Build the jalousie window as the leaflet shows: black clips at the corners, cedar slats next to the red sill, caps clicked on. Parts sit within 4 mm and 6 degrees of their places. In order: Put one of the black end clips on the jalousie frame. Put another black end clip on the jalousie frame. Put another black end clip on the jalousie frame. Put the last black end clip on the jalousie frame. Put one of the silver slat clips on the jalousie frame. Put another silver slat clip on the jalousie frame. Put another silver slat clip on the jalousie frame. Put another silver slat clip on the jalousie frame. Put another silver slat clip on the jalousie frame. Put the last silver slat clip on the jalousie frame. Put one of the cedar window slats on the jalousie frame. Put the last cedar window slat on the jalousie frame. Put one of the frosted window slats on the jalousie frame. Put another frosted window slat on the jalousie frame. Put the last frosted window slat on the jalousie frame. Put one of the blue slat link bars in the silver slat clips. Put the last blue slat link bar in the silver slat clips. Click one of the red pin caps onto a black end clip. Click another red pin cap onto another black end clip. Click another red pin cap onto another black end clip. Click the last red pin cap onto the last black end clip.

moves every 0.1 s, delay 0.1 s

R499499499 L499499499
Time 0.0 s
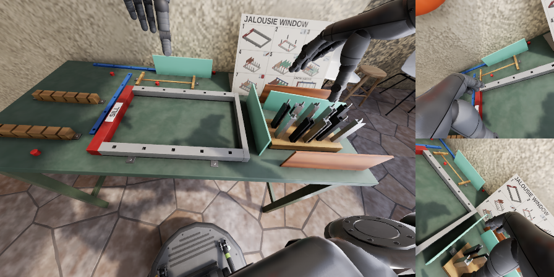C553 R561539322500600500467500594096t515488623i521606624m504606625r487607622l472604602e627514252 L479527331500600500533500406096t515512623i521394624m504394625r487393622l472396602e423501266 E481543

E510505
E533518
E559532
E574540
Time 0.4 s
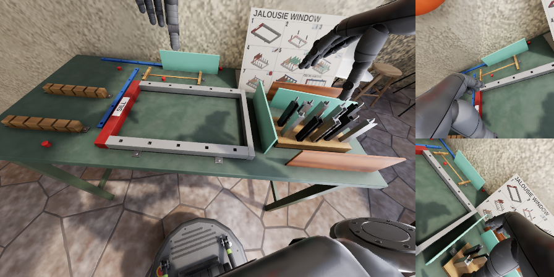C556 R567538319500600500474500596096t515488623i521606624m504606625r487607622l472604602e628513244 L486526333500600500527500404096t515512623i521394624m504394625r487393622l472396602e426501272 E485545

E566535
hold
hold
hold
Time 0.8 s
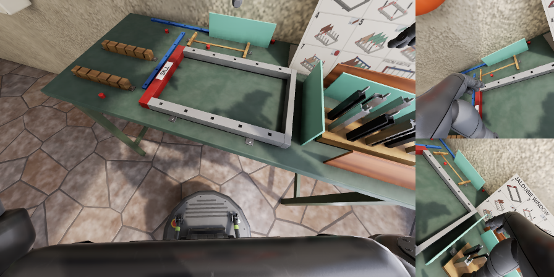C564 R586536302500600500498500600096t515488623i521606624m504606625r487607622l472604602e628511214 L512524335500600500502500400096t515512623i521394624m504394625r487393622l472396602e438498291 E499552

hold
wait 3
R499497498 L499498498
R499494498e502498499 L499494497e502500502
R499488497501500500500e502493499 L499487497501500500500e503499503
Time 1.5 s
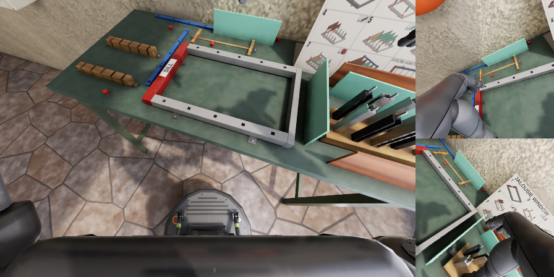C565 R587536301500600500499500600096t515488623i521606624m504606625r487607622l472604602e628511213 L513523335500600500501500400096t515512623i521394624m504394625r487393622l472396602e439498292 E500553

R499482497e502486499 L499481497e504495502
R499478497e501479498 L499478497e505491500
R499474498e500474498 L499474497e506487499
R499471499e500471498 L499472498e506485498
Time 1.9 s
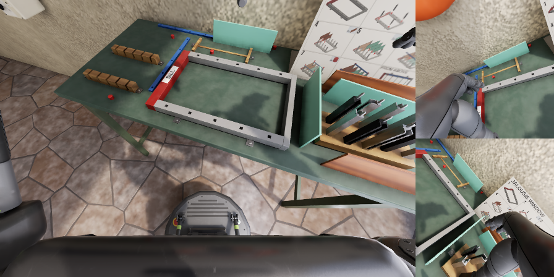C563 R587536304500600501499499600096t515488623i521606624m504606625r487607622l472604602e628512216 L513523338500600501501501400096t515512623i521394624m504394625r487393622l472396602e440503296 E500553

R499471499e499470498 L499472499e506483497
R499474500e500471497 L499474500e505483496
R499476500e500472497 L499476500e504482496
R499477500e500473497 L498478500e503482496
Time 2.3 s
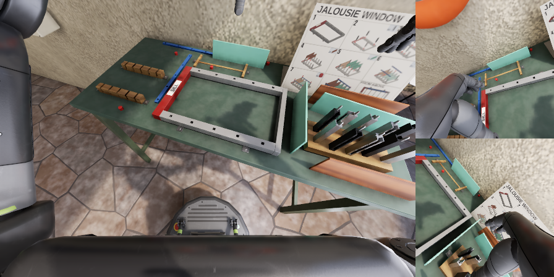C560 R587536310500600501499499600096t515488623i521606624m504606625r487607622l472604602e627511221 L513524344500600501501501400096t515512623i521394624m504394625r487393622l472396602e442507301 E500553

R498476500e500474497 L499477499e504482496
R498477500e500475498 L499478500e504483497
R498476500e500475498 L499477500e504483497
R499478500e500475498 L498478500e503483497
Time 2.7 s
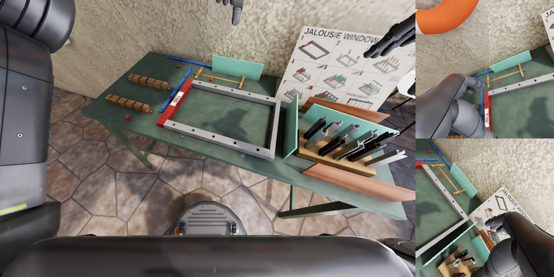C557 R587538315500600501499499600096t515488623i521606624m504606625r487607622l472604602e627510226 L513525349500600500501500400096t515512623i521394624m504394625r487393622l472396602e444511305 E500553

R499477500e500475498 L499477500e504482497
R499477500e500475498 L499477500e504482497
R499476500e500475499 L499478500e504482498
R499476500e500475499 L499477500e504482498
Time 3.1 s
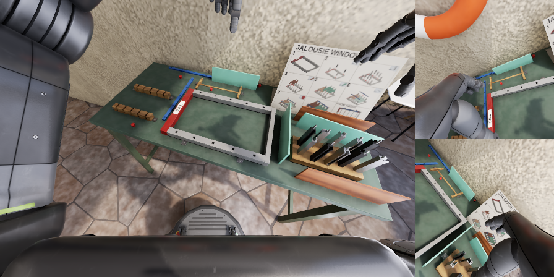C555 R587539319500600501499499600096t515488623i521606624m504606625r487607622l472604602e627510229 L513527354500600500501500400096t515512623i521394624m504394625r487393622l472396602e445514308 E500553

R499476500e500475499 L499477501e504482499
R499476500e500475500 L499476501e505482499
R498476500e500475500 L498477500e504482499
R498477501e500476501 L498477500e504483500
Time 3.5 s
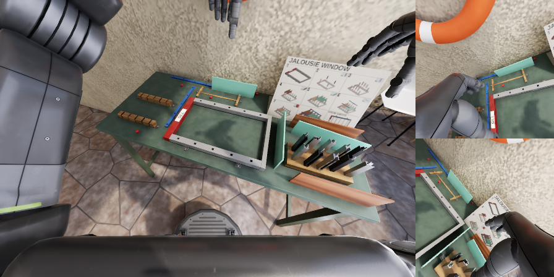C554 R587540323500600501499499600096t515488623i521606624m504606625r487607622l472604602e626510232 L513528357500600500501500400096t515512623i521394624m504394625r487393622l472396602e446517311 E500553

R499477501e500476501 L498477500e505484500
R499477500e501477501 L499477500e506484501
R499478500e502479501 L499480500e505486502
R498483500e503481502 L499483500e504489503
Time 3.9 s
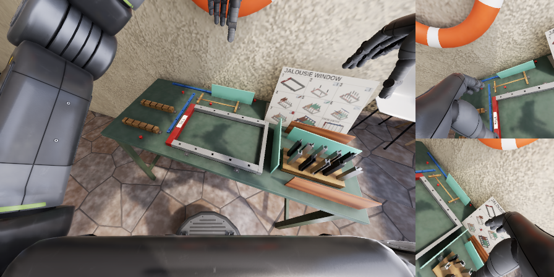C553 R587541325500600501499499600096t515488623i521606624m504606625r487607622l472604602e626510234 L513529359500600500501500400096t515512623i521394624m504394625r487393622l472396602e447520312 E500553

R498488500e502488502 L499489500499500500500e505495503
Re501495501 L499494500e505501502
R499497499499500500500 Le505505501
hold
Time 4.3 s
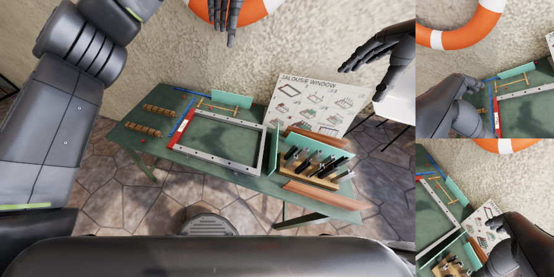C553 R587544326500600501499499600096t515488623i521606624m504606625r487607622l472604602e627511235 L513531360500600500501500400096t515512623i521394624m504394625r487393622l472396602e449525314 E500553

hold
hold
hold
B502501499
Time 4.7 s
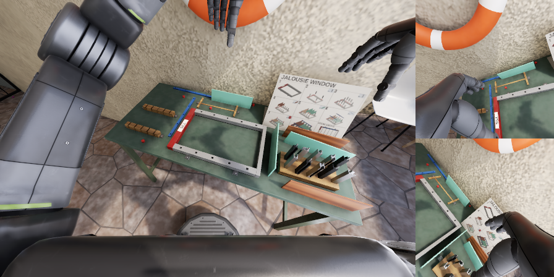C553 R587543326499600500499500600096t515488623i521606624m504606625r487607622l472604602e627510235 L513531360500600500501500400096t515512623i521394624m504394625r487393622l472396602e449525314 E500553

B508503493
B519505483
B532508473
B542511466
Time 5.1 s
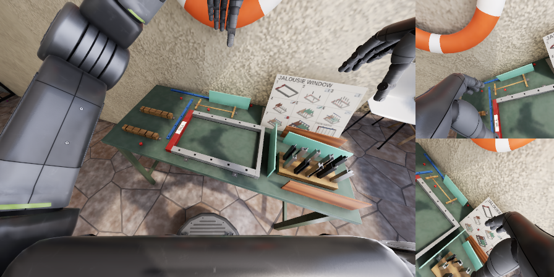C552 R587542326499600501500499600096t515488623i521606624m504606625r487607622l472604602e626510237 L513530360500600500501500400096t515512623i521394624m504394625r487393622l472396602e448525315 E500553

B550514459
B555515454
B559516451
B559515450
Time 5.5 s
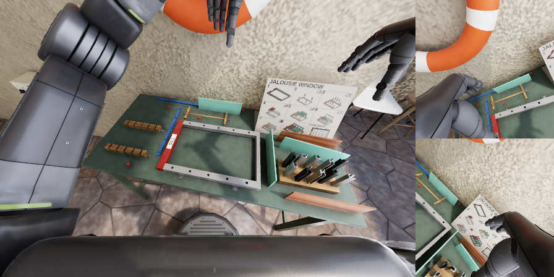C553 R587543326500600500500500600096t515488623i521606624m504606625r487607622l472604602e628510234 L513531360500600499501499400096t515512623i521394624m504394625r487393622l472396602e449525310 E500553

B556514453
B552513456
L500498497 B545512462
B537510469
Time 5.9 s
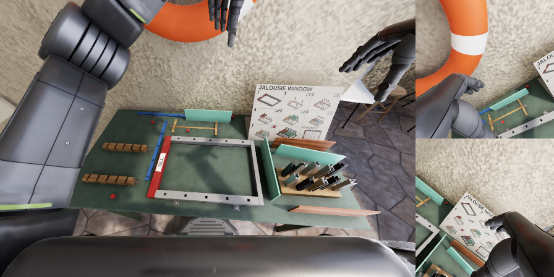C553 R587543325499600500500500600096t515488623i521606624m504606625r487607622l472604602e628511233 L513531360500600499501499400096t515512623i521394624m504394625r487393622l472396602e450525310 E500553

B527508477
B515504488
hold
hold
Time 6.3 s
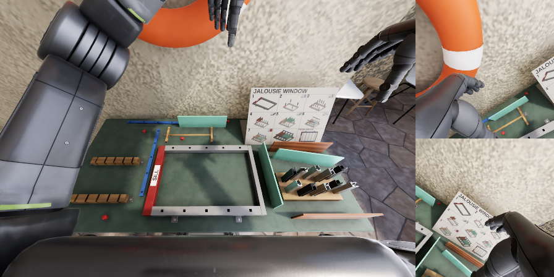C553 R587543324500600500500500600096t515488623i521606624m504606625r487607622l472604602e628511232 L513531359500600499501499400096t515512623i521394624m504394625r487393622l472396602e450525312 E500553

hold
hold
R497500503
hold
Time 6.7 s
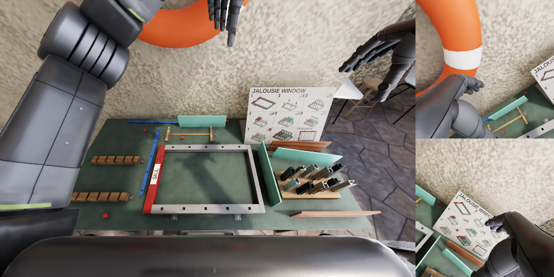C553 R587543326499600500500500600096t515488623i521606624m504606625r487607622l472604602e626511236 L513530360500600500501500400096t515512623i521394624m504394625r487393622l472396602e449525315 E500553

hold
hold
hold
hold
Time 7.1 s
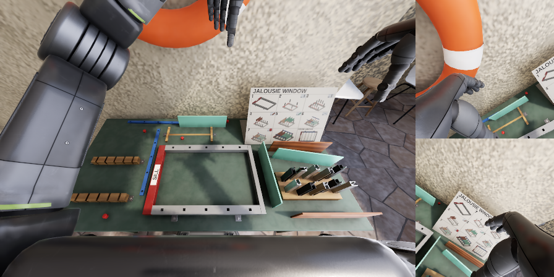C553 R587543325500600500500500600096t515488623i521606624m504606625r487607622l472604602e627510234 L513531360500600499501499400096t515512623i521394624m504394625r487393622l472396602e449525314 E500553

hold
hold
R500499500
R505500499499500500500
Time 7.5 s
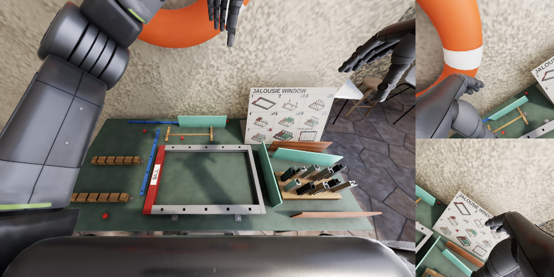C553 R587543325499600500500500600096t515488623i521606624m504606625r487607622l472604602e627510235 L513531360500600500501500400096t515512623i521394624m504394625r487393622l472396602e449525314 E500553

R511501498499500501500e504508497
R516503498499499501500e505510495
R520504497498498502500e505511494
R524507497497498502500e506513494
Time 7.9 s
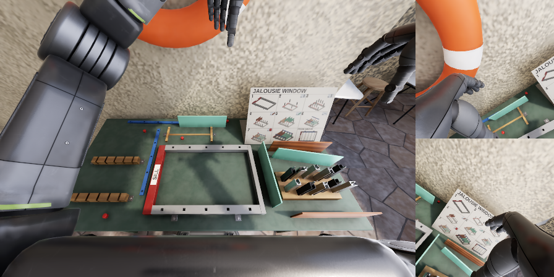C553 R592544325498600499499501600096t515488623i521606624m504606625r487607622l472604602e628513234 L513531360500600500501500400096t515512623i521394624m504394625r487393622l472396602e449525314 E500553

R527509496497497502500e507516494
R530512496497496503500e509520494
R531516496496495504500e509522495
R532520495496494504500e509524497
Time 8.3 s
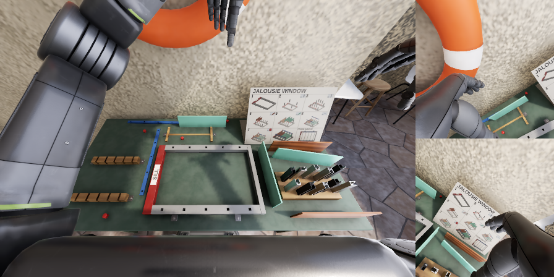C553 R603549324494600494494505600096t515488623i521606624m504606625r487607622l472604602e631519231 L513531360500600500501500400096t515512623i521394624m504394625r487393622l472396602e449525314 E500553

R532525495496492504500e509527498
R530528495497490505500e509529500
R527533496496488506500e508529503
R524535498497486506500e507529506
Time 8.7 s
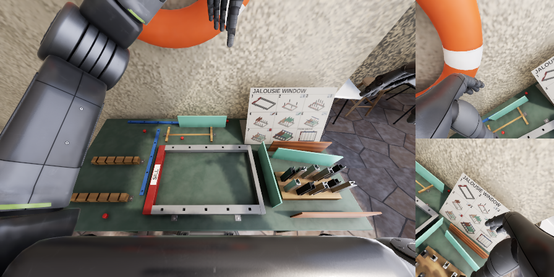C553 R616559322488599488482510598096t515488623i521606624m504606625r487607622l472604602e634529231 L513531360500600500501500400096t515512623i521394624m504394625r487393622l472396602e449525314 E500553

R520539499498484506500e506528509
R516541501499482506500e505528512
R511542502500481506500e505529516
R506542504501480505500e504526520
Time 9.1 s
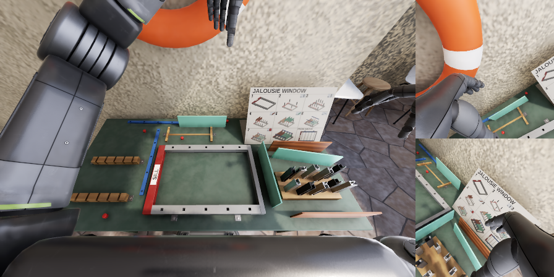C553 R623575322483597482460510591096t515488623i521606624m504606625r487607622l472604602e636540234 L512531360500600500501500400096t515512623i521394624m504394625r487393622l472396602e449525314 E500553

R502541507502478505500e501524523
R500540508503477504500e500521526
R497537509504477504500e499518527 Le502500499
R495533511505477503500e498515529
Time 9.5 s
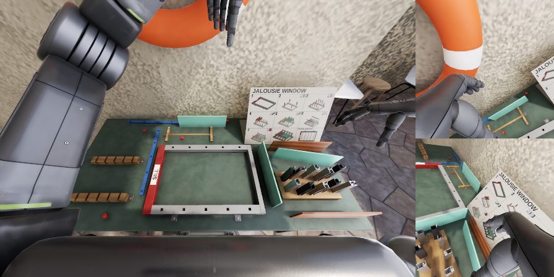C553 R625591325482596480434503575096t515488623i521606624m504606625r487607622l472604602e637550242 L512531360500600500501500400096t515512623i521394624m504394625r487393622l472396602e449525314 E500553

R494528512506477501500e496510530 Le503499500
R495525511506478500500e495506530 Le504499500
R496520511506479500500e495502529
R497516512507479499500e493501527
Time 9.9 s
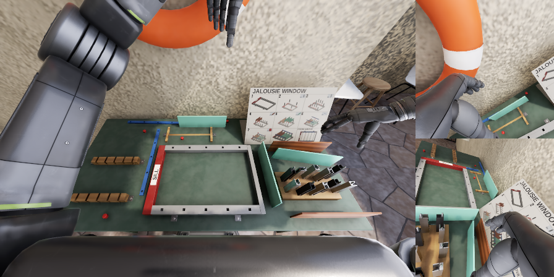C553 R623603330485597482415497552096t515488623i521606624m504606625r487607622l472604602e635555253 L512531360500600500501500400096t515512623i521394624m504394625r487393622l472396602e449525314 E500553

R498512512507480498500e493497526
R500508511507482498500e493494525
R502504510507484498500e493493521
R503501509507485497500e493492520 Le502499499
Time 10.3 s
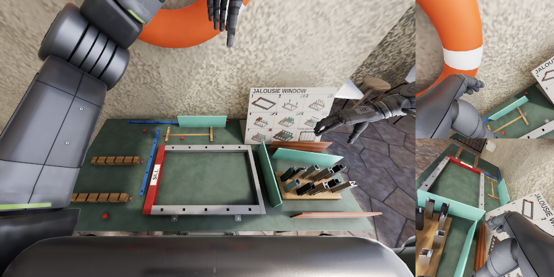C553 R623608335491599488404495528096t515488623i521606624m504606625r487607622l472604602e633553263 L512531360500600500501500400096t515512623i521394624m504394625r487393622l472396602e449525314 E500553

R503498508506486497500e494491518
R504496508506488497500e494492517
R504495507505490497500e494492514 Le503499500
R504495506504491497500e493492511
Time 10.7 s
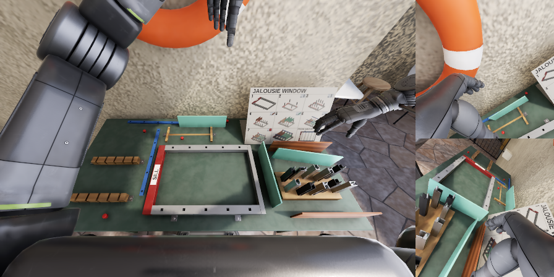C553 R625608339496600495401497510096t515488623i521606624m504606625r487607622l472604602e630550270 L513531360500600500501500400096t515512623i521394624m504394625r487393622l472396602e449525314 E500553

R504495504504493497500e496494510
R503494503503495498500e496495506
R501496501502497499500e497495504
R500497500501498499500e498498504
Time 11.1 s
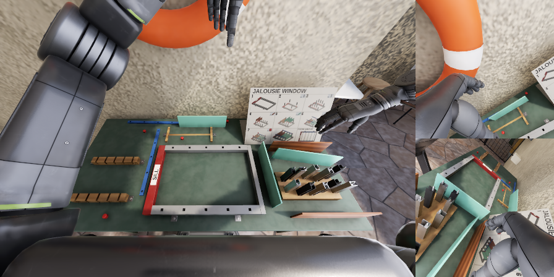C553 R627606341499600500400499500096t515488623i521606624m504606625r487607622l472604602e629547273 L513531360500600500501500400096t515512623i521394624m504394625r487393622l472396602e449525314 E500553

hold
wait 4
R498498498
R497497497
hold
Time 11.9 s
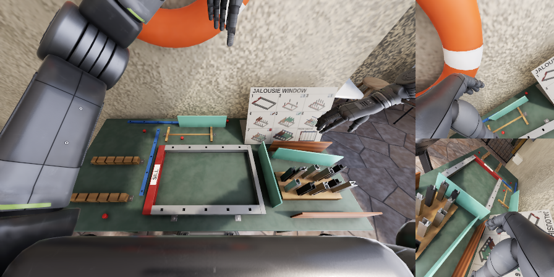C553 R627606342500600500400500499096t515488623i521606624m504606625r487607622l472604602e628546274 L513530360500600500501500400096t515512623i521394624m504394625r487393622l472396602e449525314 E500553

hold
hold
hold
Rr500497501
Ri501500500m501500500r500476499l501488505
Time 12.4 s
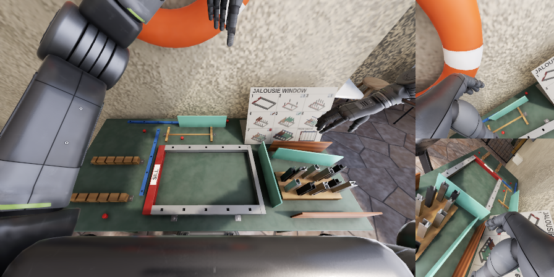C553 R627605341500600500400500499096t515488623i521606624m504606625r487607622l472604602e629546273 L513530360500600500501500400096t515512623i521394624m504394625r487393622l472396602e449525314 E500553

Ri502500500m502500500r501442481l505457504
Rr502439455l507437481
Ri502500500r502461450l505449456
Rl503476457
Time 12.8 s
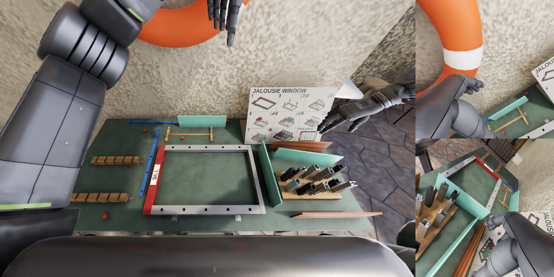C553 R627605341500600500400500499096t515488623i523605624m506606625r489544592l477549598e629546273 L513530360500600500501500400096t515512623i521394624m504394625r487393622l472396602e449525314 E500553

Rr501499488
Rl500501491
R499499498t500503501i500493501m500496500r501500495l500501496 L495501497500501500500
R500501494t500509501i500488501m500491500 L485506493500503500500e479500501
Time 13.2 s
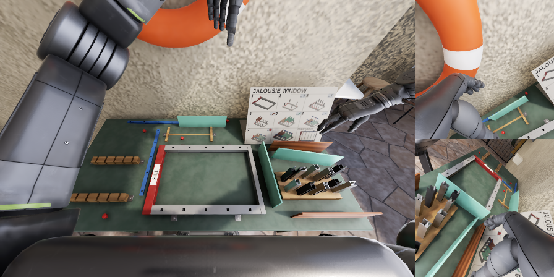C553 R627605341500600500400500499096t515488623i524605624m506606625r490540570l478538561e629546273 L512530360500600500501500400096t515512623i521394624m504394625r487393622l472396602e449525314 E500553

R500503490t500511501i500486501m500488500 L472512488500505500500e459499500
R500503488t500512500i500488500m500488500 L459518484500507500500e441498496
R500503489t500511500i500489500m500488500 L453522480500509500500e435500491
R501503488t500512500i500489500m500488500 L450524479500510499500e434505487
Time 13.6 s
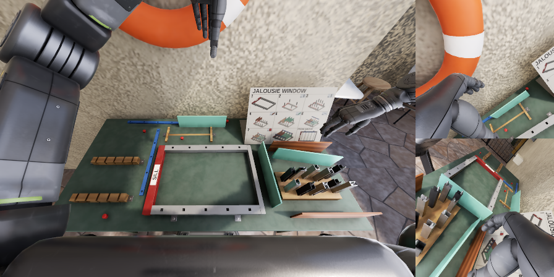C553 R628607338500600500400500499075t515501624i524588626m506593625r490540566l478539560e630547271 L501537355499600500493500400096t515512623i521394624m504394625r487393622l472396602e435525314 E500553

R502504488t500514500i500489500m501488500 L451524479499510499500
R503506486t500512500i500488500m501488500 L452524479499510500500
R504507485t500511500i500488500m500488500 L452523479499510500500
R504507483t500510500i500494500m500488500 L451523479500510500500
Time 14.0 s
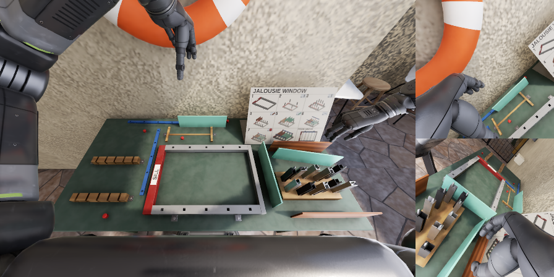C553 R629610334500600500400500499045t515516624i524574626m507578625r490540566l478539560e632548267 L483546347500600500480500402096t515512623i521394624m504394625r487393622l472396602e410530308 E500553

R503506483t500509500i500495500m500495500 L451524479500509500500
R502506483t500503500m500496500 L451524479500509500500
R503507483t500503500 L451524479499510500500e453522460
R504507483t500502499i500497499m500496499l501500499 L451524480499510500500e456523456
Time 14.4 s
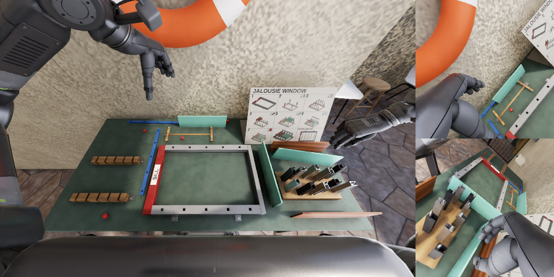C553 R631613328500600500400500499029t515524624i524568626m506569625r490540566l478539560e634549261 L464556339500600500467500406096t515512623i521394624m504394625r487393622l472396602e390541298 E500553

R503507483t500501500i500501500m500499500 L451524480500510500500e458523451
R503506484t500501500i500501500 L451524480500510500500
R503506484 L450524479500510500500
R503507484 L450525479500509500500
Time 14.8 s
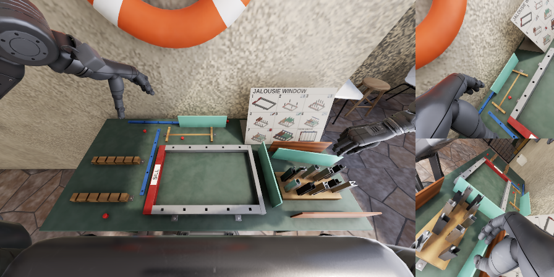C553 R633616321500600500400500499027t515526624i524568625m506567625r491540566l479539559e636550255 L446566332500600500454500411096t515512623i521394624m504394625r487393622l472396602e373550278 E500553

R503506485 L451524479500509500500
R502505488 L451524480500510500500
R502503491 L451524481500510500500
R501503493 L451525481500510500500
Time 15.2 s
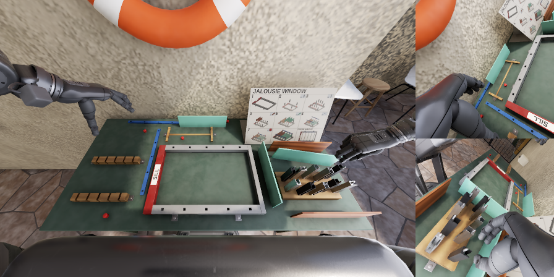C553 R634619316500600500400500499027t515526624i524568625m506568625r491540566l479539559e637551251 L427576324500600500443501418096t515512623i521394624m504394625r487393622l472396602e364552252 E500553

R501503494 L452524481500510501500
R501503493 L451524481500510501500e502488454
R501503494 L451525481500510500500
L452524482500510500500
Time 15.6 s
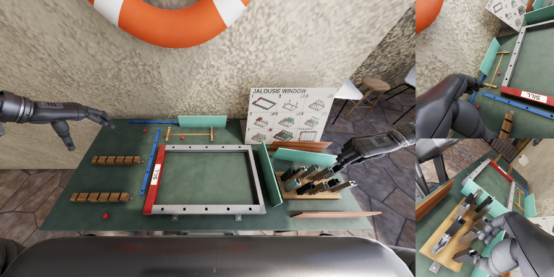C553 R635620314500600500400500499027t515526624i524568625m506568625r491540566l479539559e637552249 L408585316500600500433500426096t515512623i521394624m504394625r487393622l472396602e363546230 E500553

R500500499 L456522483500509500500
L465518487500507501500
L475513491499505501500
L487506496
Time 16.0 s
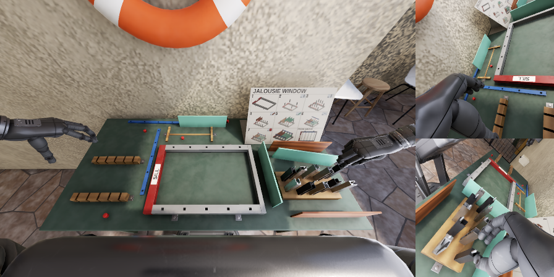C553 R635620313500600500400500499027t515526624i524568625m506568625r491540566l479539559e638552248 L392593310500600501425501434096t515512623i521394624m504394625r487393622l472396602e365543220 E500553

hold
L500500501500500500500
hold
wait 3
R501500503 L499499502
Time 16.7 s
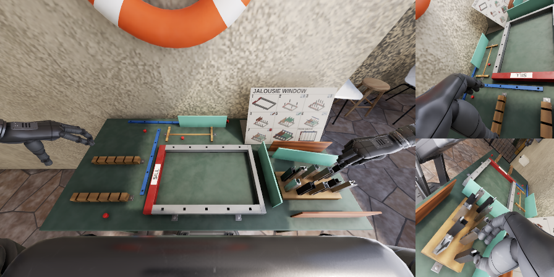C553 R635620313500600500400500499027t515526624i524568625m506568625r491540566l479539559e637552248 L390595309500600500424500435096t515512623i521394624m504394625r487393622l472396602e365543219 E500553

hold
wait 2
L500500501
hold
R500503501
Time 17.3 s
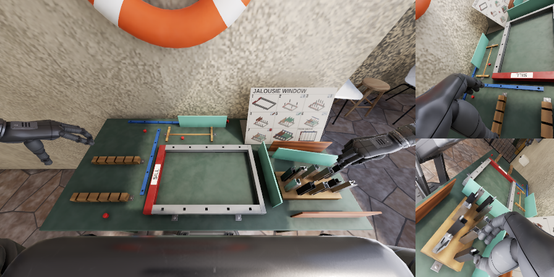C553 R636620313500600500400500499027t515526624i524568625m506568625r491540566l479539559e637552248 L390594309500600500424500435096t515512623i521394624m504394625r487393622l472396602e365543219 E500553

R500511501
R500517501499501500500
R500520502
R500520502
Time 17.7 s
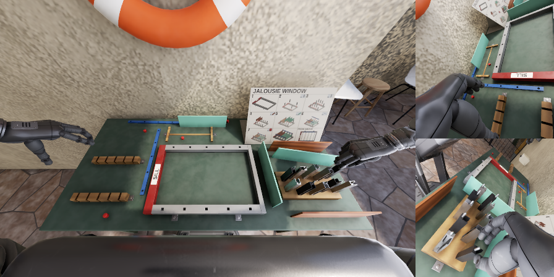C553 R636625314500600499400500500027t515526624i524568625m506568625r491540566l479539559e637552250 L390594309500600500424500435096t515512623i521394624m504394625r487393622l472396602e365543219 E500553

R500518501
R500514501
hold
R500502501
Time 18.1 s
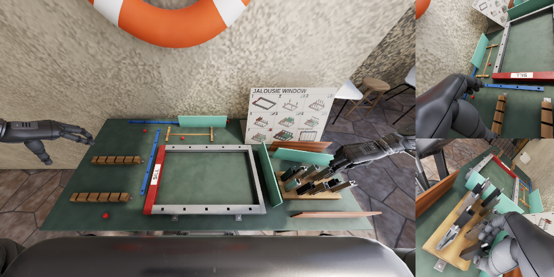C553 R636632314500600499400500500027t515526624i524568625m506568625r491540566l479539559e637553253 L390594309500600500424500435096t515512623i521394624m504394625r487393622l472396602e365543219 E500553

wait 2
Rt500504501i498498501m499497501
Rt501512498i498494499m499494498
Rt501512498m499494498
Rt501513497i500494499m499494498
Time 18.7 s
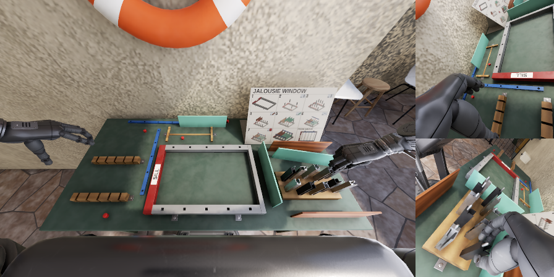C553 R636632314500600499400500500021t515530625i522566626m506565626r491540566l479539559e637553253 L390594309500600500424500435096t515512623i521394624m504394625r487393622l472396602e365543219 E500553

Rt501512496i500494498m499494497
Rt501512496
Rt500512496
Rm499494498
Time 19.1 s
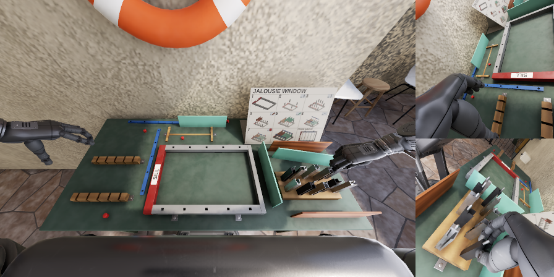C553 R636632314500600499400500500011t516536623i522563625m504562624r491540566l479539559e637553253 L390594309500600500424500435096t515512623i521394624m504394625r487393622l472396602e365543219 E500553

hold
Rt501512496
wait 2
R499485501
R499470501
R500454501
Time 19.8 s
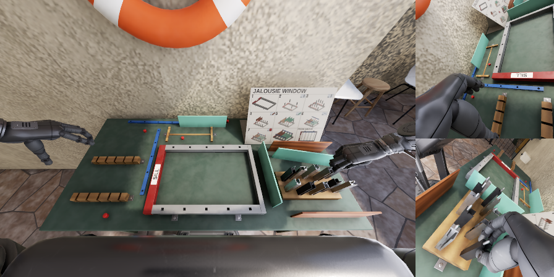C553 R636631314500600499400500500011t516536623i522563625m503562624r491540566l479539559e637553253 L390594309500600500424500435096t515512623i521394624m504394625r487393622l472396602e365543219 E500553

R500445500
R497439500
R493440500
R483444498
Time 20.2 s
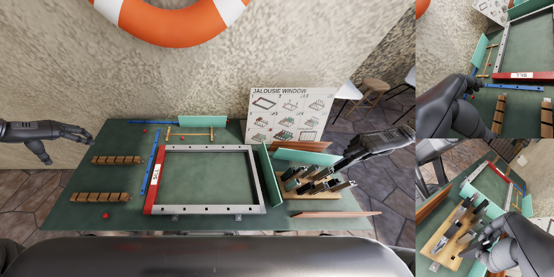C553 R635610314500600500400500500011t516536623i522563625m503562624r491540566l479539559e638551247 L390594309500600500424500435096t515512623i521394624m504394625r487393622l472396602e365543219 E500553

R472450497499499501500
R459462494
R450475492
R444490491
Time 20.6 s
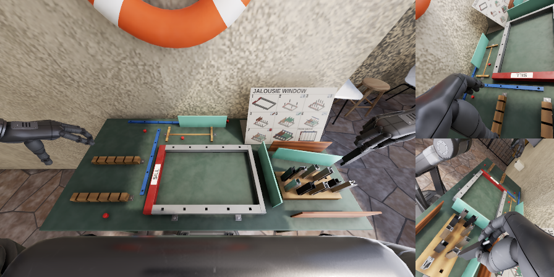C553 R625591312500600500400500499011t516536623i522563625m503562624r491540566l479539559e638551243 L390594309500600500424500435096t515512623i521394624m504394625r487393622l472396602e365543219 E500553

R441500491500499500500
R441508491
R440511491500499501500e500504497
R441512491
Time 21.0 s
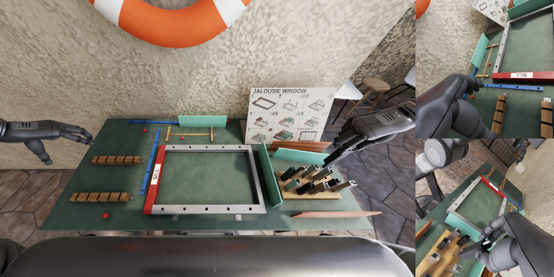C553 R603589308501600499400501498011t516536623i522563625m503562624r491540566l479539559e638552239 L390594309500600500424500435096t515512623i521394624m504394625r487393622l472396602e365543219 E500553

R441513490
R441512491
R441512491500499501500
R441512491e499493524
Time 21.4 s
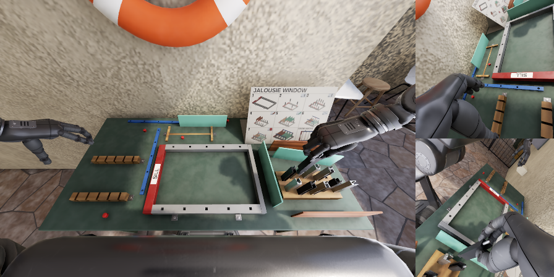C553 R580593304500600499400500498011t516536623i522563625m503562624r491540566l479539559e638551240 L390594309500600500424500435096t515512623i521394624m504394625r487393622l472396602e365543219 E500553

R442512492499499502500e497489530 Le501496500
R441512492e494488536
R441513492e492489543
R441513490500499501500e488488549
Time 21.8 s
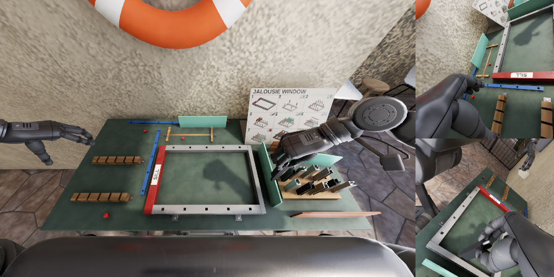C553 R557599300500600498400499497011t516536623i522563625m503562624r491540566l479539559e637549252 L390595309500600500424500435096t515512623i521394624m504394625r487393622l472396602e365544219 E500553

R441512490e480486557
R441512491
R440512491
R440512491
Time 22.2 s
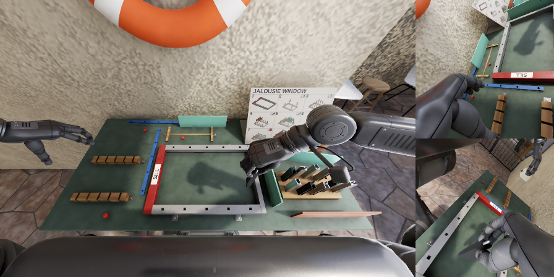C553 R535603295500600498400500496011t516536623i522563625m503562624r491540566l479539559e630543273 L390594309500600500424500435096t515512623i521394624m504394625r487393622l472396602e365544219 E500553

R441512491500499501500
R441513491e441495562
R441512491
R441512490
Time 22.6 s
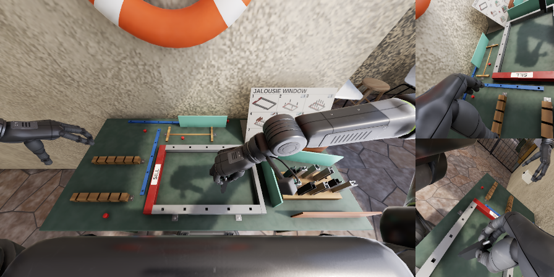C553 R512608291500600498400500495011t516536623i522563625m503561624r491540566l479539559e611541298 L390595309500600500424500435096t515512623i521394624m504394625r487393622l472396602e365544219 E500553

R441512490500499501500
R442512490
R442512490
R441512490
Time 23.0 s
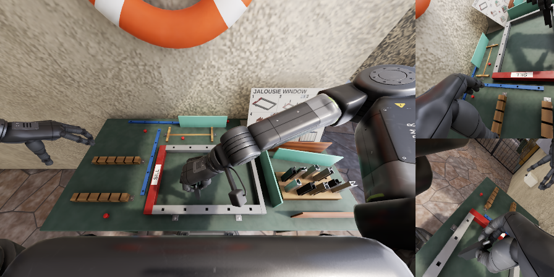C553 R489613287500600497400500494011t516536623i522563625m503561624r491540566l479539559e586546314 L391595309500600500424500435096t515512623i521394624m504394625r487393622l472396602e366544219 E500553

R441512490501499502500e433518512
R441512490
R446512490500499501500
R461514493
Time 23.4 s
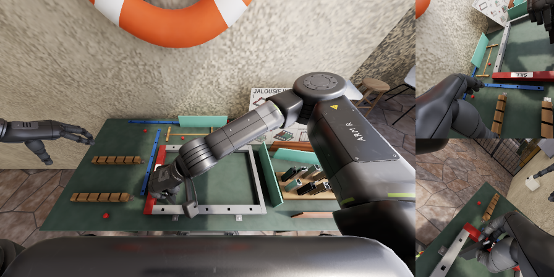C553 R466617283499600498400499493011t516536623i522563625m503561624r491540566l479539559e560552320 L391595309500600500424500435096t515512623i521394624m504394625r487393622l472396602e366544219 E500553

R478517497e477523497
R493513500e491521497
Re496511498
R501500500
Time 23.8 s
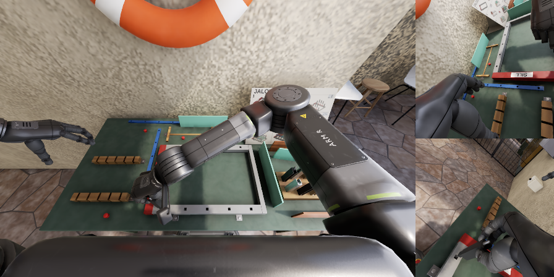C553 R455623281499600497400499492011t516536623i522563625m503561624r491540566l479539559e550560319 L391595309500600500424500435096t515512623i521394624m504394625r487393622l472396602e366544219 E500553

hold
hold
hold
hold
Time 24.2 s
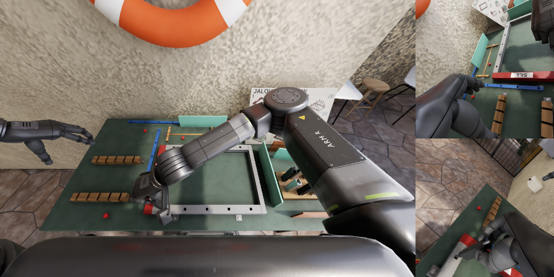C553 R454623281498600498400498492011t516536623i522563625m503561624r491540566l479539559e549561319 L391595309500600500424500435096t515512623i521394624m504394625r487393622l472396602e366544219 E500553

R503499500
hold
hold
hold
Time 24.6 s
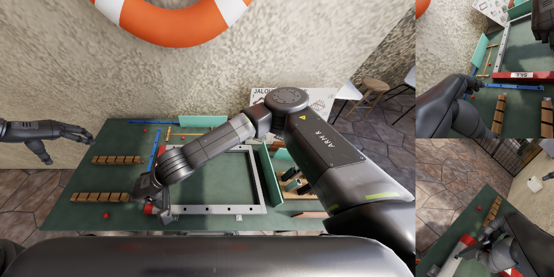C553 R455623281498600498400498492011t516536623i522563625m503561624r491540566l479539559e549561319 L391595309500600500424500435096t515512623i521394624m504394625r487393622l472396602e366544219 E500553

R502502498501499500500
R504505497502498500500
R504506497
R503505498e502511499
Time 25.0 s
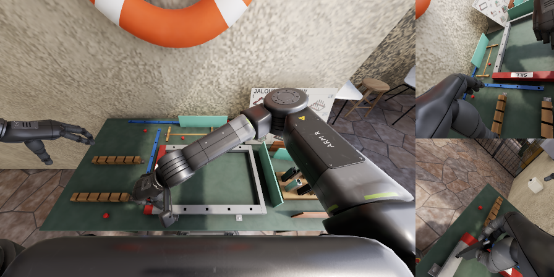C553 R455625280498600499400498491011t516536623i522563625m503561624r491540566l479539559e549561319 L391595309500600500424500435096t515512623i521394624m504394625r487393622l472396602e366544219 E500553

R501505499e502516498
R501507500e502519497
R501510501
R501512500
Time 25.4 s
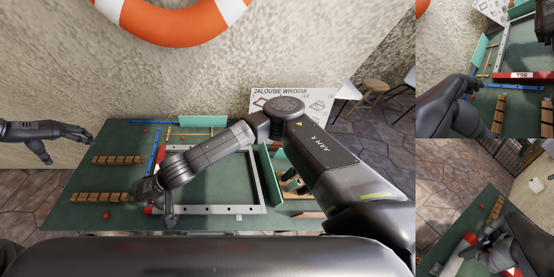C553 R456628280498600499400498491011t516536623i522563625m503561624r491540566l479539559e550567318 L391595309500600500424500435096t515512623i521394624m504394625r487393622l472396602e366544219 E500553

R501512500
R501510500
hold
R501502500
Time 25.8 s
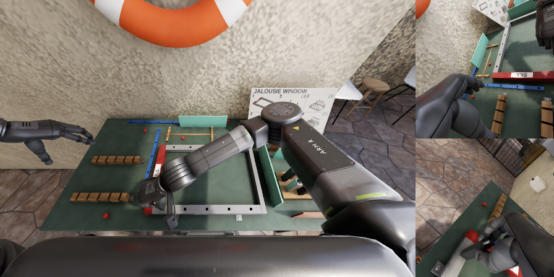C553 R456632280499600499400499491011t516536623i522563625m503561624r491540566l479539559e551571317 L391595309500600500424500435096t515512623i521394624m504394625r487393622l472396602e366544219 E500553

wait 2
Rt500506498i500497499m500497499
Rt501500500i500500501m500500501
Rt500499500i500501500m500501500
Rt500499500i500502500m500502500
R501499500t500498500i500502500m500502500
R501496500t500497500i500503500m500503500
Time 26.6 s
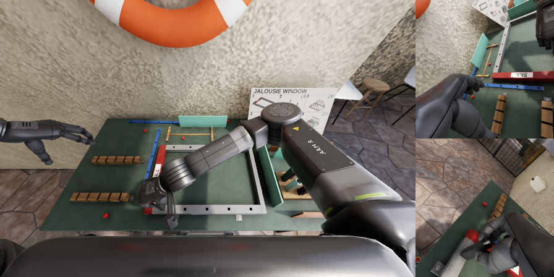C553 R456632280498600499400498491015t516534624i522565625m503563624r491540566l479539559e551571317 L391595309500600500424500435096t515512623i521394624m504394625r487393622l472396602e366544219 E500553

R501485500
R502473501t500495500m501502500
R508462503t499495500i501500500m502502500
R517459506t499496501m502502501
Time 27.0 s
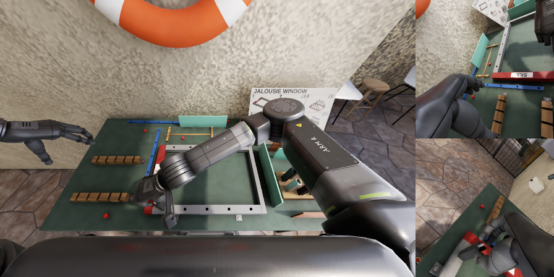C553 R456626280498600499400498491021t516530624i522567625m503566624r491540566l479539559e551568318 L391595309500600500424500435096t515512623i521394624m504394625r487393622l472396602e366544219 E500553

R532470511t499497501i501500501m502501501e533475504
R547486516500501500500m501501501e549481500
R556495520t500499500i500501500m501500500
R557497520
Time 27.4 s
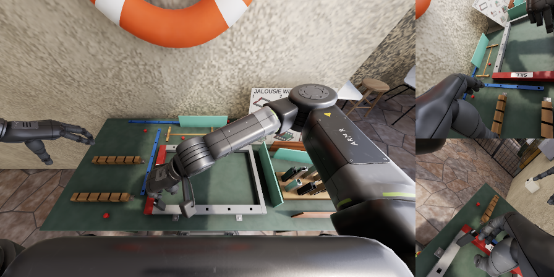C553 R470616285498600500400498492026t515526625i524567626m506568625r491540566l479539559e563559319 L391595309500600500424500435096t515512623i521394624m504394625r487393622l472396602e366544219 E500553

R556497520499501499500
R556497519
R555496519500501499500
R555497518
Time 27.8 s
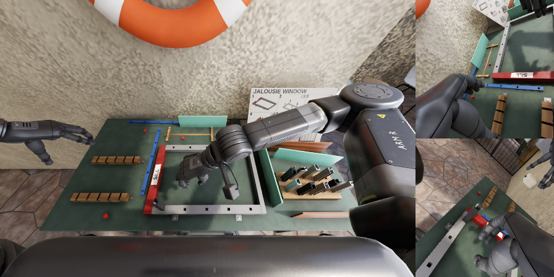C553 R491615292498600499400498493027t515526624i523568625m506567625r491540566l479539559e588554313 L391595309500600500424500435096t515512623i521394624m504394625r487393622l472396602e365544219 E500553

R557498516500501500500e557489463
R558499514500501500500e554490459
R559499512500501499500
R558499510500501499500
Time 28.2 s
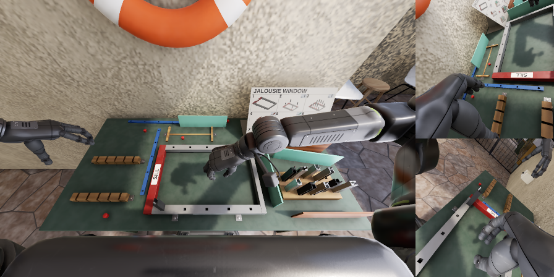C553 R513614299498600500400498494027t515526624i523568625m506567625r491540566l479539559e611550299 L390594309500600500424500435096t515512623i521394624m504394625r487393622l472396602e365544219 E500553

R558501507
R560502505500501499500
R560502502
R560502501500501499500
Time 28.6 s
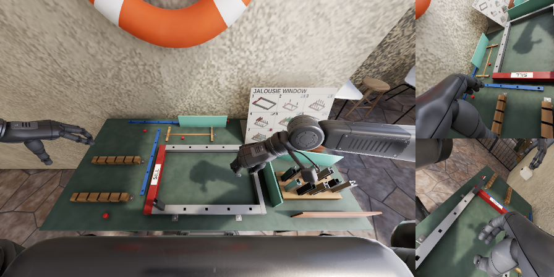C553 R536615301499600500400499496027t515526624i523568625m506567625r491540566l479539559e628551278 L390595309500600500424500435096t515512623i521394624m504394625r487393622l472396602e365544219 E500553

R559503498
R558504496
R559505495499501499500
R558505494
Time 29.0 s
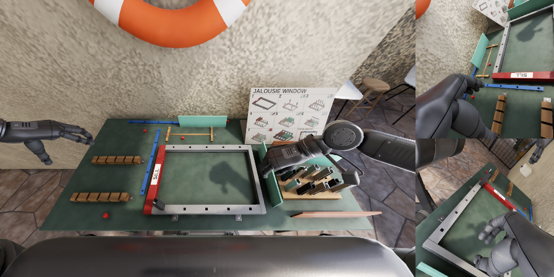C553 R559616300499600500400499497027t515526624i523568625m506567625r491540566l479539559e637552255 L390595309500600500424500435096t515512623i521394624m504394625r487393622l472396602e365544219 E500553

R558505493500501499500
R558505494
R558505494500501500500e498502465
R554505494e498504472 Le499503500
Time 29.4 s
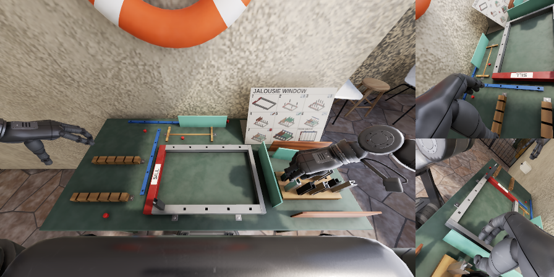C553 R582618298499600500400499499027t515526624i523568625m506567625r491540566l479539559e638552236 L390594309500600500424500435096t515512623i521394624m504394625r487393622l472396602e365544220 E500553

R545504495 Le500499501
R533502497500501499500
R518502499
hold
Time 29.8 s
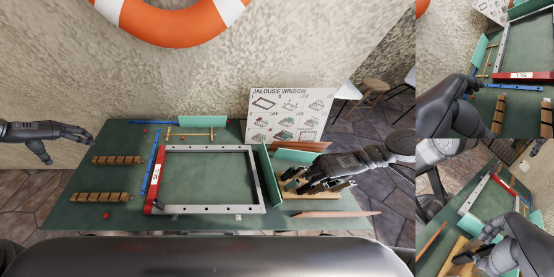C553 R598620296499600500400499500027t515526624i523568625m506567625r491540566l479539559e637554228 L390595309500600500424500435096t515512623i521394624m504394625r487393622l472396602e365544220 E500553

hold
hold
hold
hold
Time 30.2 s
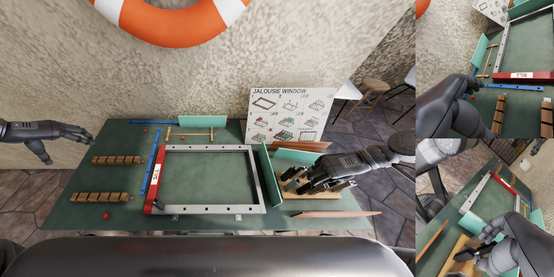C553 R598619295500600500400500500027t515526624i523568625m506567625r491540566l479539559e637554227 L390595309500600500424500435096t515512623i521394624m504394625r487393622l472396602e365544220 E500553

R500500502
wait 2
R499500502
hold
R500500501
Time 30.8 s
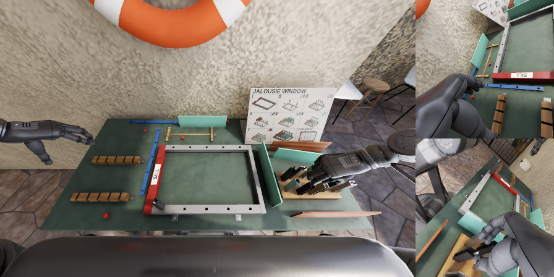C553 R598620296500600500400500500027t515526624i523568625m506567625r491540566l479539559e637554227 L390595309500600500424500435096t515512623i521394624m504394625r487393622l472396602e365544220 E500553

R501501501t500502500i500499500m500499500
R501503501t501507498i500497499m500497499r500501499l500500499
R500507501t500502500i500499500m500499500r499500500l500500501
R500511501t500506499i500498500m500498500r499500499l500500499
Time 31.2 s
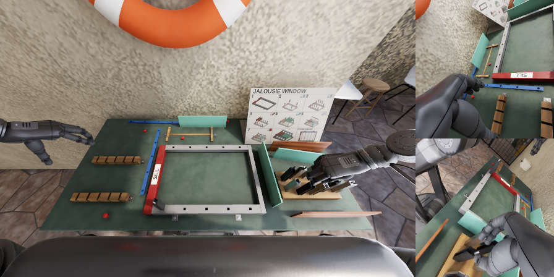C553 R598620296500600500400500500021t515529624i523566625m506566625r491540565l479539559e637554227 L390595309500600500424500435096t515512623i521394624m504394625r487393622l472396602e365544220 E500553

R500515501500499500500t500508498i500496499m500496499r500500497l500500498
R500518500t500498500i500499500m500501500r500500501l500500501
R500520500t500495501i500501500l500500501
R501519500m500503501r500500502
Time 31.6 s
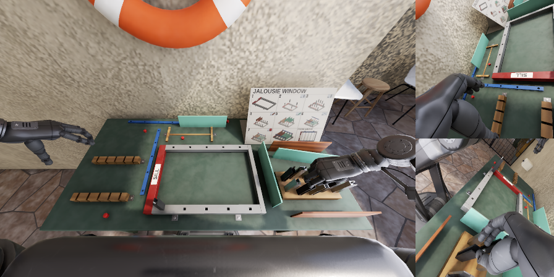C553 R598627296500600500400500499016t515533623i523564625m506564625r490540565l479539559e638553229 L390595309500600500424500435096t515512623i521394624m504394625r487393622l472396602e365544220 E500553

R500514501
hold
hold
hold
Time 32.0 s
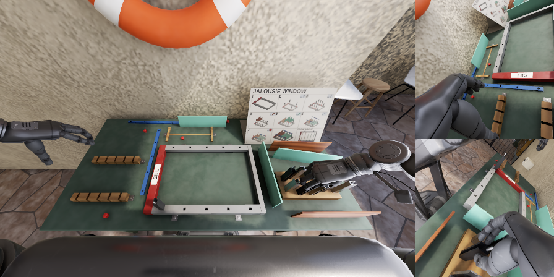C553 R598631296500600500400500499023t515528624i523566625m506566625r490540566l479539559e638553231 L390595309500600500424500435096t515512623i521394624m504394625r487393622l472396602e365544219 E500553

Rt500504500i498498500m499497500
Rt501511498i499494498m499494498
Rt501512497m499494498
Rt502512497i500494499m499494498
Rt501512496i499494498m499494497
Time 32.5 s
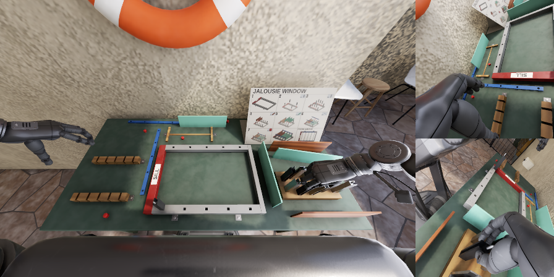C553 R598631296500600500400500499013t516534623i522562624m505562624r490540566l479539559e638553231 L390595309500600500424500435096t515512623i521394624m504394625r487393622l472396602e365544219 E500553

Rt501512496
Rt500513496
Rt500512496
hold
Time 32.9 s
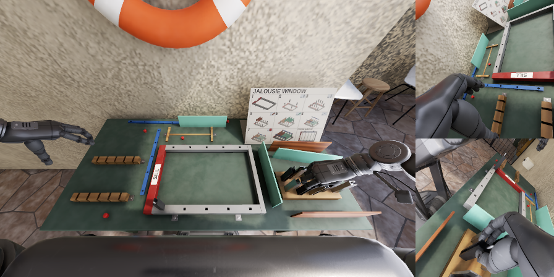C553 R598631296500600500400500499011t516535623i522562624m504561624r490540566l479539559e638553231 L390595309500600500424500435096t515512623i521394624m504394625r487393622l472396602e365544219 E500553

Rm500494497
hold
hold
R500486501
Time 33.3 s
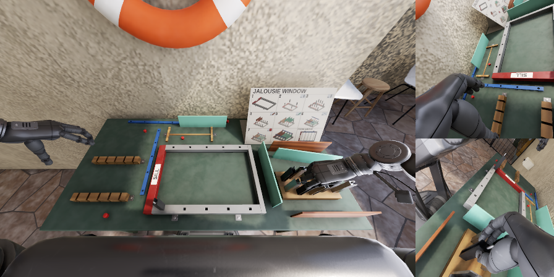C553 R598631296500600500400500499011t516535623i522562624m504561623r490540566l479539559e638553231 L390595309500600500424500435096t515512623i521394624m504394625r487393622l472396602e365544219 E500553

R500471501
R500455501
R500447501
R500442501
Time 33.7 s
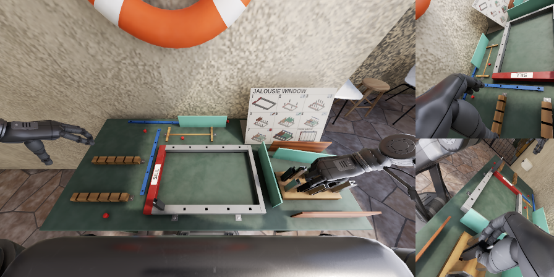C553 R598622296500600500400500499011t516535623i522562624m504561623r490540566l479539559e637553228 L390595309500600500424500435096t515512623i521394624m504394625r487393622l472396602e365544219 E500553

R499442502
R491444505
R481450509499499500500
R466469515
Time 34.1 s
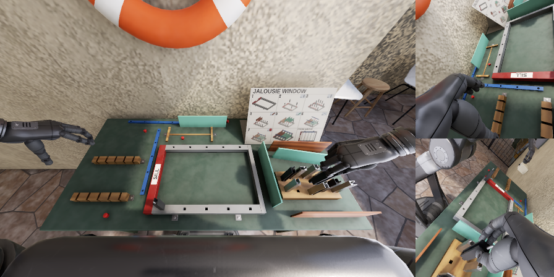C553 R597599296500600500400500499011t516535623i522562624m504561623r490540566l479539559e637553226 L390595309500600500424500435096t515512623i521394624m504394625r487393622l472396602e365544220 E500553

R454490520
R446504522
R445510522500499500500
R446512522
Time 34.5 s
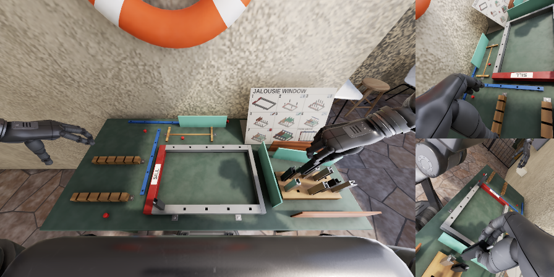C553 R581592302500600499400500498011t516535623i522562624m504561623r490540566l479539559e638551238 L390595309500600500424500435096t515512623i521394624m504394625r487393622l472396602e365544220 E500553

R446512522500499501500
R445512522e489493554 Le500501500
R445513522
R446512523
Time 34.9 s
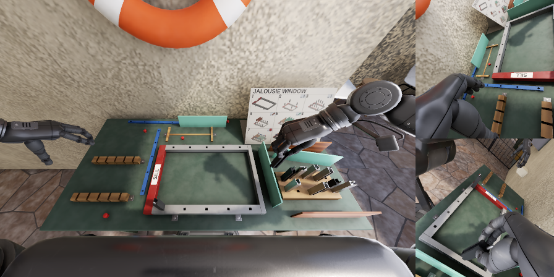C553 R560597310500600499400500497011t516535623i522562624m504561623r490540566l479539559e636550259 L390595309500600500424500435096t515512623i521394624m504394625r487393622l472396602e365544219 E500553

R446513523500499501500
R447512522e471497554
R446513522e466497552 Le500499500
R446512522e463497550
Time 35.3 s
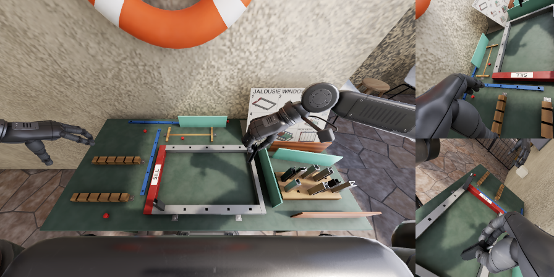C553 R538602318500600498400500496011t516535623i522562624m504561623r490540566l479539559e626548280 L390595309500600500424500435096t515512623i521394624m504394625r487393622l472396602e365544219 E500553

R446511522501499501500
R447512522
R447512522
R447512522e451504537
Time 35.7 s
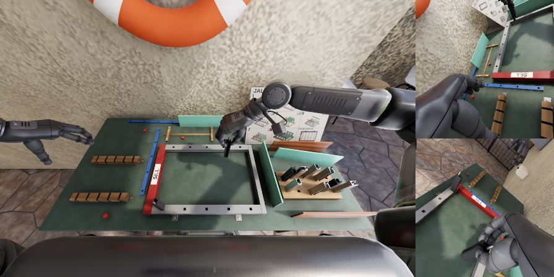C553 R517605326499600498400499494011t516535623i522562624m504561623r490540566l479539559e611547299 L390594309500600500424500435096t515512623i521394624m504394625r487393622l472396602e365543219 E500553

R447512522500499500500e448505533
R447512522e446506529
R448512521e447510524
R447512521501500501500e445511520
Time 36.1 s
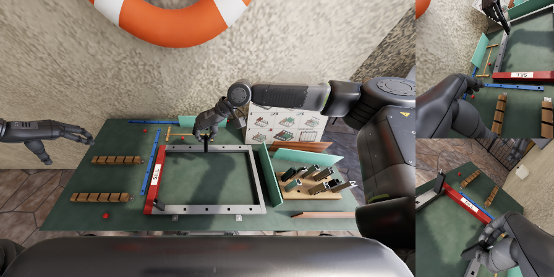C553 R496611335500600498400500493011t516535623i522562624m504561623r490540566l479539559e591550312 L390595309500600500424500435096t515512623i521394624m504394625r487393622l472396602e365543219 E500553

R448513521e444513516
R447510522501499501500e441513512
R448512522e439515508
R449511521501499501500e439516503
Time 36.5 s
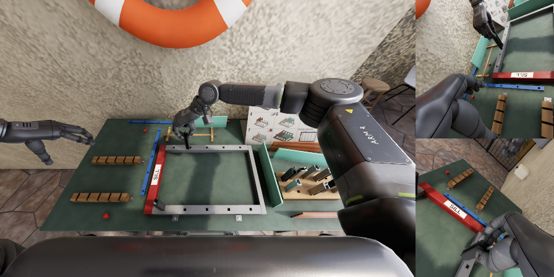C553 R474616343499600498400499493011t516535623i522562624m504561623r490540566l479539559e569555319 L391595309500600500424500435096t515512623i521394624m504394625r487393622l472396602e366543219 E500553

R451511519e440518498
R466514514e454521495
R481517508e471520494
R495512504
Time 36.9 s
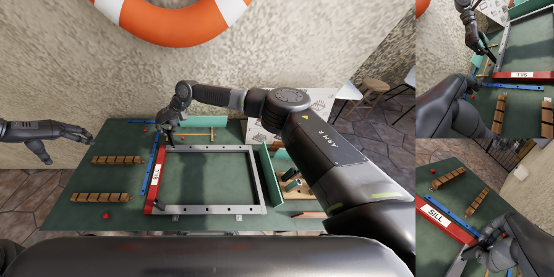C553 R456620350499600498400499492011t516535623i522562624m504561623r490540566l479539559e547562318 L391595309500600500424500435096t515512623i521394624m504394625r487393622l472396602e366543219 E500553

hold
R502500500
hold
hold
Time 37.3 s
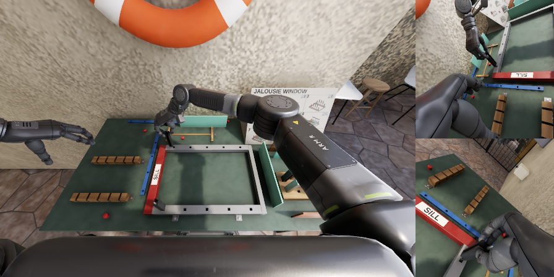C553 R454624351499600498400498492011t516535623i522562624m504561623r490540566l479539559e544565317 L391595309500600500424500435096t515512623i521394624m504394625r487393622l472396602e366543219 E500553

hold
hold
R502498498
R503498498
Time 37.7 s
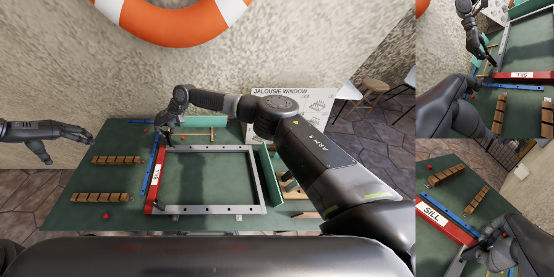C553 R454624351499600498400498492011t516535623i522562624m504561623r490540566l479539559e545565317 L391595309500600500424500435096t515512623i521394624m504394625r487393622l472396602e366543219 E500553

hold
hold
hold
R502499501498500499500
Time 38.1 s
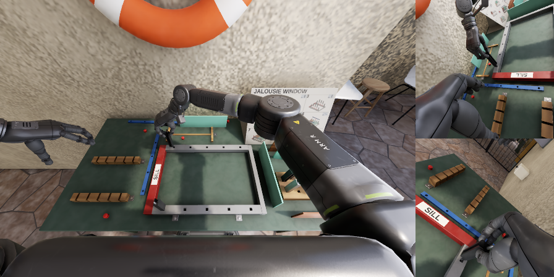C553 R454624351499600498400498492011t516535623i522562624m504561623r490540566l479539559e545565318 L391595309500600500424500435096t515512623i521394624m504394625r487393622l472396602e366543219 E500553

R503500502497499499500
R503502501
R502503500499500500500
R501505499
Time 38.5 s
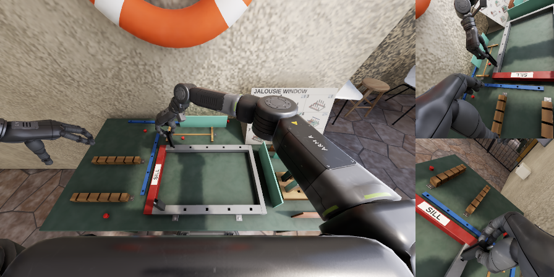C553 R455624351500600496400499491011t516535623i522562624m504561623r490540566l479539559e544566317 L391595309500600500424500435096t515512623i521394624m504394625r487393622l472396602e366543219 E500553

R501507499
R501510499
R501512499
R501511499
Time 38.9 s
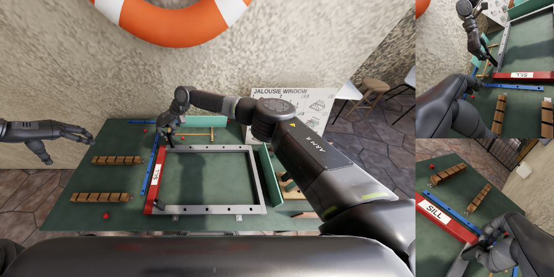C553 R455627351500600495400499492011t516535623i522562624m504561623r490540566l479539559e543568317 L391595309500600500424500435096t515512623i521394624m504394625r487393622l472396602e366543219 E500553

R501509499
R501505499
hold
hold
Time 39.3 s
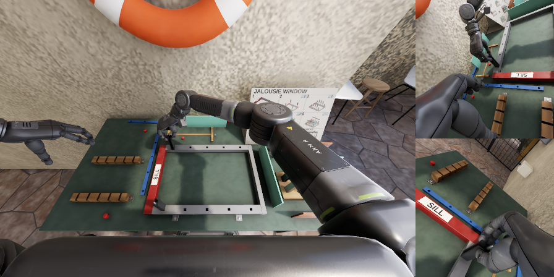C553 R455631351500600495400499492011t516535623i522562624m504561623r490540566l479539559e543570316 L391595309500600500424500435096t515512623i521394624m504394625r487393622l472396602e366543219 E500553

hold
R501499500t500506498i500497499m500497499
Rt500501500i500499500m500499500
Rt500499500i500501500m500501500
Rt500499500i500501500m500501500
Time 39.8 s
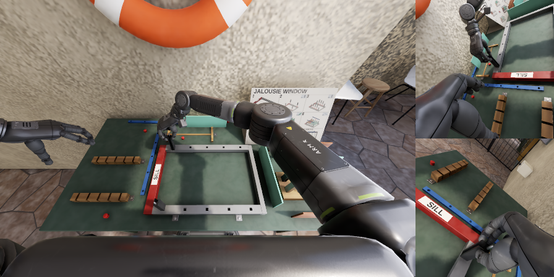C553 R455631351500600496400499492013t516534624i522563624m504562624r490540566l479539559e542570316 L391595309500600500424500435096t515512623i521394624m504394625r487393622l472396602e366543219 E500553

R502499499i500501500
R502496499
R501485500
R502472499
R510462497e515475507
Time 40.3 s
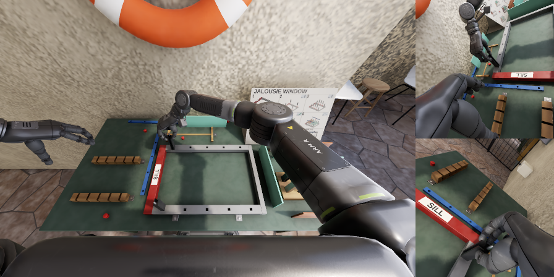C553 R455630351500600495400499492015t516533624i522564624m503562623r490540566l479539559e543569316 L391595309500600500424500435096t515512623i521394624m504394625r487393622l472396602e366543219 E500553

R521460493
R537471488500501500500
R550485483
R557495481500501500500e561492497
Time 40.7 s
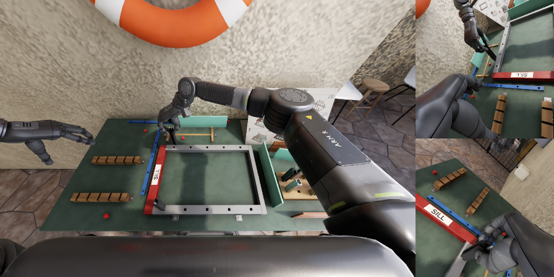C553 R462616349500600496400499492015t516533624i522564624m503562623r490540566l479539559e555560319 L391595309500600500424500435096t515512623i521394624m504394625r487393622l472396602e366543219 E500553

R558497481t500501500e558493493
R557498481500501499500t500501499e557493488
R556498481e555494484
R556498481
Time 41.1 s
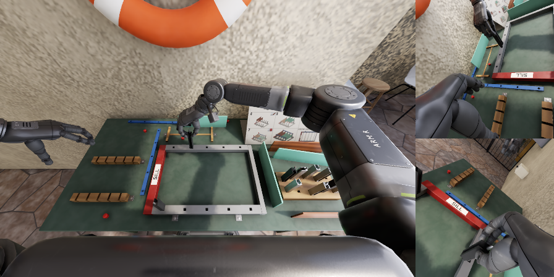C553 R484615342500600497400499493015t516533624i522564624m503562623r490540566l479539559e578558316 L391595309500600500424500435096t515512623i521394624m504394625r487393622l472396602e365543219 E500553

R557498481500501500500t500501500
R558500481
R558500482e550499468
R557501482500500500500e544497467
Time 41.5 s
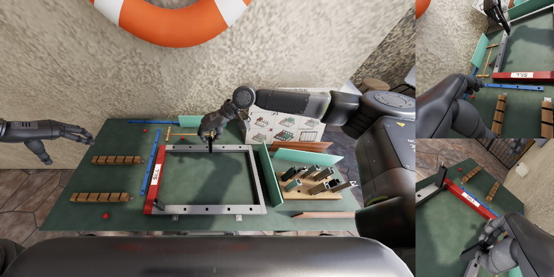C553 R506614335500600498400500495015t516533623i522564624m503562623r490540566l479539559e600557307 L391595309500600500424500435096t515512623i521394624m504394625r487393622l472396602e366543219 E500553

R556500482
R557502481500501499500
R557502481
R557503482500501500500
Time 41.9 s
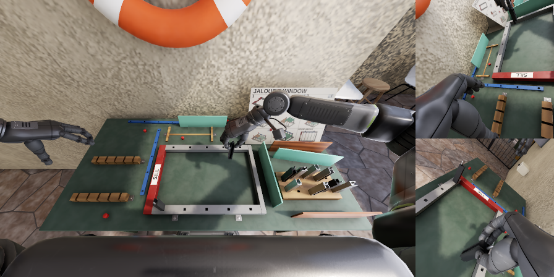C553 R528615328500600498400500496015t516533623i522564624m503562623r490540566l479539559e617556293 L390595309500600500424500435096t515512623i521394624m504394625r487393622l472396602e365543219 E500553

R557503482500501500500e532497451
R558504482e529495449
R557505482500501499500e524495450
R556506482e519497452
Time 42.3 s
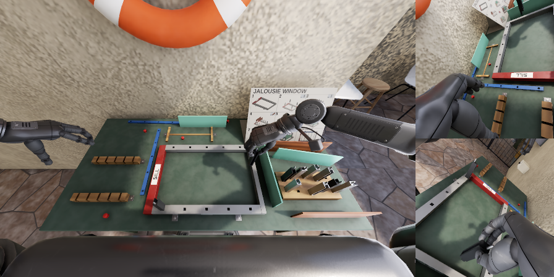C553 R550616321500600499400500497015t516533623i522564624m503562623r490540566l479539559e630556274 L390595309500600500424500435096t515512623i521394624m504394625r487393622l472396602e365543219 E500553

R556505482500501500500e516495452
R556505483
R553504484
R544504486500500499500t500502500
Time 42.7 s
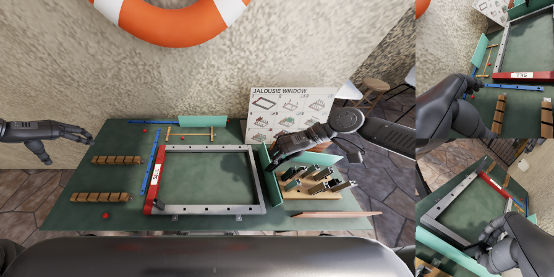C553 R572618314499600500400499498015t516533623i522564624m503563624r490540566l479539559e636554255 L390594309500600500424500435096t515512623i521394624m504394625r487393622l472396602e365543219 E500553

R533503490
R517501496
hold
hold
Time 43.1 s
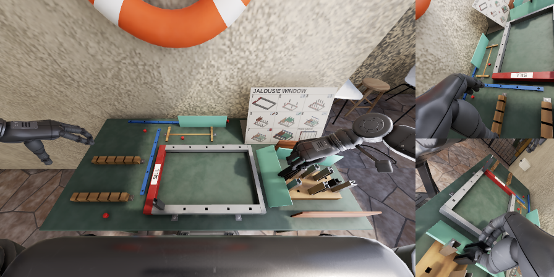C553 R585619310500600500400500499015t516534624i522564624m503563624r490540566l479539559e638553245 L390594309500600500424500435096t515512623i521394624m504394625r487393622l472396602e365543220 E500553

hold
Rt500501499m500500499
R500500501
R500500502
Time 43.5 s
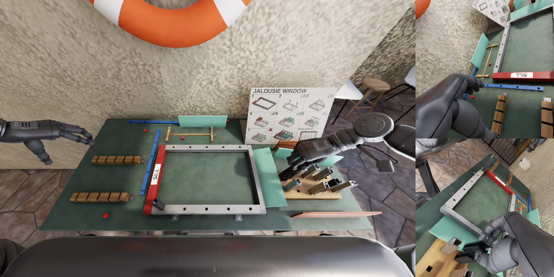C553 R586619310500600500400500499015t516534624i522564624m503563623r490540566l479539559e638553245 L390594309500600500424500435096t515512623i521394624m504394625r487393622l472396602e365543219 E500553

R499501503m500499500
hold
R500500501
Ri500499499
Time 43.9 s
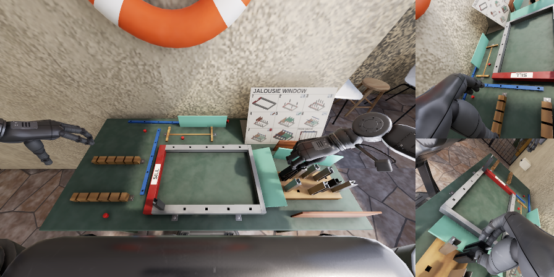C553 R585620310500600500400500498015t516534623i522564624m503563623r490540566l479539559e638553246 L390594309500600500424500435096t515512623i521394624m504394625r487393622l472396602e365543219 E500553

hold
hold
Ri499499500
Rt499502501i500497500m500497500
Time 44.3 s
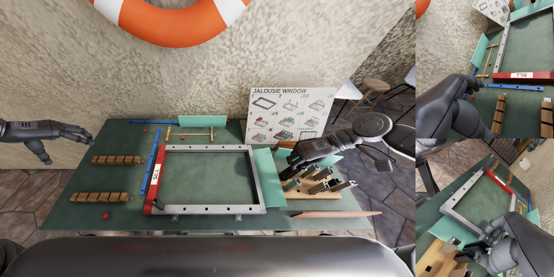C553 R585620310500600500400500498015t516534623i522564623m503563623r490540566l479539559e638553246 L390594309500600500424500435096t515512623i521394624m504394625r487393622l472396602e365543219 E500553

Rt499505500i500494498m501495497
hold
Ri501494498m501495497
Ri500494498m501495497
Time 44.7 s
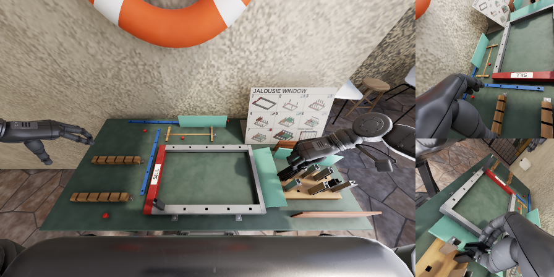C553 R585620310500600500400500498013t515533624i522561623m504561622r490540566l479539559e638553246 L390594309500600500424500435096t515512623i521394624m504394625r487393622l472396602e365543219 E500553

hold
hold
hold
hold
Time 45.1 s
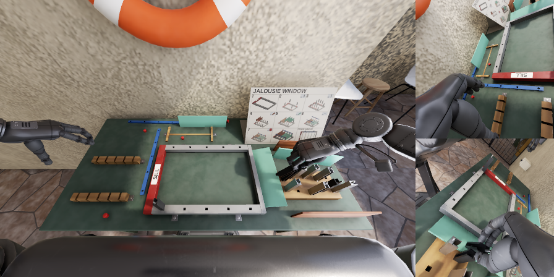C553 R585620310500600500400500499013t515532625i523560622m505560621r490540566l479539559e638553246 L390594309500600500424500435096t515512623i521394624m504394625r487393622l472396602e365543219 E500553

hold
R497498501
R493496501
R490493501
R489492501
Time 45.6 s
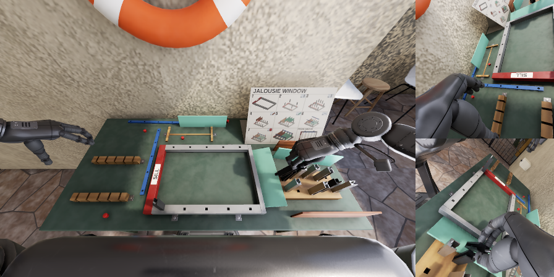C553 R584619310500600500400500498013t515532625i523560622m505560621r490540566l479539559e638553246 L390594309500600500424500435096t515512623i521394624m504394625r487393622l472396602e365543219 E500553

R490489501
R492485501
R494477501
R491472503
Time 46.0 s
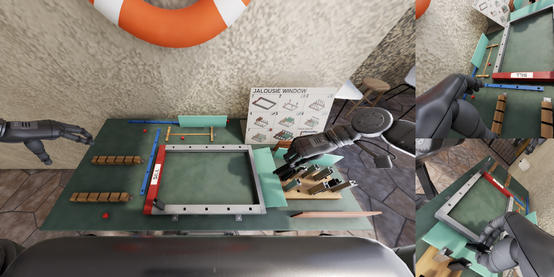C553 R580614310500600500400500498013t515532625i523560622m505560621r490540566l479539559e638553247 L390594309500600500424500435096t515512623i521394624m504394625r487393622l472396602e365543219 E500553

R476480508
R458493515
R445502519
R443505521e488503549
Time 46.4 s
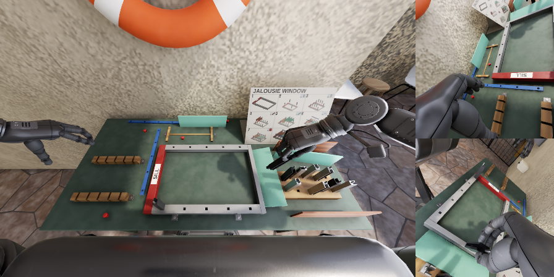C553 R569608314500600500400500498012t515532625i523560622m505560621r490540566l479539559e637553253 L390594309500600500424500435096t515512623i521394624m504394625r487393622l472396602e365543220 E500553

R444506520e483501551
R443506520
R443506519
R443505519
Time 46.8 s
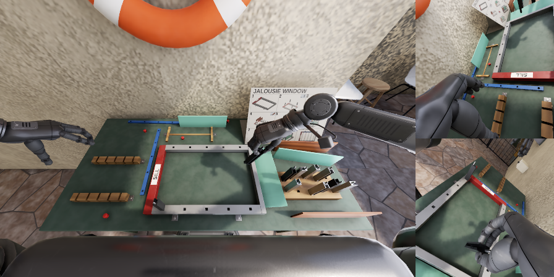C553 R546610321501600499400501498012t515532625i523560622m505560621r490540566l479539559e630554273 L390595309500600500424500435096t515512623i521394624m504394625r487393622l472396602e365543219 E500553

R444505519501501501500
R444505519e464502545
R444505518e460501543
R444505519e456501541
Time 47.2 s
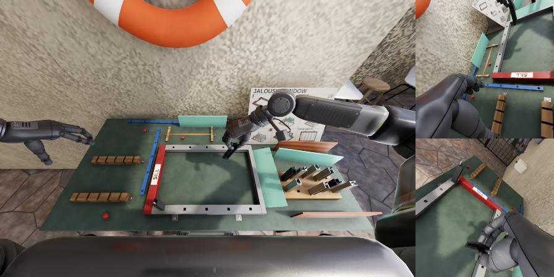C553 R524613328500600499400500499012t515532625i523560622m505560621r490540566l479539559e617556293 L390595309500600500424500435096t515512623i521394624m504394625r487393622l472396602e365543219 E500553

R444505519e452504538
R445506519e452504533
R445505518e448505530
R445505518e447503526
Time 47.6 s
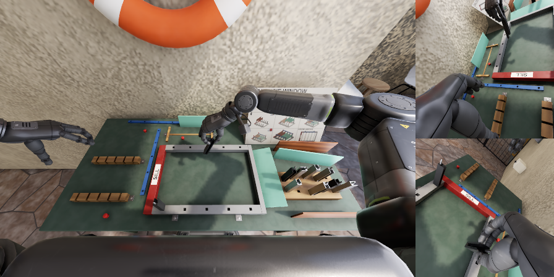C553 R501615336500600499400500499012t515532625i523560622m505560621r490540566l479539559e599557308 L390595309500600500424500435096t515512623i521394624m504394625r487393622l472396602e365543219 E500553

R445505518
R444505518
R444505518
R445504518
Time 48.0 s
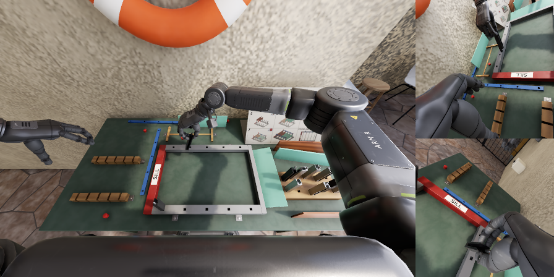C553 R479617343500600499400500499012t515532625i523560622m505560621r490540566l479539559e577559317 L391594309500600500424500435096t515512623i521394624m504394625r487393622l472396602e366543219 E500553

R446504518e439505505
R450505517e439505501
R464510513
R479515507
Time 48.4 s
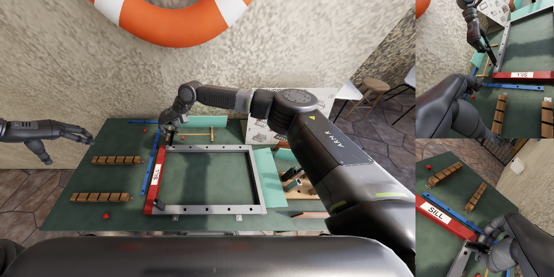C553 R458620349500600499400500499012t515532625i523560622m505560621r490540566l479539559e554562319 L391595309500600500424500435096t515512623i521394624m504394625r487393622l472396602e366543219 E500553

R494511503
hold
hold
hold
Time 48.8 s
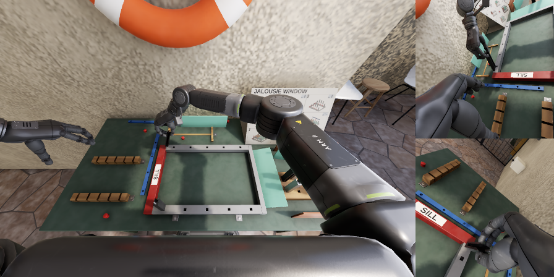C553 R454624351500600500400500499012t515532625i523560622m505560621r490540566l479539559e547565318 L391595309500600500424500435096t515512623i521394624m504394625r487393622l472396602e366543219 E500553

hold
hold
hold
R502499498
R502498498
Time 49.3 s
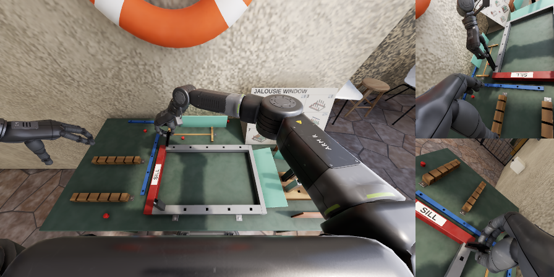C553 R454624351500600500400500499012t515532625i523560622m505560621r490540566l479539559e547565318 L391595309500600500424500435096t515512623i521394624m504394625r487393622l472396602e366543219 E500553

hold
hold
hold
R501499500500500497500
R500499500499500494500
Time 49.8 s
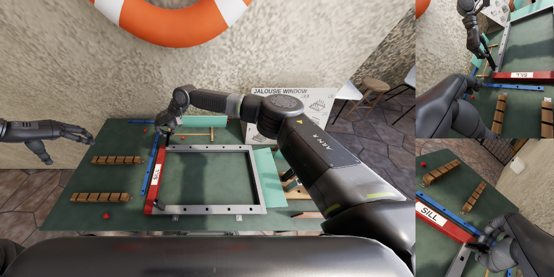C553 R455623350500600500400500499012t515532625i523560622m505560621r490540566l479539559e547565318 L391595309500600500424500435096t515512623i521394624m504394625r487393622l472396602e366543219 E500553

R499498500499500493500
R499499499499500492500
R499499500500500492500
R500498500500500492500
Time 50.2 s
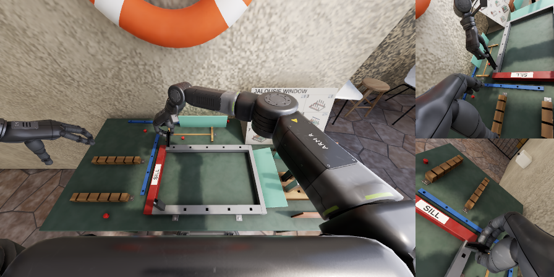C553 R454623351509600499400509499012t515532625i523559622m505560621r490540566l479539559e542563317 L391595309500600500424500435096t515512623i521394624m504394625r487393622l472396602e366543219 E500553

R499498500500500493500
R500498500499500493500e481500495
R500499500499500493500
R499499499499500492500
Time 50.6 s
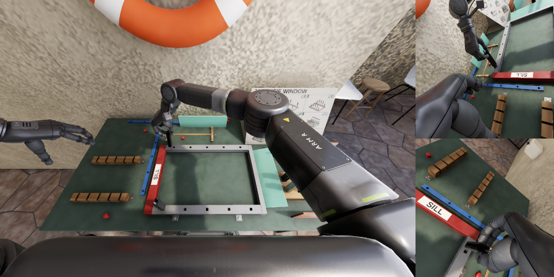C553 R454623351519598498402519499012t515532625i523559622m505560621r490540566l479539559e535561316 L391595309500600500424500435096t515512623i521394624m504394625r487393622l472396602e366543219 E500553

R499499500500500492500
R500498499500500494500
R501498500500500496500
hold
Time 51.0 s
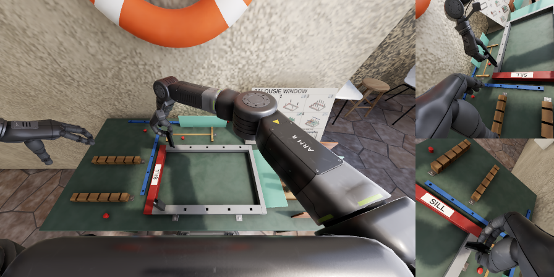C553 R454623351529596497404529499012t515532625i523559622m505560621r490540566l479539559e528560314 L391595309500600500424500435096t515512623i521394624m504394625r487393622l472396602e366543219 E500553

hold
hold
hold
R501500498
R501500498500501500500
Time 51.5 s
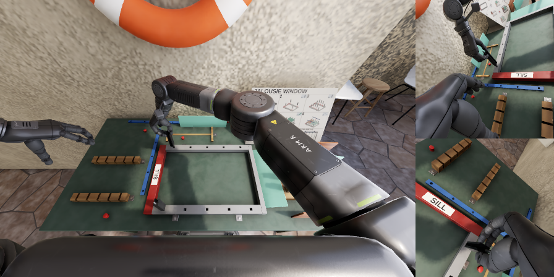C553 R454623351530595497405530499012t515532625i523559622m505560621r490540566l479539559e527560313 L391595309500600500424500435096t515512623i521394624m504394625r487393622l472396602e366543219 E500553

R501501498
R501502499
R501505499
R501507499
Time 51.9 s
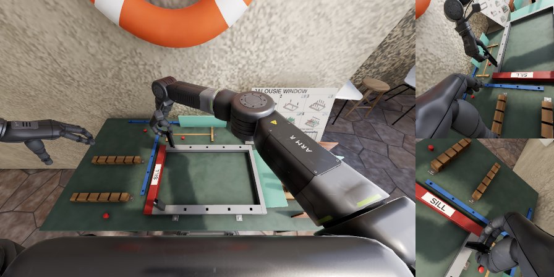C553 R454624351530595497405530500012t515532625i523559622m505560621r490540566l479539559e527560313 L391595309500600500424500435096t515512623i521394624m504394625r487393622l472396602e366543219 E500553

R501510499
R501512499
R501511499
R502509499
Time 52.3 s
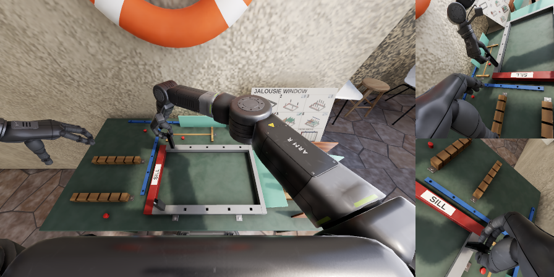C553 R454628351530595497405530500012t515532625i523559622m505560621r490540566l479539559e526563313 L391595309500600500424500435096t515512623i521394624m504394625r487393622l472396602e366543219 E500553

R502505499
hold
hold
R501499499
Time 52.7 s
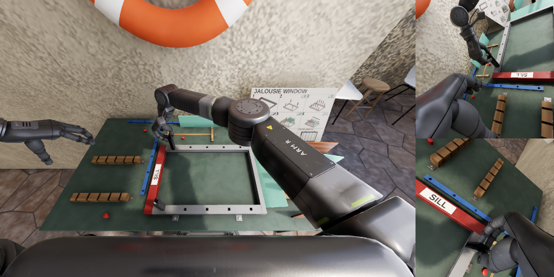C553 R454630351530595497405530500012t515532625i523559622m505560621r490540566l479539559e526564312 L391595309500600500424500435096t515512623i521394624m504394625r487393622l472396602e366543219 E500553

hold
Rt500503499i500498499m500498499
Rt500501500i500501500m500500501
Rt500499500m500501500
Rt500498500i500502500m500502500
Rt500498500i500502500m500503500
Rt500497500i500503500m500503500
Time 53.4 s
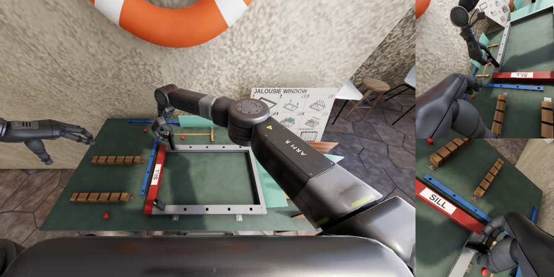C553 R454630351530595497405530500016t515530625i523561622m505561621r490540566l479539559e526564312 L391595309500600500424500435096t515512623i521394624m504394625r487393622l472396602e366543219 E500553

Rt500495500i500504502m500504502
Ri501505502m501504502
Rm501504503
Ri501502501
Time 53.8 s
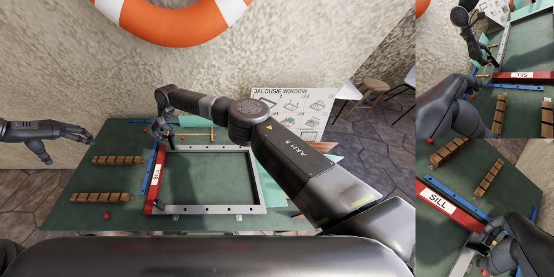C553 R454630351530595497405530500025t514526625i523565624m505565623r490540566l479539559e526564312 L391595309500600500424500435096t515512623i521394624m504394625r487393622l472396602e366543219 E500553

Ri500502501m500502502
hold
Rm500501501
R501498499
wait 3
R501486500
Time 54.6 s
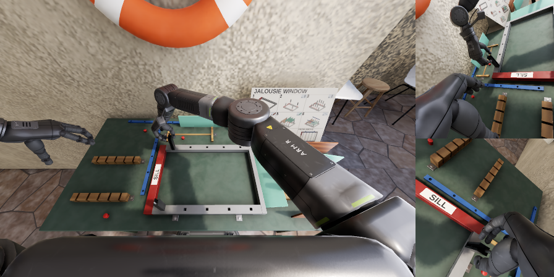C553 R454630351530595497405530500029t514525625i523568625m506569625r490540566l479539559e526564312 L391595309500600500424500435096t515512623i521394624m504394625r487393622l472396602e366543219 E500553

R503472499
R511460497500500501500
R522460493500500502500e537475514
R538472489500500503500
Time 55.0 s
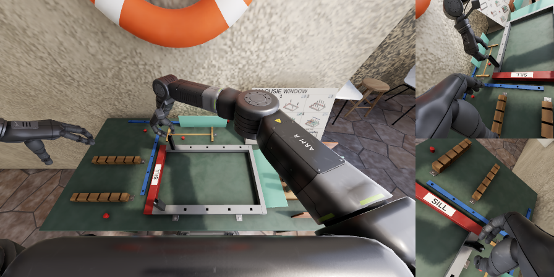C553 R456620350530595497405530500029t514525625i523568625m506569625r490540566l479539559e530560314 L391595309500600500424500435096t515512623i521394624m504394625r487393622l472396602e366543219 E500553

R551486484500500503500
R558496481500500503500
R560497480500500504500e570498501
R558498480500500504500e566497495
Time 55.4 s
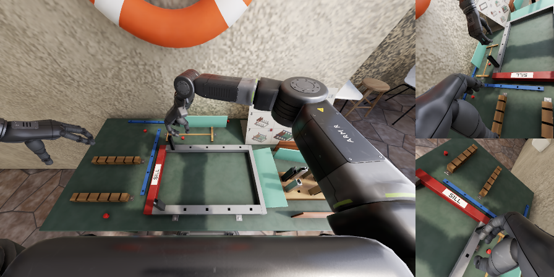C553 R475614344525597498403525500029t514525625i523568625m506569625r490540566l479539559e555555319 L391595309500600500424500435096t515512623i521394624m504394625r487393622l472396602e366543219 E500553

R558499481500500504500e564497490
R558500481499500503500
R559499481499500503500
R559499481500499504500
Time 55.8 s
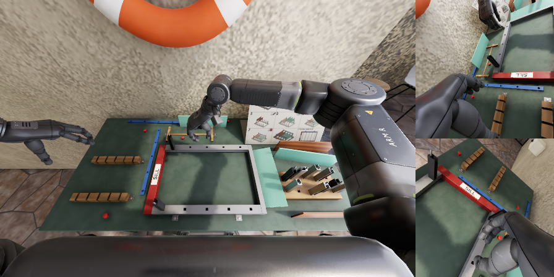C553 R497614337520598498402520500029t514525625i523568625m506569625r490540566l479539559e581553316 L391594309500600500424500435096t515512623i521394624m504394625r487393622l472396602e366543219 E500553

R558500482500499504500
R558502482500500503500e554502466
R558502482499500503500e551501462
R557502481499500504500e549501457
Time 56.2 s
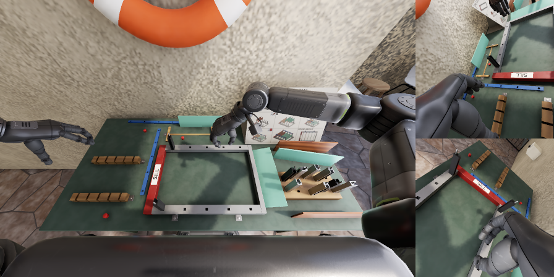C553 R519614330515599499401515500029t514525625i523568625m506569625r490540566l479539559e604555305 L390594309500600500424500435096t515512623i521394624m504394625r487393622l472396602e365544219 E500553

R558503481500500504500
R558503482500500503500
R558503482500499503500
R557504482500499503500
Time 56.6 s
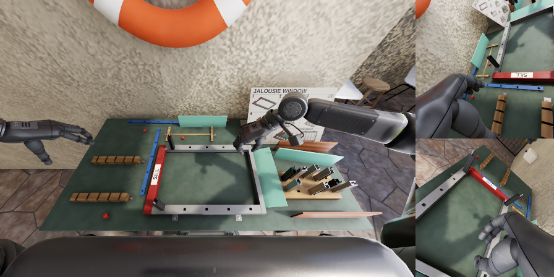C553 R541615323510600499400510500029t514525625i523568625m506569625r490540566l479539559e622556286 L390594309500600500424500435096t515512623i521394624m504394625r487393622l472396602e365543219 E500553

R558505482500500503500
R557505483500500504500
R557505483500500504500
R556505483500500503500
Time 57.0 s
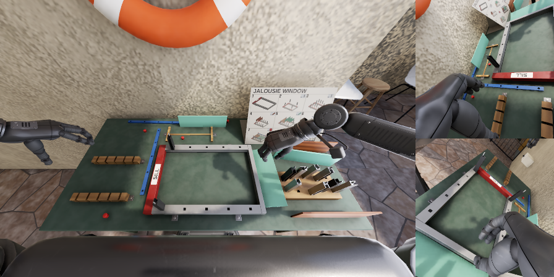C553 R564617316504600500400504499029t514525625i523568625m506569625r490540566l479539559e634556265 L390594309500600500424500435096t515512623i521394624m504394625r487393622l472396602e365543219 E500553

R554505484500500503500
R544504487
R533503491499499502500
R517502496
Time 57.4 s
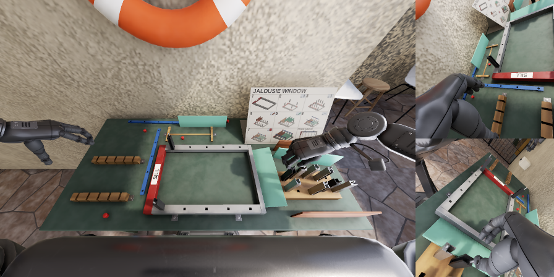C553 R583619310501600500400501499029t514525625i523568625m506569625r490540566l479539559e638553248 L390594309500600500424500435096t515512623i521394624m504394625r487393622l472396602e365543220 E500553

hold
hold
hold
hold
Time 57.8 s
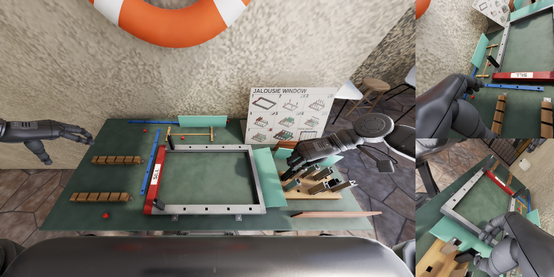C553 R586620310500600500400500498029t514525625i523568625m506569625r490540566l479539559e638553245 L390594309500600500424500435096t515512623i521394624m504394625r487393622l472396602e365543219 E500553

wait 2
R500500502
hold
R500500502
hold
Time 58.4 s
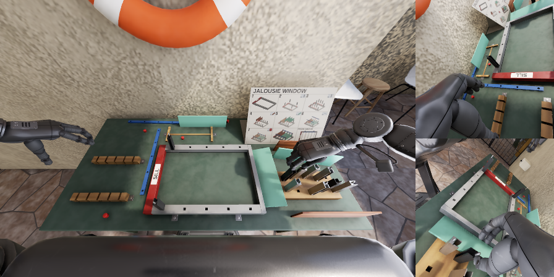C553 R586620310500600500400500498029t514525625i523568625m506569625r490540566l479539559e638553246 L390594309500600500424500435096t515512623i521394624m504394625r487393622l472396602e365543219 E500553

R500500501
hold
R500501501t501503499m500499499
R500502501t501508499i500498500m500497499r500500499l500500499
R500503501t501503500i500499500m500498500r500501500l501500500
R500503501t500502500m500499500
R500502501t500506498i500497499m500497499r500500499l500500499
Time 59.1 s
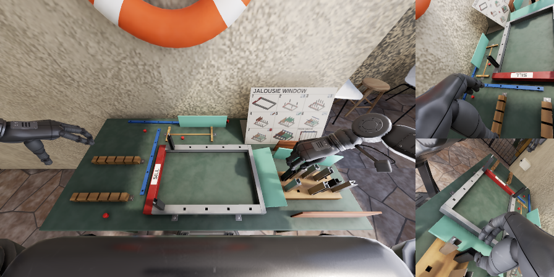C553 R585620310500600500400500498022t515530624i523567625m506567625r490540565l479539559e638553246 L390594309500600500424500435096t515512623i521394624m504394625r487393622l472396602e365543219 E500553

R501502501t500498500i500499500m500499500r500500501l500500501
R501504501
R500508501500501500500m500501501r500500501l500500501
R500512501
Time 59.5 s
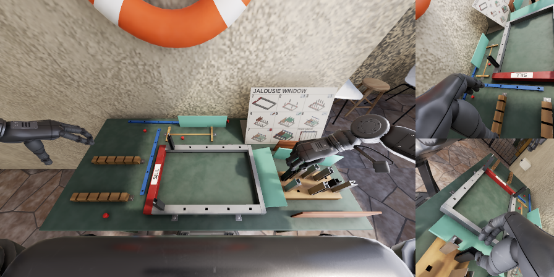C553 R586622310500600500400500498021t515530624i523566625m506565625r490540566l479539560e638553246 L390594309500600500424500435096t515512623i521394624m504394625r487393622l472396602e365543219 E500553

R501516501
R501518501
R501518501
R500514501501500500500
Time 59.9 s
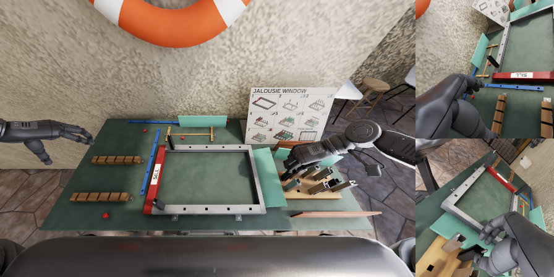C553 R586627310500600500400500499024t515527624i523566625m506566625r490540566l478539560e638554248 L390594309500600500424500435096t515512623i521394624m504394625r487393622l472396602e365543219 E500553

R500507501
hold
hold
Rt500505500i498498500m499497500
Rt501511498i499494499m499494498
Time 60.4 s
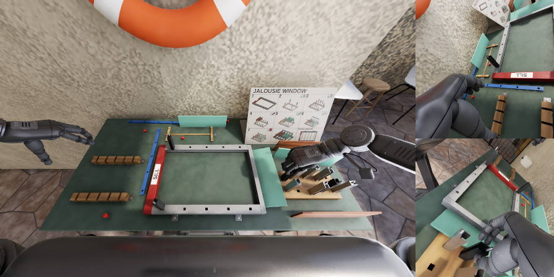C553 R586631310500600501400500499024t515527624i523566625m506566625r490540566l478539560e637555249 L390594309500600500424500435096t515512623i521394624m504394625r487393622l472396602e365543219 E500553

Rt501512497
Rt502512497i500494499m499494498
Rt501512496i499494498m499494497
Rt501512496
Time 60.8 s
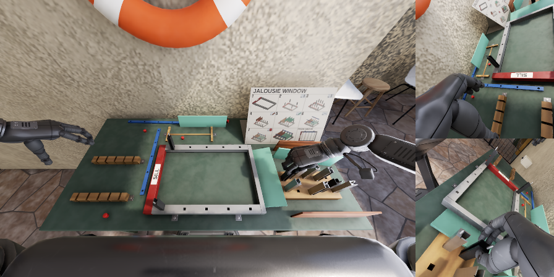C553 R586631310500600501400500499012t516535623i523563625m505562624r490540566l478539560e637555248 L390594309500600500424500435096t515512623i521394624m504394625r487393622l472396602e365543219 E500553

hold
Rt500512496
hold
hold
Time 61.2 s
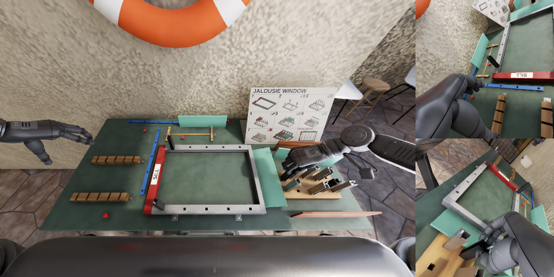C553 R586631310500600501400500499011t516535623i522562624m504561624r490540566l478539560e637555248 L390594309500600500424500435096t515512623i521394624m504394625r487393622l472396602e365543219 E500553

R500487501
R499474502
R493462508
R486460515
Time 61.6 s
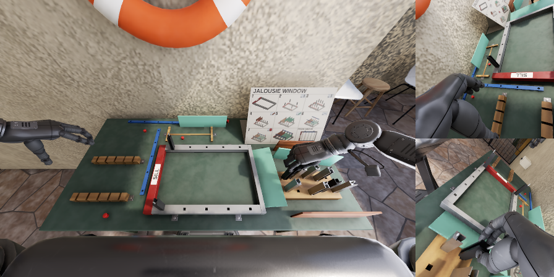C553 R585625311500600501400500499011t516535623i522562624m504561624r490540566l478539560e638554247 L390594309500600500424500435096t515512623i521394624m504394625r487393622l472396602e365543219 E500553

R475470526499499500500e496500529
R466485534499498501500e492502544
R461498539499498501500
R461504541499498500500
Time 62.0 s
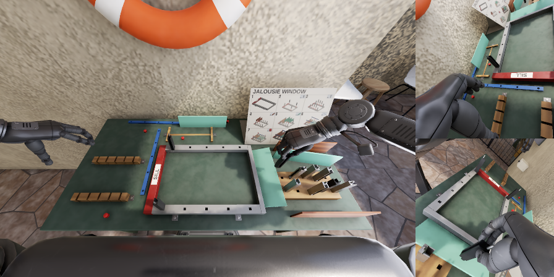C553 R575615321499600500400499498011t516535623i522562624m504561624r490540566l478539560e636554257 L390595309500600500424500435096t515512623i521394624m504394625r487393622l472396602e365543220 E500553

R461504540500498500500
R460505539
R461505538500498501500
R461505539
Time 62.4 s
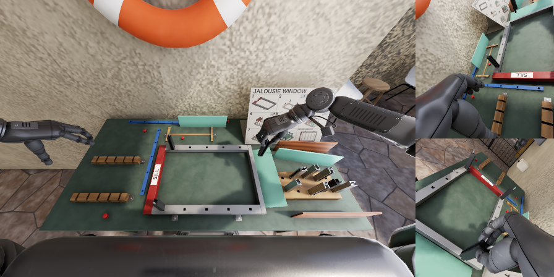C553 R559617336499600499400499495011t516535623i522562624m504561624r490540566l478539560e628557277 L390595309500600500424500435096t515512623i521394624m504394625r487393622l472396602e365543219 E500553

R462505538500498501500
R465506535e467503539
R475510525e476504525
R487514514501499500500e484506515
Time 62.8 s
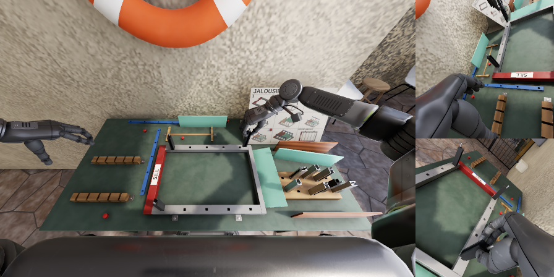C553 R545619350499600498400498493011t516535623i522562624m504561624r490540566l478539560e616560294 L390595309500600500424500435096t515512623i521394624m504394625r487393622l472396602e365543219 E500553

R497512504
hold
hold
hold
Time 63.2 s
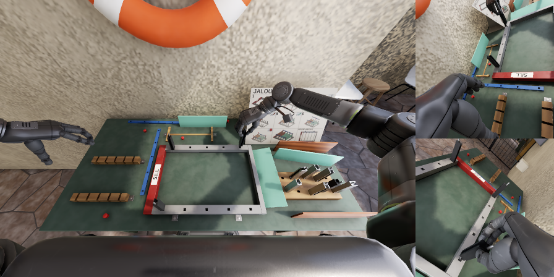C553 R543623353499600499400499492011t516535623i522562624m504561624r490540566l478539560e611562298 L390595309500600500424500435096t515512623i521394624m504394625r487393622l472396602e365543219 E500553

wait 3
R501499499
hold
R502499499
hold
R501499499
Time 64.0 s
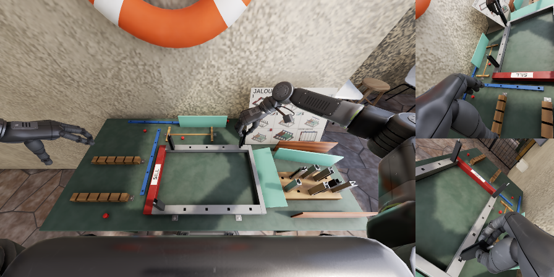C553 R543623352499600499400499492011t516535623i522562624m504561624r490540566l478539560e612562297 L390595309500600500424500435096t515512623i521394624m504394625r487393622l472396602e365543219 E500553

hold
R501500499
R503501499499500500500
R504503499499499501500
R503504499
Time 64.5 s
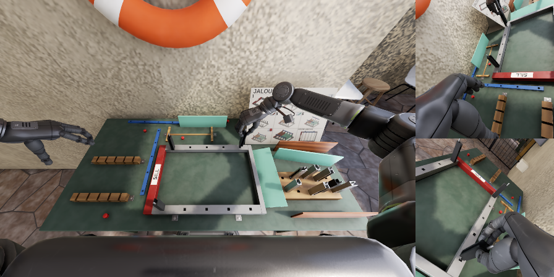C553 R543624352499600498400499492011t516535623i522562624m504561624r490540566l478539560e612562297 L390595309500600500424500435096t515512623i521394624m504394625r487393622l472396602e365543219 E500553

R501505499
R500506500
R500508500
R501511500
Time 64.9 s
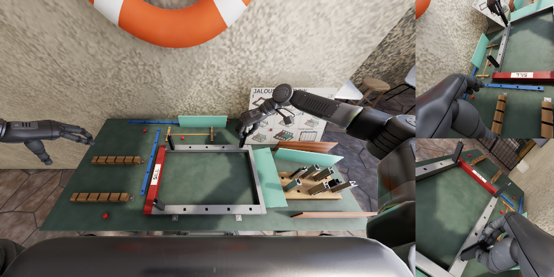C553 R543626352498600498400498491011t516535623i522562624m504561624r490540566l478539560e612563297 L390595309500600500424500435096t515512623i521394624m504394625r487393622l472396602e365543219 E500553

R501512499
R501511499
R501508500
hold
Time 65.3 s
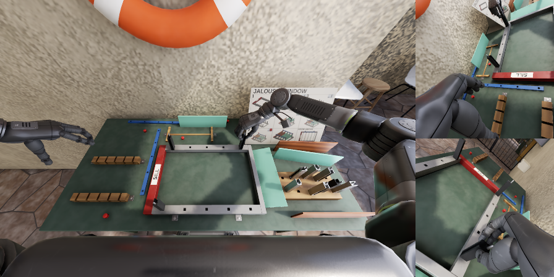C553 R543630352498600498400498491011t516535623i522562624m504561624r490540566l478539560e611566297 L390595309500600500424500435096t515512623i521394624m504394625r487393622l472396602e365543219 E500553

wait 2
Rt500509497i500496499m500496498
Rt500503499i500499499m500499499
Rt500499500i500501500m500501500
Rt500499500i500501500m500501500
Rt500498500i500502500m500502500
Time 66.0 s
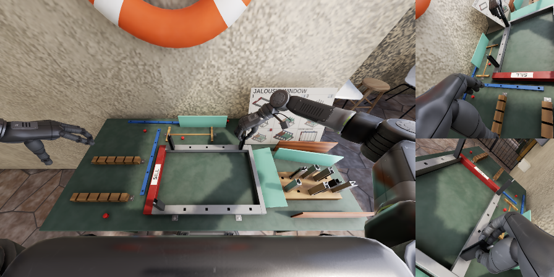C553 R543631352498600498400498491014t515534623i522564624m504562624r490540566l478539560e611566297 L390595309500600500424500435096t515512623i521394624m504394625r487393622l472396602e365543219 E500553

Rt500498500i500502500m500502500
Rt500496500i500503500m500503500
Rt500494500
Rt500494501i501502501m502503501
hold
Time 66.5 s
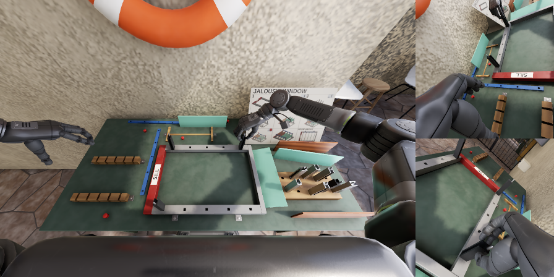C553 R543631352498600498400498491022t515529623i522567625m504566624r490540566l478539560e611566297 L390595309500600500424500435096t515512623i521394624m504394625r487393622l472396602e365543219 E500553

Rt500497501i501501501m502502502
Ri501501500m501502501
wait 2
R501497500
R501489500
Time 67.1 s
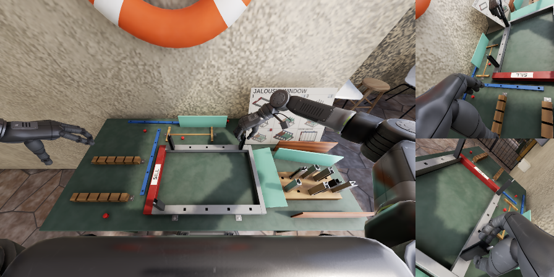C553 R543631352498600498400498491029t515525625i524569625m506569625r490540566l478539560e611566297 L390595309500600500424500435096t515512623i521394624m504394625r487393622l472396602e365543219 E500553

R501480500
R501473499
R501470499e505484498
R501473499
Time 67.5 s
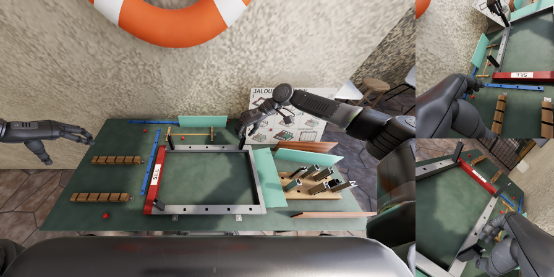C553 R543623352498600498400498491029t515525625i524569625m506569625r490540566l478539560e612564297 L390595309500600500424500435096t515512623i521394624m504394625r487393622l472396602e365543219 E500553

R501478500
R501488500
hold
hold
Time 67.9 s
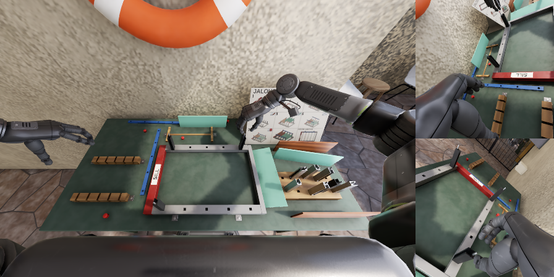C553 R543616352498600498400498491029t515525625i524569625m506569625r490540566l478539560e613560297 L390595309500600500424500435096t515512623i521394624m504394625r487393622l472396602e365543219 E500553

B499500500
B492500500
B479501500
B464501500
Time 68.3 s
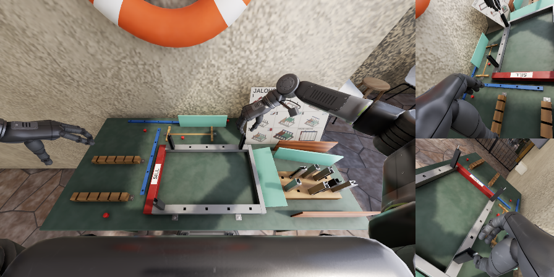C553 R543617351498600497400498491029t515525625i524569625m506569625r490540566l478539560e613559296 L390595308500600500424500435096t515512623i521394624m504394625r487393622l472396602e365543218 E500553

B453501500
B447501500
B446502501
R501500501 B453502501
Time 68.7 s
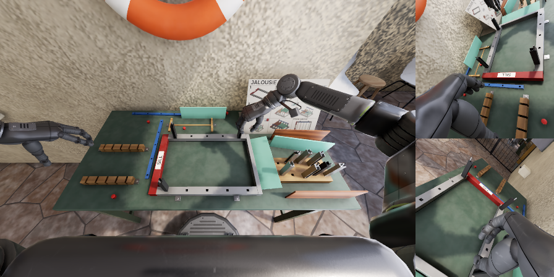C553 R543616351498600498400498491029t515525625i524569625m506569625r490540566l478539560e613559299 L390594308500600501424500435096t515512623i521394624m504394625r487393622l472396602e366543221 E500553

B463501500
B478500499
hold
hold
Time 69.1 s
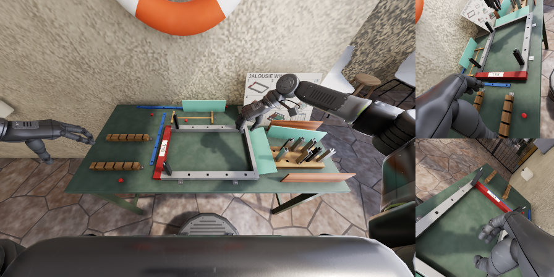C552 R543616353498600498400498491029t515525625i524569625m506569625r490540566l478539560e613560300 L390595310500600501424501435096t515512623i521394624m504394625r487393622l472396602e365544222 E500553

hold
hold
hold
hold
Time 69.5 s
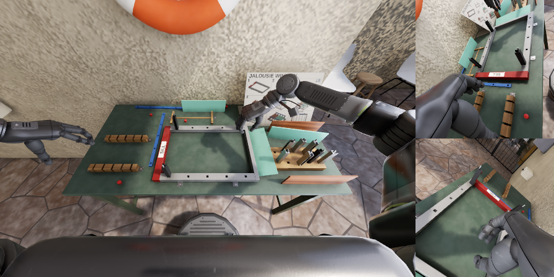C553 R543617351498600497400498491029t515525625i524569625m506569625r490540566l478539560e613560296 L390595309500600500424500435096t515512623i521394624m504394625r487393622l472396602e365543218 E500553

hold
hold
hold
hold
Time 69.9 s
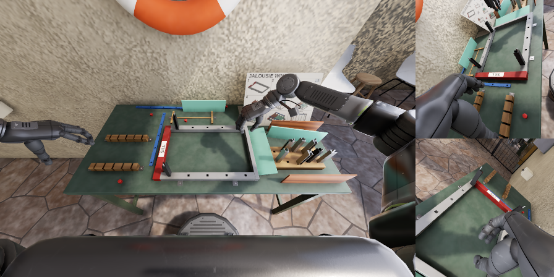C553 R543616352498600498400498491029t515525625i524569625m506569625r490540566l478539560e613560297 L390595309500600500424500435096t515512623i521394624m504394625r487393622l472396602e365543219 E500553

hold
R513499496t500501500i500499500m500499500
R527499493500501500500
R542499490
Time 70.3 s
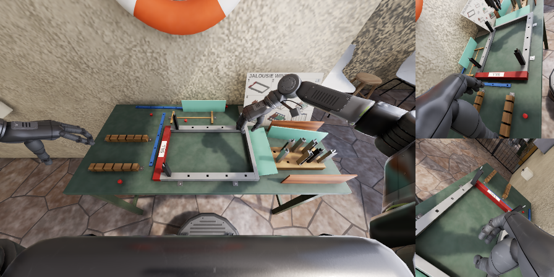C553 R546616351498600498400498491028t515525625i524568625m506569625r490540566l478539560e614560296 L390595309500600500424500435096t515512623i521394624m504394625r487393622l472396602e365543219 E500553

R549500489501502500500
R553500488e523496471
R554499488500501499500e520494473
R554499488500501499500e518495473
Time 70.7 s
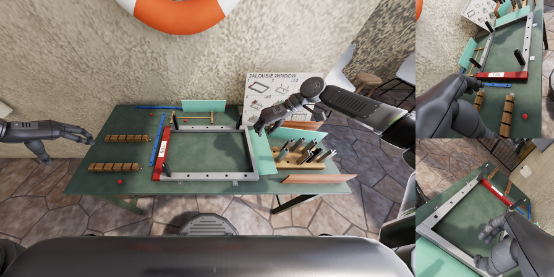C553 R565616347498600499400498493027t515526625i524568625m506568625r490540566l478539560e622559286 L390595309500600500424500435096t515512623i521394624m504394625r487393622l472396602e365543219 E500553

R553500488500502499500e516497474
R553500488e514497475
R553500488500501500500e512498476
R554499488500502500500e510498480
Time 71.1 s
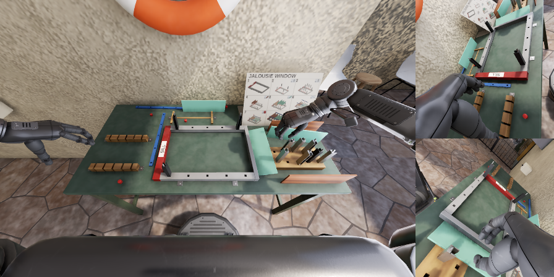C553 R586616343499600499400499495027t515526625i524568625m506568625r490540566l478539560e629558276 L390595309500600500424500435096t515512623i521394624m504394625r487393622l472396602e365543219 E500553

R553499488500502499500e509495480
R553500488
R552500488500501499500
R551500489
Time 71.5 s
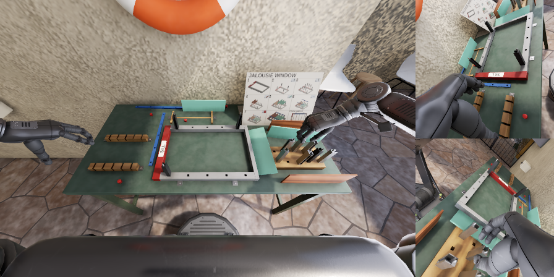C553 R607616338499600500400499497027t515526625i524568625m506568625r490540566l478539560e632556268 L390594309500600500424500435096t515512623i521394624m504394625r487393622l472396602e365543219 E500553

R548502489500502499500
R535508492
R520513496
R508511499
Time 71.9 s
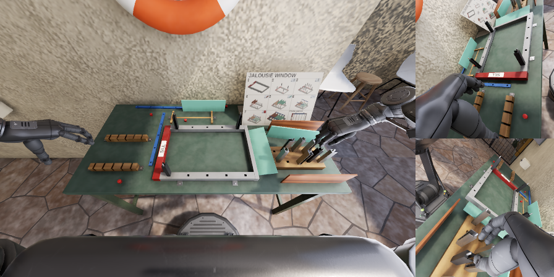C553 R623618334500600500400500499027t515526625i524568625m506568625r490540566l478539560e633556265 L390594309500600500424500435096t515512623i521394624m504394625r487393622l472396602e365543219 E500553

hold
hold
hold
hold
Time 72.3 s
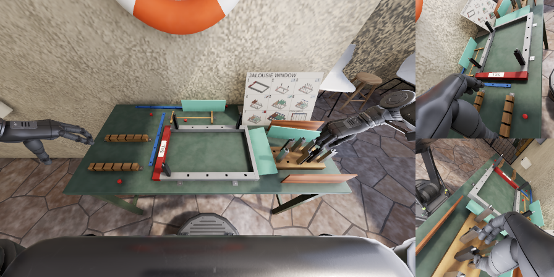C553 R624620334500600500400500499027t515526625i524568625m506568625r490540566l478539560e633557265 L390594309500600500424500435096t515512623i521394624m504394625r487393622l472396602e365543219 E500553

hold
R498500501
hold
hold
hold
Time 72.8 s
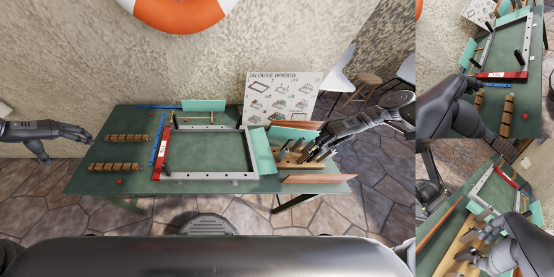C553 R624620334500600500400500499027t515526625i524568625m506568625r490540566l478539560e633557266 L390594309500600500424500435096t515512623i521394624m504394625r487393622l472396602e365543219 E500553

R500507501
R500515501
R500520500
R501520500
R501519500501500500500
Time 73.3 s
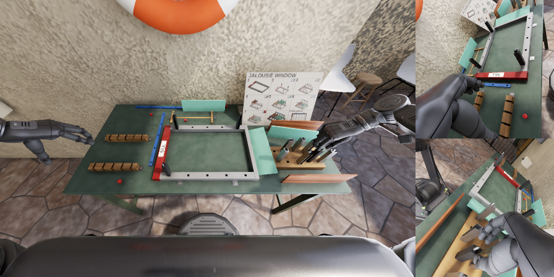C553 R624625334500600500400500499027t515526625i524568625m506568625r490540566l478539560e633559267 L390594309500600500424500435096t515512623i521394624m504394625r487393622l472396602e365543219 E500553

R500517501
R500510500
hold
R500500500
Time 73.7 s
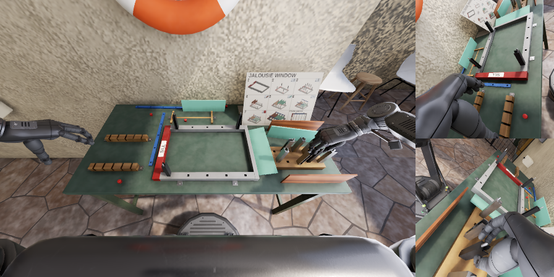C553 R624631334500600500400500499027t515526625i524568625m506568625r490540566l478539560e632561268 L390594309500600500424500435096t515512623i521394624m504394625r487393622l472396602e365543219 E500553

hold
hold
Rt500506500i498498500m499497500
Rt501512498i499494499m499494498
Rt501512498m499494498
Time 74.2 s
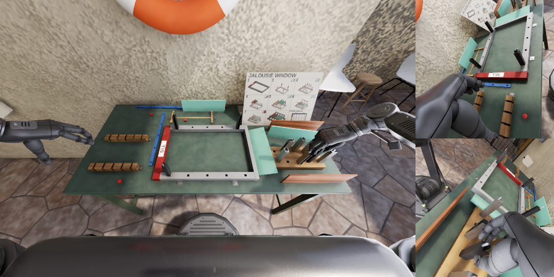C553 R624632334500600501400500499023t515528625i523567625m505567625r490540566l478539560e632561268 L390594309500600500424500435096t515512623i521394624m504394625r487393622l472396602e365543219 E500553

Rt502512497i500494499m499494498
Rt501512496i499494498m499494497
Rt501512496
Rt500512496
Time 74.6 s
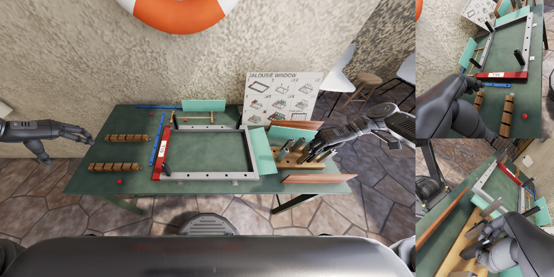C553 R624632334500600500400500499011t516536623i522563625m504562624r490540566l478539560e632561268 L390594309500600500424500435096t515512623i521394624m504394625r487393622l472396602e365543219 E500553

hold
Rm500494498
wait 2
R500486501
R500471501e503488496
R500455500
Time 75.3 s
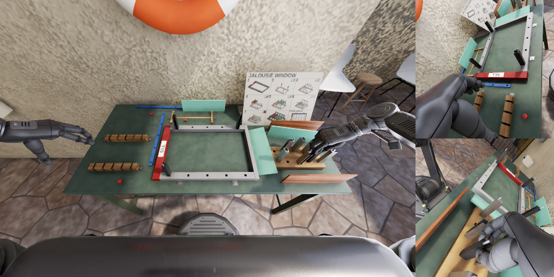C553 R624630334500600500400500499011t516536623i522563624m503562624r490540566l478539560e632561267 L390594309500600500424500435096t515512623i521394624m504394625r487393622l472396602e365543219 E500553

R499448499
R498444499
R495443499
R486446497
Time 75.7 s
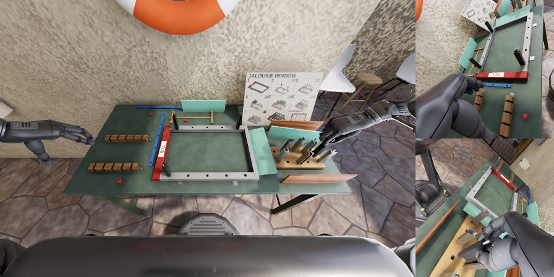C553 R624612334500600501400500499011t516536623i522563624m503562624r490540566l478539560e634555264 L390594309500600500424500435096t515512623i521394624m504394625r487393622l472396602e365543219 E500553

R474452495499499501500
R461467492
R452485490499498501500
R446502488
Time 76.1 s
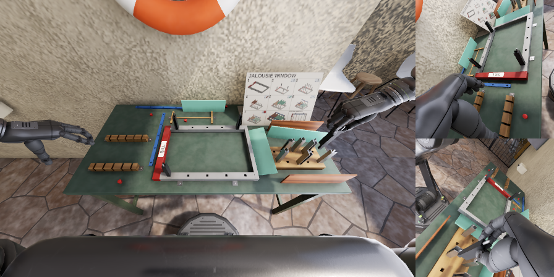C553 R615593332500600500400500499011t516536623i522563624m503562624r490540566l478539560e635552261 L390594309500600500424500435096t515512623i521394624m504394625r487393622l472396602e365543219 E500553

R445514488e503500493
R447520489500499501500e501500496
R447523489e500501501
R448525489500498501500
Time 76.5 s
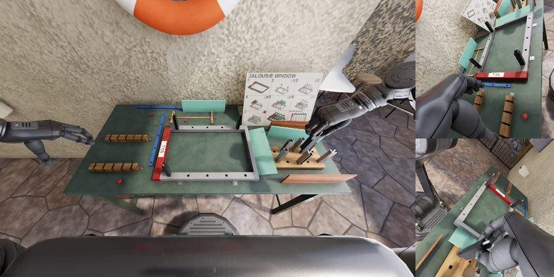C553 R594597327500600500400500497011t516536623i522563624m503562624r490540566l478539560e636552258 L390595309500600500424500435096t515512623i521394624m504394625r487393622l472396602e365543219 E500553

R449524490
R449524490499499501500
R448523489499499501500
R448524489
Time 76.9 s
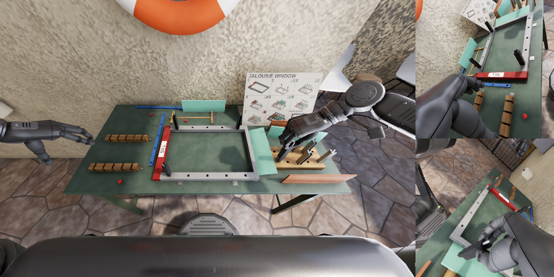C553 R574606323499600499400499495011t516536623i522563624m503562624r490540566l478539560e635554261 L390595309500600500424500435096t515512623i521394624m504394625r487393622l472396602e365543219 E500553

R449523489500498501500
R449523489e489506527
R453523490e488508526
R468522494e490507520
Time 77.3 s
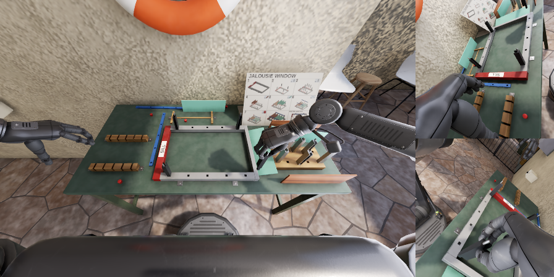C553 R553616318499600498400499492011t516536623i522563624m503562624r490540566l478539560e631557270 L390595309500600500424500435096t515512623i521394624m504394625r487393622l472396602e365543219 E500553

R482521496500499501500e493509512
R495514499
hold
hold
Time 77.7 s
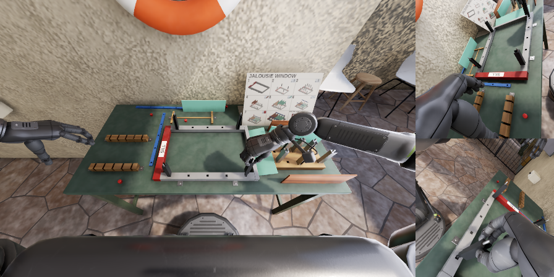C553 R544624316498600498400498492011t516536623i522563624m503562624r490540566l478539560e628560276 L390595309500600500424500435096t515512623i521394624m504394625r487393622l472396602e365543219 E500553

R501499500
hold
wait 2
R502500501
hold
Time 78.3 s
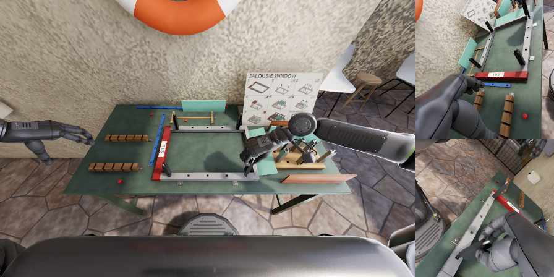C553 R544624316498600498400498492011t516536623i522563624m503562624r490540566l478539560e628560276 L390595309500600500424500435096t515512623i521394624m504394625r487393622l472396602e365543219 E500553

hold
hold
R502501500501501500500
R503503499
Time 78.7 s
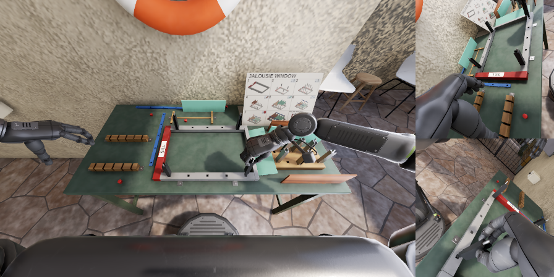C553 R544624316498600498400498492011t516536623i522563624m503562624r490540566l478539560e628560276 L390595309500600500424500435096t515512623i521394624m504394625r487393622l472396602e365543219 E500553

R503504499
R502505500
R501506500
R501508500
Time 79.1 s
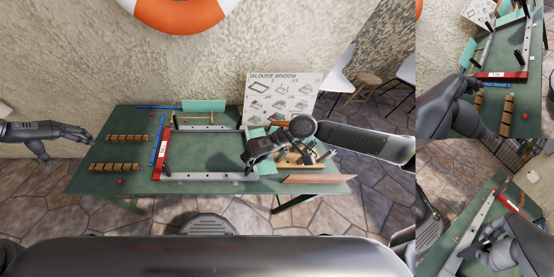C553 R545626316498600499400498493011t516536623i522563624m503562624r490540566l478539560e629561275 L390595309500600500424500435096t515512623i521394624m504394625r487393622l472396602e365543219 E500553

R501510500
R501512501
R500512501
R500510500
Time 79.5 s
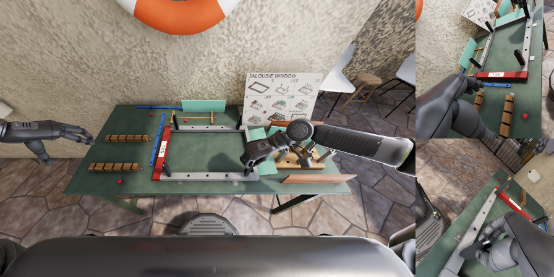C553 R545630316498600499400498493011t516536623i522563624m503562624r490540566l478539560e628562276 L390595309500600500424500435096t515512623i521394624m504394625r487393622l472396602e365543219 E500553

R500506500
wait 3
Rt500506498i500497499m500497499
Rt500501500i500499500m500499500
Rt500499500i500501500m500501500
Rt500498500i500502500m500502500
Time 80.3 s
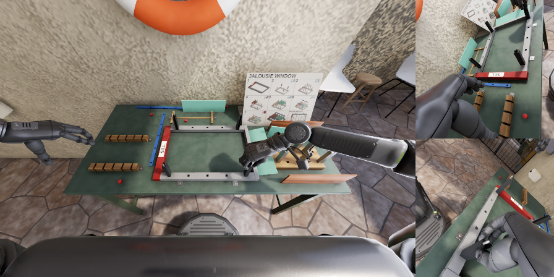C553 R545632316498600499400498492013t516535624i522564625m503562624r490540566l478539560e628563276 L390595309500600500424500435096t515512623i521394624m504394625r487393622l472396602e365543219 E500553

Rt500498500i500503500m500503500
Rt500497500i500503500m500503500
Rt500492500i500505500m501505500
R501500501i501503501m502504501
Rt500493500m502503501
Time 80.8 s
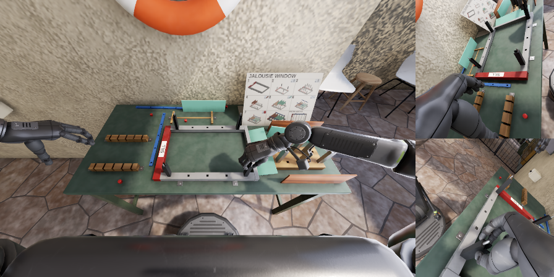C553 R545633316498600499400498492021t515531624i522567625m503566624r490540566l478539560e628563276 L390595309500600500424500435096t515512623i521394624m504394625r487393622l472396602e365543219 E500553

Rt500496501
Ri501500500m501501501
hold
R501499500
R501498500
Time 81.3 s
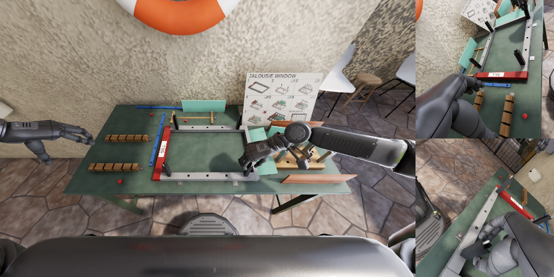C553 R545633316498600499400498492031t515524625i524569625m506570626r490540566l478539560e628563276 L390595309500600500424500435096t515512623i521394624m504394625r487393622l472396602e365543219 E500553

R501492500
R501480500
R504468502
R510460505
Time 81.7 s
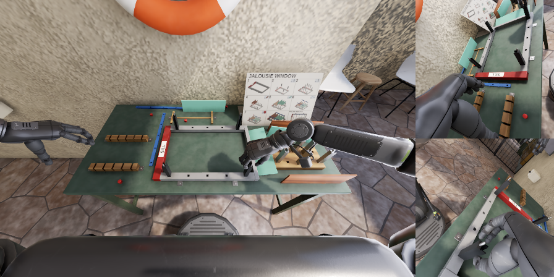C553 R545628316498600499400498492031t515524625i524569625m506570626r490540566l478539560e628562275 L390595309500600500424500435096t515512623i521394624m504394625r487393622l472396602e365543219 E500553

R522465511
R536478517500501500500
R548490523e507491486
R552497525500502500500
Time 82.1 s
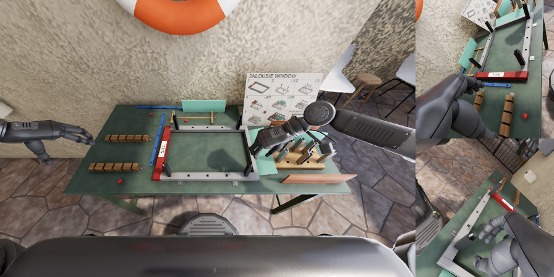C553 R555616321498600500400498493031t515524625i524569625m506570626r490540566l478539560e631558271 L390595309500600500424500435096t515512623i521394624m504394625r487393622l472396602e365543219 E500553

R552499526
R552501525500502499500
R551502525
R551503525500501499500
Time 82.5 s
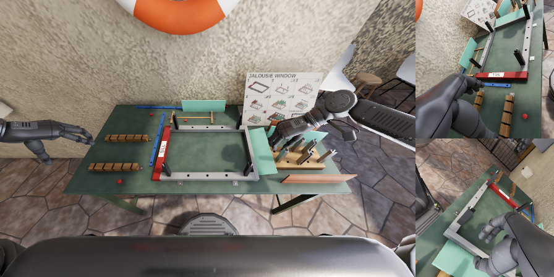C553 R575616331498600500400498496031t515524625i524569625m506570626r490540566l478539560e633556268 L390594309500600500424500435096t515512623i521394624m504394625r487393622l472396602e365543219 E500553

R551504526500501499500
R550505526500502499500
R550506525e493501515
R549508524500502499500e491501519
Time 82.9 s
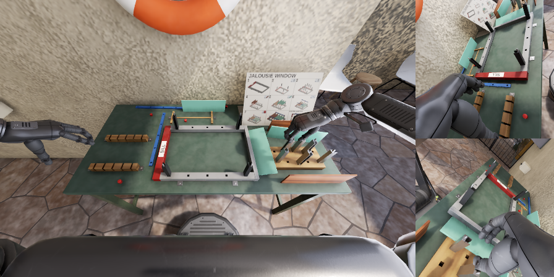C553 R595617341498600500400498498031t515524625i524569625m506570626r490540566l478539560e631558270 L390594309500600500424500435096t515512623i521394624m504394625r487393622l472396602e365543219 E500553

R543507521
R533506516
R522504510
R510501505
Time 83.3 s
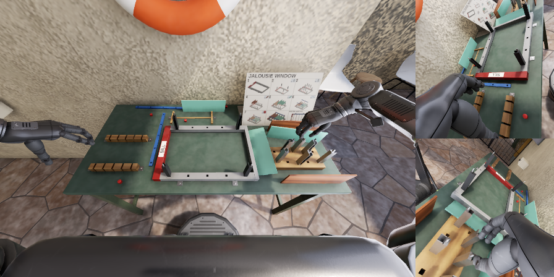C553 R610620348499600500400499499031t515524625i524569625m506570626r490540566l478539560e627559277 L390595309500600500424500435096t515512623i521394624m504394625r487393622l472396602e365543219 E500553

hold
R500499500501500499500
hold
hold
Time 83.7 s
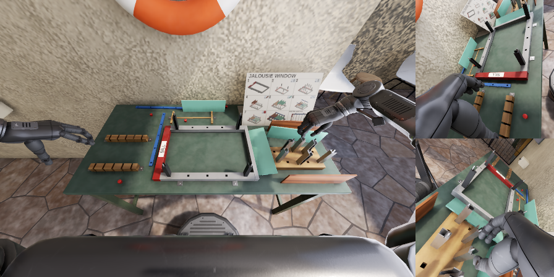C553 R612621349500600500400500499031t515524625i524569625m506570626r490540566l478539560e627559279 L390595309500600500424500435096t515512623i521394624m504394625r487393622l472396602e365543219 E500553

R500502500t500501500m500499500
R500505500t500506499i500497500m500497499r500500499l500500499
R500509500t500502500i500498500m500498500r499500500l501500500
R500512500
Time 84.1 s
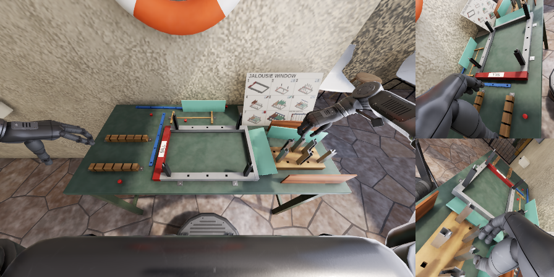C553 R612622349500600501400500499027t515526624i524568625m506568625r490540566l478539559e627560279 L390595309500600500424500435096t515512623i521394624m504394625r487393622l472396602e365543219 E500553

R500516500
R500518500500501500500
R500519500r501500500
R500516500
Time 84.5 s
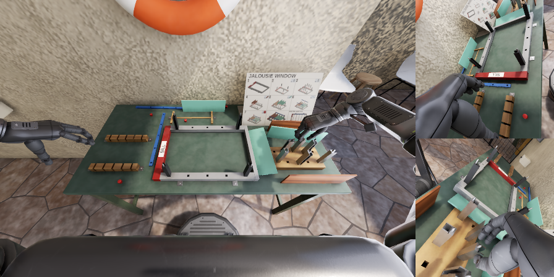C553 R612628349500600500400500499026t515526625i524567625m506568626r489540566l479539560e626562280 L390595309500600500424500435096t515512623i521394624m504394625r487393622l472396602e365543219 E500553

R500510500
hold
hold
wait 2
R500500500
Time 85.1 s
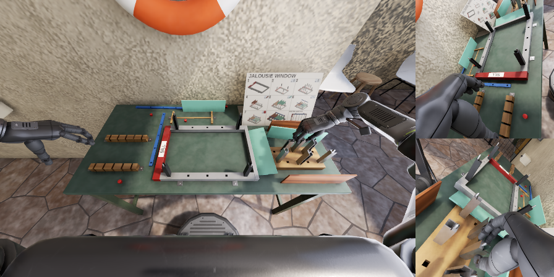C553 R612632349500600501400500500027t515526625i524567625m506568626r490540566l479539560e625564280 L390595309500600500424500435096t515512623i521394624m504394625r487393622l472396602e365543219 E500553

R499500499
hold
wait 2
Rt500506500i498498500m499497500
Rt501511498i498494499m499494498
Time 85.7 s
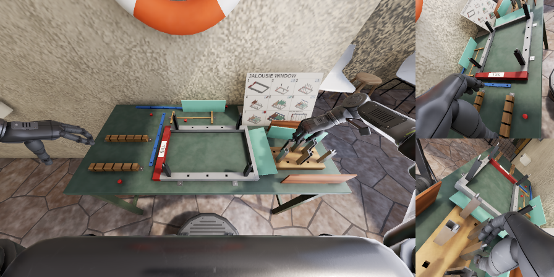C553 R611632349500600501400500500026t515526625i524567625m506568626r490540566l479539560e625564280 L390595309500600500424500435096t515512623i521394624m504394625r487393622l472396602e365543219 E500553

Rt501512497m499494498
Rt502512497i500494499m499494498
Rt501512496i500494498m499494497
R500499500
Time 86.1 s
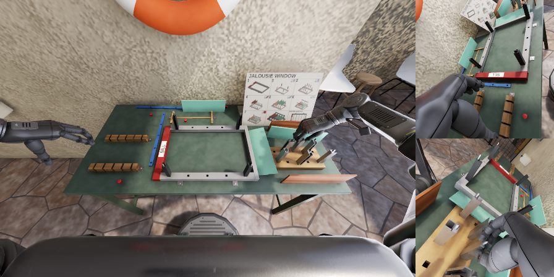C553 R611632349500600500400500500012t516535623i522563625m504562624r490540566l479539560e625564280 L390595309500600500424500435096t515512623i521394624m504394625r487393622l472396602e365543219 E500553

Rt500512496
Rm500494498
Rt500512496
hold
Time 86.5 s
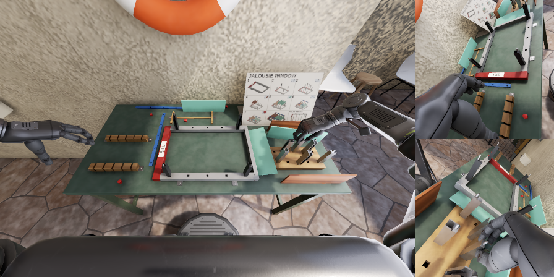C553 R611632349500600500400500500011t516536623i522563625m504562624r490540566l479539560e625564280 L390595309500600500424500435096t515512623i521394624m504394625r487393622l472396602e365543219 E500553

hold
R500486500
R500471500
R500455500e506482495
R500447500e506478495
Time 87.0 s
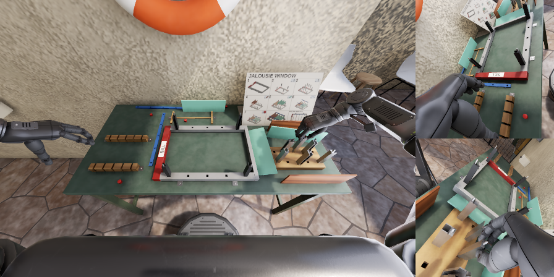C553 R611625349500600501400500500011t516536623i522563625m504562624r490540566l479539560e626562279 L390595309500600500424500435096t515512623i521394624m504394625r487393622l472396602e365543219 E500553

R500442500
R499442499499500500500
R493443498
R484450496
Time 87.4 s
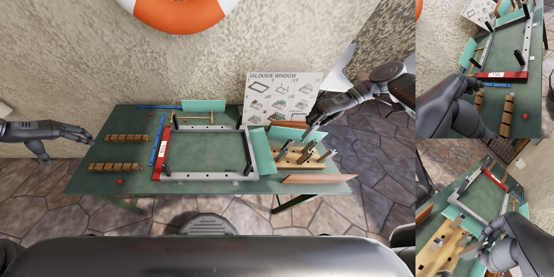C553 R611603349500600500400500500011t516536623i522563625m504562624r490540566l479539560e628554277 L390594309500600500424500435096t515512623i521394624m504394625r487393622l472396602e365543219 E500553

R469467493
R455487489499499500500e505495492
R446503487e504498492
R444509487
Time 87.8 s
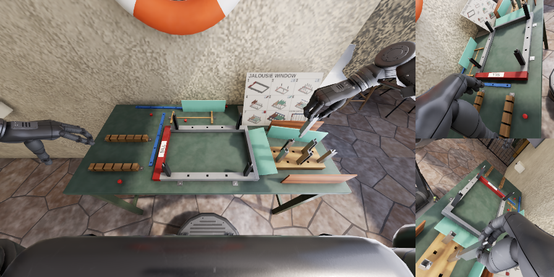C553 R598592345500600500400500499011t516536623i522563625m504562624r490540566l479539560e629551275 L390595309500600500424500435096t515512623i521394624m504394625r487393622l472396602e365544219 E500553

R445513487500499501500
R445513487
R445513487500499501500
R446512487e495503510
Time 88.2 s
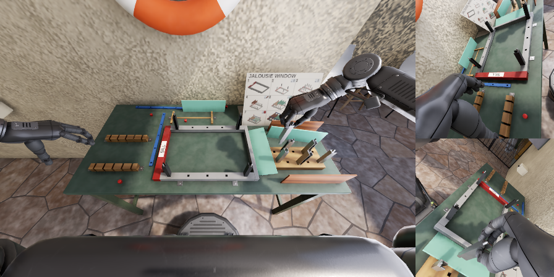C553 R576597340500600500400500498011t516536623i522563625m504562624r490540566l479539560e630552274 L390595309500600500424500435096t515512623i521394624m504394625r487393622l472396602e365543219 E500553

R446512487500499501500e493502513
R445512487e492501515
R446512487500499501500e489501519
R446512487
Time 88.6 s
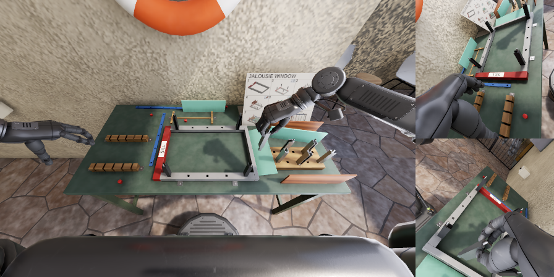C553 R554603335500600499400500497011t516536623i522563625m504562624r490540566l479539560e627553279 L390595309500600500424500435096t515512623i521394624m504394625r487393622l472396602e365543219 E500553

R445511486500499501500
R445512486
R445512486500499501500
R446512487e472503531
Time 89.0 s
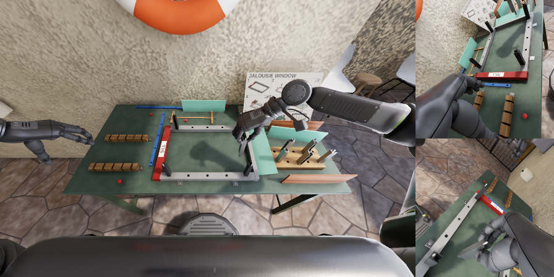C553 R533607329499600499400499495011t516536623i522563625m504562624r490540566l479539560e621554288 L390594309500600500424500435096t515512623i521394624m504394625r487393622l472396602e365543219 E500553

R446512487500499500500e470503531
R447512487500499500500e466503531
R447512486e463503530
R446512486500499501500e460505529
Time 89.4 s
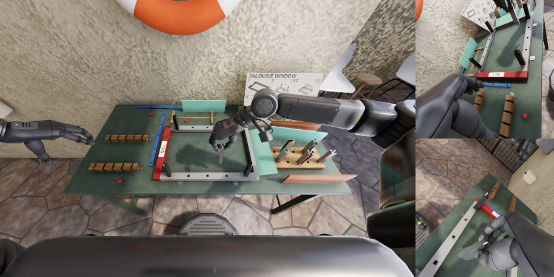C553 R511613324500600498400500494011t516536623i522563625m504562624r490540566l479539560e609556300 L390595309500600500424500435096t515512623i521394624m504394625r487393622l472396602e365544219 E500553

R446511487e458505527
R446512487500499501500e454507525
R447512487e453507522
R452512488e453507518
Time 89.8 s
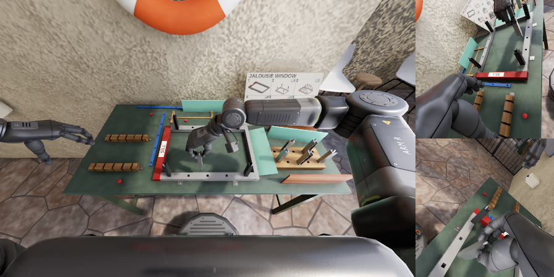C553 R490617319499600498400499493011t516536623i522563625m504562624r490540566l479539560e593558311 L390595309500600500424500435096t515512623i521394624m504394625r487393622l472396602e365544219 E500553

R465514491e466510511
R481516495e480511505
R494512497500500501500e493508501
R500505499e496501501
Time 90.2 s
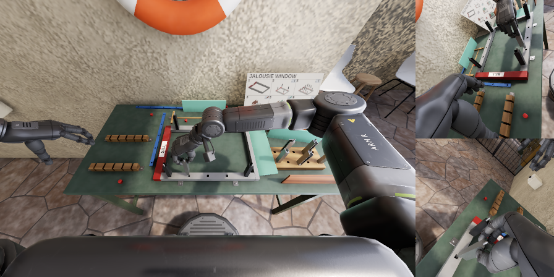C553 R477624316499600498400499492011t516536623i522563625m504562624r490540566l479539560e579561316 L391595309500600500424500435096t515512623i521394624m504394625r487393622l472396602e366543219 E500553

Re500500500
hold
hold
hold
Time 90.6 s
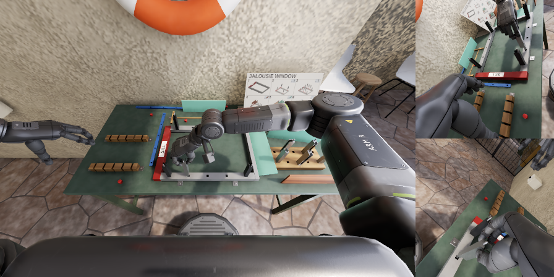C553 R477624315499600498400498492011t516536623i522563625m504562624r490540566l479539560e578562316 L391595309500600500424500435096t515512623i521394624m504394625r487393622l472396602e366543219 E500553

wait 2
R502499500
hold
R502499500
hold
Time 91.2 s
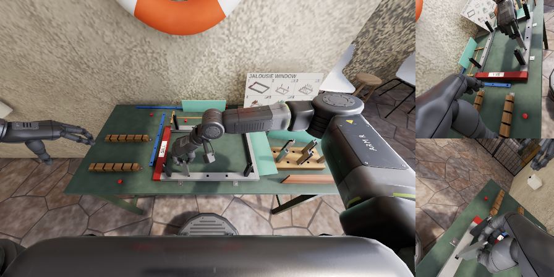C553 R477624316499600498400498492011t516536623i522563625m504562624r490540566l479539560e579562316 L391595309500600500424500435096t515512623i521394624m504394625r487393622l472396602e366543219 E500553

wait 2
R503501498501500501500
R504502497502501502500
R504503498
R502503499
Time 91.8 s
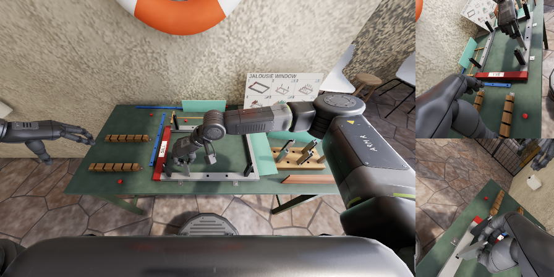C553 R478625315498600499400497493011t516536623i522563625m504562624r490540566l479539560e580563316 L391595309500600500424500435096t515512623i521394624m504394625r487393622l472396602e366543219 E500553

R502506500
R501508500
R501510500
R501512499
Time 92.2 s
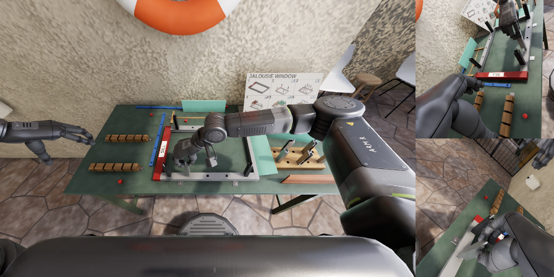C553 R478627315497600500400497493011t516536623i522563625m504562624r490540566l479539560e580564315 L391595309500600500424500435096t515512623i521394624m504394625r487393622l472396602e366543219 E500553

R501512500
R501509500
R501505500
hold
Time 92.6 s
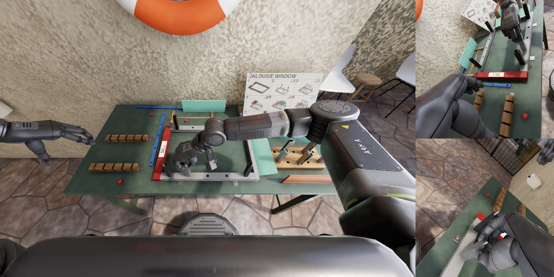C553 R478632315497600500400497493011t516536623i522563625m504562624r490540566l479539560e580567315 L391595309500600500424500435096t515512623i521394624m504394625r487393622l472396602e366543219 E500553

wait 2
Rt500506498i500497499m500497499
Rt501500500i500499500m500499500
R501500500t500499500i500501500m500501500
Rt500499500i500502500m500502500
Rt500498500i500503500m500503500
Rt500497500i500503500m500503500
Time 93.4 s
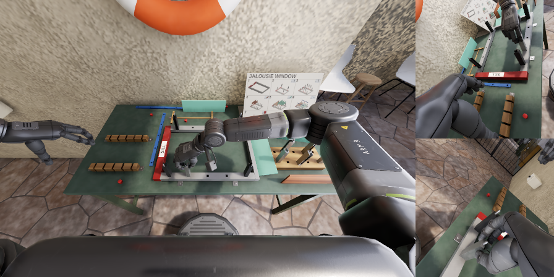C553 R478633315497600500400497493015t516534623i523564625m503563624r490540566l479539560e580567315 L391595309500600500424500435096t515512623i521394624m504394625r487393622l472396602e366543219 E500553

Rt499492500i500505500m501505500
Rt499492501i501503501m502504501
Rm502503501
Rm502502501
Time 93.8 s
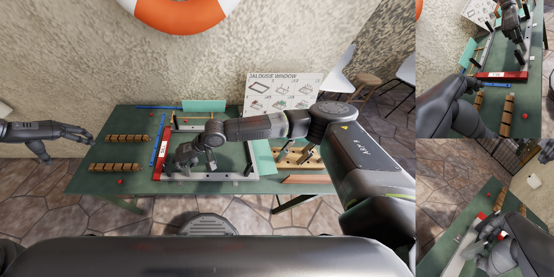C553 R478633315497600500400497493027t515526624i523569625m505568625r490540566l479539560e580568315 L391595309500600500424500435096t515512623i521394624m504394625r487393622l472396602e366543219 E500553

Rt500498500i500501500
hold
R501498500
hold
R501491500
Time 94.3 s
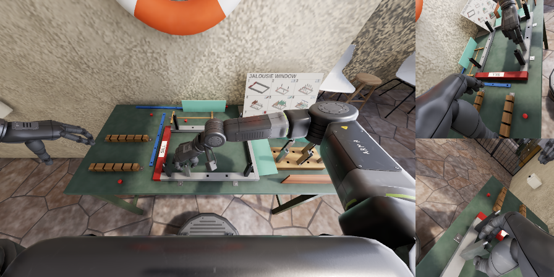C553 R478633315497600500400497493031t515524624i523570626m506570625r490540566l479539560e580568315 L391595309500600500424500435096t515512623i521394624m504394625r487393622l472396602e366543219 E500553

R501479499
R506466500500501500500e506478502
R515460501500504500500e515472499
R530465503500509500500
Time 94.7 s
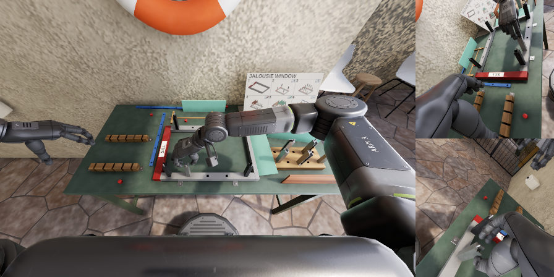C553 R480624315497600500400497494031t515524624i523570626m506570625r490540566l479539560e581563315 L391595309500600500424500435096t515512623i521394624m504394625r487393622l472396602e366543219 E500553

R545479504500513500500
R556492505499516499500
R560497506499517499500
R560498506499517499500
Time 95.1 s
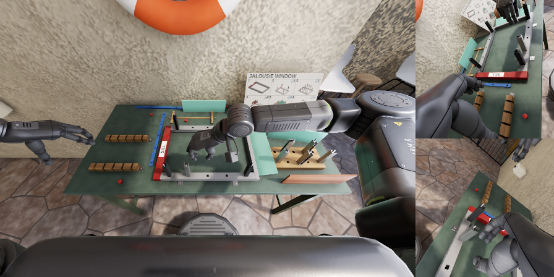C553 R497616317497600500401497512031t515524624i523570626m506570625r490540566l479539560e597556309 L391595309500600500424500435096t515512623i521394624m504394625r487393622l472396602e366543219 E500553

R559498506499517500500e547494461
R559498506499517500500
R560498506500517499500
R560498506500517499500
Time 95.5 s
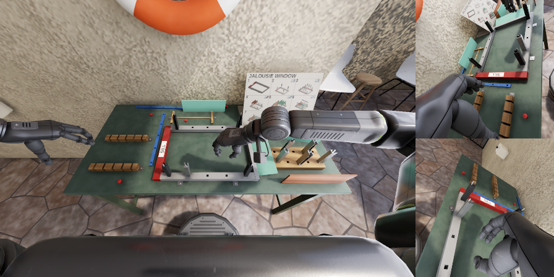C553 R520615320497600500406497535031t515524624i523570626m506570625r490540566l479539560e616555294 L390595309500600500424500435096t515512623i521394624m504394625r487393622l472396602e365543219 E500553

R560498506499517499500
R559499507499517499500
R559500507499517499500
R559501507500517500500
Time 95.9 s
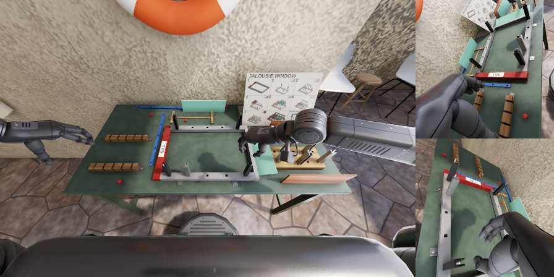C553 R543615322498600500417499556031t515524624i523570626m506570625r490540566l479539560e630554274 L390595309500600500424500435096t515512623i521394624m504394625r487393622l472396602e365543219 E500553

R559501507500517500500
R559501506500517499500
R559502507499517499500
R559502507499517499500
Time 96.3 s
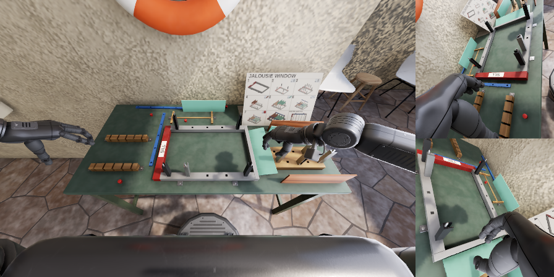C553 R566615325498600500433499574031t515524624i523570626m506570625r490540566l479539560e637553255 L390595309500600500424500435096t515512623i521394624m504394625r487393622l472396602e365543219 E500553

R559503507500517499500
R559503507500517499500
R559504507500517499500
R558504507500517500500
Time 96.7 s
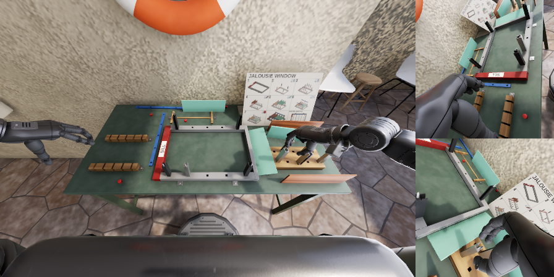C553 R589616328499600500451499587031t515524624i523570626m506570625r490540566l479539560e638552241 L390595309500600500424500435096t515512623i521394624m504394625r487393622l472396602e365543219 E500553

R558505507500517500500e500501484
R558504507500517499500e499503487 Le499503500
R559504507499518499500
R559503507500518499500
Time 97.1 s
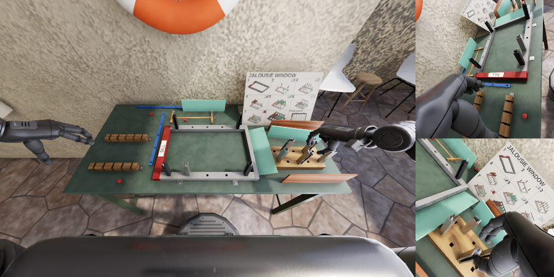C553 R612618330499600500473500596031t515524624i523570626m506570625r490540566l479539560e638552234 L390594309500600500424500435096t515512623i521394624m504394625r487393622l472396602e365544219 E500553

R557506507500517499500
R550504507500515499500
R539503506500511499500
R525501504500507499500
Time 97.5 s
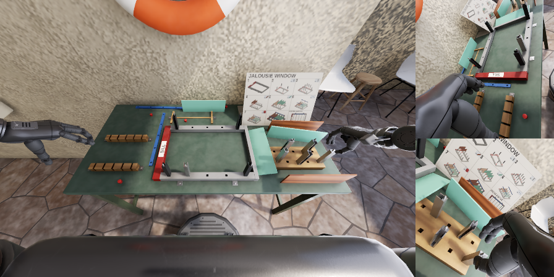C553 R633620332500600500495500600031t515524624i523570626m506570625r490540566l479539560e638552233 L390594309500600500424500435096t515512623i521394624m504394625r487393622l472396602e365544219 E500553

hold
R502500501500501500500
hold
hold
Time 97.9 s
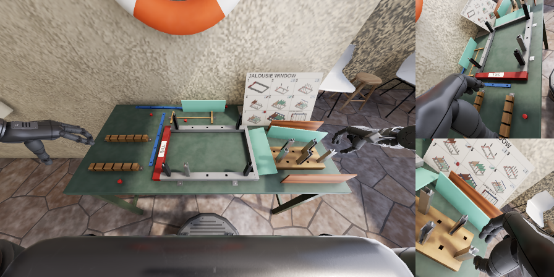C553 R638620333500600500499500600031t515524624i523570626m506570625r490540566l479539560e638552234 L390594309500600500424500435096t515512623i521394624m504394625r487393622l472396602e365544219 E500553

hold
hold
R499499502
R498500502
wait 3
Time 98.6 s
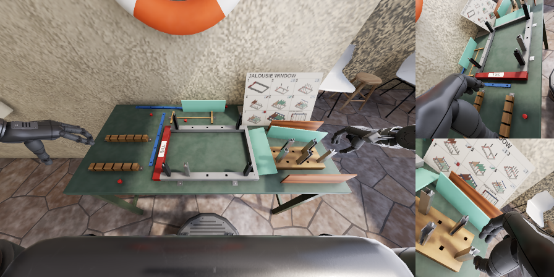C553 R638621333500600500499500600031t515524624i523570626m506570625r490540566l479539560e638552234 L390594309500600500424500435096t515512623i521394624m504394625r487393622l472396602e365544219 E500553

R500502501t500501500i500499500m500499500
R500505501t500506499i500497499m500497499r500500499l500500499
R500509501t500502500i500499500m500499500r499500500l499500500
R501512501t500506499i500497499m500497499r500500499l500500499
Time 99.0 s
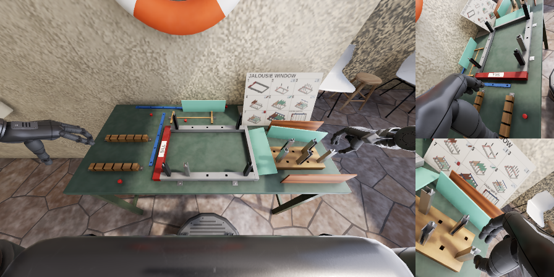C553 R638622333500600500499500600027t515526624i523568625m506568625r490540566l479539559e638552235 L390594309500600500424500435096t515512623i521394624m504394625r487393622l472396602e365544219 E500553

R501516501t500499500i501500500m500500501r499500500l500500501
R501519501t500505499i500497499m500497499r500500499l501500499
R500519501t500497501i500501501m500501501r500500501l500500501
R501516501m500501500
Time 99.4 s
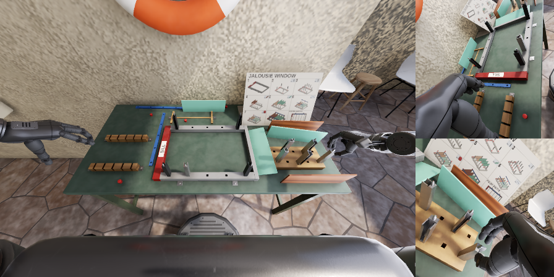C553 R638628333500600500499500600022t515529623i524567625m506566625r490540565l479539559e638552237 L390594309500600500424500435096t515512623i521394624m504394625r487393622l472396602e365544219 E500553

R501510501
R500504501
hold
hold
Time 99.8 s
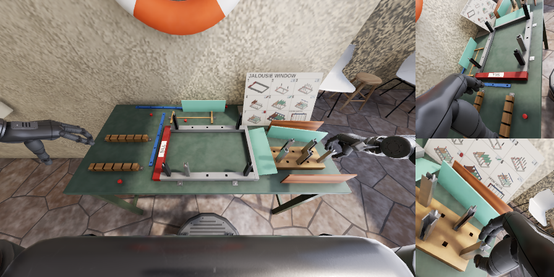C553 R638632333500600500499500600027t515526624i524568626m506568625r490540566l478539560e638552238 L390594309500600500424500435096t515512623i521394624m504394625r487393622l472396602e365544219 E500553

hold
Rt500505500i499497500m499497500
Rt501512498i499494499m499494498
Rt501512497m499494498
Rt502512497i499494499m499494498
Rt502512496i499494498m499494497
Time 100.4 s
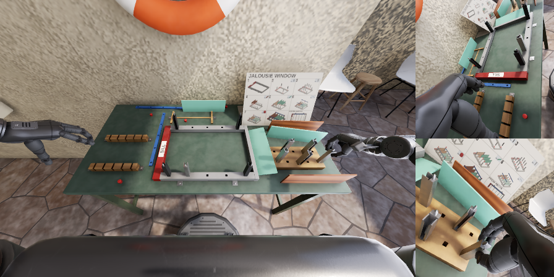C553 R638632333500600500499500600014t516534623i523564625m505563624r490540566l478539560e638552238 L390594309500600500424500435096t515512623i521394624m504394625r487393622l472396602e365544219 E500553

Rt501511496
Rt500512496
Rm499495498
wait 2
R500486501
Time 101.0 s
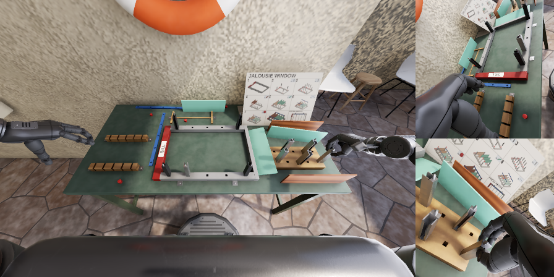C553 R638632333500600500499500600011t515536623i522563625m503562623r490540566l478539560e638552238 L390594309500600500424500435096t515512623i521394624m504394625r487393622l472396602e365544219 E500553

R499472501
R495456498500498500500
R489450494500496500500
R477451489500492500500e498502478 Le500499500
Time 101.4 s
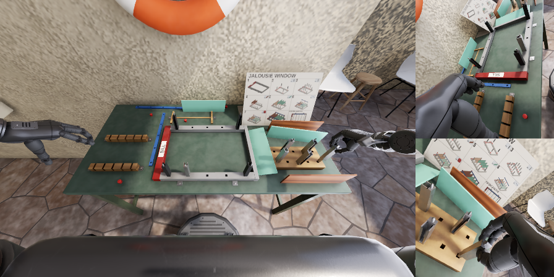C553 R638623333500600500499500600011t515536623i522563625m503562623r490540566l478539560e638552235 L390594309500600500424500435096t515512623i521394624m504394625r487393622l472396602e365544219 E500553

R467460483499489500500
R458472478499486500500
R453484475499484500500
R450493474499483501500
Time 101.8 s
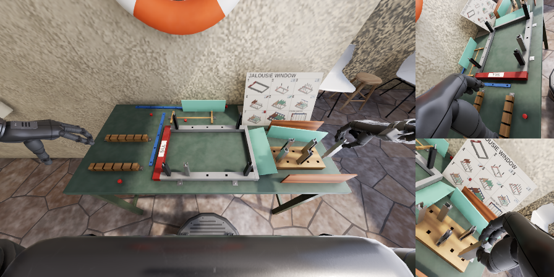C553 R626607327500600500485500599011t515536623i522563625m503562623r490540566l478539560e637552226 L390594309500600500424500435096t515512623i521394624m504394625r487393622l472396602e365544219 E500553

R448498473499482501500
R448501473499482501500e497503486 Le500499500
R449501473499483501500
R448501475500482501500
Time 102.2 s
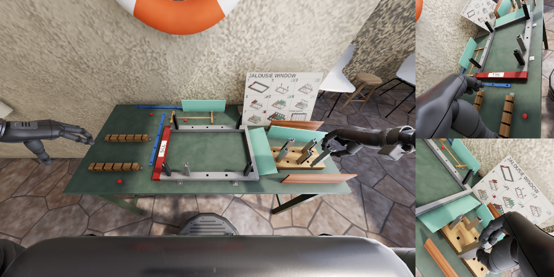C553 R607605316500600500463500593011t515536623i522563625m503562623r490540566l478539560e636552220 L390594309500600500424500435096t515512623i521394624m504394625r487393622l472396602e365544220 E500553

R448501477500482501500
R446502480499482501500
R445502483499482501500
R444504487499481501500
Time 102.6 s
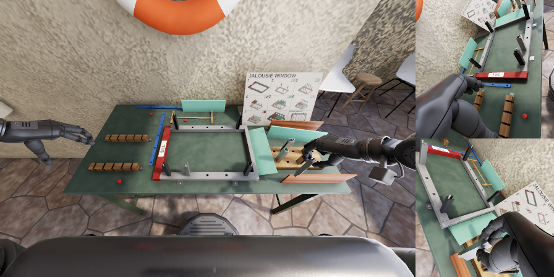C553 R586606306500600500442500581011t515536623i522563625m503562623r490540566l478539560e636552219 L390594309500600500424500435096t515512623i521394624m504394625r487393622l472396602e365544220 E500553

R443505491500480501500
R443507496500480501500
R444507501499481501500
R443508504499481501500
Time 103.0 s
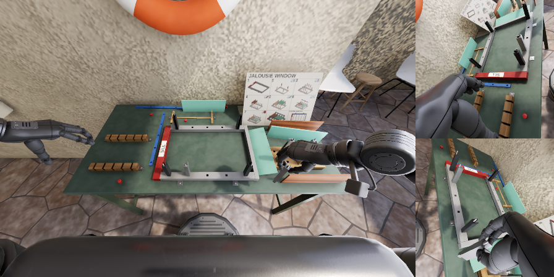C553 R564608301500600499422500563011t515536623i522563625m503562623r490540566l478539560e638551234 L390594309500600500424500435096t515512623i521394624m504394625r487393622l472396602e365544220 E500553

R443509508500481501500e490503578
R444510511500481501500e482501579
R445510515500481501500
R446511516500481501500
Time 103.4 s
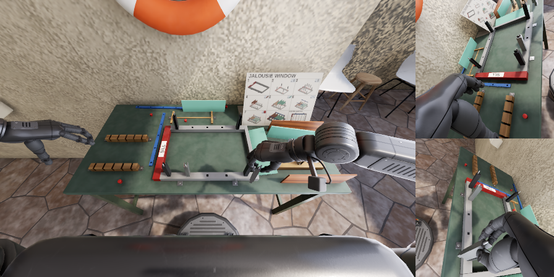C553 R541611303499600498409500541011t515536623i522563625m503562623r490540566l478539560e634553263 L390594309500600500424500435096t515512623i521394624m504394625r487393622l472396602e365544219 E500553

R446511517501482501500
R447511517501482501500
R446511517500482501500e451507556
R448511517500482501500e450507548
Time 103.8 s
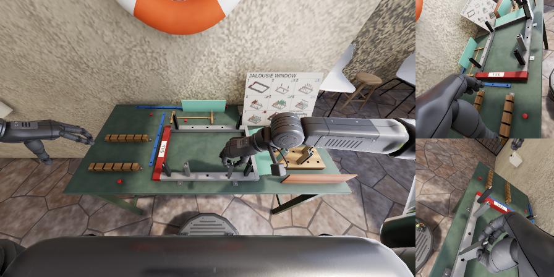C553 R520616310500600498401500516011t515536623i522563625m503562623r490540567l478539560e619555291 L390594309500600500424500435096t515512623i521394624m504394625r487393622l472396602e365543219 E500553

R451511516500483501500e451508540
R465514511500488501500
R481516506501493501500
R495512502
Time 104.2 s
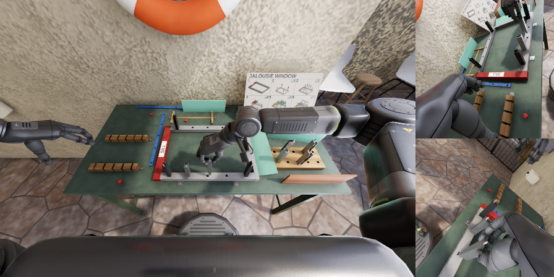C553 R501621315500600497400499494011t515536623i522563625m503562623r490540567l478539560e601559306 L390595309500600500424500435096t515512623i521394624m504394625r487393622l472396602e366543219 E500553

hold
hold
hold
hold
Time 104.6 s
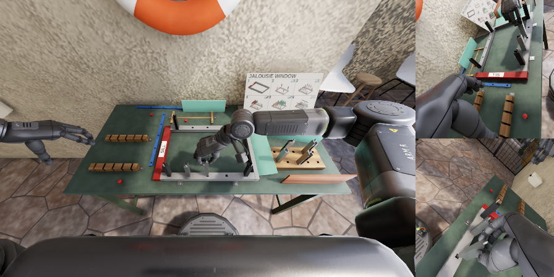C553 R499625316499600498400499492011t515536623i522563625m503562623r490540567l478539560e599561307 L391595309500600500424500435096t515512623i521394624m504394625r487393622l472396602e365543219 E500553

hold
hold
R502499499
hold
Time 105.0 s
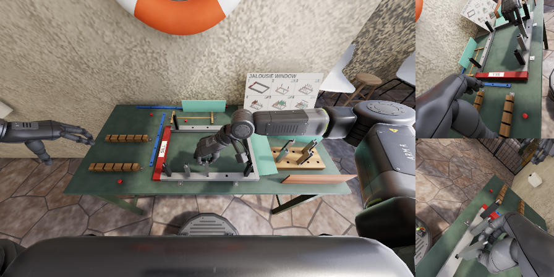C553 R500625316499600498400499492011t515536623i522563625m503562623r490540567l478539560e599561307 L391595309500600500424500435096t515512623i521394624m504394625r487393622l472396602e365543219 E500553

R502499499
hold
hold
R503500499500500501500
R504502498500500502500
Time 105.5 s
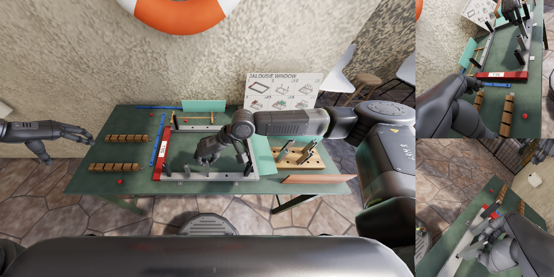C553 R500624316499600498400499492011t515536623i522563625m503562623r490540567l478539560e599561307 L391595309500600500424500435096t515512623i521394624m504394625r487393622l472396602e365543219 E500553

R504503499500500502500
R503504499
R501506500
R501508500
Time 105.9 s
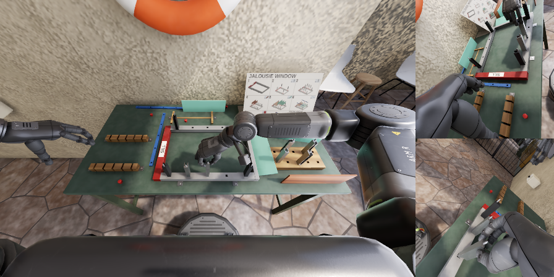C553 R501626315497600498400497492011t515536623i522563625m503562623r490540567l478539560e601562306 L390595309500600500424500435096t515512623i521394624m504394625r487393622l472396602e365543219 E500553

R501510500
R501512500
R501512500
R501510500
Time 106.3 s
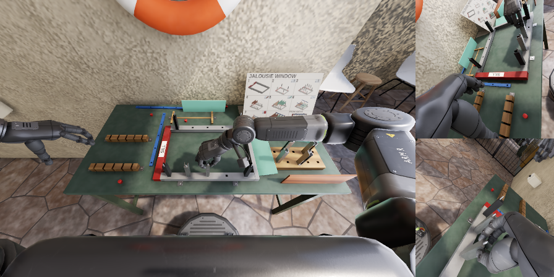C553 R501630315497600498400497492011t515536623i522563625m503562623r490540567l478539560e600565306 L390595309500600500424500435096t515512623i521394624m504394625r487393622l472396602e365543219 E500553

R501505500
hold
hold
Rt501509498i500496499m500496499
Rt500503499i500499499m500499499
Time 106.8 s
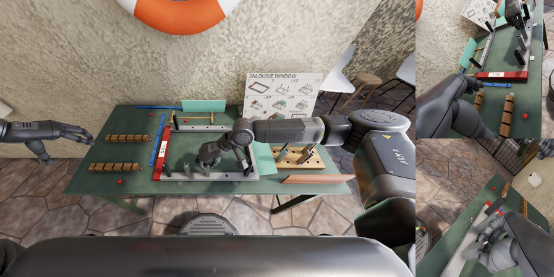C553 R501633315497600498400497492011t515536623i522563625m503562623r490540567l478539560e600566306 L390595309500600500424500435096t515512623i521394624m504394625r487393622l472396602e365543219 E500553

R501500500t500499500i500501500m500501500
Rt500499500i500501500m500501500
Rt500498500i500502500m500502500
Rt500498500i500502500m500503500
Rt500496500i500504500m500504500
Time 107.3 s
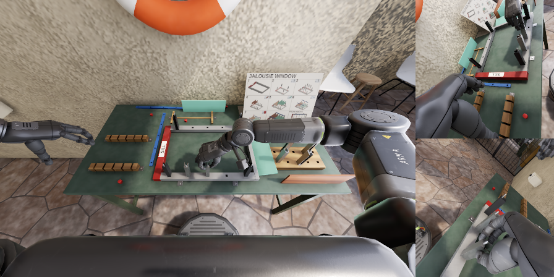C553 R501633315497600498400497492016t515534623i522566625m503564623r490540567l478539560e600566306 L390595309500600500424500435096t515512623i521394624m504394625r487393622l472396602e365543219 E500553

Rt500493500
Rt500493500i501502500m502502501
Rt500494501m503502502
Rt500496501i501501500
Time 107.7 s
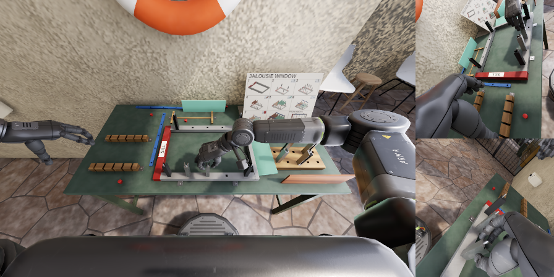C553 R501633315497600498400497492026t515527623i523569625m504568624r490540567l478539560e600566306 L390595309500600500424500435096t515512623i521394624m504394625r487393622l472396602e365543219 E500553

hold
Rm501501500
R501498500t500499500
R501496500
R501485500
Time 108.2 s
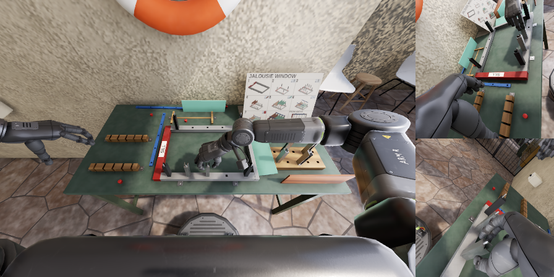C553 R501632315497600498400497492031t515524624i523570625m506570625r490540567l478539560e600566306 L390595309500600500424500435096t515512623i521394624m504394625r487393622l472396602e365543219 E500553

R502474500e504484501
R509463501e511478497
R519461504e519476491
R535471507500501500500
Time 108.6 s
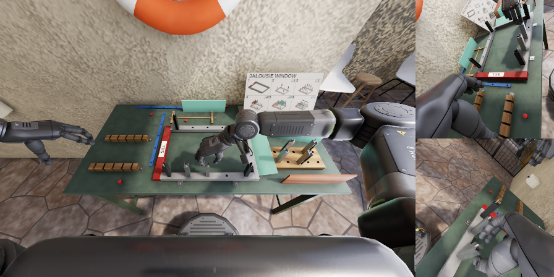C553 R503622316497600499400497492031t515524624i523570625m506570625r490540567l478539560e602561305 L391595309500600500424500435096t515512623i521394624m504394625r487393622l472396602e366544219 E500553

R549485509
R557494511500501499500
R557498512500501499500
R557499512500502499500
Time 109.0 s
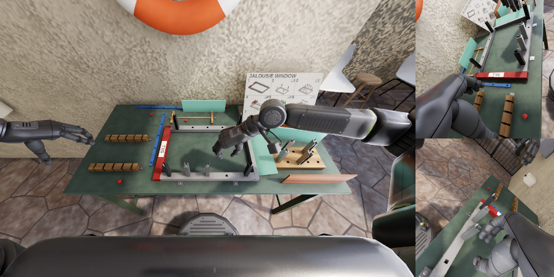C553 R521616320497600499400497493031t515524624i523570625m506570625r490540567l478539560e615557295 L391595309500600500424500435096t515512623i521394624m504394625r487393622l472396602e365544219 E500553

R556501512e526498466
R557501512500501499500e523497467
R556502512500501499500e519496470
R558503512
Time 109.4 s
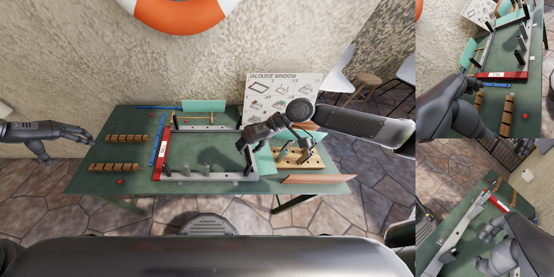C553 R543616324498600500400498495031t515524624i523570625m506570625r490540567l478539560e625557282 L390595309500600500424500435096t515512623i521394624m504394625r487393622l472396602e365543219 E500553

R558504512500502499500
R556505511
R556505512500501499500
R556506512500501499500
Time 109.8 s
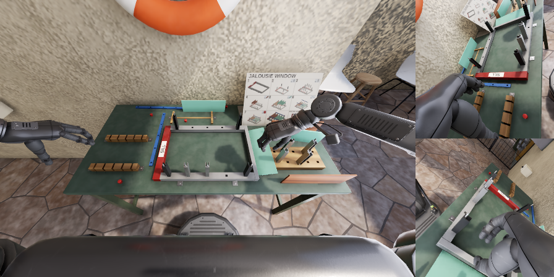C553 R565618329499600500400499498031t515524624i523570625m506570625r490540567l478539560e631556271 L390595309500600500424500435096t515512623i521394624m504394625r487393622l472396602e365544219 E500553

R552507511
R543506509500501499500
R531504507500501499500e501498498
R517502504e500497501
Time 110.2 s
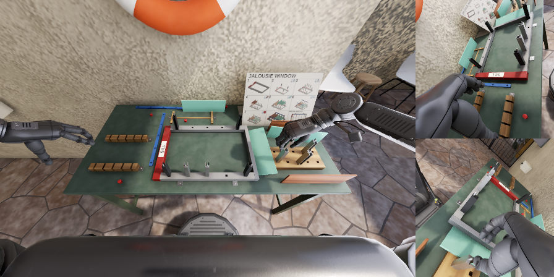C553 R584620333499600500400499499031t515524624i523570625m506570625r490540567l478539560e633557267 L390595309500600500424500435096t515512623i521394624m504394625r487393622l472396602e365544219 E500553

hold
hold
hold
hold
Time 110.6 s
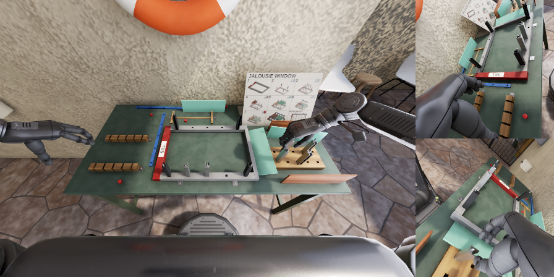C553 R587621334500600500400500499031t515524624i523570625m506570625r490540567l478539560e633556266 L390595309500600500424500435096t515512623i521394624m504394625r487393622l472396602e365543219 E500553

hold
hold
R499500501
hold
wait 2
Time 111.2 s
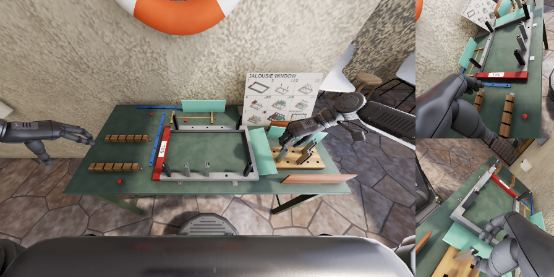C553 R587621334500600500400500499031t515524624i523570625m506570625r490540567l478539560e633556267 L390595309500600500424500435096t515512623i521394624m504394625r487393622l472396602e365544219 E500553

R501502500t500502500i500499500m500498500
R501505500t500503500i500501500m500499500r500500499l501500499
R501509500t501507499i500498500m500497499r500500498l501500498
R500512500t500499500i500501500m500500501r500500499l500500499
R501516500t500503499i500499500m500498499
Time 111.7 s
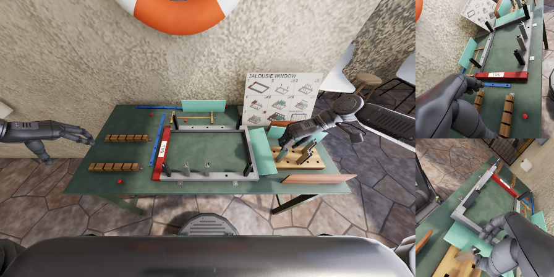C553 R587623334500600500400500499026t515528624i523569625m506568625r490540565l479539559e633557267 L390595309500600500424500435096t515512623i521394624m504394625r487393622l472396602e365544219 E500553

R501519500t500498501m500500501r500500501l500500501
R501519500t500502500m500498499
R500516500t500506499i500498500m500497499r500500498l501501498
R500510500t500499500m500501500r500500501l501500500
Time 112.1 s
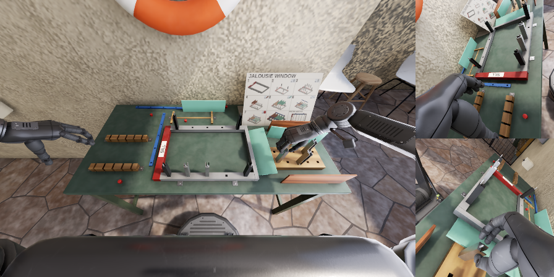C553 R587630334500600500400500499025t515528624i523569625m506567625r490540566l479539560e632559268 L390595309500600500424500435096t515512623i521394624m504394625r487393622l472396602e365544219 E500553

Ri500499501r500500501
Rt500495501m500502501l500500501
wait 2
Rt500505500i499497500m499497500
Rt501512498i499494499m499494498
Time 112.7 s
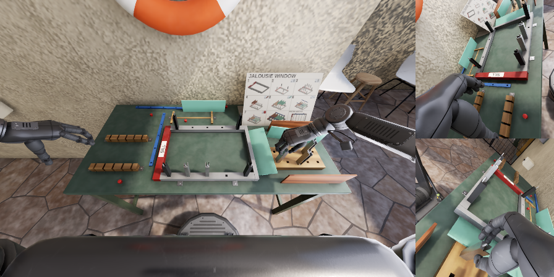C553 R587632334500600500400500499027t515526624i523568626m506568625r490540566l479539559e632560268 L390595309500600500424500435096t515512623i521394624m504394625r487393622l472396602e365543219 E500553

Rm499494498
Rt502512497i499494499m499494498
Rt501512496i499494498m499494497
hold
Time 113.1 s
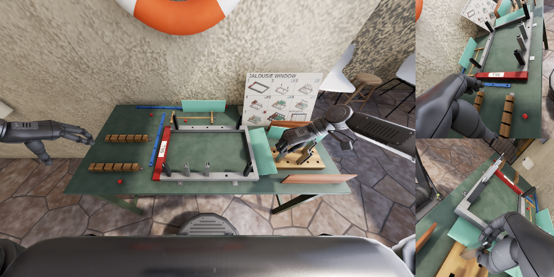C553 R587632334500600500400500499013t516535623i522563625m505563624r490540566l479539559e632560268 L390595309500600500424500435096t515512623i521394624m504394625r487393622l472396602e365544219 E500553

Rt500512496
Rm499494498
hold
hold
R500487501
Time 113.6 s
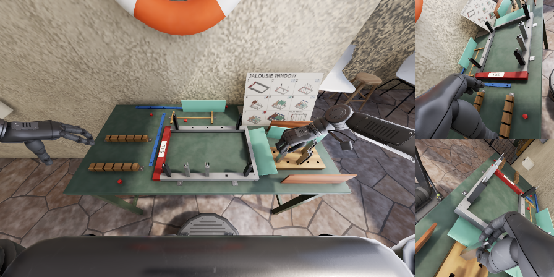C553 R587632334500600500400500499011t516536623i522563625m503562623r490540566l479539559e632560268 L390595309500600500424500435096t515512623i521394624m504394625r487393622l472396602e365544219 E500553

R499473501
R493460502
R483457503
R467468507500499500500e495490515
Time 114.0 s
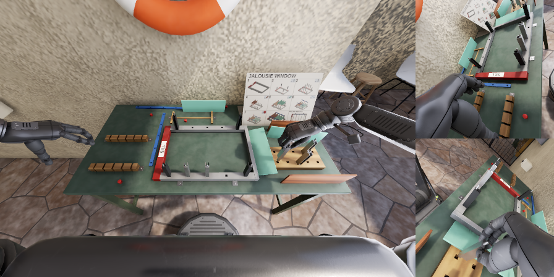C553 R585622334500600500400500499011t516536623i522563625m503561623r490540566l479539559e632558267 L390595309500600500424500435096t515512623i521394624m504394625r487393622l472396602e365543219 E500553

R453485510499498500500
R445498509499498500500
R444503505499498500500
R444505499
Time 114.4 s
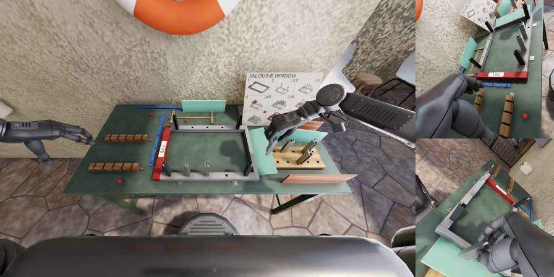C553 R567616337500600499400500497011t516536623i522563625m503561623r490540566l479539559e630555275 L390595309500600500424500435096t515512623i521394624m504394625r487393622l472396602e365543219 E500553

R444505492500498501500
R446505485e487502520
R448504479500498501500e488499518
R452504474
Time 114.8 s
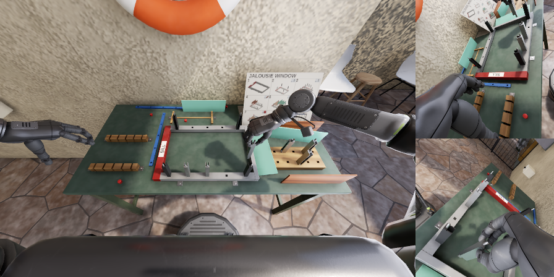C553 R545618333500600499400500495011t516536623i522563625m503561623r490540566l479539559e624557284 L390595309500600500424500435096t515512623i521394624m504394625r487393622l472396602e365543219 E500553

R454504469500498501500
R458504466
R462505466500499501500
R474510475
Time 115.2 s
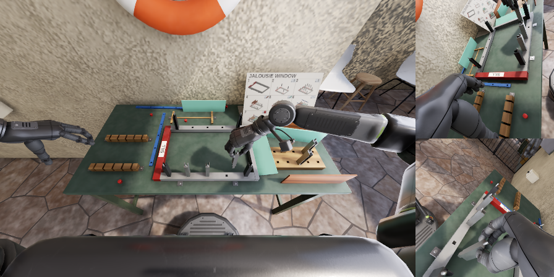C553 R527620321499600499400499493011t516536623i522563625m503561623r490540566l479539559e619558290 L390595309500600500424500435096t515512623i521394624m504394625r487393622l472396602e365543219 E500553

R486514486
R496511495
hold
hold
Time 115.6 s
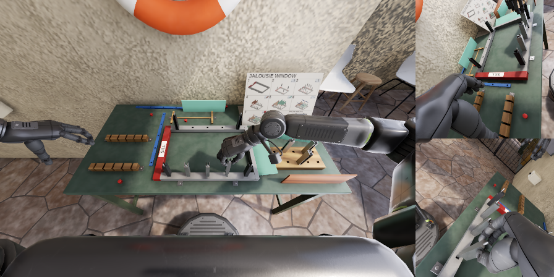C553 R522624315499600499400499492011t516536623i522563625m503561623r490540566l479539559e617560293 L390595309500600500424500435096t515512623i521394624m504394625r487393622l472396602e365543219 E500553

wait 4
R502499500
hold
hold
hold
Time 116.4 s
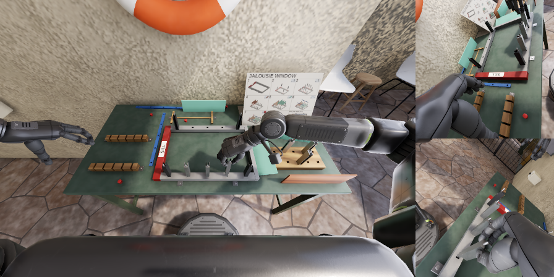C553 R522624315499600499400499492011t516536623i522563625m503561623r490540566l479539559e617560293 L390595309500600500424500435096t515512623i521394624m504394625r487393622l472396602e365543219 E500553

R503501500500498501500
R504502500501497501500
R504503500501498501500e501498499
R502503500
R501505500
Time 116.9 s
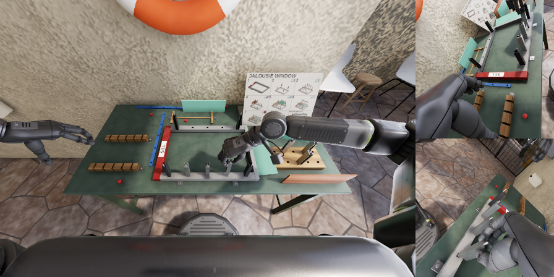C553 R523625315498600499401498490011t516536623i522563625m503561623r490540566l479539559e617560292 L390595309500600500424500435096t515512623i521394624m504394625r487393622l472396602e365543219 E500553

R501508500
R501511500
R501512500
R501511500
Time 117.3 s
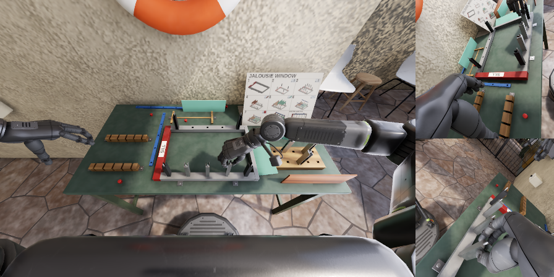C553 R523628315498600499401498490011t516536623i522563625m503561623r490540566l479539559e617561293 L390595309500600500424500435096t515512623i521394624m504394625r487393622l472396602e365544219 E500553

R501509500
R501506500
hold
hold
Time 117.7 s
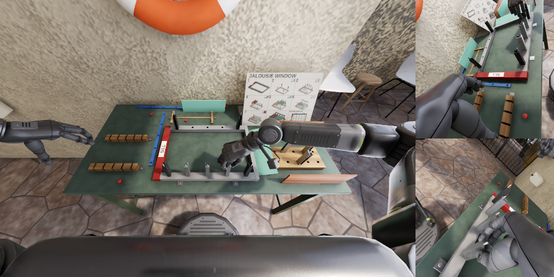C553 R523632315498600499401498490011t516536623i522563625m503561623r490540566l479539559e616563293 L390595309500600500424500435096t515512623i521394624m504394625r487393622l472396602e365543219 E500553

Rt500509497i500496499m500496498
Rt500503499i500499499m500499499
Rt500499500i500501500m500501500
Rt500499500i500501500m500501500
R501500500t500498500i500502500m500502500
Rt500498500i500502500m500502500
Rt500493500i500505500m500505500
Rt500492500i501504500m502505501
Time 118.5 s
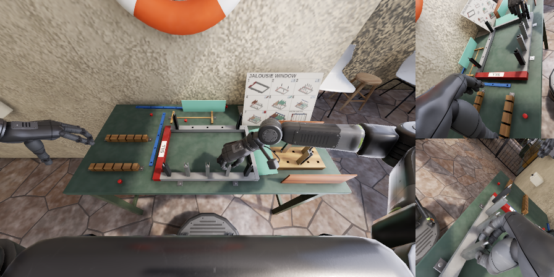C553 R523632315498600500401498490017t515533623i522566625m503564623r490540566l479539559e616563293 L390595309500600500424500435096t515512623i521394624m504394625r487393622l472396602e365543219 E500553

Rt500493501
Rt500496501i501501500m503502501
Rt500498501i501501500m502501501
Rm501501501
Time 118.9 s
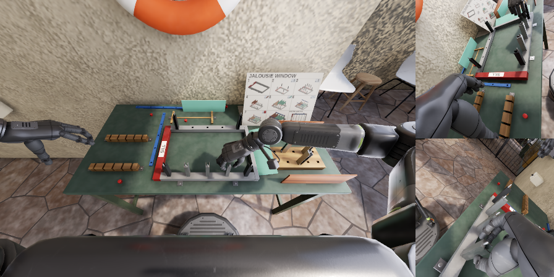C553 R523632315498600500401498490029t515525624i523569625m505569624r490540566l479539559e616563293 L390595309500600500424500435096t515512623i521394624m504394625r487393622l472396602e365544219 E500553

Rt500499500
R501499500
R501497500
R501489500
R502480500
R502472500
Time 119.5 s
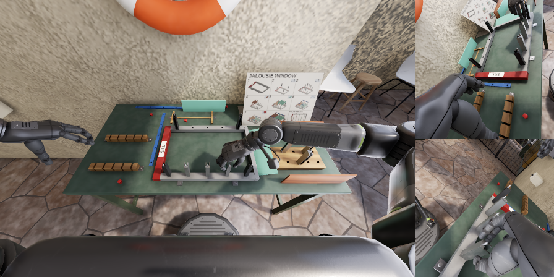C553 R523631315498600499401498490031t515524624i523570625m506570625r490540566l479539559e616563293 L390595309500600500424500435096t515512623i521394624m504394625r487393622l472396602e365543219 E500553

R501470500
R501473500
R501479500
R501488501
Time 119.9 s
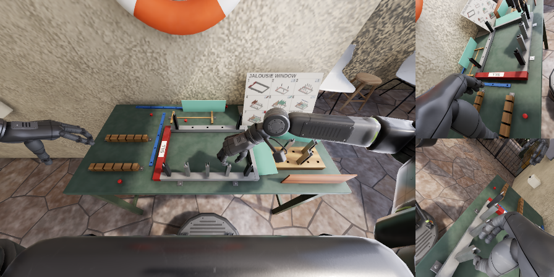C553 R523620315498600500401498490031t515524624i523570625m506570625r490540566l479539559e618559292 L390595309500600500424500435096t515512623i521394624m504394625r487393622l472396602e365544219 E500553

hold
hold
hold
B501500500
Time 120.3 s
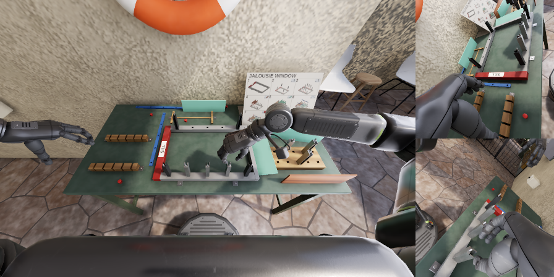C553 R523617316498600500401498490031t515524624i523570625m506570625r490540566l479539559e618557292 L390595309500600500424500435096t515512623i521394624m504394625r487393622l472396602e365543219 E500553

B508498500
B522494500
B537491500
R503502507 B547488500
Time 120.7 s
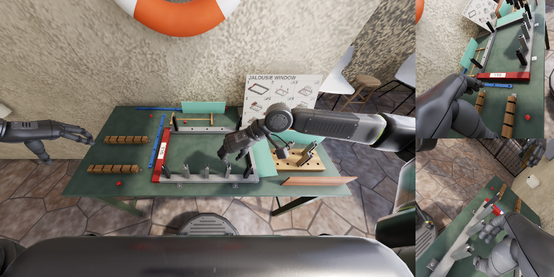C552 R523617317498600500401498490031t515524624i523570625m506570625r490540566l479539559e618558293 L391594310500600501424501435096t515512623i521394624m504394625r487393622l472396602e366544220 E500553

B551487500
B547488500
B538491500
B522495500
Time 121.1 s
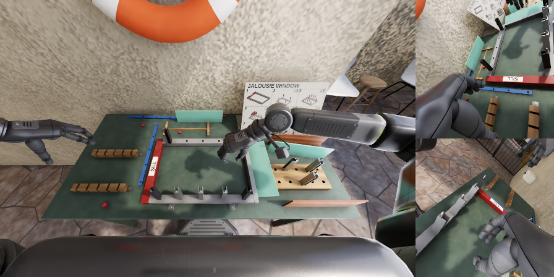C553 R523618315498600499401498490031t515524624i523570625m506570625r490540566l479539559e617557287 L390595308500600499424500435096t515512623i521394624m504394625r487393622l472396602e364544215 E500553

hold
hold
hold
hold
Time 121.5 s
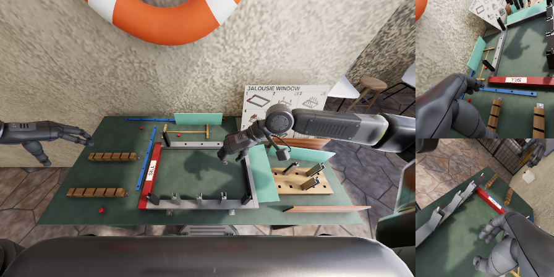C553 R523617315498600500401498490031t515524624i523570625m506570625r490540566l479539559e618557292 L390594308500600501424500435096t515512623i521394624m504394625r487393622l472396602e366543218 E500553

hold
hold
hold
hold
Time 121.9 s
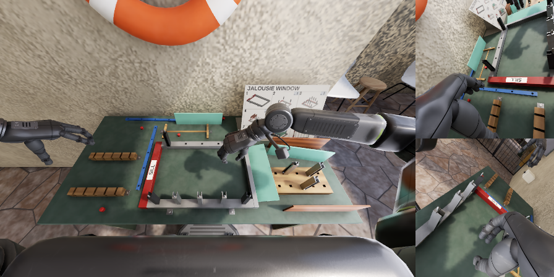C553 R523617315498600499401498490031t515524624i523570625m506570625r490540566l479539559e618557291 L390595309500600500424500435096t515512623i521394624m504394625r487393622l472396602e365544219 E500553

hold
hold
hold
R508500501500505500500t500502500i500498500m500498500
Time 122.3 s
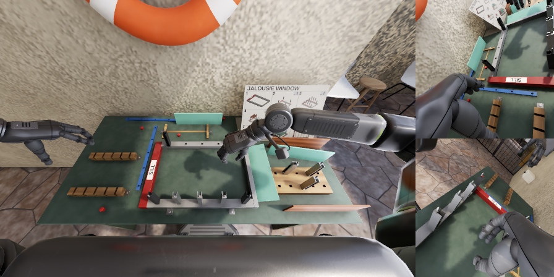C553 R523617315498600500401498490031t515524624i523570625m506570625r490540566l479539559e618557292 L390595309500600500424500435096t515512623i521394624m504394625r487393622l472396602e365544219 E500553

R516500501500510500500t500504499i500499500m500498499r500500499
R524501501500516500500t500502500m500499500
R527501500499518500500t500502500m500499500
R529501500499520500500t500505499i500498500m500497499r500500498l500500499
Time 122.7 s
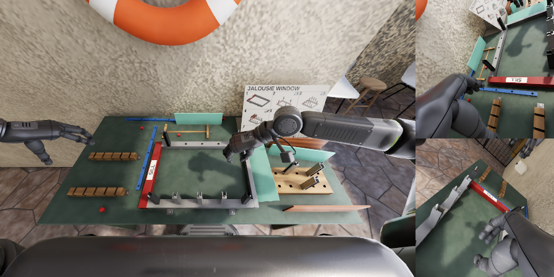C553 R529618316498600500400498505027t515526624i523569625m506568625r490540566l479539559e622557286 L390595309500600500424500435096t515512623i521394624m504394625r487393622l472396602e365543219 E500553

R529501500500520500500t500499500i500501500m501500500r500500501l500500501
R530501501500521499500t500504499i500498500m500498499r500500499l500500499
R529501501500520499500t500497501i500500501m500502501r500500501l500500501
R529501502500520499500
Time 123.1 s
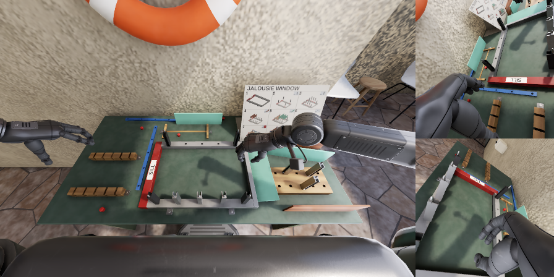C553 R540618316498600500405498532023t515529623i523568625m506566624r490540565l479539559e630556274 L390595309500600500424500435096t515512623i521394624m504394625r487393622l472396602e365544219 E500553

R529501501499520500500
R529501501499520500500
R529501501500520500500
R529501502500520499500
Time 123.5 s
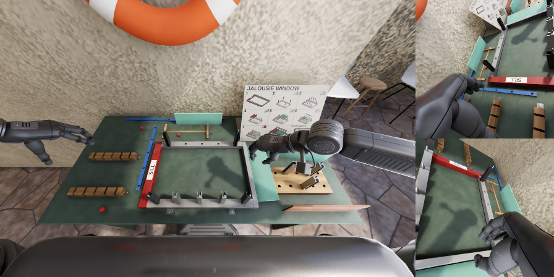C553 R551619316498600499418499557027t515526624i523568626m506568625r490540566l478539560e635555262 L390595309500600500424500435096t515512623i521394624m504394625r487393622l472396602e365544219 E500553

R529501502500520499500
R529501502500520499500
R529501502500520500500
R529501501500520500500
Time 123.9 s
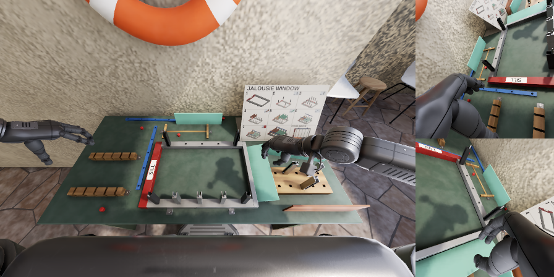C553 R562619317499600500436499577027t515526624i523568626m506568625r490540566l478539560e637554251 L390595309500600500424500435096t515512623i521394624m504394625r487393622l472396602e365544219 E500553

R529502501500520499500
R529502502499520499500
R529501502499520499500
R529501502500520500500
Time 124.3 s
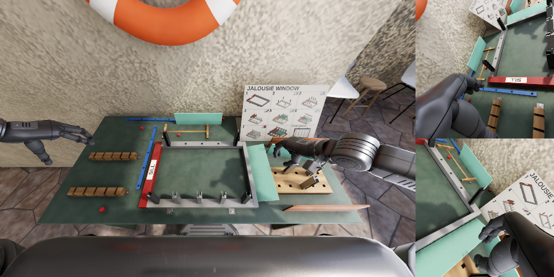C553 R574620317499600500459500591027t515526624i523568626m506568625r490540566l478539560e638552242 L390594309500600500424500435096t515512623i521394624m504394625r487393622l472396602e365544219 E500553

R529501502500520500500
R529502502500520499500
R527501502500519499500
R522501501500516499500
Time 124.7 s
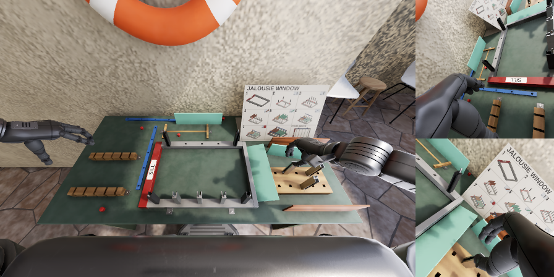C553 R585620318500600500485500599027t515526624i523568626m506568625r490540566l478539560e638551236 L390594309500600500424500435096t515512623i521394624m504394625r487393622l472396602e365544219 E500553

R516501501500511500500
R509501501500506500500
hold
hold
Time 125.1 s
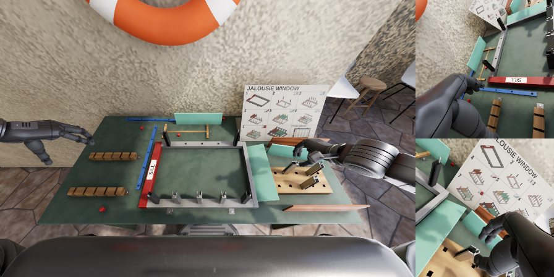C553 R590621318500600500499500600027t515526624i523568626m506568625r490540566l478539560e638550234 L390594309500600500424500435096t515512623i521394624m504394625r487393622l472396602e365544219 E500553

hold
hold
hold
R499500502
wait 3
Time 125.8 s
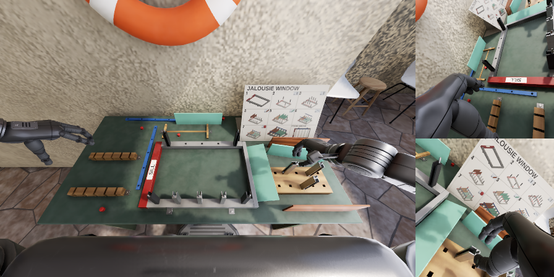C553 R590621318500600500499500600027t515526624i523568626m506568625r490540566l478539560e638551234 L390594309500600500424500435096t515512623i521394624m504394625r487393622l472396602e365544219 E500553

R500507502
R500515502
R501521501499500500500
R502521501
R501519501
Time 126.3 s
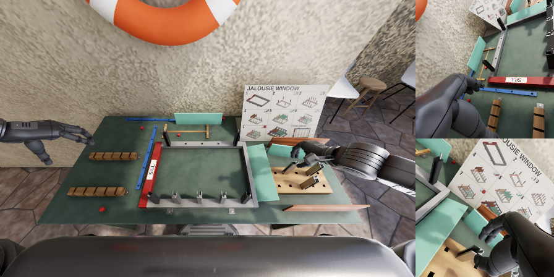C553 R590625318500600500499500600027t515526624i523568626m506568625r490540566l478539560e638551236 L390594309500600500424500435096t515512623i521394624m504394625r487393622l472396602e365544219 E500553

R500516501
R500510501
hold
R501501501
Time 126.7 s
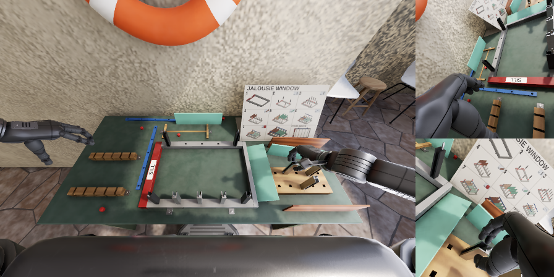C553 R590632318500600500499500600027t515526624i523568626m506568625r490540566l478539560e638552239 L390594309500600500424500435096t515512623i521394624m504394625r487393622l472396602e365544219 E500553

hold
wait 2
Rt500506500i498497500m499497500
R500499501t501510499i499494499m499494498
Rt501512497m499494498
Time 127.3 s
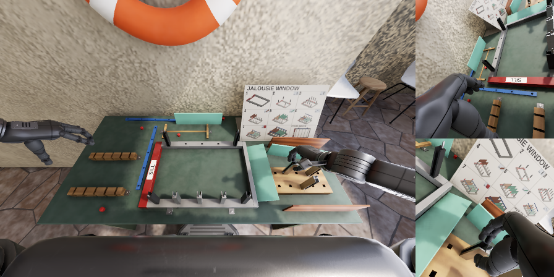C553 R590632318500600500499500600023t515529624i522567626m505567625r490540566l478539560e638552239 L390594309500600500424500435096t515512623i521394624m504394625r487393622l472396602e365544219 E500553

Rt502512497i500494499m499494498
Rt501512496i499494498m499494497
Rt501512496
Rt500512496
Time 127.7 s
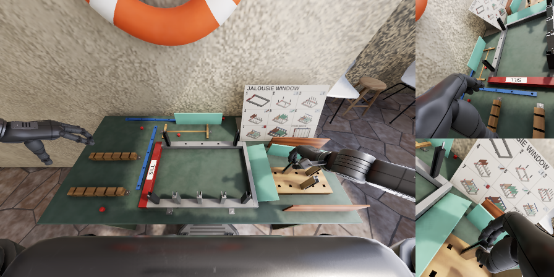C553 R590632318500600500499500600012t516536623i522563625m504562623r490540566l478539560e638552239 L390594309500600500424500435096t515512623i521394624m504394625r487393622l472396602e365544219 E500553

Rm500495498
Rt500512496
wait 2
R500487501
R497473502500499500500
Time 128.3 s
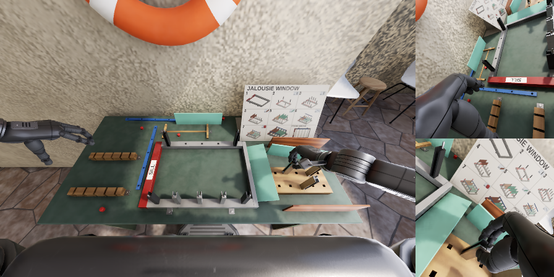C553 R590632318500600500499500600011t516536623i522563625m504562623r490540566l478539560e638552239 L390594309500600500424500435096t515512623i521394624m504394625r487393622l472396602e365544219 E500553

R485466507500494500500
R471469511500489500500
R458478516499483500500
R452488518499481500500
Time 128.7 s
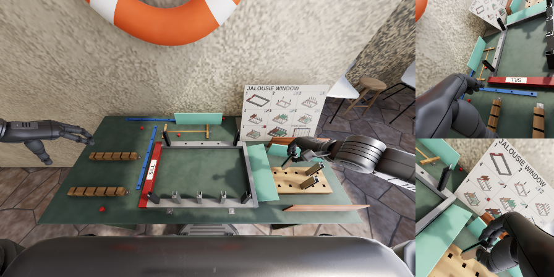C553 R583620321500600500489500599011t516536623i522563625m504562623r490540566l478539560e638552240 L390594309500600500424500435096t515512623i521394624m504394625r487393622l472396602e365544220 E500553

R449494519500480500500e494505549
R449495518500480501500e490502551
R449495518500480501500e487501551
R449497517500480501500e483503551
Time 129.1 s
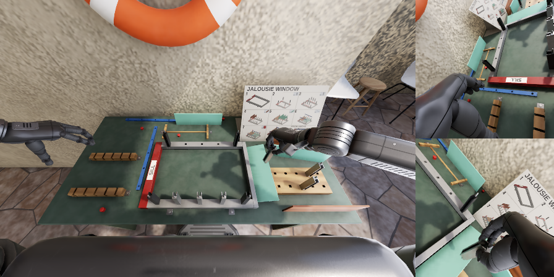C553 R563617327500600499463501593011t516536623i522563625m504562623r490540566l478539560e636554257 L390595309500600500424500435096t515512623i521394624m504394625r487393622l472396602e365543219 E500553

R449496517500480501500e480501550
R448497518500480501500e477498550
R450498518500480501500e472501548
R449498517500480501500e471500545
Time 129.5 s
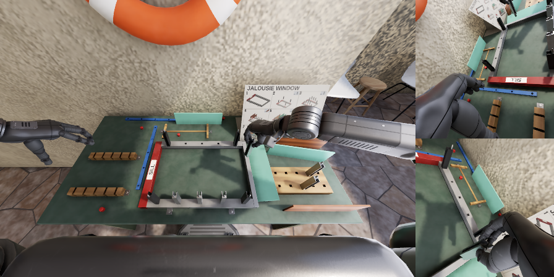C553 R543616334500600499439501579011t516536623i522563625m504562623r490540566l478539560e628554277 L390594309500600500424500435096t515512623i521394624m504394625r487393622l472396602e365543219 E500553

R449499517500480501500
R449500517500480501500
R449501518500480501500
R450502517500480501500
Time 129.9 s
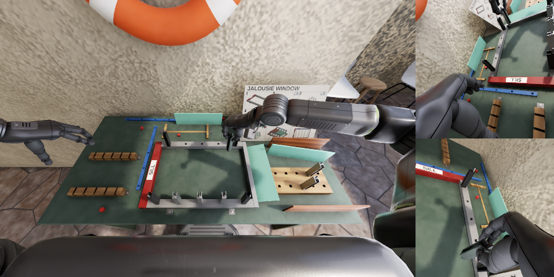C553 R522616340500600498420501559011t516536623i522563625m504562623r490540566l478539560e615555295 L390595309500600500424500435096t515512623i521394624m504394625r487393622l472396602e365543219 E500553

R451502517501480501500
R451503516501480501500e454506530
R451504516501480501500e452508527
R450504517500480501500e448511524
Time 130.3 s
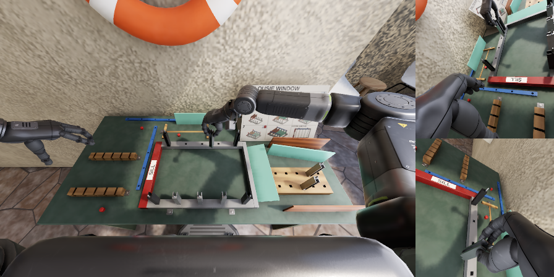C553 R502618347500600498406500535011t516536623i522563625m504562623r490540566l478539560e598557308 L390595309500600500424500435096t515512623i521394624m504394625r487393622l472396602e365543219 E500553

R450504517500480501500e444514521
R450504517501480501500
R450505517501480501500
R454505515501482501500
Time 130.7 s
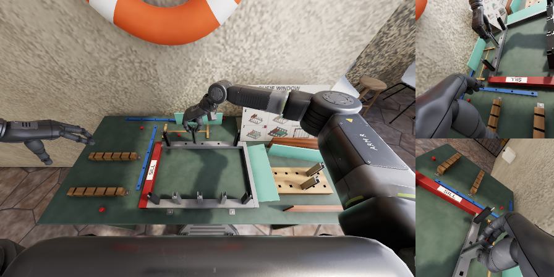C553 R482619354499600497400500509011t516536623i522563625m504562623r490540566l478539560e576561316 L391595309500600500424500435096t515512623i521394624m504394625r487393622l472396602e366543219 E500553

R467509510501486501500
R483514506501492501500
R496511503
hold
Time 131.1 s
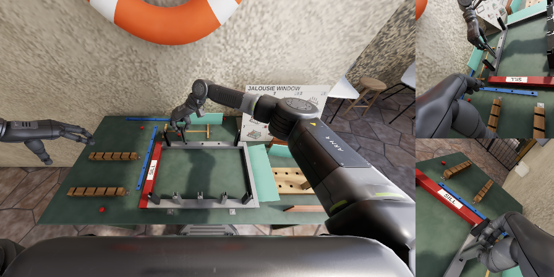C553 R470624357499600497400499492011t516536623i522563625m504562623r490540566l478539560e557567318 L391595309500600500424500435096t515512623i521394624m504394625r487393622l472396602e366543219 E500553

hold
R501499499
hold
hold
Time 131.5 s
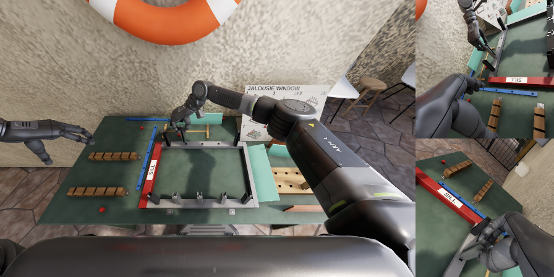C553 R470624358499600498400498492011t516536623i522563625m504562623r490540566l478539560e556568318 L391594309500600500424500435096t515512623i521394624m504394625r487393622l472396602e366543219 E500553

hold
R502498498
hold
R502498498
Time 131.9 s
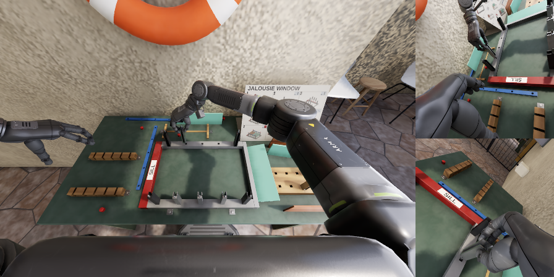C553 R470624357499600498400498492011t516536623i522563625m504562623r490540566l478539560e556568318 L391595309500600500424500435096t515512623i521394624m504394625r487393622l472396602e366543219 E500553

hold
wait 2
R503499499
R504500498501500501500
R504502498
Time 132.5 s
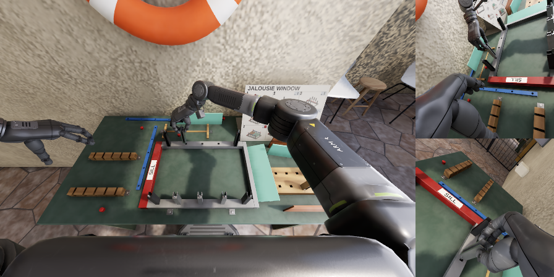C553 R470624357499600498400499492011t516536623i522563625m504562623r490540566l478539560e557568318 L391595309500600500424500435096t515512623i521394624m504394625r487393622l472396602e366543219 E500553

R503503499
R502505500
R501507499
R500510499
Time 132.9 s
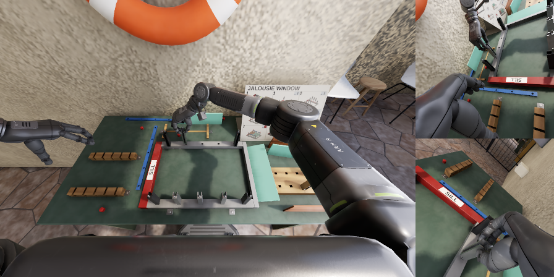C553 R471626357498600499400498492011t516536623i522563625m504562623r490540566l478539560e558569318 L391594309500600500424500435096t515512623i521394624m504394625r487393622l472396602e366543219 E500553

R501511499e495503500
R501511499
R501509499
R501506499
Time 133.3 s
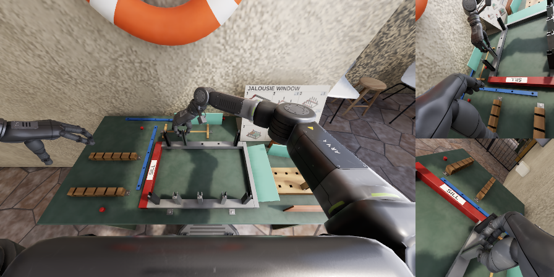C553 R471631357498600499400498492011t516536623i522563625m504562623r490540566l478539560e558571317 L391595309500600500424500435096t515512623i521394624m504394625r487393622l472396602e366543219 E500553

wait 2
Rt500509497i500496499m500496499
Rt500503499i500499499m500499499
Rt500499500i500501500m500501500
Rt500499500i500501500m500501500
Rt500498500i500502500m500502500
Rt500498500i500502500m500502500
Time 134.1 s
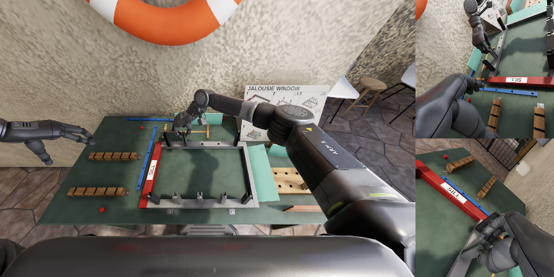C553 R471632357498600499400498492015t516534623i522565625m503564624r490540566l478539560e557572317 L391595309500600500424500435096t515512623i521394624m504394625r487393622l472396602e366543219 E500553

Rt500493500i500505500m500505500
Rt500492501i501503500m501505501
Rt499492501m502503501
Ri501501501
Ri501501500m502501501
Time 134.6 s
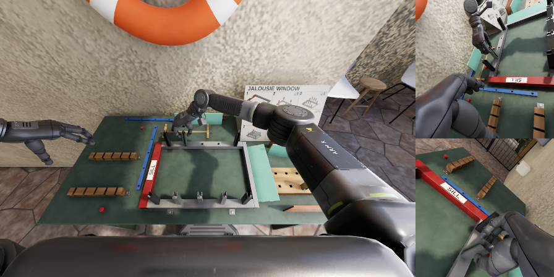C553 R471632357498600499400498492027t516527624i523569625m504569624r490540566l478539560e557572317 L391595309500600500424500435096t515512623i521394624m504394625r487393622l472396602e366543219 E500553

Rt500498500
Rt500499500
hold
R501496500
R501485500
R502473499
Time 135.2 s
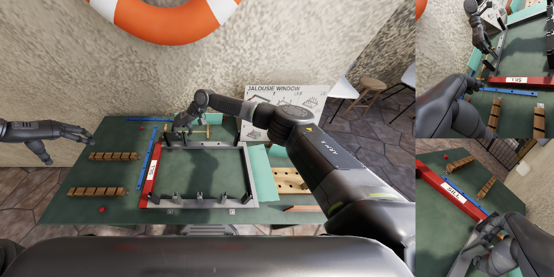C553 R471632357498600499400498492031t515524624i523570625m506570625r490540566l478539560e557572317 L391595309500600500424500435096t515512623i521394624m504394625r487393622l472396602e366543219 E500553

R509463496
R519461492
R534470486e539481500
R546484480e551487494
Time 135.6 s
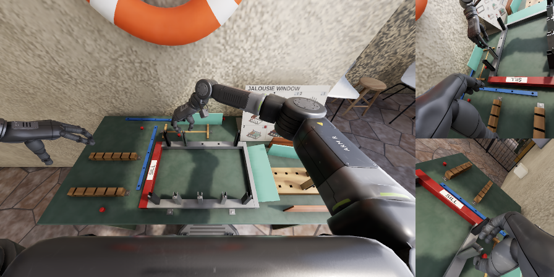C553 R474620356498600499400498492031t515524624i523570625m506570625r490540566l478539560e563566318 L391595309500600500424500435096t515512623i521394624m504394625r487393622l472396602e366543219 E500553

R554494477500501499500
R555498476
R554498476
R554498476499501500500e552497476
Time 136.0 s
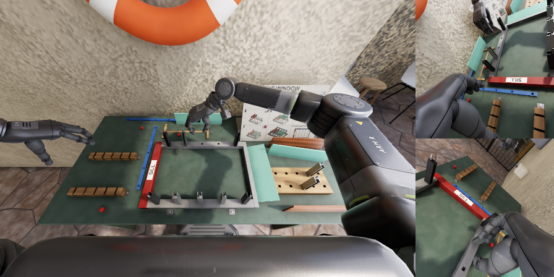C553 R493615348499600500400499493031t515524624i523570625m506570625r490540566l478539560e584562314 L391595309500600500424500435096t515512623i521394624m504394625r487393622l472396602e365543219 E500553

R554498476e550494473
R554499477
R553499477499501499500
R554500477
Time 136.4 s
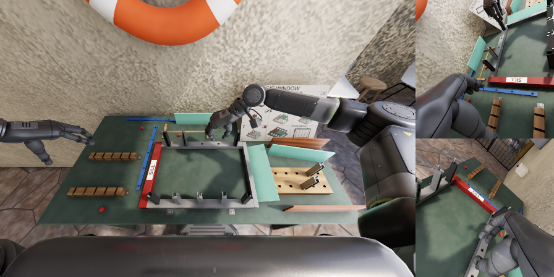C553 R514615339498600500400498494031t515524624i523570625m506570625r490540566l478539560e604561304 L390595309500600500424500435096t515512623i521394624m504394625r487393622l472396602e365543219 E500553

R554500477
R554500477500501500500
R554501478e534495456
R555502477e531492454
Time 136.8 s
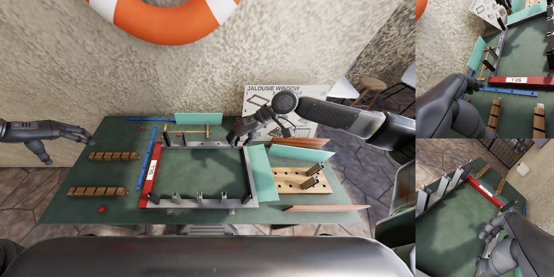C553 R534615330499600500400499495031t515524624i523570625m506570625r490540566l478539560e620561289 L390595309500600500424500435096t515512623i521394624m504394625r487393622l472396602e365544219 E500553

R554502478
R554502477499501499500
R553503478
R553504478
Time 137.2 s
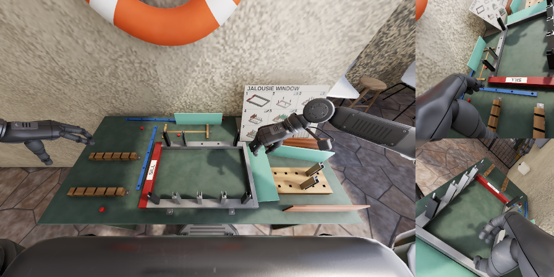C553 R555616321499600500400499496031t515524624i523570625m506570625r490540566l478539560e632558270 L390595309500600500424500435096t515512623i521394624m504394625r487393622l472396602e365544219 E500553

R553504478500501500500
R553505478
R554505478
R553505478499501499500
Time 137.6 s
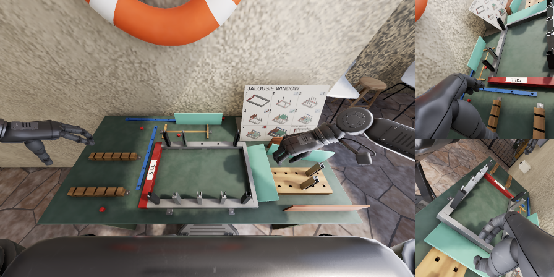C553 R576618313499600500400499498031t515524624i523570625m506570625r490540566l478539560e637555251 L390595309500600500424500435096t515512623i521394624m504394625r487393622l472396602e365544219 E500553

R552504479
R549504480500501499500
R540503484
R530502488
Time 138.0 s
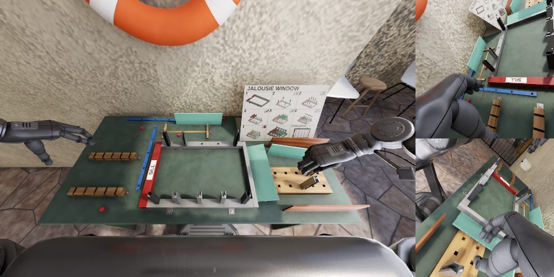C553 R597620304500600500400500499031t515524624i523570625m506570625r490540566l478539560e638550237 L390595309500600500424500435096t515512623i521394624m504394625r487393622l472396602e365544219 E500553

R516501494
R506501499e501502497
Re500504500
hold
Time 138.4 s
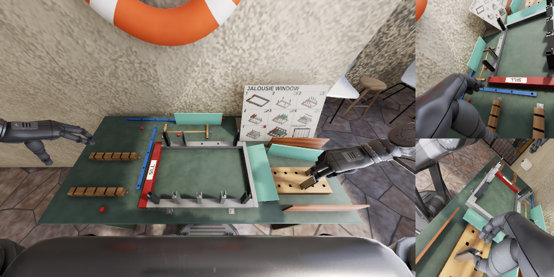C553 R605620301500600500400500499031t515524624i523570625m506570625r490540566l478539560e638549233 L390595309500600500424500435096t515512623i521394624m504394625r487393622l472396602e365544220 E500553

hold
R500501501t500501500i500501500
R500505501t500505499i500499500m500498499r500500499l500500499
R500509501t500502500m500498500r499500500l501500500
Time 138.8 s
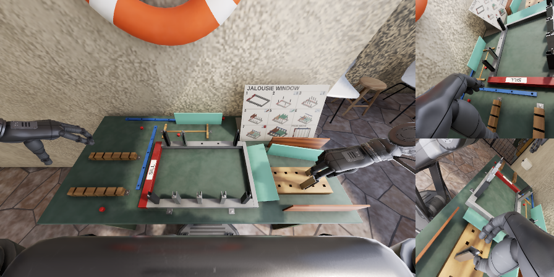C553 R605620301500600500400500499031t515524624i524570625m506570625r490540566l478539560e638549233 L390594309500600500424500435096t515512623i521394624m504394625r487393622l472396602e365544219 E500553

R499513501t500502500i500499500m500499500r499500500
R499517502t501506499i500498500m500497500r500500499l500500499
R500519502t500499500i500501500m500500501r501500500l500499500
R500519502t500504499i500498500m500498499r500500499l500500499
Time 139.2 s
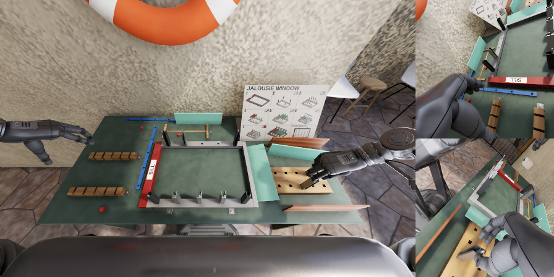C553 R604626301500600500400500499023t515529624i523568625m506567625r490540565l479539559e638550235 L390594309500600500424500435096t515512623i521394624m504394625r487393622l472396602e365544219 E500553

R500517501t499496501i500499500m500501500r500500501l500500501
R499511501
R500504501
hold
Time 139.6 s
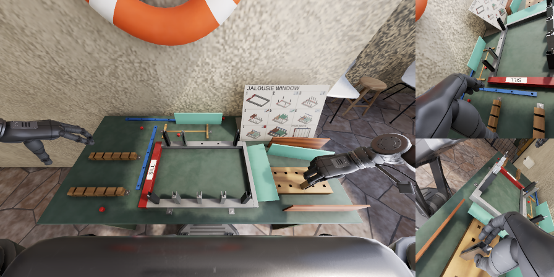C553 R604632301500600500400500499026t515527624i523567625m506567625r490540566l478539560e638551237 L390594309500600500424500435096t515512623i521394624m504394625r487393622l472396602e365543219 E500553

hold
hold
hold
R500500503
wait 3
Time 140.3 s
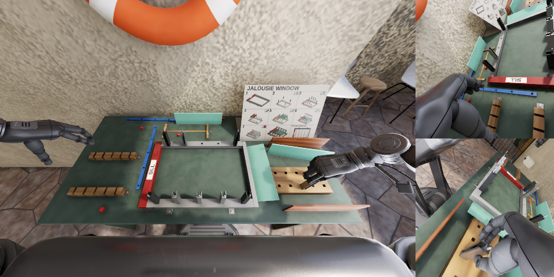C553 R604632302500600500400500499026t515526624i523567625m506568625r490540566l478539560e638551238 L390594309500600500424500435096t515512623i521394624m504394625r487393622l472396602e365544219 E500553

Rt501506500i498498500m499497500
Rt501510499i499494499m499494498
Rt502512497m499494498
Rt502512497i500494499m499494498
Rt502512496i499494498m499495497
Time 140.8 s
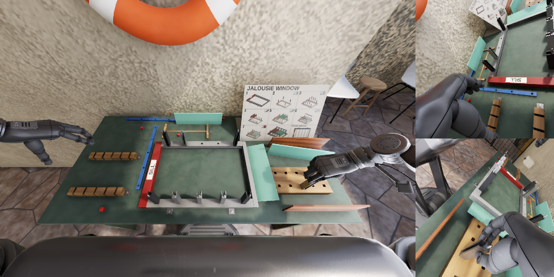C553 R604632302500600500400500499014t516534624i522563624m505563624r490540566l478539560e638551238 L390594309500600500424500435096t515512623i521394624m504394625r487393622l472396602e365544219 E500553

Rt501512496m499495497
Rt500513496m499495498
Rm499495498
Rt500512496
hold
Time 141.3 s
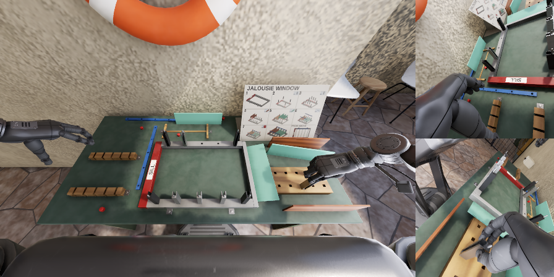C553 R604632302500600500400500499011t516536623i522563624m503562623r490540566l478539560e638551238 L390594309500600500424500435096t515512623i521394624m504394625r487393622l472396602e365544219 E500553

hold
R499486501
R496472503
R485465509
R471468516499500500500
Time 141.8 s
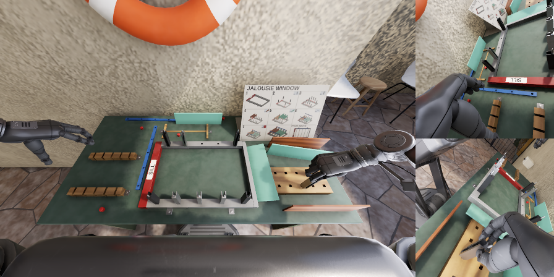C553 R604627302500600500400500499011t515536623i522563624m503562623r490540566l478539560e638550236 L390594309500600500424500435096t515512623i521394624m504394625r487393622l472396602e365543219 E500553

R458478523499499501500
R450488527
R447494528
R448495528500499500500
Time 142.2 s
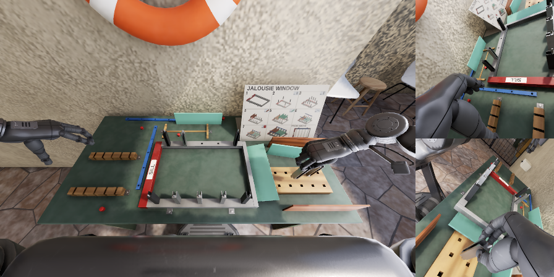C553 R589618309500600499400500498011t515536623i522563624m503562623r490540566l478539560e638552244 L390594309500600500424500435096t515512623i521394624m504394625r487393622l472396602e365544220 E500553

R448495527e491507547
R448496527500499500500
R447496527500499501500
R447498527
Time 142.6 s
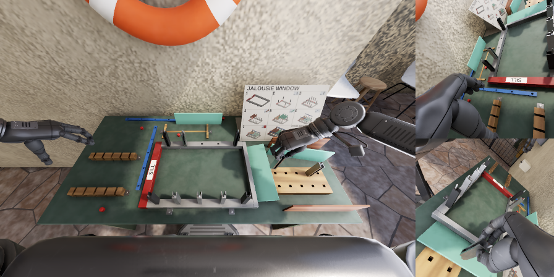C553 R569616320500600499400500497011t515536623i522563624m503562623r490540566l478539560e635556261 L390594309500600500424500435096t515512623i521394624m504394625r487393622l472396602e365544219 E500553

R448499527500499501500
R448500527
R448500527500499500500e470504547
R448501527
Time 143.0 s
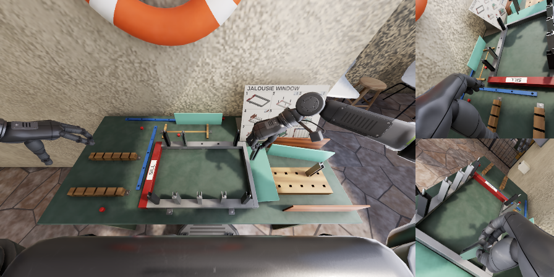C553 R548616330499600498400499496011t515536623i522563624m503562623r490540566l478539560e626560280 L390595309500600500424500435096t515512623i521394624m504394625r487393622l472396602e365543219 E500553

R448502527500499500500
R449503526500499501500
R448503526
R449504526501499501500e455504534
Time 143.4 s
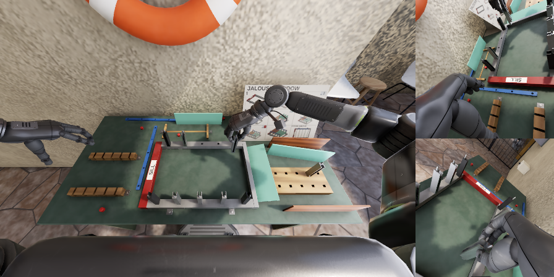C553 R527617340499600497400499494011t515536623i522563624m503562623r490540566l478539560e611562298 L390595309500600500424500435096t515512623i521394624m504394625r487393622l472396602e365543219 E500553

R449505526e453502531
R450505526501499500500
R450505526
R453505524500499501500
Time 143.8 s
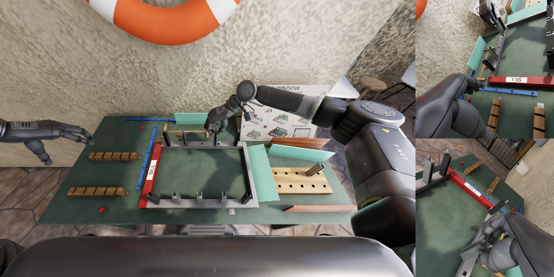C553 R507619351499600497400499493011t515536623i522563624m503562623r490540566l478539560e592563310 L390595309500600500424500435096t515512623i521394624m504394625r487393622l472396602e365543219 E500553

R466510517
R482514509
R495511503
R500504500
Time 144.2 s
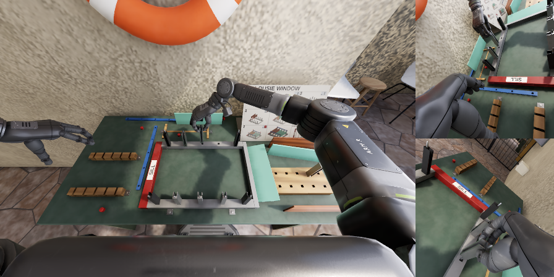C553 R492623358499600497400499492011t515536623i522563624m503562623r490540566l478539560e577567315 L391595309500600500424500435096t515512623i521394624m504394625r487393622l472396602e366543219 E500553

hold
hold
hold
hold
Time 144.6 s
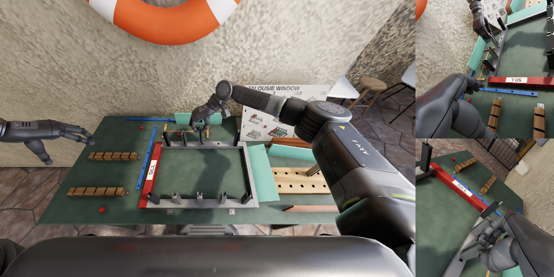C553 R492625358498600497400498492011t515536623i522563624m503562623r490540566l478539560e575568316 L391594309500600500424500435096t515512623i521394624m504394625r487393622l472396602e365543219 E500553

hold
R502498498
hold
hold
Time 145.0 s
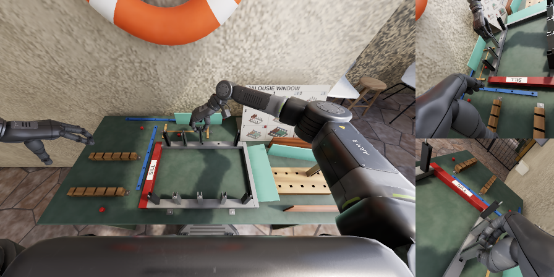C553 R492625358499600497400498492011t515536623i522563624m503562623r490540566l478539560e576568316 L391595309500600500424500435096t515512623i521394624m504394625r487393622l472396602e366543219 E500553

hold
R503500499501500500500
R505501499
R505502499
R503502499500499500500e500498500
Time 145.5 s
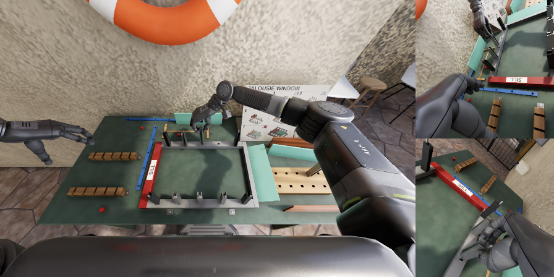C553 R493625358499600498400498492011t515536623i522563624m503562623r490540566l478539560e577568315 L391595309500600500424500435096t515512623i521394624m504394625r487393622l472396602e366543219 E500553

R501504499
R500507499
R500510499
R501512499
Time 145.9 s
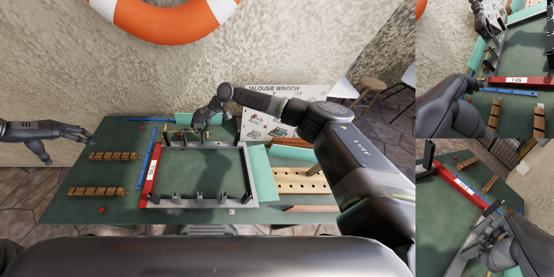C553 R493627357499600498400499491011t515536623i522563624m503562623r490540566l478539560e577568315 L391595309500600500424500435096t515512623i521394624m504394625r487393622l472396602e366543219 E500553

R501511500
R501509500
R501505499
hold
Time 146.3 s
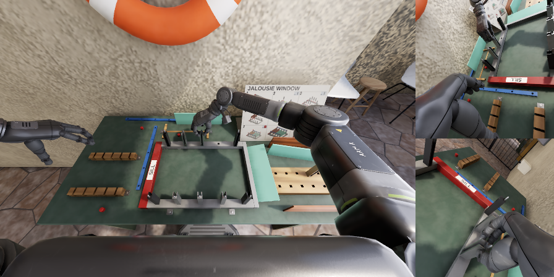C553 R493632358499600498400499491011t515536623i522563624m503562623r490540566l478539560e576571315 L391595309500600500424500435096t515512623i521394624m504394625r487393622l472396602e366543219 E500553

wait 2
Rt500509497i500496499m500496499
Rt500503499i500498499m500499499
R501500500t500499500i500501500m500501500
Rt500499500i500501500m500501500
Rt500498500i500502500m500502500
Rt500498500i500503500m500503500
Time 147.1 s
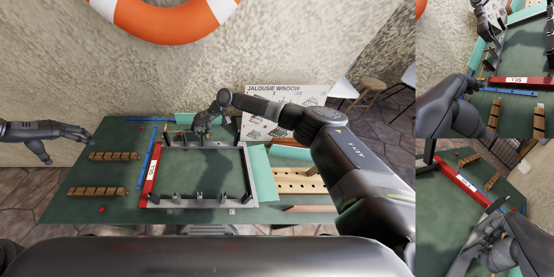C553 R493632358499600498400499491014t515534623i522564624m503563623r490540566l478539560e576571315 L391595309500600500424500435096t515512623i521394624m504394625r487393622l472396602e366543219 E500553

Rt500496500i500504500m500504500
Rt500493501m501503501
Rt500493501i501502501m502503502
Rt500494501m503502502
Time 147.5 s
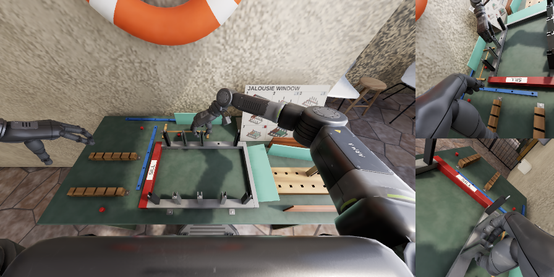C553 R493632358499600498400499491023t515529624i522568624m503567623r490540566l478539560e576572315 L391595309500600500424500435096t515512623i521394624m504394625r487393622l472396602e366543219 E500553

Rt500496500i501501501m502502501
Ri501501500
R501498499m501501500
hold
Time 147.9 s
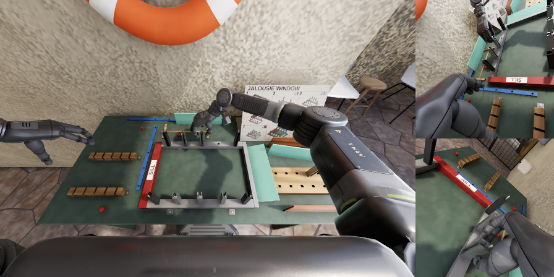C553 R493632358499600498400499491030t515524624i523570625m505569625r490540566l478539560e576572315 L391595309500600500424500435096t515512623i521394624m504394625r487393622l472396602e366543219 E500553

R501496500
R501486500
R502474499
R509463497e513479501
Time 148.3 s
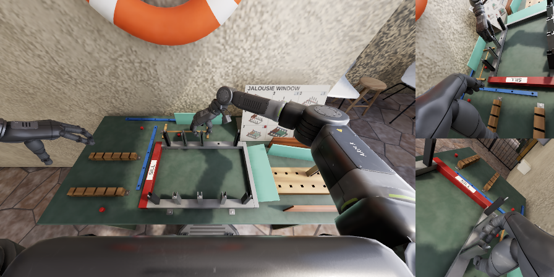C553 R493629358499600498400498491031t515524624i523570625m506570625r490540566l478539560e576571315 L391595309500600500424500435096t515512623i521394624m504394625r487393622l472396602e366543219 E500553

R518461494e521477498
R533470489500501500500e535482491
R546484483e544490484
R554495481500501500500e549495478
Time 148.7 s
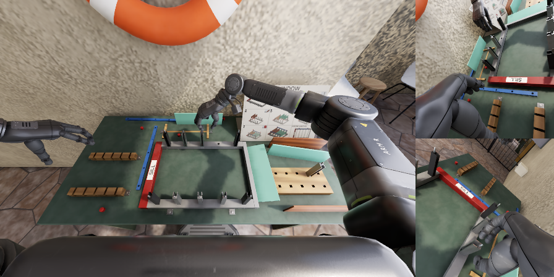C553 R502616355499600499400499492031t515524624i523570625m506570625r490540566l478539560e585563314 L391595309500600500424500435096t515512623i521394624m504394625r487393622l472396602e366543219 E500553

R556497481500501500500
R554498481
R554498481
R553498481499501500500
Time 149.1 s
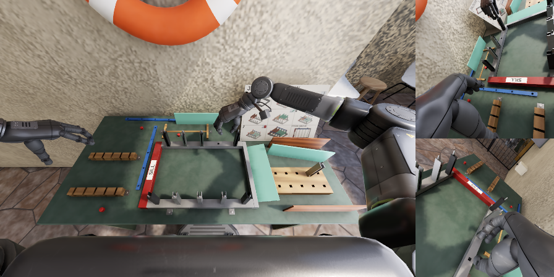C553 R522615348499600499400499493031t515524624i523570625m506570625r490540566l478539560e603562304 L390594309500600500424500435096t515512623i521394624m504394625r487393622l472396602e365544219 E500553

R555498481e537495466
R554499482500501499500e534493465
R554500482500501499500e530494465
R554501482e527496464
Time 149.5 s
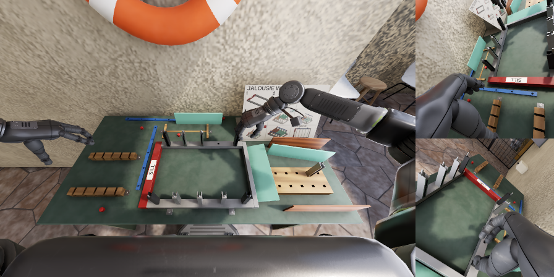C553 R543615341499600499400499495031t515524624i523570625m506570625r490540566l478539560e618560291 L390594309500600500424500435096t515512623i521394624m504394625r487393622l472396602e365543219 E500553

R555501481
R554502482500501500500
R554503482
R554503482
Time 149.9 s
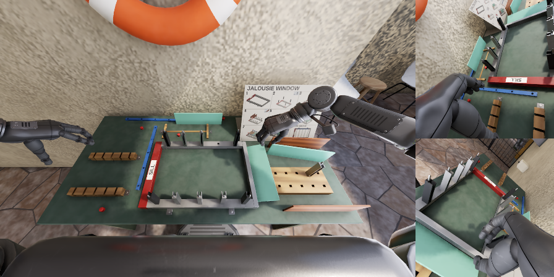C553 R565616334499600499400499496031t515524624i523570625m506570625r490540566l478539560e628559276 L390594309500600500424500435096t515512623i521394624m504394625r487393622l472396602e365543219 E500553

R554503482499501499500
R554504482
R554505482500501500500
R553505482500501500500
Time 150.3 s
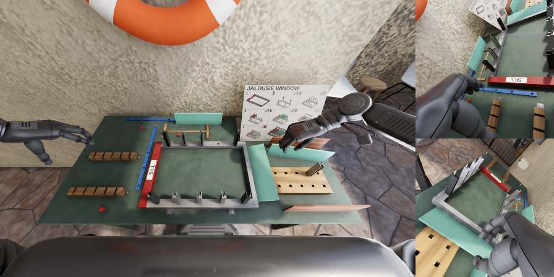C553 R586617327500600499400500497031t515524624i523570625m506570625r490540566l478539560e634557262 L390594309500600500424500435096t515512623i521394624m504394625r487393622l472396602e365544219 E500553

R553505483
R553505483500501499500
R549504484500501499500
R541503487
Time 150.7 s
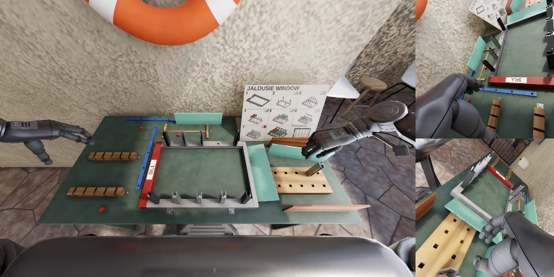C553 R607619320500600500400500499031t515524624i523570625m506570625r490540566l478539560e637555251 L390594309500600500424500435096t515512623i521394624m504394625r487393622l472396602e365544219 E500553

R530502491
R515502496
R505501499
hold
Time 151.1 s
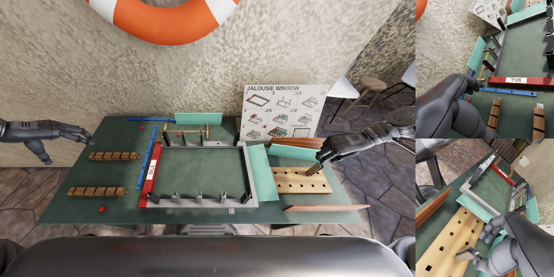C553 R617620316500600500400500499031t515524624i523570625m506570625r490540566l478539560e637554247 L390594309500600500424500435096t515512623i521394624m504394625r487393622l472396602e365544219 E500553

hold
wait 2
R499500502
hold
hold
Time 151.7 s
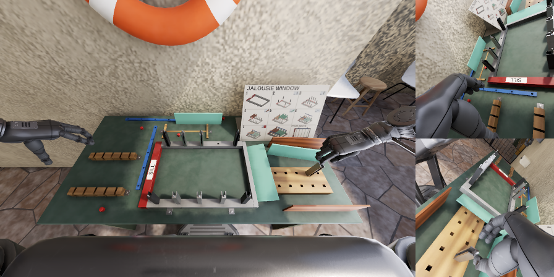C553 R617620316500600499400500499031t515524624i523570625m506570625r490540566l478539560e637554247 L390594309500600500424500435096t515512623i521394624m504394625r487393622l472396602e365544219 E500553

hold
R500502501t500502500i500498500m500498500
R500504501t500503500i500499500m500499500l501500499
R500509500t500507499i500497500m500497500r500501498l501500498
R500512500500501500500t500500501i500501500m500500501r500501500l501500500
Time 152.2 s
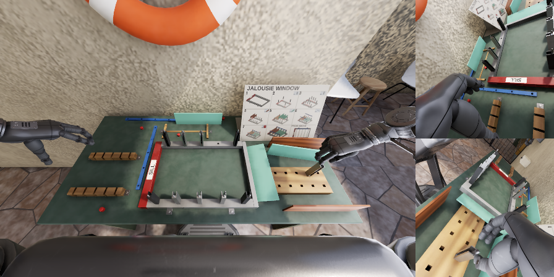C553 R617622317500600499400500499027t515526624i523569625m506569625r490540566l479539559e637554248 L390594309500600500424500435096t515512623i521394624m504394625r487393622l472396602e365544219 E500553

R500516500t500504500i500498500m500498500r500500499l500500499
R500519500t500497500i500500501m500501500r500500501l500500501
R500519500501500500500t500498500i500499500
R501516500m500501500r500500501
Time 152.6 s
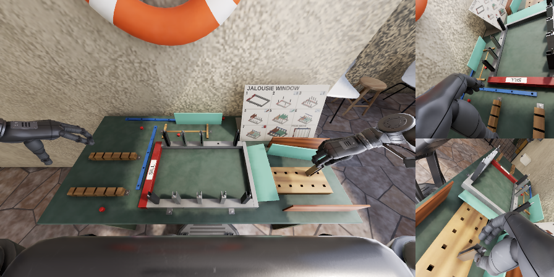C553 R617628316500600499400500500025t515528624i523568626m506568625r490540565l479539559e637555249 L390594309500600500424500435096t515512623i521394624m504394625r487393622l472396602e365544219 E500553

R501510501
hold
hold
hold
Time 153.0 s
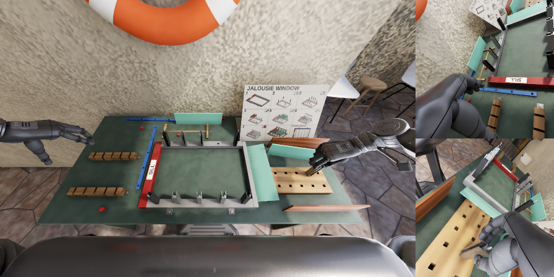C553 R617632316500600500400500500027t515526624i523567625m506568625r490540566l479539560e637556250 L390594309500600500424500435096t515512623i521394624m504394625r487393622l472396602e365544219 E500553

Rt500505500i499497500m499497500
Rt501512498i499494499m499494498
Rt501512497m499494498
Rt502512497i499494498m499494498
Rt502512496i499494498m499494497
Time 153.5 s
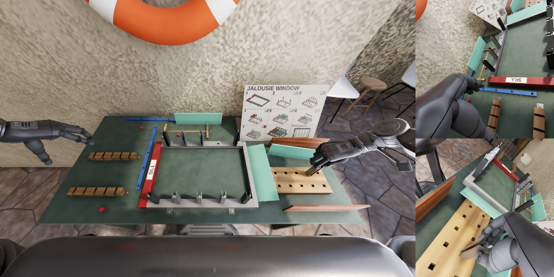C553 R617632316500600500400500500013t516535623i523563625m505563624r490540566l479539560e637556250 L390594309500600500424500435096t515512623i521394624m504394625r487393622l472396602e365543219 E500553

Rt501511496
Rt500512496m499494497
hold
hold
R499486500
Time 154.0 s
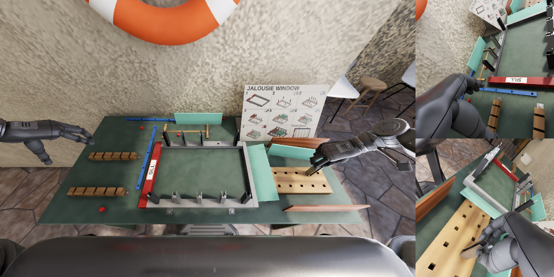C553 R617632316500600500400500500011t516536623i522563624m503562623r490540566l479539560e637556250 L390594309500600500424500435096t515512623i521394624m504394625r487393622l472396602e365544219 E500553

R496473501
R483464502
R467467503
R453477505499499501500
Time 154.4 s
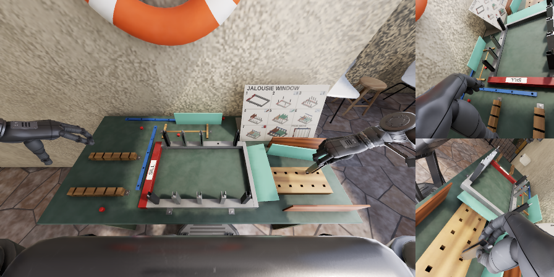C553 R614624316500600500400500500011t516536623i522563624m503562623r490540566l479539560e637554247 L390594309500600500424500435096t515512623i521394624m504394625r487393622l472396602e365544219 E500553

R445487506
R441493507499498501500e498502516
R442495508e498502520
R442495510e495503526
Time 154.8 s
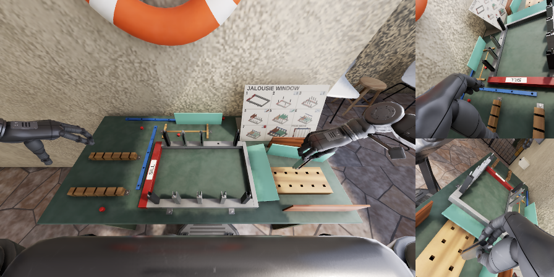C553 R595618318500600499400500498011t516536623i522563624m503562623r490540566l479539560e637555250 L390595309500600500424500435096t515512623i521394624m504394625r487393622l472396602e365544219 E500553

R443497512500499500500
R442496515
R443498518500499501500
R444499521500499501500
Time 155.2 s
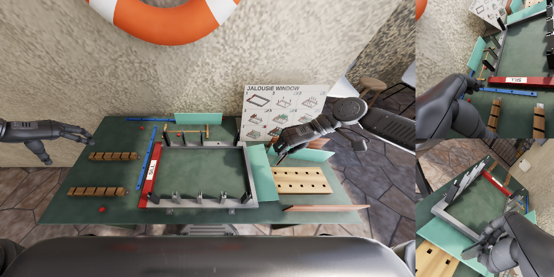C553 R572616322500600499400500497011t516536623i522563624m503562623r490540566l479539560e634557262 L390594309500600500424500435096t515512623i521394624m504394625r487393622l472396602e365544219 E500553

R447501523500499501500
R449501527500499501500e475507546
R450502529500499501500e471505546
R452503532e466506546
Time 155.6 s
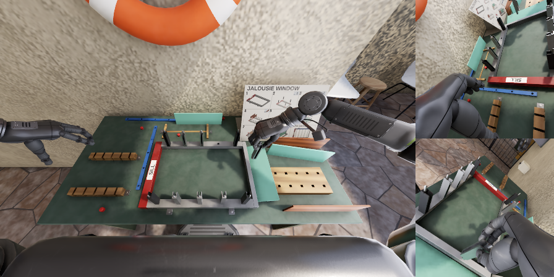C553 R550616331499600499400499495011t516536623i522563624m503562623r490540566l479539560e626561280 L390595309500600500424500435096t515512623i521394624m504394625r487393622l472396602e365544219 E500553

R452504534500499500500e462505545
R454505536
R456505536501499501500
R457505537501499501500
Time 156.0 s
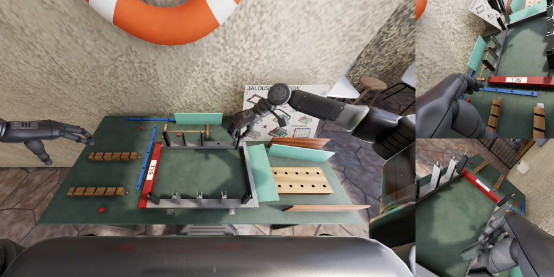C553 R531618344499600498400499494011t516536623i522563624m503562623r490540566l479539560e611562297 L390594309500600500424500435096t515512623i521394624m504394625r487393622l472396602e365543219 E500553

R460506534
R471510525
R485514514
R496511505
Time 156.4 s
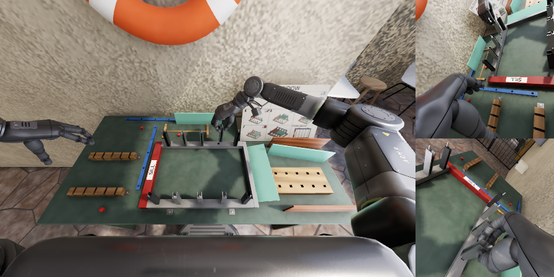C553 R516621357499600498400499493011t516536623i522563624m503562623r490540566l479539560e595566309 L390594309500600500424500435096t515512623i521394624m504394625r487393622l472396602e366543219 E500553

hold
R502500499
R501499499500499500500
R501499499
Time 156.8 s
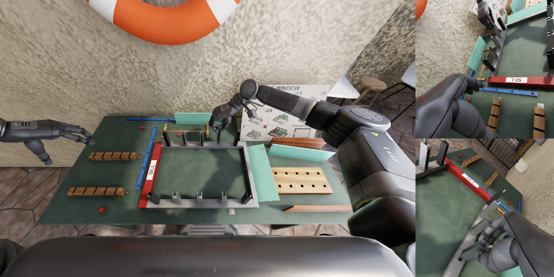C553 R514624358499600498400499493011t516536623i522563624m503562623r490540566l479539560e592567310 L391594309500600500424500435096t515512623i521394624m504394625r487393622l472396602e365543219 E500553

hold
hold
hold
hold
R502499498
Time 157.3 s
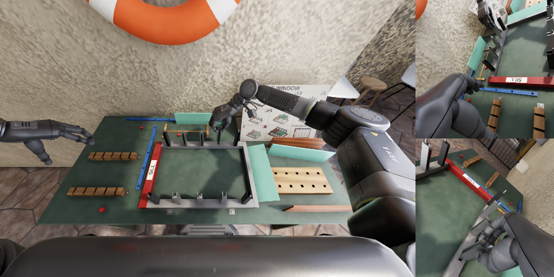C553 R514624358499600498400499492011t516536623i522563624m503562623r490540566l479539560e592568310 L390594309500600500424500435096t515512623i521394624m504394625r487393622l472396602e365543219 E500553

R503498498
hold
hold
hold
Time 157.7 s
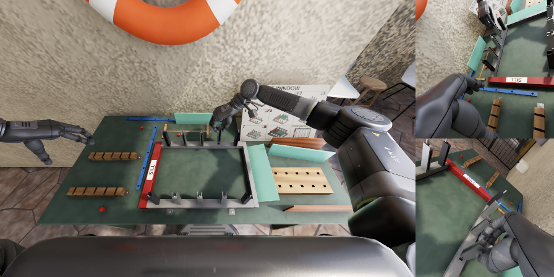C553 R515624358499600498400499492011t516536623i522563624m503562623r490540566l479539560e593567309 L390594309500600500424500435096t515512623i521394624m504394625r487393622l472396602e365543219 E500553

R501502499500501500500
R501504499e501499499
R502505498e500500500
R502503499
R501505499
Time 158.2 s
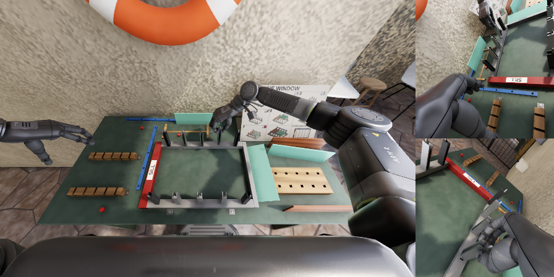C553 R515625358499600498400499493011t516536623i522563624m503562623r490540566l479539560e593568309 L390595309500600500424500435096t515512623i521394624m504394625r487393622l472396602e365544219 E500553

R501507500
R501510499
R501512499
R501511499
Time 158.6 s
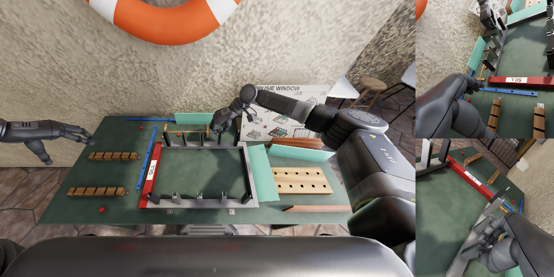C553 R515629358499600498400499493011t516536623i522563624m503562623r490540566l479539560e593569309 L390595309500600500424500435096t515512623i521394624m504394625r487393622l472396602e365543219 E500553

R501509500
R501505500
hold
hold
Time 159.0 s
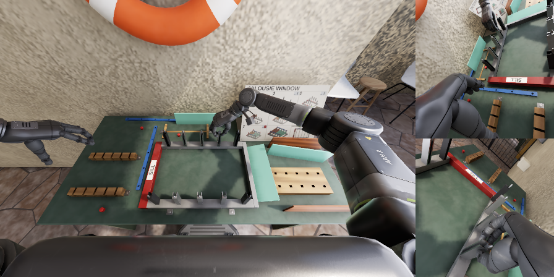C553 R515632358499600498400499493011t516536623i522563624m503562623r490540566l479539560e592571309 L390595309500600500424500435096t515512623i521394624m504394625r487393622l472396602e365543219 E500553

R501500499t500509497i500496499m500496498
Rt500503499i500499499m500499499
Rt500499500i500501500m500501500
Rt500499500i500501500m500501500
Rt500498500i500502500m500502500
Rt500498500i500503500m500503500
Rt500496500i500503500m500503500
Rt500495501m500502501
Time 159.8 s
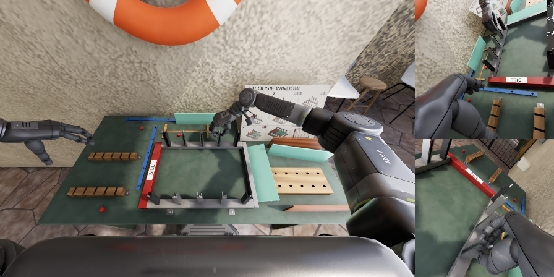C553 R515632358499600498400499493016t515533623i522565624m503564623r490540566l479539560e592572309 L390595309500600500424500435096t515512623i521394624m504394625r487393622l472396602e365543219 E500553

Rt500494501i501502501m502502502
Rt500494501m502503502
Ri501502501m502503502
Rt500497500
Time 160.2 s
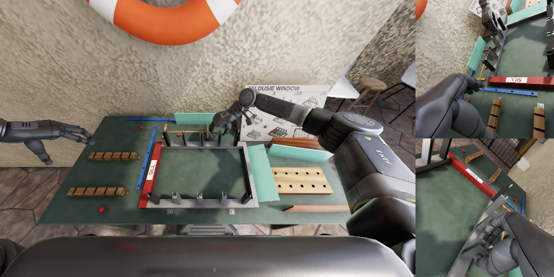C553 R515632358499600498400499493026t515527624i523568625m504568625r490540566l479539560e592572309 L390595309500600500424500435096t515512623i521394624m504394625r487393622l472396602e365543219 E500553

Rm501501500
R501498500
R501496500
R501485500
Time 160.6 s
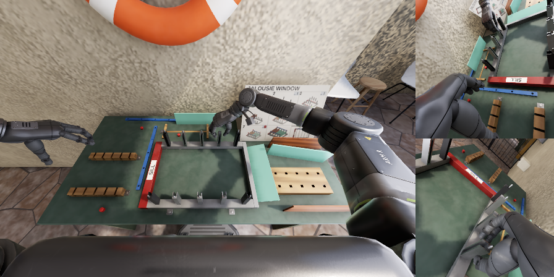C553 R515632358499600498400499493030t515524624i523569625m506569625r490540566l479539560e592572309 L390595309500600500424500435096t515512623i521394624m504394625r487393622l472396602e365543219 E500553

R503473499500501501500e506485501
R512463500500506501500e516478497
R523460499500511500500
R535461499499516499500
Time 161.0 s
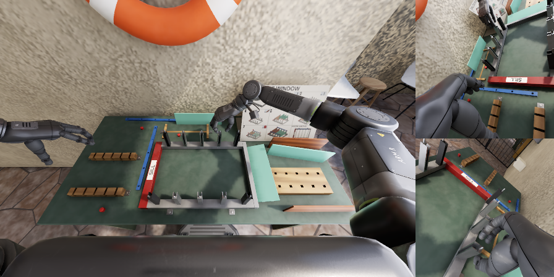C553 R518622358498600498400498498030t515524624i523569625m506570625r490540566l479539560e595567308 L391595309500600500424500435096t515512623i521394624m504394625r487393622l472396602e366543219 E500553

R541463499499518500500
R545465499500520500500
R545466499500520499500
R545466499500520499500e531478472
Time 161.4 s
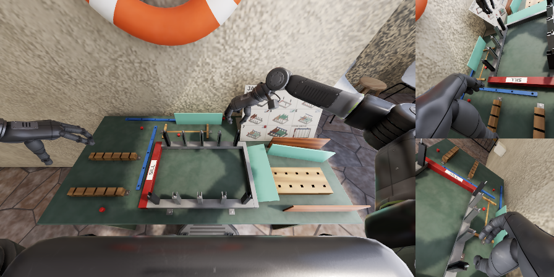C553 R533607358498600498403499523030t515524624i523569625m506570625r490540566l479539560e609559301 L390595309500600500424500435096t515512623i521394624m504394625r487393622l472396602e365543219 E500553

R544468499500520499500
R545473500500521499500
R544479500499520500500
R544485500500520500500
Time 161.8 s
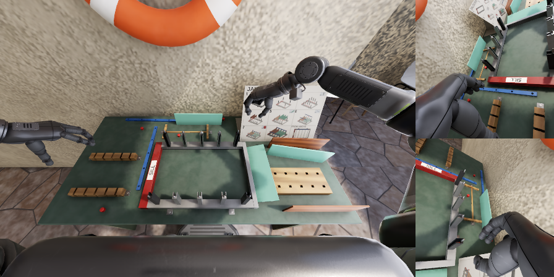C553 R550597358499600499413500549030t515524624i523569625m506570625r490540566l479539560e620552290 L390595309500600500424500435096t515512623i521394624m504394625r487393622l472396602e365543219 E500553

R544490499500520499500
R545498499500520499500
R545504500500520499500
R545511500500521500500
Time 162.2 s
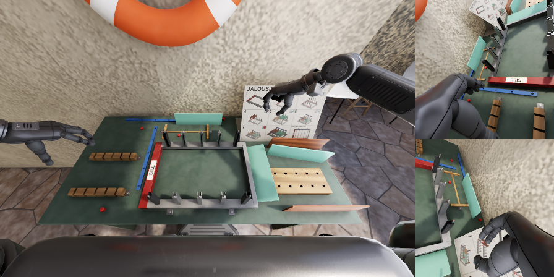C553 R567594358499600499429500571030t515524624i523569625m506570625r490540566l479539560e627550279 L390595309500600500424500435096t515512623i521394624m504394625r487393622l472396602e365544219 E500553

R544517500500520500500
R544524500500520499500
R545531500500520499500
R544536500500520499500
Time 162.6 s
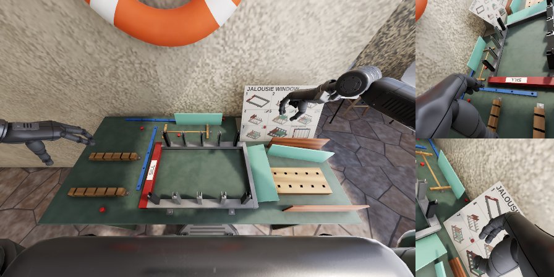C553 R585601358499600499452500588030t515524624i523569625m506570625r490540566l479539560e632552269 L390595309500600500424500435096t515512623i521394624m504394625r487393622l472396602e365544219 E500553

R543539500500520499500
R542540500501520499500e505503487
R543541500501520500500
R542540500501519500500
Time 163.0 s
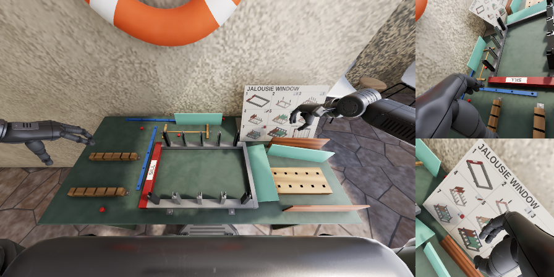C553 R602616358500600500477500597030t515524624i523569625m506570625r490540566l479539560e634554263 L390595309500600500424500435096t515512623i521394624m504394625r487393622l472396602e365543219 E500553

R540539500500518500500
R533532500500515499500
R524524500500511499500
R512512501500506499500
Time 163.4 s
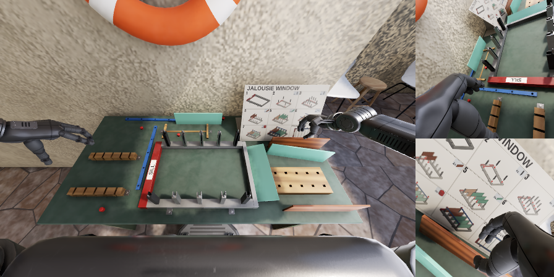C553 R616630358500600500500500600030t515524624i523569625m506570625r490540566l479539560e634556262 L390594309500600500424500435096t515512623i521394624m504394625r487393622l472396602e365544219 E500553

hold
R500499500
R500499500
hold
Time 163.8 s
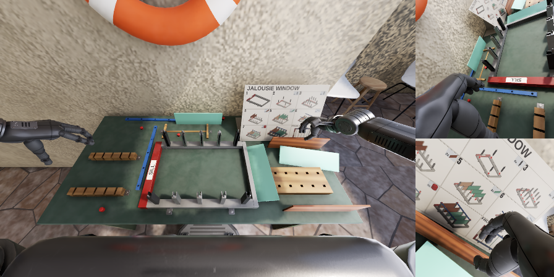C553 R618632358500600500503500600030t515524624i523569625m506570625r490540566l479539560e634557262 L390594309500600500424500435096t515512623i521394624m504394625r487393622l472396602e365543219 E500553

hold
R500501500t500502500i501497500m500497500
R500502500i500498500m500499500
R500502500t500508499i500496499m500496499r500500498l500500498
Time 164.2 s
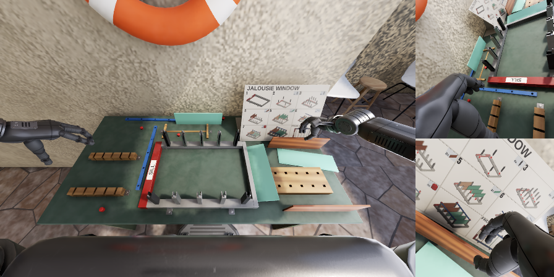C553 R618632358500600500503500600028t515525624i524568625m506568625r490540566l479539560e634557262 L390594309500600500424500435096t515512623i521394624m504394625r487393622l472396602e365543219 E500553

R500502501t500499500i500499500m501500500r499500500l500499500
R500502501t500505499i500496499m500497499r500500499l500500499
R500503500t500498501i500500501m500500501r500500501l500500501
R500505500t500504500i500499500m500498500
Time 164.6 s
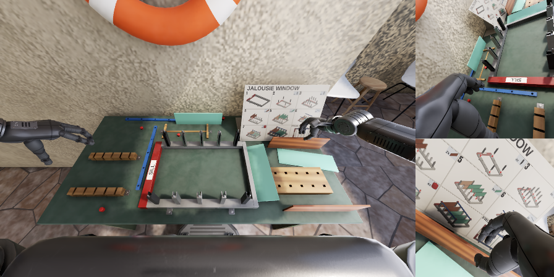C553 R618633358500600500503500600022t515529623i524565625m506566624r490540565l479539559e634557262 L390594309500600500424500435096t515512623i521394624m504394625r487393622l472396602e365543219 E500553

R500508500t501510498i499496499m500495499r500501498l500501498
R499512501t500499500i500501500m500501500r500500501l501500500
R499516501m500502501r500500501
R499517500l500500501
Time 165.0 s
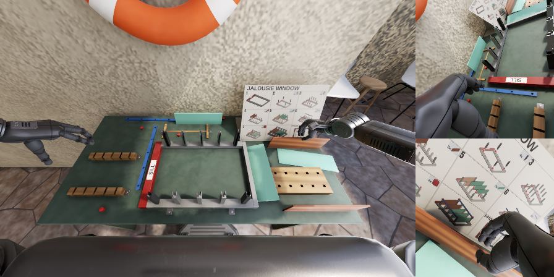C553 R618637358500600500503500600016t516533623i523564625m506564624r490540565l479539558e634558263 L390594309500600500424500435096t515512623i521394624m504394625r487393622l472396602e365544219 E500553

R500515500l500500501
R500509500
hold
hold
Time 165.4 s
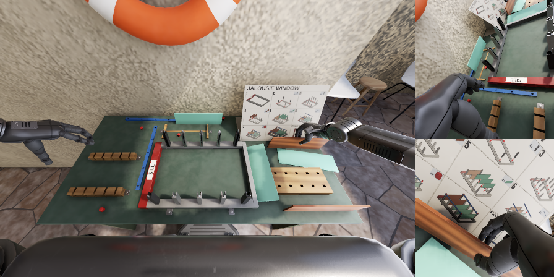C553 R618642358500600500503500600023t515528624i524566625m506566626r490540566l479539560e633560265 L390594309500600500424500435096t515512623i521394624m504394625r487393622l472396602e365544219 E500553

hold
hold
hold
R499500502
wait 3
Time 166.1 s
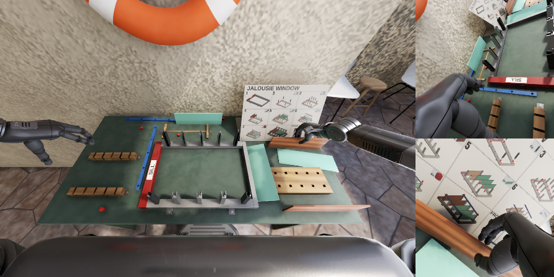C553 R618642358500600500503500600023t515528624i524566625m506566626r490540566l479539560e633560265 L390594309500600500424500435096t515512623i521394624m504394625r487393622l472396602e365543219 E500553

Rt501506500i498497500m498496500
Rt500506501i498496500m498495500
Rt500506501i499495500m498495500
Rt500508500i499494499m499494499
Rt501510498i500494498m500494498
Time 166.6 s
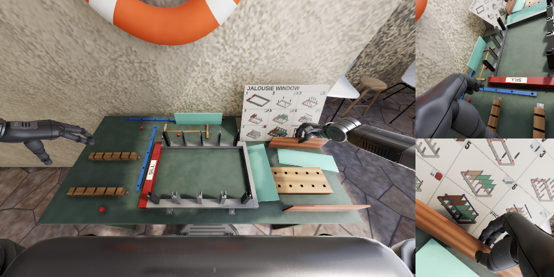C553 R618642358500600500503500600013t515534625i522562625m504562626r490540566l479539560e633560265 L390594309500600500424500435096t515512623i521394624m504394625r487393622l472396602e365543219 E500553

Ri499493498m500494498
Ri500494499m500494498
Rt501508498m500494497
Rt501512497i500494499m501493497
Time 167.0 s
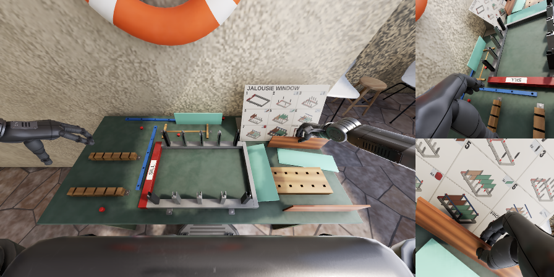C553 R618643358500600500503500600002t516539624i521556624m504556624r490540566l479539560e633560265 L390594309500600500424500435096t515512623i521394624m504394625r487393622l472396602e365543219 E500553

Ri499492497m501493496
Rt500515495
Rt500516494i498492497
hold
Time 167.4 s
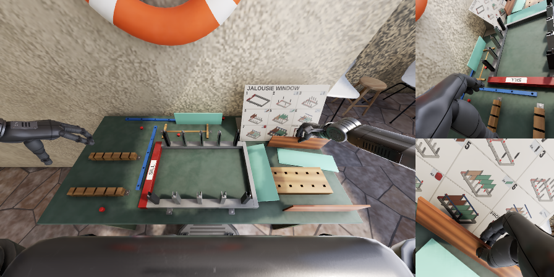C553 R618642358500600500503500600001t516539625i521556625m504555624r490540566l479539560e633560265 L390594309500600500424500435096t515512623i521394624m504394625r487393622l472396602e365543219 E500553

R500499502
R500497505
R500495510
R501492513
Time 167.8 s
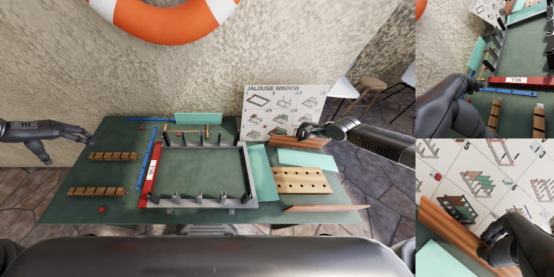C553 R618642359500600500503500600001t515540624i520556625m504555624r490540566l479539560e633560266 L390594309500600500424500435096t515512623i521394624m504394625r487393622l472396602e365543219 E500553

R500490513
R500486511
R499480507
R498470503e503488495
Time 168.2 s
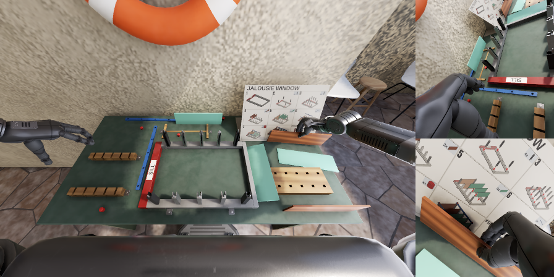C553 R618638364500600500503500600001t515540624i520556625m504555623r490540566l479539560e632560269 L390594309500600500424500435096t515512623i521394624m504394625r487393622l472396602e365543219 E500553

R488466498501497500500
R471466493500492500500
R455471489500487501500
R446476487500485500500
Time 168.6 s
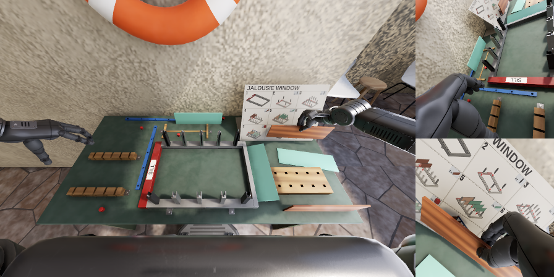C553 R610625363500600500497500600001t515540624i520556625m504555623r490540566l479539560e633556267 L390594309500600500424500435096t515512623i521394624m504394625r487393622l472396602e365544219 E500553

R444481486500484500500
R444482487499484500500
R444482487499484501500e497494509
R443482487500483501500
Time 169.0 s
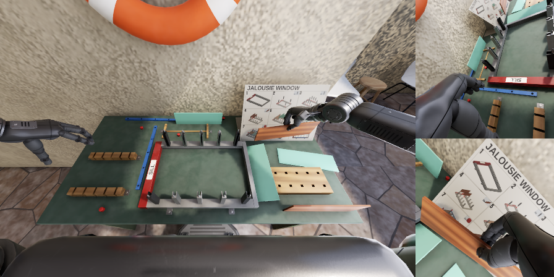C553 R589617357500600500475500597001t515540624i520556625m504555623r490540566l479539560e633555266 L390594309500600500424500435096t515512623i521394624m504394625r487393622l472396602e365544219 E500553

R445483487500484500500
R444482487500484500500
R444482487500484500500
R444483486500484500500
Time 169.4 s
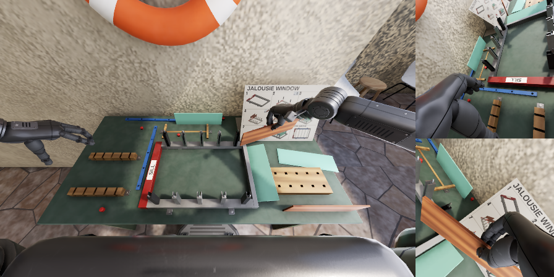C553 R567611352500600501455500589001t515540624i520556625m504555623r490540566l479539560e631553272 L390595309500600500424500435096t515512623i521394624m504394625r487393622l472396602e365544219 E500553

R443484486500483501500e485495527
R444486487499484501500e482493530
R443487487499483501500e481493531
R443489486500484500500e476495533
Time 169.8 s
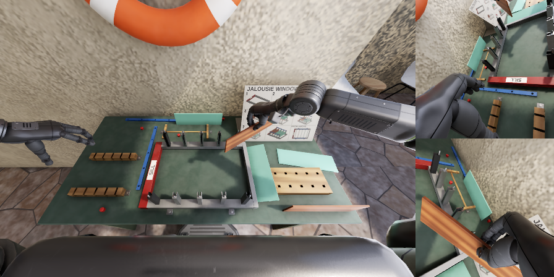C553 R544606346500600500436500577001t515540624i520556625m504555623r490540566l479539560e626552282 L390595309500600500424500435096t515512623i521394624m504394625r487393622l472396602e365544219 E500553

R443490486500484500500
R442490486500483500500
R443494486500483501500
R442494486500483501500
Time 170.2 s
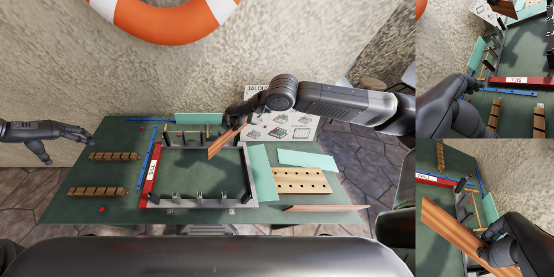C553 R522602341501600500420500560001t515540624i520556625m504555623r490540566l479539560e615550295 L390595309500600500424500435096t515512623i521394624m504394625r487393622l472396602e365544219 E500553

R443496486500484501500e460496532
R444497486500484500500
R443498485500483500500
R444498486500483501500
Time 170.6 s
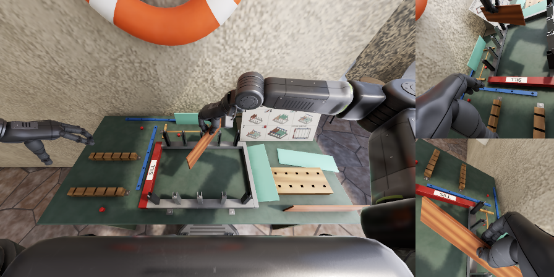C553 R499601335501600500409500541001t515540624i520556625m504555623r490540566l479539560e600549307 L390595309500600500424500435096t515512623i521394624m504394625r487393622l472396602e365544219 E500553

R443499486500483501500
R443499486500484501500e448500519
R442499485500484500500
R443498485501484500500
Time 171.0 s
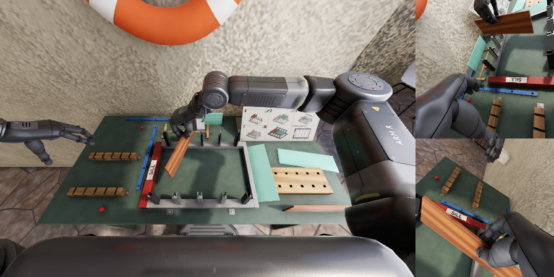C553 R476600329500600500402500519001t515540624i520556625m504555623r490540566l479539560e580550316 L391595309500600500424500435096t515512623i521394624m504394625r487393622l472396602e366543219 E500553

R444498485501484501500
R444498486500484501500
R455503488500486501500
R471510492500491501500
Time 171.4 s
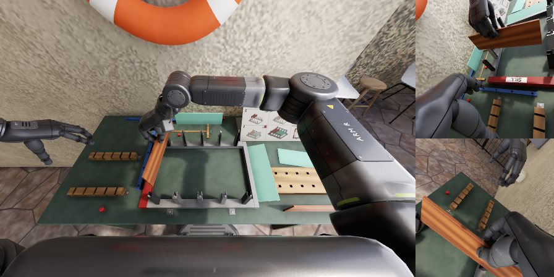C553 R453600324501600500400501497001t515540624i520556625m504555623r490540566l479539560e558552320 L391594309500600500424500435096t515512623i521394624m504394625r487393622l472396602e366543219 E500553

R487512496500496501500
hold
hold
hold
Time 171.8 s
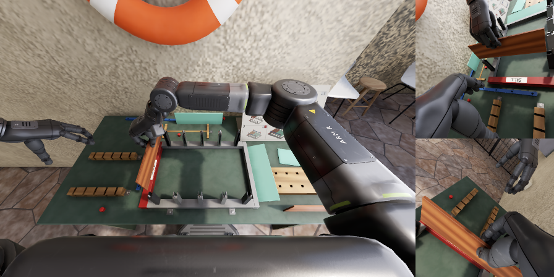C553 R448604322500600500400500491001t515540624i520556625m504555623r490540566l479539560e550556319 L391594309500600500424500435096t515512623i521394624m504394625r487393622l472396602e366543219 E500553

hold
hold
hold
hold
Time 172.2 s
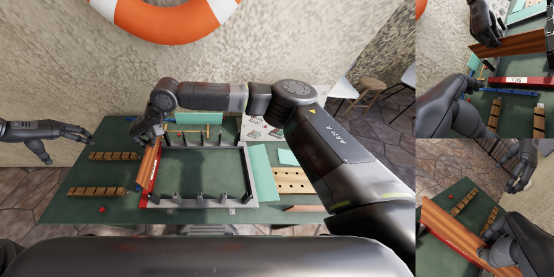C553 R448604322500600500400500491001t515540624i520556625m504555623r490540566l479539560e550556319 L391594309500600500424500435096t515512623i521394624m504394625r487393622l472396602e366543219 E500553

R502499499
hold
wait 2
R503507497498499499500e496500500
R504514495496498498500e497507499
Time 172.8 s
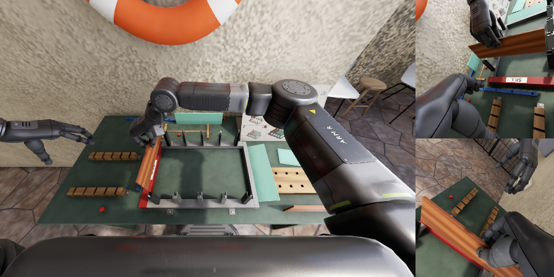C553 R448604322500600500400500491001t515540624i520556625m504555623r490540566l479539560e550556319 L391594309500600500424500435096t515512623i521394624m504394625r487393622l472396602e366543219 E500553

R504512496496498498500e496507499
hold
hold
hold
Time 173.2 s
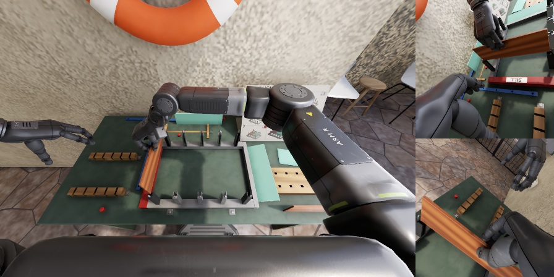C553 R449609321502600496401502489001t515540624i520556625m504555623r490540566l479539560e549558319 L391595309500600500424500435096t515512623i521394624m504394625r487393622l472396602e366543219 E500553

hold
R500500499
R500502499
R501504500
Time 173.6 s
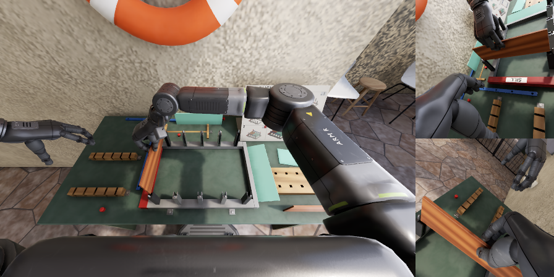C553 R449609321502600496401502489001t515540624i520556625m504555623r490540566l479539560e549558319 L391595309500600500424500435096t515512623i521394624m504394625r487393622l472396602e366543219 E500553

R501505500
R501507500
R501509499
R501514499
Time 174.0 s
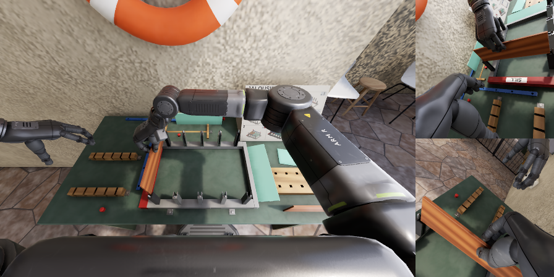C553 R448611321502600495401502489001t515540624i520556625m504555623r490540566l479539560e549559319 L391595309500600500424500435096t515512623i521394624m504394625r487393622l472396602e366543219 E500553

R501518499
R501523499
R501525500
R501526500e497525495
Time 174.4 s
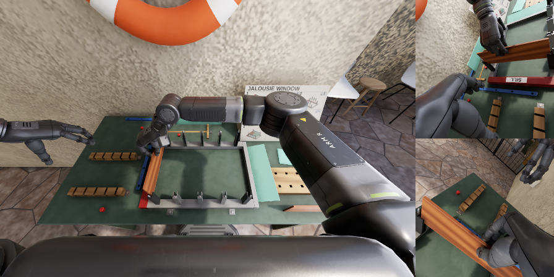C553 R448618321502600495401502489001t515540624i520556625m504555623r490540566l479539560e549564318 L391595309500600500424500435096t515512623i521394624m504394625r487393622l472396602e366543219 E500553

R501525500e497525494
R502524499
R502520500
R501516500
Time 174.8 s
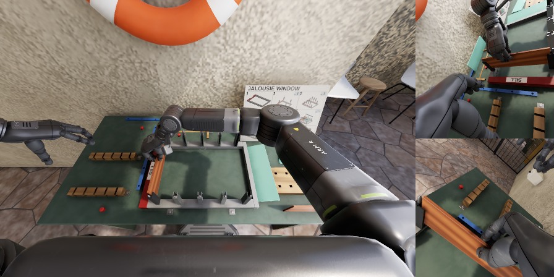C553 R449629321502600495401502489001t515540624i520556625m504555623r490540566l479539560e548573316 L391595309500600500424500435096t515512623i521394624m504394625r487393622l472396602e366543219 E500553

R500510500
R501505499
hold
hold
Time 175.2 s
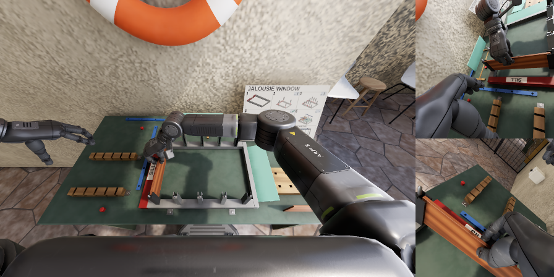C553 R448634321502600496401502489001t515540624i520556625m504555623r490540566l479539560e548576315 L391595309500600500424500435096t515512623i521394624m504394625r487393622l472396602e366543219 E500553

hold
R501499500t499503499i500494498m500496499
Rt500501500i500498500m500499500
R501500500t500499500i500501500m500501500
Ri500502500m500502500
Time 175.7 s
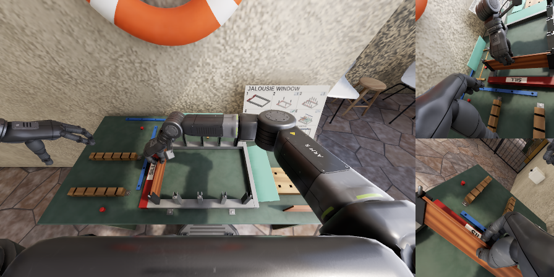C553 R448634321502600496401502489002t515538625i520556625m504555624r490540566l479539560e548576315 L391595309500600500424500435096t515512623i521394624m504394625r487393622l472396602e366543219 E500553

Rt500499500i500503500m500503500
Rt500498500i499503500m500503500
Rt500493499i500506500m500506500
Rt500487499i501511500m501512501
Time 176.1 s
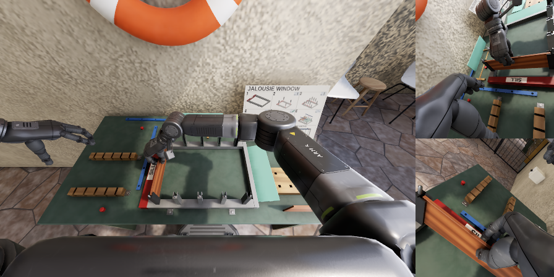C553 R449634321502600496401502489006t515537625i520559625m504558624r490540566l479539560e548576315 L391595309500600500424500435096t515512623i521394624m504394625r487393622l472396602e366543219 E500553

Ri503509500
Ri503505500m502506501
hold
hold
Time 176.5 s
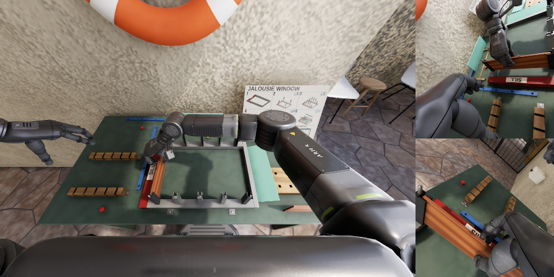C553 R449634321502600496401502489029t515525624i522569625m505569625r490540566l479539560e548576315 L391595309500600500424500435096t515512623i521394624m504394625r487393622l472396602e366543219 E500553

Ri501500500
hold
R501498500
hold
R501496500
R501489500
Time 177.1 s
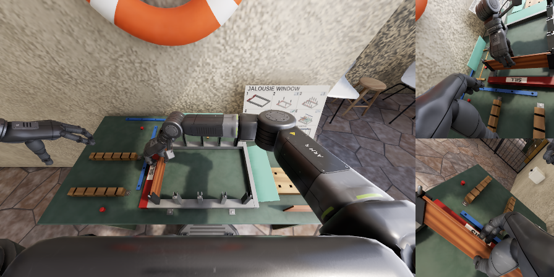C553 R449634321502600496401502489030t515524624i524569625m506569625r490540566l479539560e548576315 L391595309500600500424500435096t515512623i521394624m504394625r487393622l472396602e366543219 E500553

R501480500
R501472499
R501469499
R501472499
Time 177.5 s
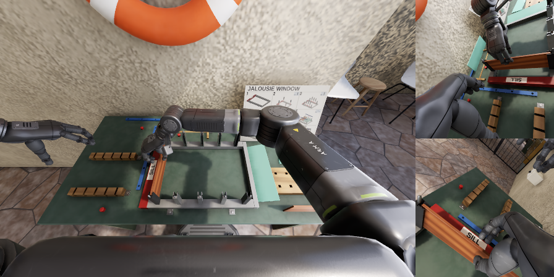C553 R449626321502600496401502489030t515524624i524569625m506569625r490540566l479539560e548573316 L391595309500600500424500435096t515512623i521394624m504394625r487393622l472396602e366543219 E500553

R501478500e499487503
R501487499e498490502
hold
hold
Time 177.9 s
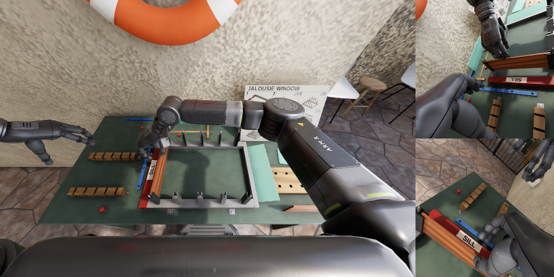C553 R449619321502600496401502489030t515524624i524569625m506569625r490540566l479539560e549567318 L391595309500600500424500435096t515512623i521394624m504394625r487393622l472396602e366544219 E500553

R501500500
hold
B504500500
B513499500
B521498500
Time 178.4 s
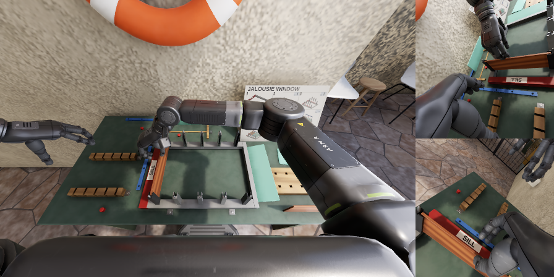C553 R449619321502600496401502489030t515524624i524569625m506569625r490540566l479539560e549567318 L391595309500600500424500435096t515512623i521394624m504394625r487393622l472396602e366544219 E500553

B521498500
hold
hold
hold
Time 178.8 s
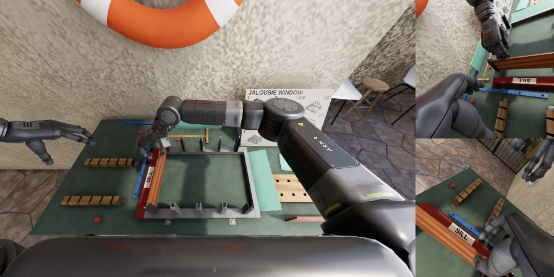C553 R449620320502600495401501489030t515524624i524569625m506569625r490540566l479539560e548567314 L391595308500600499424500435096t515512623i521394624m504394625r487393622l472396602e366543216 E500553

hold
hold
hold
hold
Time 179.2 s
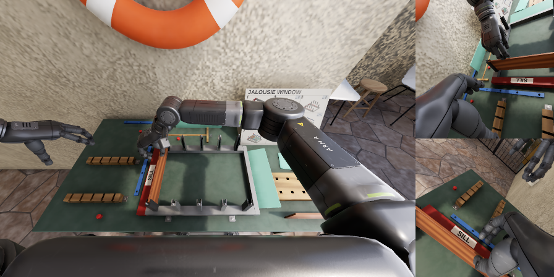C553 R449619321502600496401502489030t515524624i524569625m506569625r490540566l479539560e549567319 L391595309500600501424501435096t515512623i521394624m504394625r487393622l472396602e366543220 E500553

hold
hold
hold
hold
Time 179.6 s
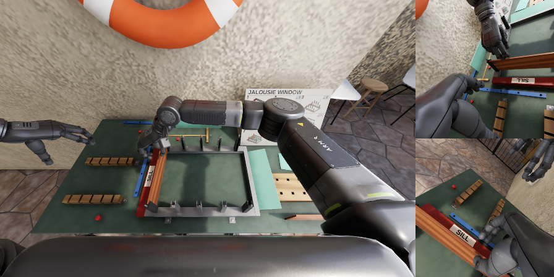C553 R449619321502600495401502489030t515524624i524569625m506569625r490540566l479539560e549567317 L391595309500600500424500435096t515512623i521394624m504394625r487393622l472396602e366543219 E500553

R515499495500497500500t500502500i500498500m500498500
R530499491500493501500i500499500m500499500r500500499
R546499487500489501500t500508498i500497499m500497499r500500498l500500498
R553499485500487501500t500499500i500501500m500501500r500500499l501500500
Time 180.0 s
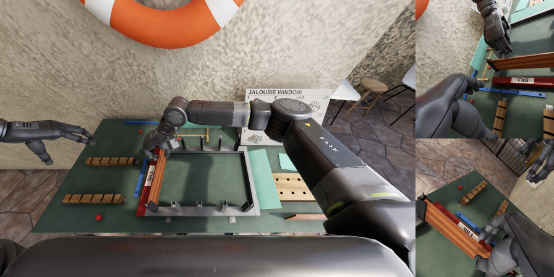C553 R456619319502600496401501483027t515526624i524568625m506568625r490540566l479539560e554568318 L391595309500600500424500435096t515512623i521394624m504394625r487393622l472396602e366543219 E500553

R557499483500486500500t500505500i500498500m500498500l500500499e548502495
R557499482500485500500t500497501i500501501m500500501r500500501l500500501e548502492
R557500482500485500500t500502500i500499500m500499500e548502489
R557500483499485501500t500509498i499495499m500495499r500500498l500500498e547502486
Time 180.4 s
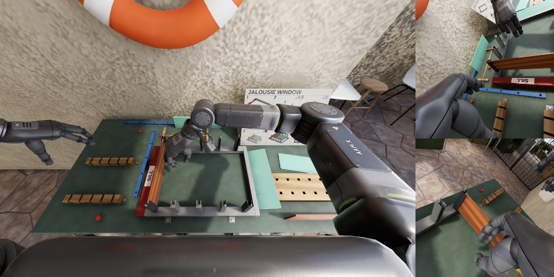C553 R477619312502600497406500465023t515528624i524567625m506567625r490540566l479539559e573569316 L391595309500600500424500435096t515512623i521394624m504394625r487393622l472396602e366543219 E500553

R557500483499485500500t500502500i500499500m500499500r499500500l501500500e546500484
R558499483500485500500t500507498i500496499m500496499r500500498l500500499e545499481
R557500482500486500500t500494502i501502501m500503501r500500502l500500502e542499479
R558500483500486500500r500500501l500500501e542498476
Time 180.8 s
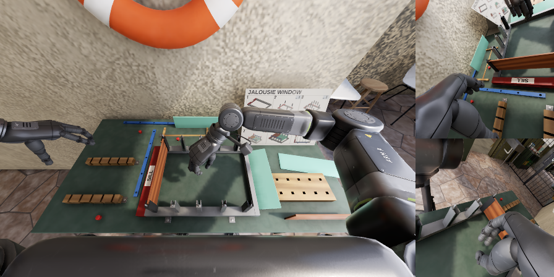C553 R499619306501600498415500447015t515534623i523564625m506564624r490540565l479539558e591570310 L391595309500600500424500435096t515512623i521394624m504394625r487393622l472396602e366544219 E500553

R558501483499485500500m500503501e540497474
R557502483499485500500i500501500e540496471
R557503483500485500500e537495469
R558504483500485500500e537494466
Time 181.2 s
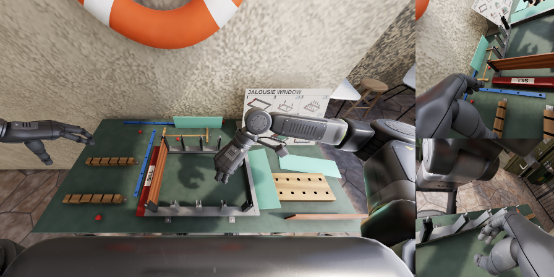C553 R521620299501600498427499432023t515528625i524566625m506566625r490540566l478539560e608569299 L390595309500600500424500435096t515512623i521394624m504394625r487393622l472396602e365544219 E500553

R558504483500485500500
R558505483499486500500
R557506483499486500500
R557507483500485500500
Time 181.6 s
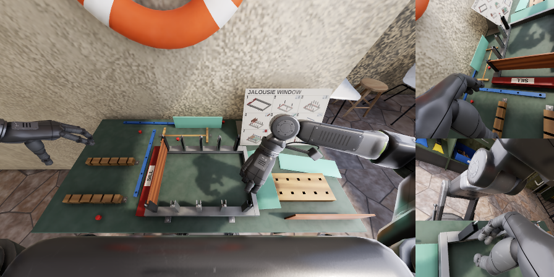C553 R543621293500600498441499419023t515528625i524566625m506566625r490540566l478539560e622566285 L390595309500600500424500435096t515512623i521394624m504394625r487393622l472396602e365544219 E500553

R557508484500485500500
R557508484500486500500
R557509484500486500500
R557509483500485499500
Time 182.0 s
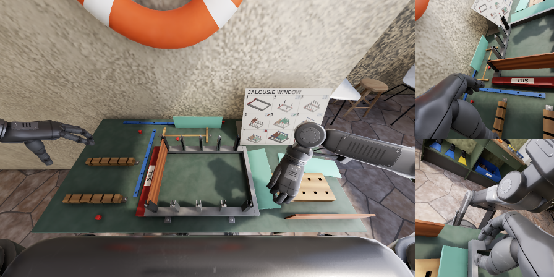C553 R565625286500600499458499409023t515528625i524566625m506566625r490540566l478539560e631563269 L390595309500600500424500435096t515512623i521394624m504394625r487393622l472396602e365544219 E500553

R557509484500485499500
R557509484500486500500
R557509484500486500500
R557510484500486500500
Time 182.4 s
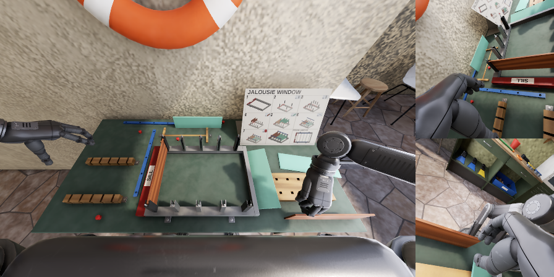C553 R587628280499600499477499403023t515528625i524566625m506566625r490540566l478539560e637558254 L390595309500600500424500435096t515512623i521394624m504394625r487393622l472396602e365544219 E500553

R555509485500486499500
R552508486500487499500
R543506489500489499500
R531505492500492500500
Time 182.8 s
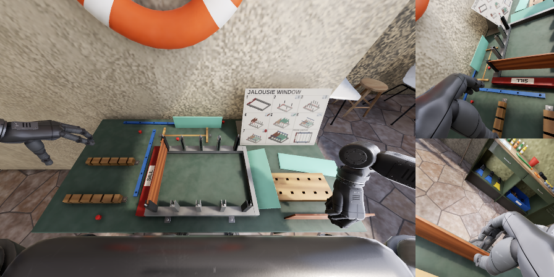C553 R608632273500600500495500400023t515528625i524566625m506566625r490540566l478539560e638552241 L390595309500600500424500435096t515512623i521394624m504394625r487393622l472396602e365544220 E500553

R518503496500495500500
hold
hold
hold
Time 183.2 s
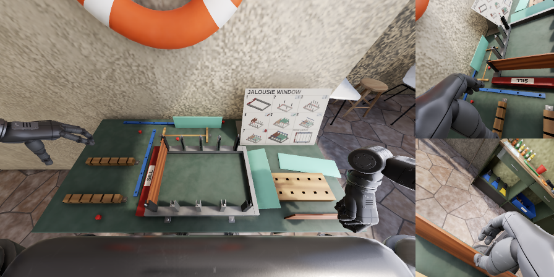C553 R614633272499600500501500400023t515528625i524566625m506566625r490540566l478539560e638550237 L390595309500600500424500435096t515512623i521394624m504394625r487393622l472396602e365544220 E500553

hold
hold
R499500502
R499500503
hold
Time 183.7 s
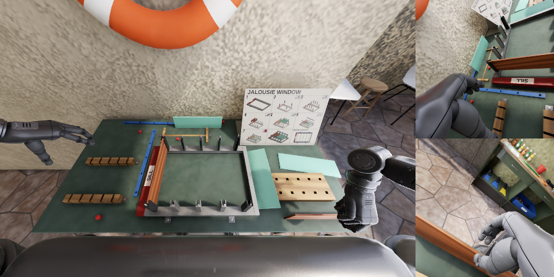C553 R614633272500600500501500400023t515528625i524566625m506566625r490540566l478539560e638550237 L390595309500600500424500435096t515512623i521394624m504394625r487393622l472396602e365544220 E500553

R500500502
hold
hold
R500506501
R500513501
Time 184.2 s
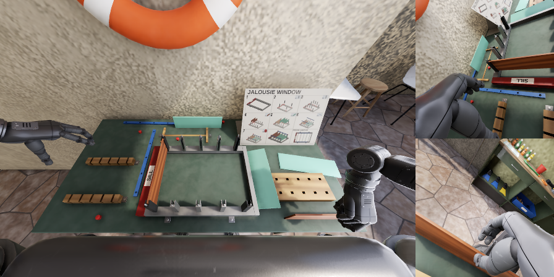C553 R614633272500600500501500400023t515528625i524566625m506566625r490540566l478539560e638550237 L390595309500600500424500435096t515512623i521394624m504394625r487393622l472396602e365544220 E500553

R501518501
R501518501501500500500
R501517501
R500514501
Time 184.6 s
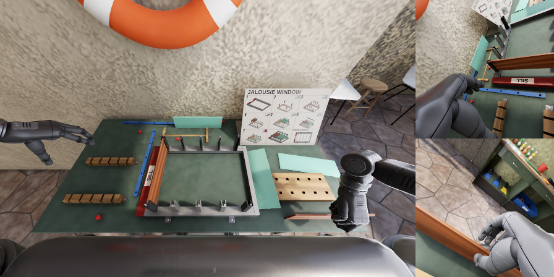C553 R614640272500600500501500400023t515528625i524566625m506566625r490540566l478539560e638552240 L390595309500600500424500435096t515512623i521394624m504394625r487393622l472396602e365544219 E500553

R500508501
R500503501
hold
hold
hold
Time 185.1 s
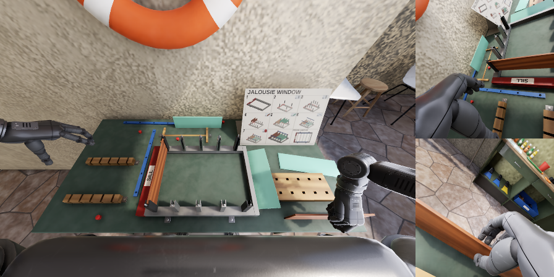C553 R614643272500600501501501400023t515528625i524566625m506566625r490540566l478539560e638553241 L390595309500600500424500435096t515512623i521394624m504394625r487393622l472396602e365544220 E500553

Rt500509500i498497500m498495500
Ri498496500
Rt501510499i498496500m498495500
Rt501510498i499495499m499494499
Ri499494499m500494499
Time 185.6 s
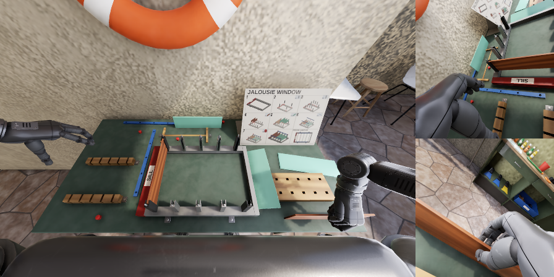C553 R614643272500600501501501400010t516537624i522562625m504561625r490540566l478539560e638553241 L390595309500600500424500435096t515512623i521394624m504394625r487393622l472396602e365544219 E500553

Ri500494499m500494498
Rt500505499i500494499m501493497
Rt500508498i500493498
Rt500511497
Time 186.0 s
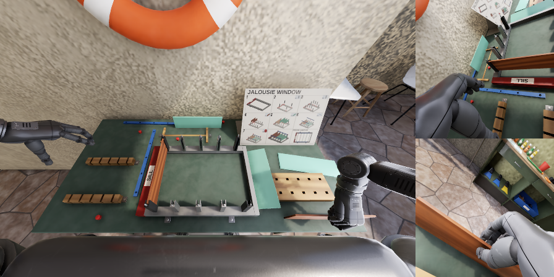C553 R614643272500600501501501400002t516540624i522557625m504557624r490540566l478539560e638553241 L390595309500600500424500435096t515512623i521394624m504394625r487393622l472396602e365544219 E500553

Rt500513496
Rt500513495
Rt499513495
hold
R500499500
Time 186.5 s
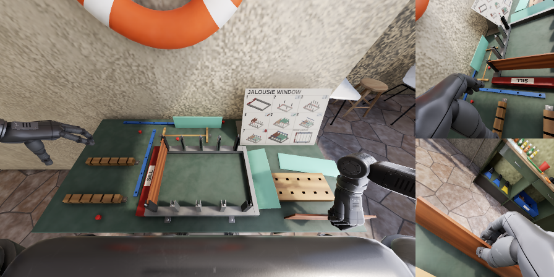C553 R614643272500600501501501400001t516541624i522557625m505557624r490540566l478539560e638553241 L390595309500600500424500435096t515512623i521394624m504394625r487393622l472396602e365544220 E500553

R500497499
R500495497
R500493496
R500490496
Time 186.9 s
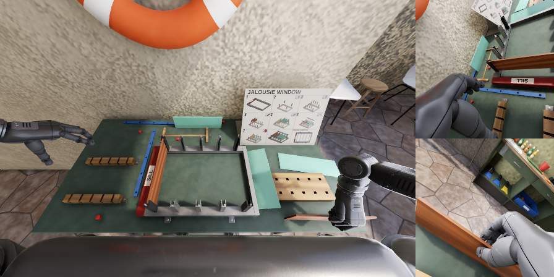C553 R614642271500600501501501400001t516541624i522557625m505557624r490540566l478539560e638552240 L390595309500600500424500435096t515512623i521394624m504394625r487393622l472396602e365544219 E500553

R500486497
R499480498
R498471500e500495486
R488466505500504500500
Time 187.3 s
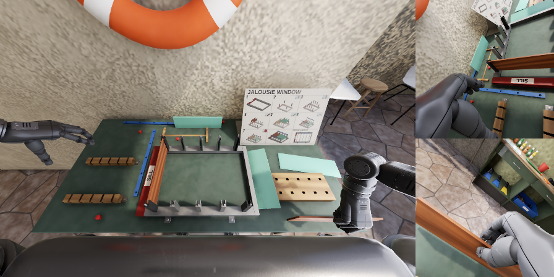C553 R614637270500600501501501400001t516541624i522557625m505557624r490540566l478539560e638550237 L390595309500600500424500435096t515512623i521394624m504394625r487393622l472396602e365544220 E500553

R471465510500509500500
R456470515499513500500
R449475518499515500500
R446479519499516500500
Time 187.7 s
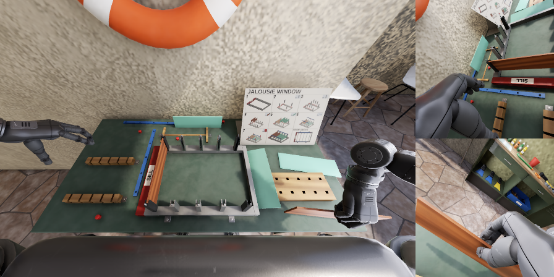C553 R604624273500600501491501400001t516541624i522557625m505557624r490540566l478539560e638550237 L390594309500600500424500435096t515512623i521394624m504394625r487393622l472396602e365544220 E500553

R446480518500516500500
R445480517500516500500e497509536
R446480517500516501500e494506538
R445480518500516501500
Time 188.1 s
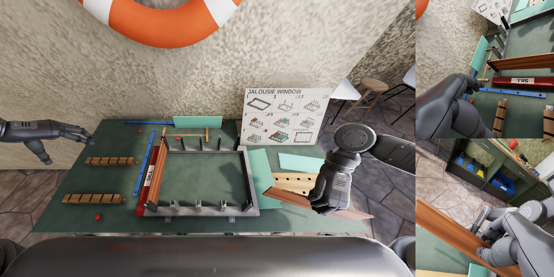C553 R584616279501600500470501405001t516541624i522557625m505557624r490540566l478539560e637554249 L390594309500600500424500435096t515512623i521394624m504394625r487393622l472396602e365544219 E500553

R445482519500517501500
R444483519500517501500
R444484519500517501500
R444485519501517501500
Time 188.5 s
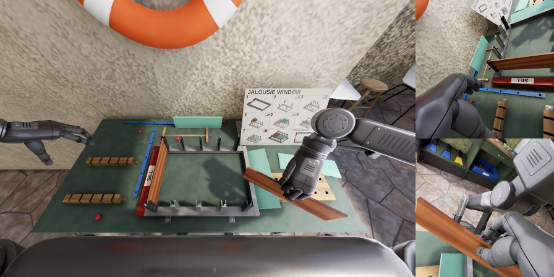C553 R562609285501600500450500414001t516541624i522557625m505557624r490540566l478539560e633557266 L390595309500600500424500435096t515512623i521394624m504394625r487393622l472396602e365544219 E500553

R444487519501517501500e478502543
R443489519500517501500e474500544
R443491519500517501500e470501543
R443493520500517501500e468501541
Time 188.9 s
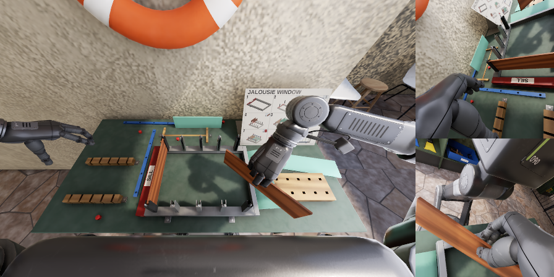C553 R540603292501600500432501427001t516541624i522557625m505557624r490540566l478539560e624559284 L390595309500600500424500435096t515512623i521394624m504394625r487393622l472396602e365544219 E500553

R443495520501517501500e465499539
R442497520501518501500e463498537
R442498519501518501500e459497535
R442499520501518501500
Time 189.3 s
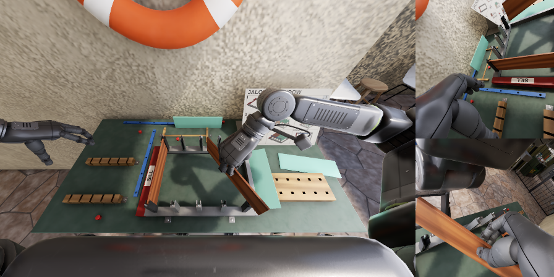C553 R517601299501600500417501444001t516541624i522557625m505557624r490540566l478539560e610558299 L390595309500600500424500435096t515512623i521394624m504394625r487393622l472396602e365544219 E500553

R443499519501517501500
R443499520501517501500
R443500519501517501500
R443501520501518501500e451493520
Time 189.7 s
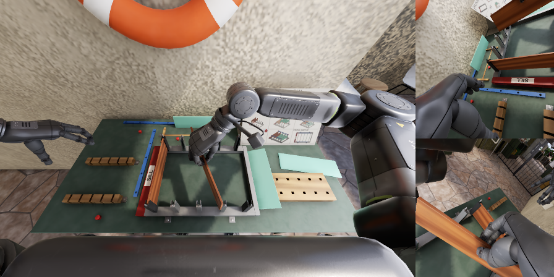C553 R495600306501600500406501465001t516541624i522557625m505557624r490540566l478539560e593557311 L390595309500600500424500435096t515512623i521394624m504394625r487393622l472396602e365543219 E500553

R444500519501518501500e450490517
R453503516501515501500e459494512
R470512511501509501500e471501507
R486512507502505501500e485504503
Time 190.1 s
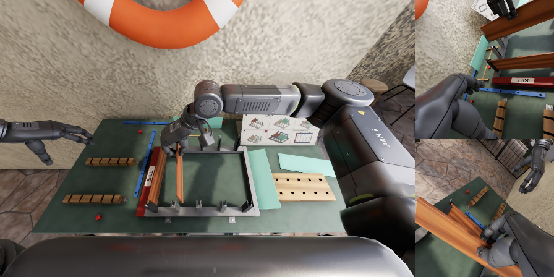C553 R473601312501600499401501486001t516541624i522557625m505557624r490540566l478539560e575554318 L391595309500600500424500435096t515512623i521394624m504394625r487393622l472396602e366543219 E500553

R497508503
hold
hold
hold
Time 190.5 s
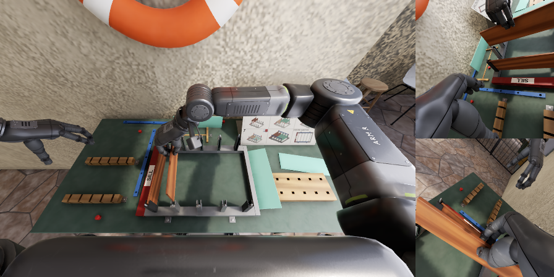C553 R470604314500600500400500491001t516541624i522557625m505557624r490540566l478539560e572555318 L391594309500600500424500435096t515512623i521394624m504394625r487393622l472396602e366543219 E500553

hold
hold
hold
R502499499
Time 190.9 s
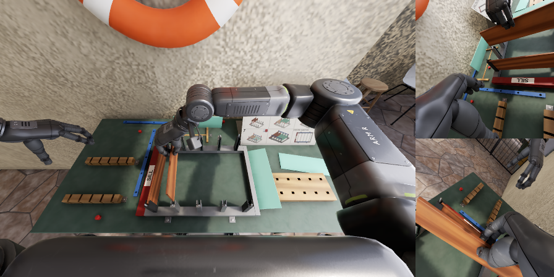C553 R469604314500600501400500491001t516541624i522557625m505557624r490540566l478539560e572555318 L391594309500600500424500435096t515512623i521394624m504394625r487393622l472396602e366543219 E500553

hold
hold
hold
R502503500499502500500
R503507500499503501500
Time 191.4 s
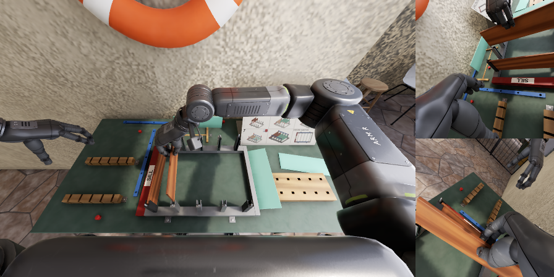C553 R470604314500600501400500491001t516541624i522557625m505557624r490540566l478539560e572555318 L391594309500600500424500435096t515512623i521394624m504394625r487393622l472396602e366543219 E500553

R504509500499504501500
R503508500499504501500
hold
R502501500
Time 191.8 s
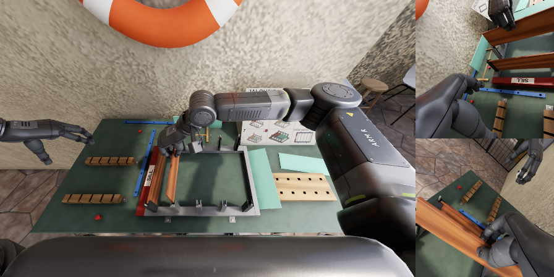C553 R470608314499600499400499496001t516541624i522557625m505557624r490540566l478539560e573557318 L391594309500600500424500435096t515512623i521394624m504394625r487393622l472396602e366543219 E500553

hold
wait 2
R501501500
R500502500500500501500
R500504500
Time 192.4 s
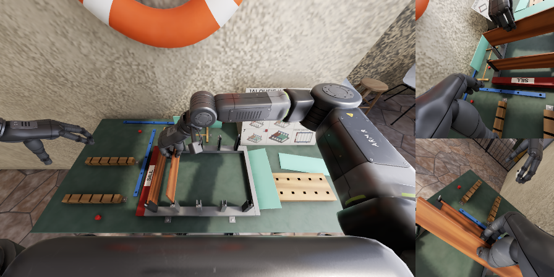C553 R471608314499600499400499496001t516541624i522557625m505557624r490540566l478539560e573557318 L391594309500600500424500435096t515512623i521394624m504394625r487393622l472396602e366543219 E500553

R501505499
R501508499
R501510499
R501514500
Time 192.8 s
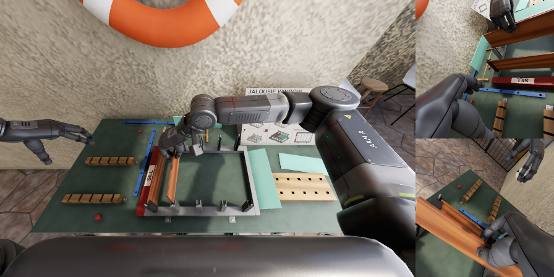C553 R470610314498600499400498496001t516541624i522557625m505557624r490540566l478539560e573559318 L391594309500600500424500435096t515512623i521394624m504394625r487393622l472396602e366543219 E500553

R501518500
R501523500
R501525500
R502526500
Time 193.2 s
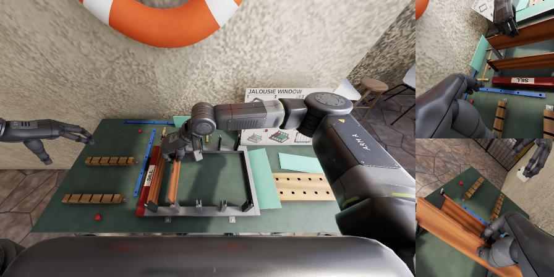C553 R470618314498600499400498496001t516541624i522557625m505557624r490540566l478539560e573564317 L391594309500600500424500435096t515512623i521394624m504394625r487393622l472396602e366543219 E500553

R501525500e496511498
R501524500
R501521500
R502517499
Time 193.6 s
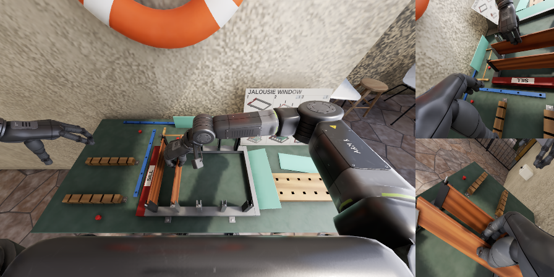C553 R470628314498600499400498496001t516541624i522557625m505557624r490540566l478539560e572569316 L391595309500600500424500435096t515512623i521394624m504394625r487393622l472396602e366543219 E500553

R501510500
R501504499
hold
hold
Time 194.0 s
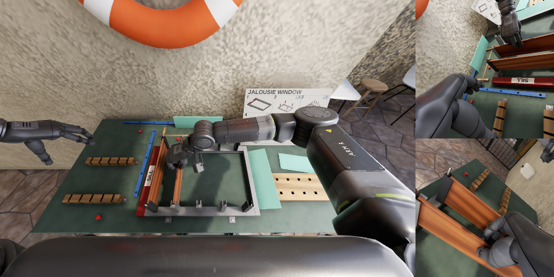C553 R470634314498600499400498496001t516541624i522557625m505557624r490540566l478539560e572572315 L391595309500600500424500435096t515512623i521394624m504394625r487393622l472396602e366543219 E500553

hold
R501500500t498502499i500495498m500496498
Rt499501500i500498500m500499500
Rt500500499i500501500m500501500
R501500500t500500499i500502500m500502500
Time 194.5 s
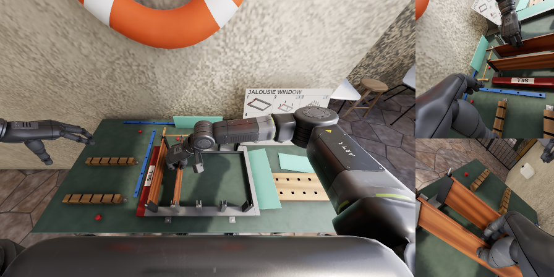C553 R470634314498600499400498496002t515539625i522557625m505557624r490540566l478539560e572572316 L391595309500600500424500435096t515512623i521394624m504394625r487393622l472396602e366544219 E500553

Rt500499500i500503500m500503500
Rt500498500i500503500m500503500
Rt500493500i500506500m500506500
Rt500487500i500511500m501511500
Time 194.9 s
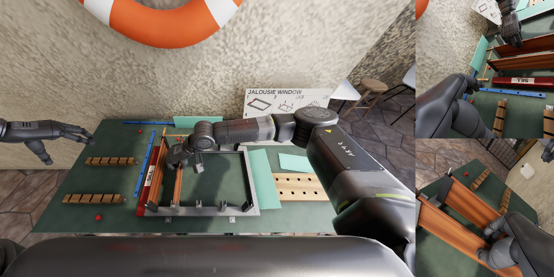C553 R470634314498600499400498496007t515538624i522560625m504560624r490540566l478539560e572572315 L391595309500600500424500435096t515512623i521394624m504394625r487393622l472396602e366543219 E500553

Ri501508500m501508500
Ri501504500m501504501
Rm501500501
hold
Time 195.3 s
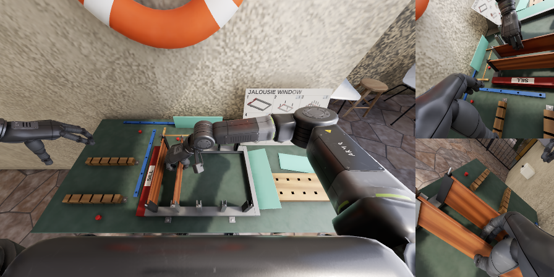C553 R470634314498600499400498496028t515526624i523569625m505569625r490540566l478539560e572572315 L391595309500600500424500435096t515512623i521394624m504394625r487393622l472396602e366544219 E500553

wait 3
R501498500
R501496500
R501485500
R503472500
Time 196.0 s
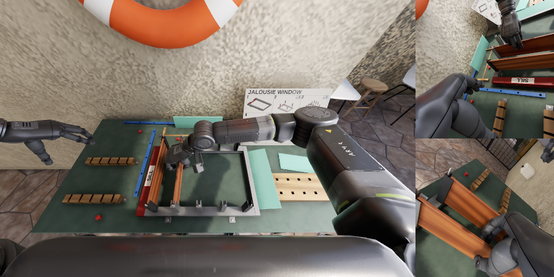C553 R470633314498600499400498496028t515525624i523569625m506569625r490540566l478539560e572572316 L391595309500600500424500435096t515512623i521394624m504394625r487393622l472396602e366543219 E500553

R512460501500498500500
R524458503500494500500
R538469505500490500500
R549485506500487500500
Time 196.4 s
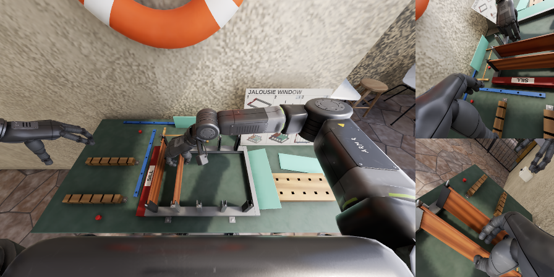C553 R475620315498600499400498493028t515525624i523569625m506569625r490540566l478539560e577565316 L391595309500600500424500435096t515512623i521394624m504394625r487393622l472396602e366543219 E500553

R557498507500485500500e543499483
R559504508500484500500e540502481
R558507508500484500500e536504480
R556507508500484499500e532505480
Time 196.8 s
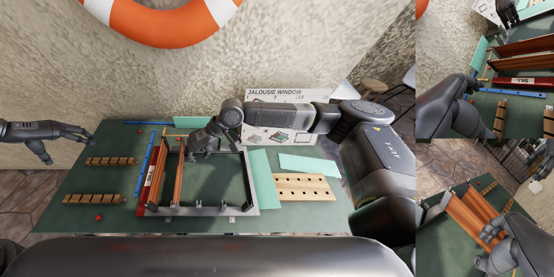C553 R495618317498600500403498474028t515525624i523569625m506569625r490540566l478539560e594564310 L391595309500600500424500435096t515512623i521394624m504394625r487393622l472396602e365543219 E500553

R556507508500484499500e531503479
R557507508500484499500e527501480
R557507508500484500500
R558507508500484500500
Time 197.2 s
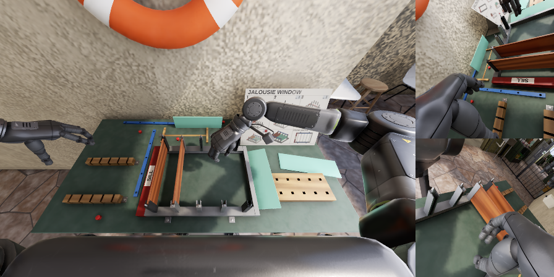C553 R517620321499600500411499455028t515525624i523569625m506569625r490540566l478539560e606565302 L390595309500600500424500435096t515512623i521394624m504394625r487393622l472396602e365544219 E500553

R558507508500484500500
R557507508500484499500
R557507508501484499500e514494487
R557507508501484499500
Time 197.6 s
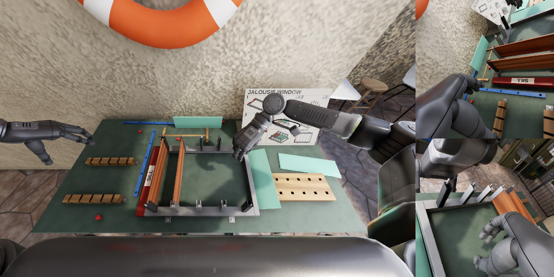C553 R539623324499600499423498437028t515525624i523569625m506569625r490540566l478539560e614566294 L390595309500600500424500435096t515512623i521394624m504394625r487393622l472396602e365544219 E500553

R557506508500485499500
R557507508500485499500
R557507508500484499500
R557507508500484500500
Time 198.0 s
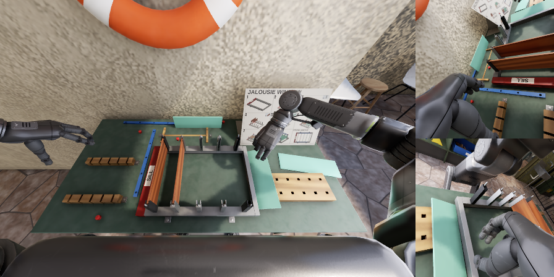C553 R561626327499600500438499422028t515525624i523569625m506569625r490540566l478539560e619564289 L390595309500600500424500435096t515512623i521394624m504394625r487393622l472396602e365544219 E500553

R556507508500484500500e504497495
R558507509501484499500e503495497
R557506509501485499500e502495498
R556506508500485499500e500497501
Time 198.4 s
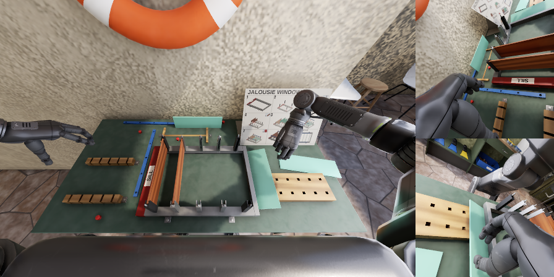C553 R583629330499600500456500410028t515525624i523569625m506569625r490540566l478539560e621564287 L390595309500600500424500435096t515512623i521394624m504394625r487393622l472396602e365544219 E500553

R556507508500484499500
R553507508500485499500
R543505507501488499500
R531504505501491499500
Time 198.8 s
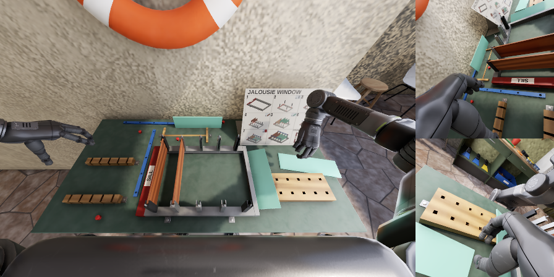C553 R605631333499600500475500403028t515525624i523569625m506569625r490540566l478539560e620563287 L390595309500600500424500435096t515512623i521394624m504394625r487393622l472396602e365543219 E500553

R517502503
R507501501500498499500
R501500500500499499500
hold
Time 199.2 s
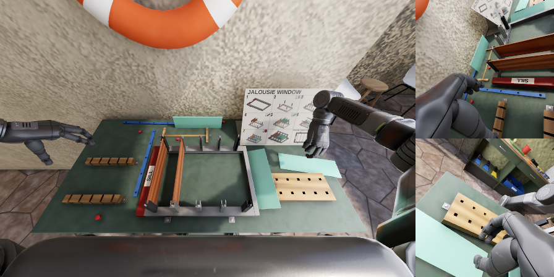C553 R614633335500600500483500401028t515525624i523569625m506569625r490540566l478539560e620563288 L390595309500600500424500435096t515512623i521394624m504394625r487393622l472396602e365544219 E500553

R499499500
hold
Rt500498500i501502501
Rt499491502i499511503m499492494
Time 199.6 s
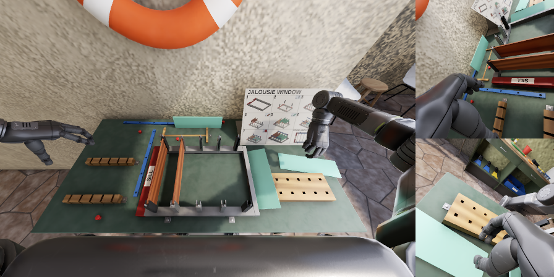C553 R614633335500600500483500401028t515525624i523569625m506569625r490540566l478539560e620563288 L390595309500600500424500435096t515512623i521394624m504394625r487393622l472396602e365544219 E500553

Rt499478502i496524502m499481478
Rt500469500i496530499m500476460
Rt501472497i495525496m501484459
Ri495514496m501494475
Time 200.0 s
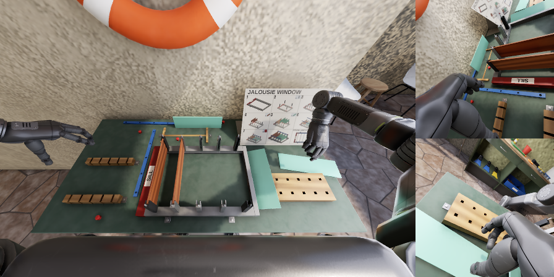C553 R614633335500600500483500401050t514506626i520592628m505549603r490540566l478539560e620563288 L390595309500600500424500435096t515512623i521394624m504394625r487393622l472396602e365544219 E500553

Rm501498490
Rt500497499m500500495
hold
hold
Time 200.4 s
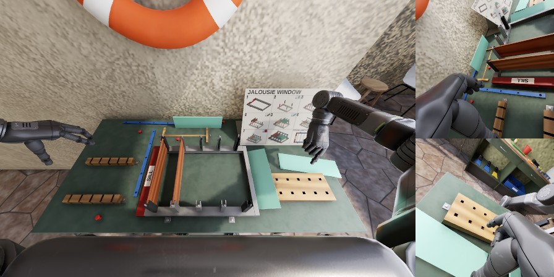C553 R614633335500600500483500401071t515488623i516606624m506543577r490540566l478539560e620563288 L390595309500600500424500435096t515512623i521394624m504394625r487393622l472396602e365544219 E500553

hold
R501501500500505500500t500508502i500490502
R502502501499511500500t500514501i500484501
R503504501498516500500t500516500i500483497
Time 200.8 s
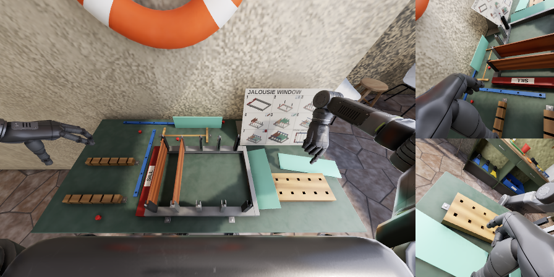C553 R614633335500600500479500402065t515491624i516600625m506543575r490540566l478539560e620563288 L390595309500600500424500435096t515512623i521394624m504394625r487393622l472396602e365544219 E500553

R503505501498519500500t500512496i500487490
R502505502498520500500t499509491i500488483
R502505502498520500500t500511484i500491487
R503505501498520499500t500509486i500497492
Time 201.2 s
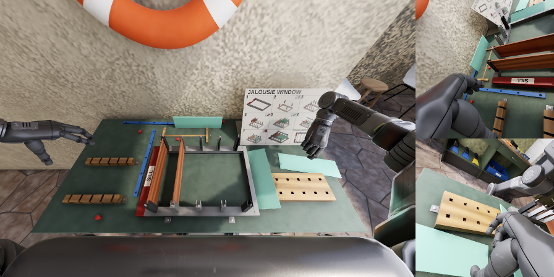C553 R615635335500600497456498410038t515509619i516579612m506543575r490540566l478539560e619566289 L390595309500600500424500435096t515512623i521394624m504394625r487393622l472396602e365544219 E500553

R503505501498521499500t500505492i500498498e500502500
R503505501498521499500t499502499
R503505501498521499500t501510499i502489497m500500497r500500498l500500498
R503505501498521498500t500502499i500498499m500500499r501500500l501500500
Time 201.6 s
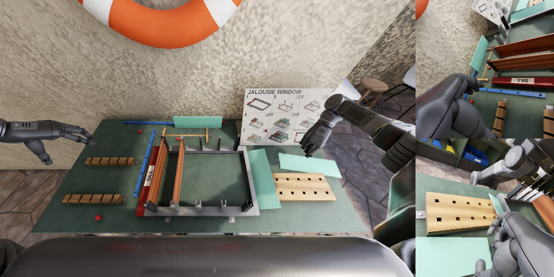C553 R615637336500600494432496427029t515516608i516576608m506543575r490540566l478539560e618567289 L390595309500600500424500435096t515512623i521394624m504394625r487393622l472396602e365543219 E500553

R503505501498520498500t501509497i501492498m500500498r500500498l501500499
R503505502498520499500t500496499i499506502m500500502r500500501l500500501
R503505502498520499500l500500501
R503505502498520498500
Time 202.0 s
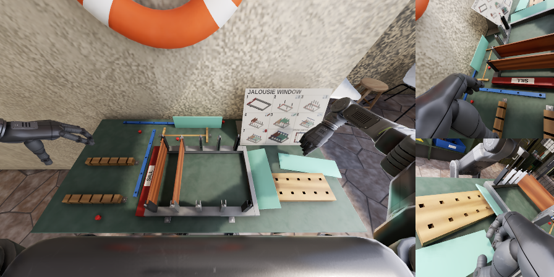C553 R617639336500600491415495448022t516521606i517572607m506543574r490540565l479539559e619569288 L390595309500600500424500435096t515512623i521394624m504394625r487393622l472396602e365544219 E500553

R503505501498520498500i500502500
R503505501498521498500
R503505501498521497500
R502504501498520497500e508497489
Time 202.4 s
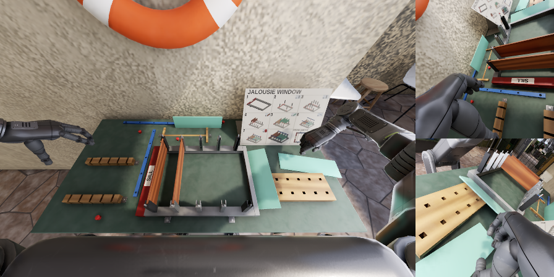C553 R618641337500599488403497474027t516517607i516576608m506543575r490540566l479539560e621570285 L390595309500600500424500435096t515512623i521394624m504394625r487393622l472396602e365544219 E500553

R502504501498520497500e508496488
R503504502499520497500e509497488
R503506501498520497500e508498487
R503505501498520497500
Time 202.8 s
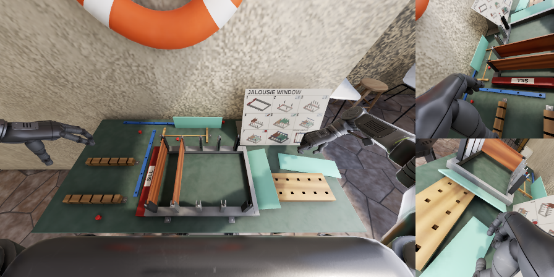C553 R619644337501599485400501502027t516517607i516576608m506543575r490540566l479539560e624570280 L390595309500600500424500435096t515512623i521394624m504394625r487393622l472396602e365543219 E500553

R503505501498521497500
R502505502499520497500
R502505502499520496500
R502505502498520496500
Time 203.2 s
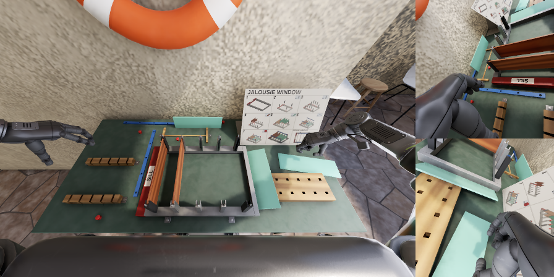C553 R619646338500598482404505529027t516517607i516576608m506543575r490540566l479539560e627569275 L390595309500600500424500435096t515512623i521394624m504394625r487393622l472396602e365544219 E500553

R503505501498520496500
R503504501498520496500
R503504501498520496500
R503505502498520496500
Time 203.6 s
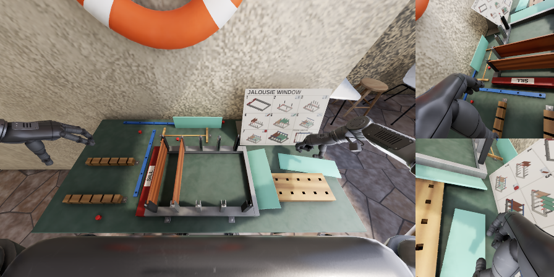C553 R621648338500598479416512554027t516517607i516576608m506543575r490540566l479539560e630568270 L390595309500600500424500435096t515512623i521394624m504394625r487393622l472396602e365544219 E500553

R502506502498520496500
R502505502498520495500
R502505501498520495500
R502504502498520495500
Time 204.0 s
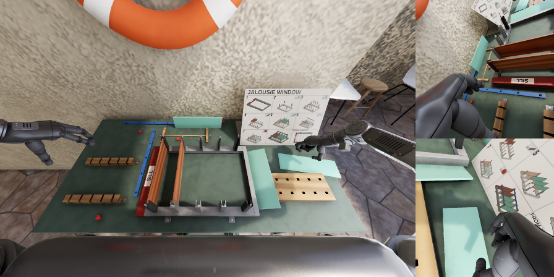C553 R621650339500597476435518574027t516517607i516576608m506543575r490540566l479539560e632566266 L390595309500600500424500435096t515512623i521394624m504394625r487393622l472396602e365544219 E500553

R503505501498520495500
R503505502498520494500e502492497
R503505502498520494500
R502504503498520494500
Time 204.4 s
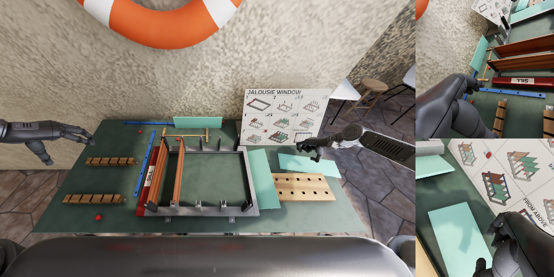C553 R623653339500596473459524588027t516517607i516576608m506543575r490540566l479539560e633564264 L390595309500600500424500435096t515512623i521394624m504394625r487393622l472396602e365544219 E500553

R502505502498520495500
R502505501498519494500
R502505501498519494500
R502504502498516495500
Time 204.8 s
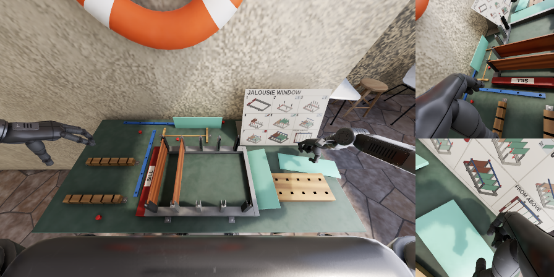C553 R624655339500596471485529595027t516517607i516576608m506543575r490540566l479539560e633563264 L390595309500600500424500435096t515512623i521394624m504394625r487393622l472396602e365544219 E500553

R502503502499512497500
R501501501499506498500
hold
hold
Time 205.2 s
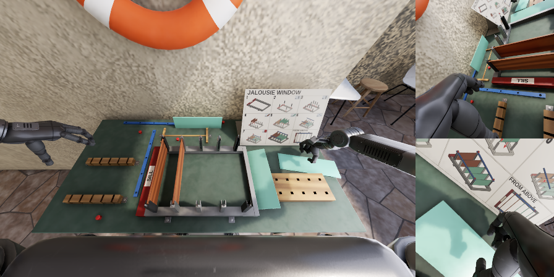C553 R624656340500595469500531595027t516517607i516576608m506543575r490540566l479539560e633563265 L390595309500600500424500435096t515512623i521394624m504394625r487393622l472396602e365544219 E500553

hold
R500508500
R500515500
R500518500
R499513499
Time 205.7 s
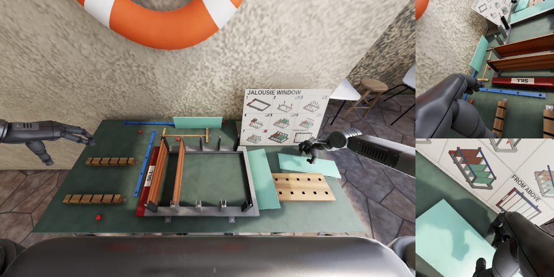C553 R624659340500595469499531595027t516517607i516576608m506543575r490540566l479539560e632564266 L390595309500600500424500435096t515512623i521394624m504394625r487393622l472396602e365544219 E500553

R496507494
R494502489
R495500490
hold
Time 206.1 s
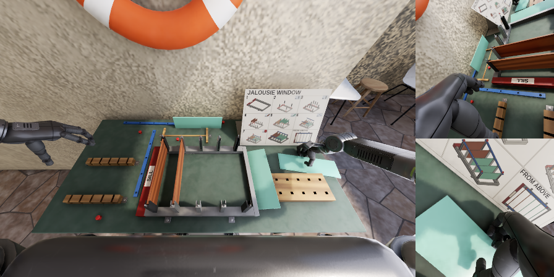C553 R623662338500595469499531595028t516517607i516577607m506543575r490540566l479539560e632565266 L390595309500600500424500435096t515512623i521394624m504394625r487393622l472396602e365544219 E500553

hold
hold
R496500503i500498500
R492500507
R487500508
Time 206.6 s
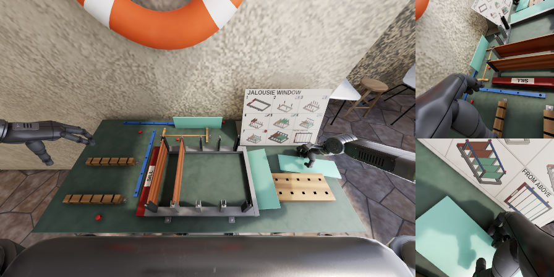C553 R622662337500595469500531595028t516517607i516577607m506543575r490540566l479539560e632565265 L390595309500600500424500435096t515512623i521394624m504394625r487393622l472396602e365544219 E500553

R486500505e498499507
R487500498
R490500492
R495499492
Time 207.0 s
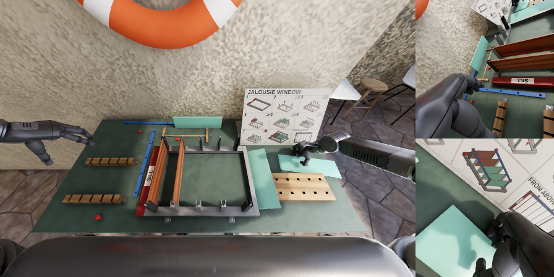C553 R617661339500595469499531595027t516517607i516575607m506543575r490540566l479539560e632564267 L390595309500600500424500435096t515512623i521394624m504394625r487393622l472396602e365544219 E500553

hold
Ri500498500
hold
Ri500498500
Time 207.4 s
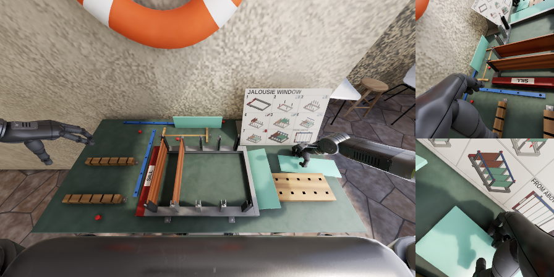C553 R616661337500595469500531595028t516517607i516578608m506543575r490540566l479539560e632564266 L390595309500600500424500435096t515512623i521394624m504394625r487393622l472396602e365544219 E500553

R501501501i500497500
R502501505
R501500504
R499500498
R498500495
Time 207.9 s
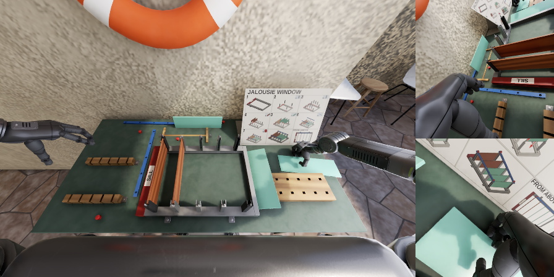C553 R616661338500595469499531595027t516517607i516575608m506543575r490540566l479539560e632564267 L390595309500600500424500435096t515512623i521394624m504394625r487393622l472396602e365544219 E500553

R498500496
Ri500499500
hold
hold
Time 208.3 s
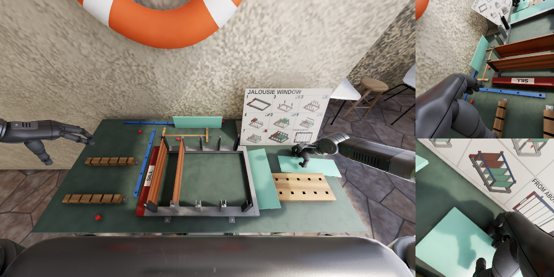C553 R615661337500595469500531595027t516517607i516576608m506543575r490540566l479539560e632564266 L390595309500600500424500435096t515512623i521394624m504394625r487393622l472396602e365544219 E500553

hold
R502500503
R502500505
R500500502
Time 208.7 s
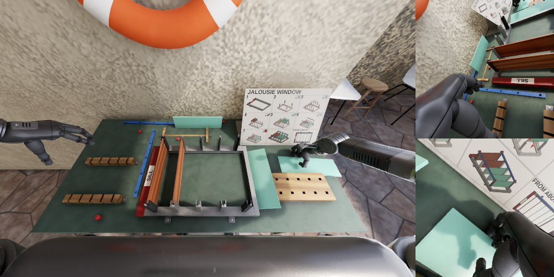C553 R616661337500595469500531595027t516517607i516575608m506543575r490540566l479539560e632564266 L390595309500600500424500435096t515512623i521394624m504394625r487393622l472396602e365544219 E500553

R498500498
R498500496i500501500
Ri500501500
Ri500501500
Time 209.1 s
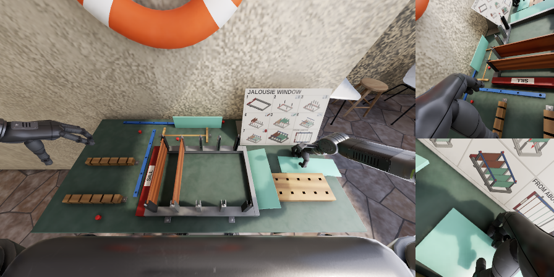C553 R615661337500595469499531595027t516517607i516576607m506543575r490540566l479539560e632564266 L390595309500600500424500435096t515512623i521394624m504394625r487393622l472396602e365544219 E500553

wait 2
R504500501
R508500501
R511500501
R511500501
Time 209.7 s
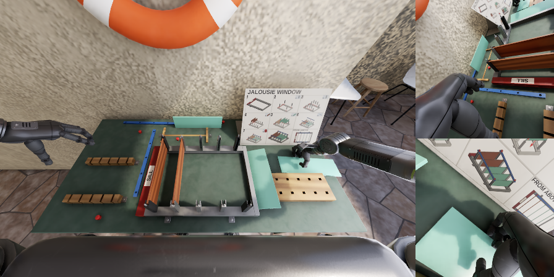C553 R616661337500595469499531595027t516517607i516576607m506543575r490540566l479539560e632564266 L390595309500600500424500435096t515512623i521394624m504394625r487393622l472396602e365544219 E500553

R508501498
R504501494
R501501491i499501501
R501501490
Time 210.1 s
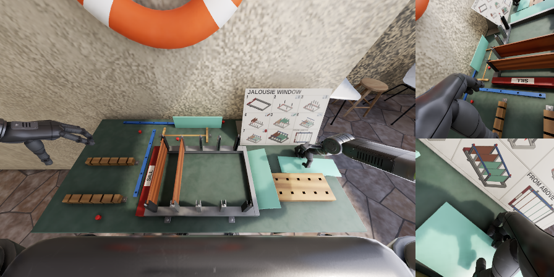C553 R619661336500595469499531595028t516517607i516577607m506543575r490540566l479539560e633564265 L390595309500600500424500435096t515512623i521394624m504394625r487393622l472396602e365544219 E500553

R501502489
R501502489i500497500
R501503490i500494500
Ri501492500
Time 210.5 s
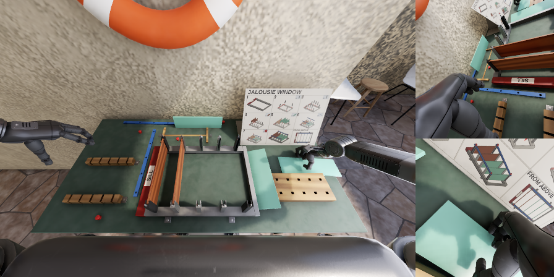C553 R619661334500596470499530596031t516517607i515583608m506543575r490540566l479539560e634563262 L390595309500600500424500435096t515512623i521394624m504394625r487393622l472396602e365544219 E500553

Ri501490499
Ri501489499
Ri501488499
hold
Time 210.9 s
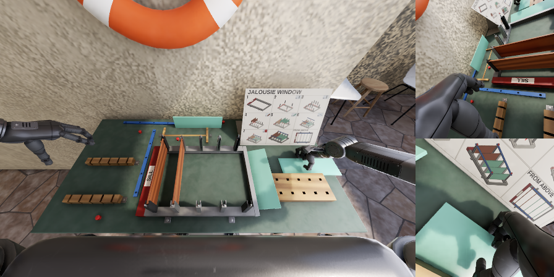C553 R619661333500596471499529596030t516517607i515582608m506543575r490540566l479539560e634563262 L390595309500600500424500435096t515512623i521394624m504394625r487393622l472396602e365543219 E500553

Ri502487498
Ri502487498
R502502493i502486498
R501500493i502486497
R501498492i502485497
R501497492i502484496
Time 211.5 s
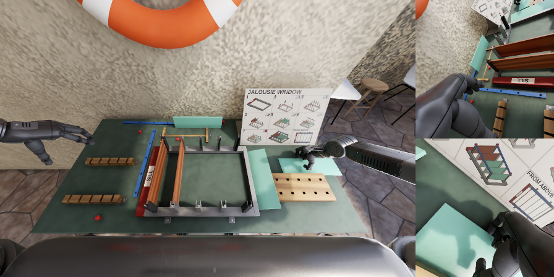C553 R619661333500595470499530595030t516517607i516581609m506543575r490540566l479539560e634563261 L390595309500600500424500435096t515512623i521394624m504394625r487393622l472396602e365543218 E500553

R501495492
R501493492i502483495
R501492491i502482494
R501491490
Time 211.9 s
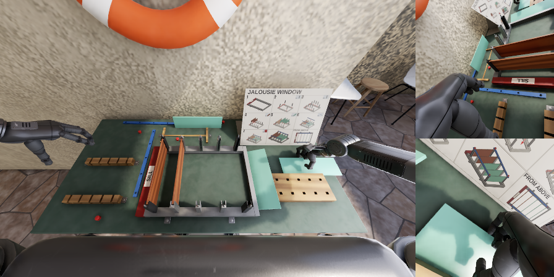C553 R619658333500595470499530595029t516517607i516580609m506543575r490540566l479539560e634562260 L390595309500600500424500435096t515512623i521394624m504394625r487393622l472396602e365543218 E500553

R501490489i503482494
R501489488i503482494
R501488486i503482494
R501489485
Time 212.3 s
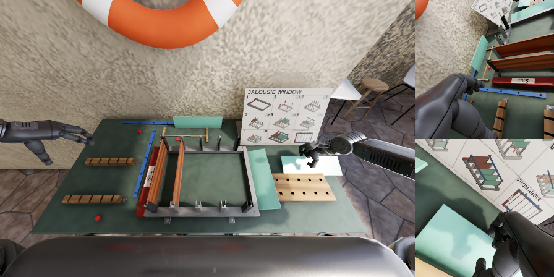C553 R619653333500596471499529596027t516517607i516576606m506543575r490540566l479539560e635560258 L390595309500600500424500435096t515512623i521394624m504394625r487393622l472396602e365543218 E500553

R500495486i502485497
R500501488i501489500
Ri500493502
Ri499496504
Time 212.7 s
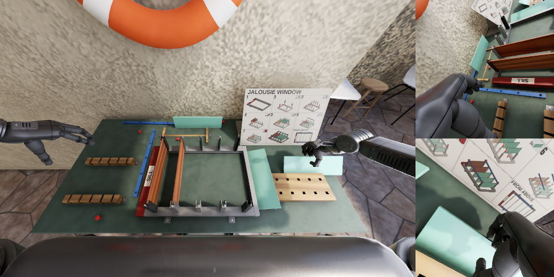C553 R620649332500596471500529596023t516517607i518568602m506543575r490540566l479539560e636558255 L390595309500600500424500435096t515512623i521394624m504394625r487393622l472396602e365543219 E500553

Ri499498505
R500506489i499499505
R500503487i499500505
R501499485i499499504
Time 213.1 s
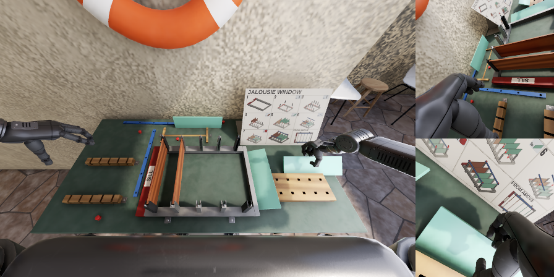C553 R619649332500596471500529596026t516517607i517573607m506543575r490540566l479539560e636558255 L390595309500600500424500435096t515512623i521394624m504394625r487393622l472396602e365543219 E500553

R502495483
R502494482i500494500
R502494482i501492499
R502495481i501491498
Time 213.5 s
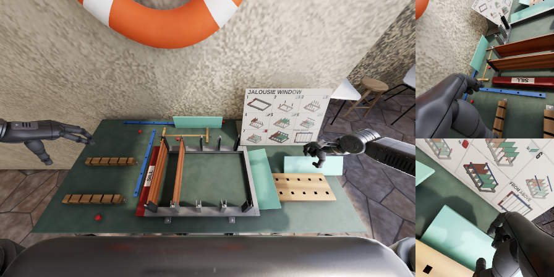C553 R619645328500596471499529596029t516517607i515579610m506543575r490540566l479539560e637557252 L390595309500600500424500435096t515512623i521394624m504394625r487393622l472396602e365543219 E500553

R502496480i501491498
R502497481
hold
Ri499499502
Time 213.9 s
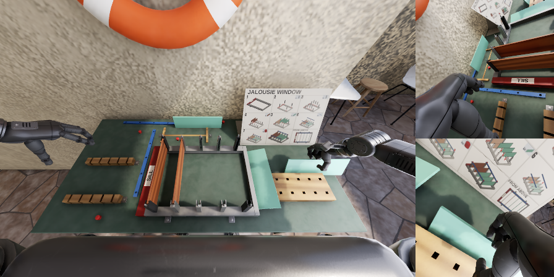C553 R620642324500596471500529596024t516517607i517570605m506543575r490540566l479539560e638555247 L390595309500600500424500435096t515512623i521394624m504394625r487393622l472396602e365544219 E500553

Ri499502503
Ri498505503
Ri498506504
R500503493i498507504
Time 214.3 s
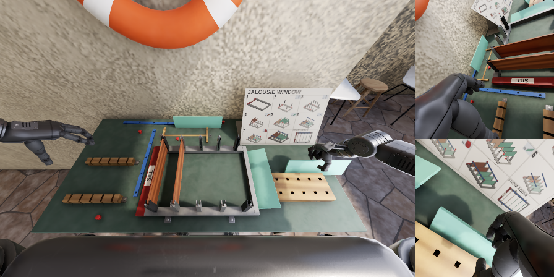C553 R620641323500596471500529596024t516517607i517570605m506543575r490540566l479539560e638554246 L390595309500600500424500435096t515512623i521394624m504394625r487393622l472396602e365544219 E500553

R501501488i498507504
R501500484i498506504
R501500482
R501500482i498504503
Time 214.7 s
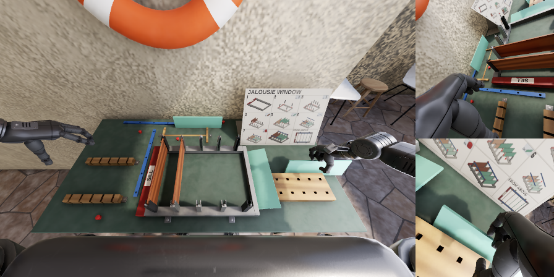C553 R620640320500596471499529596027t516517607i516576607m506543575r490540566l479539560e638553243 L390595309500600500424500435096t515512623i521394624m504394625r487393622l472396602e365544219 E500553

R502501482
R502503485
R502503488
R501504492
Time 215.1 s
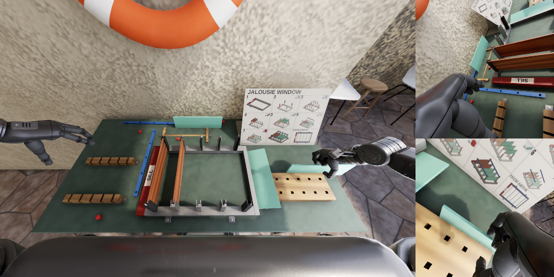C553 R620639315500596471499529596027t516517607i516576607m506543575r490540566l479539560e639551238 L390595309500600500424500435096t515512623i521394624m504394625r487393622l472396602e365544220 E500553

hold
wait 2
R501503499i498505503
hold
hold
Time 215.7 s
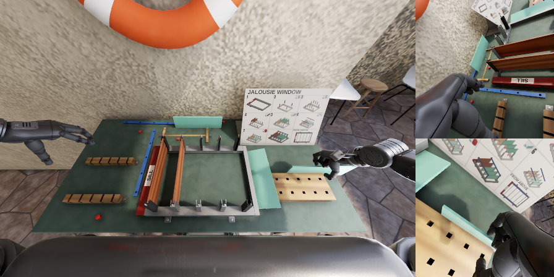C553 R620638313500595470499530595027t516517607i516576608m506543575r490540566l479539560e638551237 L390595309500600500424500435096t515512623i521394624m504394625r487393622l472396602e365544220 E500553

R501503499
R501502499
hold
R502502500
R502501500i499504501
R502500500
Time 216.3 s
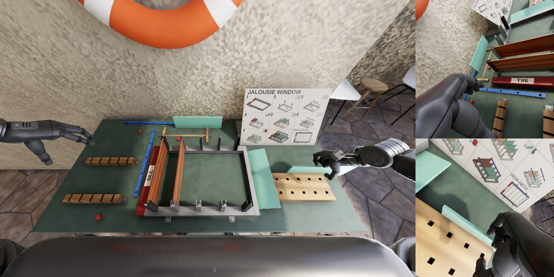C553 R620638313500595470499530595028t516517607i516577609m506543575r490540566l479539560e638551237 L390595309500600500424500435096t515512623i521394624m504394625r487393622l472396602e365544220 E500553

R501499500
R500496501
R500492501i499501500
R500486502i500498499
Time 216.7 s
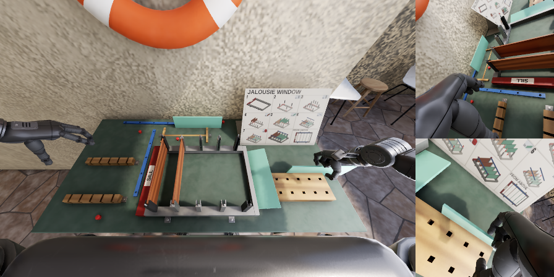C553 R620637313500595469500531595029t516517607i515580609m506543575r490540566l479539560e638551236 L390595309500600500424500435096t515512623i521394624m504394625r487393622l472396602e365544219 E500553

R500484501i500496499
R500488501i500497499
Ri500498499
Ri500499499
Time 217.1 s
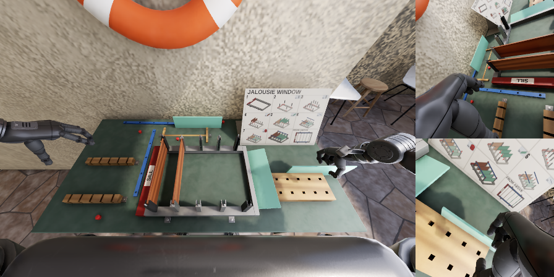C553 R620632313500595469500531595028t516517607i516577608m506543575r490540566l479539560e638550234 L390595309500600500424500435096t515512623i521394624m504394625r487393622l472396602e365544219 E500553

hold
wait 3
R499500502
hold
hold
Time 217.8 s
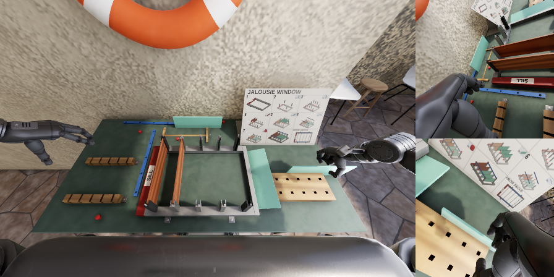C553 R620632313500595469499531595027t516517607i516576607m506543575r490540566l479539560e638550234 L390595309500600500424500435096t515512623i521394624m504394625r487393622l472396602e365544219 E500553

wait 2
Rt501498504i500503506m500500504
Rt502491512i501512514m499504521
Rt501481516i503522516m499527542
Rt497475512i505523510m500552545
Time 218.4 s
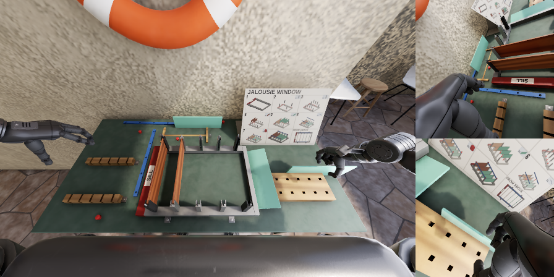C553 R620632313500595469499531595037t517512615i516585618m506544588r490540566l479539560e638550235 L390595309500600500424500435096t515512623i521394624m504394625r487393622l472396602e365544219 E500553

Rt499480505i506516503m501556528
Rt499489500i505507500m501537508
Rt500496499m501518500
hold
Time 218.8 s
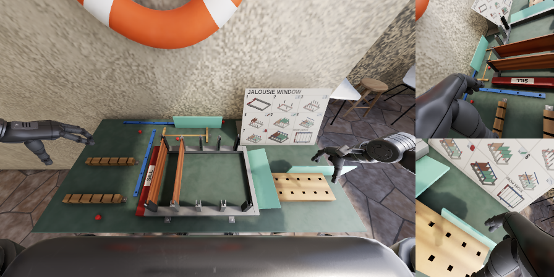C553 R620632313500595469499531595096t516489623i523606624m506601625r490540566l479539560e638550235 L390595309500600500424500435096t515512623i521394624m504394625r487393622l472396602e365544219 E500553

hold
Rt500501501m500499500
R501499502501500500500t500512502i500494501m500493500
R502499502502500500500t500518502i500489501m500488500
R502500502503500500500t500514501i500488501m500488500
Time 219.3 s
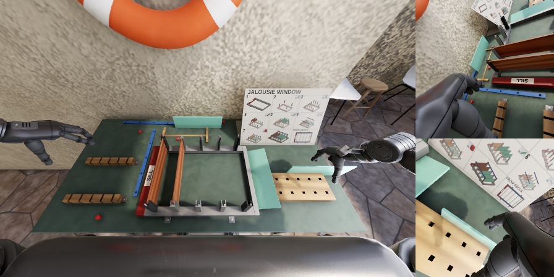C553 R620632313500595470499530595096t515491624i523604625m506604625r490540566l479539560e638550234 L390595309500600500424500435096t515512623i521394624m504394625r487393622l472396602e365544219 E500553

R502500502503500500500t500510500i500489500m500488500
R502500503503500500500t500510499i500489500m500488500
R503500503503500500500t500513500i500489500m500488500
R503500503503500500500t500512500i500489500m500488500
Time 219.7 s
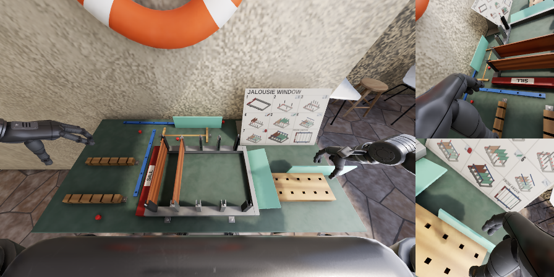C553 R620632314500596474499526596065t515508625i523589626m506588625r490540566l479539560e638549233 L390595309500600500424500435096t515512623i521394624m504394625r487393622l472396602e365544219 E500553

R504500503504500500500t500510500i500489500m500488500
R504500503504500500500t500509500i500488500m500488500
R504500503504500500500t500508500i500488500m500490500
R504500504505500500500t500505499i500496499m500497499l500500499e500502495
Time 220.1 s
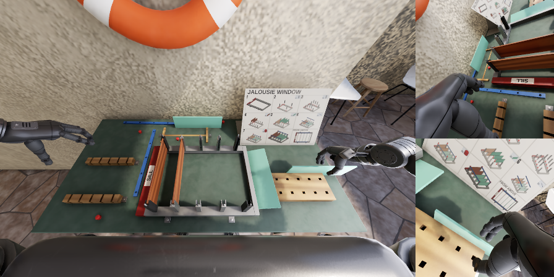C553 R622632315500598478499522598037t515522625i523575626m506573625r490540566l479539560e638549232 L390595309500600500424500435096t515512623i521394624m504394625r487393622l472396602e365544219 E500553

R505500504505500500500t500500499i500498500m500498500l501500500e500502495
R505500504505500500500t500502500i500498500m500498500l501500500e500502494
R504499503505500500500t501512497i500492498m500493498r500500498l500500499
R504500503504500500500t500500501i500498500m500498500r500500501l499500500
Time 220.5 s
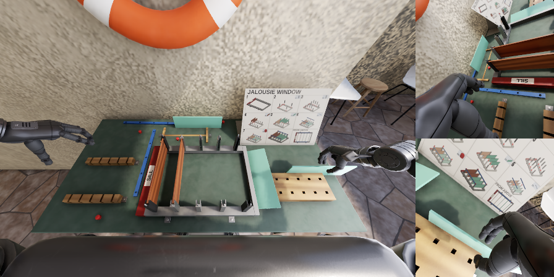C553 R624633316500599485499515599028t515525624i523569626m506568625r490540566l479539559e638550230 L390595309500600500424500435096t515512623i521394624m504394625r487393622l472396602e365544220 E500553

R504500504504500500500t500502500i500498500m500498500r500500501l499500500
R504501504504500500500t499495501i500502501m500502501r500500501l500500501
R503500503504500500500
R503500503504500500500
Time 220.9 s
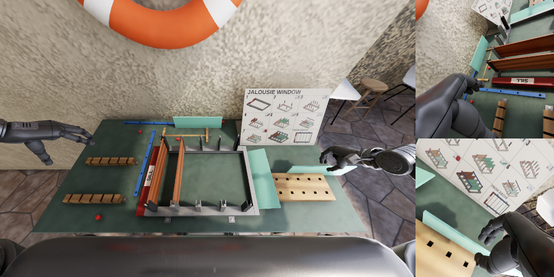C553 R625633318500600491499509600020t515529624i523565625m506565625r490540566l478539559e637549228 L390595309500600500424500435096t515512623i521394624m504394625r487393622l472396602e365544219 E500553

R503500503504500500500
R503500503503500500500
R502500503503500500500
R502500503
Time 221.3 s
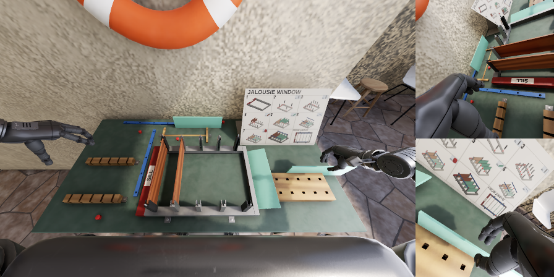C553 R626633318500600496499504600023t515528624i523566625m506566625r490540566l478539560e637549227 L390595309500600500424500435096t515512623i521394624m504394625r487393622l472396602e365544220 E500553

R502500502502500500500
R502500502502500500500
R502500502502500500500
hold
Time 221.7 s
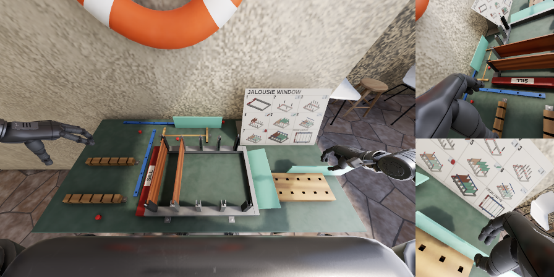C553 R627633319500600499499501600023t515528624i523566625m506566625r490540566l478539560e637549227 L390595309500600500424500435096t515512623i521394624m504394625r487393622l472396602e365544219 E500553

hold
hold
R500506501
R500513501
R500518501
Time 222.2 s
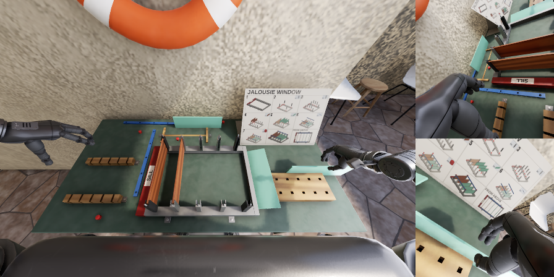C553 R627634319500600500499500600023t515528624i523566625m506566625r490540566l478539560e637549227 L390595309500600500424500435096t515512623i521394624m504394625r487393622l472396602e365544220 E500553

R500518501
R500517500
R501514500
R500509501
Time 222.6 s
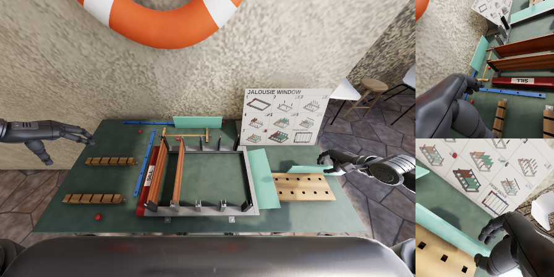C553 R628641319500600500499500600023t515528624i523566625m506566625r490540566l478539560e638550231 L390595309500600500424500435096t515512623i521394624m504394625r487393622l472396602e365544219 E500553

hold
hold
hold
Rt501511500i498493499m498493499
hold
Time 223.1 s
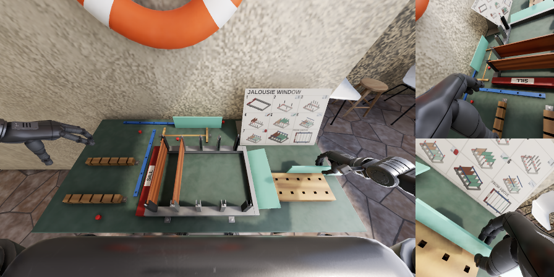C553 R628643319500600500499500600023t515528624i523566625m506566625r490540566l478539560e638551232 L390595309500600500424500435096t515512623i521394624m504394625r487393622l472396602e365544219 E500553

Rt501512499i499493499m498493499
Rt501509499i499493499m499492499
Ri499492498m500492498
Rt501507499i499492498m500492498
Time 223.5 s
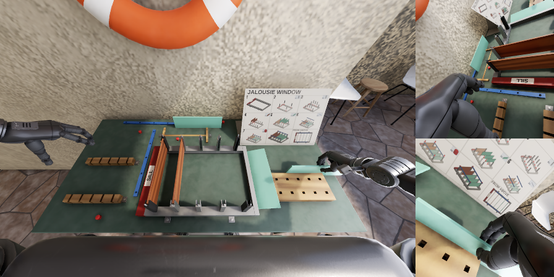C553 R628643319500600500499500600004t516539624i522558624m504558624r490540566l478539560e638550232 L390595309500600500424500435096t515512623i521394624m504394625r487393622l472396602e365544219 E500553

Rt501511497i499491497m501491496
Rt501516495i500490496m501490495
Rt501520492i500489495m501490494
Rt501522491m501490494
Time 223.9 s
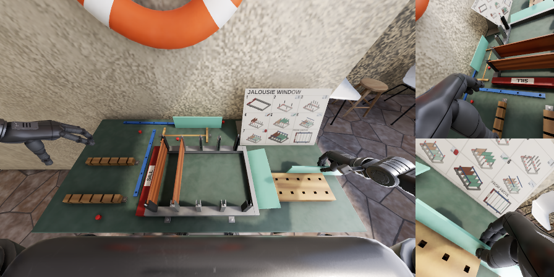C553 R628643319500600500499500600001t516538625i521554624m504554624r490540566l478539560e638550232 L390595309500600500424500435096t515512623i521394624m504394625r487393622l472396602e365544219 E500553

Rt501524490i498489495m501490494
hold
hold
R500498505
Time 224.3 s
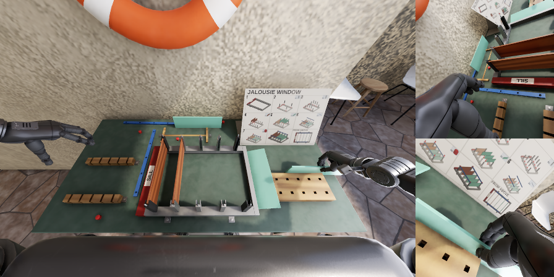C553 R628643319500600500499500600000t516539625i521554624m506554624r490540566l478539560e638550232 L390595309500600500424500435096t515512623i521394624m504394625r487393622l472396602e365544219 E500553

R500496510
R500493516
R500490518
R499486516
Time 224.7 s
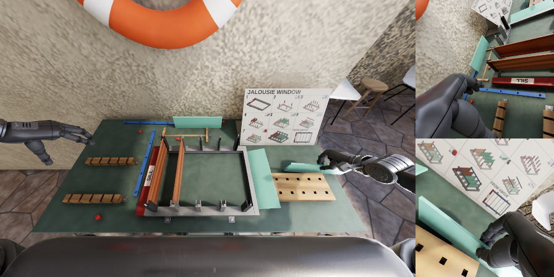C553 R628642322500600500499500600000t516539625i521555624m506554623r490540566l478539560e638551234 L390595309500600500424500435096t515512623i521394624m504394625r487393622l472396602e365544219 E500553

R499483512
R495476507500498500500
R488471502500496500500
R471469499500490500500
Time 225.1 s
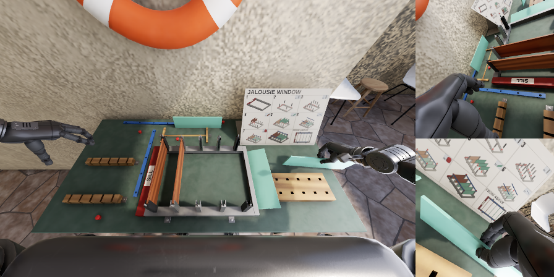C553 R627636327500600500499500600000t516539625i520555624m506553623r490540566l478539560e638551235 L390595309500600500424500435096t515512623i521394624m504394625r487393622l472396602e365544219 E500553

R456471497500485500500
R447473497500482500500
R446474497500482500500
R446474497500481501500
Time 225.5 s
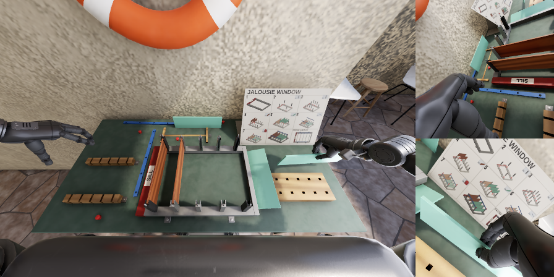C553 R613626326500600500481500598000t516539625i520555624m506553623r490540566l478539560e638550232 L390595309500600500424500435096t515512623i521394624m504394625r487393622l472396602e365544219 E500553

R447474496500481501500
R447475496500481500500
R446475497500482500500
R446477497499481500500
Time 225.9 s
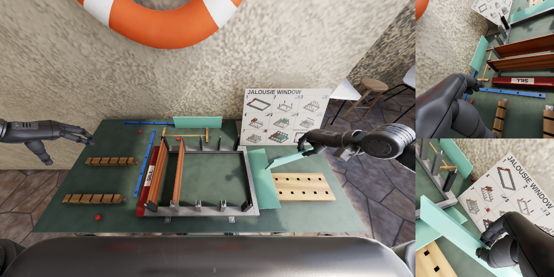C553 R592616324500600500457500590000t516539625i520555624m506553623r490540566l478539560e638550235 L390595309500600500424500435096t515512623i521394624m504394625r487393622l472396602e365544219 E500553

R445478497499481501500
R444480496500480501500
R444482496500480501500e496503540
R443485496500480500500e493501547
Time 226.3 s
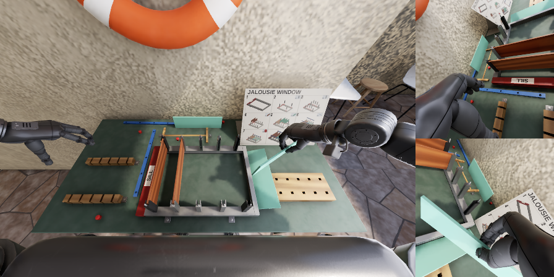C553 R570607322500600500435500576000t516539625i520555624m506553623r490540566l478539560e638552246 L390595309500600500424500435096t515512623i521394624m504394625r487393622l472396602e365544219 E500553

R443486497500481500500e489500550
R443489496500480500500e484501553
R443490496500480501500e481500553
R442493496500480501500e474501556
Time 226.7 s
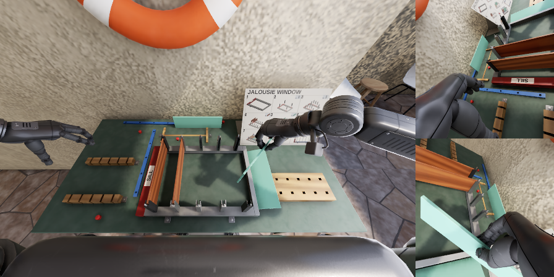C553 R548602320501600500417500556000t516539625i520555624m506553623r490540566l478539560e634553265 L390595309500600500424500435096t515512623i521394624m504394625r487393622l472396602e365544219 E500553

R443495496500480501500e471501554
R443496495500480500500e465502554
R443498495500480500500e461500552
R443498496500480501500e455500549
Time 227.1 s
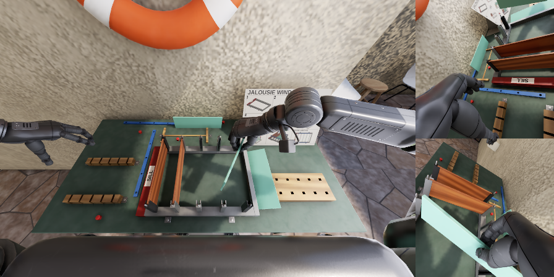C553 R525601318500600500405500531000t516539625i520555624m506553623r490540566l478539560e622553287 L390595309500600500424500435096t515512623i521394624m504394625r487393622l472396602e365544219 E500553

R444498496500480501500
R444498495500480501500
R448499495500482501500
R462505496500487501500
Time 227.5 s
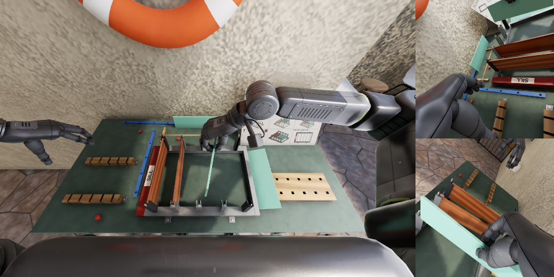C553 R502600316501600500400501504000t516539625i520555624m506553623r490540566l478539560e603553305 L390594309500600500424500435096t515512623i521394624m504394625r487393622l472396602e365543219 E500553

R480511498500493501500
R495509499
R501503499
R502499499501500500500
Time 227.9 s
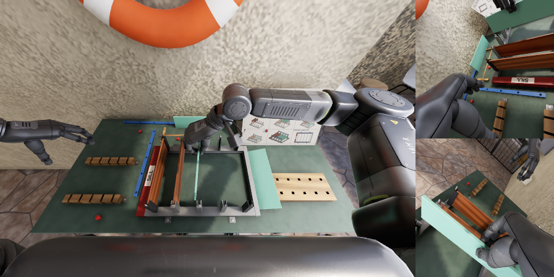C553 R492604315500600499400500491000t516539625i520555624m506553623r490540566l478539560e593557311 L391595309500600500424500435096t515512623i521394624m504394625r487393622l472396602e366543219 E500553

hold
hold
R500502500499499498500
R500506500499499495500
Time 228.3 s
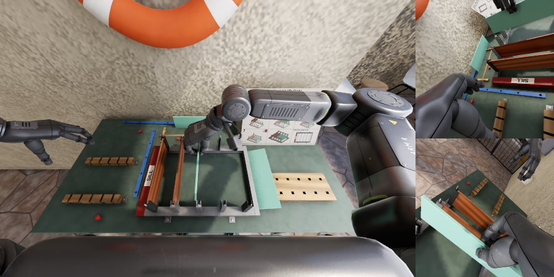C553 R491604315500600500400500491000t516539625i520555624m506553623r490540566l478539560e593556311 L391594309500600500424500435096t515512623i521394624m504394625r487393622l472396602e365543219 E500553

R500508500499499494500
R500507500499499495500
R501504500499499497500
hold
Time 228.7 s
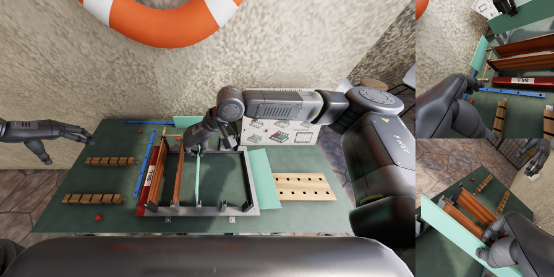C553 R491607315507600498401507489000t516539625i520555624m506553623r490540566l478539560e589556313 L391594309500600500424500435096t515512623i521394624m504394625r487393622l472396602e366543219 E500553

hold
hold
hold
hold
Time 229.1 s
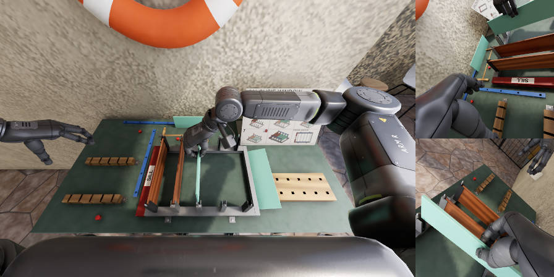C553 R492608315508600498401508489000t516539625i520555624m506553623r490540566l478539560e589557313 L391594309500600500424500435096t515512623i521394624m504394625r487393622l472396602e366543219 E500553

R501497498
hold
hold
hold
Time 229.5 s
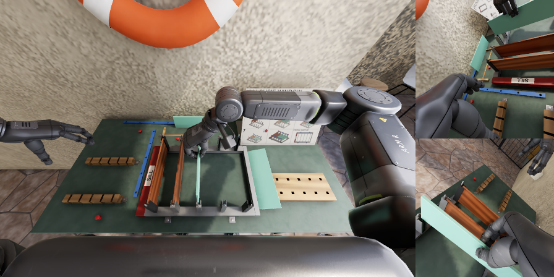C553 R492608314508600498401508489000t516539625i520555624m506553623r490540566l478539560e589556313 L391594309500600500424500435096t515512623i521394624m504394625r487393622l472396602e366543219 E500553

R502500499500500499500
R502503499
R501505499e497499501
R501505500e497498501
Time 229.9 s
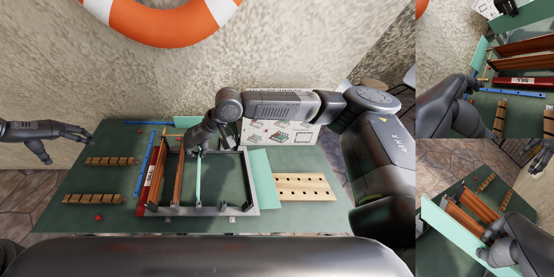C553 R492609314509600498401509489000t516539625i520555624m506553623r490540566l478539560e589557313 L391594309500600500424500435096t515512623i521394624m504394625r487393622l472396602e366543219 E500553

R501506500501501500500e500501500
R501509500e499505500
R501513499e497508500
R501517499e497510500
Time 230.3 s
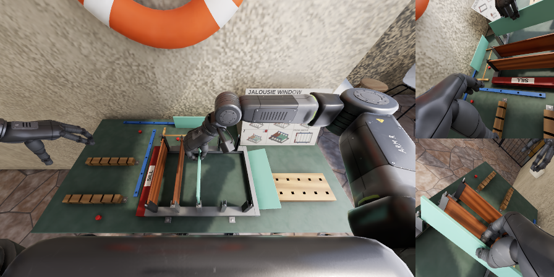C553 R492612314509600498401509490000t516539625i520555624m506553623r490540566l478539560e589558313 L391595309500600500424500435096t515512623i521394624m504394625r487393622l472396602e366543219 E500553

R501521499e499513499
R501524500e498513499
R501526500e497514499
R501525500e497513499
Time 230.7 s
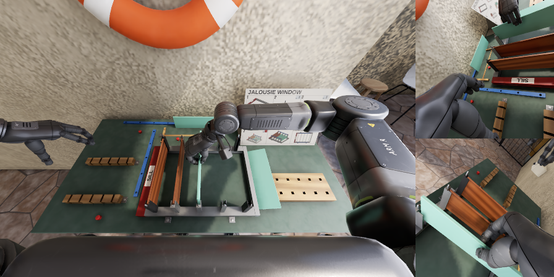C553 R492621314509600498401509490000t516539625i520555624m506553623r490540566l478539560e588563313 L391595309500600500424500435096t515512623i521394624m504394625r487393622l472396602e366543219 E500553

R501523499
R501519499
R501515499
R501510500
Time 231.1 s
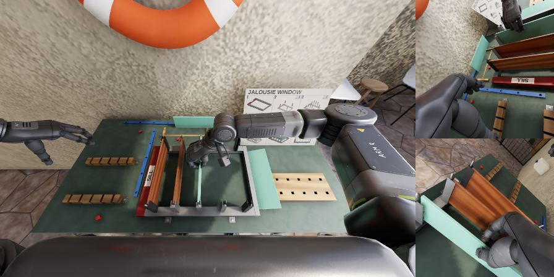C553 R492631314509600498401509490000t516539625i520555624m506553623r490540566l478539560e587568312 L391595309500600500424500435096t515512623i521394624m504394625r487393622l472396602e366543219 E500553

R501504500
hold
hold
R501500500t499503499i500496498m499498499
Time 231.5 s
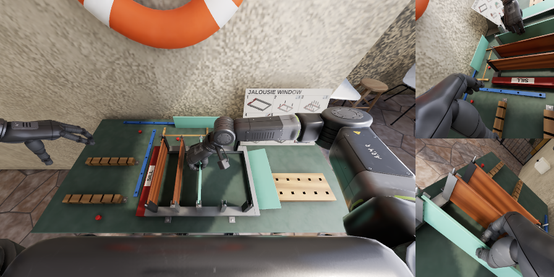C553 R492634314509600498401509490001t516538625i520555624m506553623r490540566l478539560e587569312 L391595309500600500424500435096t515512623i521394624m504394625r487393622l472396602e366543219 E500553

Rt501500500i500499500m500499500
Rt500499500i500501500m500501500
Rt500499500i500502500m501502500
Ri500503500m500503500
Rt500498499i500503500m500503500
Rt499491499i500510501m500509501
R501500500t499488499i502513501m500512501
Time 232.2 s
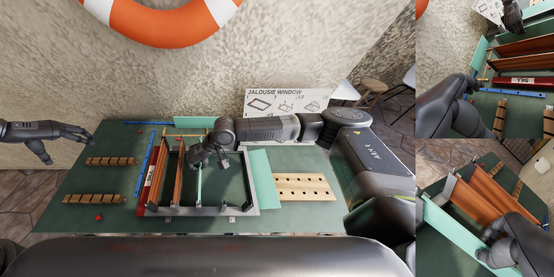C553 R492634314509600499401509490006t517536625i521558624m506556623r490540566l478539560e587570312 L391595309500600500424500435096t515512623i521394624m504394625r487393622l472396602e366543219 E500553

Rt499490500i502510501m500510502
Rt499495500i502504500m500506501
hold
Ri501500500
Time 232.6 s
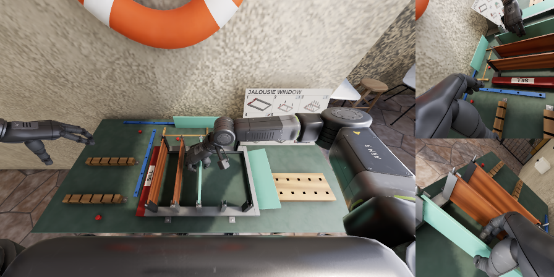C553 R492634314509600499401509490029t515525624i522570625m506568625r490540566l478539560e587570312 L391595309500600500424500435096t515512623i521394624m504394625r487393622l472396602e366543219 E500553

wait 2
R501498499
hold
R501490500
R501478500
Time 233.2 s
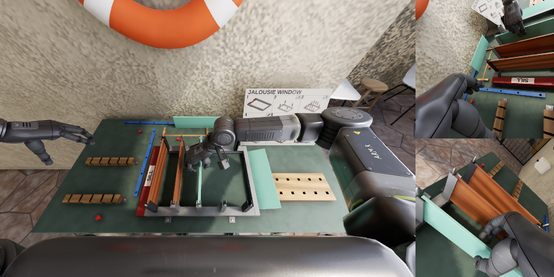C553 R492634314509600498401509490030t515524624i523569625m506569625r490540566l478539560e587569312 L391595309500600500424500435096t515512623i521394624m504394625r487393622l472396602e366543219 E500553

R504463501500500501500
R510453501500500503500
R524458502500501507500e532481487
R543474503500501512500
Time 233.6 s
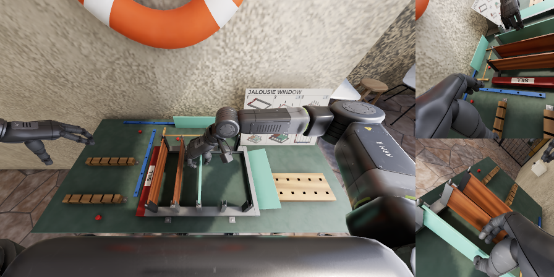C553 R493622314508600499401508490030t515524624i523569625m506569625r490540566l478539560e590564312 L391595309500600500424500435096t515512623i521394624m504394625r487393622l472396602e366543219 E500553

R559490504500502516500
R565498505500502518500
R565503505500502519500
R563506505499502519500
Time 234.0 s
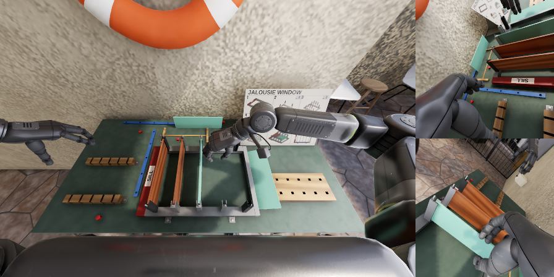C553 R511615316488599499401488492030t515524624i523569625m506569625r490540566l478539560e614565295 L391595309500600500424500435096t515512623i521394624m504394625r487393622l472396602e365544219 E500553

R561510505499502518500
R561513506500502518500
R561517506500502518500e520500456
R560520505499502517500e513501466
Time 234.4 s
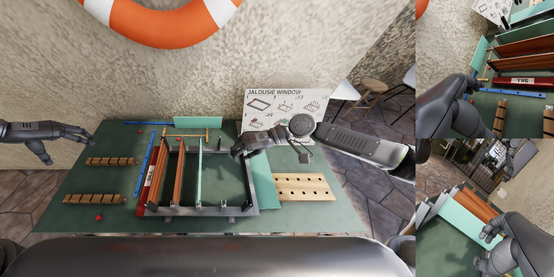C553 R535618318464593499407464495030t515524624i523569625m506569625r490540566l478539560e629569271 L390595309500600500424500435096t515512623i521394624m504394625r487393622l472396602e365544219 E500553

R559523506499502517500e507505477
R556525505500502517500
R554528506500501516500e496521494
R553530506499501516500e491531498
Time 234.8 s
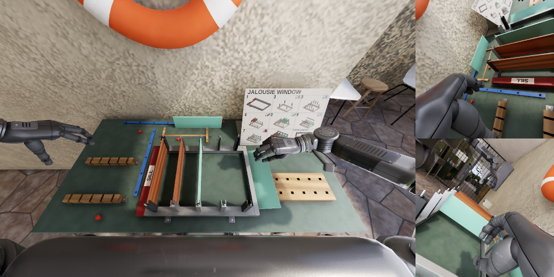C553 R557626320443582500418443498030t515524624i523569625m506569625r490540566l478539560e633570261 L390595309500600500424500435096t515512623i521394624m504394625r487393622l472396602e365544219 E500553

R547535505499501514500e485541502
R537541503499501511500e479547505
R523541501499500507500e475545507
R509536501e477536508
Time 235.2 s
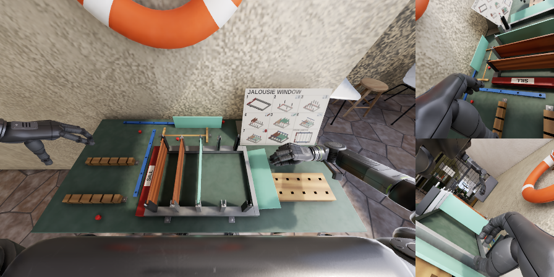C553 R575639322428570501430428500030t515524624i523569625m506569625r490540566l478539560e628584261 L390595309500600500424500435096t515512623i521394624m504394625r487393622l472396602e365544219 E500553

R500526501e484524506
Re492511503
hold
hold
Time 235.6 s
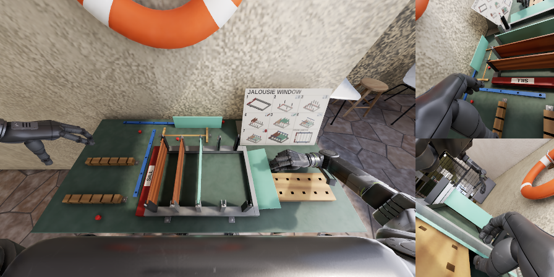C553 R577650322426568500432426501030t515524624i523569625m506569625r490540566l478539560e621595263 L390595309500600500424500435096t515512623i521394624m504394625r487393622l472396602e365543219 E500553

R500500500500500500500
R499501501
R495503501
R491506502
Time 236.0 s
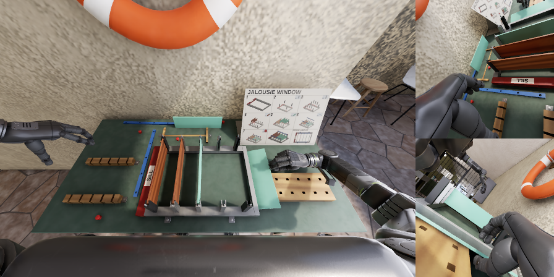C553 R577650322426568500432426500030t515524624i523569625m506569625r490540566l478539560e621595263 L390595309500600500424500435096t515512623i521394624m504394625r487393622l472396602e365544219 E500553

R488506502e494509499
R488505502501500501500e494510498
R489504501e495509497
R489504500500500500500e495508497
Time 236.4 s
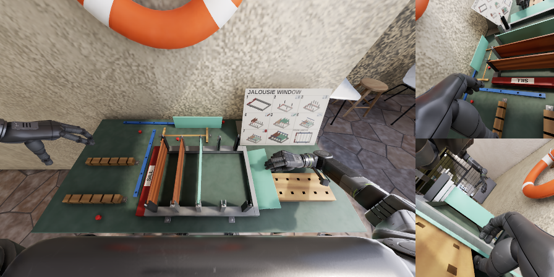C553 R573652323426567500433426500030t515524624i523569625m506569625r490540566l478539560e619598263 L390595309500600500424500435096t515512623i521394624m504394625r487393622l472396602e365543219 E500553

R489504500e495507497
R490504500e495506497
hold
R498500501
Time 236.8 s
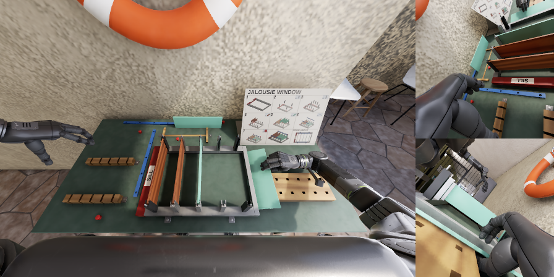C553 R569654322426568500432426500030t515524624i523569625m506569625r490540566l478539560e617601262 L390595309500600500424500435096t515512623i521394624m504394625r487393622l472396602e365544219 E500553

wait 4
R500500501
hold
hold
hold
Rt500505500i500496500m500496500
hold
Rt500505500m500496500
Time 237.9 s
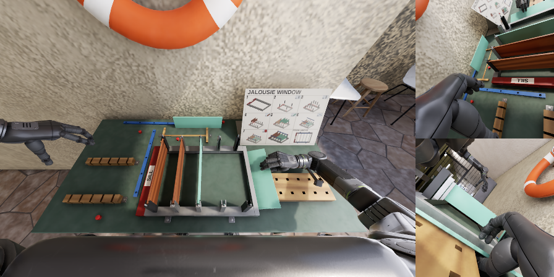C553 R568654323426568500432426500026t515526624i523568625m506567625r490540566l478539560e617601262 L390595309500600500424500435096t515512623i521394624m504394625r487393622l472396602e365544219 E500553

Rt500504500i500496500m500496500
Rt500499500i500496500
Rt500502499i500501500m500499500
Rt501511497i500498499m500497498r500500498l501500498
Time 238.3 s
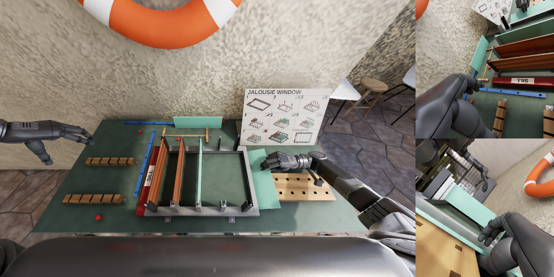C553 R568654323426568500432426500019t515529625i523563625m506563625r490540566l478539560e617601262 L390595309500600500424500435096t515512623i521394624m504394625r487393622l472396602e365544219 E500553

Rt502522493i499492497m500491496r500500497l501500497
Rt503528490i498487496m500488495r500500497
Rr500500497l501500497
Rt502515494i499494499r500500497
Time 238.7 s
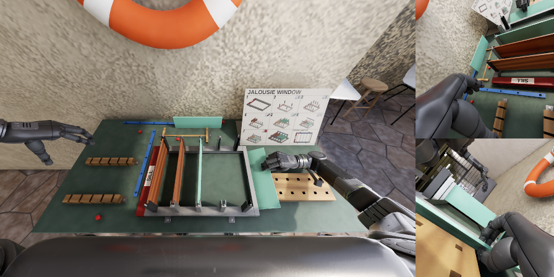C553 R568654323426567500433426500002t516540622i523558623m506558623r490540563l479539557e616601262 L390595309500600500424500435096t515512623i521394624m504394625r487393622l472396602e365544219 E500553

Rt501512495i500496499m499494498r500500497l501501498
R500499500500500499500t501508497i500498500m499496499r500500497l500500498
R500497500500500496500t500504499i501500500m499499500l500500498
R501495500500500493500t500501499i500502500m500500501r500501497l500500498e507495492
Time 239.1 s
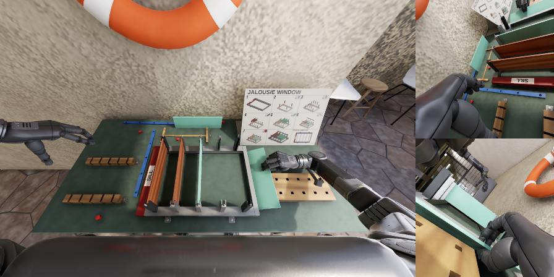C553 R568654323427568500432427500003t516540622i523558624m506557623r490540560l479540554e617601262 L390595309500600500424500435096t515512623i521394624m504394625r487393622l472396602e365544219 E500553

R501494500500500492500t500499500i500503500m500501500l500501498e507495491
R501494500500500493500t500498501i500503501m500502501l500501499e507494492
R500493500500500493500t500498501r499502500l500501500
R498493500500500493500t500496501m500504501r499501506l500500505
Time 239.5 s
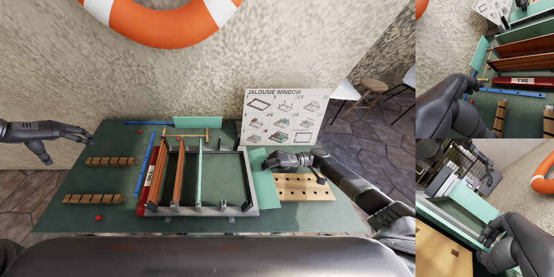C553 R569652323434575500425434500010t515535624i523561624m506559624r490541558l479540552e619599259 L390595309500600500424500435096t515512623i521394624m504394625r487393622l472396602e365543219 E500553

R497493500500500492500t500497501r500499507l500499506
R495493500500500493500r500500504l500499504
R495493500500500493500r500500502l500500502
R494493500500500493500t500502499r500500502l500500502
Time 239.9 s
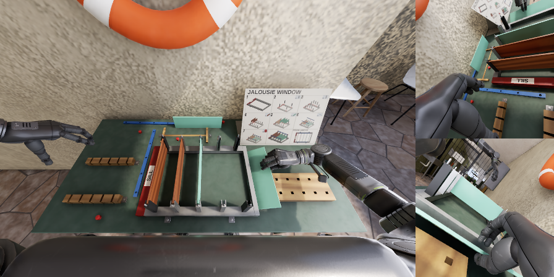C553 R567650322442581500419442500018t515529625i523561625m506562625r490541563l478539557e622595257 L390595309500600500424500435096t515512623i521394624m504394625r487393622l472396602e365544219 E500553

R494493500500500492500t500503499
R494493501500500493500t500504499
R494494501500500493500
R494494501500500493500t500505499
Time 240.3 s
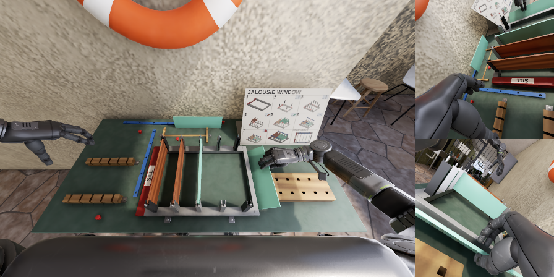C553 R565648322450587500413450500017t515529625i523561625m506562625r490541566l478539559e625592257 L390595309500600500424500435096t515512623i521394624m504394625r487393622l472396602e365544219 E500553

R493494500500500492500
R494494500500501492500
R493495500500501493500t500504499
R493495501500500493500
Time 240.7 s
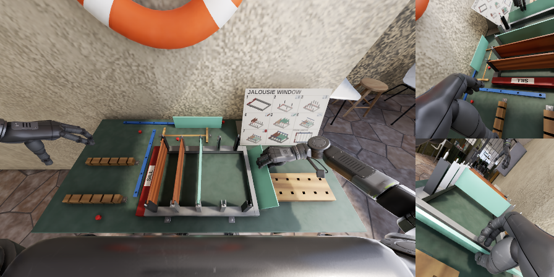C553 R563646322460592501408460500016t515531625i523561625m506562625r490541566l478539559e627589257 L390595309500600500424500435096t515512623i521394624m504394625r487393622l472396602e365544219 E500553

R493495501500499493500
R493495500500500492500
R492496500500500492500t500503499
R492496500500500493500
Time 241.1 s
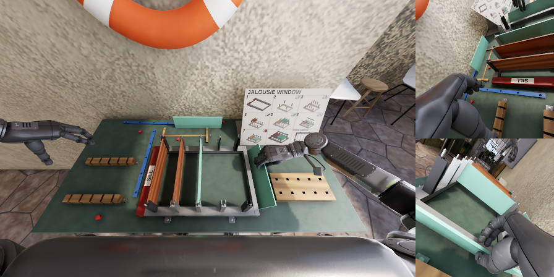C553 R561645322470595501405470500014t515532624i523561625m506562625r490541566l478539559e627587258 L390595309500600500424500435096t515512623i521394624m504394625r487393622l472396602e365544219 E500553

R492497500500500493500
R492497498499500493500
R492497498499500493500t500501500
R492498497500500493500t501500500
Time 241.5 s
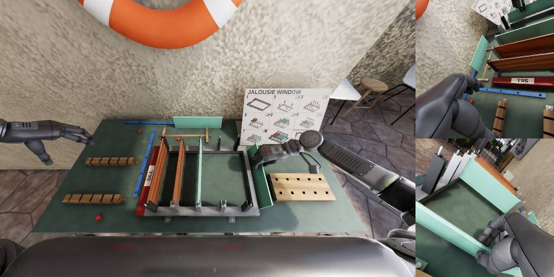C553 R558644322479598500402479500013t515534624i523561625m506562625r490541566l478539559e628585260 L390595309500600500424500435096t515512623i521394624m504394625r487393622l472396602e365544219 E500553

R492498497500500493500
R492498497500500492500
R492498497500500492500t501500500
R492499497500500493500
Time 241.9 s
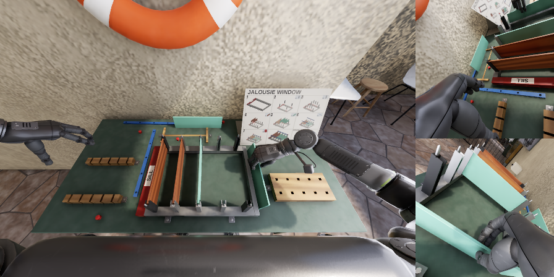C553 R555643321489599500401489500014t515533624i523561625m506562625r490541566l478539559e627585262 L390595309500600500424500435096t515512623i521394624m504394625r487393622l472396602e365544219 E500553

R492499496500500493500t500499501
R494499494500500494500
R496499489500500495500
R498500488
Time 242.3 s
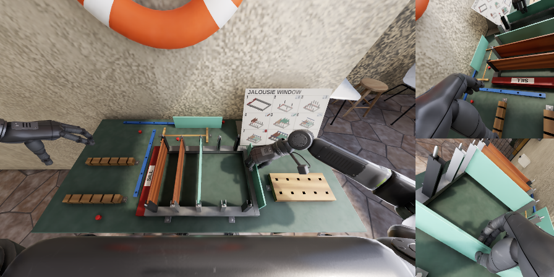C553 R552643319498600500400498500015t515532625i523561625m506562625r490541566l478539559e627585264 L390595309500600500424500435096t515512623i521394624m504394625r487393622l472396602e365544219 E500553

R499500492
hold
hold
hold
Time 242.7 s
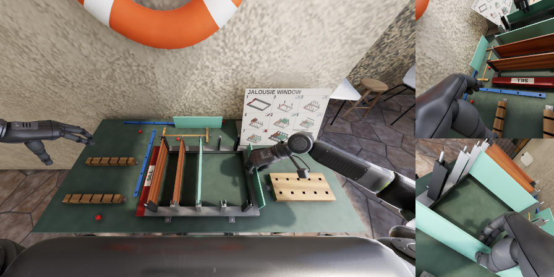C553 R552643316500600500400500500015t515532625i523561625m506562625r490541566l478539559e627584263 L390595309500600500424500435096t515512623i521394624m504394625r487393622l472396602e365544219 E500553

hold
Rt501511498i498492498m498492498
hold
Ri498492498m499492498
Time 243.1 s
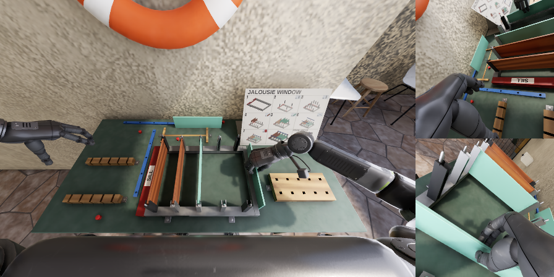C553 R552643316500600500400500500007t516536624i522558624m505559624r490541566l478539559e627584263 L390595309500600500424500435096t515512623i521394624m504394625r487393622l472396602e365544219 E500553

Rt501509498i499493498m500492498
Rt501514497i499493498
Rt501517495i499493498m500492498
Rt501520494i499492498m501492497
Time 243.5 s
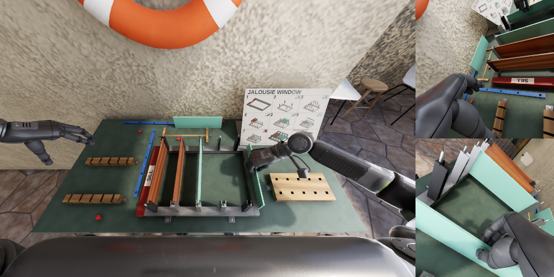C553 R552643316500600500400500500001t515538625i521554624m504554624r490541566l478539559e627584263 L390595309500600500424500435096t515512623i521394624m504394625r487393622l472396602e365544219 E500553

Rt502524490i499490496m501490495
Rt502524490i499489495m501489494
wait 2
R505498501
R509496501
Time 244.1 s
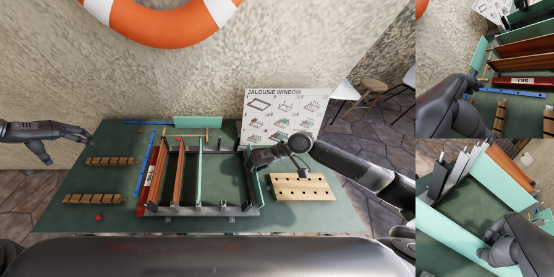C553 R552643316500600500400500500000t515539625i520554624m503554624r490541566l478539559e627584263 L390595309500600500424500435096t515512623i521394624m504394625r487393622l472396602e365544219 E500553

R514493501
R516490501
R515485500e508484495
R512482500
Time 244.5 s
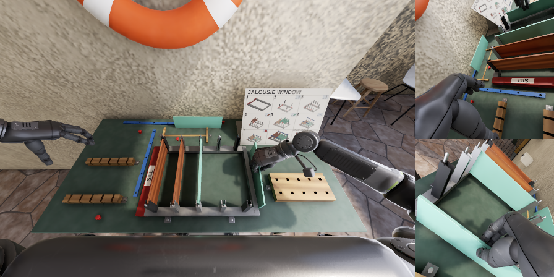C553 R556641316500600500400500500000t515539625i520555624m503553624r490541566l478539559e629581261 L390595309500600500424500435096t515512623i521394624m504394625r487393622l472396602e365544219 E500553

R507475500
R503468501
R500457501
R499448501
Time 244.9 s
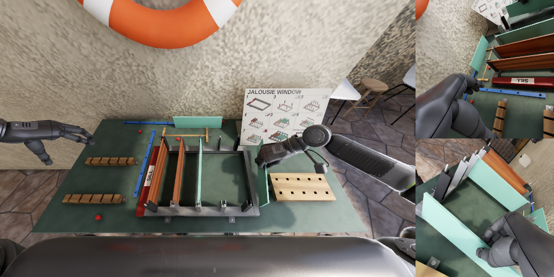C553 R559633316500600500400500500000t516539625i520555624m503553624r490541566l478539559e631575260 L390595309500600500424500435096t515512623i521394624m504394625r487393622l472396602e365544219 E500553

R494444500
R487447500
R474454500500500501500
R462462500500500502500
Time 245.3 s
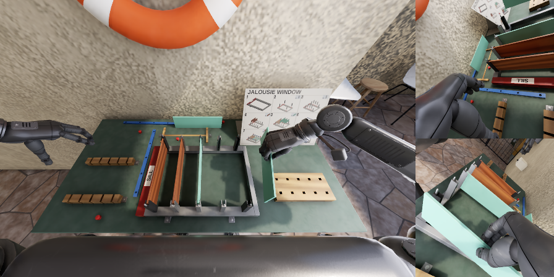C553 R557613316500600501400500500000t516539625i520555624m503553624r490541566l478539559e632571262 L390595309500600500424500435096t515512623i521394624m504394625r487393622l472396602e365544219 E500553

R454474500500500503500
R453485500e480513535
R466500500499500502500e485510523
R483509500
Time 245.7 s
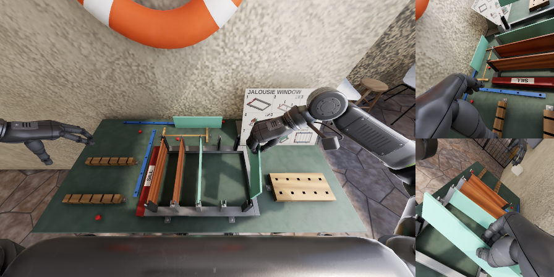C553 R541602315497600500400497500000t516539625i520555624m503553624r490541566l478539559e626575274 L390595309500600500424500435096t515512623i521394624m504394625r487393622l472396602e365544219 E500553

R496510500500500501500
hold
hold
hold
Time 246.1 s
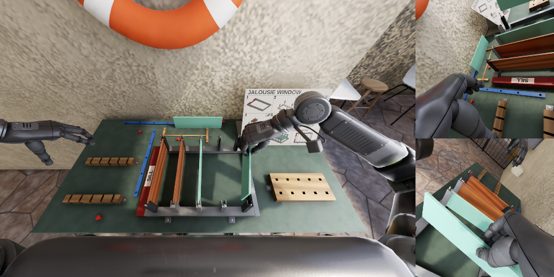C553 R536605315496600500400496500000t516539625i520555624m503553624r490541566l478539559e624577277 L390595309500600500424500435096t515512623i521394624m504394625r487393622l472396602e365544219 E500553

hold
R500501501499496499500
R500504501499493498500
R500505501498491497500
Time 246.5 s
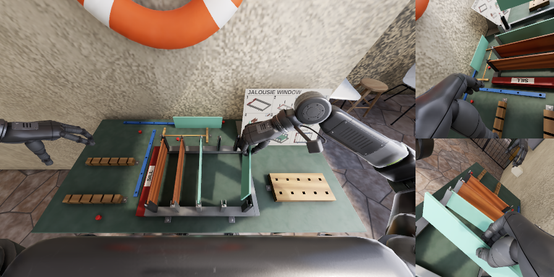C553 R536605315497600500400497499000t516539625i520555624m503553624r490541566l478539559e624577277 L390595309500600500424500435096t515512623i521394624m504394625r487393622l472396602e365544219 E500553

R500505501498491497500
R500505500498491497500
R500505500499492498500
R501502500499495499500
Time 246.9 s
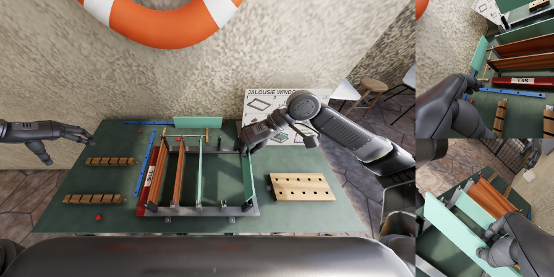C553 R536608315501600497401500487000t516539625i520555624m503553624r490541566l478540559e620579281 L390595309500600500424500435096t515512623i521394624m504394625r487393622l472396602e365544219 E500553

hold
R501498500
hold
hold
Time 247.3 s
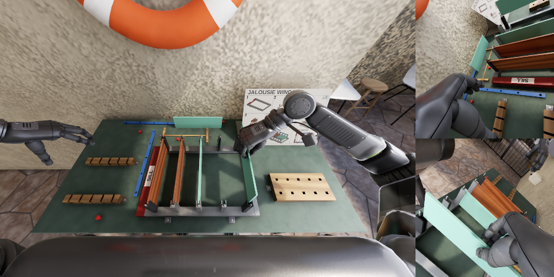C553 R536609315502600496402501482000t516539625i520555624m503553624r490541566l478539559e619580282 L390595309500600500424500435096t515512623i521394624m504394625r487393622l472396602e365544219 E500553

R501498500500499499500
R501498500500499498500
hold
hold
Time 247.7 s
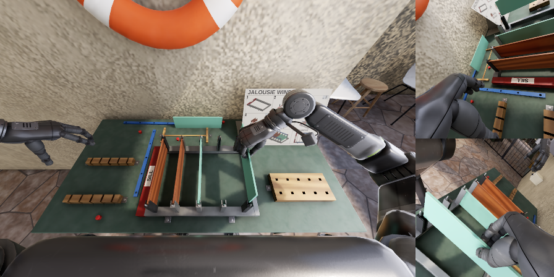C553 R536609315503600496402503481000t516539625i520555624m503553624r490541566l478540559e619580283 L390595309500600500424500435096t515512623i521394624m504394625r487393622l472396602e365544219 E500553

R500500499
R500502499499500500500
R501504499
R501505500
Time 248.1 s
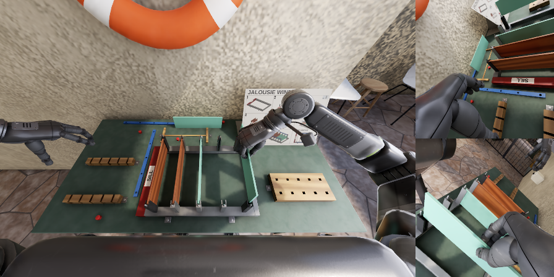C553 R536609315504600496402503481000t516539625i520555624m503553624r490541566l478539559e619580283 L390595309500600500424500435096t515512623i521394624m504394625r487393622l472396602e365544219 E500553

R501506500
R501508500
R501513500
R501518500
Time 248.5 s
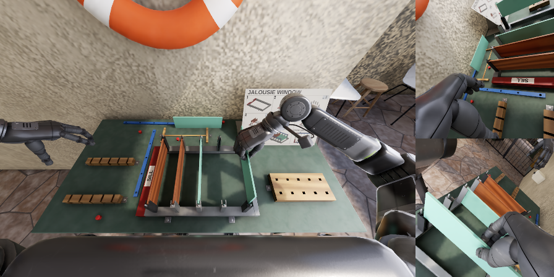C553 R536612315504600495402503481000t516539625i520555624m503553624r490541566l478540559e619581282 L390595309500600500424500435096t515512623i521394624m504394625r487393622l472396602e365544219 E500553

R501522500
R501524500
R501526500
R500525500
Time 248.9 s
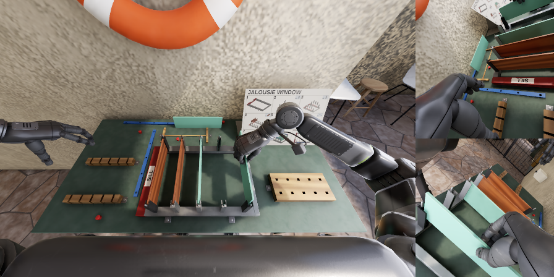C553 R536621315504600495402503481000t516539625i520555624m503553624r490541566l478539559e618584280 L390595309500600500424500435096t515512623i521394624m504394625r487393622l472396602e365544219 E500553

R501523500
R501520500
R501515500
R500510500
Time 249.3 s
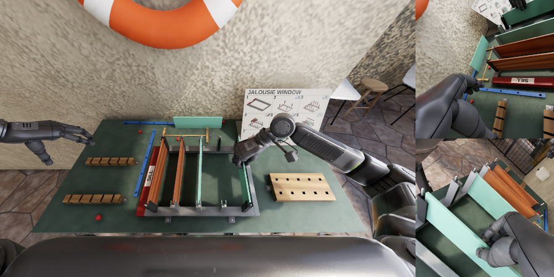C553 R536631315504600495402503481000t516539625i520555624m503553624r490541566l478539559e618588278 L390595309500600500424500435096t515512623i521394624m504394625r487393622l472396602e365544219 E500553

R501505500
hold
hold
hold
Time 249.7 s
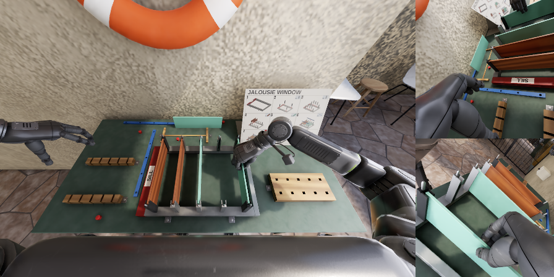C553 R536634315504600496402503481000t516539625i520555624m503553624r490541566l478540559e617589278 L390595309500600500424500435096t515512623i521394624m504394625r487393622l472396602e365544219 E500553

R501500500t499503499i500496498m501499499
Rt501500500i500499500m500499500
Rt500499500i500501500m500501500
Rt500500499i500502500m499502500
Rt500499500i500503500m499503500
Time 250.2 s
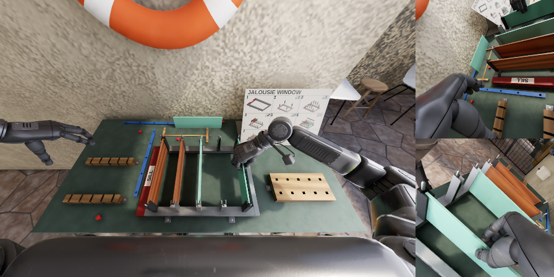C553 R536634315504600496402503481003t516536625i520556624m504553624r490541566l478539559e617589278 L390595309500600500424500435096t515512623i521394624m504394625r487393622l472396602e365544219 E500553

Rt500498500i499503500m499503500
Rt499490500i501510501m500509501
Rt499488499i502513501m502513501
Ri503510501
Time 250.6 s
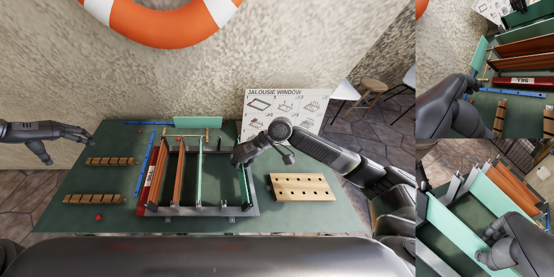C553 R536634315504600496402503481015t516531625i520563625m503560624r490541566l478539559e617589278 L390595309500600500424500435096t515512623i521394624m504394625r487393622l472396602e365544219 E500553

Rt499495499i503503500m503506501
R501500500
hold
hold
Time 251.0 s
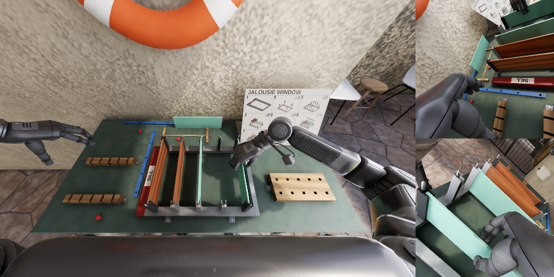C553 R536634315504600496402503481029t515524624i523569625m506569625r490541566l478539559e617589278 L390595309500600500424500435096t515512623i521394624m504394625r487393622l472396602e365544219 E500553

R501499500
hold
R501498500
R501493500
R501485501
R501477501
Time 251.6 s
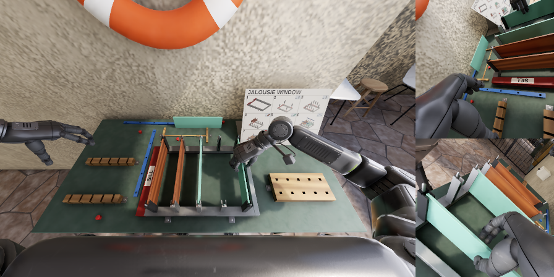C553 R536633315504600496402503481029t515524624i523569625m506569625r490541566l478540559e618589278 L390595309500600500424500435096t515512623i521394624m504394625r487393622l472396602e365544219 E500553

R501470501
R501470500
R501476500
R501484500
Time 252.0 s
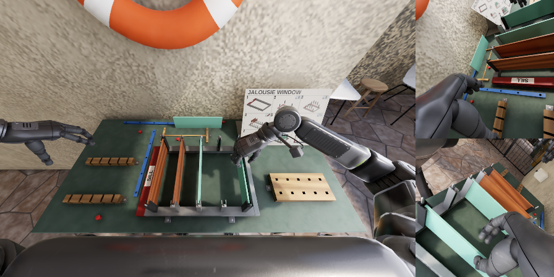C553 R536622315504600496402503481029t515524624i523569625m506569625r490541566l478539559e618585280 L390595309500600500424500435096t515512623i521394624m504394625r487393622l472396602e365544219 E500553

hold
hold
hold
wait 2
B501503500
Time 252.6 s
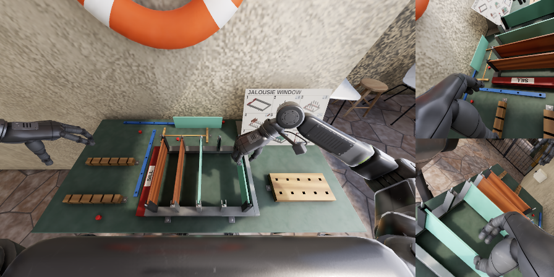C553 R536619315504600496402503481029t515524624i523569625m506569625r490541566l478540559e618584281 L390595309500600500424500435096t515512623i521394624m504394625r487393622l472396602e365544219 E500553

B504514500
B507528500
B510540500
B512547500
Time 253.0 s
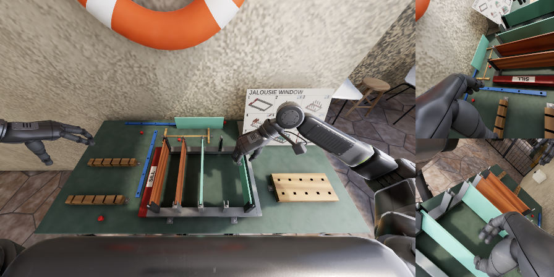C553 R535620315503600496402502481029t515524624i523569625m506569625r490541566l478539559e615584281 L390594309499600500424500435096t515512623i521394624m504394625r487393622l472396602e362544220 E500553

B513549500
B511545500
B509536500
B505522500
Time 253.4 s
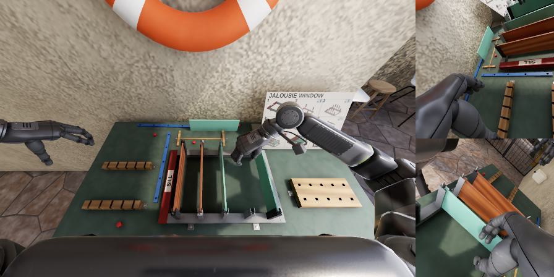C553 R537619315505600495402504481029t515524624i523569625m506569625r490541566l478539559e620584280 L391596309501600500424501435096t515512623i521394624m504394625r487393622l472396602e367543219 E500553

hold
hold
hold
hold
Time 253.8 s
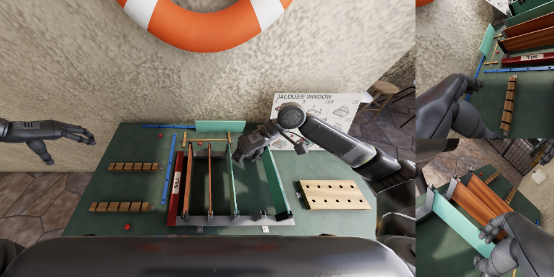C553 R538619315504600495402503481029t515524624i523569625m506569625r490541566l478540559e620584279 L392595309500600500424500435096t515512623i521394624m504394625r487393622l472396602e366543219 E500553

hold
hold
hold
hold
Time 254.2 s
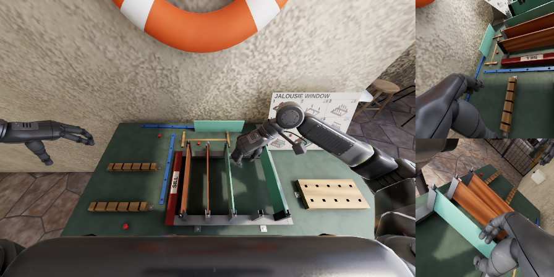C553 R536619315504600496402503481029t515524624i523569625m506569625r490541566l478540559e618584281 L390595309500600500424500435096t515512623i521394624m504394625r487393622l472396602e365544219 E500553

hold
R500500507500505500500m500499500
R497500514501510500500t500502500
R494499522501515500500t501511498i500495499m500495498r500500499l501500499
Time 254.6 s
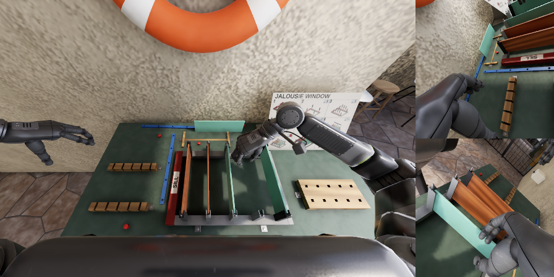C553 R536619316504600495401503483029t515524624i523569625m506568625r490541566l478540559e618584281 L390595309500600500424500435096t515512623i521394624m504394625r487393622l472396602e365544219 E500553

R494499526501517500500t500501500i500499500m500499500r500500501l501500500
R494499529501519500500t501509498i500495499m500495498r500500499l501500499
R493499529502520500500t500497501i500500501m500501501r500500501l500500501
R494500528502520500500t500506499i500497499m500497499r500500499l500499500 L501499500
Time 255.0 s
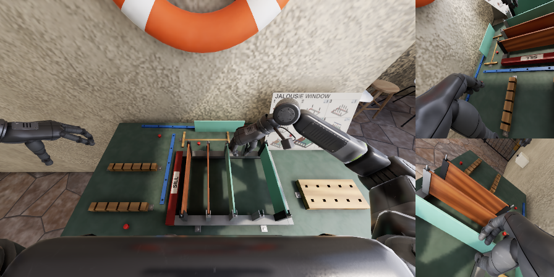C553 R533619325503600496400504505021t515529623i523566625m506565625r490541566l479539559e616585283 L390595309500600500424500435096t515512623i521394624m504394625r487393622l472396602e365544219 E500553

R494500528502520500500t499496501i500501500m500502501r500500501l500500501
R493500528501519500500i500501500
R493500528501519499500t500495501
R493501528501519500500
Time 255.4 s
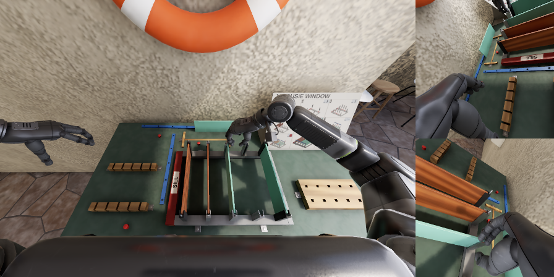C553 R530619337502600497405503532020t515530624i523565625m506565625r490540566l479539560e612586287 L390595309500600500424500435096t515512623i521394624m504394625r487393622l472396602e365544219 E500553

R494502528502520500500
R494504528502520500500
R494504527502520500500
R494505528501520500500
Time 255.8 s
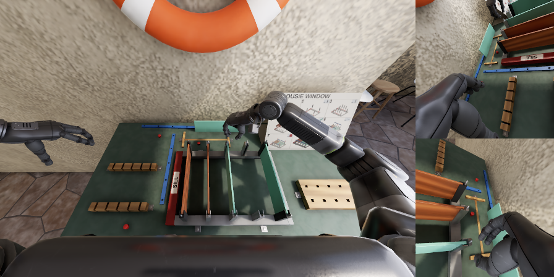C553 R527620348502600497417503556024t515527624i524566625m506566625r490541566l479539560e607588291 L390595309500600500424500435096t515512623i521394624m504394625r487393622l472396602e365544219 E500553

R494505528501520500500
R493506528501519500500
R493507528501519500500
R493509528501520500500
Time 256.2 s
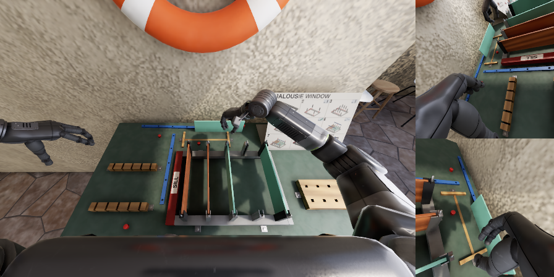C553 R524623359501600498435503576024t515527624i524566625m506566625r490541566l479539560e601590295 L390595309500600500424500435096t515512623i521394624m504394625r487393622l472396602e365543219 E500553

R494509528502520500500
R494509528502519500500
R494509528501519500500
R493510527501520500500
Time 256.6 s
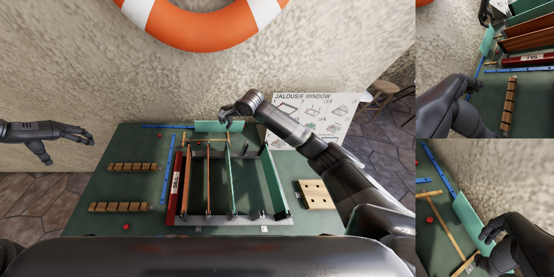C553 R521626370501600499458501591024t515527624i524566625m506566625r490541566l479539560e591593299 L390595309500600500424500435096t515512623i521394624m504394625r487393622l472396602e365543219 E500553

R493510527501520500500e472500512
R493510527501519500500
R494509526501518500500
R495508521501515500500
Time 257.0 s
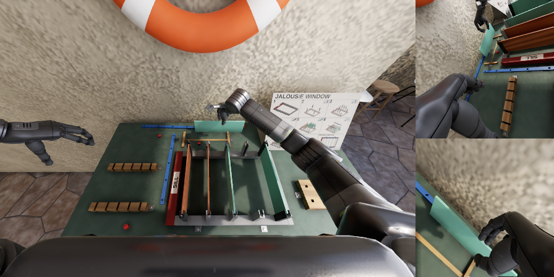C553 R518631381500600499483501599024t515527624i524566625m506566625r490541566l479539560e580593304 L390595309500600500424500435096t515512623i521394624m504394625r487393622l472396602e365543219 E500553

R497505515501511500500
R500502508501506500500
hold
R501499500
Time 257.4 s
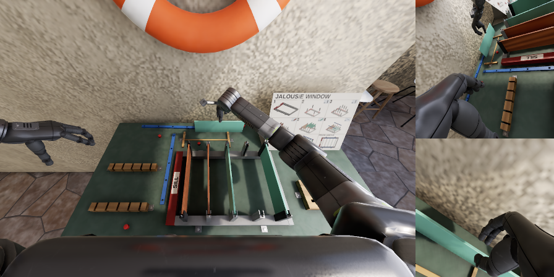C553 R517633388500600499499501600024t515527624i524566625m506566625r490541566l479539560e573593306 L391595309500600500424500435096t515512623i521394624m504394625r487393622l472396602e366543219 E500553

hold
hold
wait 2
R501498498
hold
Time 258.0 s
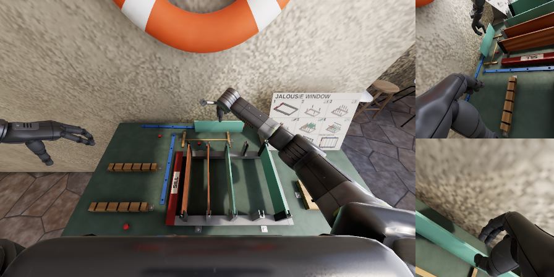C553 R516633388500600500499500600024t515527624i524566625m506566625r490541566l479539560e572593306 L391595309500600500424500435096t515512623i521394624m504394625r487393622l472396602e366543219 E500553

R501499498
hold
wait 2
R501506500
R501512500
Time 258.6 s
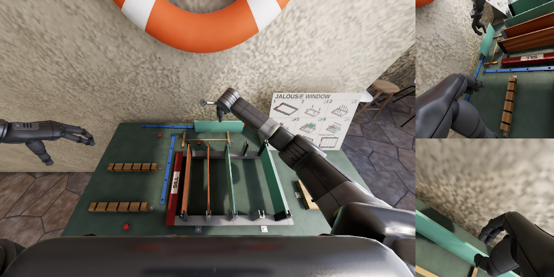C553 R516633387500600500499500600024t515527624i524566625m506566625r490541566l479539560e573593306 L391595309500600500424500435096t515512623i521394624m504394625r487393622l472396602e366543219 E500553

R500518499
R500517500
R500517500500501500500
R501513500
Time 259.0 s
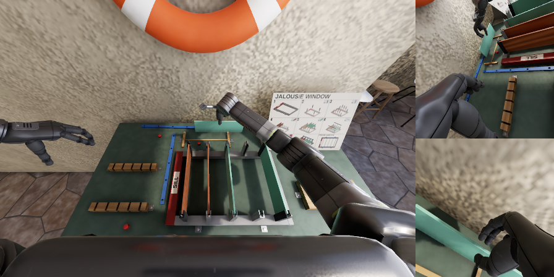C553 R516639387500600500499500600024t515527624i524566625m506566625r490541566l479539560e571595305 L391595309500600500424500435096t515512623i521394624m504394625r487393622l472396602e366543219 E500553

R501509499
hold
hold
hold
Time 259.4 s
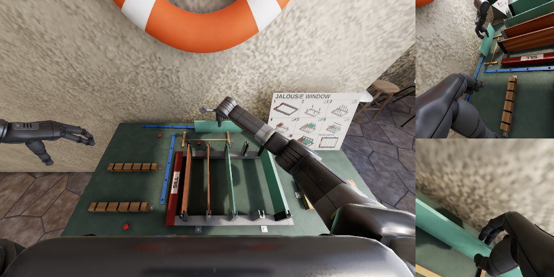C553 R516643388500600500500500600024t515527624i524566625m506566625r490541566l479539560e570596305 L391595309500600500424500435096t515512623i521394624m504394625r487393622l472396602e366543219 E500553

Rt501512500i498494500m498493500
hold
Rt501513499i498493499m498492499
Rt501508499i499492498m500491497
Rt501506499i499492498m500491497
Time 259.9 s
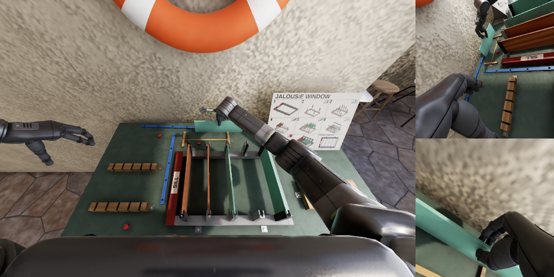C553 R516643388500600500500500600007t516538624i522560625m504559625r490541566l479539560e570596305 L391595309500600500424500435096t515512623i521394624m504394625r487393622l472396602e366543219 E500553

Rt500507498i500492498m501491496
Rt500511497i500492498m501491496
Rt501516495i500492498m501490495
Rt501520493i499491497m500490494
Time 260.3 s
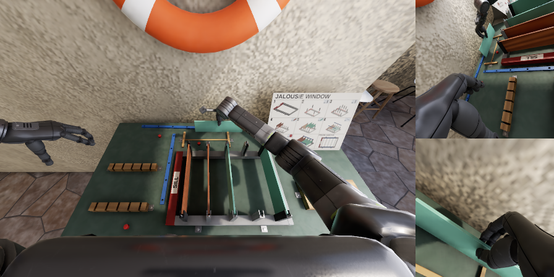C553 R516643388500600500500500600002t516538625i522555624m504555624r490541566l479539560e570596305 L391595309500600500424500435096t515512623i521394624m504394625r487393622l472396602e366543219 E500553

Rt501521492i498489495m500489494
Rt500522491
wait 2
R502485499500499500500
R504470497500498500500
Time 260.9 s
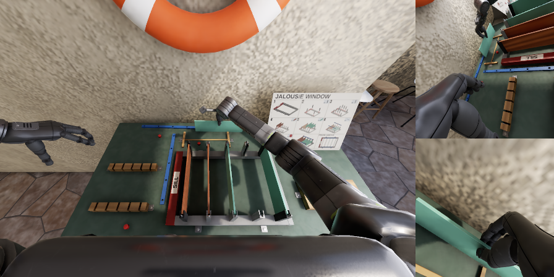C553 R516643388500600500500500600000t515539625i520555624m504554624r490541566l479539560e570596305 L391595309500600500424500435096t515512623i521394624m504394625r487393622l472396602e366543219 E500553

R510457490501493501500e524487503
R517455480500487500500
R524457473500482500500
R526461470500481500500
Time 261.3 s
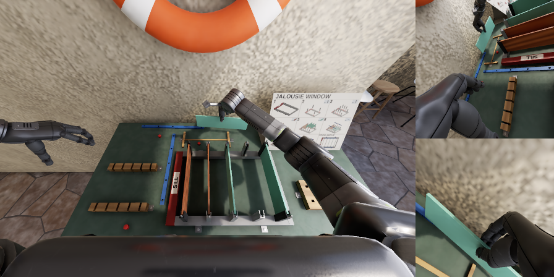C553 R520630384500600500491500600000t516539625i520555624m504553623r490541566l479539560e579593304 L391595309500600500424500435096t515512623i521394624m504394625r487393622l472396602e366543218 E500553

R527465470500480500500
R526466470500479500500
R526466470499479500500
R525467469499479501500
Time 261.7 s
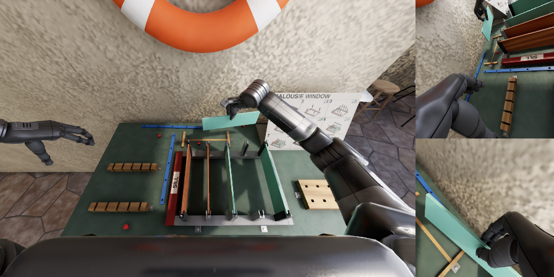C553 R529617373500600501465500594000t516539625i520555624m504553623r490541566l479539560e595588299 L390595309500600500424500435096t515512623i521394624m504394625r487393622l472396602e365543219 E500553

R524469468500479501500
R521473468500480501500
R519476467500480500500
R517479467499479500500
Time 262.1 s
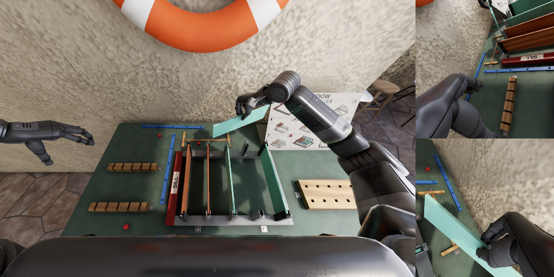C553 R538606361500600501441499581000t516539625i520555624m504553623r490541566l479539560e608583292 L390595309500600500424500435096t515512623i521394624m504394625r487393622l472396602e365544219 E500553

R514482466499479500500
R512486465499479500500
R509489464500480500500
R508492463500480501500
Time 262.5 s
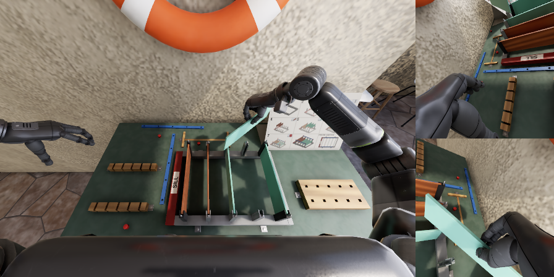C553 R543599348500600500421500561000t516539625i520555624m504553623r490541566l479539560e617579286 L390595309500600500424500435096t515512623i521394624m504394625r487393622l472396602e365544219 E500553

R505495462499480501500
R503499462499479500500
R501501462499479500500
R499503462500480500500e511495485
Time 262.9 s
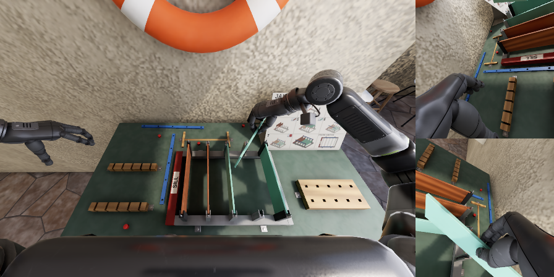C553 R545598333500600500407500538000t516539625i520555624m504553623r490541566l479539560e622578279 L390595309500600500424500435096t515512623i521394624m504394625r487393622l472396602e365544219 E500553

R499503462500480500500
R499504461499480500500
R499503461499480500500
R498504464499481500500
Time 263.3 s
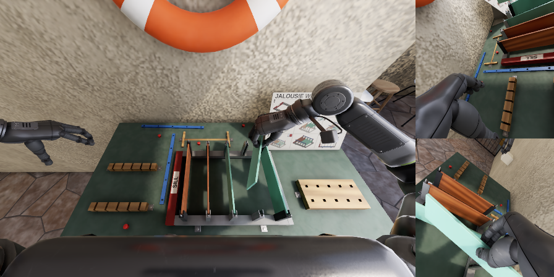C553 R545599318501600501401500511000t516539625i520555624m504553623r490541566l479539560e626576273 L390595309500600500424500435096t515512623i521394624m504394625r487393622l472396602e365544219 E500553

R499509475499487500500
R500514486499492500500
R501511494
R501504498500499501500
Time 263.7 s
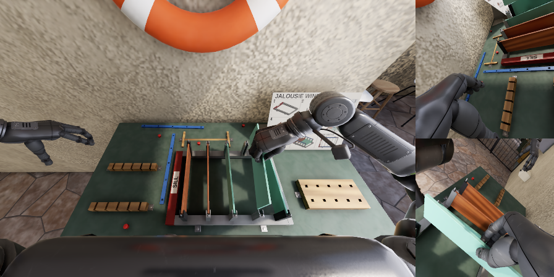C553 R544603307501600500400501492000t516539625i520555624m504553623r490541566l479539560e628576269 L390595309500600500424500435096t515512623i521394624m504394625r487393622l472396602e365544219 E500553

hold
R500498501
hold
R500501501499499498500
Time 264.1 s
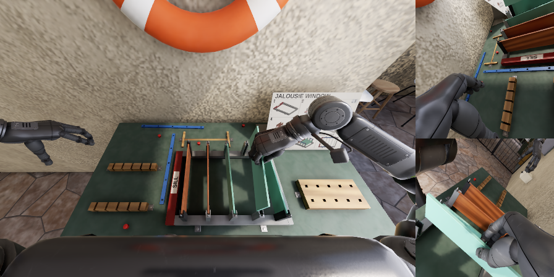C553 R544604307500600500400500491000t516539625i520555624m504553623r490541566l479539560e628576268 L390595309500600500424500435096t515512623i521394624m504394625r487393622l472396602e365544219 E500553

R500505501498496496500
R500508502498495495500
R500509502498494495500
R500507501498495496500
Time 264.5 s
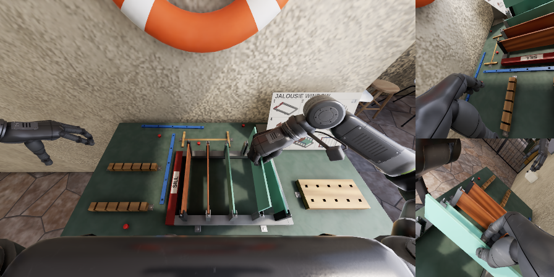C553 R544607307504600498401504487000t516539625i520555624m504553623r490541566l479539560e626578271 L390595309500600500424500435096t515512623i521394624m504394625r487393622l472396602e365544219 E500553

hold
hold
hold
hold
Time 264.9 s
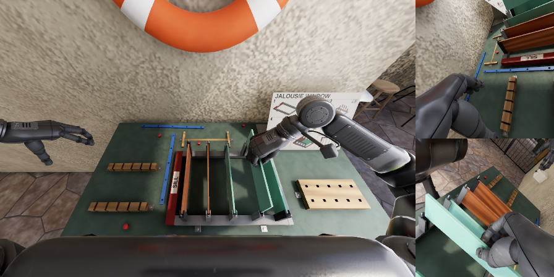C553 R544609307508600497402507482000t516539625i520555624m504553623r490541566l479539560e624580274 L390595309500600500424500435096t515512623i521394624m504394625r487393622l472396602e365543219 E500553

hold
R501499501
hold
R501499501
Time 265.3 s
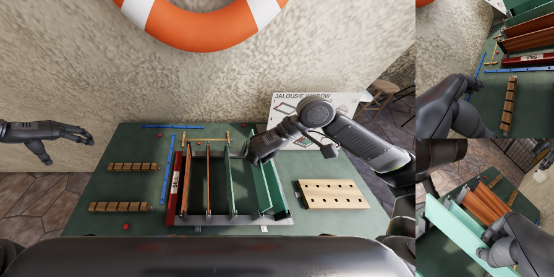C553 R544609307508600497402507482000t516539625i520555624m504553623r490541566l479539560e624580274 L390595309500600500424500435096t515512623i521394624m504394625r487393622l472396602e365543219 E500553

R501499501
hold
hold
R501499499
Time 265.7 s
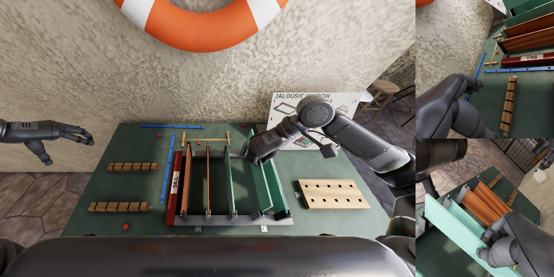C553 R545609307508600497402507482000t516539625i520555624m504553623r490541566l479539560e624580274 L390595309500600500424500435096t515512623i521394624m504394625r487393622l472396602e365544219 E500553

R501501499499501499500
R501503499
R500505500
R500506500
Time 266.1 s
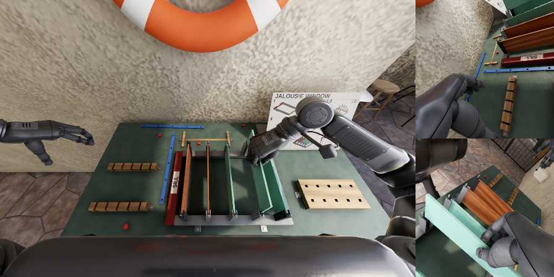C553 R545610307509600496402508483000t516539625i520555624m504553623r490541566l479539560e624580274 L390595309500600500424500435096t515512623i521394624m504394625r487393622l472396602e365544219 E500553

R501509500
R501513500
R501518500
R501521500
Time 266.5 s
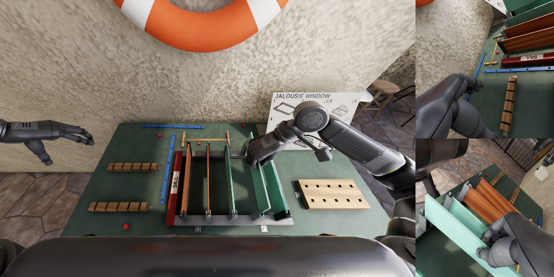C553 R545614307509600496402508483000t516539625i520555624m504553623r490541566l479539560e624581272 L390595309500600500424500435096t515512623i521394624m504394625r487393622l472396602e365544219 E500553

R501525500
R501526500
R500525500
R500523500
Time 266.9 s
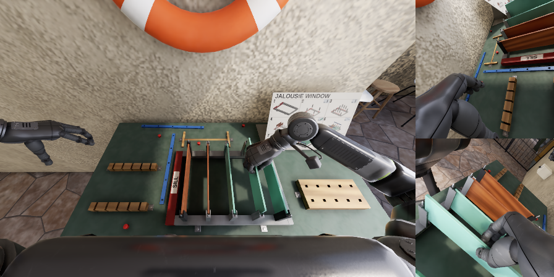C553 R545624307509600496402508483000t516539625i520555624m504553623r490541566l479539560e624584270 L390595309500600500424500435096t515512623i521394624m504394625r487393622l472396602e365544219 E500553

R500520500
R501515500
R501510500
hold
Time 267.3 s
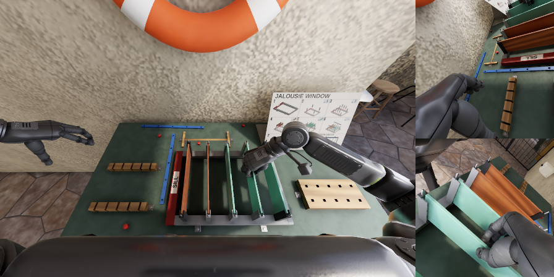C553 R545632307509600496402508483000t516539625i520555624m504553623r490541566l479539560e623587268 L390595309500600500424500435096t515512623i521394624m504394625r487393622l472396602e365544219 E500553

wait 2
R500500501t498504499i500493498m500498499
Rt499501499i500498499m500499499
Rt500499500i500501500m500501500
Ri500502500
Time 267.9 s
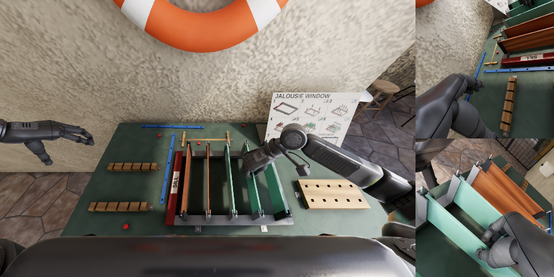C553 R545634307509600496402508483002t516537625i520555624m504553623r490541566l479539560e623588268 L390595309500600500424500435096t515512623i521394624m504394625r487393622l472396602e365544219 E500553

Rt500500499i500502500m500502500
R501500500t500499500i500503500m500503500
Rt500493499i500506500m500506500
Rt499487500i501513501m501513502
Rt499489500i502511501
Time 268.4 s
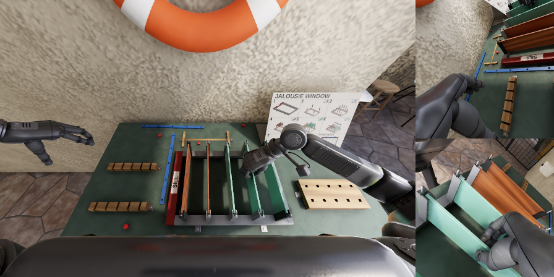C553 R545634307509600496402508483011t516533625i520561624m504558623r490541566l479539560e623588268 L390595309500600500424500435096t515512623i521394624m504394625r487393622l472396602e365544219 E500553

Ri503506501m502508501
hold
Ri502499500
hold
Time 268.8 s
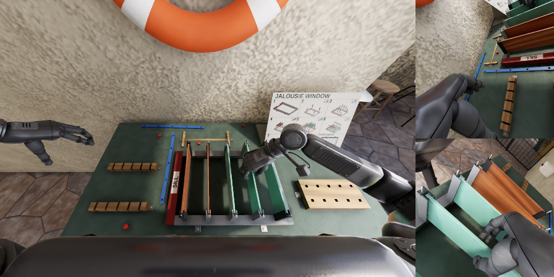C553 R545634307509600496402508483030t515524625i523569625m506568625r490541566l479539560e623588268 L390595309500600500424500435096t515512623i521394624m504394625r487393622l472396602e365544219 E500553

Rt500501500
R501499501
hold
R501497501
R501491500
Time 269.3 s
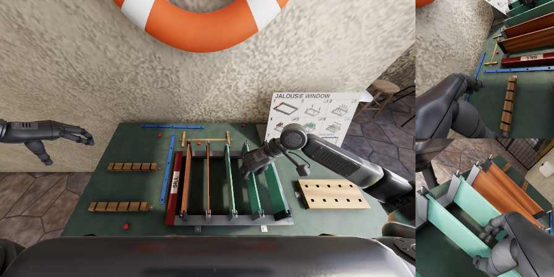C553 R545634307509600496402508483029t515525625i524569625m506568625r490541566l479539560e623588268 L390595309500600500424500435096t515512623i521394624m504394625r487393622l472396602e365544219 E500553

R501484500
R501481500
R501483500
R501490501
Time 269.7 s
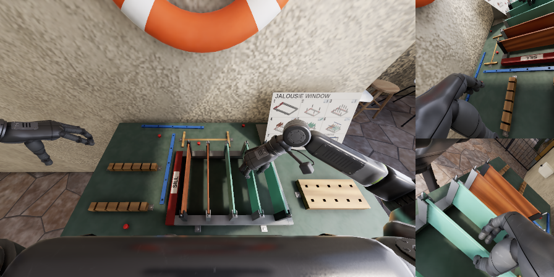C553 R545629307509600496402508483029t515525625i524569625m506568625r490541566l479539560e624586269 L390595309500600500424500435096t515512623i521394624m504394625r487393622l472396602e365544219 E500553

R501496501
hold
hold
Rt504502500i500505501m500501501
Rt528515497i502523500m501514504r500499504l500499501
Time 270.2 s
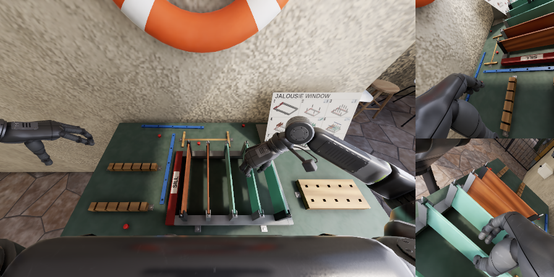C553 R545626307509600496402508483029t515525625i524569625m506568625r490541566l479539560e624585269 L390595309500600500424500435096t515512623i521394624m504394625r487393622l472396602e365544219 E500553

Rt547534485i503549491m500540503r498509534l500498513
Rt547552468i502559479m499569487r494551554l493520539
Rt521560456i501547476m498566476r493595533l482564537
Rt497549461i500528480m498543476r494595498l481579515
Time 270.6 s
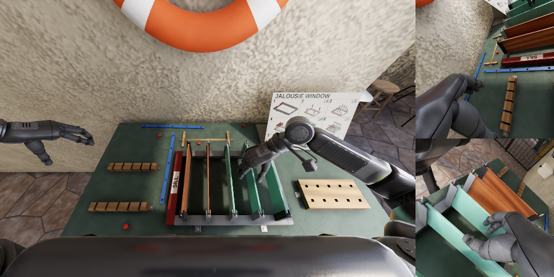C553 R545627307509600496402508483042t561554613i526614619m506608628r488548601l479538576e624585269 L390595309500600500424500435096t515512623i521394624m504394625r487393622l472396602e365544219 E500553

Rt487529477r498559477l486560491
Rt494510491i499501500m499504496l496524487
Rt497494506i493477518m499479514r500496503
Rt493479513i490445529m499432519r502450521l501484509
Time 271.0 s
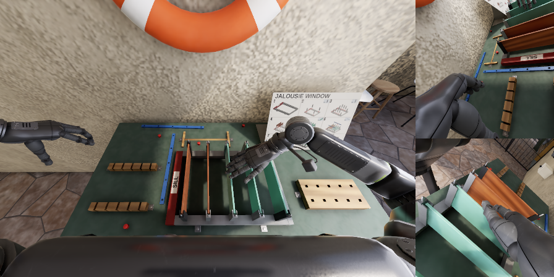C553 R545627307509600496402508483029t560602574i526641600m504651605r482644599l460616592e624585269 L390595309500600500424500435096t515512623i521394624m504394625r487393622l472396602e365544219 E500553

Rt482465513i492421522m501401488r506408502l511442508
Rt470456502i497429507m503418459r507410463l517425479
Rt472463495i500457498m502459455r505446451l514443460
Rt481476494i501484497l509479463
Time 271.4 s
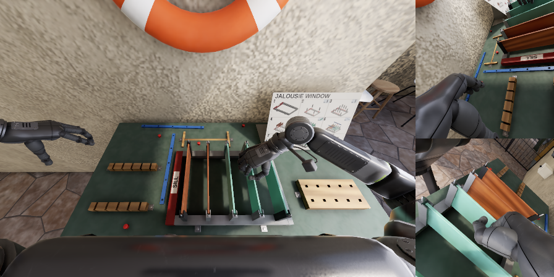C553 R545627307509600496402508483000t543570588i516566628m505553602r488555604l468561599e624585269 L390595309500600500424500435096t515512623i521394624m504394625r487393622l472396602e365544219 E500553

Rt489488497i501495498m500499494l504498483
Rt495497497m500500495r500500494l501500495
R494497502t498499498r500500495l500499497
R483494506500501501500t498499498
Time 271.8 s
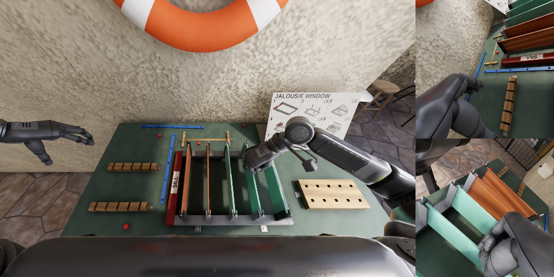C553 R545627307509600496402508483000t523545582i517548624m506544578r490540570l478539561e624585269 L390595309500600500424500435096t515512623i521394624m504394625r487393622l472396602e365544219 E500553

R469489510501501501500
R458486514501502501500t499499499
R451484515501502501500
R448484516501503501500
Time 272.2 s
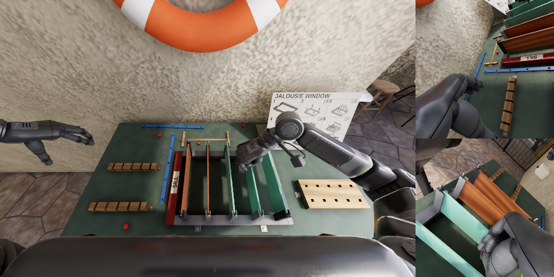C553 R534623310508600496401507485000t521545581i517548624m506544575r490540566l477538560e617589278 L390595309500600500424500435096t515512623i521394624m504394625r487393622l472396602e365544219 E500553

R449486516501503502500
R449489515501503502500
R449492515501502502500
R448495515501502502500
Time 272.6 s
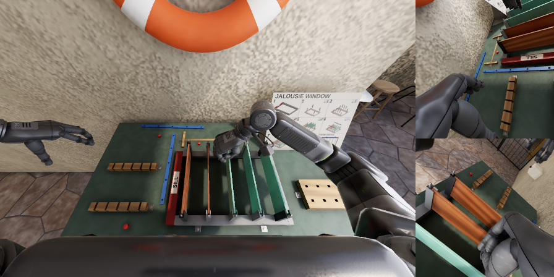C553 R513618316506600497401505488000t521544581i517548624m506544575r490540566l477538560e601594293 L390595309500600500424500435096t515512623i521394624m504394625r487393622l472396602e365543219 E500553

R448499516501502502500
R448502516501503502500
R448505516502503502500
R449508515502503502500
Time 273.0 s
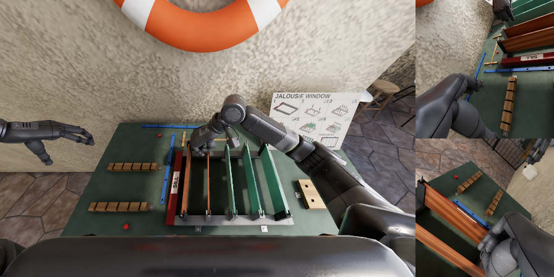C553 R492617322504600497400504491000t521544581i517548624m506544575r490540566l477538560e582595302 L390595309500600500424500435096t515512623i521394624m504394625r487393622l472396602e365543219 E500553

R450512514501502502500
R450515515501502502500
R452520515501502502500
R455524514502503502500
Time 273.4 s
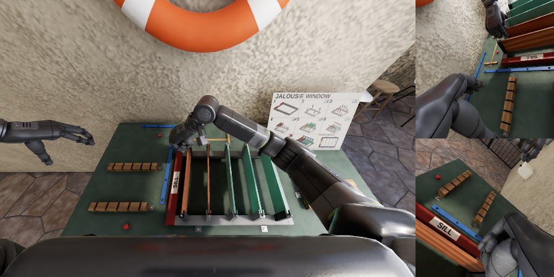C553 R472622328502600498400502494000t521544581i517548624m506544575r490540566l477538560e564595306 L391595309500600500424500435096t515512623i521394624m504394625r487393622l472396602e366543219 E500553

R462531511
R468537509501502502500e472501497
R478542507e482496500
R486544505e489495502
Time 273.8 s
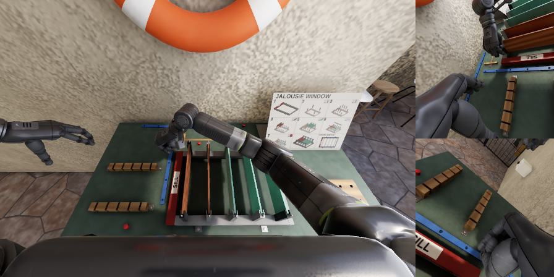C553 R456633332501600499400501497000t521544581i517548624m506544575r490540566l477538560e550597306 L391595309500600500424500435096t515512623i521394624m504394625r487393622l472396602e366543219 E500553

R493542503501501501500e493497501
R499535501e496498501
R501522500e497498500
R502510500e498499500
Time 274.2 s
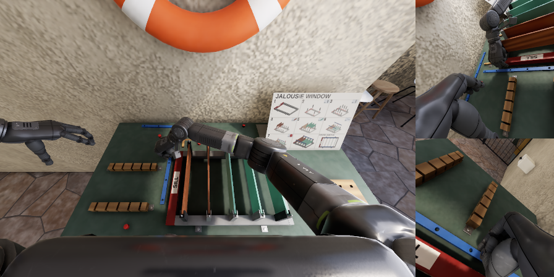C553 R451650334500600500400500498000t521544581i517548624m506544575r490540566l477538560e546595306 L391595309500600500424500435096t515512623i521394624m504394625r487393622l472396602e366543219 E500553

hold
hold
hold
hold
hold
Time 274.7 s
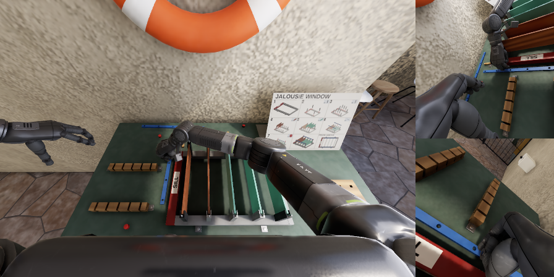C553 R451653334500600500400500498000t521544581i517548624m506544575r490540566l477538560e546595306 L391595309500600500424500435096t515512623i521394624m504394625r487393622l472396602e366543219 E500553

hold
R501498499
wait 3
R500506500e496498501
R499512500e494497502
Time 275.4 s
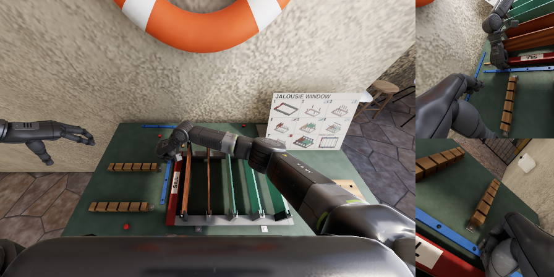C553 R451653334500600500400500498000t521544581i517548624m506544575r490540566l477538560e547595306 L391595309500600500424500435096t515512623i521394624m504394625r487393622l472396602e366543219 E500553

R499514500e493499500
R500513500
R500510499
R501507499
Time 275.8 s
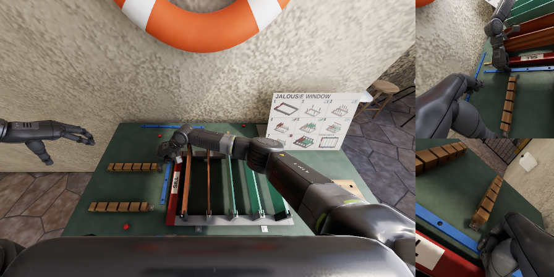C553 R451658334500600500400500498000t521544581i517548624m506544575r490540566l477538560e545594306 L391595309500600500424500435096t515512623i521394624m504394625r487393622l472396602e366544219 E500553

R502504499i499505502
R502504500i499502501
R499504502i499505502
R495504505i499504501
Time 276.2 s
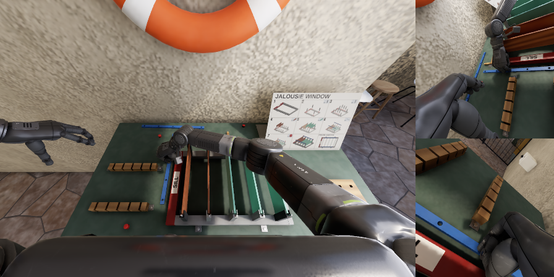C553 R450658334499600500400499498000t521544581i518546623m506544575r490540566l477538560e544595306 L391595309500600500424500435096t515512623i521394624m504394625r487393622l472396602e366544219 E500553

R493504507i499504502
R492503508
R491503508
R492503508i498509503
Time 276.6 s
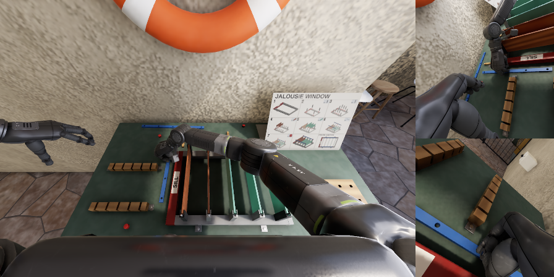C553 R447659336500600500400500498000t521544580i518541622m506544575r490540566l477538560e539594306 L391595309500600500424500435096t515512623i521394624m504394625r487393622l472396602e366544219 E500553

Ri498510503
R500502502i498512504
R501497501
R502490501i498512504
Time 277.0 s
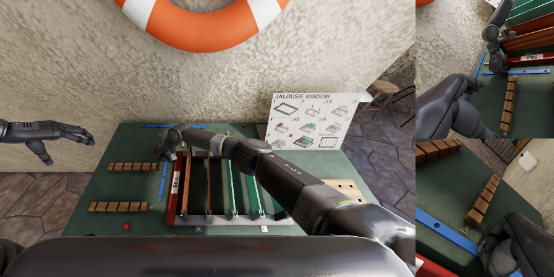C553 R445659338500600500400500498000t521544580i518542622m506544575r490540566l477538560e536594305 L391595309500600500424500435096t515512623i521394624m504394625r487393622l472396602e366544219 E500553

R502478500i498510503
R502467499i500501501e509485512
R502464499i501496500e509479514
R503469499i501494499e507478513
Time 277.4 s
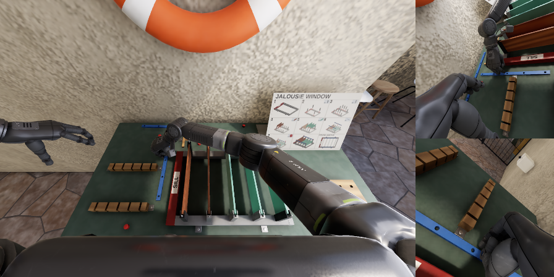C553 R445650338500600500400500498000t521544580i516554626m506544575r490540566l477538560e539591307 L391595309500600500424500435096t515512623i521394624m504394625r487393622l472396602e366543219 E500553

R502481498e503485508
hold
hold
hold
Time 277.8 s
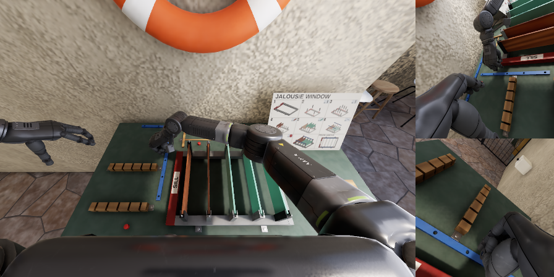C553 R446644337500600500400500499000t521544580i517548625m506544575r490540566l477538560e541585311 L391595309500600500424500435096t515512623i521394624m504394625r487393622l472396602e366543219 E500553

hold
R501499500
Rt500500508i499509503
Rt498492529i497528504l501500500
Rt495468543i497546502
Rt495449534i499549497
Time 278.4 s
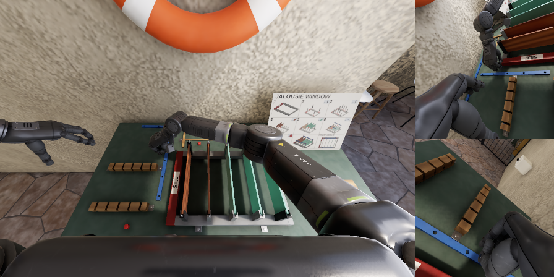C553 R446644337500600500400500498000t520542599i516562628m506544575r490540566l478538559e541585311 L391595309500600500424500435096t515512623i521394624m504394625r487393622l472396602e366543219 E500553

Rt496454516i500535495l501501500
Rt499470500
Rt499488498
hold
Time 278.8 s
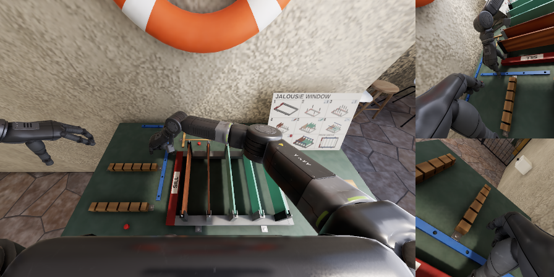C553 R446644337500600500400500498067t515491624i515602625m506544575r490540566l479539559e541585311 L391595309500600500424500435096t515512623i521394624m504394625r487393622l472396602e366543219 E500553

Ri500503499
Rt500501500i500498500
R501500500t500506501i500492501
R500502500t500512501i500488501
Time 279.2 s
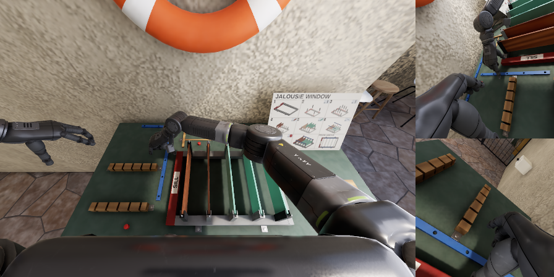C553 R446644337500600500400500498069t515489623i515602625m506544575r490540566l479539560e541585311 L391595309500600500424500435096t515512623i521394624m504394625r487393622l472396602e366543219 E500553

R500504499t500514500i500486495
R500504499t500513495i500488490
R501504500t500512489i501488484
R500503500t501512484i501490487
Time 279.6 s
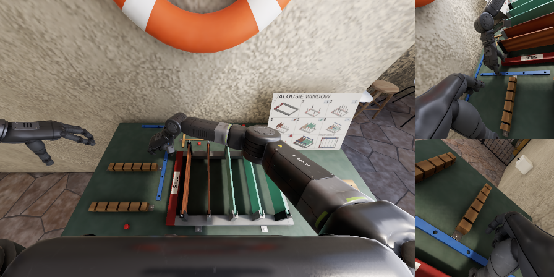C553 R445645337500600500400500498043t515506622i515584618m506544575r490540566l479539560e540586310 L391595309500600500424500435096t515512623i521394624m504394625r487393622l472396602e366543219 E500553

R500503500t501509487i501490492
R500504500t501511492i501490498
R501505500500499500500t501510497i501494500
R501505500t501506499i501495500
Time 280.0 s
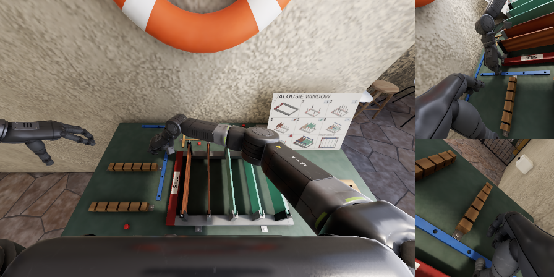C553 R445647338500600500400500498023t516519607i517571608m506544575r490540566l479539560e540586310 L391595309500600500424500435096t515512623i521394624m504394625r487393622l472396602e366543219 E500553

R501505500t501507500i501496500
R501506500t499497500i500497499m500500499r500500499
R500506499t499495500i500499500m500500499
R500506499t500500499i500499500m501500500
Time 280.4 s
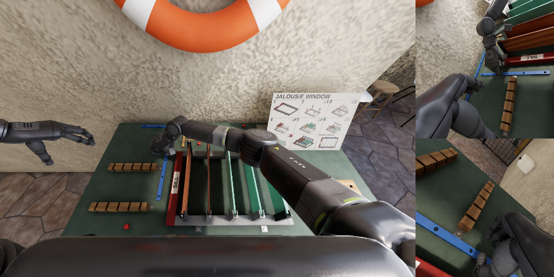C553 R445650338500600500400500498016t517524607i517567608m506544574r490540566l479539559e539588309 L391595309500600500424500435096t515512623i521394624m504394625r487393622l472396602e366543219 E500553

R501506499t501504500m500500501
R502506500
R501506500t500501500i500499500
R501506500t500503498i501495498m500500498r500501499l500500499
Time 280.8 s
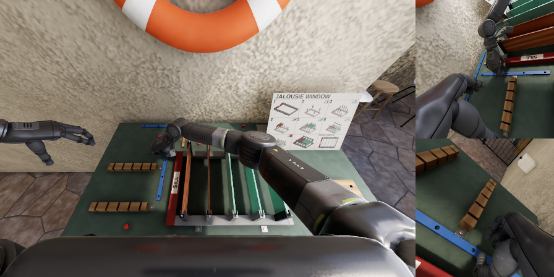C553 R445653338500600500400500497014t517526607i518566608m506544575r490540566l479539559e538589308 L391595309500600500424500435096t515512623i521394624m504394625r487393622l472396602e366543219 E500553

R501505499t500502500i500500499m500500499r500501500l500499500
R501503499i500501500
R501502499m500500501r500500501l500500501
R501502500
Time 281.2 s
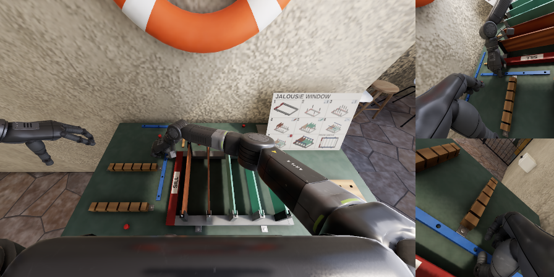C553 R445655338500600500400500498012t517528607i518566607m506543573r490541566l478539559e537590307 L391595309500600500424500435096t515512623i521394624m504394625r487393622l472396602e366543219 E500553

R501503500
R501503500
R501503499l501500500
R501502499
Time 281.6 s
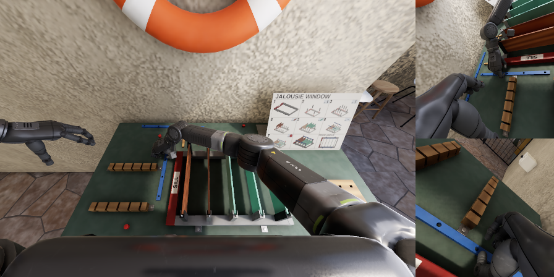C553 R445656338500600500400500498012t517528607i518566608m506543574r490540566l478539560e537591307 L391595309500600500424500435096t515512623i521394624m504394625r487393622l472396602e366543219 E500553

R501501499
R501500500
hold
hold
hold
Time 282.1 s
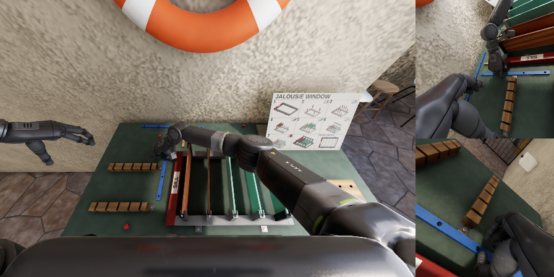C553 R445657338500600500400500498012t517528607i518566608m506543574r490540566l479539560e536591306 L391595309500600500424500435096t515512623i521394624m504394625r487393622l472396602e366543219 E500553

R501507499
R501514499
R500518499500501500500
R500515500
R501510499
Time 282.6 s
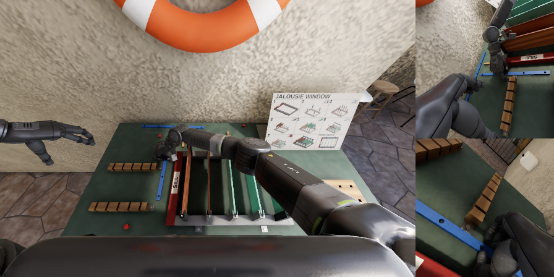C553 R445662338500600500400500498012t517528607i518566608m506543574r490540566l479539560e534593304 L391595309500600500424500435096t515512623i521394624m504394625r487393622l472396602e366543219 E500553

hold
hold
Rt500503499i500497500
Rt500505499i500495500
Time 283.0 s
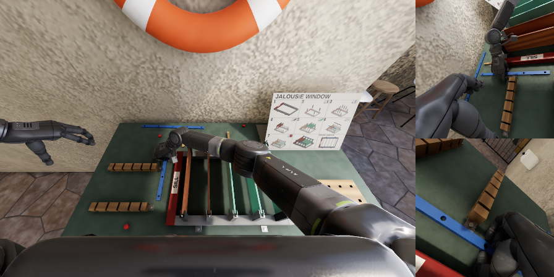C553 R445664338500600500400500498012t517528607i518566608m506543574r490540566l479539560e533594303 L391595309500600500424500435096t515512623i521394624m504394625r487393622l472396602e366543219 E500553

Rt500505500
Ri500495500
Rt500497500i500495500
R501500500t500499499i500498499
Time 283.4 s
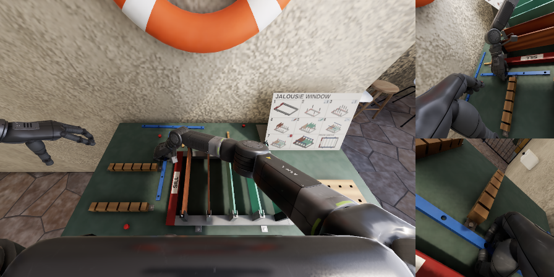C553 R445664338500600500400500498005t517532607i518561608m506543574r490540566l479539560e533594303 L391595309500600500424500435096t515512623i521394624m504394625r487393622l472396602e366543219 E500553

Rt501503497i501496497m500500498r500500498l500500498
Rt501509496i501494496m500500497r500500497
R501498499m500500497l501500497
R501491499t501509497i502491497m500500497r500500497
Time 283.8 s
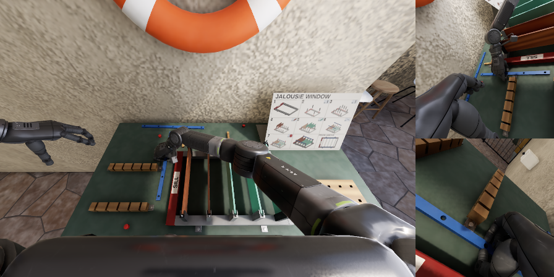C553 R445664338500600500400500498005t518532606i518560607m506544572r490540564l479539558e533594303 L391595309500600500424500435096t515512623i521394624m504394625r487393622l472396602e366543219 E500553

R501481500m500500497r500500497l501501497
R501468500m500500497e510485513
R502458499t500510496i501490495m500500497r500500497l500500498e513480516
R505451496500498500500m500500497l500500498e516477517
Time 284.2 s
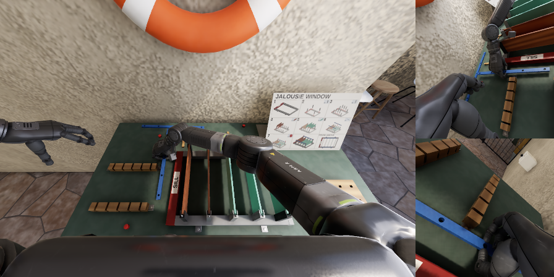C553 R445656338500600500400500498004t518532606i519560608m506544568r490540561l479540555e536592306 L391595309500600500424500435096t515512623i521394624m504394625r487393622l472396602e366543219 E500553

R509447493500495500500m500500497r500501497l500500498e518477516
R518450485500490500500e525480514
R527457477500485500500t501510495m500501497r500501498l500501498e529484512
R533467471499482500500
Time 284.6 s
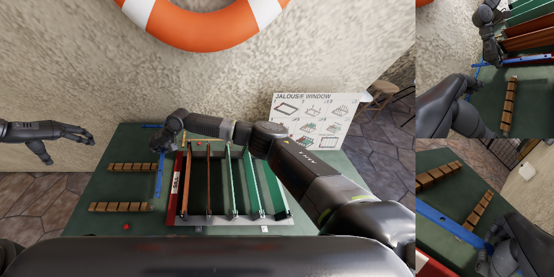C553 R450637333500600501401500489004t518532607i518560609m506544565r490541558l479540553e545583312 L391595309500600500424500435096t515512623i521394624m504394625r487393622l472396602e366544219 E500553

R535474469499480500500r500501498
R535478469499480500500
R535479469500479500500
R535481469500479500500r499501499l500501499
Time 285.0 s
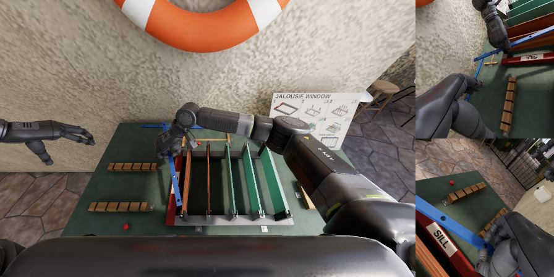C553 R462627322500600501407500464005t518532607i518560609m506545563r490542556l478541552e558580314 L391595309500600500424500435096t515512623i521394624m504394625r487393622l472396602e366543219 E500553

R536482468499479500500
R536484468499480500500e524494499
R536486468499480500500e522493499
R536489469500479499500
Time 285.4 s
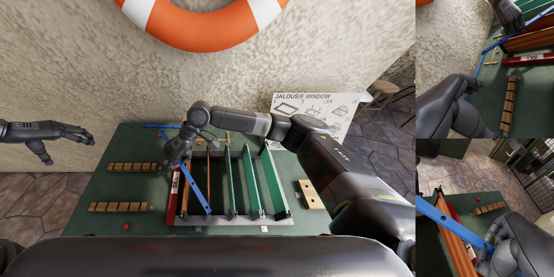C553 R476620310499600501420500440005t518532607i518560609m506545563r490543556l478542551e569578314 L391595309500600500424500435096t515512623i521394624m504394625r487393622l472396602e366543219 E500553

R536491469499479499500
R536493469499479500500
R535495468499480500500
R535498468499480500500
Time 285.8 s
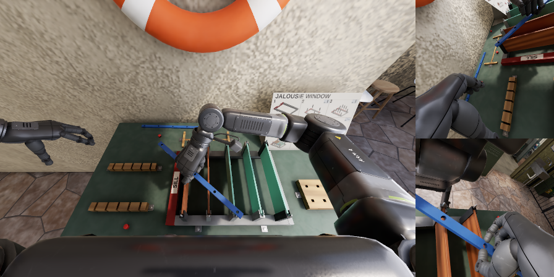C553 R490617298500600501439500420005t518532607i518560609m506545563r490543556l478542551e578577313 L391595309500600500424500435096t515512623i521394624m504394625r487393622l472396602e366543219 E500553

R535500469499479500500
R536502469499479500500
R536503469500480500500e516501493
R536504468500480499500e515500494
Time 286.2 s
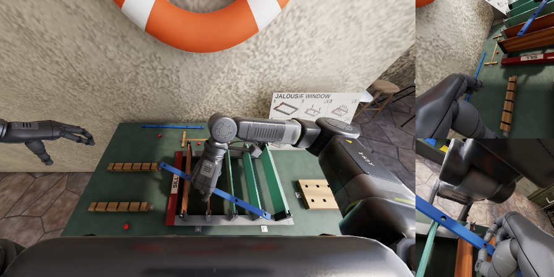C553 R504617285499600501463500407005t518532607i518560609m506545563r490543556l478542551e585578310 L391595309500600500424500435096t515512623i521394624m504394625r487393622l472396602e366543219 E500553

R535505469500480499500e513500494
R534505470499480500500e513502493
R533506472499481500500
R525509479499486500500
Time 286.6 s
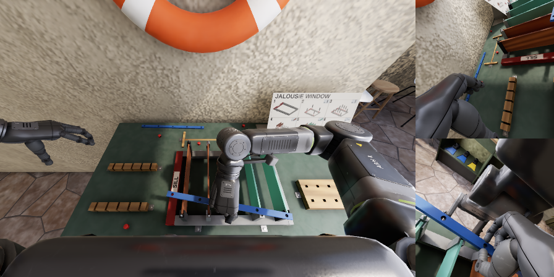C553 R517620274499600501490501401005t518532607i518560609m506545563r490543556l478542551e591578307 L390595309500600500424500435096t515512623i521394624m504394625r487393622l472396602e365543219 E500553

R516512487500492499500
R507509495500497499500
hold
hold
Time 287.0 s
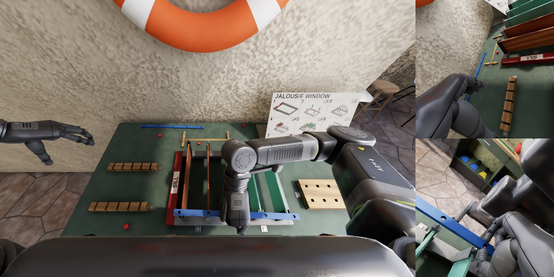C553 R522624269500600500500500400005t518532607i518560609m506545563r490543556l478542551e594580305 L390595309500600500424500435096t515512623i521394624m504394625r487393622l472396602e365544219 E500553

hold
R501499500
Rt500509495i502490494l501499503
hold
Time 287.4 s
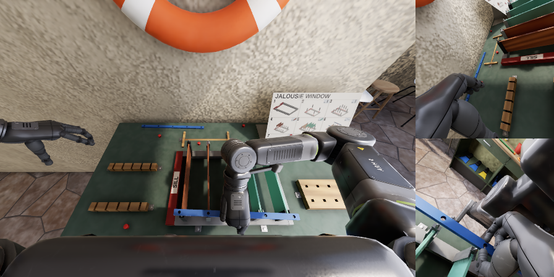C553 R522624269500600500500500400005t518532607i518560609m506545563r490543556l478542551e594580305 L390595309500600500424500435096t515512623i521394624m504394625r487393622l472396602e365544219 E500553

hold
Rl501499502
hold
hold
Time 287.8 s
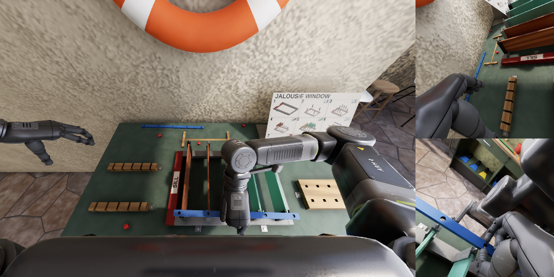C553 R522624269500600500500500400005t518532607i518560608m506545563r490543556l478540554e594580305 L390595309500600500424500435096t515512623i521394624m504394625r487393622l472396602e365544219 E500553

hold
hold
hold
hold
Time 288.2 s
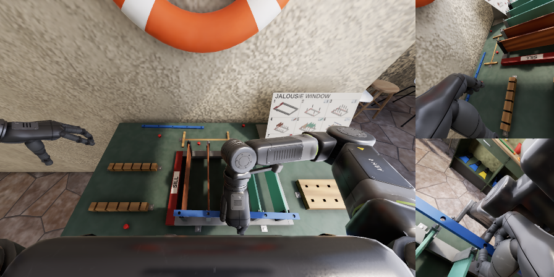C553 R522624269500600500500500400005t518532607i518560608m506545563r490543556l479540554e594580305 L390595309500600500424500435096t515512623i521394624m504394625r487393622l472396602e365544219 E500553

hold
hold
R501500501
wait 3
R501503501500498498500
R501506501500498496500
R501505501500498497500
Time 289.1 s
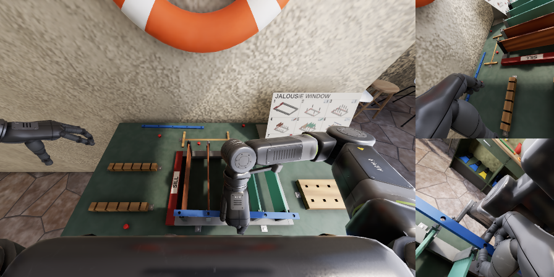C553 R522624269501600500501500400005t518532607i518560608m506545563r490543556l479540554e593580305 L390595309500600500424500435096t515512623i521394624m504394625r487393622l472396602e365544219 E500553

hold
hold
hold
R502499500500501500500
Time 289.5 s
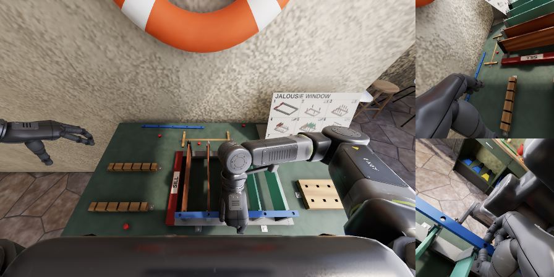C553 R523626269504600500502500400005t518532607i518560608m506545563r490543556l479540554e592581306 L390595309500600500424500435096t515512623i521394624m504394625r487393622l472396602e366544219 E500553

R502500500500501501500
R501500500500501501500
R501499500
hold
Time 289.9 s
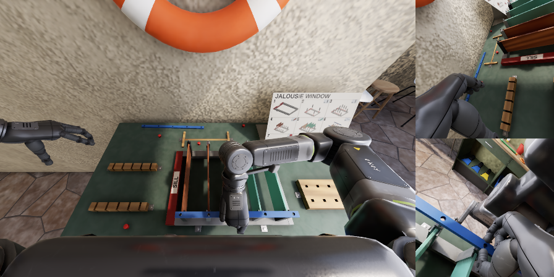C553 R523626269503600500501500400005t518532607i518560608m506545563r490543556l479540554e593581305 L390595309500600500424500435096t515512623i521394624m504394625r487393622l472396602e365544219 E500553

hold
hold
R501499500500500499500
R501499501500500497500
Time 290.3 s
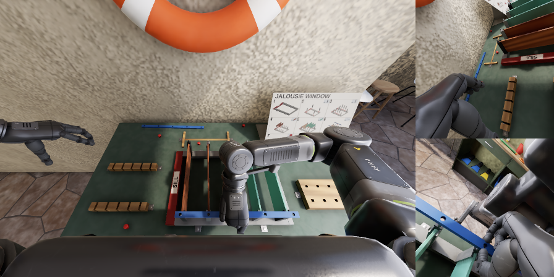C553 R523626269503600500501500400005t518532607i518560608m506545563r490543556l479540554e593581305 L390595309500600500424500435096t515512623i521394624m504394625r487393622l472396602e365544219 E500553

hold
hold
hold
R501501500500500501500
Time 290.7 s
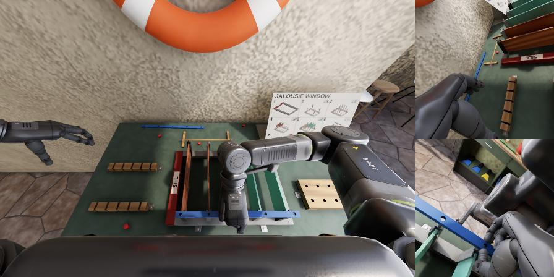C553 R523626269506600500501500400005t518532607i518560608m506545563r490543556l479540554e591581306 L390595309500600500424500435096t515512623i521394624m504394625r487393622l472396602e366544219 E500553

R500502499500500502500
R500504499
R501504500
R501505501500500501500
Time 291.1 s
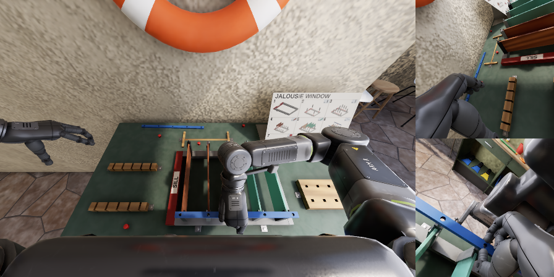C553 R523627269504600500501500400005t518532607i518560608m506545563r490543556l479540554e592581306 L390595309500600500424500435096t515512623i521394624m504394625r487393622l472396602e365544219 E500553

R501505501
R501505500
R501505500
R501506500
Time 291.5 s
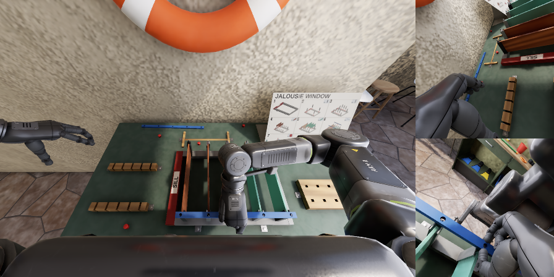C553 R523629269503600500501500400005t518532607i518560608m506545563r490543556l479540554e592583305 L390595309500600500424500435096t515512623i521394624m504394625r487393622l472396602e365544219 E500553

R501506500
R501504500
hold
hold
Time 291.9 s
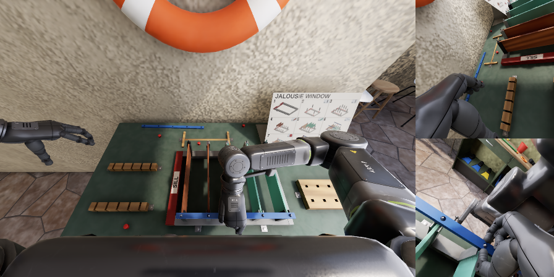C553 R523631269503600500501500400005t518532607i518560608m506545563r490543556l479540554e593584304 L390595309500600500424500435096t515512623i521394624m504394625r487393622l472396602e365544219 E500553

hold
hold
Lm500503500
Li498500500m500520498r500513502l500503502
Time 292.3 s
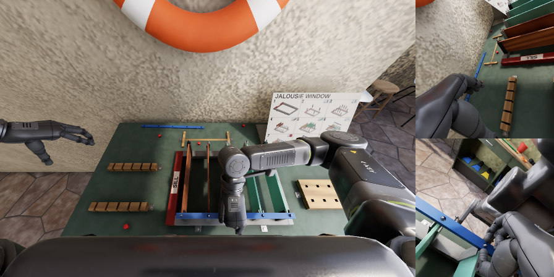C553 R523631269503600500501500400005t518532607i518560608m506545563r490543556l479540554e593584304 L390595309500600500424500435096t515512623i521394624m504394625r487393622l472396602e365544219 E500553

Li496500500m500547483r500540494l502524507
Li495500500m502556459r502561468l506556494
Lm502540454r503552450l507562465
Li498500500m502517466r502526453l504539454
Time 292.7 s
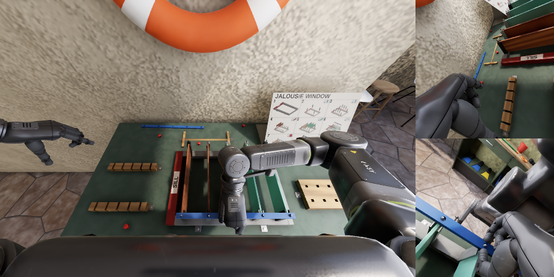C553 R523631269503600500501500400005t518532607i518560608m506545563r490543556l479540554e593584304 L390595309500600500424500435075t515512623i517395624m505449598r488447605l475437606e365544219 E500553

Lr501506474l502511463
Ll501500487
R501500500t500508496i502491495l500499501 Lt500499500i500501500m500500499r500500496l501499495
Rt500504498i501496498 L501489500t500494501i500507501
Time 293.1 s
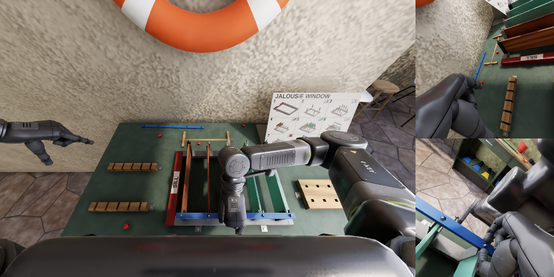C553 R523631269503600500501500400005t518532607i518560608m506545563r490543556l479540554e593584304 L390595309500600500424500435071t515512623i516395624m506457575r490460568l479462562e365544219 E500553

Rt500499500i500501500l500501500 L501475500t500488501i500511501l500499498
Rl500501500 L501459501t500486501i499514499
Rt500498500i500502500 L502449501t500487496i500514492
Rt500497500i500502500l501500500 L508460504t500488489i500514484
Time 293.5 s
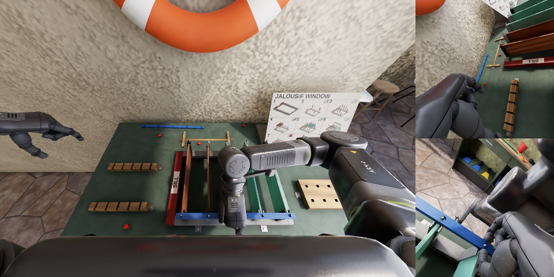C553 R523631269503600500501500400006t518531607i518561609m506545563r490543556l478540554e593584304 L390584309500600500424500435051t515499624i515409624m506457575r490460566l479461560e365544219 E500553

R501498501t500495502i499504500l501500500 L517484508t500488483i501511485
R503490501500501500500t500493501i499507499m500499505r500498504l501499502 L525513512t500491486i501510490
R505480503500503500500t499496499m500500506r500499504l501499503 L529533515t501489492i501510497
R512478506500508500500m500500506r500498507l501499503 L531545516t501489497i501507499
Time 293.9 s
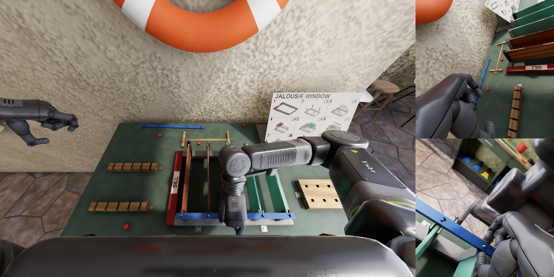C553 R523629269503600500500500400015t518525608i517567608m506544565r490542558l478540555e593583304 L397581312500600500424500435029t516485608i516425608m506457575r490460566l479461560e364545224 E500553

R520483509500514500500t500501499i500501500m500500506l501499502 L532547515t502490499i501505500
R527488511500519500500t500501500m500499505r500500504l500500502 L532547515t500495500i500501500
R529490512501520500500r500500502 L532546517501499500500t499502499i500503499m500500499l500500499
R528490512501520501500m500500502r500500502 L530544521501497500500t499504500i500503500m500500499
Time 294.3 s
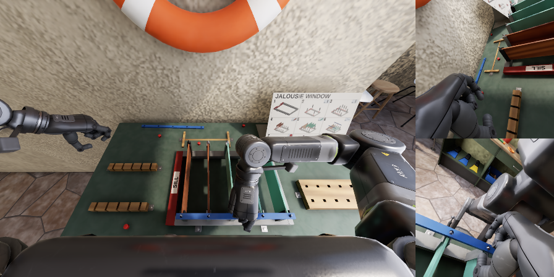C553 R531623273503600500481501402016t517525606i517569608m506543573r490541563l478539559e604578299 L409599318500600500424500435015t517474607i517431608m506457575r490460566l479461560e363547231 E500553

R527490512501520501500r500500502l501500501 L528543527500494500500t500499500m501500500
R527491513500520500500 L526539533500492500500t501497500m500500501
R527491513500520500500r500500501 L524536538501489500500t501496500
R528491513501520500500 L522532543501487500500t500499499i500503499m499500500
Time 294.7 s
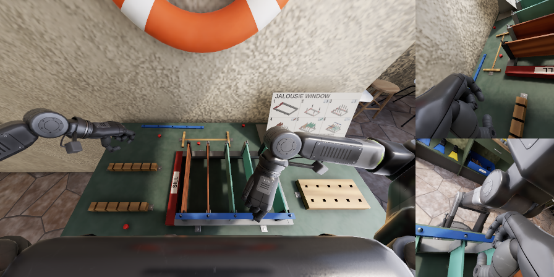C553 R541619278503600500455501411016t517525606i517569608m506544574r490541565l479539560e620571286 L419616330500600499430500429014t517475607i517434608m506457574r490460566l478461559e363554245 E500553

R528490511501520500500 L519529546501485501500t500501500i500501500e513523545
R527490511501520500500 L518527548500484501500t500500499i500501500
R527490512500520500500 L518527549501484501500t501495499i501504499m500500498r500499499l501500499
R527491512500520501500 L517527549501484500500t501498500i500499500m501500500r500499500l500500501
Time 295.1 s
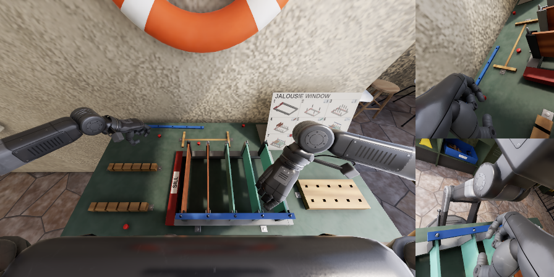C553 R551615282502600501432502426016t517526606i517569608m506544574r490540566l479539560e631564270 L427628348500600499445500416013t517474606i517435608m506457574r490460566l478461559e368564263 E500553

R527491512500520500500 L517527548501484500500t500499501
R527490512501520500500 L517527549501483500500r500500501l500500501
R527490512501520500500 L517526549501483501500
R527490512501520500500 L516526549500483501500
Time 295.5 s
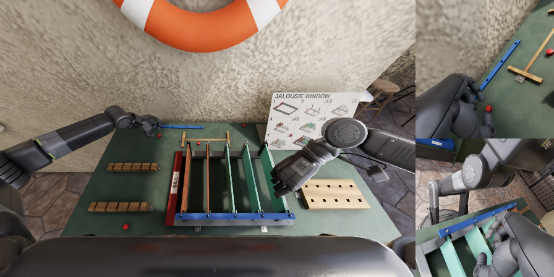C553 R562612287502600500415502447016t517526606i517569608m506544574r490540566l479539560e636557255 L434640366501600500464500407012t517472607i518434608m507457574r490460566l478461560e378574279 E500553

R526490511500520500500 L516526549500483501500
R527490511500520500500 L516527548501483500500
R526490511500520500500 L515526547501484501500e550515532
R526490512500520500500 L512522540501486501500e548510529
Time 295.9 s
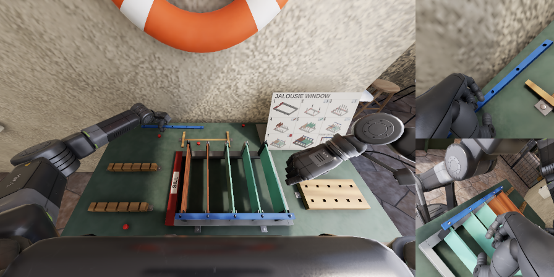C553 R572608292502600500404502473016t517526606i517569608m506544574r490540566l479539560e638551242 L440651385501600499485500401012t517472607i518434608m507457574r490460566l478461560e395583293 E500553

R526490512501519500500 L509515532501490501500
R526490511501519500500 L504509518501493500500
R526490511501520500500
R525489510500520500500e498496482 L497499501
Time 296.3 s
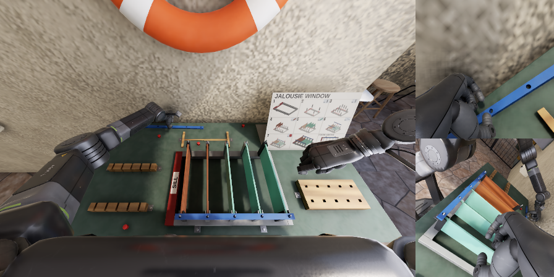C553 R582605297501600500400501499016t517526606i517569608m506544574r490540566l479539560e637547232 L444657396500600500497500400012t517472607i518434608m507457574r490460566l478461560e410587302 E500553

R524489510500520500500e498498483
R525490511500520500500
R526490511500520500500
R526490512500520500500
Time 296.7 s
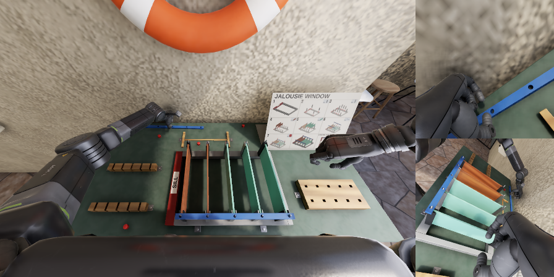C553 R593601302501600500404501527016t517526606i517569608m506544574r490540566l479539560e637545226 L444657396500600500498500400012t517472607i518434608m507457574r490460566l478461560e411587303 E500553

R526490511501520500500
R525490511501520500500
R524490510500519500500
R520491509500516500500
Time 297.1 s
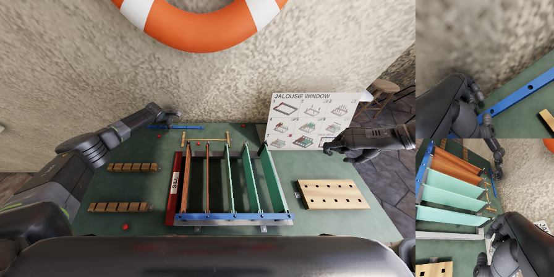C553 R603598306500600500414500552016t517526606i517569608m506544574r490540566l479539560e636544221 L444657396500600500498500400012t517472607i518434608m507457574r490460566l478461560e411587303 E500553

R515493507500512500500
R509495504500507500500
hold
hold
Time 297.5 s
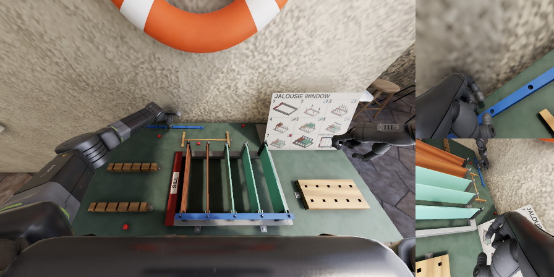C553 R609595309499600500423500564016t517526606i517569608m506544574r490540566l479539560e635543220 L444657396500600500498500400012t517472607i518434608m507457574r490460566l478461560e411587303 E500553

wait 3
R498499499 L499499499
R497499499 L499499498
hold
hold
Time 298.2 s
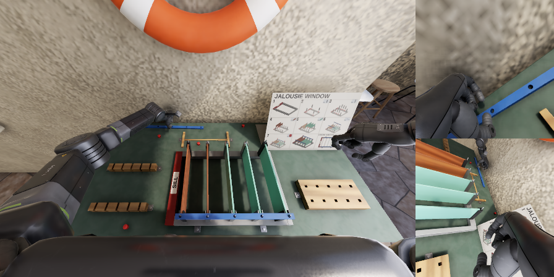C553 R609596309499600500423500564016t517526606i517569608m506544574r490540566l479539560e635543219 L443657396500600500498500400012t517472607i518434608m507457574r490460566l478461560e410587303 E500553

hold
L499507500
L498515500
L498519499499501500500
L498517499
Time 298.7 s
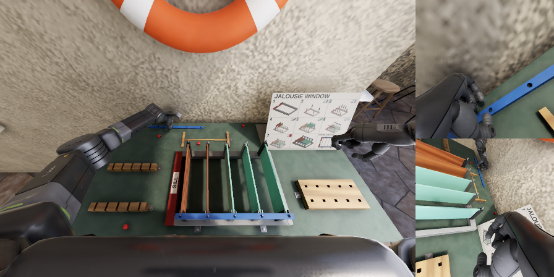C553 R609596309500600500423500564016t517526606i517569608m506544574r490540566l479539560e635543220 L443660396500600500498500400012t517472607i518434608m507457574r490460566l478461560e412588303 E500553

L499511499
L499504500
hold
hold
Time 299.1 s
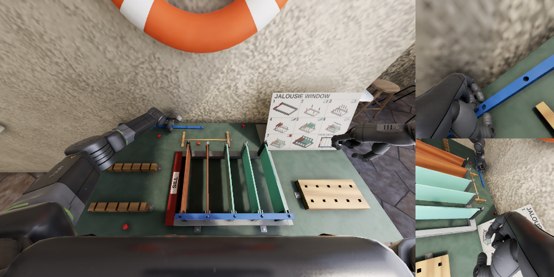C553 R609596309500600500423500564016t517526606i517569608m506544574r490540566l479539560e635543219 L443664396500600499497499400012t517472607i518434607m507457574r490460566l478461560e414590303 E500553

hold
Lt500495500i500505501
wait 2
L499500499t500502500i501506500
Lt500502499i500502499
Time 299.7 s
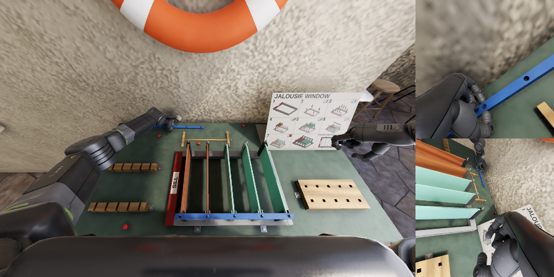C553 R609596309500600500423500564016t517526606i517569608m506544574r490540566l479539560e635543220 L443664396500600500497500400006t517468607i518438608m507457574r490460566l478461560e414590303 E500553

Lt501498497i501505497m499500498r500500498l501500498
Lt501492496i501506496m500500497r500500497l501500497
Lt501491496i501507496m500500497
L500494500t501491497i502509497m500500497r500500497l501500497
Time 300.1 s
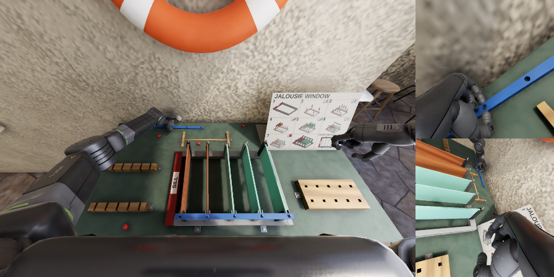C553 R609596309500600500423500564016t517526606i517569608m506544574r490540566l479539560e635543219 L443665396500600499497499400005t518469606i518440607m506457572r490460564l479461558e414590303 E500553

L499486500i502509496m500500497r500500497
L504476497m500500497l501500498
L513470490t500491496i501509495m500500497r500500497l500500498
L525466483
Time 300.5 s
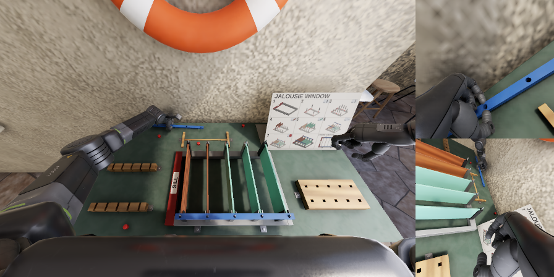C553 R609596309500600500423500564016t517526606i517569608m506544574r490540566l479539560e635543219 L443660395500600499497499400004t518468606i519440608m506457569r490460561l479461555e412588302 E500553

L532463478500499500500m500500497r500499497l500500498e486489499
L537461475
R499498499 L538462473m500500497r500499498l500499498
L540463472
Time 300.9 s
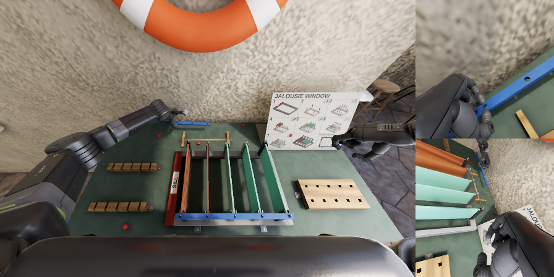C553 R609595309499600500423500564016t517526606i517569608m506544574r490540566l479539560e635543220 L455646388500600500498500400004t518468607i518440608m507457565r490459558l479461553e406584302 E500553

L540464472
L542468472m500499499r500499499l500499499
L544470470500500500500e514493510
L544474469500499500500e519494512
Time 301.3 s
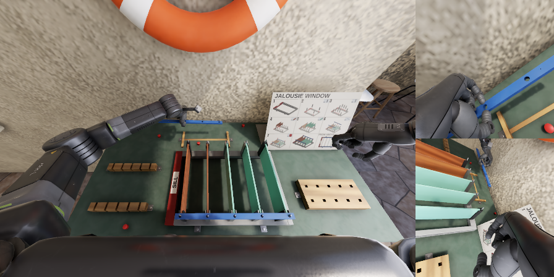C553 R609595309500600500423500564016t517526606i517569608m506544574r490540566l479539560e635543219 L471633377500600500498500400004t518468607i518440608m506457563r490459557l478460552e408582303 E500553

L546477468m500499500r499499499l500499500e523496512
L546482468e529500512
L547484468e533500512
L547488468499500500500e536502511
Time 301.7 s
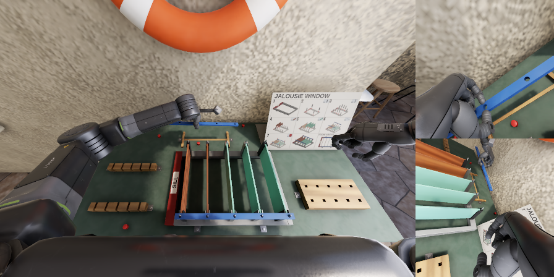C553 R609595309500600500423500564016t517526606i517569608m506544574r490540566l479539560e635543220 L489624365500600500499500400005t518468607i518440608m506455563r490458556l478458551e416581308 E500553

L548491467499499500500e540503510
L547495467e542504507
L548497466e544504505
L540502472
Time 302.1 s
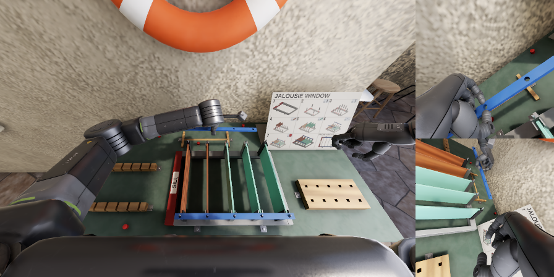C553 R609595309500600500423500564016t517526606i517569608m506544574r490540566l479539560e635543219 L508621353499600500500500400005t518468607i518440608m506455563r490458556l478458551e430582312 E500553

L526508481
L512509490
L504505496
hold
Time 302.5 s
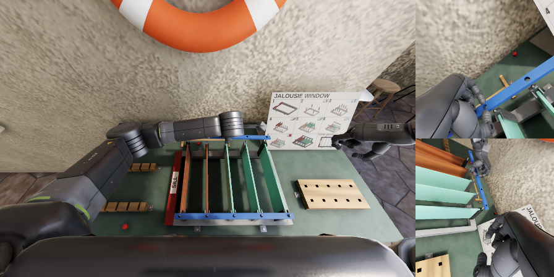C553 R608595309499600500423500564016t517526606i517569608m506544574r490540566l479539560e634543220 L520623344499600500500500400005t518468607i518440608m506455563r490458556l478458551e441584312 E500553

hold
hold
Lr500499500l501500503
hold
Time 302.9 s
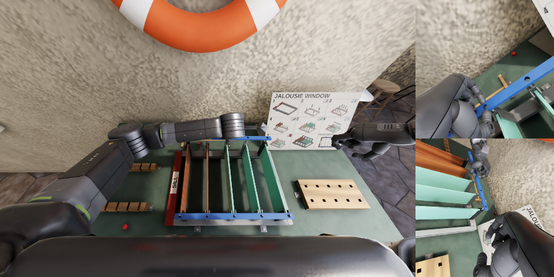C553 R608595309500600500423500564016t517526606i517569608m506544574r490540566l479539560e635543220 L520624344499600499500499400005t518468607i518440608m506455563r490458556l478458551e442585312 E500553

Ll501501502
Ll501501501
hold
Ll501501501
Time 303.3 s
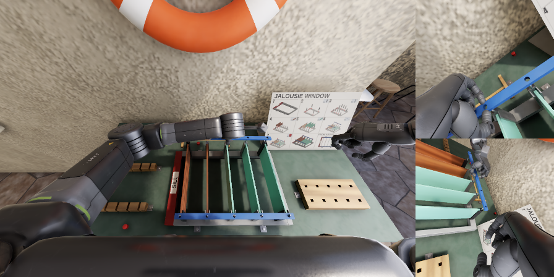C553 R608595309500600500423500564016t517526606i517569608m506544574r490540566l479539560e635543220 L520624344499600499500499400005t518468607i518440608m506455563r490457556l479459554e441585312 E500553

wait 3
L498501500500500498500
L498503500500501497500
L498504500500501496500
L498503500501501496500
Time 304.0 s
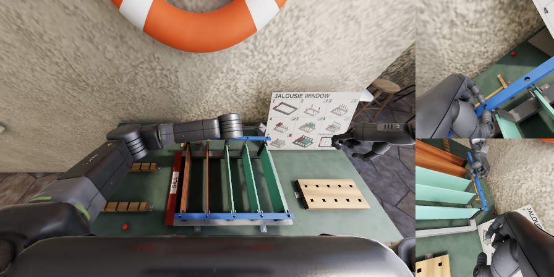C553 R608595309499600500423500564016t517526606i517569608m506544574r490540566l479539560e635543220 L520625344502600499499499400005t518468607i518440608m506455563r490457556l479460554e440586311 E500553

hold
hold
hold
L500500500500500501500
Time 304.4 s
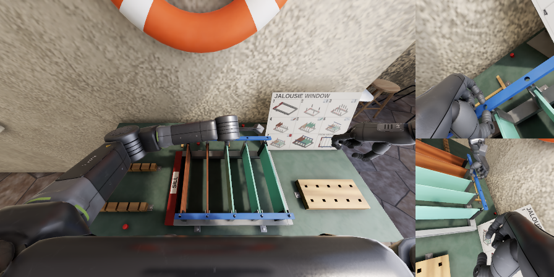C553 R608595309500600500423500564016t517526606i517569608m506544574r490540566l479539560e635543220 L520625344505600500499500400005t518468607i518440608m506455563r490457556l479460554e438587311 E500553

L500502500
L500503500500501501500
L499504499
L499504499
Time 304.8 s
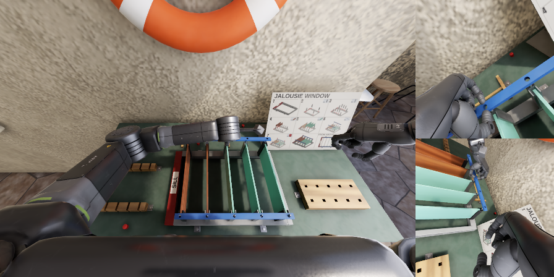C553 R608595309499600500423500564016t517526606i517569608m506544574r490540566l479539560e635543220 L520627345503600500498500400005t518468607i518440608m506455563r490457556l479460554e439587311 E500553

L499504499
L499505500
L499505500
L499506500
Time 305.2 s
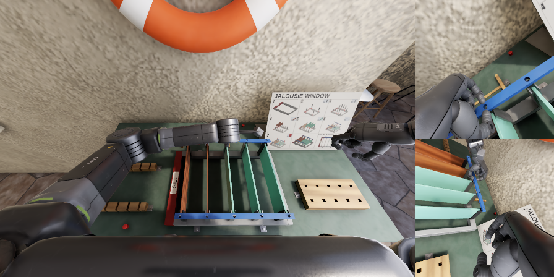C553 R608595309500600500423500564016t517526606i517569608m506544574r490540566l479539560e635543220 L520629344503600500498500400005t518468607i518440608m506455563r490457556l479460554e439588310 E500553

L499506500
hold
hold
hold
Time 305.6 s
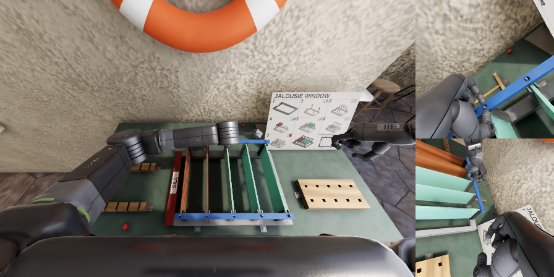C553 R608595309500600500423500564016t517526606i517569608m506544574r490540566l479539560e635543220 L520631344503600500498500400005t518468607i518440608m506455563r490457556l479460554e439589309 E500553

Lt500493497i501507496l500501501
L499500500t500498499i500502499
Lt500501500i500499500l500499500
Lt500502500l500499499
L499499499t500503500i500498500
Lt500503500i500498499l501500500
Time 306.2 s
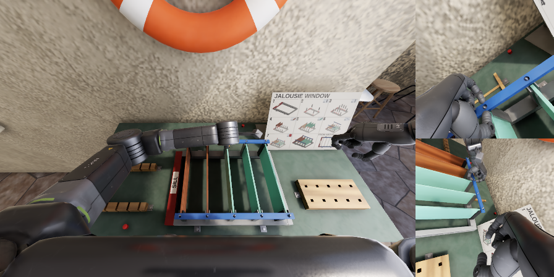C553 R608595309500600500423500564016t517526606i517569608m506544574r490540566l479539560e635543220 L520631345503600500498500400007t518469607i518439609m506455563r490457556l478460554e439589309 E500553

Lt500505500i499493499m500500502r500501501l501500501
Lm500501505r500502504
Lt499502500m500502507r500502506l500500502
Lm500501507r500501504
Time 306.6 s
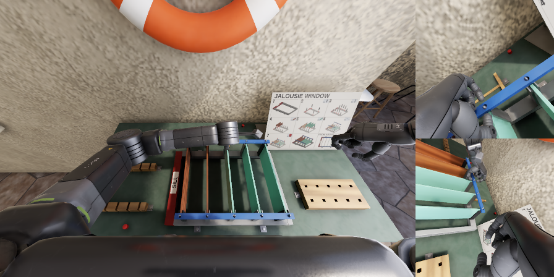C553 R608595309500600500423500564016t517526606i517569608m506544574r490540566l479539560e635543220 L520631344503600500498500400015t518474607i517432608m506456566r490458558l478460555e439589309 E500553

Lm500500506r500502504l500500502
Lr500502503
Lr500501503l500500502
L499498500m500500501r500500502
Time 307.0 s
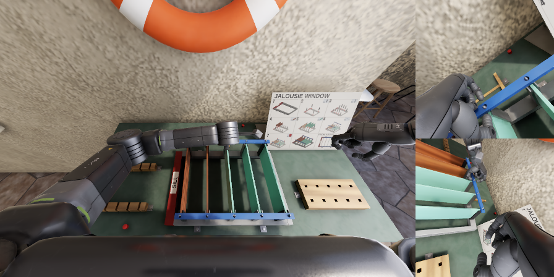C553 R608595309500600500423500564016t517526606i517569608m506544574r490540566l479539560e635543220 L520631344503600500498500400015t517474607i517432608m506456573r490461564l478460557e439589309 E500553

L499496500
L498486501500502500500r500499502
L496478501500504500500l501501501e495487506
L491478504500510500500
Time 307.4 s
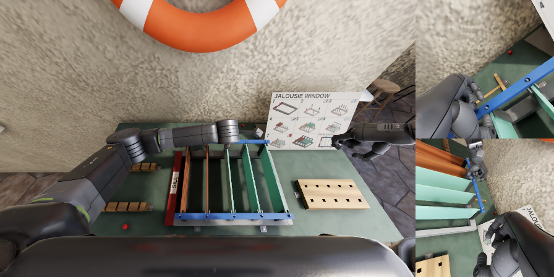C553 R608595309499600500423500564016t517526606i517569608m506544574r490540566l479539560e635543220 L520628345503600500496500400015t517474607i517432608m506456574r490460566l478460558e439589310 E500553

L488485506500516500500
L485490508500519500500
L485491508501520500500
L485491508501520500500
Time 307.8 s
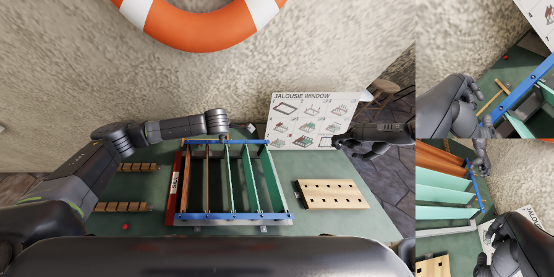C553 R608595309500600500423500564016t517526606i517569608m506544574r490540566l479539560e635543220 L516623347503600500476500403015t517474607i517432608m506456574r490459566l479461559e431584311 E500553

L486491508501520500500
L486493508500520500500
L486495507500520500500e479488498
L485497508500519500500
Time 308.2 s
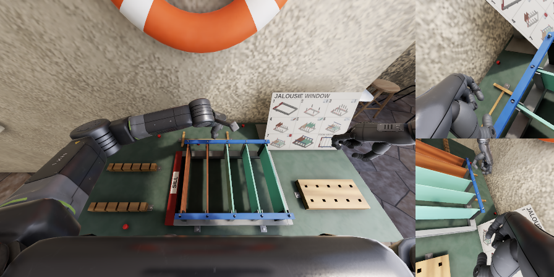C553 R608595309499600500423500564016t517526606i517569608m506544574r490540566l479539560e635543220 L511620350502600500450501413015t517474607i517432608m506456574r490459566l479461559e421580310 E500553

L485499508500519500500
L485504508500520500500
L485506508501520500500
L485510508501520500500
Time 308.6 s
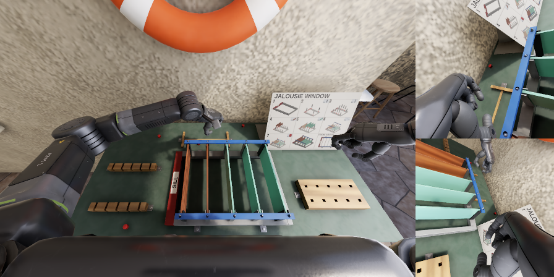C553 R609595309499600500423500564016t517526606i517569608m506544574r490540566l479539560e635543220 L505621353502600499429501430015t517474607i517432608m506456574r490459566l479461559e414577309 E500553

L485513507500520500500
L485517508500520501500
L485519508501520501500
L485523508501520500500
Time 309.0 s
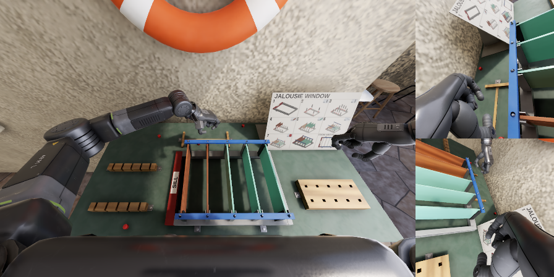C553 R609595309500600500423500564016t517526606i517569608m506544574r490540566l479539560e635543220 L500626356501600499413500451015t517474607i517432608m506456574r490459566l479461559e410577307 E500553

L485526507500520500500
L486529507500520500500
L486530507500521500500
L485532508501521500500
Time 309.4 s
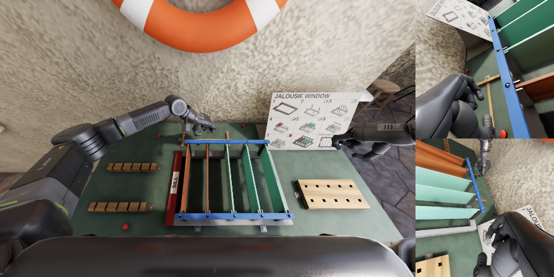C553 R609595309500600500423500564016t517526606i517569608m506544574r490540566l479539560e635543220 L495637359501600499403500476015t517474607i517432608m506456574r490459566l479461559e411581306 E500553

L485531508501521500500
L486531507501520501500
L486529507500519501500
L489524506500515500500
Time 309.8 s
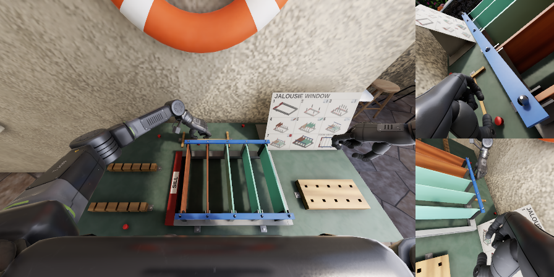C553 R609595309500600500423500564016t517526606i517569608m506544574r490540566l479539560e635543219 L489650362500600499400500503015t517474607i517432608m506456574r490459566l479461559e418586306 E500553

L491517504501511500500
L495509502501506500500
hold
hold
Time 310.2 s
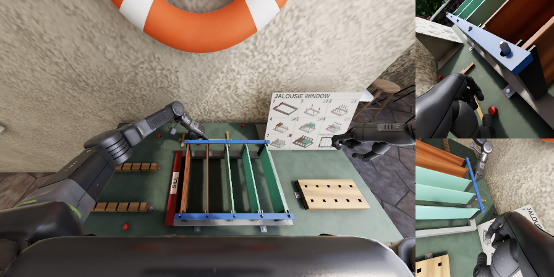C553 R609595309500600500423500564016t517526606i517569608m506544574r490540566l479539560e635543219 L486656364500600500401500517015t517474607i517432608m506456574r490459566l479461559e425589307 E500553

hold
L499507500
L499514500
L500519500
L500516501
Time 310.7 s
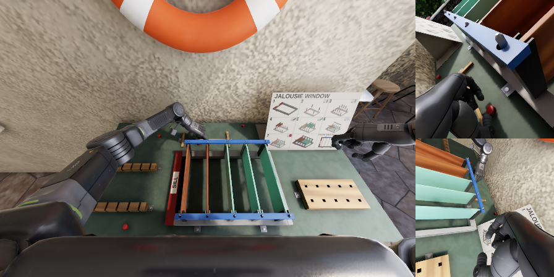C553 R609595309500600500423500564016t517526606i517569608m506544574r490540566l479539560e635543219 L486659364500600500401500517015t517474607i517432608m506456574r490459566l479461559e427590307 E500553

L500511500
hold
hold
hold
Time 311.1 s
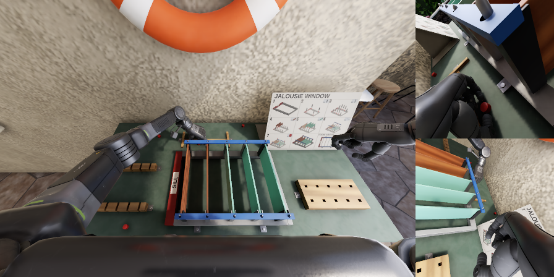C553 R609595309500600500423500564016t517526606i517569608m506544574r490540566l479539560e635543219 L486663364500600500401500517015t517474607i517432608m506456574r490459566l479461559e431591307 E500553

Lt501495500i501505500
hold
Li501505500
Li500505500
Li500505500
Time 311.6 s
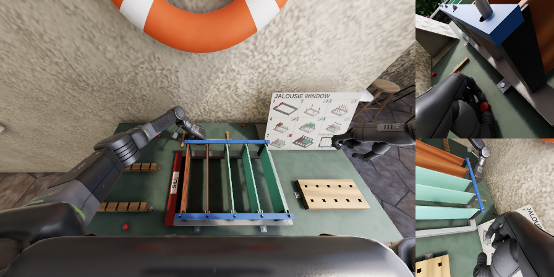C553 R609595309500600500423500564016t517526606i517569608m506544574r490540566l479539560e635543219 L486663364500600500401500516008t518470607i518436608m506456574r490459566l479461559e431591307 E500553

Lt500499500i501505500
Lt500500499i500501499
Lt500498498i501503498m500500499r500500499
Lt501494496i501506496m500500497r500500497l500500497
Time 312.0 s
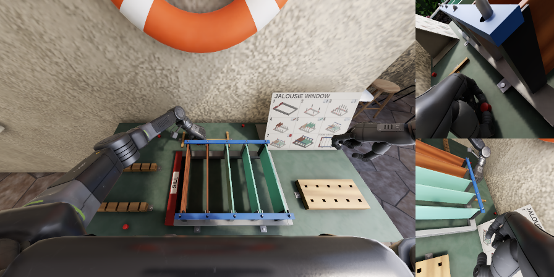C553 R609595309500600500423500564016t517526606i517569608m506544574r490540566l479539560e635543219 L486663365500600500401500516006t518470607i518440608m506456574r490459566l479461559e430591307 E500553

Lt501491496i502508496l501500497
L499494499t500493497i501507496m500500497r500500497
L499486499t500492497i501509496m500500497r500500497l501499498e491492503
L500474499m500500497l501500498
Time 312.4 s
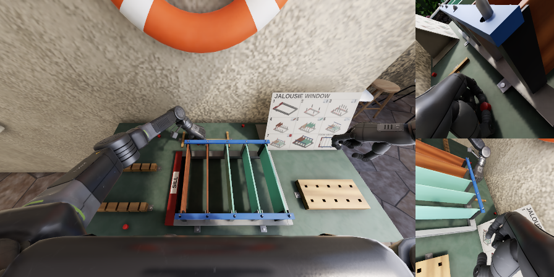C553 R609595309500600500423500564016t517526606i517569608m506544574r490540566l479539560e635543219 L486663364500600500401500516004t518468606i519440607m507456571r490460563l479461557e430591307 E500553

L501463497500501500500m500500497r500500497l500500498
L505454492t501492496m500500497r500500497l500500498
L509450486500502500500
L515451480500502500500m500500497r500499497l500499498
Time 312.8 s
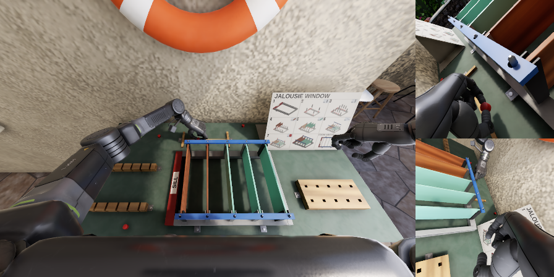C553 R609595309500600500423500564016t517526606i517569608m506544574r490540566l479539560e635543219 L488650363500600500402500517004t518467606i518441608m507456567r490460560l479460554e423586308 E500553

L521454474500503500500e487482503
L526459468500503500500e491483504
L529466465500504500500m500499498r500499498l500499499e496488503
L531471462499504500500e501490504
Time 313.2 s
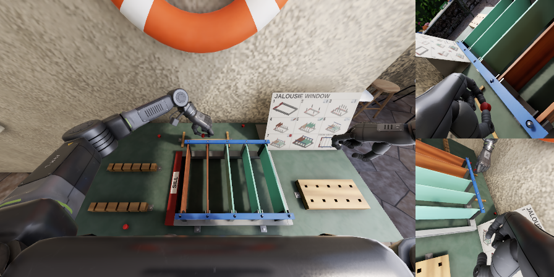C553 R609595309499600500423500564016t517526606i517569608m506544574r490540566l479539560e635543219 L495632354499600501402499521004t518467606i518440608m507456564r490459558l479459552e417579309 E500553

L531473461499504500500
L532474459499504499500r499499499
L533476460500504499500
L533478459500504499500
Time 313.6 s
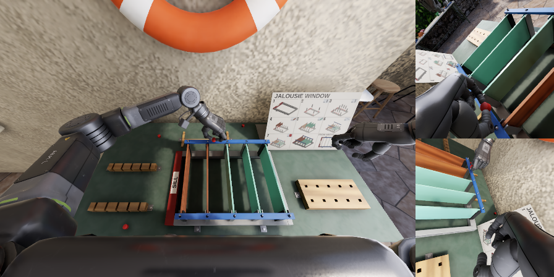C553 R609595309499600500423500564016t517526606i517569608m506544574r490540566l479539560e635543220 L508621339499600500403499526004t518467606i518440608m507455563r490458556l478458551e418575311 E500553

L534481459500505500500
L534485457499505500500
L535488456499505500500e528494508
L535492456499504500500e530495507
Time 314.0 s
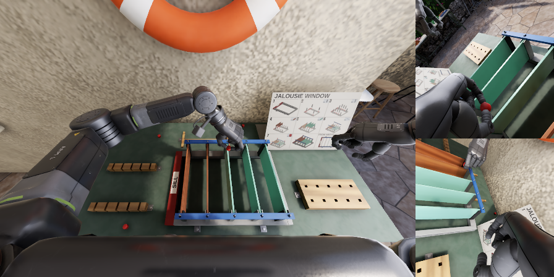C553 R609595309500600500423500564016t517526606i517569608m506544574r490540566l479539560e635543220 L522614323499600500405499532004t518467606i518440608m507455563r490458556l478458551e426573314 E500553

L536495456500504500500e534498505
L536499455500505499500e537501503
L536503455500505499500
L535507456500505499500
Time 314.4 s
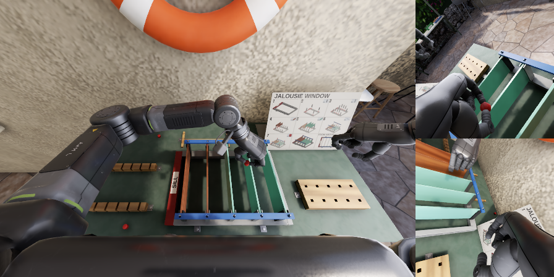C553 R608595309500600500423500564016t517526606i517569608m506544574r490540566l479539560e635543220 L536612306499600500407499538004t518467606i518440608m507455563r490458556l478458551e438572316 E500553

L535509456500504500500
L534511457500504500500
L535512457500505500500
L534512458500505499500
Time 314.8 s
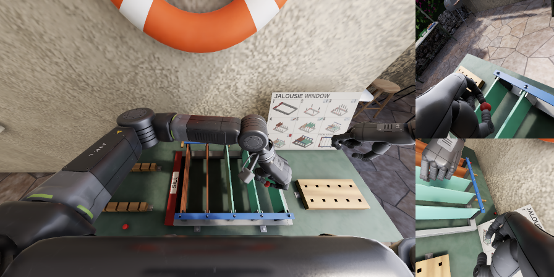C553 R608595309500600500423500564016t517526606i517569608m506544574r490540566l479539560e635543220 L550615288499600500410499543004t518467606i518440608m507455563r490458556l478458551e454574315 E500553

L534512458500504499500
L527513466500503499500
L518515477
L508513489500501499500
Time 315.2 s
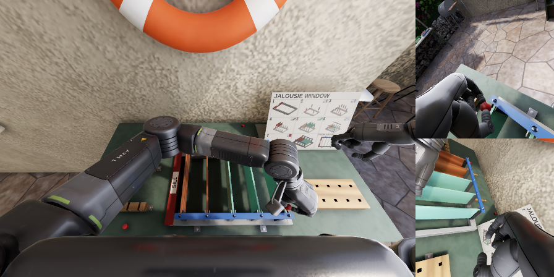C553 R608595309500600500423500564016t517526606i517569608m506544574r490540566l479539560e634543220 L564621273499600500413499549004t518467606i518440608m507455563r490458556l478458551e470578310 E500553

Le506509494
L499501500
hold
hold
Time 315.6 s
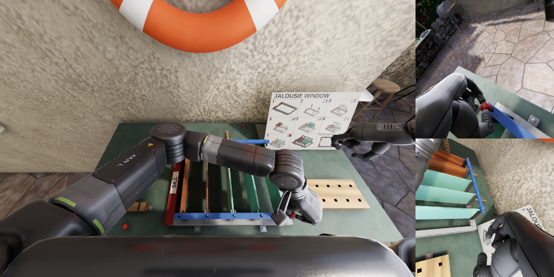C553 R608595309500600500423500564016t517526606i517569608m506544574r490540566l479539560e634543220 L566624270500600500413500549004t518467606i518440608m507455563r490458556l478458551e472581308 E500553

hold
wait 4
L499501501
L500503501
L500505501
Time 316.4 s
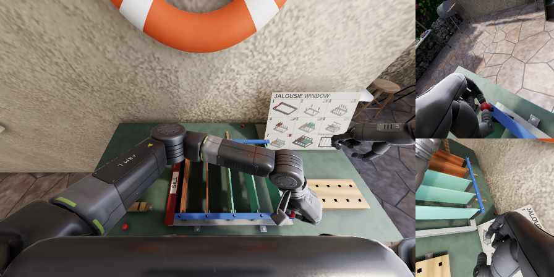C553 R608595309500600500423500564016t517526606i517569608m506544574r490540566l479539560e634543220 L566625270500600500413500549004t518467606i518440608m507455563r490458556l478458551e472581308 E500553

L499504500e502509495
L499504500e502512494
L498504500e502513493
L499505501e502508495
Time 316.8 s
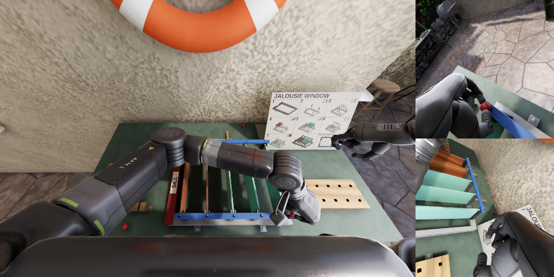C553 R608595309500600500423500564016t517526606i517569608m506544574r490540566l479539560e634543220 L566627270500600500413500549004t518467606i518440608m507455563r490458556l478458551e472584307 E500553

L499504501e502505497
Lt502493497i502510495r500499500
hold
L498499500
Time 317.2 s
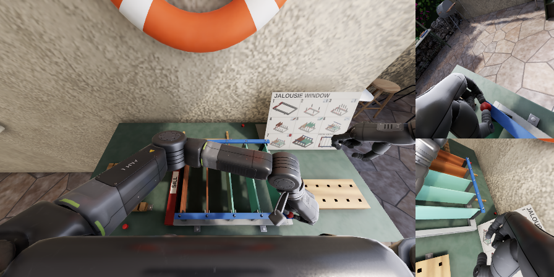C553 R608595309500600500423500564016t517526606i517569608m506544574r490540566l479539560e634543220 L566628270500600500413500549004t518467606i518441608m507455563r490457556l478458551e472586306 E500553

hold
hold
hold
Lt500494497i501507496
Lt500498499i500503499
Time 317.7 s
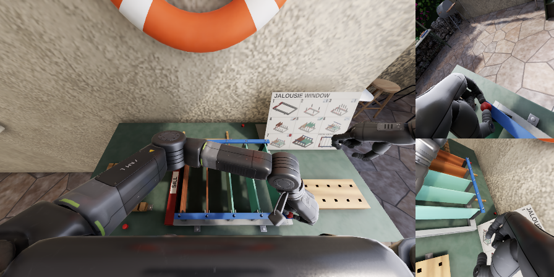C553 R608595309500600500423500564016t517526606i517569608m506544574r490540566l479539560e634543220 L566628270500600500413500549004t519467606i518441608m507455563r490457556l478458551e472586306 E500553

Lt500501500i500499500
L499500500t500502500i500499500
Lt500503500i500498499
Lt500503500i500498499
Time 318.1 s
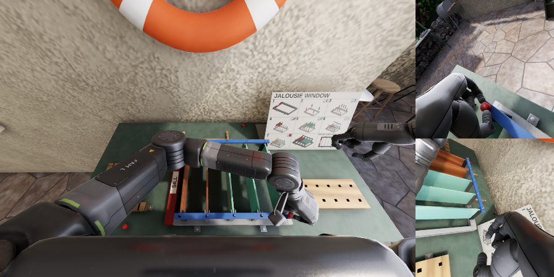C553 R608595309500600500423500564016t517526606i517569608m506544574r490540566l479539560e634543220 L566628270500600500413500549007t519469606i518439608m507455563r490457556l478458551e472586306 E500553

Lt500504500i500496500
Lt500502500i500496500m500501503r500501502l500501501
Lt499501500m500501506r500500504l500502504
Li499499500r500502506l500501503
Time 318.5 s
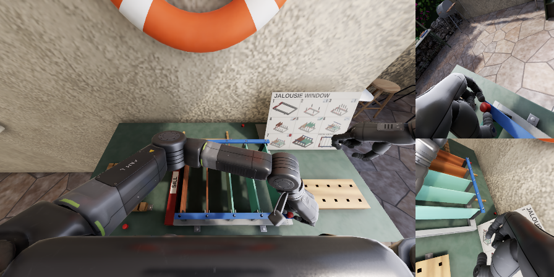C553 R608595309500600500423500564016t517526606i517569608m506544574r490540566l479539560e634543220 L566628270500600500413500549012t519473606i518435608m507456564r490458557l478459552e472586306 E500553

Lm500500506r500501503l501501505
Lm500500506r500503504l501501504
L499498500r500502503l501501504
L499496500r500501503
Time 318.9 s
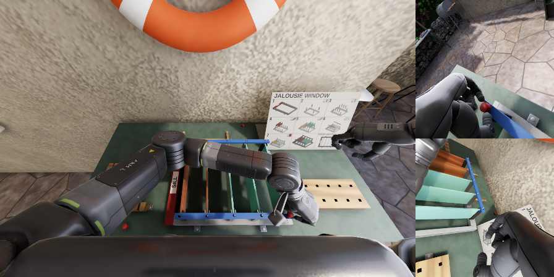C553 R608595309500600500423500564016t517526606i517569608m506544574r490540566l479539560e634543220 L566628270500600500413500549012t518472606i517434608m507457572r490460563l479461557e472586306 E500553

L499494500r500500502
L499493500m500500501l500500501
L500492500r500499501
L500494500
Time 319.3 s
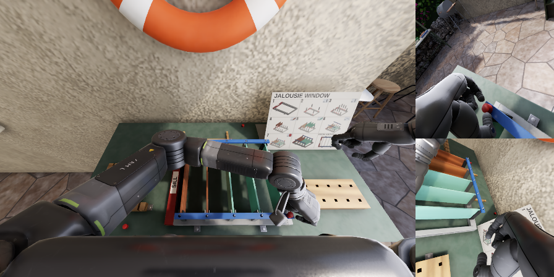C553 R608595309500600500423500564016t517526606i517569608m506544574r490540566l479539560e634543220 L566626270500600500413500549012t518472606i517434608m507457574r490460565l479461559e472586306 E500553

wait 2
L499499500t500497500i500503500
L499498500t500495500i501505500
hold
Lt500497500i501505500
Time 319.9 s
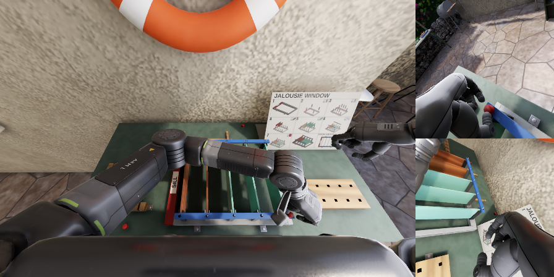C553 R608595309500600500423500564016t517526606i517569608m506544574r490540566l479539560e634543220 L567625270500600500413500549009t518470606i518436608m507457574r490460566l478461560e472585306 E500553

Lt500498500i500505500
Li500505500
Lt500498500i500505500
Lt500497500i501505500
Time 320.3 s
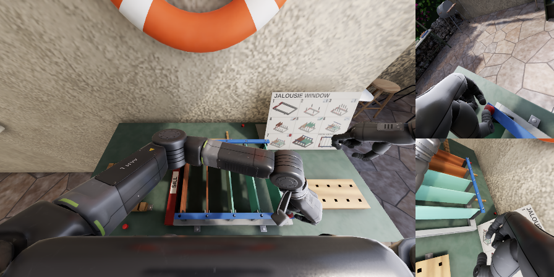C553 R608595309500600500423500564016t517526606i517569608m506544574r490540566l479539560e634543220 L567625270500600500413500549002t518467607i518442608m507457574r490460566l478461560e472585306 E500553

Lt500496500i501505500
hold
Lt500497500
Lt500497500
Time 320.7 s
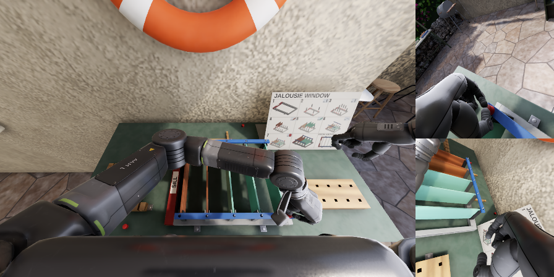C553 R608595309500600500423500564016t517526606i517569608m506544574r490540566l479539560e634543220 L567625270500600500413500549000t518463607i519448608m507457574r490460566l478461560e472585306 E500553

Lt500496500
Lt500495500
L499500500t500499499i500502499
L499501500t500498498i500504498m500500498r500500498l501500498
L499502500m500500497r500500497l501500497
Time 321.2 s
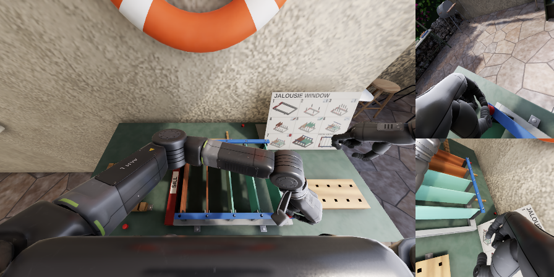C553 R608595309500600500423500564016t517526606i517569608m506544574r490540566l479539560e634543220 L567625270500600500413500549000t518460607i519448608m507457574r490460566l478461560e472585306 E500553

L499503500m500500497
L499505501m500500497r500500497l500500498
L498508501t501496498i501503498r500499498l500499498
L498511501t501492496i501506496m500500497r500499498
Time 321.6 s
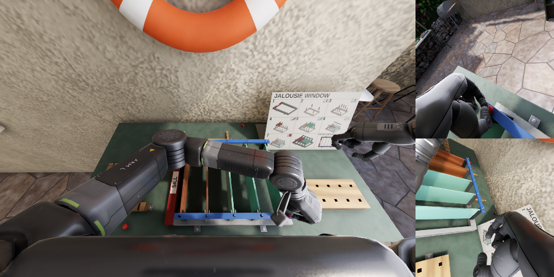C553 R608595309500600500423500564016t517526606i517569608m506544574r490540566l479539560e635543220 L567626270500600500413500549000t517461606i519450607m507456571r490460562l479461557e472586306 E500553

L498514501t502490496i502508496m500500497r500499497l500499498
L498516502m500500497l500499498
L497517502m500500497r500499497l500499498
L497519502m500500497r500499497l500499498e499513493
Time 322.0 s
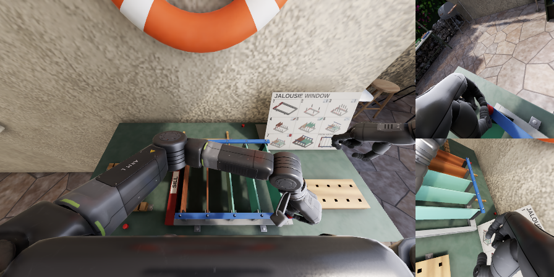C553 R608595309500600500423500564016t517526606i517569608m506544574r490540566l479539560e635543220 L568627270501600500413501549000t517460604i520449606m507456567r490459559l478460554e473586306 E500553

Lm500500497l500499498e499516491
L497519503m500499498r500499498l500499498
L496519503m500499498e498513493
hold
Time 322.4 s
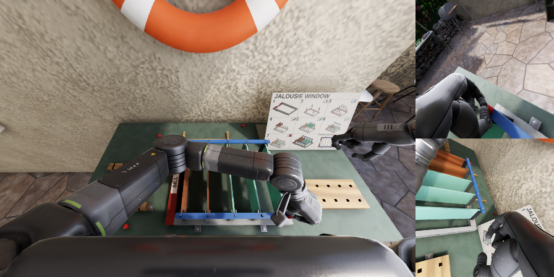C553 R609595309500600500423500564016t517526606i517569608m506544574r490540566l479539560e635543220 L568627270502600500413502549000t517460604i520449605m507456564r490458557l478458552e473589304 E500553

hold
L496519503501500502500
hold
L496515503t501493499i501506499m500500501
L496507503t500501502i499497502m500502503r500501502l501502502
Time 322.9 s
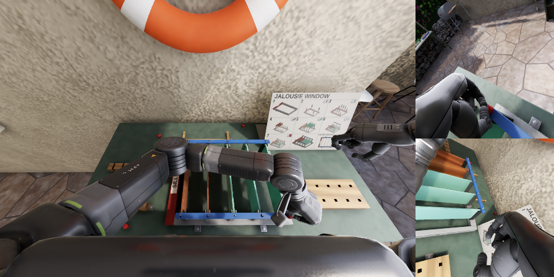C553 R609595309500600500423500564016t517526606i517569608m506544574r490540566l479539560e635543220 L568627270501600500413501550000t517460604i520449605m507455563r490457556l478458551e474590303 E500553

L496501503t500510502i498486503m499501506r500502507l501502506
L497495502t500513504i497483503m499502508r500502506l501502507
L493489504500499500500t500515504i497482503m500500505l500501505
L486482509500497499500t500511502i499491501r500500502l500501503
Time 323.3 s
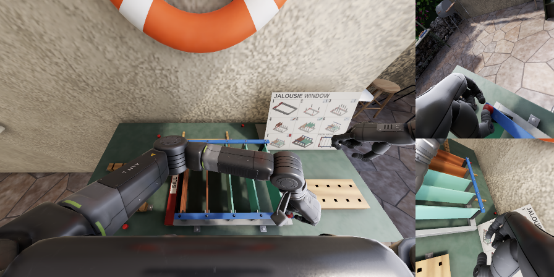C553 R608595309499600500423500564016t517526606i517569608m506544574r490540566l479539560e634543220 L567626270499600500413499549008t517470606i518436608m506457570r490459562l479460557e472589304 E500553

L475482519500493500500t500504500i500498500m500499504r500500502e476486517
L463485529500490500500t500500499e462481522
L455488535500487500500t500498499r500500502e452487519
L452489537500487500500r500500502e448499510
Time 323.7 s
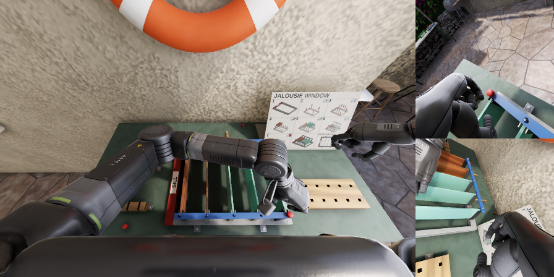C553 R608595309499600500423500564016t517526606i517569608m506544574r490540566l479539560e634543220 L556620278500600501408500540017t517476607i517431608m506457574r490459564l479461559e463584310 E500553

L452490537500486500500
L452489537499486500500
L452489536500487501500
L452489537500487501500
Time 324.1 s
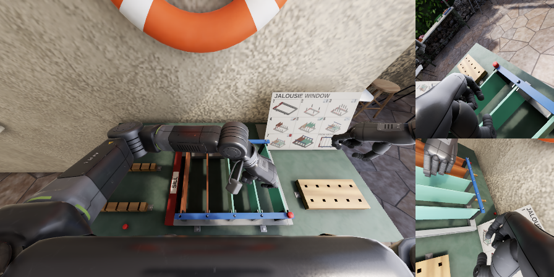C553 R608595309500600500423500564016t517526606i517569608m506544574r490540566l479539560e635543220 L538616292500600500402500522016t517474606i517431608m506456574r490460566l479461559e441584312 E500553

L452490537500487501500
L452491537500486500500
L452493537500486500500
L452495537500486500500
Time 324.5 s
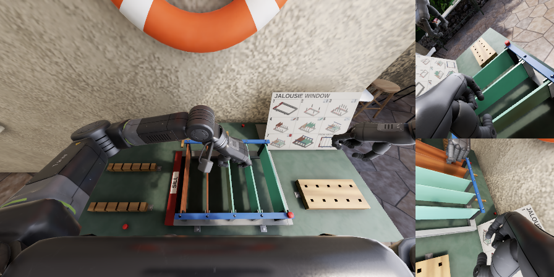C553 R608595309499600500423500564016t517526606i517569608m506544574r490540566l479539560e635543220 L519612307500600500400500504016t517474606i517431608m506456574r490460566l479461559e421581310 E500553

L452499537500487500500
L452502537500487500500
L452506537500486501500
L452509537500486501500
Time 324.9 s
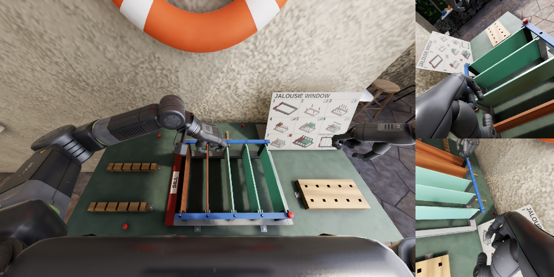C553 R609595309499600500423500564016t517526606i517569608m506544574r490540566l479539560e635543220 L500612321500600500401500485016t517474606i517431608m506456574r490460566l479461559e404579303 E500553

L452512537500487500500
L453516536500487500500
L454519535500487500500e478498481
L455522534500487500500e482498483
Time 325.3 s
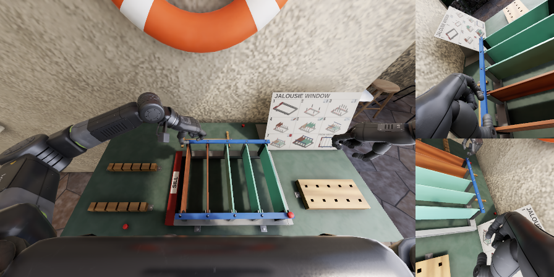C553 R609595309499600500423500564016t517526606i517569608m506544574r490540566l479539560e635543220 L482617336500600500405500467016t517474606i517431608m506456574r490460566l479461559e392578294 E500553

L455524534500488500500
L456526534501488500500
L457527533501488500500
L456527533501487501500
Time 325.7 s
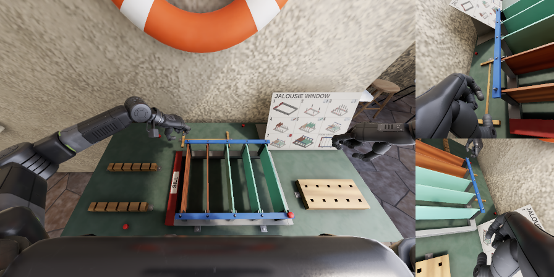C553 R609595309499600500423500564016t517526606i517569608m506544574r490540566l479539560e635543220 L465627349500600500412500452016t517474606i517431608m506456574r490460566l479461559e386579288 E500553

L456526533500487500500
L456526533500487500500
L456526534500488500500
L457526533501488501500
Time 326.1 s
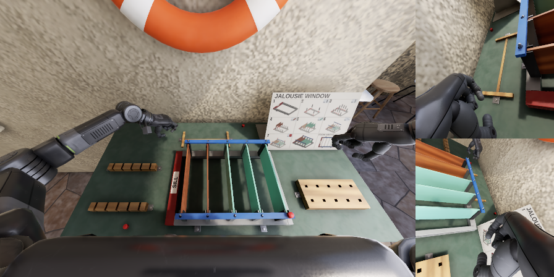C553 R609595309500600500423500564016t517526606i517569608m506544574r490540566l479539560e635543220 L448638362500600500422500437016t517474606i517431608m506456574r490460566l479461559e385581285 E500553

L457527533501488500500
L458527532501488500500
L465527526500490500500
L478527516500494501500
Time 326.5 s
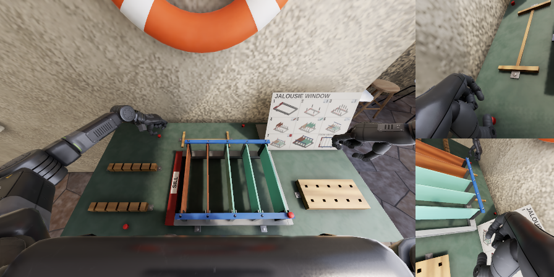C553 R609595309500600500423500564016t517526606i517569608m506544574r490540566l479539560e635543220 L431648375500600500433500426016t517474606i517431608m506456574r490460566l479461559e388585286 E500553

L490521508501497501500
hold
L499502500
hold
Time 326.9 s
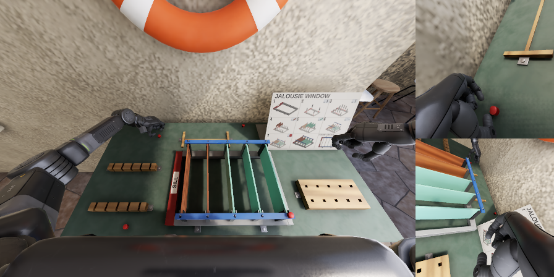C553 R609595309500600500423500564016t517526606i517569608m506544574r490540566l479539560e635543219 L427655378500600500436500423016t517474606i517431608m506456574r490460566l479461559e392588288 E500553

hold
hold
hold
L500507500e502500502
L500515500
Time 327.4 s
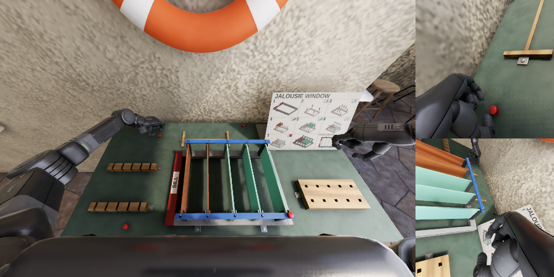C553 R609595309500600500423500564016t517526606i517569608m506544574r490540566l479539560e635543220 L427656378499600500436500423016t517474606i517431608m506456574r490460566l479461559e392588288 E500553

L500520500499500499500
L500519499
L500511499
hold
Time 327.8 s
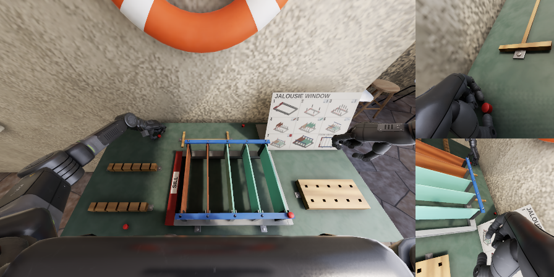C553 R609595309500600500423500564016t517526606i517569608m506544574r490540566l479539560e635543219 L427663378500600499436500423016t517474606i517431608m506456574r490460566l479461559e395590289 E500553

hold
hold
Lt500496500i500505500
hold
Li500505500
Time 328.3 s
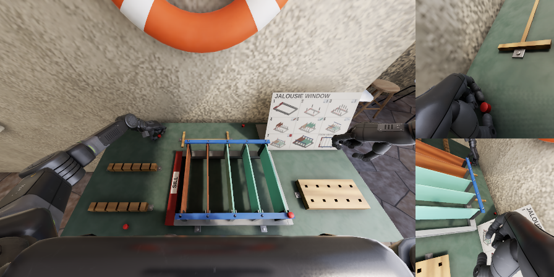C553 R609595309500600500423500564016t517526606i517569608m506544574r490540566l479539560e635543220 L427663378500600500436500423013t517473606i517434608m506456574r490460566l479461559e395591289 E500553

Lt500498500i501506500
Lt500498500i501506500
Lt500498500i501506500
hold
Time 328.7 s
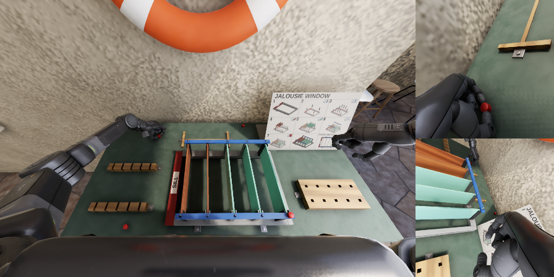C553 R609595309500600500423500564016t517526606i517569608m506544574r490540566l479539560e635543220 L427663378500600500436500423007t517470607i518440609m506456574r490460566l479461559e395591289 E500553

L500500500t500498499i500503498m500500499
Lt501494497i501506496m500500497r500500497l500499498
Lt501491495i501508494l501500497
L499495500t501492496i502508495m500500497l501499497
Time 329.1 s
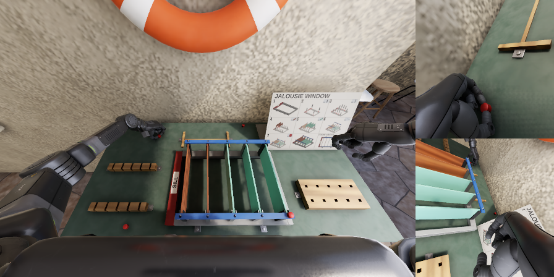C553 R609595309500600500423500564016t517526606i517569608m506544574r490540566l479539560e635543220 L428663378500600500436500423004t518468606i518441608m506456573r490459564l478461558e395591289 E500553

L499487500t501491496i502510495m500500497r500500497l501499498
L501476498m500500497l500500498
L506466495m500500497r500500497l500500498
L513459491
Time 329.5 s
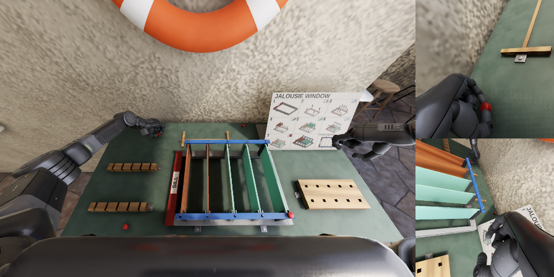C553 R609595309500600500423500564016t517526606i517569608m506544574r490540566l479539560e635543219 L428657377500600500436500423004t518467606i518441608m506456569r490460561l479460555e393589289 E500553

L521457485500501500500i502511495m500500497r500500497l500499498
L528459480e484481494
L531460478500502500500m500500497r499499497l500499498
L533462477500502499500
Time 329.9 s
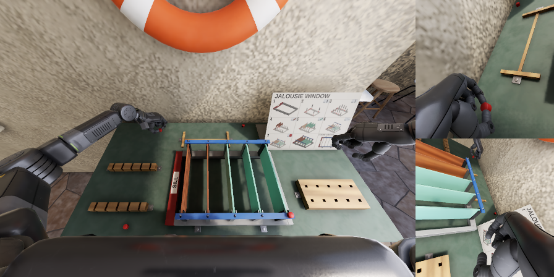C553 R609595309500600500423500564016t517526606i517569608m506544574r490540566l479539560e635543220 L437641371500600500435500424004t518467606i519441609m506456566r491460558l479459553e386583286 E500553

L535465476499502499500m500499498l500499498
L537469475499502499500
L540472473500502500500m500499498r500498499
L541478472500502500500
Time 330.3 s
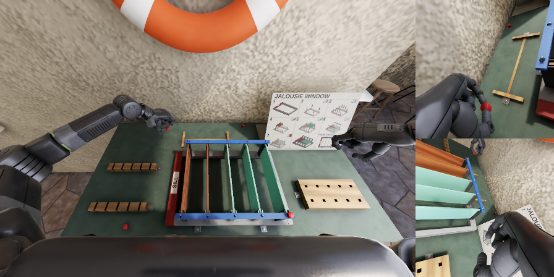C553 R609595309500600500423500564016t517526606i517569608m506544574r490540566l479539560e635543220 L451628362500600500433500426004t518467606i519441609m506455564r490459557l478458551e384578285 E500553

L543482471500502500500
L543487470499503500500
L542492471
L535499476499502499500
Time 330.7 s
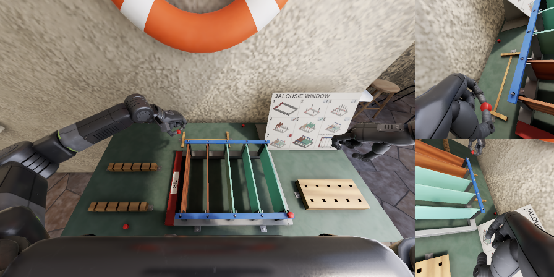C553 R609595309500600500423500564016t517526606i517569608m506544574r490540566l479539560e635543220 L468622351500600500431500428004t518467606i519441609m506455562r490457556l478458551e386578288 E500553

L523507484e510506507
L510510492
L503506497
hold
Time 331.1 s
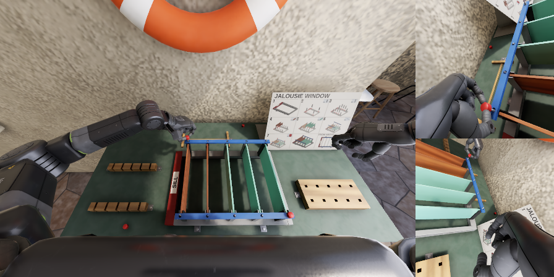C553 R609595309499600500423500564016t517526606i517569608m506544574r490540566l479539560e635543220 L477624345500600500430500428004t518467606i519441609m506455562r490457556l478458551e390580291 E500553

hold
hold
L499502500
L499505500
L499506500
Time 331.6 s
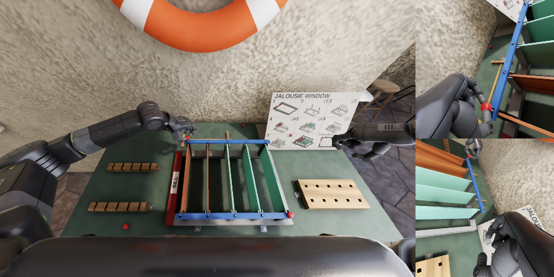C553 R609595309499600500423500564016t517526606i517569608m506544574r490540566l479539560e635543220 L477624345500600499430500428004t518467606i519441609m506455562r490457556l478458551e390581291 E500553

L499505500
L499504500
L499504500
L499505500
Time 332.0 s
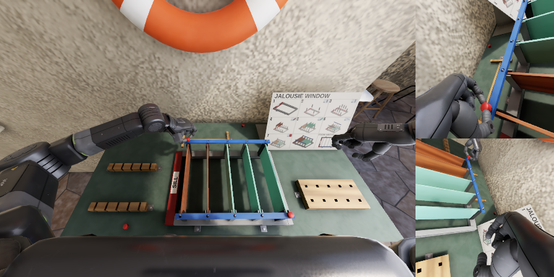C553 R609595309500600500423500564016t517526606i517569608m506544574r490540566l479539560e635543220 L477627345500600499430500428004t518467606i519441609m506455562r490457556l478458551e390582291 E500553

L499504500
L499503500
hold
hold
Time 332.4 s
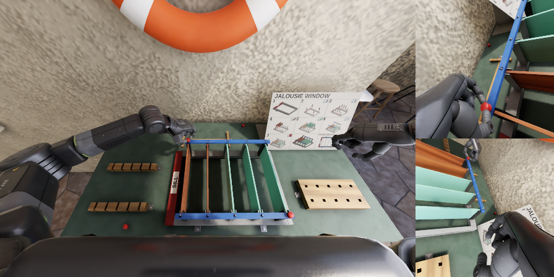C553 R609595309500600500423500564016t517526606i517569608m506544574r490540566l479539560e635543220 L477628345500600499430500428004t518467606i519441609m506455562r490457556l478458551e390583290 E500553

L499499500
hold
Lt500496498i500506497
Lt500500499i500501500
Lt500501500i500499500
L499500500t500502500i501498500
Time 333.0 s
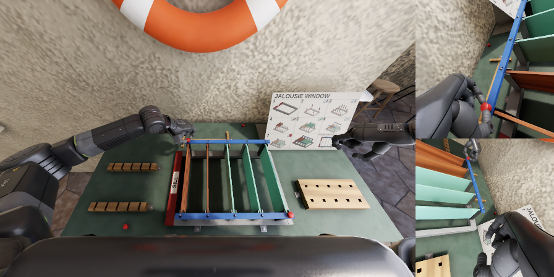C553 R609595309500600500423500564016t517526606i517569608m506544574r490540566l479539560e635543220 L477628345500600499430500428005t518468607i518441609m506455562r490457556l478458551e390583290 E500553

Lt500503500i500498499
Lt500503500i500498499
Lt499505500i499494499m500501504r500501504l500501503
Lt499503500i499495500m500501506
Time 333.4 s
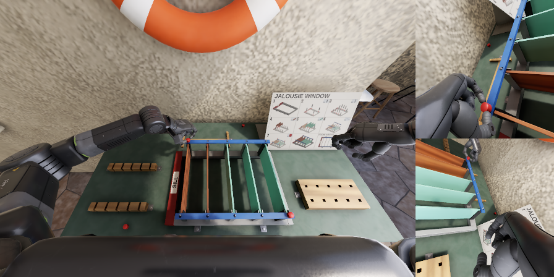C553 R609595309500600500423500564016t517526606i517569608m506544574r490540566l479539560e635543220 L477628345500600499430500428009t518471606i518438608m506455562r490457556l478458551e390583290 E500553

Lt499500500i499497500m500499507r500502507l501502506
Lt500499500m500500506l500501504
Lm500500505r500499503l500500503
L499499500m500501504r500500502l500500502
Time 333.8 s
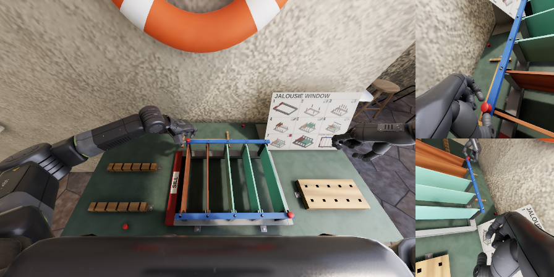C553 R609595309500600500423500564016t517526606i517569608m506544574r490540566l479539560e635543220 L477628345500600499430500428013t517473607i517434608m506455570r490459563l478460556e390583290 E500553

L499497500r500500502
L499496500m500500502
L499493500l501500501
L500491500r500501501
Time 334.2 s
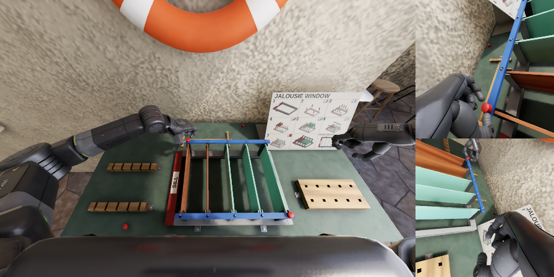C553 R609595309500600500423500564016t517526606i517569608m506544574r490540566l479539560e635543220 L477628345500600499430500428013t517473606i517434608m506456574r490459565l478460558e390583290 E500553

L501491500
Ll500501501
hold
hold
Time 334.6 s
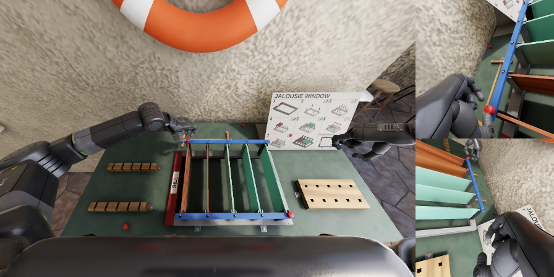C553 R609595309500600500423500564016t517526606i517569608m506544574r490540566l479539560e635543220 L477625345500600500430500428013t517473606i517434608m506456574r490460566l479461559e390582291 E500553

Lt500497500i500503500
L499499500t500495500i500506500
hold
Li501506500
L499499500i501506500
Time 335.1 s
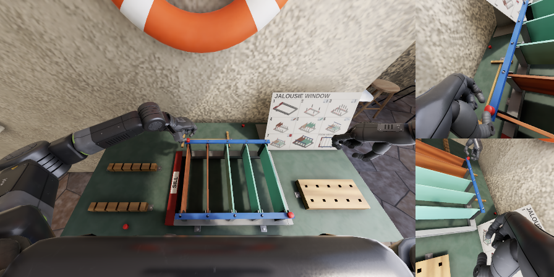C553 R609595309500600500423500564016t517526606i517569608m506544574r490540566l479539560e635543220 L477625345500600499430500428006t517469607i518438608m506456574r490460566l479461560e390582291 E500553

Lt500499500i501506500
Lt500498500i500506500
Lt500497500i500506499
Lt500496500
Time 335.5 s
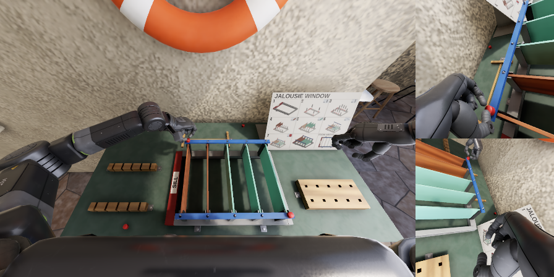C553 R609595309500600500423500564016t517526606i517569608m506544574r490540566l479539560e635543220 L477625345500600499430500428001t517467607i519445609m506456574r490460566l479461560e390581291 E500553

Lt500496500
Lt500496500i500501500
L499500500t500496500
L499501500t500496500
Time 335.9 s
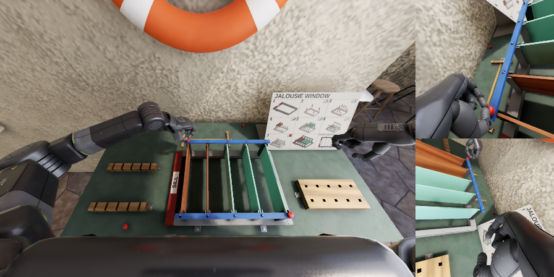C553 R609595309500600500423500564016t517526606i517569608m506544574r490540566l479539560e635543220 L477625345500600499430500428000t517462607i519448608m506456574r490460566l479461560e390581291 E500553

Lt500500499i500501499
L499502500t501497498i501504498m500500499r500500499l500500499
L499503500t501498498i501503498m500500497r500500498l501499498
L499505500t501496498i501504498r500500497
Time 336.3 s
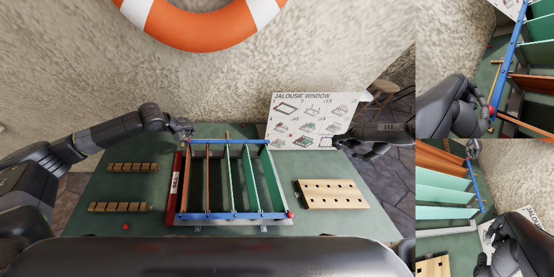C553 R609595309500600500423500564016t517526606i517569608m506544574r490540566l479539560e635543220 L477625345500600499430500428000t517461606i519449608m506456574r490460566l478461559e390582291 E500553

L499507500t500498499i500502499m500500497r500500497l501500497
L499510500t500496498i500503498m500500497l500500498
L498513499t501493497i501506497m500500497r500499498l500500498
L498515499t502490496i502508496m500500497r500500497l500500498
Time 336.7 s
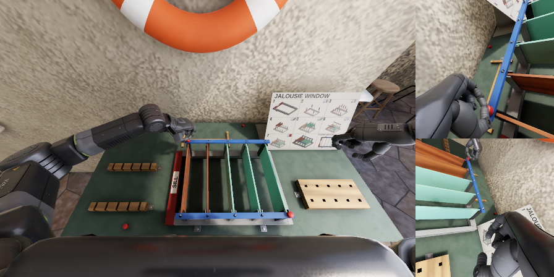C553 R609595309500600500423500564016t517526606i517569608m506544574r490540566l479539560e635543220 L478627346501600500430501428000t517460605i520450606m507456570r490460562l479461556e391583291 E500553

L498517499499500501500m500500497l500499498
L498518499m500500497r500500497l501499498
L497518499t502491497m500500497r500499497l500499498
Lm500500497l500499498
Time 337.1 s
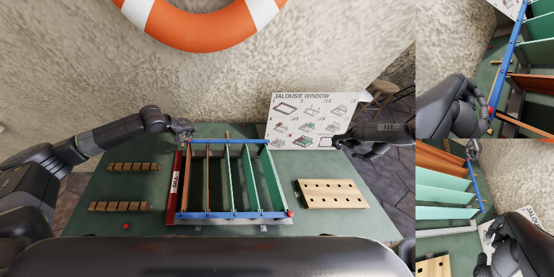C553 R609595309500600500423499564016t517526606i517569608m506544574r490540566l479539560e635543221 L478627346501600501430502429000t517460604i520450605m507456566r490460559l479460554e391583292 E500553

hold
Lm500499498r499499499l500499498
hold
Lr500499499
L497518498r500499499
L497514498t501493498i501506498m500500501r500499500l500500501
L497506498t501501501i500496501m500499503r500501502l501501503
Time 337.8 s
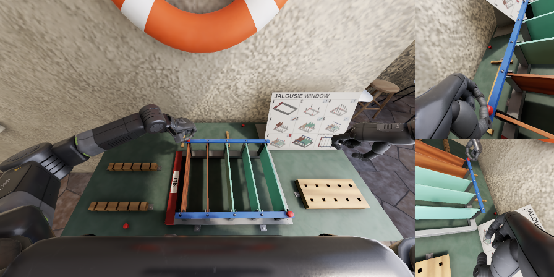C553 R609595309500600500423500564016t517526606i517569608m506544574r490540566l479539560e635543221 L478627346501600501430502429000t517460604i520450605m507455563r490458556l478458551e391583292 E500553

L497500499t500510503i498486502m500501506r500502507l501502506
L498494500t500513503i497483502m500502509r500501505l501502507
L497489497500502500500t500514503i497483502m499501508r500501503
L494485493501505500500t500511502i499493501r500500502l500501503
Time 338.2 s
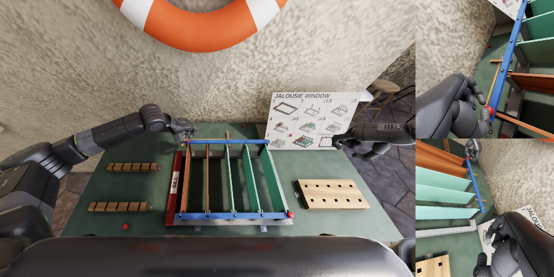C553 R609595309500600500423500564016t517526606i517569608m506544574r490540566l479539560e635543220 L477626345500600499430500429005t517467606i518438607m507456569r490460562l479460556e391582291 E500553

L489486486500510500500t500504500m500500502r500500502
L484492480500514500500t500500499i500501500r500500502l500500501
L481497474500518500500t500498499r500500502
L479500473500519499500r500500502
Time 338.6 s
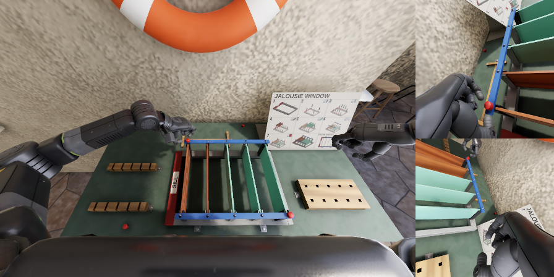C553 R609595309499600500423500564016t517526606i517569608m506544574r490540566l479539560e635543220 L474622340500600500422500437017t517476607i517431608m506456574r490460564l479461559e386579288 E500553

L479500472500520499500
L480500473500520500500
L480500473499520500500
L480500473499520500500
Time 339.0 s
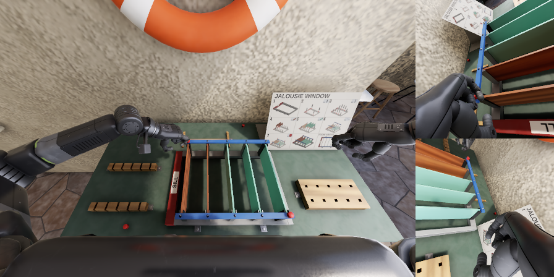C553 R609595309499600500423500564016t517526606i517569608m506544574r490540566l479539560e635543220 L466622329500600501408500460015t517474606i517432608m506457574r490460566l479461560e378575279 E500553

L479500473499520500500
L479501473500520500500
L479502473500520500500
L479504473500520500500
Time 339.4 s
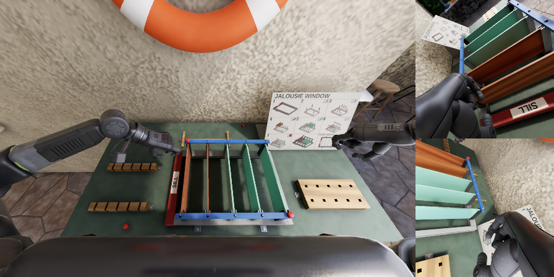C553 R609595309499600500423500564016t517526606i517569608m506544574r490540566l479539560e635543220 L459622319500600500401500486015t517474606i517432608m506457574r490460566l479461560e373572271 E500553

L480506473499520500500
L480508472499520500500e492491485
L480510473500520500500
L479512473500520500500
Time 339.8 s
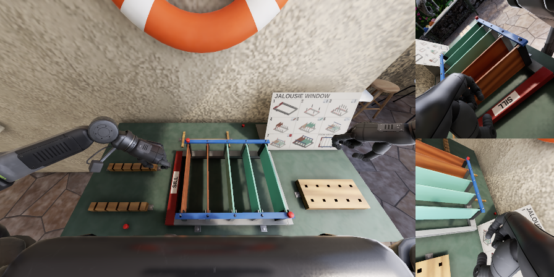C553 R609595309500600500423500564016t517526606i517569608m506544574r490540566l479539560e635543220 L451624307500600500401500513015t517474606i517432608m506457574r490460566l479461560e369569265 E500553

L479514473500520500500
L480516473500520500500
L480518473499520500500
L480519473499520500500
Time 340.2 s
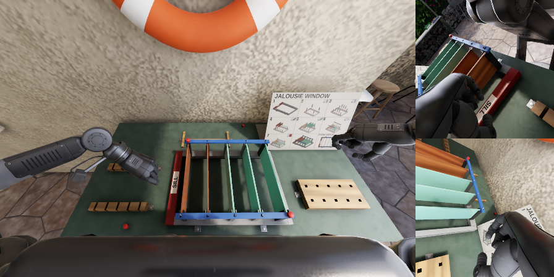C553 R609595309500600500423500564016t517526606i517569608m506544574r490540566l479539560e635543220 L443629297501600501408500539015t517474606i517432608m506457574r490460566l479461560e367567259 E500553

L479520474500520501500
L480522473500520500500
L480523473500520500500
L480523473500520500500
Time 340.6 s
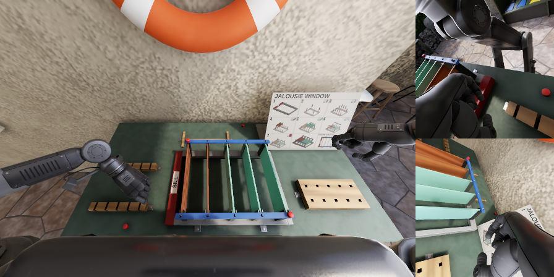C553 R609595309500600500423500564016t517526606i517569608m506544574r490540566l479539560e635543220 L436637286500600500422500563015t517474606i517432608m506457574r490460566l479461560e366566255 E500553

L480523473500520501500
L480523473500520500500
L480522473499520500500
L480522474499519500500
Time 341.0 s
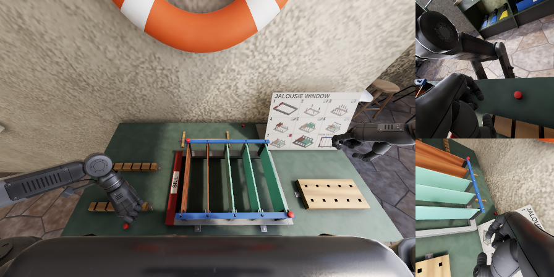C553 R609595309500600500423500564016t517526606i517569608m506544574r490540566l479539560e635543220 L428647275500600500442500581015t517474606i517432608m506457574r490460566l479461560e365566252 E500553

L483519478500516501500
L486515482500513501500
L491509489500508500500
L496504496500504500500
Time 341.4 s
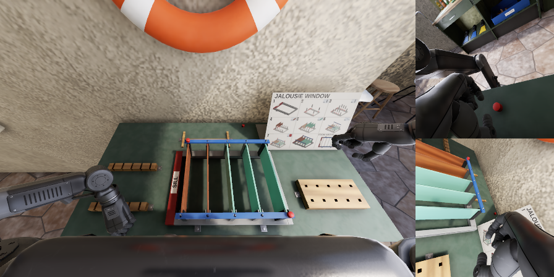C553 R609595309500600500423500564016t517526606i517569608m506544574r490540566l479539560e636543220 L421654265500600500462500592015t517474606i517432608m506457574r490460566l479461560e365567250 E500553

hold
hold
hold
hold
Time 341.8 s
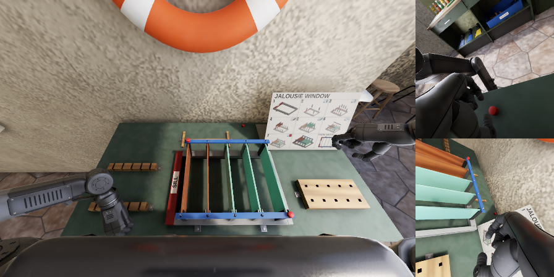C553 R609595309500600500423500564016t517526606i517569608m506544574r490540566l479539560e636543220 L420656264500600500465500594015t517474606i517432608m506457574r490460566l479461560e365567249 E500553

hold
hold
L500500502
hold
L500500501
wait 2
L500507501
L500515500
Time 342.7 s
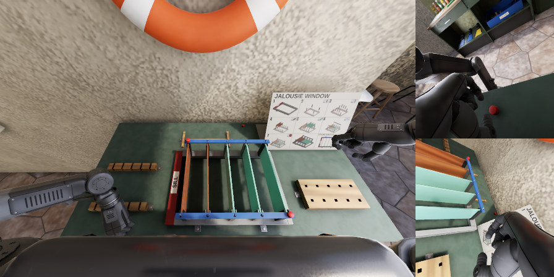C553 R609595309500600500423500564016t517526606i517569608m506544574r490540566l479539560e636543220 L420656264500600500465500594015t517474606i517432608m506457574r490460566l479461560e365567250 E500553

L499519500
L499518501
L499511501
hold
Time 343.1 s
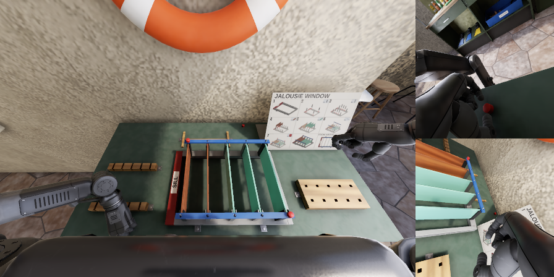C553 R609595309500600500423500564016t517526606i517569608m506544574r490540566l479539560e636543220 L420662264500600500465500594015t517474606i517432608m506457574r490460566l479461560e366571251 E500553

hold
L500500501
L500500501
Lt500496500i500505500
hold
Li500505500
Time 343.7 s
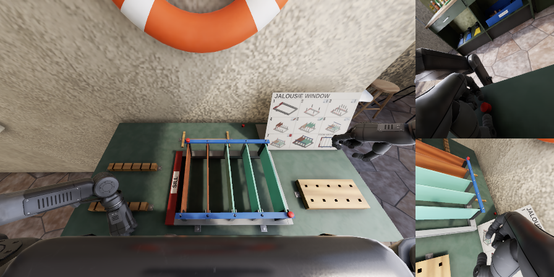C553 R609595309500600500423500564016t517526606i517569608m506544574r490540566l479539560e635543220 L420663264500600500465500594014t517474606i517432608m506457574r490460566l479461560e366571251 E500553

Lt500498500i500505500
Lt500498500i500505500
Lt500498500i500505500
Lt501497500i501505500
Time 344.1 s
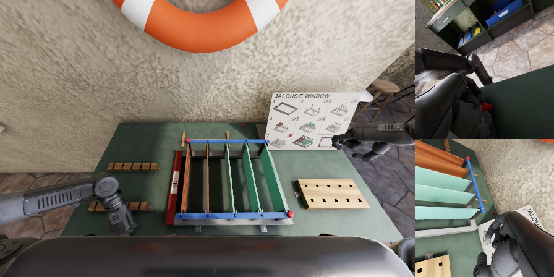C553 R609595309500600500423500564016t517526606i517569608m506544574r490540566l479539560e636543220 L420663264500600500465500594007t517470607i518439608m507457574r490460566l479461560e366571251 E500553

Lt500499499i500502499
Lt501496497i501505496m500500498r500500498l500500498
Lt501492496i502508495m500500497r500500497l501500497
L500495501t501492496m500500497
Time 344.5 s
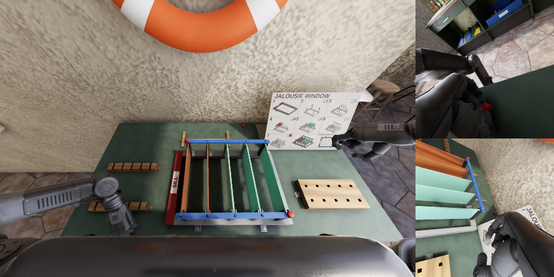C553 R609595309500600500423500564016t517526606i517569608m506544574r490540566l479539560e635543220 L420663264500600500465500594005t518469606i518441608m507457573r490460566l478461559e366571251 E500553

L500487501t501491497i502510496m500500497r500500497l501499497
L502477501t500492496m500500497r500500497
L506468501499501500500i501510495m500500497l500500498
L515461502499503500500m500500497r500500497l500500498
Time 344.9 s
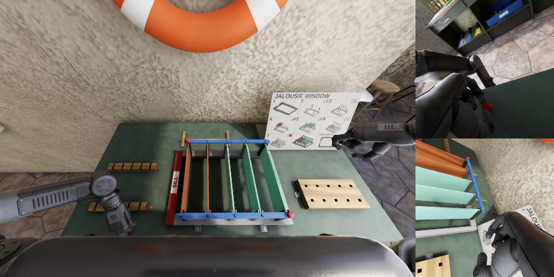C553 R609595309500600500423500564016t517526606i517569608m506544574r490540566l479539560e636543220 L421659264500600500465500594004t518468606i519441608m507457569r490460562l479460556e365569250 E500553

L525458504500505500500
L534458504500506500500t501492496m500500497r500499497l500499498e504504519
L538460504500506500500e508511527
L540462505499507500500
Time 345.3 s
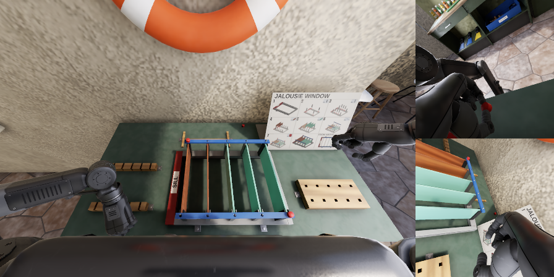C553 R609595309500600500423500564016t517526606i517569608m506544574r490540566l479539560e636543220 L429643265500600500470500595003t517467606i518441608m507457566r490460559l479460553e366568253 E500553

L542465505499507499500m500499498r499499498l500499498
L544469505499508499500
L547473505500508500500
L549479505500509500500m500499499r500498499
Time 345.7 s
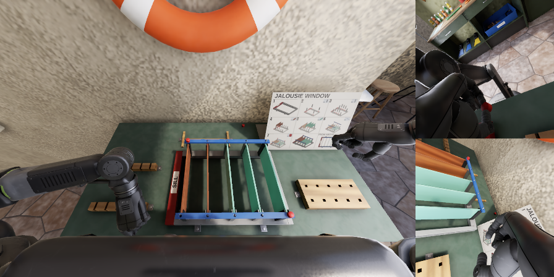C553 R609595309500600500423500564016t517526606i517569608m506544574r490540566l479539560e635543220 L446629267500600500480500598004t518467606i518441608m507456564r490458556l478459551e372575269 E500553

L552483505500509500500
L552487505499509499500
L551491505500508499500
L541498503500507499500
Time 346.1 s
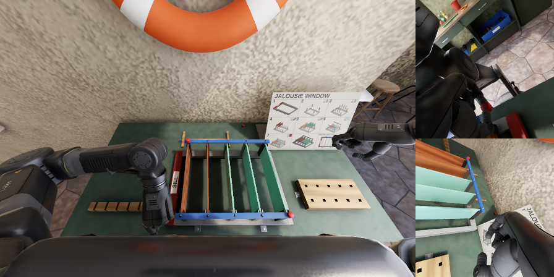C553 R609595309500600500423500564016t517526606i517569608m506544574r490540566l479539560e635543220 L466622268500600500492500600004t518467606i518441608m507455563r490457556l478458551e393585291 E500553

R498499500 L527507502500505500500e533507518
L513510501
hold
hold
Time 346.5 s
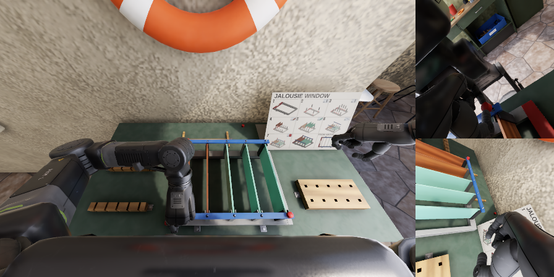C553 R608595309500600500423500564016t517526606i517569608m506544574r490540566l479539560e635543220 L478623269499600499499501600004t518467606i518441608m507455563r490457556l478458551e407589300 E500553

hold
hold
L500500500502500501500
L500500500503500502500
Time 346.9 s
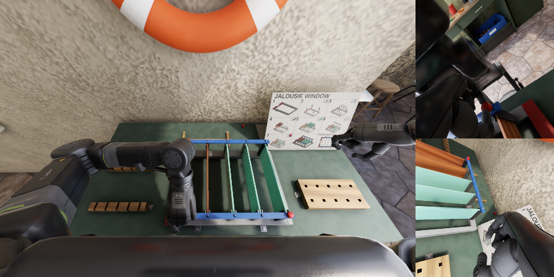C553 R609595309500600500423500564016t517526606i517569608m506544574r490540566l479539560e635543220 L478624269500600499499501600004t518467606i518441608m507455563r490457556l478458551e407589300 E500553

L499500499503501503500
L499500499503501504500
L499500500504500504500
L499500500504500504500
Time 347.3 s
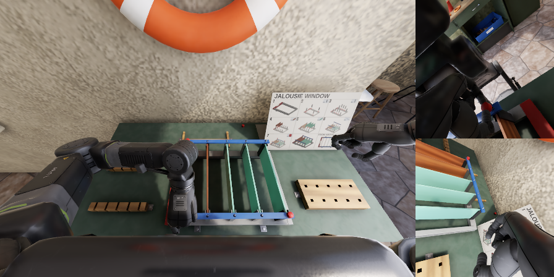C553 R609595309500600500423500564016t517526606i517569608m506544574r490540566l479539560e635543220 L478624269496600503500497600004t518467606i518441608m507455563r490457556l478458551e410589301 E500553

L499500500504500503500
L500500499503500503500
L499499500502500502500
L499499500
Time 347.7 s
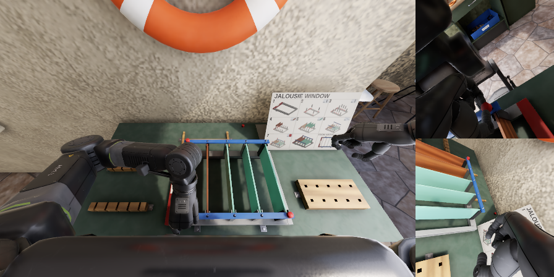C553 R609595309500600500423500564016t517526606i517569608m506544574r490540566l479539560e635543220 L478624269491599509500491600004t518467606i518441608m507455563r490457556l478458551e412589303 E500553

hold
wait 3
L499500499
hold
hold
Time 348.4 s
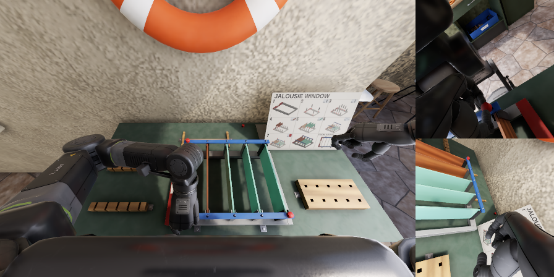C553 R609595309500600500423500564016t517526606i517569608m506544574r490540566l479539560e635543220 L478624269490599509500491600004t518467606i518441608m507455563r490457556l478458551e413588303 E500553

hold
L498501501
L498502502
L499503502
L499504501
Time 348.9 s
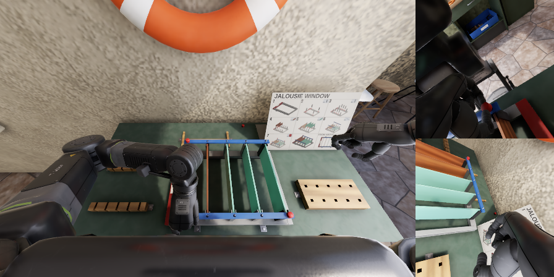C553 R609595309500600500423500564016t517526606i517569608m506544574r490540566l479539560e635543220 L478625269490599509500491600004t518467606i518441608m507455563r490457556l478458551e413589303 E500553

L499505500
L499505500
L499505500
L499504500
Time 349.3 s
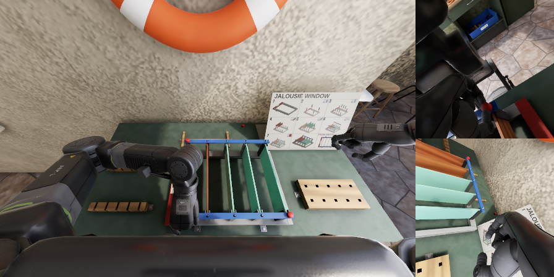C553 R609595309500600500423500564016t517526606i517569608m506544574r490540566l479539560e635543220 L478627269490599509500491600004t518467606i518441608m507455563r490457556l478458551e412590302 E500553

hold
hold
L499500501
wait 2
Lt500496498i501505497
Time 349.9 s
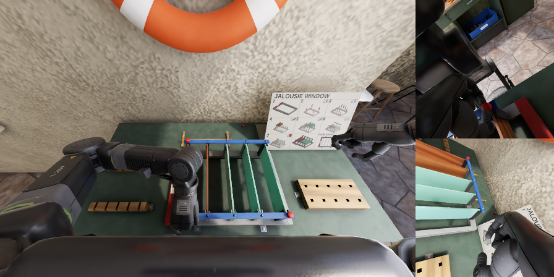C553 R609595309500600500423500564016t517526606i517569608m506544574r490540566l479539560e635543220 L478628269490599509500491600004t518467606i518441608m507455563r490457556l478458551e412590302 E500553

Lt500501500i500501500
Li500499500
Lt500502500i500499500
Lt500502500i500498500
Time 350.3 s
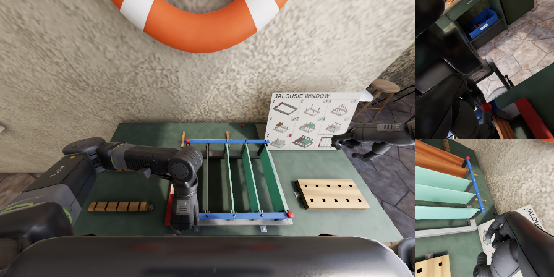C553 R609595309500600500423500564016t517526606i517569608m506544574r490540566l479539560e635543220 L478628269490599509500491600006t517469607i518440609m507455563r490457556l478458551e412590302 E500553

Lt500503500i500497499
Lt500505500i499493499m500501504r500502504l500501503
Lt500503499i499495499m500502507
Lt500501500m500502507r500502507l501502506
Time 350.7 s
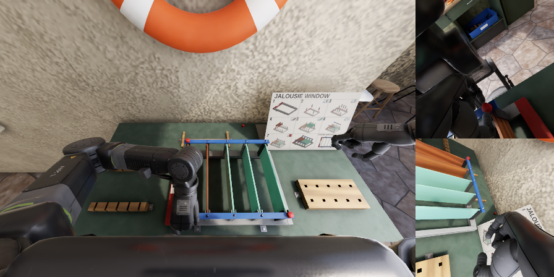C553 R609595309500600500423500564016t517526606i517569608m506544574r490540566l479539560e635543220 L478628269490599509500491600013t517473607i518435608m507455565r490458557l478459552e412590302 E500553

Lt500499500m500501507r500500504
Li500501500m500500505r500500504l500500503
Lr500500502l500500502
L499498500r500500502l500500502
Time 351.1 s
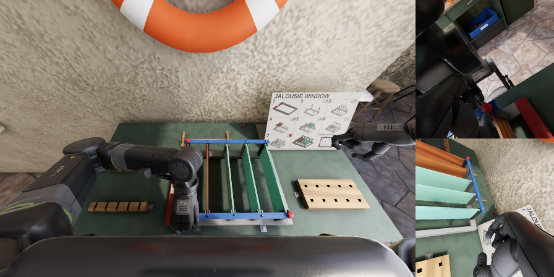C553 R609595309500600500423500564016t517526606i517569608m506544574r490540566l479539560e635543220 L478628269490599509500491600012t518473607i517434608m507457573r490459563l478460557e412590302 E500553

L499496500r500500502l501501502
L499494501497500497500
L497492501492500492500r500501501
L496493501491500491500m500500501r500501501
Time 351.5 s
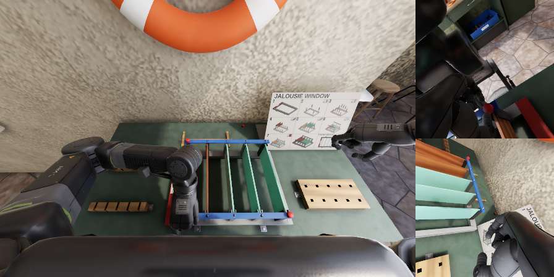C553 R608595309499600500423500564016t517526606i517569608m506544574r490540566l479539560e635543220 L478626269493600507500493600012t518472606i517434608m507457574r490459565l479461559e412590302 E500553

L497496501494500494500
hold
hold
hold
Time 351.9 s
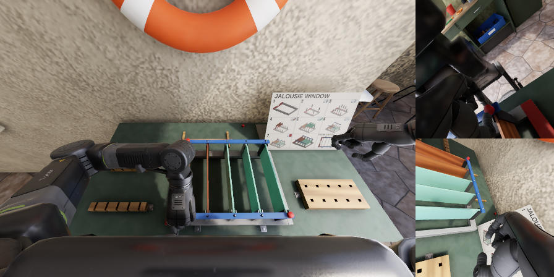C553 R609595309500600500423500564016t517526606i517569608m506544574r490540566l479539560e635543220 L478625269500600500500500600012t518472606i517434608m507457574r490460566l479461559e407590299 E500553

L499499500
Lt500497500i500503500
Lt500495500i501505500
hold
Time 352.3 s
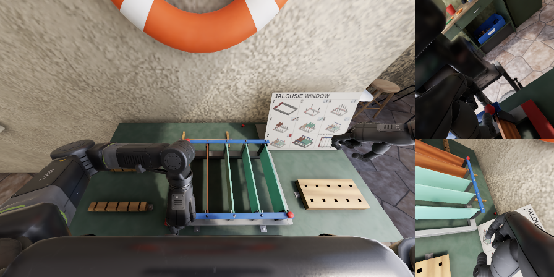C553 R609595309499600500423500564016t517526606i517569608m506544574r490540566l479539560e635543220 L478625269500600500500500600010t518471607i518435608m507457574r490460566l479461559e407590299 E500553

Li501505500
L499500500t500498500i500505500
L499501500i500505500
L499502500t500498500i500505500
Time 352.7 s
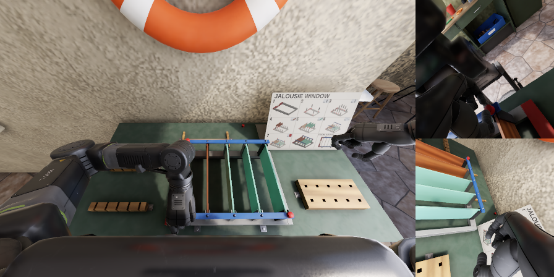C553 R609595309500600500423500564016t517526606i517569608m506544574r490540566l479539560e635543220 L478625269500600500500500600003t518467607i518442608m507457574r490460566l479461559e407590299 E500553

L499504501t500497500i501505500
L499505501t500497500i501505500
L499507500t500497500
L499510500t500497500i500502500
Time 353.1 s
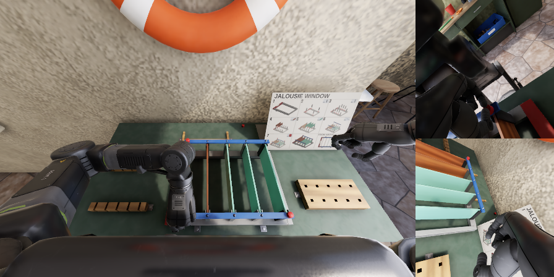C553 R609595309500600500423500564016t517526606i517569608m506544574r490540566l479539560e635543220 L478626269500600500500500600000t517464606i519447607m507457574r490460566l479461559e407590299 E500553

L499512501
L498515502t500498502
L498515502
L498516502
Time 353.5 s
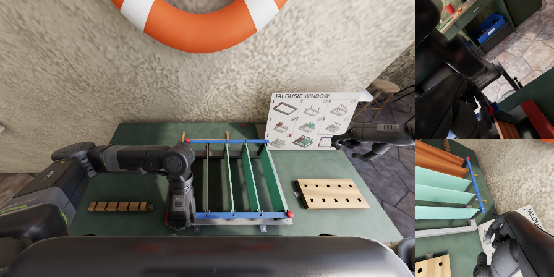C553 R608595309499600500423500564016t517526606i517569608m506544574r490540566l479539560e635543220 L478627269500600500500500600000t517461603i520448605m507457574r490460566l479461559e406591299 E500553

L498517503
Lt501504503
L499500501t501502503i500498503m500500499
Lt501498502i500501502m500500497r500500498l500499498
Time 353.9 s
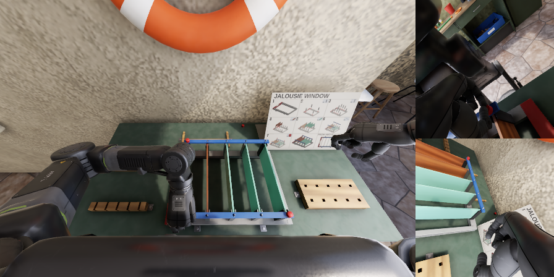C553 R608595309499600500423500564016t517526606i517569608m506544574r490540566l479539560e635543220 L478628269500600500500500600000t517462602i520448604m507457574r490460566l479461559e406591299 E500553

L499501501t501493499i500504499r500500497l501500497
Lt501492497i501506497m500500497
Li501506498m500500497r500500497l501500497
Lm500500497r500500497
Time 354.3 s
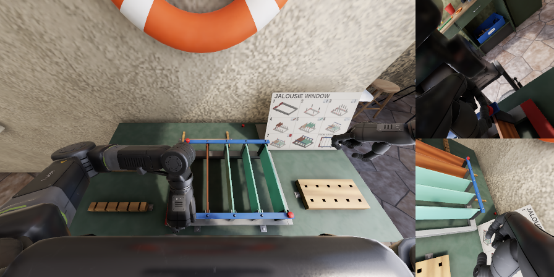C553 R609595309500600500423500564016t517526606i517569608m506544574r490540566l479539560e635543220 L478627268500600500500500600000t518460604i520449605m507457571r490460563l479461557e407591299 E500553

L499500501m500500497l500500498
L499499501t501493498m500500497r500500497l500500498
L499499501t501493497
L499498501t500497499i500501499m499500500r500500499
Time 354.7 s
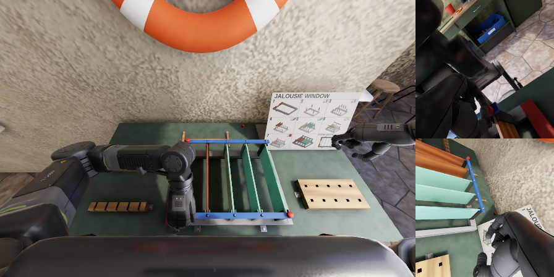C553 R609595309500600500423500564016t517526606i517569608m506544574r490540566l479539560e635543220 L478627268500600500500500600000t518460605i519449606m507457567r490460560l479461554e407591299 E500553

L499496501t500506502i499492501m500501503r500500502l500500502
L499495500t500513501i498484501m500502504r499499505l500500505
L499494500i498485501m500500506
L499488500t500510502m500498504r500499503
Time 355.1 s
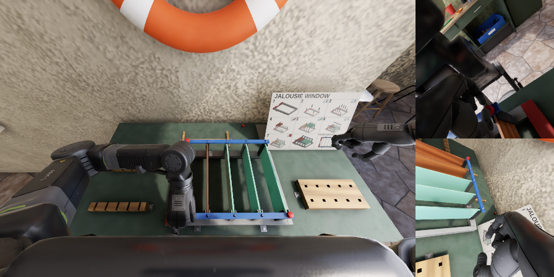C553 R609595309500600500423500564016t517526606i517569608m506544574r490540566l479539560e635543220 L478626268500600500500500600004t518467606i518438607m507458570r490460563l479461557e407590299 E500553

L499481501t499505500m500498503r500500502l500500502
L499479500t500502500r500500502
L499482500
L499488500
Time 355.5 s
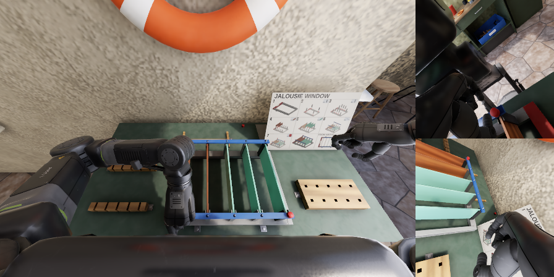C553 R609595309500600500423500564016t517526606i517569608m506544574r490540566l479539560e635543220 L478619268500600500500500600015t517474606i517432607m507456574r490460566l478461559e408588301 E500553

hold
hold
hold
B500504500
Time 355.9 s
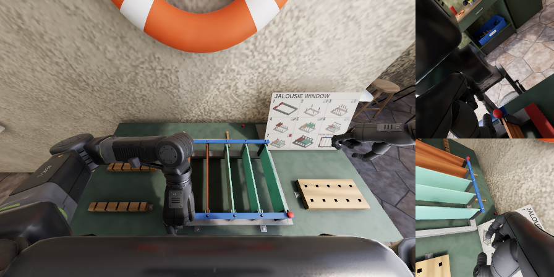C553 R609595309500600500423500564016t517526606i517569608m506544574r490540566l479539560e635543220 L478617268500600500500500600015t517474606i517432607m507456574r490459566l478461559e408586302 E500553

B500515500
B500529500
B501537500
B501535500
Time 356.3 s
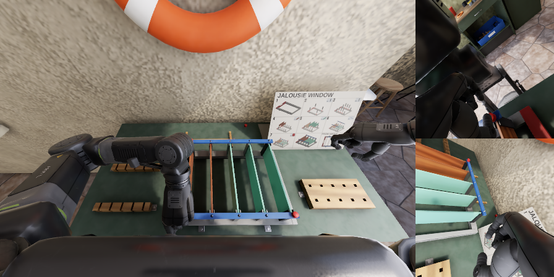C553 R607596309499600500423499564016t517526606i517569608m506544574r490540566l479539560e634543220 L476617268499600500500500600015t517474606i517432607m507456574r490459566l478461559e407586302 E500553

B500521500
hold
hold
hold
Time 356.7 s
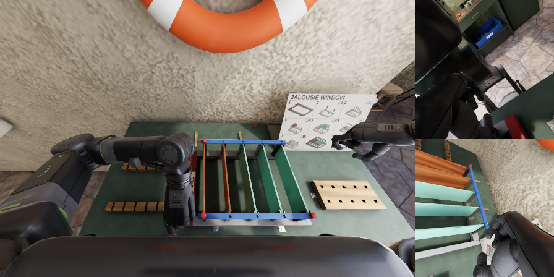C553 R610594309500600500423500564016t517526606i517569608m506544574r490540566l479539560e639543220 L480617268501600500500500600015t517474606i517432607m507456574r490459566l478461559e412586302 E500553

hold
hold
hold
hold
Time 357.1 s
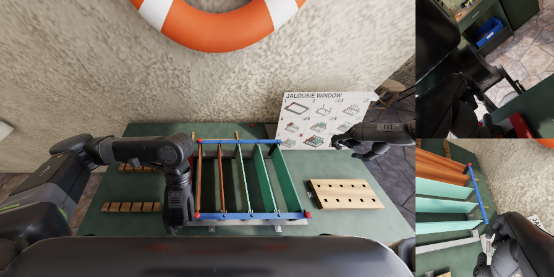C553 R608595309499600500423500564016t517526606i517569608m506544574r490540566l479539560e634543220 L477617268500600500500500600015t517474606i517432607m507456574r490459566l478461559e407586302 E500553

hold
hold
hold
R498499501500501500500i500499500 L498499501500499500500
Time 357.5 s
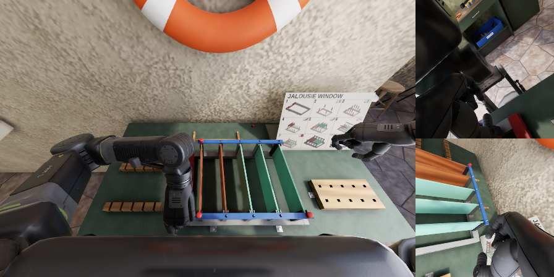C553 R609595309499600500423500564016t517526606i517569608m506544574r490540566l479539560e635543220 L478617268500600500500500600015t517474606i517432607m507456574r490459566l478461559e408586302 E500553

R491498507500505500500 L491498503500495500500
R485498514501510500500 L484496506500490500500
R479499521501514500500 L477495510500485500500
R476499525501518501500 L473493513500481500500
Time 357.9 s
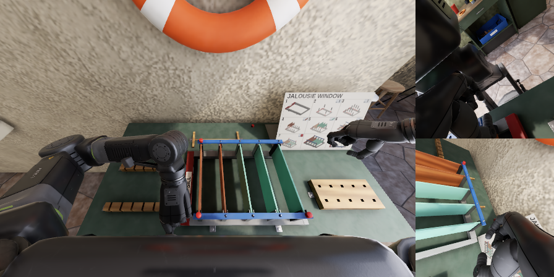C553 R605595312499600501429499570015t517526606i517568608m506544574r490540566l479539560e635543221 L474616270500600500491500600015t517474606i517432607m507456574r490459566l478461559e404585300 E500553

R474499527501520501500 L471493513500479500500
R474499527501520501500 L471493513500479500500
R474499527501520501500 L472493513500480500500
R474500527501520501500 L472493513500480500500
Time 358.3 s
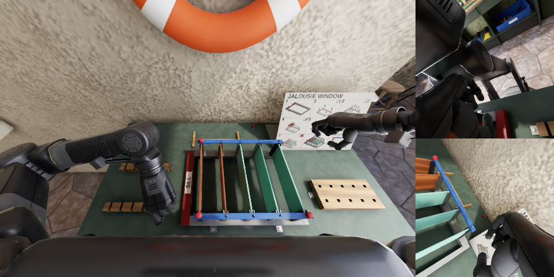C553 R596595323498600502449498586015t517526606i517568608m506544574r490540566l479539560e637544228 L464613275500600500464500593015t517474606i517432607m507456574r490459566l478461559e387580288 E500553

R474500528501521501500 L471493513500479500500
R474501528501520501500 L471493513500479500500
R476503529502520501500 L471493513500479500500
R478506530502521501500 L472493514500480500500
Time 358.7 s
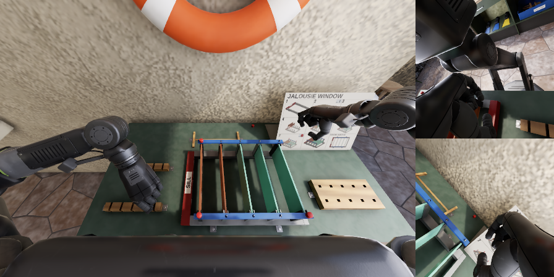C553 R586596333497600503474496596015t517526606i517568608m506544574r490540566l479539560e638550242 L453611280500600500439500579015t517474606i517432607m507456574r490459566l478461559e373571273 E500553

R480509530501521502500 L472493513500480500500
R482513530501521502500 L472493513500480500500
R484518531501520502500 L471493513500479500500
R485521532501520501500e483521543 L472492513500479500500
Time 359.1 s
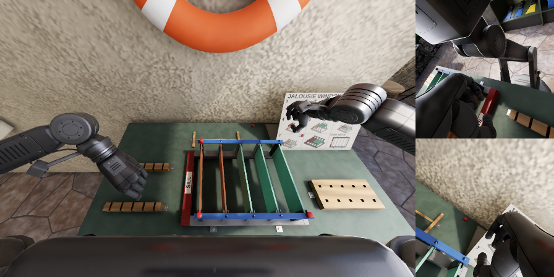C553 R578600345496600506502495600015t517526606i517568608m506544574r490540566l479539560e635558258 L442608285500600500420500560015t517474606i517432607m507456574r490459566l478461559e366562257 E500553

R488525533500520501500e481520541 L472493513500479500500
R490528533501520502500 L473493513500480500500
R492532534501520502500 L472493513500480500500
R494535534501520502500 L473492513500480501500
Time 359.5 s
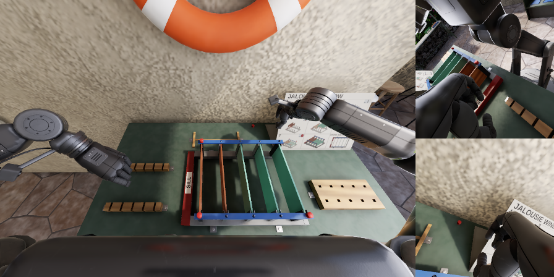C553 R574610358495600507529494596015t517526606i517568608m506544574r490540566l479539560e628567275 L431605290501600500406501535015t517474606i517432607m507456574r490459566l478461559e363553243 E500553

R496539535500520502500 L473493512500479501500
R497541536500520502500 L473492513500479500500
R498543537501520502500 L472493513501479500500
R499543537501520502500e464521527 L473493512501480500500
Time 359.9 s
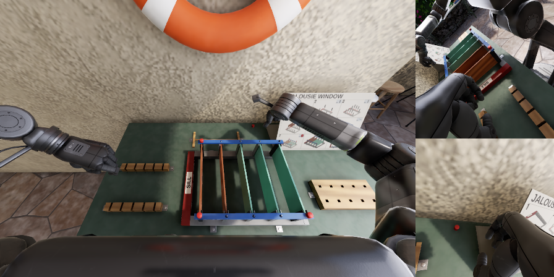C553 R572626373494599508554496584015t517526606i517568608m506544574r490540566l479539560e617577287 L420603295500600499400500507015t517474606i517432607m507456574r490459566l478461559e363545233 E500553

R499544536501520502500e461519527 L473493512500480501500
R499542536501519502500 L473492512500480500500
R499542536500519503500 L473492512500479500500
R499540534500518503500 L473492512500480500500
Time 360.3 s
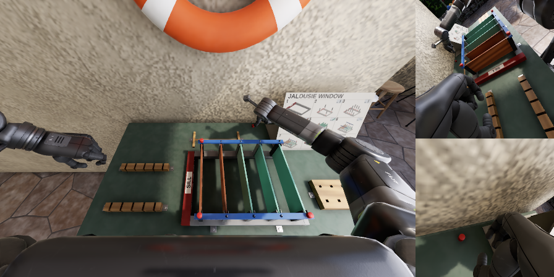C553 R571643387494599511574497567015t517526606i517568608m506544574r490540566l479539560e601585298 L409600300500600500402500479015t517474606i517432607m507456574r490459566l478461559e364540226 E500553

R499534528500516502500 L473492512500479500500e502497488
R500524520501511501500 L473492512500480500500e502497490
R501512511501506501500 L473492512500479501500
L476493511500481501500
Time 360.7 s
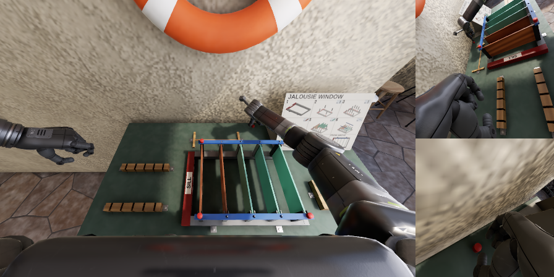C553 R570656397493599511586500552015t517526606i517568608m506544574r490540566l479539560e582589306 L398598305501600500412501453015t517474606i517432607m507456574r490459566l478461559e366539221 E500553

R503499500 L481493508501484501500
L486494506501488500500
L492497503
L497498501500498500500
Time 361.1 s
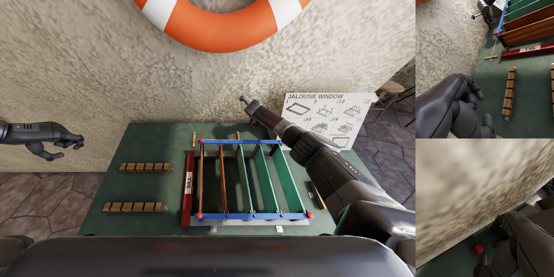C553 R571656398493599512586500551015t517526606i517568608m506544574r490540566l479539560e579589307 L390595308501600500423501436015t517474606i517432607m507456574r490459566l478461559e366536219 E500553

hold
hold
L502499499
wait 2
R502499500 L503499499
L504498498
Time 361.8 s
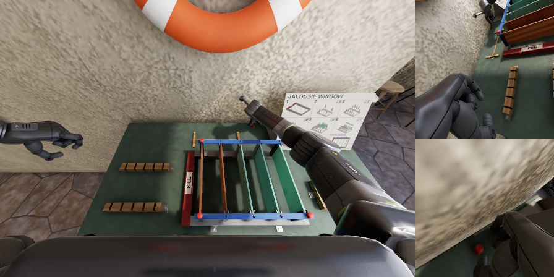C553 R571656398493599512586500551015t517526606i517568608m506544574r490540566l479539560e579589307 L390595308500600500424500435015t517474606i517432607m507456574r490459566l478461559e366536219 E500553

R502499500
hold
hold
R501507499
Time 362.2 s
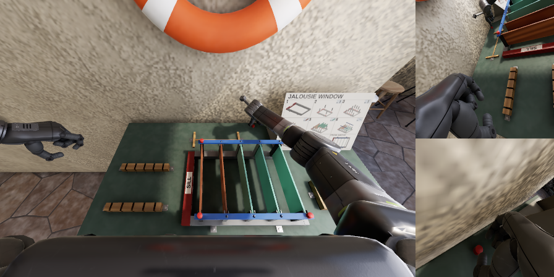C553 R571656398493599512586500551015t517526606i517568608m506544574r490540566l479539560e579589307 L391595308500600500424500435015t517474606i517432607m507456574r490459566l478461559e366536219 E500553

R501515499500501500500
R500520499 L501499500
R500517500
R500510499501500501500
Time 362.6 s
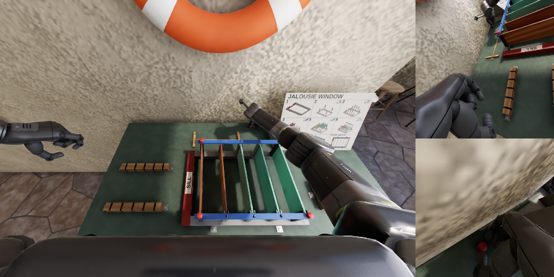C553 R571662398493599512586500550015t517526606i517568608m506544574r490540566l479539560e576590307 L391595308500600500424500435015t517474606i517432607m507456574r490459566l478461559e366536219 E500553

R501504499 L501499499
hold
hold
hold
Rt501505500i501495500
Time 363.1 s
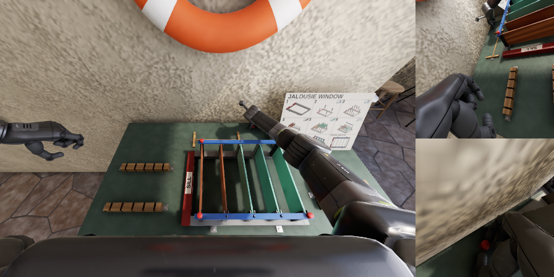C553 R571664398492599512586500550015t517526606i517568608m506544574r490540566l479539560e575591307 L391595308500600500424500435015t517474606i517432607m507456574r490459566l478461559e366536219 E500553

hold
Ri500495500
Rt500502500i500495500
Rt500501500i501495500
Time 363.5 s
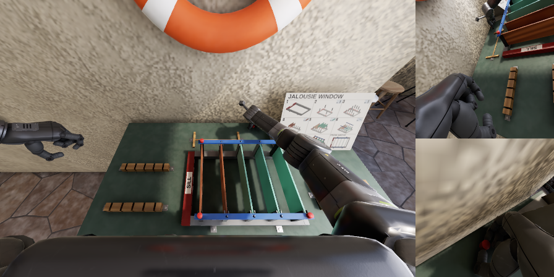C553 R571664398492599512586500550008t518530606i518563608m506544574r490540566l479539560e575591307 L391595308500600500424500435015t517474606i517432607m507456574r490459566l478461559e366536219 E500553

Rt500502500i501495500
Rt500499499i500499499
Rt500503498i500497498m500500499r500500499l500500499
Rt501506496i501494496m500500497r500500497l500500497
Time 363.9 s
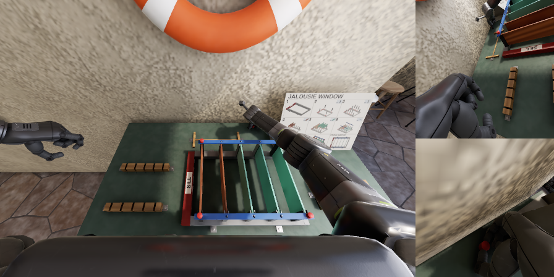C553 R571664398492599512586500550006t518530606i518560608m506544574r490540566l479539560e575591307 L391595308500600500424500435015t517474606i517432607m507456574r490459566l478461559e366536219 E500553

Rt501509496i502492496l501500497
R501494500t501507497m500500497r500500497
R501486500t500508497i502490495m500500497r500500497l501501497
R500475497500499500500m500500497
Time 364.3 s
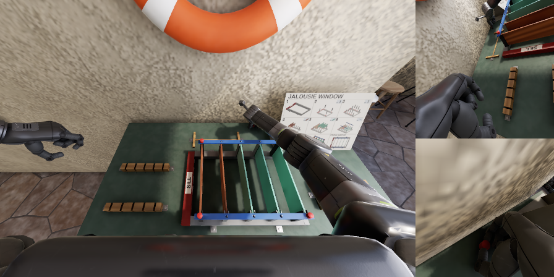C553 R571663398492599512586500551004t519533605i519560608m506544571r490540562l479539557e575591307 L391595308500600500424500435015t517474606i517432607m507456574r490459566l478461559e366536219 E500553

R498465491500497500500i501490495m500500497r500500497
R495459482500494500500m500500497r500501497l500500498e540490490
R491457472499490500500e545489485
R490458464499487499500m500500497r500501497l500500498e545489482
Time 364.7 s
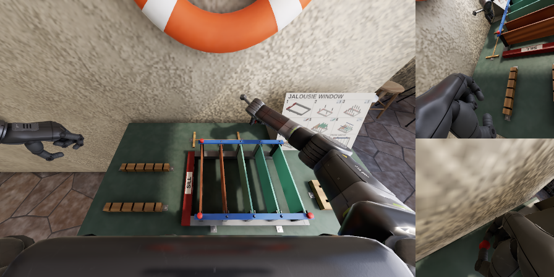C553 R569649394492599512584500555004t518533606i519560608m506544567r490541559l479540554e586589304 L391595308500600500424500435015t517474606i517432607m507456574r490459566l478461559e366536219 E500553

R490460459499485500500e543489479
R494463457499483500500e542487477
R498465456499482500500m500501498r500501499l500501499e542485473
R505469455499481500500e543483469
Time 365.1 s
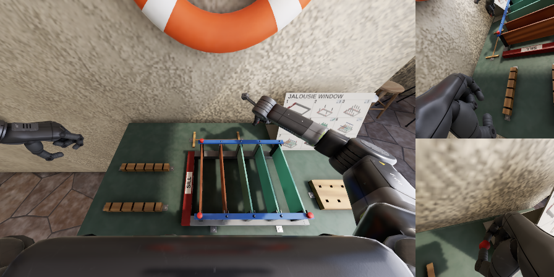C553 R566634378491599510570499571004t518533606i519560608m506544564r490541557l479540552e603584297 L391595308500600500424500435015t517474606i517432607m507456574r490459566l478461559e366536219 E500553

R511473455499481501500
R518479455499480501500
R523483456499480501500r499501499l500501499
R528488457500480501500
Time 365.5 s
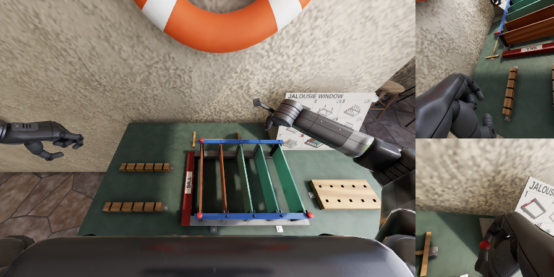C553 R570624361489599507550499587004t518533606i519560608m506545563r490542556l478541551e619577283 L391595308501600500424500435015t517474606i517432607m507456574r490459566l478461559e366536219 E500553

R531493460500481501500
R528499467500484501500
R520507478500489501500
R510510490
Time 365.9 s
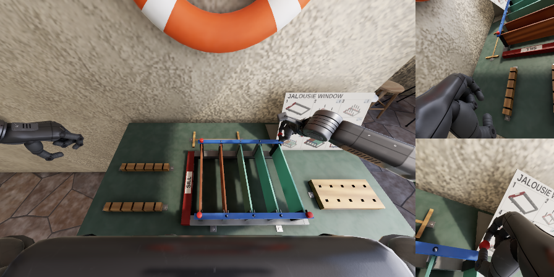C553 R581622346487599505528499596004t518533606i519560608m506545563r489543555l478542551e633567263 L391595308500600500424500435015t517474606i517432607m507456574r490459566l478461559e366536220 E500553

R504507498499498501500
hold
R500500501
hold
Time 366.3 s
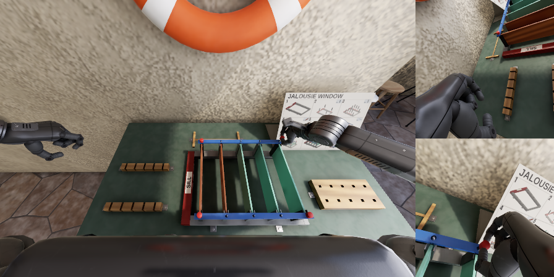C553 R582624344486599504525500597004t518533606i519560608m506545563r489543555l478542551e634565259 L391595308500600500424500435015t517474606i517432607m507456574r490459566l478461559e366536219 E500553

R500500500
R500502501
R500505502
R500506502
R500505502
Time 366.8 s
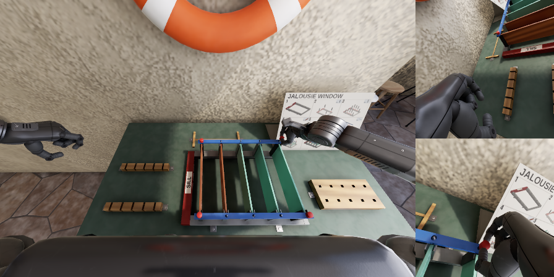C553 R582625345486599504525500597004t518533606i519560608m506545563r489543555l478542551e634566259 L391595308500600500424500435015t517474606i517432607m507456574r490459566l478461559e366536219 E500553

R500505501
R500505500
R501505500
R501504501
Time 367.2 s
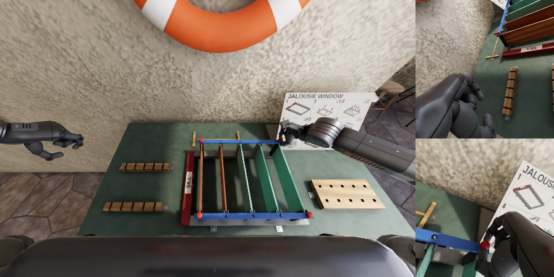C553 R582627345486599504525500597004t518533606i519560608m506545563r489543555l478542551e634566260 L391595308500600500424500435015t517474606i517432607m507456574r490459566l478461559e366536219 E500553

hold
hold
R500500500
hold
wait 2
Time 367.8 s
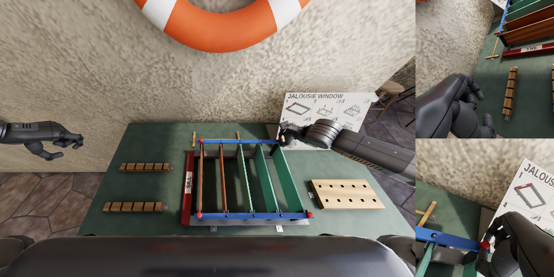C553 R582628345486599504525500597004t518533606i519560608m506545563r489543555l478542551e634567260 L391595308500600500424500435015t517474606i517432607m507456574r490459566l478461559e366536219 E500553

hold
R500501502
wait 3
Rt500505498i501492496
Rt500502500i500497499
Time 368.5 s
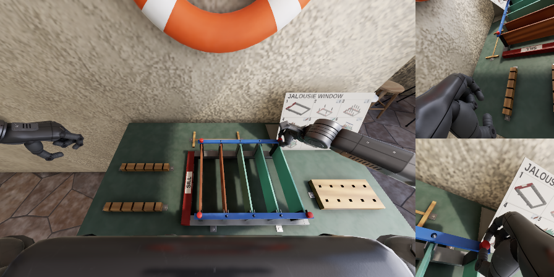C553 R582629345486599504525500597004t518533606i519560608m506545563r489543555l478542551e634567260 L391595308500600500424500435015t517474606i517432607m507456574r490459566l478461559e366536219 E500553

Rt500499500i500501500
Rt500498500
Rt500498500i500502500
Rt500497500i500502499
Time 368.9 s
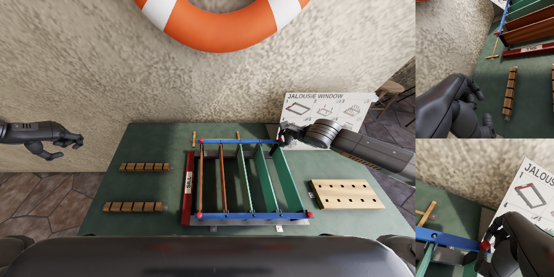C553 R582629345486599504525500597007t518531606i518561608m506545563r489543555l478542551e634567260 L391595308500600500424500435015t517474606i517432607m507456574r490459566l478461559e366536219 E500553

Rt500495501i500504500
Rt500497500
Ri500503500m500499504r500499504l501499503
Ri499502500m500498507
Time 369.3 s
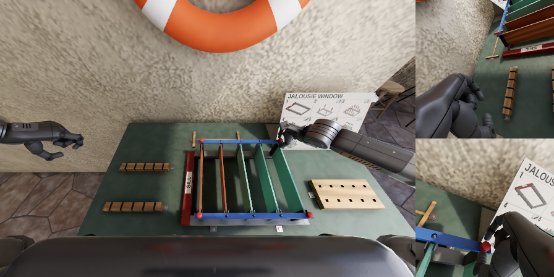C553 R582629345486599504525500597013t518527607i518565608m506545563r489543556l478542551e634567260 L391595308500600500424500435015t517474606i517432607m507456574r490459566l478461559e366536219 E500553

Rt499501500m500498508r500498507l501498506
Rm500500506r500499503l500499504
R500499500m500501504r500500502l500500503
R500497500m500501503r500500502l500500502
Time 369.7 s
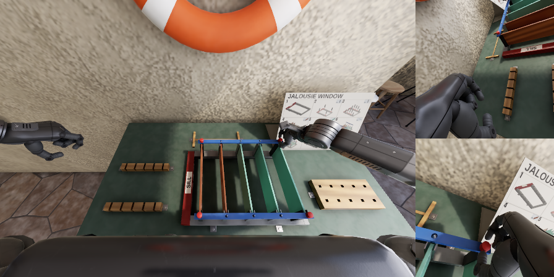C553 R582629345486599504525500597012t517528607i518566608m506543572r490541562l478540556e634567260 L391595308500600500424500435015t517474606i517432607m507456574r490459566l478461559e366536219 E500553

R501495500500500498500
R501492501498500492500r500500502
R500491502497500487500r500500502l501500501
R499493502497500489500
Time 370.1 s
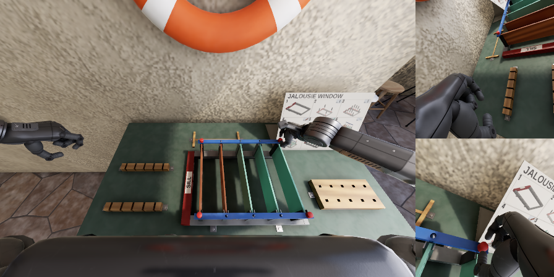C553 R582627345492600502525500597012t517528607i518566608m506544574r490541564l478540558e633567261 L391595308500600500424500435015t517474606i517432607m507456574r490459566l478461559e366536220 E500553

R499497501l501500501
Rr500499501
hold
hold
Rt500505500i500495500
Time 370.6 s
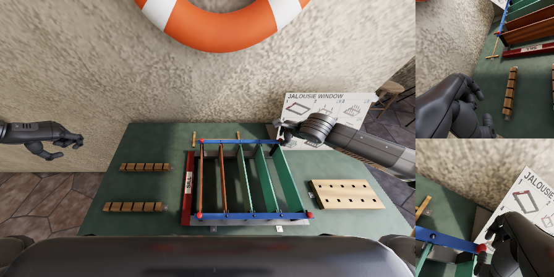C553 R582625345499600500525500597012t517528607i518566608m506544574r490540566l479540559e632569265 L391595308500600500424500435015t517474606i517432607m507456574r490459566l478461559e366536219 E500553

R501499500
Ri500495500
R500500500i501495500
R500502501i501495500
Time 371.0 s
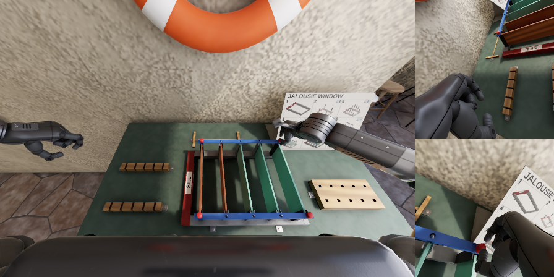C553 R582625345499600500525500597005t517532607i518562608m506544574r490540566l479540559e632569264 L391595308500600500424500435015t517474606i517432607m507456574r490459566l478461559e366536219 E500553

R500503501t500501500i501494500
R501504500t500503500i500494500
R501505500t500503500i500495500
R501508500t500503500i500501500
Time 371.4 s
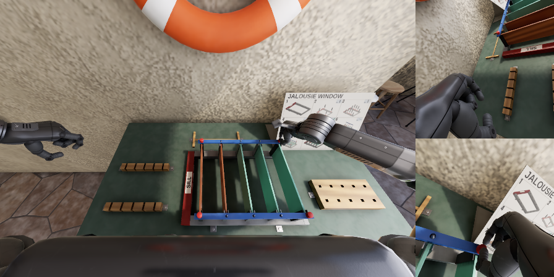C553 R582626346499600501525499597000t517535606i519555608m506544574r490540566l479540559e632569265 L391595308500600500424500435015t517474606i517432607m507456574r490459566l478461559e366536219 E500553

R500512500t500503500
R500515499t500503501i500502500
R501517499e499501502
R502518499t500502502i499501501
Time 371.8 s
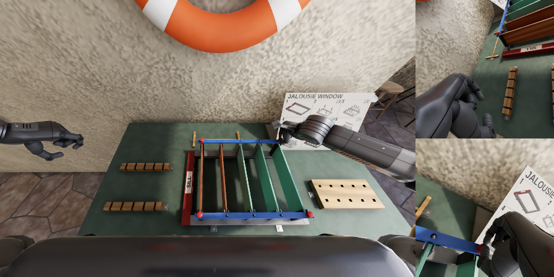C553 R583627347499600502525498597000t517538604i519557607m506544574r490540566l479540559e632570265 L391595309500600500424501435015t517474606i517432607m507456574r490459566l478461559e366536220 E500553

R502519499i499501501
R502519498
Ri500502502
Rt501497504
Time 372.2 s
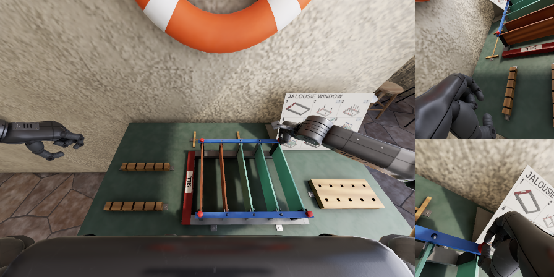C553 R583627347499600503525498597000t517540603i518559606m506544574r490540566l479540559e632569266 L391595309500600500424501435015t517474606i517432607m507456574r490459566l478461559e367537221 E500553

R502518498t501498502i500499501
R502518498i500498501m500500498r500501498l500500498
Rm500500497r500500497
Rm500500497l500500497
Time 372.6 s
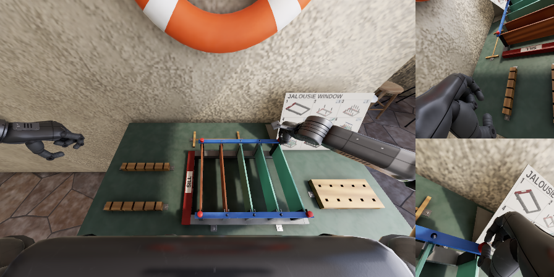C553 R583628347499600503525498597000t517539601i519559604m507544572r490541564l479540558e632569266 L391595309500600500424501435015t517474606i517432607m507456574r490459566l478461559e366537221 E500553

R501513498t500497505i499501503l500500499
R501505498t499489510i498508507m500500501r500500501l501500501
R502499498t497478514i497521512m500500502r500500502l500500502
R502494499t497474513i497522509l501499502
R502491496499499500500t496474510i498517505m500500502r500500502l500500502
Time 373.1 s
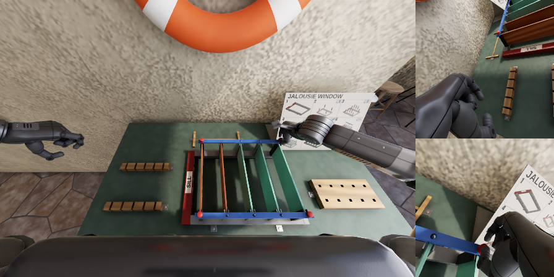C553 R583626346499600501525499597005t516535606i517567611m507544572r490540564l479540558e632568266 L391595309500600500424500435015t517474606i517432607m507456574r490459566l478461559e366536220 E500553

R504487493499496500500t497474506
R508481490500491500500t499489502l500500501
R512481485500486500500t501498500
R514483481500483500500t501503500
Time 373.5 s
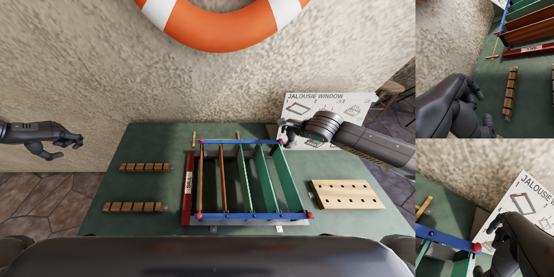C553 R584622343499600500520500598043t513506616i515584616m507544574r490540566l478539560e634565262 L391595308500600500424500435015t517474606i517432607m507456574r490459566l478461559e366536219 E500553

R516484479500481500500t502503499
R516484479500481500500
R516484479500481500500
R516484480500481500500
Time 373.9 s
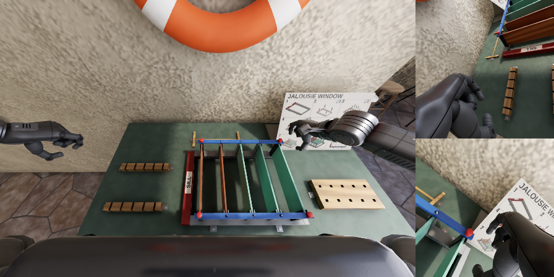C553 R589615336500600500496500600040t515509615i515584616m507544574r490540566l478539560e637555249 L391595308500600500424500435015t517474606i517432607m507456574r490459566l478461559e366536219 E500553

R516484480500481500500
R516484480500481501500
R515485480500481501500
R516485480499481500500
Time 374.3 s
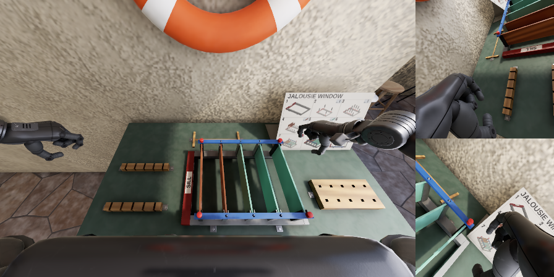C553 R596609327500600500471500596040t515509615i515584616m507544574r490540566l478539560e638547236 L391595308500600500424500435015t517474606i517432607m507456574r490459566l478461559e366536220 E500553

R516485480499481500500
R515484480500481500500
R515485480500481500500
R515484480500480500500
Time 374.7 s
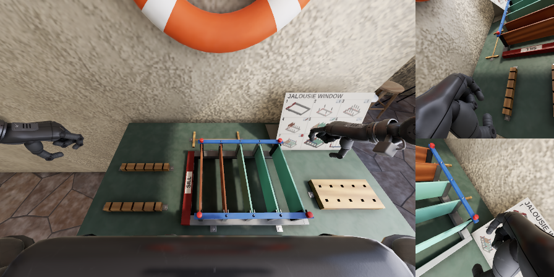C553 R602603319500600500448500585040t515509615i515584616m507544574r490540566l478539560e637541227 L391595308500600500424500435015t517474606i517432607m507456574r490459566l478461559e366536220 E500553

R515485481499481500500
R513487483499483500500
R510490487500487500500
R506494492500492500500
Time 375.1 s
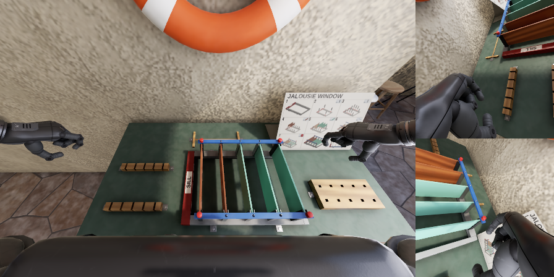C553 R607597311500600500428500570040t515509615i515584616m507544574r490540566l478539560e635539221 L391595309500600500424500435015t517474606i517432607m507456574r490459566l478461559e366536220 E500553

hold
R501499500499499500500
hold
hold
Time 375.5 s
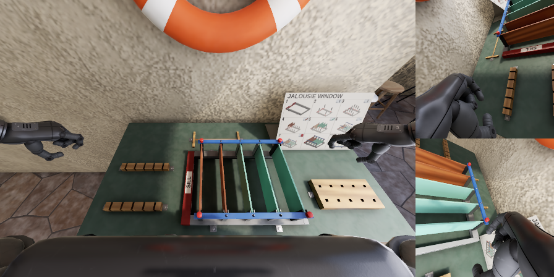C553 R609595309500600501424500564040t515509615i515584616m507544574r490540566l478539560e635539220 L391595309500600500424500435015t517474606i517432607m507456574r490459566l478461559e366536220 E500553

hold
hold
R499500501
R499500502
hold
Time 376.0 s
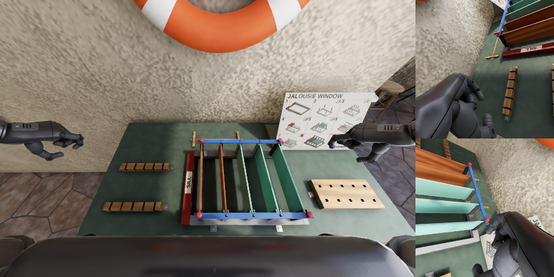C553 R609595309500600500423500564040t515509615i515584616m507544574r490540566l478539560e635539220 L391595309500600500424500435015t517474606i517432607m507456574r490459566l478461559e366536220 E500553

hold
R500500501
hold
hold
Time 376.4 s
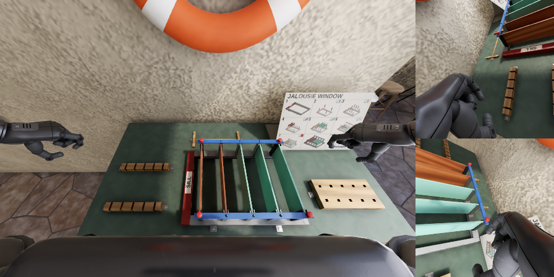C553 R609595309500600500423500564040t515509615i515584616m507544574r490540566l478539560e635539220 L391595309500600500424500435015t517474606i517432607m507456574r490459566l478461559e366536220 E500553

hold
hold
hold
hold
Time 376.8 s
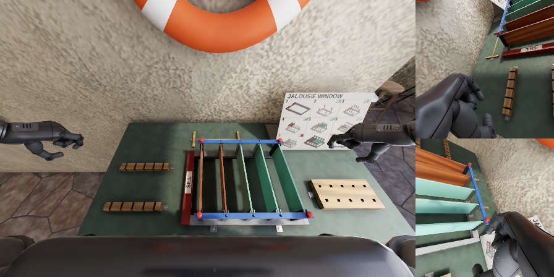C553 R609595309500600500423500564040t515509615i515584616m507544574r490540566l478539560e635539220 L391595309500600500424500435015t517474606i517432607m507456574r490459566l478461559e366536220 E500553

done
